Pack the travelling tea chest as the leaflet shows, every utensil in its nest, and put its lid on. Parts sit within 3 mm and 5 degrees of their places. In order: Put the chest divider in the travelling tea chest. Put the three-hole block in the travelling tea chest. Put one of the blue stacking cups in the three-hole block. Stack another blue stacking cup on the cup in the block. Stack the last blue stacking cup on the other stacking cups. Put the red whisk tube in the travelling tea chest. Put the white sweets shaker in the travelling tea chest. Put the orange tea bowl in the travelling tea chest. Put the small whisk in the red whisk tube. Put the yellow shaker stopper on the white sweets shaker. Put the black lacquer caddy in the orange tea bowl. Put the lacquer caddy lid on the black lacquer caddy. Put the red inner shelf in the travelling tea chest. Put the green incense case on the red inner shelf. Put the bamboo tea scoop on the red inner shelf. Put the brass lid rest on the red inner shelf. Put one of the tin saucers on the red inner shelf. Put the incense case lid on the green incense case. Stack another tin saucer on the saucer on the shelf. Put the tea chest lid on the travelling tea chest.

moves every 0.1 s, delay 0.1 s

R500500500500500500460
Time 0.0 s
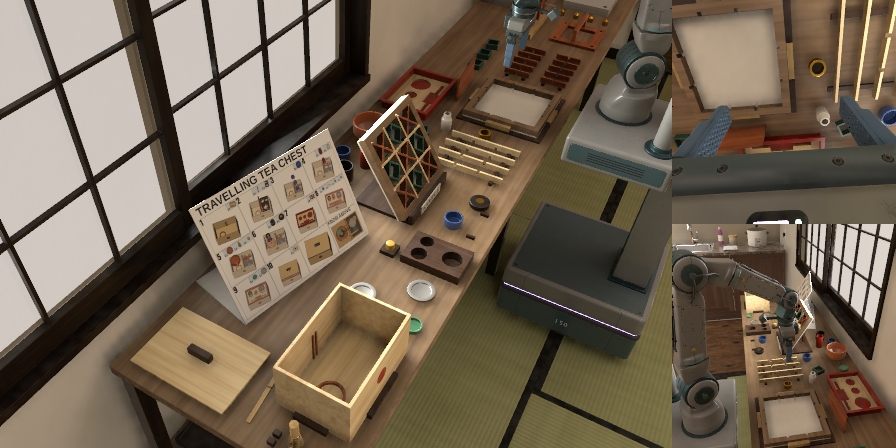C543 R628736679500600500447500415110e706640667

R500495500500503500460
R500488501500508500460
R498480504500512500474
R496476509500516500500
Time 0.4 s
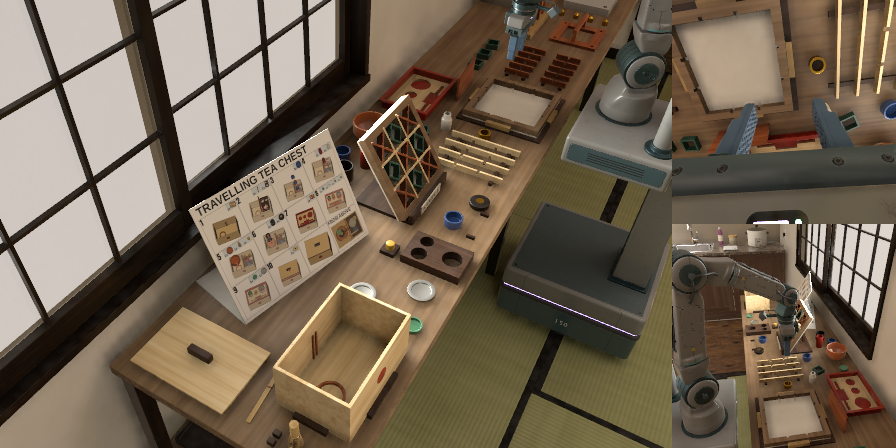C543 R628733679500600500441501420045e707640667

R493480516500518500500
R490489522500519500500
R487499526500519500500
R487507527500519500500
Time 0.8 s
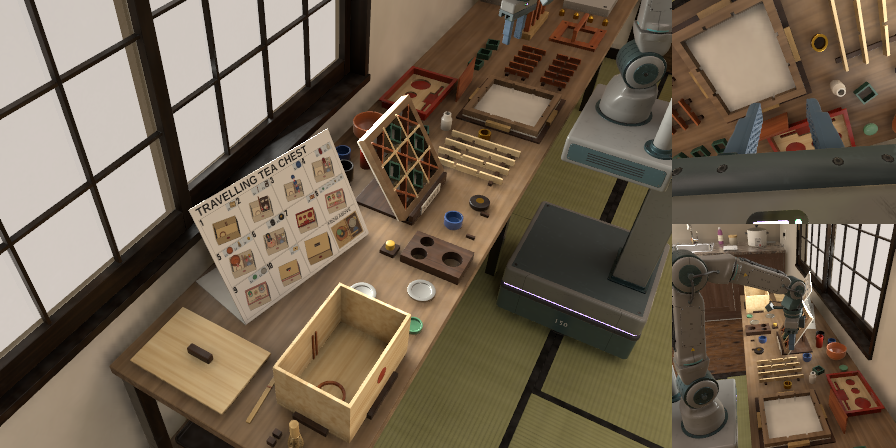C543 R624726686500600500422500438044e707640667

R488511526500519500500
R488512525500518500500
R488513525500518500500
R488513526500519501500
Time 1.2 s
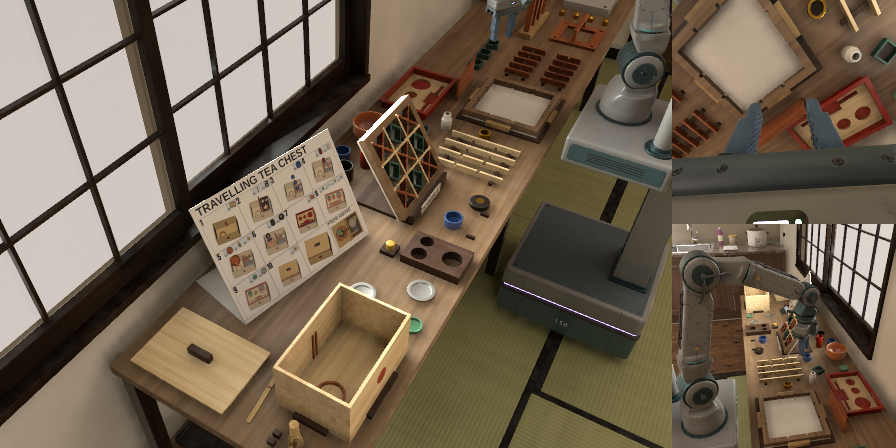C543 R619730697501600500408501461044e698641670

R488513526500519501500
R488513525500518500500
R488514525500518500500
R489515525500519500500
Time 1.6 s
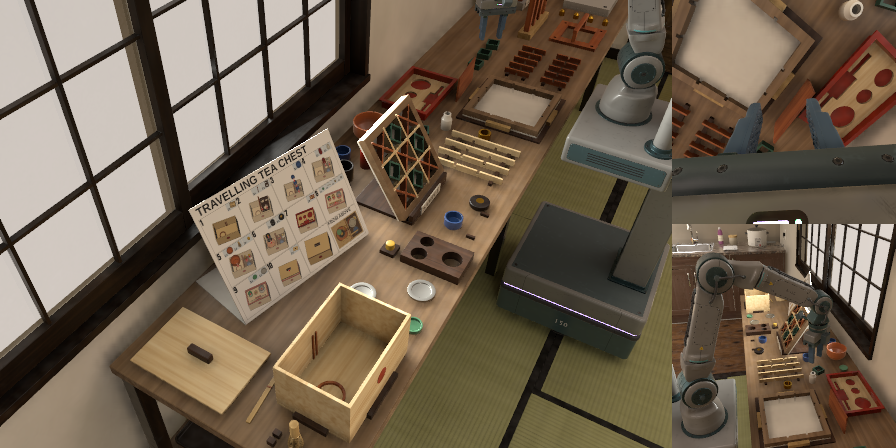C543 R615736708501600500401501487044e689644673

R490516523500519500500
R490518521500519500500
R491522519501518500500
R492525516501518501500
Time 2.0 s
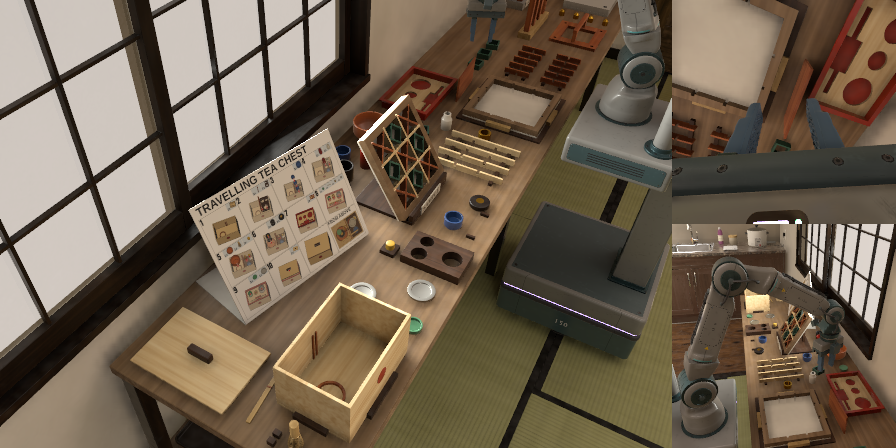C543 R611743717501600500401501515044e680647677

R494527512500518501500
R496527509500518500500
R498524505500516500500
R499519502500512500500
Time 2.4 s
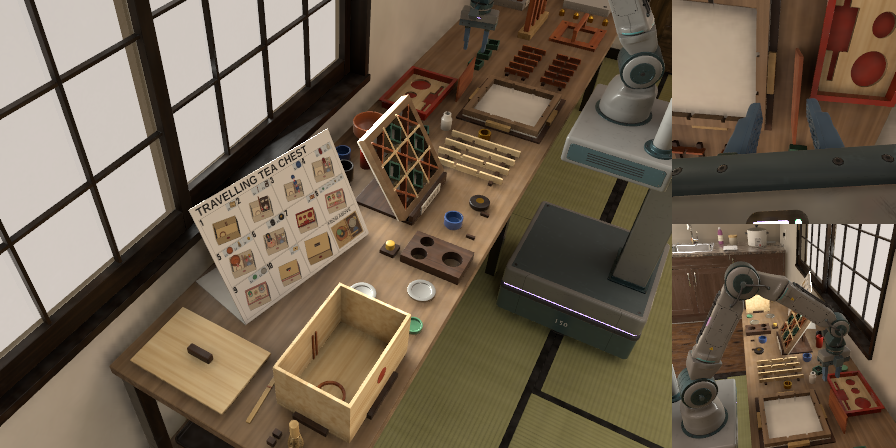C543 R608754722500600500408500540044e672651679

R500511500500507500500
R500505500500503500500
hold
hold
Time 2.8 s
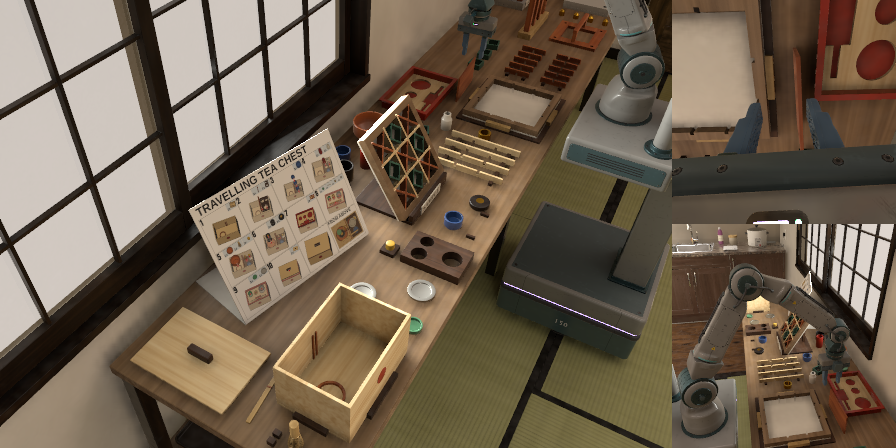C543 R608759722500600500412500548044e669653680

R500501501
R499510506
R497521513
R495532519
R495539520
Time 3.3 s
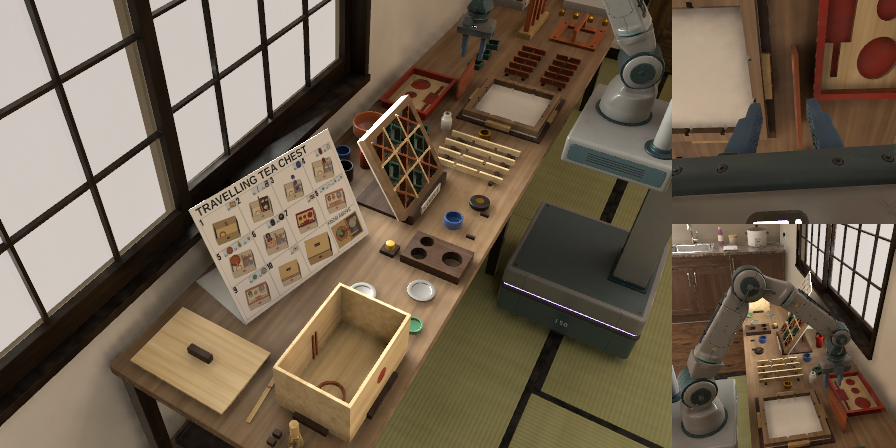C543 R608763725500600500412500548044e666655682

R497538513
R499532505500501500500
R500521500
R500513500
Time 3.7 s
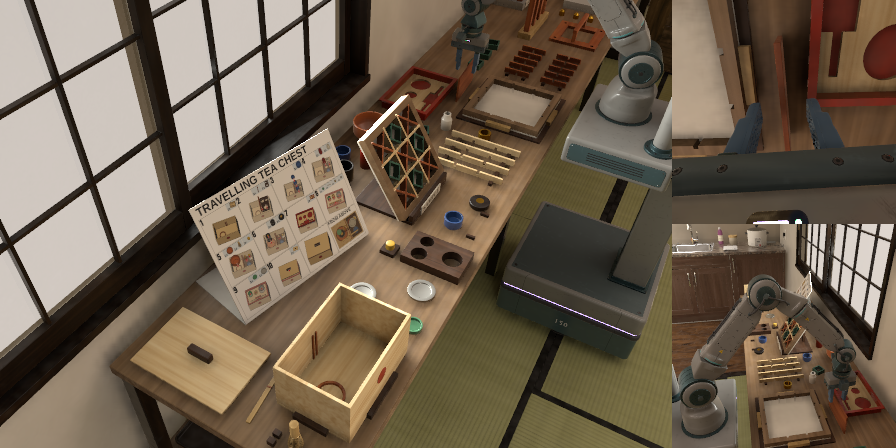C543 R606778731501600500412501548044e658662687

R500506500
R500502500
hold
R500500500500500500460
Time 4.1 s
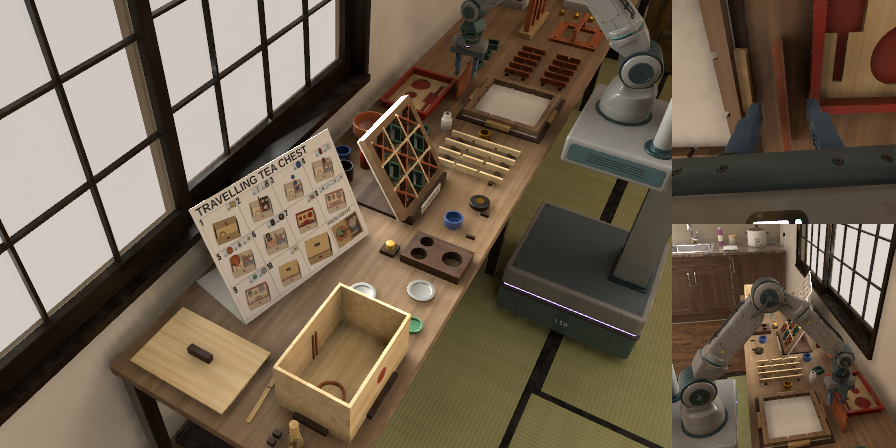C543 R606781730501600500413501549044e656664688

R500500500500500500460
R500500500500500500460
R500500500500500500489
R500498500
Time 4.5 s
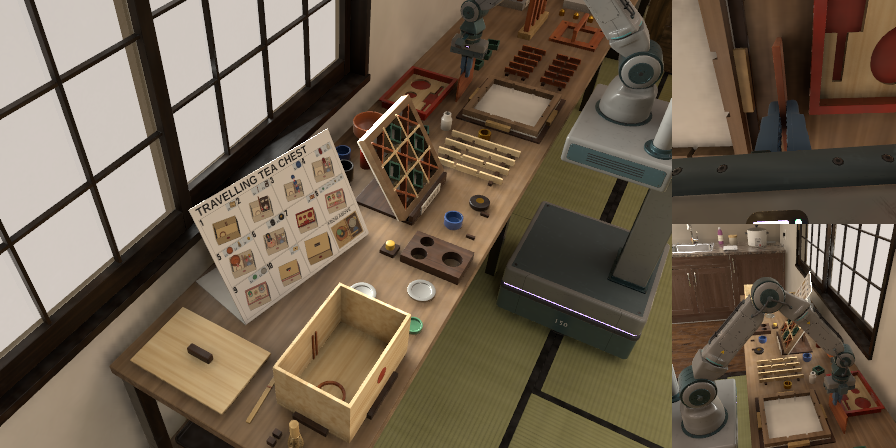C543 R606781730501600500413501549005e656664688

R500493500
R500486500
R501479500
R501478500
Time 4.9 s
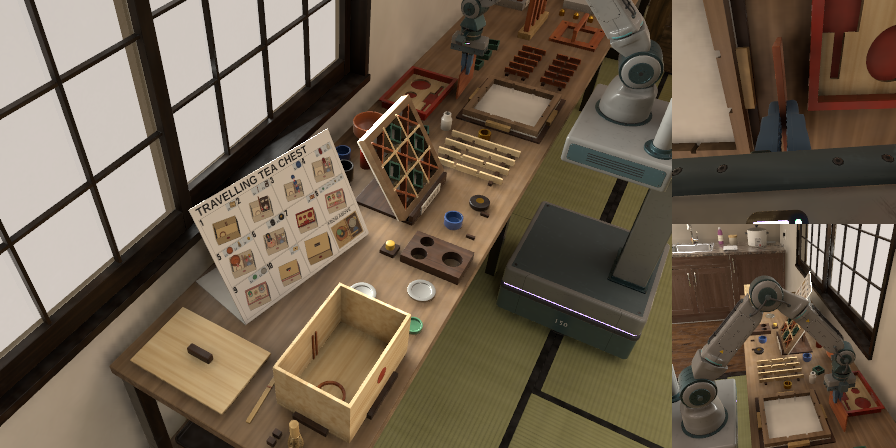C543 R606778730500600500413501549005e657663688

R500485500
hold
hold
hold
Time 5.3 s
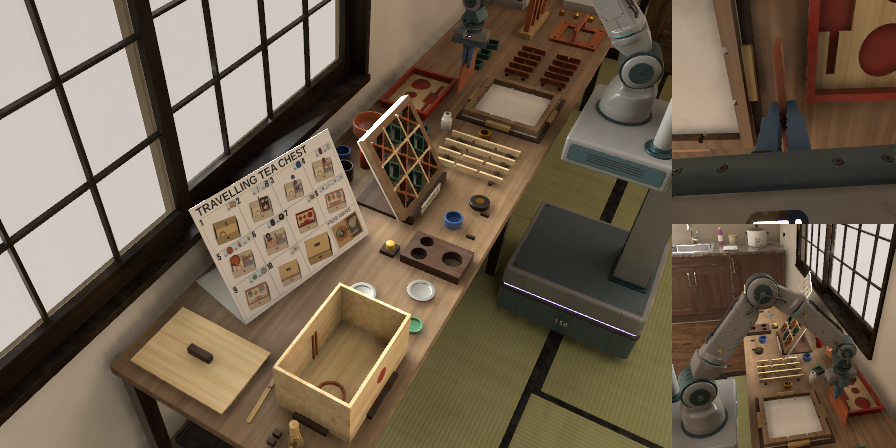C543 R606773730501600500413501549005e660660686

hold
R500496500e500496499
R500490500e500490499
R500483500e500483499
R500478500e501479499
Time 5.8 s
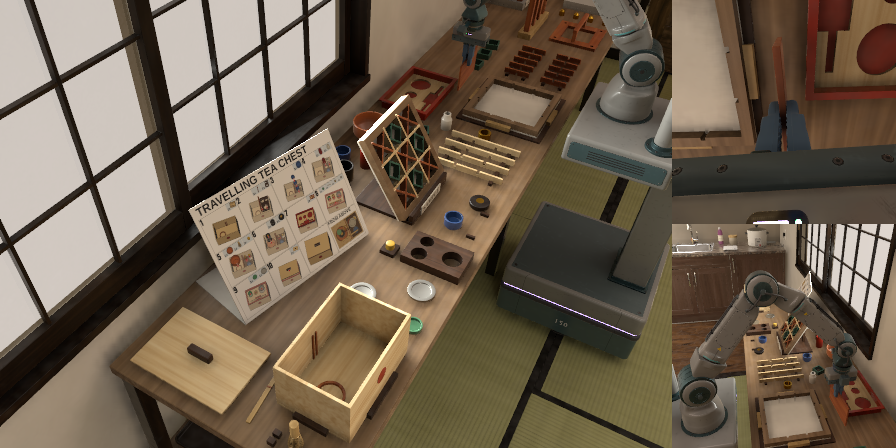C543 R606770730501600500413501549005e660659686

R500473500e503476499
R500475500e502477499
R500478500e501478500
R500480500e500479500
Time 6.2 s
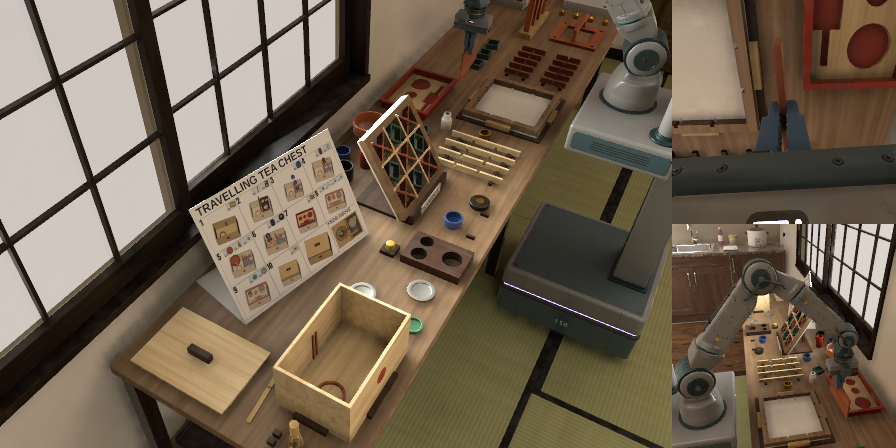C543 R606759730501600500413501549005e661649686

R500479500e500479500
R500479500e500479499
R500479500e500479499
R500479500e500479500
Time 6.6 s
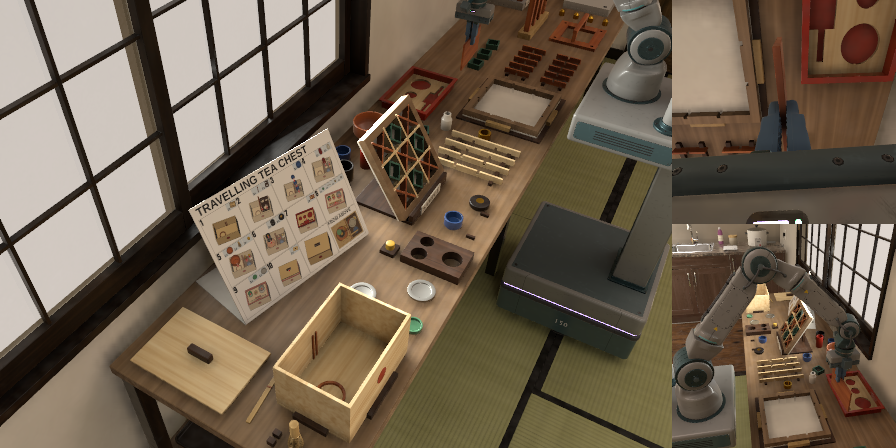C543 R606751730501600500413501549005e660641686

R500479500e500478500
R500479501e500478500
R500479500e500478500
R500480500e500479500
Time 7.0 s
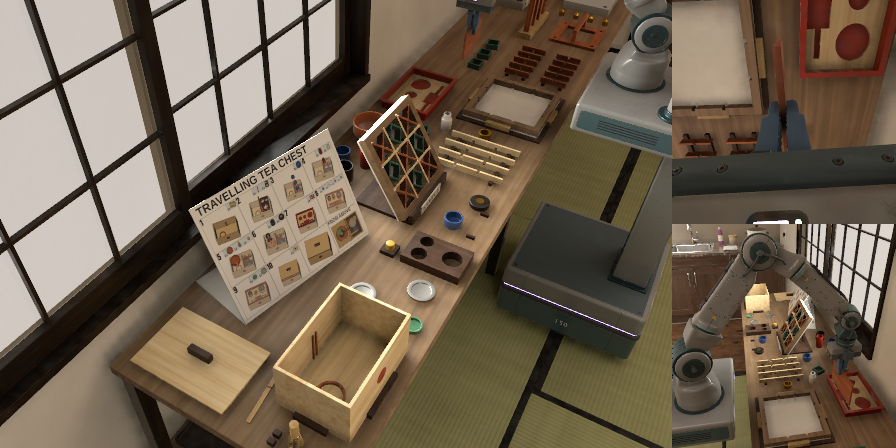C543 R606742731501600500413501549005e660632686

R501484500e498480501
R501491500e498487501
R500497500
hold
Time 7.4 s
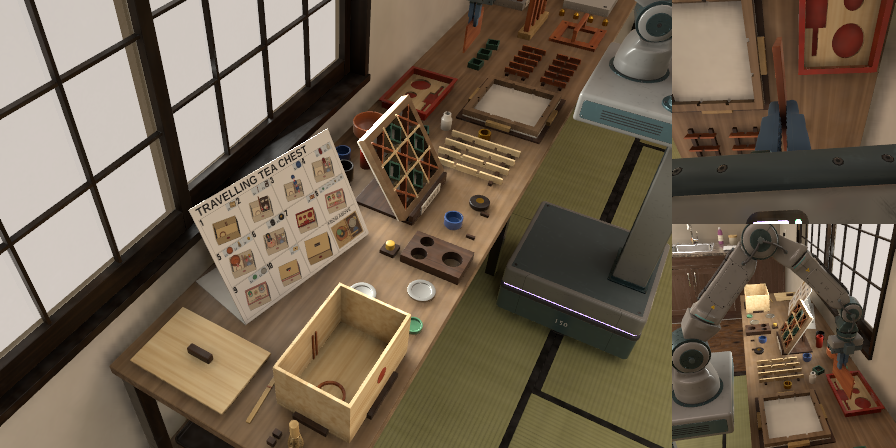C543 R606736730500600500413501549005e660624686

hold
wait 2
B500500502
B498500507
B497500516
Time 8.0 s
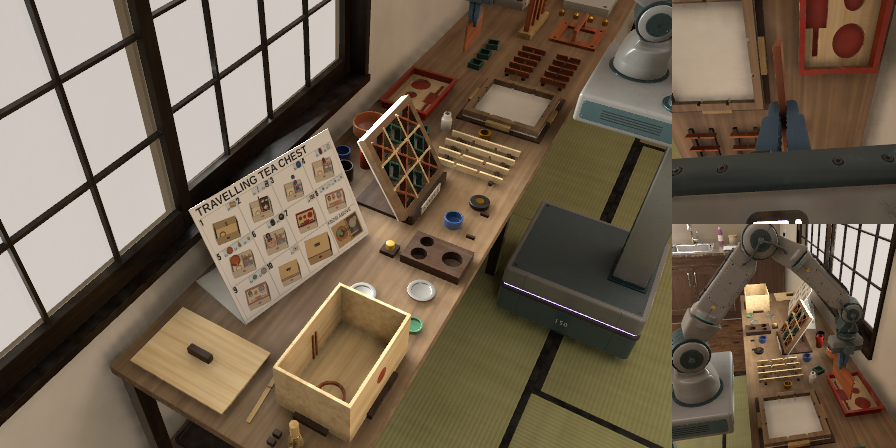C543 R606736730501600500413501549005e660624686

B495500526
R500500499 B493500535
B491500542
R500499499 B490500549
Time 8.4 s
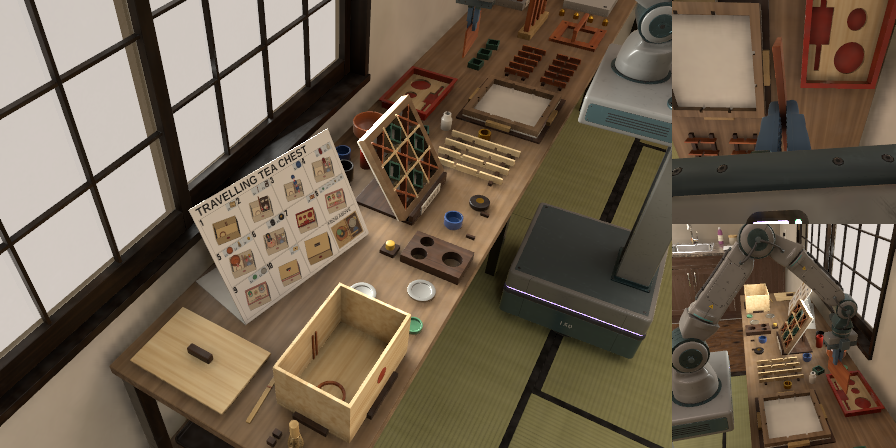C543 R604736722501600500410501543005e660624681

R500499499 B488499555
B487499562
B486499567
B485499572
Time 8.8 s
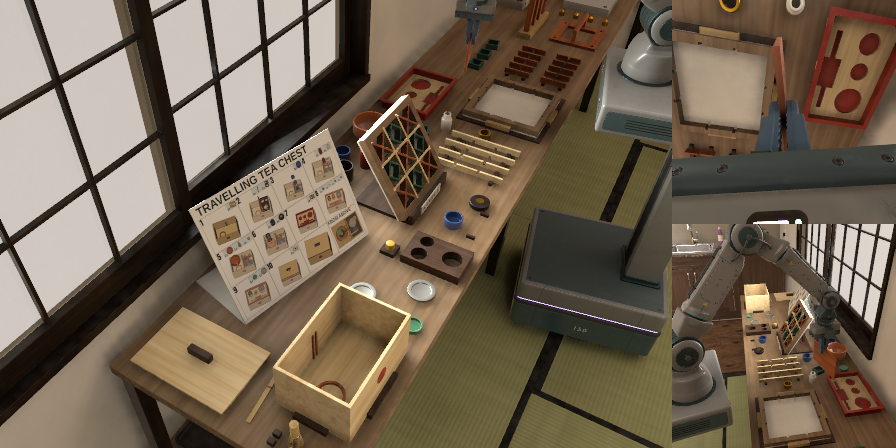C543 R599736699501600500404501528005e661624667

R500500500 B484499577
B483499582
R500499499500499501500 B482498585
B482498586
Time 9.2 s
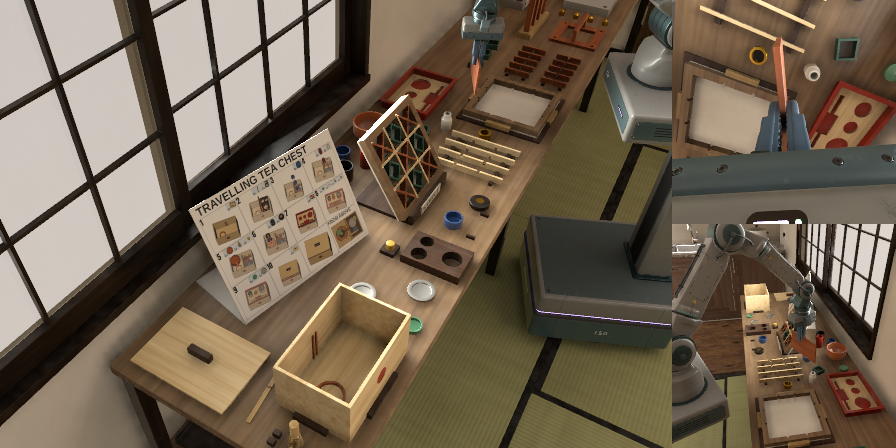C543 R600736667501600500400501507005e667624650

R501499500500500500500 B482498586
B482498586
B482498586
R500500500 B482498584
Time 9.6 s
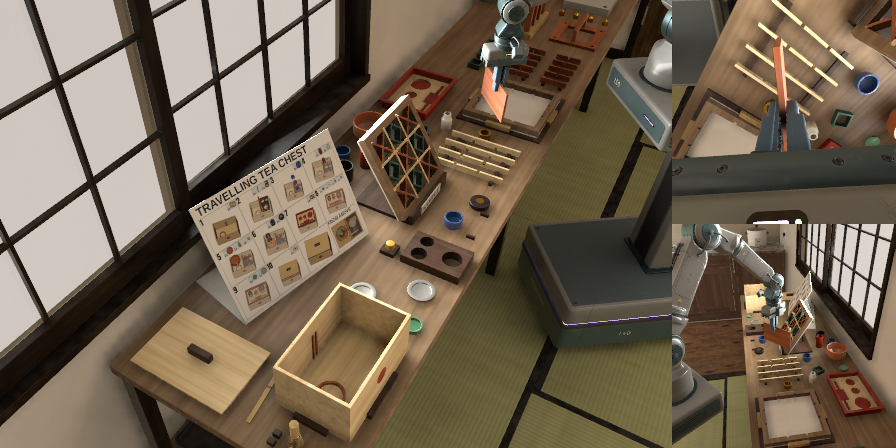C543 R608736631500600500402500481005e678624631

B483498581
B484498578
B485498574
B485499569
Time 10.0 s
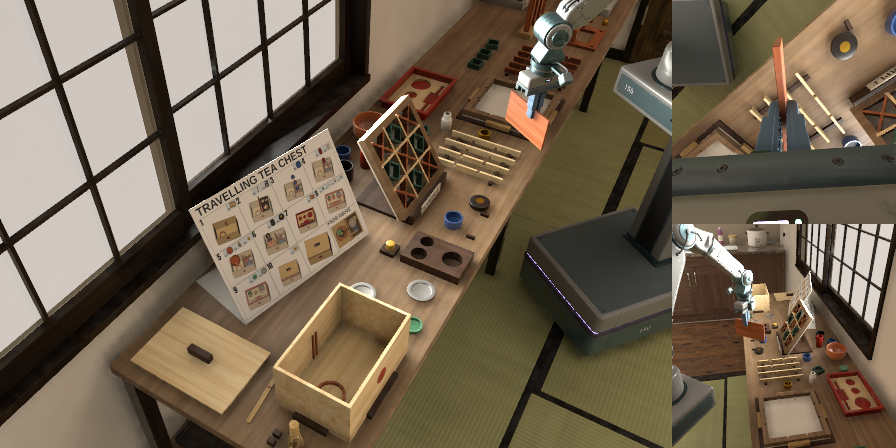C543 R625736600500600500409500458005e692624617

R500499501 B486499563
B488499558
R499500501 B489499552
B491499545
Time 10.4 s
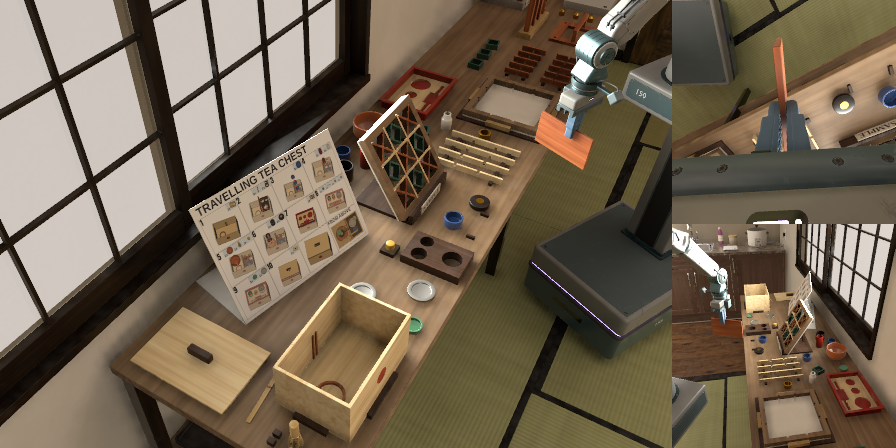C543 R643736579500600500419500442005e706624608

B492499537
B494499529
R499500501 B496499521
B498499513
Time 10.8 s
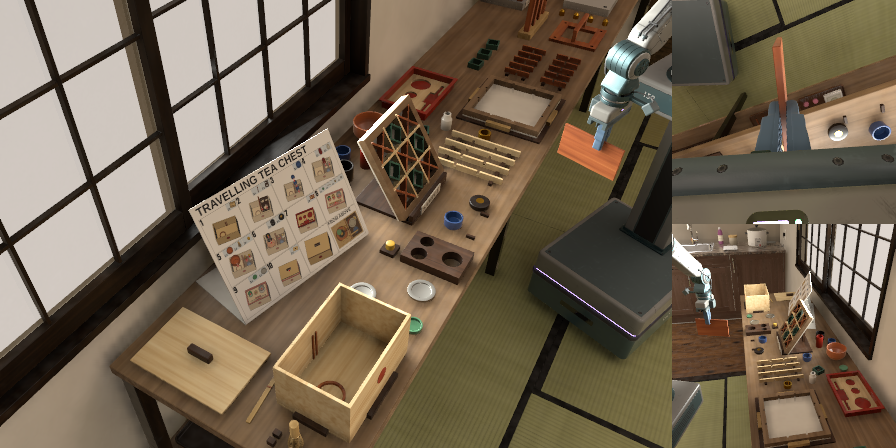C543 R655736568500600500426500433005e714624605

R499500501 B500499505
B506499501
B514499500
B523499502
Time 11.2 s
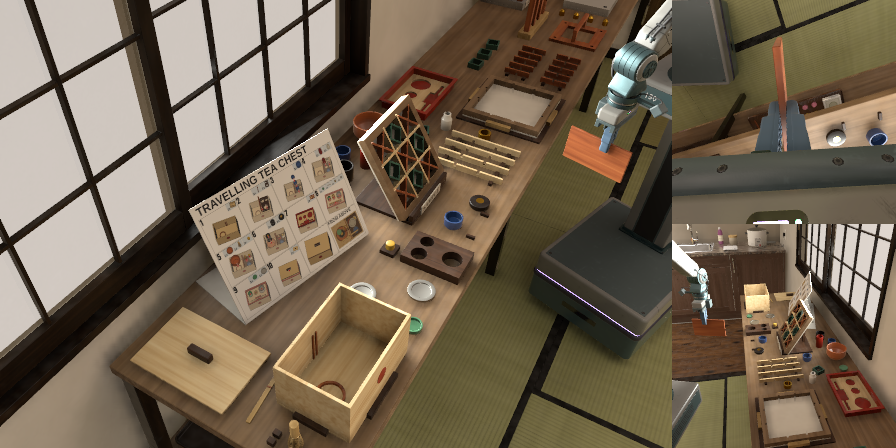C543 R657736567500600500427500432005e715624604

B532500504
B540500506
B547500506
B554500505
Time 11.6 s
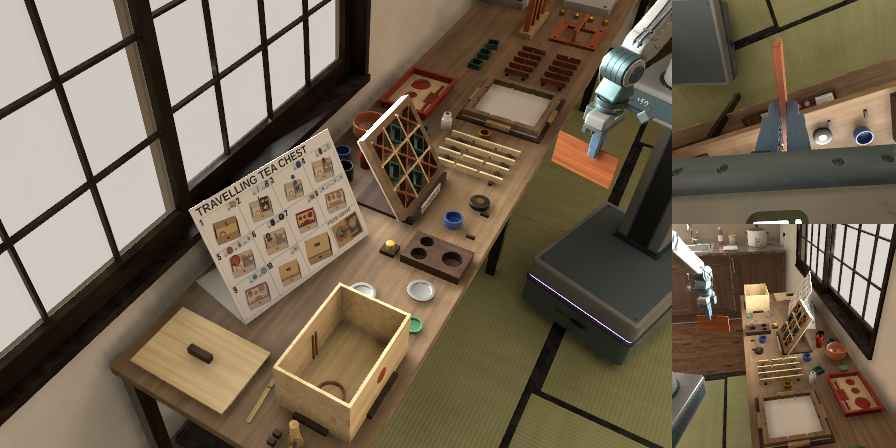C543 R647736560500600500427500432005e705624596

B560500505
B565501504
B568501504
B571501503
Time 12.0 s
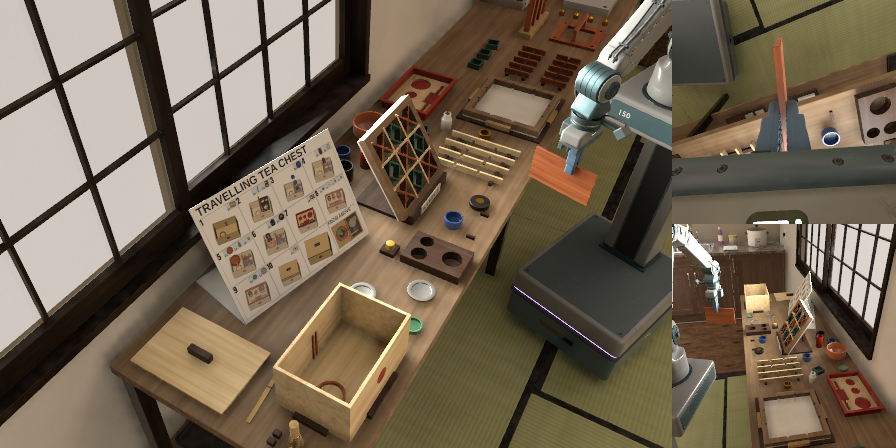C543 R628736544500600500427500432005e687624580

B572501502
B573501501
B573501501
B571501500
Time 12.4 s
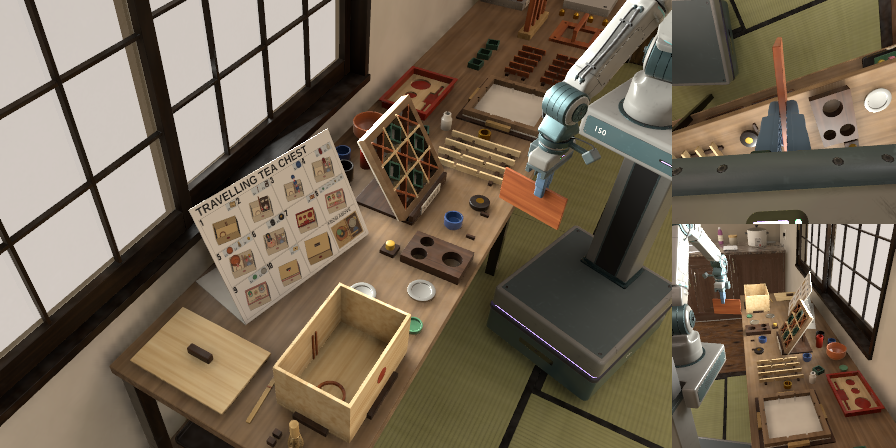C543 R605736524500600500427500432005e664624561

B568501499
B564501498
B559501498
B553501498
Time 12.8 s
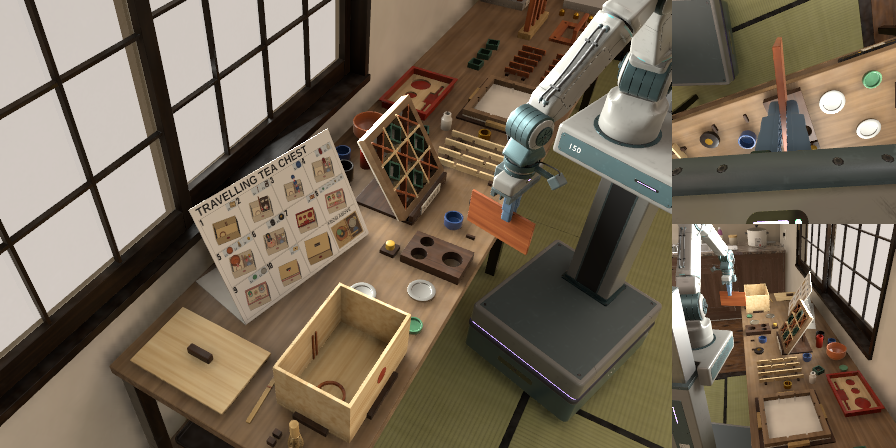C543 R583736505500600500427500431005e642624542

B546500497
B538500497
B530500498
B522500500
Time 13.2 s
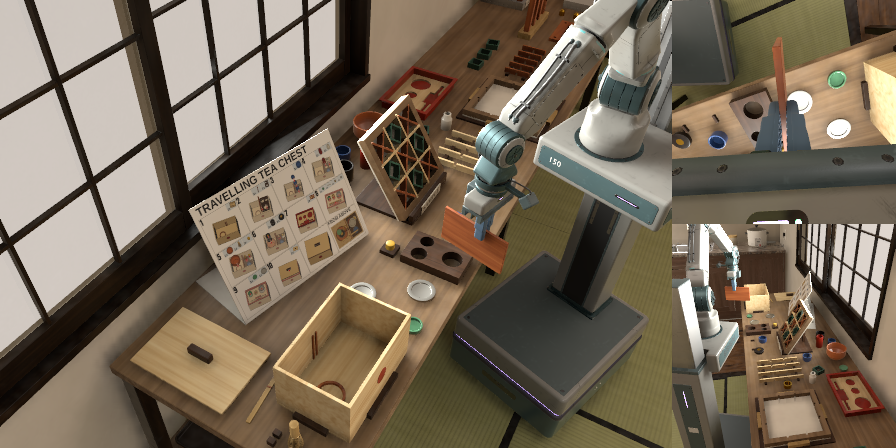C543 R568737493500600500427501432005e627624530

B513500500
B507500502
B511501513
B523501530
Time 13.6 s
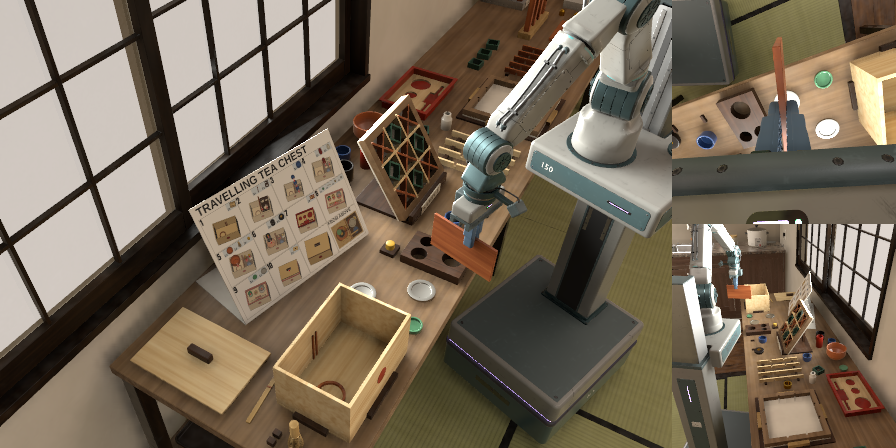C543 R563736488500600500427501432005e622624525

B537502549
R500502497 B547503559
R501500498 B552503565
B550503562
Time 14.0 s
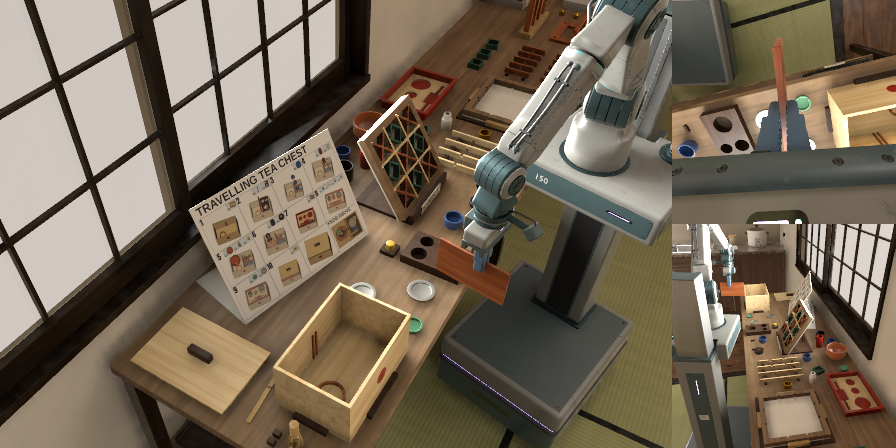C543 R565736467500600500436500423005e619624511

B543503553
B532502539
R500499502 B517501519
hold
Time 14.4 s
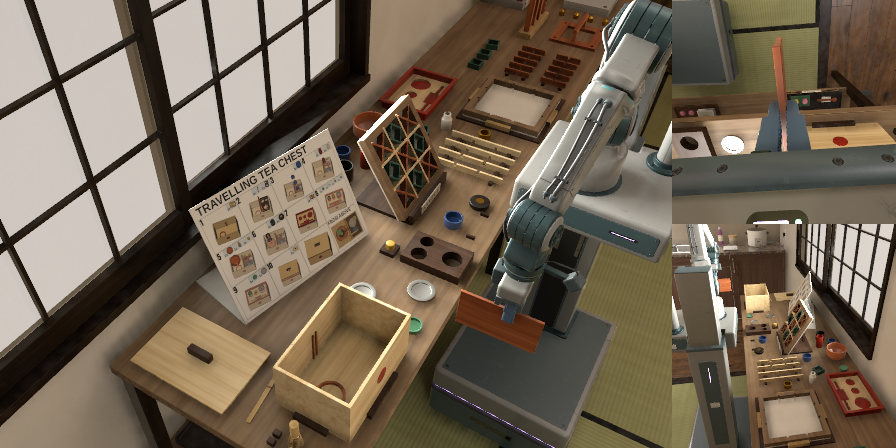C543 R573736438500600501449501414005e619624490

R498499503
hold
hold
hold
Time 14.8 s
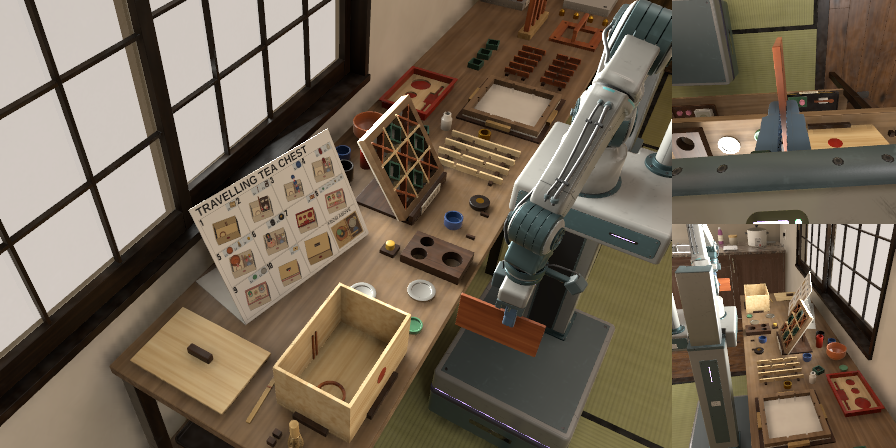C543 R572736437500600500449500414005e618624489

hold
hold
hold
hold
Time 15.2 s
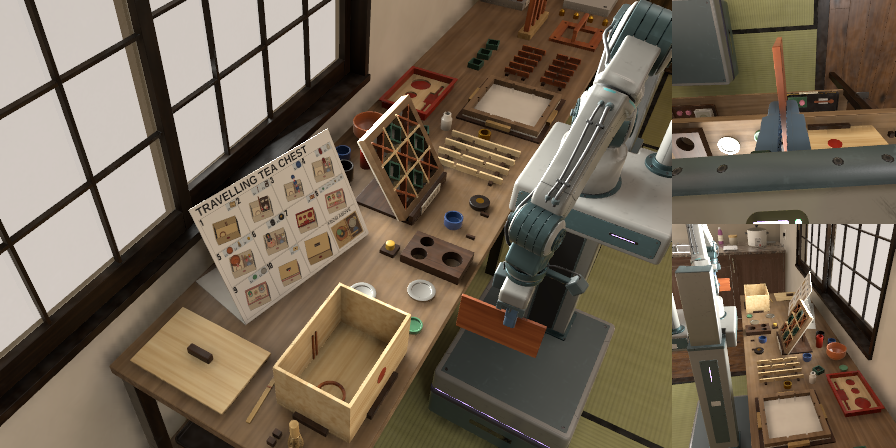C543 R572736437500600500450500414005e618624489

hold
R487501503
R472502505
R458503507500501500500
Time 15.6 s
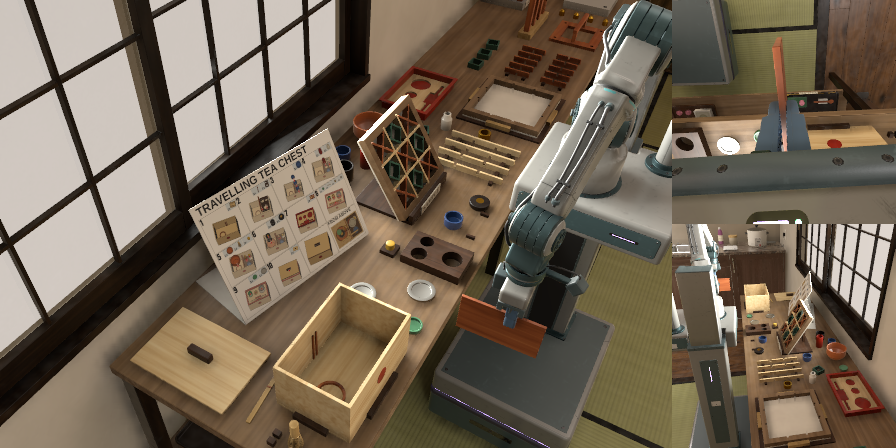C543 R571736437500600500450500413005e617624489

R451503508
R447504510499501500500
R446504510499501500500
R447504510500502500500
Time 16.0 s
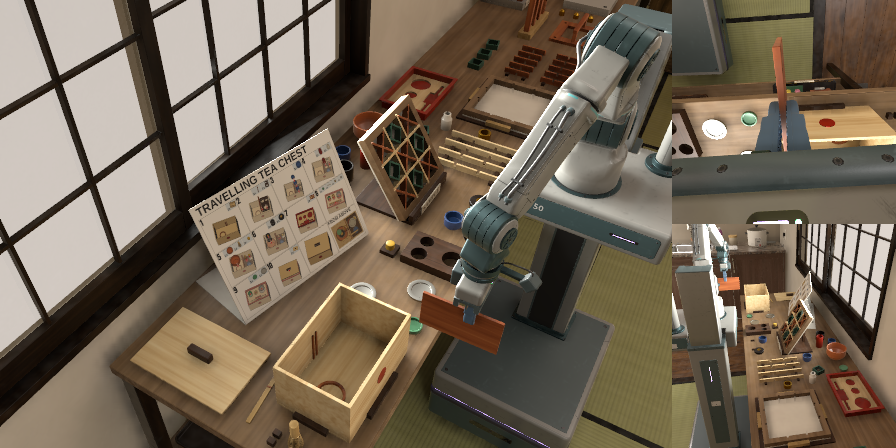C543 R552738441501600500449500414005e607629488

R448503509
R447504509500501501500
R446504510
R447504510499501500500
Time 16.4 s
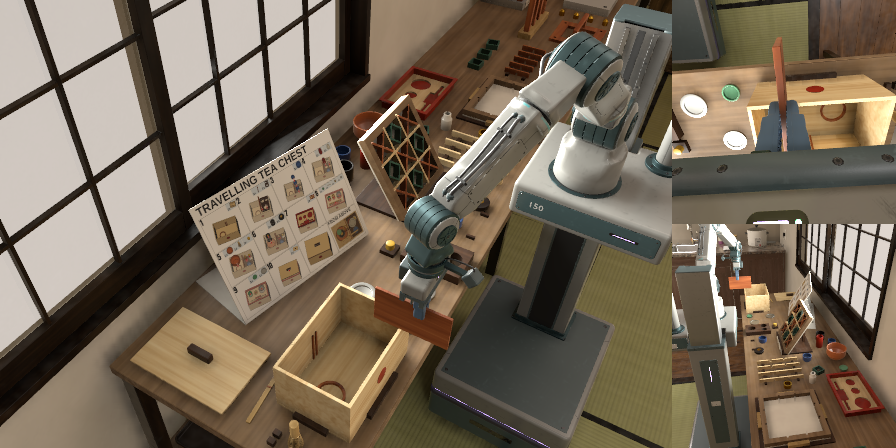C543 R529739445501600500447501415005e593638487

R448504510
R451504509500501501500
R457505508500501501500
R473509505
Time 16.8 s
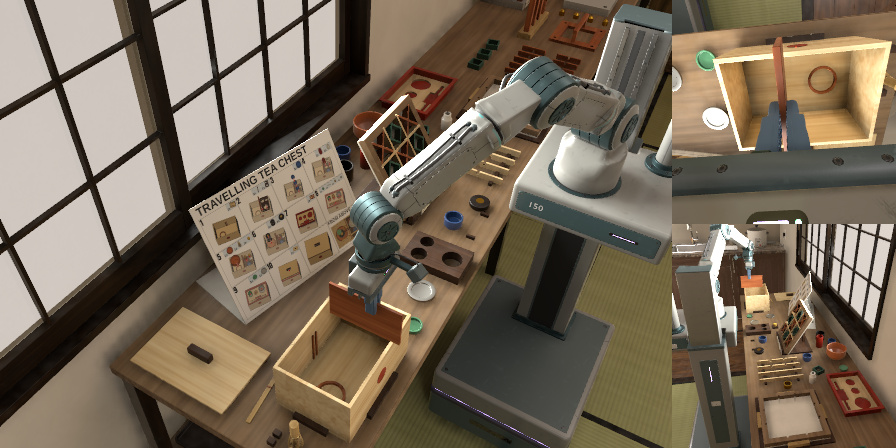C543 R508741450501600500446500416005e580650489

R488513502
R498509500
R500503499
hold
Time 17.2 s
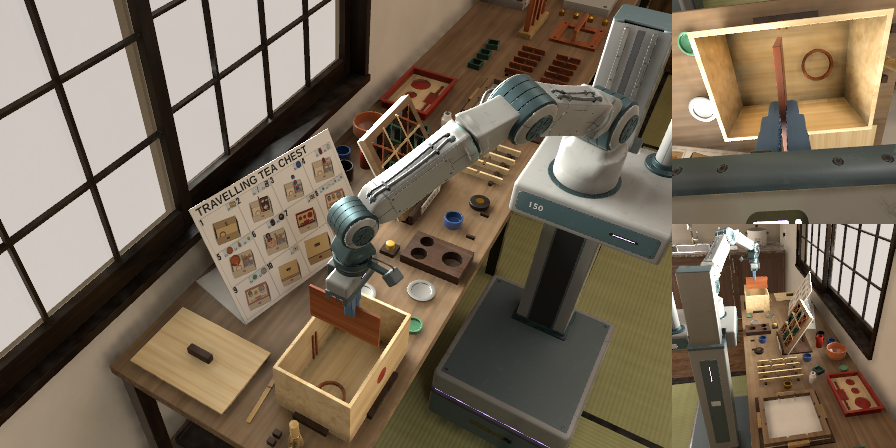C543 R500745451500600500446500416005e574657489

hold
R501500500
R502502499
R502503498
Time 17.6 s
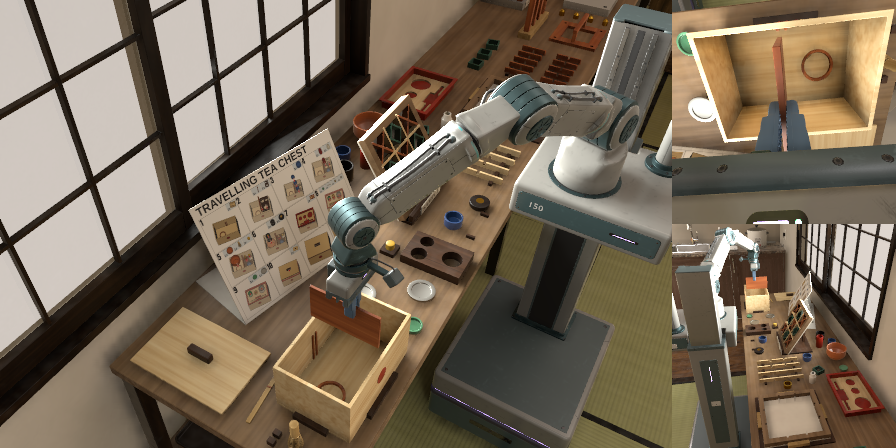C543 R501745451500600500446500416005e574657489

R502504497
R502504496500499500500
R502504496
R502504498
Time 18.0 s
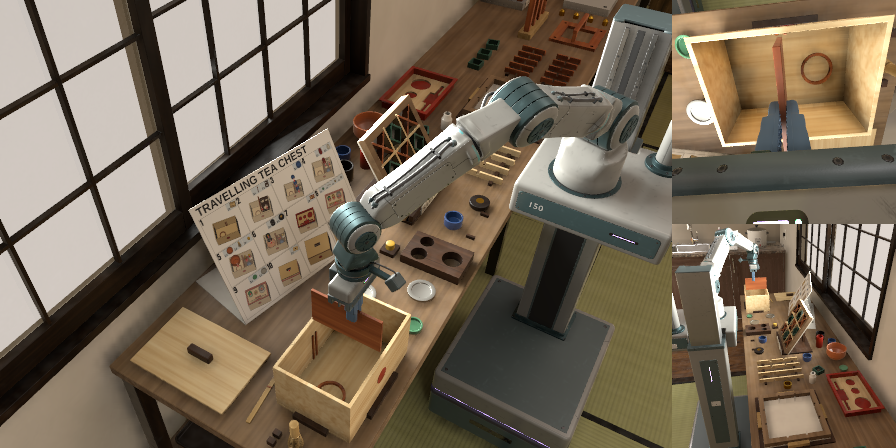C543 R501747450500600500446500416005e574658488

R501503499
R500502500
R500502500
R500503501
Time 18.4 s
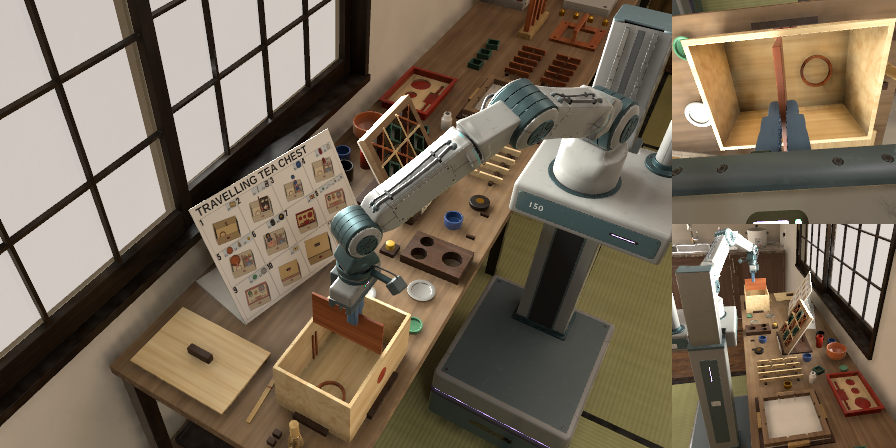C543 R502749449500600500447500416005e574658488

R500504501
R500504500
R500504500
R500503500
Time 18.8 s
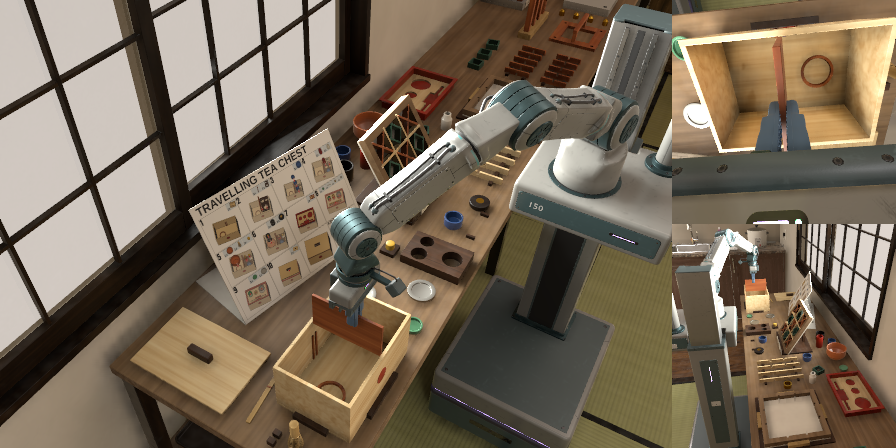C543 R502750450500600500446500416005e574659488

hold
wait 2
R500501500
R500503500
R500505500
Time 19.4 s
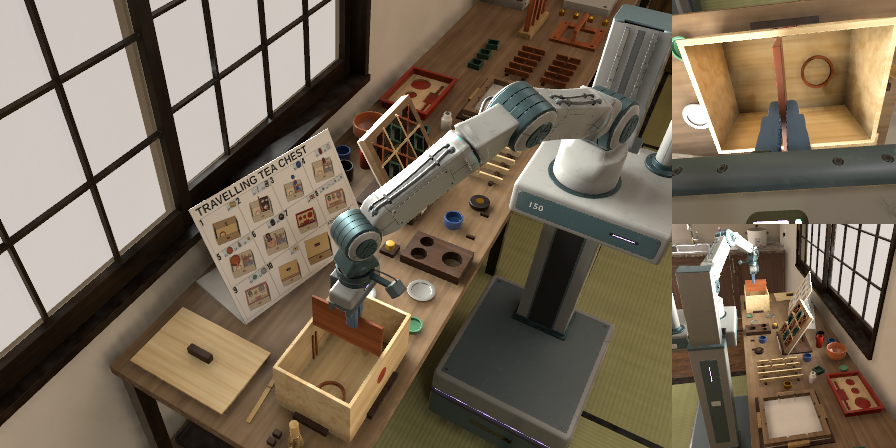C543 R502751450500600500446500416005e574659488

R500506500
R500506500
R500506500
R500505500
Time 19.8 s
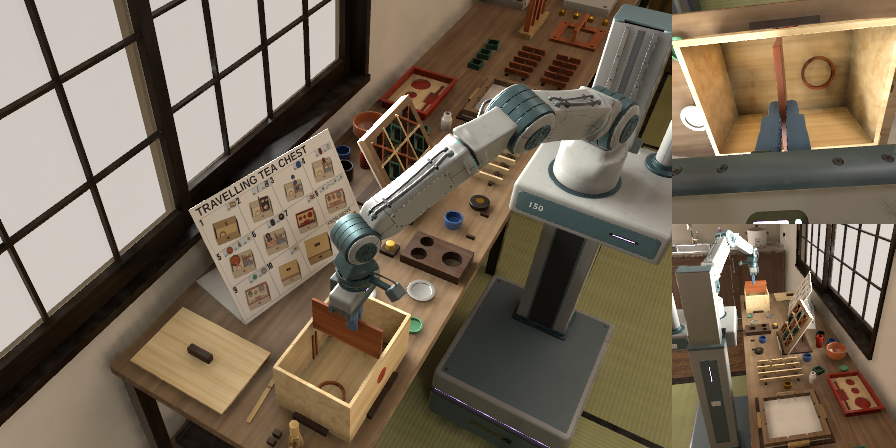C543 R502753450500600500446500416005e573661487

R501505500
R501505500500499500500
R500506500
R499506500
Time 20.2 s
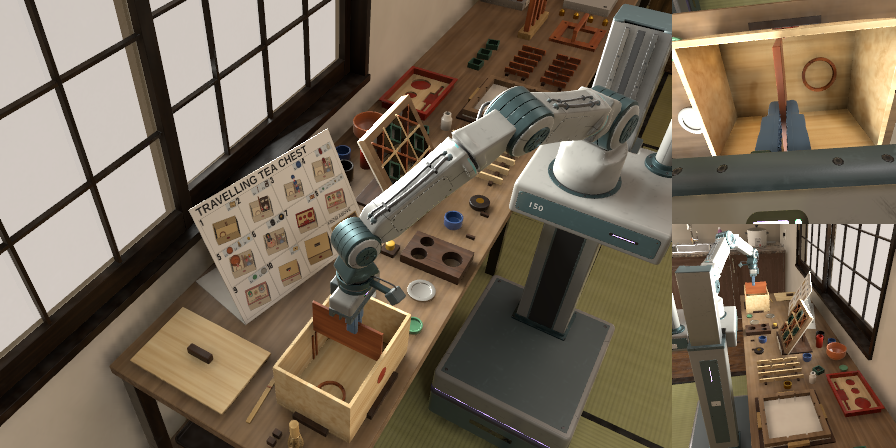C543 R502756449500600500447500415005e573662487

R500506500
R501506500
R500505500
R500503500
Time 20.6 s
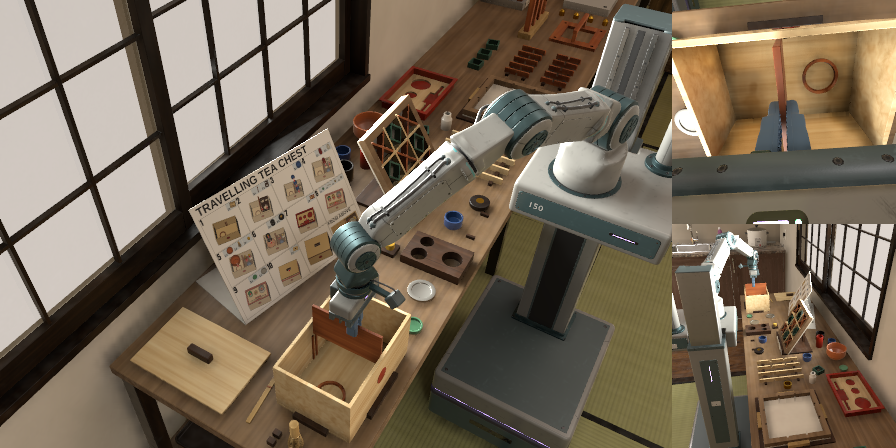C543 R502758450500600500447500415005e573663487

R500502500
R500502500
R500503500
R500504500
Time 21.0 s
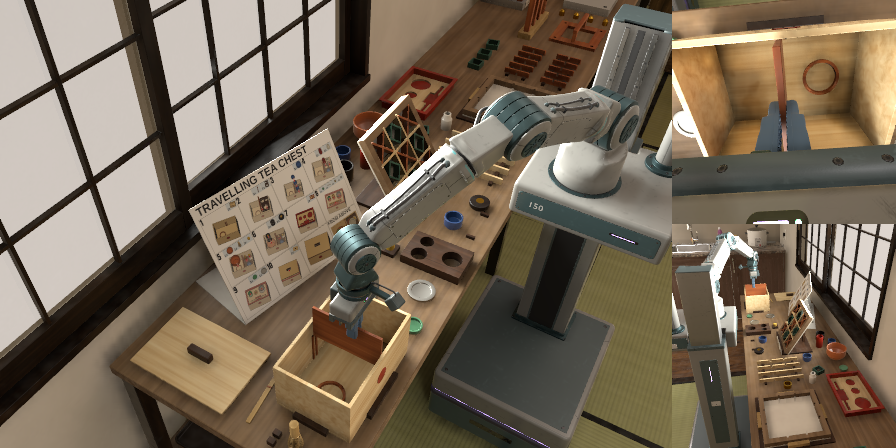C543 R502760449500600500447500415005e572664487

R500504500
R500504500
R500503500
hold
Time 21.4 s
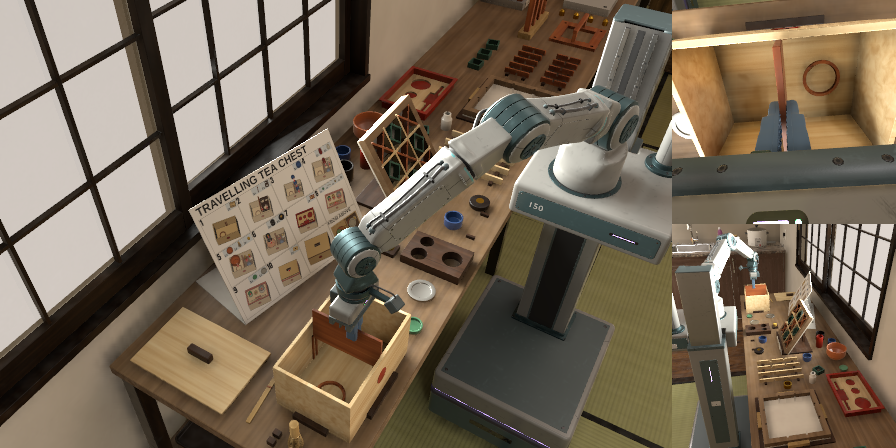C543 R502761449500600500447500415005e572665486

hold
R500508500
R500517500500500499500
R500524500
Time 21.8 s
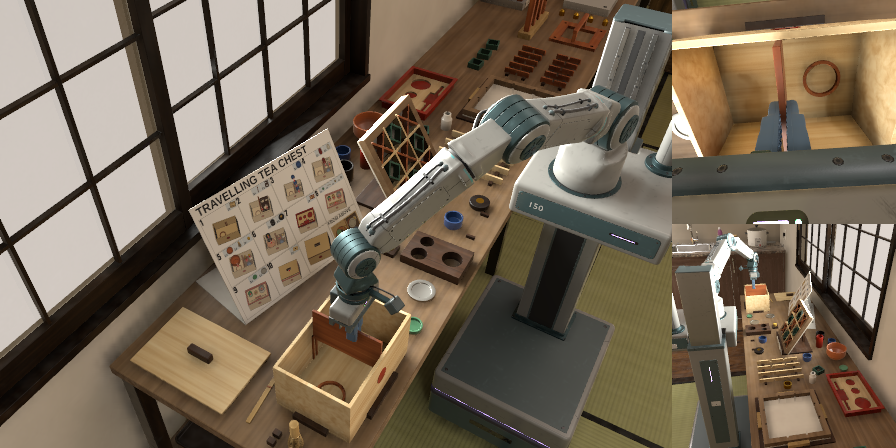C543 R502763449500600500447500415005e572666486

R500524500
R501524500
R500522500
R500519500
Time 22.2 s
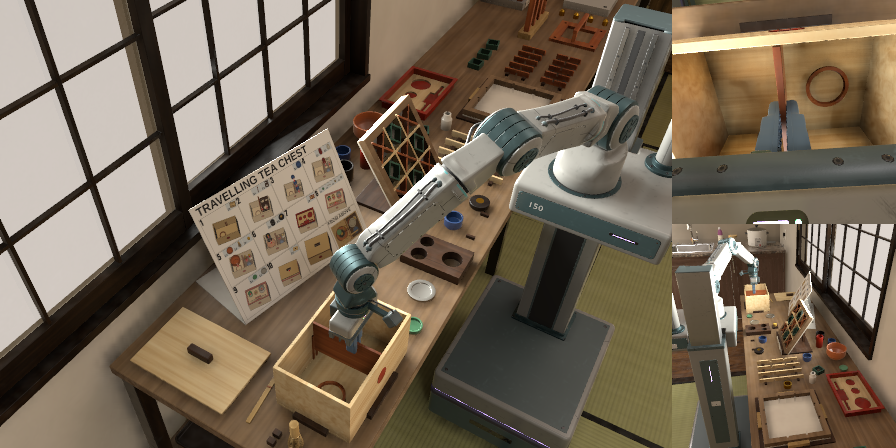C543 R502773449501600500447501415005e570672485

R500514500
R500509500
R500507500
hold
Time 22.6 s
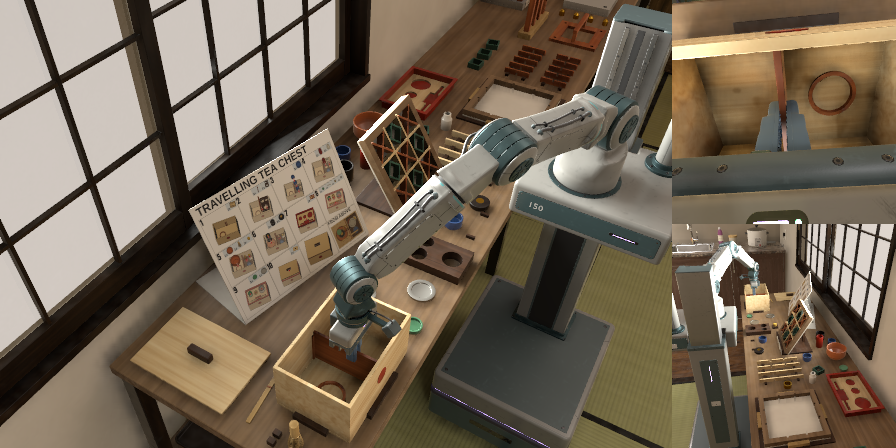C543 R502779449501600500447501415005e569676485

hold
hold
R500500500500500500500
hold
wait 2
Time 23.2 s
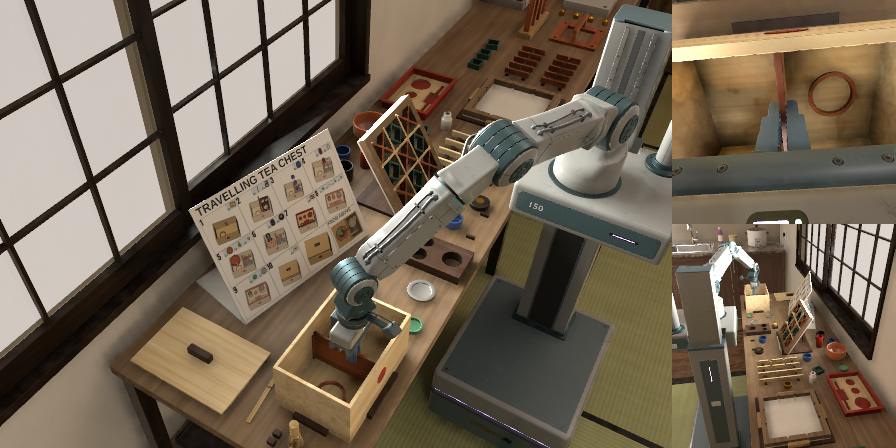C543 R502780449501600500447500415005e569677485

R500500500500500500517
hold
hold
hold
R500497500
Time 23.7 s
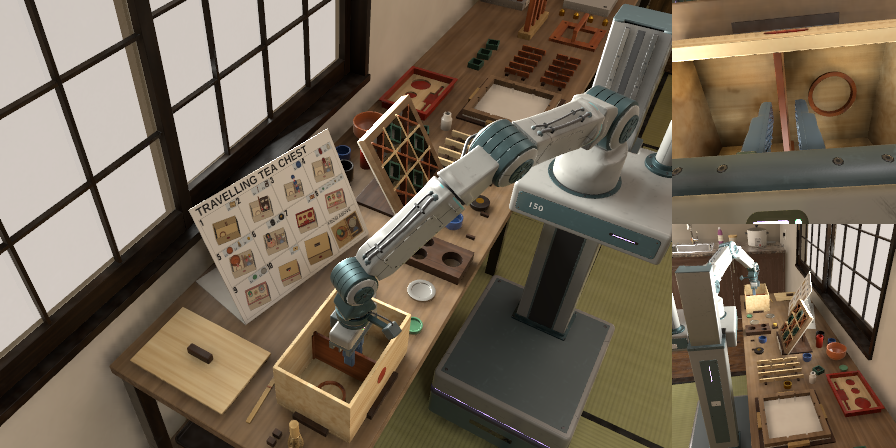C543 R502780449501600500447500415022e569677485

R500489501
R500477501
R500461500
R503456504500503500500
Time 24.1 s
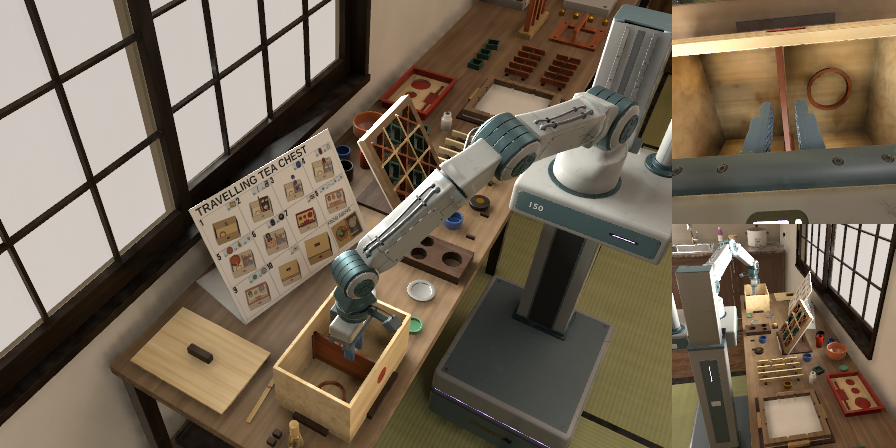C543 R502773449501600500447500415022e569674485

R509463514500509500500
R516477526501515499532
R521489533501518499500
R524497538500519500500
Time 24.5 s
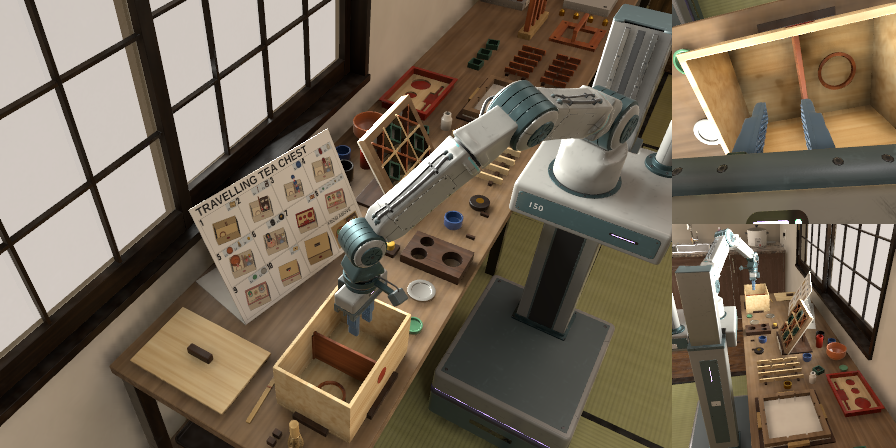C543 R506760457501600500435501424049e574659487

R525500540500519500500
R525500540500519500500
R525500539501519500500
R525499539501519500500
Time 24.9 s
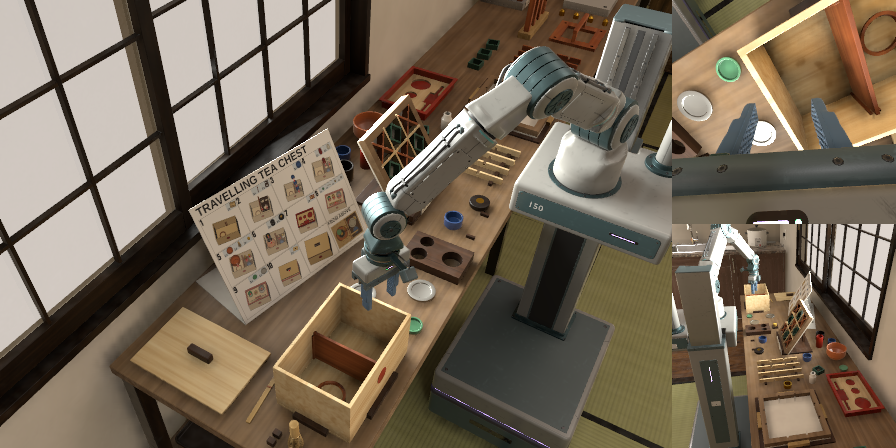C543 R517760473500600499417500445054e581646492

R524499539500519499500
R524499540500519499500
R524500540501519500500
R525499539501519500500
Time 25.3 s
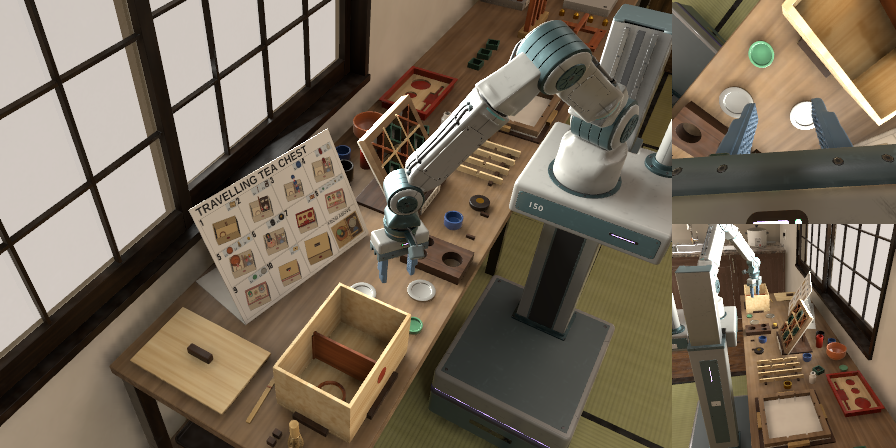C543 R528759489500600499405500470054e585636497

R525499539501519500500
R524499540500519500500
R524500539500519500500
R524500540500519499500
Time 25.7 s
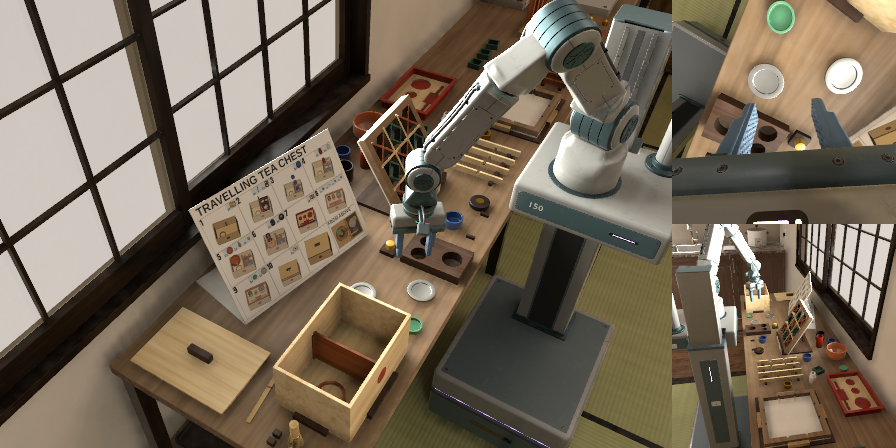C543 R538759505500600500400500498054e589629502

R524500539501519499500
R524501539501519500500
R524506539500519500500
R522514536500519500500
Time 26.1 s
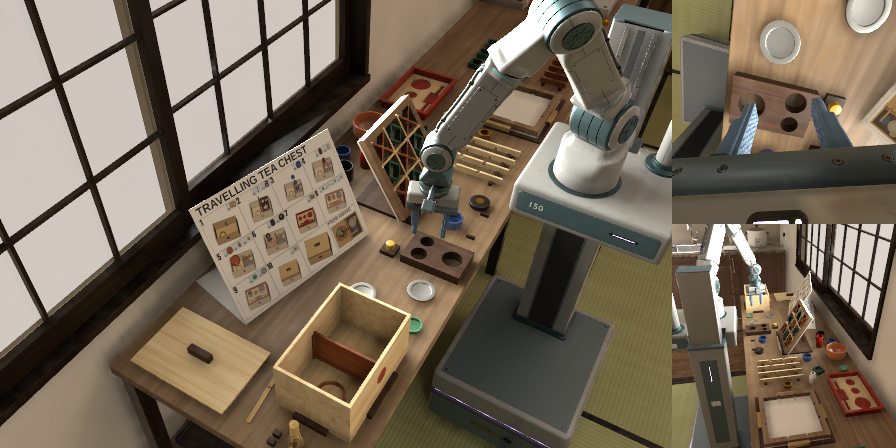C543 R549760521500600500403500525054e591625509

R517525528500518499500
R512531518501517499500
R506529510501513500500
R503521504500509500500
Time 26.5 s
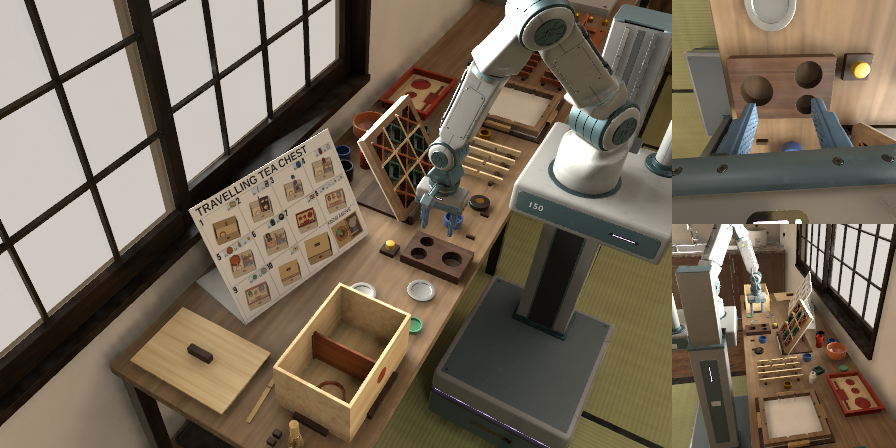C543 R556770532501600500413500549054e583627517

R501510501
hold
hold
R500510499
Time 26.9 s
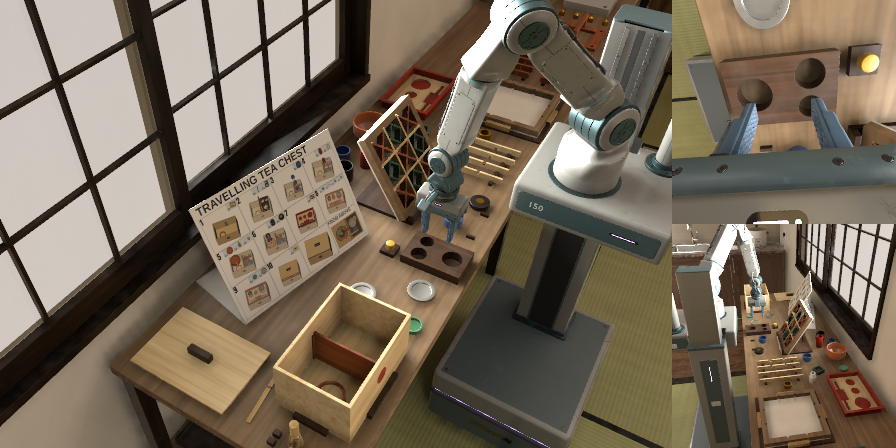C543 R556774532501600500416500554054e577631521

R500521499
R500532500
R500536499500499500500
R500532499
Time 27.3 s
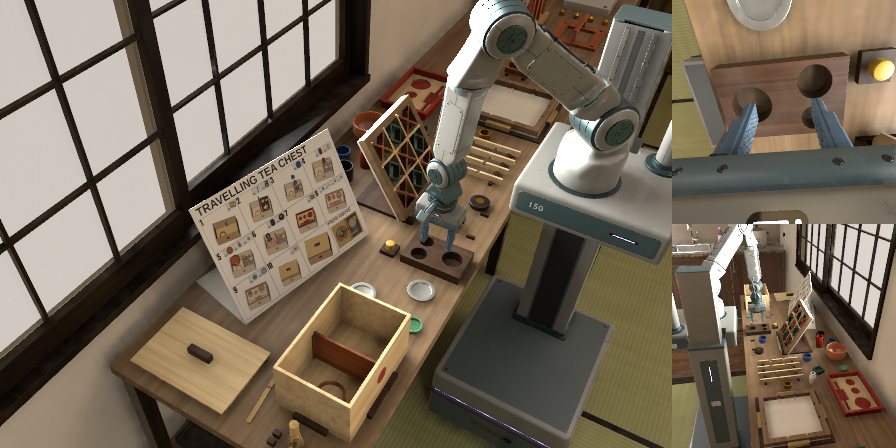C543 R556784532501600500415501553054e570636526

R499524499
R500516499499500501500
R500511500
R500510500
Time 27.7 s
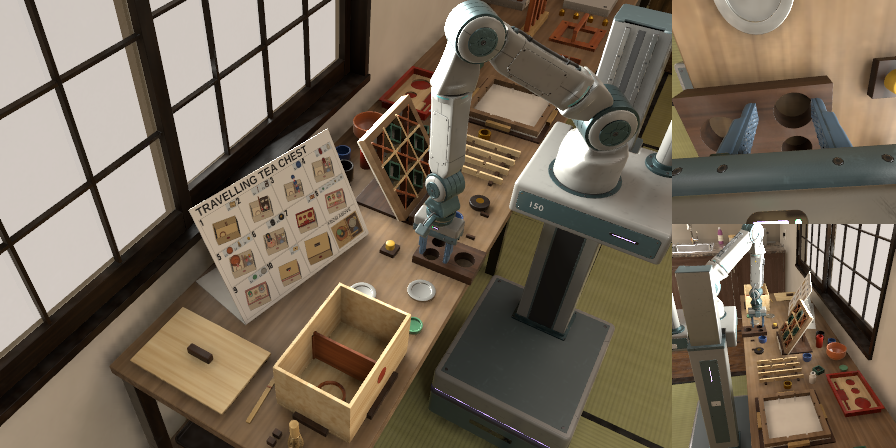C543 R556792532500600500415500553053e561646538

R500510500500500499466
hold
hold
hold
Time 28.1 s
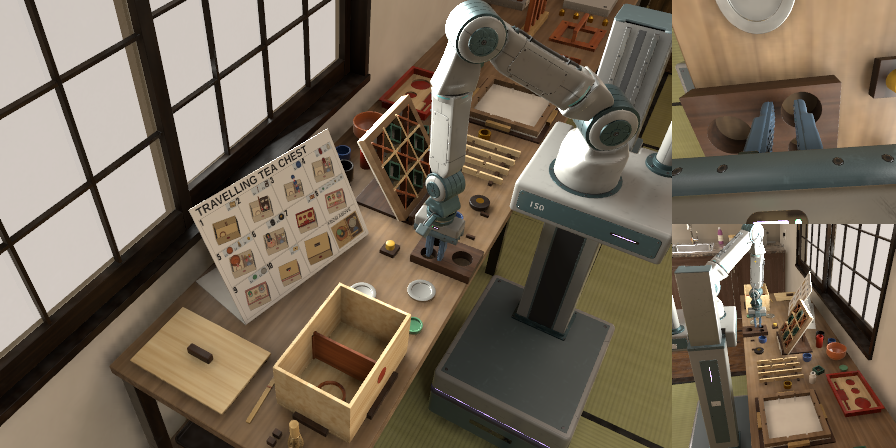C543 R556792532500600499415501553019e561646538

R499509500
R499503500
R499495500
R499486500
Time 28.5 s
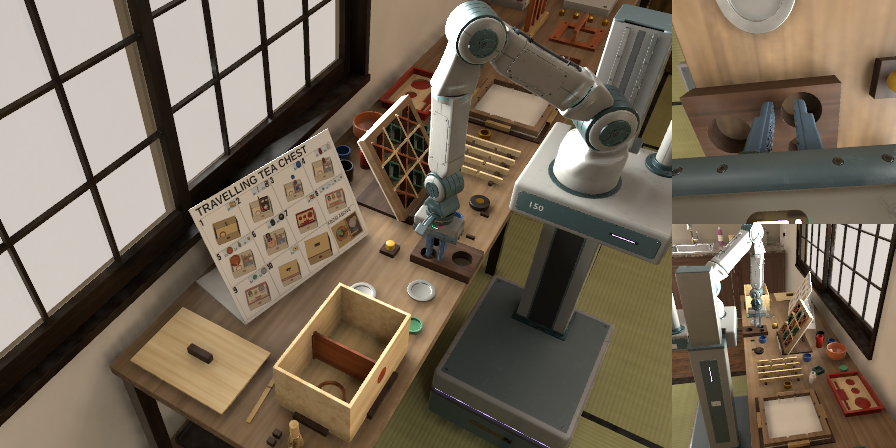C543 R556792532501600499415501553019e561646537

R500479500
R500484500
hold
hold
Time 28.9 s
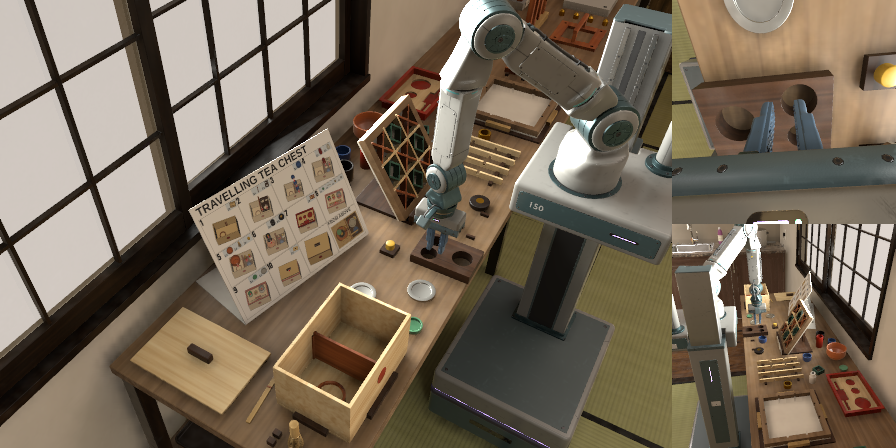C543 R556785532500600499415501553019e566640532

hold
R507499500500499500535
R514498501
R516497503501499500500
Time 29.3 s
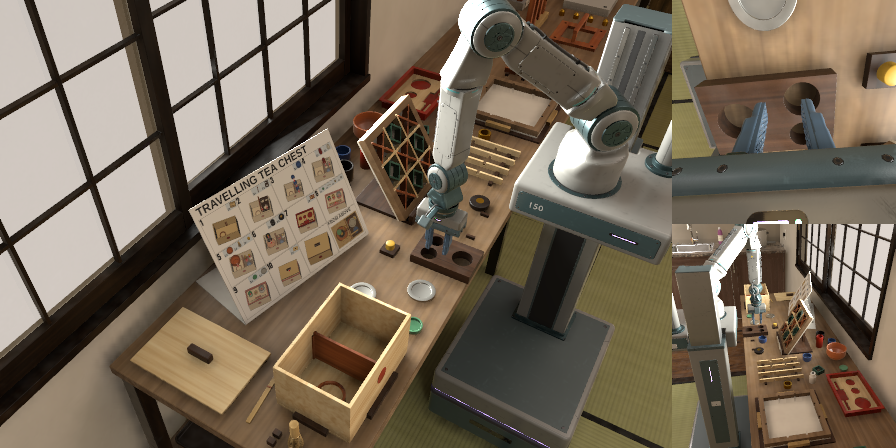C543 R558785532501600499415501552049e566639533

R514497502
R508499500
R503500500
hold
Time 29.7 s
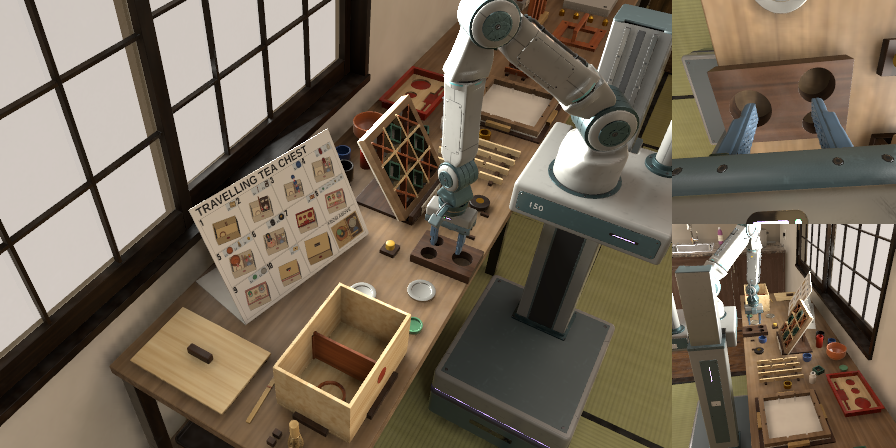C543 R563784532500600500414500552054e566638539

hold
R500508500
R500516500499500500500
R500520500
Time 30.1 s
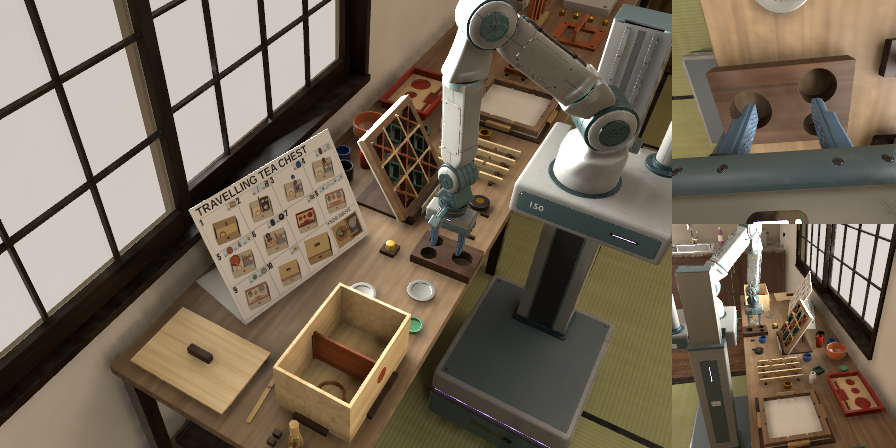C543 R563787532501600500414500552054e565639540

R500518500
R500514500
R499510500
R500510500
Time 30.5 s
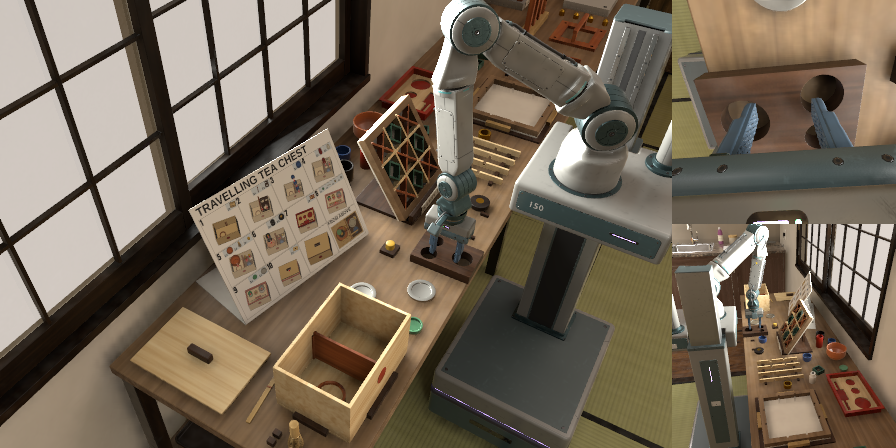C543 R563792532500600500414500552054e560647547

R500510500499500499466
hold
hold
R495501502501500501515
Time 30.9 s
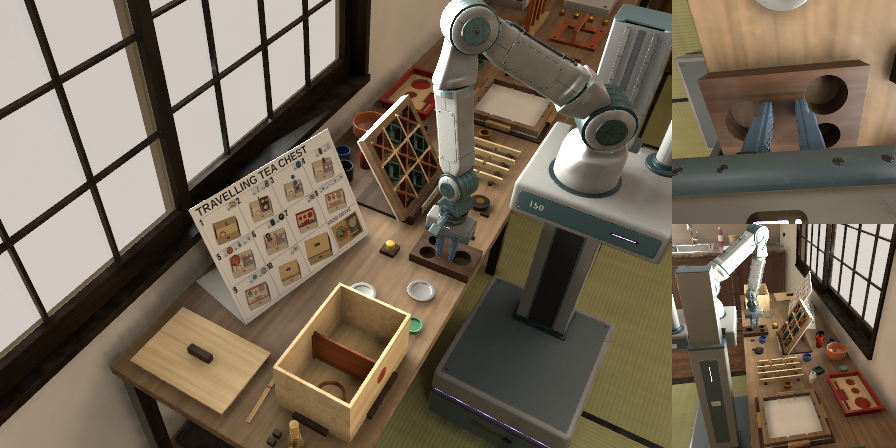C543 R563792532499600501414499551021e560647548

hold
hold
hold
R501501500
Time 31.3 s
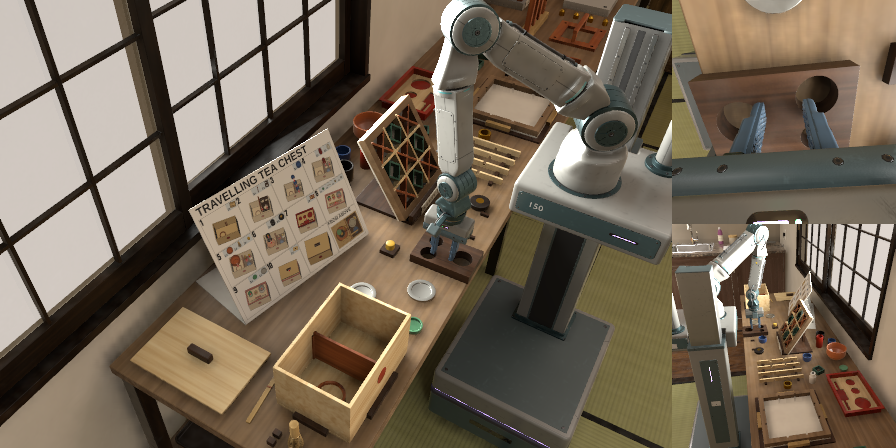C543 R561792533498600502414497551037e560646547

hold
R501499500
R501497500
R500496500500499500517
R500496500499498500500
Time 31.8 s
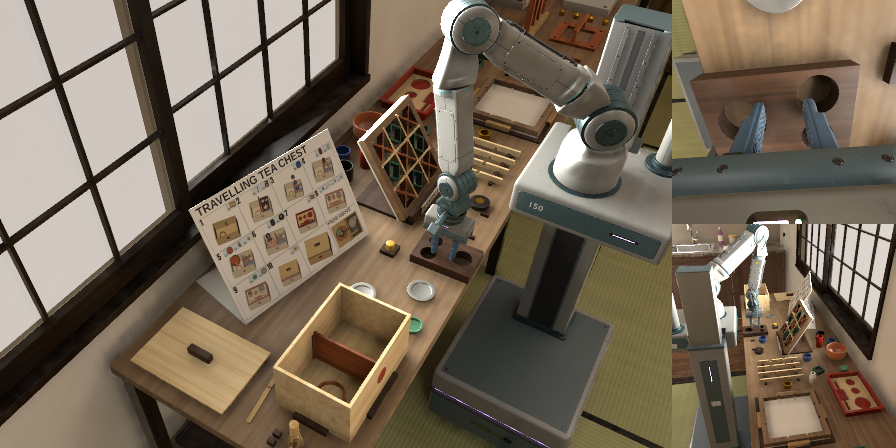C543 R562791533498600502414498551037e560646547

R501498500499498499500
R501499500500497499500
R501500499500497500500
R501500499500497500500
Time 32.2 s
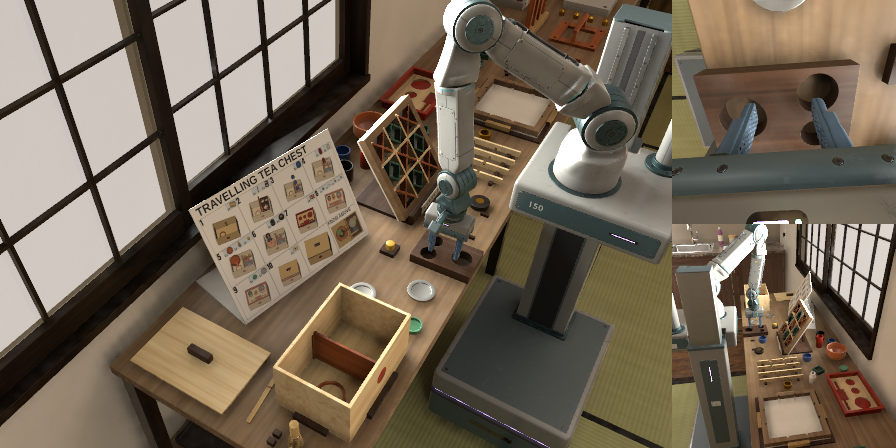C543 R562790533499600501413499549054e561645546

R501500500500497499500
R500499499500497499500
R501500499500497500500
R501500500499497500500
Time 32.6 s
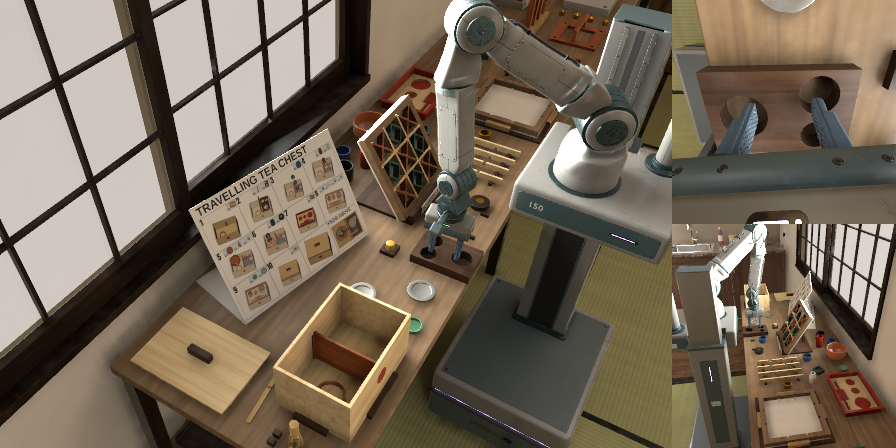C543 R562790532500600501411499545054e562644544

R501500500499497500500
R500499500500497500500
R501499500500497499500
R501500499500497499500
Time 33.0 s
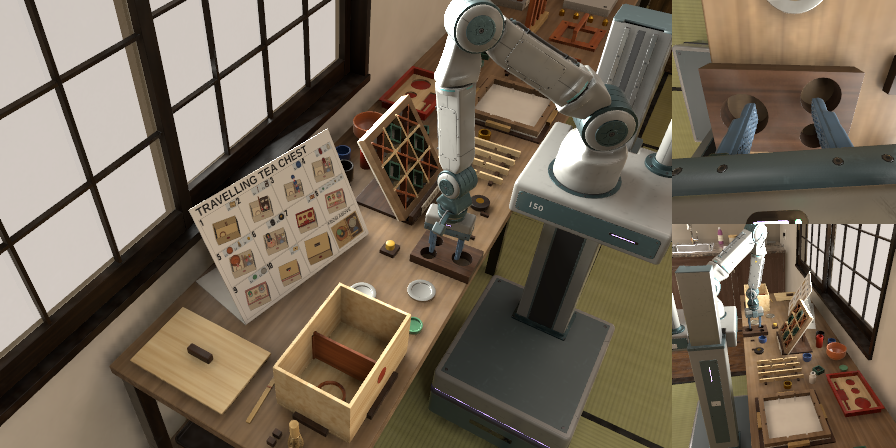C543 R562790532499600500409499541054e562644545

hold
R500500500500499500500
R500500500500499500500
hold
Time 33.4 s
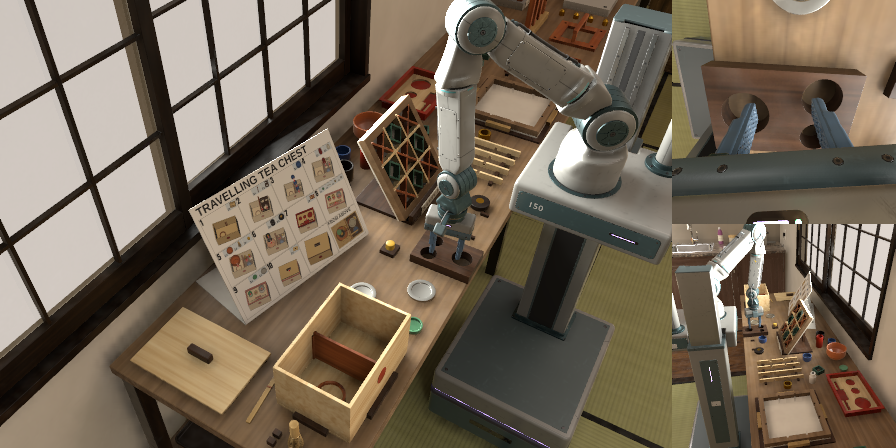C543 R563790532500600500407500538054e562644544

R500500500
hold
R500502500
R500505500
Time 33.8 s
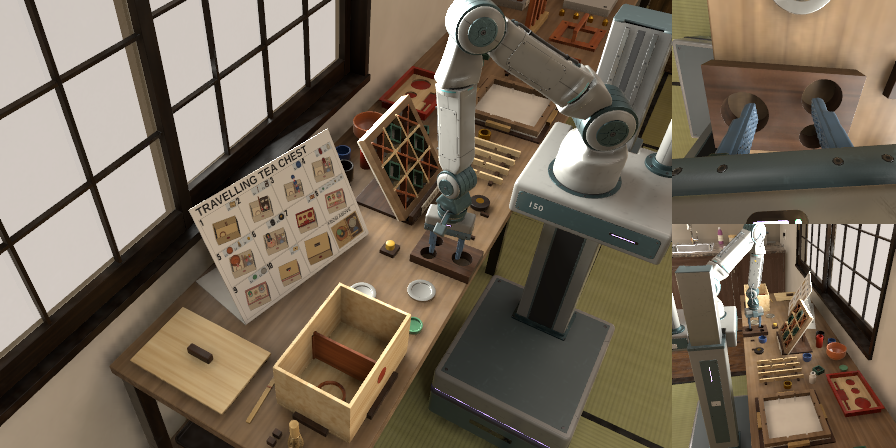C543 R563790532500600500407500537054e562644544

R500506500
R500505500
R500505500
R500505500
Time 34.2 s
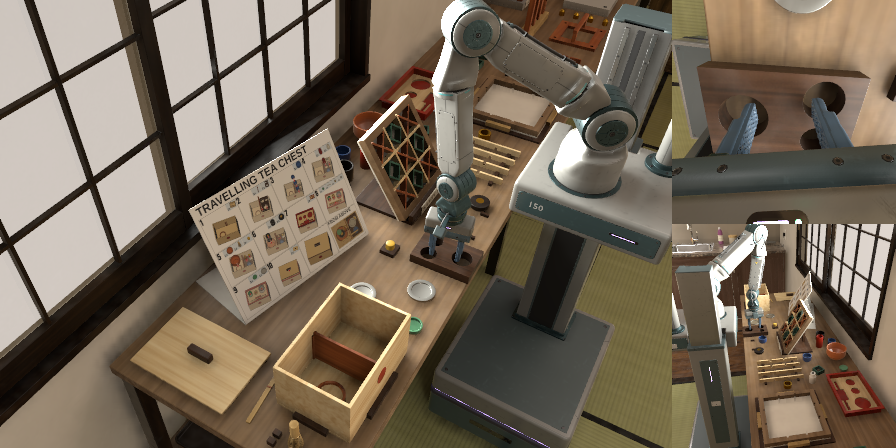C543 R563792532500600500407500537054e560646545

R500506500
R500505500
hold
hold
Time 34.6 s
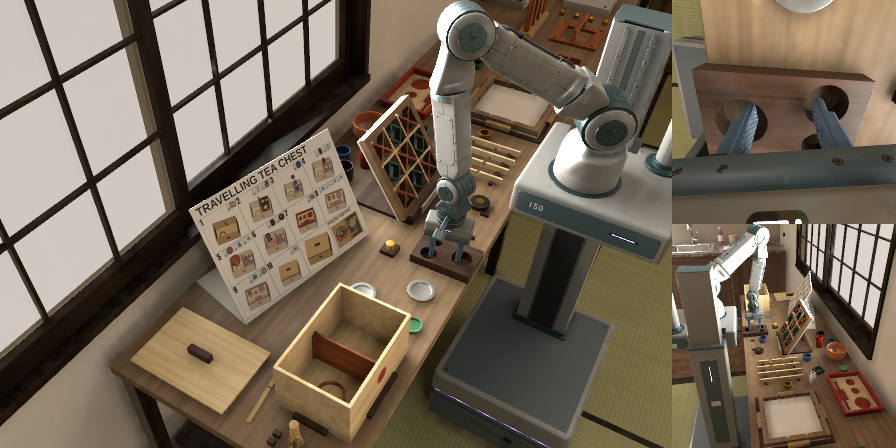C543 R563794532500600500407500537054e559649546

hold
R500500500500504500500
R500500500500508500500
R500500500500511500500
R500500500500510500500
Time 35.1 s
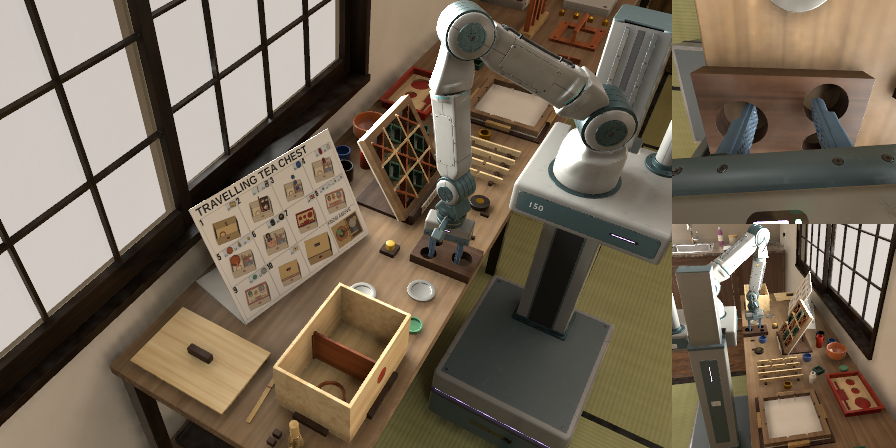C543 R563794532500600500409500542054e558649547

R500500500500507500500
hold
hold
R500500500500500500465
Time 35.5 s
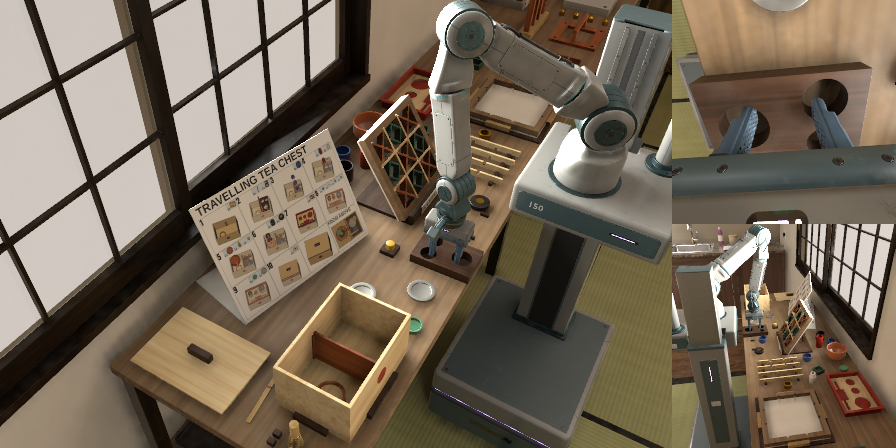C543 R563794532500600500414500552054e558649549

hold
hold
hold
hold
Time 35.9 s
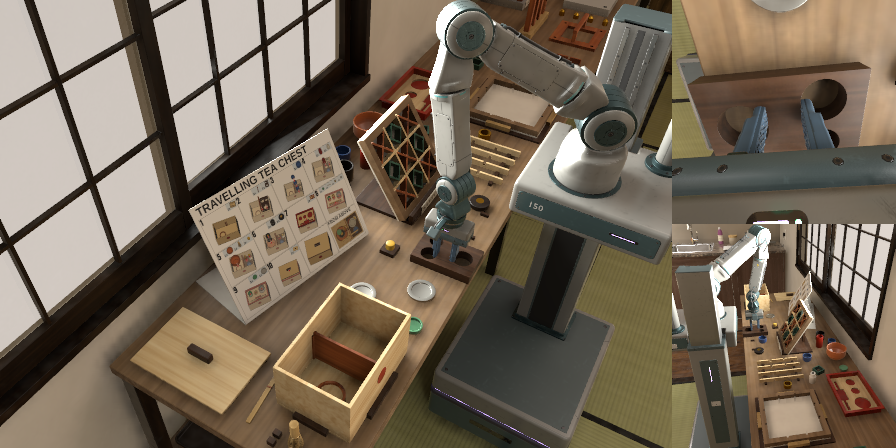C543 R563794532500600500414500552033e558649549

R500497500
R500492500
R500487500
R500484500
R500483500
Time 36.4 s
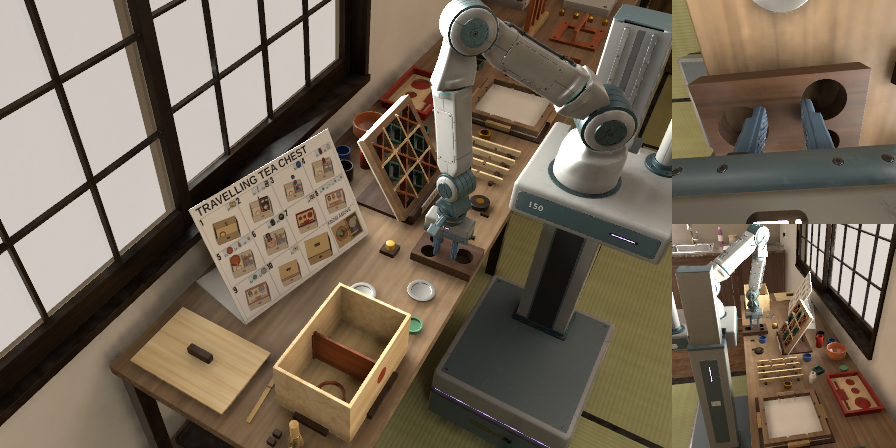C543 R563792532500600500414500552033e560646547

R500484500
R500490500
R500496500
hold
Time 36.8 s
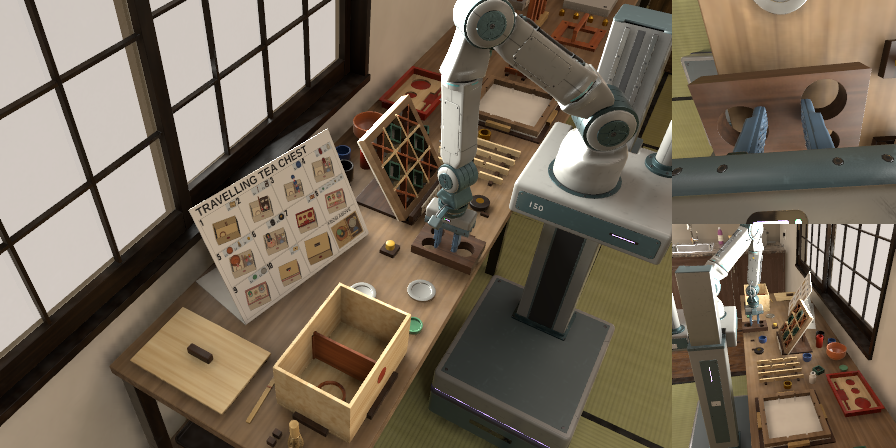C543 R562786532500600500414500552033e565640542

hold
R499486499
R497472496
R492468489e537473438
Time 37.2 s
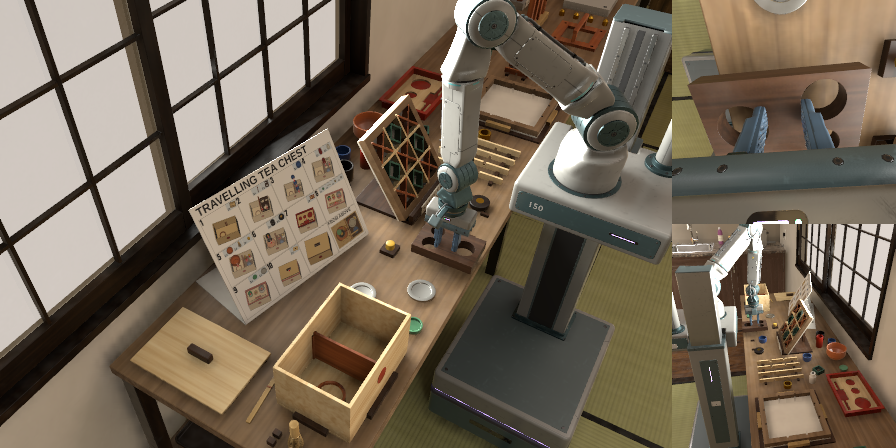C543 R562784532500600500414500552033e567638539

R488473483e535483442
R485476482e531488455
R480479475
R472483465
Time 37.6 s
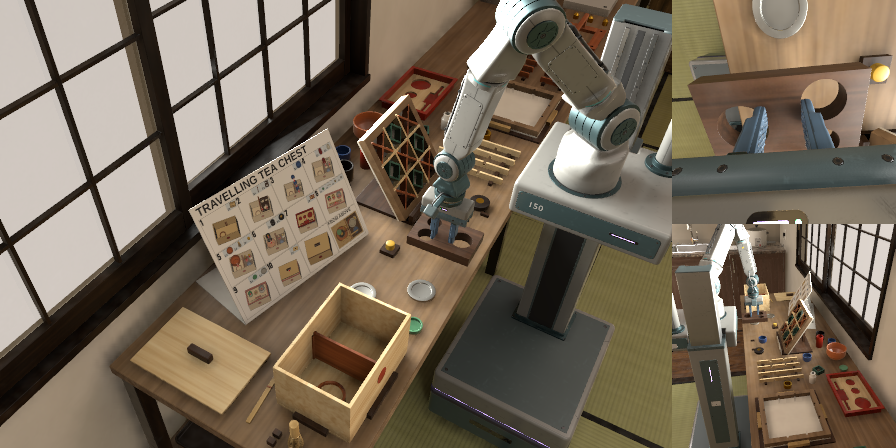C543 R558772526500600500414500552033e581629517

R466488457500500500500
R464490455
R465490456
R465490456
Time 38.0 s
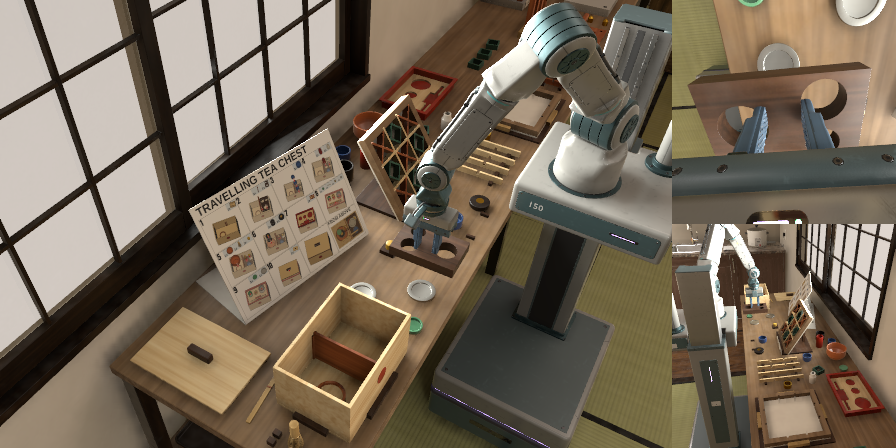C543 R544766510501600500415501552033e588632500

R465490455500501500500
R465491456
R465491456
R465490456
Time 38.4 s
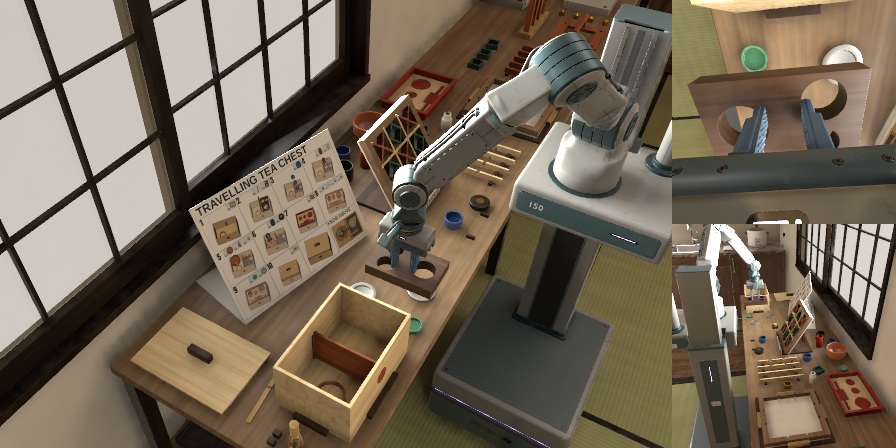C543 R529762492501600500415501553033e589639489

R465490456
R465490456499501501500
R466491458
R468492461
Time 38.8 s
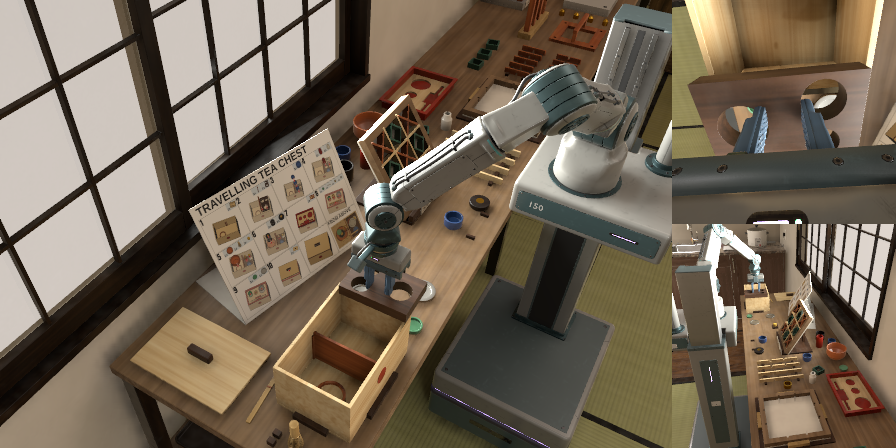C543 R514758474500600500415500553033e586650482

R477499472
R487508485
R495509495
R499504499
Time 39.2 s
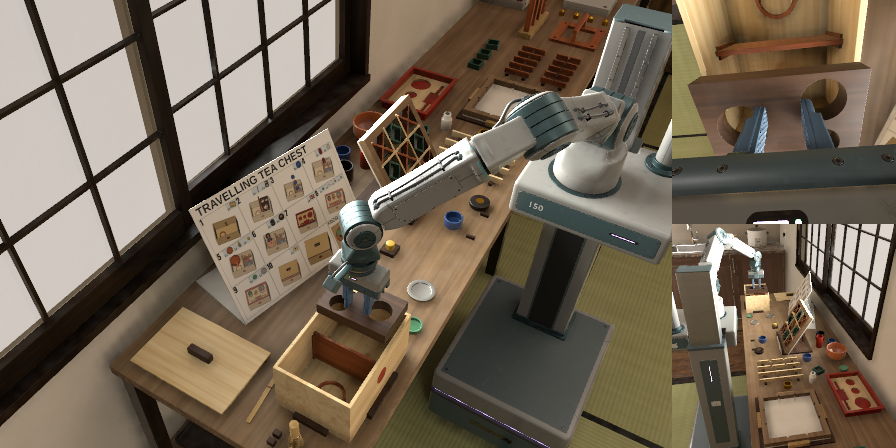C543 R504758462500600500416500554033e581660480

R500500500500500500500
hold
hold
R501501500
R501503500500500499500
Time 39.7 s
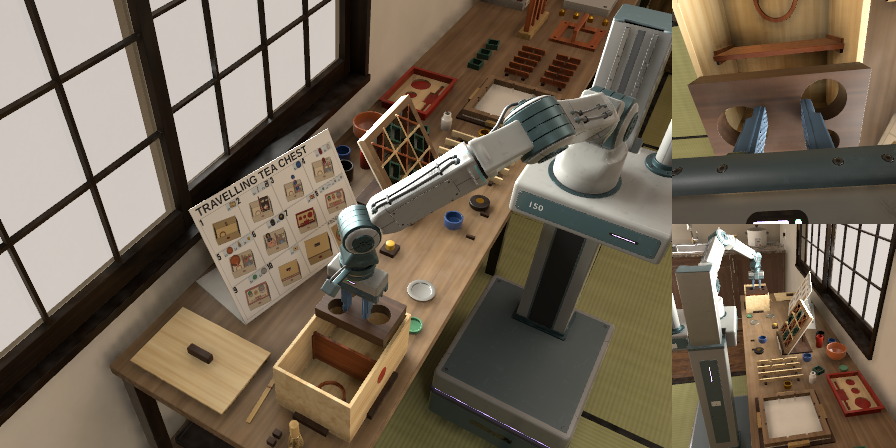C543 R503759462500600500416500554033e580661480

R501504500
R500503501
R501502501
R501502500
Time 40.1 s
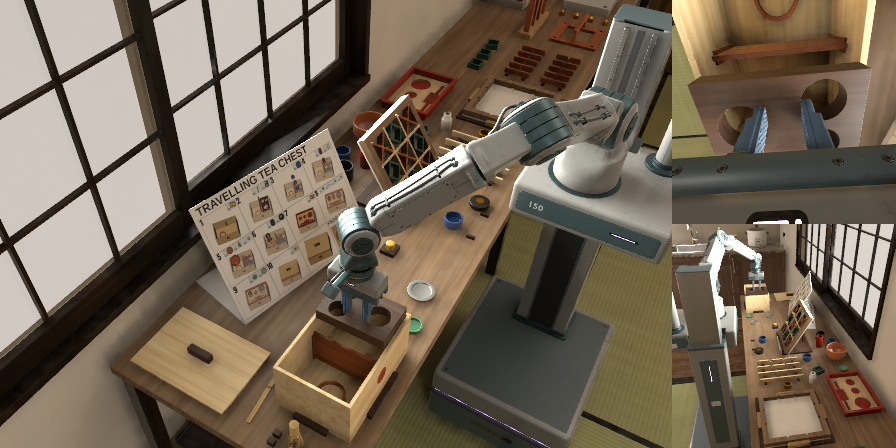C543 R504761462501600500416501554033e580662480

R500502500
R500503500
R500503500
R500504500
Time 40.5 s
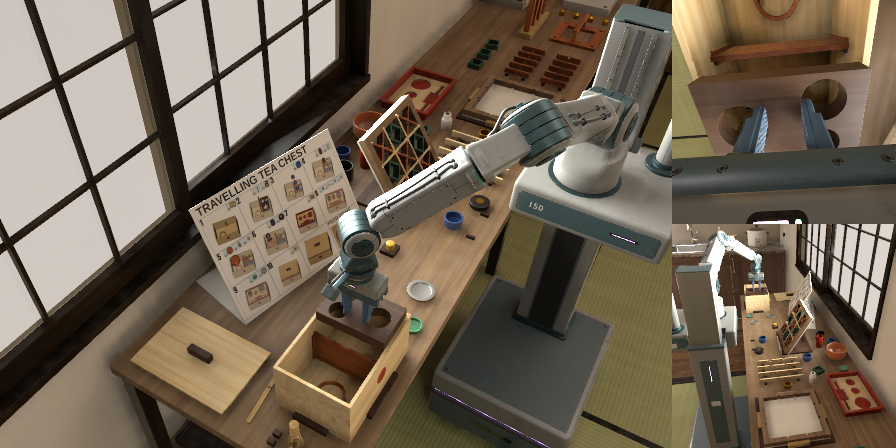C543 R504762462501600500416501554033e580662480

R500503500
hold
hold
hold
R500501500
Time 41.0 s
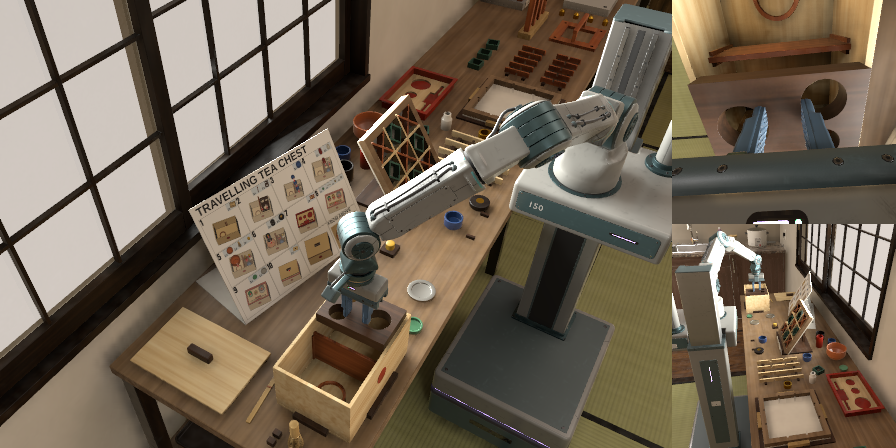C543 R504763462501600500416501554033e579663479

R500503500
R500505500
R500505500
R500505500
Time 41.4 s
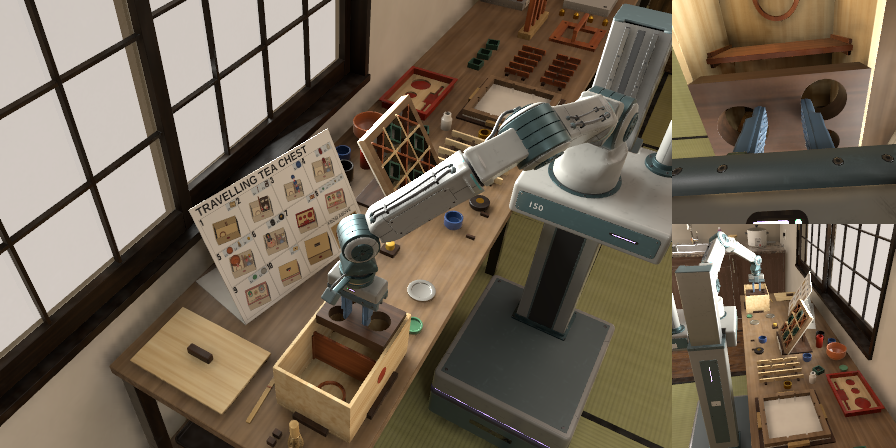C543 R504765462501600500416501554033e579664479

R500505500
R500505500501499500500
R500505500
R500505500
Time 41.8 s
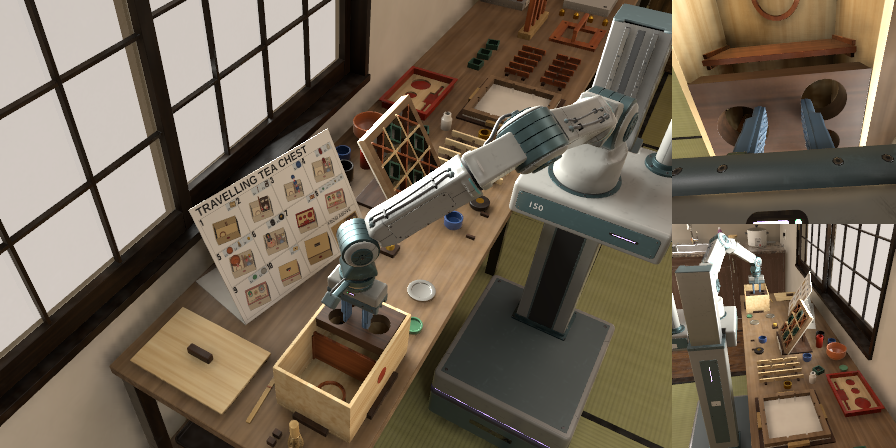C543 R504767462501600500415500553033e578666479

R501506501
R500506501
R500505500
R500505500
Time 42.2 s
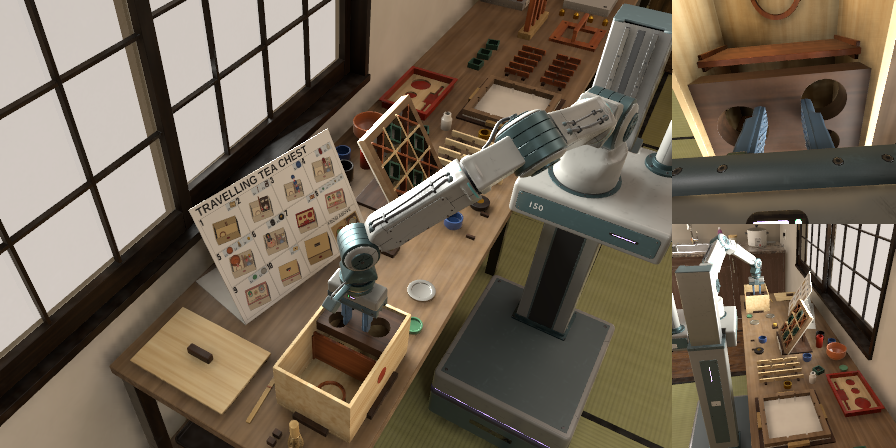C543 R504770462501600501415500553033e578667479

R500504500
R500502500
R500501500
R501502500
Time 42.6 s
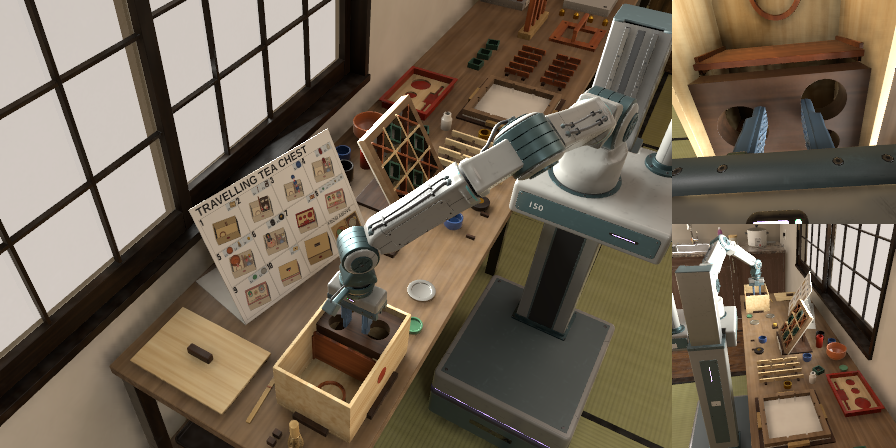C543 R504772462501600500415500553033e578669478

R500503500
R500503500
R500504501
R500504501
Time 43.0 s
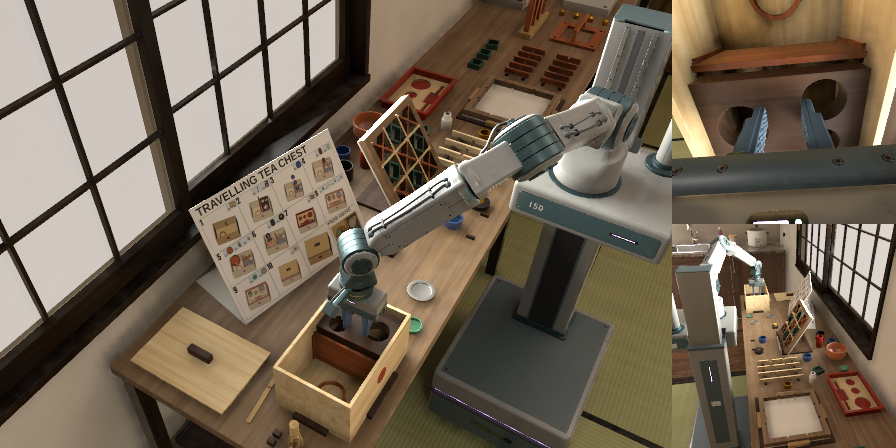C543 R504773462501600500415500553033e577669478

R500503500
hold
hold
R500507500
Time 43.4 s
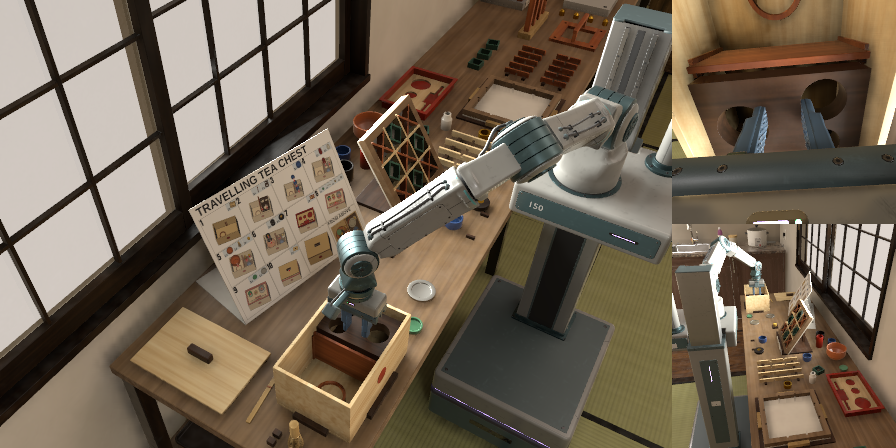C543 R504774462501600501415500553033e577670478

R500516500499501500500
R500523500
R501523500
R501523500
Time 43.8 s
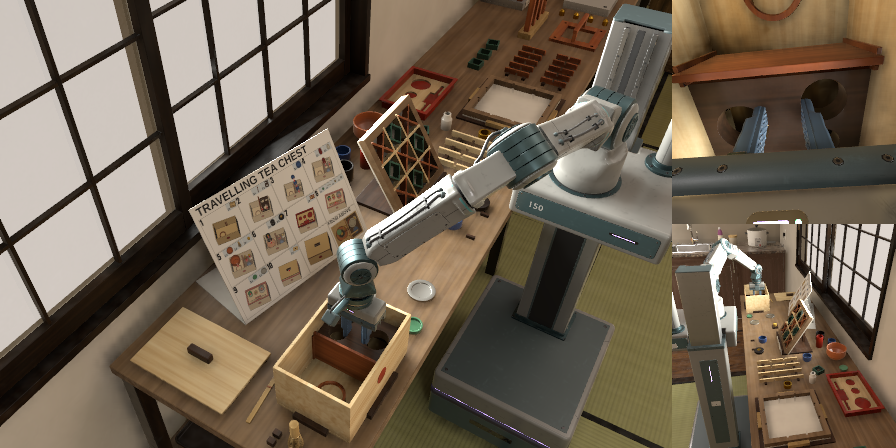C543 R504782462501600500416501554033e576674478

R500522500
R500518500
R500513501
R500508501
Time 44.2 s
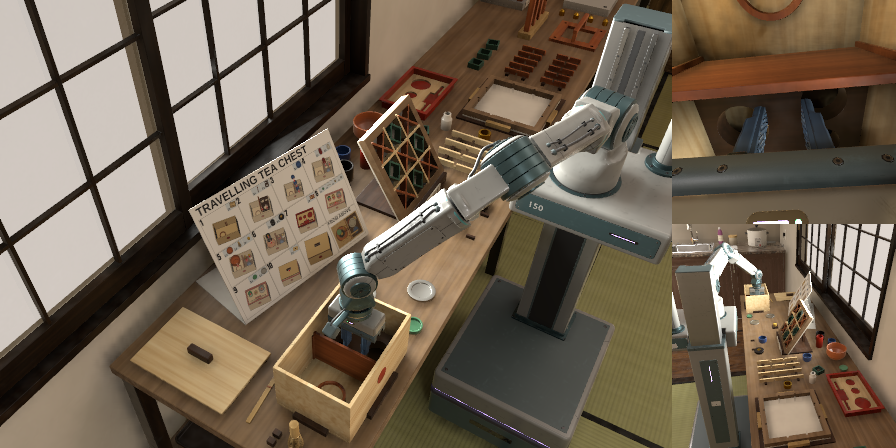C543 R504790462501600500416501554033e574680478

R500507500
hold
hold
hold
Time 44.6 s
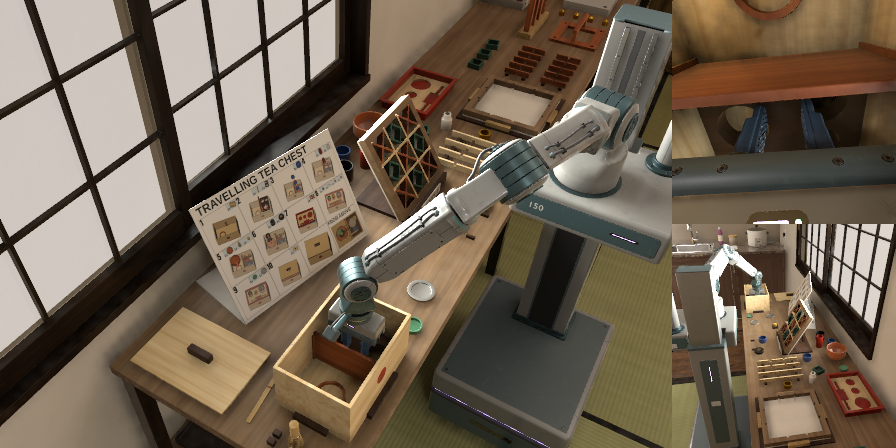C543 R504792462500600500416500554033e573682478

R501501500500500500513
hold
hold
hold
R499498500
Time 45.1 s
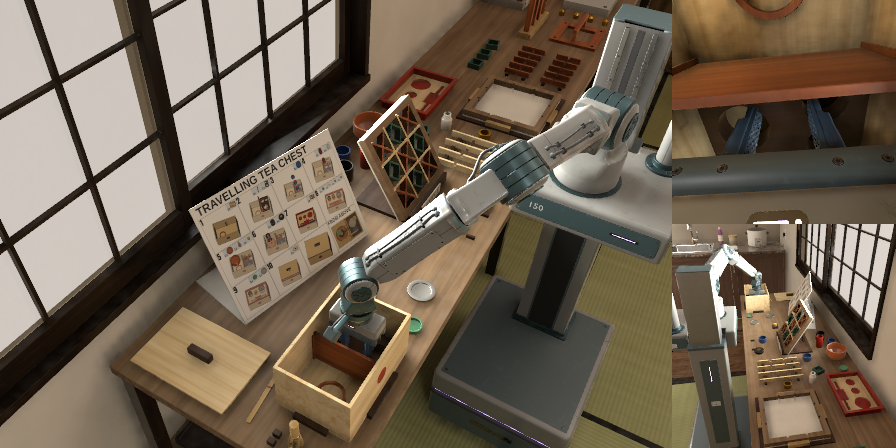C543 R504793462500600500416500554046e573682478

R499490500
R500479500
R501464500
R500452500
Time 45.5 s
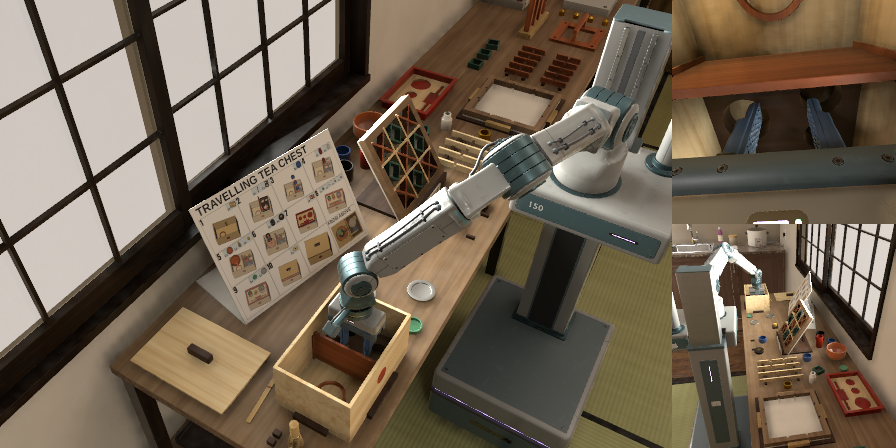C543 R504787462500600500416500554046e574679478

R499445500
R501445502
R506450510
R512459521500499500478
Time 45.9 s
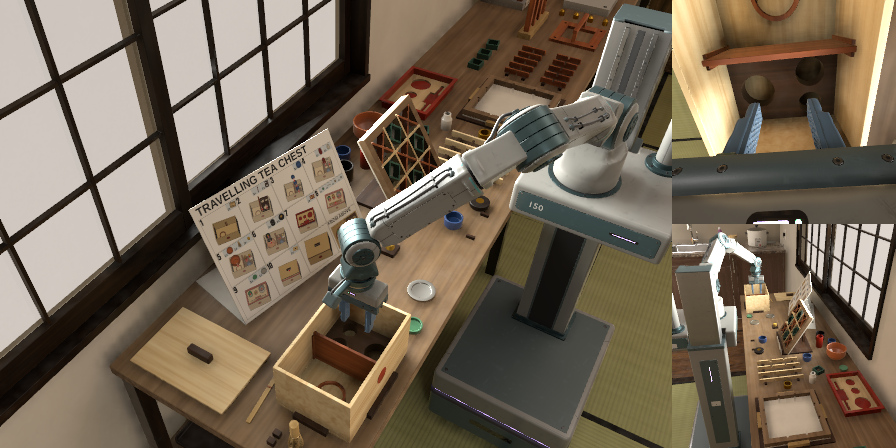C543 R504765462500600500416500554046e579665479

R520479535
R525499544
R528510548
R528511548
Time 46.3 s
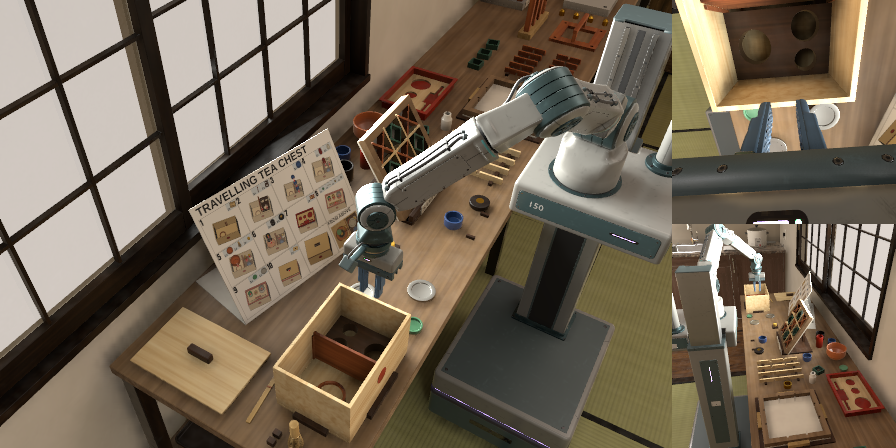C543 R513758477500600499415500553024e584650484

R528510548
R528510549
R528510549
R528510548501499500500
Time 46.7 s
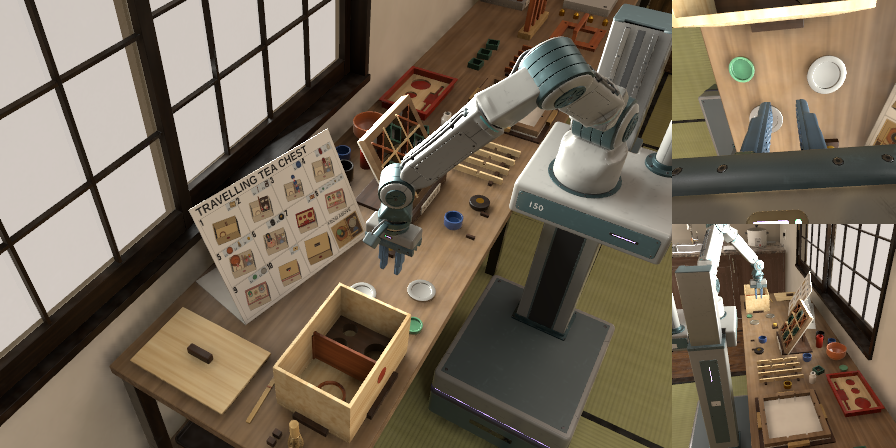C543 R525762497500600499415500553024e586641491

R527510548
R527511549
R528511549
R528510549
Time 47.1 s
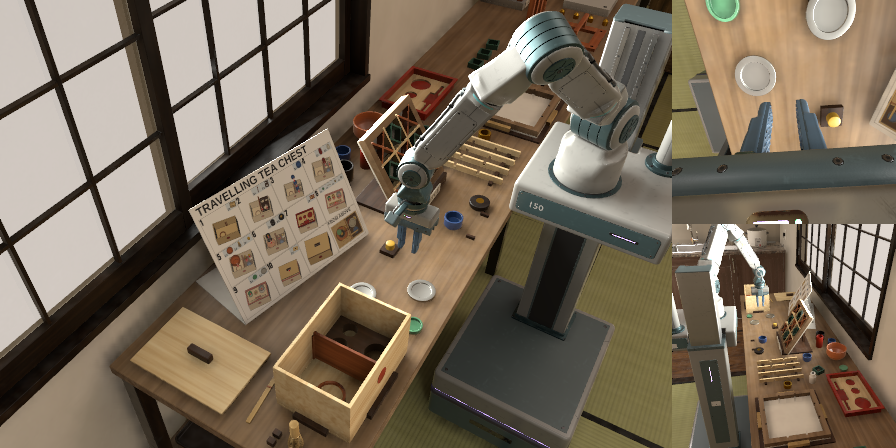C543 R537767517500600500415500552024e583635502

R528510549
R528510549
R528511548
R528510548
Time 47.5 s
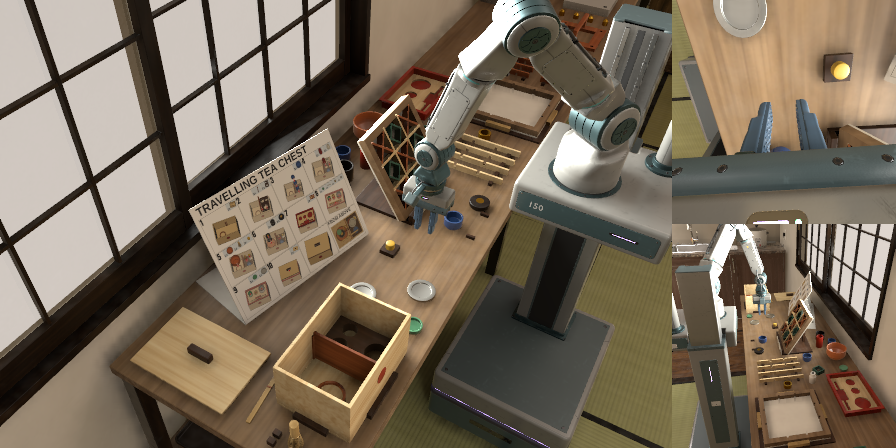C543 R550771537500600500415500552024e578631518

R528510549500499500500
R528510549
R527510549
R526511546
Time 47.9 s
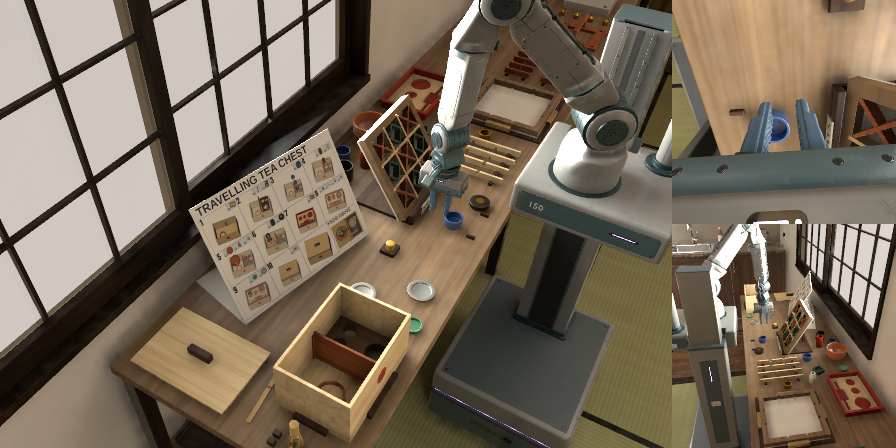C543 R562776557500600500414500551024e574630546

R519515534
R511517520
R504512508
hold
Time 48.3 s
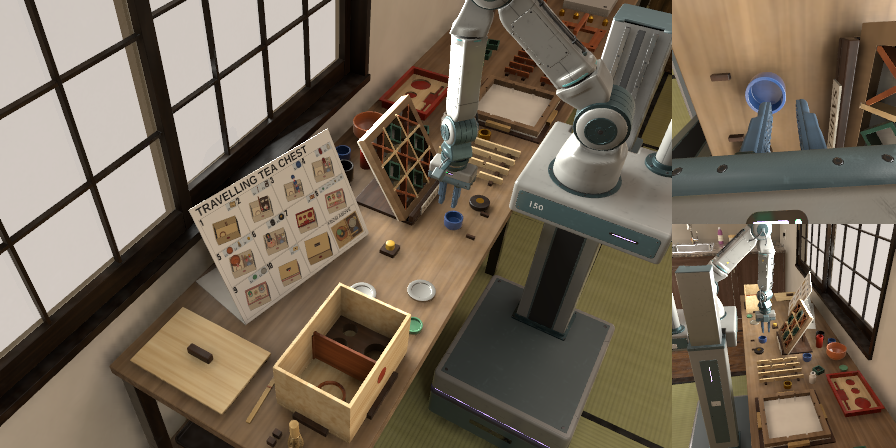C543 R569782569500600500414500551024e575635573

hold
hold
R500508499
R500515499
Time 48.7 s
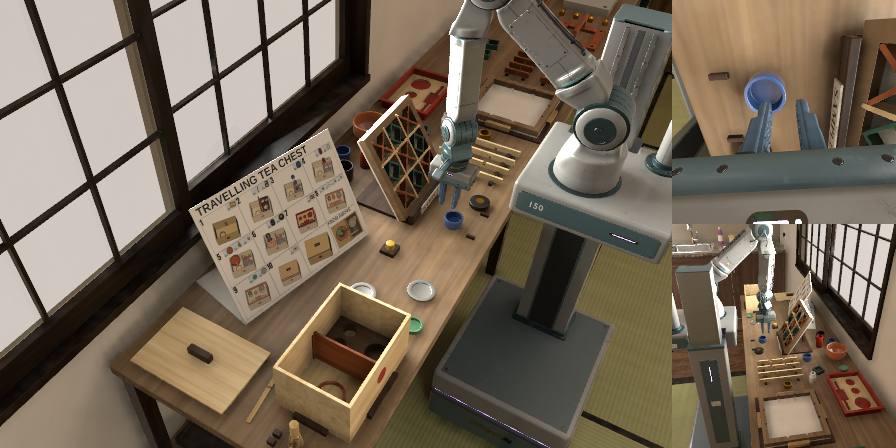C543 R569782569500600500414500551024e575636575

R500518499
R500516499
R500513500
R500509500
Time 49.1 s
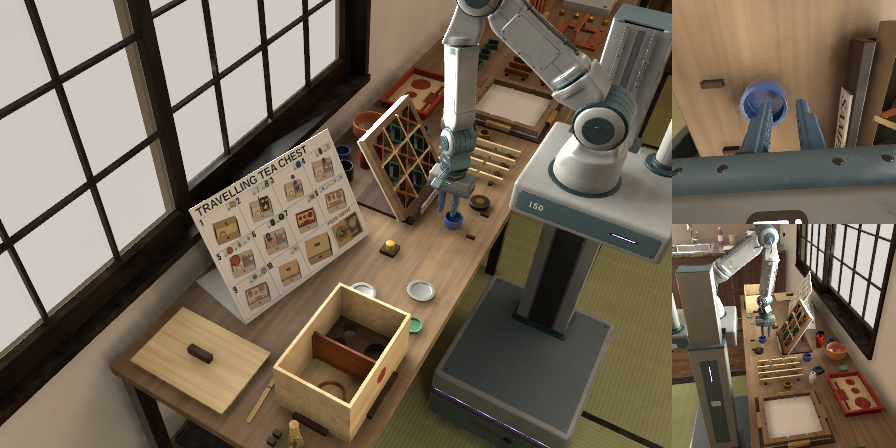C543 R569790569500600500414500551024e572643581

R500505500
hold
hold
R501500500500500500477
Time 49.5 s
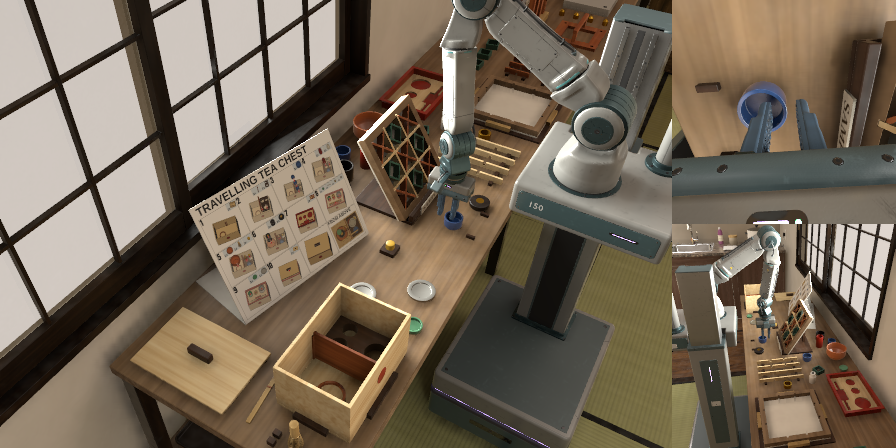C543 R569791569500600500414500551024e571646584

hold
hold
hold
R500499500
R500493500
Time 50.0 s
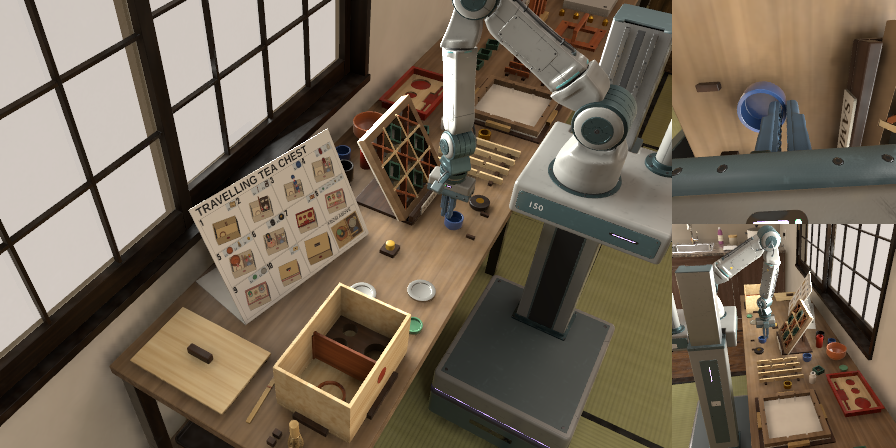C543 R569791569500600500414500551005e571646584

R500485500
R500479500
R500478500
R500486500
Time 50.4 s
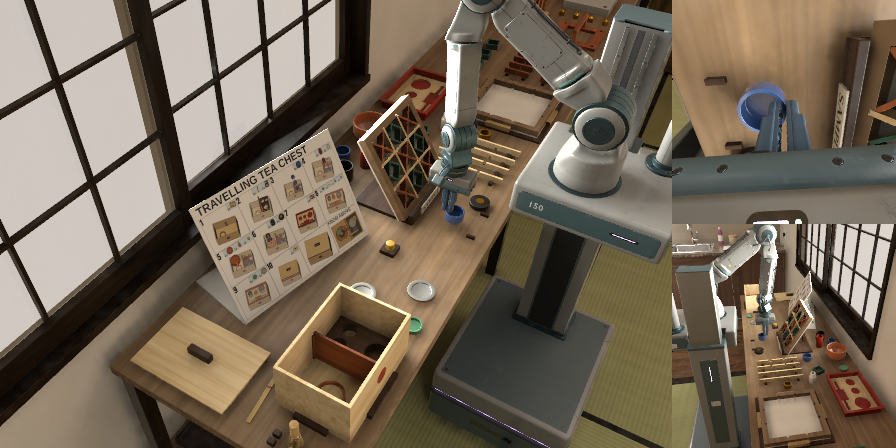C543 R569785569500600500414500551005e573640579

R500495499
R500500500
hold
R499499498
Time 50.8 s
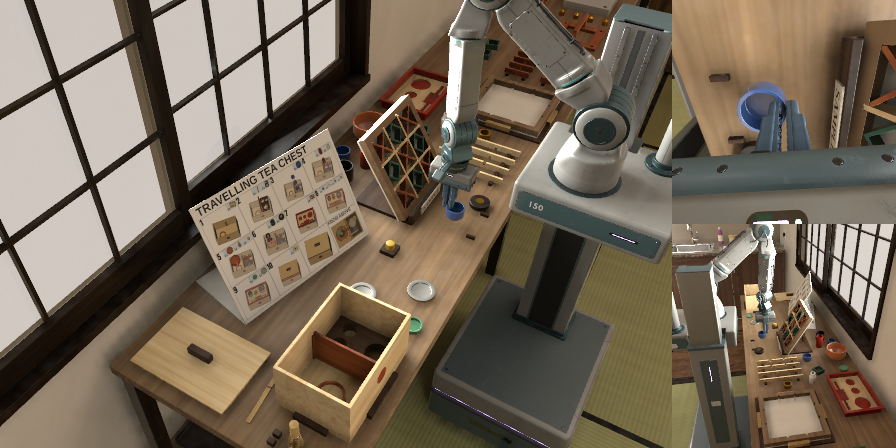C543 R569783569500600500414500551005e574636575

R493495487
R486491475
R480488462
R477486455
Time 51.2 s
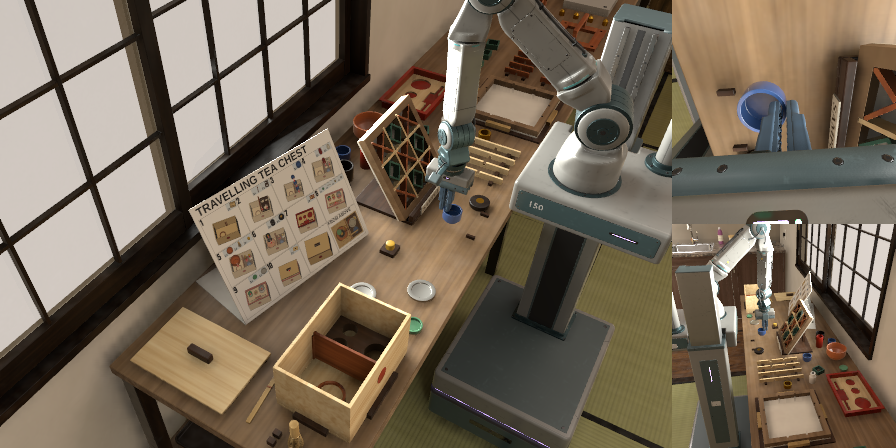C543 R565780562500600500414500551005e573634567

R475485452e504490420
R475484450e511493426
R474484451e516496431
R474484450499500500500e520499436
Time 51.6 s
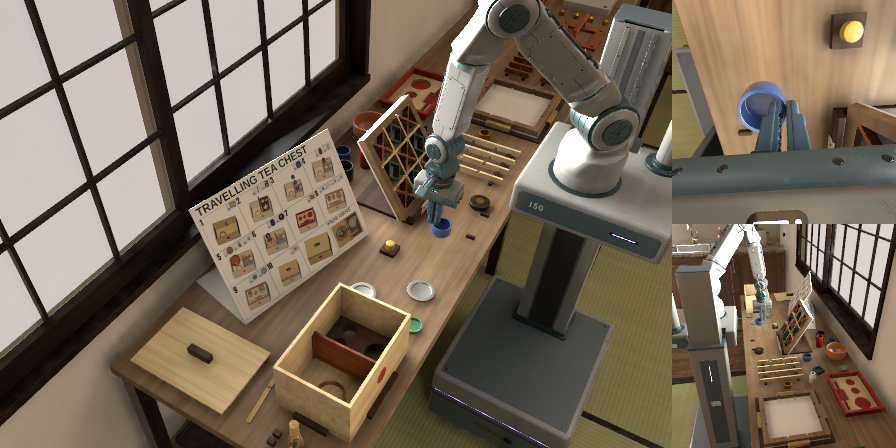C543 R554774542500600500414500551005e574630535

R474484450
R474484450
R474484450500500501500
R474484450
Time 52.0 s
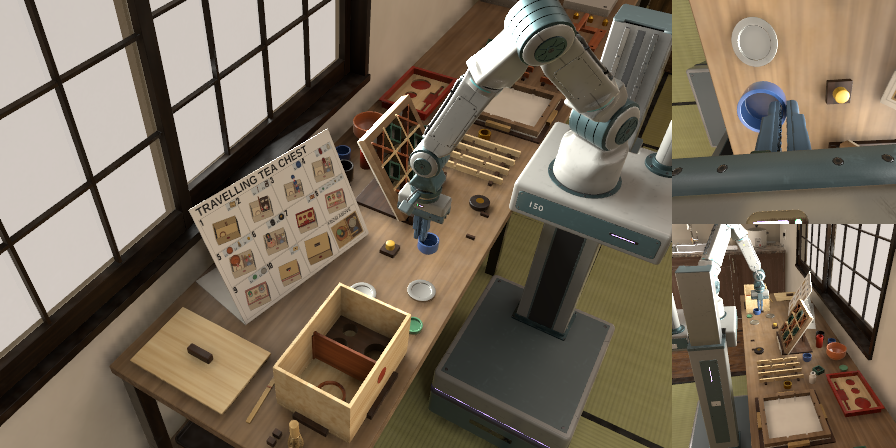C543 R543767522500600499414501552005e582631511

R474484450
R474485451
R474485451499501500500
R474484451
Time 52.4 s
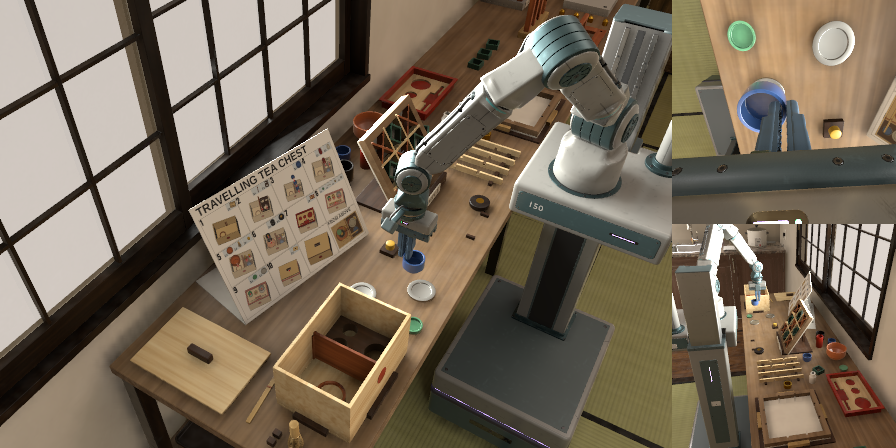C543 R531760501500600499414500552005e588634497

R473484451
R474484451
R474484451
R474485451499500501500
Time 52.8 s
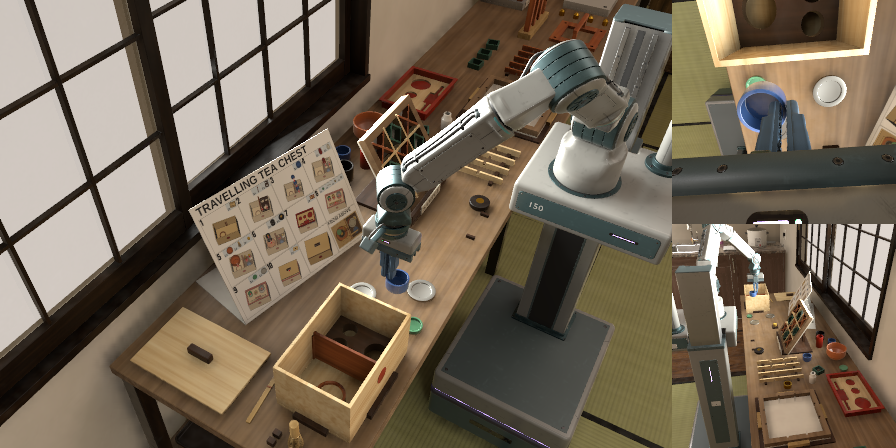C543 R520754481500600499415500553005e590640488

R475496454
R478511460
R486532474
R494547489
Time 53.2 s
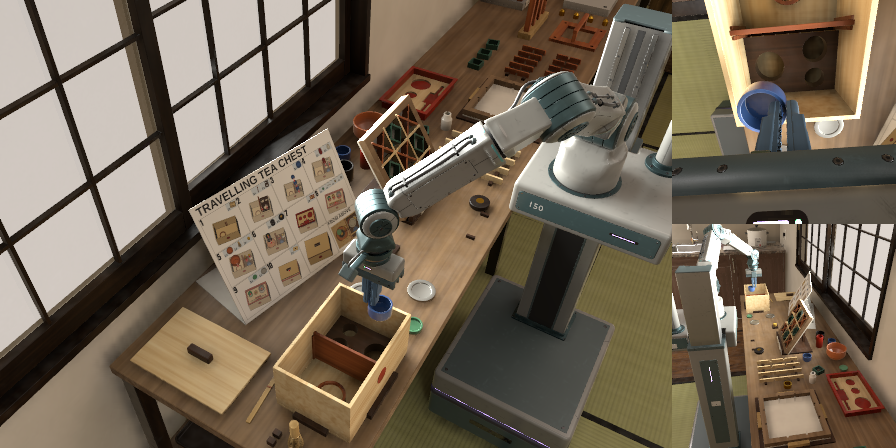C543 R510754463499600499415500553005e586651481

R499554499
R500551501
R501540501500501500500
R501527501
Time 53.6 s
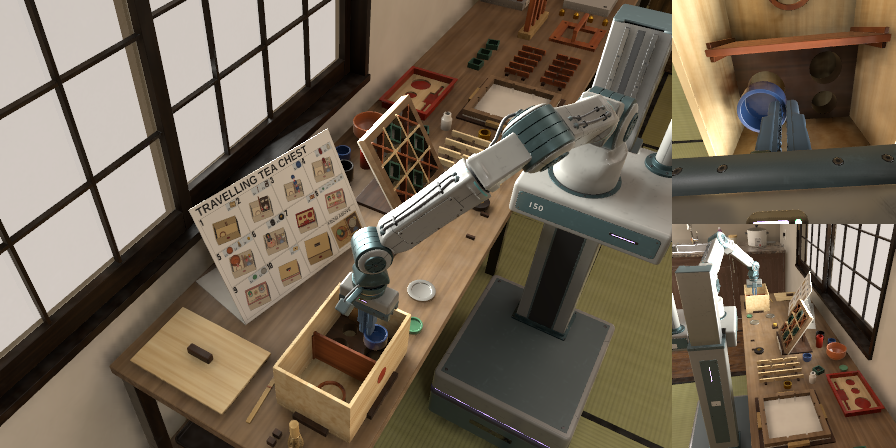C543 R509776462499600499415500553005e580664478

R500513500
hold
hold
hold
hold
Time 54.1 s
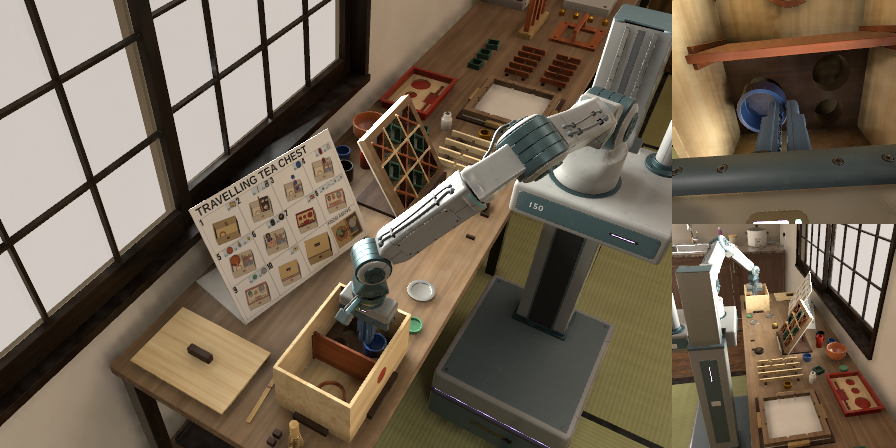C543 R509781462499600499415500553005e579669477

R501500500
R502501500
R503503500
R503504501501500500500
R502504501
R501503500
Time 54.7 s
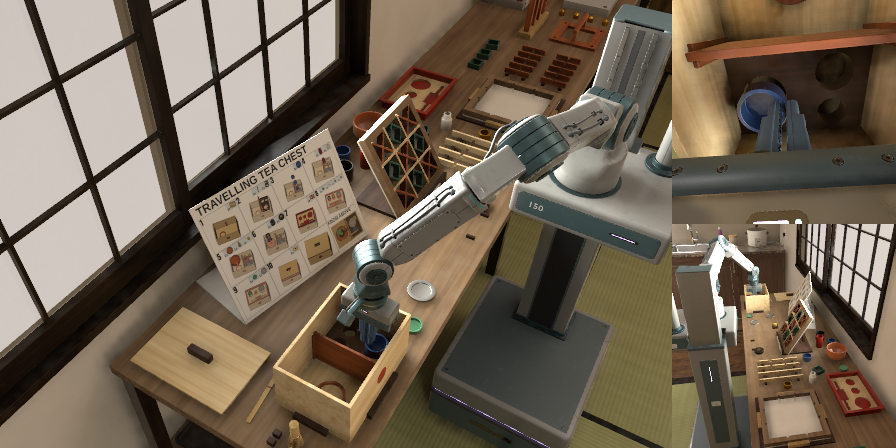C543 R510782462499600499415499553005e579669477

R500502500
R500502500
R500503500
R500503500
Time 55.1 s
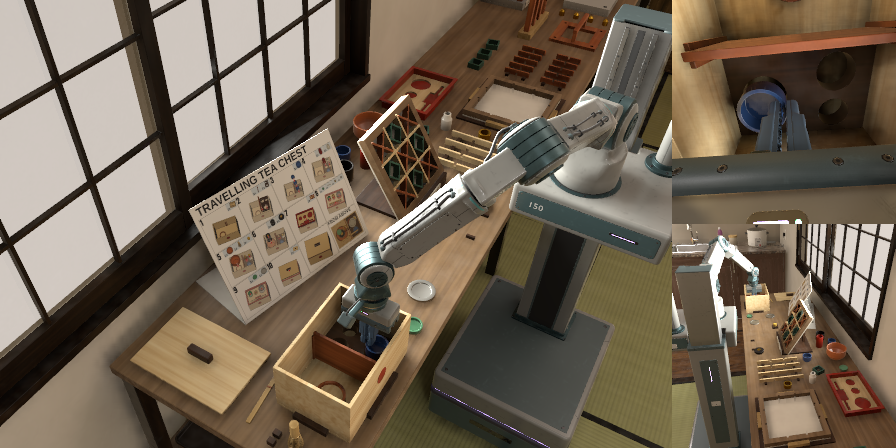C543 R510783462499600500415499553005e579670477

R500504500
R500504500
R500504500
R500504500
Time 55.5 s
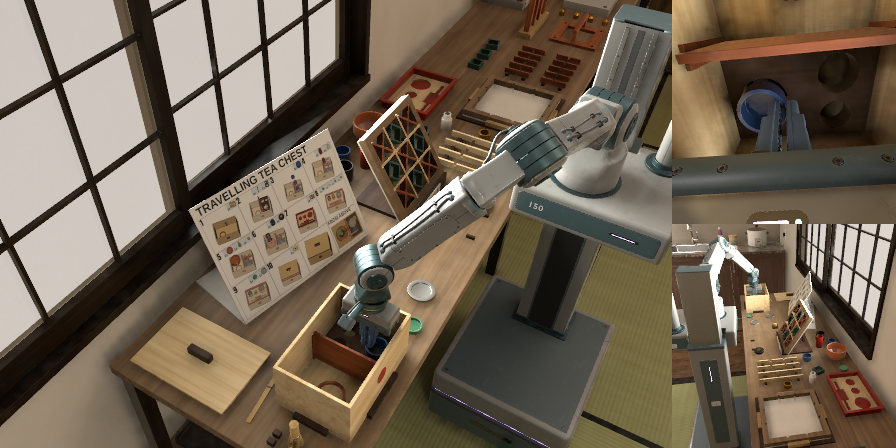C543 R510785462499600500415499553005e579671476

R500505500
R500505500
R500505500
R500505501
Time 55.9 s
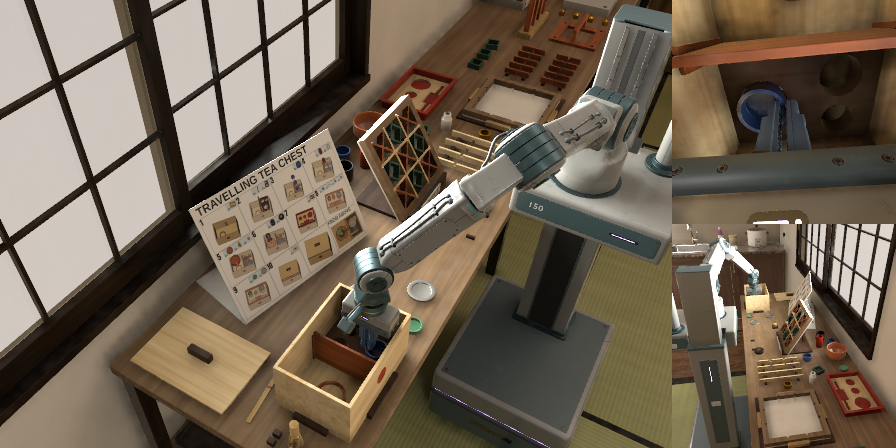C543 R510787462499600500415499553005e578673476

R500505501
R500505500
R501505500
R501504500
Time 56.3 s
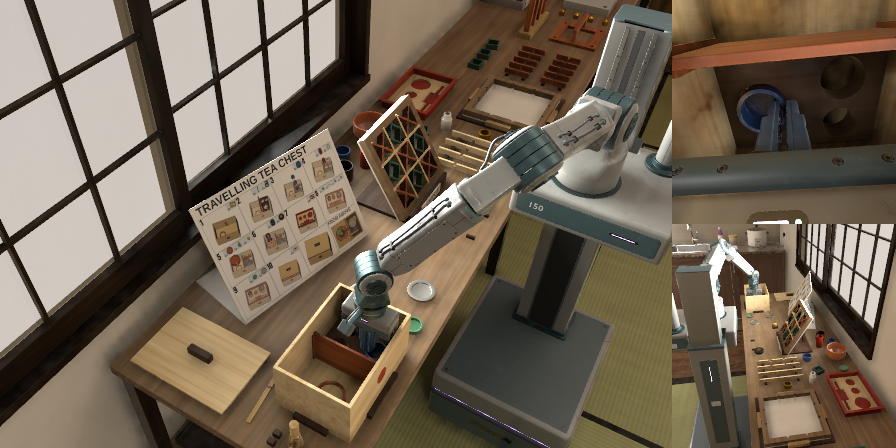C543 R510789462499600500415499553005e577674476

R500500500
hold
hold
hold
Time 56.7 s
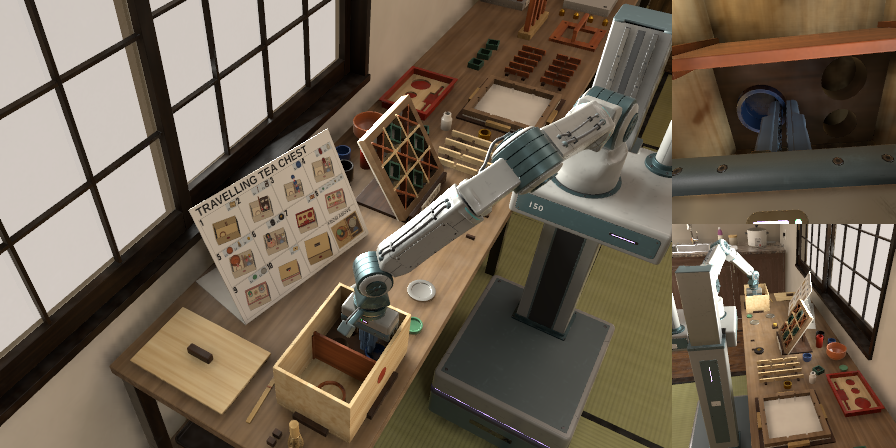C543 R510789462499600500415499553005e577675476

hold
hold
R500500500500500500512
hold
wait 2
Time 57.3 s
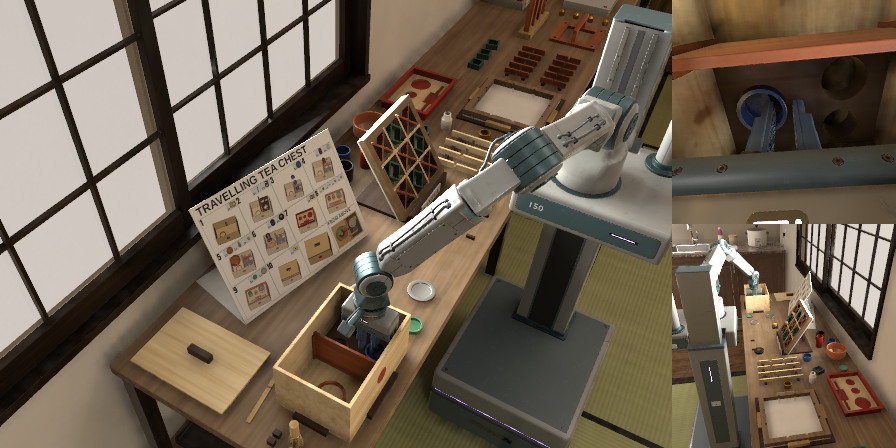C543 R510789462499600500415499553017e577675476

R500498500
R500490500
R500479500
R500464500
R501454501
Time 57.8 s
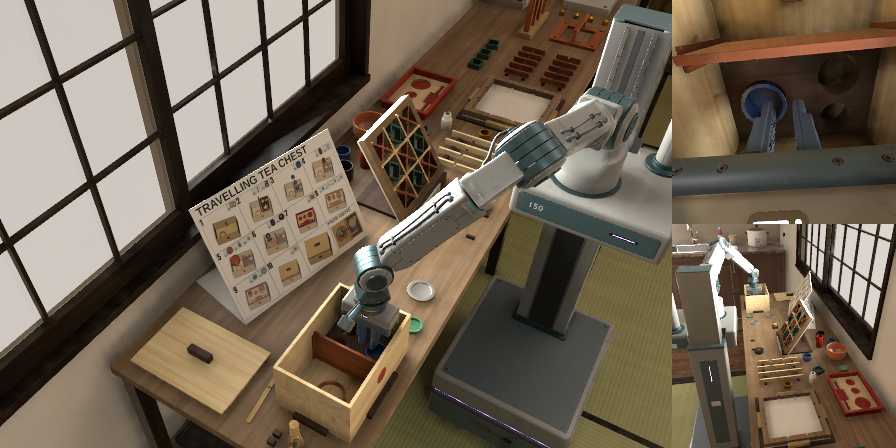C543 R510784462499600500415499553017e578672476

R501449503500499500500
R503453510501496500540
R506467527501490500540
R511483544502485499536
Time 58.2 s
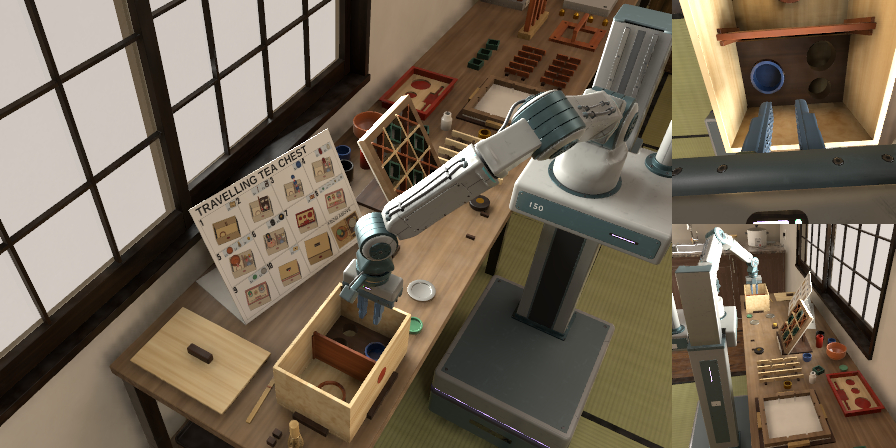C543 R511764465498600500413498550038e583658479

R513492554502482499500
R514493555502482499500
R514492555502482499500
R514492555502481499500
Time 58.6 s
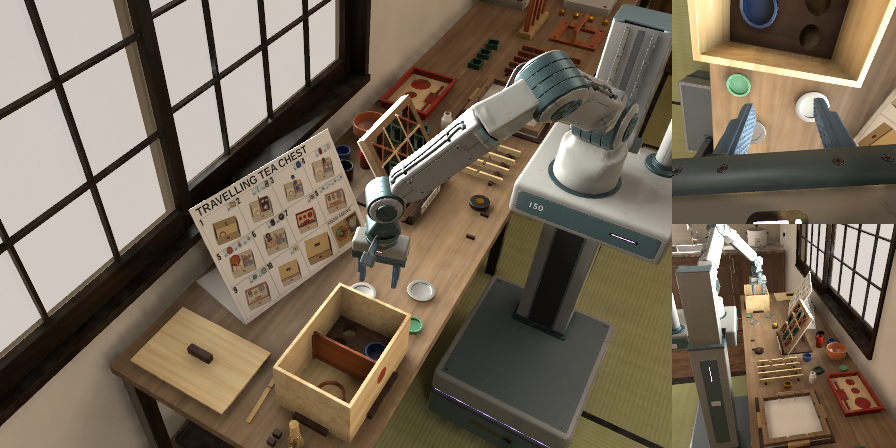C543 R517760487499600502404499526058e584645488

R513493555502481500500
R513493555502482500500
R513492555502482500500
R513492555503482500500
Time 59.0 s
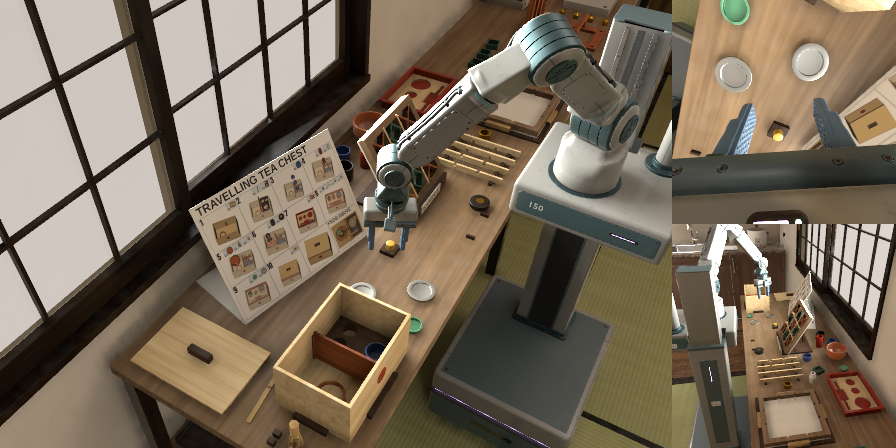C543 R523757510499600504400499500058e584635501

R513492555503481500500
R513492554502481500500
R513492554502482500500
R513492555502482501500
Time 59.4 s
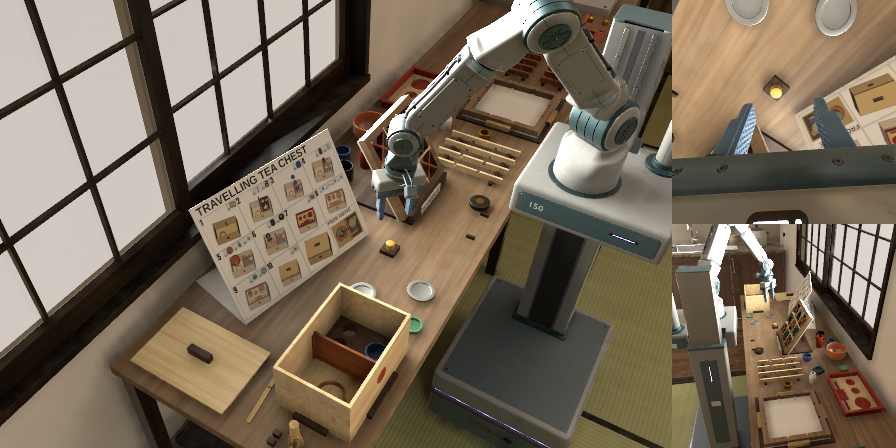C543 R529753532497600506404499473058e584627514

R513493555502482501500
R513493555502481501500
R513492555502481501500
R512492554502482501500
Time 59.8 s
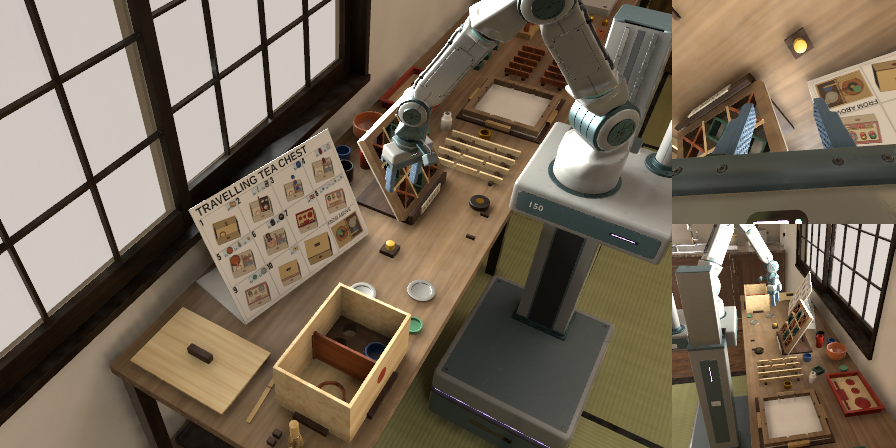C543 R535750555493599508415498448058e586621530

R513492554502482501500
R513492554502482501500
R513492554502481501500
R513492554502481501500
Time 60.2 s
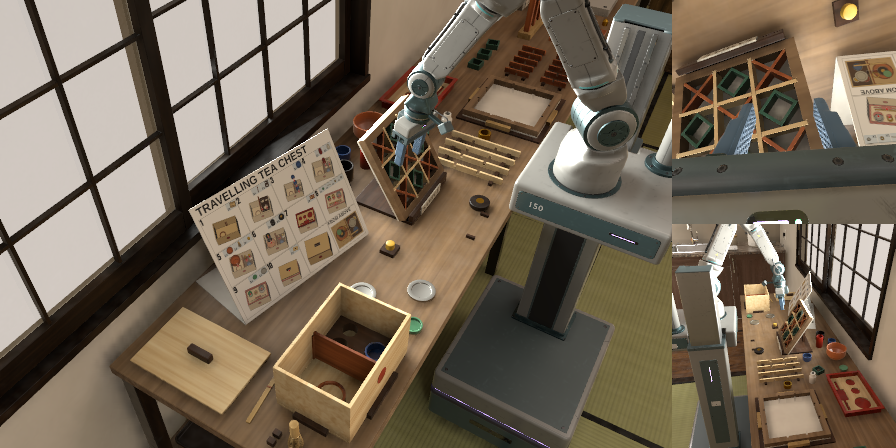C543 R541747578490599508431499427058e590617546

R512492554502482502500
R512492555502482502500
R513493555501481502500
R513493554501481501500
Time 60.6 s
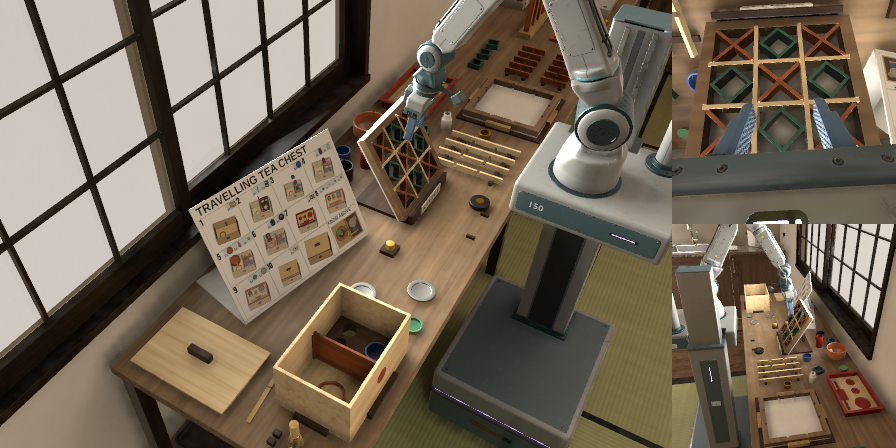C543 R547744600486599507453499412058e596616562

R513492554501482502500
R513492553501482502500
R514493554501481502500
R513495554501481502500
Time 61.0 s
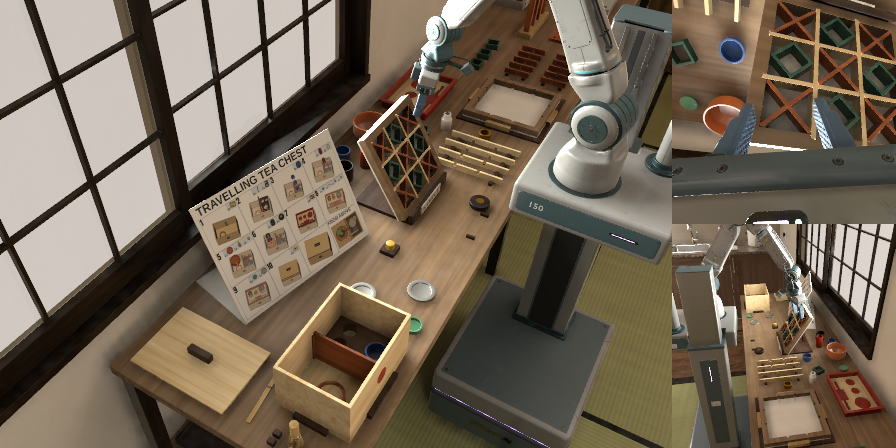C543 R553741622482598503478499402058e604617577

R513502553501482502500
R511512549500482502500
R508529538500481502500
R504544524500481502500e504532545
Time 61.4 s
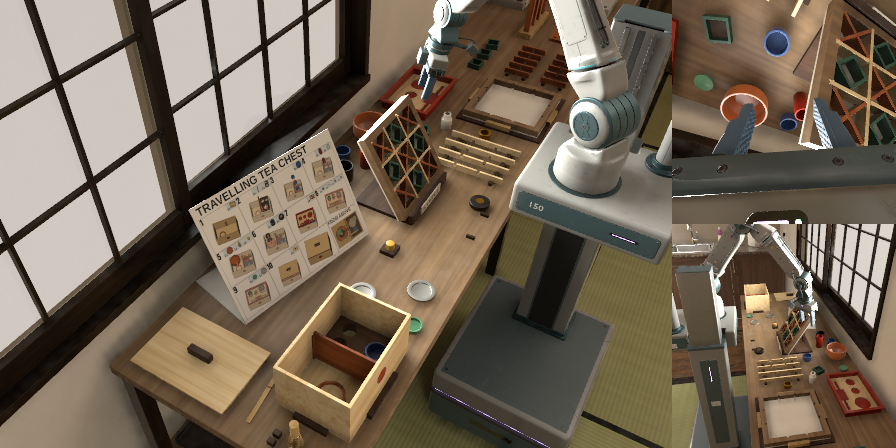C543 R558743643479598498505499400058e609623593

R500552508500482502500
R497554498500482503500
R496555493500482503500
R496552492500483502500
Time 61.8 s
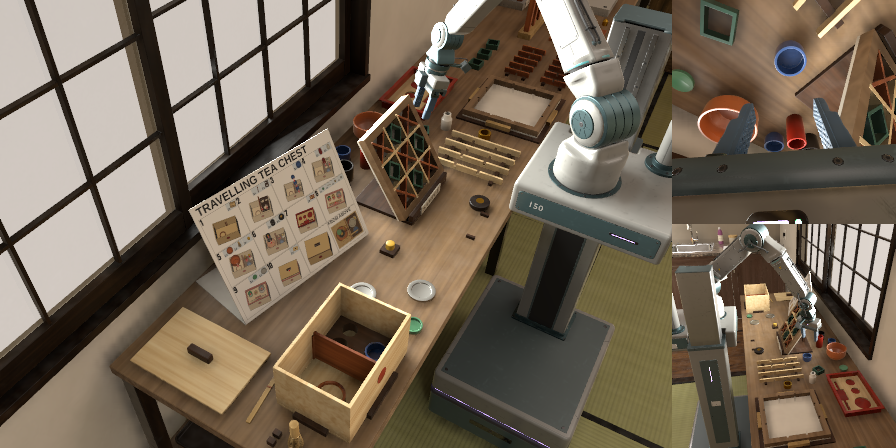C543 R558765646477597491532499405058e609637610

R497542493500487501500
R498530494500490501500
R499516498
hold
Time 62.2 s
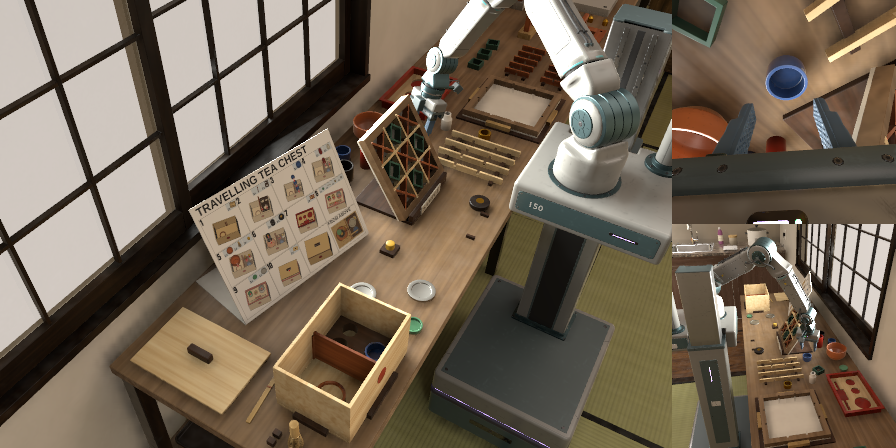C543 R557781644478597487549499413058e608651620

hold
hold
hold
R499508497
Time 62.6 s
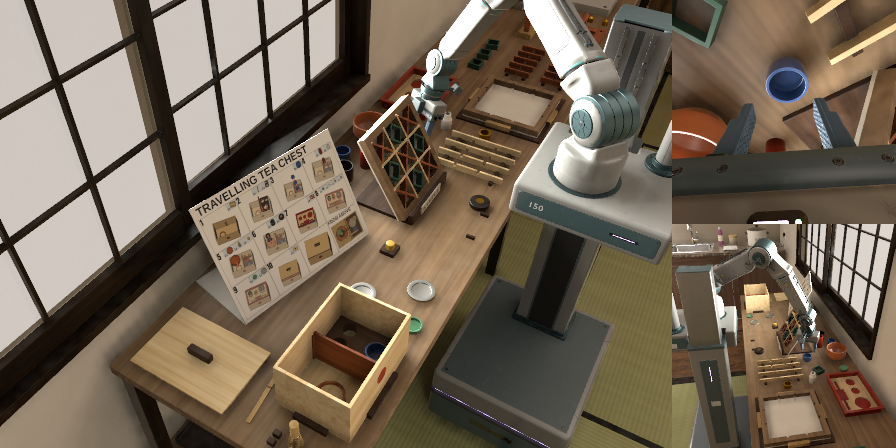C543 R557782644478597487549500413058e607652621

R499516495
R499521495
R499519498
R500515499
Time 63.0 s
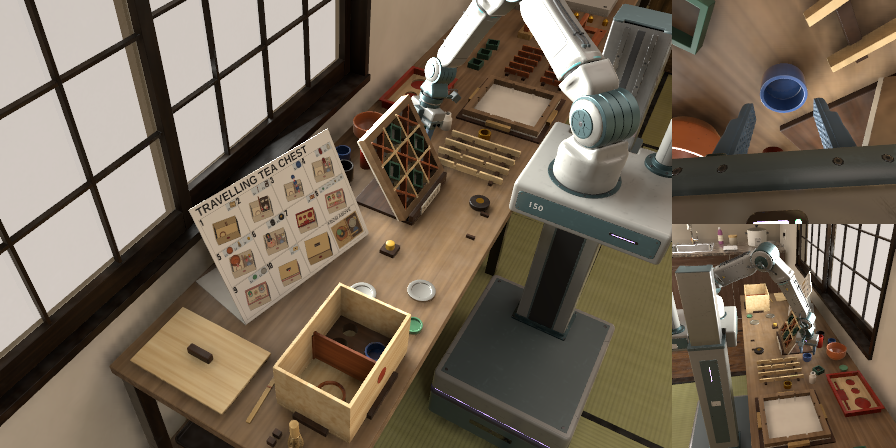C543 R557788642478597487549499413058e606655622

R500510500
R500505500
R500502500
hold
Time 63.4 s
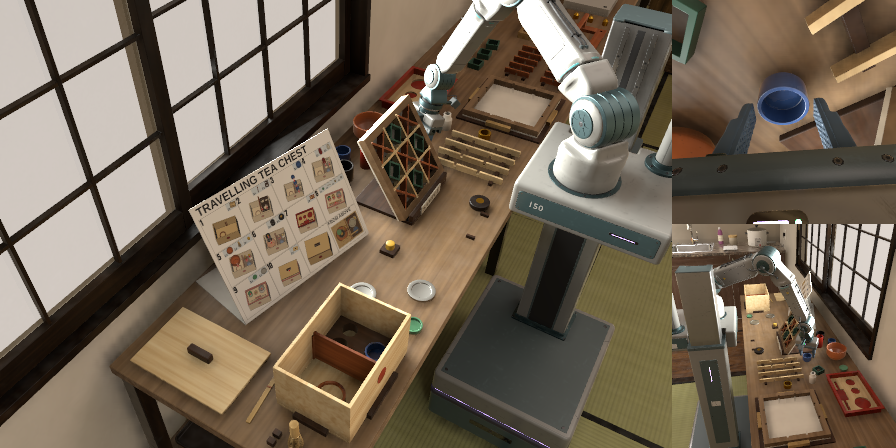C543 R556792642478597487549500413058e605659624

R500500500500500500478
hold
hold
hold
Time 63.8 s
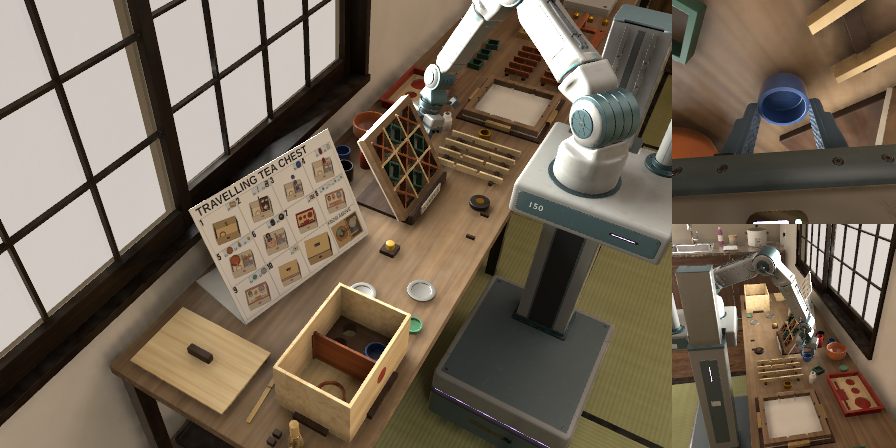C543 R556792642478597487549500413049e605659624

R500496500
R500489500
R500482500
R500477500
R500481500
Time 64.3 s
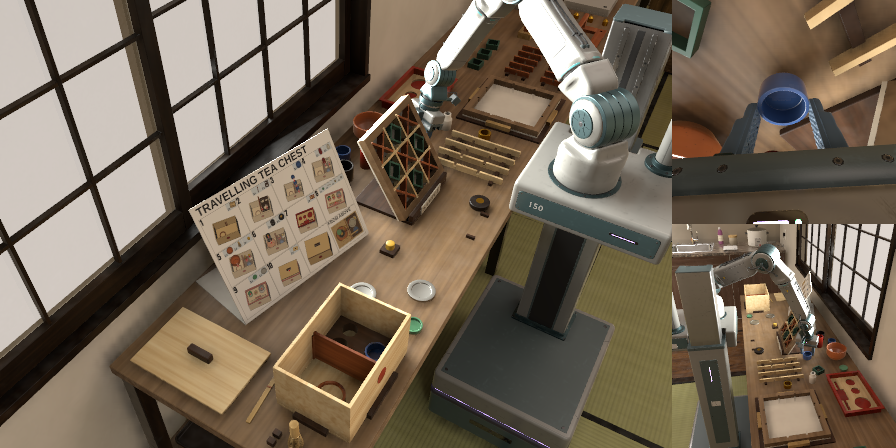C543 R556788642478597487549500413049e606656622

R500490500
hold
hold
R502485500500495500500
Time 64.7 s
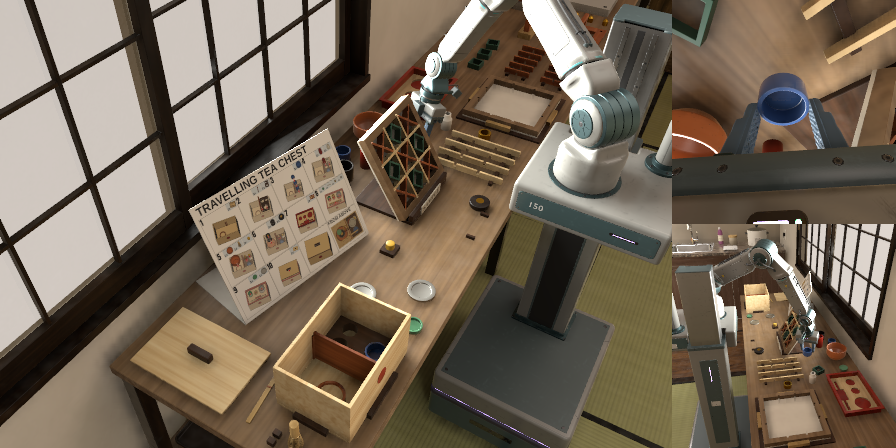C543 R556783642478597487549499413049e607652621

R505468501500489500500
R508453501501485500500
R509446500500483500500
R509442499500481500500
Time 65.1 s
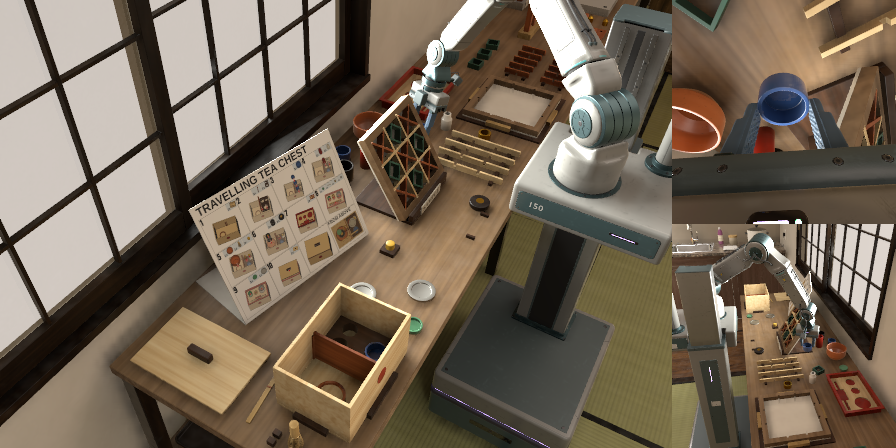C543 R558772642479597485559500420049e611645617

R509443495500481500500
R508448483500481500500
R505455469500481500500
R503469456500481499500
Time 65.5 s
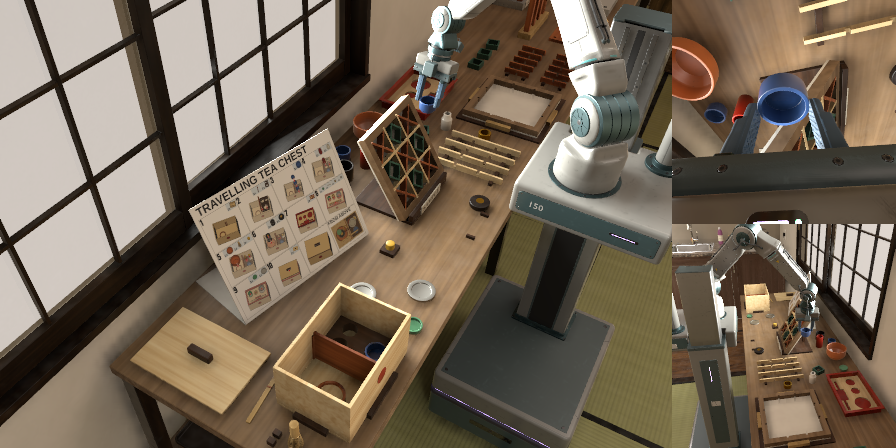C543 R562749640484597480579500438049e618632608

R501484447499481499500
R498496442499481500500
R496501441500481500500
R496504441500482500500
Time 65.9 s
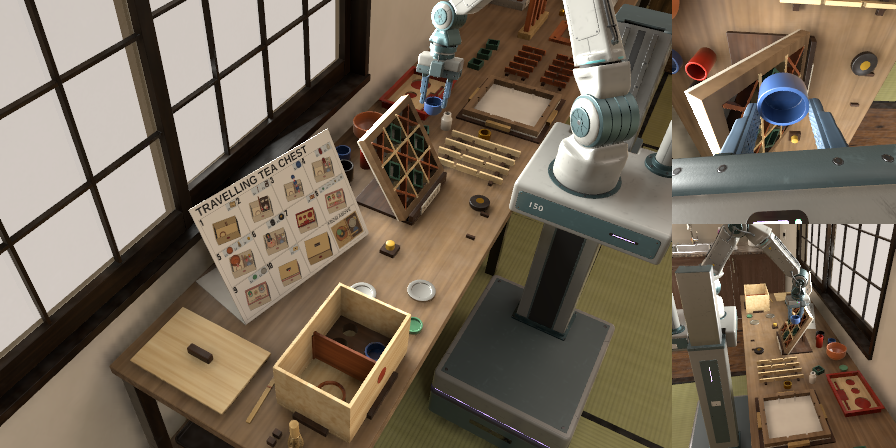C543 R562740619491597476593500462049e620622598

R495504441500482500500
R494504442499481500500
R494504442500481500500
R493505442500481500500
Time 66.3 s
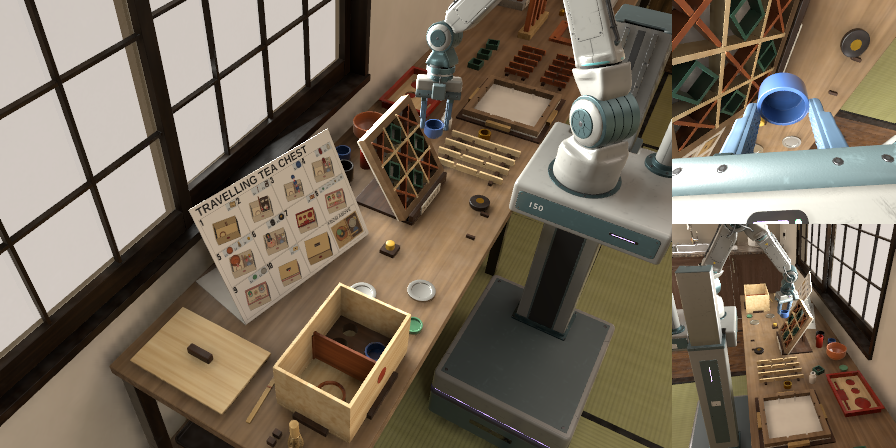C543 R559742594497597475599500489049e615619590

R492504442500481500500
R491504442499482500500
R490504443499482500500
R490504443500481500500
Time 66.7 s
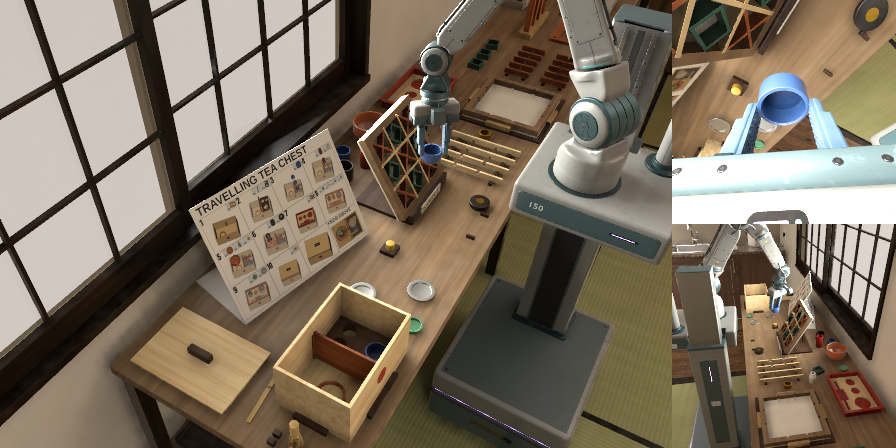C543 R555744570504597475599500516049e608618584

R488504443500481500500
R487504443500482500500
R487504444499482500500
R486504444499481500500
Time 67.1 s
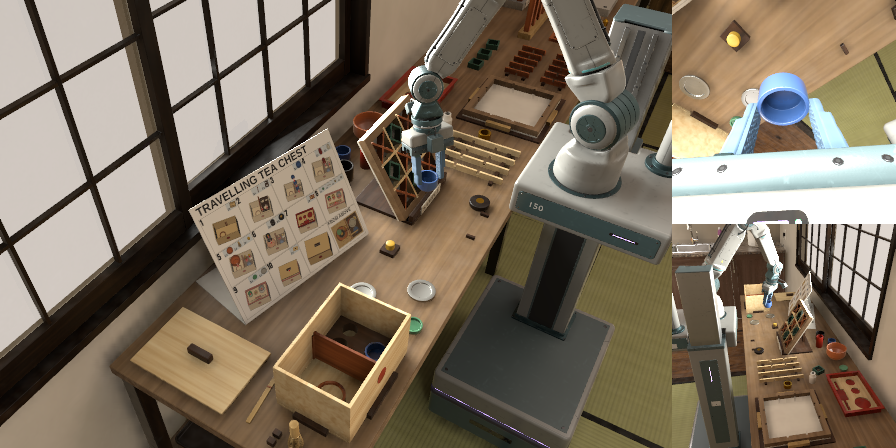C543 R550746547511597477591499542049e596621577

R485504445500481500500
R484504445500482501500
R484504445500482501500
R483504446499481500500
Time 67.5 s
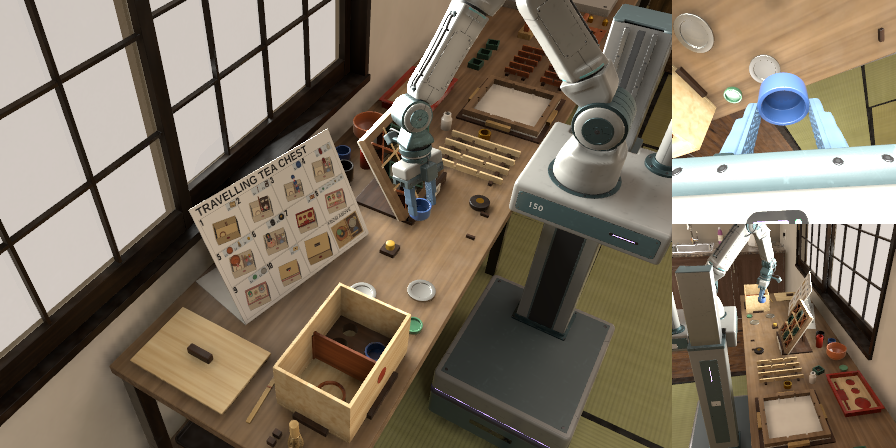C543 R543748524517597481576499565049e583626568

R481504446499481500500
R480504446500482500500e469526473
R480504446500482501500e471527470
R479504447499482501500
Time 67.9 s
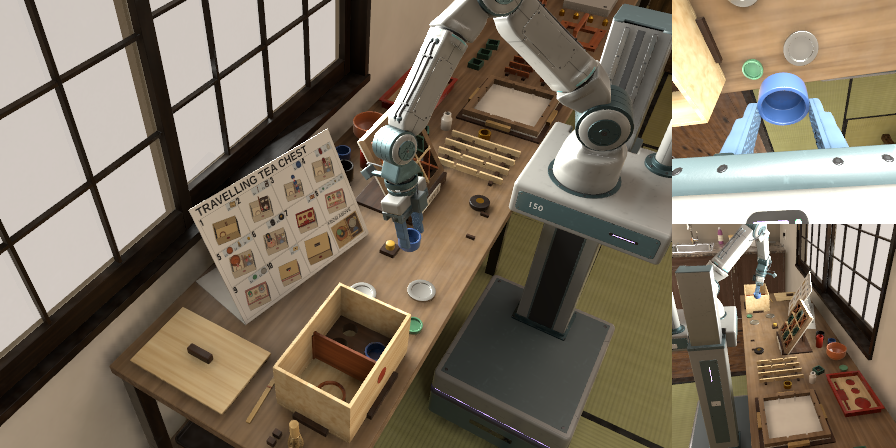C543 R535749501522597486556499583049e569636557

R479504448499481500500
R478504448500481500500
R477505448500481501500
R476505448500482501500
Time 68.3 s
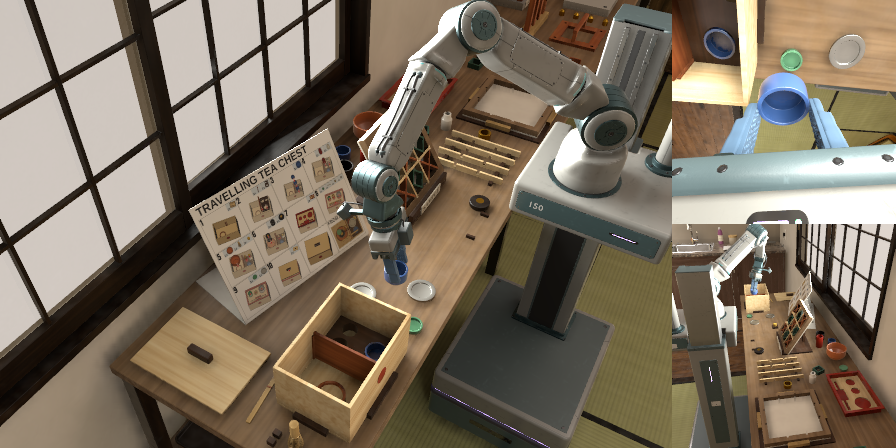C543 R526751479525597492531500595049e559649542

R478509452499483501500
R485526466499487500500
R492544483500491500500
R496552495
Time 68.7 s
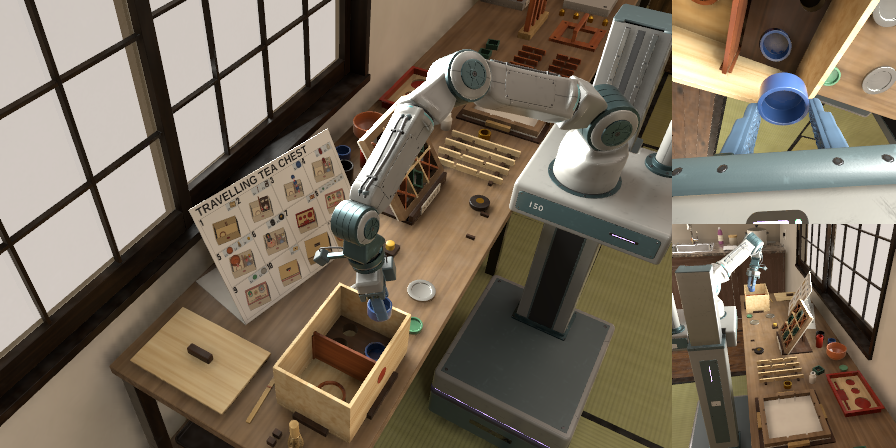C543 R517757460526597498507500600049e553665524

R498550500
R500539501499500501500
R501526501
R500512500
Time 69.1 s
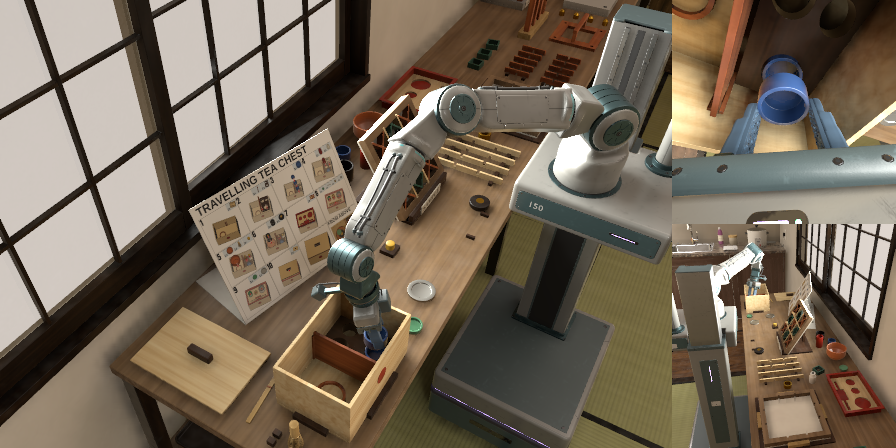C543 R516777459526597499503500600049e550679519

hold
hold
hold
R501501500
R502503500
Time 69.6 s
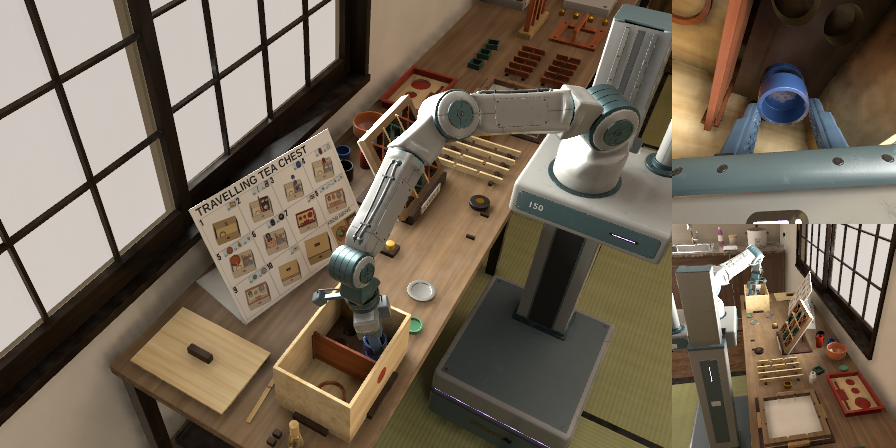C543 R516780459525597499503500600049e550680519

R502505500501500500500
R502504500
R501503500
R500502500
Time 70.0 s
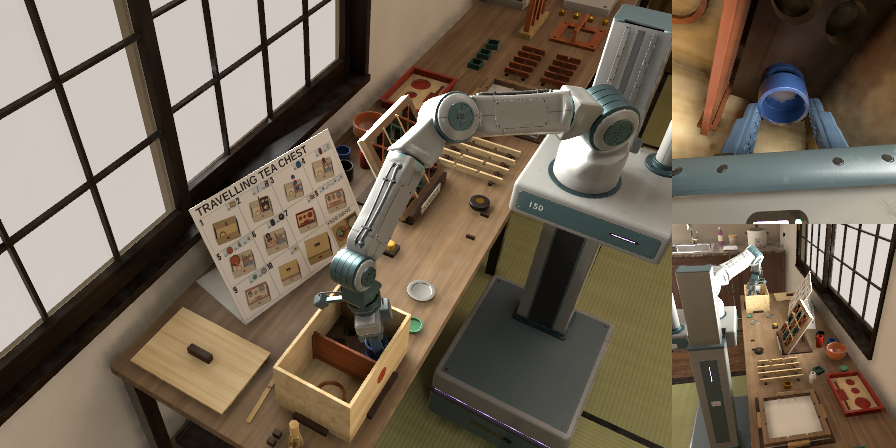C543 R517782459525597500503499600049e550681518

R500502500
R500502500
R500503500
R500503500
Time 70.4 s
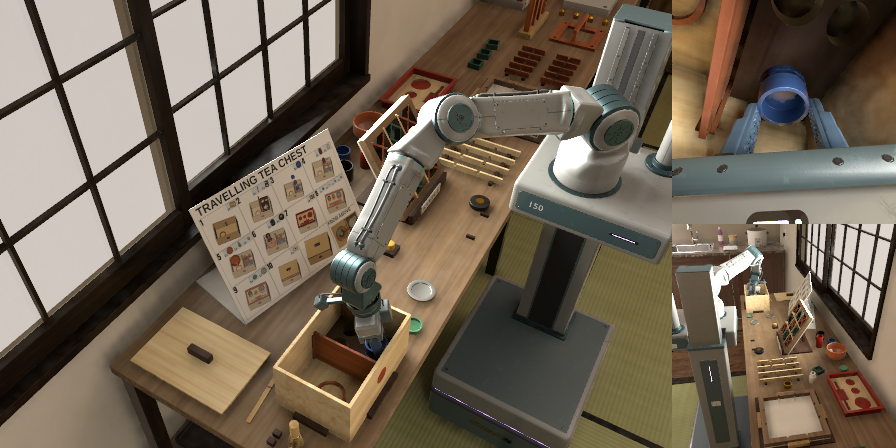C543 R517783459525597500503499600049e550682518

R500504500
R500504500
R500504500
R500503500
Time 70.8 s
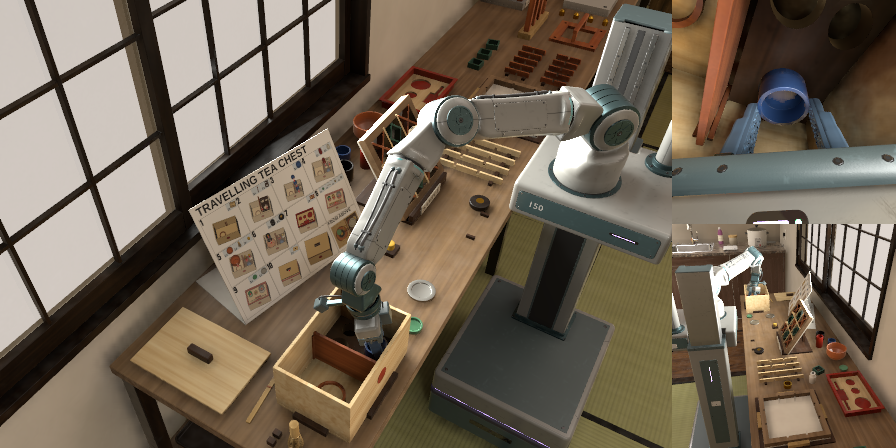C543 R516784459525597500503499600049e550683518

hold
R500500500
hold
hold
hold
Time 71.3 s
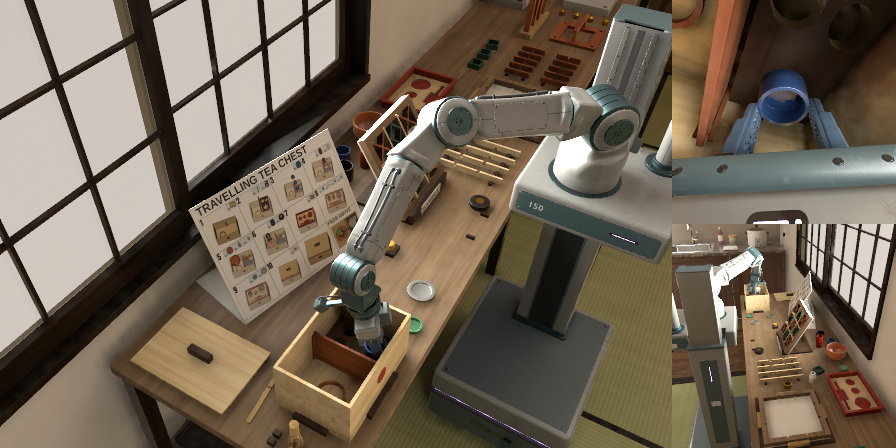C543 R516785459525597500503499600049e550683517

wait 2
R500500500500500500510
R501500500500500500508
hold
R500500500
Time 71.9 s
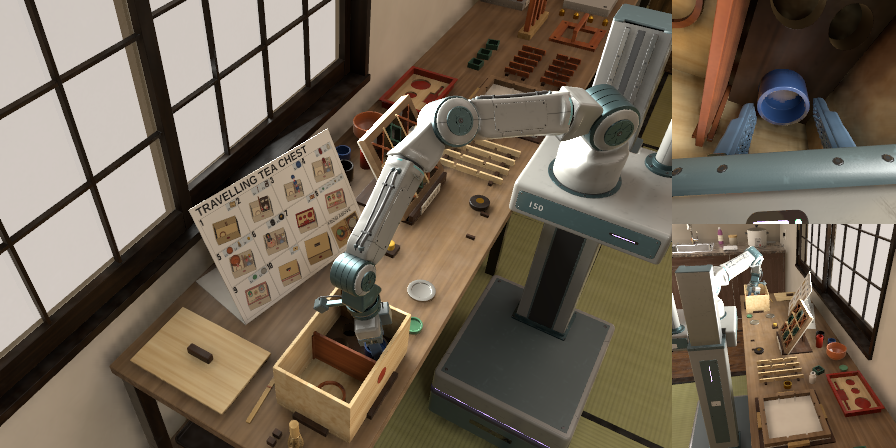C543 R517785459526597500503499600057e550683517

R499499500
R500492500
R500482500
R500466500
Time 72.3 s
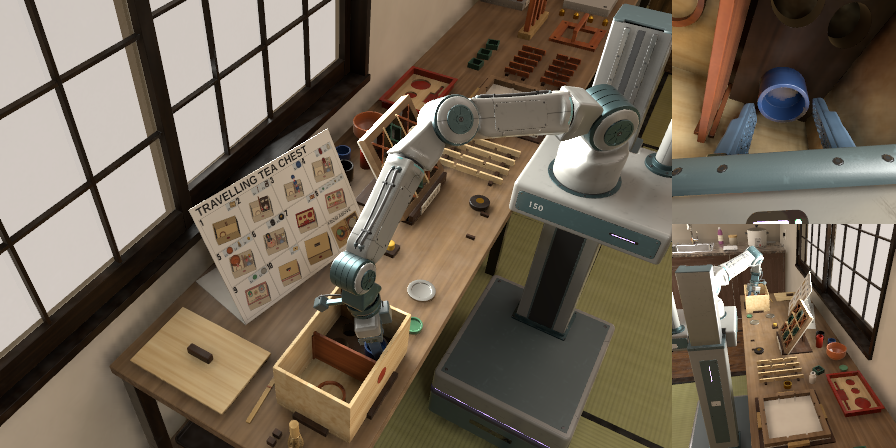C543 R517783459525597500503499600057e550682518

R500454501
R501450507500503500500
R502453516500506500515
R503466532500509501500
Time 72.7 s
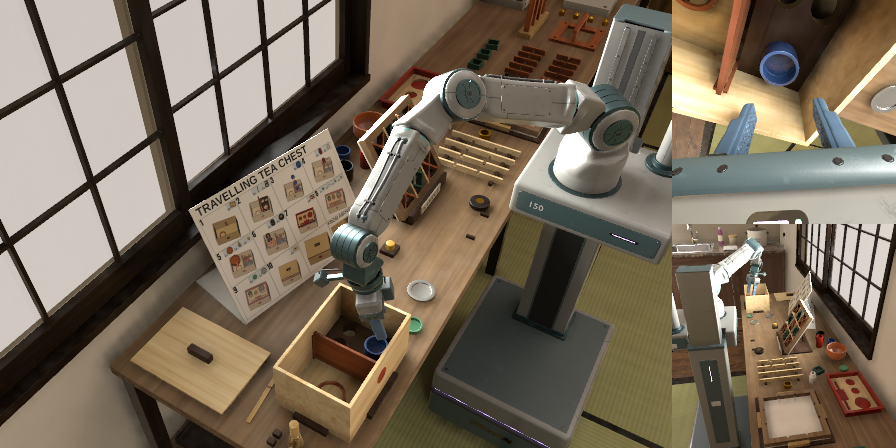C543 R517764461525597499506499600057e552671521

R504479546500512502500
R504487554501514502500
R504488555501514502500
R504489555501514502500
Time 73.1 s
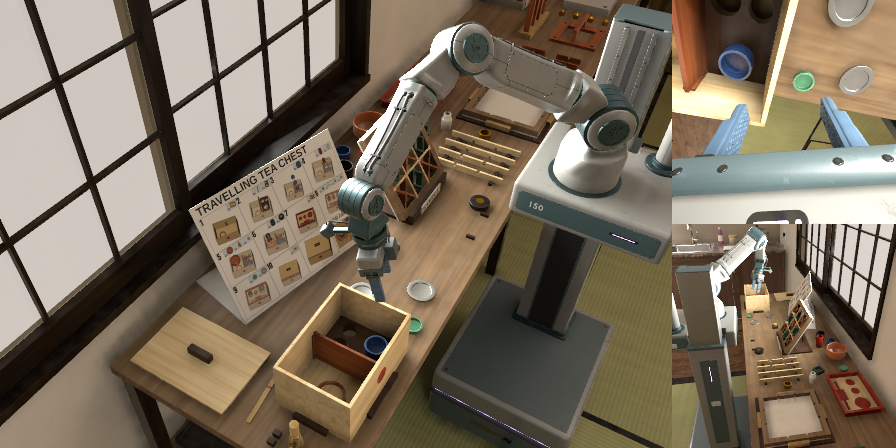C543 R519755480522598495523499597072e556654536

R504489556501513502500
R502489555501513502500
R501489555501514501500e519479536
R500488555501514501500
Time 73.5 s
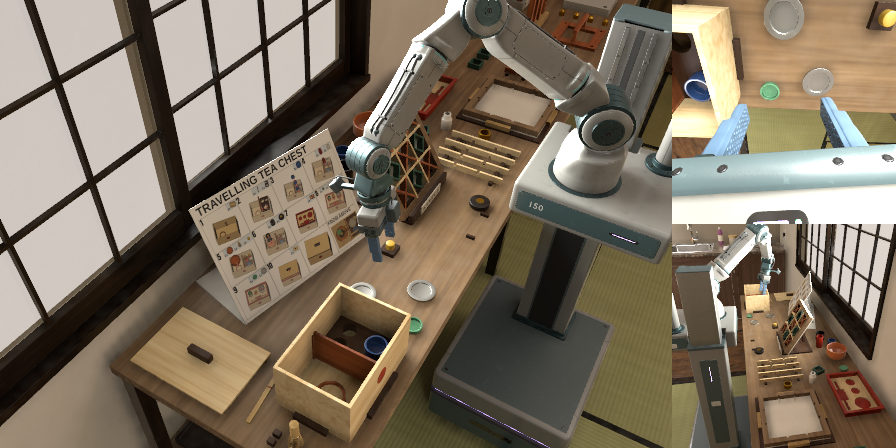C543 R520751503517598492542500591072e563642551

R500488556501513502500
R499488556501513502500
R498489556502514502500
R497489556502514501500
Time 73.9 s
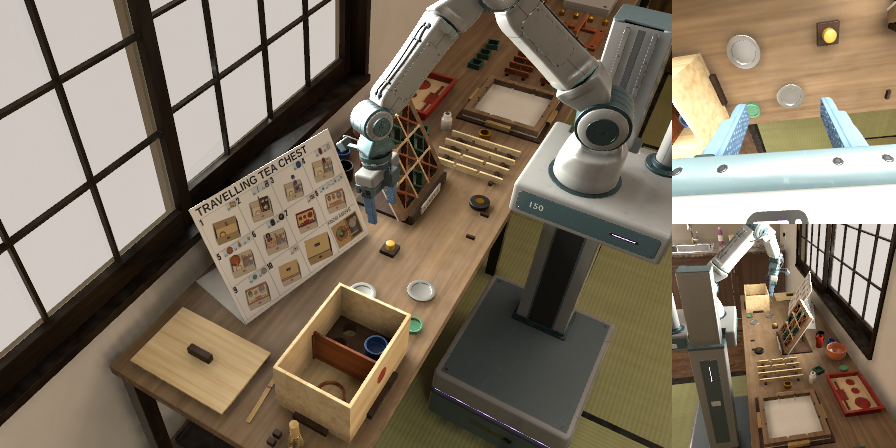C543 R521746526513599491559500580072e572634564

R496489555502514501500
R496488555502513502500
R495489556502513502500
R494489556501514501500
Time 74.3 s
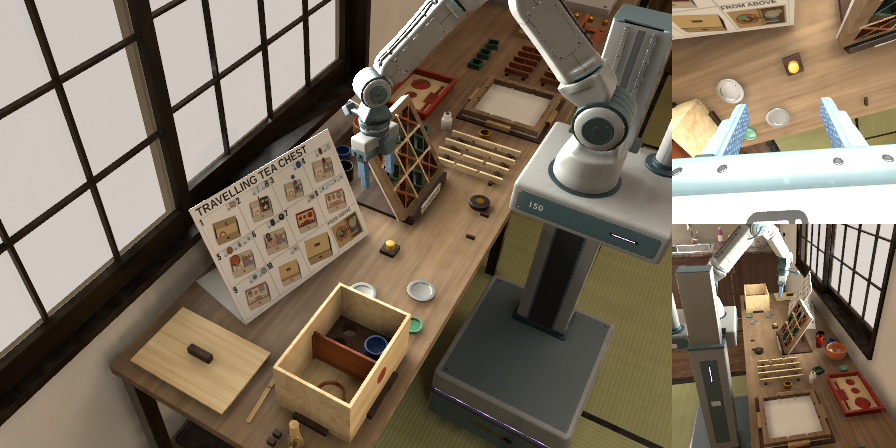C543 R520741550508599491574500567072e581629572

R492489556502514501500
R491488556502513501500
R491488555502513501500
R491489556502514501500
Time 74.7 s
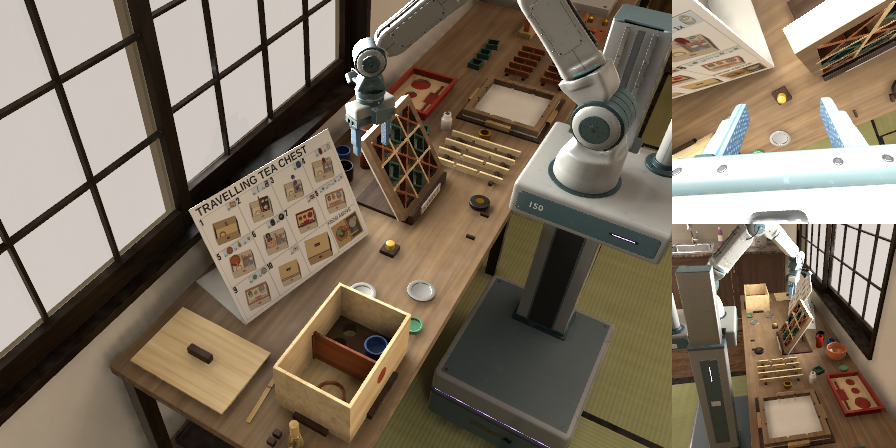C543 R517736573505600492586500551072e586628579

R489489555503514501500
R489489555503514501500
R488488555502514501500
R487489556502514501500
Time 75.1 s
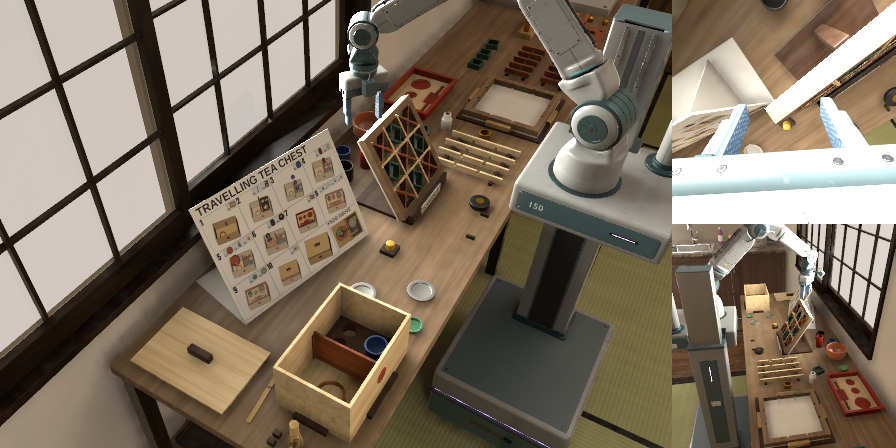C543 R513731596503600495595499532072e587630585

R486489555503513501500
R485490554503513501500
R485491554502514501500
R485501554502513500500e486530520
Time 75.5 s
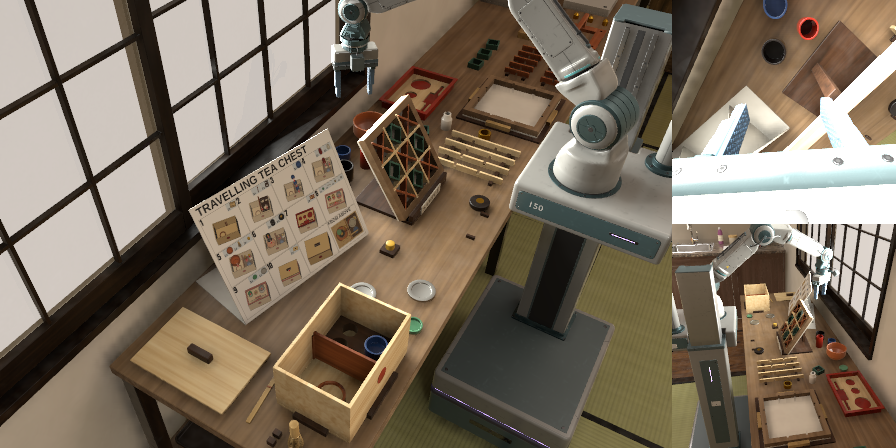C543 R508727619501600497599500513072e585636591

R486513551502512500500
R488531540502508500500
R492544527
R496553513
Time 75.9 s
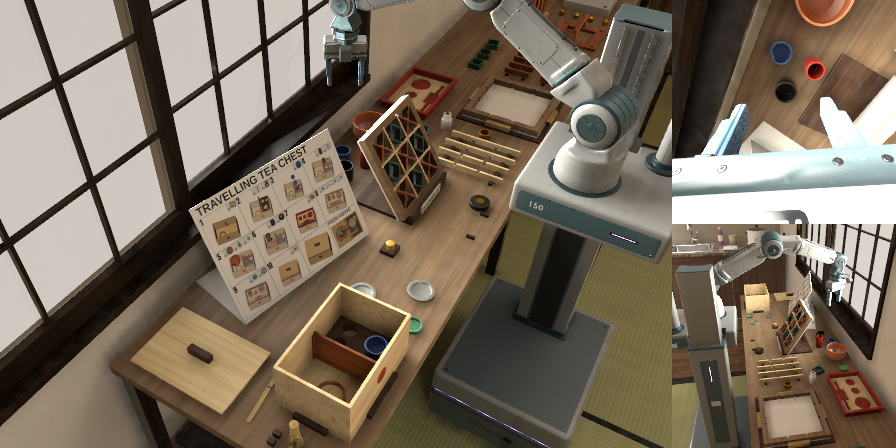C543 R503735639501600499600499499072e579650599

R498556505
R499557501
R500557499
R500556499
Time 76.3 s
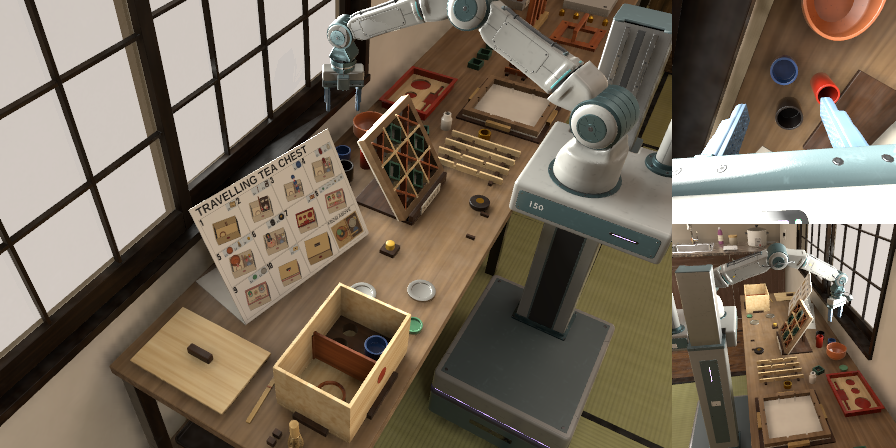C543 R502758641501600500600499499072e574663603

R501555500
R501546500
R500534500
R500518500
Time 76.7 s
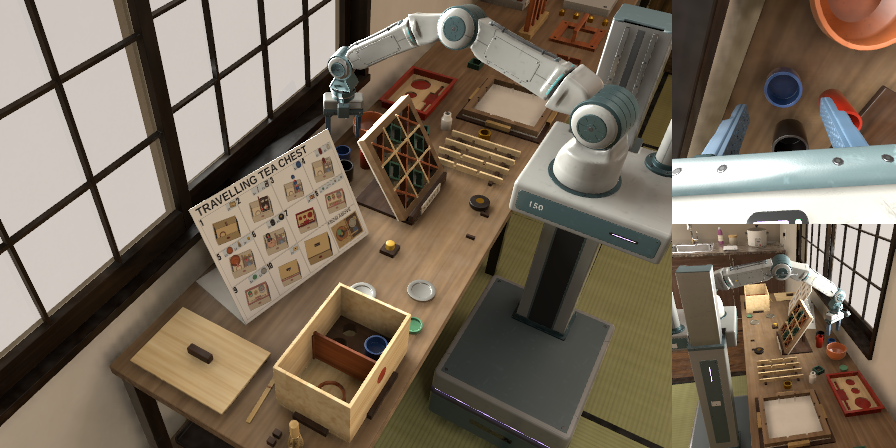C543 R502779641501600500600499499072e570676605

R500507500
hold
hold
R500509499
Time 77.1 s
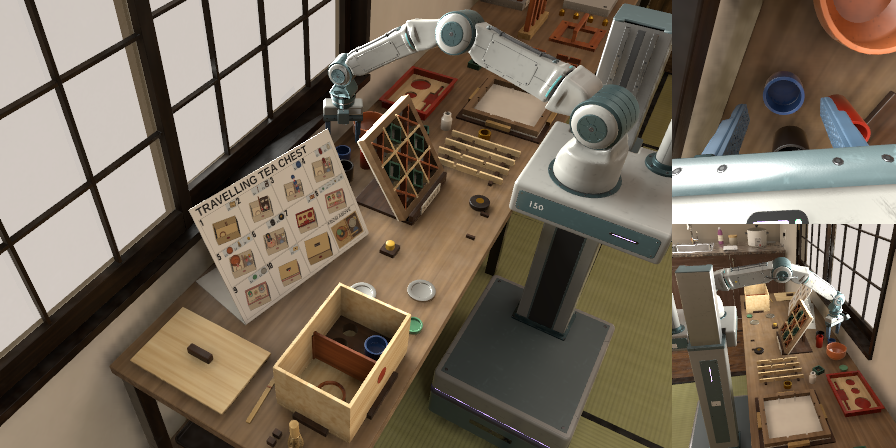C543 R502782641500600500600500499072e569680606

R500518499
R500524499
R499521500
R500517500
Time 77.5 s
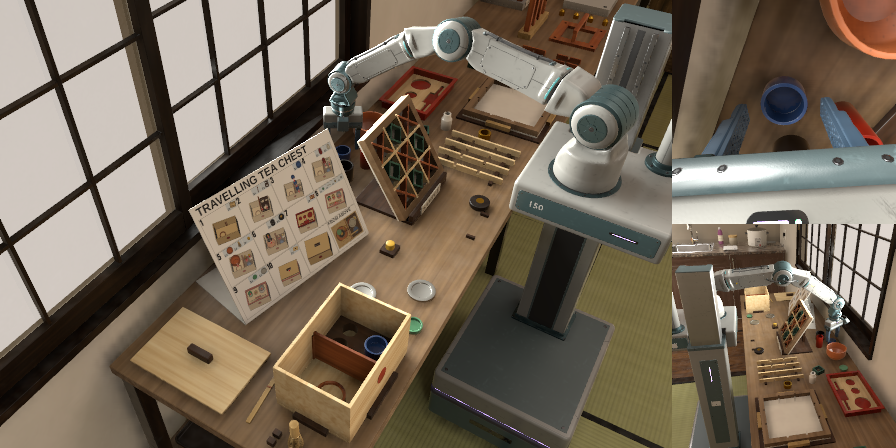C543 R502790641501600500600499499072e568684606

R500511500501501500500
R500505500
R500502500500500500500
hold
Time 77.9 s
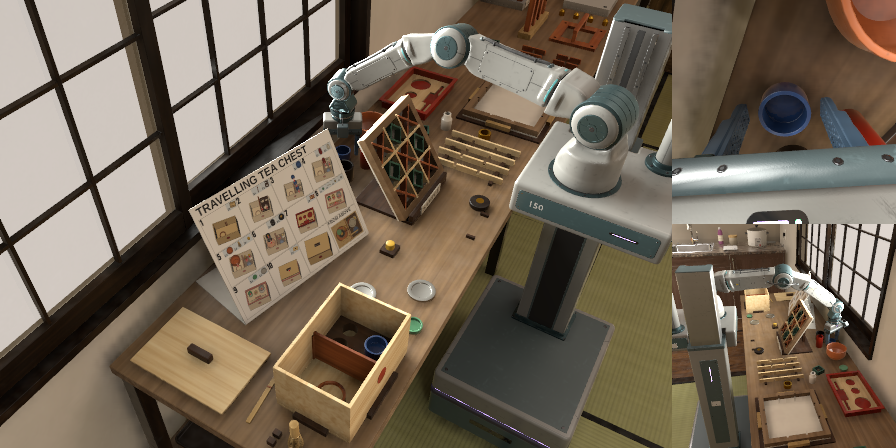C543 R502794641501600501600499499072e567688605

hold
hold
R500499499500500500464
hold
hold
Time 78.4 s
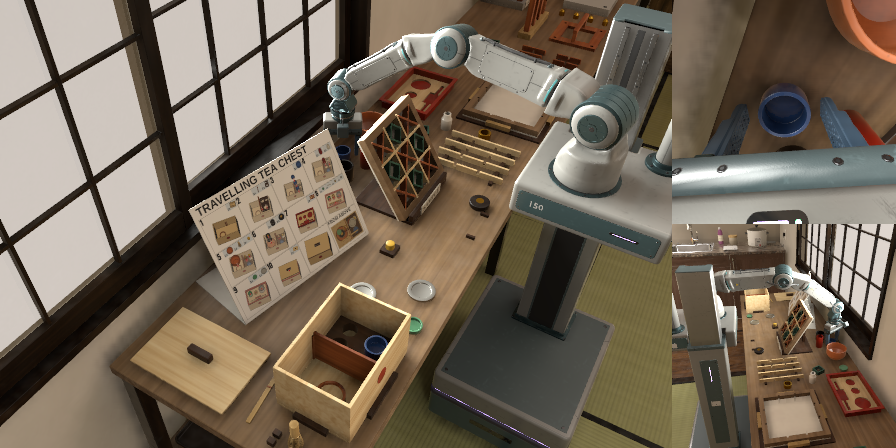C543 R502794641501600500600499499060e567688605

hold
R500496500
R500489500
R500482500
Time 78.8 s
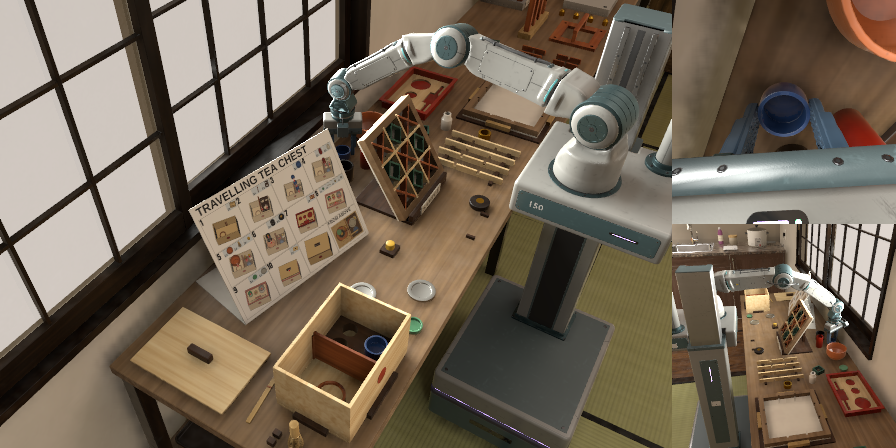C543 R502793640501600500600499499049e567688605

R501478500
R500481500
R500489500
hold
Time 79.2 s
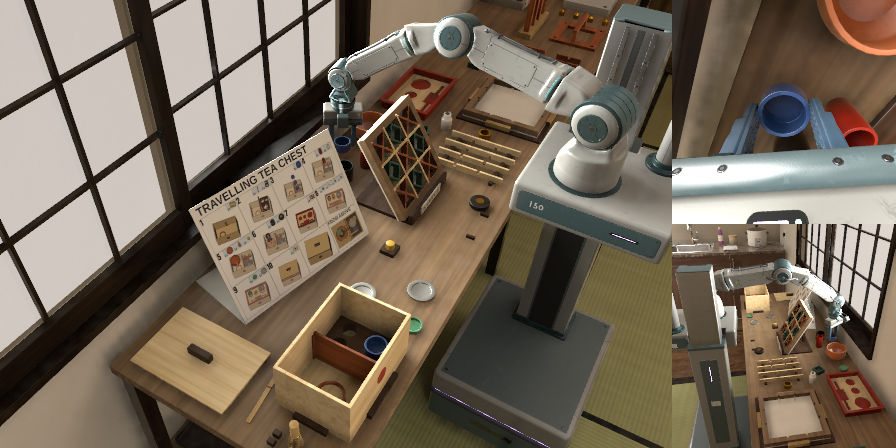C543 R502785641500600500600500499049e568682605

hold
R500485500500499500500
R500469500500498500500
R500453500500497500500
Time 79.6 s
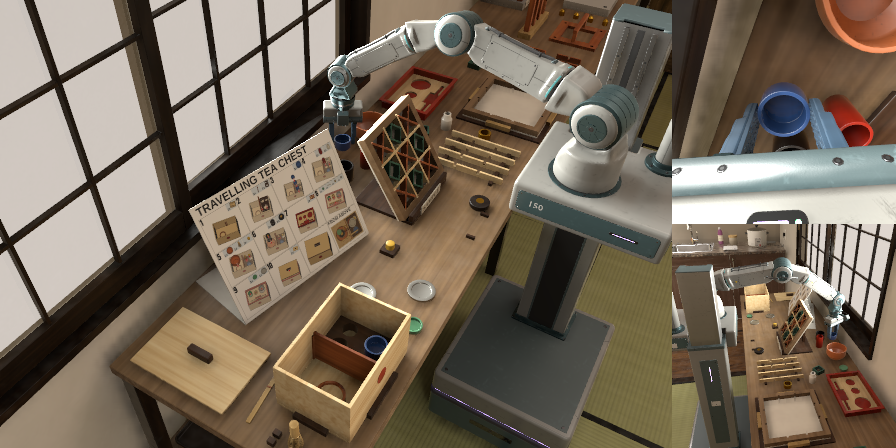C543 R502781641501600500600499500049e569680605

R501448500500497500500
R500443500500497500500e512468498
R500443499500497500500
R500443499500496500500
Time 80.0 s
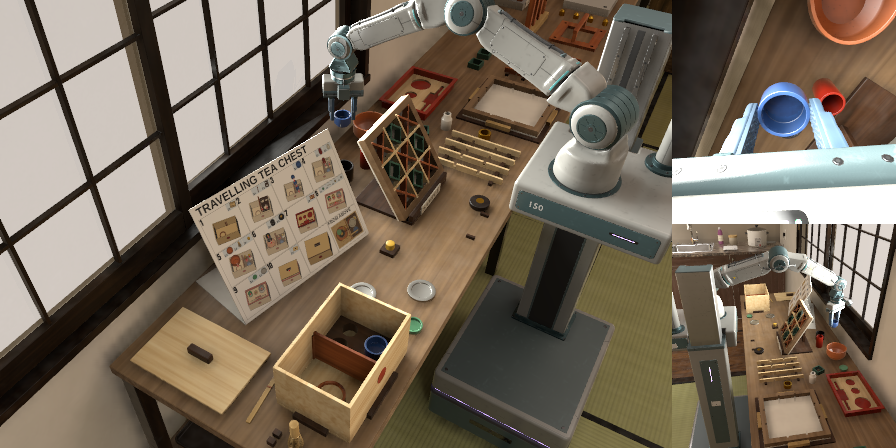C543 R502759640500600500600500504049e573667604

R500443497500496500500
R501446489500497500500
R502450479500497500500
R503462464500496499500
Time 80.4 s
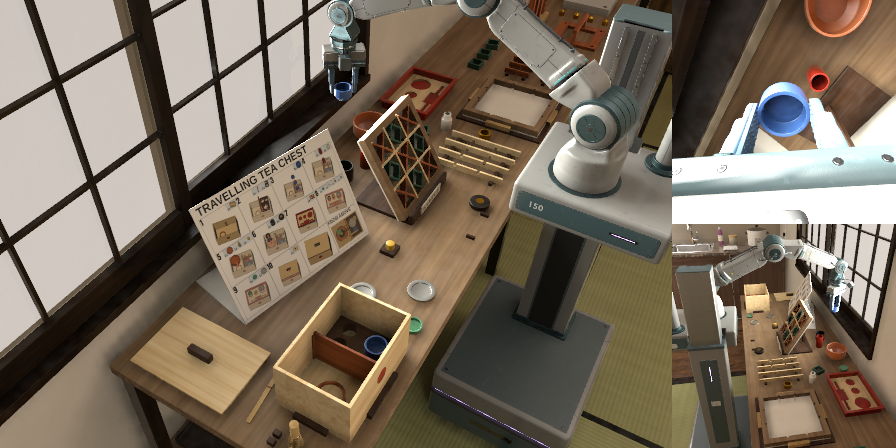C543 R502736638500600501600500509049e577654601

R504475453500496499500
R505489446499497500500
R505498444499497500500
R505504443500497500500
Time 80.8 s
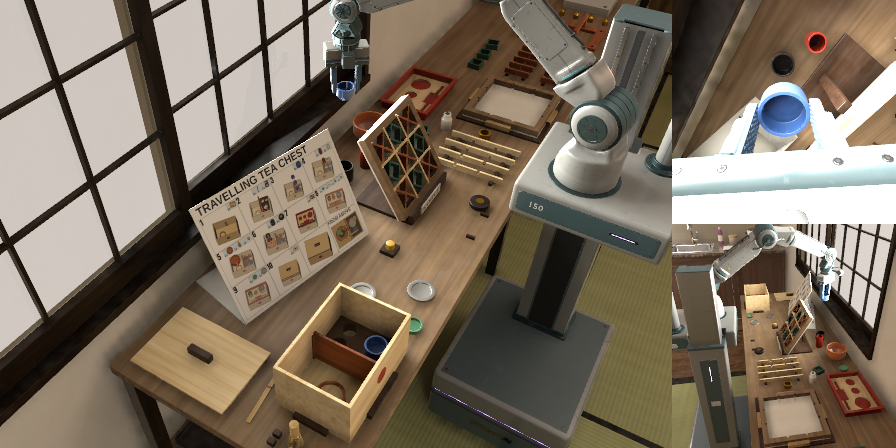C543 R503727618500600500599500514049e581641592

R504506443500497500500
R505505443500496500500
R505505443500496500500e501488481
R505505444500497500500
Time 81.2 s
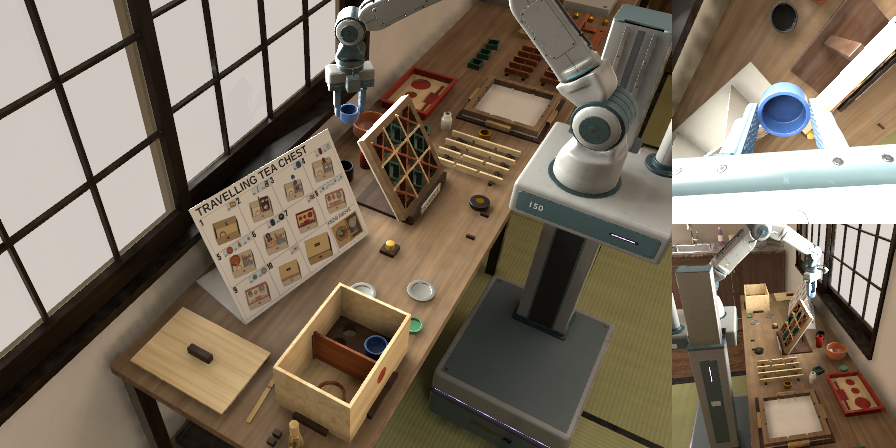C543 R505730594500600501598500519049e582633582

R505506444499497499500
R505505443499497499500
R505506443500496500500
R505505443500496500500
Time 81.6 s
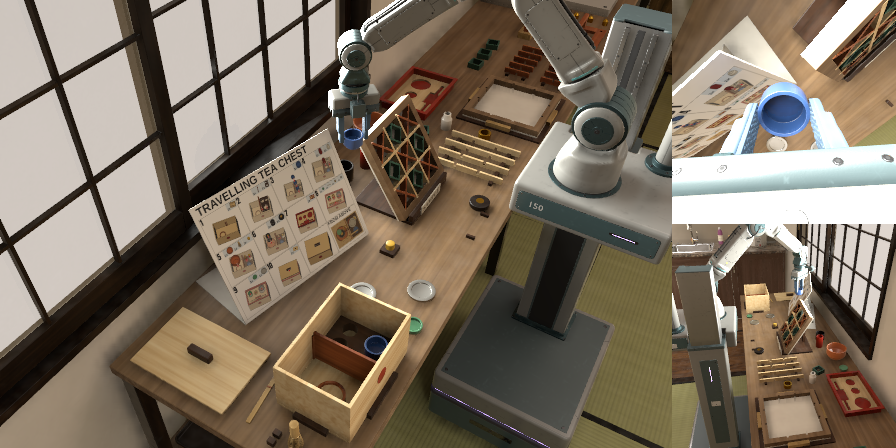C543 R506732571501600500597499523049e582629574

R505505443500497500500
R505506444500497500500
R505506444500497500500
R505505444499496500500
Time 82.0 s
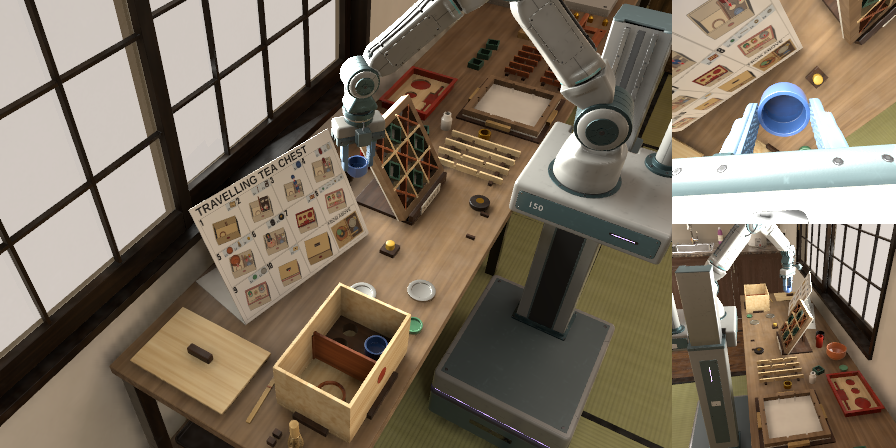C543 R508735547500600501596499528049e579627564

R505505443499496500500
R506506443500497500500
R506506443500497500500
R505505444500497500500
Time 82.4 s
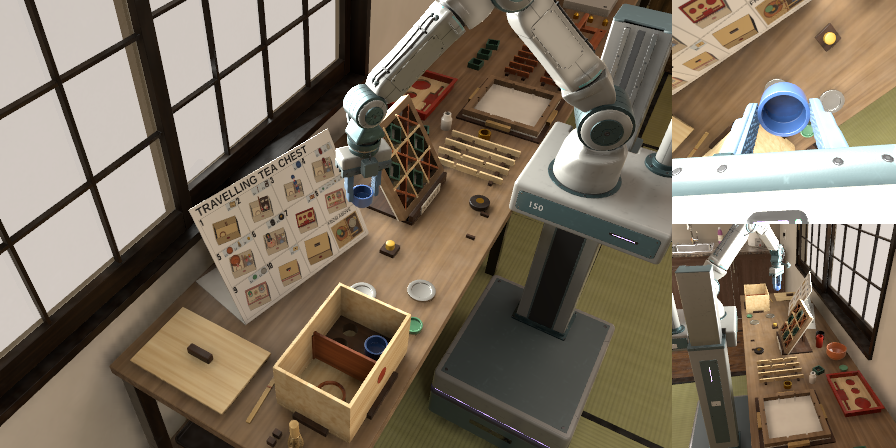C543 R510737523500600501594500533049e576628553

R505505444499496500500
R505506444499496500500e490510475
R505506444500497500500e489512474
R505505444500497500500
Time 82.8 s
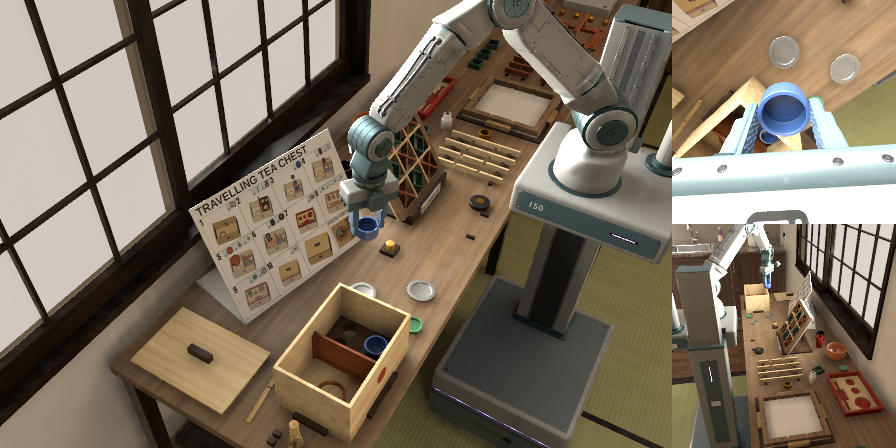C543 R511740500500600500593500538049e572632542

R505505443500497500500
R505506444500496500500
R505508445499496500500
R505517449499497500500
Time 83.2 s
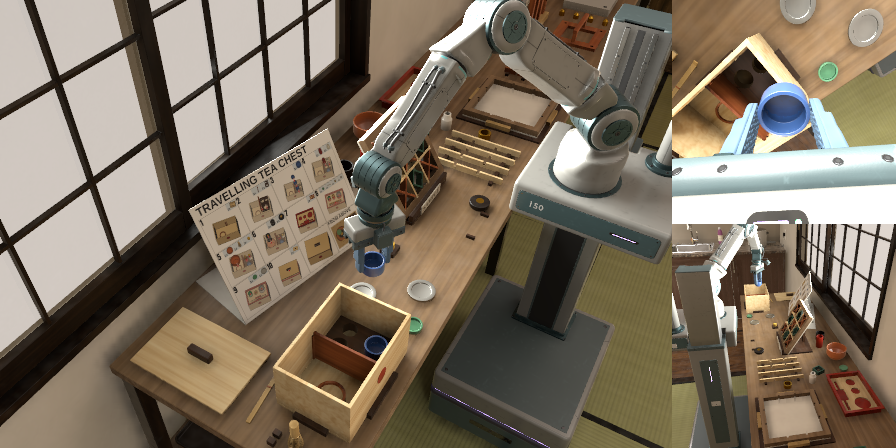C543 R512742476500600501591499543049e568638529

R504528455500497501500
R503542470500497501500
R501550484
R500552495499499500500
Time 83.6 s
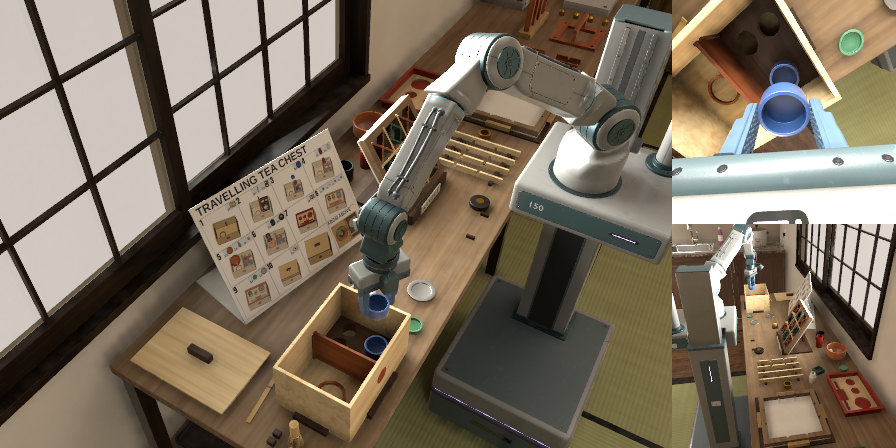C543 R514756460500600501589500546049e564648516

R500548499
R501537500
R500524501
R499511501
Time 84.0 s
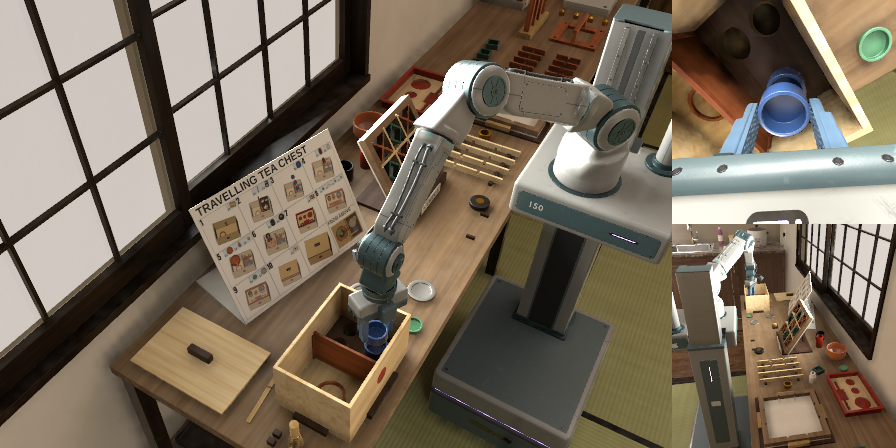C543 R514774459500600500588500547049e559660511

R500503501
hold
hold
R500500500
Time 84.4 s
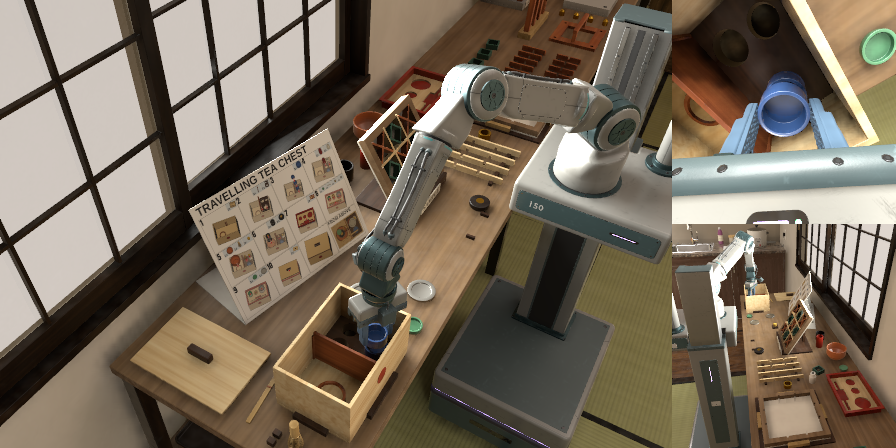C543 R514776459500600500588500547049e558662511

R501502500501500500500
R503504500
R503504500501499500500
R502503500
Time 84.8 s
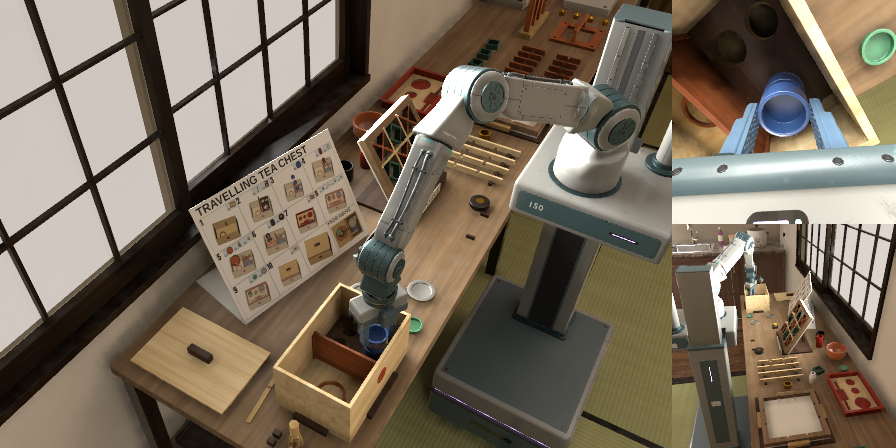C543 R514777459500600501588500547049e559662510

R500502500501500500500
R500502500
R500503500
R500503500
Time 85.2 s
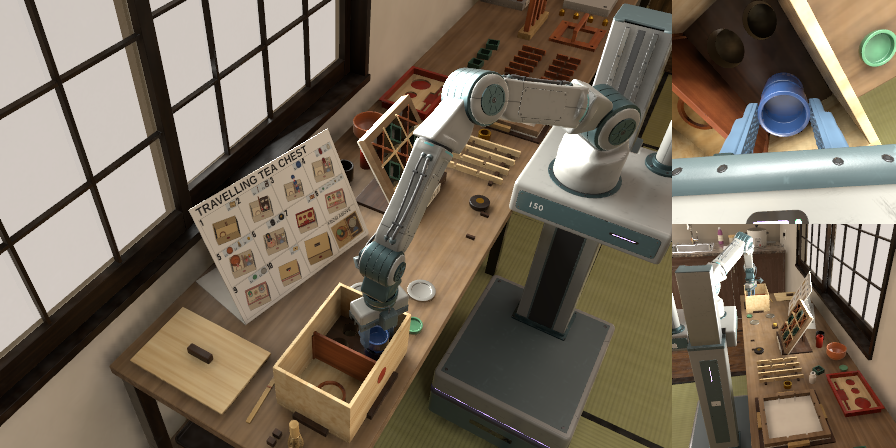C543 R515778459500600502588499547049e559663509

R500503500
R500503500
R500504501
R500504501
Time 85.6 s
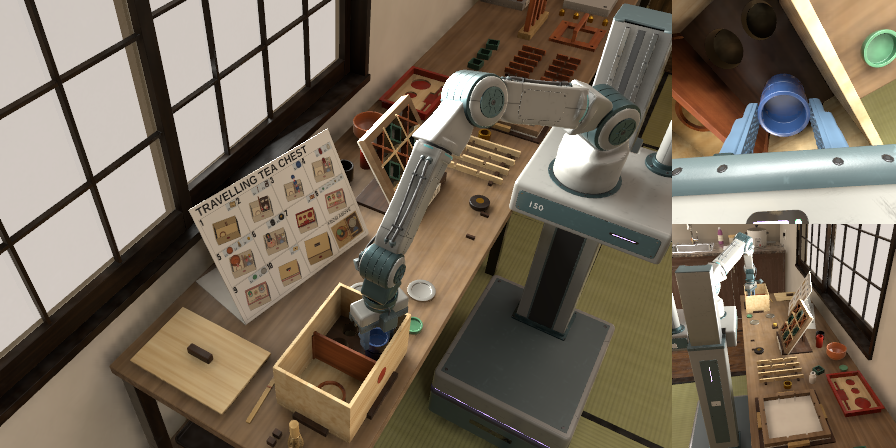C543 R515779459500600502588499547049e558664509

R500503500
hold
hold
R500500500
hold
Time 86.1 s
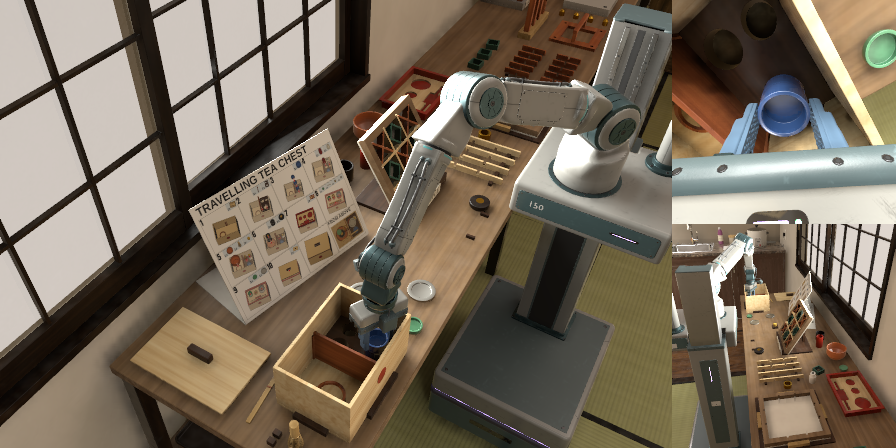C543 R514780459500600502588499547049e558664509

hold
hold
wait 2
R500500501500500500510
R501500501500500500508
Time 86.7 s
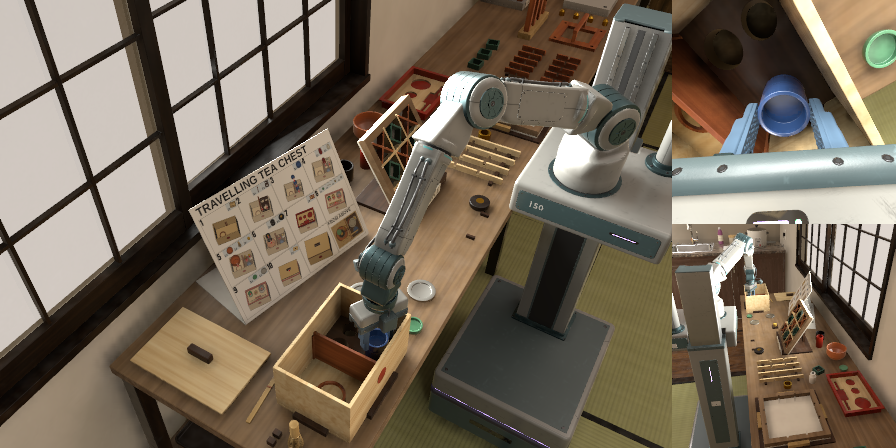C543 R514780459500600502588499547049e558664509

R500500500
hold
R500496500
R501486500
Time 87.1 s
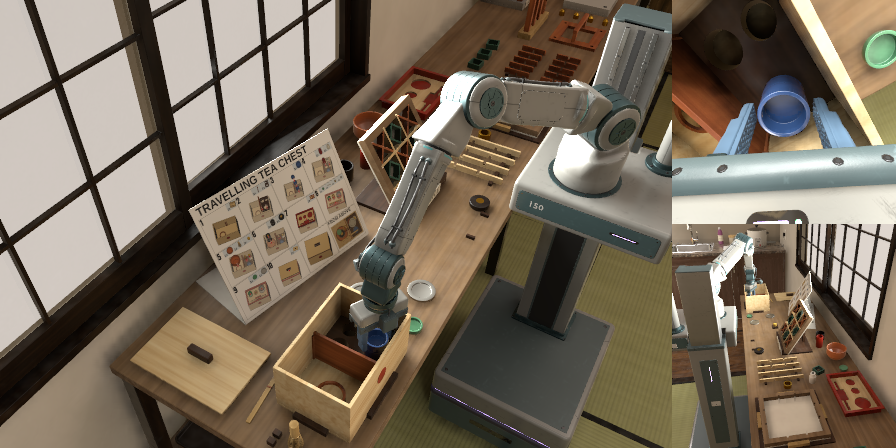C543 R514780459500600502588499547057e558664509

R500472500
R500458500
R500449503
R500446509500501500500
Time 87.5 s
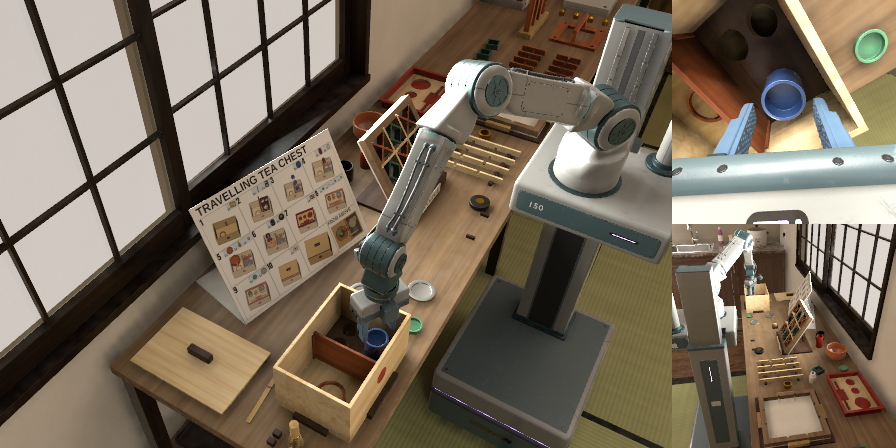C543 R515770459500600502588499547057e560657511

R499451521
R499462536500502499500
R499475547500502499505
R498486554
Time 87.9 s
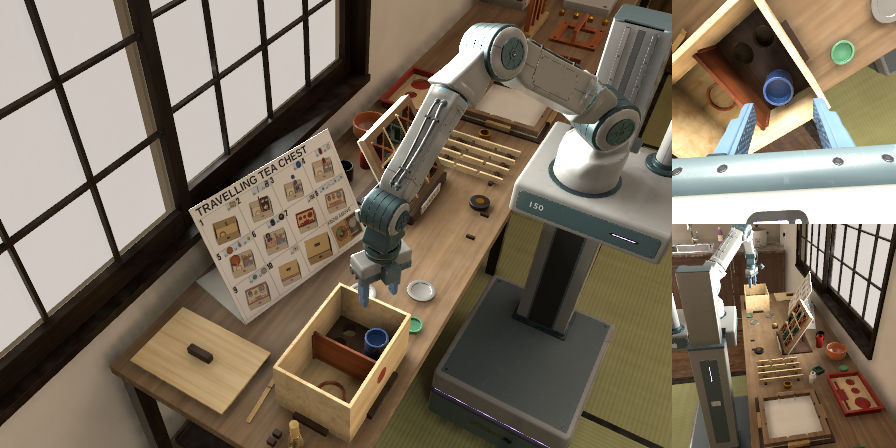C543 R515750468500600502589500546057e566643520

R498492556500501500500
R498493557500502500500
R499493557500502500500
R499494557500502500500
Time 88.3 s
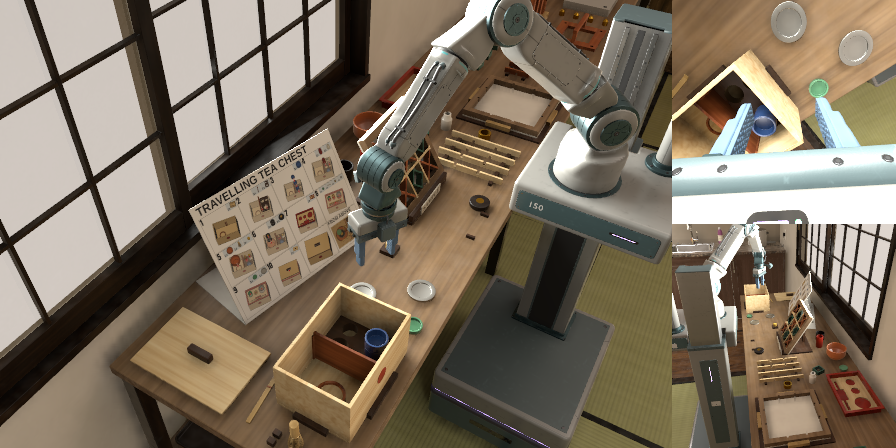C543 R514745491500600501590500543062e570634534

R498494557
R498494557500502500500
R498493557
R499494557500502500500
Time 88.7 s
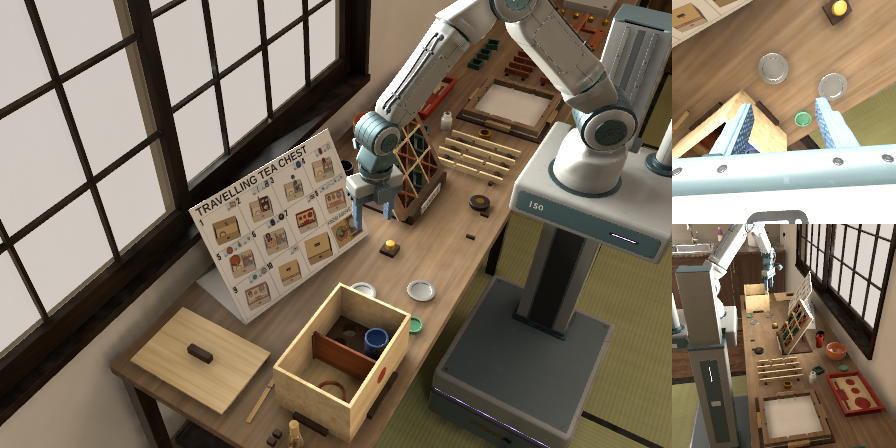C543 R514742515500600501591500541062e575629547

R499494557e510494531
R499494557500502500500e510496530
R498493557
R498493557501502500500
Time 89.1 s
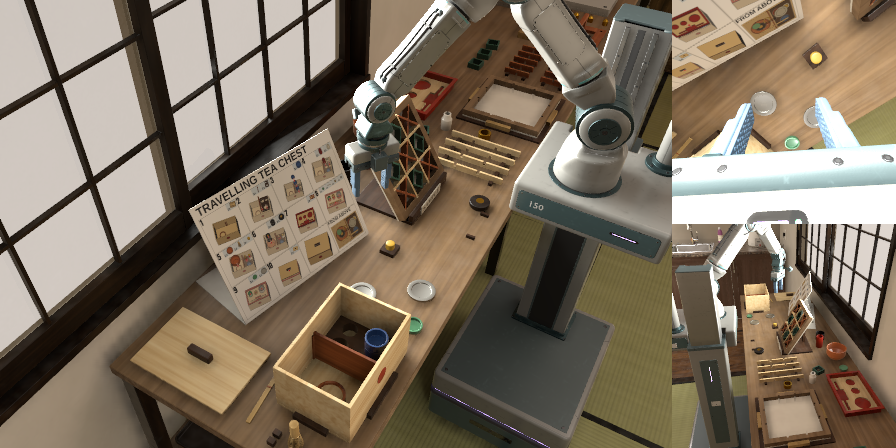C543 R514740538500600501592500539062e580626559

R498493557
R499494557500502500500
R499494557
R499494557500502500500
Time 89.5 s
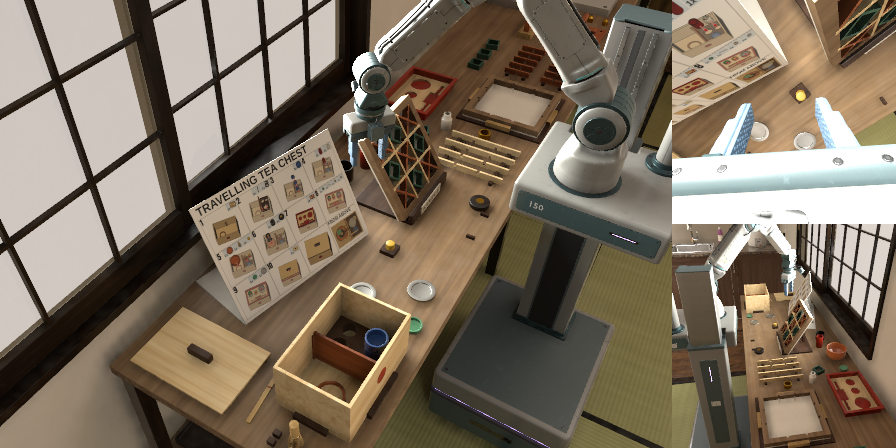C543 R514737562500600501593500537062e584625569

R498494557500502500500
R498494557500502500500
R498493557500502500500
R499493557
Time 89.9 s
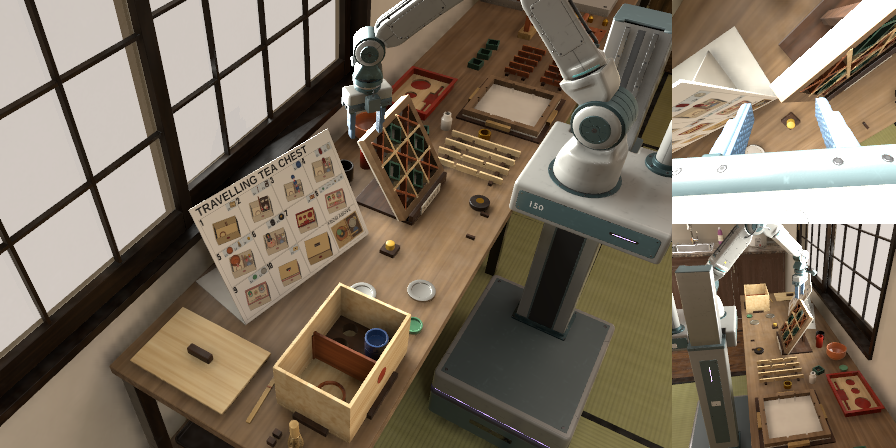C543 R514735586500600500594500534062e587627579

R499494557500502500500
R499494557
R499494557501502500500
R499494557
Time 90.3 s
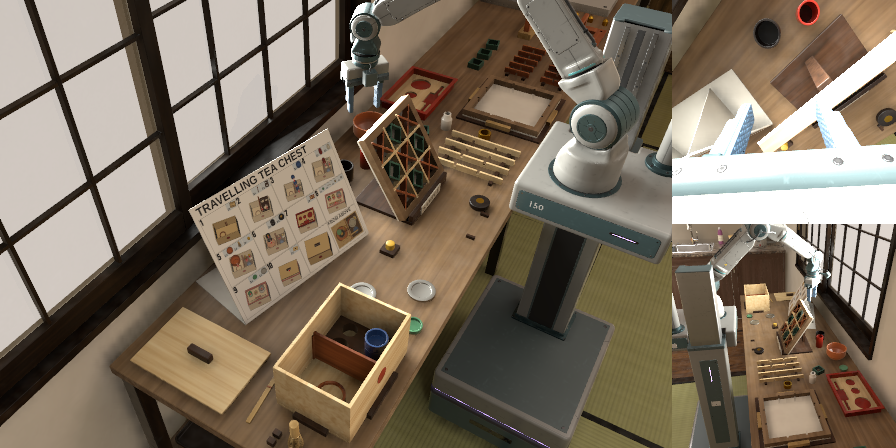C543 R514732610500600500595500532062e589631589

R499498556500502500500e500521526
R500507555
R502522545500502500500
R503539526
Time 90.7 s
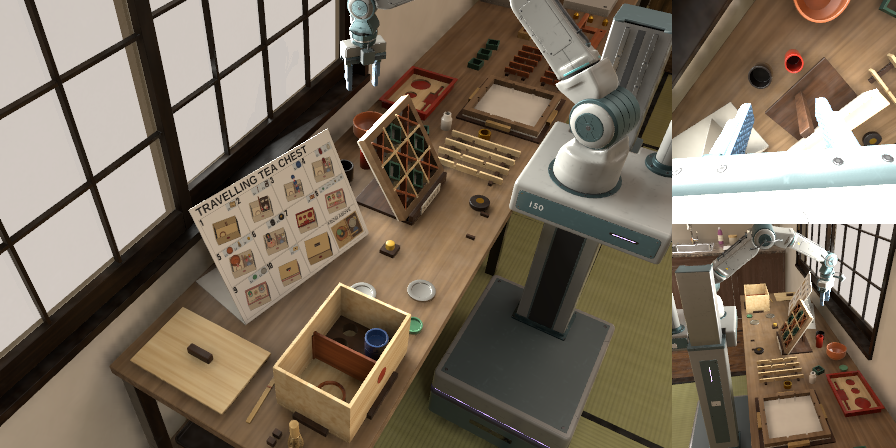C543 R515731634501600500596500530062e588640599

R504550507501502501500
R505555493500502501500
R505554484500502500500
R505553481500502500500
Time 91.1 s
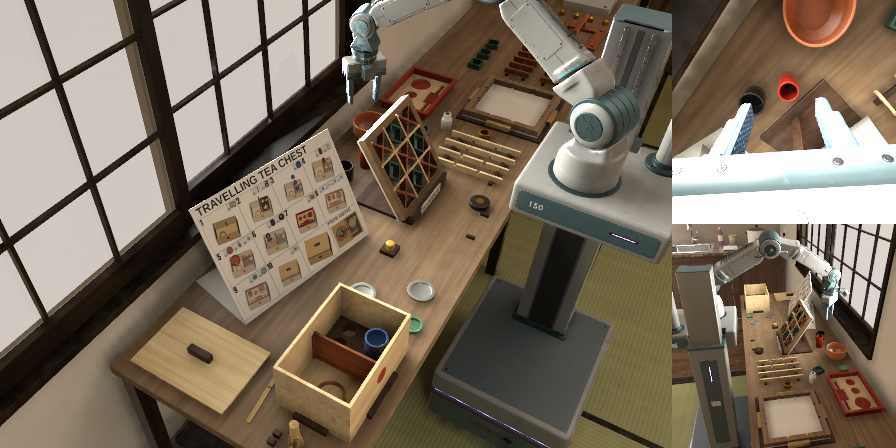C543 R516750639500600500596500527062e585649605

R504547483
R504537487500501500500
R502524492
R500510496
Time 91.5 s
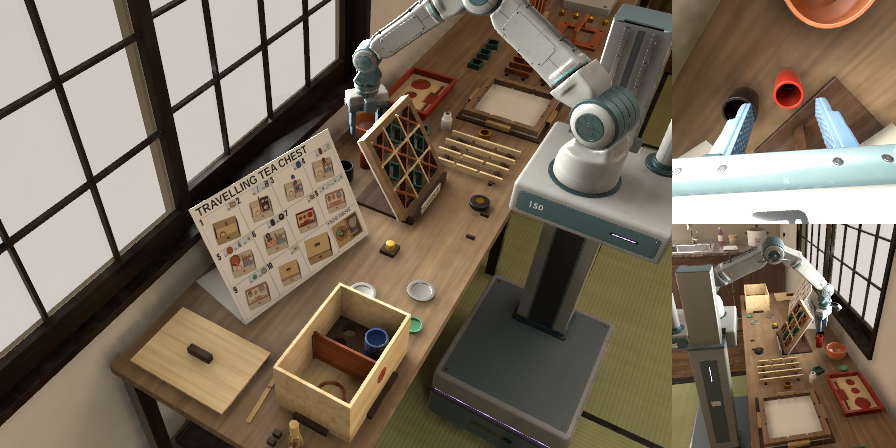C543 R518770633500600500597500525062e580656606

hold
hold
hold
R503509499
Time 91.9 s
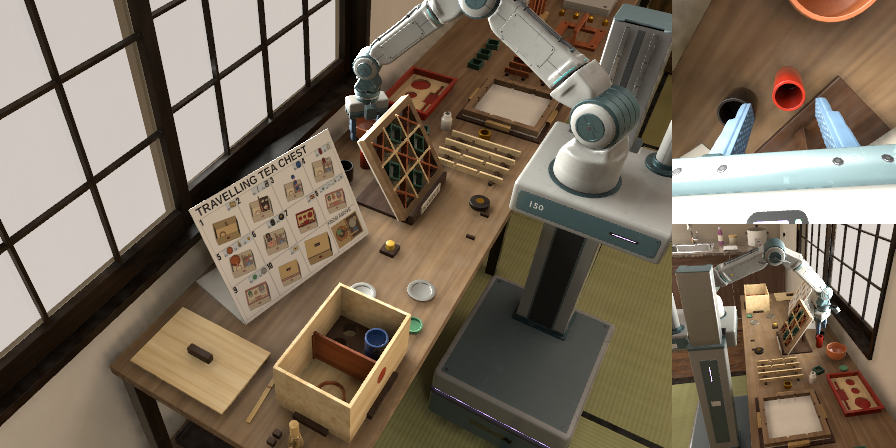C543 R518773632500600500597500525062e580657605

R505519499
R504524499500500499500
R501522500
R500518500
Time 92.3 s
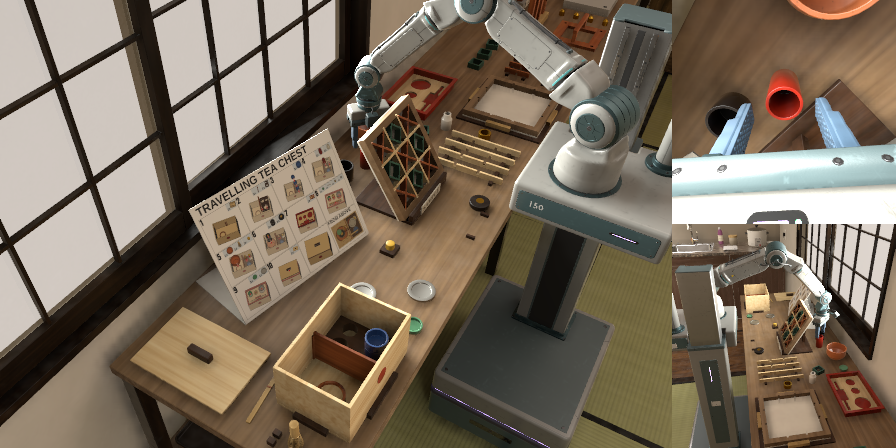C543 R519780631501600500597499525062e578660606

R500512500
R500505500
R500501500
hold
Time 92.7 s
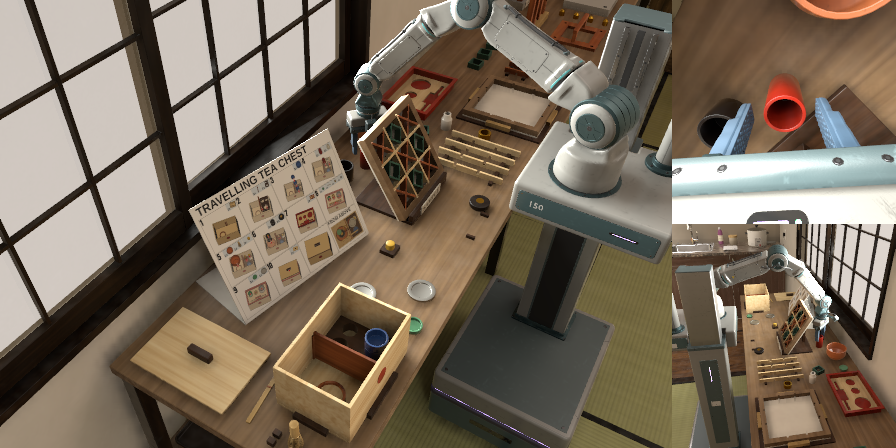C543 R519784631501600500597499525062e577664607

R500500500500501500464
hold
R500500500
hold
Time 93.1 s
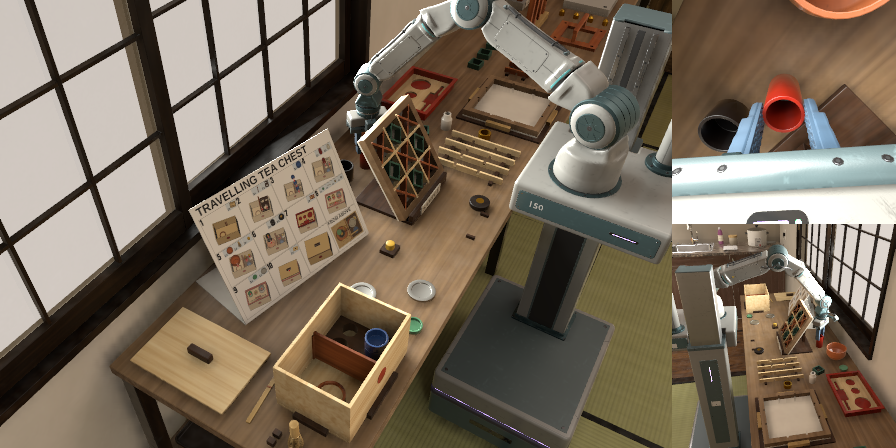C543 R519784631501600500597499524039e577664607

R501496500
R500489500
R500482500
R500478500
R500481500
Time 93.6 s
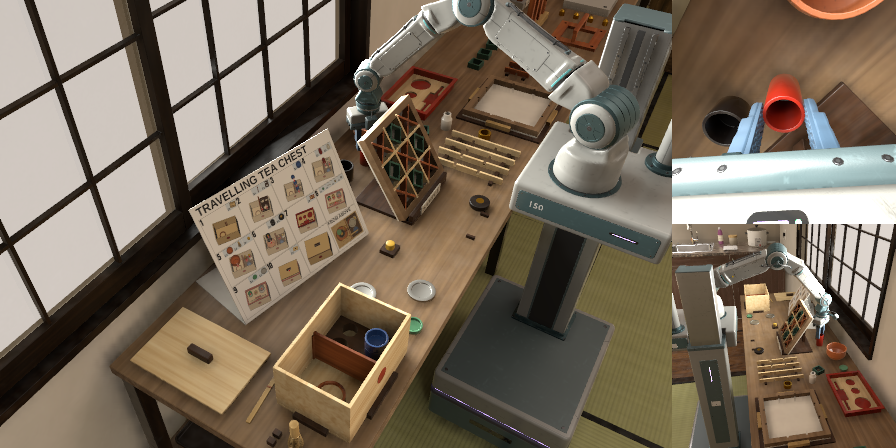C543 R519780631501600500597499524039e578661606

R500490500
hold
hold
hold
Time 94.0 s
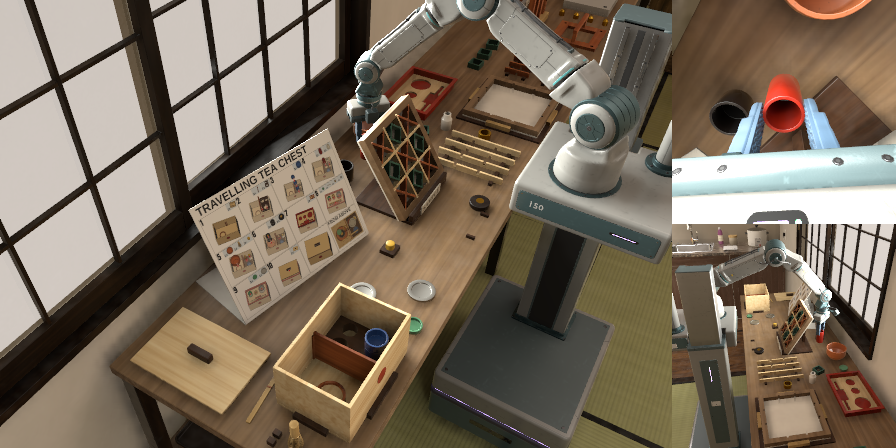C543 R519776631501600500597499524039e579658606

R499485505500502500500
R497470510500504500500
R496455515500507501500
R496449516500508500500
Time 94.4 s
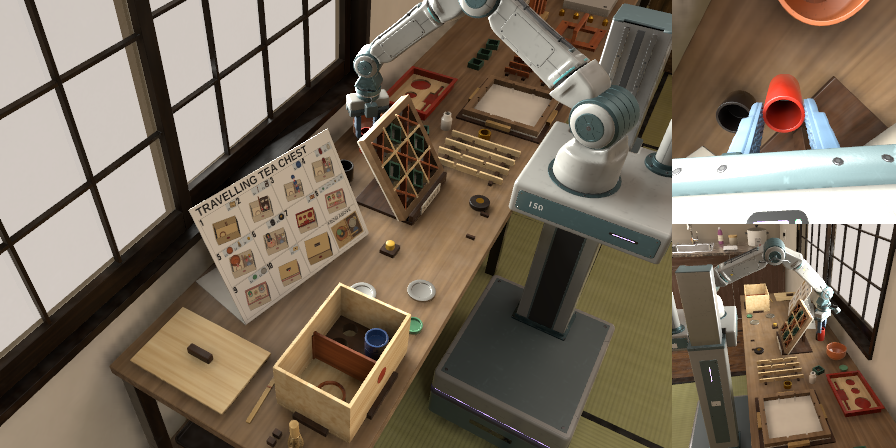C543 R519770633501600500598499521039e580656605

R495445518500509500500
R495445518500509500500
R495445519500509500500
R495445517500509500500
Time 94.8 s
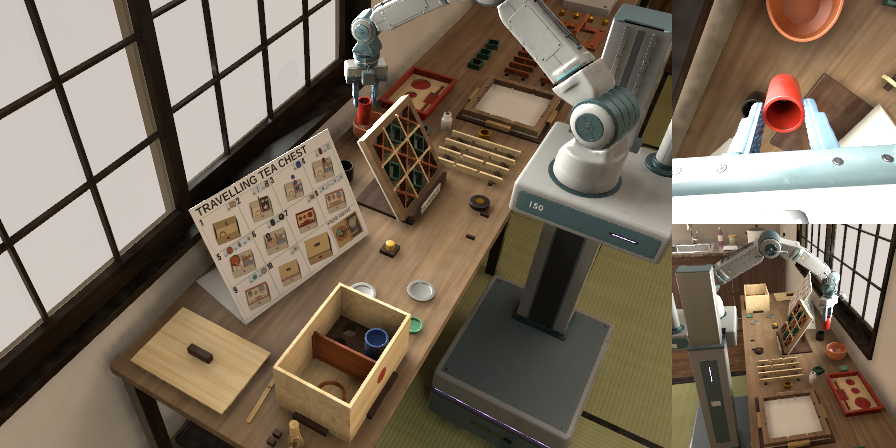C543 R517748641500600500600500509039e585648603

R494445509500509500500
R493447498500509500500
R492457478500509500500e503482485
R493471460500509499500
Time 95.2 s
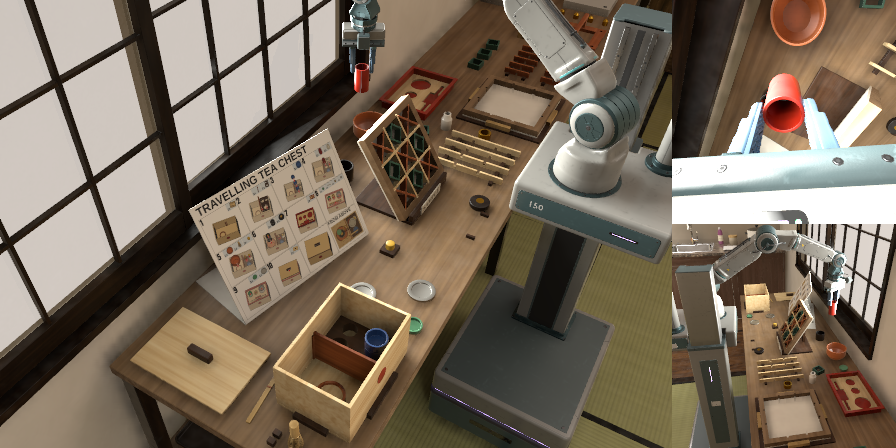C543 R515725645500600500600500496039e586642600

R494486447500508499500
R495496442500508500500
R495502441499509500500
R495503442499509500500
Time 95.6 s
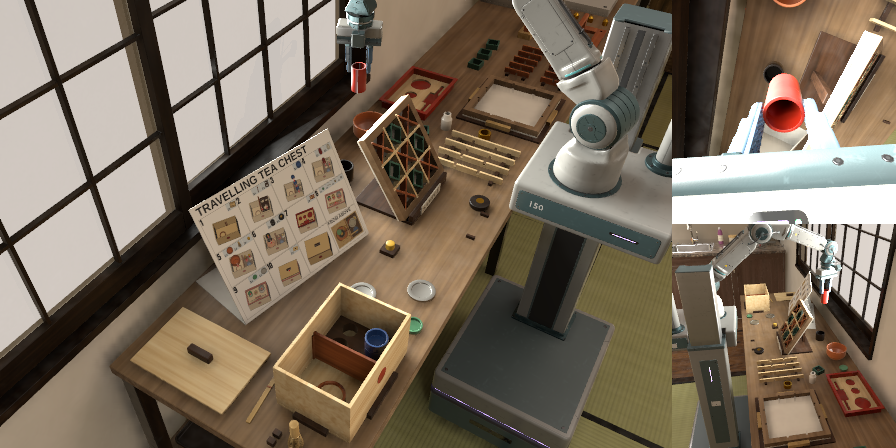C543 R512717625500600500599500483039e588633590

R495504442500509500500
R496504442500509500500
R496503442500509500500
R495503442499509500500
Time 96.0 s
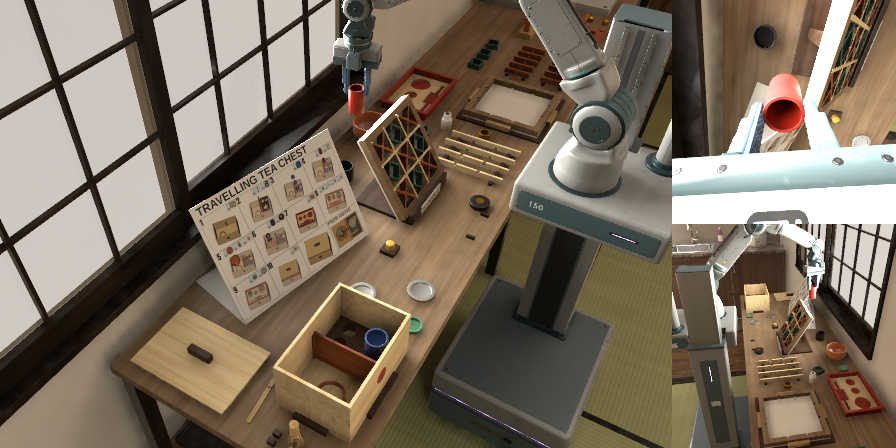C543 R509719601500600500595500470039e587627578

R495503441499509500500
R495503442500509500500e496496478
R496503442500508499500
R496503442499508499500
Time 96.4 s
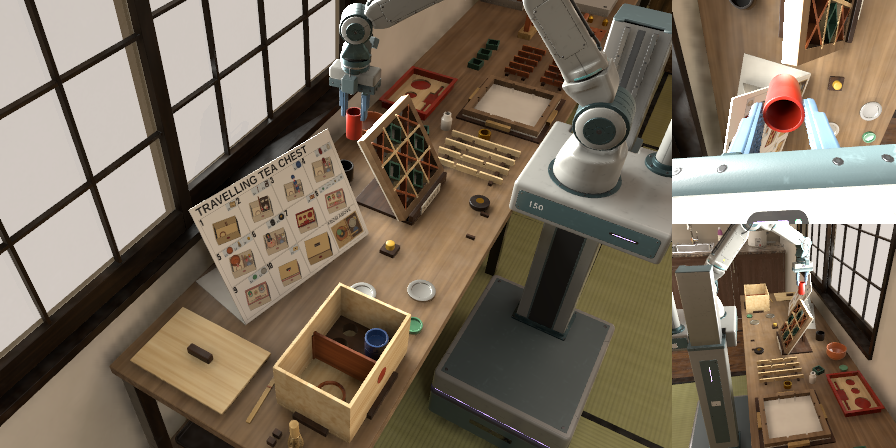C543 R507720577500600500591500458039e586624568

R496503442499509500500
R496503442500509500500
R496503442500509500500
R495503442500509500500
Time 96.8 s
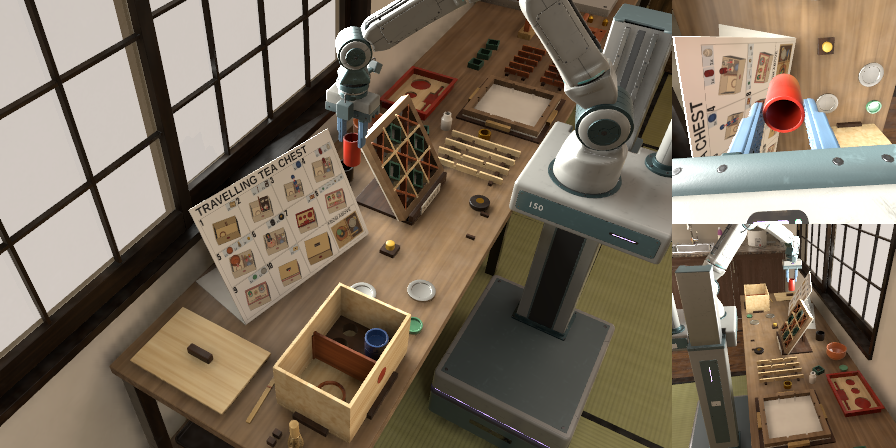C543 R504721552500600500585500447039e583623558

R495503442500509500500
R496504442500509500500
R496504442499509500500
R496503442499509500500
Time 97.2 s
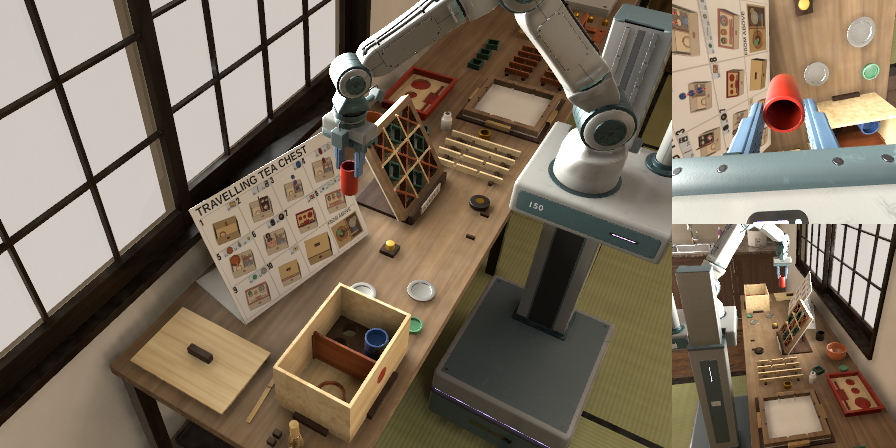C543 R502723528500600500577500436039e578626546

R496503443500509500500
R496503443500509500500e489513473
R496504442500509500500e488516472
R495504442500508500500
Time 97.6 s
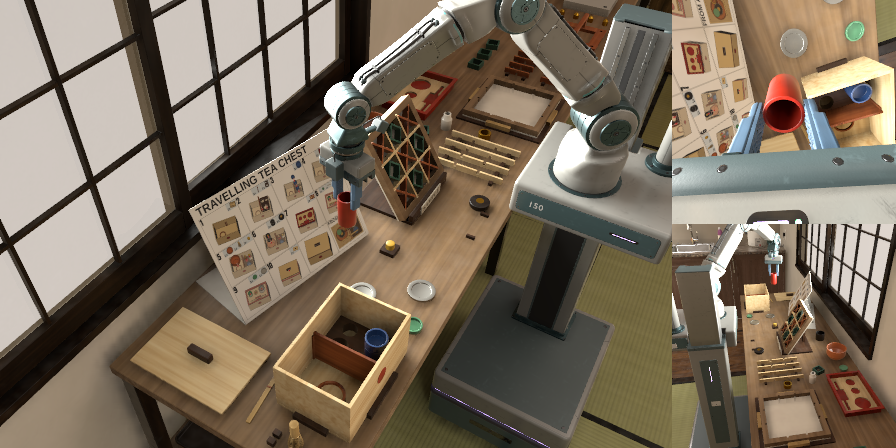C543 R499724504500600500568500426039e574630534

R495506442500508500500
R496510444499509501500
R496521449499509501500
R497532456500509500500
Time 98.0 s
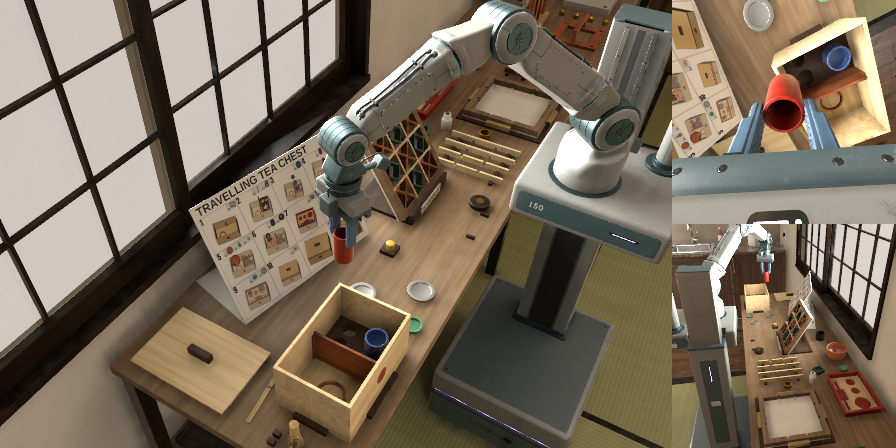C543 R497727480500600500558500418039e569639521

R497544467500509500500
R498551479500509500500
R499555491499506501500
R500557498499503500500
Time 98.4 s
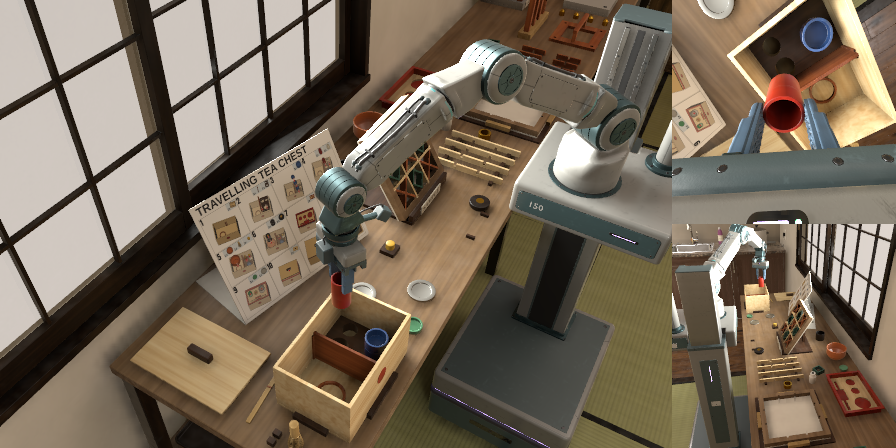C543 R496744465500600500547500411039e564652509

R500555501500501500500
R500550500
R500538500
R501526500
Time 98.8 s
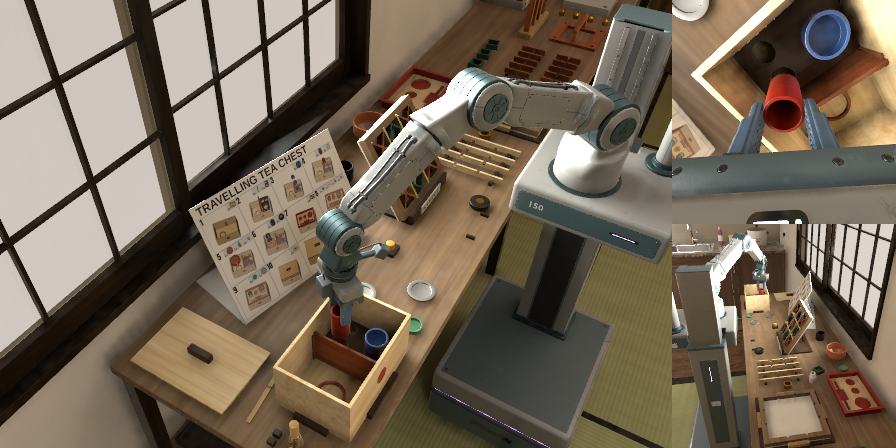C543 R495767465500600500544500410039e559664506

R500512501
hold
hold
hold
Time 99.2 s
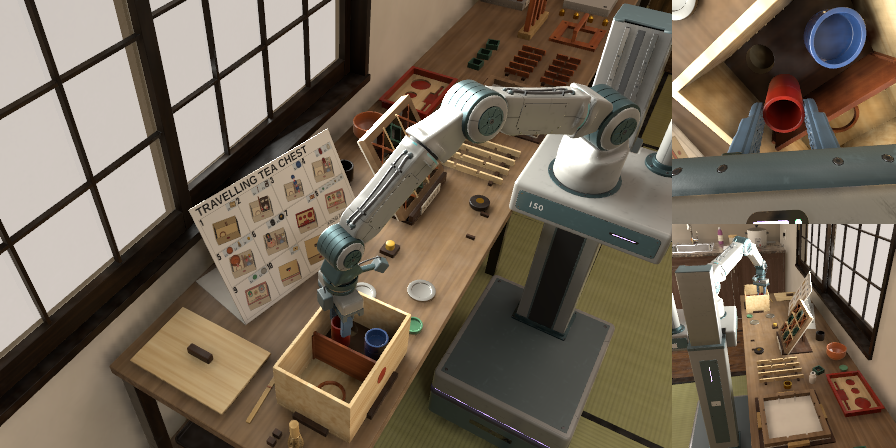C543 R495774465500600500544500410039e558668505

R500501499
R499503499
R498505499501500500500
R497504500
R498503500
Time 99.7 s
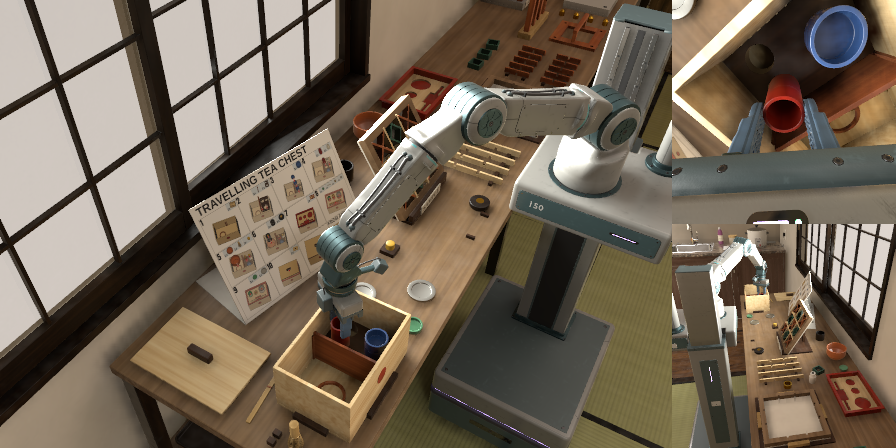C543 R495775465500600500544500410039e558670505

R500502500
R500502500
R500503500
R500503500
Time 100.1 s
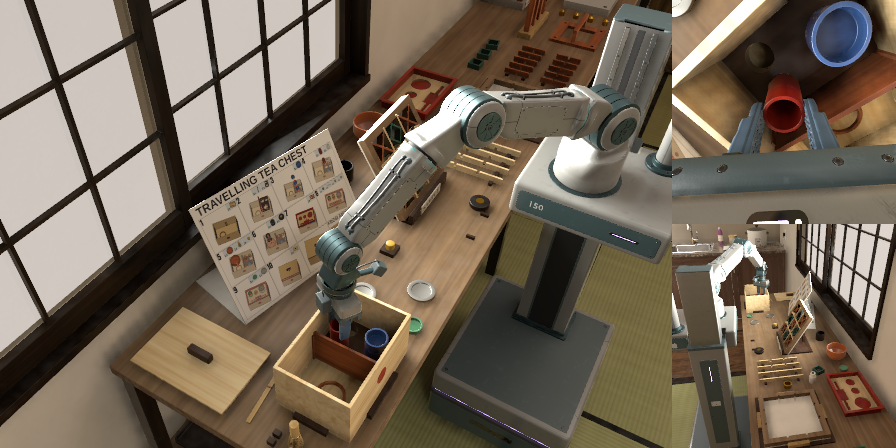C543 R495776464500600501544501410039e558671504

R500503500
R500504500
R500505500
R500505500
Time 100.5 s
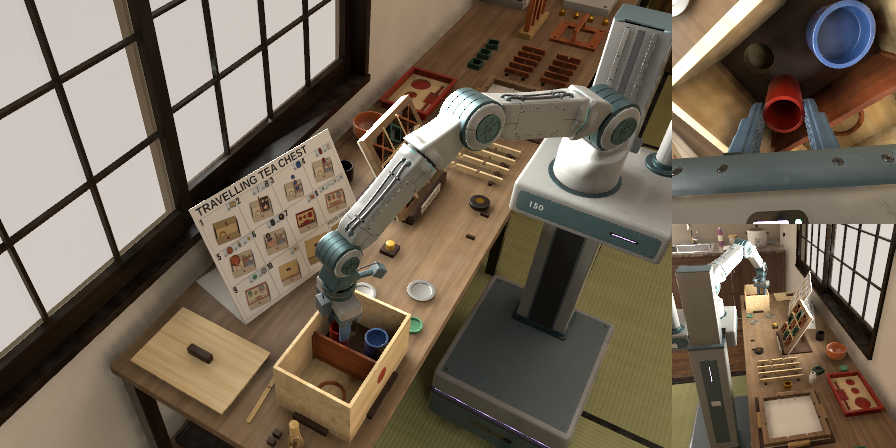C543 R495777464500600501544501410039e557672504

R500504500
R500505500
R500505500
R500505500
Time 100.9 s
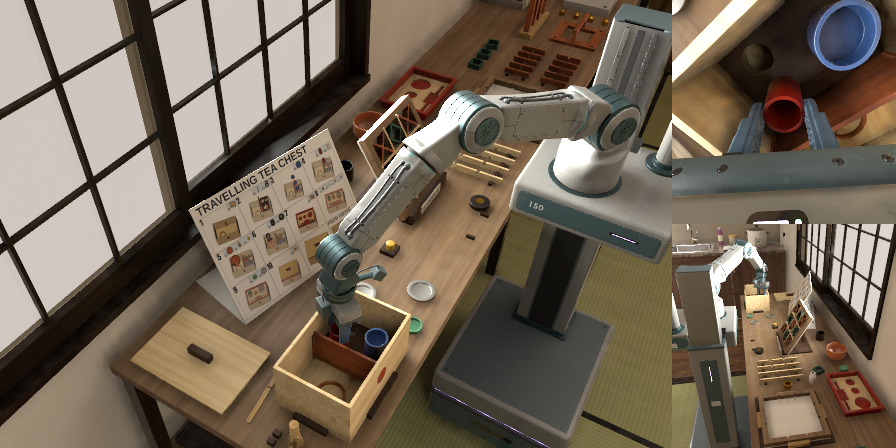C543 R495779464500600501544501410039e557673504

R500505500
R500505500
R500505500
R500505500
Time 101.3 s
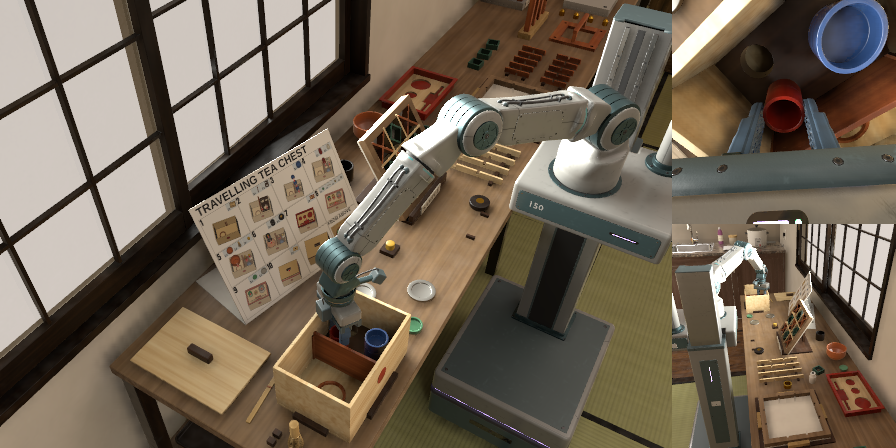C543 R495782464500600501544501410039e557675504

hold
R500500500
hold
hold
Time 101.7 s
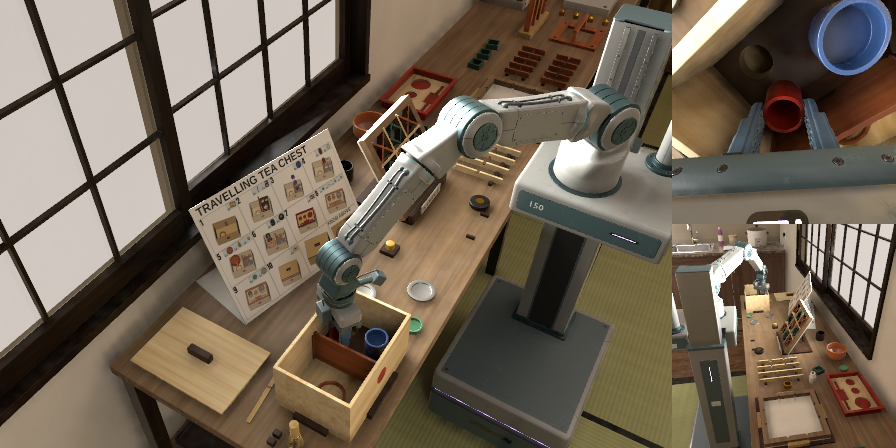C543 R495783464500600501544501410039e557676503

hold
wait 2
R500500500500500500510
R500500500500501500507
hold
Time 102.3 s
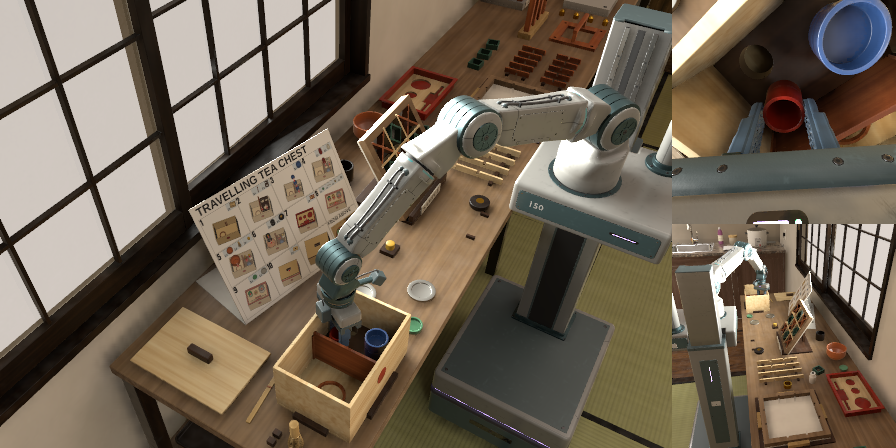C543 R494783464500600501544501410049e557676503

hold
R501498500
R501490500
R500478500
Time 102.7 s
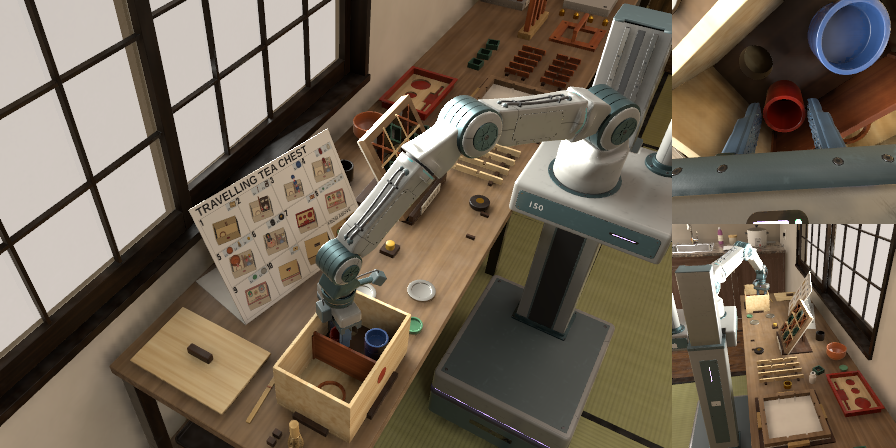C543 R495782464500600501543501410046e557675503

R500463500
R501453503
R508456514500504500500
R516468527500509499504
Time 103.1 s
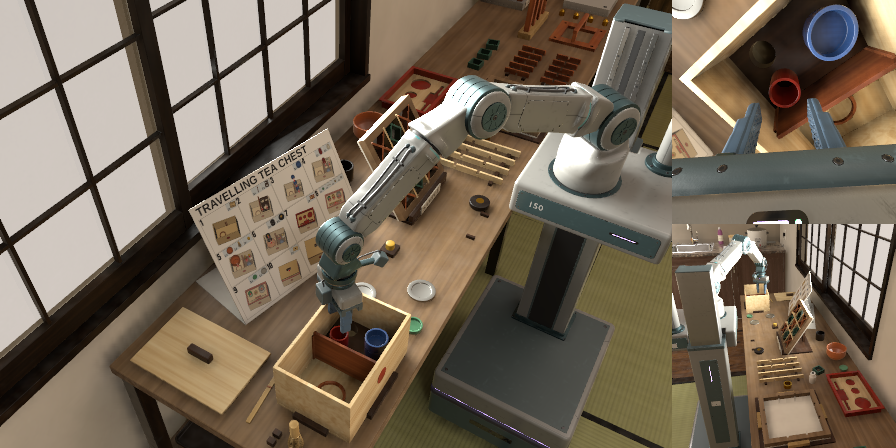C543 R495766465499600501543501410046e559666505

R523483539500512499500
R527494546500513500500
R529500550501514500500
R529501550500514499500
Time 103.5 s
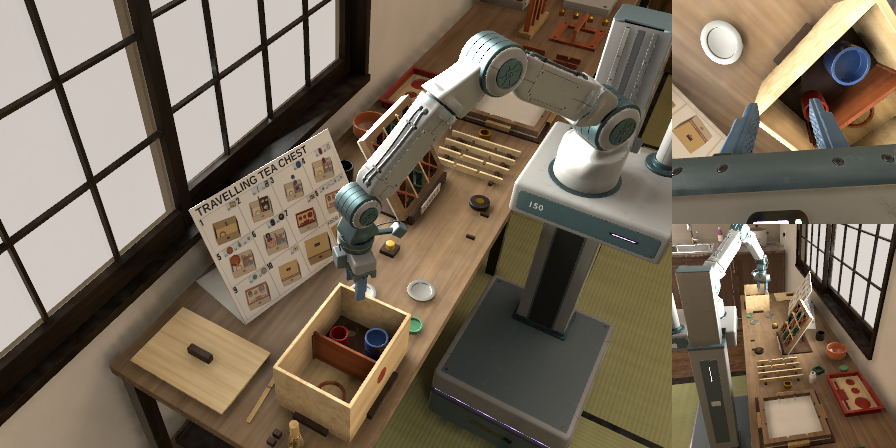C543 R505760482499600501527501404050e565648513

R529500550500514499500
R528500551500514500500
R528500551501513500500
R528501551501514499500
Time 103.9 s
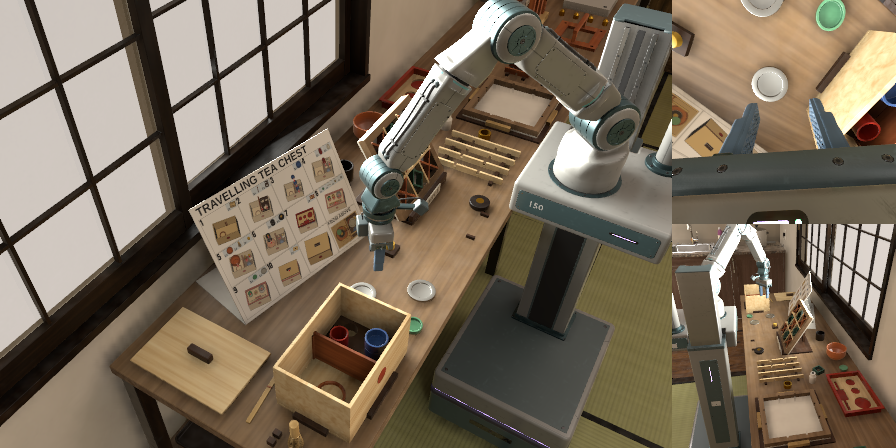C543 R518760503500600500506500400050e571636522

R527500551500514499500
R526500552500514500500
R525500552500513500500
R525500552500513500500e509488528
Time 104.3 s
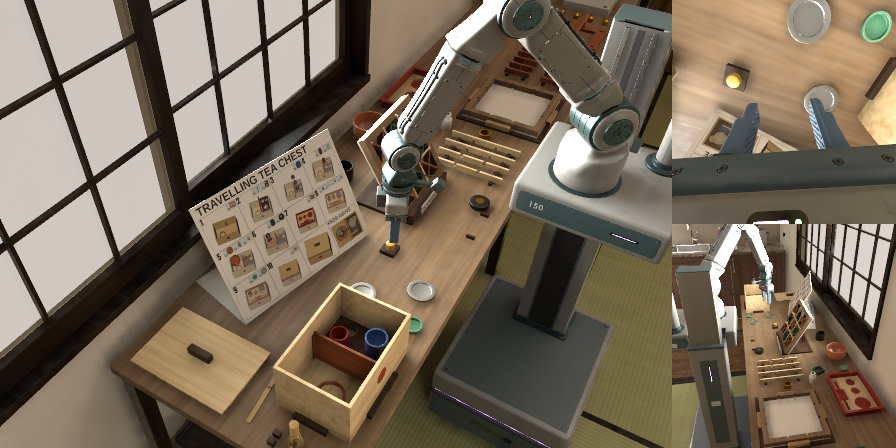C543 R530760524500600500486500401050e576629531

R525500552500514499500e508490529
R524500553500514499500e508491528
R523500553501513500500e509493528
R523501554501513500500e509494529
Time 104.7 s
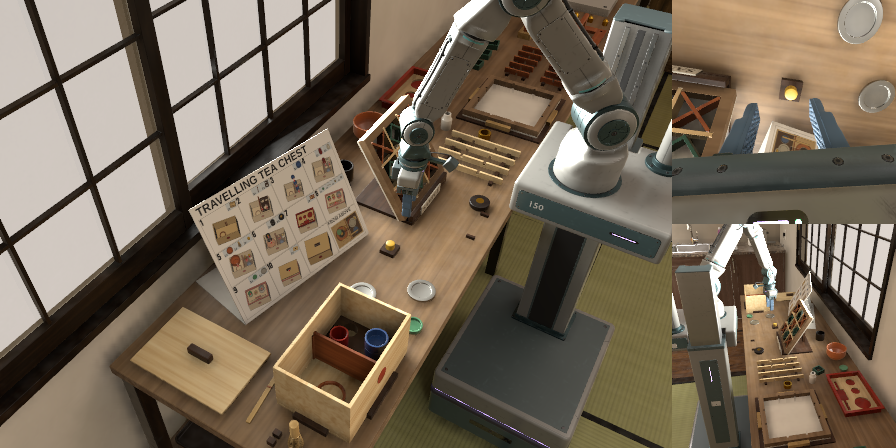C543 R540760546500600500467500406050e580624543

R523501554500514500500
R523500554500514500500
R522500554500514500500
R521500554500514500500
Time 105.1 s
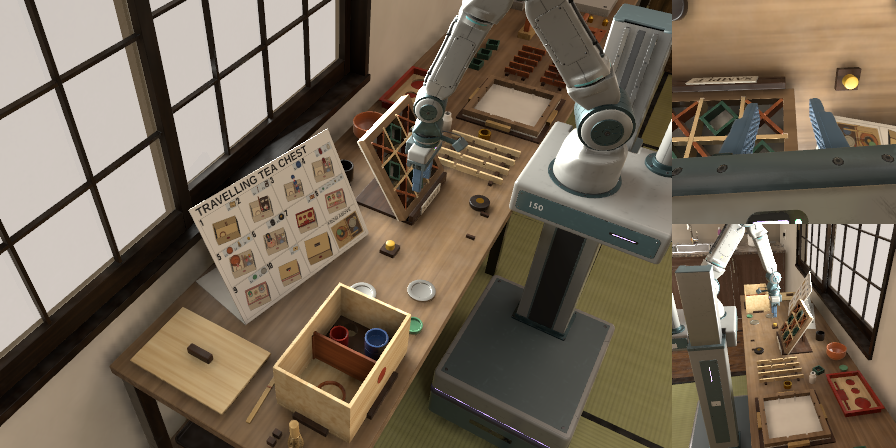C543 R550761568500600500449500414050e584622556

R520500554500514499500
R520500554501513499500
R520500555501513500500
R519500555500514500500
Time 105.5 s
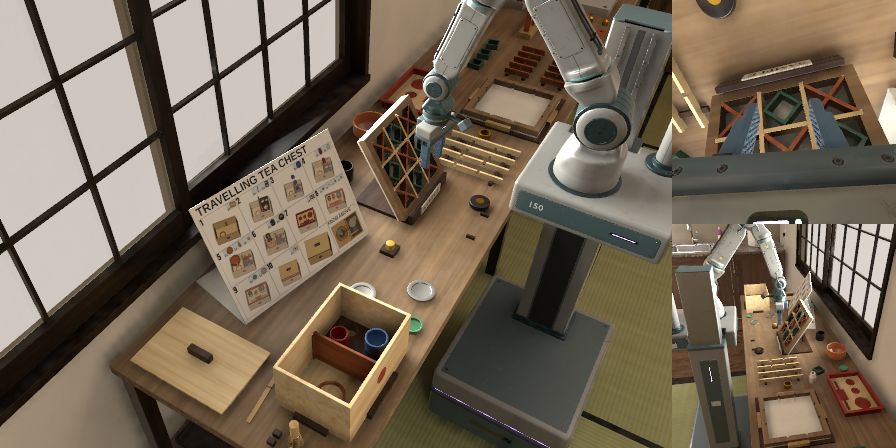C543 R560761590501600500433501426050e589622568

R518501556500514500500
R518501555500514500500
R518500555501514500500
R517500556501514500500
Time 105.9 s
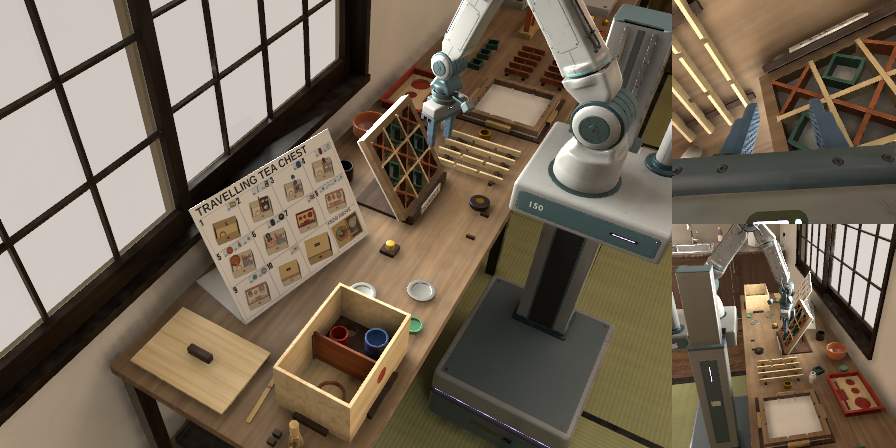C543 R568761613500600500419500441050e593624581

R516501556500513500500
R516500556500513500500
R515500556500514500500
R515500556500514500500e509515528
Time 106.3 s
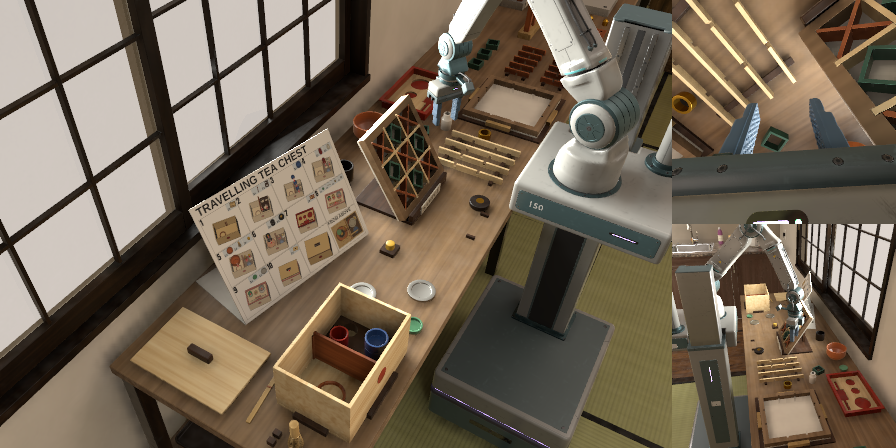C543 R575761637500600500409500458050e597628592

R514501556500514500500
R514501556501514500500
R513502555501514500500
R513506554501513501500
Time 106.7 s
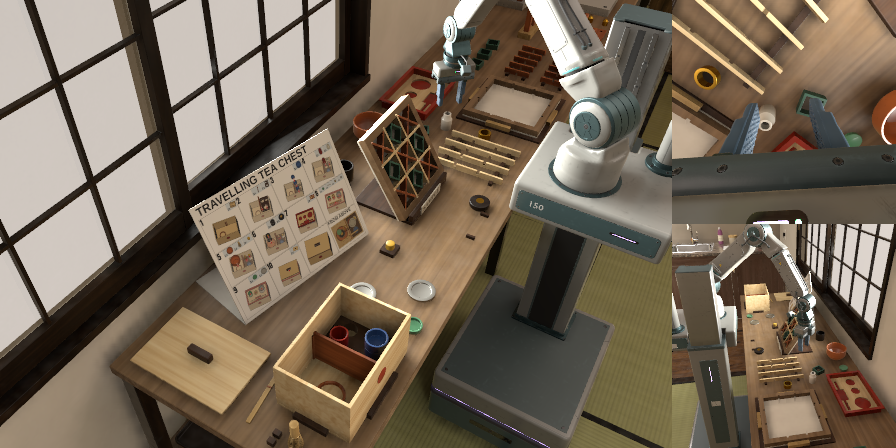C543 R582761660501600500403501477050e600636604

R512519548500513501500
R509531538500513500500
R505534522500511500500
R502529510501508500500
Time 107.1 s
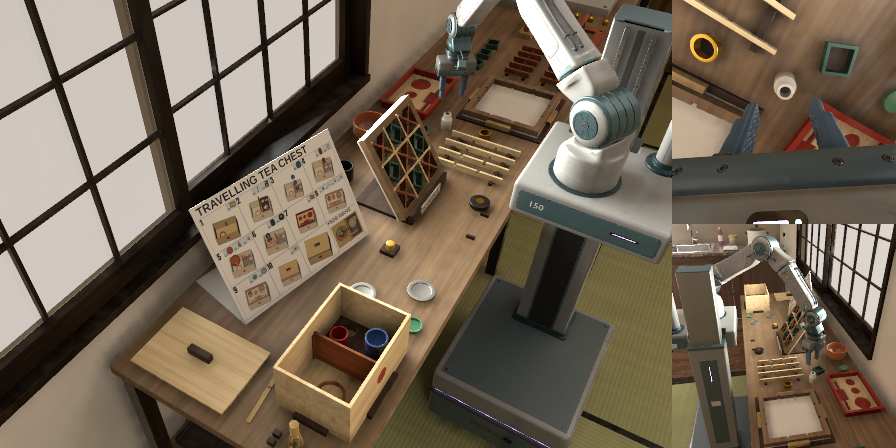C543 R586770678500600499400500496050e600649615

R501517502
hold
hold
hold
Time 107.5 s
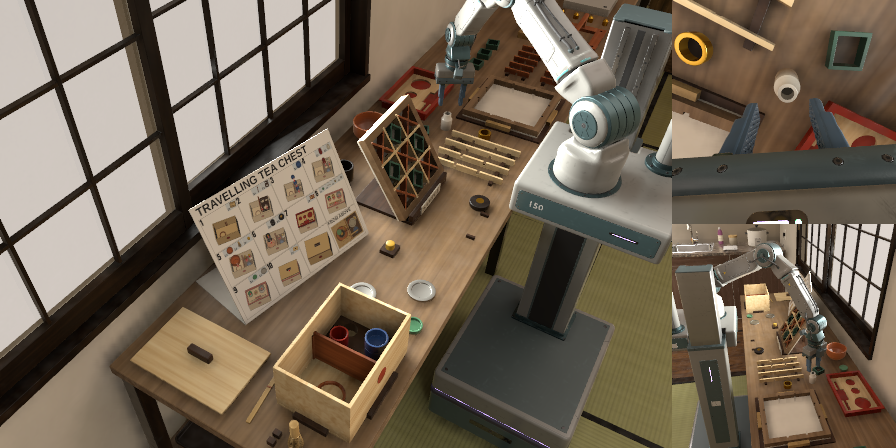C543 R587776679500600500400500501050e599655619

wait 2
R498508499
R497517498
R497521498
R499520499
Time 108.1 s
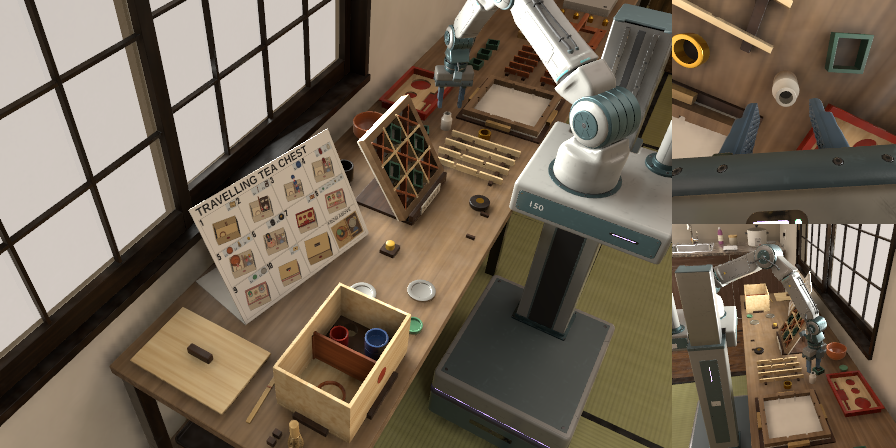C543 R586780679500600500400500501050e599657620

R500515500
R500511500
R500505500
hold
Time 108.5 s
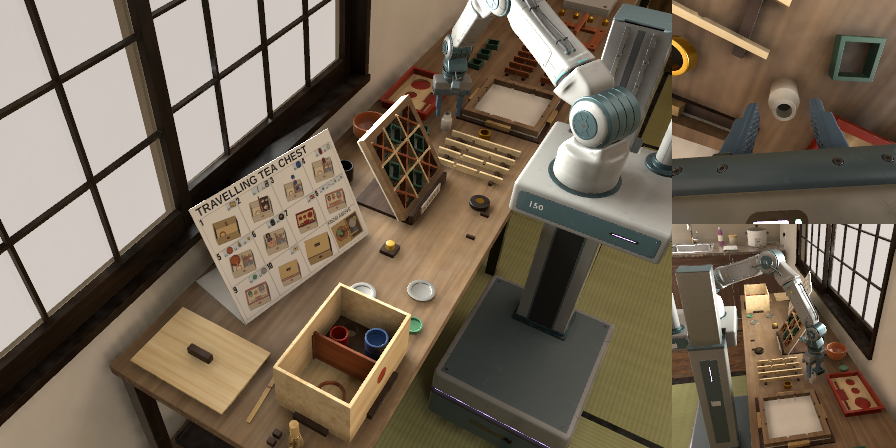C543 R586786679500600500400500501050e598662622

hold
R500500500499500500460
hold
hold
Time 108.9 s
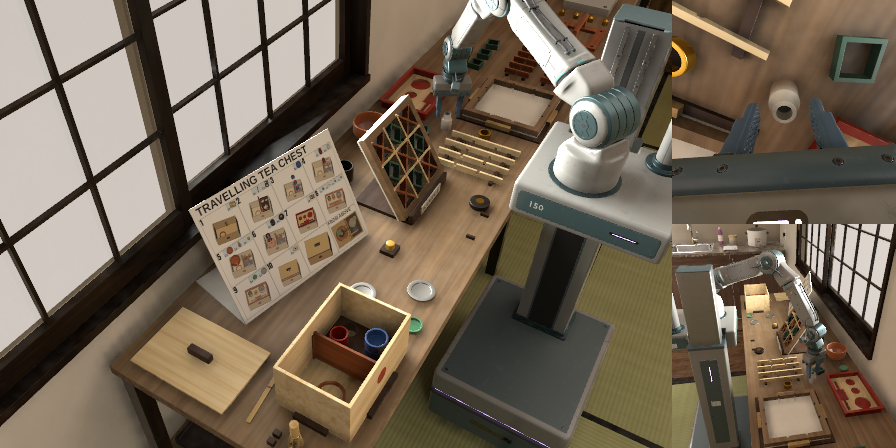C543 R586787679500600500400500501035e598662622

hold
R500499500
R500493500
R500485500
R500479500
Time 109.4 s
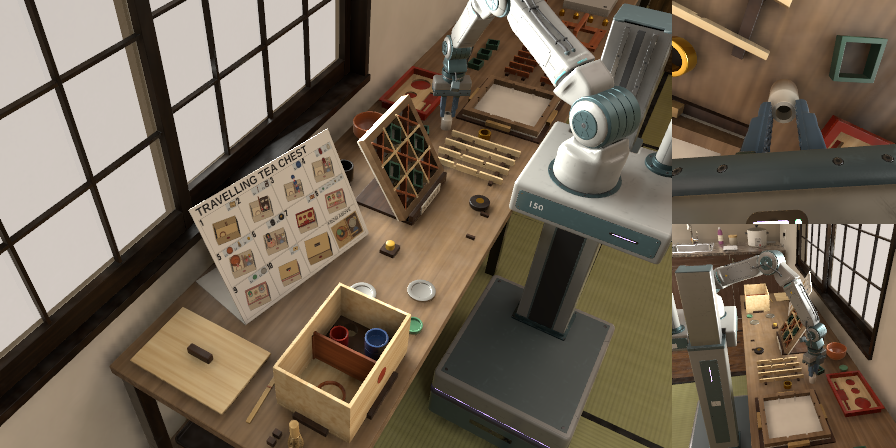C543 R586786679500600499400500501023e598662622

R500478500
R500485499
hold
hold
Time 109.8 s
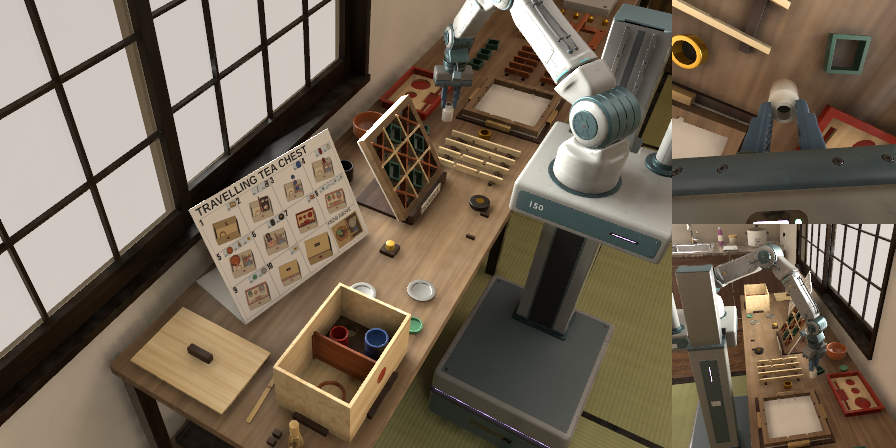C543 R586778679500600499400500501023e598656619

hold
R500492491
R499484479500501500500
R498484463
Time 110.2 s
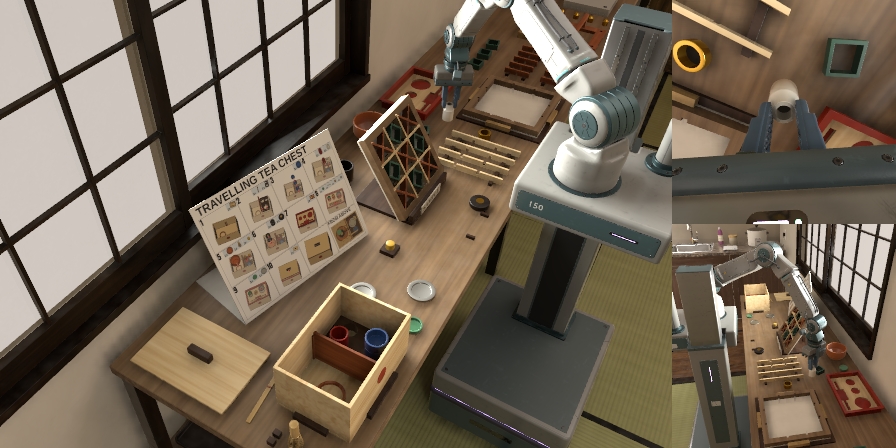C543 R586776676500600499400500501023e598655618

R498490450500501499500
R497493444500501499500
R497493444
R498493444500501500500
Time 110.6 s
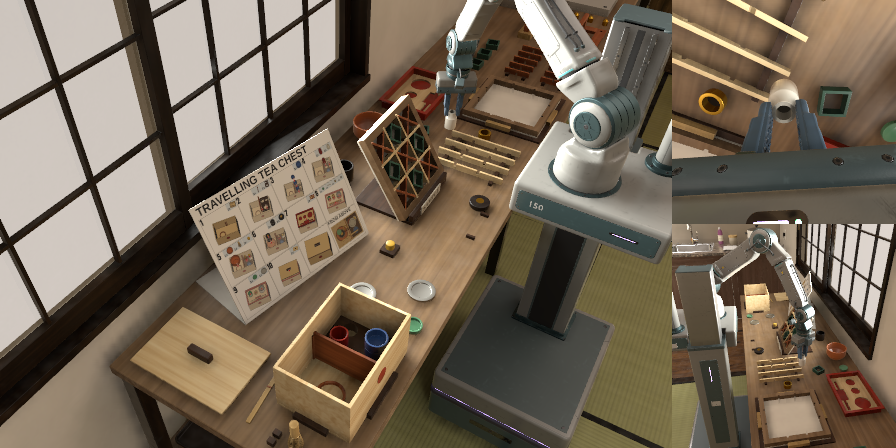C543 R584772656501600500400501503023e596643608

R497494444e500477475
R495494443499501500500
R495493444499501500500
R493493444
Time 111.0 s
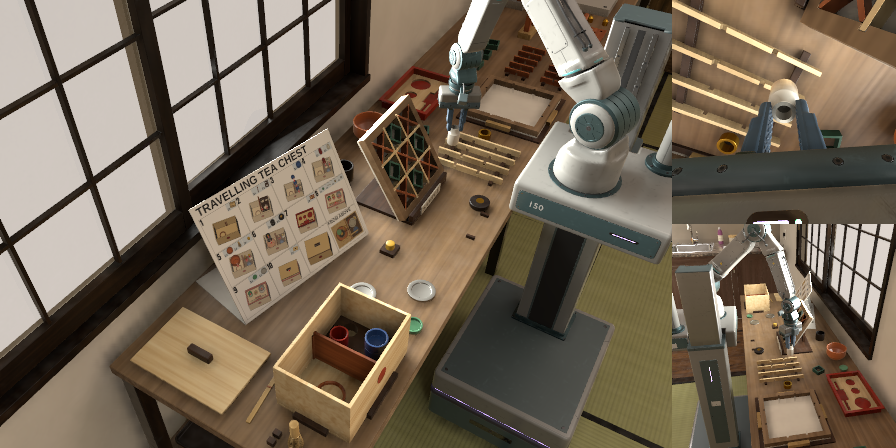C543 R582769633500600500400500504023e595633597

R492493444500501500500
R491493445
R490493445499501500500
R488494445499501500500
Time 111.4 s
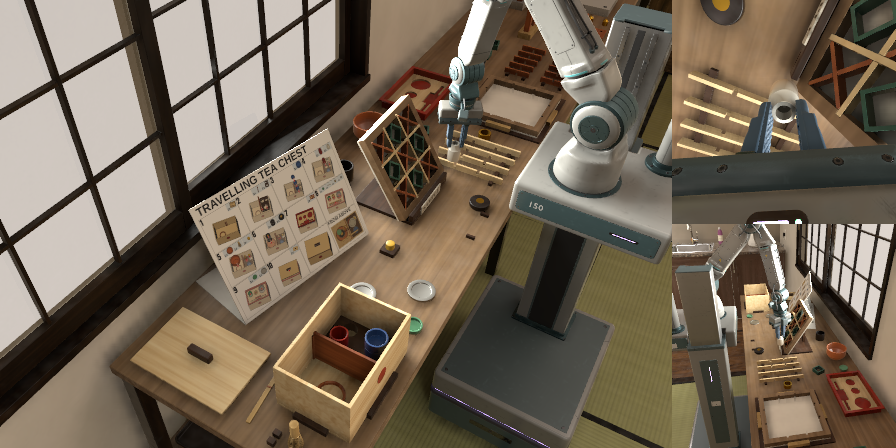C543 R578766609500600500400500505023e593626584

R487494445
R486493446500501500500
R485493446
R484493446500501500500
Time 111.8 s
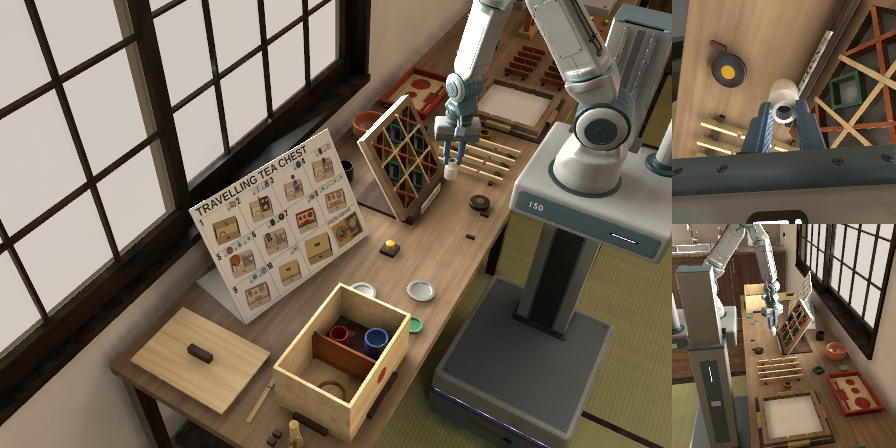C543 R572764587500600500400500507023e589621569

R482493447500501500500
R481493447499502500500
R479493447
R478494448
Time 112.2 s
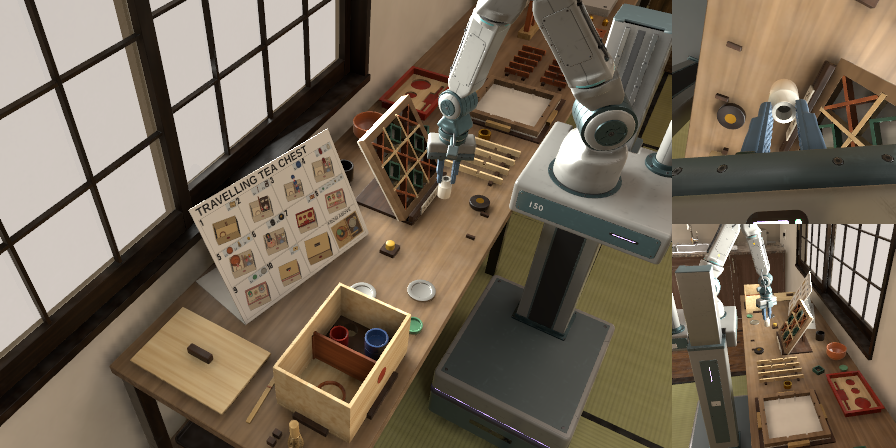C543 R564761565500600500400500509023e587619550

R477494449500501500500
R476493449
R475493449
R474493450500501500500e503505467
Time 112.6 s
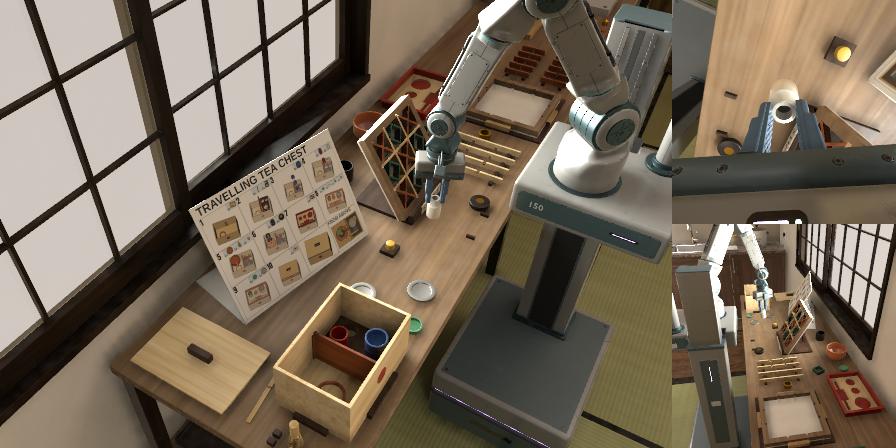C543 R554758544500600500401500510023e588619532

R473493451
R471493452
R470494452499501500500
R470494453
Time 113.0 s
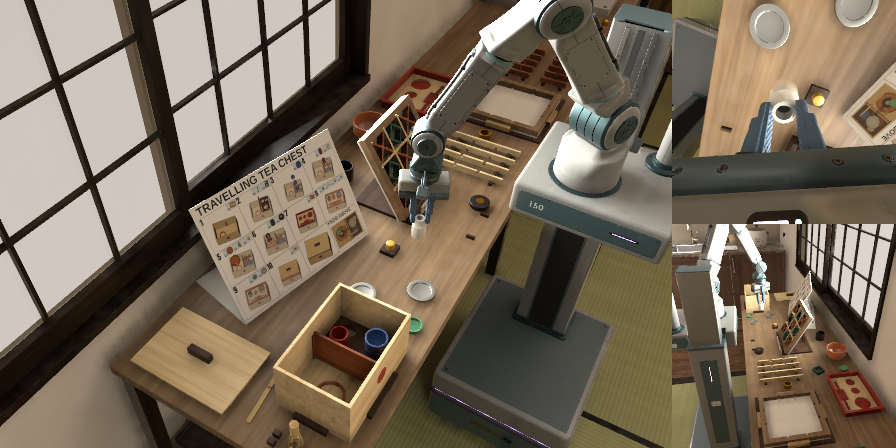C543 R542755523500600500401500511023e589622518

R469494454
R467493455500501501500
R466494455
R465494456500501500500
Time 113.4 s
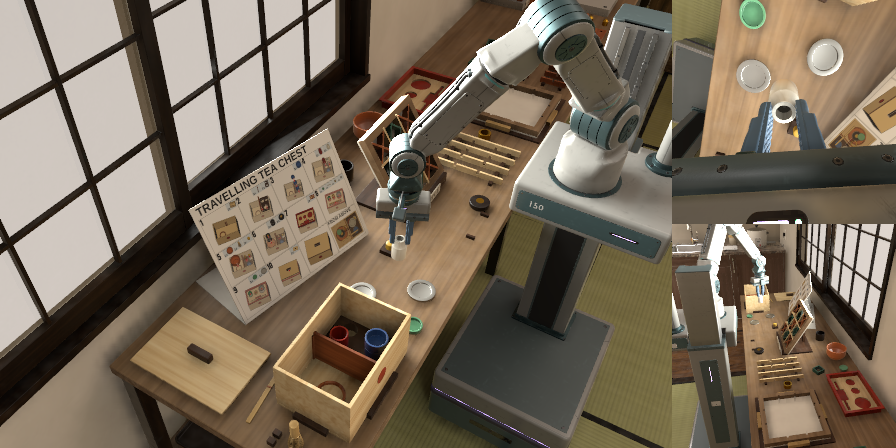C543 R528752505500600500401500513023e588628506

R465494457499501500500
R465494457
R465494457499501501500
R465498458500501500500
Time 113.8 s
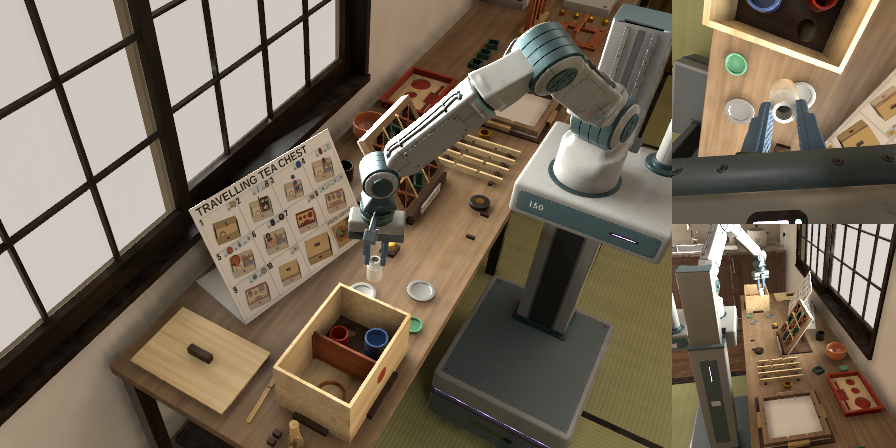C543 R513750487500600500401500514023e583637498

R468506462500501500500
R479526477
R492544491
R499552500
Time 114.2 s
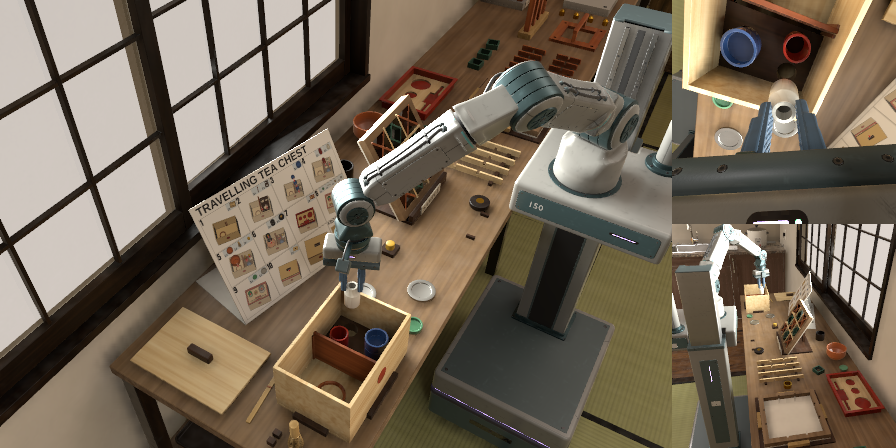C543 R501756474501600500401501515023e576651491

R501548501
R500537500
R500524500
R500511501
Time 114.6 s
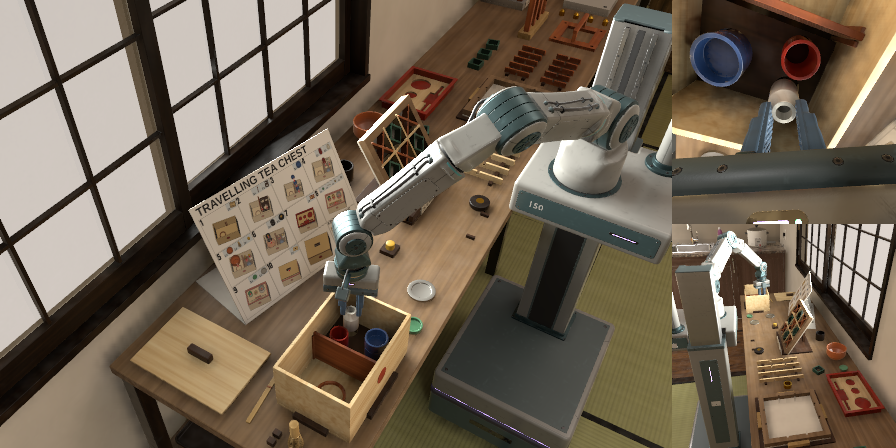C543 R501774474500600500401500515023e571663489

R500503501
hold
hold
R500501501
R500503502
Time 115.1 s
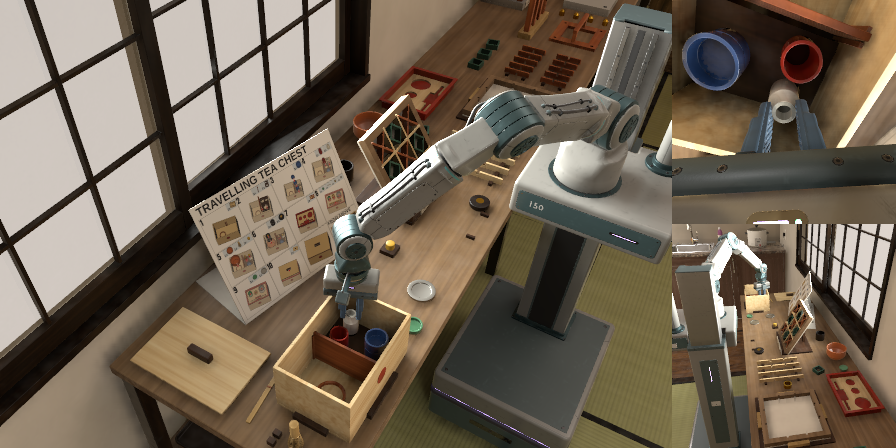C543 R501776474500600500401500515023e570664489

R500504503
R499504503
R499504502
R500503501
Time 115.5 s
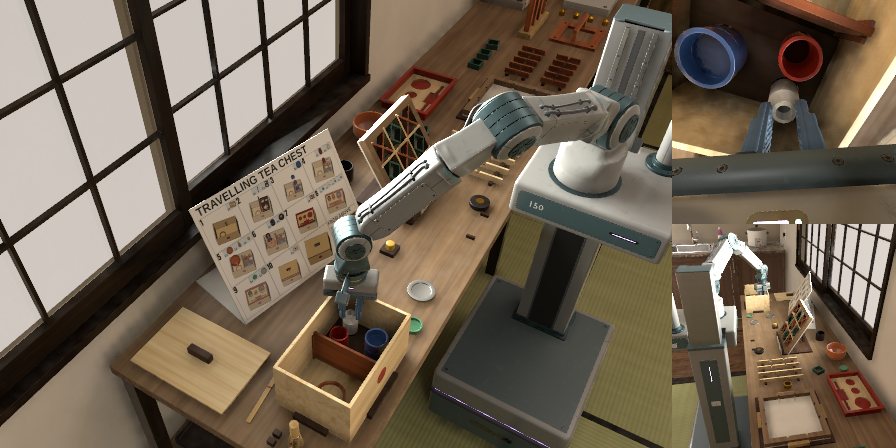C543 R501778475500600500401500515023e569665489

R500502500
R500502500
R500503499
R500503499
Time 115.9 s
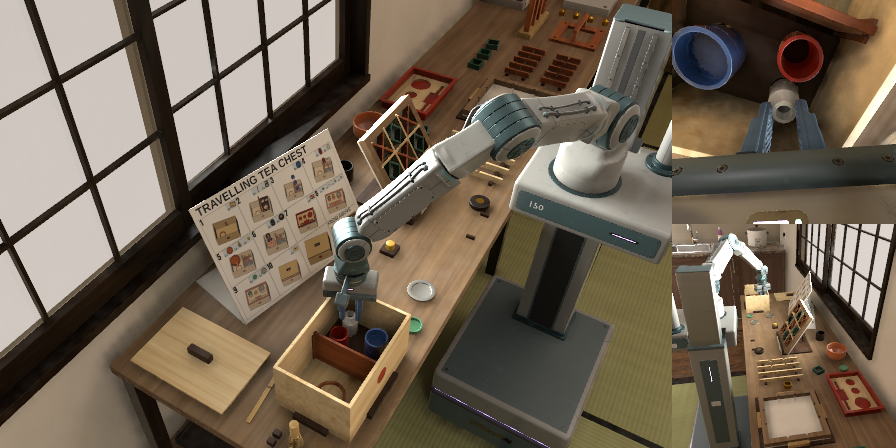C543 R501779475500600500401500515023e569666489

R501503500
R501504501
R500505500500501500500
R500505500
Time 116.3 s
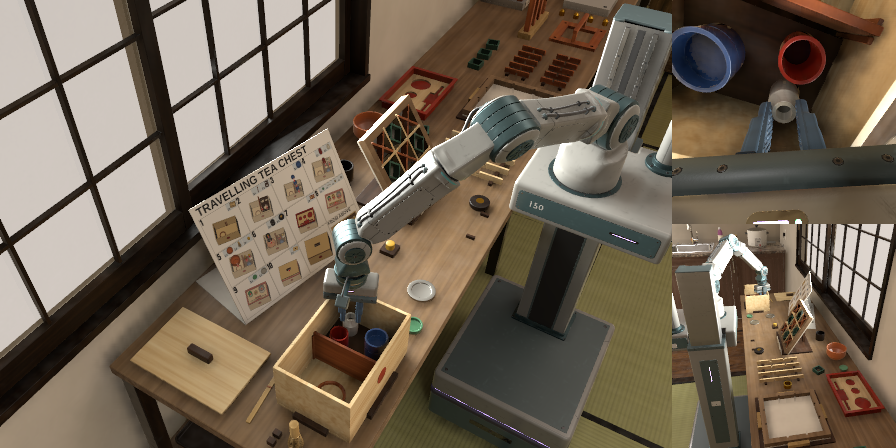C543 R501781475500600500401500515023e569667489

R500505500
R500505500
R500505500
R500505500
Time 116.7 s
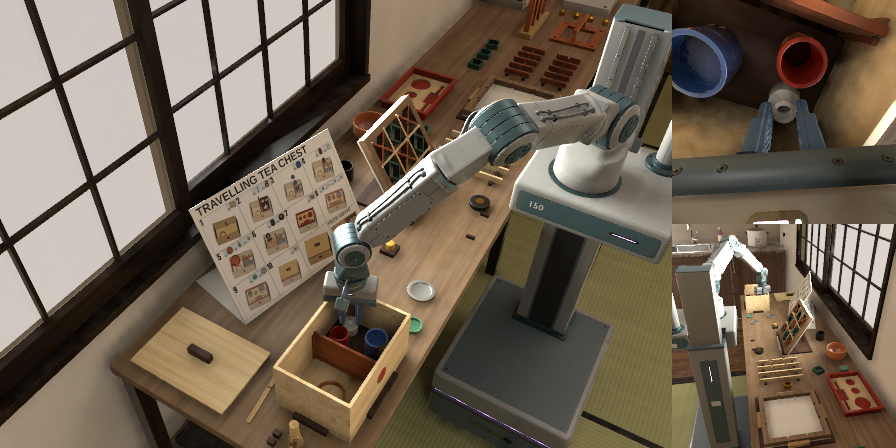C543 R501783475500600500401500516023e568669489

R500504500
R500504500
R500505500
R500505500
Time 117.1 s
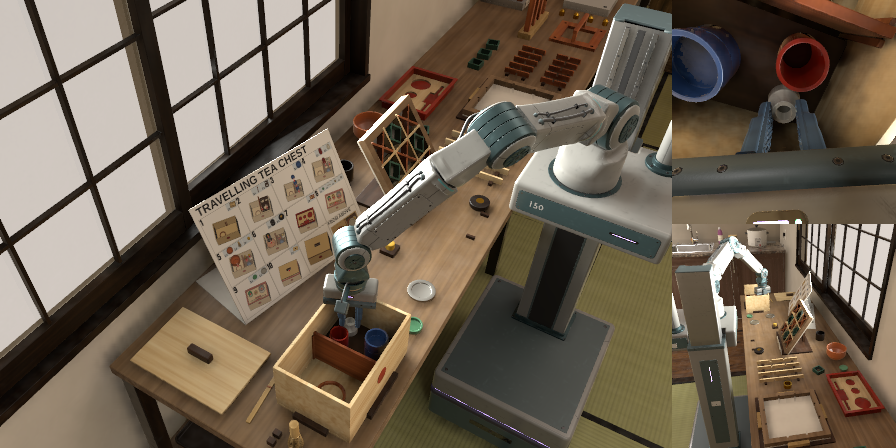C543 R501785475500600500401500516023e568670489

R500500500
hold
hold
hold
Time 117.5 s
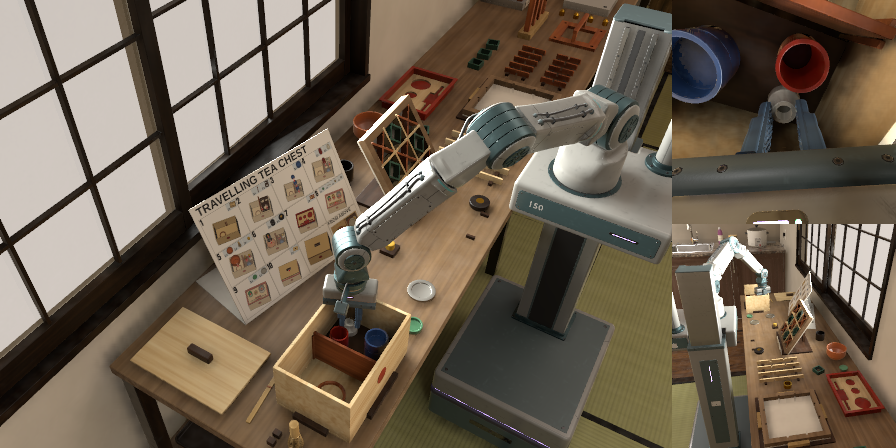C543 R501785475500600500401500516023e568670489

hold
hold
R500500501500500500510
R500500501500500500508
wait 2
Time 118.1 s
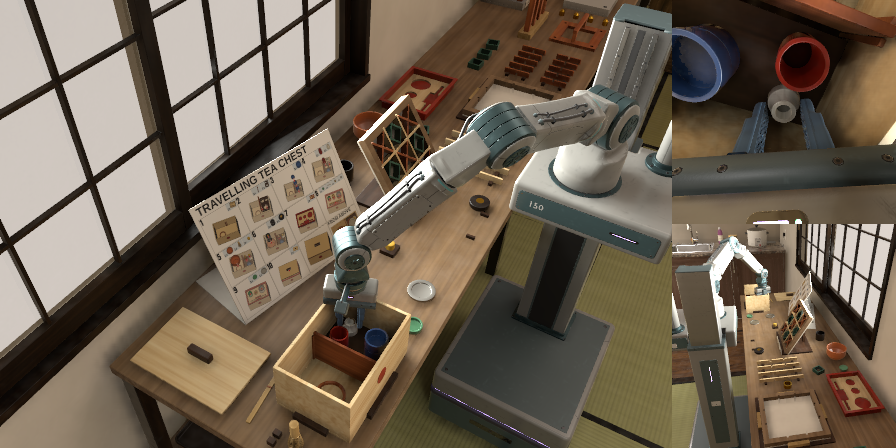C543 R501785475500600500401500516031e568670489

R500499500
R500491500
R500481500
R500466500
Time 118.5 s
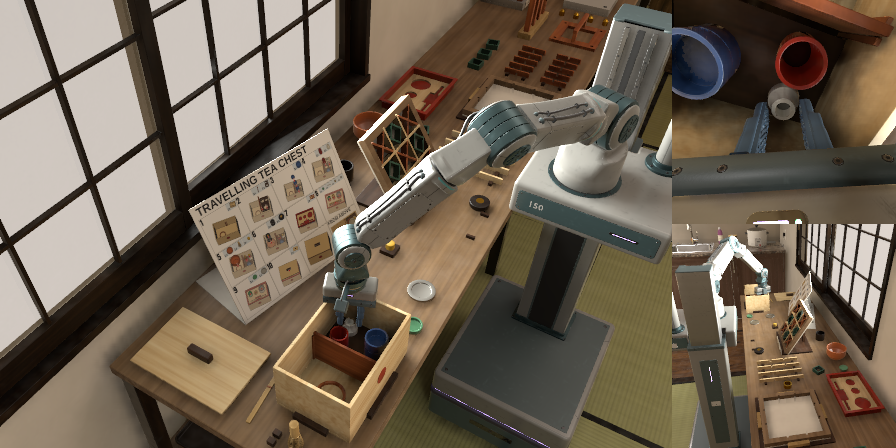C543 R501783475500600500401500516031e568669489

R500454500500499500500
R501446502500497500500
R503446507500495500500
R506457522500492500500
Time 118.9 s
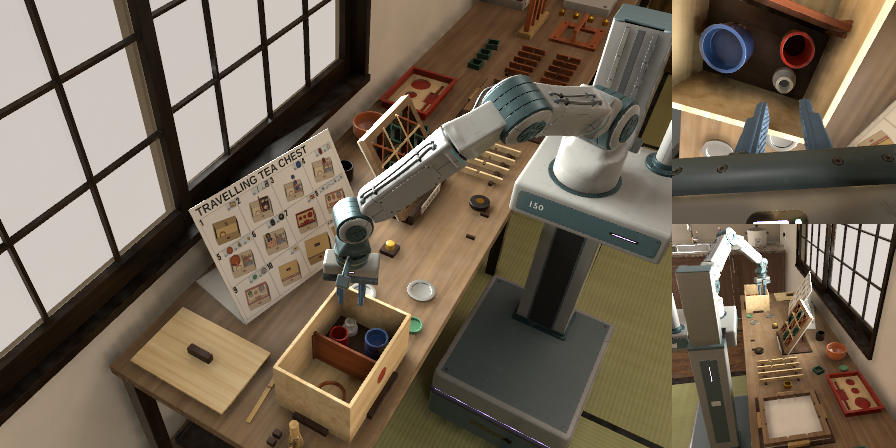C543 R501764476500600500401500513031e572658490

R511470538501489500500
R514482549501488500500
R516487551500487500500
R516490553500487500500
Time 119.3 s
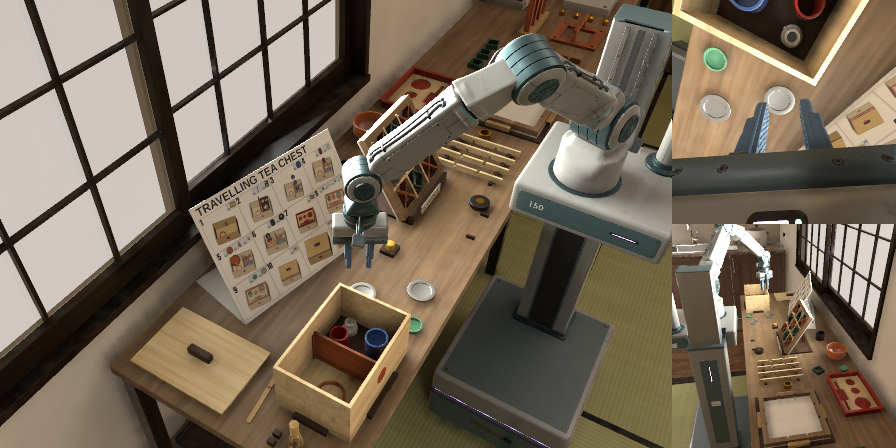C543 R507752492499600500400499498031e577643498

R515491553500488500500
R514491554500488500500
R513491554501488499500
R513491554501488499500
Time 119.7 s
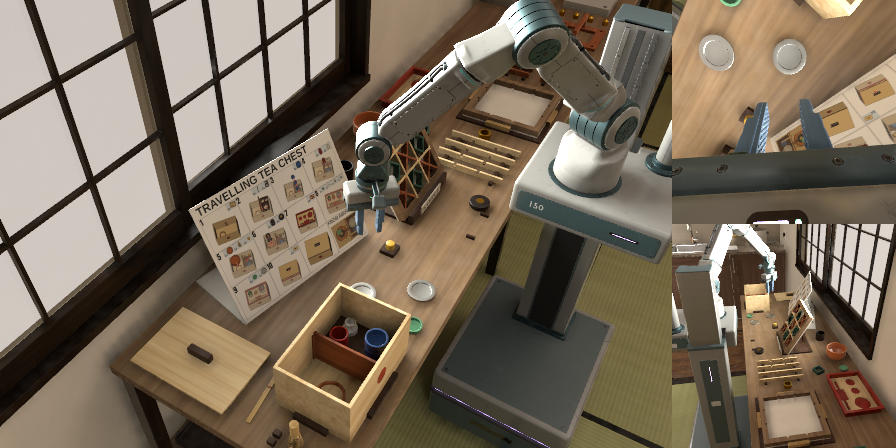C543 R513748514499600499402499480031e580632511

R512491554500487500500
R511491555500487500500
R510491555501488500500
R508491555501488500500
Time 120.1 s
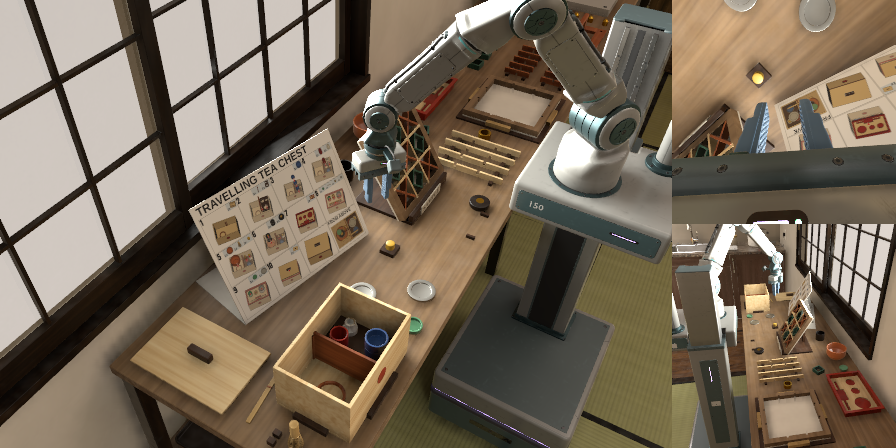C543 R519744537500600500407500462031e581626524

R508490555500488500500
R507490556500488500500
R506491555500488500500
R506491554501487500500
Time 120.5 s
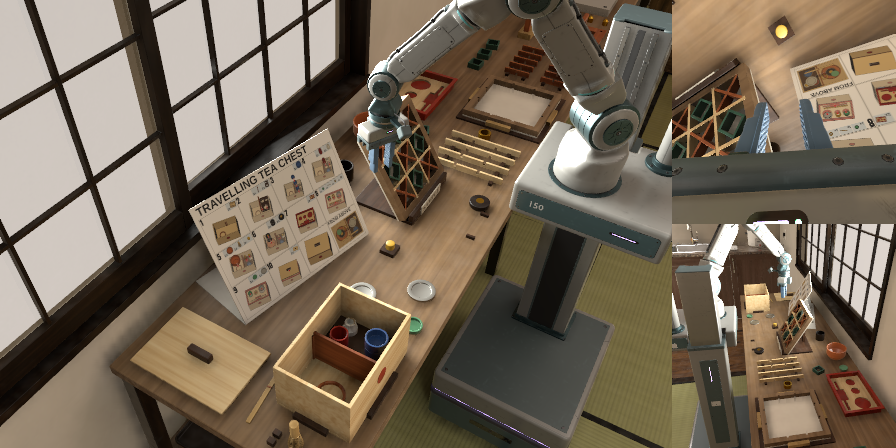C543 R523740560500600500415499447031e583622537

R505491555501487500500
R504491556500488500500
R502491556500488500500
R501491556500488500500
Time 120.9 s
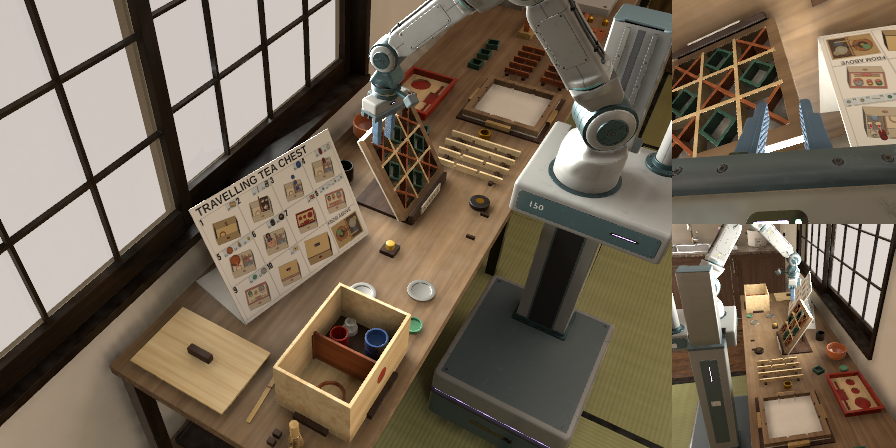C543 R525737583500600500427500432031e584621549

R501491555501487500500
R500491555501488500500
R499491555500488500500
R498491556500488500500
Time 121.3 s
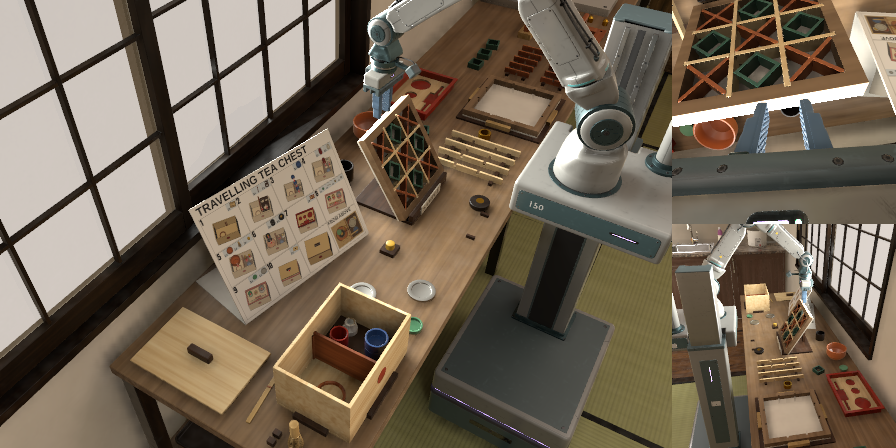C543 R526733606500600500440500420031e583623560

R498491556500487500500
R497491555501487500500
R496493555501488501500
R495501554500488501500
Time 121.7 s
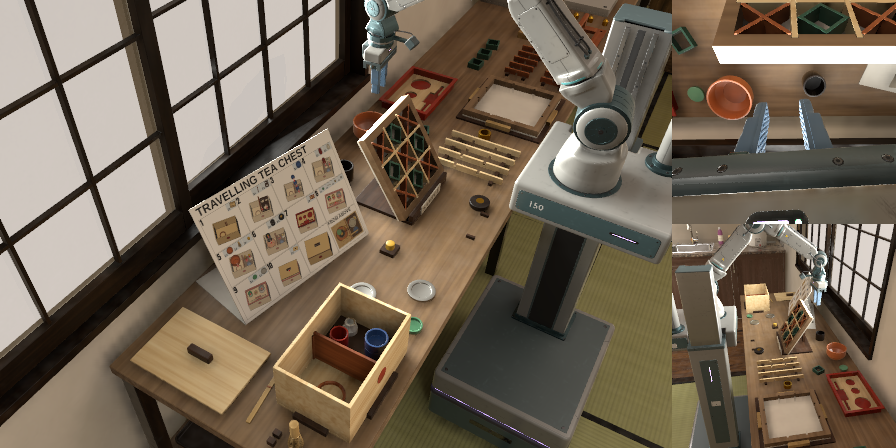C543 R525729629500600500456500410031e581629573

R495511553500488500500
R496527543500488500500
R497541531501488500500
R499551517501488501500
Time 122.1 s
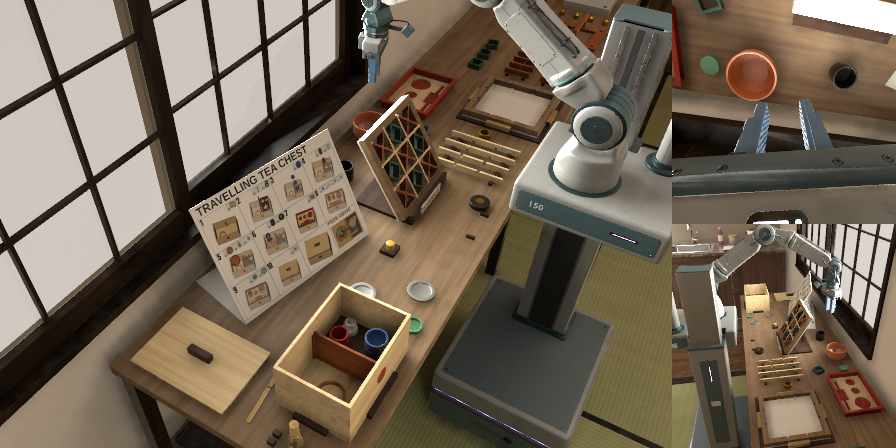C543 R524736649500600499472499404031e578640588

R499554508501488501500
R500555502500488501500
R500553500500488500500
R500544499500490500500
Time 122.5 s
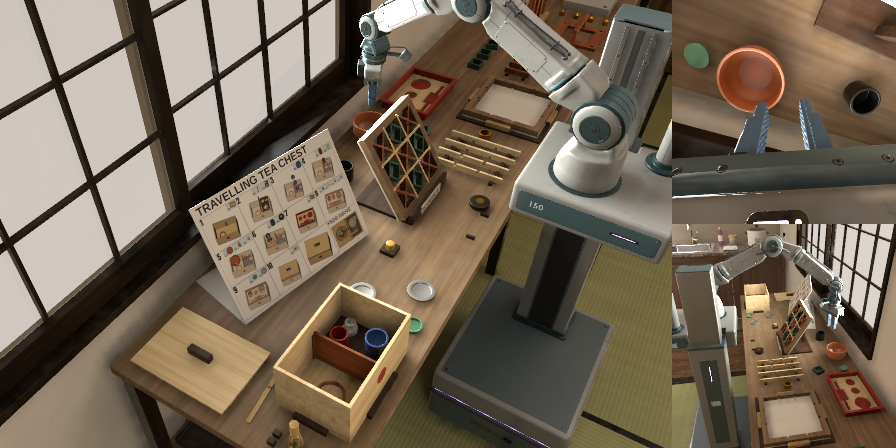C543 R524759652500600500490500401031e574653596

R500532499501493500500
R500517500
R500506500500499500500
R500500500
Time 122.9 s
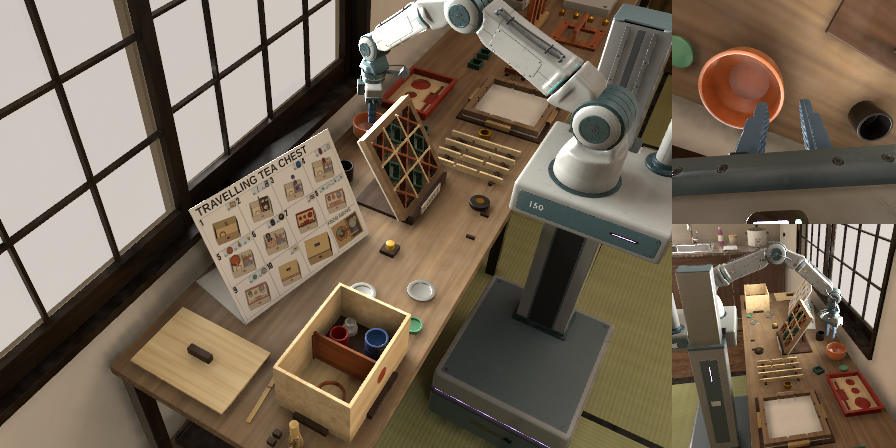C543 R524770652500600500498500400031e571661599

hold
hold
hold
R500512501
R500525502
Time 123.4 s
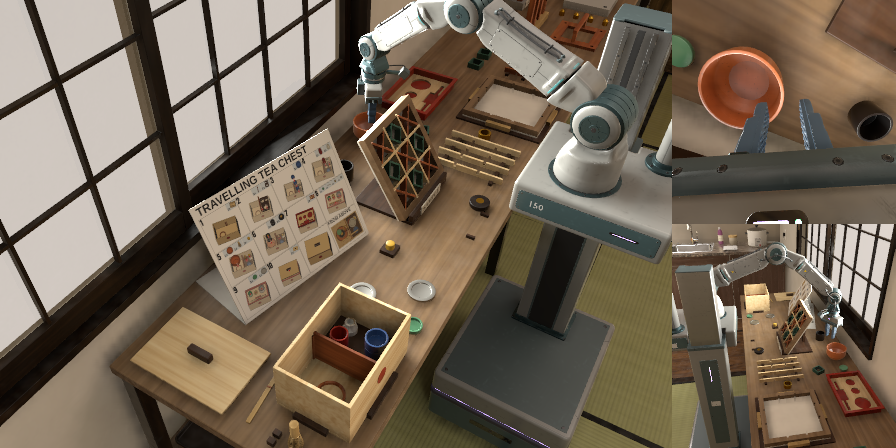C543 R524771652500600500499500400031e571661599

R500534502
R499532502
R500524500
R500515500
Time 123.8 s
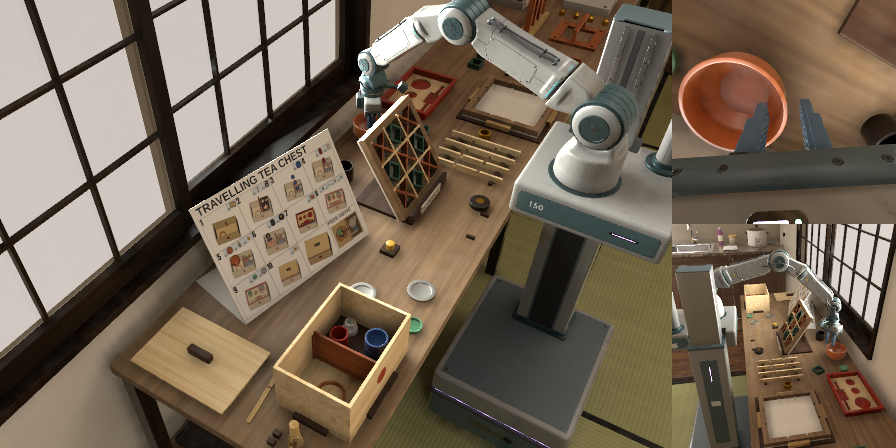C543 R523784653501600500499500400031e569669602

R500507500
hold
hold
R500499500500500500469
hold
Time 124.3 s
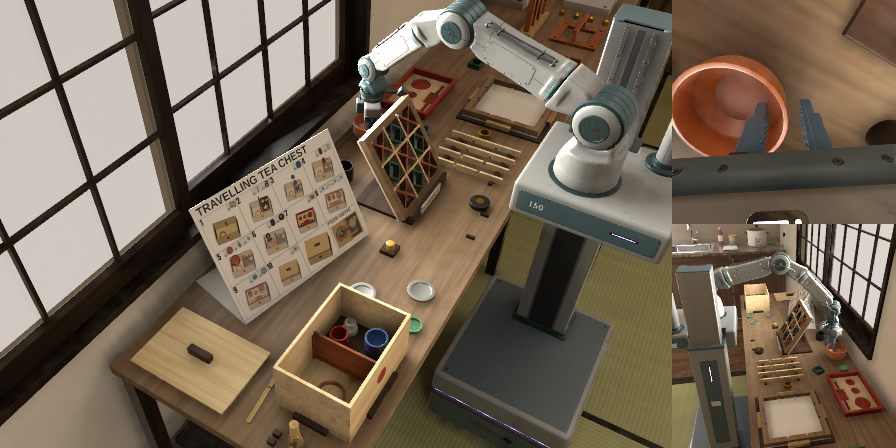C543 R523786653500600500499500400031e569672602

hold
hold
R500499500
R500493500
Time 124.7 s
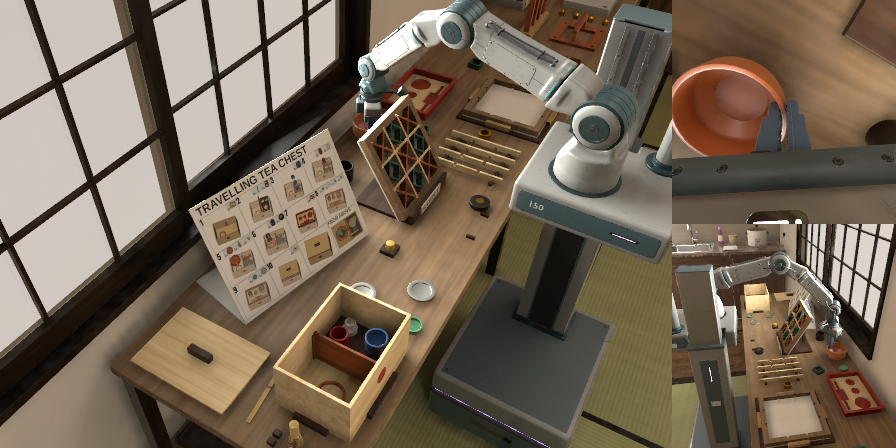C543 R524786653501600500498500400005e569672602

R500486500
R500478500
R500477500
R500483500
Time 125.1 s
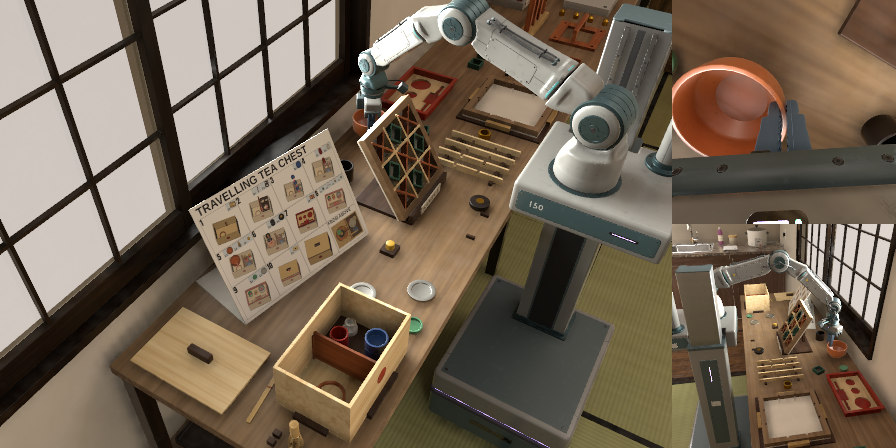C543 R524782653500600499499499400005e570669602

hold
hold
hold
R500484500501498500500
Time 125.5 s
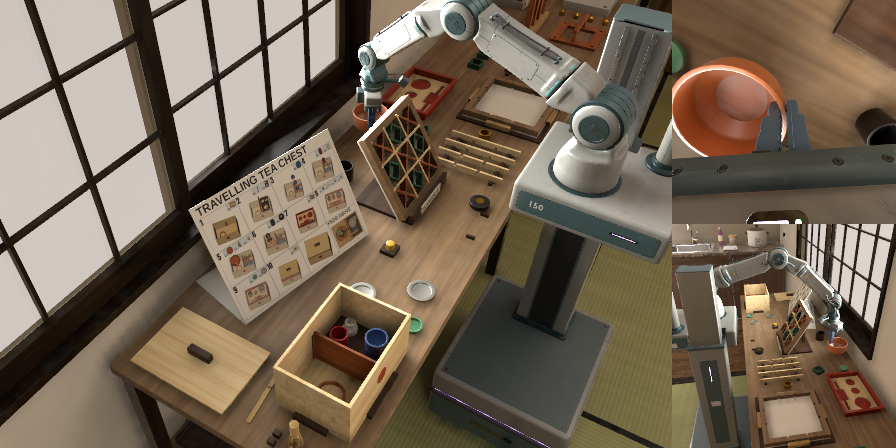C543 R524778653501600499499499400005e570666601

R500467500501496500500
R499451500501494500500
R500445500500493500500
R500441500500493500500
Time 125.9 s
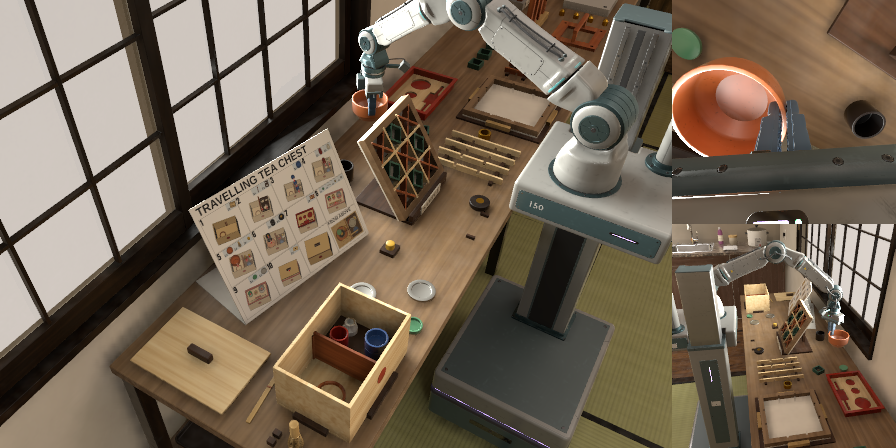C543 R523763653501600500505500400005e573659599

R501441500501493500500
R501441499501493500500
R500442496500493500500
R500444487500493500500
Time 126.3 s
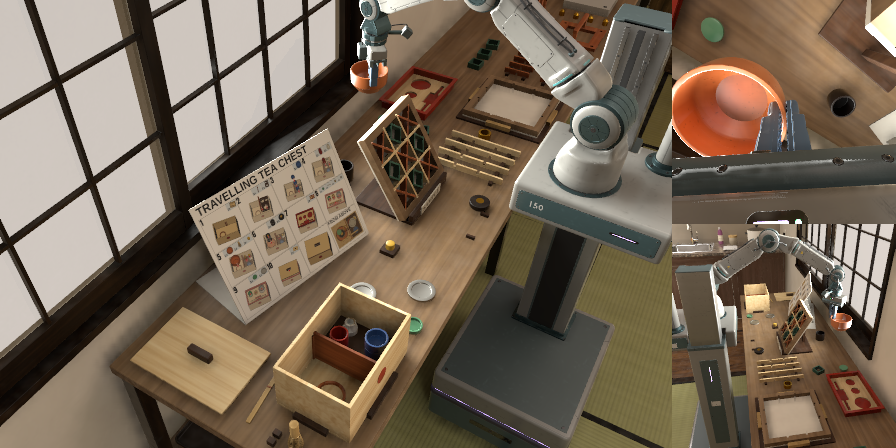C543 R524739653500600500515500401005e578646595

R501450475500493500500
R501462460501493500500
R502476450501493500500e517468472
R502489444500493500500e516472472
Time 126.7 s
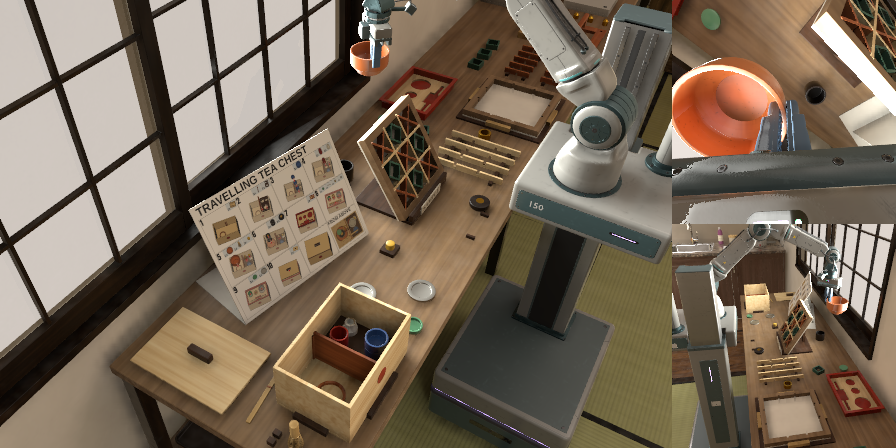C543 R524721641500600500525500403005e584634586

R503497443500493500500
R503502442500493500500
R502503441500493500500
R503503441500493500500
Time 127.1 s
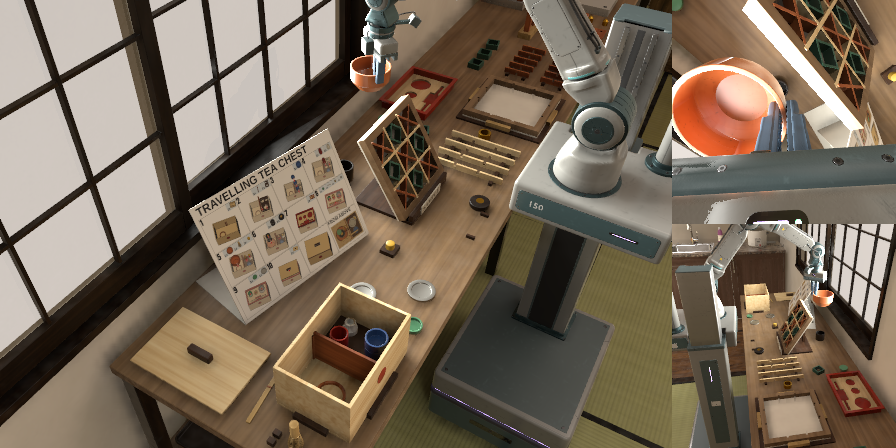C543 R524720617500600500535500406005e590623574

R503502442500493500500
R503502442500493500500
R503503442500493500500
R502503441500493501500
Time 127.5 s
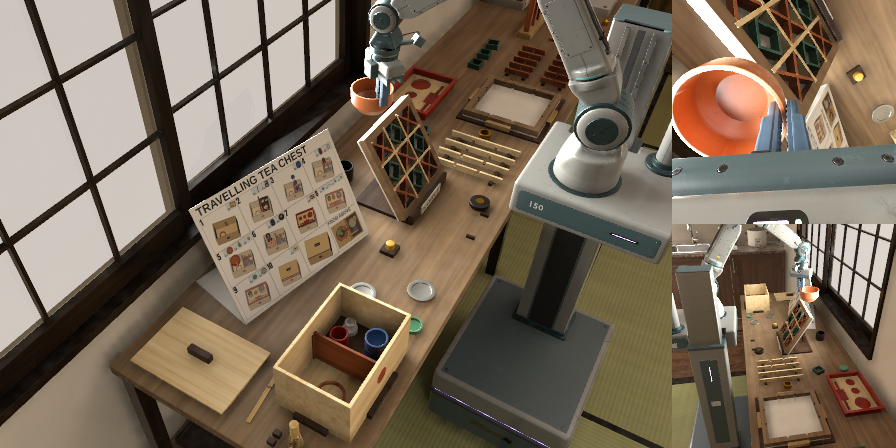C543 R525721592500600500544500410005e593617564

R503502441500493501500
R503502442500493500500
R503503442500493500500
R502503442500493500500
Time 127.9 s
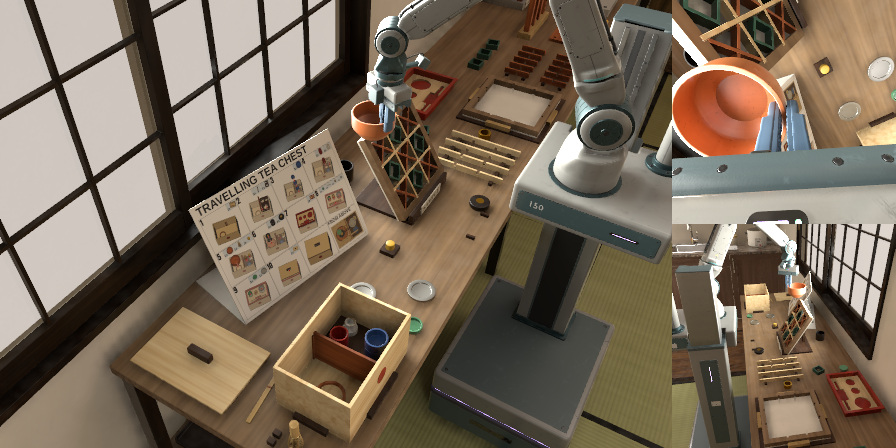C543 R525723568500600500553500415005e596614555

R503502441500493500500
R503502442500493500500
R503503442500493501500
R502503442500493501500
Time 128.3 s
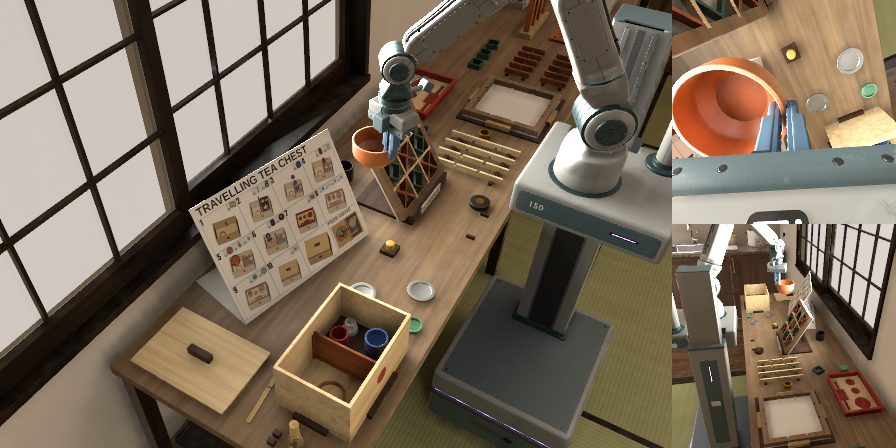C543 R526724543500600500561500421005e597613547

R503503442500493500500
R503503442500493500500
R503503442500493500500
R503502441499493500500
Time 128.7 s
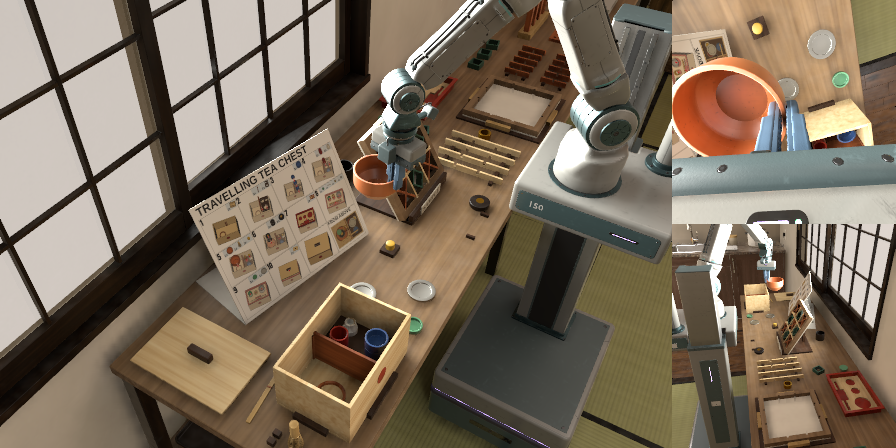C543 R526726519499600500569500428005e595614539

R503502441499493500500e491507482
R503504442500493501500e489509481
R502507443500493501500e488511477
R503515446500493501500
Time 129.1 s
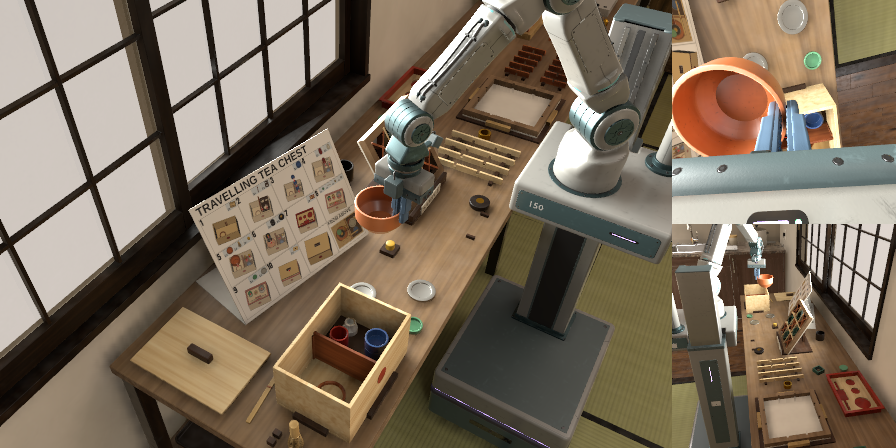C543 R527728494499600500576500435005e591618530

R503525451500493500500
R502537462500493500500
R501545473499494501500
R500541486499495501500
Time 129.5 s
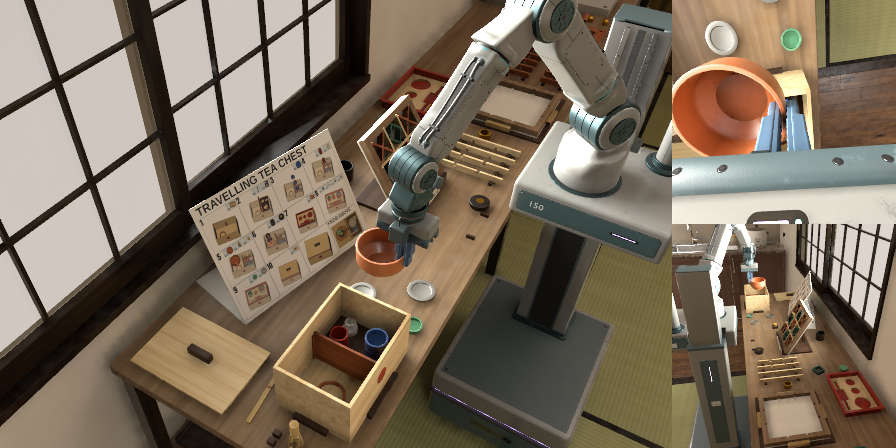C543 R528740476500600500582500443005e583626519

R500530495500496501500
R500515500
R501505501
hold
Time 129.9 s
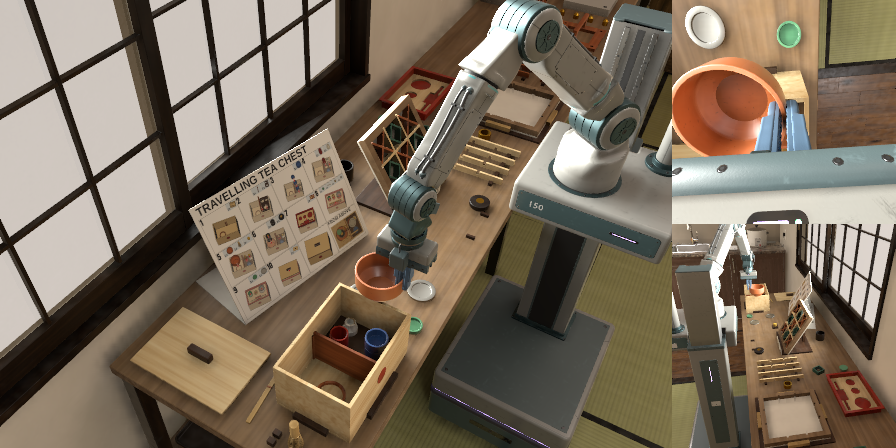C543 R528751473499600499585500447005e577632514

hold
hold
hold
B503500500
B513500500
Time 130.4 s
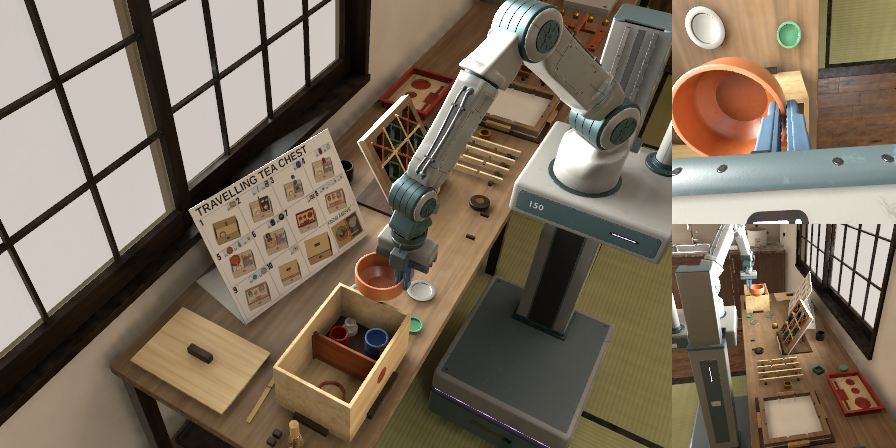C543 R528751473499600499585500447005e577632514

B528500499
B543500495
B554499490
B560498490
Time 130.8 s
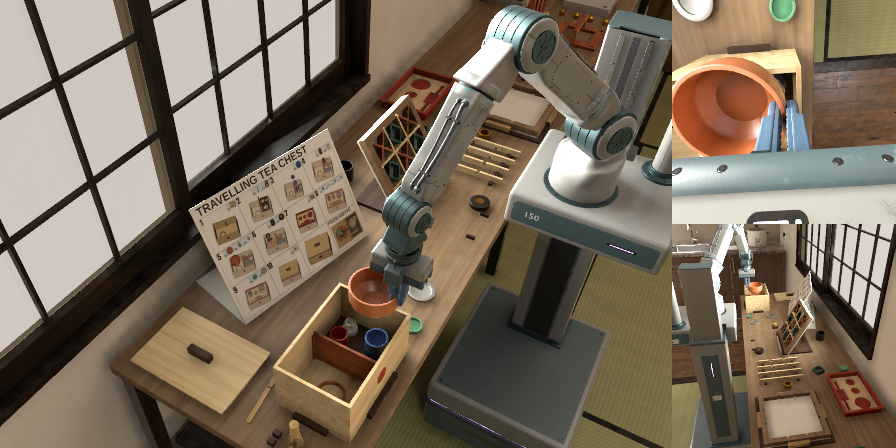C543 R522751460499600499586500449005e573632505

B562498491
B560498494
B555498496
B546498497
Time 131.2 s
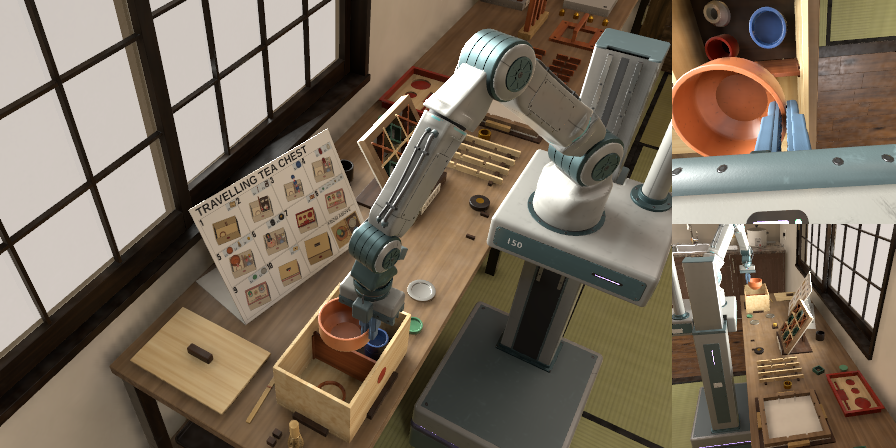C543 R507752440499600499585500447005e559632484

B533498498
B518498500
hold
hold
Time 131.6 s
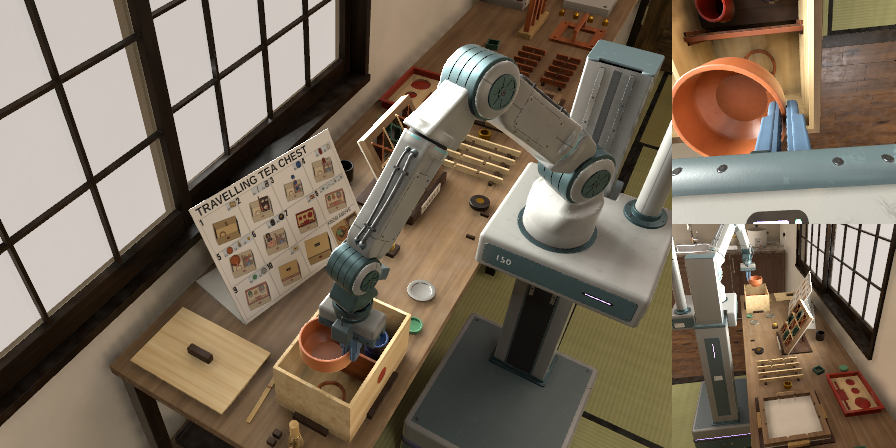C543 R500752431499600499585500447005e550632472

hold
hold
hold
hold
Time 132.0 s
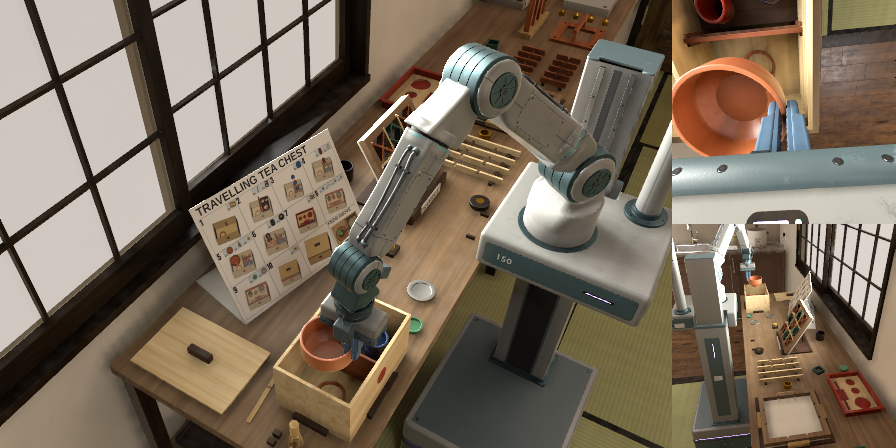C543 R500752431499600499585500447005e550632472

hold
hold
R500496500 B500500500
hold
R500513500
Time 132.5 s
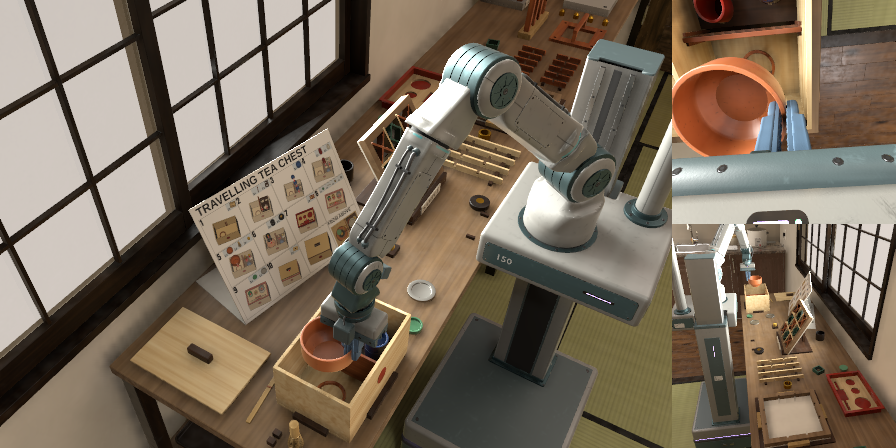C543 R500751431499600499585500447005e550632472

R500535500
R500548500
R500548499
R500543500
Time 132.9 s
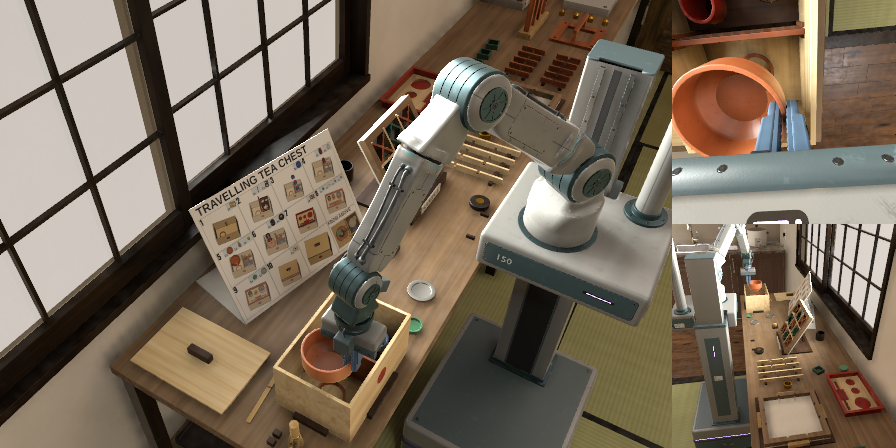C543 R500763431499600499585500447005e546639469

R500537501
R500527500
R501518500
R500508500
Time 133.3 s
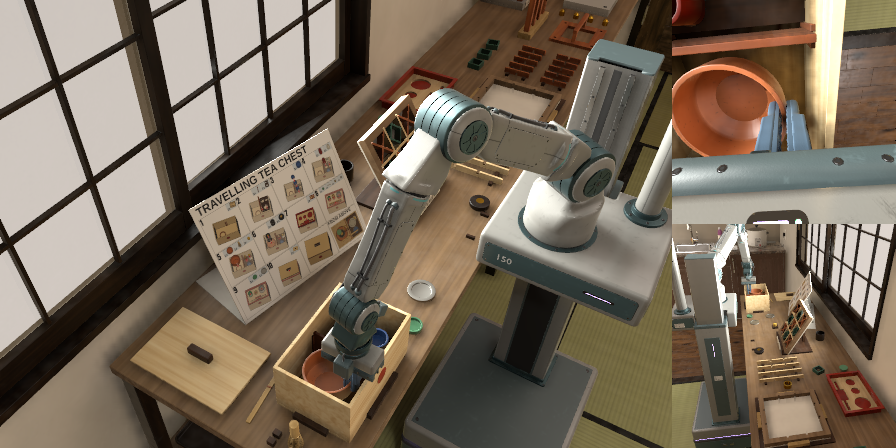C543 R500779431499600499585500447005e540649465

hold
hold
hold
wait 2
R501502500501500501500
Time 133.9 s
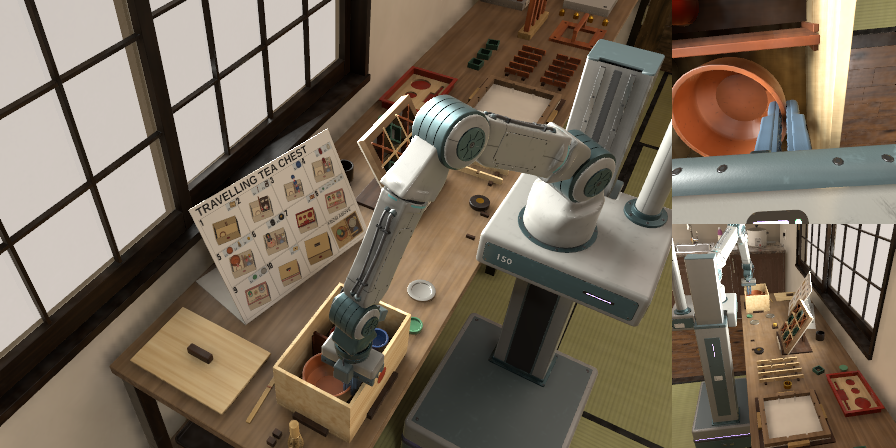C543 R500781431499600499585500447005e539650464

R501504500
R502505500501500500500
R501503500
R500502500
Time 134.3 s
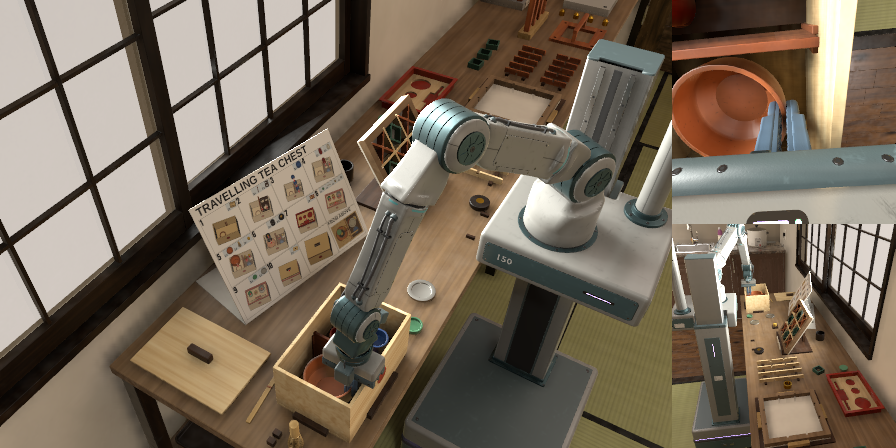C543 R501783431499600500585501447005e539651463

R500501500
R500502500
R500502500
R500502500
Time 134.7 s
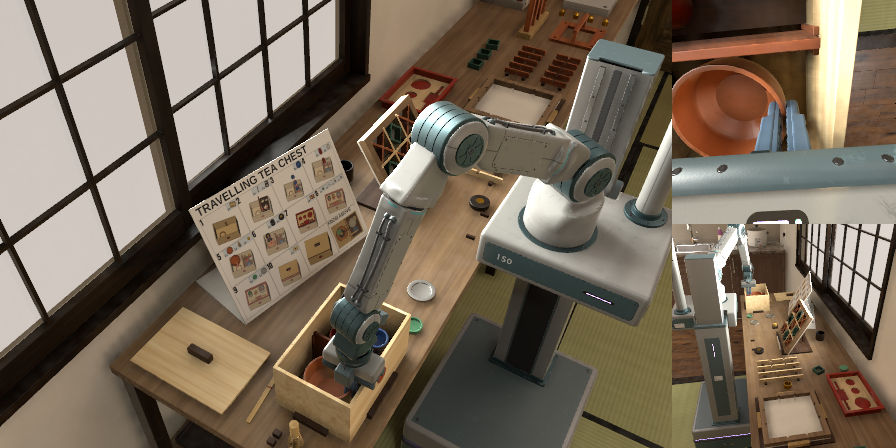C543 R501784431499600500585501447005e539652462

R500503500
R500503500
R500499500
hold
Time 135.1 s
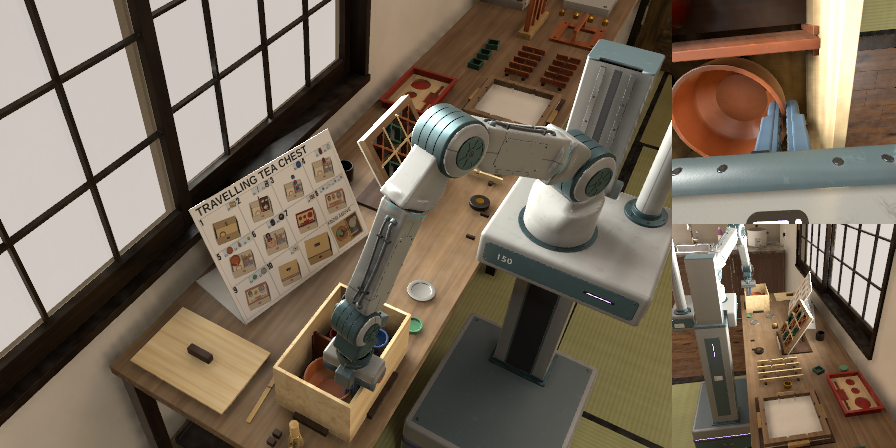C543 R501785431499600501585501447005e539653462

hold
hold
hold
hold
R500500500500500500513
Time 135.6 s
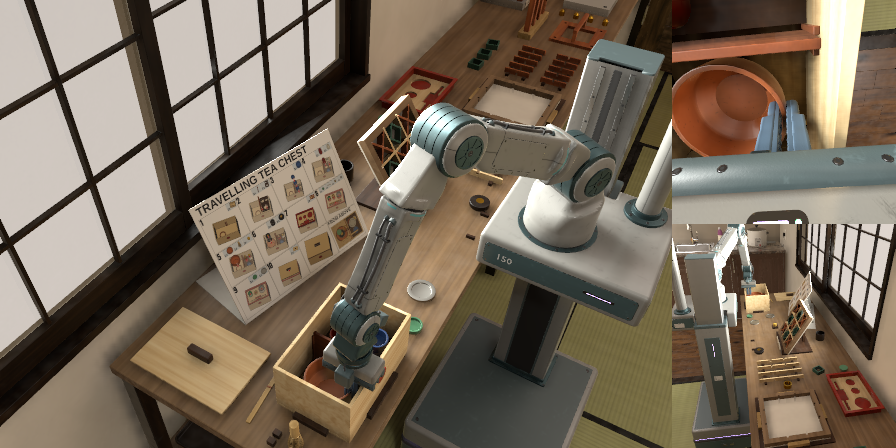C543 R501785431499600500585501447005e539653462

hold
hold
hold
R500498501
R500490501
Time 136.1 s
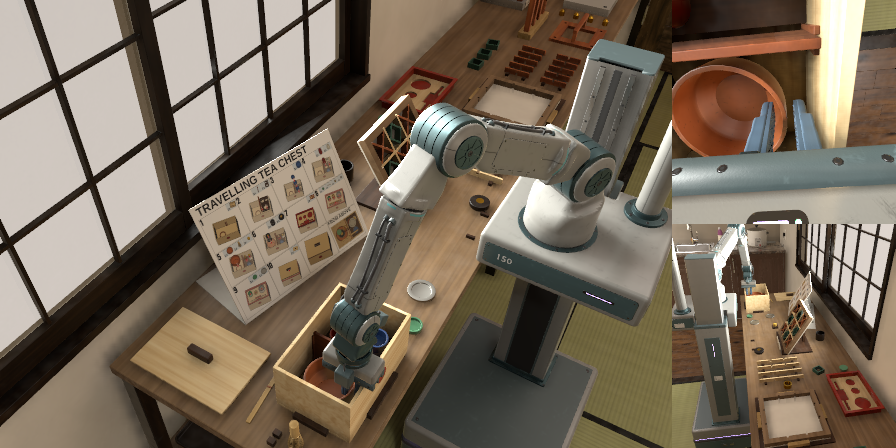C543 R501785431499600500585501447018e539653462

R500480500
R500466500
R500456500500501500500
R496452497500504500500
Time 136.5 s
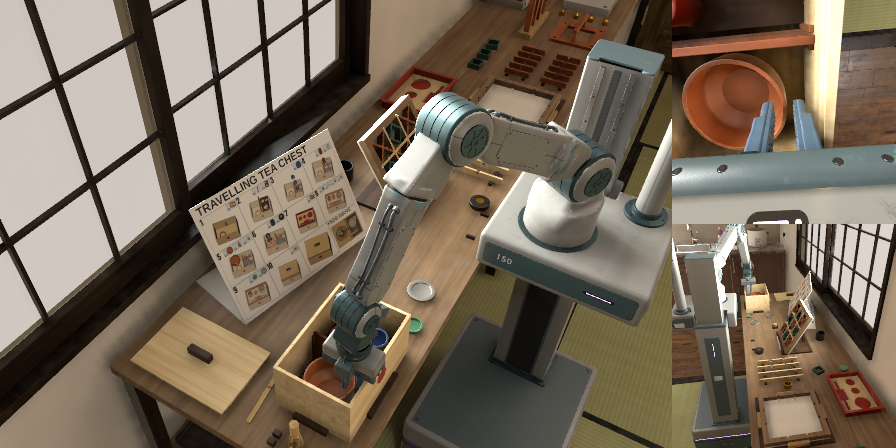C543 R501777431499600500585501447018e541647464

R490458493500507500532
R476478484500512499500
R464497476500516499500
R459508472500518499500
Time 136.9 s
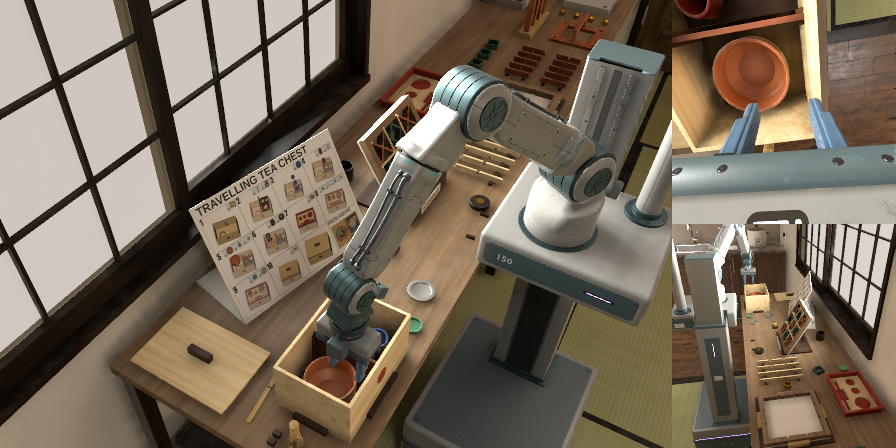C543 R496760428499600500579501439050e546640466

R460508472500518500500
R461507473500518500500
R464508475500517500500
R474513483500513500500
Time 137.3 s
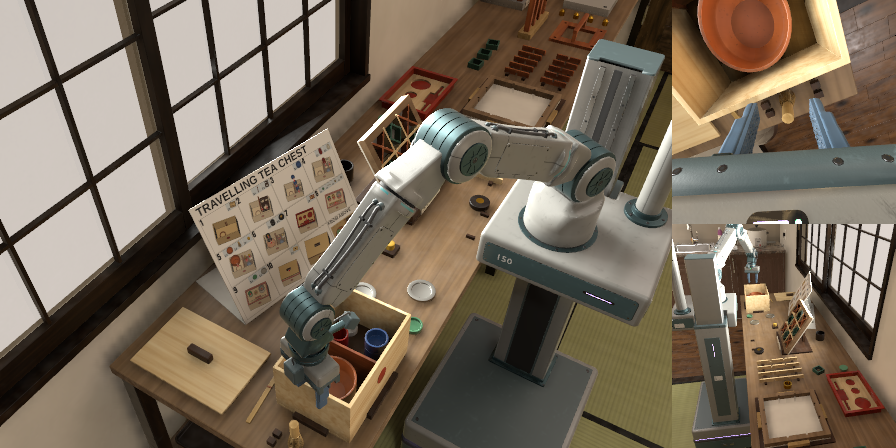C543 R479763417500600501560501420050e539656458

R486515491499509500500
R495509496
R498503499
R499500500500500501500
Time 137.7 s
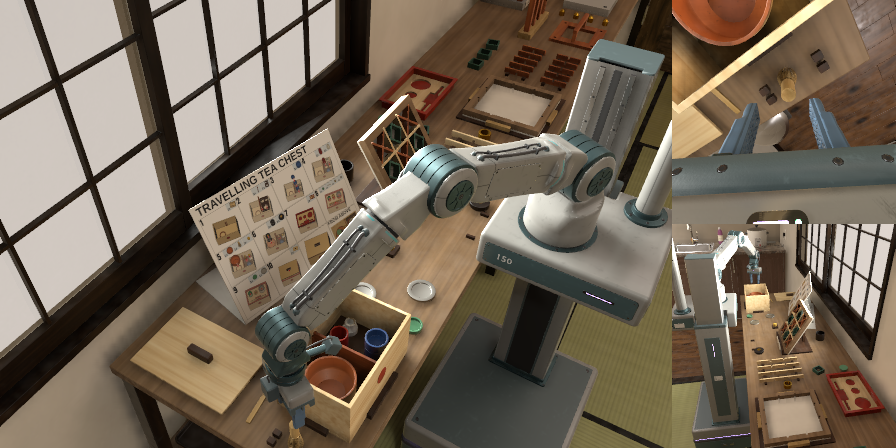C543 R472769412501600500549500413050e536668455

hold
hold
R502510498
R504520496501500500500
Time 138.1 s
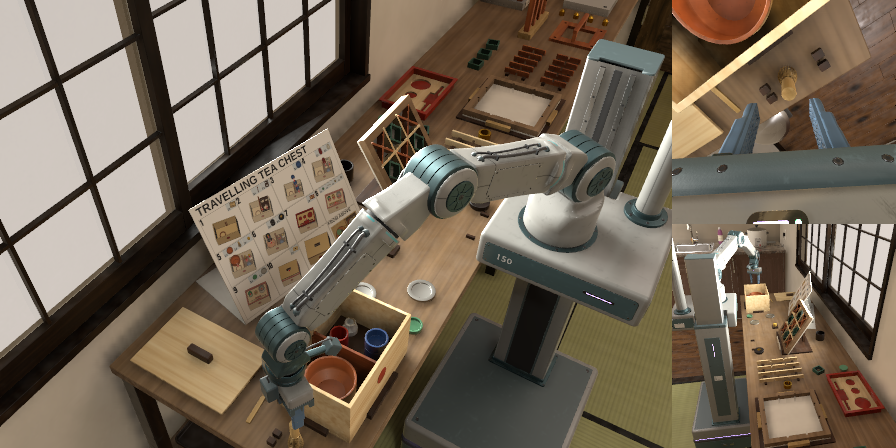C543 R471769412500600500548500413050e536668454

R503526496
R500524498
R500518501
R500512501
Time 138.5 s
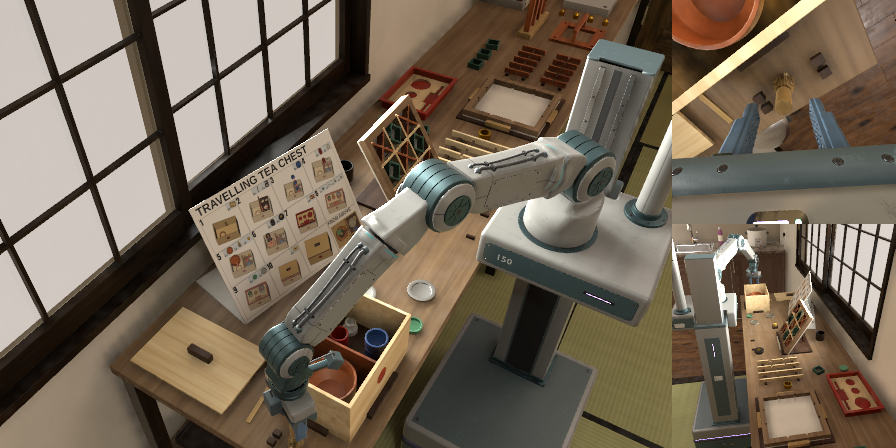C543 R472778410500600501549501413050e535674452

R500505500
R500502500
hold
R500500500500500500460
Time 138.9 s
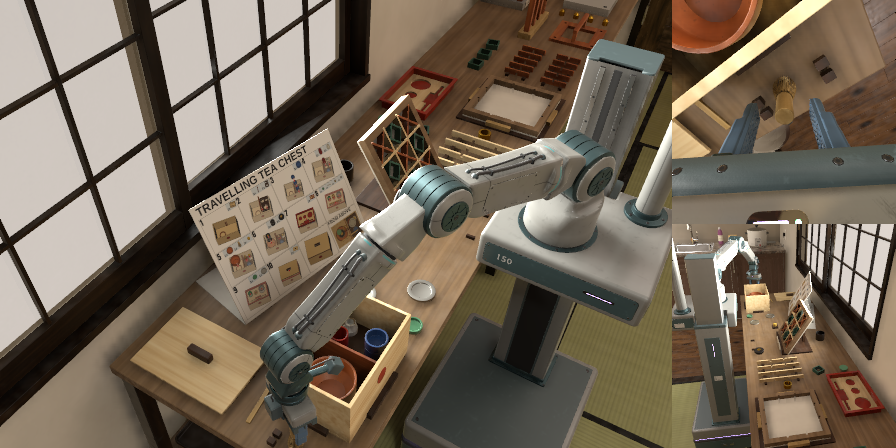C543 R472781410500600501549501413050e534676452

R500500500500500500460
R500500500500500500475
hold
R500499500
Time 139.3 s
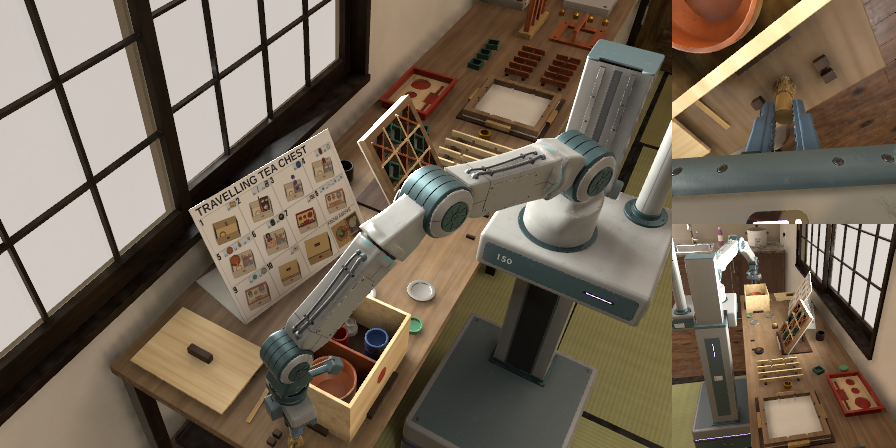C543 R472781410500600501549501413017e534676452

R500493500
R500485500
R500479500
R500478500
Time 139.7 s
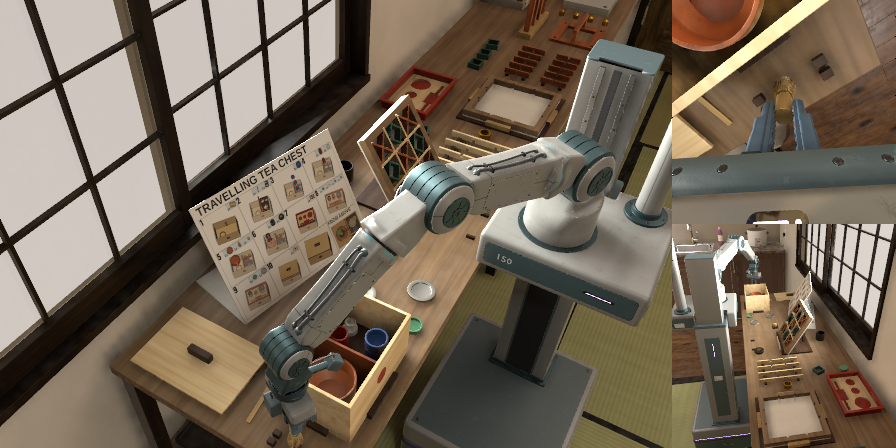C543 R472777410500600501549501413017e535674452

R501486500
hold
hold
hold
R500486500500502500500
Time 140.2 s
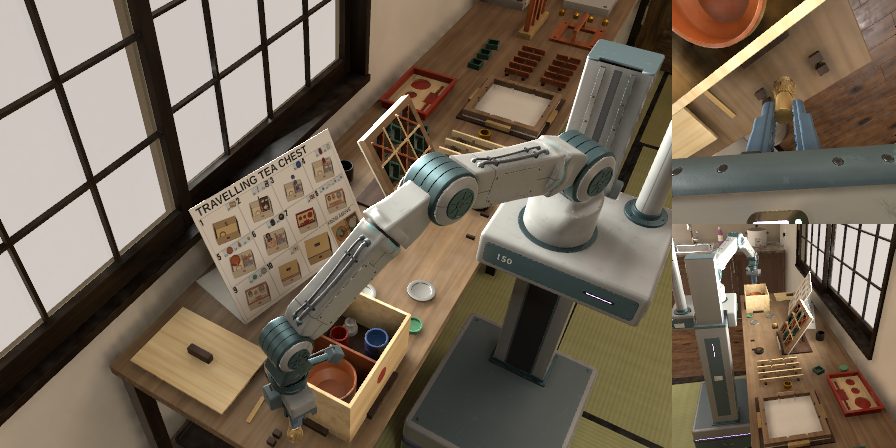C543 R472772410500600501548501413017e536670453

R500472500500505500500
R500457501500508500500
R502452505500509499500
R505450512500509499500
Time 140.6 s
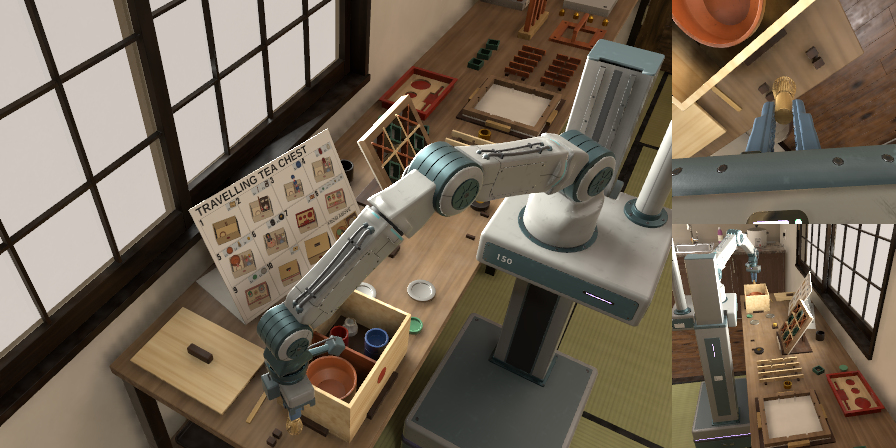C543 R472762410500600501543501410017e538664454

R509455522500510500500
R514465533500510500500
R517476542500510500500
R519488547500510500500
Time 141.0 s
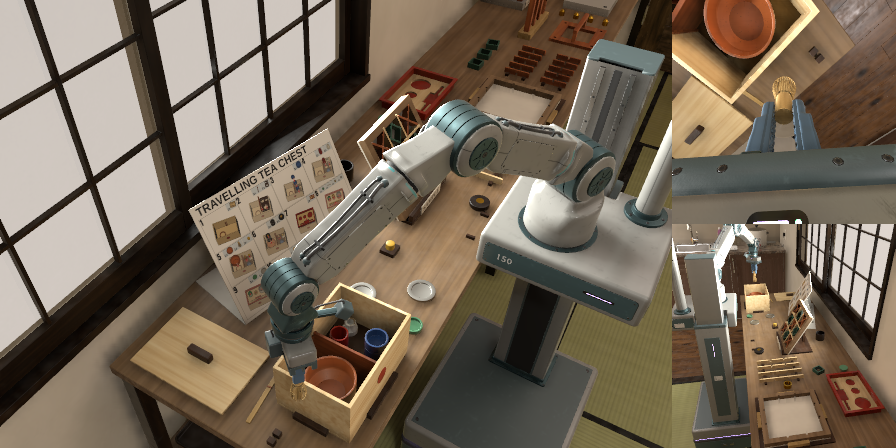C543 R476744419500600500530501404017e544647460

R519496549500510500500
R520501550500510499500
R520502549500509499500e511477525
R520502549501509500500e511479525
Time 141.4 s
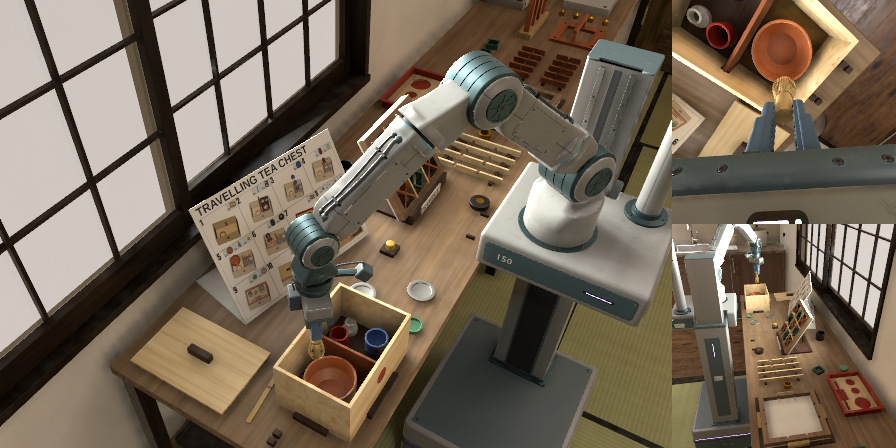C543 R485741439500600500515500401017e551633470

R519503549501510500500e511482522
R518510544500510500500
R515519537500509500500
R508531522
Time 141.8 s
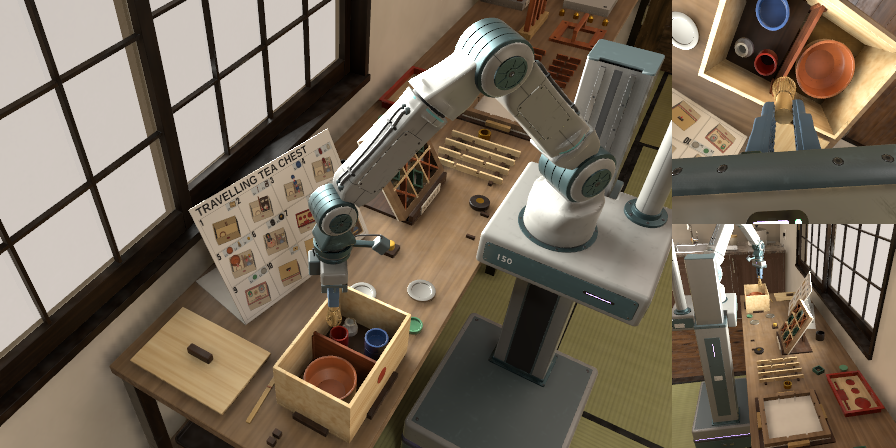C543 R493743459500600500501500400017e555626479

R502538508500502500500
R500534500
R500522499
R501510500500500500500
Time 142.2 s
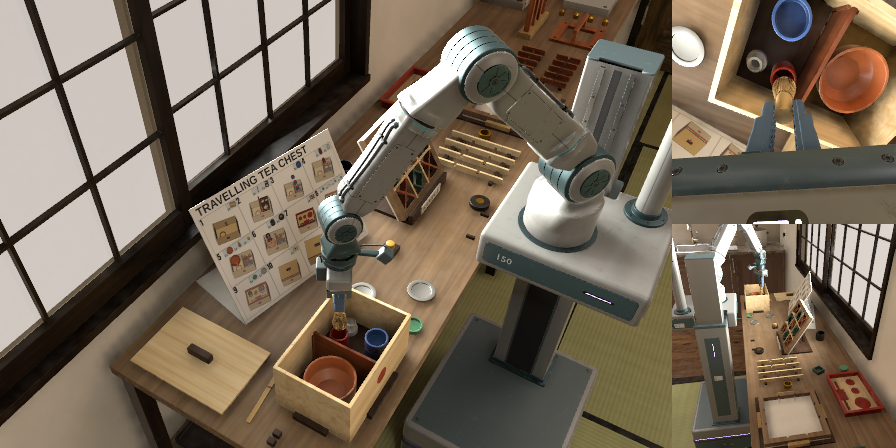C543 R495757464500600500496500400017e550630479

hold
hold
hold
R500500500
R499502500
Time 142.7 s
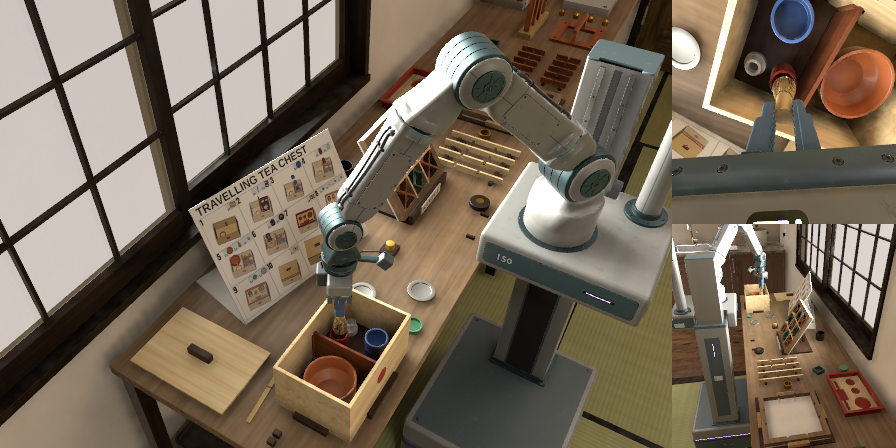C543 R495759464500600500496500400017e548632479

R498504501501500500500
R498505501
R499504500
R500503500
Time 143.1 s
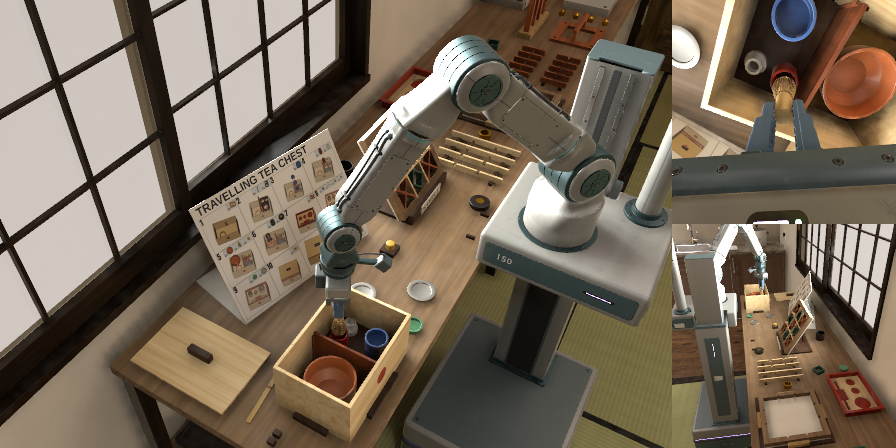C543 R495761464500600501496501400017e547633478

R500502500
R500503500
R500503500
R500503500
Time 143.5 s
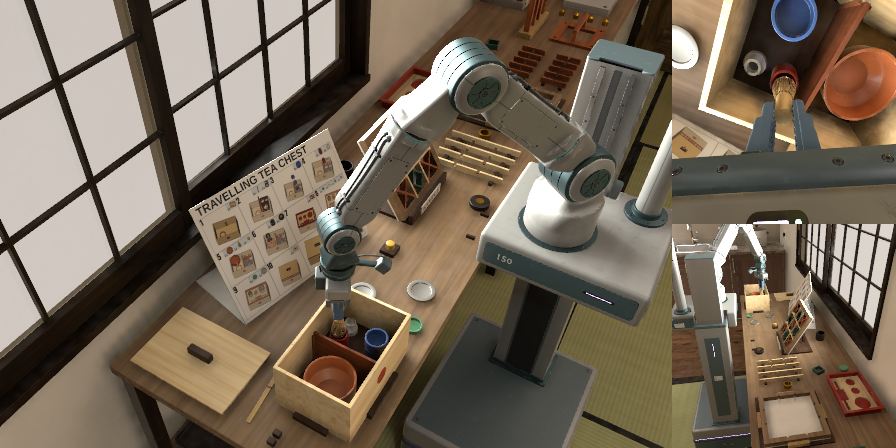C543 R495762465500600501496501400017e547634478

R500504500
R500505500
R500506500
R500506500
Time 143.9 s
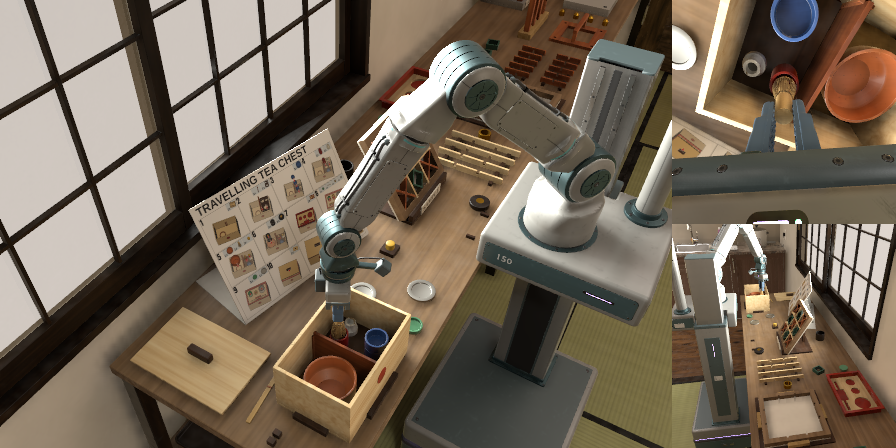C543 R495764465500600501496501400017e546635477

R500505500
R500505500
R500505500
R500506500
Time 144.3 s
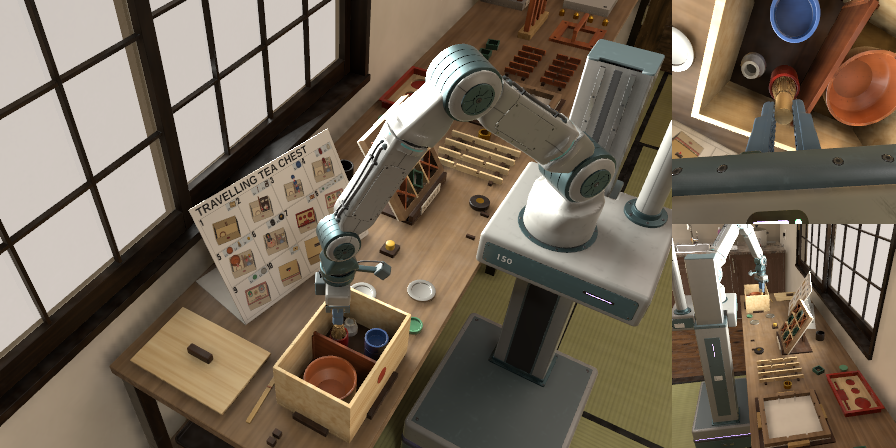C543 R495766465500600501496501400017e545636477

R500506500
R500505500
R500505500
R500505500
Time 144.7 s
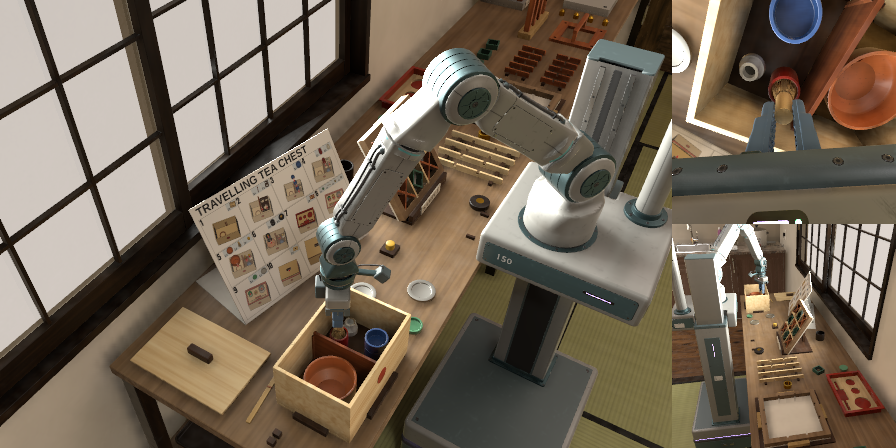C543 R495769464500600501496501400017e543638477

R500505500
R500505500
R501506500
R500506500
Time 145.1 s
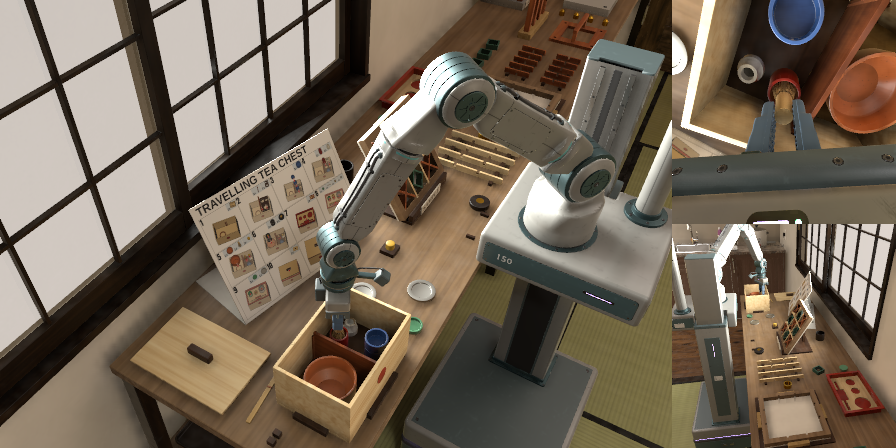C543 R495771465500600501496501400017e542639476

R500506500
R500505500
R500505500
R500505500
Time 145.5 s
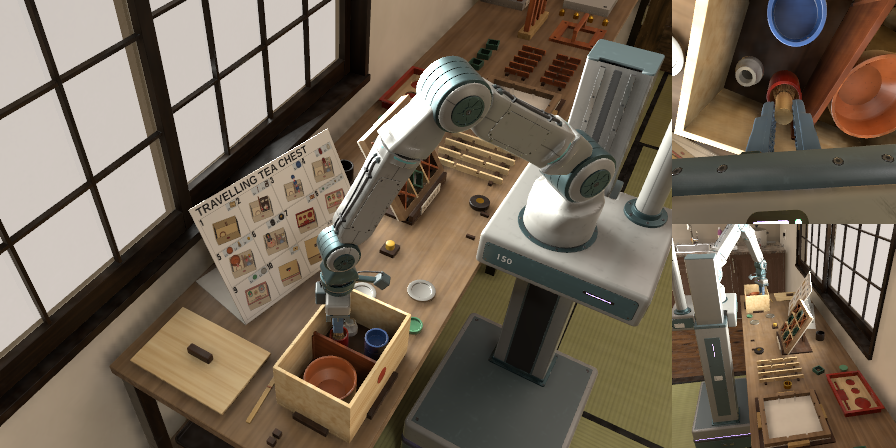C543 R495773464500600501496501400017e541641476

R500506500
R500506500
R500505500
R500505500
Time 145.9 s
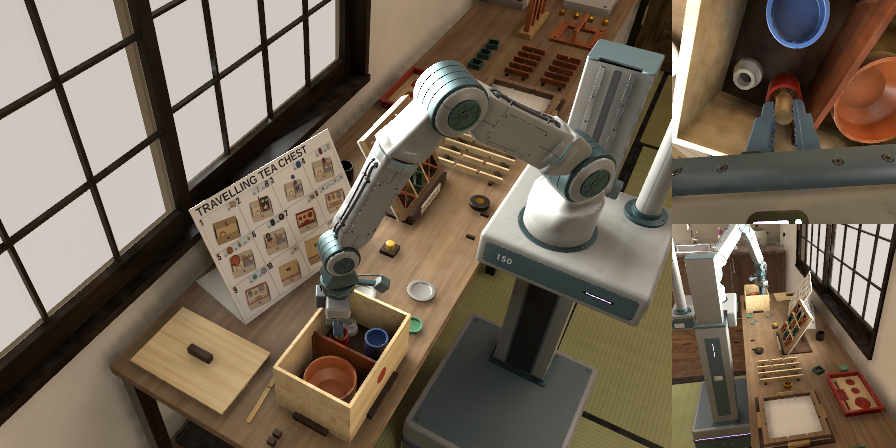C543 R495776464500600501496501400017e540642475

R500505500
R500505500
R500505500
R500505500
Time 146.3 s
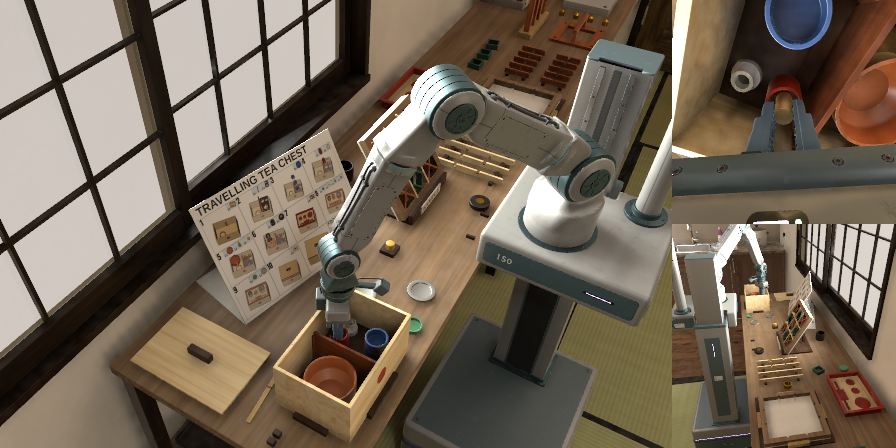C543 R495778464500600501496501400017e539644475

R500500500
hold
hold
hold
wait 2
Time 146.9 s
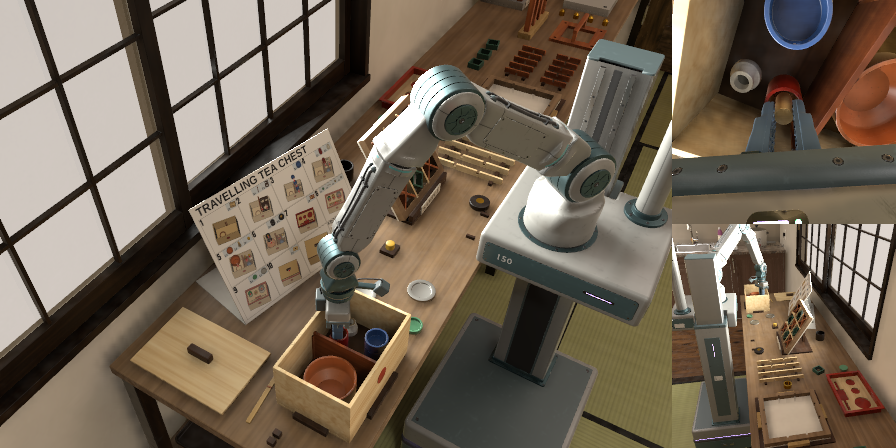C543 R495778464500600501496501400017e539644475

R500500500500500500512
hold
R500500500500500499500
hold
hold
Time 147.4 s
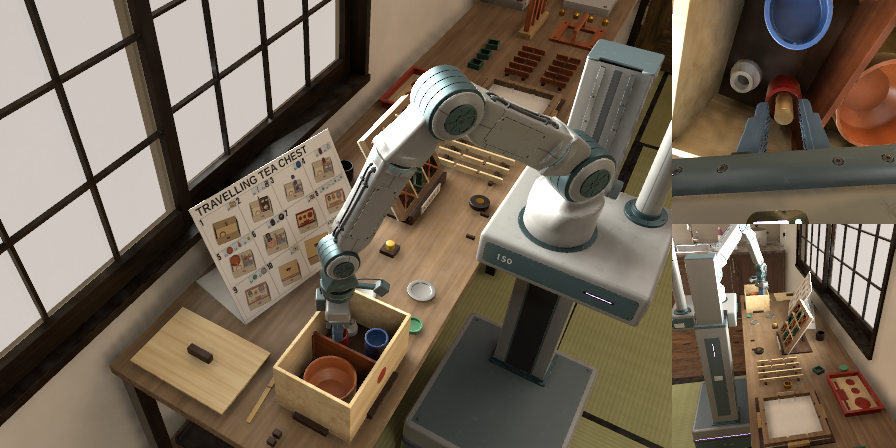C543 R495778464500600501497501400029e539644475

R500494501
R500485501
R500471500
R501459500500501500500
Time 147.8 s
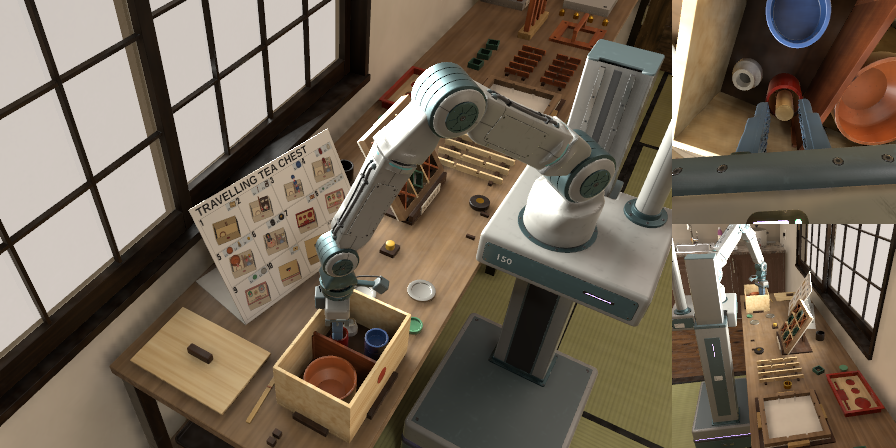C543 R495776465501600501496501400029e540642476

R503456507500506500500
R508462518500513500522
R513478530500517500500
R517496539500518500500
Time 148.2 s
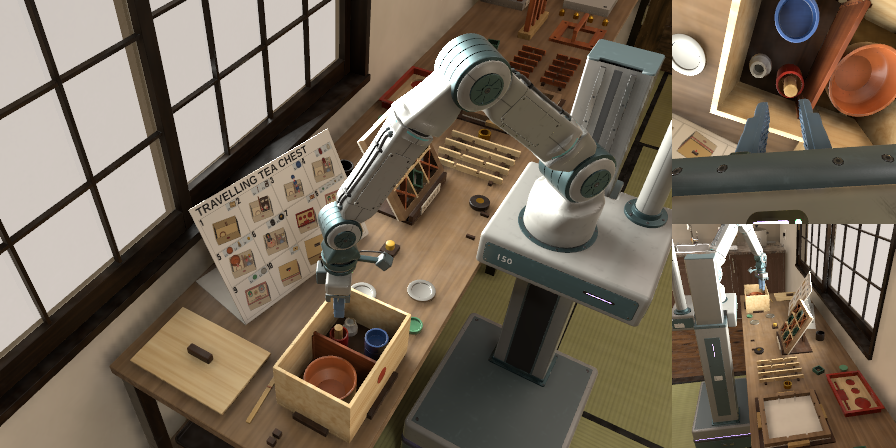C543 R496759468500600501488501401043e549631479

R518508544500519500500
R518511546500519500500
R519510545500519500500
R519510545500519499500
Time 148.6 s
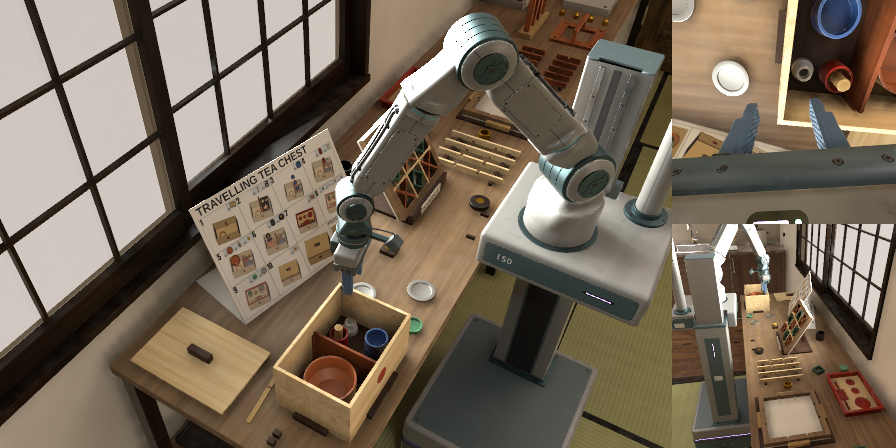C543 R504760485500600500461500408051e551627486

R519511545500518499500
R518511545500518500500
R519510545500519500500
R519510545500519500500
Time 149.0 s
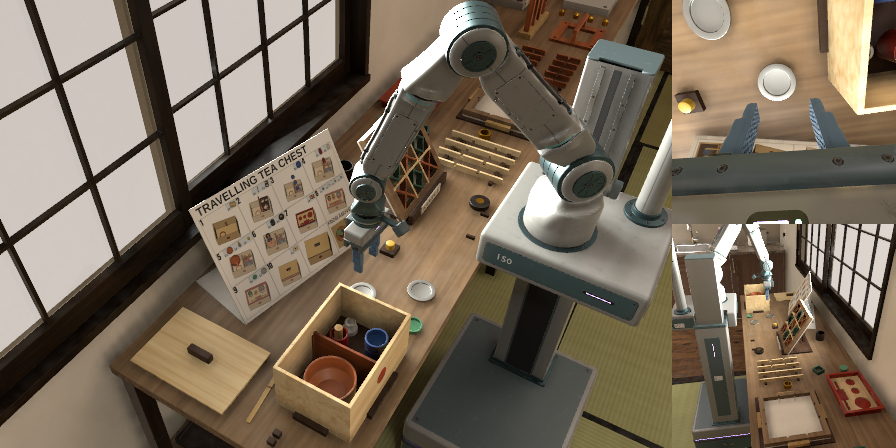C543 R512764503500600500438500421051e550627496

R519511545501518500500
R518511545501518500500
R519510545500519500500
R519510545500519500500
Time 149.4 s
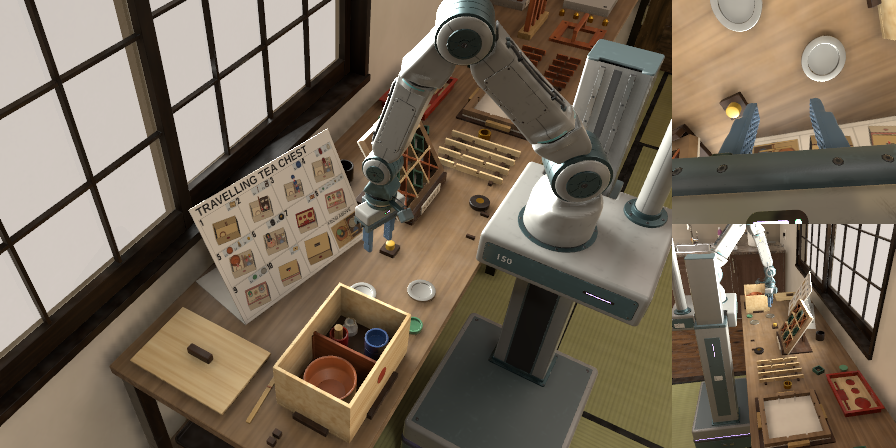C543 R521769522500600500419500441051e549628508

R518515542500518500500
R516522537500518500500
R511525526500515500500
R506524514500512500500
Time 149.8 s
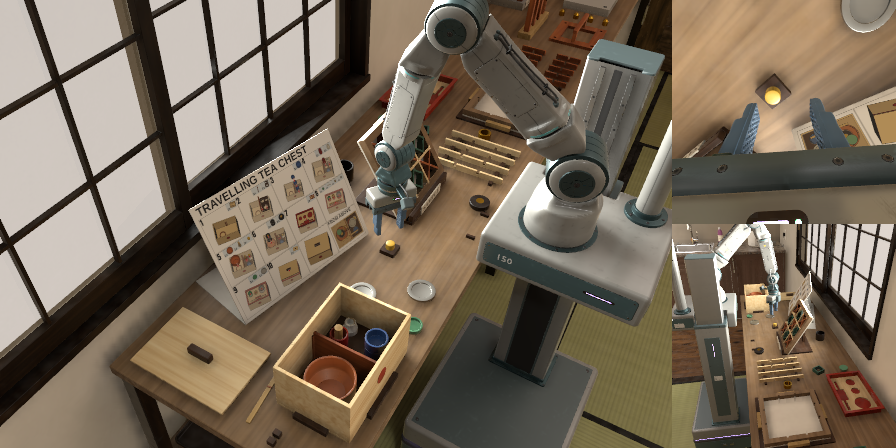C543 R528775539500600500406500465051e547632524

R502517504501507500500
R500508501
hold
hold
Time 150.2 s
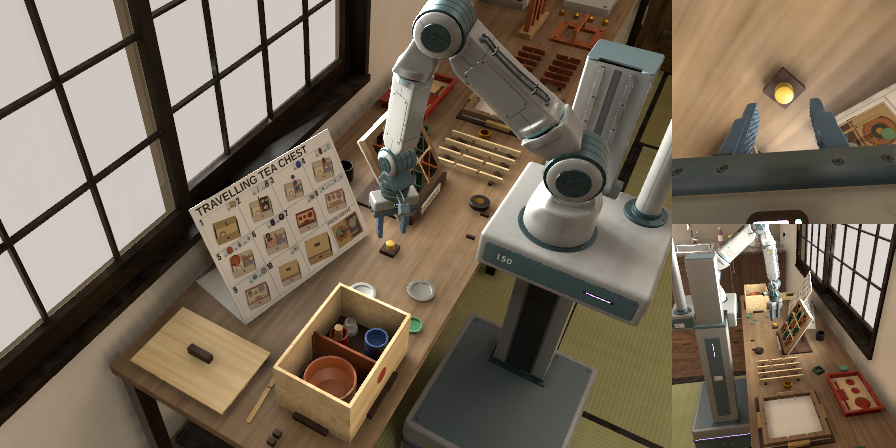C543 R530782543500600500403500476051e544638530

R500501499
R500509500499500500500
R500518500
R501523501
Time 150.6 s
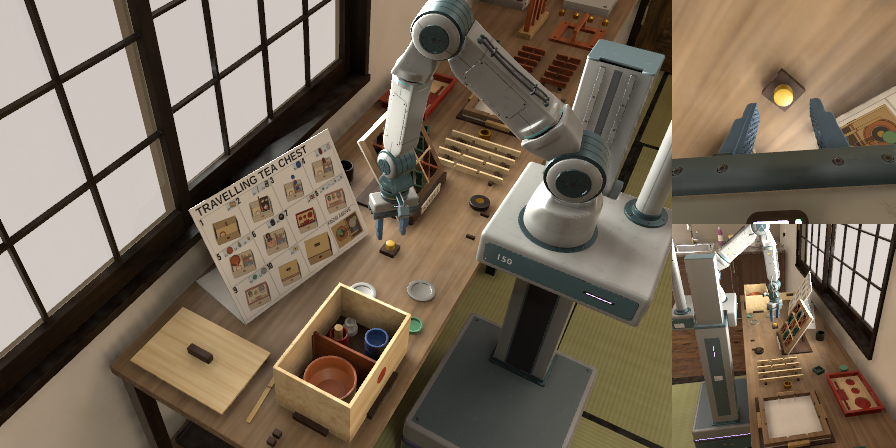C543 R530785543500600500403500476051e544639531

R500522500
R500517500
R500511500
R500505500
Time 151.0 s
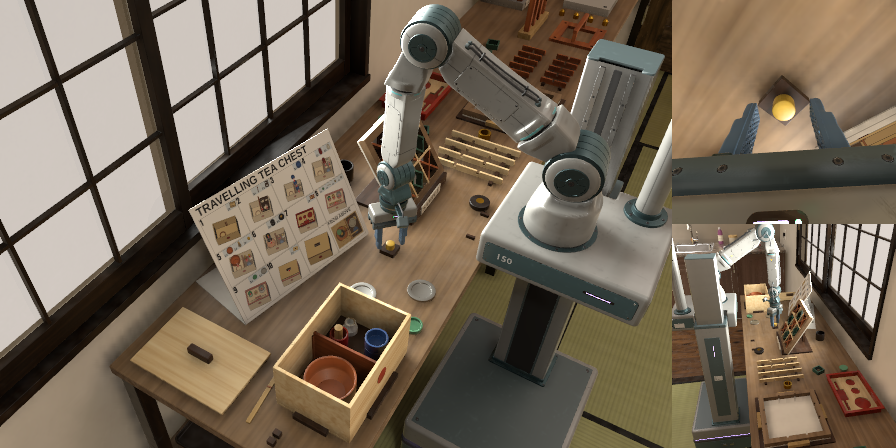C543 R530793543500600500403500475051e540647536

R500501500
hold
R501500500500500500460
R500500500500500500460
R500500500500500500461
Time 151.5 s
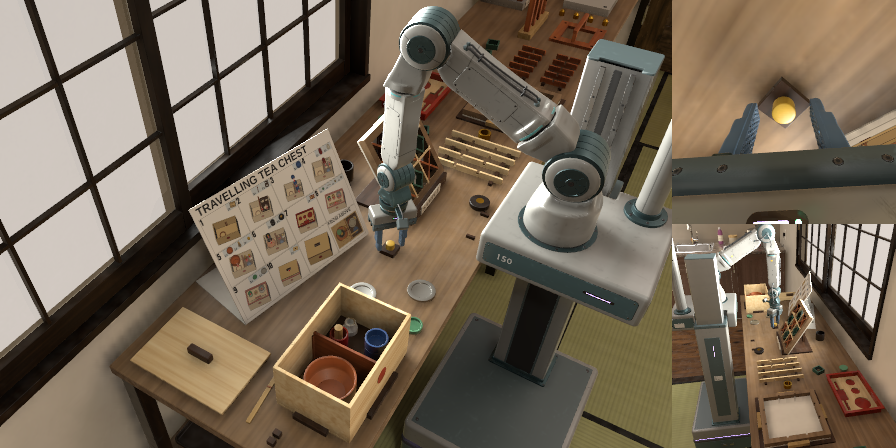C543 R530794543500600500403500475049e539648537

hold
hold
hold
R500496500
R500489500
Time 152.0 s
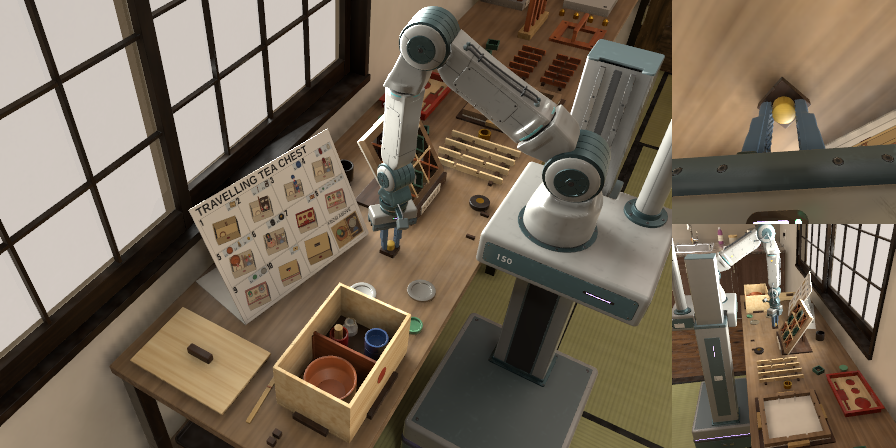C543 R530794543500600500403500475022e539648537

R500483500
R500478499
R500481499
hold
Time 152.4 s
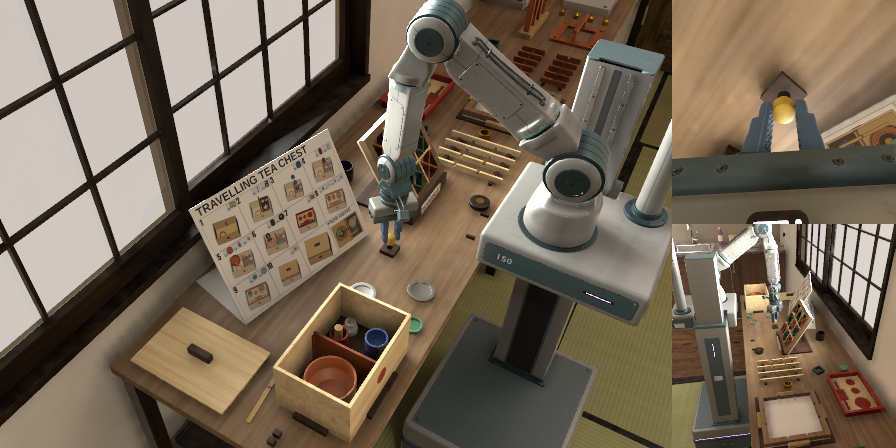C543 R530786543500600500403500475022e542642534

hold
hold
hold
R497489493500502500500
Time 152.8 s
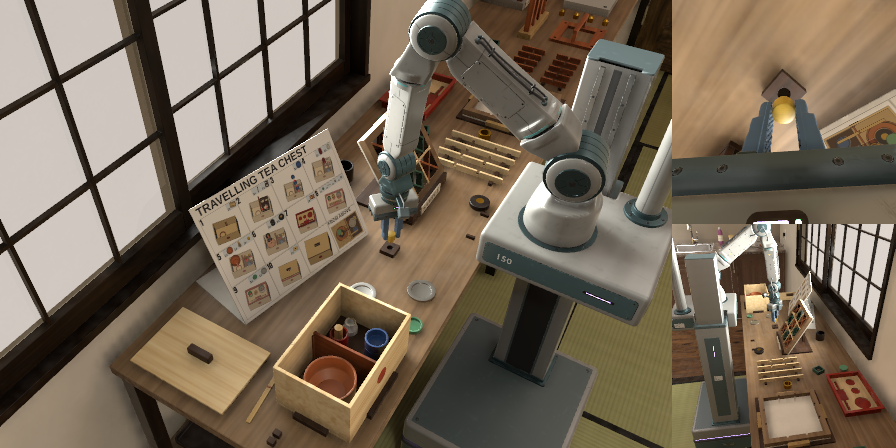C543 R530785543500600500403500476022e543640532

R493480484500504500500
R488477469501506500500
R484481457500507500500
R482482452500507499500
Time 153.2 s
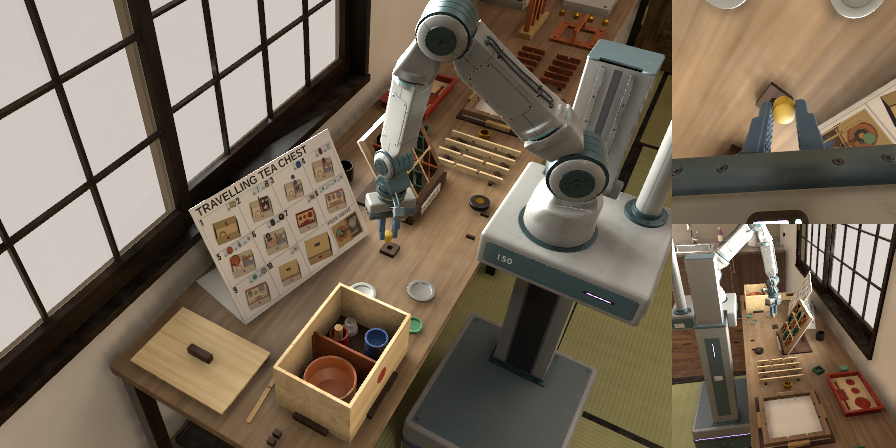C543 R526778534500600500402500482022e544635522

R482483452500507499500
R482482451500508500500
R482482451500508500500
R481482451500507500500
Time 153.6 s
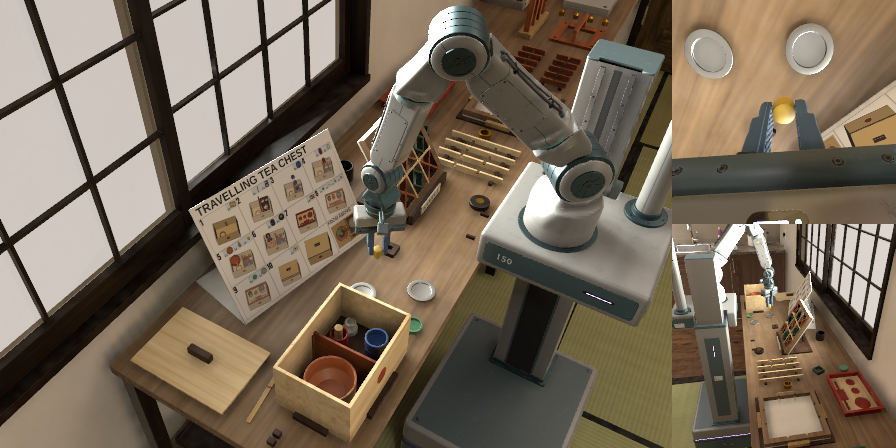C543 R518770514501600500400501493022e545631499

R481482451500507500500e515495458
R481482451500508500500
R482482452500508500500
R482483452500507500500
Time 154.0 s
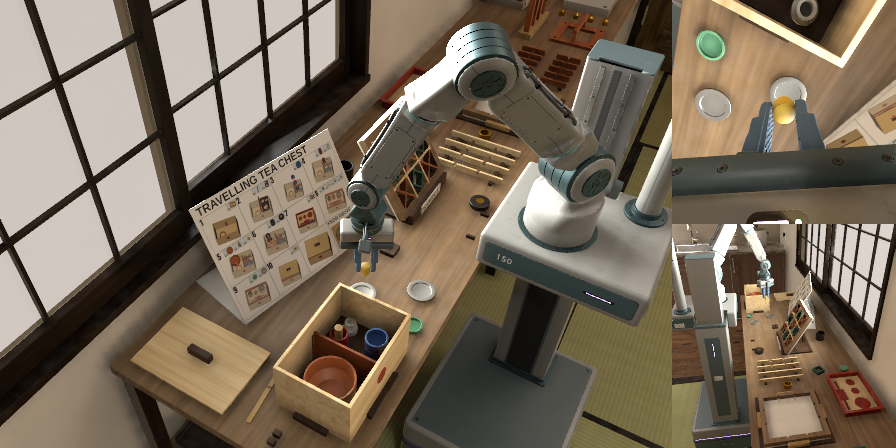C543 R510763494501600500400501504022e551629480

R482486453500507501500
R485500461500507501500
R489518471500506500500
R494534484
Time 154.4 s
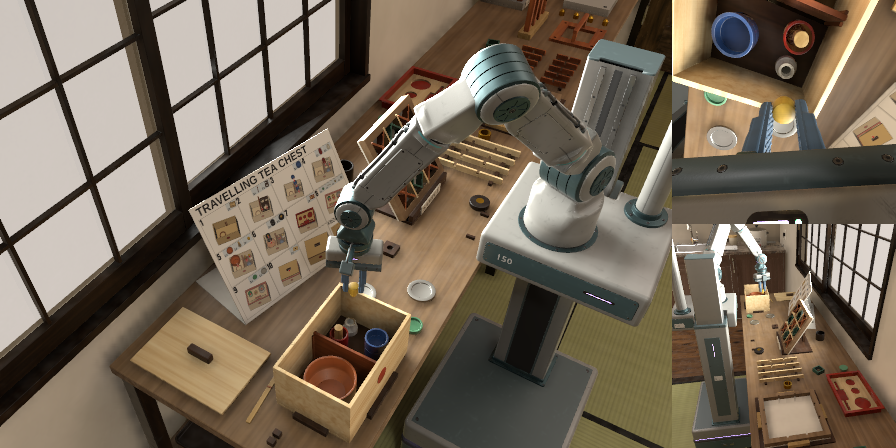C543 R503760476500600501401500514022e556631466

R498540495
R500534501
R500523501
R500512500
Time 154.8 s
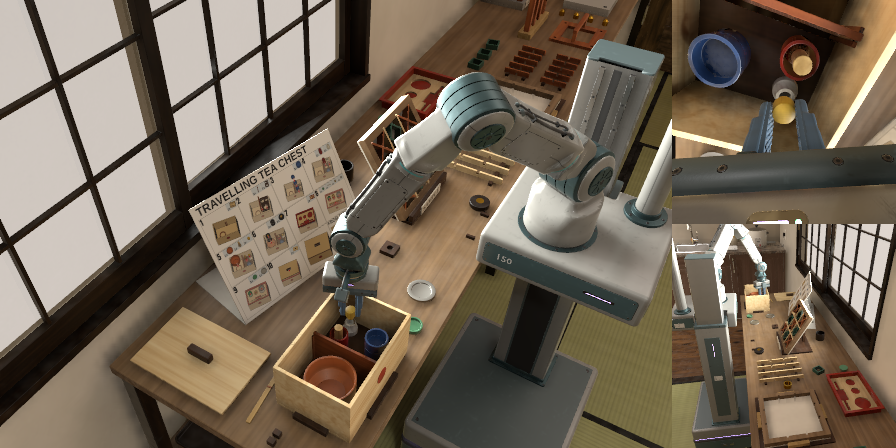C543 R502774474500600500401500516022e548641463

hold
hold
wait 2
R500500501
R500501502
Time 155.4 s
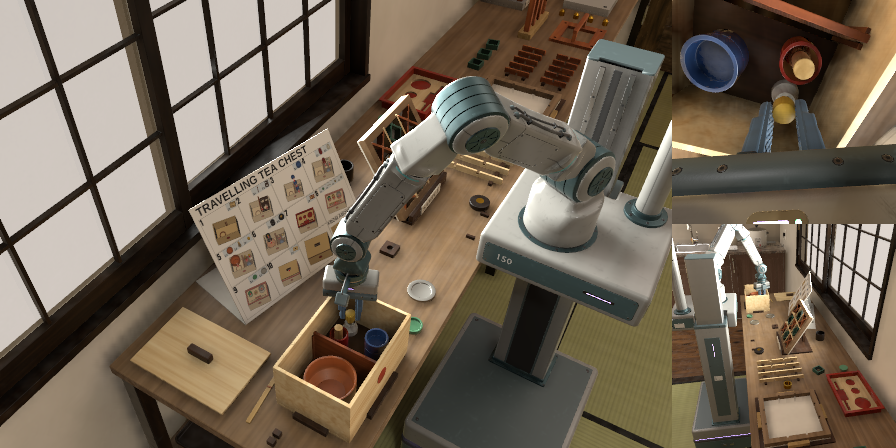C543 R502776474500600500401500516022e546642463

R500503503
R500504503499500500500
R500504503
R500503501
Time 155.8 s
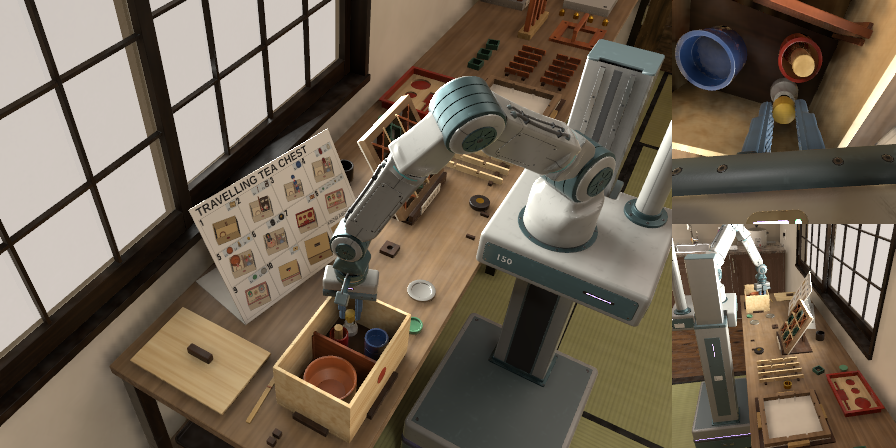C543 R502778475500600500401500516022e545643464

R500503500
R500503499
R500503500
R500503500
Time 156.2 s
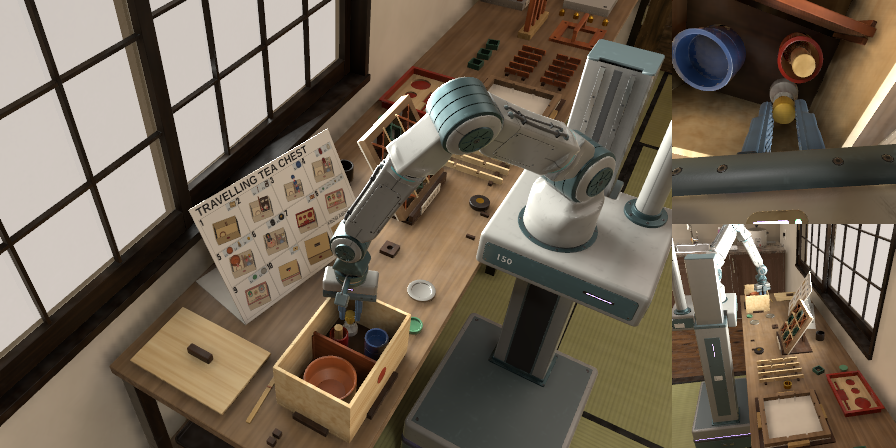C543 R502779475500600500401500516022e544644465

R500503500
R500504500
R500504500
R500504500
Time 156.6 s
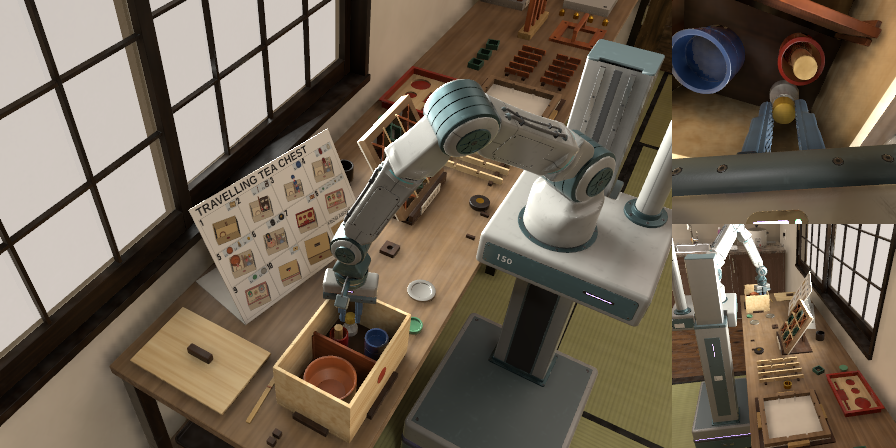C543 R502781475500600500401500516022e543645465

R500504500
R500504500
R500503500
R500500500
hold
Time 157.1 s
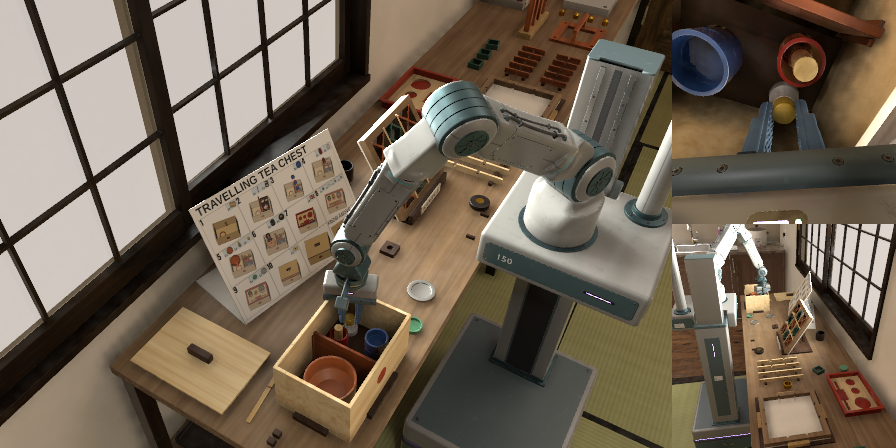C543 R502782475500600500401500516022e542646465

hold
hold
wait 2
R500500500500500500510
R500500500500500500509
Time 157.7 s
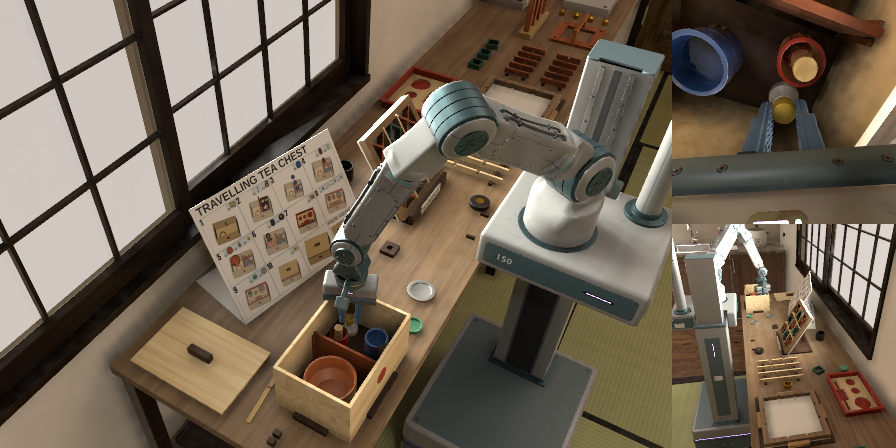C543 R502782475500600500401500516022e542646465

hold
hold
R500498500
R500489500
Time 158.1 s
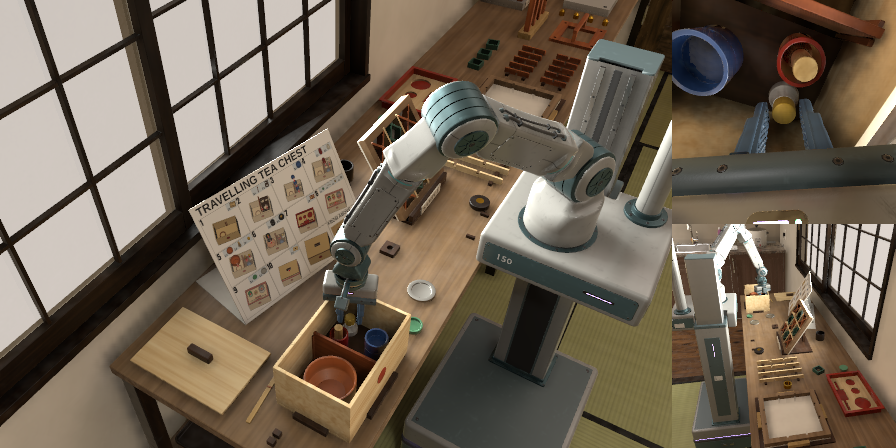C543 R502782475500600500401500516031e542646465

R500477500
R500460500
R502453505
R506460523500501500500
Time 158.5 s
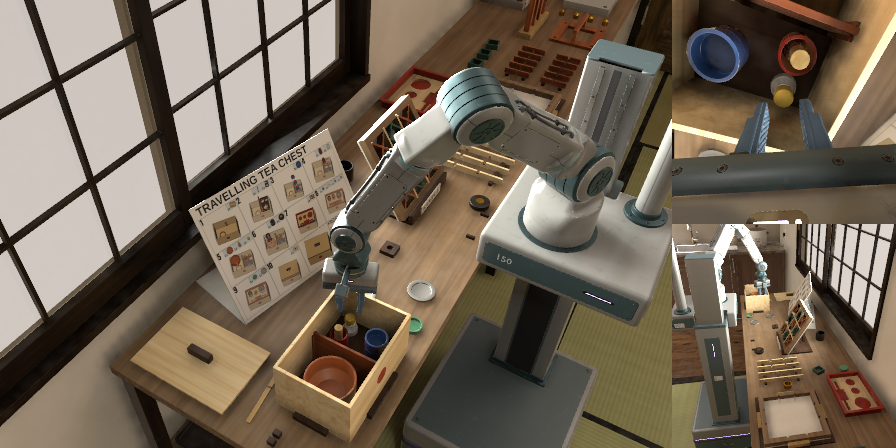C543 R501770475500600499401500516031e548639465

R509473541501502500540
R511481552501503499540
R512483555500503499539
R512483555500503500500
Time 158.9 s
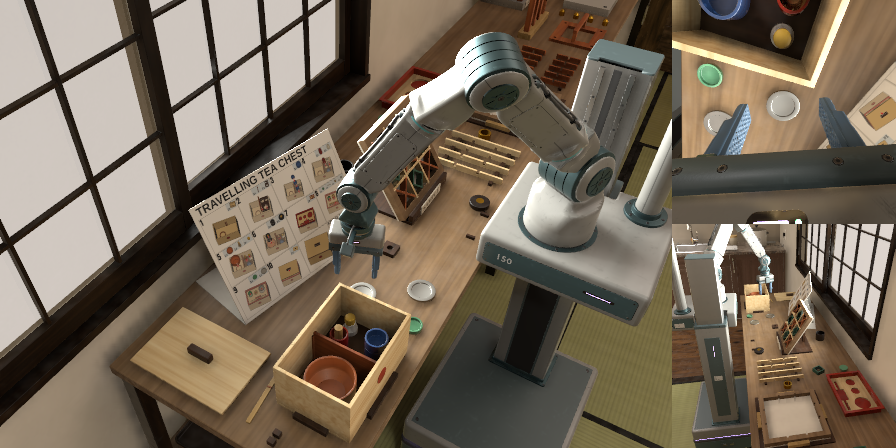C543 R506758492500600500402500519078e554629472

R510482556500503500500
R509483555500504500500
R508483556501504500500
R507483556501503500500
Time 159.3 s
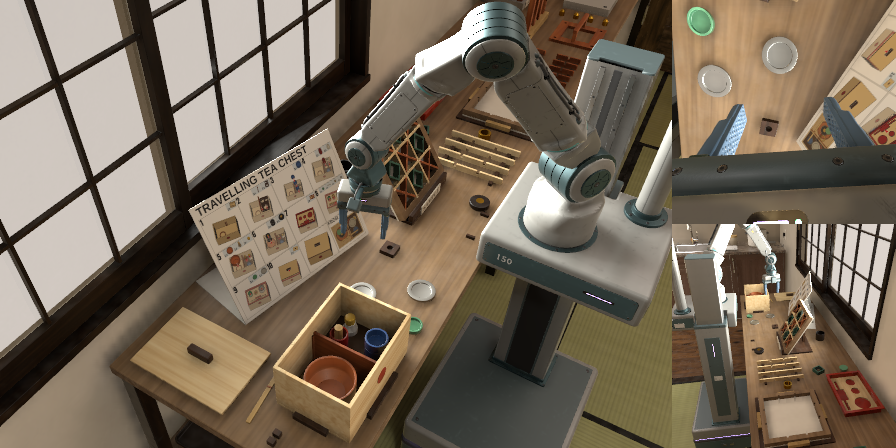C543 R511751515500600499403500524078e556623485

R505482556500503500500
R503483556500503500500
R502483557500503500500
R500483556501503500500
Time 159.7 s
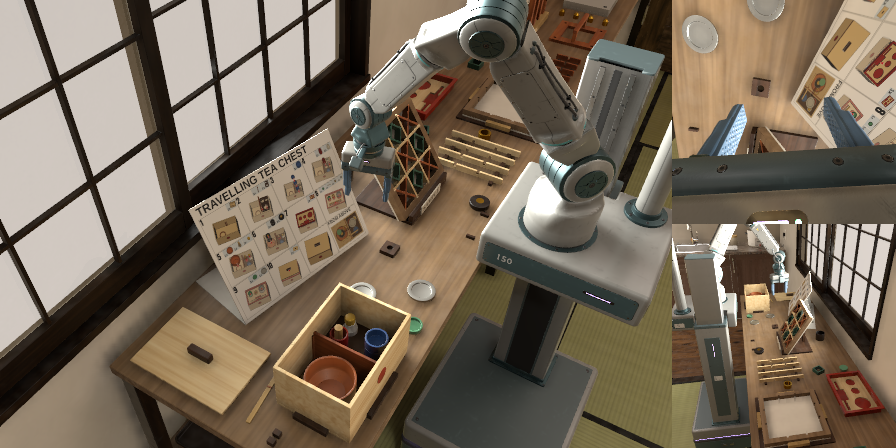C543 R513744538500600500404500528078e557621496

R499483556501503500500
R497483556500503500500
R496483556500504500500
R494483556500504500500
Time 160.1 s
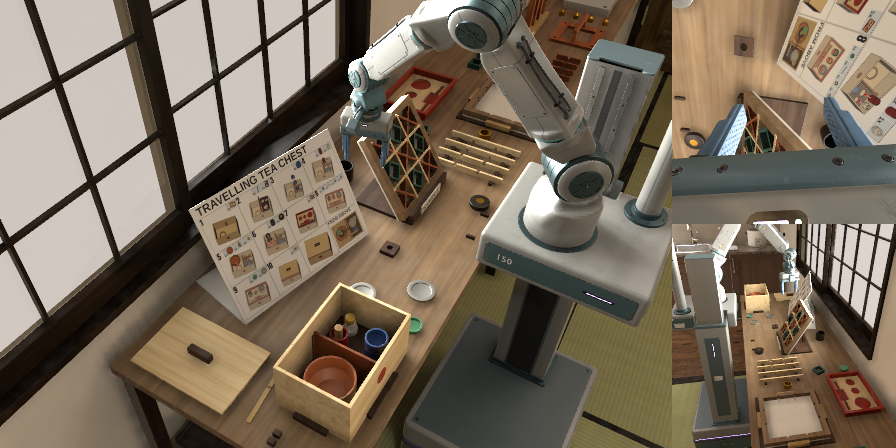C543 R513736562500600499405500532078e556622507

R493483555500503500500
R491483555500503500500
R490483555501503500500
R489483555501503500500
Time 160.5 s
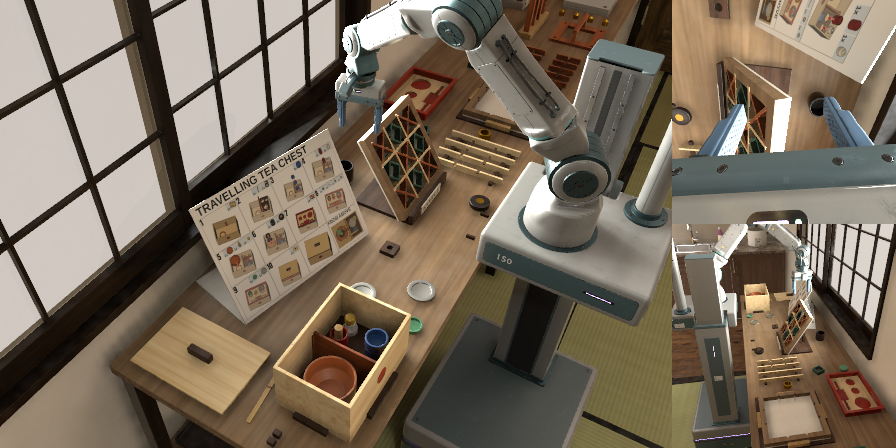C543 R510729585500600499407501537078e551627518

R488486555500503500500
R487495555500503501500
R487507552500503501500
R489526541501504501500
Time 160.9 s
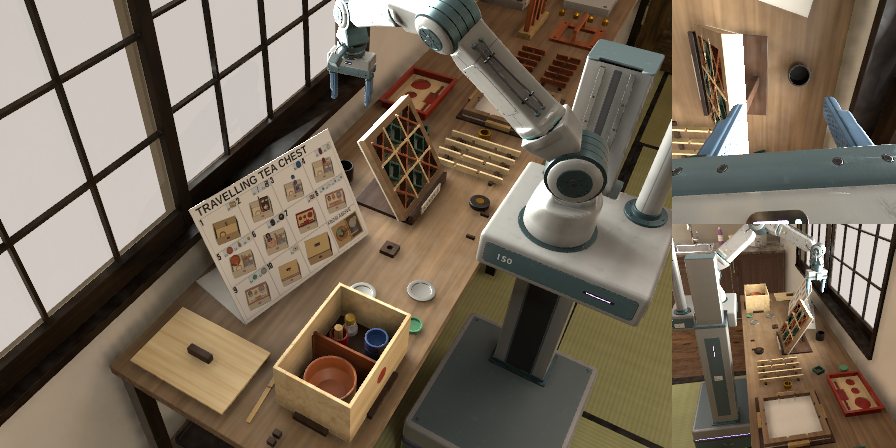C543 R506725608500600500409500541078e546637533

R492543528501504500500
R496554514500503500500
R498558505500503500500
R500559501500503501500
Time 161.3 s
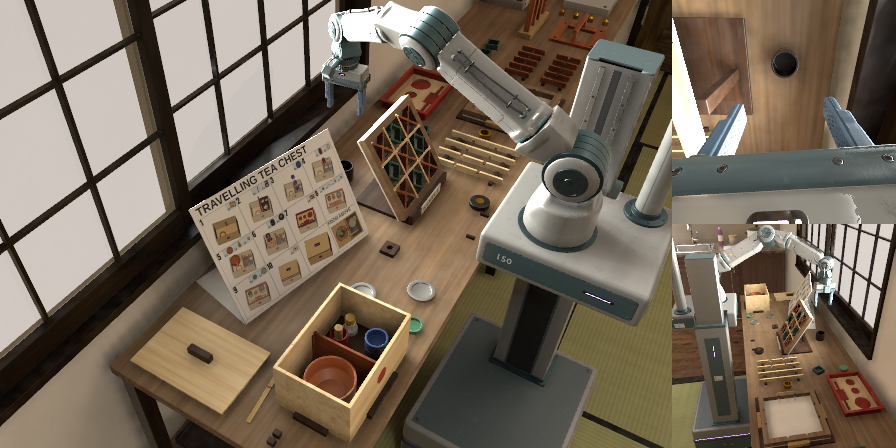C543 R503743619501600499411501545078e541652545

R500559500501503501500
R500558500501503500500
R500554499500503500500
R500543499500503500500
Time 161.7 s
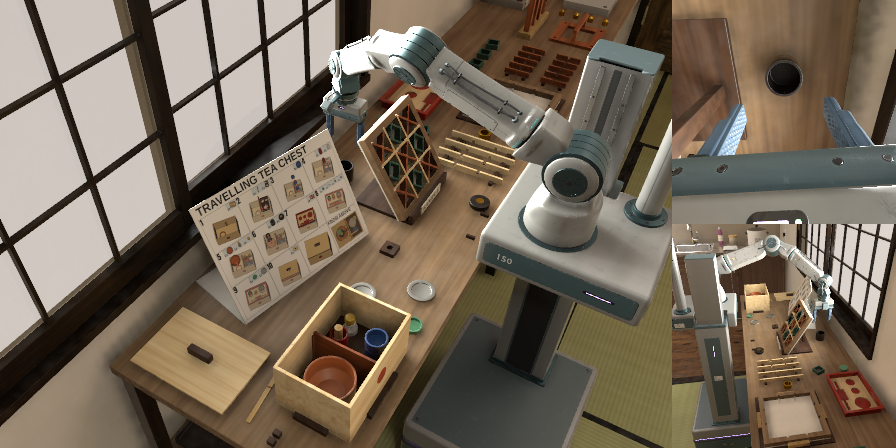C543 R503768619501600500413501549078e537664549

R501531500
R501516500
hold
hold
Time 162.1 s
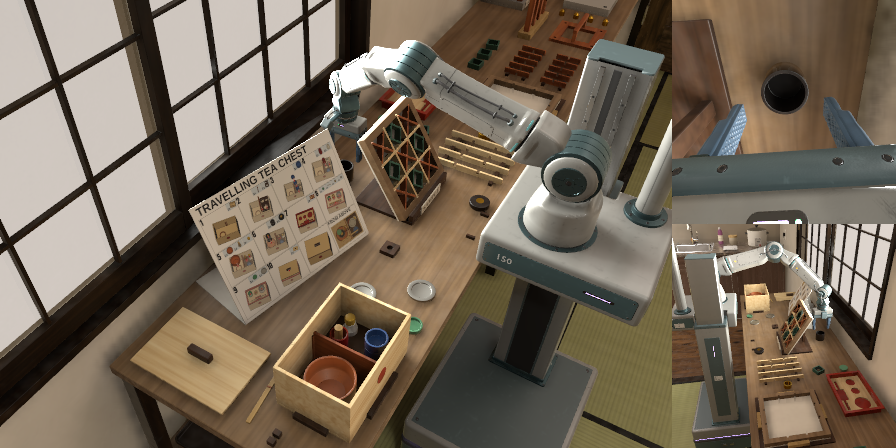C543 R503779619501600500414501551078e535673552

hold
hold
R499509499
R498518498
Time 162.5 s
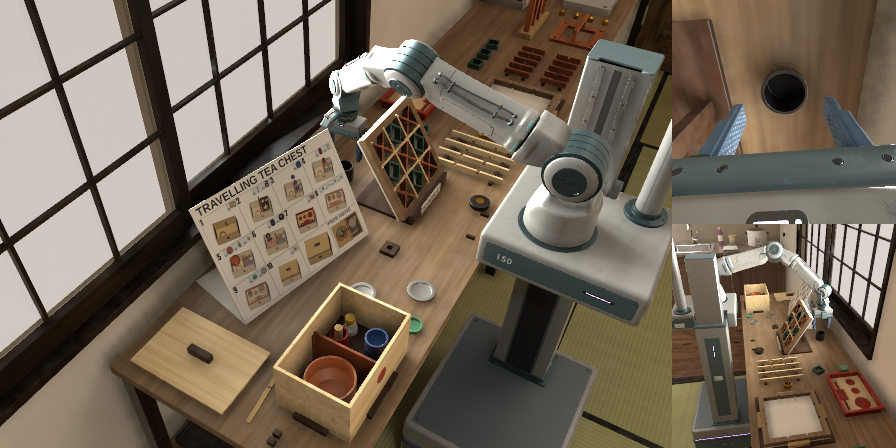C543 R503779619500600500414500551078e535673552

R498523498
R499520499
R501516500
R501511500
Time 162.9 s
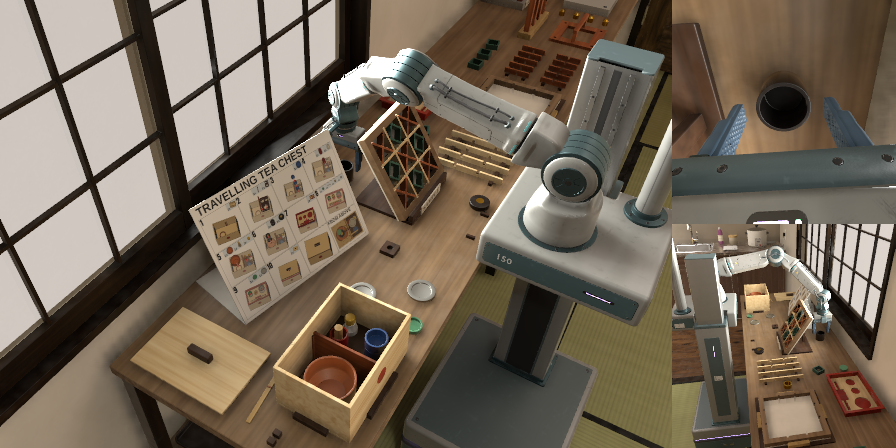C543 R503788618501600500414501551078e534679553

R500505500
hold
R500500500500501500500
R500500500500501500464
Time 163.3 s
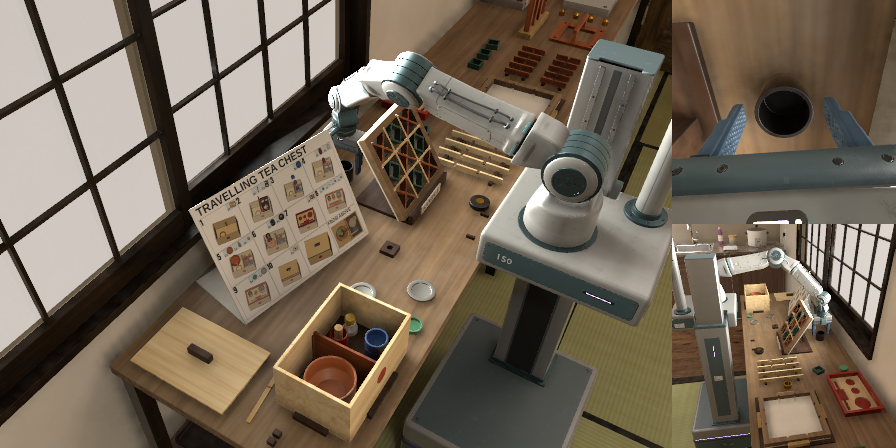C543 R503790618500600500414500551078e534681553

hold
hold
hold
R500496500
R500489500
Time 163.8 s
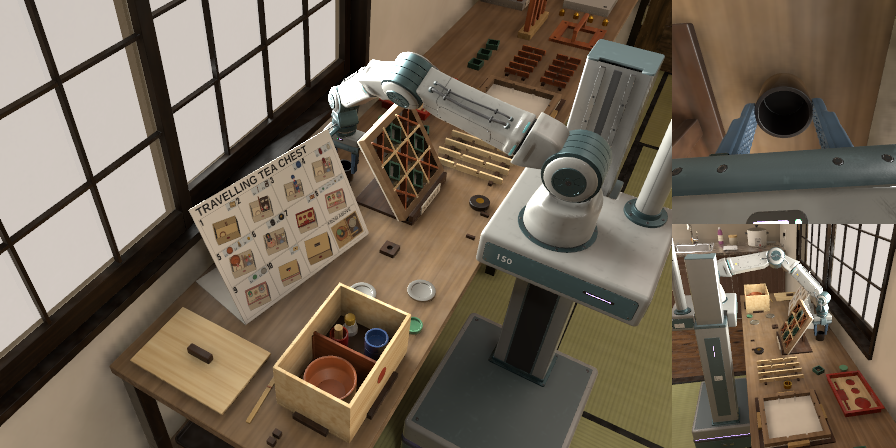C543 R503790618500600500414500552054e534681553

R500482500
R500477500
R500481500
R500490500
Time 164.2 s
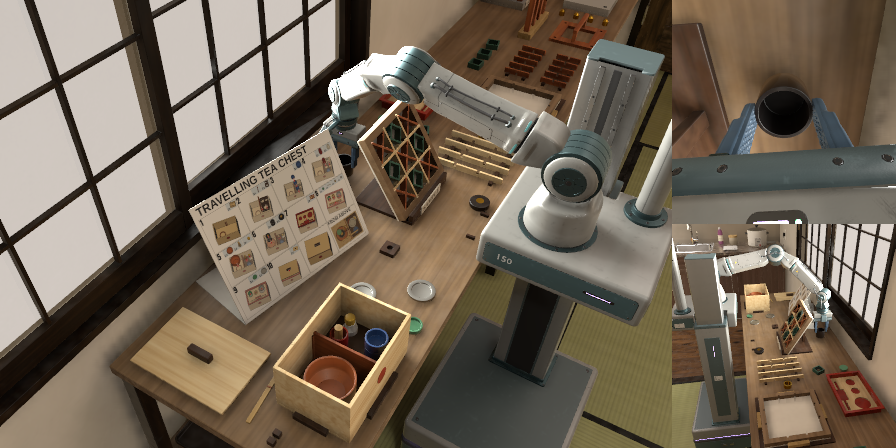C543 R503783618500600500414500552054e535676552

hold
hold
hold
R500485500500496500500
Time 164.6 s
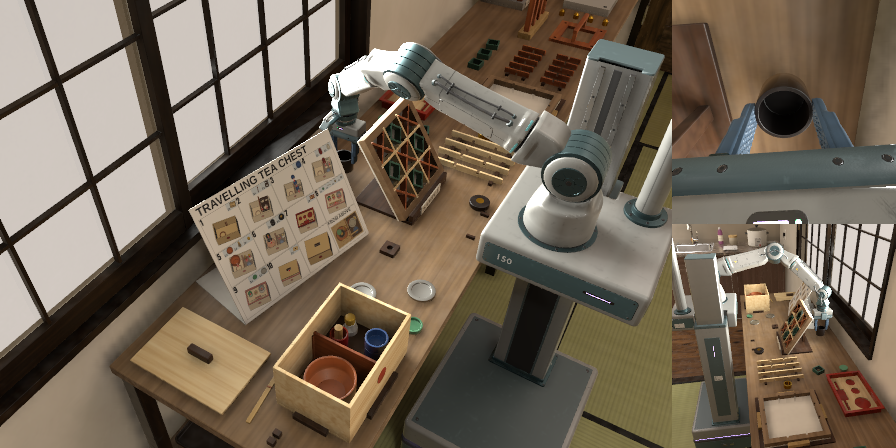C543 R503781618500600500414500552054e535674552

R500468500500492500500
R500452500500488500500
R501446499500486500500
R500442500500486500500
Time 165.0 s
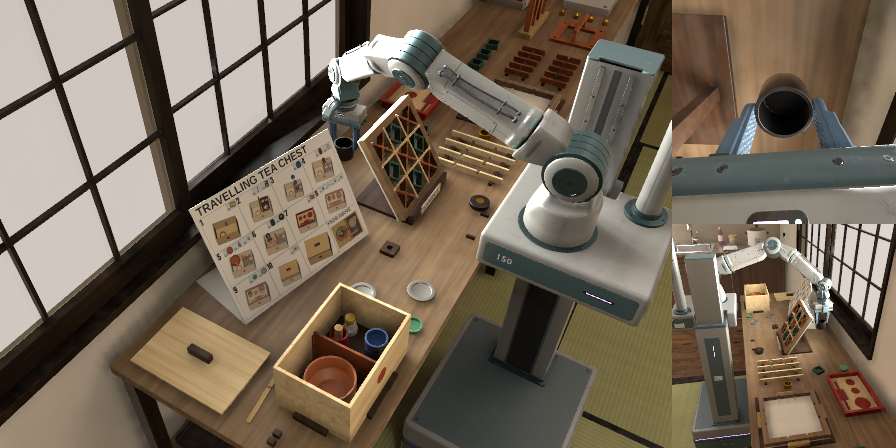C543 R503767618500600500408500540054e536667550

R500442500500486500500
R500442499500486500500
R501442496500485500500
R502445487500485499500
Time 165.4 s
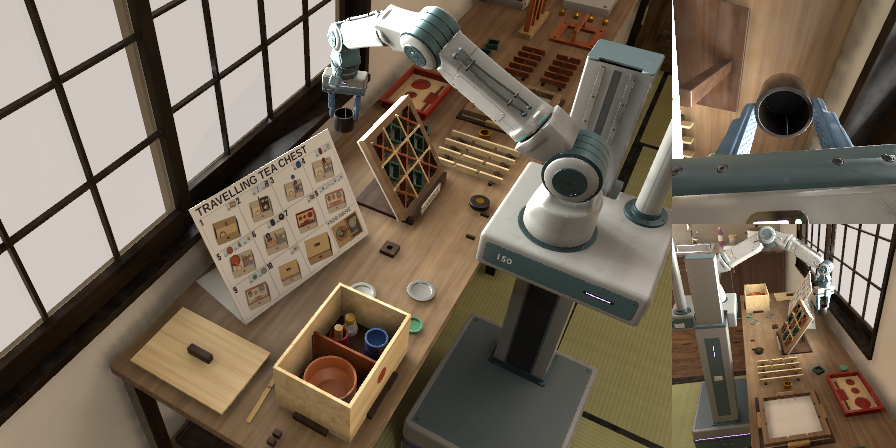C543 R503743618500600500402500521054e542653547

R503451475500486499500
R505466460500486500500
R507480450500486500500
R508494444500486500500
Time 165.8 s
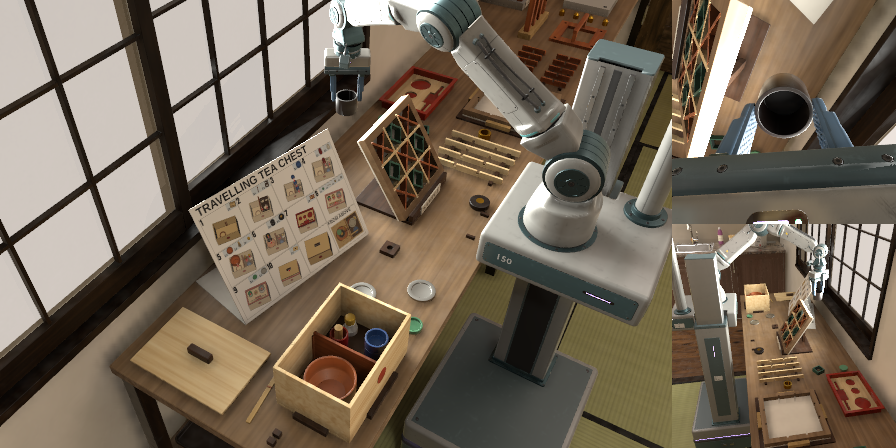C543 R504725606500600500400500500054e548638537

R507503443500485499500
R507507442499485499500
R506508442499486500500
R505508442500486500500
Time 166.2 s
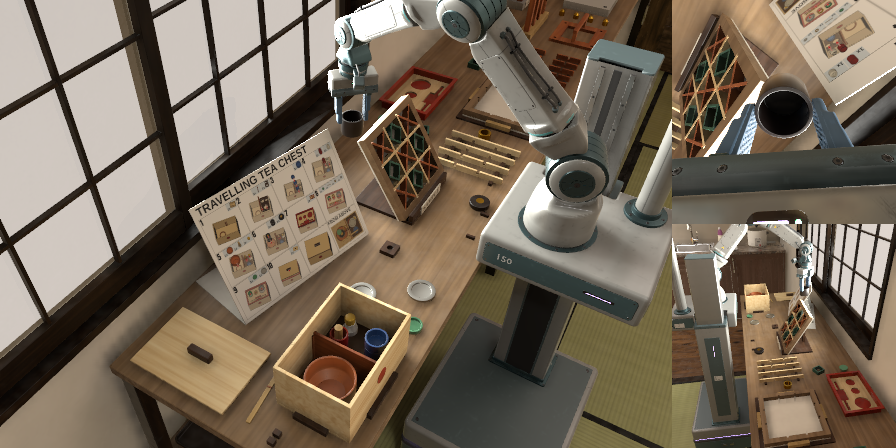C543 R507726582500600500402500479054e554626523

R504507442500486500500
R503507443500486500500
R502508443500486500500
R501508442500485499500
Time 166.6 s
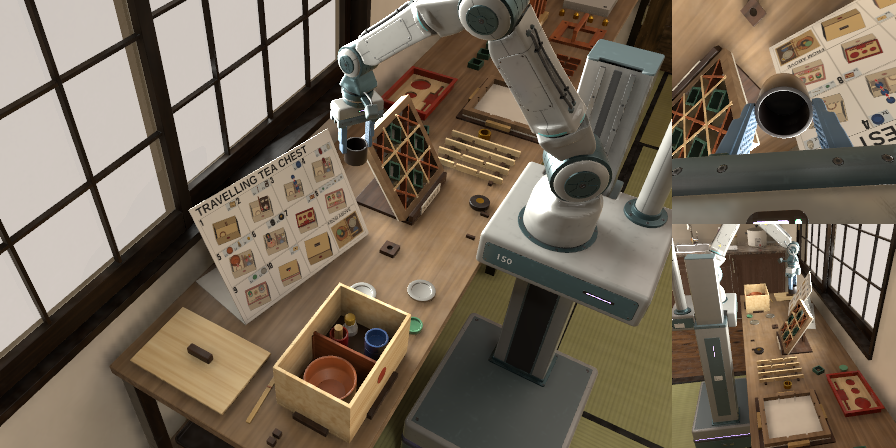C543 R508729558500600501409500459054e560619512

R500508442499485499500
R499507442499486500500
R499508442499486500500
R497508442500486500500
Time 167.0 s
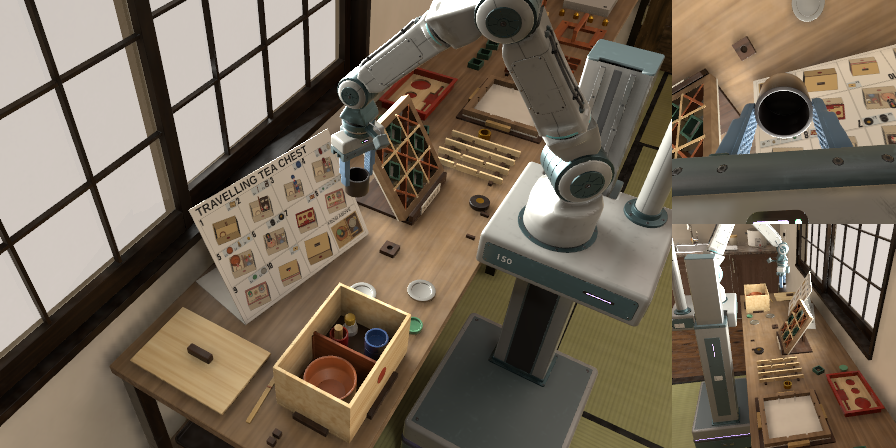C543 R507733533500600500419500441054e564616503

R496508442500486500500
R496508442500486500500
R495507443499486500500
R493507443499485500500
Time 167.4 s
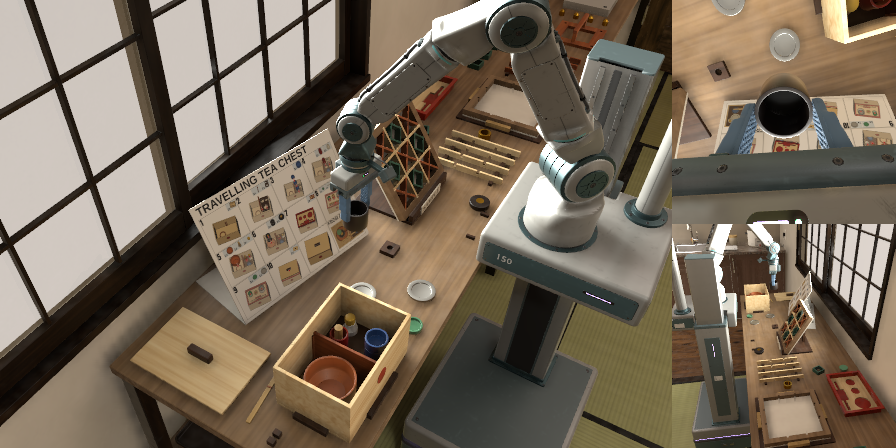C543 R505736509500600500433501426054e566616494

R492508443500485500500
R492508443500486500500
R491508442500486500500
R490508443499486500500
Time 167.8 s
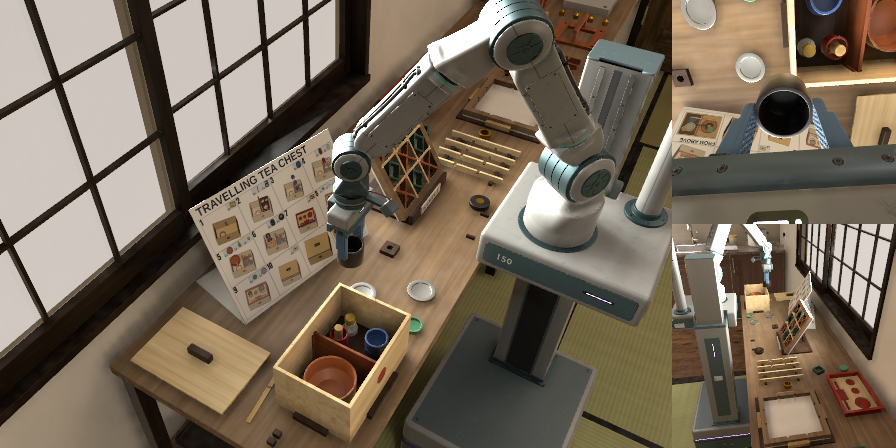C543 R501739486500600500450501413054e564618485

R489508443499485500500
R488508444499485500500
R488508444500486500500
R487508444500486500500
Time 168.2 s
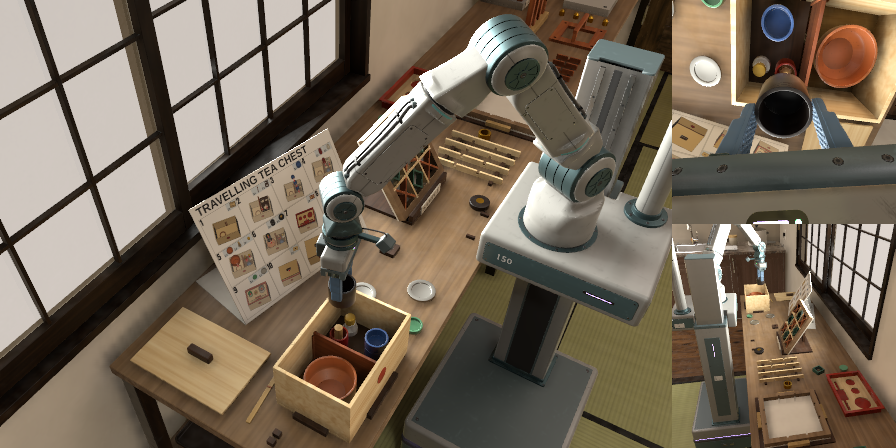C543 R496743462501600500470500405054e559624476

R487510445499486501500
R489521453499485501500
R491534464500486500500
R494547480500491500500
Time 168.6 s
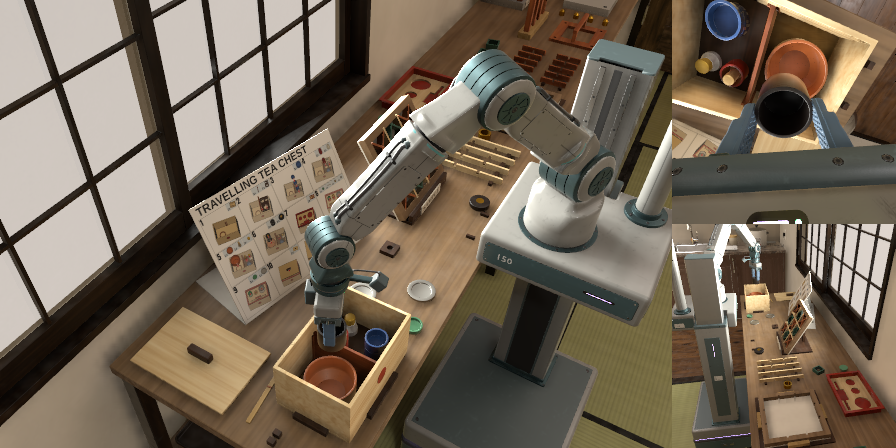C543 R491750441501600500491500400054e554633465

R498554493
R500555500
R500550501
R500539501
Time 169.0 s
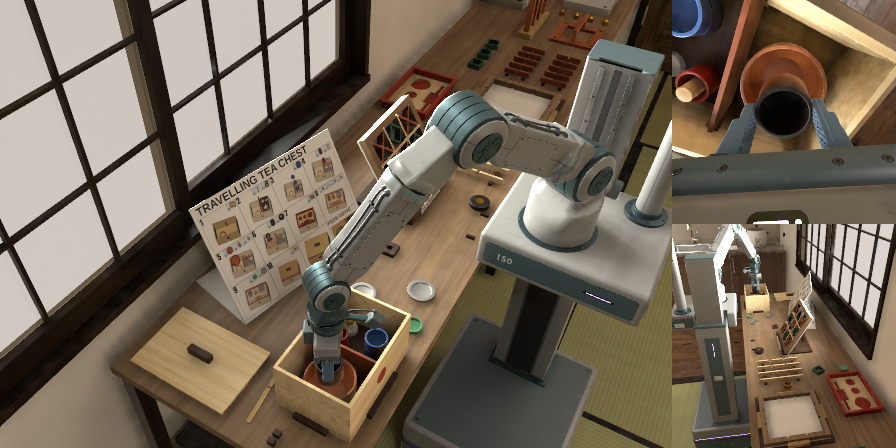C543 R489772437501600500496500400054e545646459

R500526501
R500512501
hold
hold
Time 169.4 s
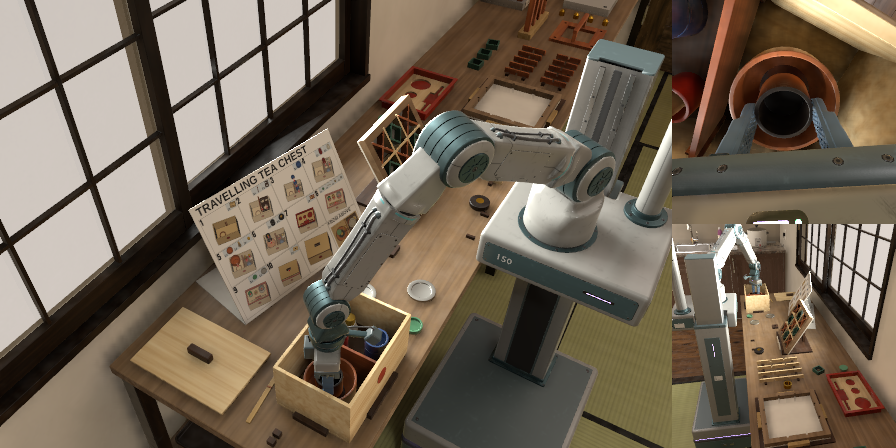C543 R489781438500600500496500400054e541654458

hold
R500500500
R501502499500499500500
R501504499
R501505500
R500504500
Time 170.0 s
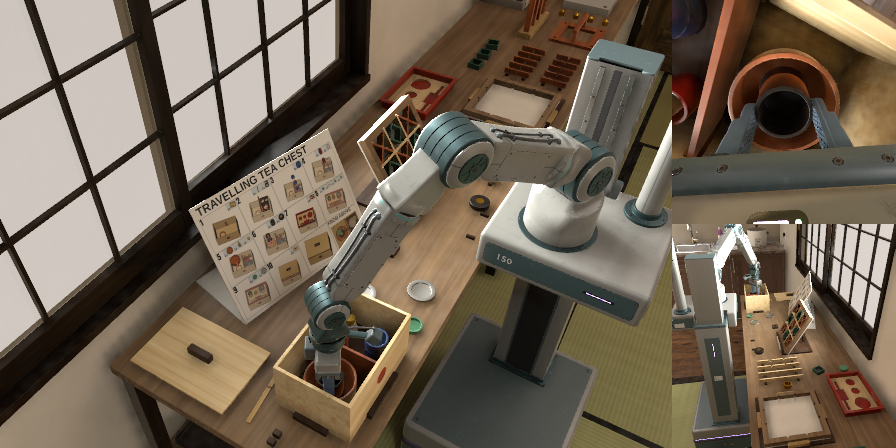C543 R490782437500600500497500400054e540655457

R500503500
R500502500
R500503500
R500503500
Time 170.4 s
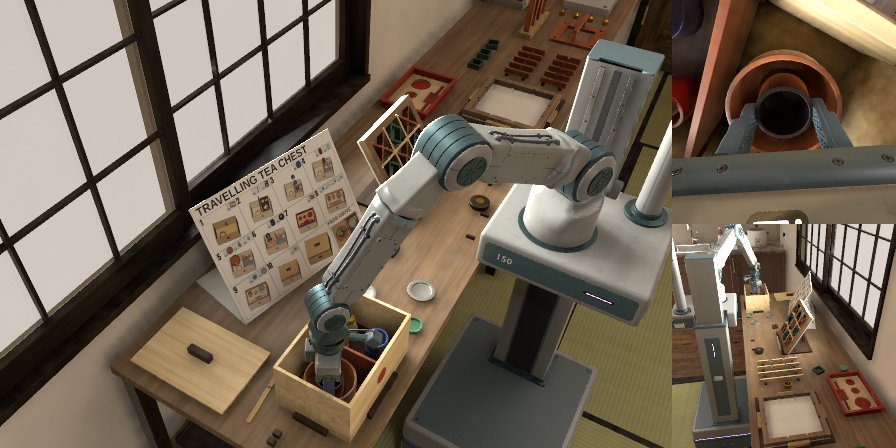C543 R490784437500600500497500400054e540656457

R500503500
R501503500
R501503501
R500503500
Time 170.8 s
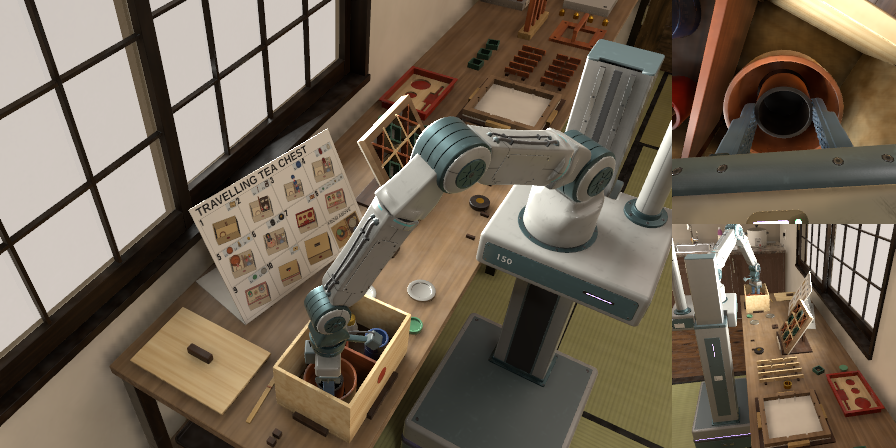C543 R490785437500600500497500400054e540657457

R500504500
R500500500
hold
hold
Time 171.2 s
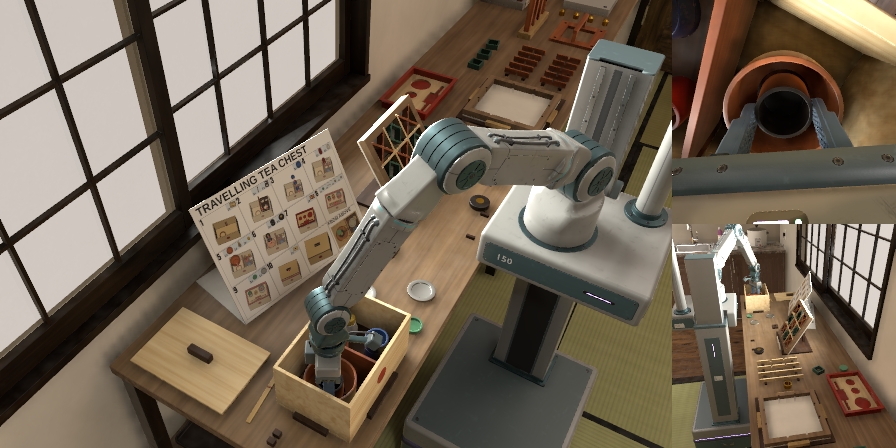C543 R490785437500600501497501400054e540657457

hold
hold
hold
R500500501500500500510
hold
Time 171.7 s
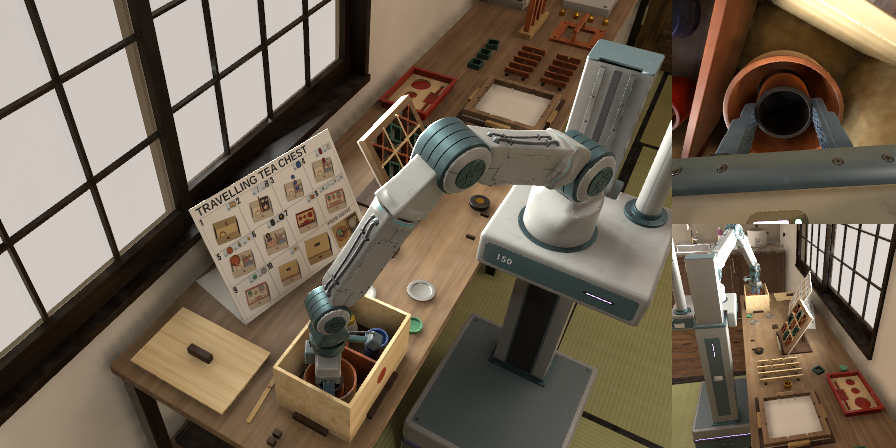C543 R490785437500600500497500400054e540657457

hold
hold
R500494500
R500485500
R500470500
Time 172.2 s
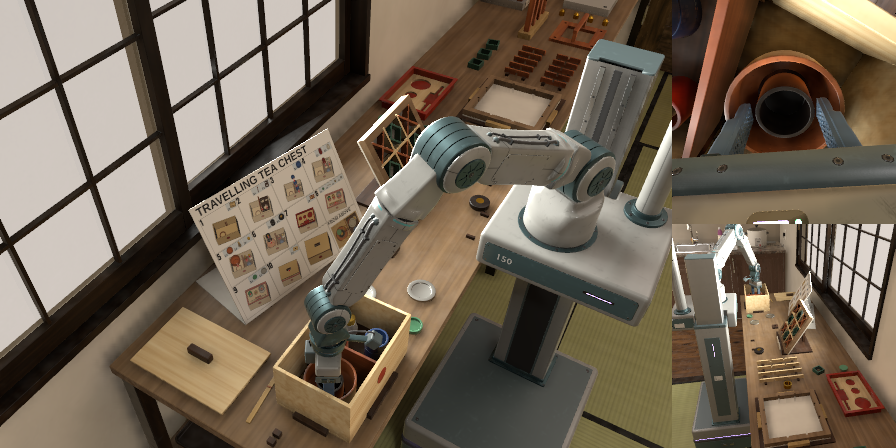C543 R490784438500600500497500400064e540656457

R500456499
R501447502
R503445508501502499500
R507457522501503499514
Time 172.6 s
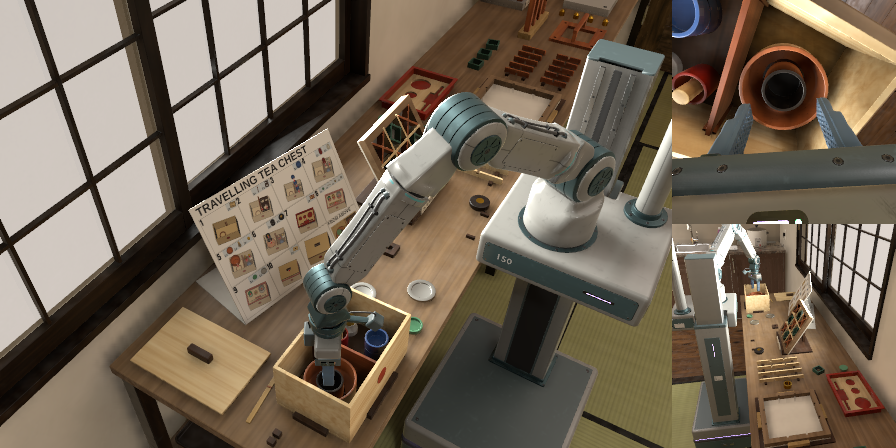C543 R490768438500600500497500400064e546645460

R512479539500504500500
R516497551500504500500
R517504556500504500500
R518506555500504500500
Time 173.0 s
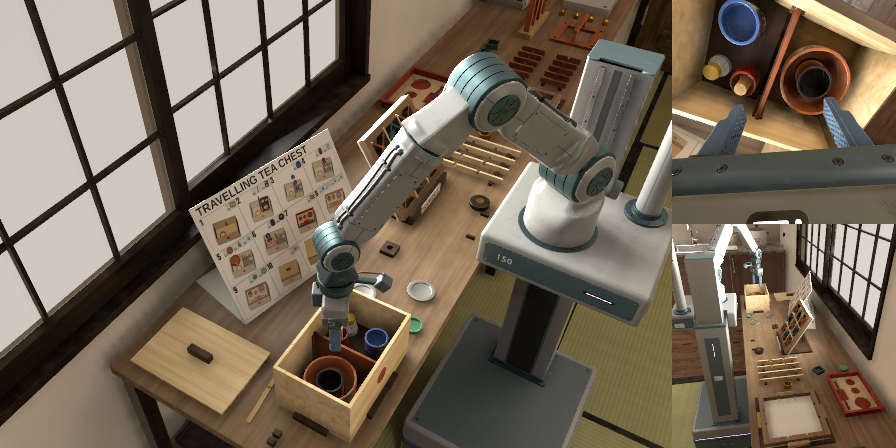C543 R495757452500600500491500400078e551633468

R519506555500505500500
R520506555500505500500
R521507554501504500500
R523507553501504500500
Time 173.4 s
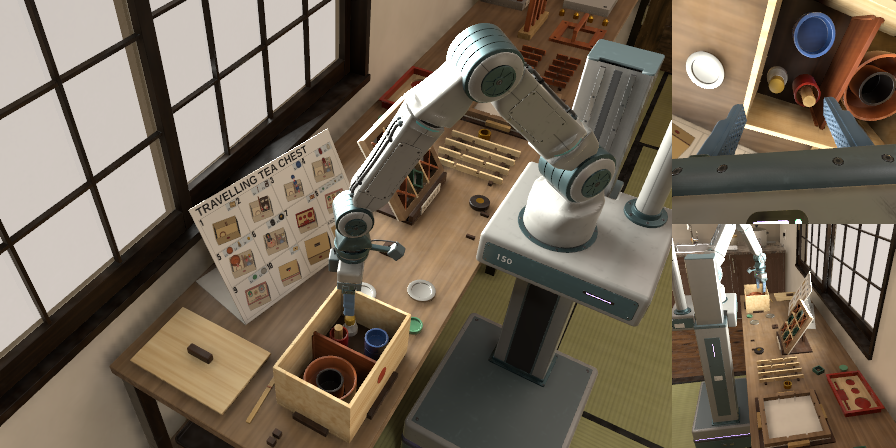C543 R503759475500600500485500401078e552628480

R524506553500504500500
R525506553500504500500
R527507552500505499500
R528507550500505499500
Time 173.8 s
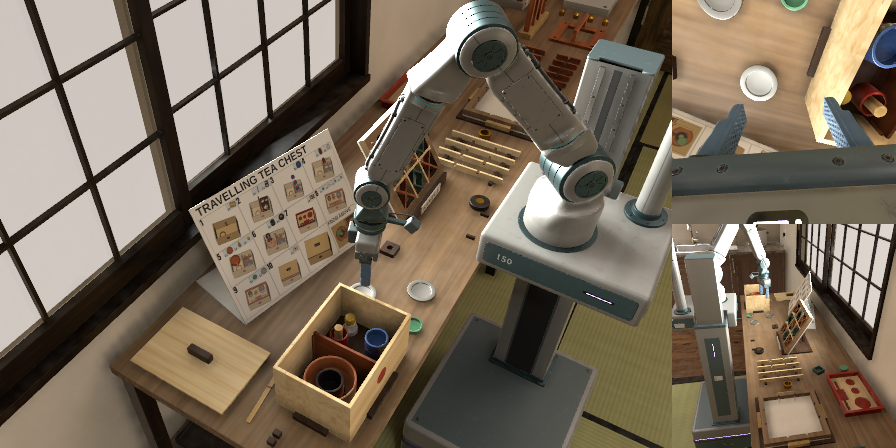C543 R514762497500600500479500402078e553625493

R530507550500504500500
R531507550501504500500
R532506549501504500500
R533506547500504500500
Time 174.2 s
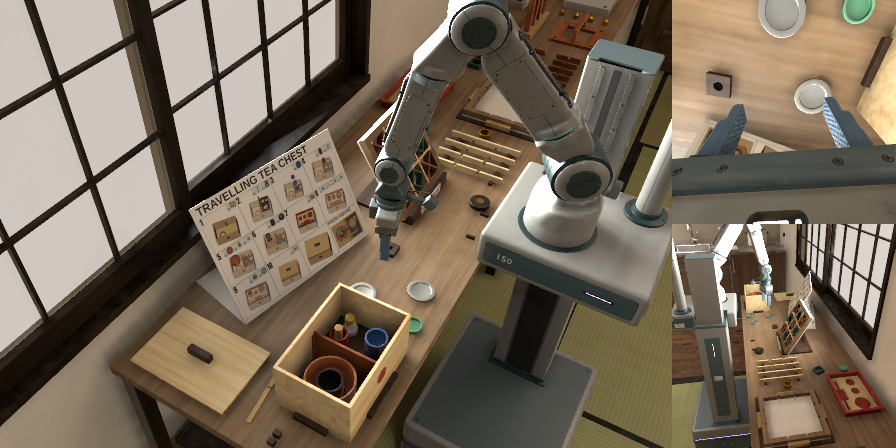C543 R526765517500600500473500404078e554623508

R535507546500505500500
R536507546500505500500
R537507544501504500500
R538506544501504500500
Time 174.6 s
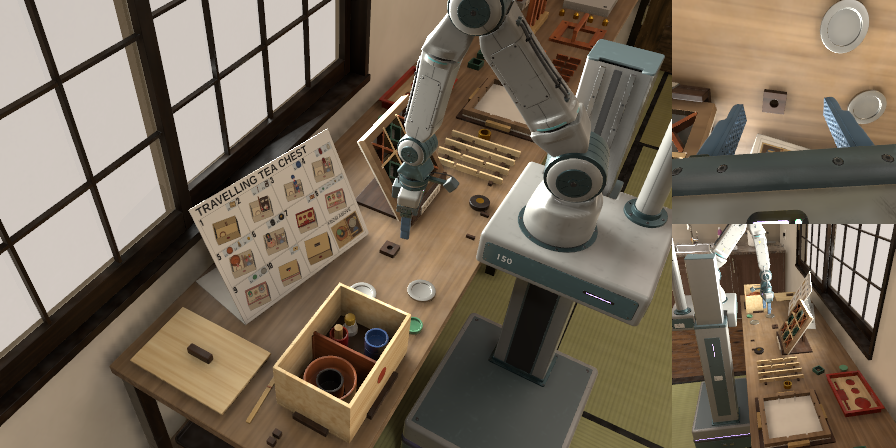C543 R541768536500600500467500406078e558624526

R540506543500504500500
R541507542500505500500
R542507541500505500500
R543506539500504499500
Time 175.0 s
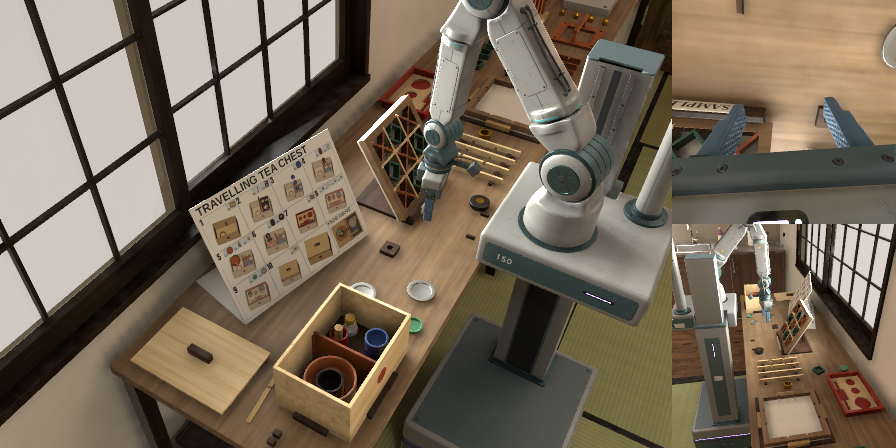C543 R558771554500600500461500408078e568625544

R544506539501504500500
R545507538501505500500
R545506537500505500500
R543509535500504500500
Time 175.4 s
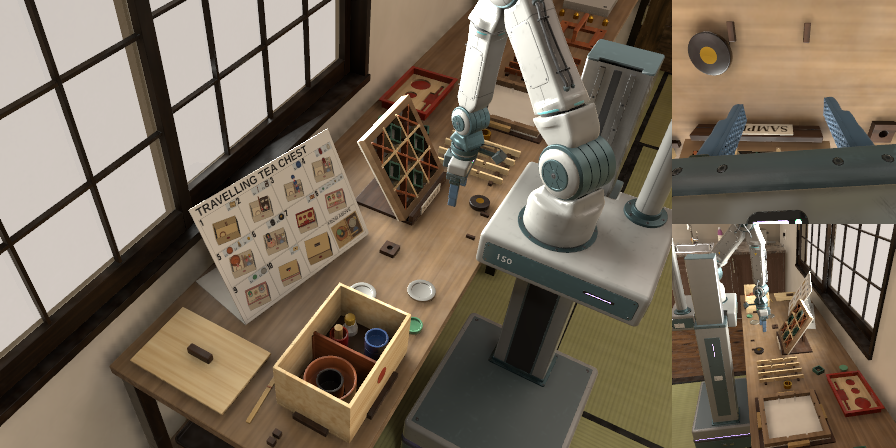C543 R577773570500600500455500411078e583628559

R541515533500504500500
R533521526501504499500
R519525515501503499500
R506521506501502500500
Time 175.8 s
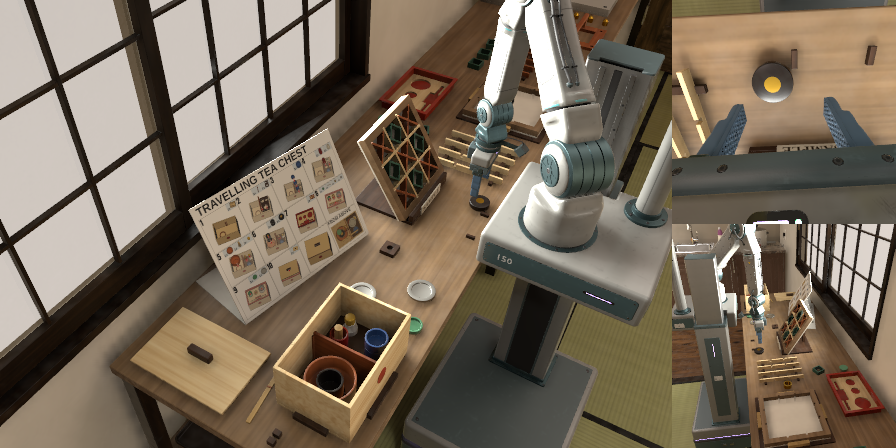C543 R594779583500600500450500413078e597634570

R501510501500501500500
hold
hold
hold
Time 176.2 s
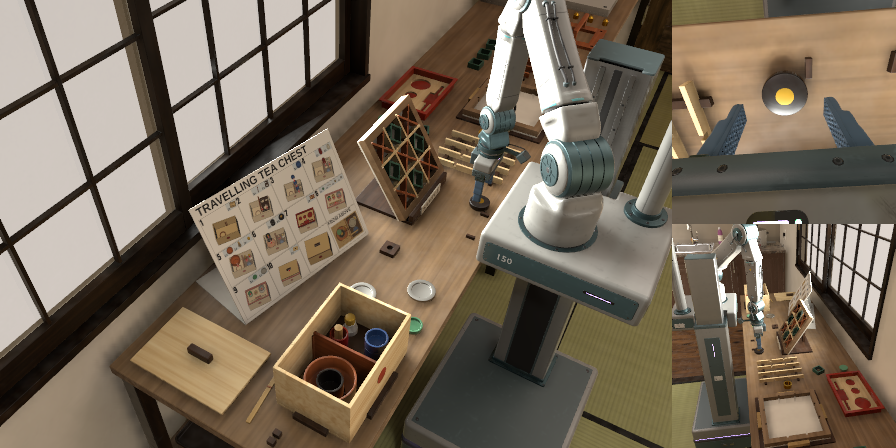C543 R596785584500600500449500414078e597639575

hold
R499510501
R499519501
R499524501
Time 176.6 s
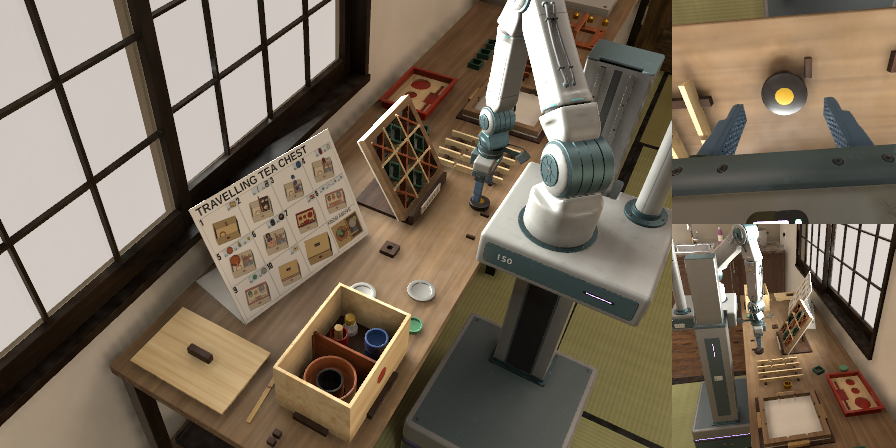C543 R595786584500600500449500414078e597640576

R499522500
R500517499
R500511500
R500505500
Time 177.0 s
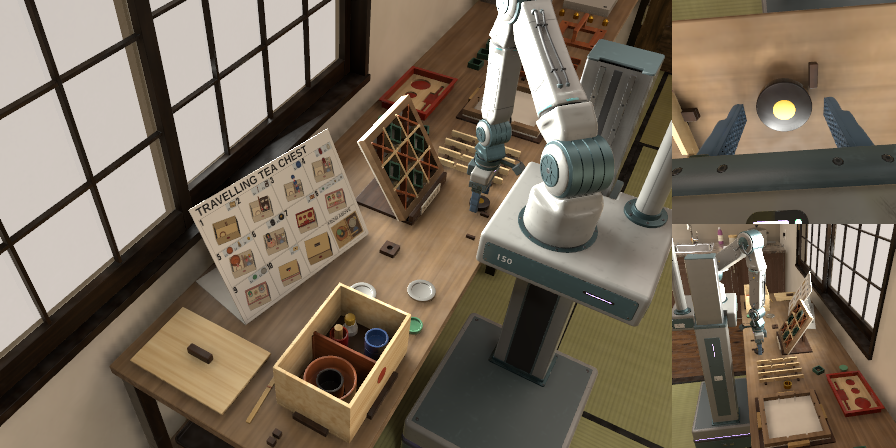C543 R595795584500600500449500414078e594648581

hold
hold
R500500500500500500464
hold
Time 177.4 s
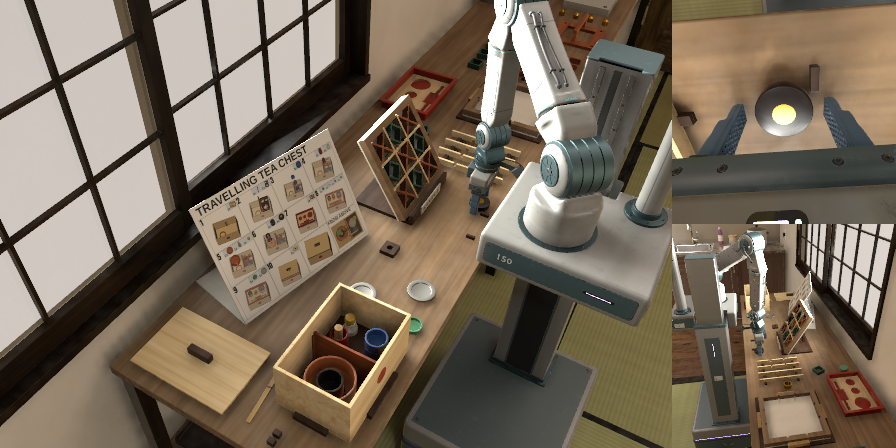C543 R595796584500600500449500414078e594650582

hold
hold
R500498500
R500492500
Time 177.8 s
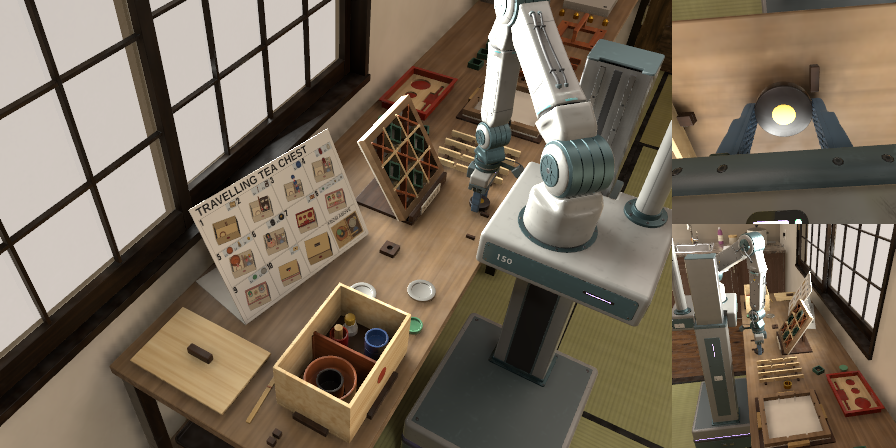C543 R595796584500600500449500414054e594650582

R500486500
R500480500
R500478500
R500485500
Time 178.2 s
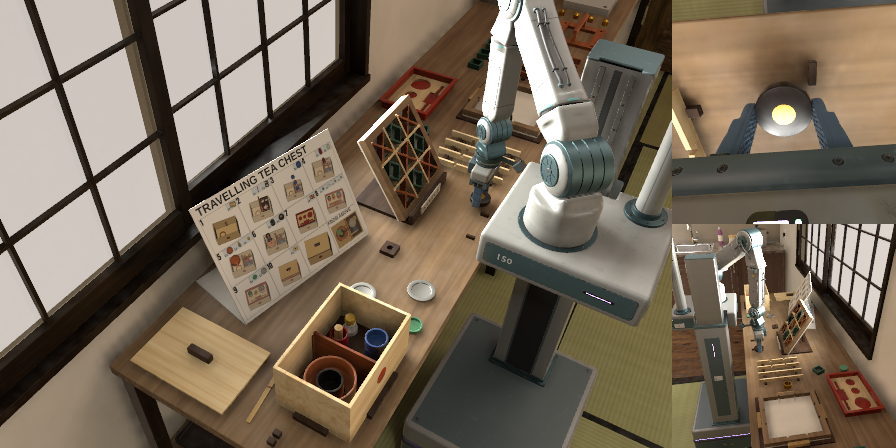C543 R595791584500600500449500414054e595645579

hold
hold
hold
R497486497500499500500
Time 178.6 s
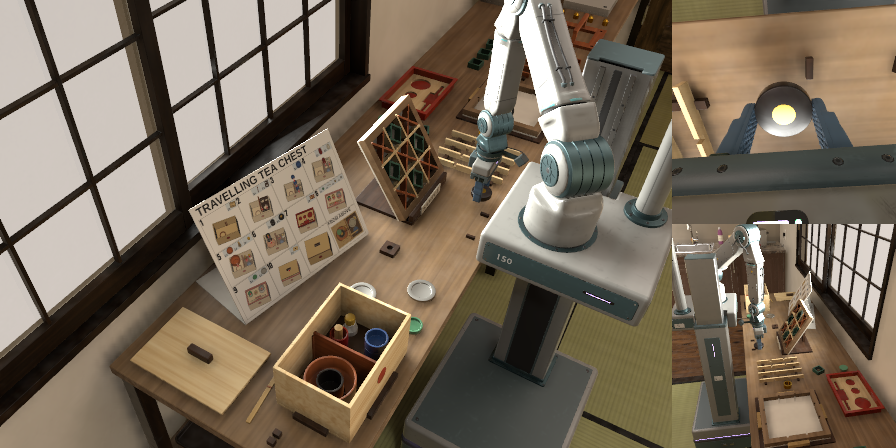C543 R595787584500600500449500414054e596641577

R491474493500498500500
R478472482500497500500
R465480472499496500500
R457487466499495499500
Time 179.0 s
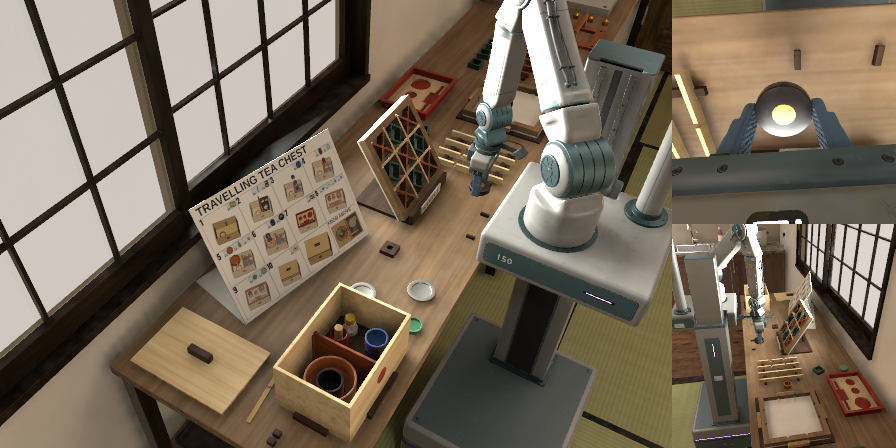C543 R591779581500600500451500413054e594634570

R455490464500495500500
R456492463500496500500
R457492463500496500500
R458492462500496500500
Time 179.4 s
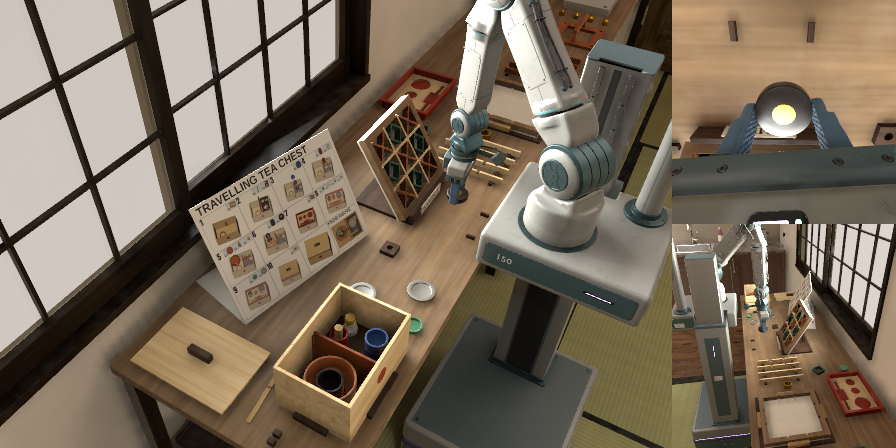C543 R572775567501600500456500410054e578629557

R459492461500496500500
R460492460499496501500
R460492459499495501500
R462492458500495500500
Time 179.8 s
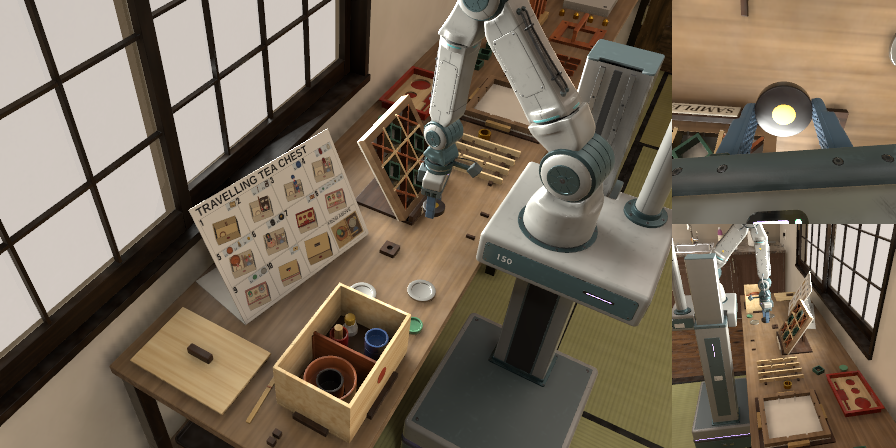C543 R555771551501600500462500408054e565626541

R462492457500496500500
R464492456500496500500
R465492456499496500500
R466492455499496500500
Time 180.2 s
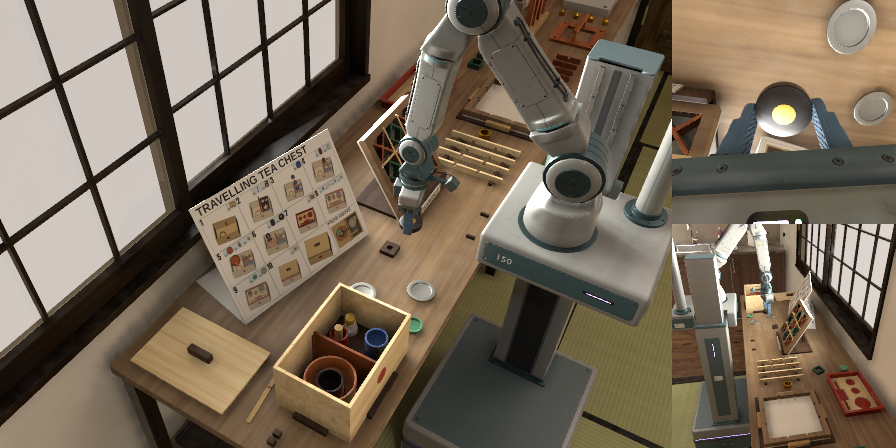C543 R538768534501600500468500405054e557624523

R467491453500496501500
R469491452500496501500
R471492452500495500500
R471492452500495500500
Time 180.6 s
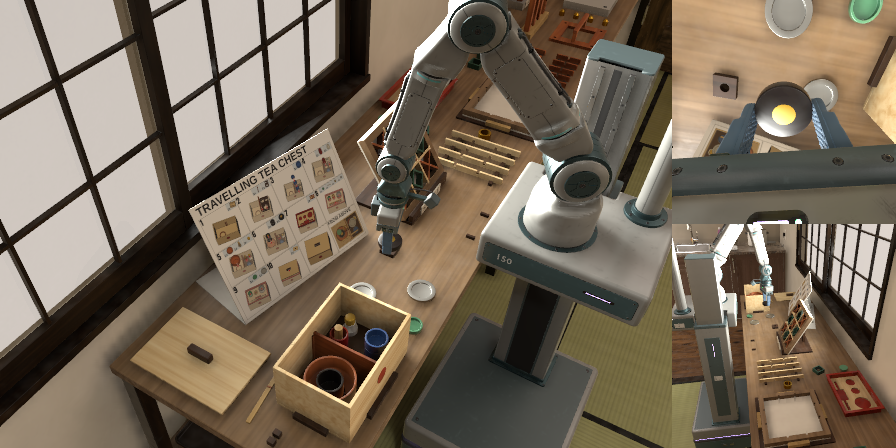C543 R524764515500600500473500404054e554623506

R472492451500496500500
R474492449499496500500
R476492449499496500500
R477492449500496500500
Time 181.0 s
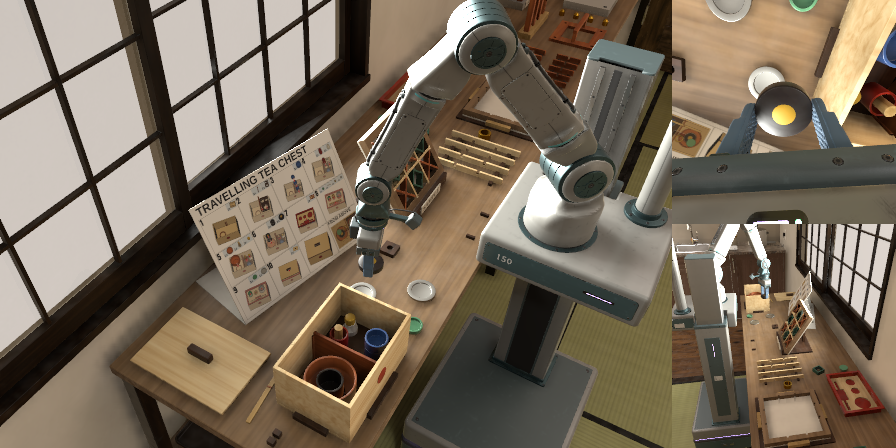C543 R512761494500600500480500402054e553625491

R478492448500496500500
R479492447500495500500
R480492447499495501500
R481492447499496501500
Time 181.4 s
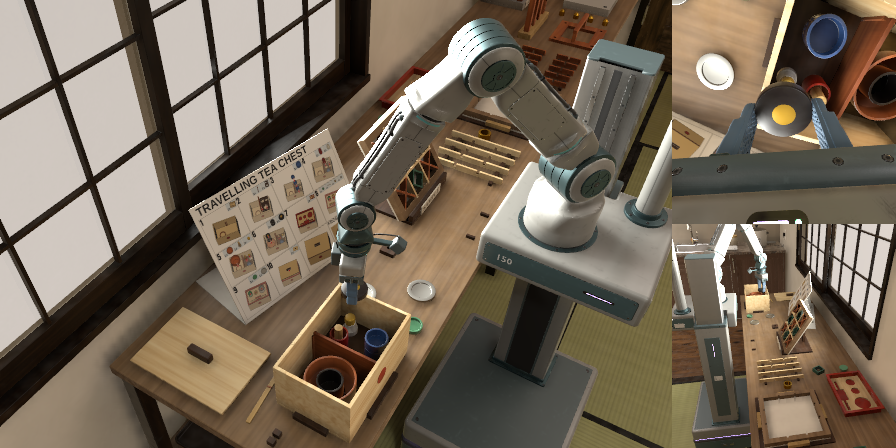C543 R502758473501600500486500401054e553628479

R482492446500496500500
R483493446500496500500
R484498448500496500500
R487515459500496500500
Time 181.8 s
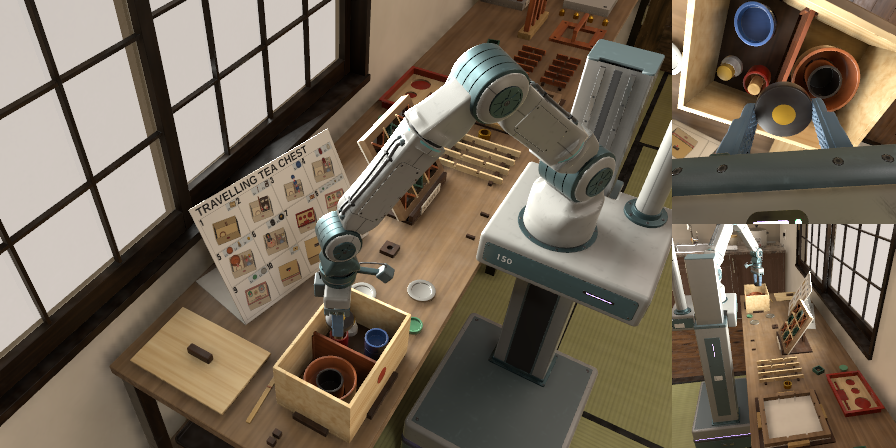C543 R494755451500600500492500400054e552633468

R491533471499496500500
R495546485
R498546495
R500537500500500501500
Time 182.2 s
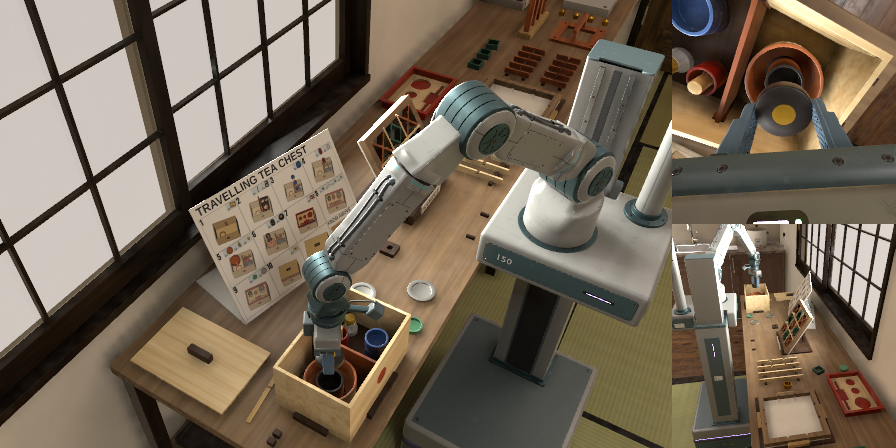C543 R489766437501600500497500400054e546644460

R501525501
R501512501
hold
hold
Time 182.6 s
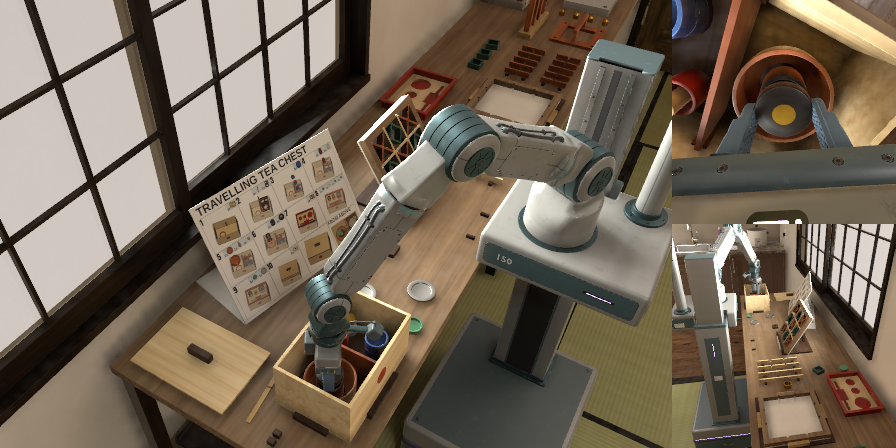C543 R489778437500600500497500400054e542651458

R500500500
hold
R500502500
R500504500501500499500
R500506500
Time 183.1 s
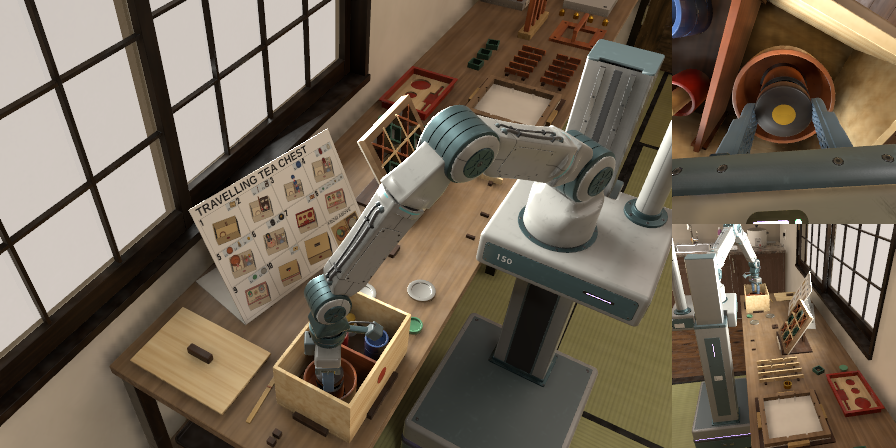C543 R489778438500600500497500400054e542652458

R500505500
R500503500
R500502500
R500502500
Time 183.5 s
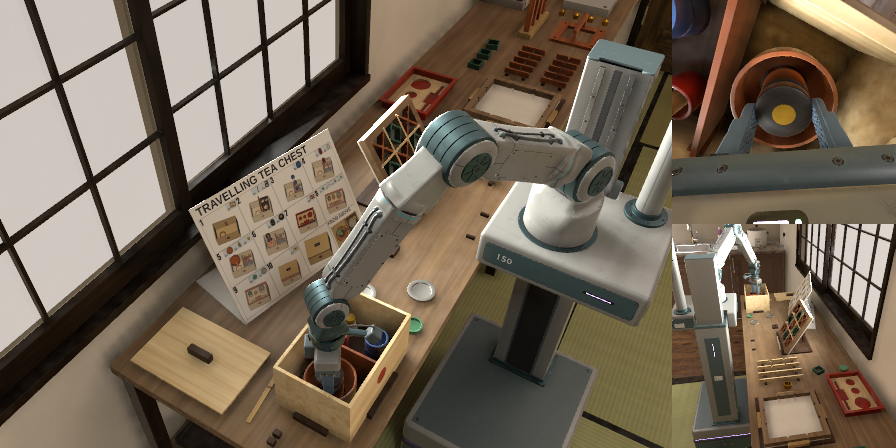C543 R489780437501600501497501400054e541654457

R500503500
R501503500
R501503500
R500503500
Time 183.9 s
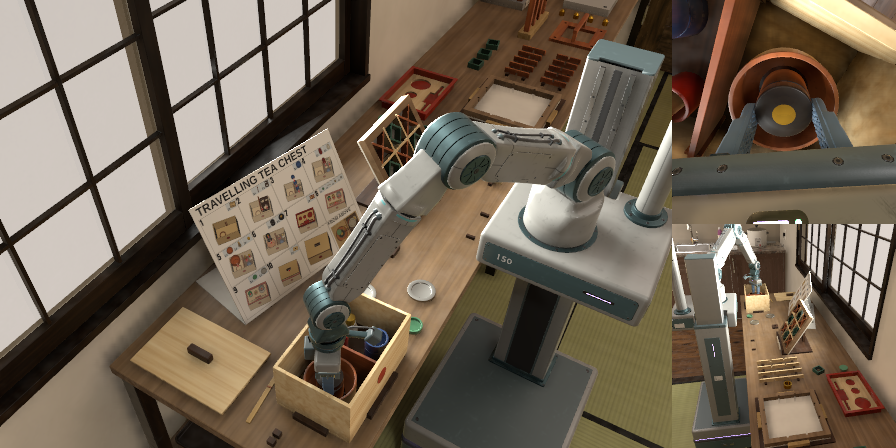C543 R489781437501600501497501400054e541654457

R500504500
R500504500
hold
R500500500
hold
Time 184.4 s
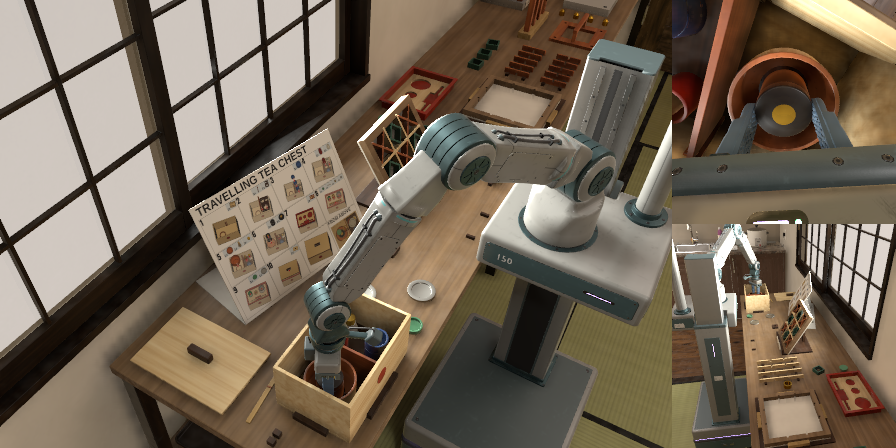C543 R489782437500600501497501400054e541655457

hold
hold
hold
hold
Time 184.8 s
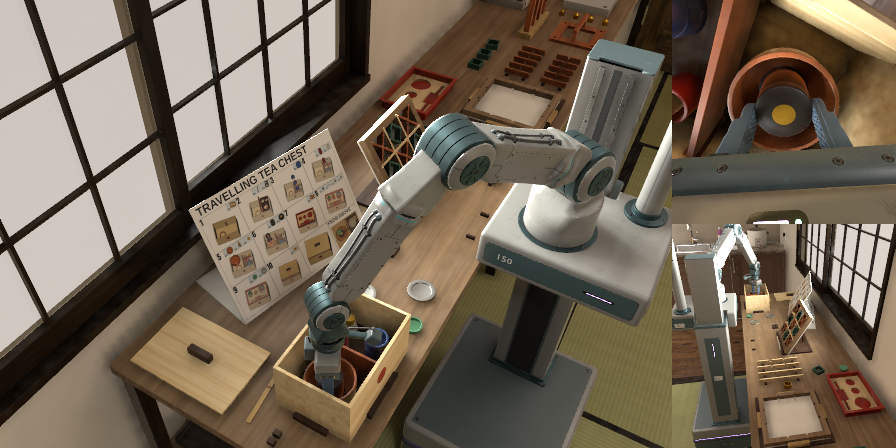C543 R489782437501600501497501400054e541655457

R501501500500500500510
hold
R500500500
hold
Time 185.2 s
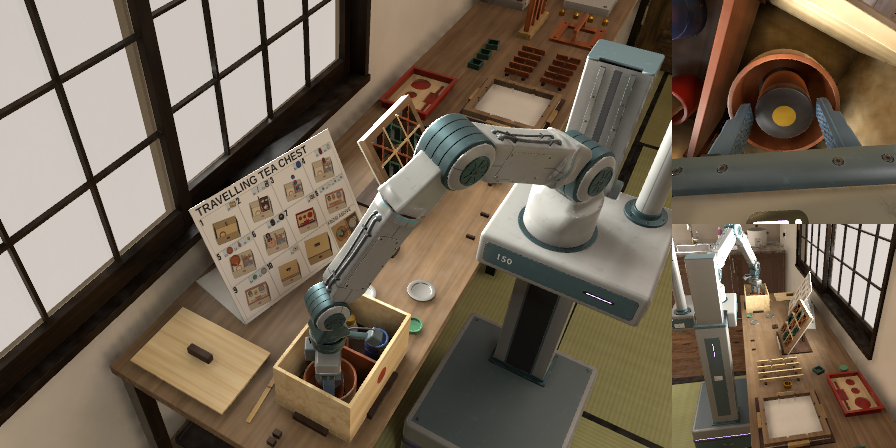C543 R490782437501600501497501400064e541655457

R500497500
R500489500
R500476500
R500461500
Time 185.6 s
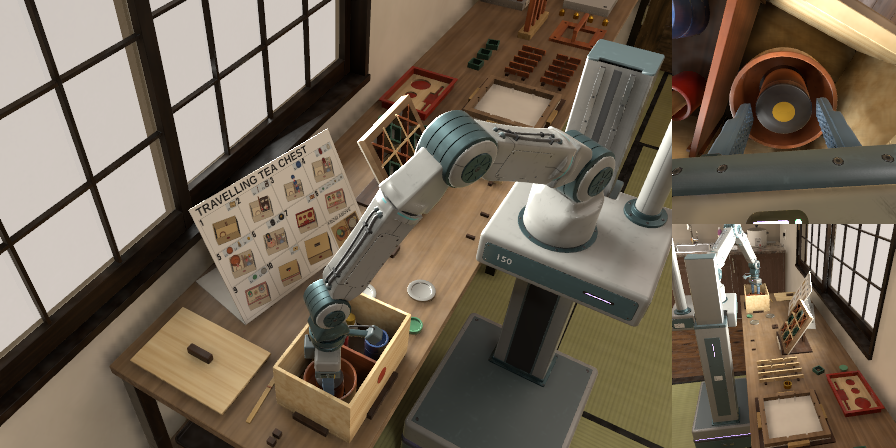C543 R489779437501600501497501400064e542653457

R501455506500502500500
R506464523500506499500
R511478539500510499484
R514487549500513500500
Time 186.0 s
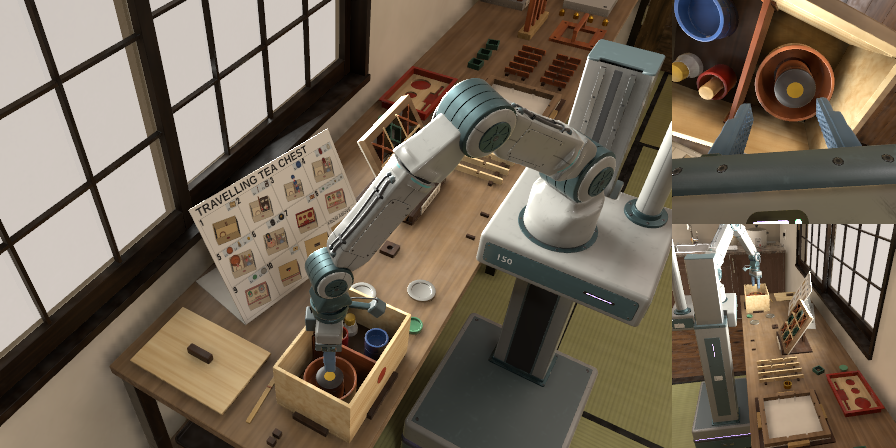C543 R491763443501600501491501400063e547642461

R515489553500514500500
R515490554500514500500
R514490554500514500500
R513490554501514500500
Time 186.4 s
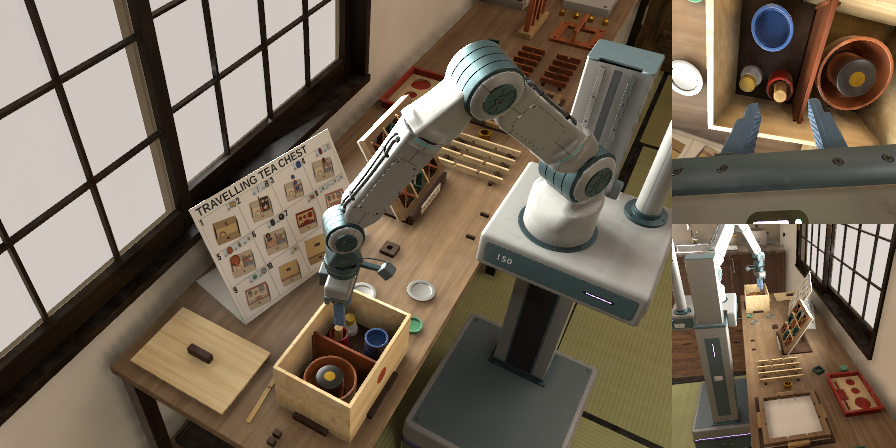C543 R498759465501600500471500404048e551632471

R513490554501514499500
R512490554500514499500
R511490555500514500500
R511490555500514500500
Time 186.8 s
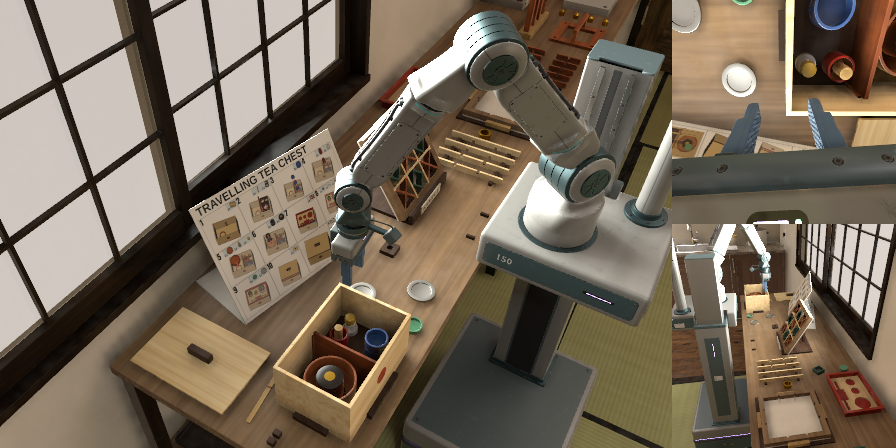C543 R504754487501600500452500412048e554625482

R511490555501514500500
R510490555501514500500
R509490555500514500500
R508490555500514500500
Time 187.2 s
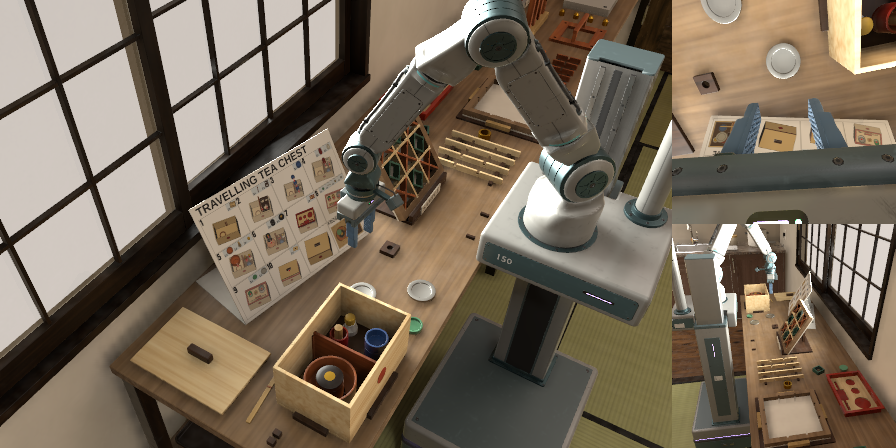C543 R509750510501600500436500424048e557621493

R508490555500514500500
R507490555500514500500
R506489555500514500500
R505490556501514500500
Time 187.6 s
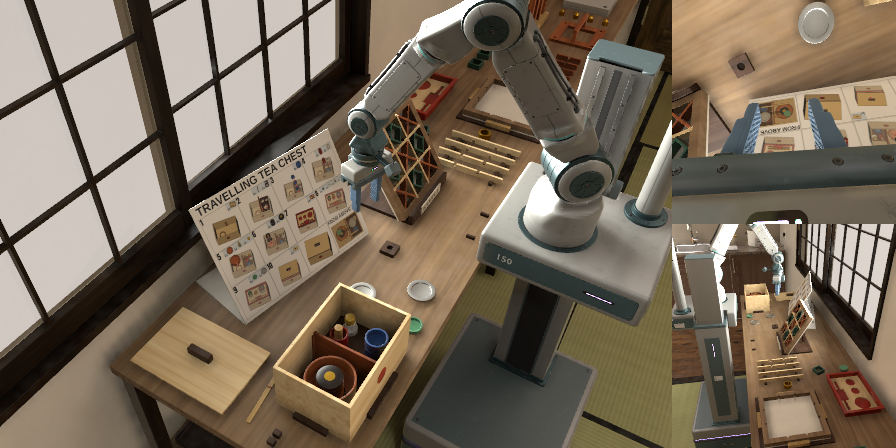C543 R513746533500600499421500438048e559619503

R504490555501514500500
R504490556500514500500
R503490556500514500500
R503491556500514500500
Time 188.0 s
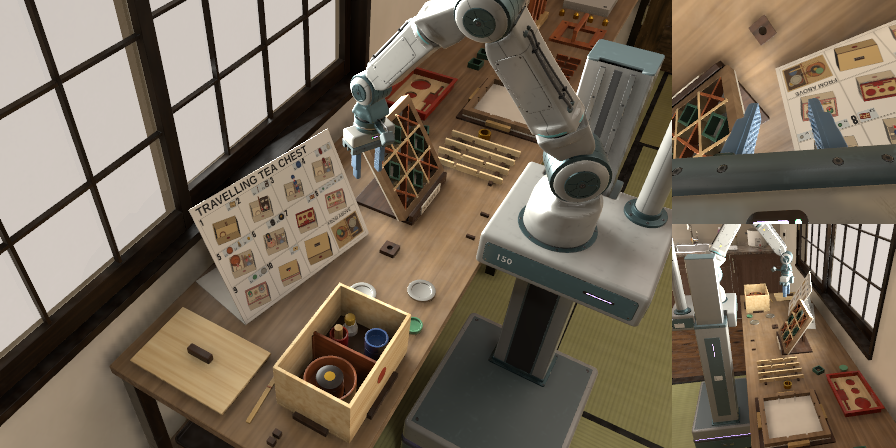C543 R515742557500600499410500456048e559620512

R502490555501514500500
R501490555500514500500
R500490556500514500500
R500491556500514500500
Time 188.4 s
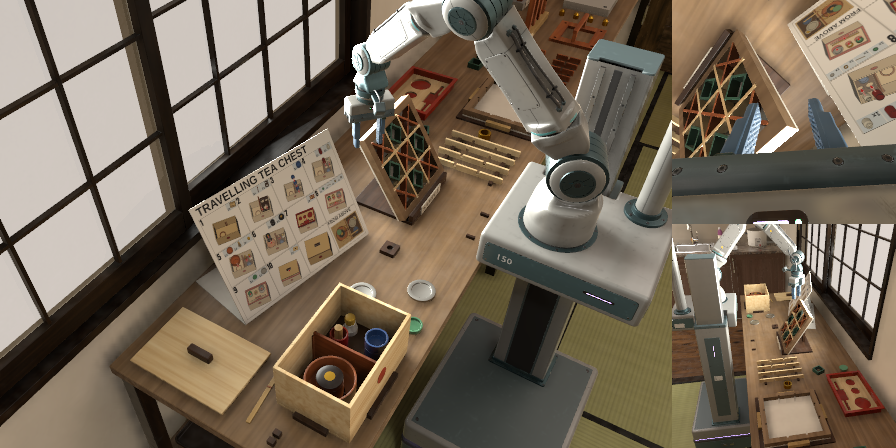C543 R516737580500600499403500475048e556624521

R499491556501514500500
R498490555501514500500
R498490555500514500500
R498491556500514500500
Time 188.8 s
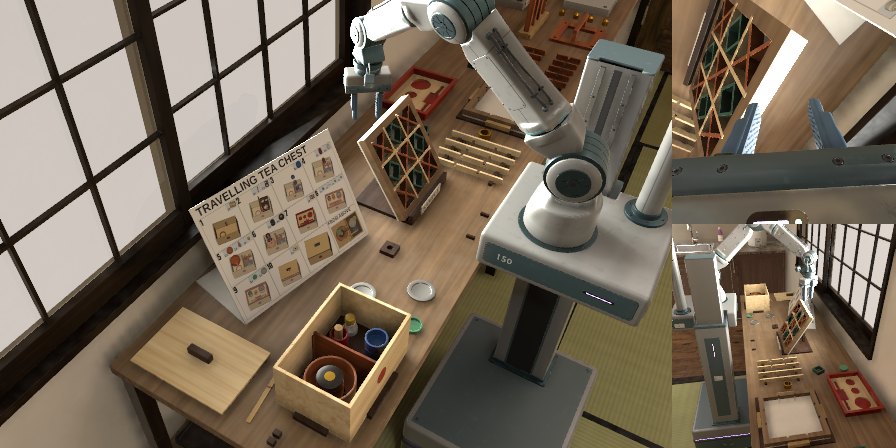C543 R516733603501600500400501495048e552632533

R497494556500514501500
R496502555501514501500
R497514551501514500500
R497531541500514500500
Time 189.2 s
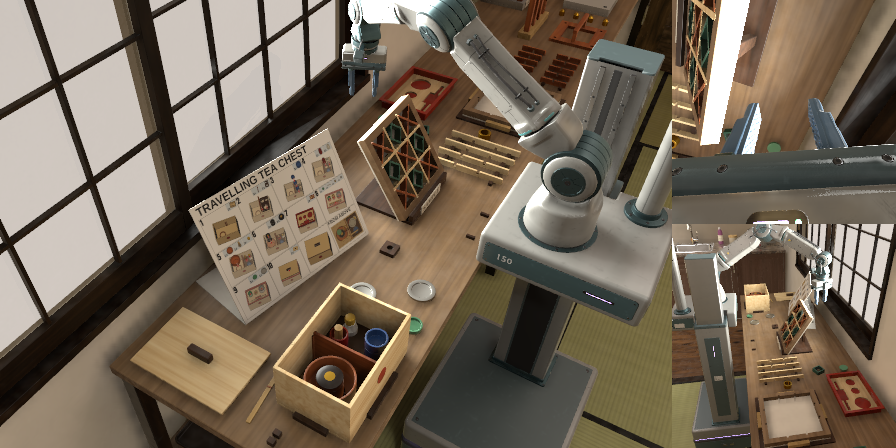C543 R515732626500600500401500516048e549644548

R498544528500514501500
R499552514500514501500
R499555505501514500500
R499555501501514500500
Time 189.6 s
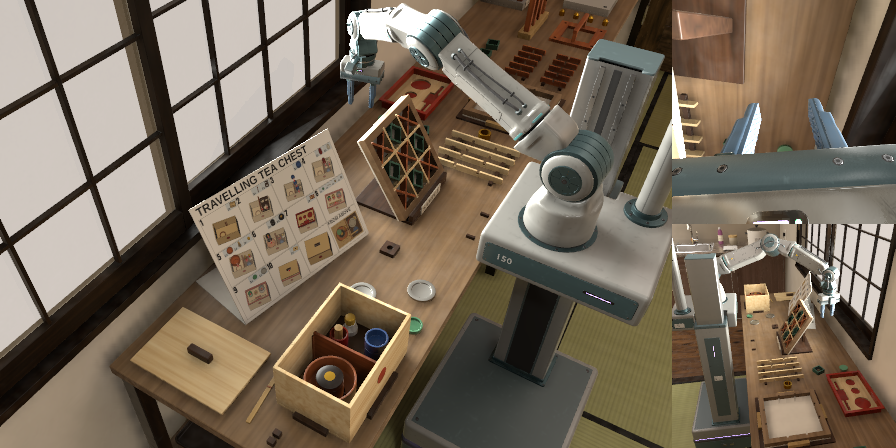C543 R515751636500600499407500536048e547661560

R500551500501513500500
R501541500500511500500
R500528499500507500500
R500514500
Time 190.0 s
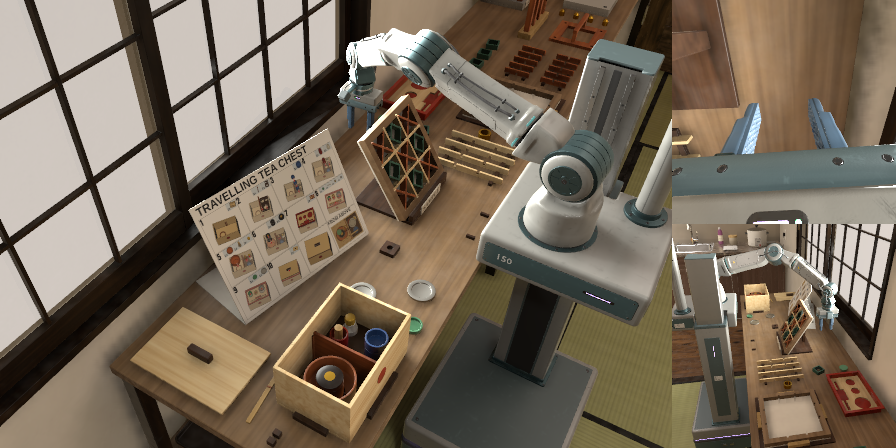C543 R515770637501600500414501551048e543673562

hold
hold
hold
B499500500
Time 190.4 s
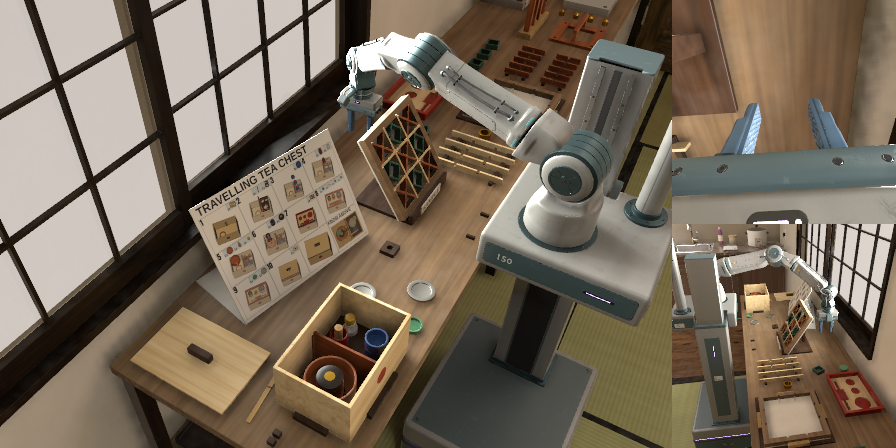C543 R515772637500600500415500552048e543675563

B493500500
B484500499
B473500499
R501500501 B462500498
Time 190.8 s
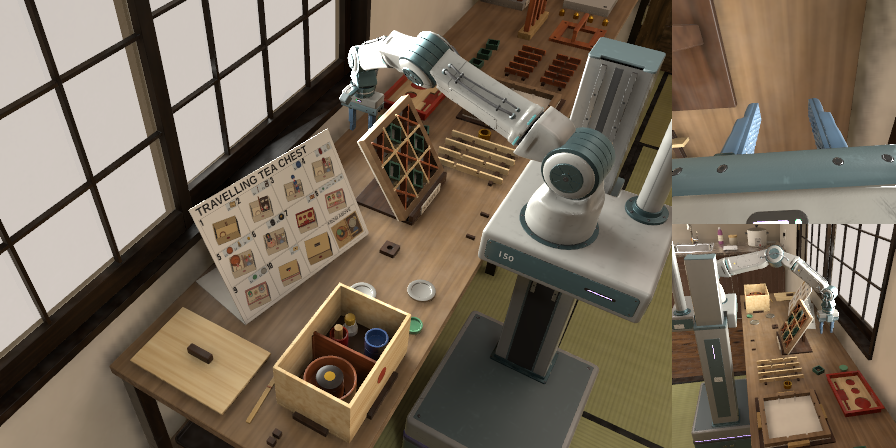C543 R517772640500600500415500552048e545675565

B453500498
B446500497
B440500497
B434500497
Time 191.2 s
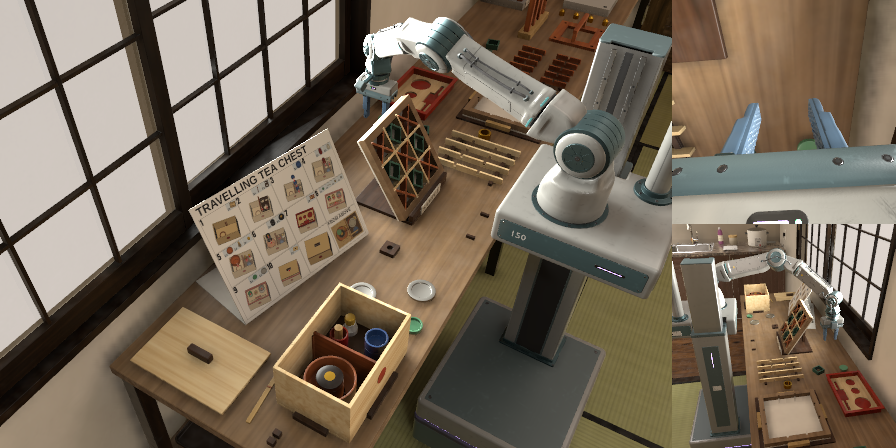C543 R529772657500600500415500553048e555675581

B431500497
B430500497
B430500497
B431500497
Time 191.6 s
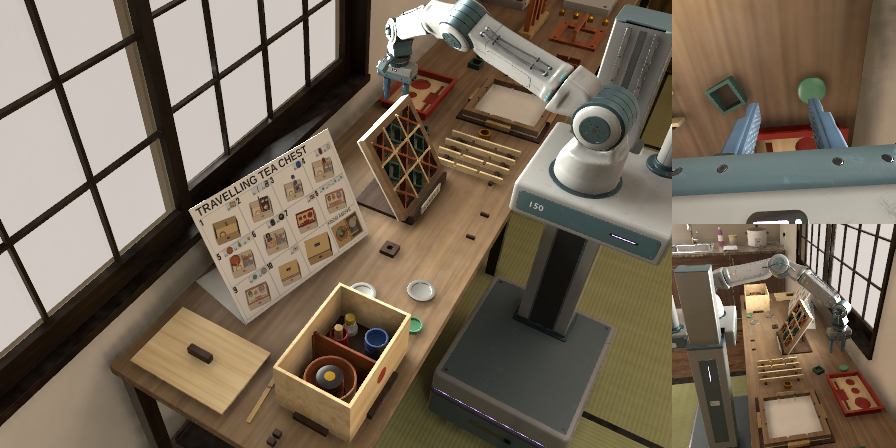C543 R546772682500600500415500553048e571675605

B435500497
B440500497
B446500498
B454500498
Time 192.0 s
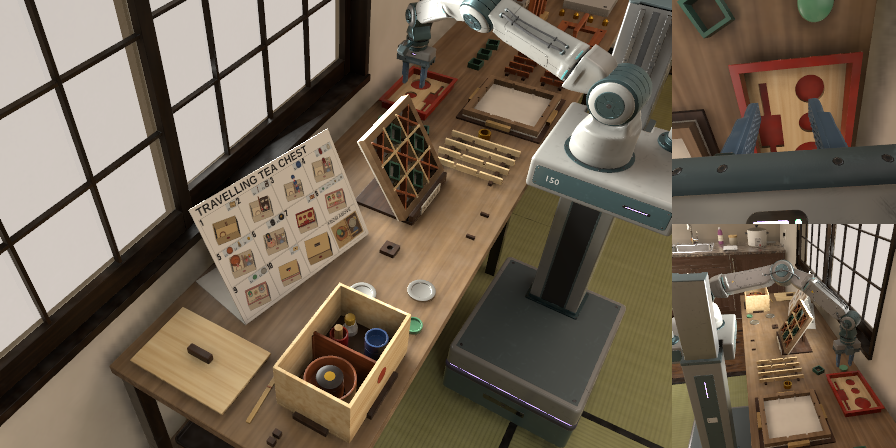C543 R562772705500600500416500554048e587675628

B463500499
B473500499
B483500500
hold
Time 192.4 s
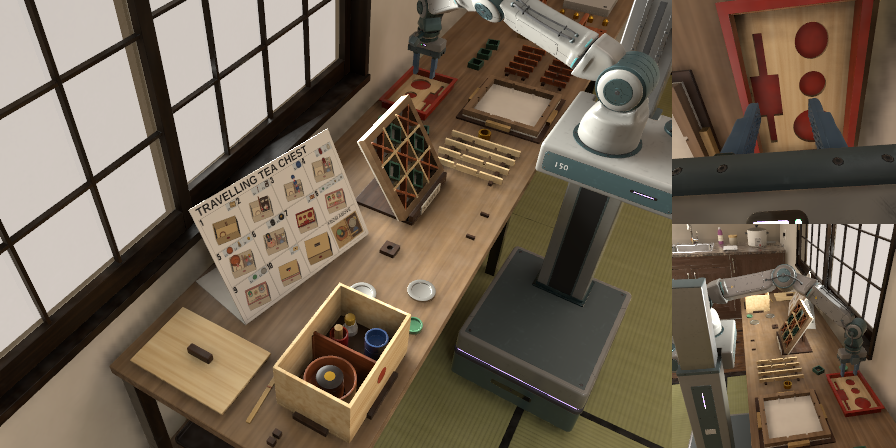C543 R570772718500600500416500554048e596675642

hold
hold
hold
hold
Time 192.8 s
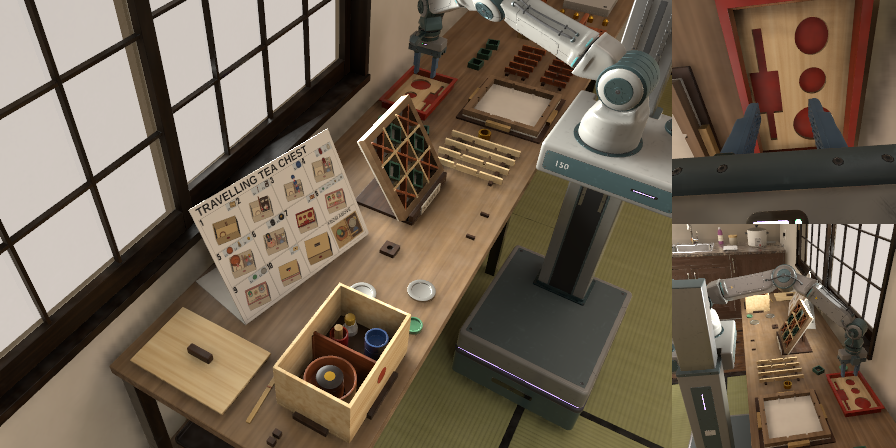C543 R571772718500600500416500554048e597675644

R499511501 B500500500
R498524503500499500500
R498537505
R497542505500499500500
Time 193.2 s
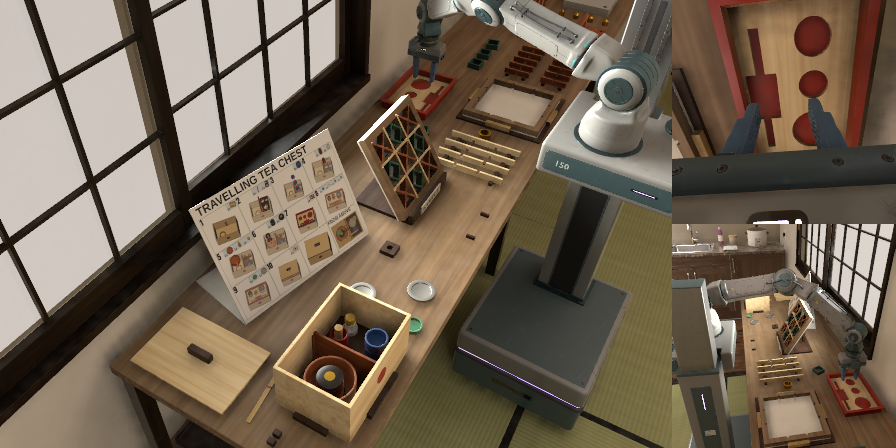C543 R570779719501600500416501554048e597679645

R498539503
R499532501
R500521500
R500513499
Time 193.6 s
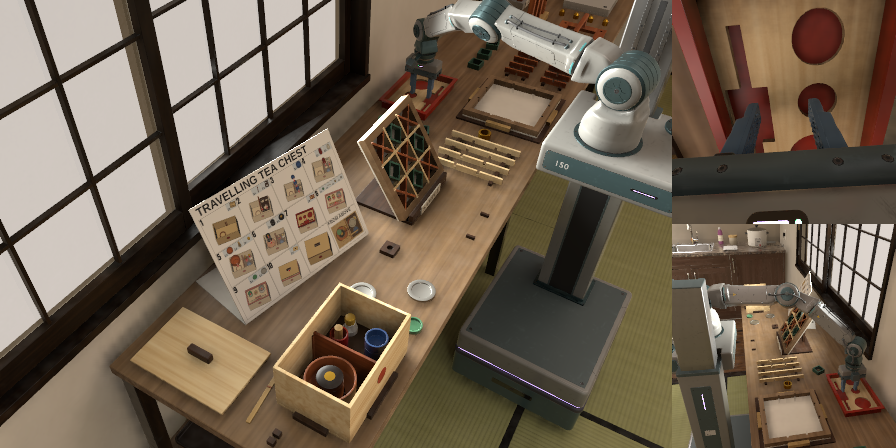C543 R570794720501600499415501553048e598692649

R500506500
hold
hold
R500499500500500500468
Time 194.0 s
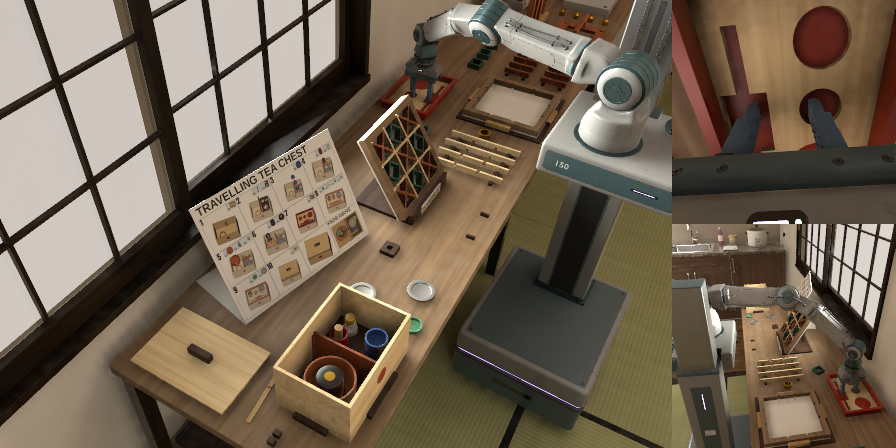C543 R570797720501600500415501553048e598695649

hold
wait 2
R500499500
R500493500
R500485500
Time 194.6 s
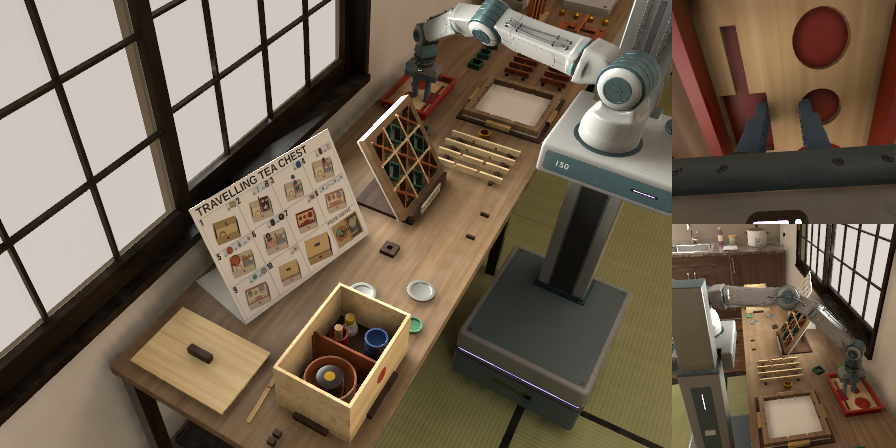C543 R570797720501600500415501553029e598695649

R500478500
R500477499
R500484500
R500493500
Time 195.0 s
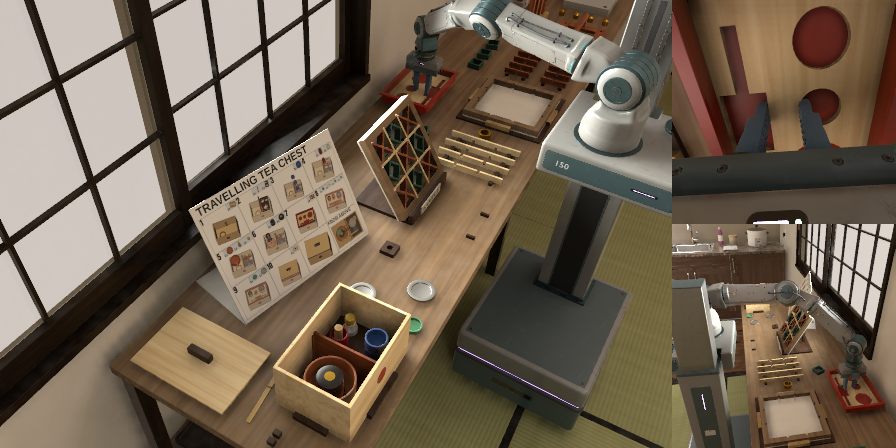C543 R570789720501600500415501553029e598689648

hold
hold
R500492500
R500484500
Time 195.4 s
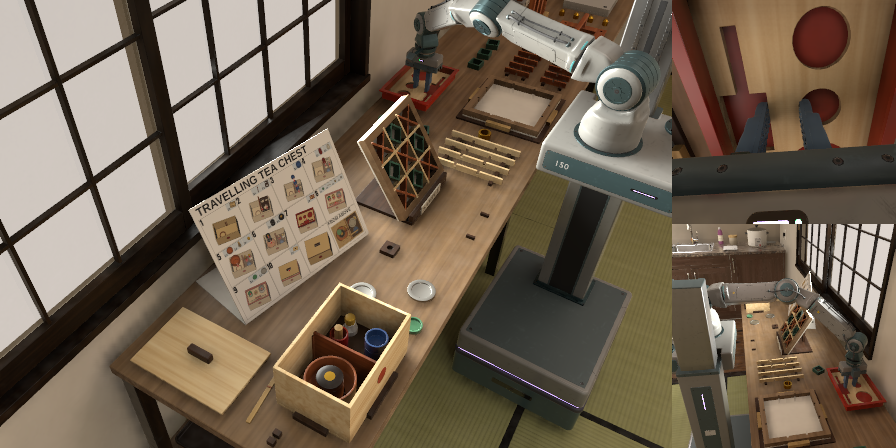C543 R570788720501600500415501553029e598688648

R500480500
R500483500
R500489500
hold
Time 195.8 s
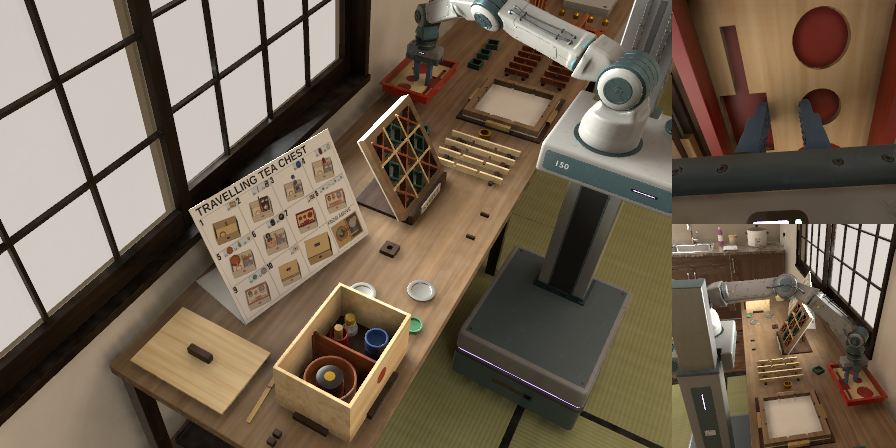C543 R569781720501600500415501553029e598683647

hold
hold
B502500500
B509500500
B519500501
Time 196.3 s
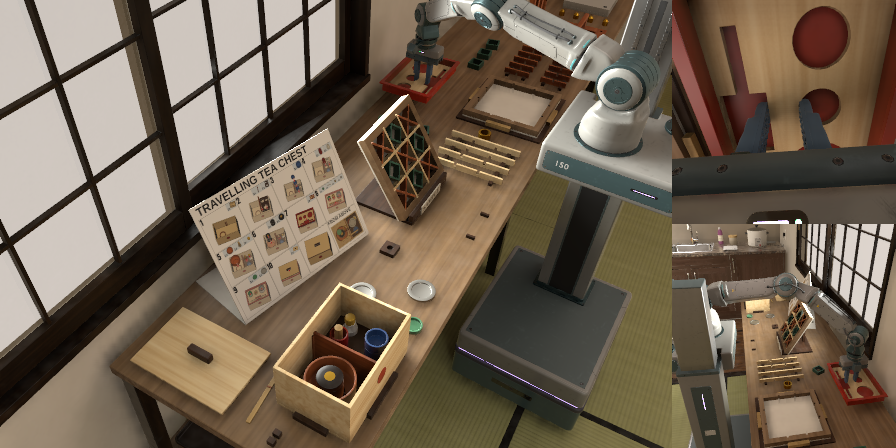C543 R569780720501600499415501553029e598682646

B530500501
B539500502
B548500502
B555500503
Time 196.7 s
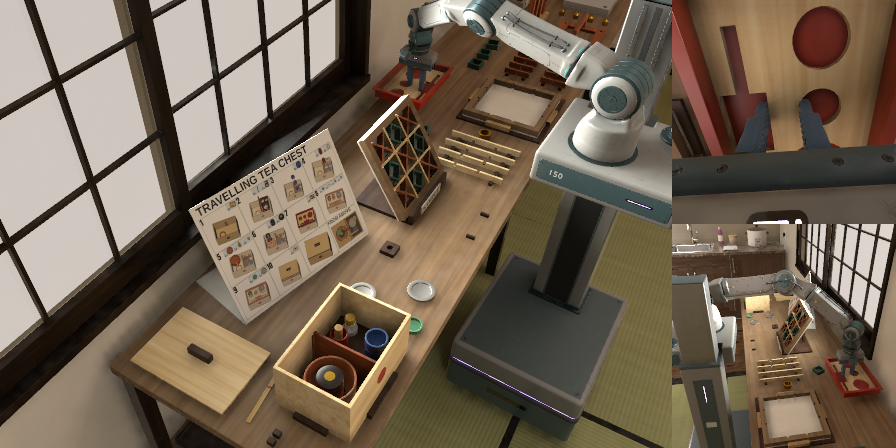C543 R562780709501600499415501553029e591682637

B561500503
B566500503
B569500503
B571500503
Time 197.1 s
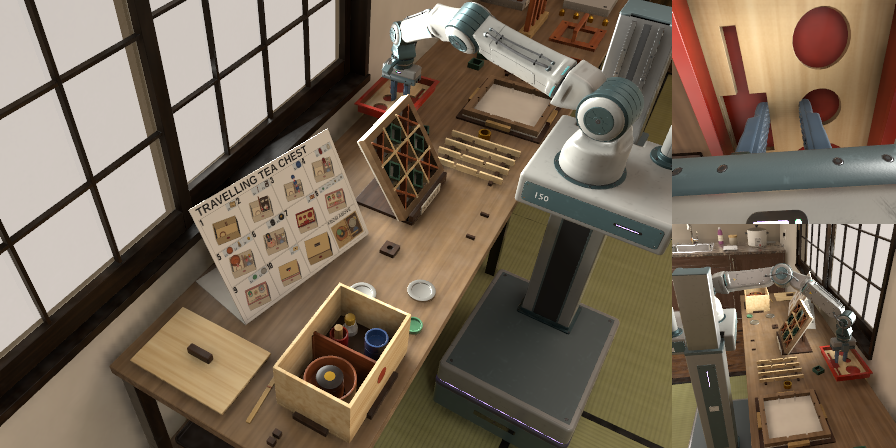C543 R546780686501600500415501552029e577682616

B571501504
B570501503
B567500502
B563500500
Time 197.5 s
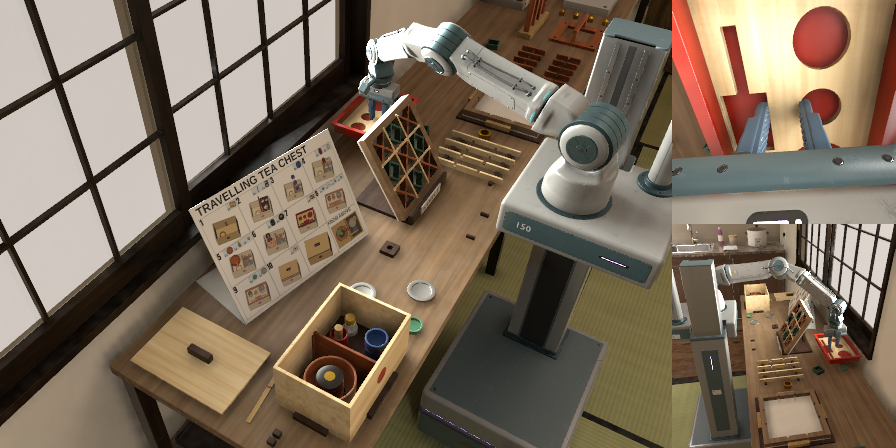C543 R528780660501600500414501551029e560682591

B558500501
B551500502
B542500501
B533500501
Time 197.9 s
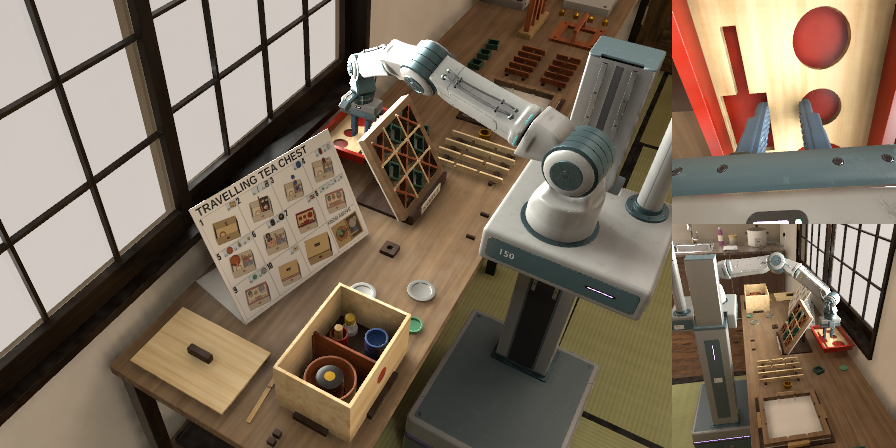C543 R514780640501600500414501551029e546682570

B523500501
B513500501
hold
hold
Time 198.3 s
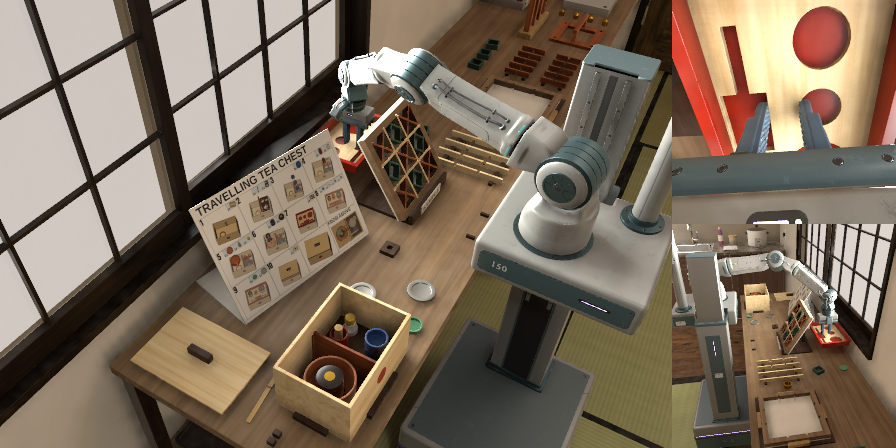C543 R509780633501600500414501551029e540682561

hold
hold
hold
R500485500
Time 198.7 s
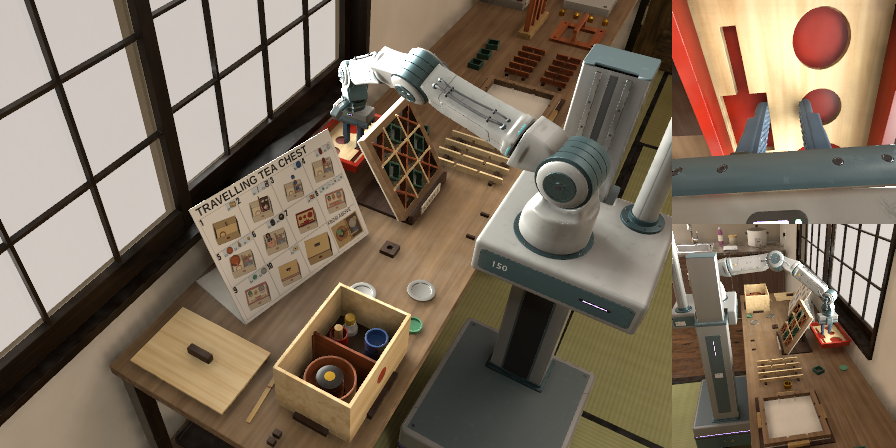C543 R510780633501600500414501551029e540682561

R500469500
R500452500
R501446500
R500442500
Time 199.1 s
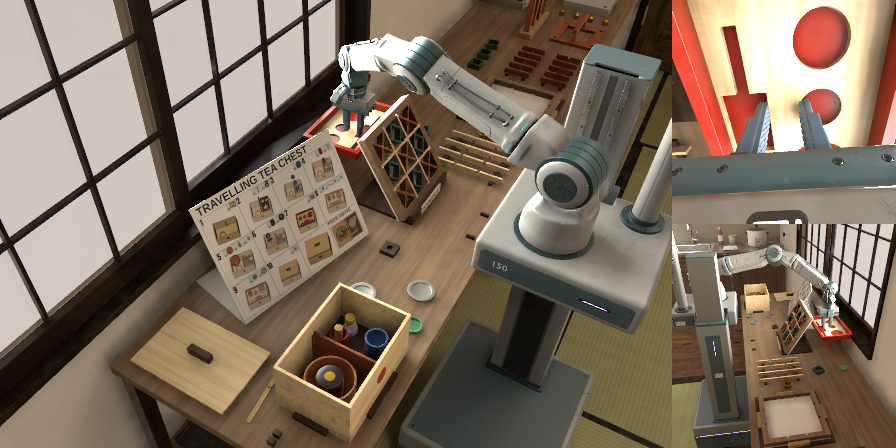C543 R510766634501600500414501551029e541675559

R500443499
R500442499
R501443497
R501445489
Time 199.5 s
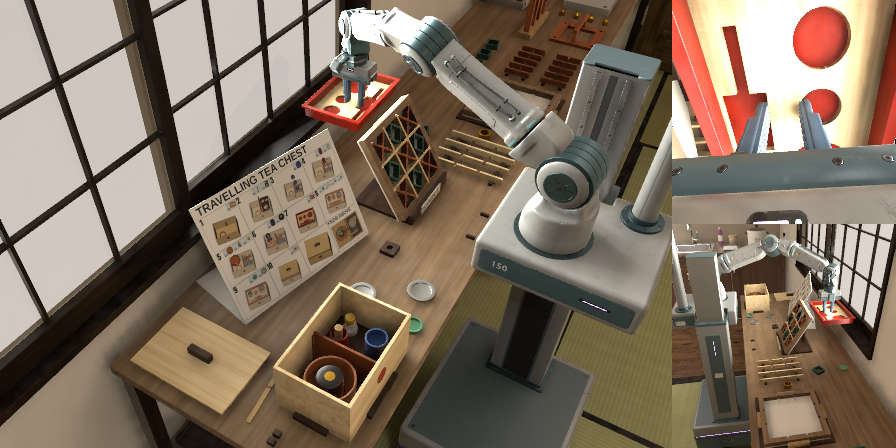C543 R510742633501600500414501551029e543662556

R502450479500501500500
R503460465
R504474454
R504488446
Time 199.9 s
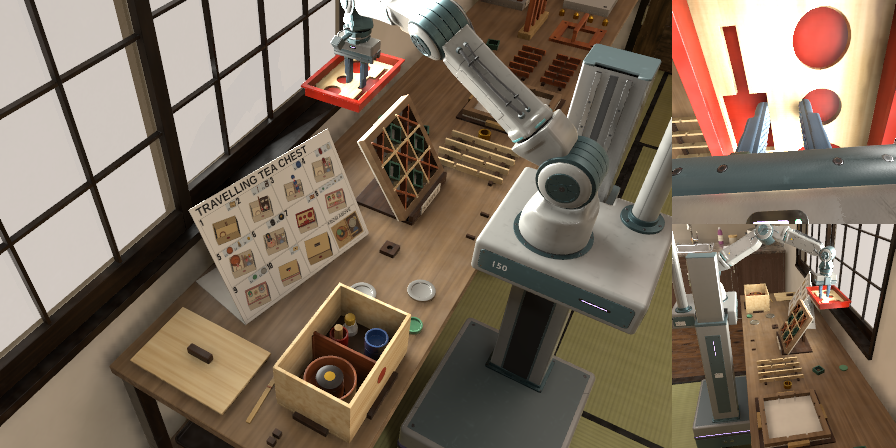C543 R511724623500600500415500552029e545648546

R504498444
R504504443
R504505443
R502504443
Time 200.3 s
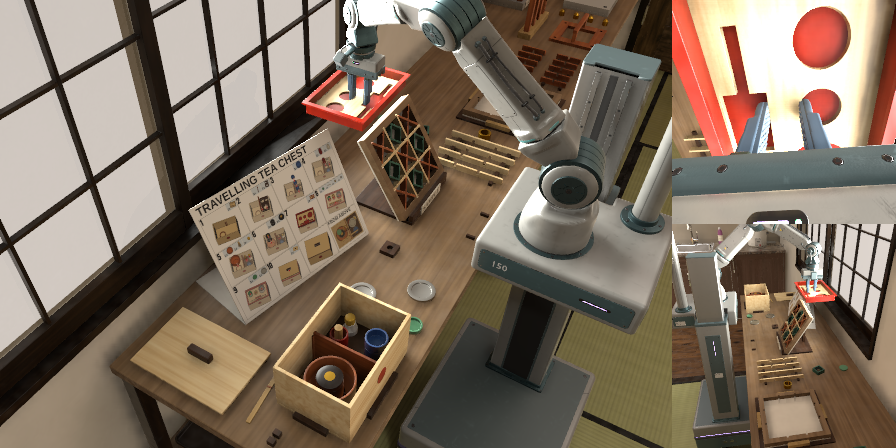C543 R512724599500600500415500552029e547633528

R501504444
R499505443
R498505443
R497504443500501500500
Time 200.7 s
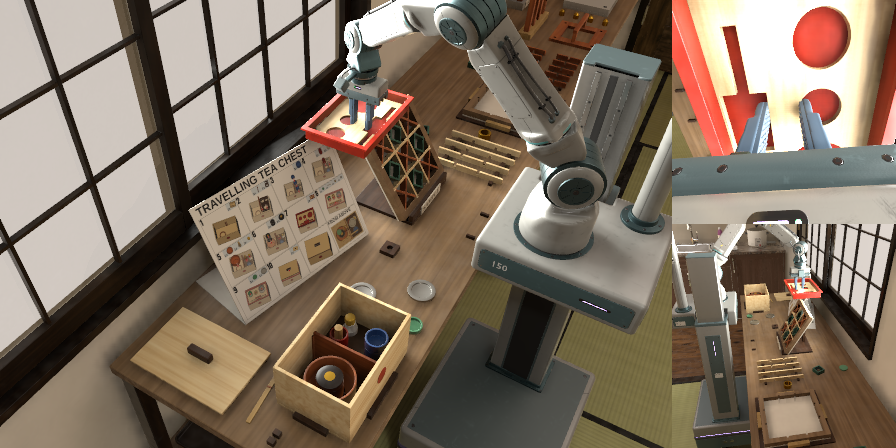C543 R511726575500600500415500552029e551624513

R496504444
R494504444
R493505444
R492505443
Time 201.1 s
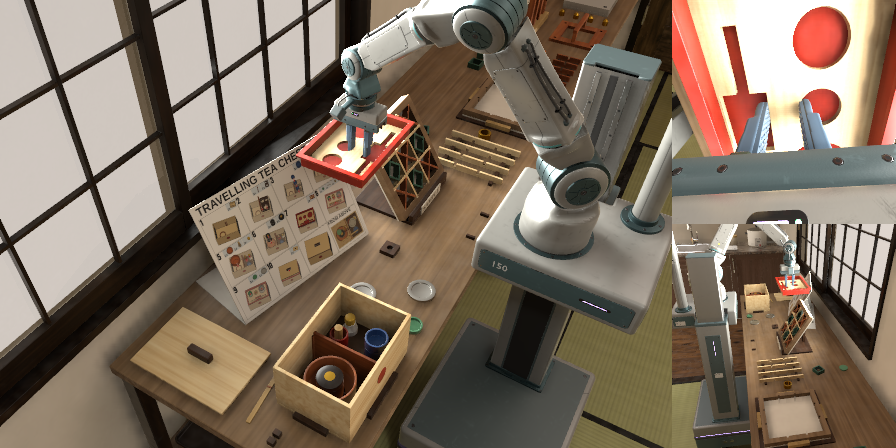C543 R509728552500600500415500553029e556619500

R491505443
R490505444
R488505445
R487504445
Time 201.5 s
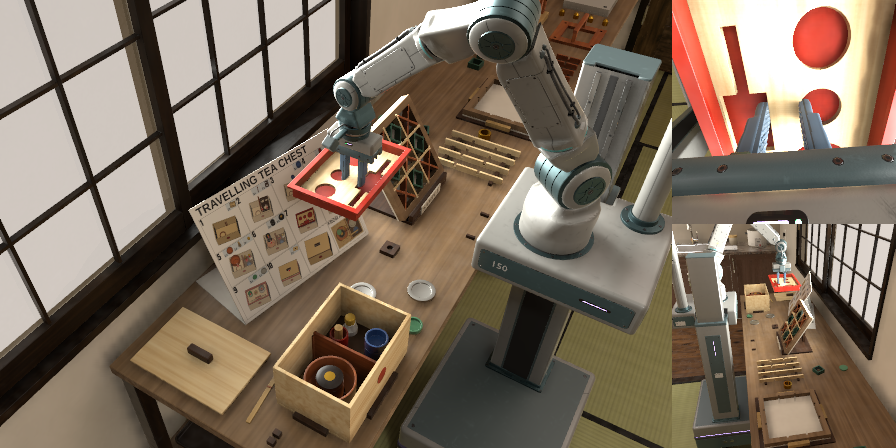C543 R504731529500600500415500553029e560617489

R486504445
R484505445500501500500
R483506446
R483507446
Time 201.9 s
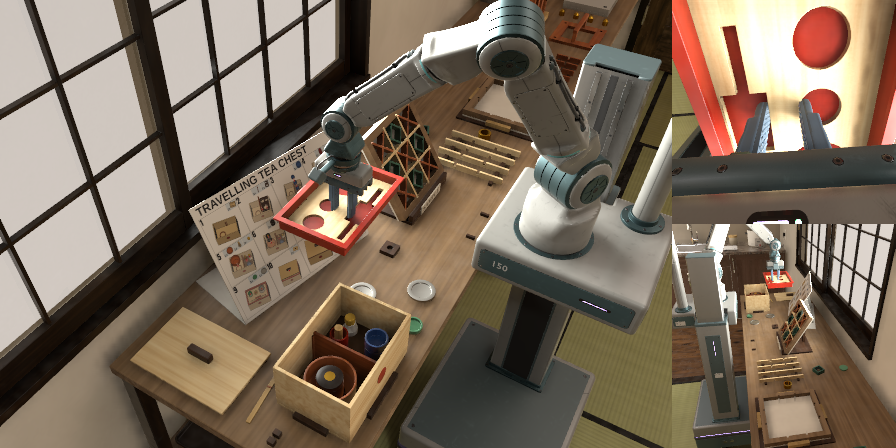C543 R498733506500600500416500554029e560619478

R483509447
R483517451
R485528457499500500500
R488539467
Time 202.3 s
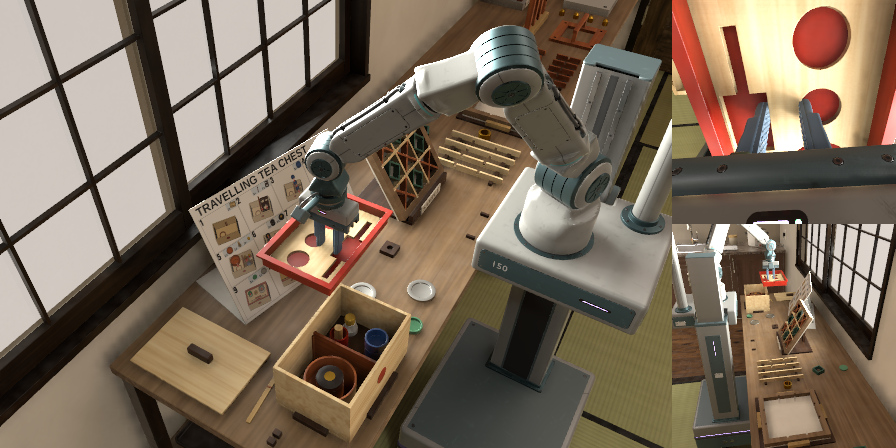C543 R490739485500600500416500554029e557624467

R492544478
R496540489
R499530496
R500516500
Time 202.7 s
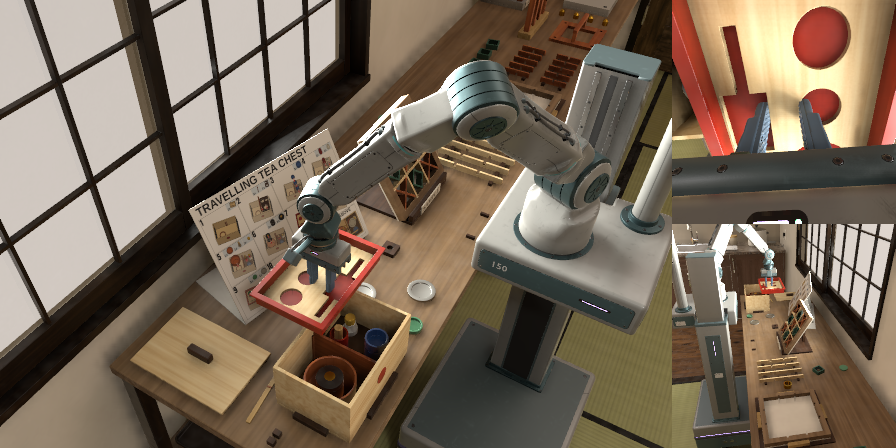C543 R487756476500600500416501554029e548634461

hold
hold
hold
hold
R506499487
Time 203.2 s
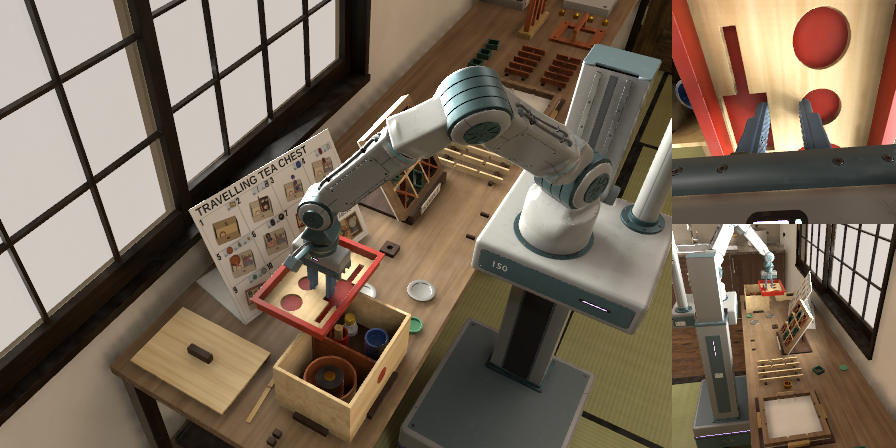C543 R487758476500600499416500554029e546637461

R511500472
R517500458
R519501452
R520501451
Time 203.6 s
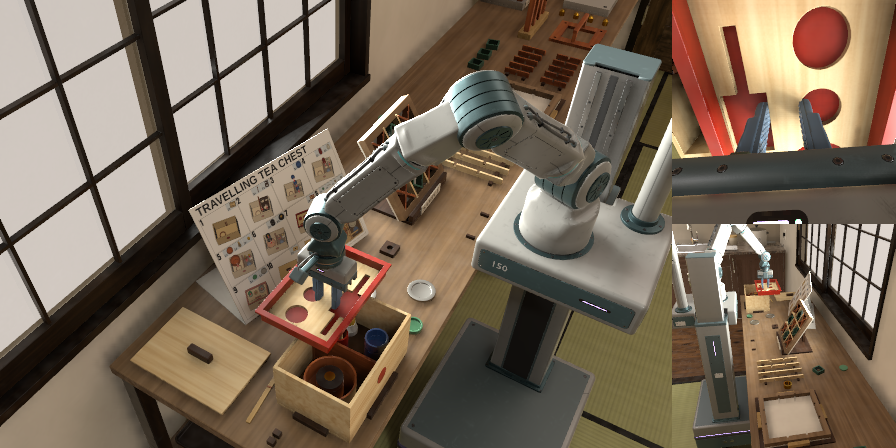C543 R490759466500600499416500554029e550636456

R519502454
R514505465
R509507478
R504505491
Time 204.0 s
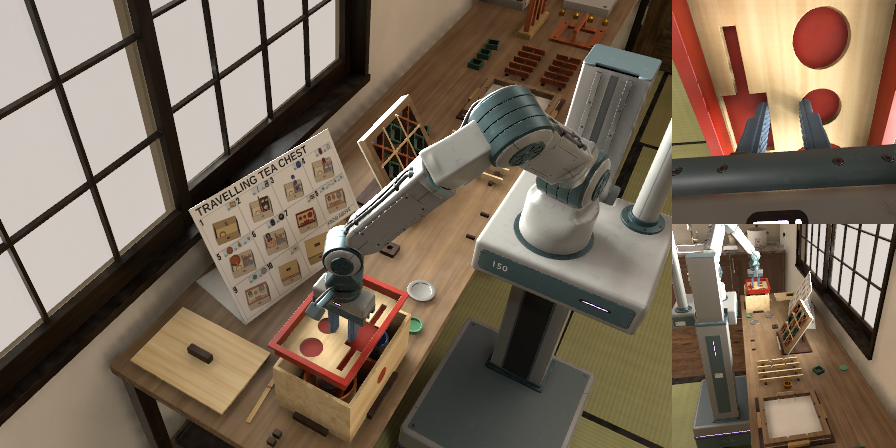C543 R497760448500600500416500554029e557637446

R501501498
hold
hold
hold
R501501500
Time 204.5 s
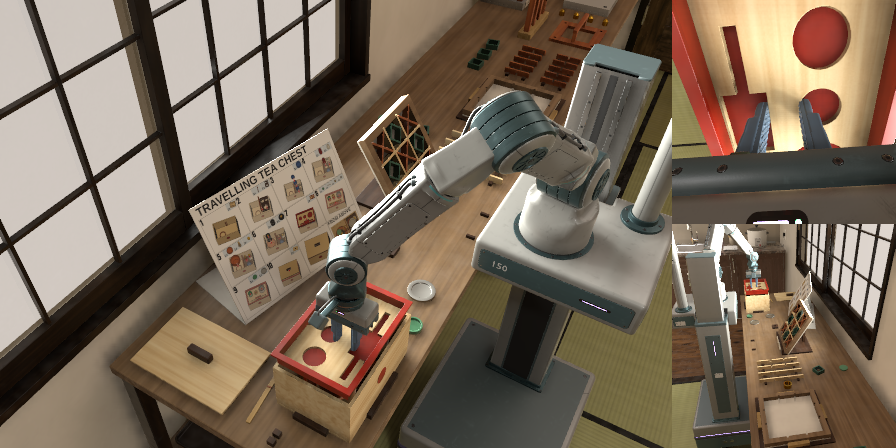C543 R498762445500600499416500554029e557637445

R501504500
R501505501501500500500
R500503501
R500502500
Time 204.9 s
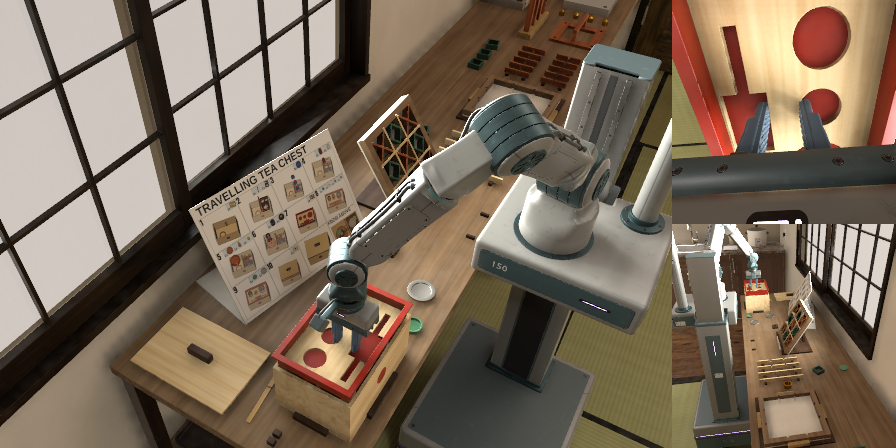C543 R499763445500600500416500554029e557638444

R500502500
R500502500
R500502500
R500503500
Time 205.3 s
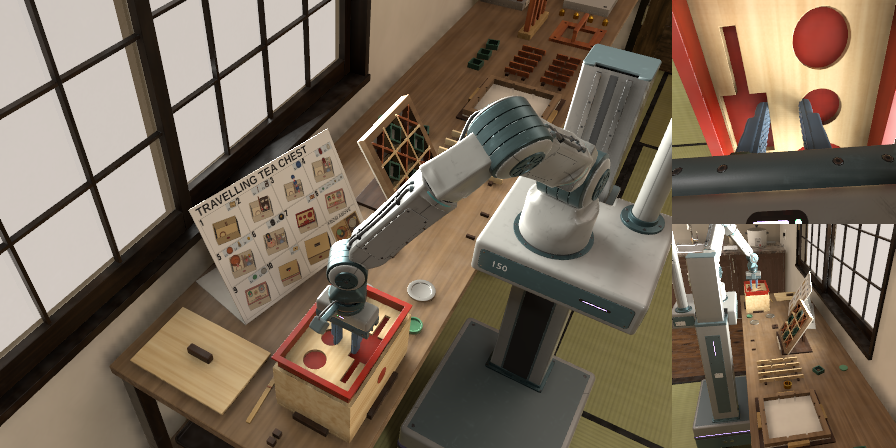C543 R498764445500600500415500553029e556639444

R500504500
R500504500
R501504500
R500505500
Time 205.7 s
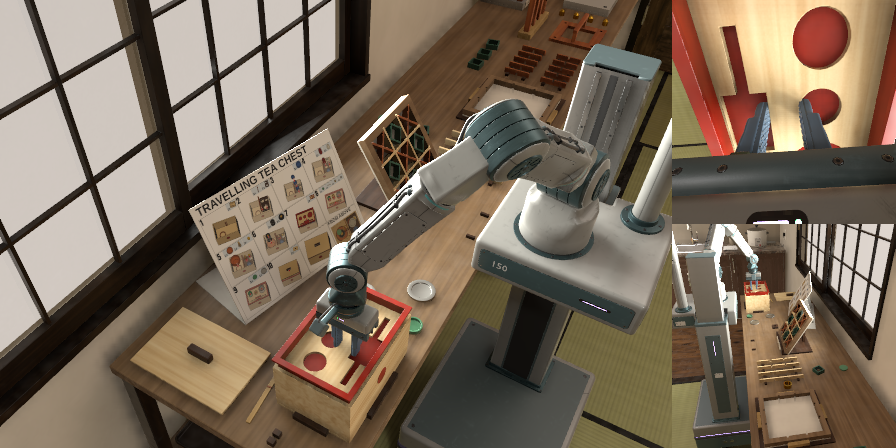C543 R499766445500600500416500554029e556640444

R500505501
R500505501
R500504500
R500504500
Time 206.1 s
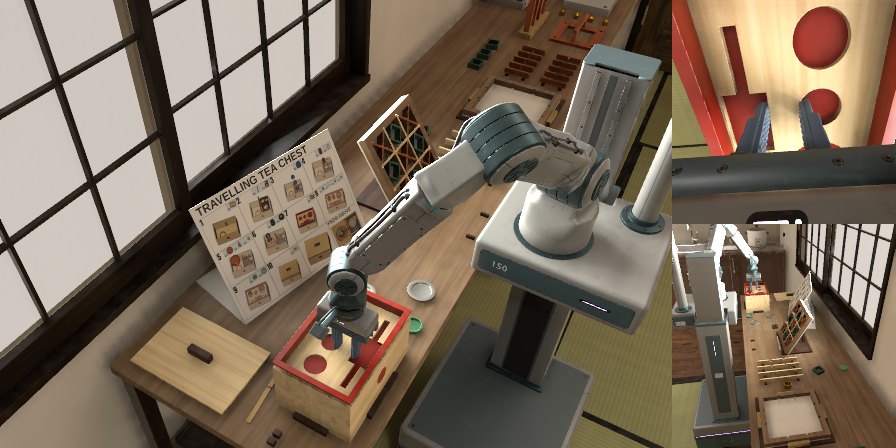C543 R499769445500600500415500553029e554641443

R500504500
R500505500
R500505500
R500504500
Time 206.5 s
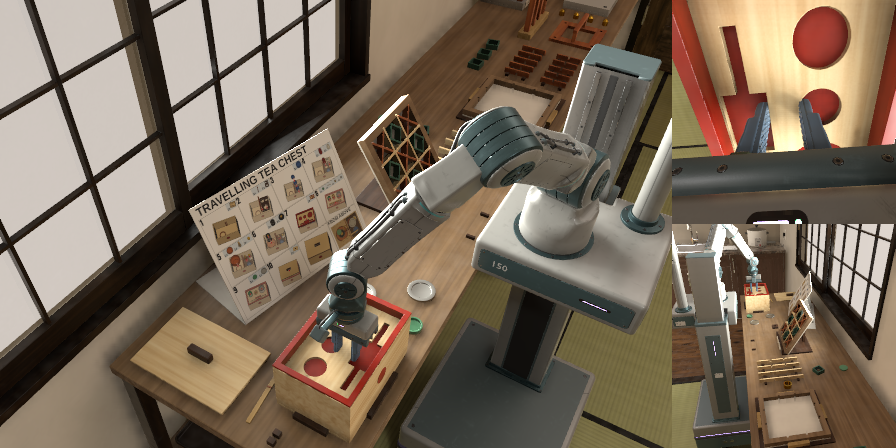C543 R498771445500600500415500553029e553643443

R500499500
hold
hold
hold
hold
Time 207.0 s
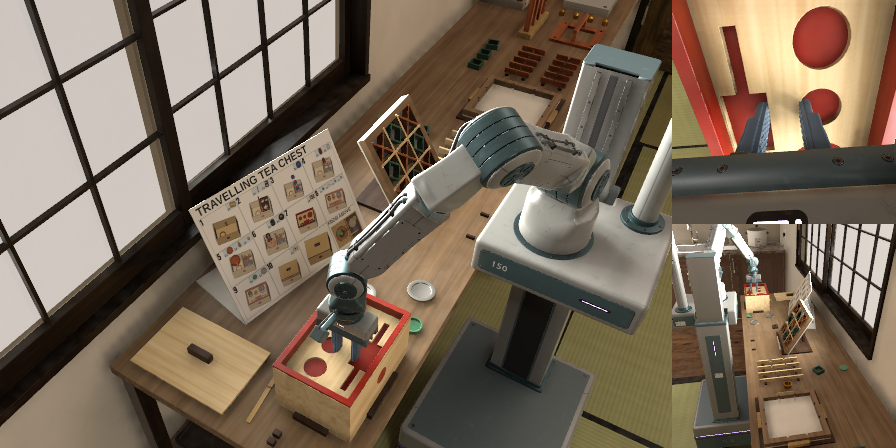C543 R499771445500600500416500554029e553643443

hold
R501500500500500500510
hold
hold
hold
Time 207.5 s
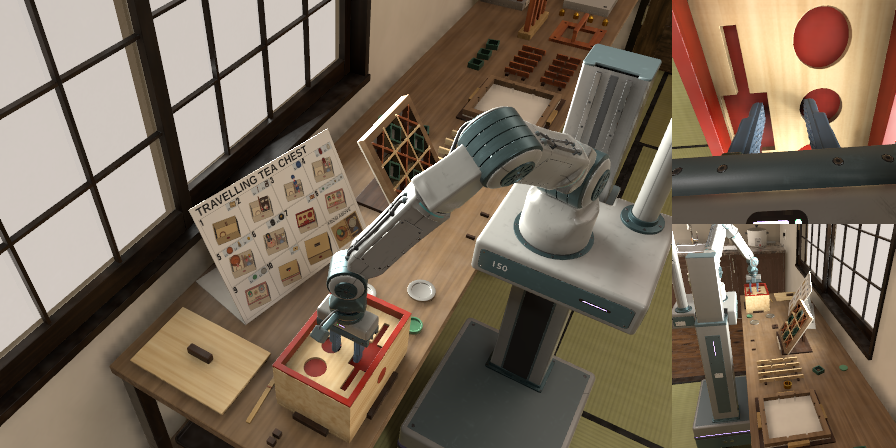C543 R499771445500600500416500553039e553643443

R500497500
R500488500
R504480504500498500500
R515477515500494500500
R526480528500489500527
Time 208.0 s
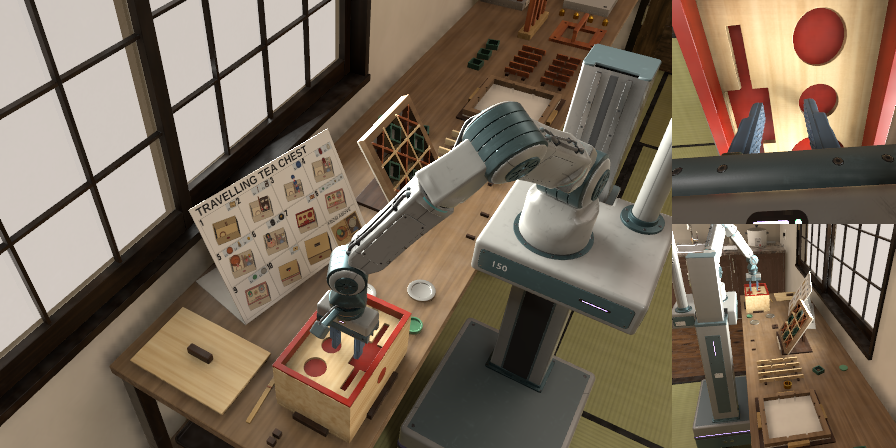C543 R499766446500600500415500553039e556640444

R534485537500485500500
R538489540500483500500
R540491541500482500500
R540493542501482499500
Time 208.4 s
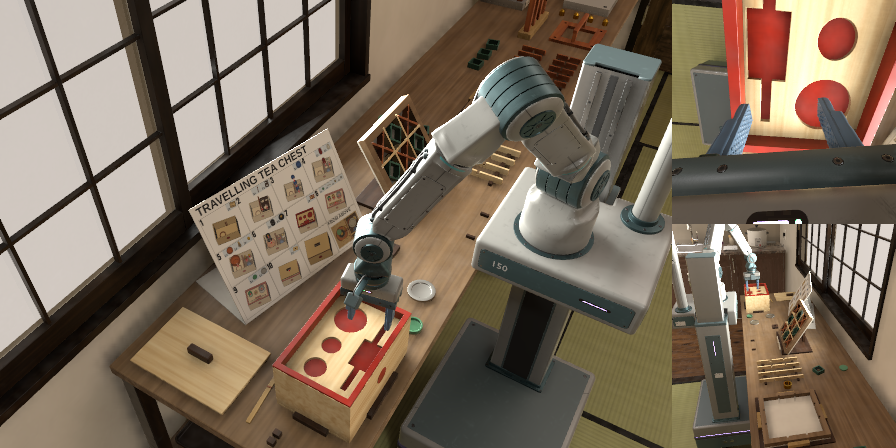C543 R512760459500600500406500535066e561627455

R540500542501482499500
R538511539500483500500
R531527533500483500500
R523541525501482500500
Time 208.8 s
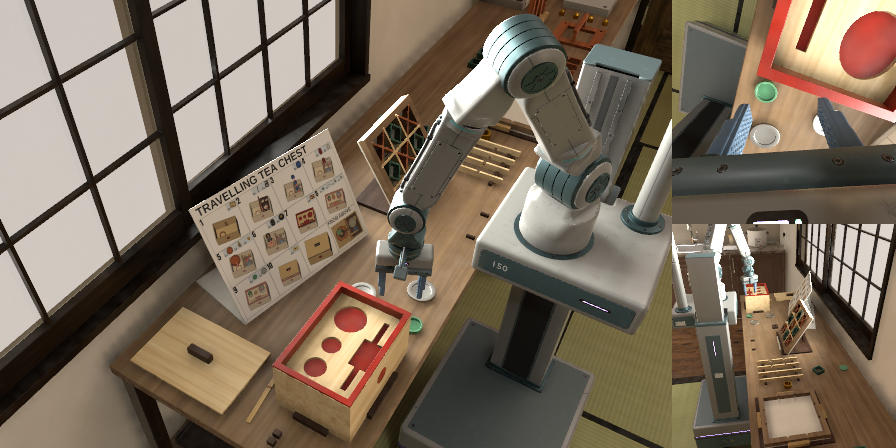C543 R530760476500600500400500510066e562620470

R513551514501482499500
R506551505500484499500
R502542500499487500500
R500529499499491501500
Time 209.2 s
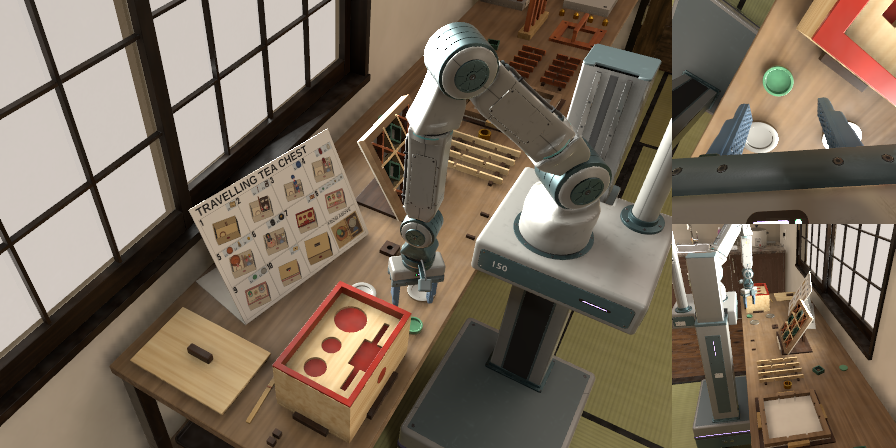C543 R536779483500600501401500485066e541633485

R500515500
hold
hold
hold
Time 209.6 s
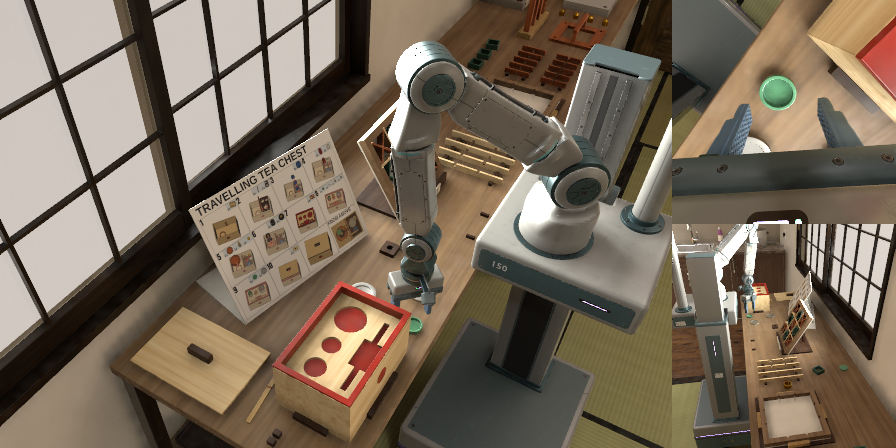C543 R536787482499600500403499477066e533641489

hold
R503507499500500499500
R506515499
R505519499
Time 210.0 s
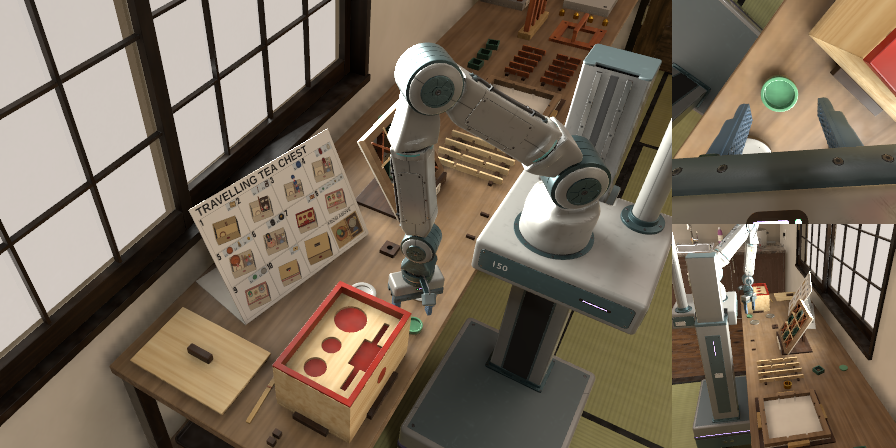C543 R537789482500600500403500477066e533642489

R502517500
R501513500
R501510500
hold
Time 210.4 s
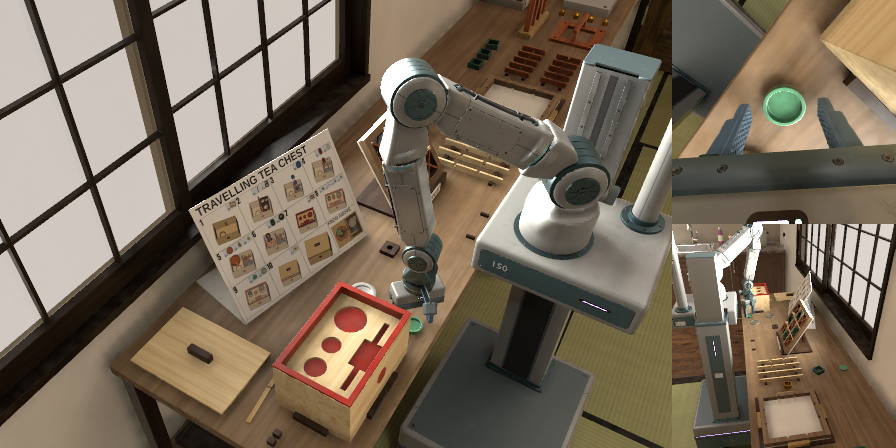C543 R538795482500600500403500477066e527650491

hold
hold
R500500500500500500464
hold
hold
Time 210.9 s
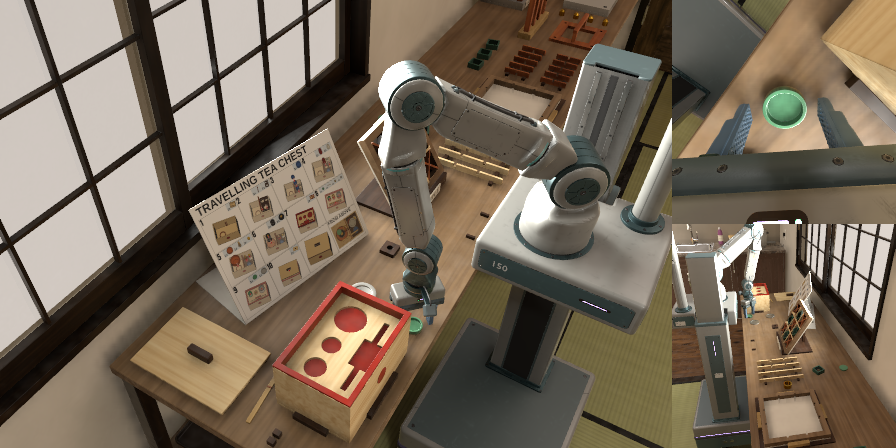C543 R538796482500600500403500477058e526651492

hold
R500496500
R500489500
R500483500
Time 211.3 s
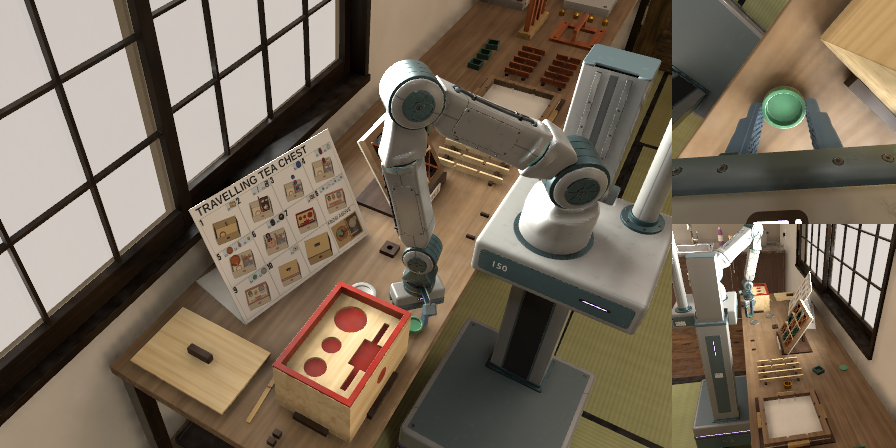C543 R538795482500600500403500477042e527651492

R500478500
R500481500
R500490500
hold
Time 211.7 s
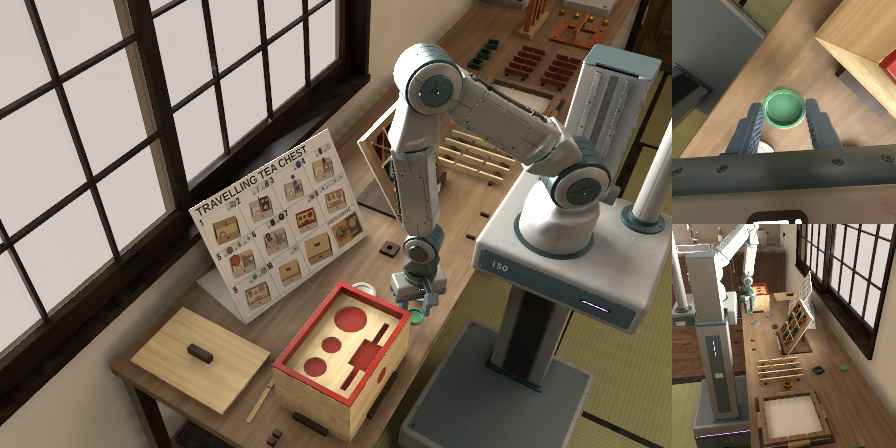C543 R538788482500600500403500477042e532642490

hold
R498487500500502500500
R494474501500505500500
R485463501500507500500
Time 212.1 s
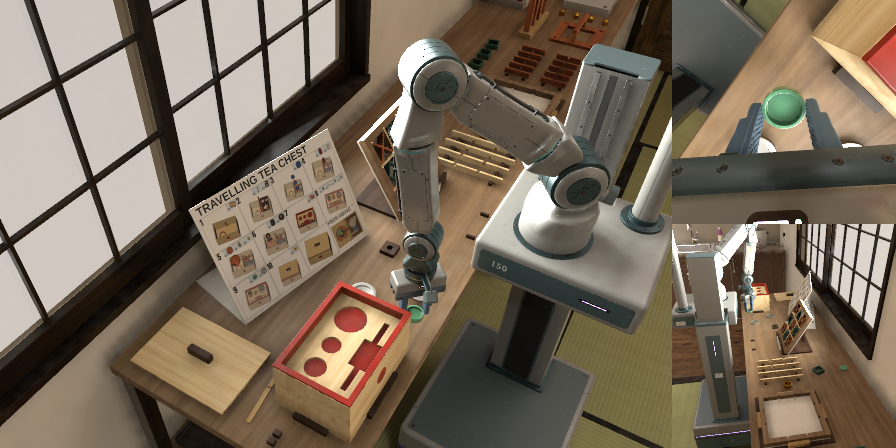C543 R538784482500600500402500479042e534640489

R476460501500509500500
R467459500500510500500e539472469
R464461501501510500500e532481473
R462464502501509500500e525487479
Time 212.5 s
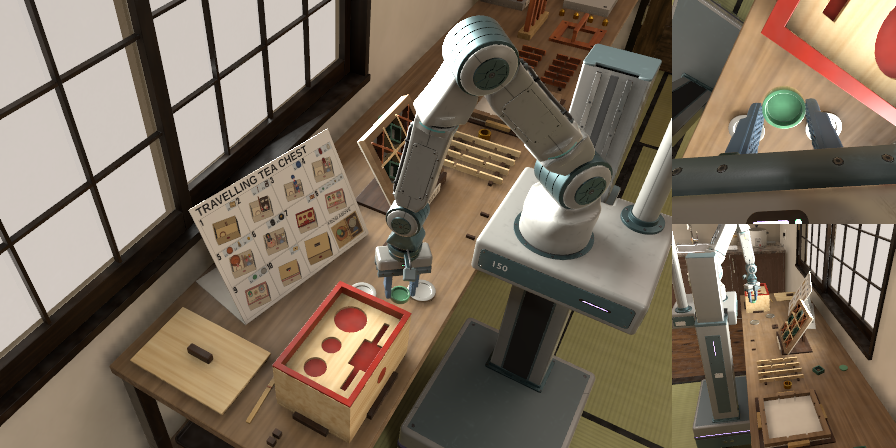C543 R527768483500600499400500492042e550626479

R464468502500508500500
R472481501500507500500
R482495501500505500500
R491503500500503500500
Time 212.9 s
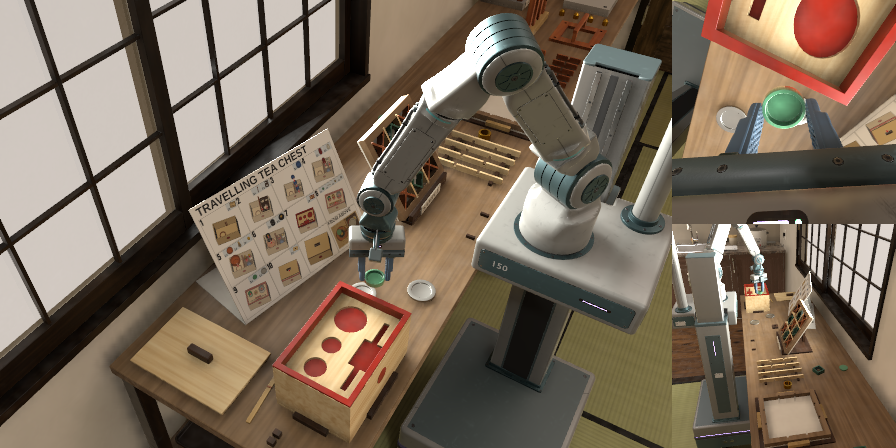C543 R514757484500600500400500503042e557622473

hold
hold
hold
B504500500
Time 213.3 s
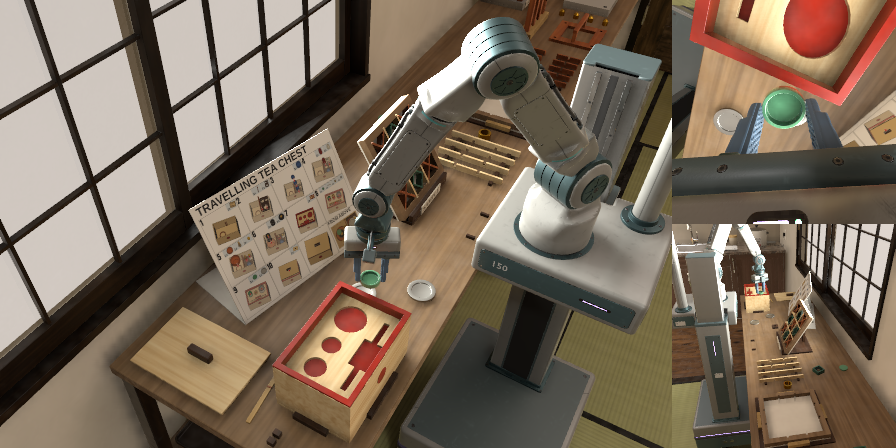C543 R512758484500600500400500505042e556623472

B516500500
B532500500
R499501498501500500500 B546500500
B553500500
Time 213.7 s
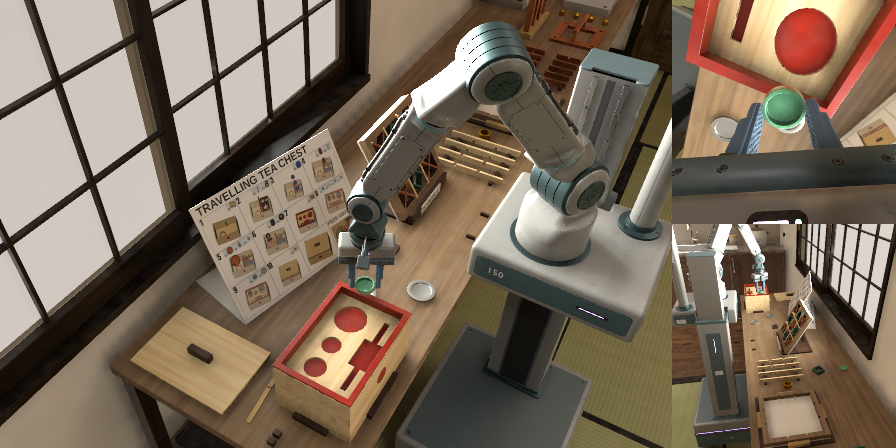C543 R508757477500600500400500505042e552623467

B552500500
B544500500
B530500500
B514500499
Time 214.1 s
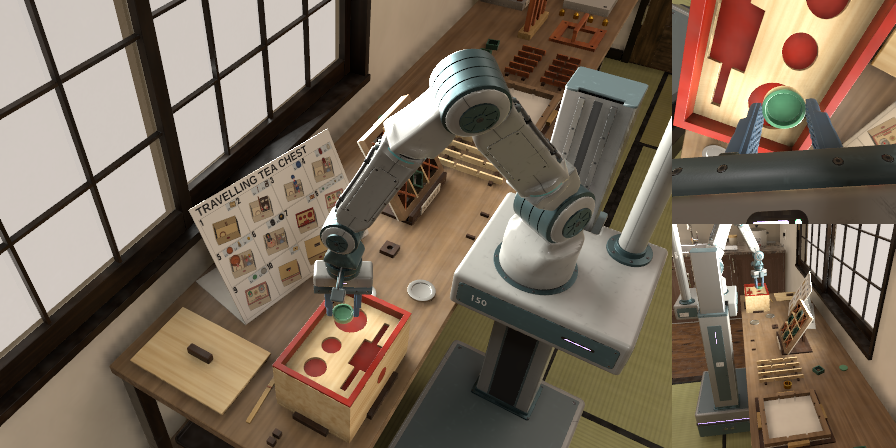C543 R497758459500600501400500505042e541623449

B506500490
B509500474
R499500500 B518499454
R498501499 B525499439
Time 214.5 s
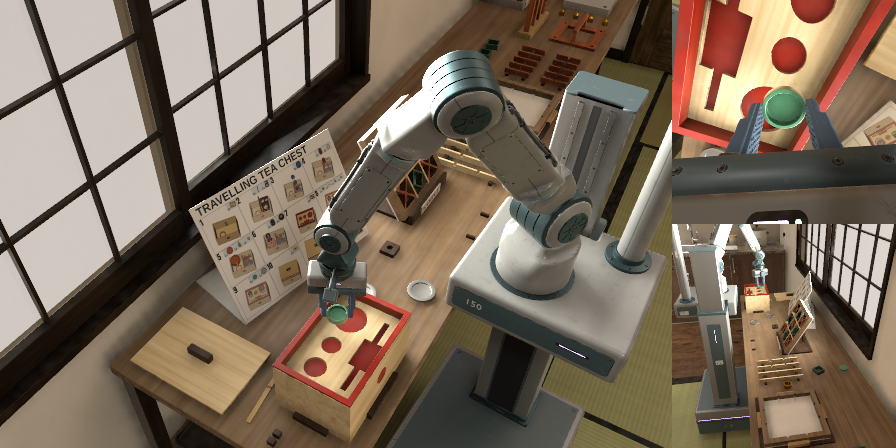C543 R494757461500600500400500509042e537623447

R499500501 B528498434
B528498436
B524499444
B518499459
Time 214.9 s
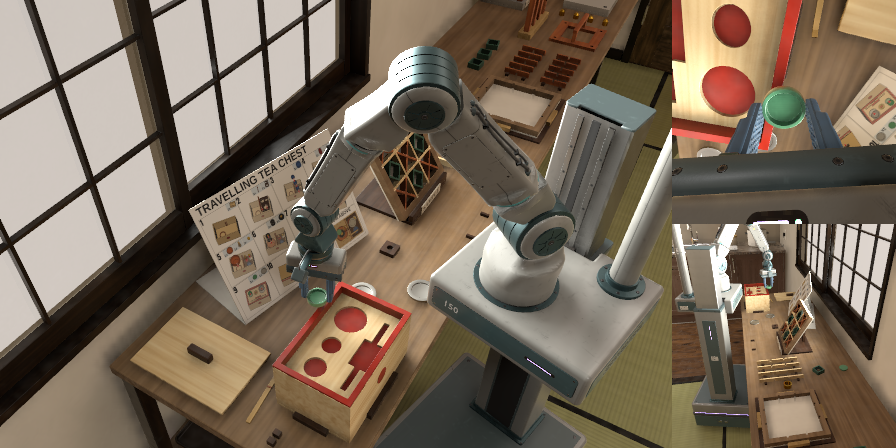C543 R484758473500600500404500528042e525623451

B510500477
R501500500 B499500493
R501500499 B483500502
B466500503
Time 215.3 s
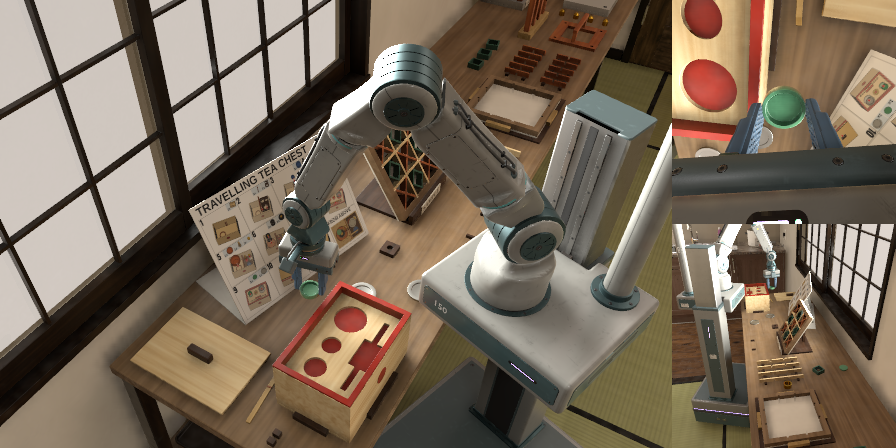C543 R482758477501600500406500533042e519623453

B454500501
B450500500
B455500500
R499500499 B467500500
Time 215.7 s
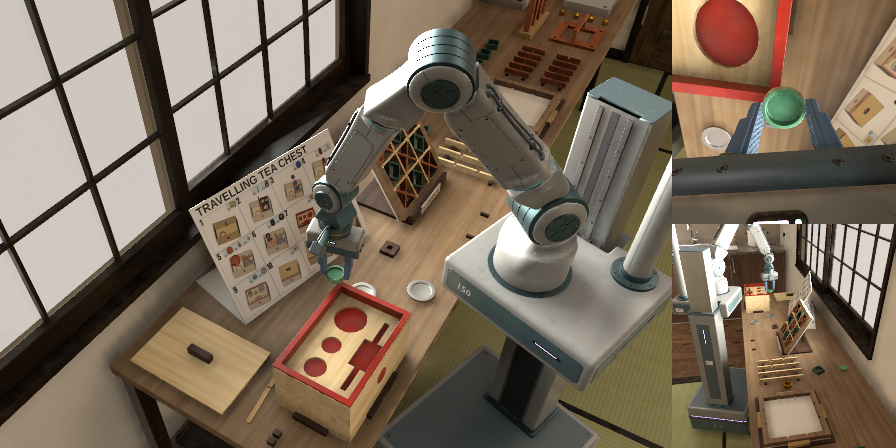C543 R496758489500600500406500533042e532623463

B485500501
B504500508
B521500524
B535501544
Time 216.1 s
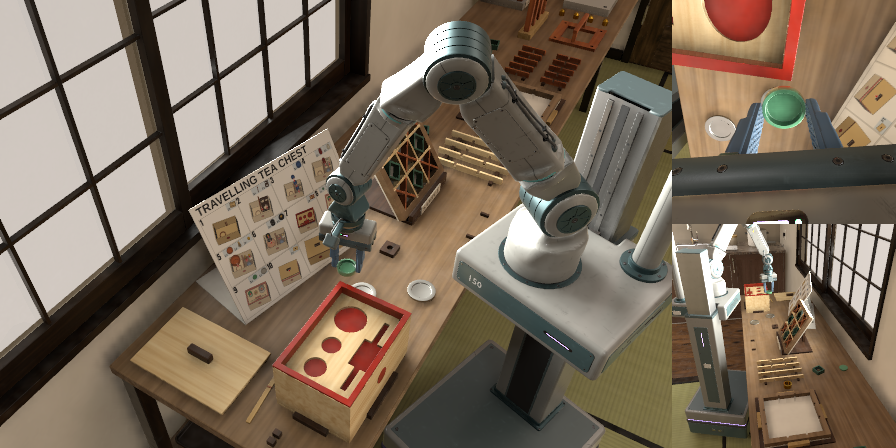C543 R500757490500600500405500532042e539623468

R500500498 B545502560
R500500497 B550503567
B549503565
R500500500 B544503557
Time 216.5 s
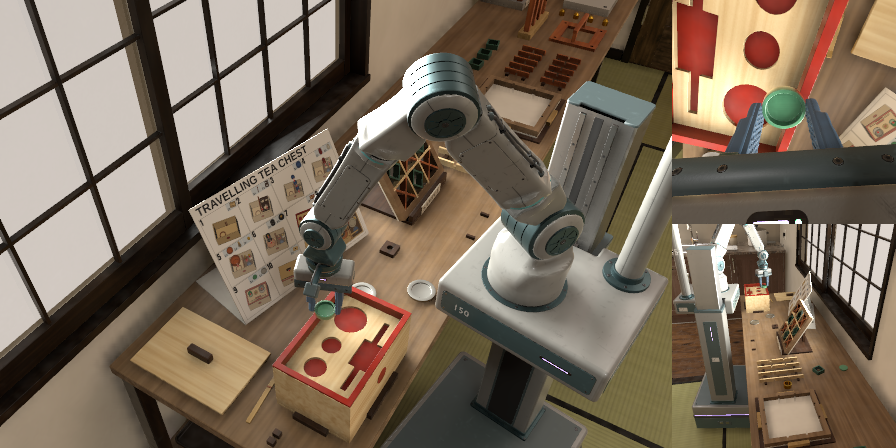C543 R487758458500600500401500515042e530623446

B534502543
B520501524
R501499502
R501499504
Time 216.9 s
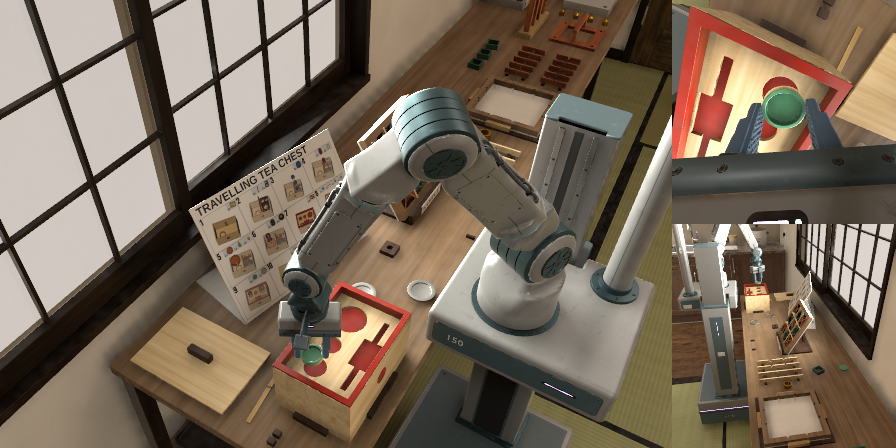C543 R482758436500600501400500504042e526623425

hold
hold
hold
hold
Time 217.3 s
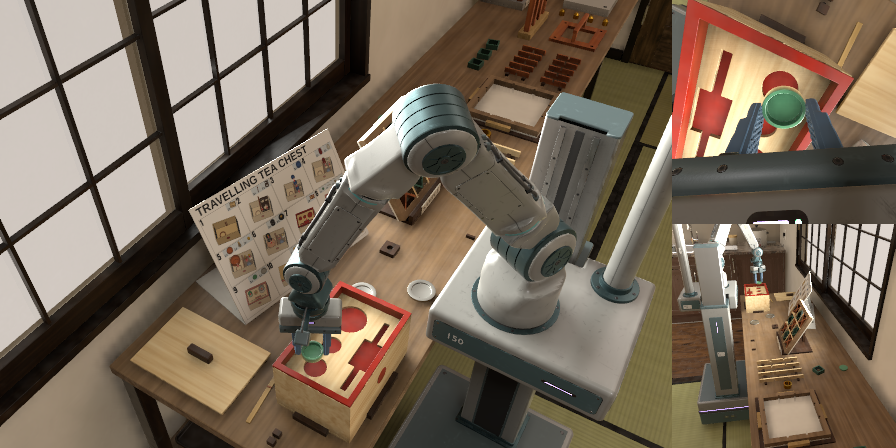C543 R482758438500600500400500505042e526623426

R502508499 B500500500
R504516497500499500500
R503519497
R502515498
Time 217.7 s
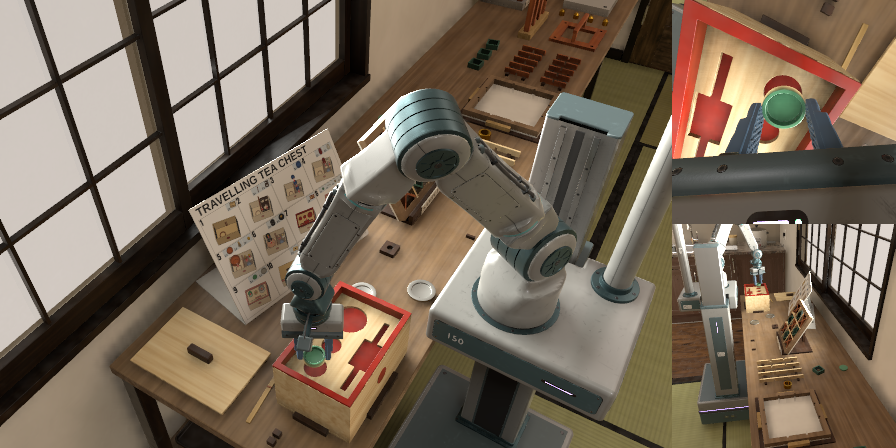C543 R483762437500600500400500504042e523625426

R501509500
hold
hold
hold
R500501499
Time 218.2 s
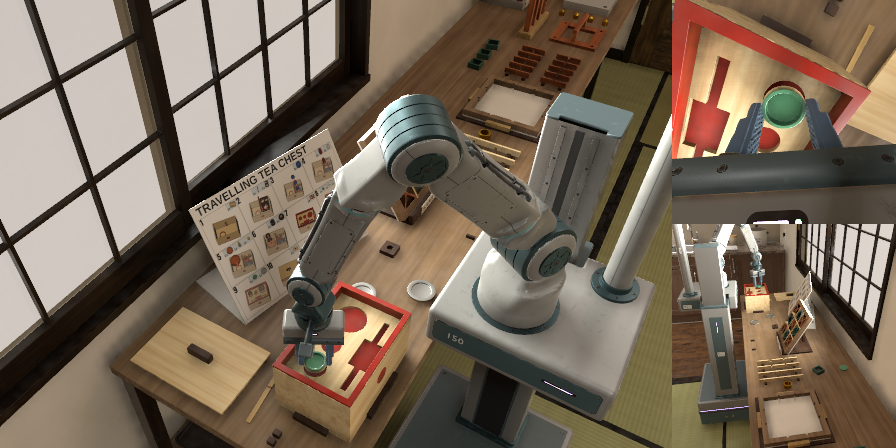C543 R484765437500600500400500504042e520627426

R500503499
R500505500
R500504500
R500503500
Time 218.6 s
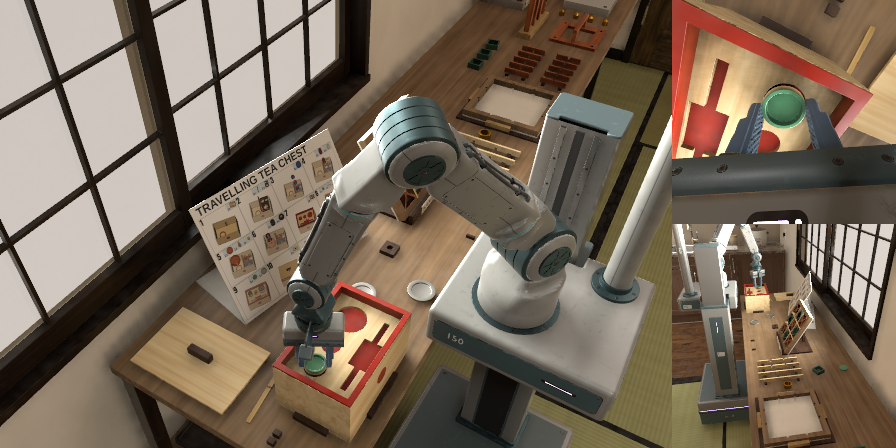C543 R483767437500600500400500504042e519628426

R500502500
R500503501
R500503501
R500503500
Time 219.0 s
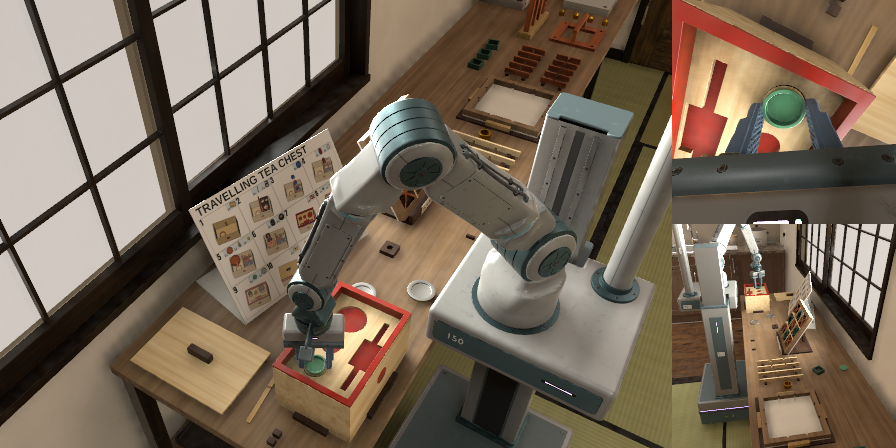C543 R483768437500600500400500504042e518629426

R500503499
R500503499
R500503500
R500503500
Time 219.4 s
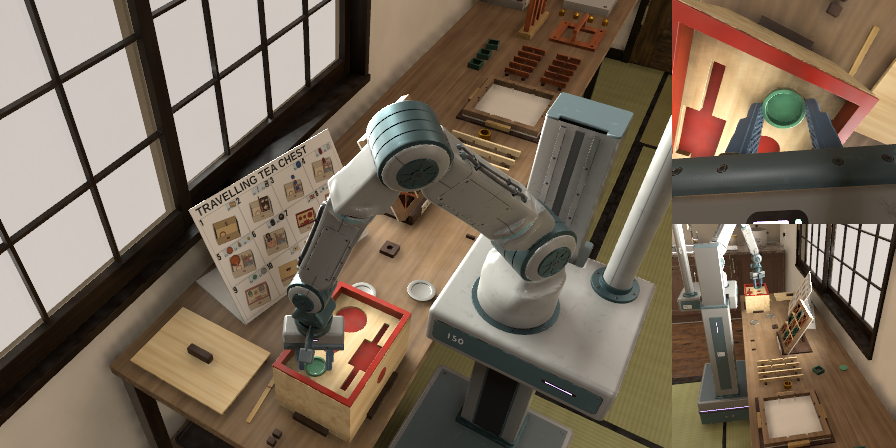C543 R483769437500600500400500504042e517630427

R500502500
R500500500
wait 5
R500500500500500500510
R500500500500500500509
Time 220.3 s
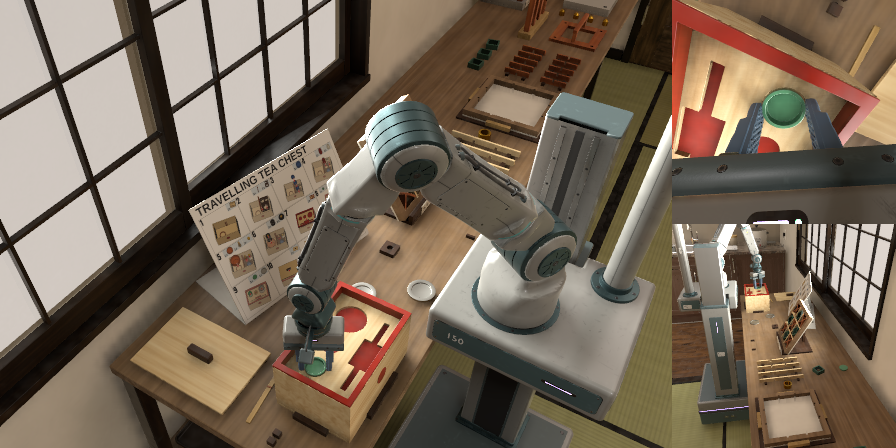C543 R483769437500600500400500504042e517630427

hold
hold
R500497500
R500488500
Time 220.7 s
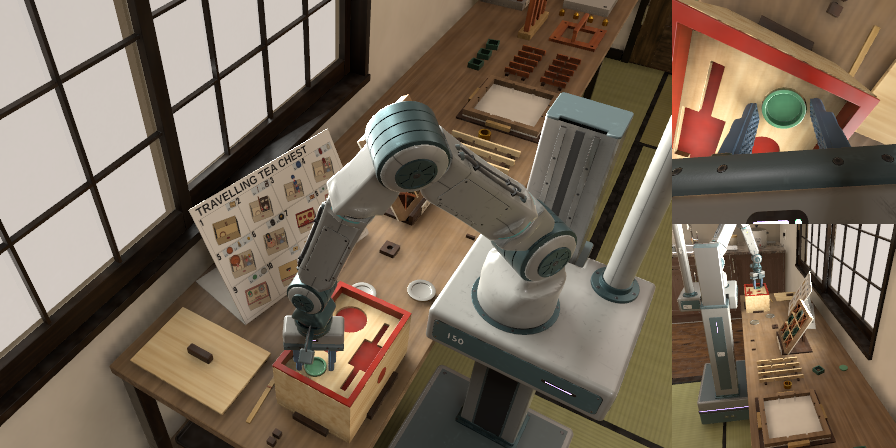C543 R483769437500600500400500504051e517630427

R498478501501501500500
R492469501506506500500
R483468501511510499470
R470477499514512498500
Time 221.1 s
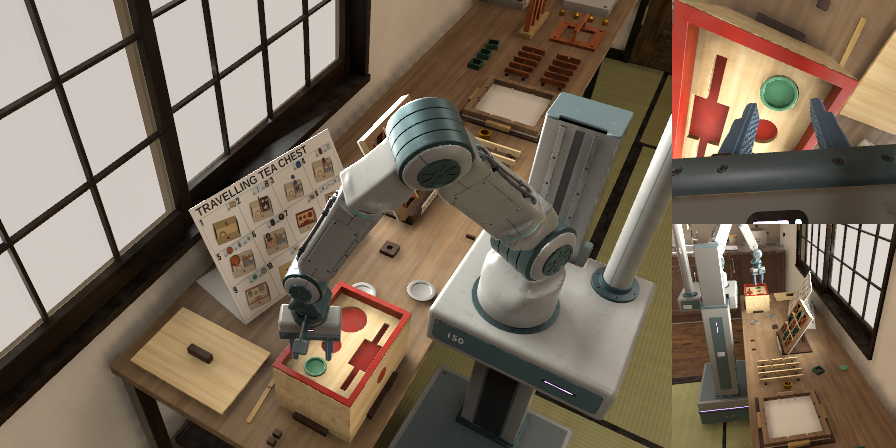C543 R481759437500600505400500510051e523626422

R460491500515513497500
R456504501515513497500
R458512500515513497500
R463521500515513496500
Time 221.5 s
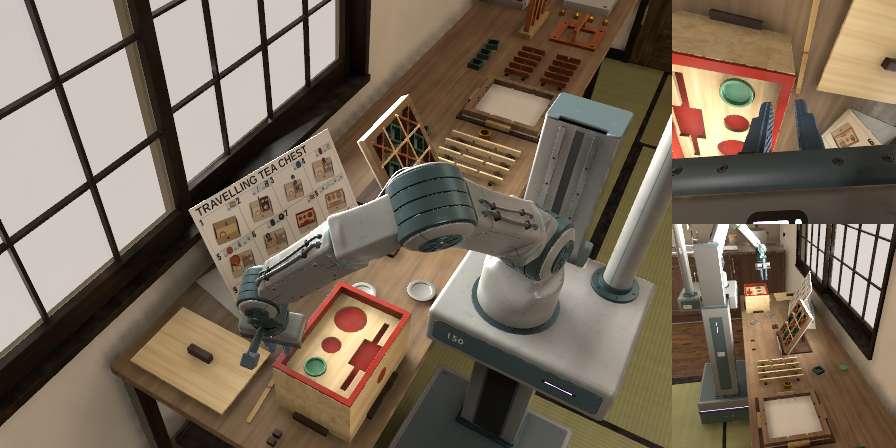C543 R465756438508596525404501528021e523637404

R470529501514513495500
R479537501513513494500
R488538502512512495500
R495532501510509496500
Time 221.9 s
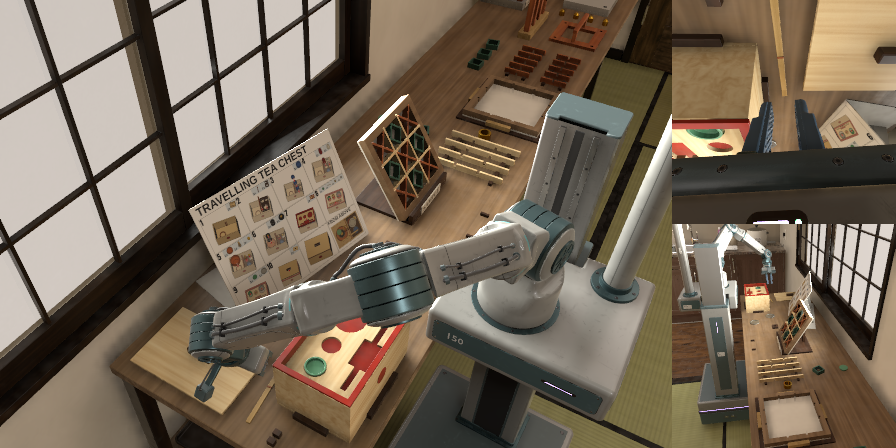C543 R454769438522588541411501546021e511662394

R499522501506506497500
R500511501503504499500
hold
R500500500500500500500
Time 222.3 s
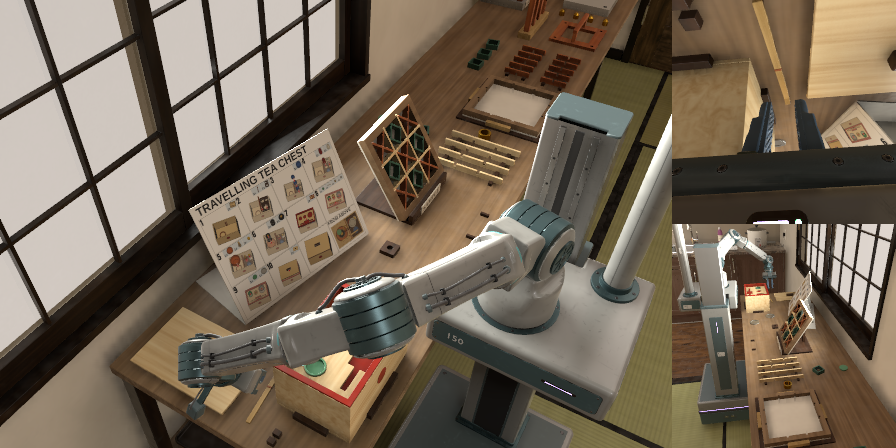C543 R453777438529584546415500553021e506677393

hold
R501503501
R504512502500499500500
R508523504
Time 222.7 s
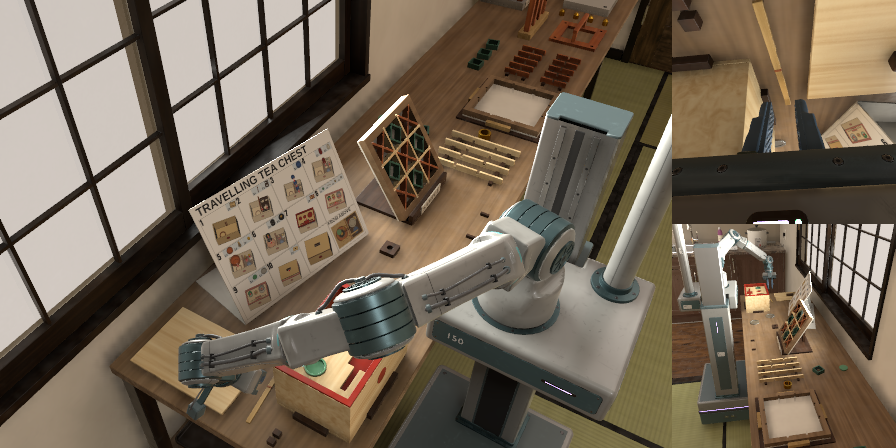C543 R453778439529584546415500553021e506677393

R510531506500499500500
R509533507500499500500
R506529504
R503522501
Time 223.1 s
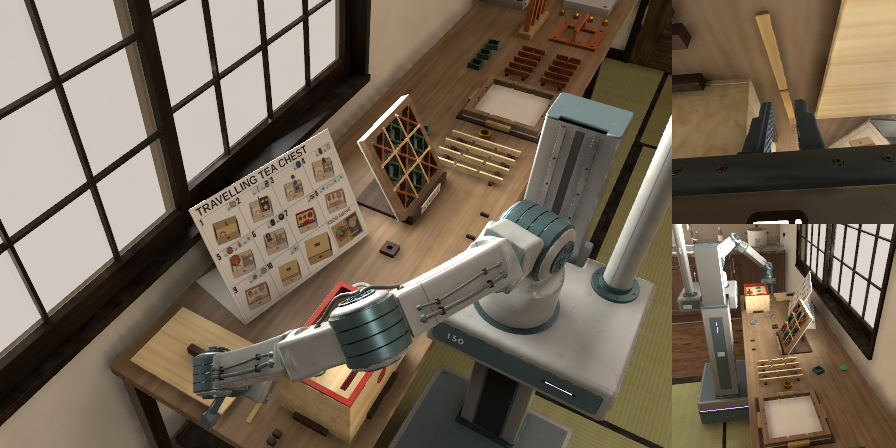C543 R457790441528584547415500552021e505684392

R500516500
R500511500
hold
hold
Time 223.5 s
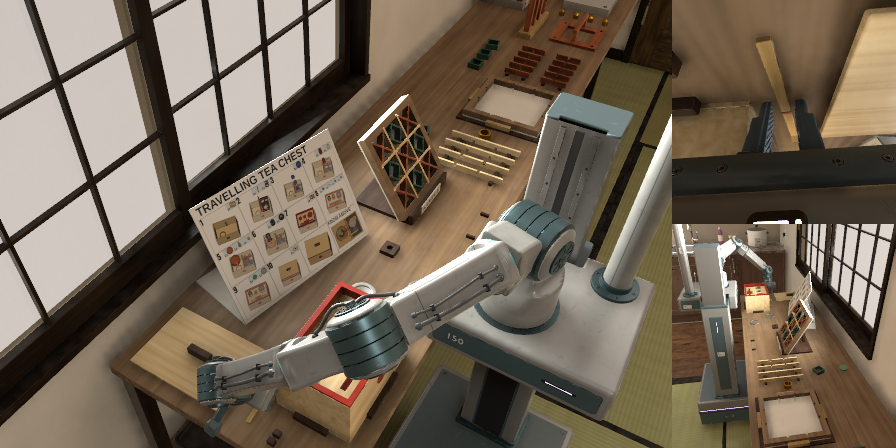C543 R457796441528584547414500552021e504689393

R500500500500500500479
hold
hold
hold
hold
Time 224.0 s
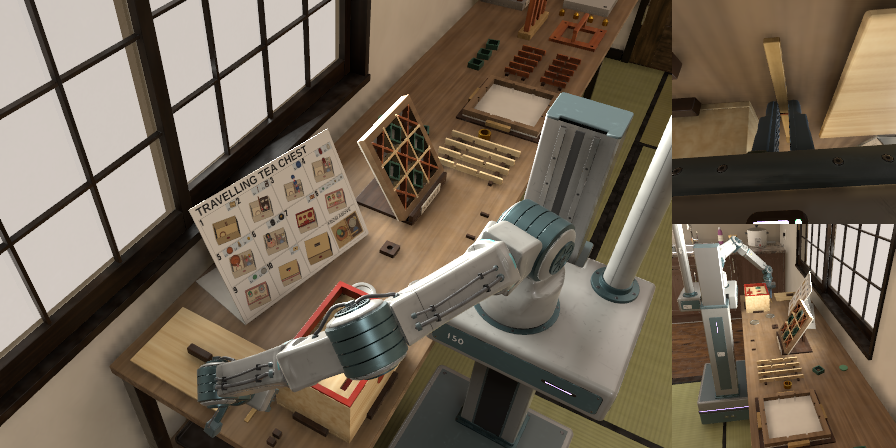C543 R457796441528584547414500552009e504689393

R500495500
R500488500
R500481501
R500478501
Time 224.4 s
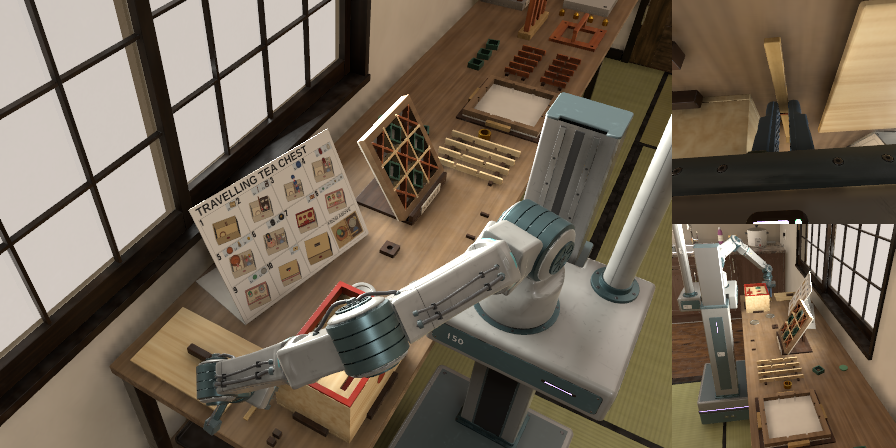C543 R457793441528584547414500552009e504687393

R500483500
R500492499
hold
hold
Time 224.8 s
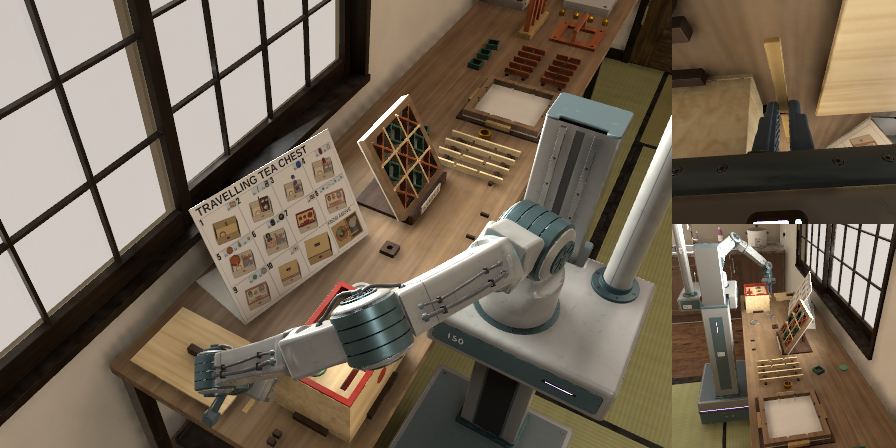C543 R457787441528584547414500552009e505682392

R500486500
R500471500
R500456500
R501449501
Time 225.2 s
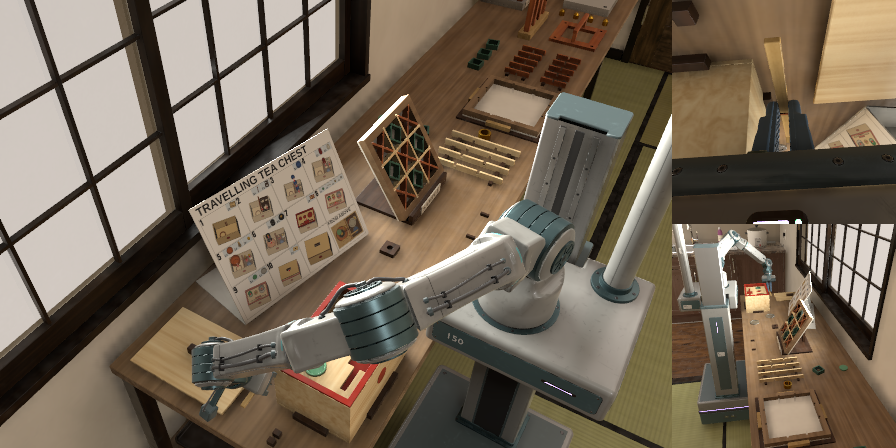C543 R457780441528584547414500552009e507678392

R501446500
R505446500500501499500
R515451501
R528459501
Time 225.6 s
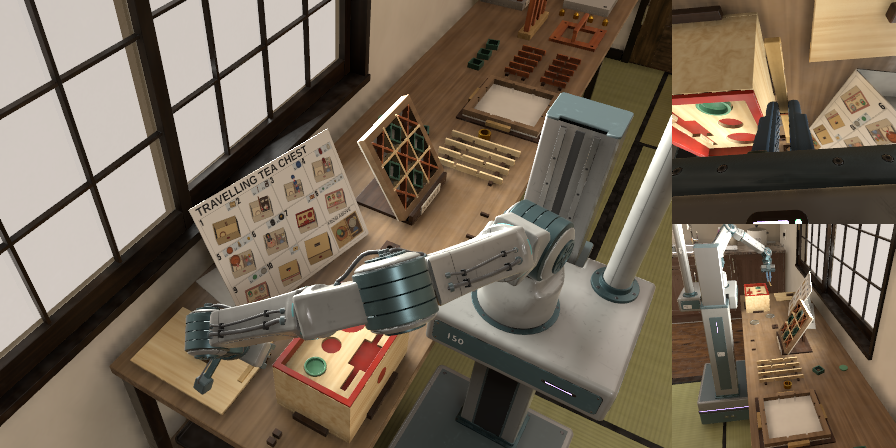C543 R459757441529584546415500552009e512663392

R541477501501501500500
R550495501
R552510501
R552517501500501500500
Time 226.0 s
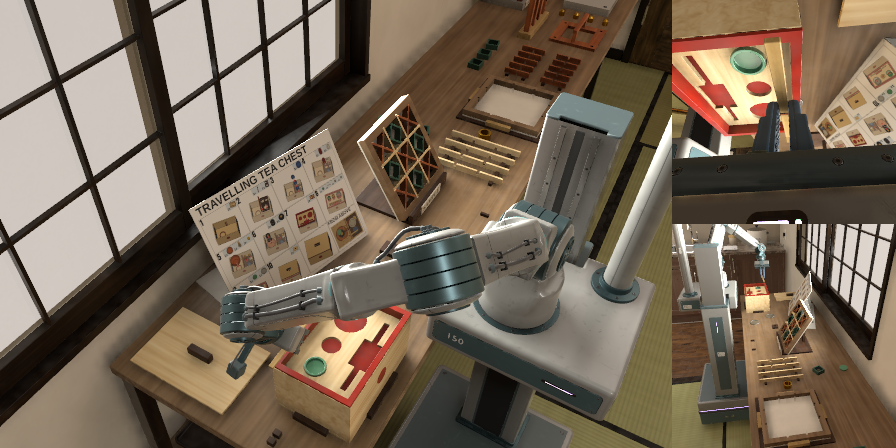C543 R476750441529584546415500553009e524650389

R552520501
R551520501
R547518501
R541518501500501500500
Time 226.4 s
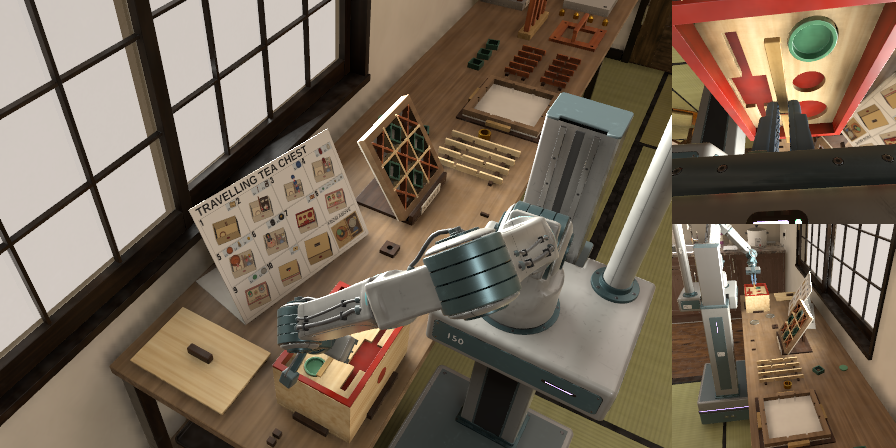C543 R498758441529584546416500554009e534646385

R527518500
R512516500
R502510500
R500504500
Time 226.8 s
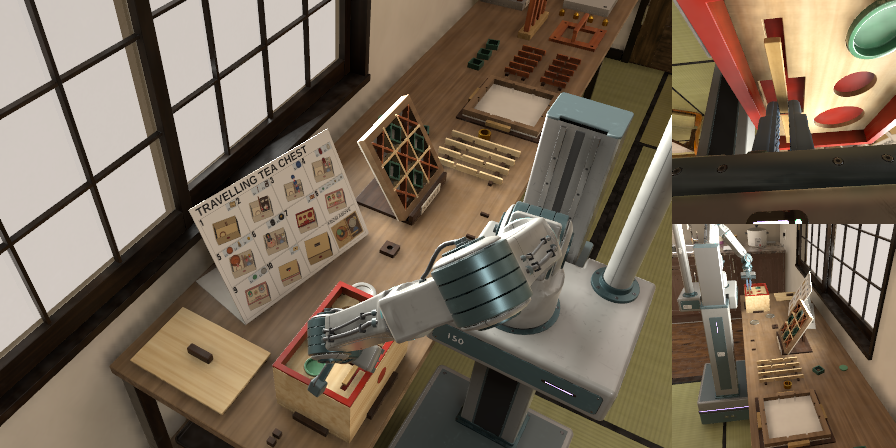C543 R508765441529584546416500554009e536648382

hold
hold
hold
R499502500
R499504499
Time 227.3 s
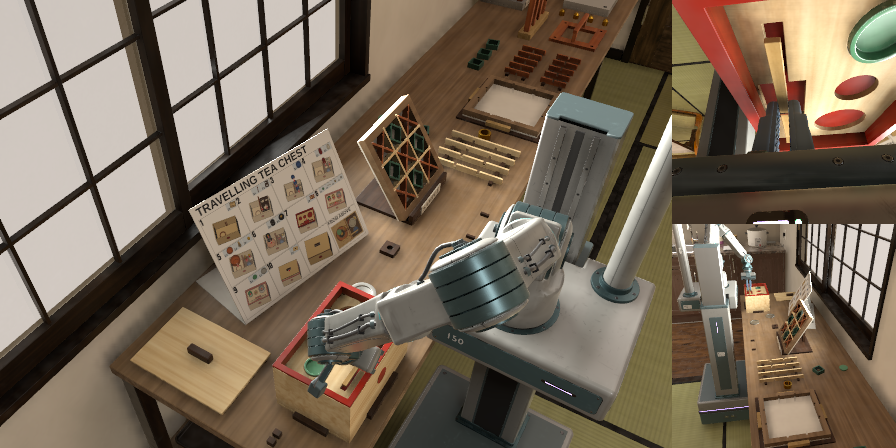C543 R507766441529584546416500554009e536648382

R499505499
R500504499
R500503500
R500502500e497500502
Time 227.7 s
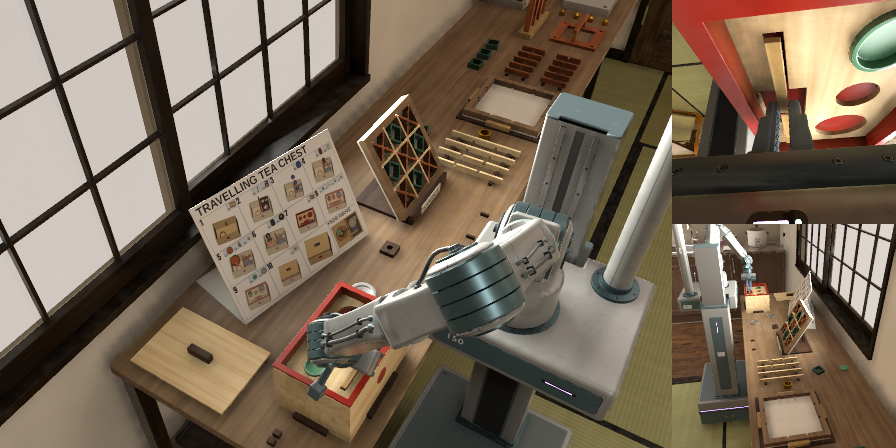C543 R507768441529584546416500554009e535650382

R500503500e497500502
R500503500
R500503500
R500503500
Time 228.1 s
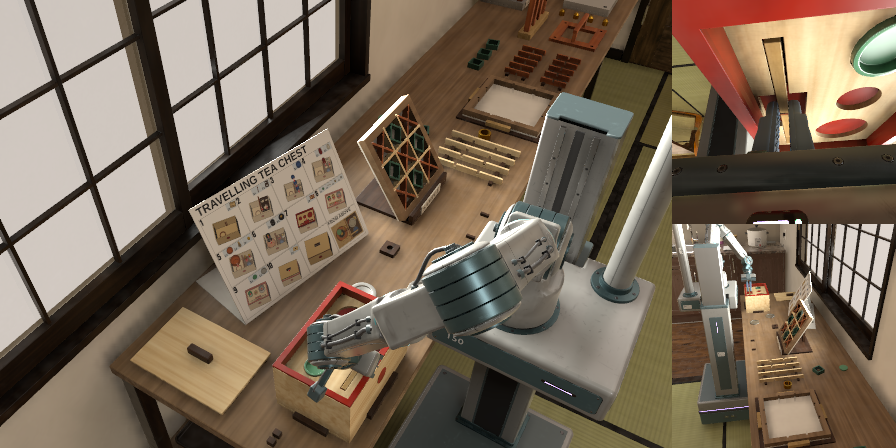C543 R507769441529584546416500554009e534650382

R500504500
R500504500
R500500500
hold
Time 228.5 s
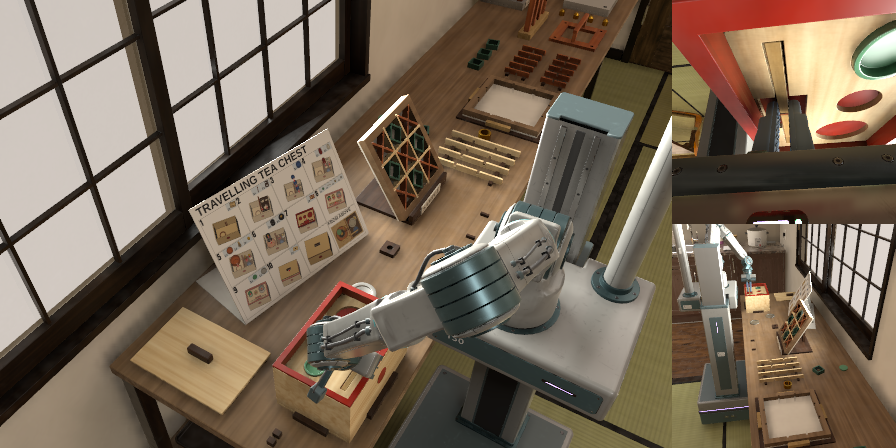C543 R507769441529584546416500554009e533651382

hold
hold
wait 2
R500500500500500500510
R500500500500500500509
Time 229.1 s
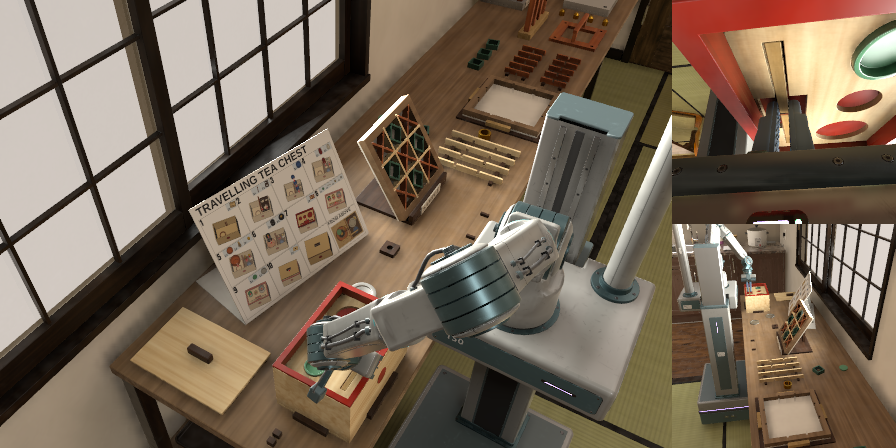C543 R507769441529584546416500554009e533650382

hold
hold
R500496500
R500487500
R501478505499499500500
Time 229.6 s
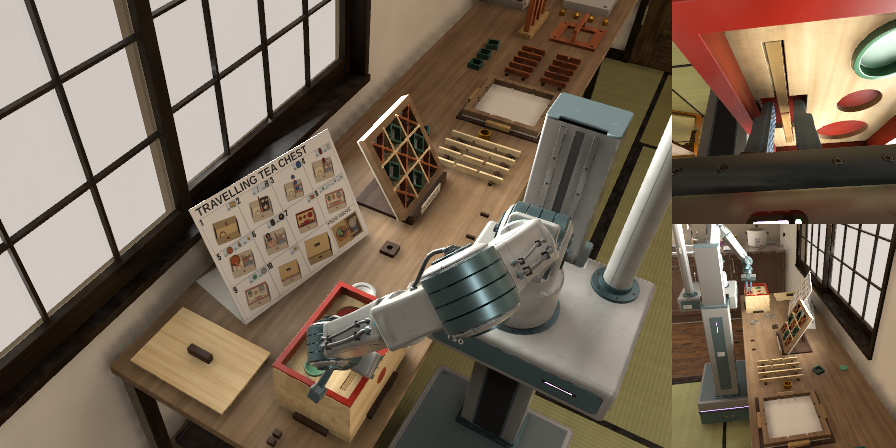C543 R507769441529584546416500554018e534650382

R502473516498498501500
R503477530497498502540
R504489543496497503540
R505500551495497503529
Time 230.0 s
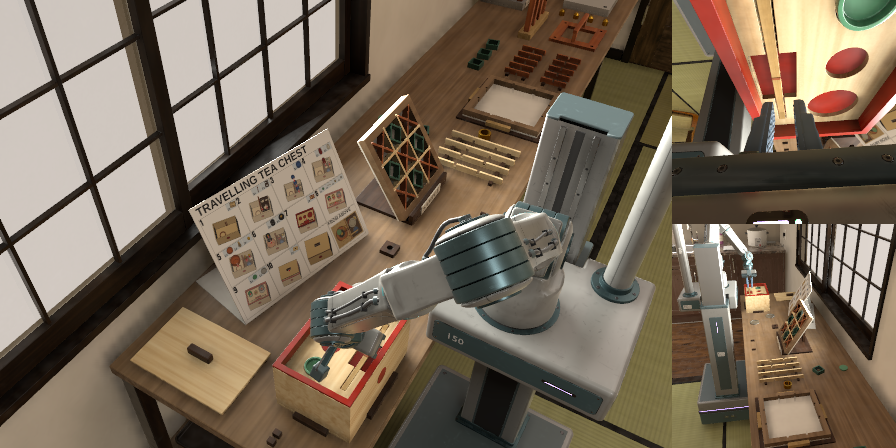C543 R508759447527586544415500553032e537641388

R507503554495497503500
R508503555495497503500
R509503554495496503500
R509503554495496503500
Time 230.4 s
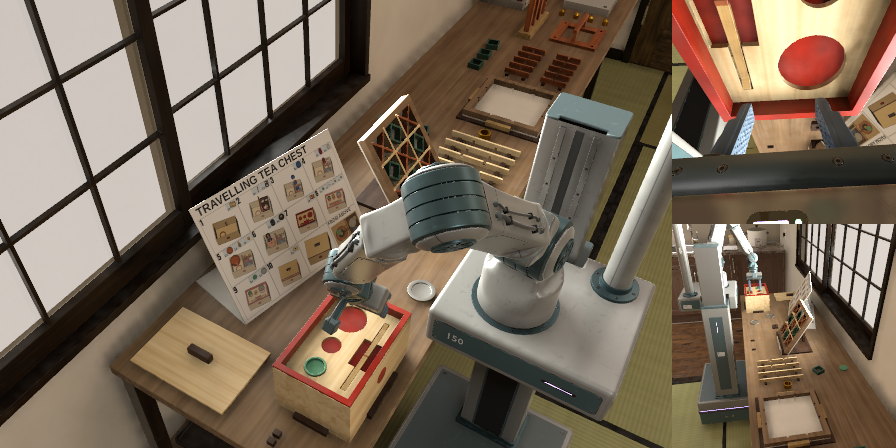C543 R511760469521590538413500549061e525634405

R510502554495497503500
R512502553495497503500
R513503553495497502500
R513503553495497502500
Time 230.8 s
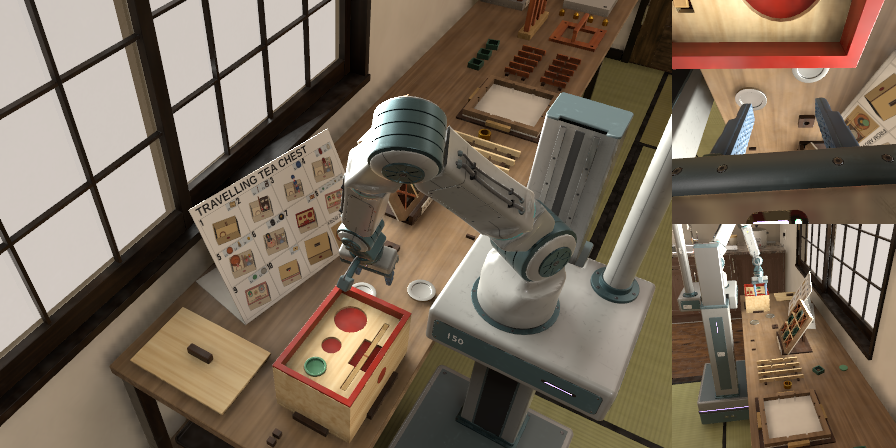C543 R516761491516593532410500544061e517628433

R514503553495497503500
R516502553495497503500
R517502553494497503500
R518502552494497502500
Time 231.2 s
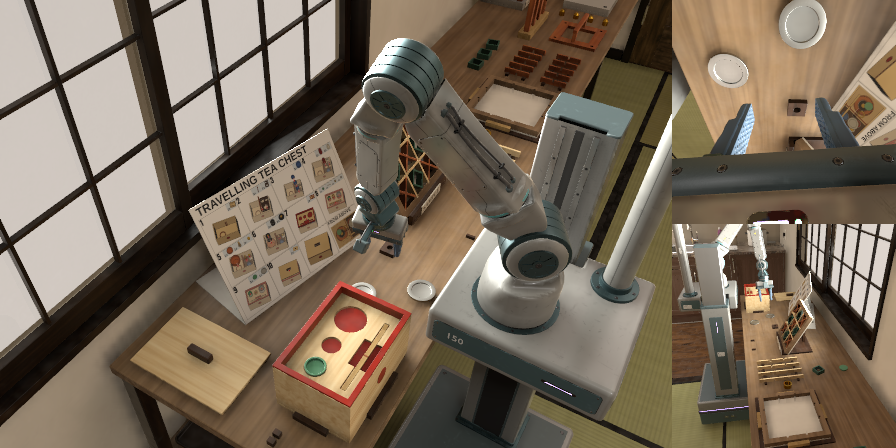C543 R523763513511596526408500540061e519625464

R519502552495497502500
R520502551495497502500
R520503550494497502500
R521503550494497503500e541507551
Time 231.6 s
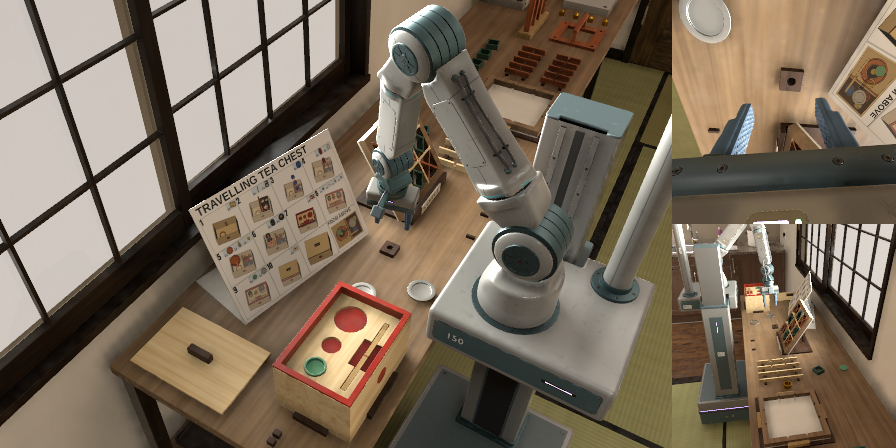C543 R530764534507598518406500535061e532625490

R522503550495497503500e541509546
R524502550495497502500e539512541
R524502549494497502500
R525502548494497502500
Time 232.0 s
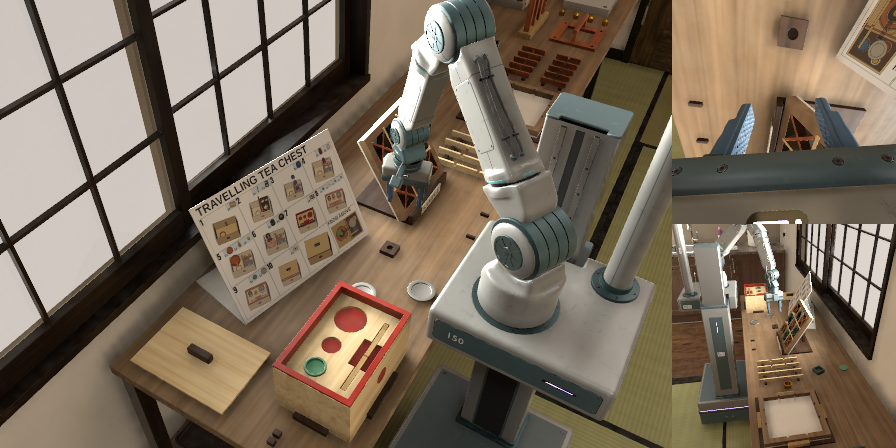C543 R540765554503599510405500530061e548629509

R525503547495497502500
R521506540496498501500
R514512527496498501500
R507513514
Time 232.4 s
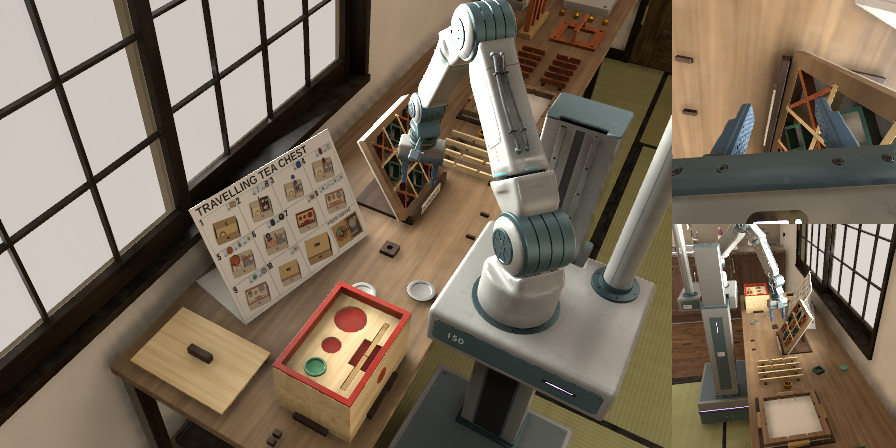C543 R550767573501600502404500527061e561637521

hold
R500502500500500500500
hold
R500500500
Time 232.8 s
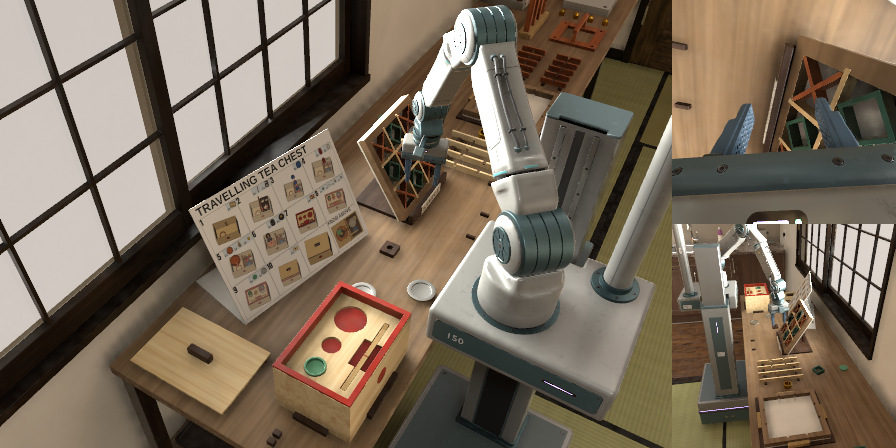C543 R552770577500600500403500525061e563641525

B498500500
B492500500
B483500499
B473500498
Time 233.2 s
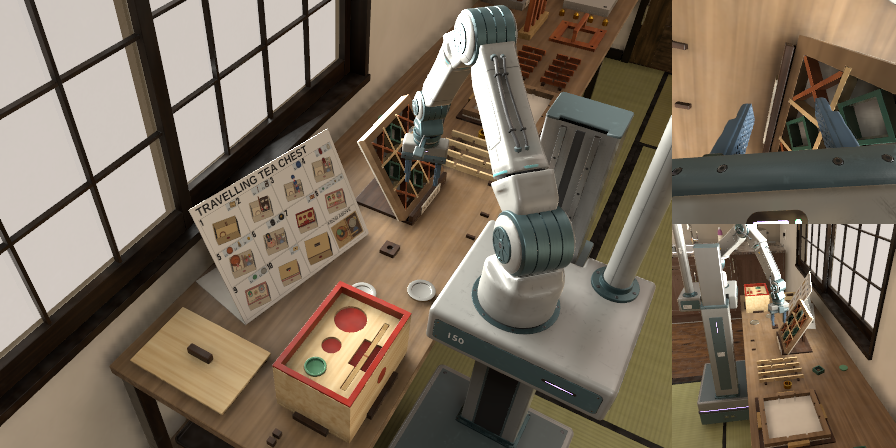C543 R553770577500600500403500525061e563641526

B463500498
B454500497
B447500497
B441500496
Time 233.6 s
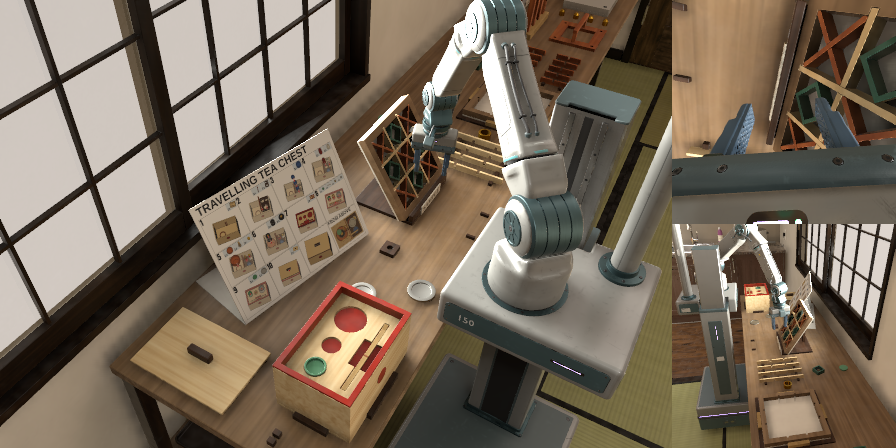C543 R561770590500600500403500526061e571641538

B436500496
B432500496
B429500496
B428500496
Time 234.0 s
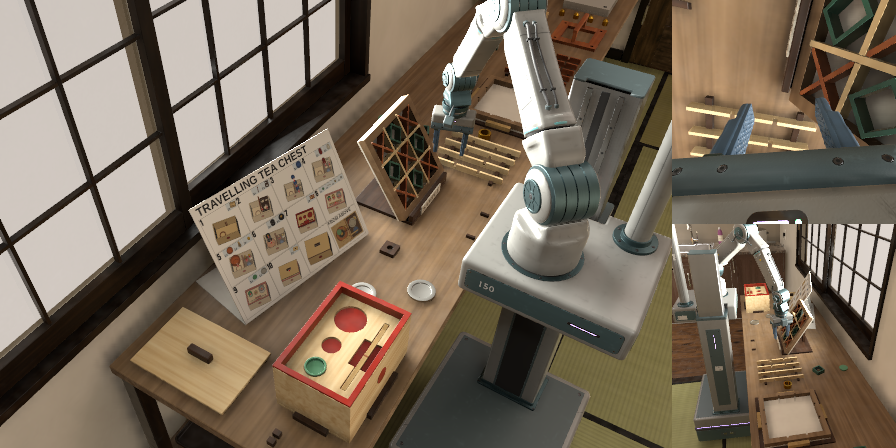C543 R577770612500600500404500527061e586641560

B429500496
B431500496
B434500496
B438500496
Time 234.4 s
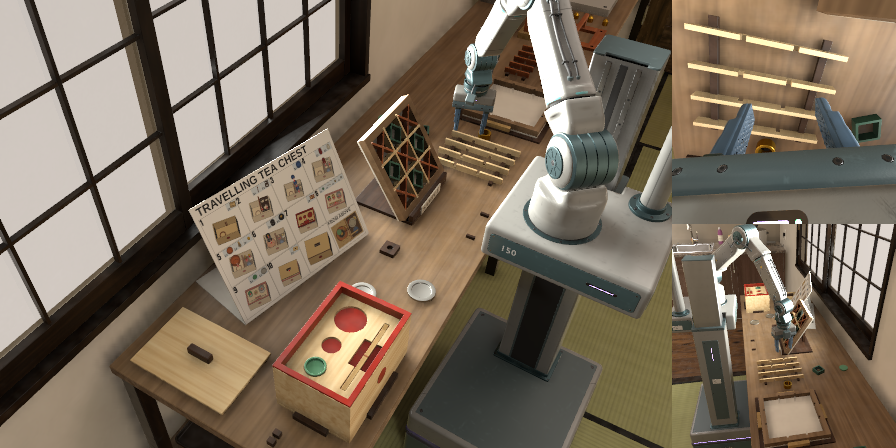C543 R595770637500600500404500528061e604641585

B443500497
B450500498
B458500498
B468500498
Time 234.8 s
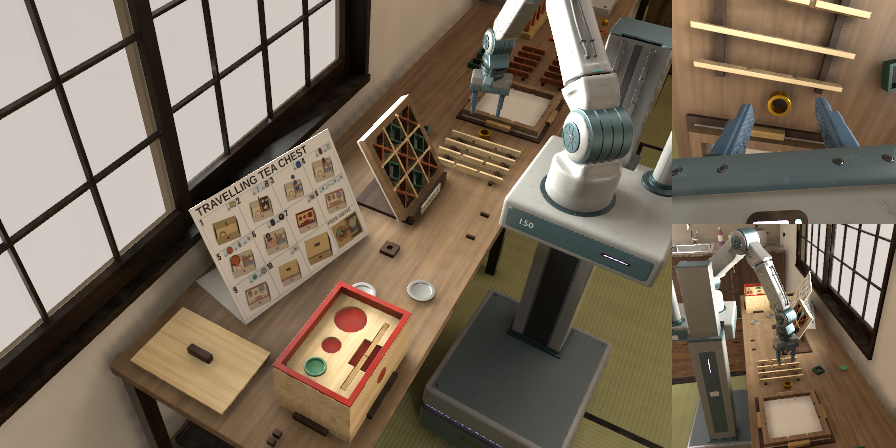C543 R610770657500600500404500528061e618641605

B477500498
B487500499
hold
hold
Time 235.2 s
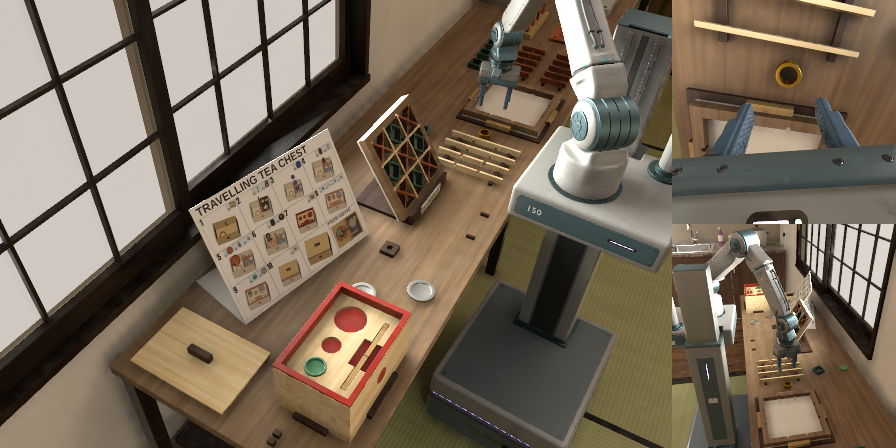C543 R617770666500600500404500529061e625641614

hold
hold
hold
R499508499 B500500500
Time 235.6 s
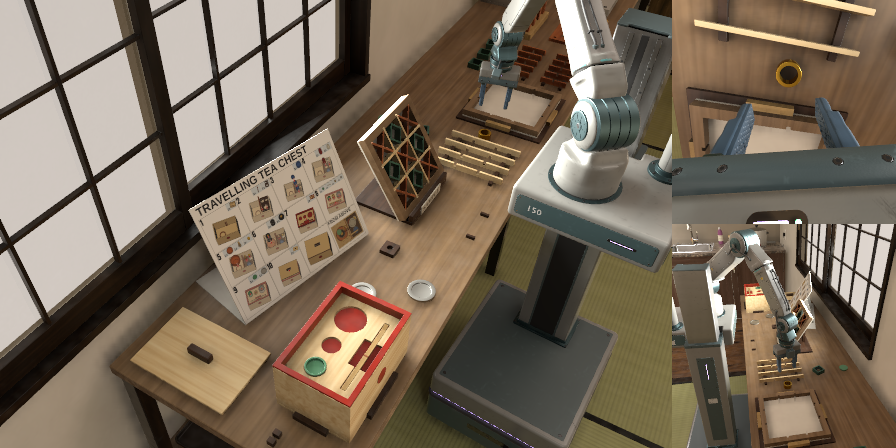C543 R616770666500600500404500529061e625641614

R499517498
R500527498
R500530500
R500527499
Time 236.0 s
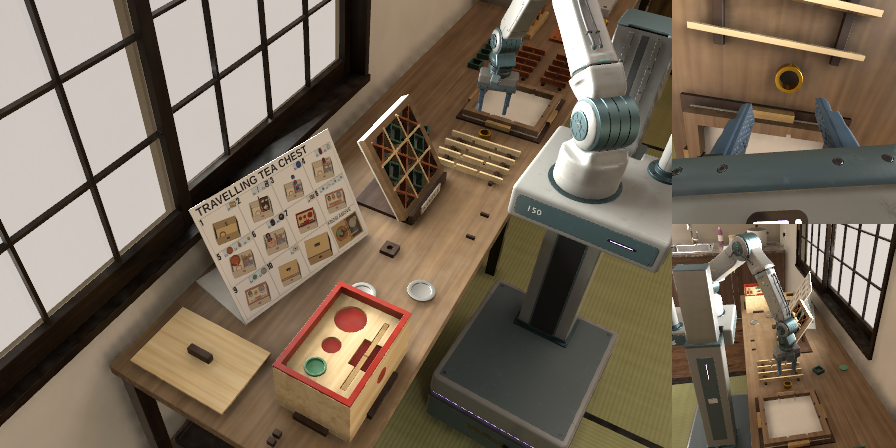C543 R616776665500600500404500529061e624645617

R499519500501501500500
R500510500
R500503500
hold
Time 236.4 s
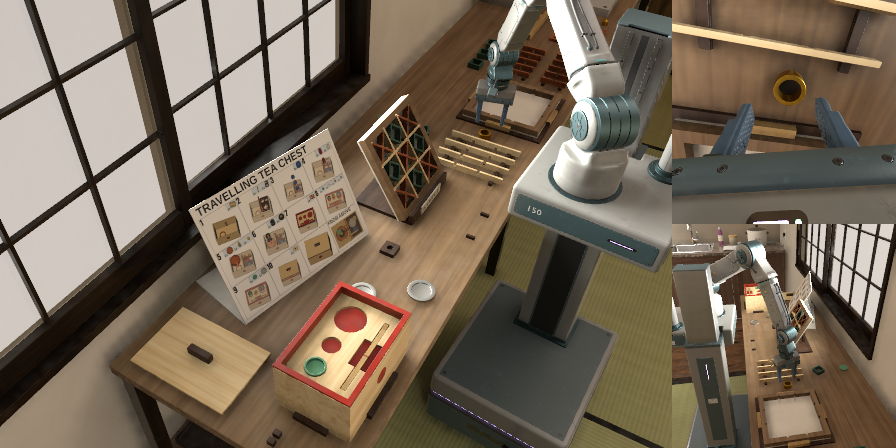C543 R616785665500600500405500530061e623651620

hold
R496508499499500500500
R493517498
R494522498
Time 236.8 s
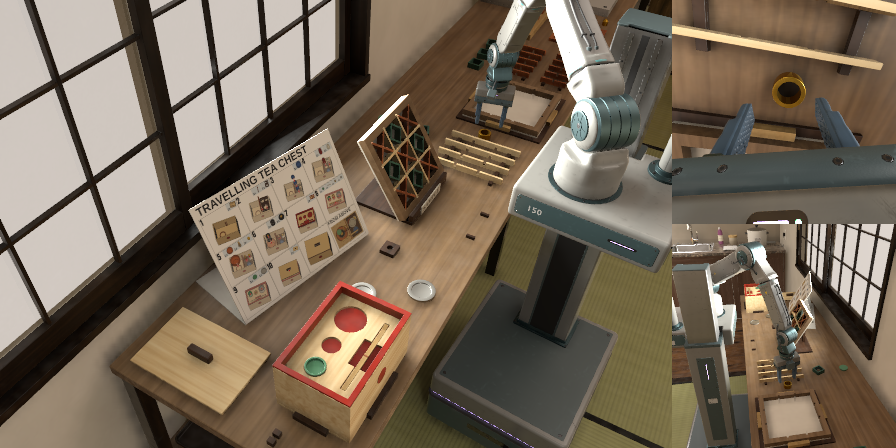C543 R615787665500600500405500530061e622652621

R497521499
R500517499
R500512500
hold
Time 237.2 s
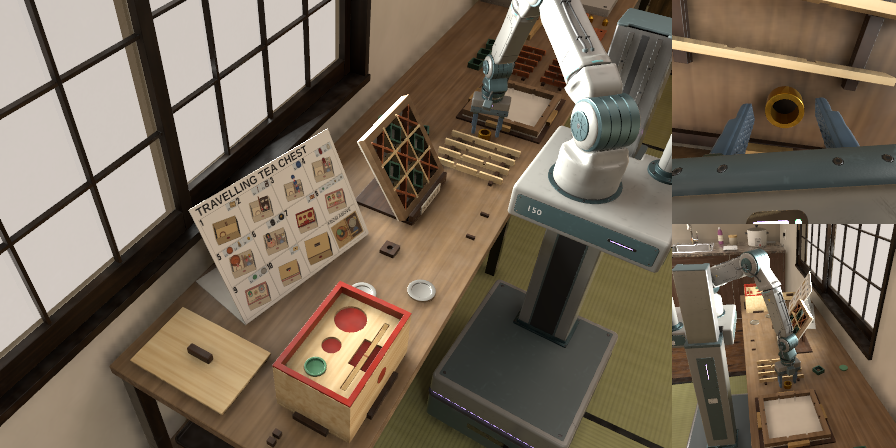C543 R614795664500600499405500530061e621658624

hold
hold
R500500500500500500464
hold
hold
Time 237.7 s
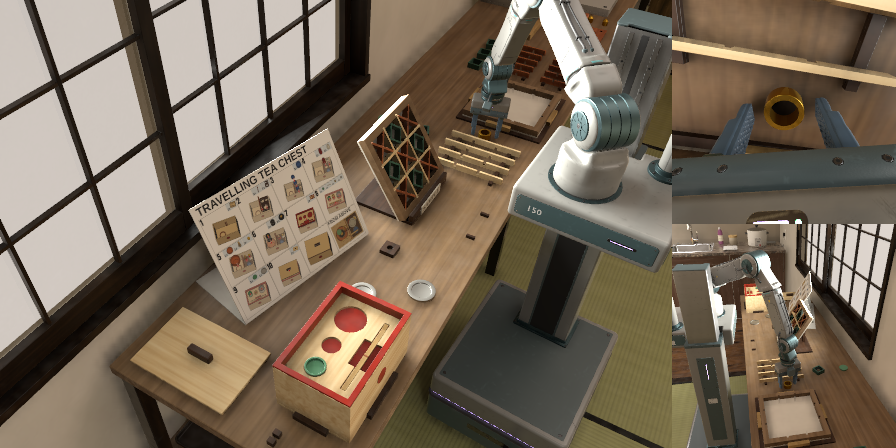C543 R614796665500600500405500530050e620659624

hold
R500496499
R500489500
R500482500
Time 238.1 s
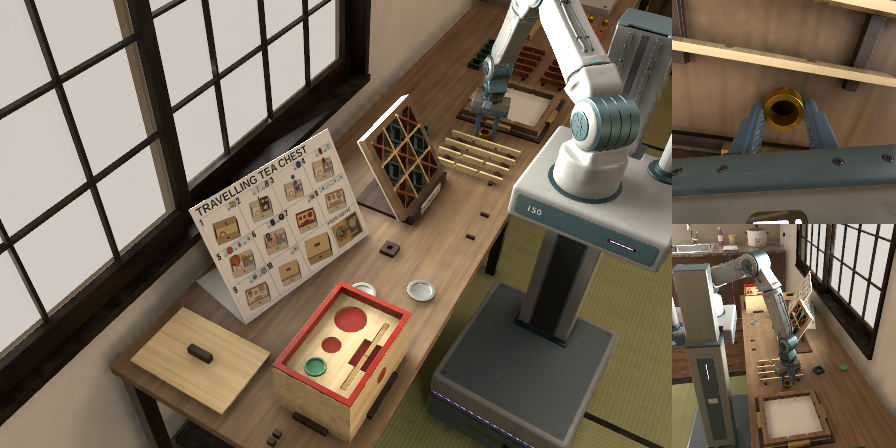C543 R614795665500600499405500530038e620659624

R500478500
R500481500
R500490500
R500497500
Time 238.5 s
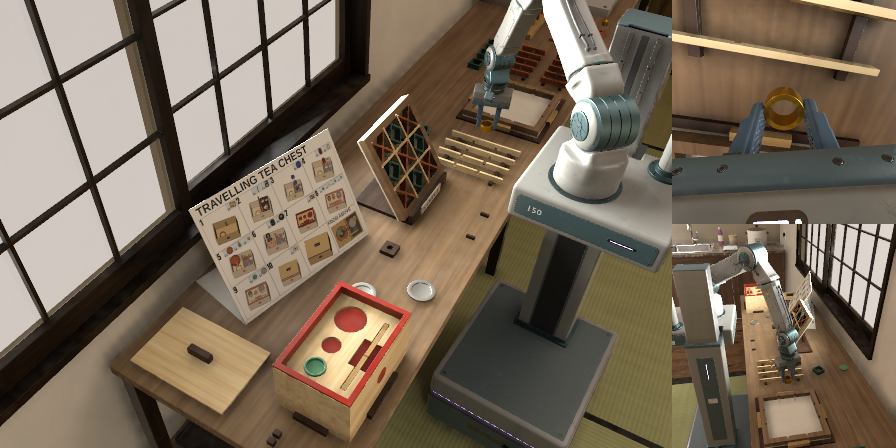C543 R614787665500600500405500530038e621653621

hold
hold
R493498488500499500500
R486495474
R478493461500499500500
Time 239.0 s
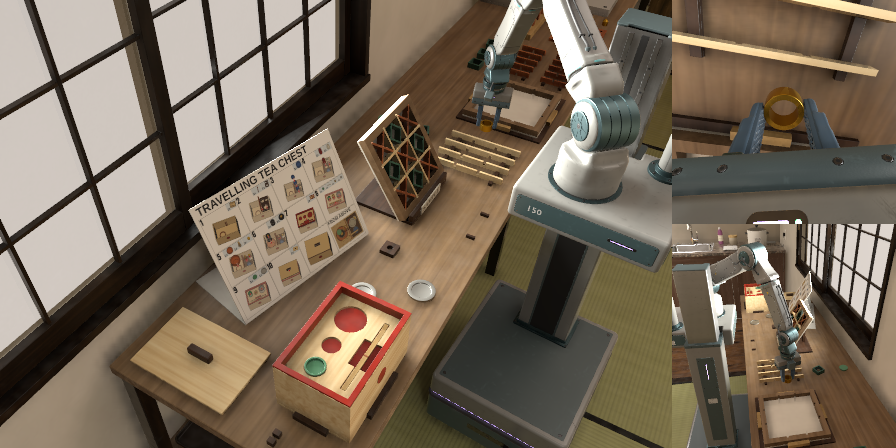C543 R613787663500600499404500529038e620652620

R475492454500498500500
R473491451
R473491450500498500500
R473491450
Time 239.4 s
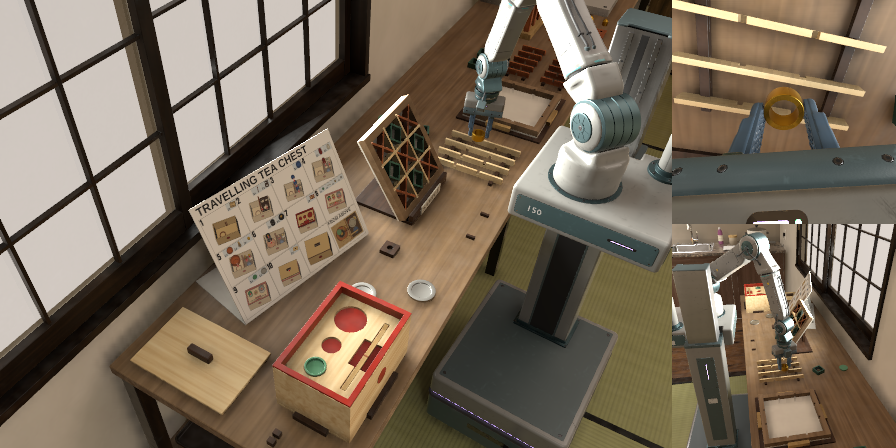C543 R603784646500600500404500527038e612644613

R473491451499498500500
R473491451
R473492451499499500500
R473491451500498500500
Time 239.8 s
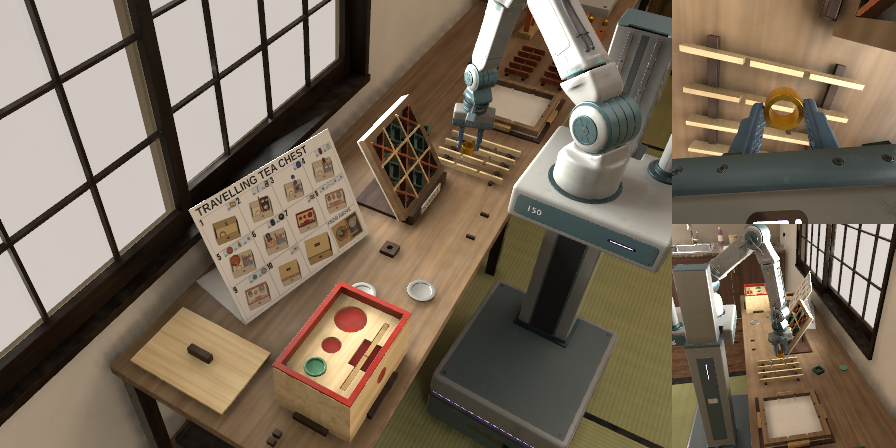C543 R591780625500600499403500525038e601637602

R474491450
R474491450500498500500
R473492451
R473492451499498500500
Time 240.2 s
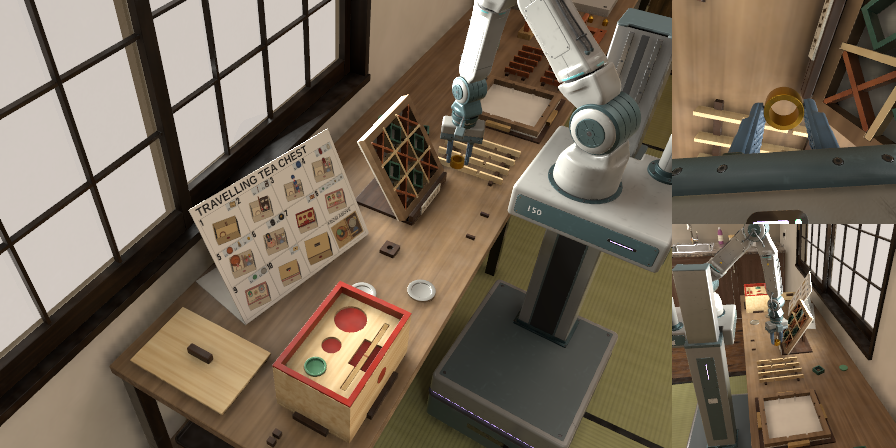C543 R579776605500600500403500523038e591632589

R473491451
R473491451500498500500
R474491450
R473491450500498500500e488494456
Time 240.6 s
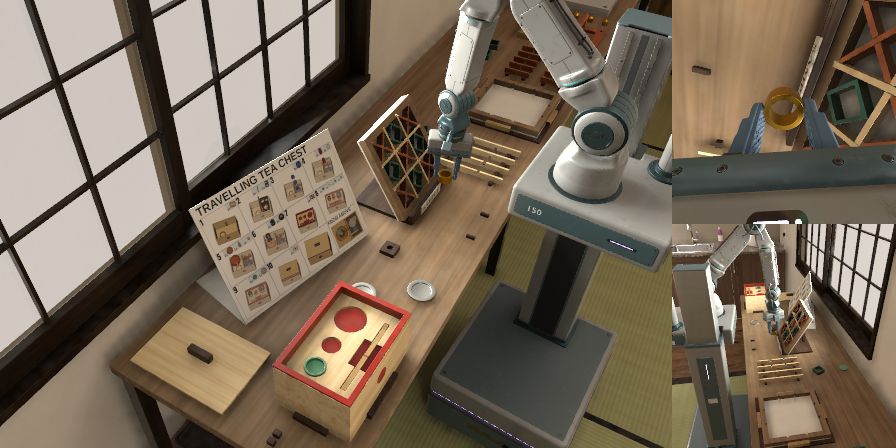C543 R568773585500600500402500521038e582629572

R473491451
R473491452500498500500
R473491451
R473492450499498500500
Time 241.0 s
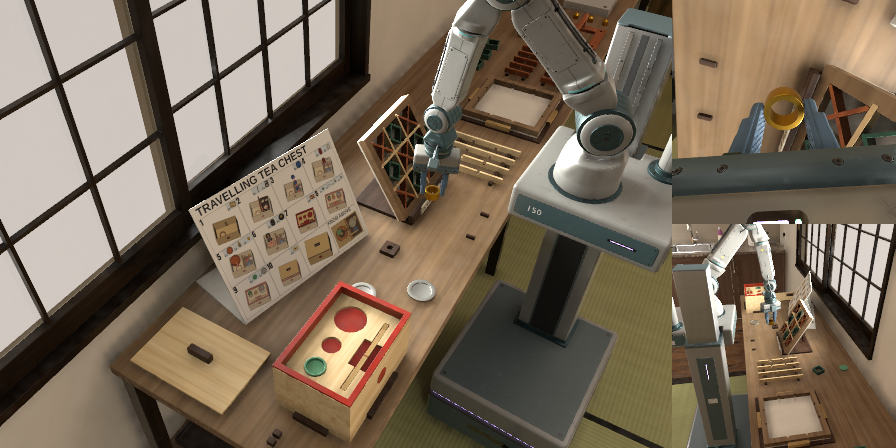C543 R556769564500600500402500518038e577626552

R473492451
R474491451500498500500
R474491451
R473491450500498500500
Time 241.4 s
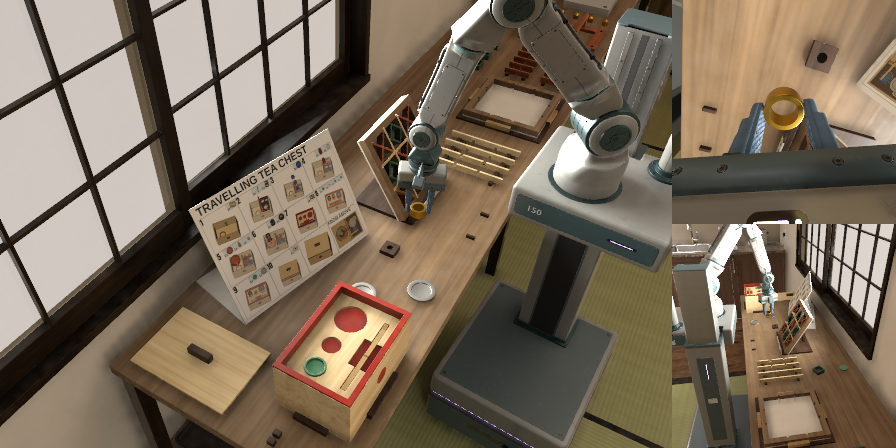C543 R544766544500600500401500516038e576626534

R473492451e502505469
R473491452500498501500
R474491451
R474491451500498500500
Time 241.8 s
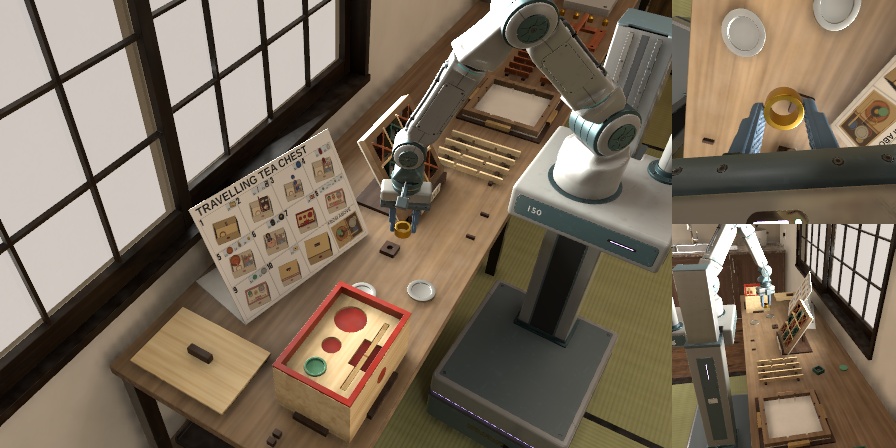C543 R532762524500600500401500514038e577628519

R473492451
R473492451499498500500
R473491451
R474491451500498500500
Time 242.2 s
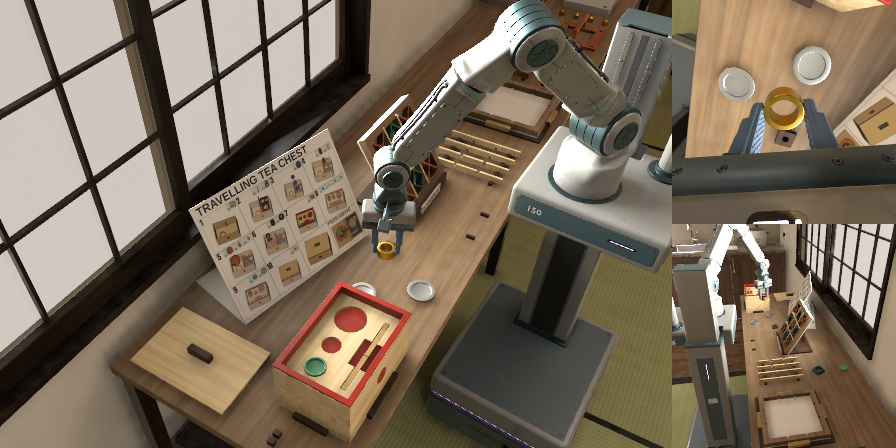C543 R521759503500600500401500511038e577633507

R474491451500498500500
R473492451
R473491452499499501500
R473491452499498501500
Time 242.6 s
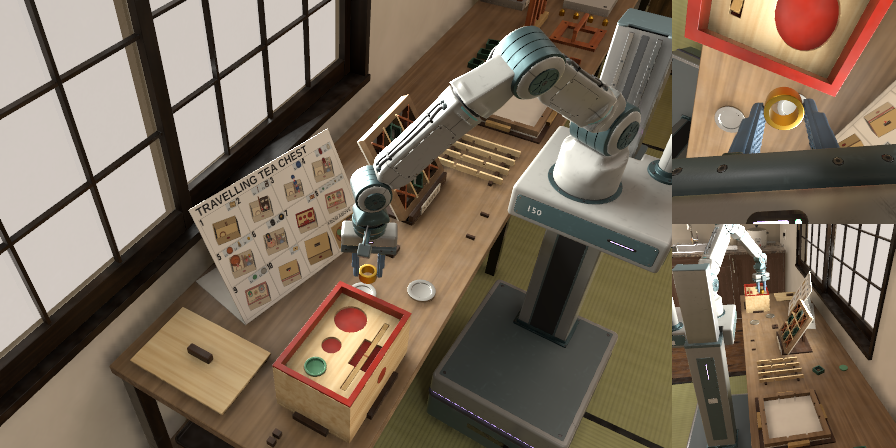C543 R509755483501600500400501509038e575641497

R473492451
R473496451500498500500
R474502453
R479516463
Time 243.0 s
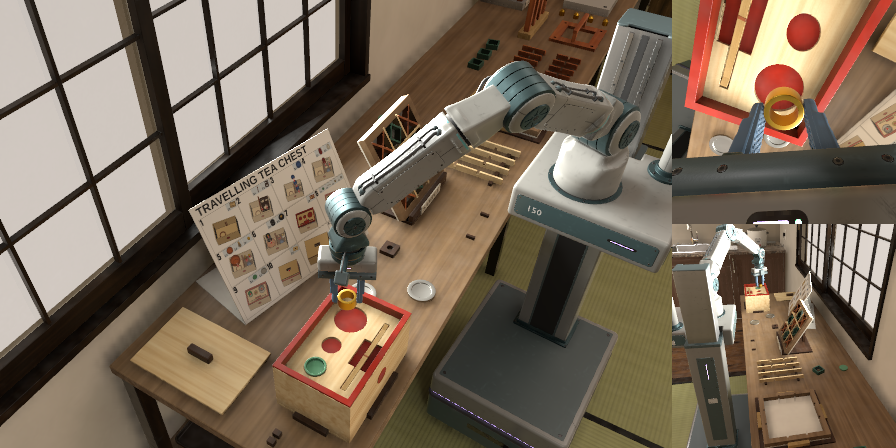C543 R497752463500600500400500507038e571653488

R485528474499499501500
R492529487
R497522496
R499511500
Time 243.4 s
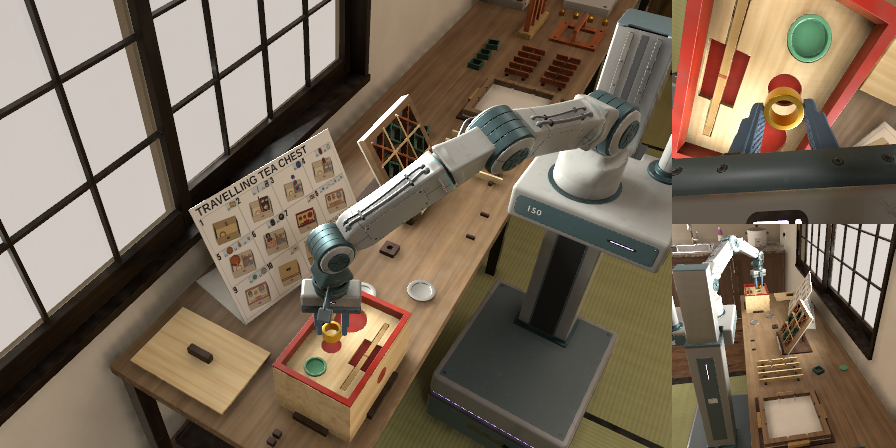C543 R491762451500600500400500505038e566670484

R500504500500499500500
hold
hold
hold
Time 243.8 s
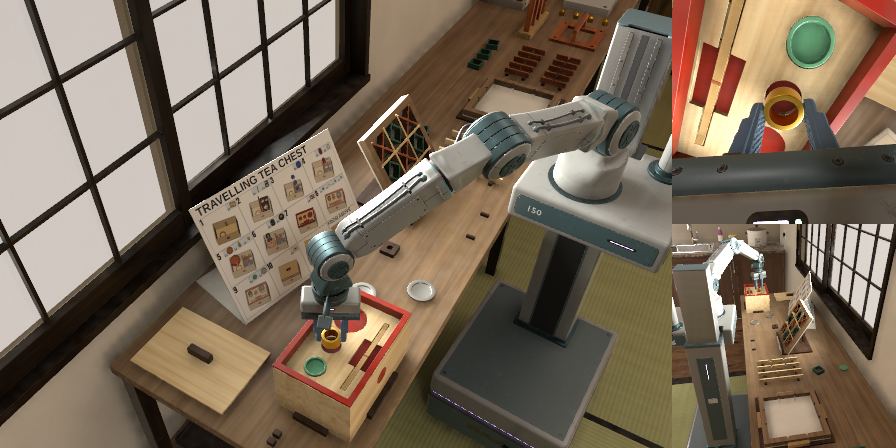C543 R491765451500600500400500504038e565672484

R500502500
R501504499
R501505498501500500500
R501503499
R500503500
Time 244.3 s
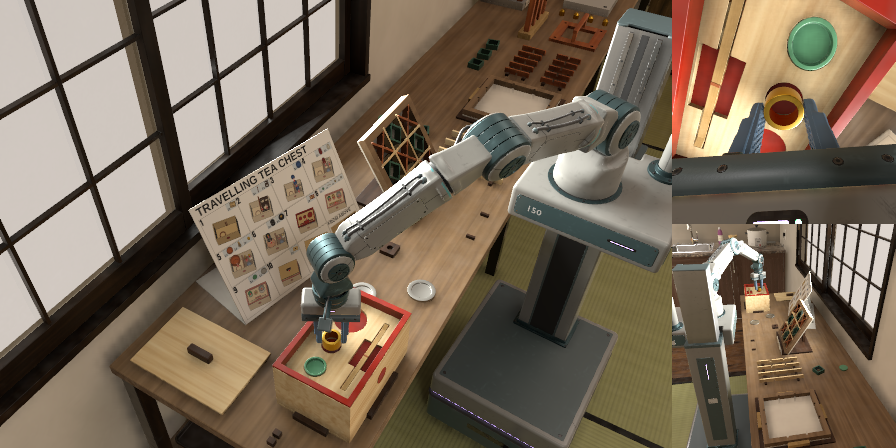C543 R491766451500600500400500504038e565673483

R500502500
R500502500
R500502500
R500504500
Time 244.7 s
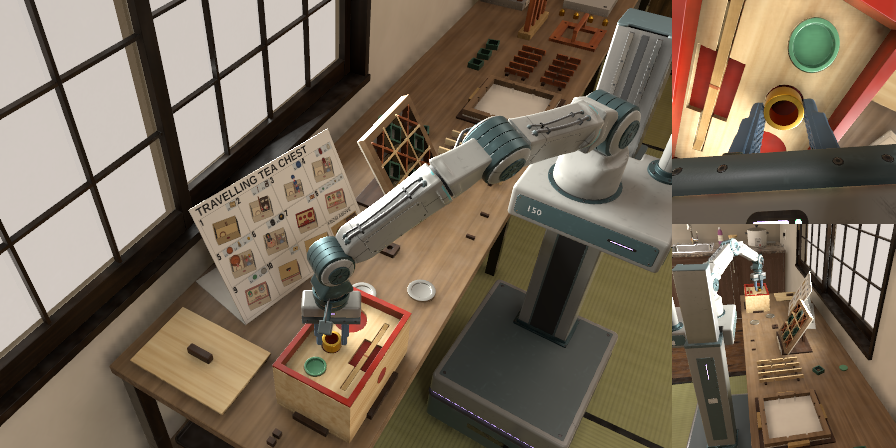C543 R491767451500600501400500504038e565674483

R500500500
hold
hold
hold
hold
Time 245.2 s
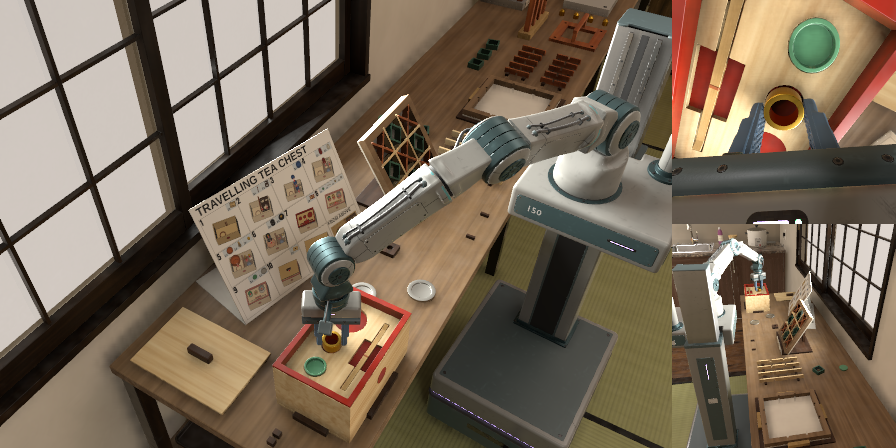C543 R491767451500600501400500504038e565674483

hold
R500498500
R500496500499499500500
R500496500498499500500
R499498500497500500500
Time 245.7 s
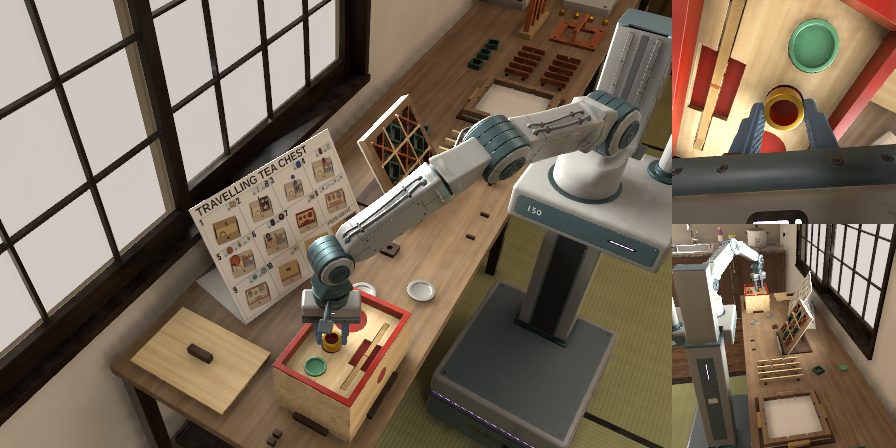C543 R491766450500600500400500503038e565673483

R500499500497500500500
R500499499497500500500
hold
R500499500499500500500
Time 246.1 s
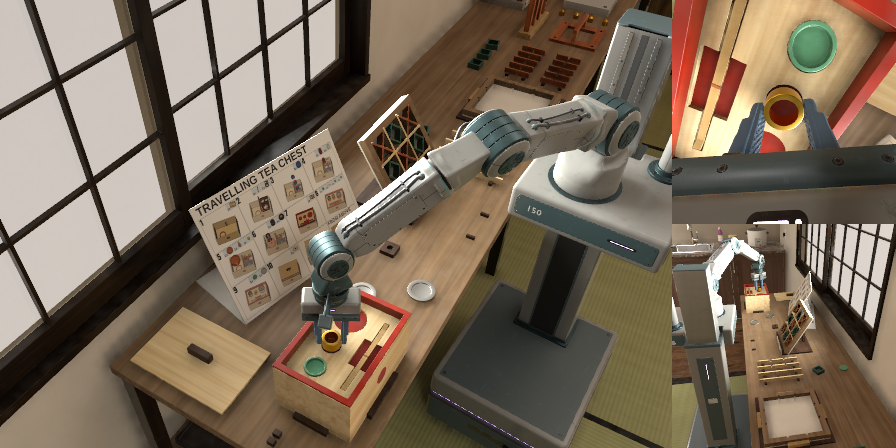C543 R491766450500600496400500504038e564672485

hold
hold
R500500500
R500501500
R500502501
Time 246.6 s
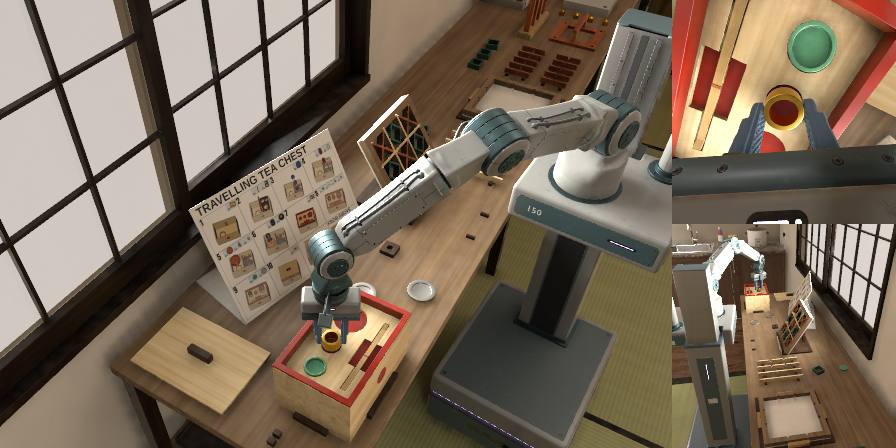C543 R491766450500600495400500503038e564671485

R500502501
R500502500
R500502500
R500502500
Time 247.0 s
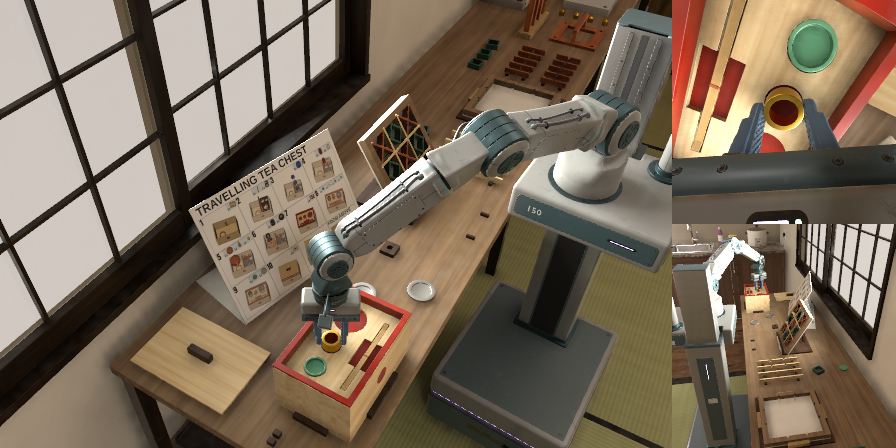C543 R491767450500600495400500503038e564672485

R500503500
R500503500
R500503500
R500503500
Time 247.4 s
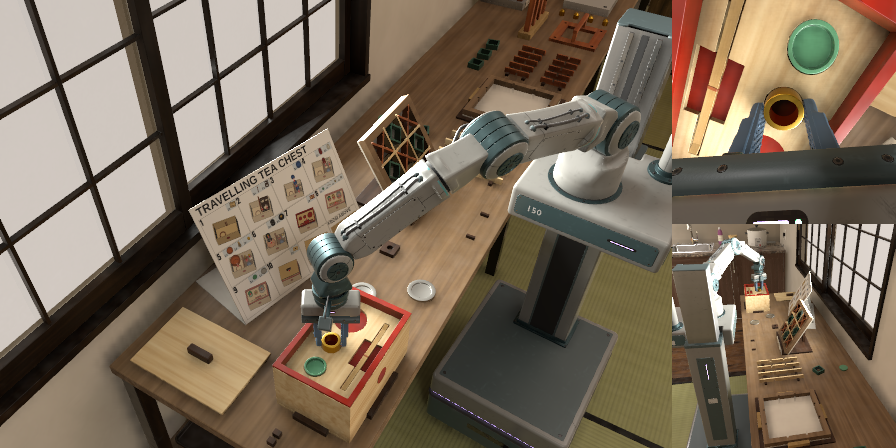C543 R490768450500600495400500503038e564673485

R500503500
R500503500
R500500500
hold
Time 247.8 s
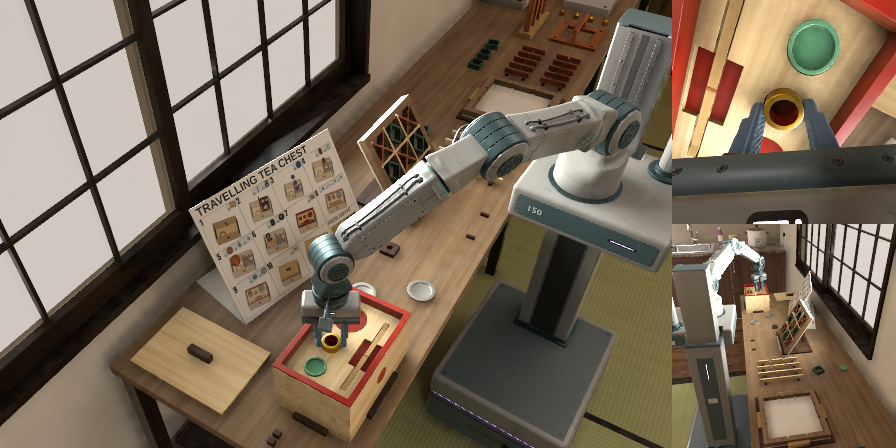C543 R490769450499600495400500503038e564673485

hold
hold
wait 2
R500500500500500500510
R501500500500500500509
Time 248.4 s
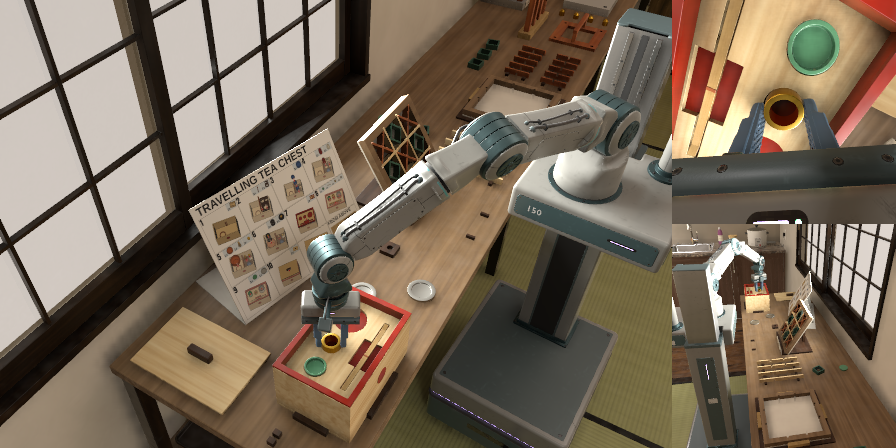C543 R490769450500600495400500503038e564673485

hold
hold
R500499500
R500491500
R500481501
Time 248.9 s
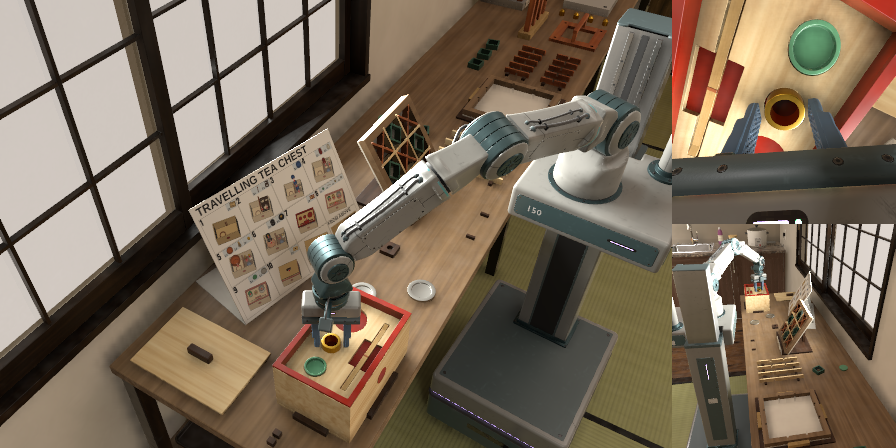C543 R491769450500600495400500503047e564673485

R504467505
R510458511501500500540
R521467523501500500540
R532487534501500500540
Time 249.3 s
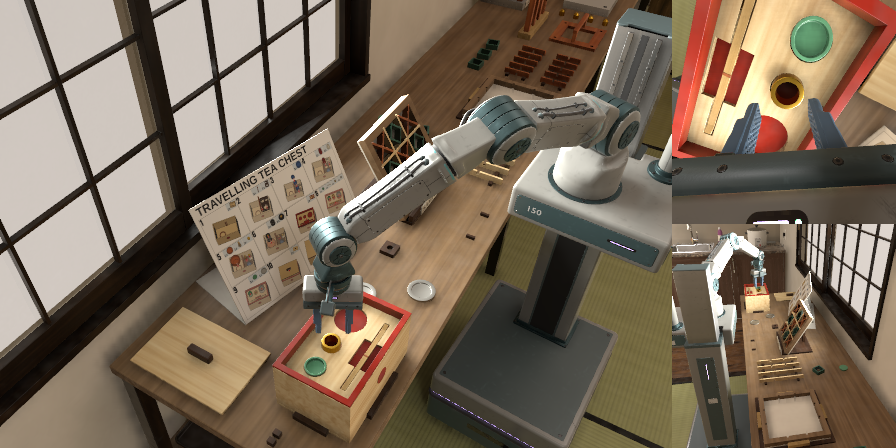C543 R492757452499600496400500504047e567663486

R536505541501500499540
R537513541501500499540
R537516541501500500540
R538516541501500500519
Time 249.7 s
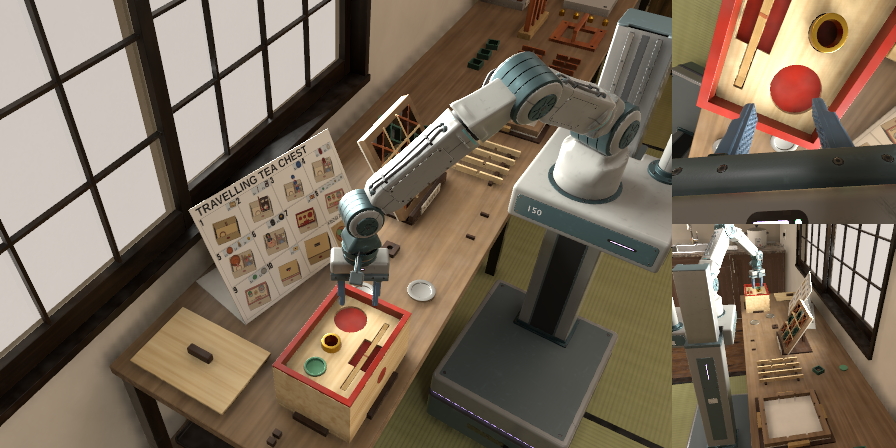C543 R507756468500600496400500503071e575646491

R537516541
R537517541501501499500
R537517541
R537517541502500500500
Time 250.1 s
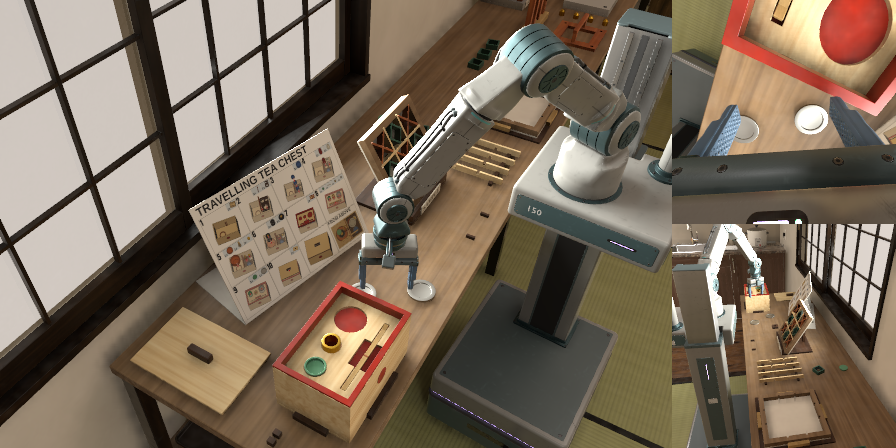C543 R523763484500600497400500504090e578637497

R536519540
R534523539
R529531533501500499500
R522539525
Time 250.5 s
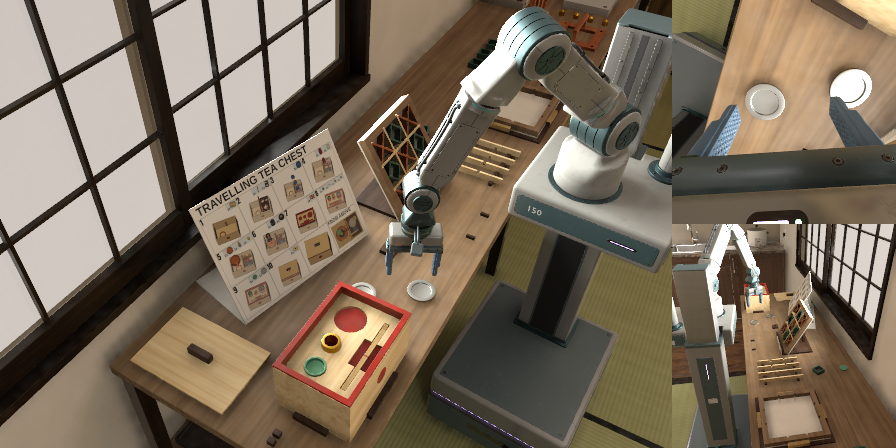C543 R538771501499600499400500504090e577634505

R514539514
R507531506
R502518502
hold
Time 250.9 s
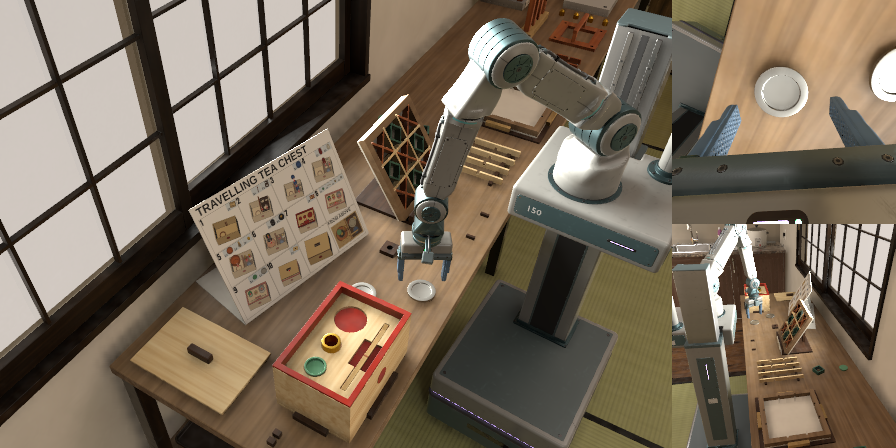C543 R545786508500600499400500504090e567642509

hold
hold
R501507501501500500500
R502515501
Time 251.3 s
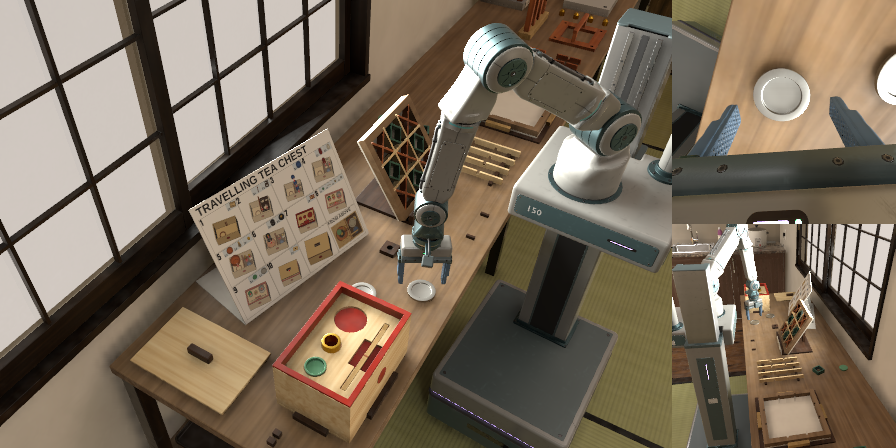C543 R545788508500600499400500503090e566644509

R502518501
R501516501
R501512501
R501509499
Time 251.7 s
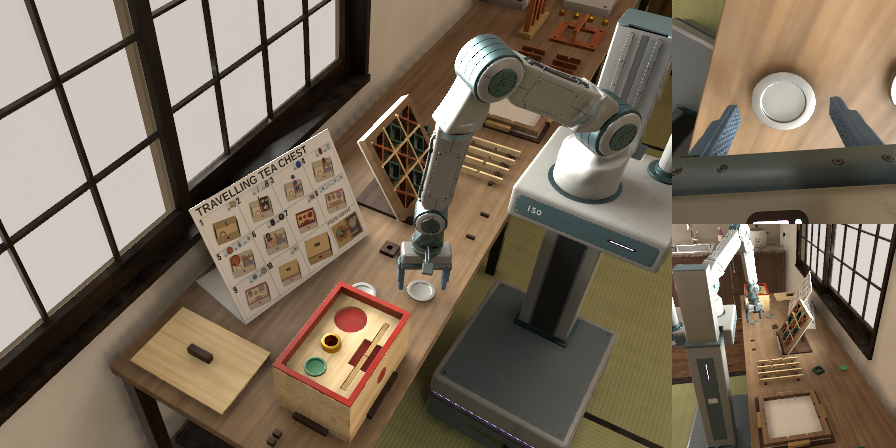C543 R546794508500600500400500503090e562649509

R500505499
hold
hold
R500499500500500500464
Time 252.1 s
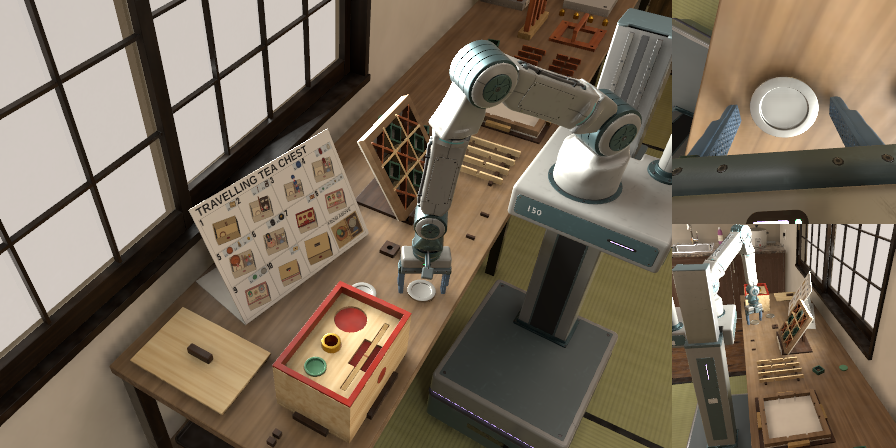C543 R546797508500600500400500503090e561651509

hold
hold
hold
R500499500
R500493500
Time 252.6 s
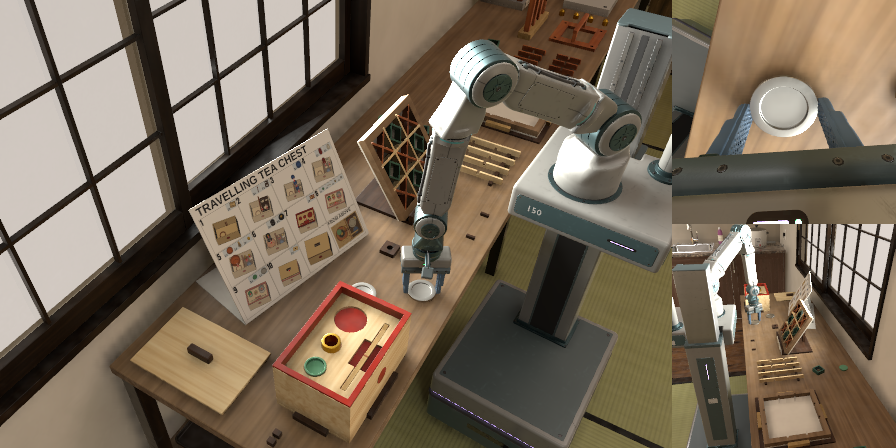C543 R546796508500600500400500503066e561651509

R500486500
R500479500
R501478500
R500485500
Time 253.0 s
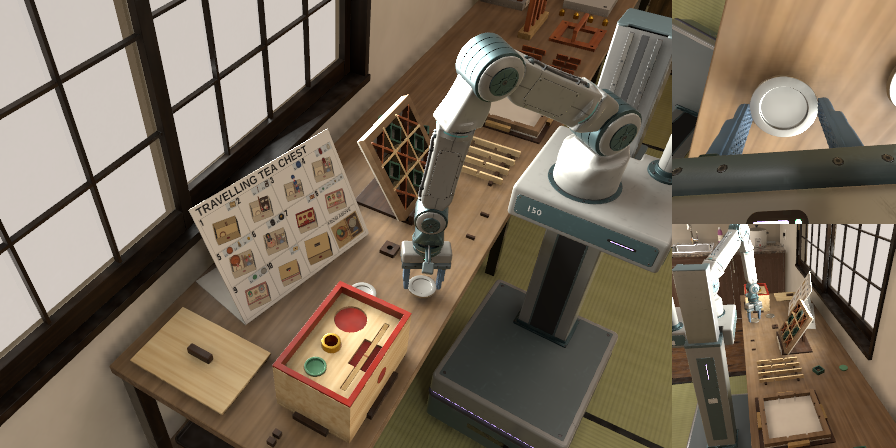C543 R546791508500600500400500503066e564647509

hold
hold
hold
R499485499
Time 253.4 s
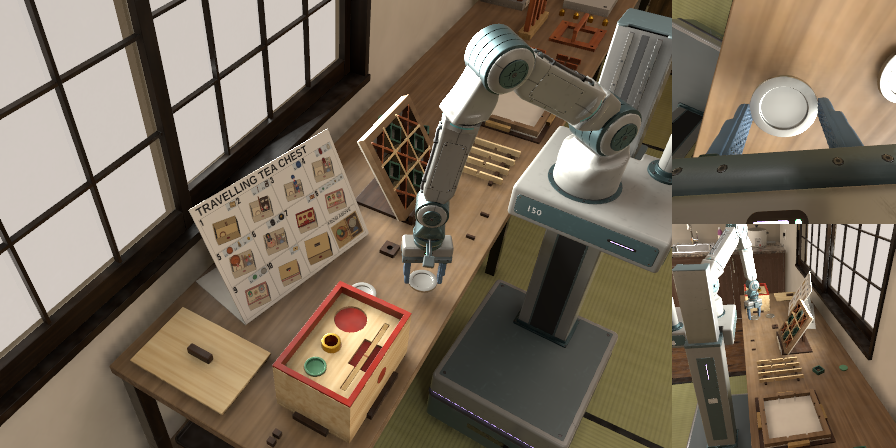C543 R546788508500600500400500504066e566644509

R497469497e520476500
R491457492
R485454485
R475458476
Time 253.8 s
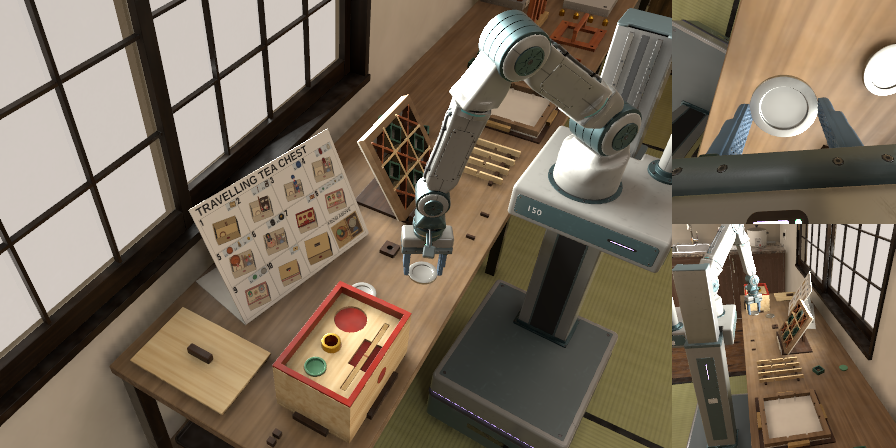C543 R544777507500600500400500503066e573636508

R468467468
R463479464
R461487461
R460491461
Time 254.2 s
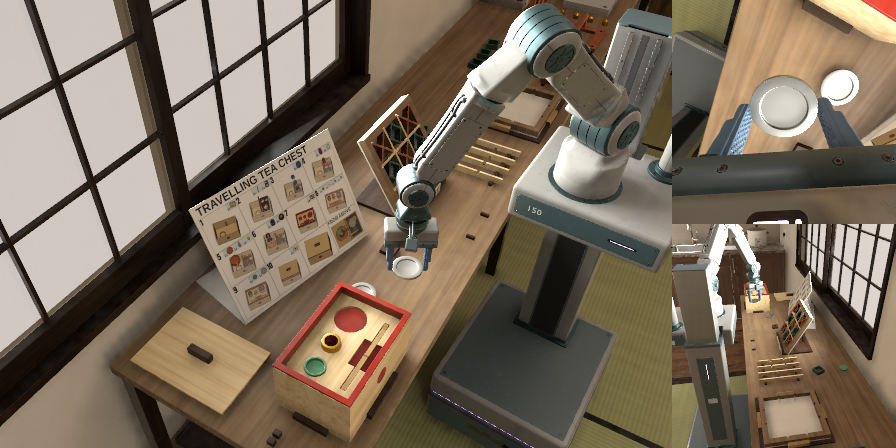C543 R531763495501600500400501504066e581632500

R459492460
R459492460499501501500
R460494461
R464501465
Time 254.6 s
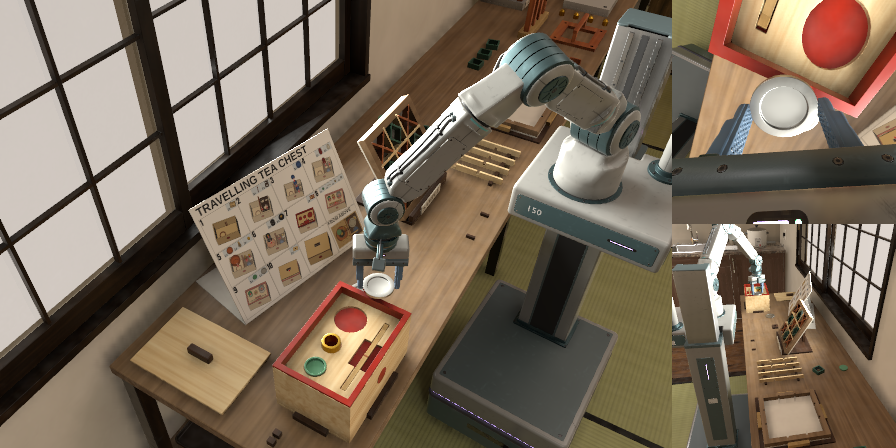C543 R514759479500600501400500504066e577641492

R470510470
R481517482
R492518493
R499512500
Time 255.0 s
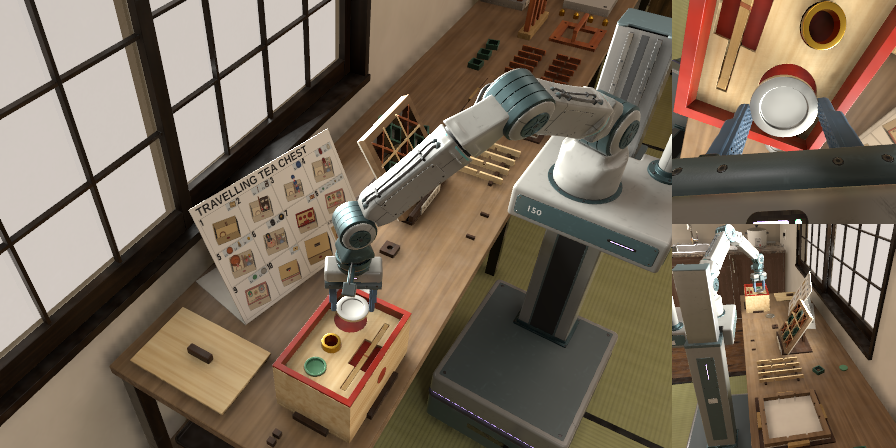C543 R501762467500600501400500504066e571654487

hold
hold
hold
hold
R500502500
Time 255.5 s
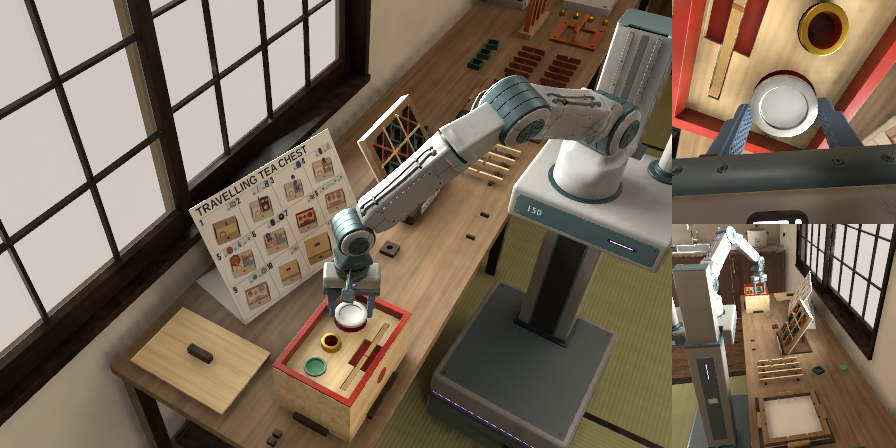C543 R501765467500600500400500504066e570656487

R500504501
R500505501500499499500
R500504501
R500503500
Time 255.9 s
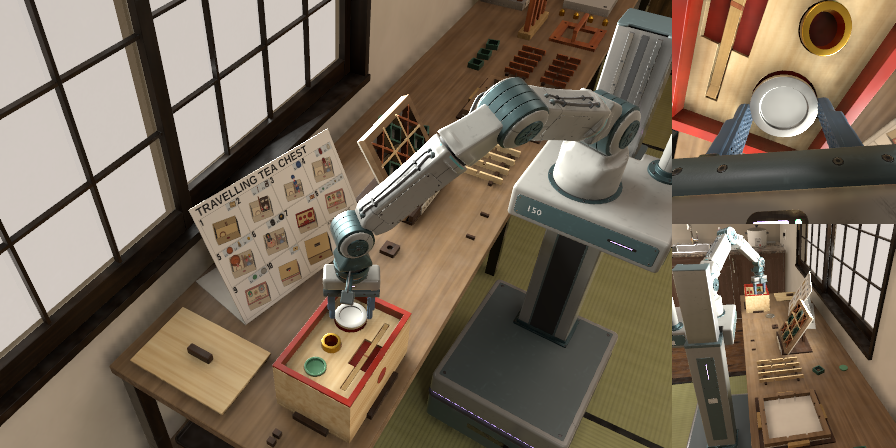C543 R501767467501600500400501504066e570657487

R500502500
R500502500
R500503500
R500503500
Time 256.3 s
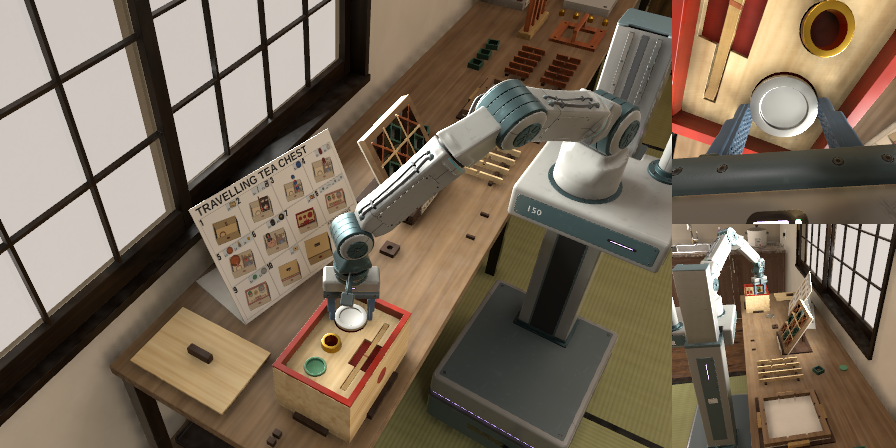C543 R501768467501600500400501504066e569658487

R500503500
R500503501
R500504501
R500504500
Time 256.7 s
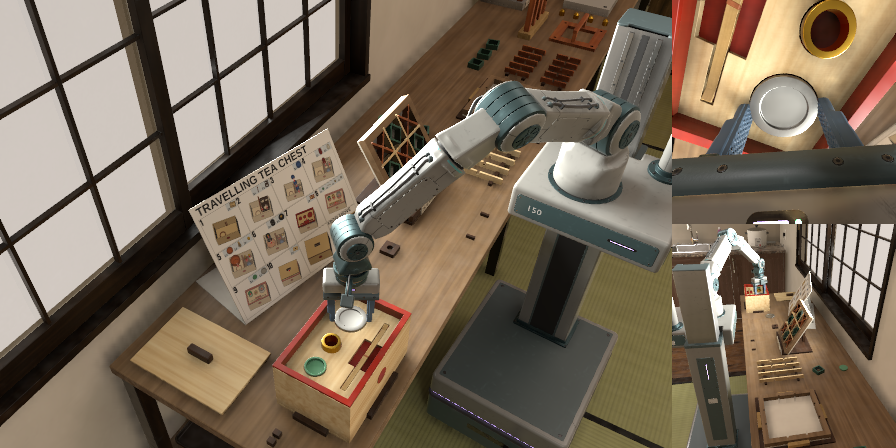C543 R501769467500600500400500503066e569659487

R500500500
hold
hold
hold
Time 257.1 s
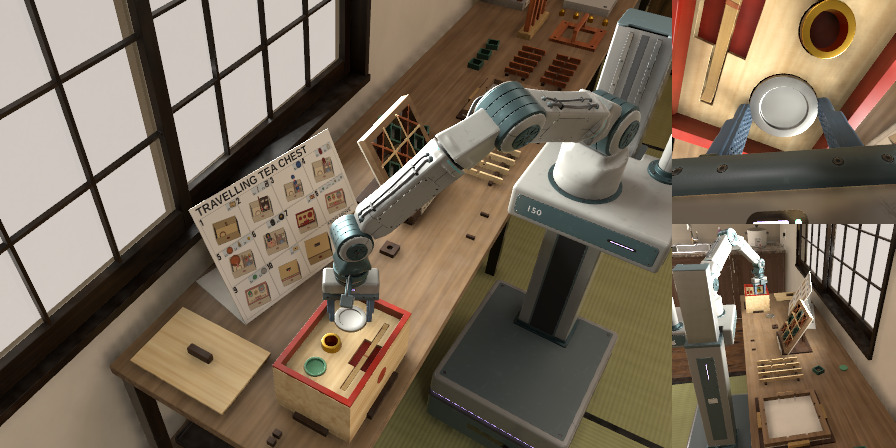C543 R501769467500600500400500504066e569659487

hold
hold
R501500500500500500510
R501500500500500500509
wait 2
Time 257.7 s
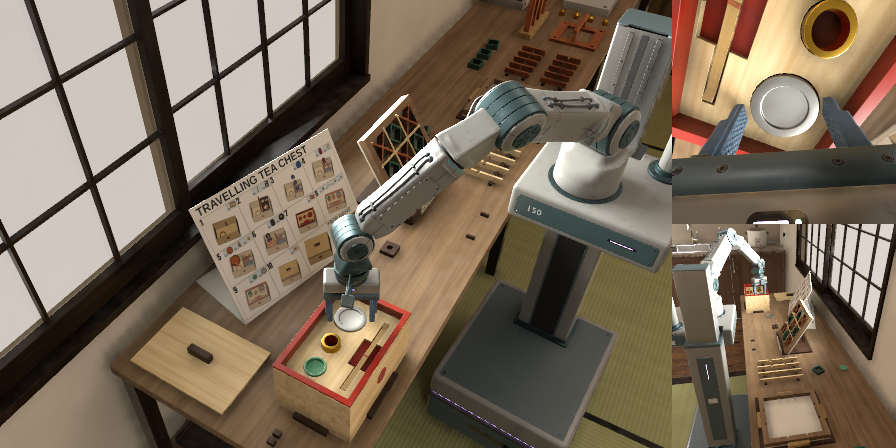C543 R501769467500600500400500504075e569659487

R500497500
R500489500
R500477502
R500462506
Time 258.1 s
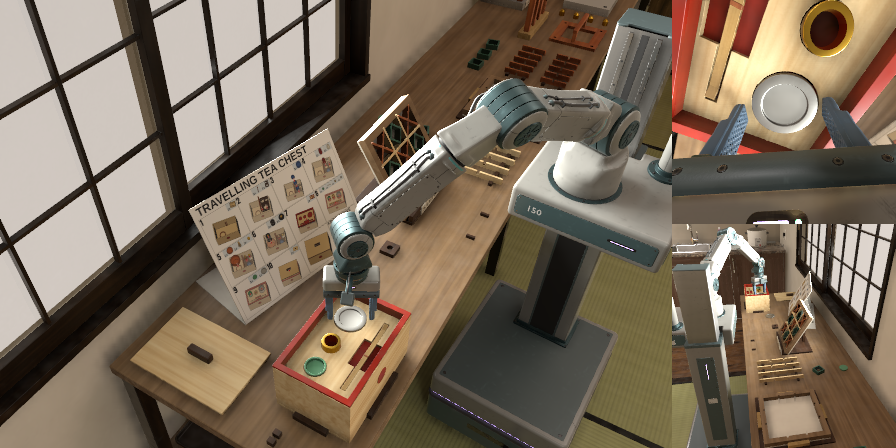C543 R501766467500600500400500504075e570658487

R501455514
R502458528
R504469542500500500491
R504481551
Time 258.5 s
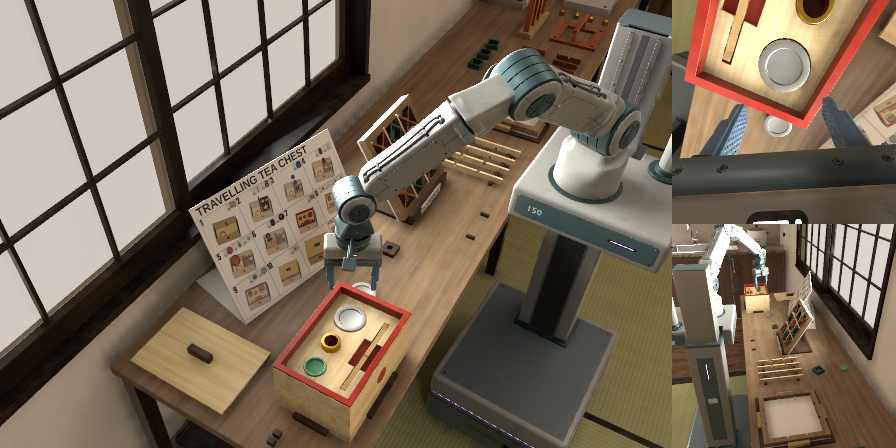C543 R502750475500600500400500504075e574646491

R505490555
R505494556
R505494557
R505493557
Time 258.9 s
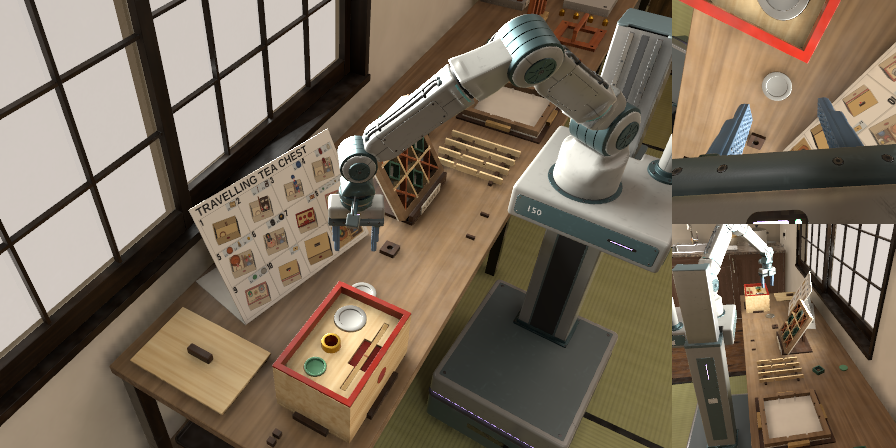C543 R505745498500600500400500504066e576636502

R505493556
R505494556
R505494556
R505494556
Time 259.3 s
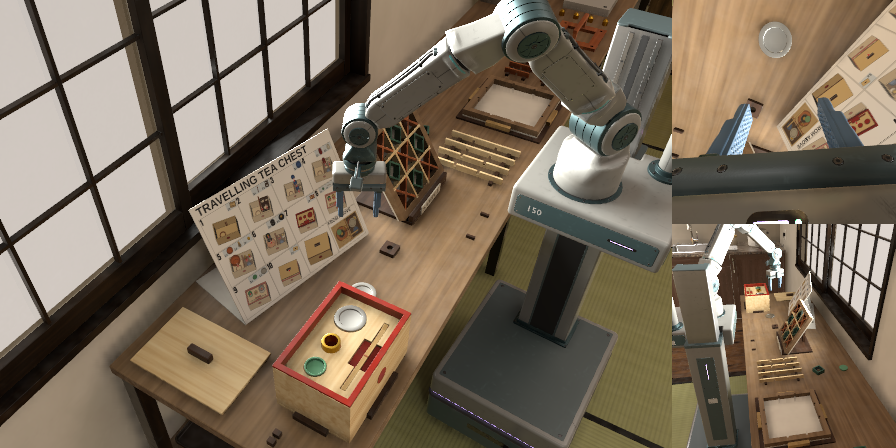C543 R507743522500600500400500504066e576630513

R505494556
R505494556
R505494557
R505494557
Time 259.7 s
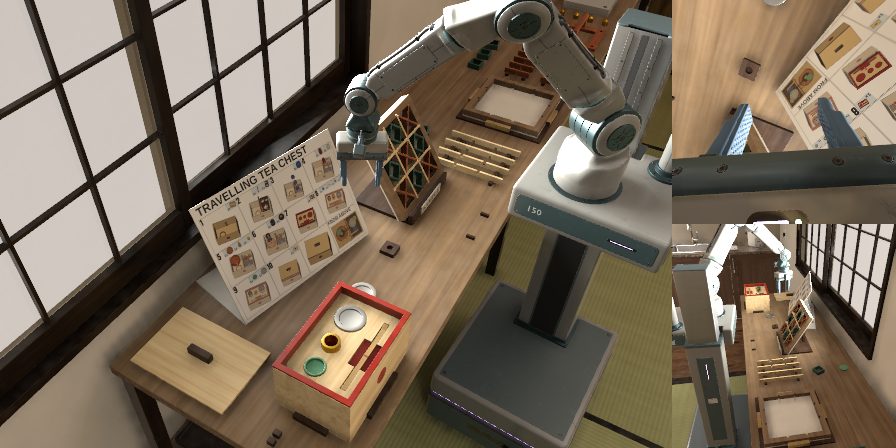C543 R510740545500600500400500504066e576627524

R505493556
R505493556
R505494556
R505494556e499501529
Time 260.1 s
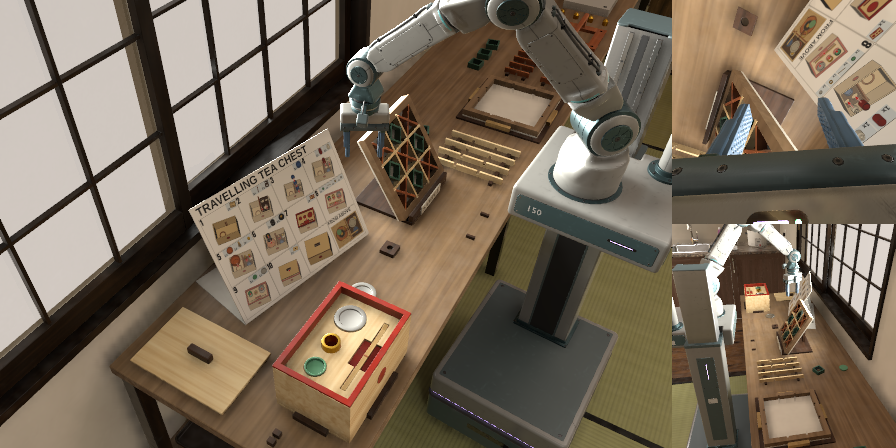C543 R513737568501600499400501504066e576626535

R505494556e499502530
R506494556
R505494556
R505494556
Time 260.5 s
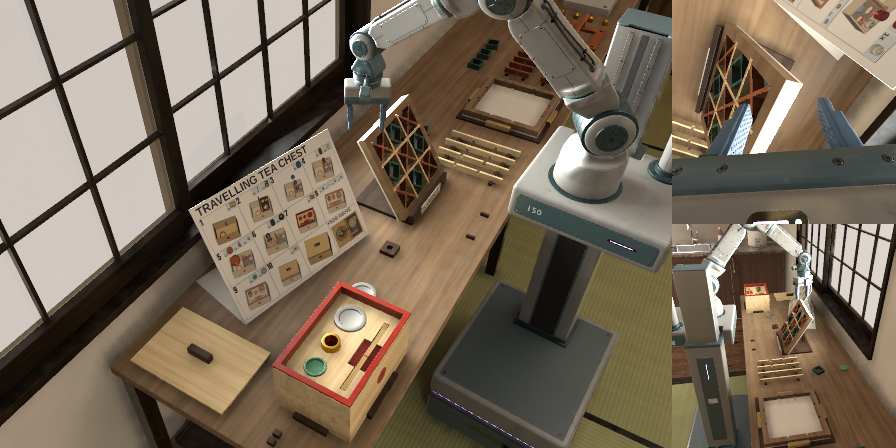C543 R516735592501600499400501504066e575627548

R505494557501500501500
R506494557
R506494556
R505494556
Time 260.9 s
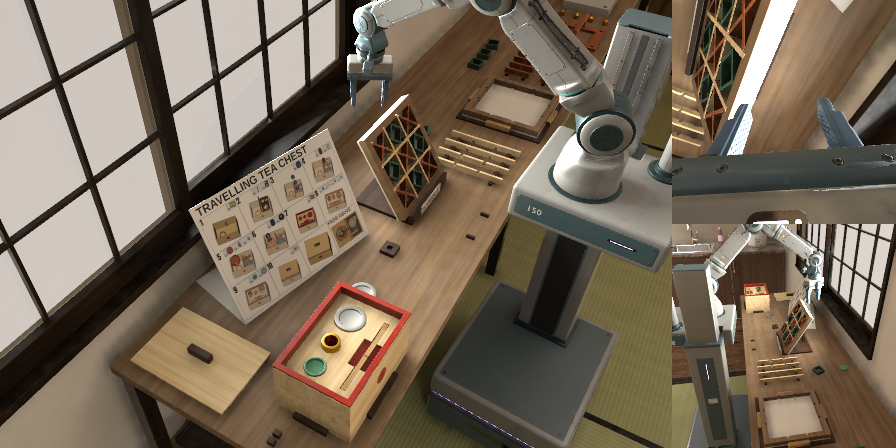C543 R518732615500600500400500504066e574631560

R505494556
R505494556
R505494556
R505496556
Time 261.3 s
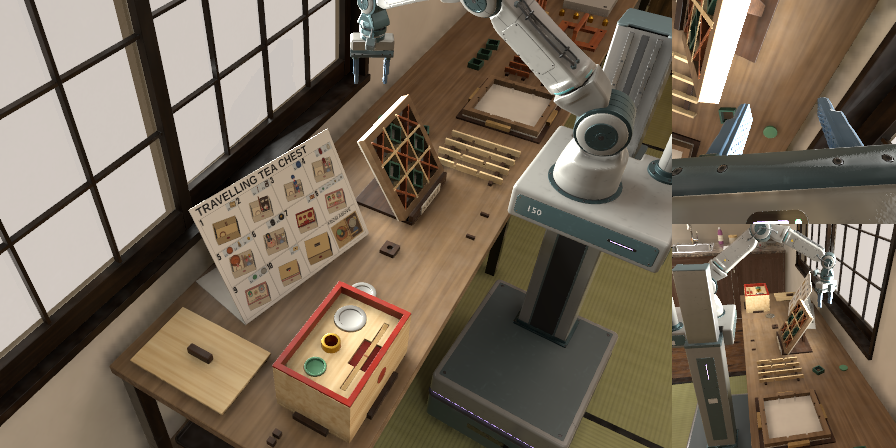C543 R521730639500600500400500504066e573638573

R505502555
R505513552
R505525546
R504539533
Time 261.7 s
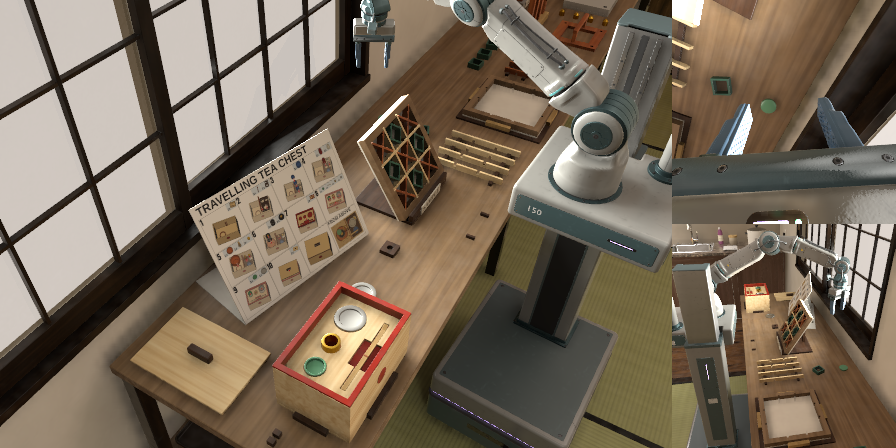C543 R523732661500600500400500504066e572651589

R502549520
R500555509
R500556503
R500557500
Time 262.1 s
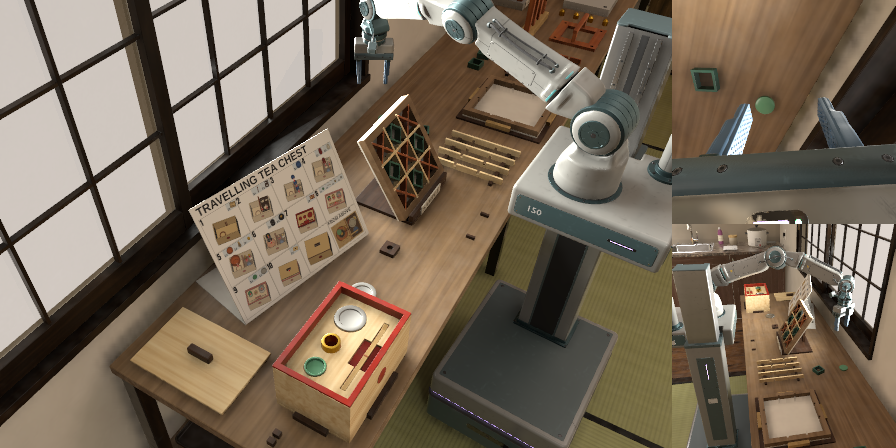C543 R524753669500600500400500503066e571666599

R500556499
R500555500
R500551500
R501541500
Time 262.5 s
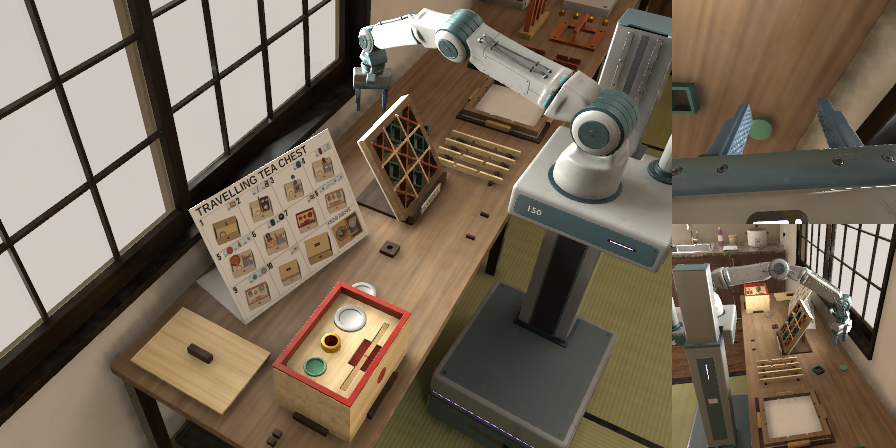C543 R524776669500600500400500503066e569680602

R500528500
R500513500
hold
R500499500
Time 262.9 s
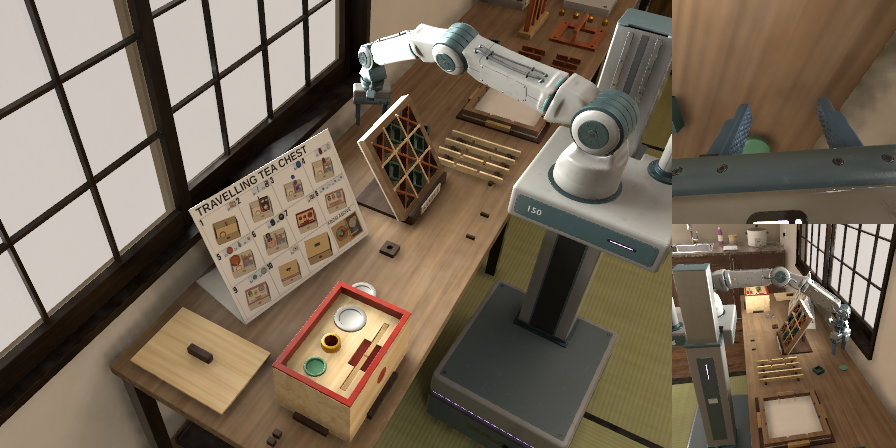C543 R524787669500600500400500503066e568689603

hold
B498500500
B488500500
B472500500
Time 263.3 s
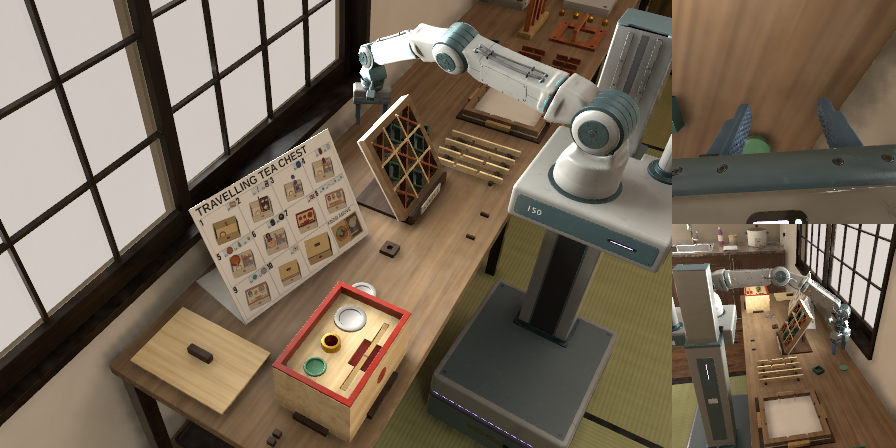C543 R525786669500600500400500503066e568689603

B457500500
B450500500
B452500500
B463500500
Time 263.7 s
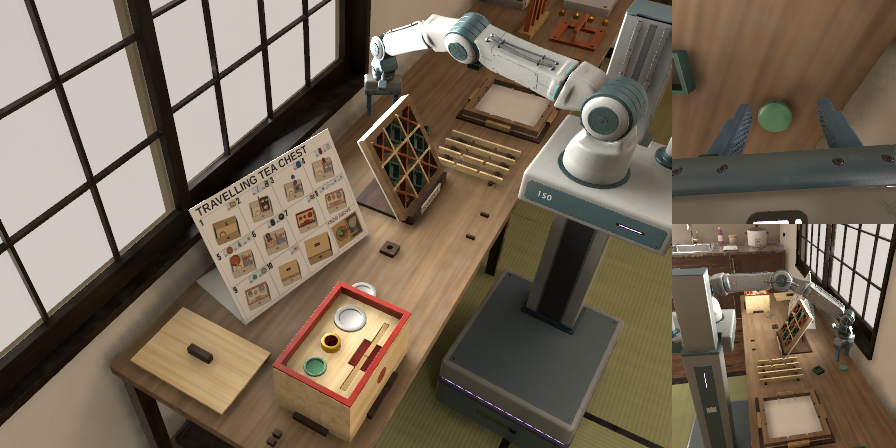C543 R535786684500600500400500503066e577689616

B481500500
hold
R498499497500501500500
hold
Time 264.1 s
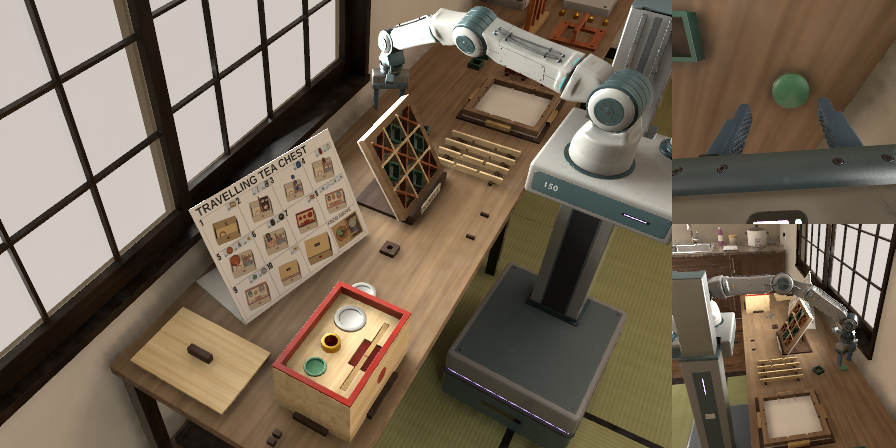C543 R539786689500600500400500503066e583689624

hold
R501500501
hold
hold
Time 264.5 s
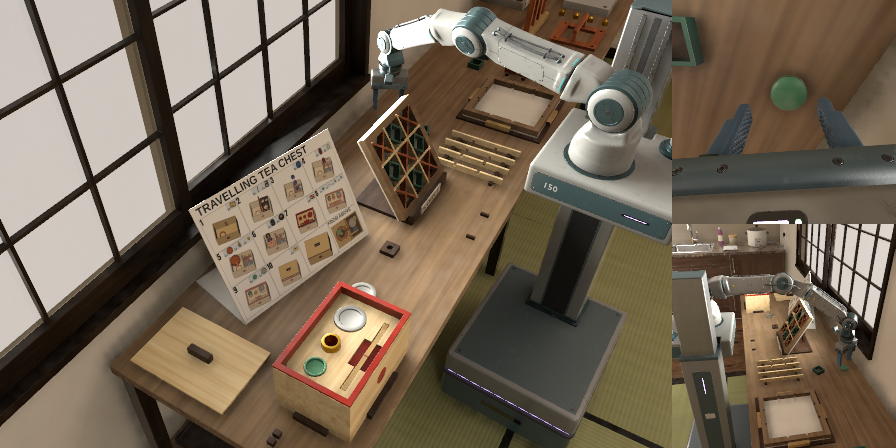C543 R539786689500600500400500504066e583689624

R498508500
R495516500
R496521499500500499500
R498519500
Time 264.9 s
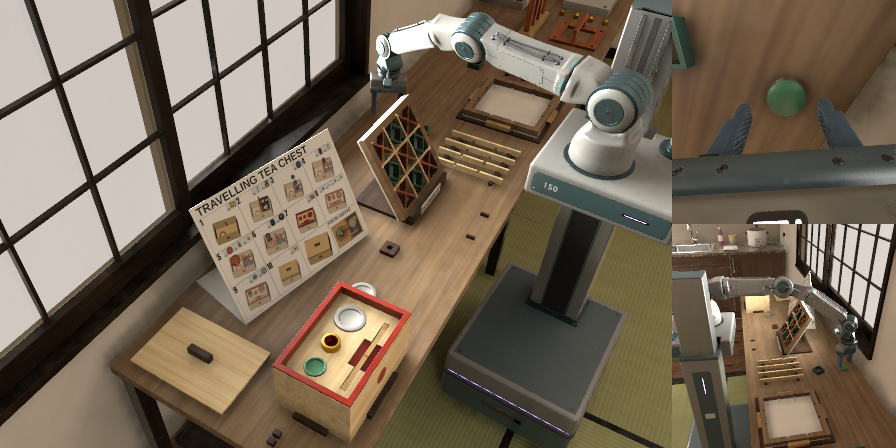C543 R538791689500600500400500504066e583693624

R500515499
R500510500
hold
R500502500
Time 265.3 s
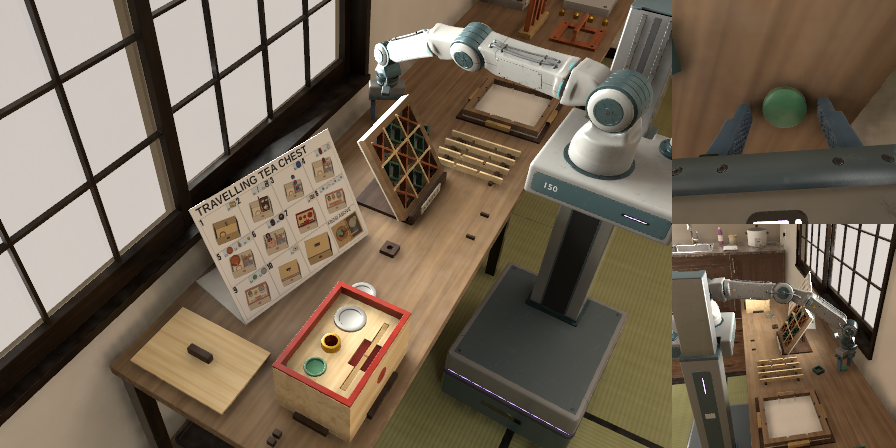C543 R537796689501600500400501504066e583699625

hold
R500500500500500500464
hold
hold
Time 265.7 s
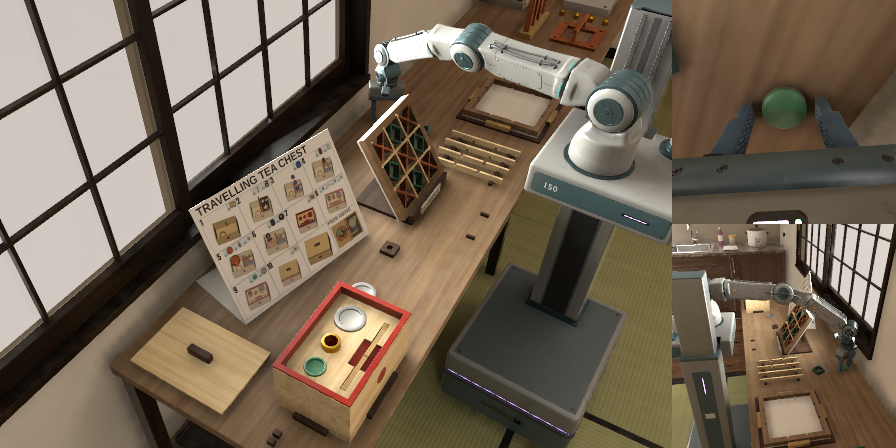C543 R537796689501600500400501504046e584700625

hold
R501496499
R501489499
R500482500
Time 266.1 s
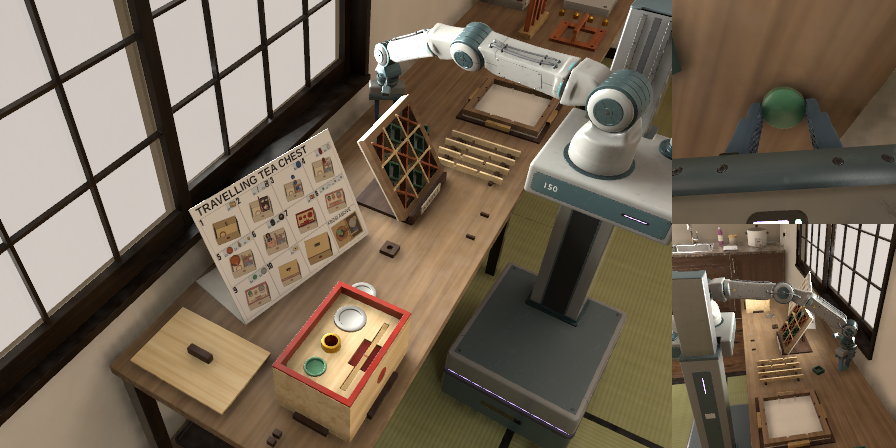C543 R538795689501600500400501504042e583699625

R499478500
R500481500
hold
hold
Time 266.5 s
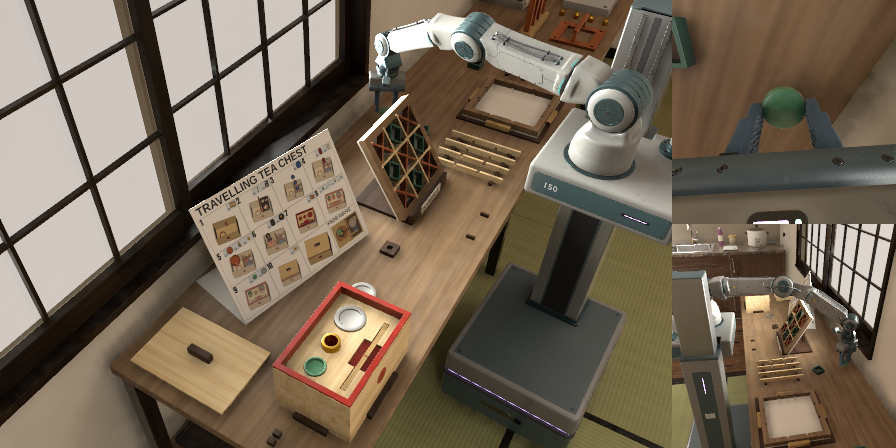C543 R537788689501600500400501504042e583692624

R500500500
hold
R500491500
R500478500
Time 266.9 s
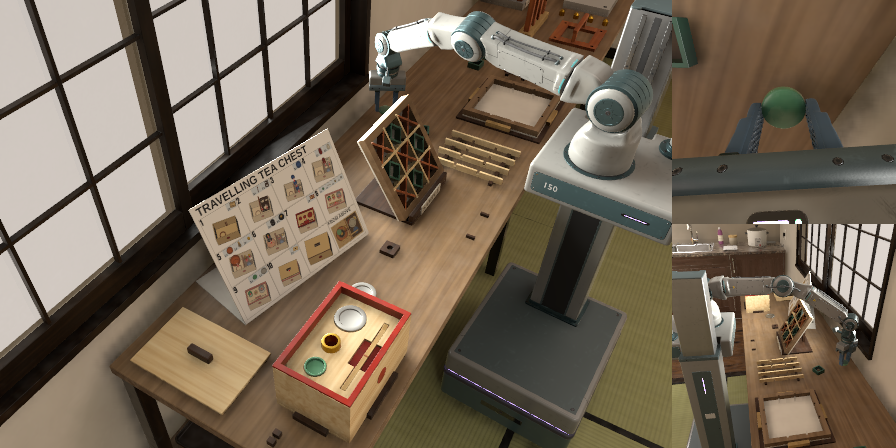C543 R537787689501600500400501504042e583692624

R500462500
R500451500
R500445500
R500444500
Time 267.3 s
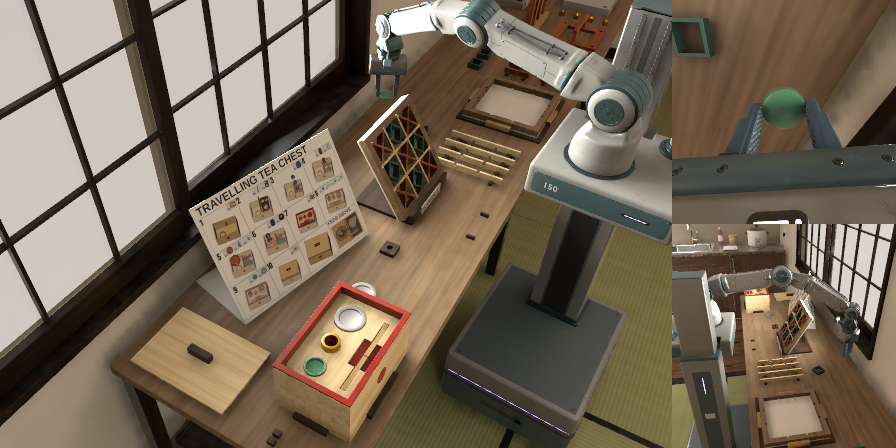C543 R537771689501600500400501504042e583681622

R500443499
R501443499
R502444494
R504447486500501500500
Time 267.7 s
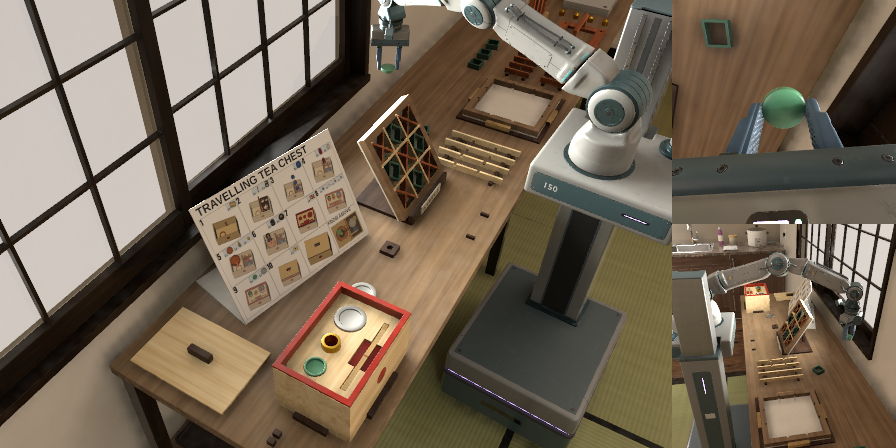C543 R538747689501600500400501504042e585668619

R508455474
R512467462
R515481453
R516493448
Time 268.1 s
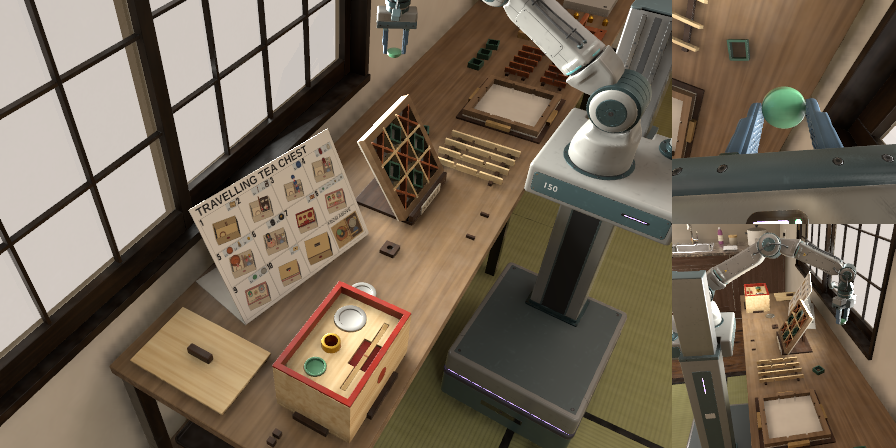C543 R541731677500600500400500505042e588649609

R516501446
R515504445499501499500
R513504445
R512505445
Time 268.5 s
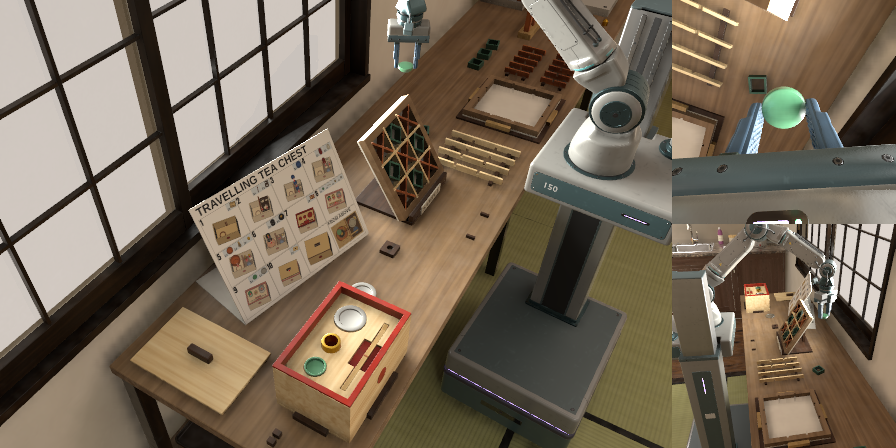C543 R547731654500600500400500506042e592633593

R511505444
R510505444
R508504444500501500500
R507505444
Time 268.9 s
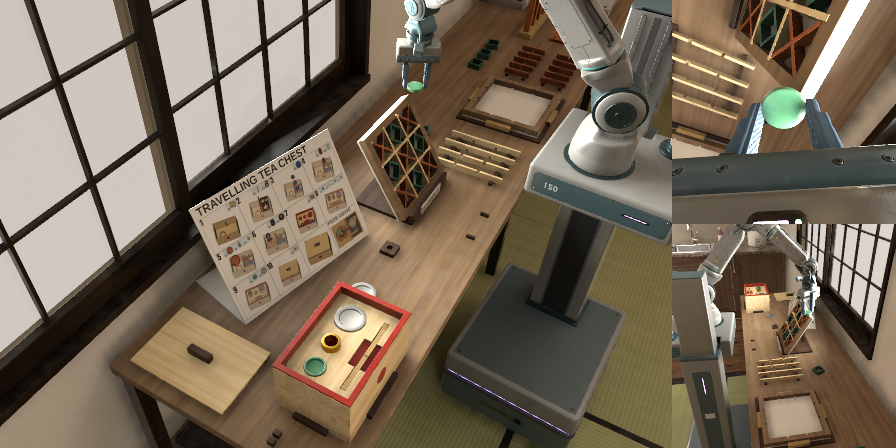C543 R551733631500600500400500506042e597623579

R505505444
R504505444
R502504444
R502504443
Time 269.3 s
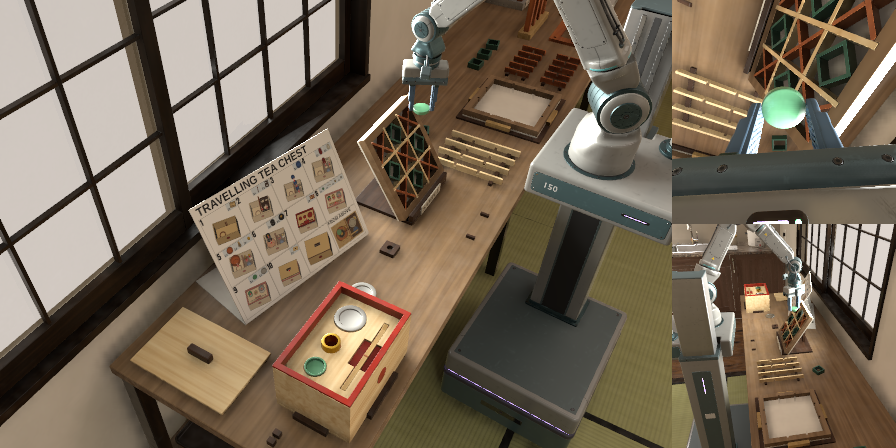C543 R552735607500600500400500507042e602618568

R500505443
R499505444500501500500
R497505444
R496505444
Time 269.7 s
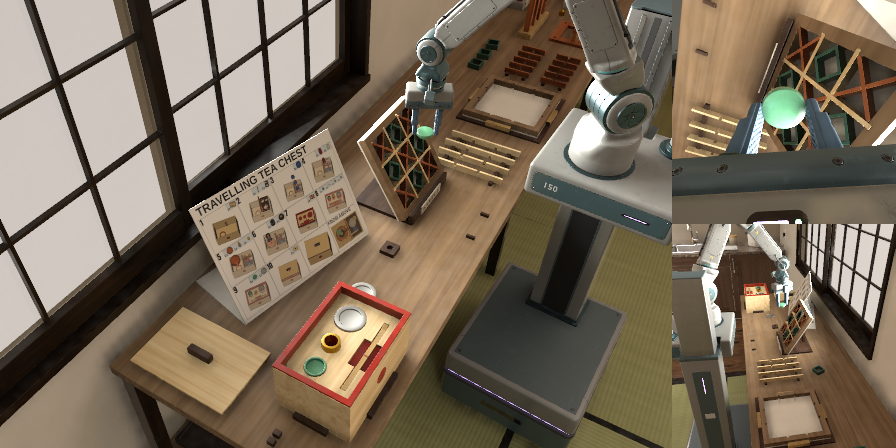C543 R552737584500600501400500508042e606615557

R495505443
R494505444
R493506444499501500500
R492508445
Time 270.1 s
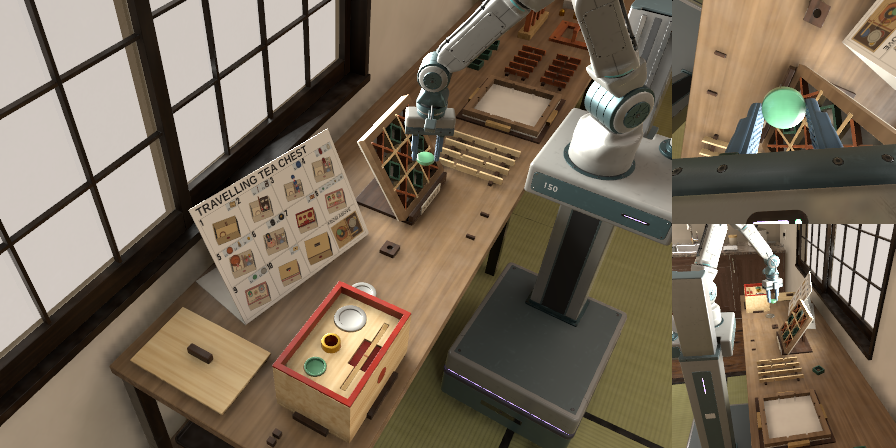C543 R549740560500600501400500508042e607616547

R492517450
R494530459
R496536473e478519485
R498533487e479517493
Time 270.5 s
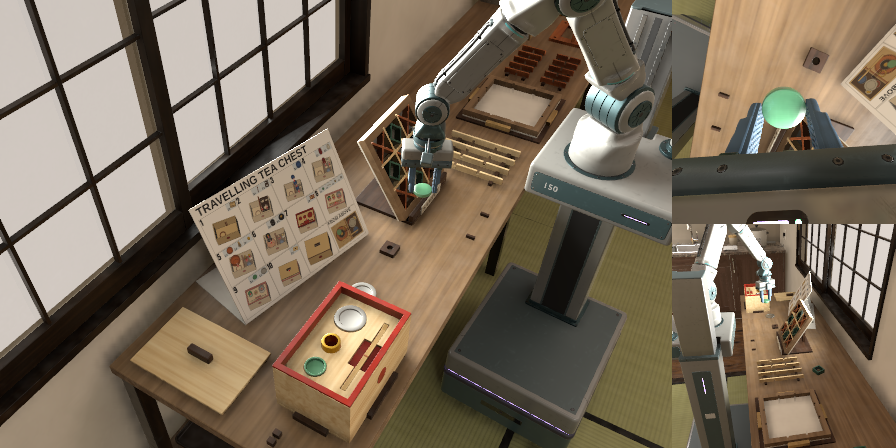C543 R546749541500600500400500509042e602621536

R499522496e486511498
Re494505500
hold
hold
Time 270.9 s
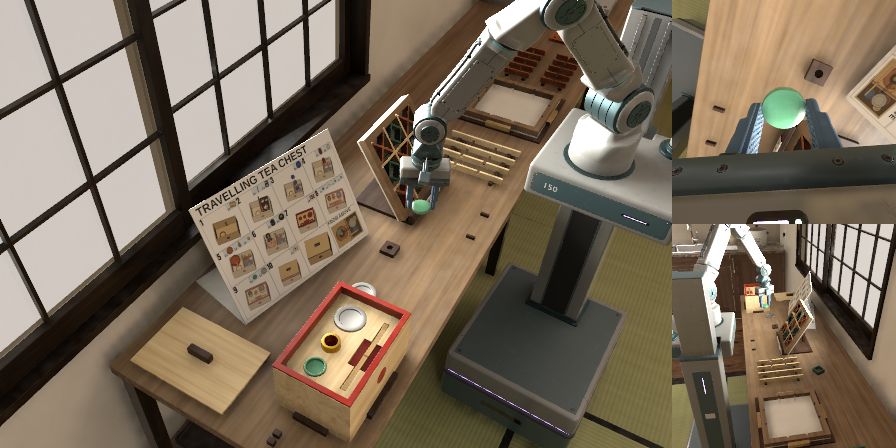C543 R545756539500600500400500509042e596626534

hold
B502500500
R500500500 B508500501
B517500501
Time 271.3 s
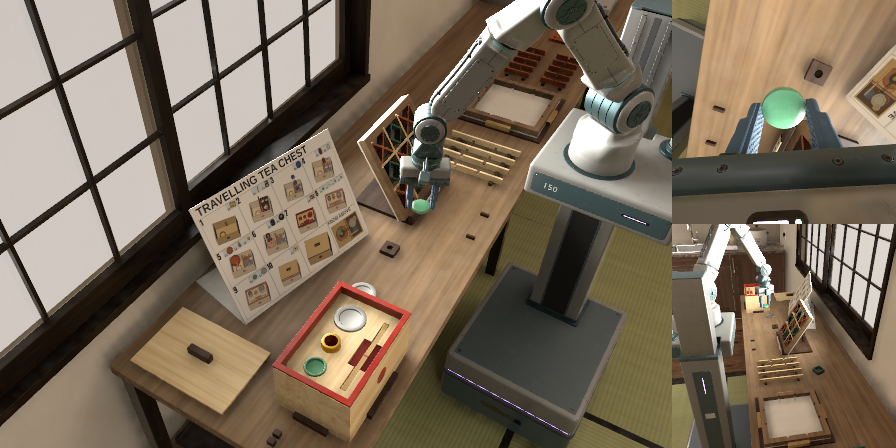C543 R545756539500600500400500509042e596626534

B527500502
B536500502
B544500503
B551500503
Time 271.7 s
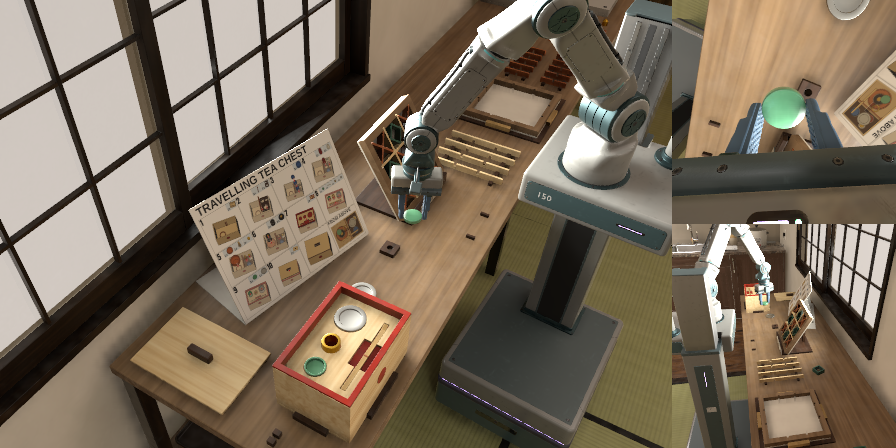C543 R538756529500600500400500508042e590626526

B558500504
B563500504
B567500505
B570500505
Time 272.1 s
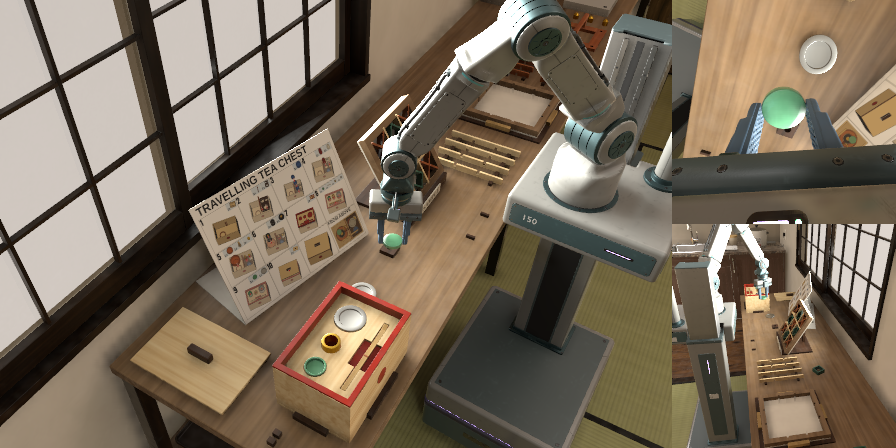C543 R524756507500600500400500508042e577626506

B572501505
B573501504
B572500503
B571500501
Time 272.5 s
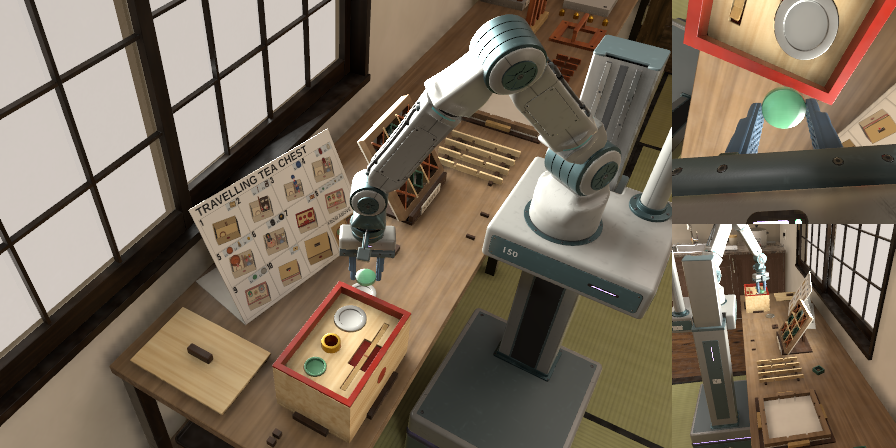C543 R508756480500600500400500506042e561626480

R500500501500501500500 B567500503
B563500504
B558500504
B552500504
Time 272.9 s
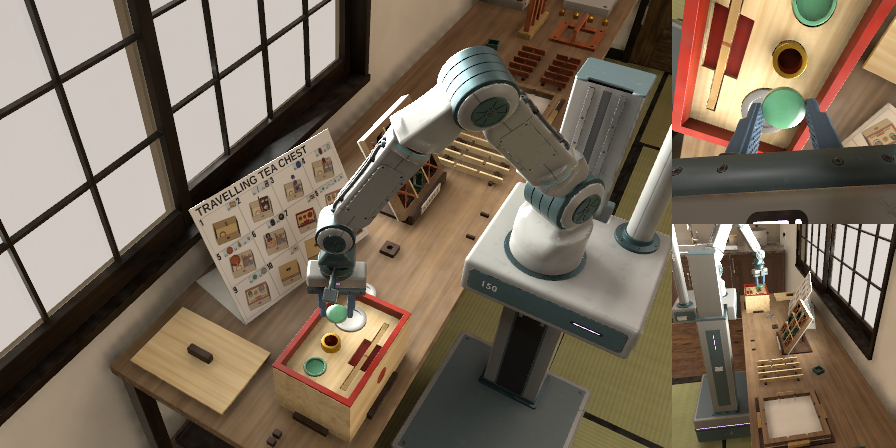C543 R493756457500600500400500506042e545626456

B544500503
B536500502
B527500502
B518500501
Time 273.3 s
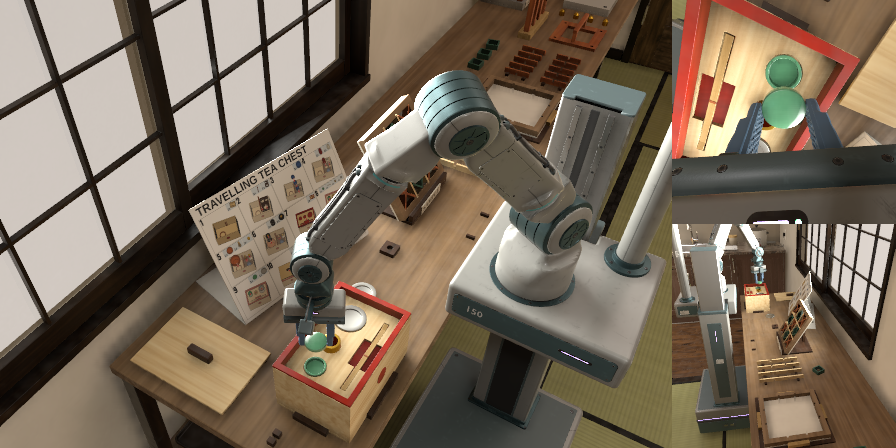C543 R483756441500600500400500505042e535626439

B509500501
hold
hold
hold
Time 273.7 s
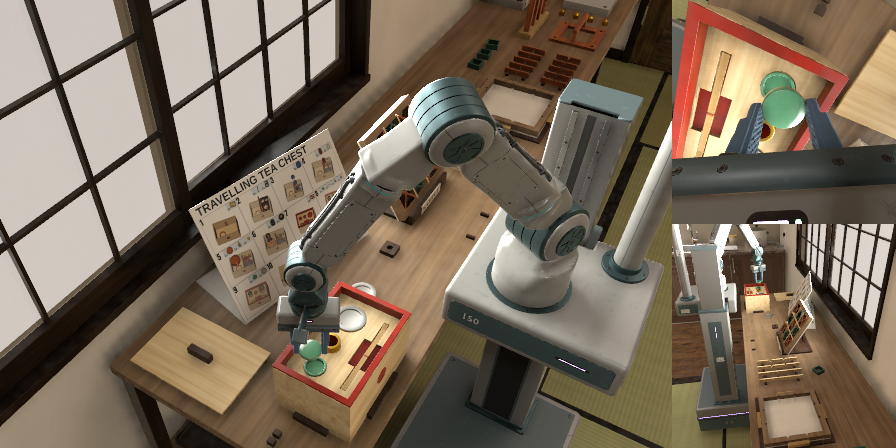C543 R481756438500600500400500505042e532626435

hold
R503509499
R506517498500499500500
R505520498
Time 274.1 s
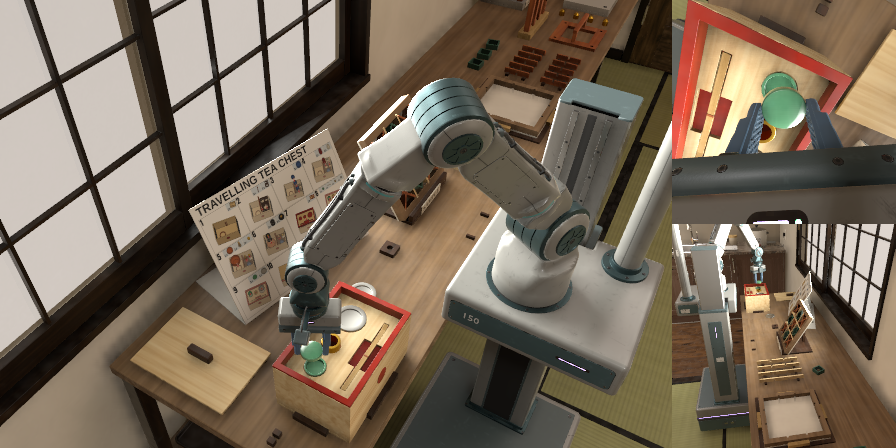C543 R482759438500600500400500505042e532627435

R502516499
R501509500
hold
hold
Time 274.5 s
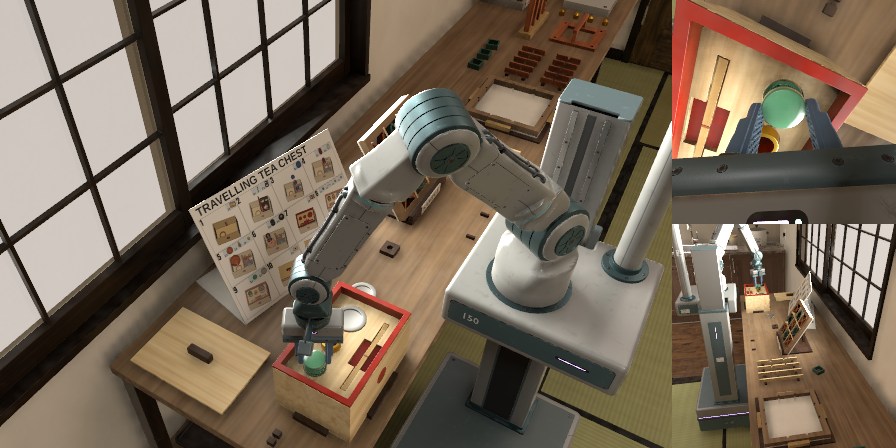C543 R483764437500600500400500504042e528630434

R500500499
R500500499
R500501500
R501503501
R501505501
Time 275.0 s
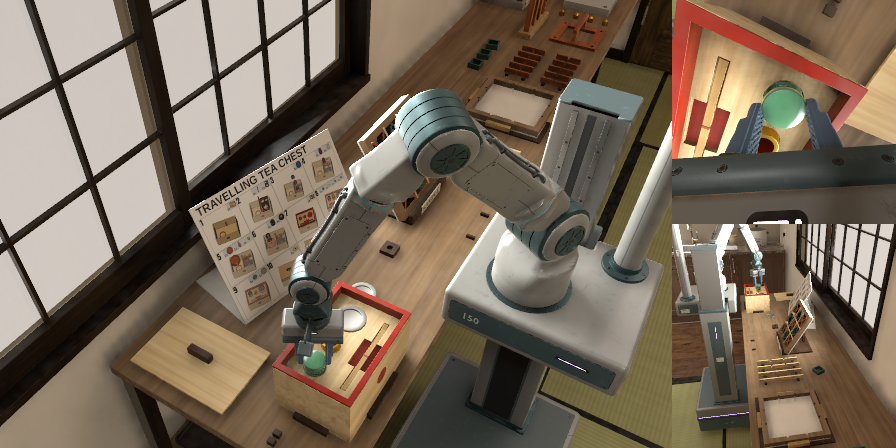C543 R483764437500600500400500504042e528630434

R501505500
R500503500
R500502500
R500502500
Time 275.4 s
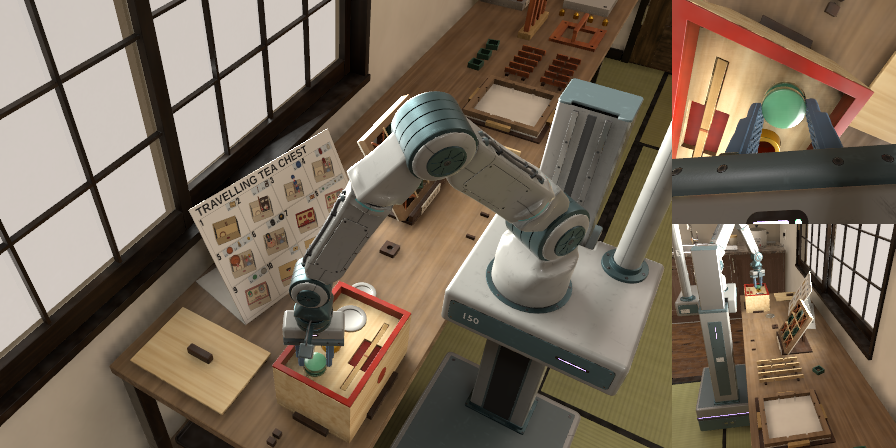C543 R483766437500600500400500504042e527631434

R500503500
R500503500
R500503500
R500503500
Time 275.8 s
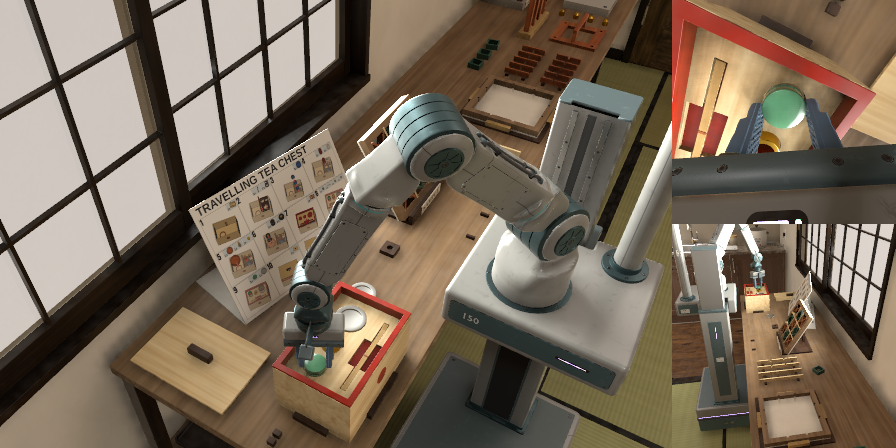C543 R483767437500600500400500504042e526632434

R500503500
R500504500
hold
R500500500
hold
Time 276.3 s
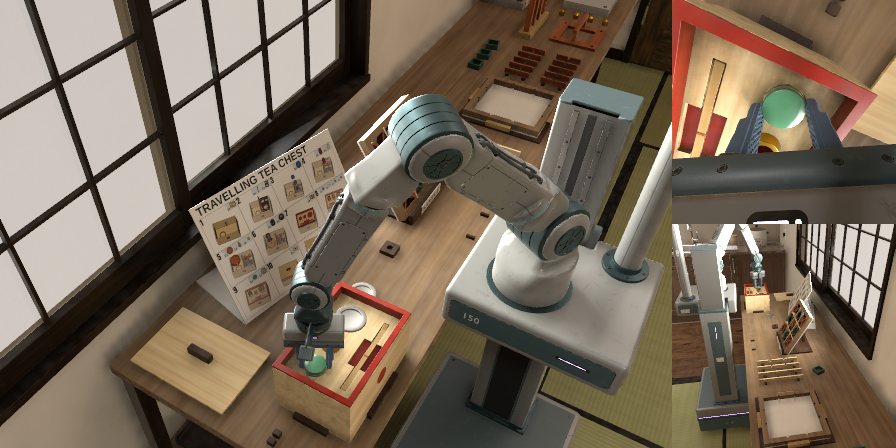C543 R483768437500600500400500504042e526632434

hold
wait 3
R500500500500500500510
R500500500500500500509
hold
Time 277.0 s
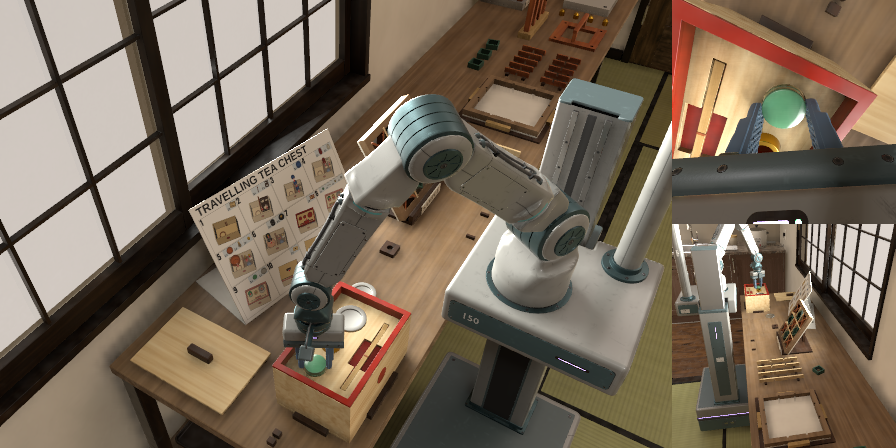C543 R483768437500600500400500504047e526632434

hold
R500498501
R501490501
R503484508500498500539
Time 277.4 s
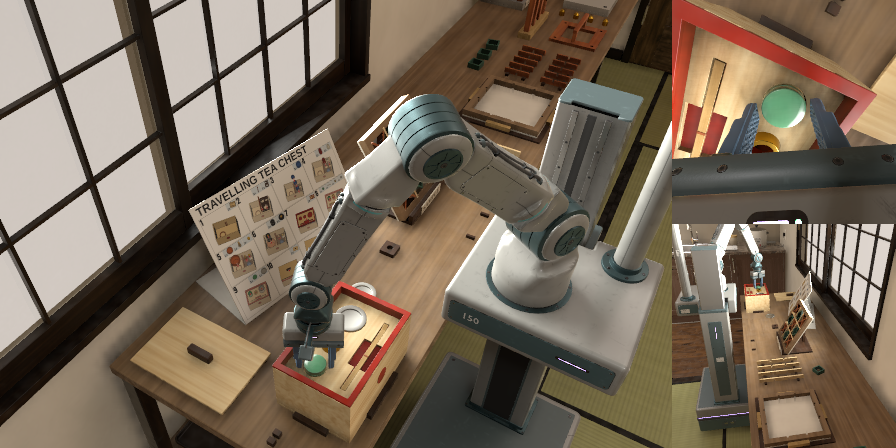C543 R483767437500600500400500504051e526632434

R508486525500495500500
R513491543500493500500
R516493552500492500500
R518494553500492500500
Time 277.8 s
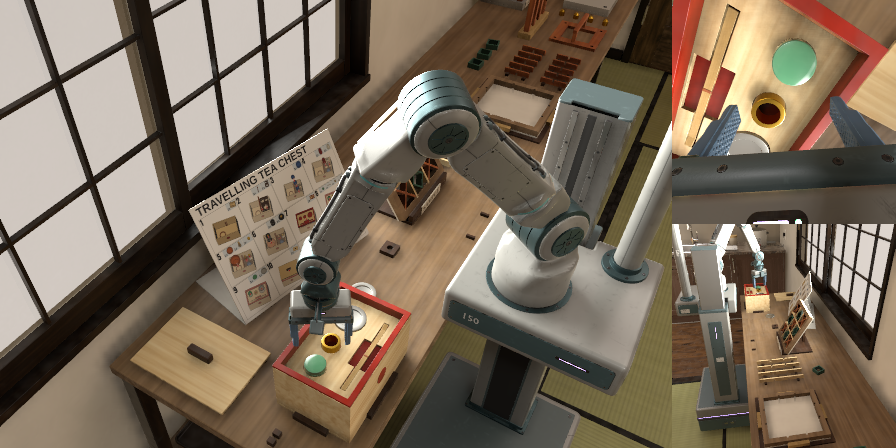C543 R488762450500600500400500497090e529627441

R518494553500492500500
R517494553500492500500
R517493553500492500500
R518494553500491500500
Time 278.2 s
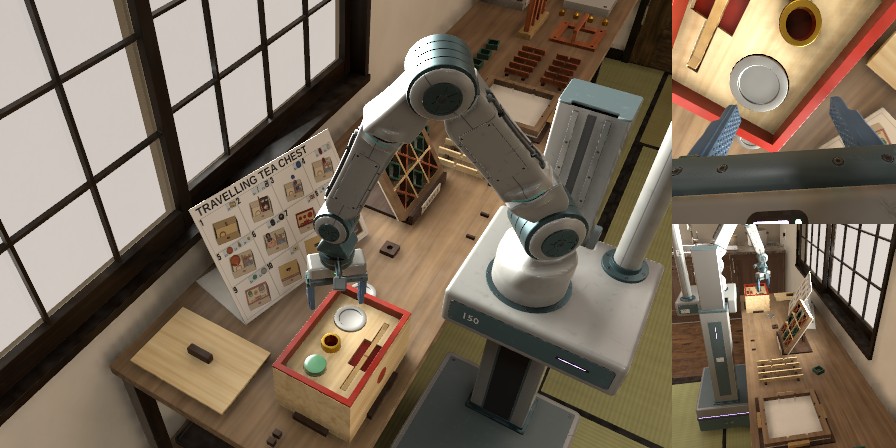C543 R495760471500600499401500485090e531622457

R518494553501491500500
R518498553501492499500
R517506552501492500500
R515517548500492500500
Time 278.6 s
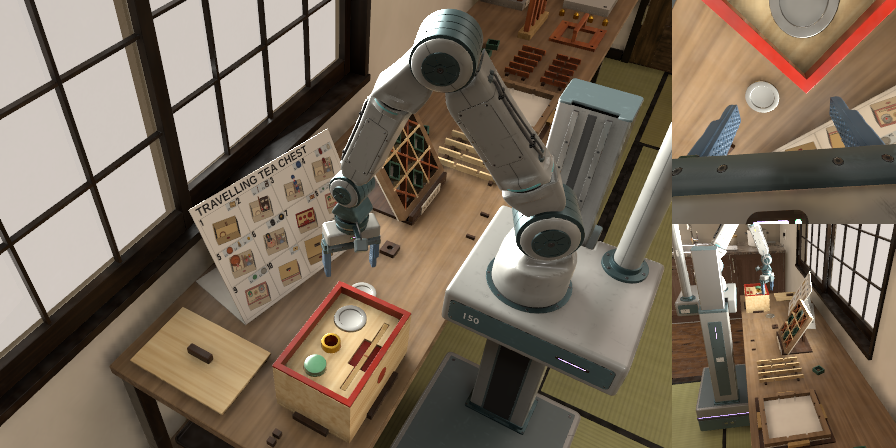C543 R503758493500600500404500473090e535620472

R512531538500492500500
R509543527500492500500
R505551514500492500500
R502550506501492500500
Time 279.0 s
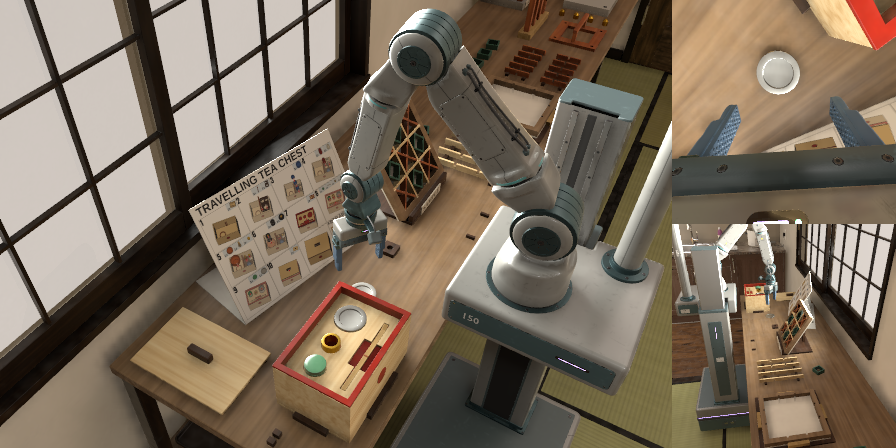C543 R509772508500600499408500461090e530628490

R500540501501494500500
R500527499500496500500
R500513500500498501500
hold
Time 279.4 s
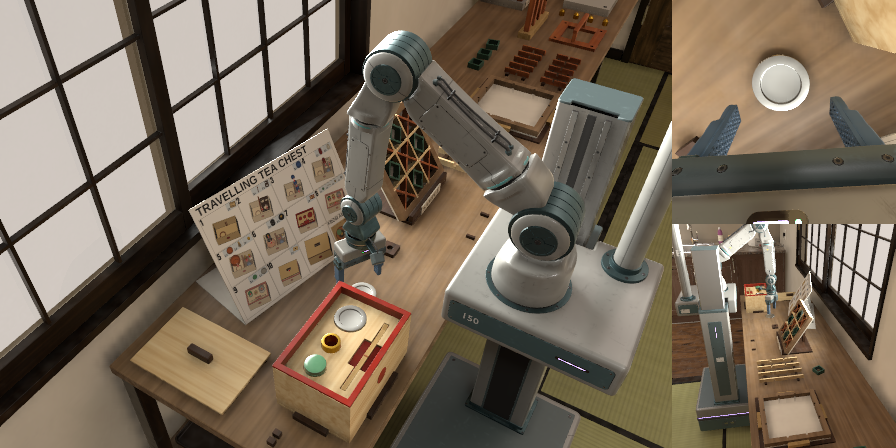C543 R509787508501600500411500454090e521641499

hold
hold
R503506496500500499500
R506513493
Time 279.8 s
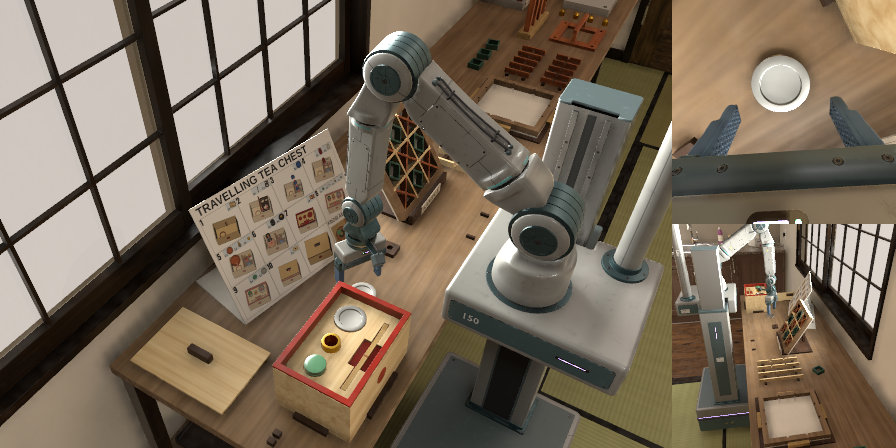C543 R509788508500600500411500454090e521642500

R506518493
R503518496
R501514499
R500510500
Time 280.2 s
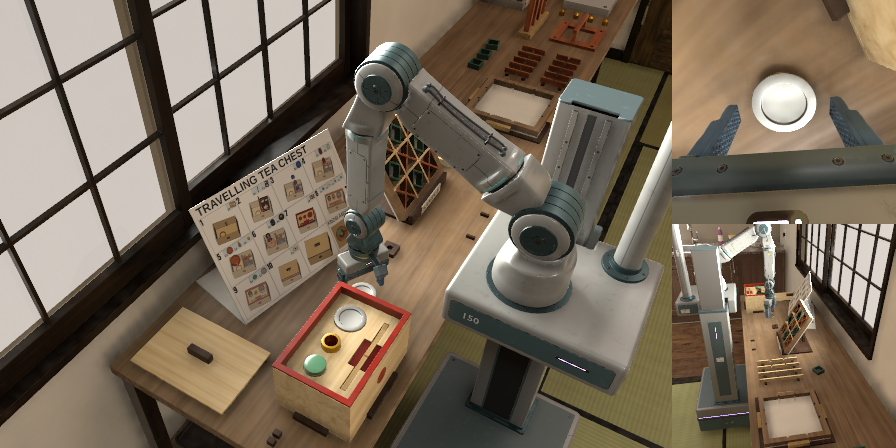C543 R511795506501600500411501454090e517648502

hold
hold
hold
R500500499500500500464
hold
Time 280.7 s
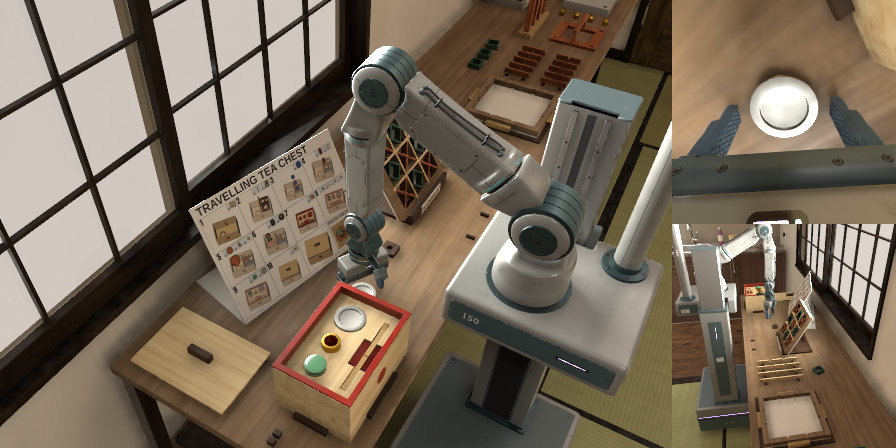C543 R511797506501600500411501454090e516650503

hold
hold
R500496500
R500489500
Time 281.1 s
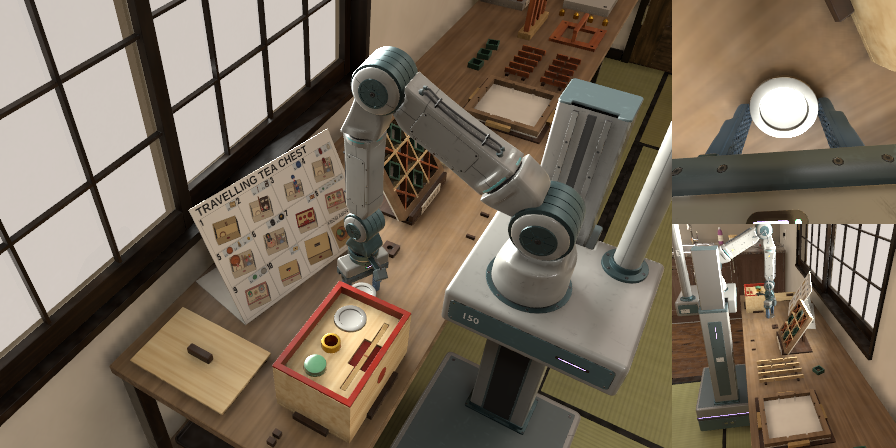C543 R511797506501600500411501454067e516650503

R500482500
R501478500
R500481500
R500490500
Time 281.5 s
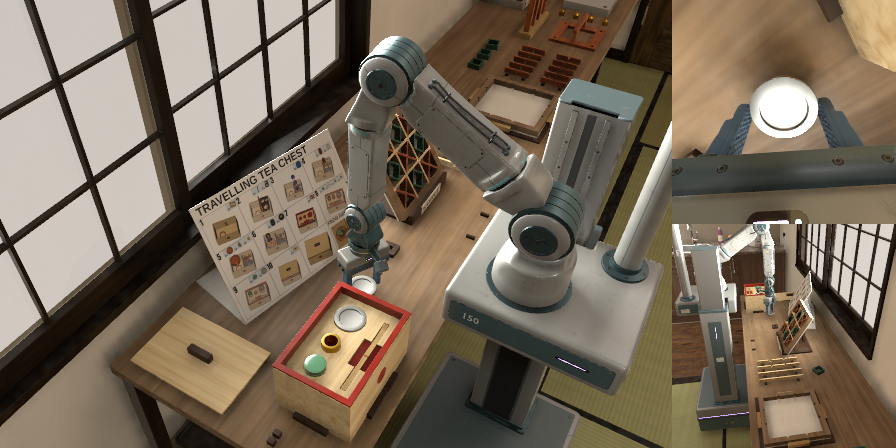C543 R511789506500600500411500454067e519644500

hold
hold
R500486501
R500471500
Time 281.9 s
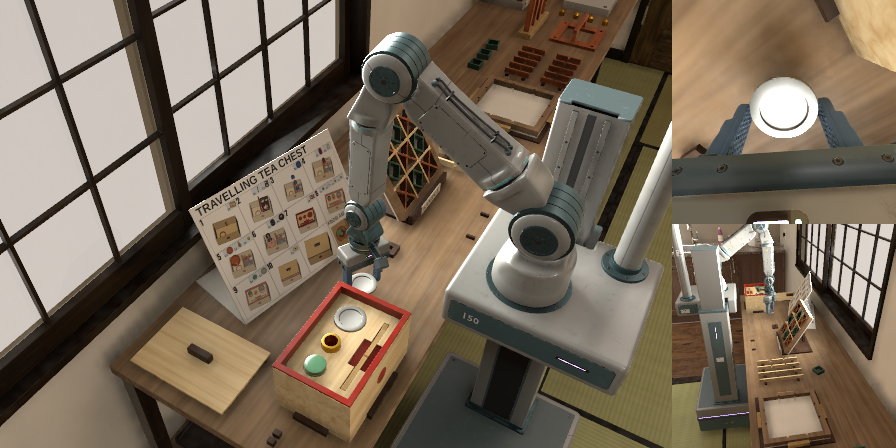C543 R511788506501600500411501454067e520642499

R500456498
R499450494
R497450484e530462466
R495457472e527468462
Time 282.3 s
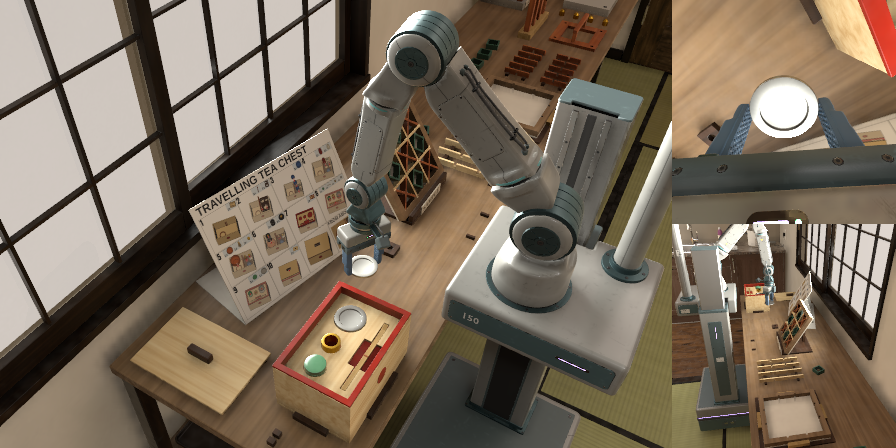C543 R510769504500600500411500454067e529628490

R492470460
R490484452
R489496447
R489504447
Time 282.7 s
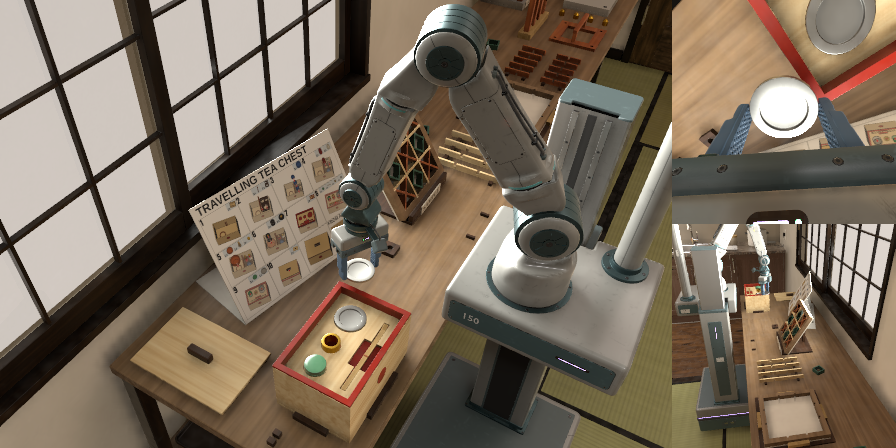C543 R506758487501600500411501454067e537619474

R490507449
R492508455
R495511471500500501500
R498514487
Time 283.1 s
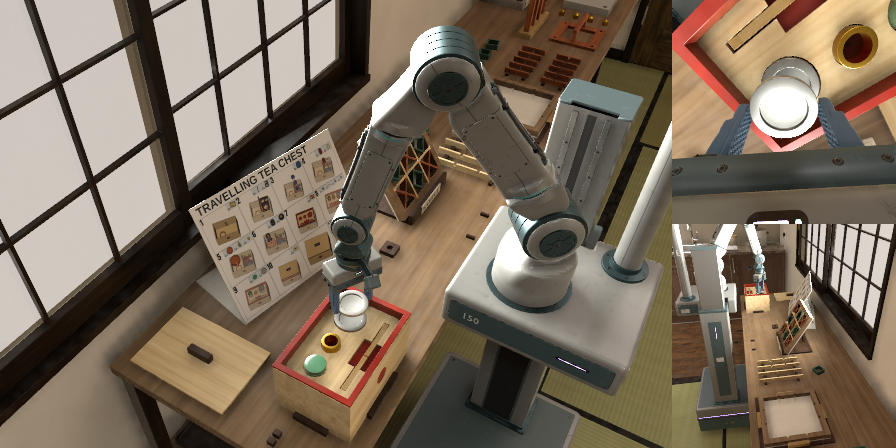C543 R502761467500600500411501454067e533620460

R499510497
hold
hold
hold
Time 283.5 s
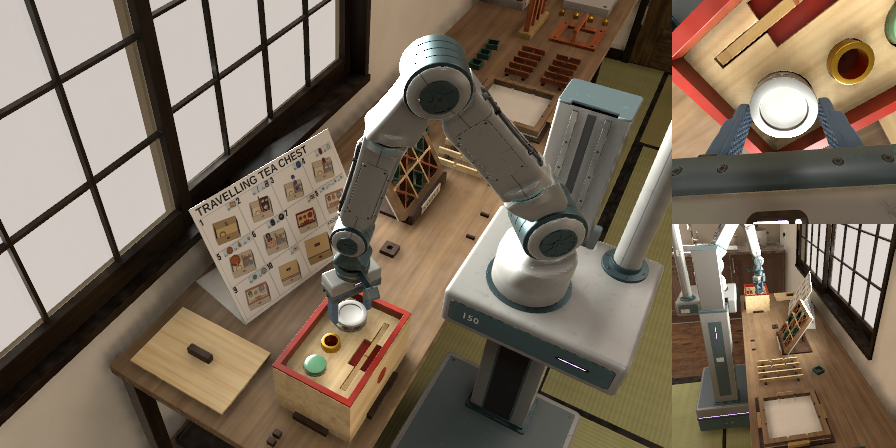C543 R502765466500600500411500454067e530623459

R500501501
R500503501
R500505501499499499500
R500505501
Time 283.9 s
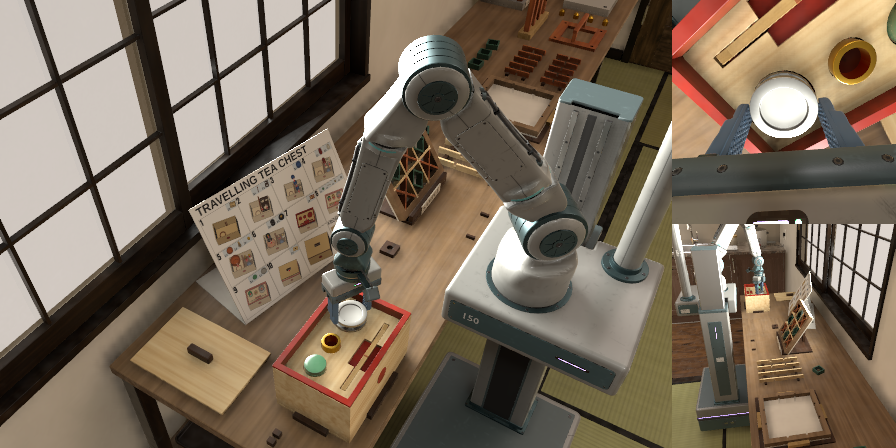C543 R502766466500600500411500454067e529623459

R500504501
R500503501
R500502500
R500502500
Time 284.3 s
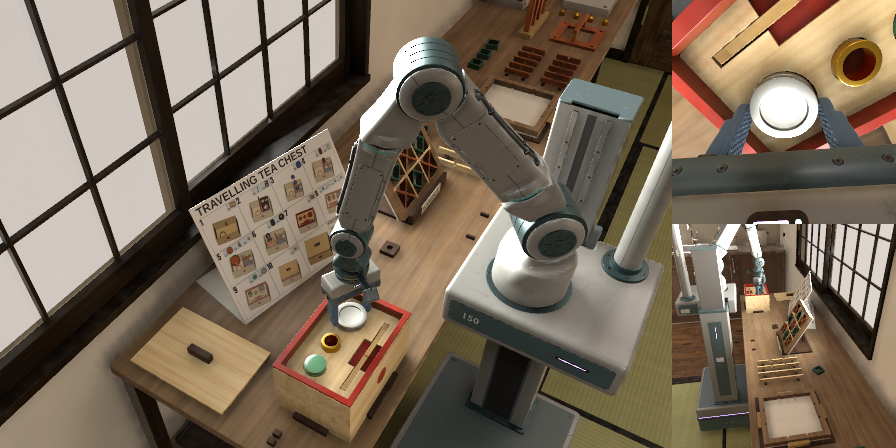C543 R502767466501600500412500453067e528625461

R500503500
R500503500
R500503500
R500500500
hold
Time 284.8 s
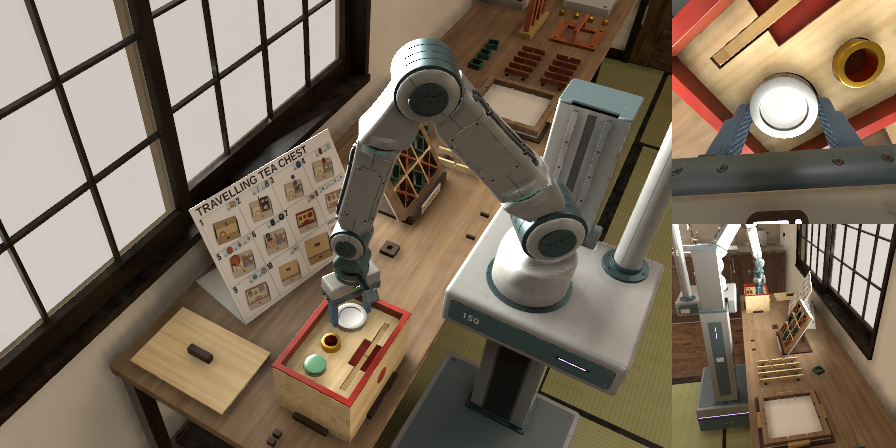C543 R502768466501600499412500453067e527625461

hold
hold
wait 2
R500500500500500500510
R500500500500500500508
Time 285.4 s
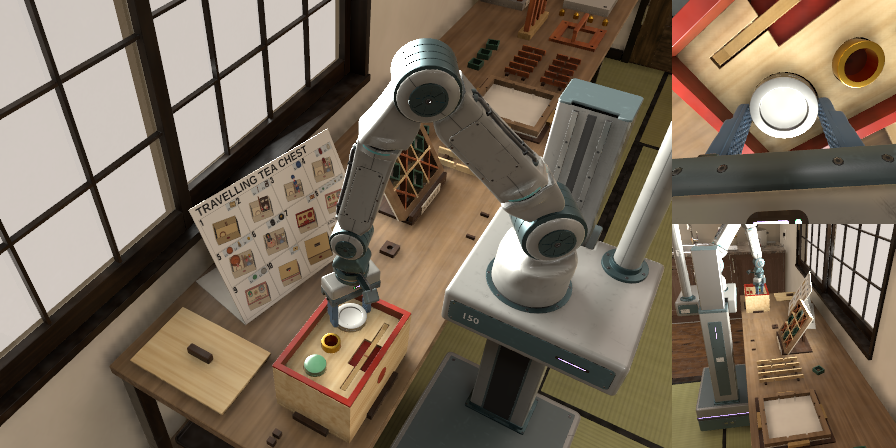C543 R502768466501600500412500453067e527625461

hold
hold
R500496500
R500488500
R494481499500498500500
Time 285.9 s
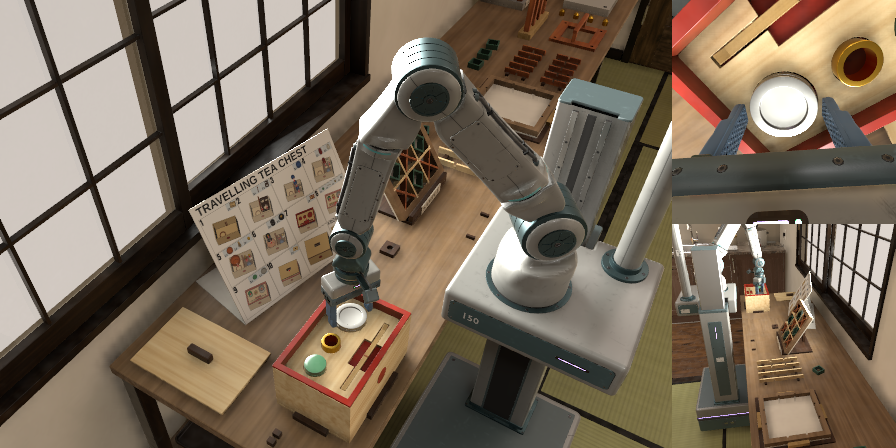C543 R502767466501600499412500453075e527625461

R478481499500495500500
R460487498500492500473
R449496497500491500500
R445501497500491500500
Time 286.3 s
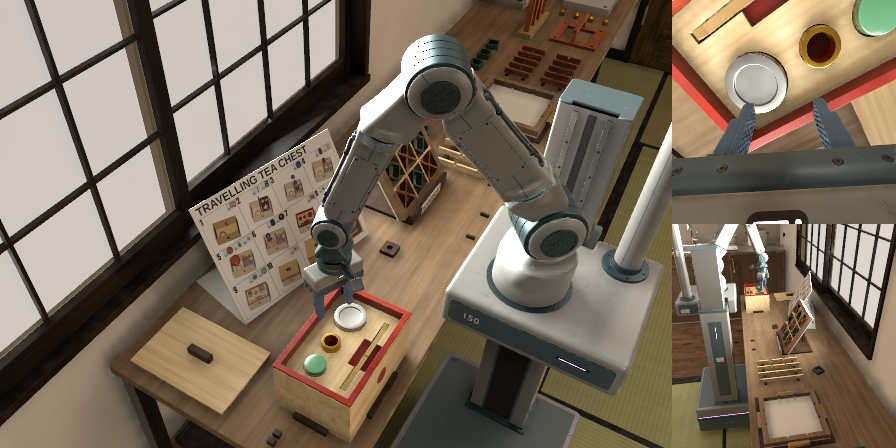C543 R490760466501600500416500446048e530623458

R444503497500491501500
R444503497500490501500
R444503497500490500500
R444502497500491500500
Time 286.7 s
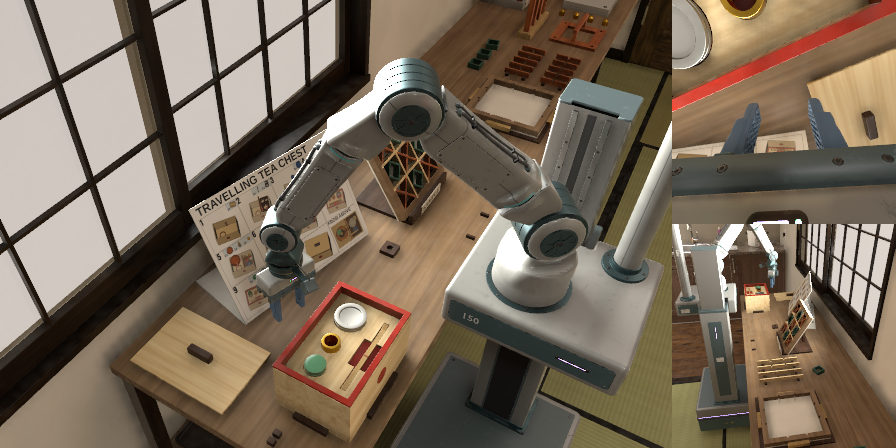C543 R467761465501600500424500435048e520631457

R444503497500491501500
R444503497500491501500
R444503497500491501500
R444502497500491501500
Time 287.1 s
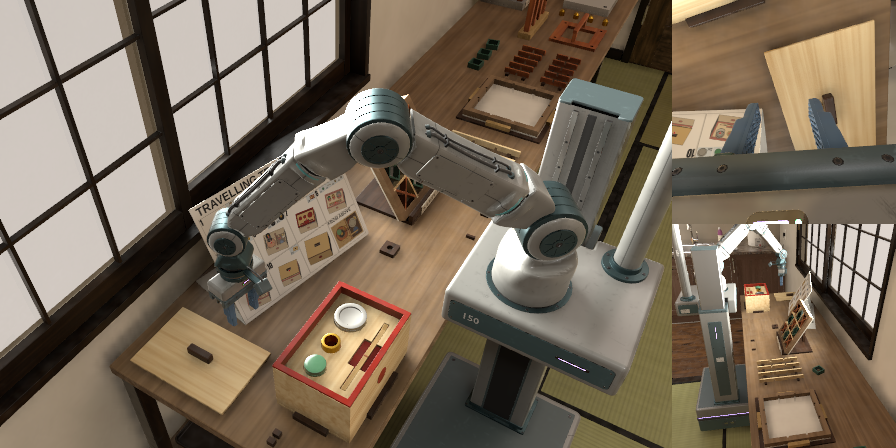C543 R444763464501600500433501425048e510644458

R445502497500491501500
R452505498500491501500
R466511499500493501500
R481513499499496501500
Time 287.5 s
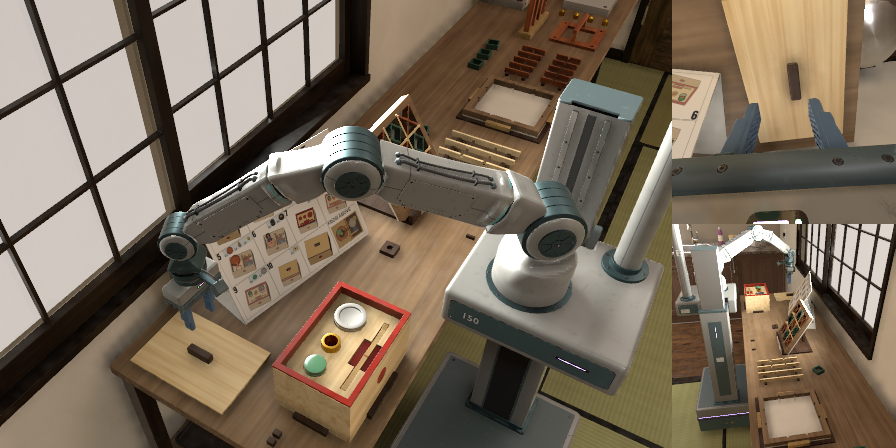C543 R423765464501600500444501417048e500662459

R492508499
R498502500500499501500
hold
hold
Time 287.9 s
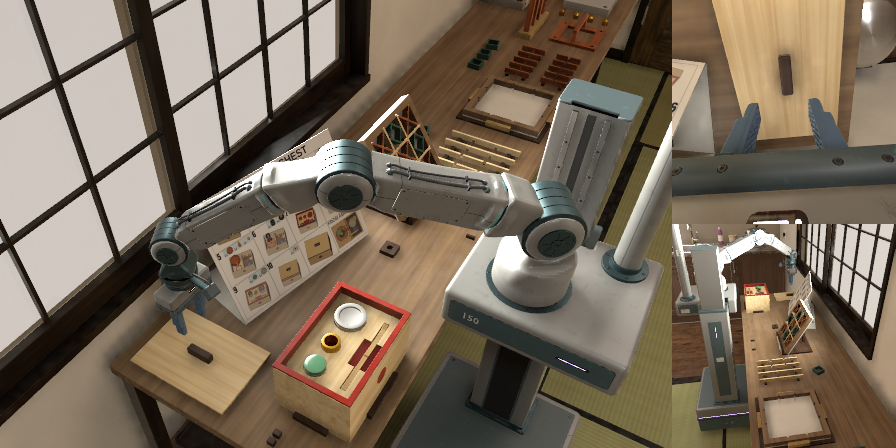C543 R419768464500600500446500416048e497669460

hold
R500512499
R501526498
R501541496500499500500
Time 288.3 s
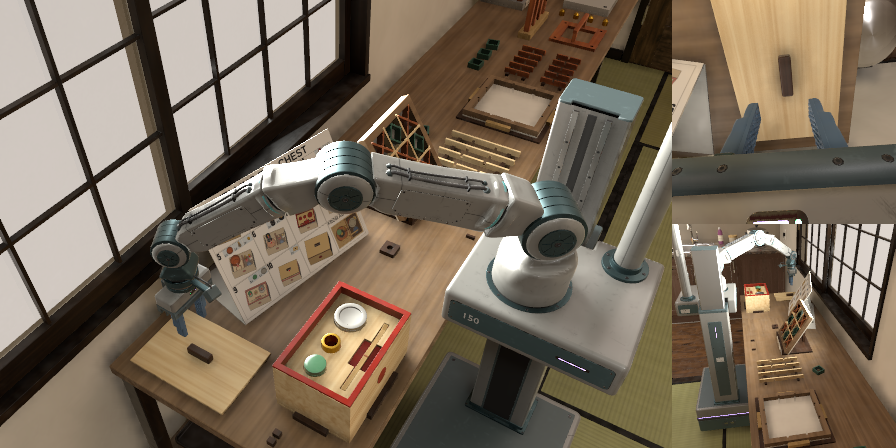C543 R419771464500600500446500416048e497670460

R501546496
R502544497
R501535499500500500500
R501524500
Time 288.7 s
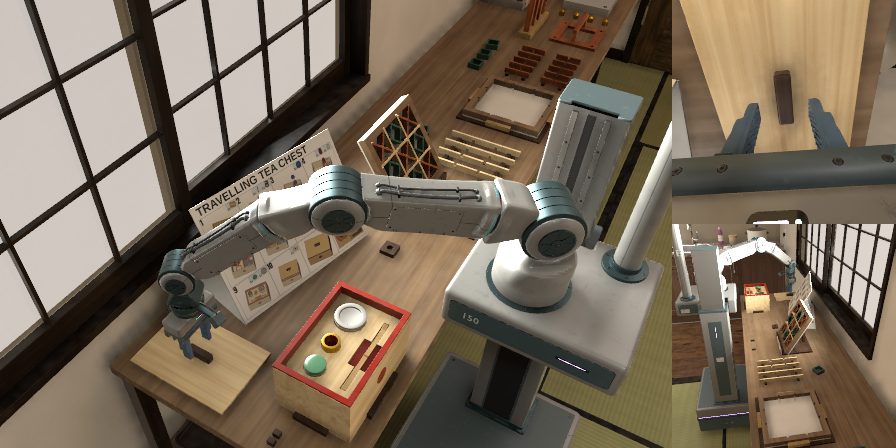C543 R420788462500600500447500415048e494682459

R500515500
R500507500
hold
hold
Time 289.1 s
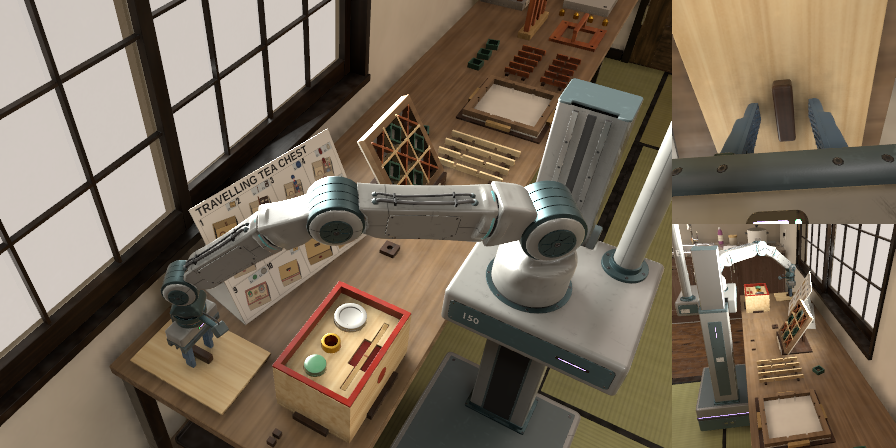C543 R420794462500600500447500415048e493688459

R500499500500500500460
R500500500500500500460
R500500500500500500464
hold
hold
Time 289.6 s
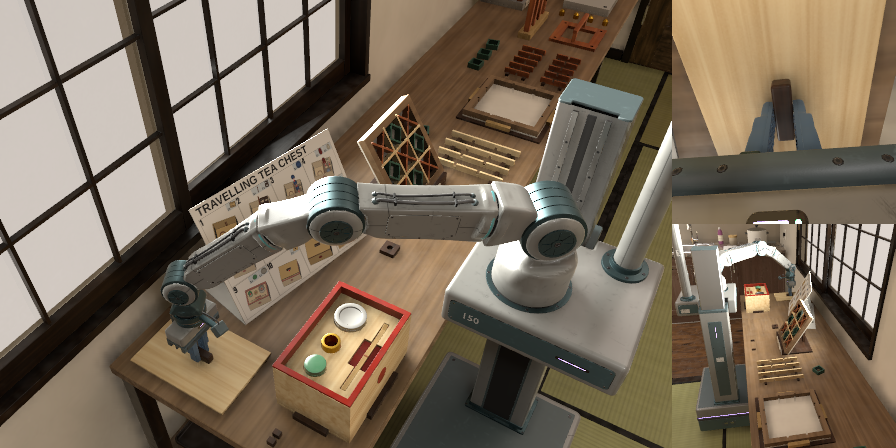C543 R420794462500600500447500415018e493688459

hold
R500496500
R500489500
R500481500
R500477500
R500480500
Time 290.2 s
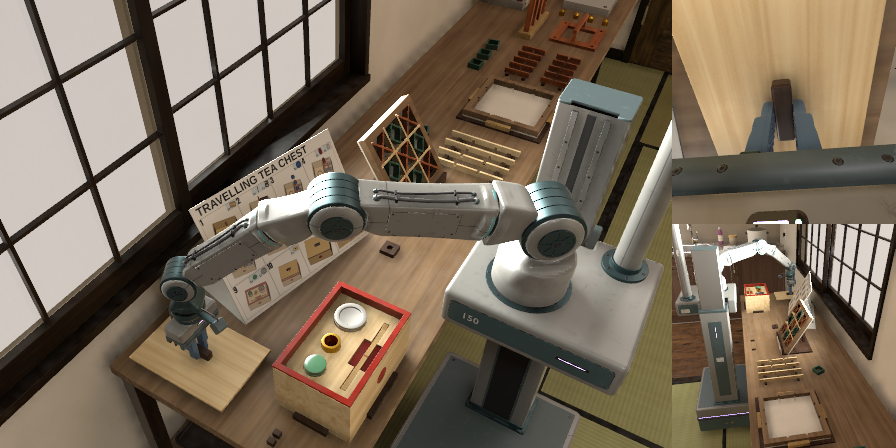C543 R420790462500600500447500415018e494684459

R500488500
hold
hold
hold
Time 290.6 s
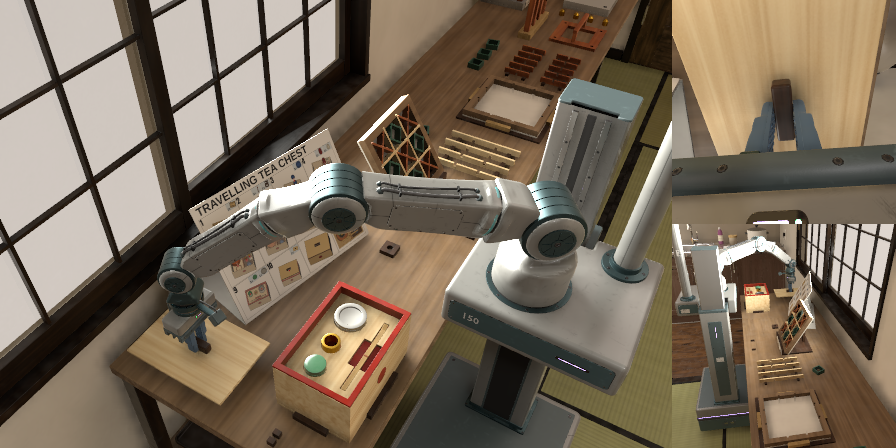C543 R420785462500600500447500415018e495680459

R500488500500495500500
R500475500500490500500
R500462500500486500500
R503457499500483500500
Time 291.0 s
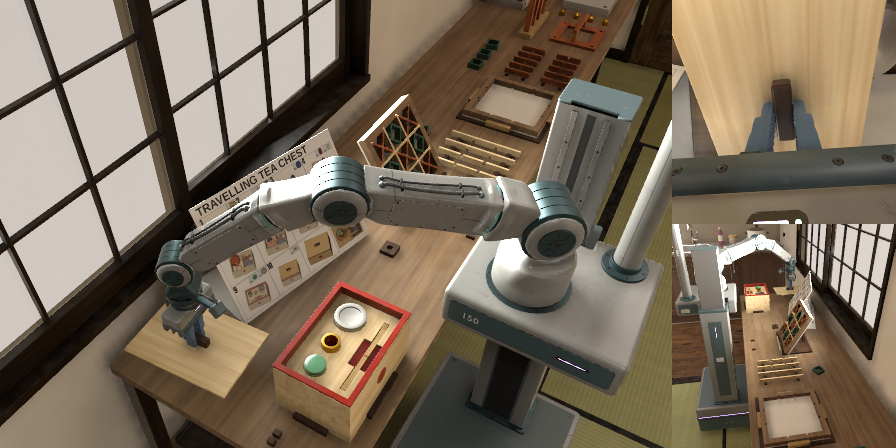C543 R420779462500600500455500411018e495677459

R507455498500482500500e512463506
R513456498500482500500e514460507
R521460497500481500500
R529465496500481500500
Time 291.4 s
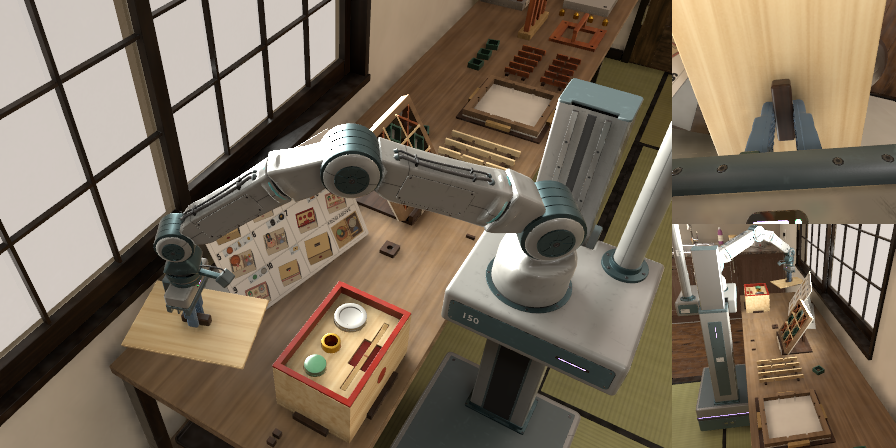C543 R424761462500600500480500402018e500662461

R536473495500482500500
R541479494500482500500
R543486494500482500500
R545490493500482499500
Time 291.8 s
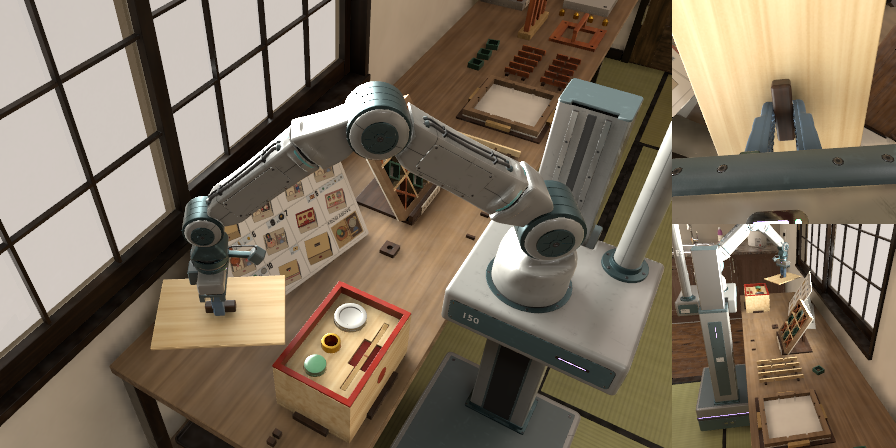C543 R439751459500600500507500400018e510644462

R545493494500482499500
R545493494500482500500
R545493494500481500500
R546493493500481499500
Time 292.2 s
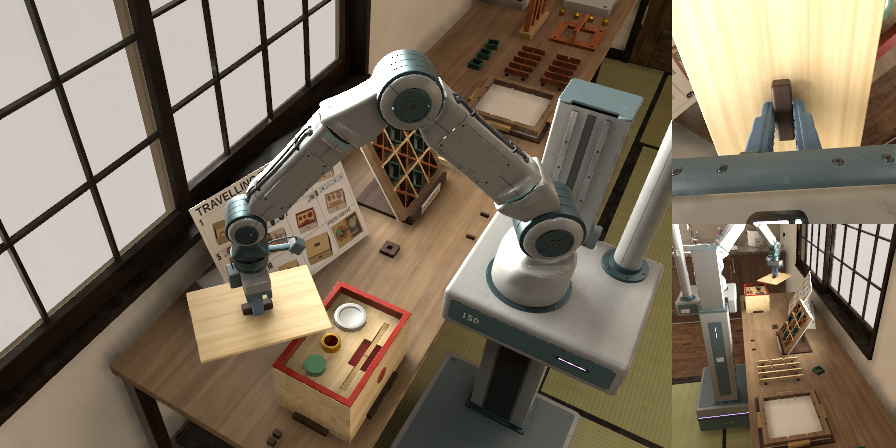C543 R458748456499600500533500406018e521631463

R545493493500482499500
R545493494500482500500
R545493494500482500500
R546495494500482499500
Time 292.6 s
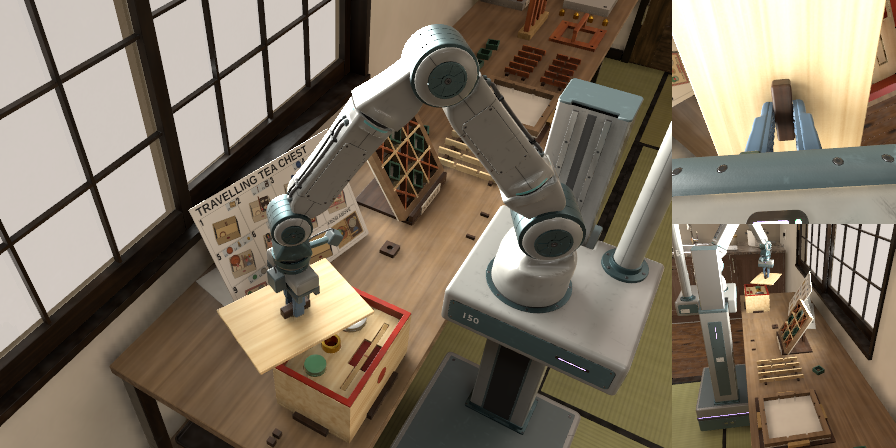C543 R477745453500600500557500418018e532621464

R544501494500482499500
R541509494500482500500
R531520495500483500500
R520527497500485500500
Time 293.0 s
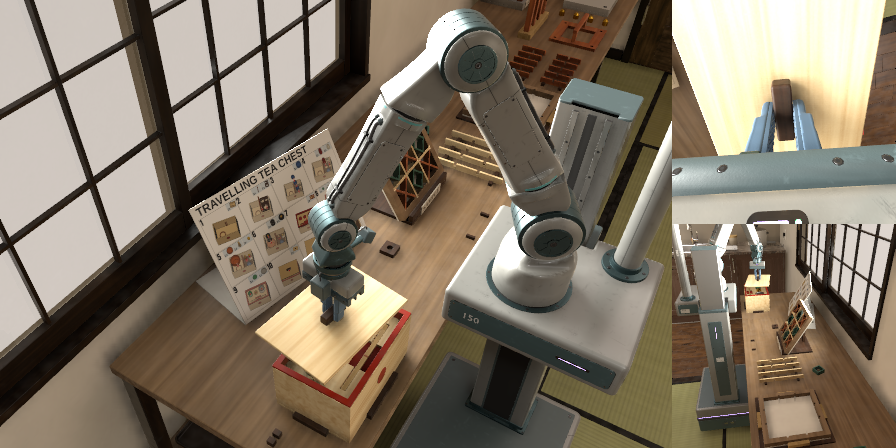C543 R494747450500600500577500436018e541615464

R509527499500490499500
R503520500500495500500
R501510500500498500500
hold
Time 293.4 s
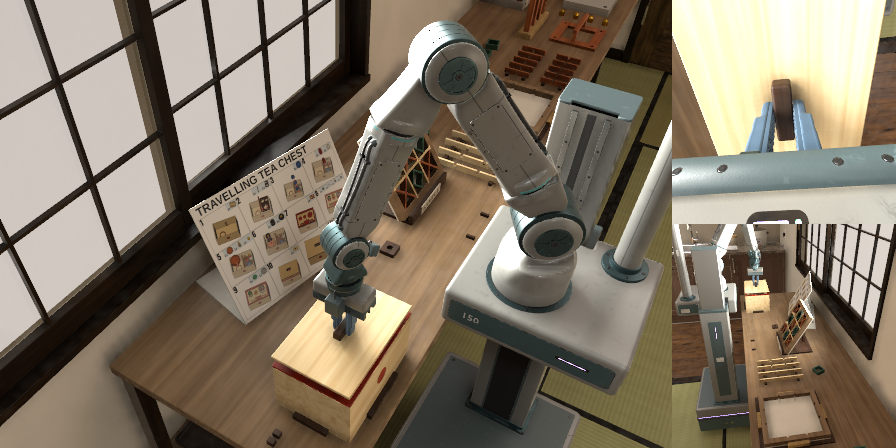C543 R498757450500600500585500447018e535619463

hold
hold
R500500500
R500503499501500500500
R500505499
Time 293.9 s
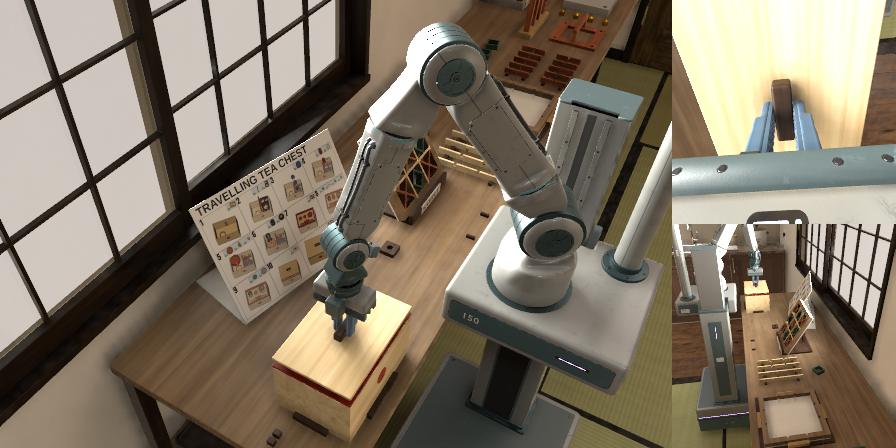C543 R498758450500600500585500447018e534620463

R500504499
R500502500
R500502500
R500502500
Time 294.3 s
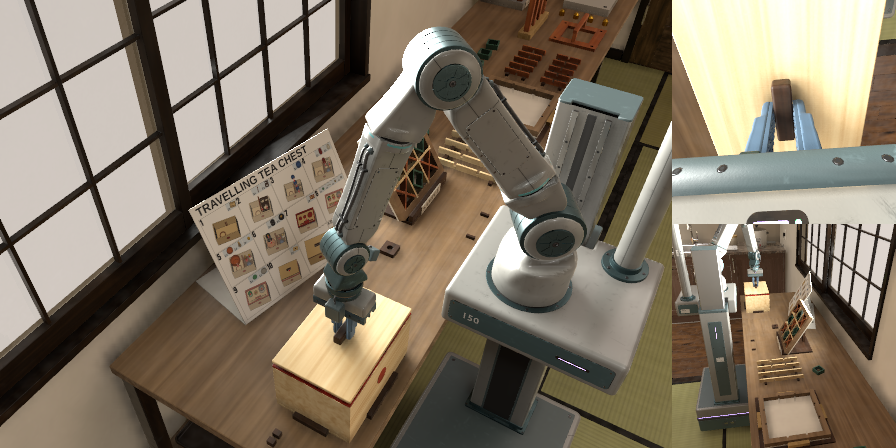C543 R498759449501600501585500447018e532621462

R500502500
R500502500
R500502500
R500502500
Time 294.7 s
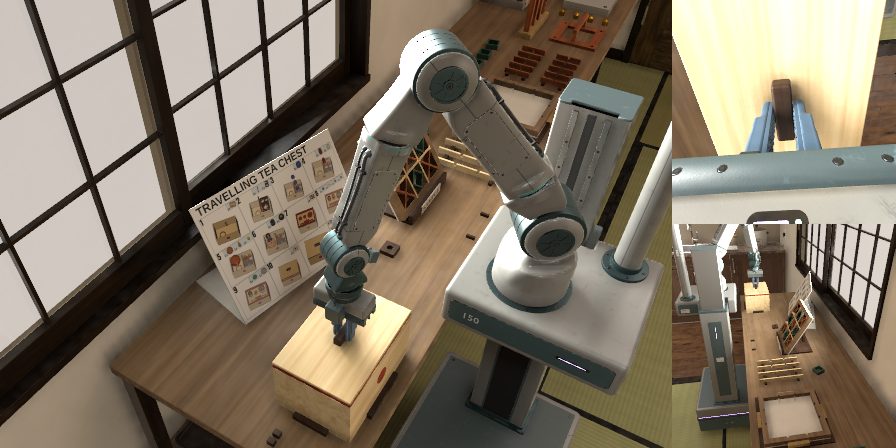C543 R498761449501600501585500447018e531622461

R500503500
R500503500
R500502500
R500499500
hold
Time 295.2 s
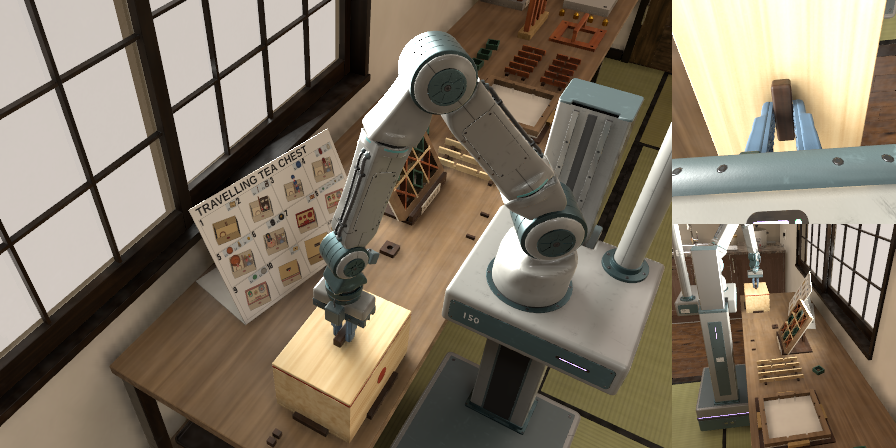C543 R498761449501600501585500447018e530622461

hold
hold
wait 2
R500500500500500500523
hold
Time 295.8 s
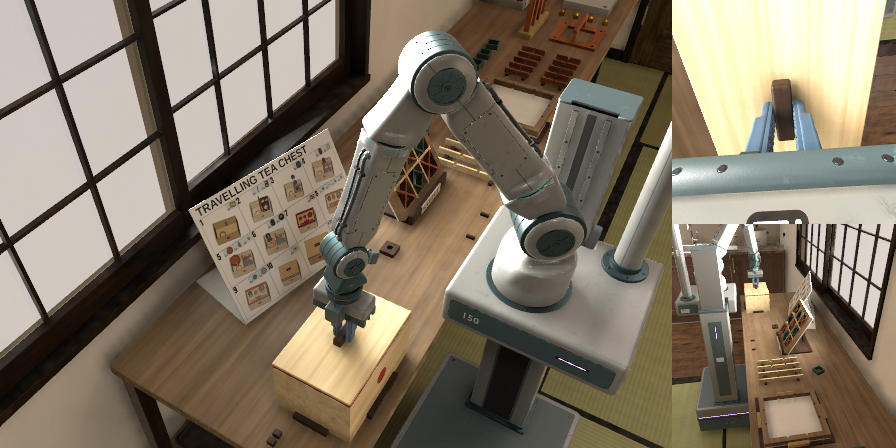C543 R498761449501600501585500447018e531622461

hold
hold
hold
R501494500
R501484500
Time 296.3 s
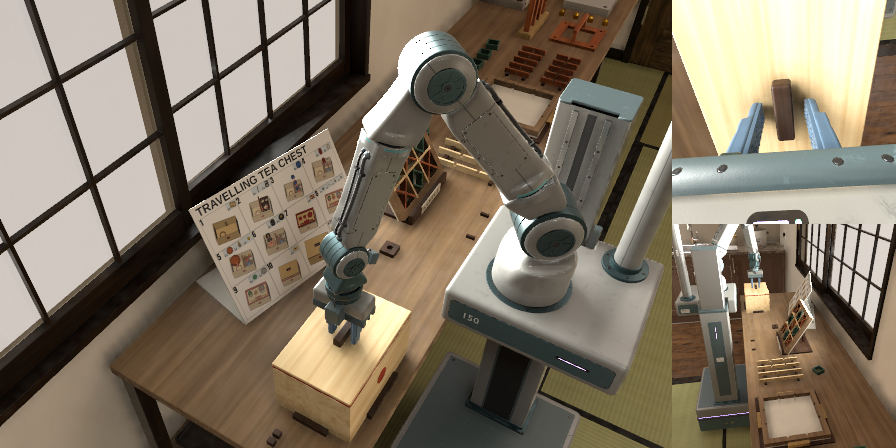C543 R498761449501600501585500447041e531622461

R500469500
R500456500
R500454500
R501462500
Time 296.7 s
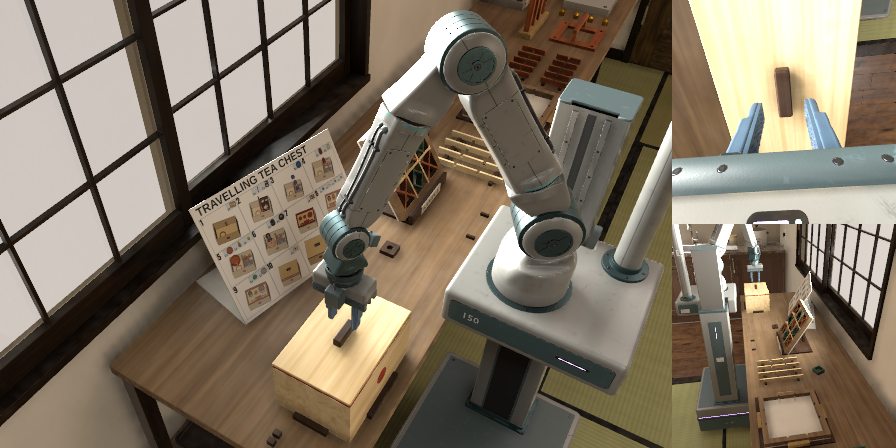C543 R498747449500600501585500447041e540616463

R500477500
R499491500
hold
hold
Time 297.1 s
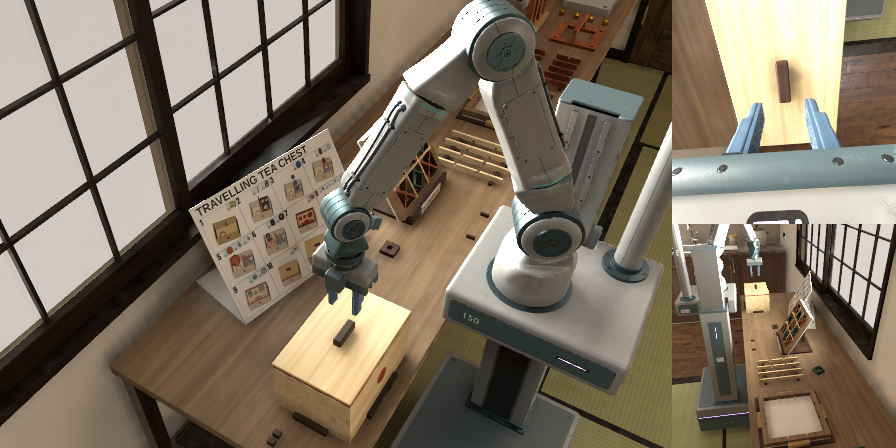C543 R498739449501600501584500447041e550611464

R500500500
hold
hold
hold
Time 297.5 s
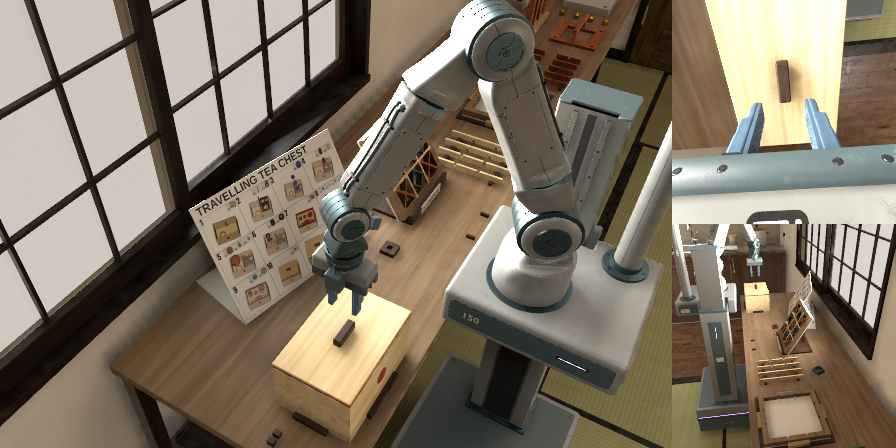C543 R498739449501600501585500447041e549611464

hold
hold
hold
hold
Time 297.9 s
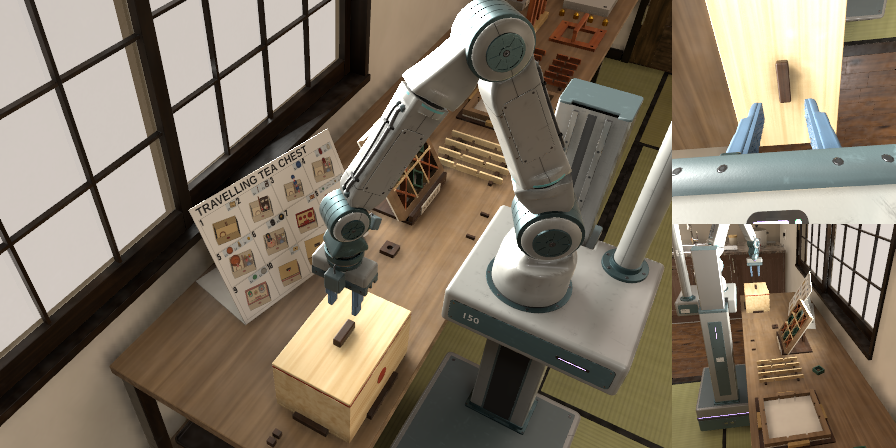C543 R498739449501600501585500447041e549611464

done
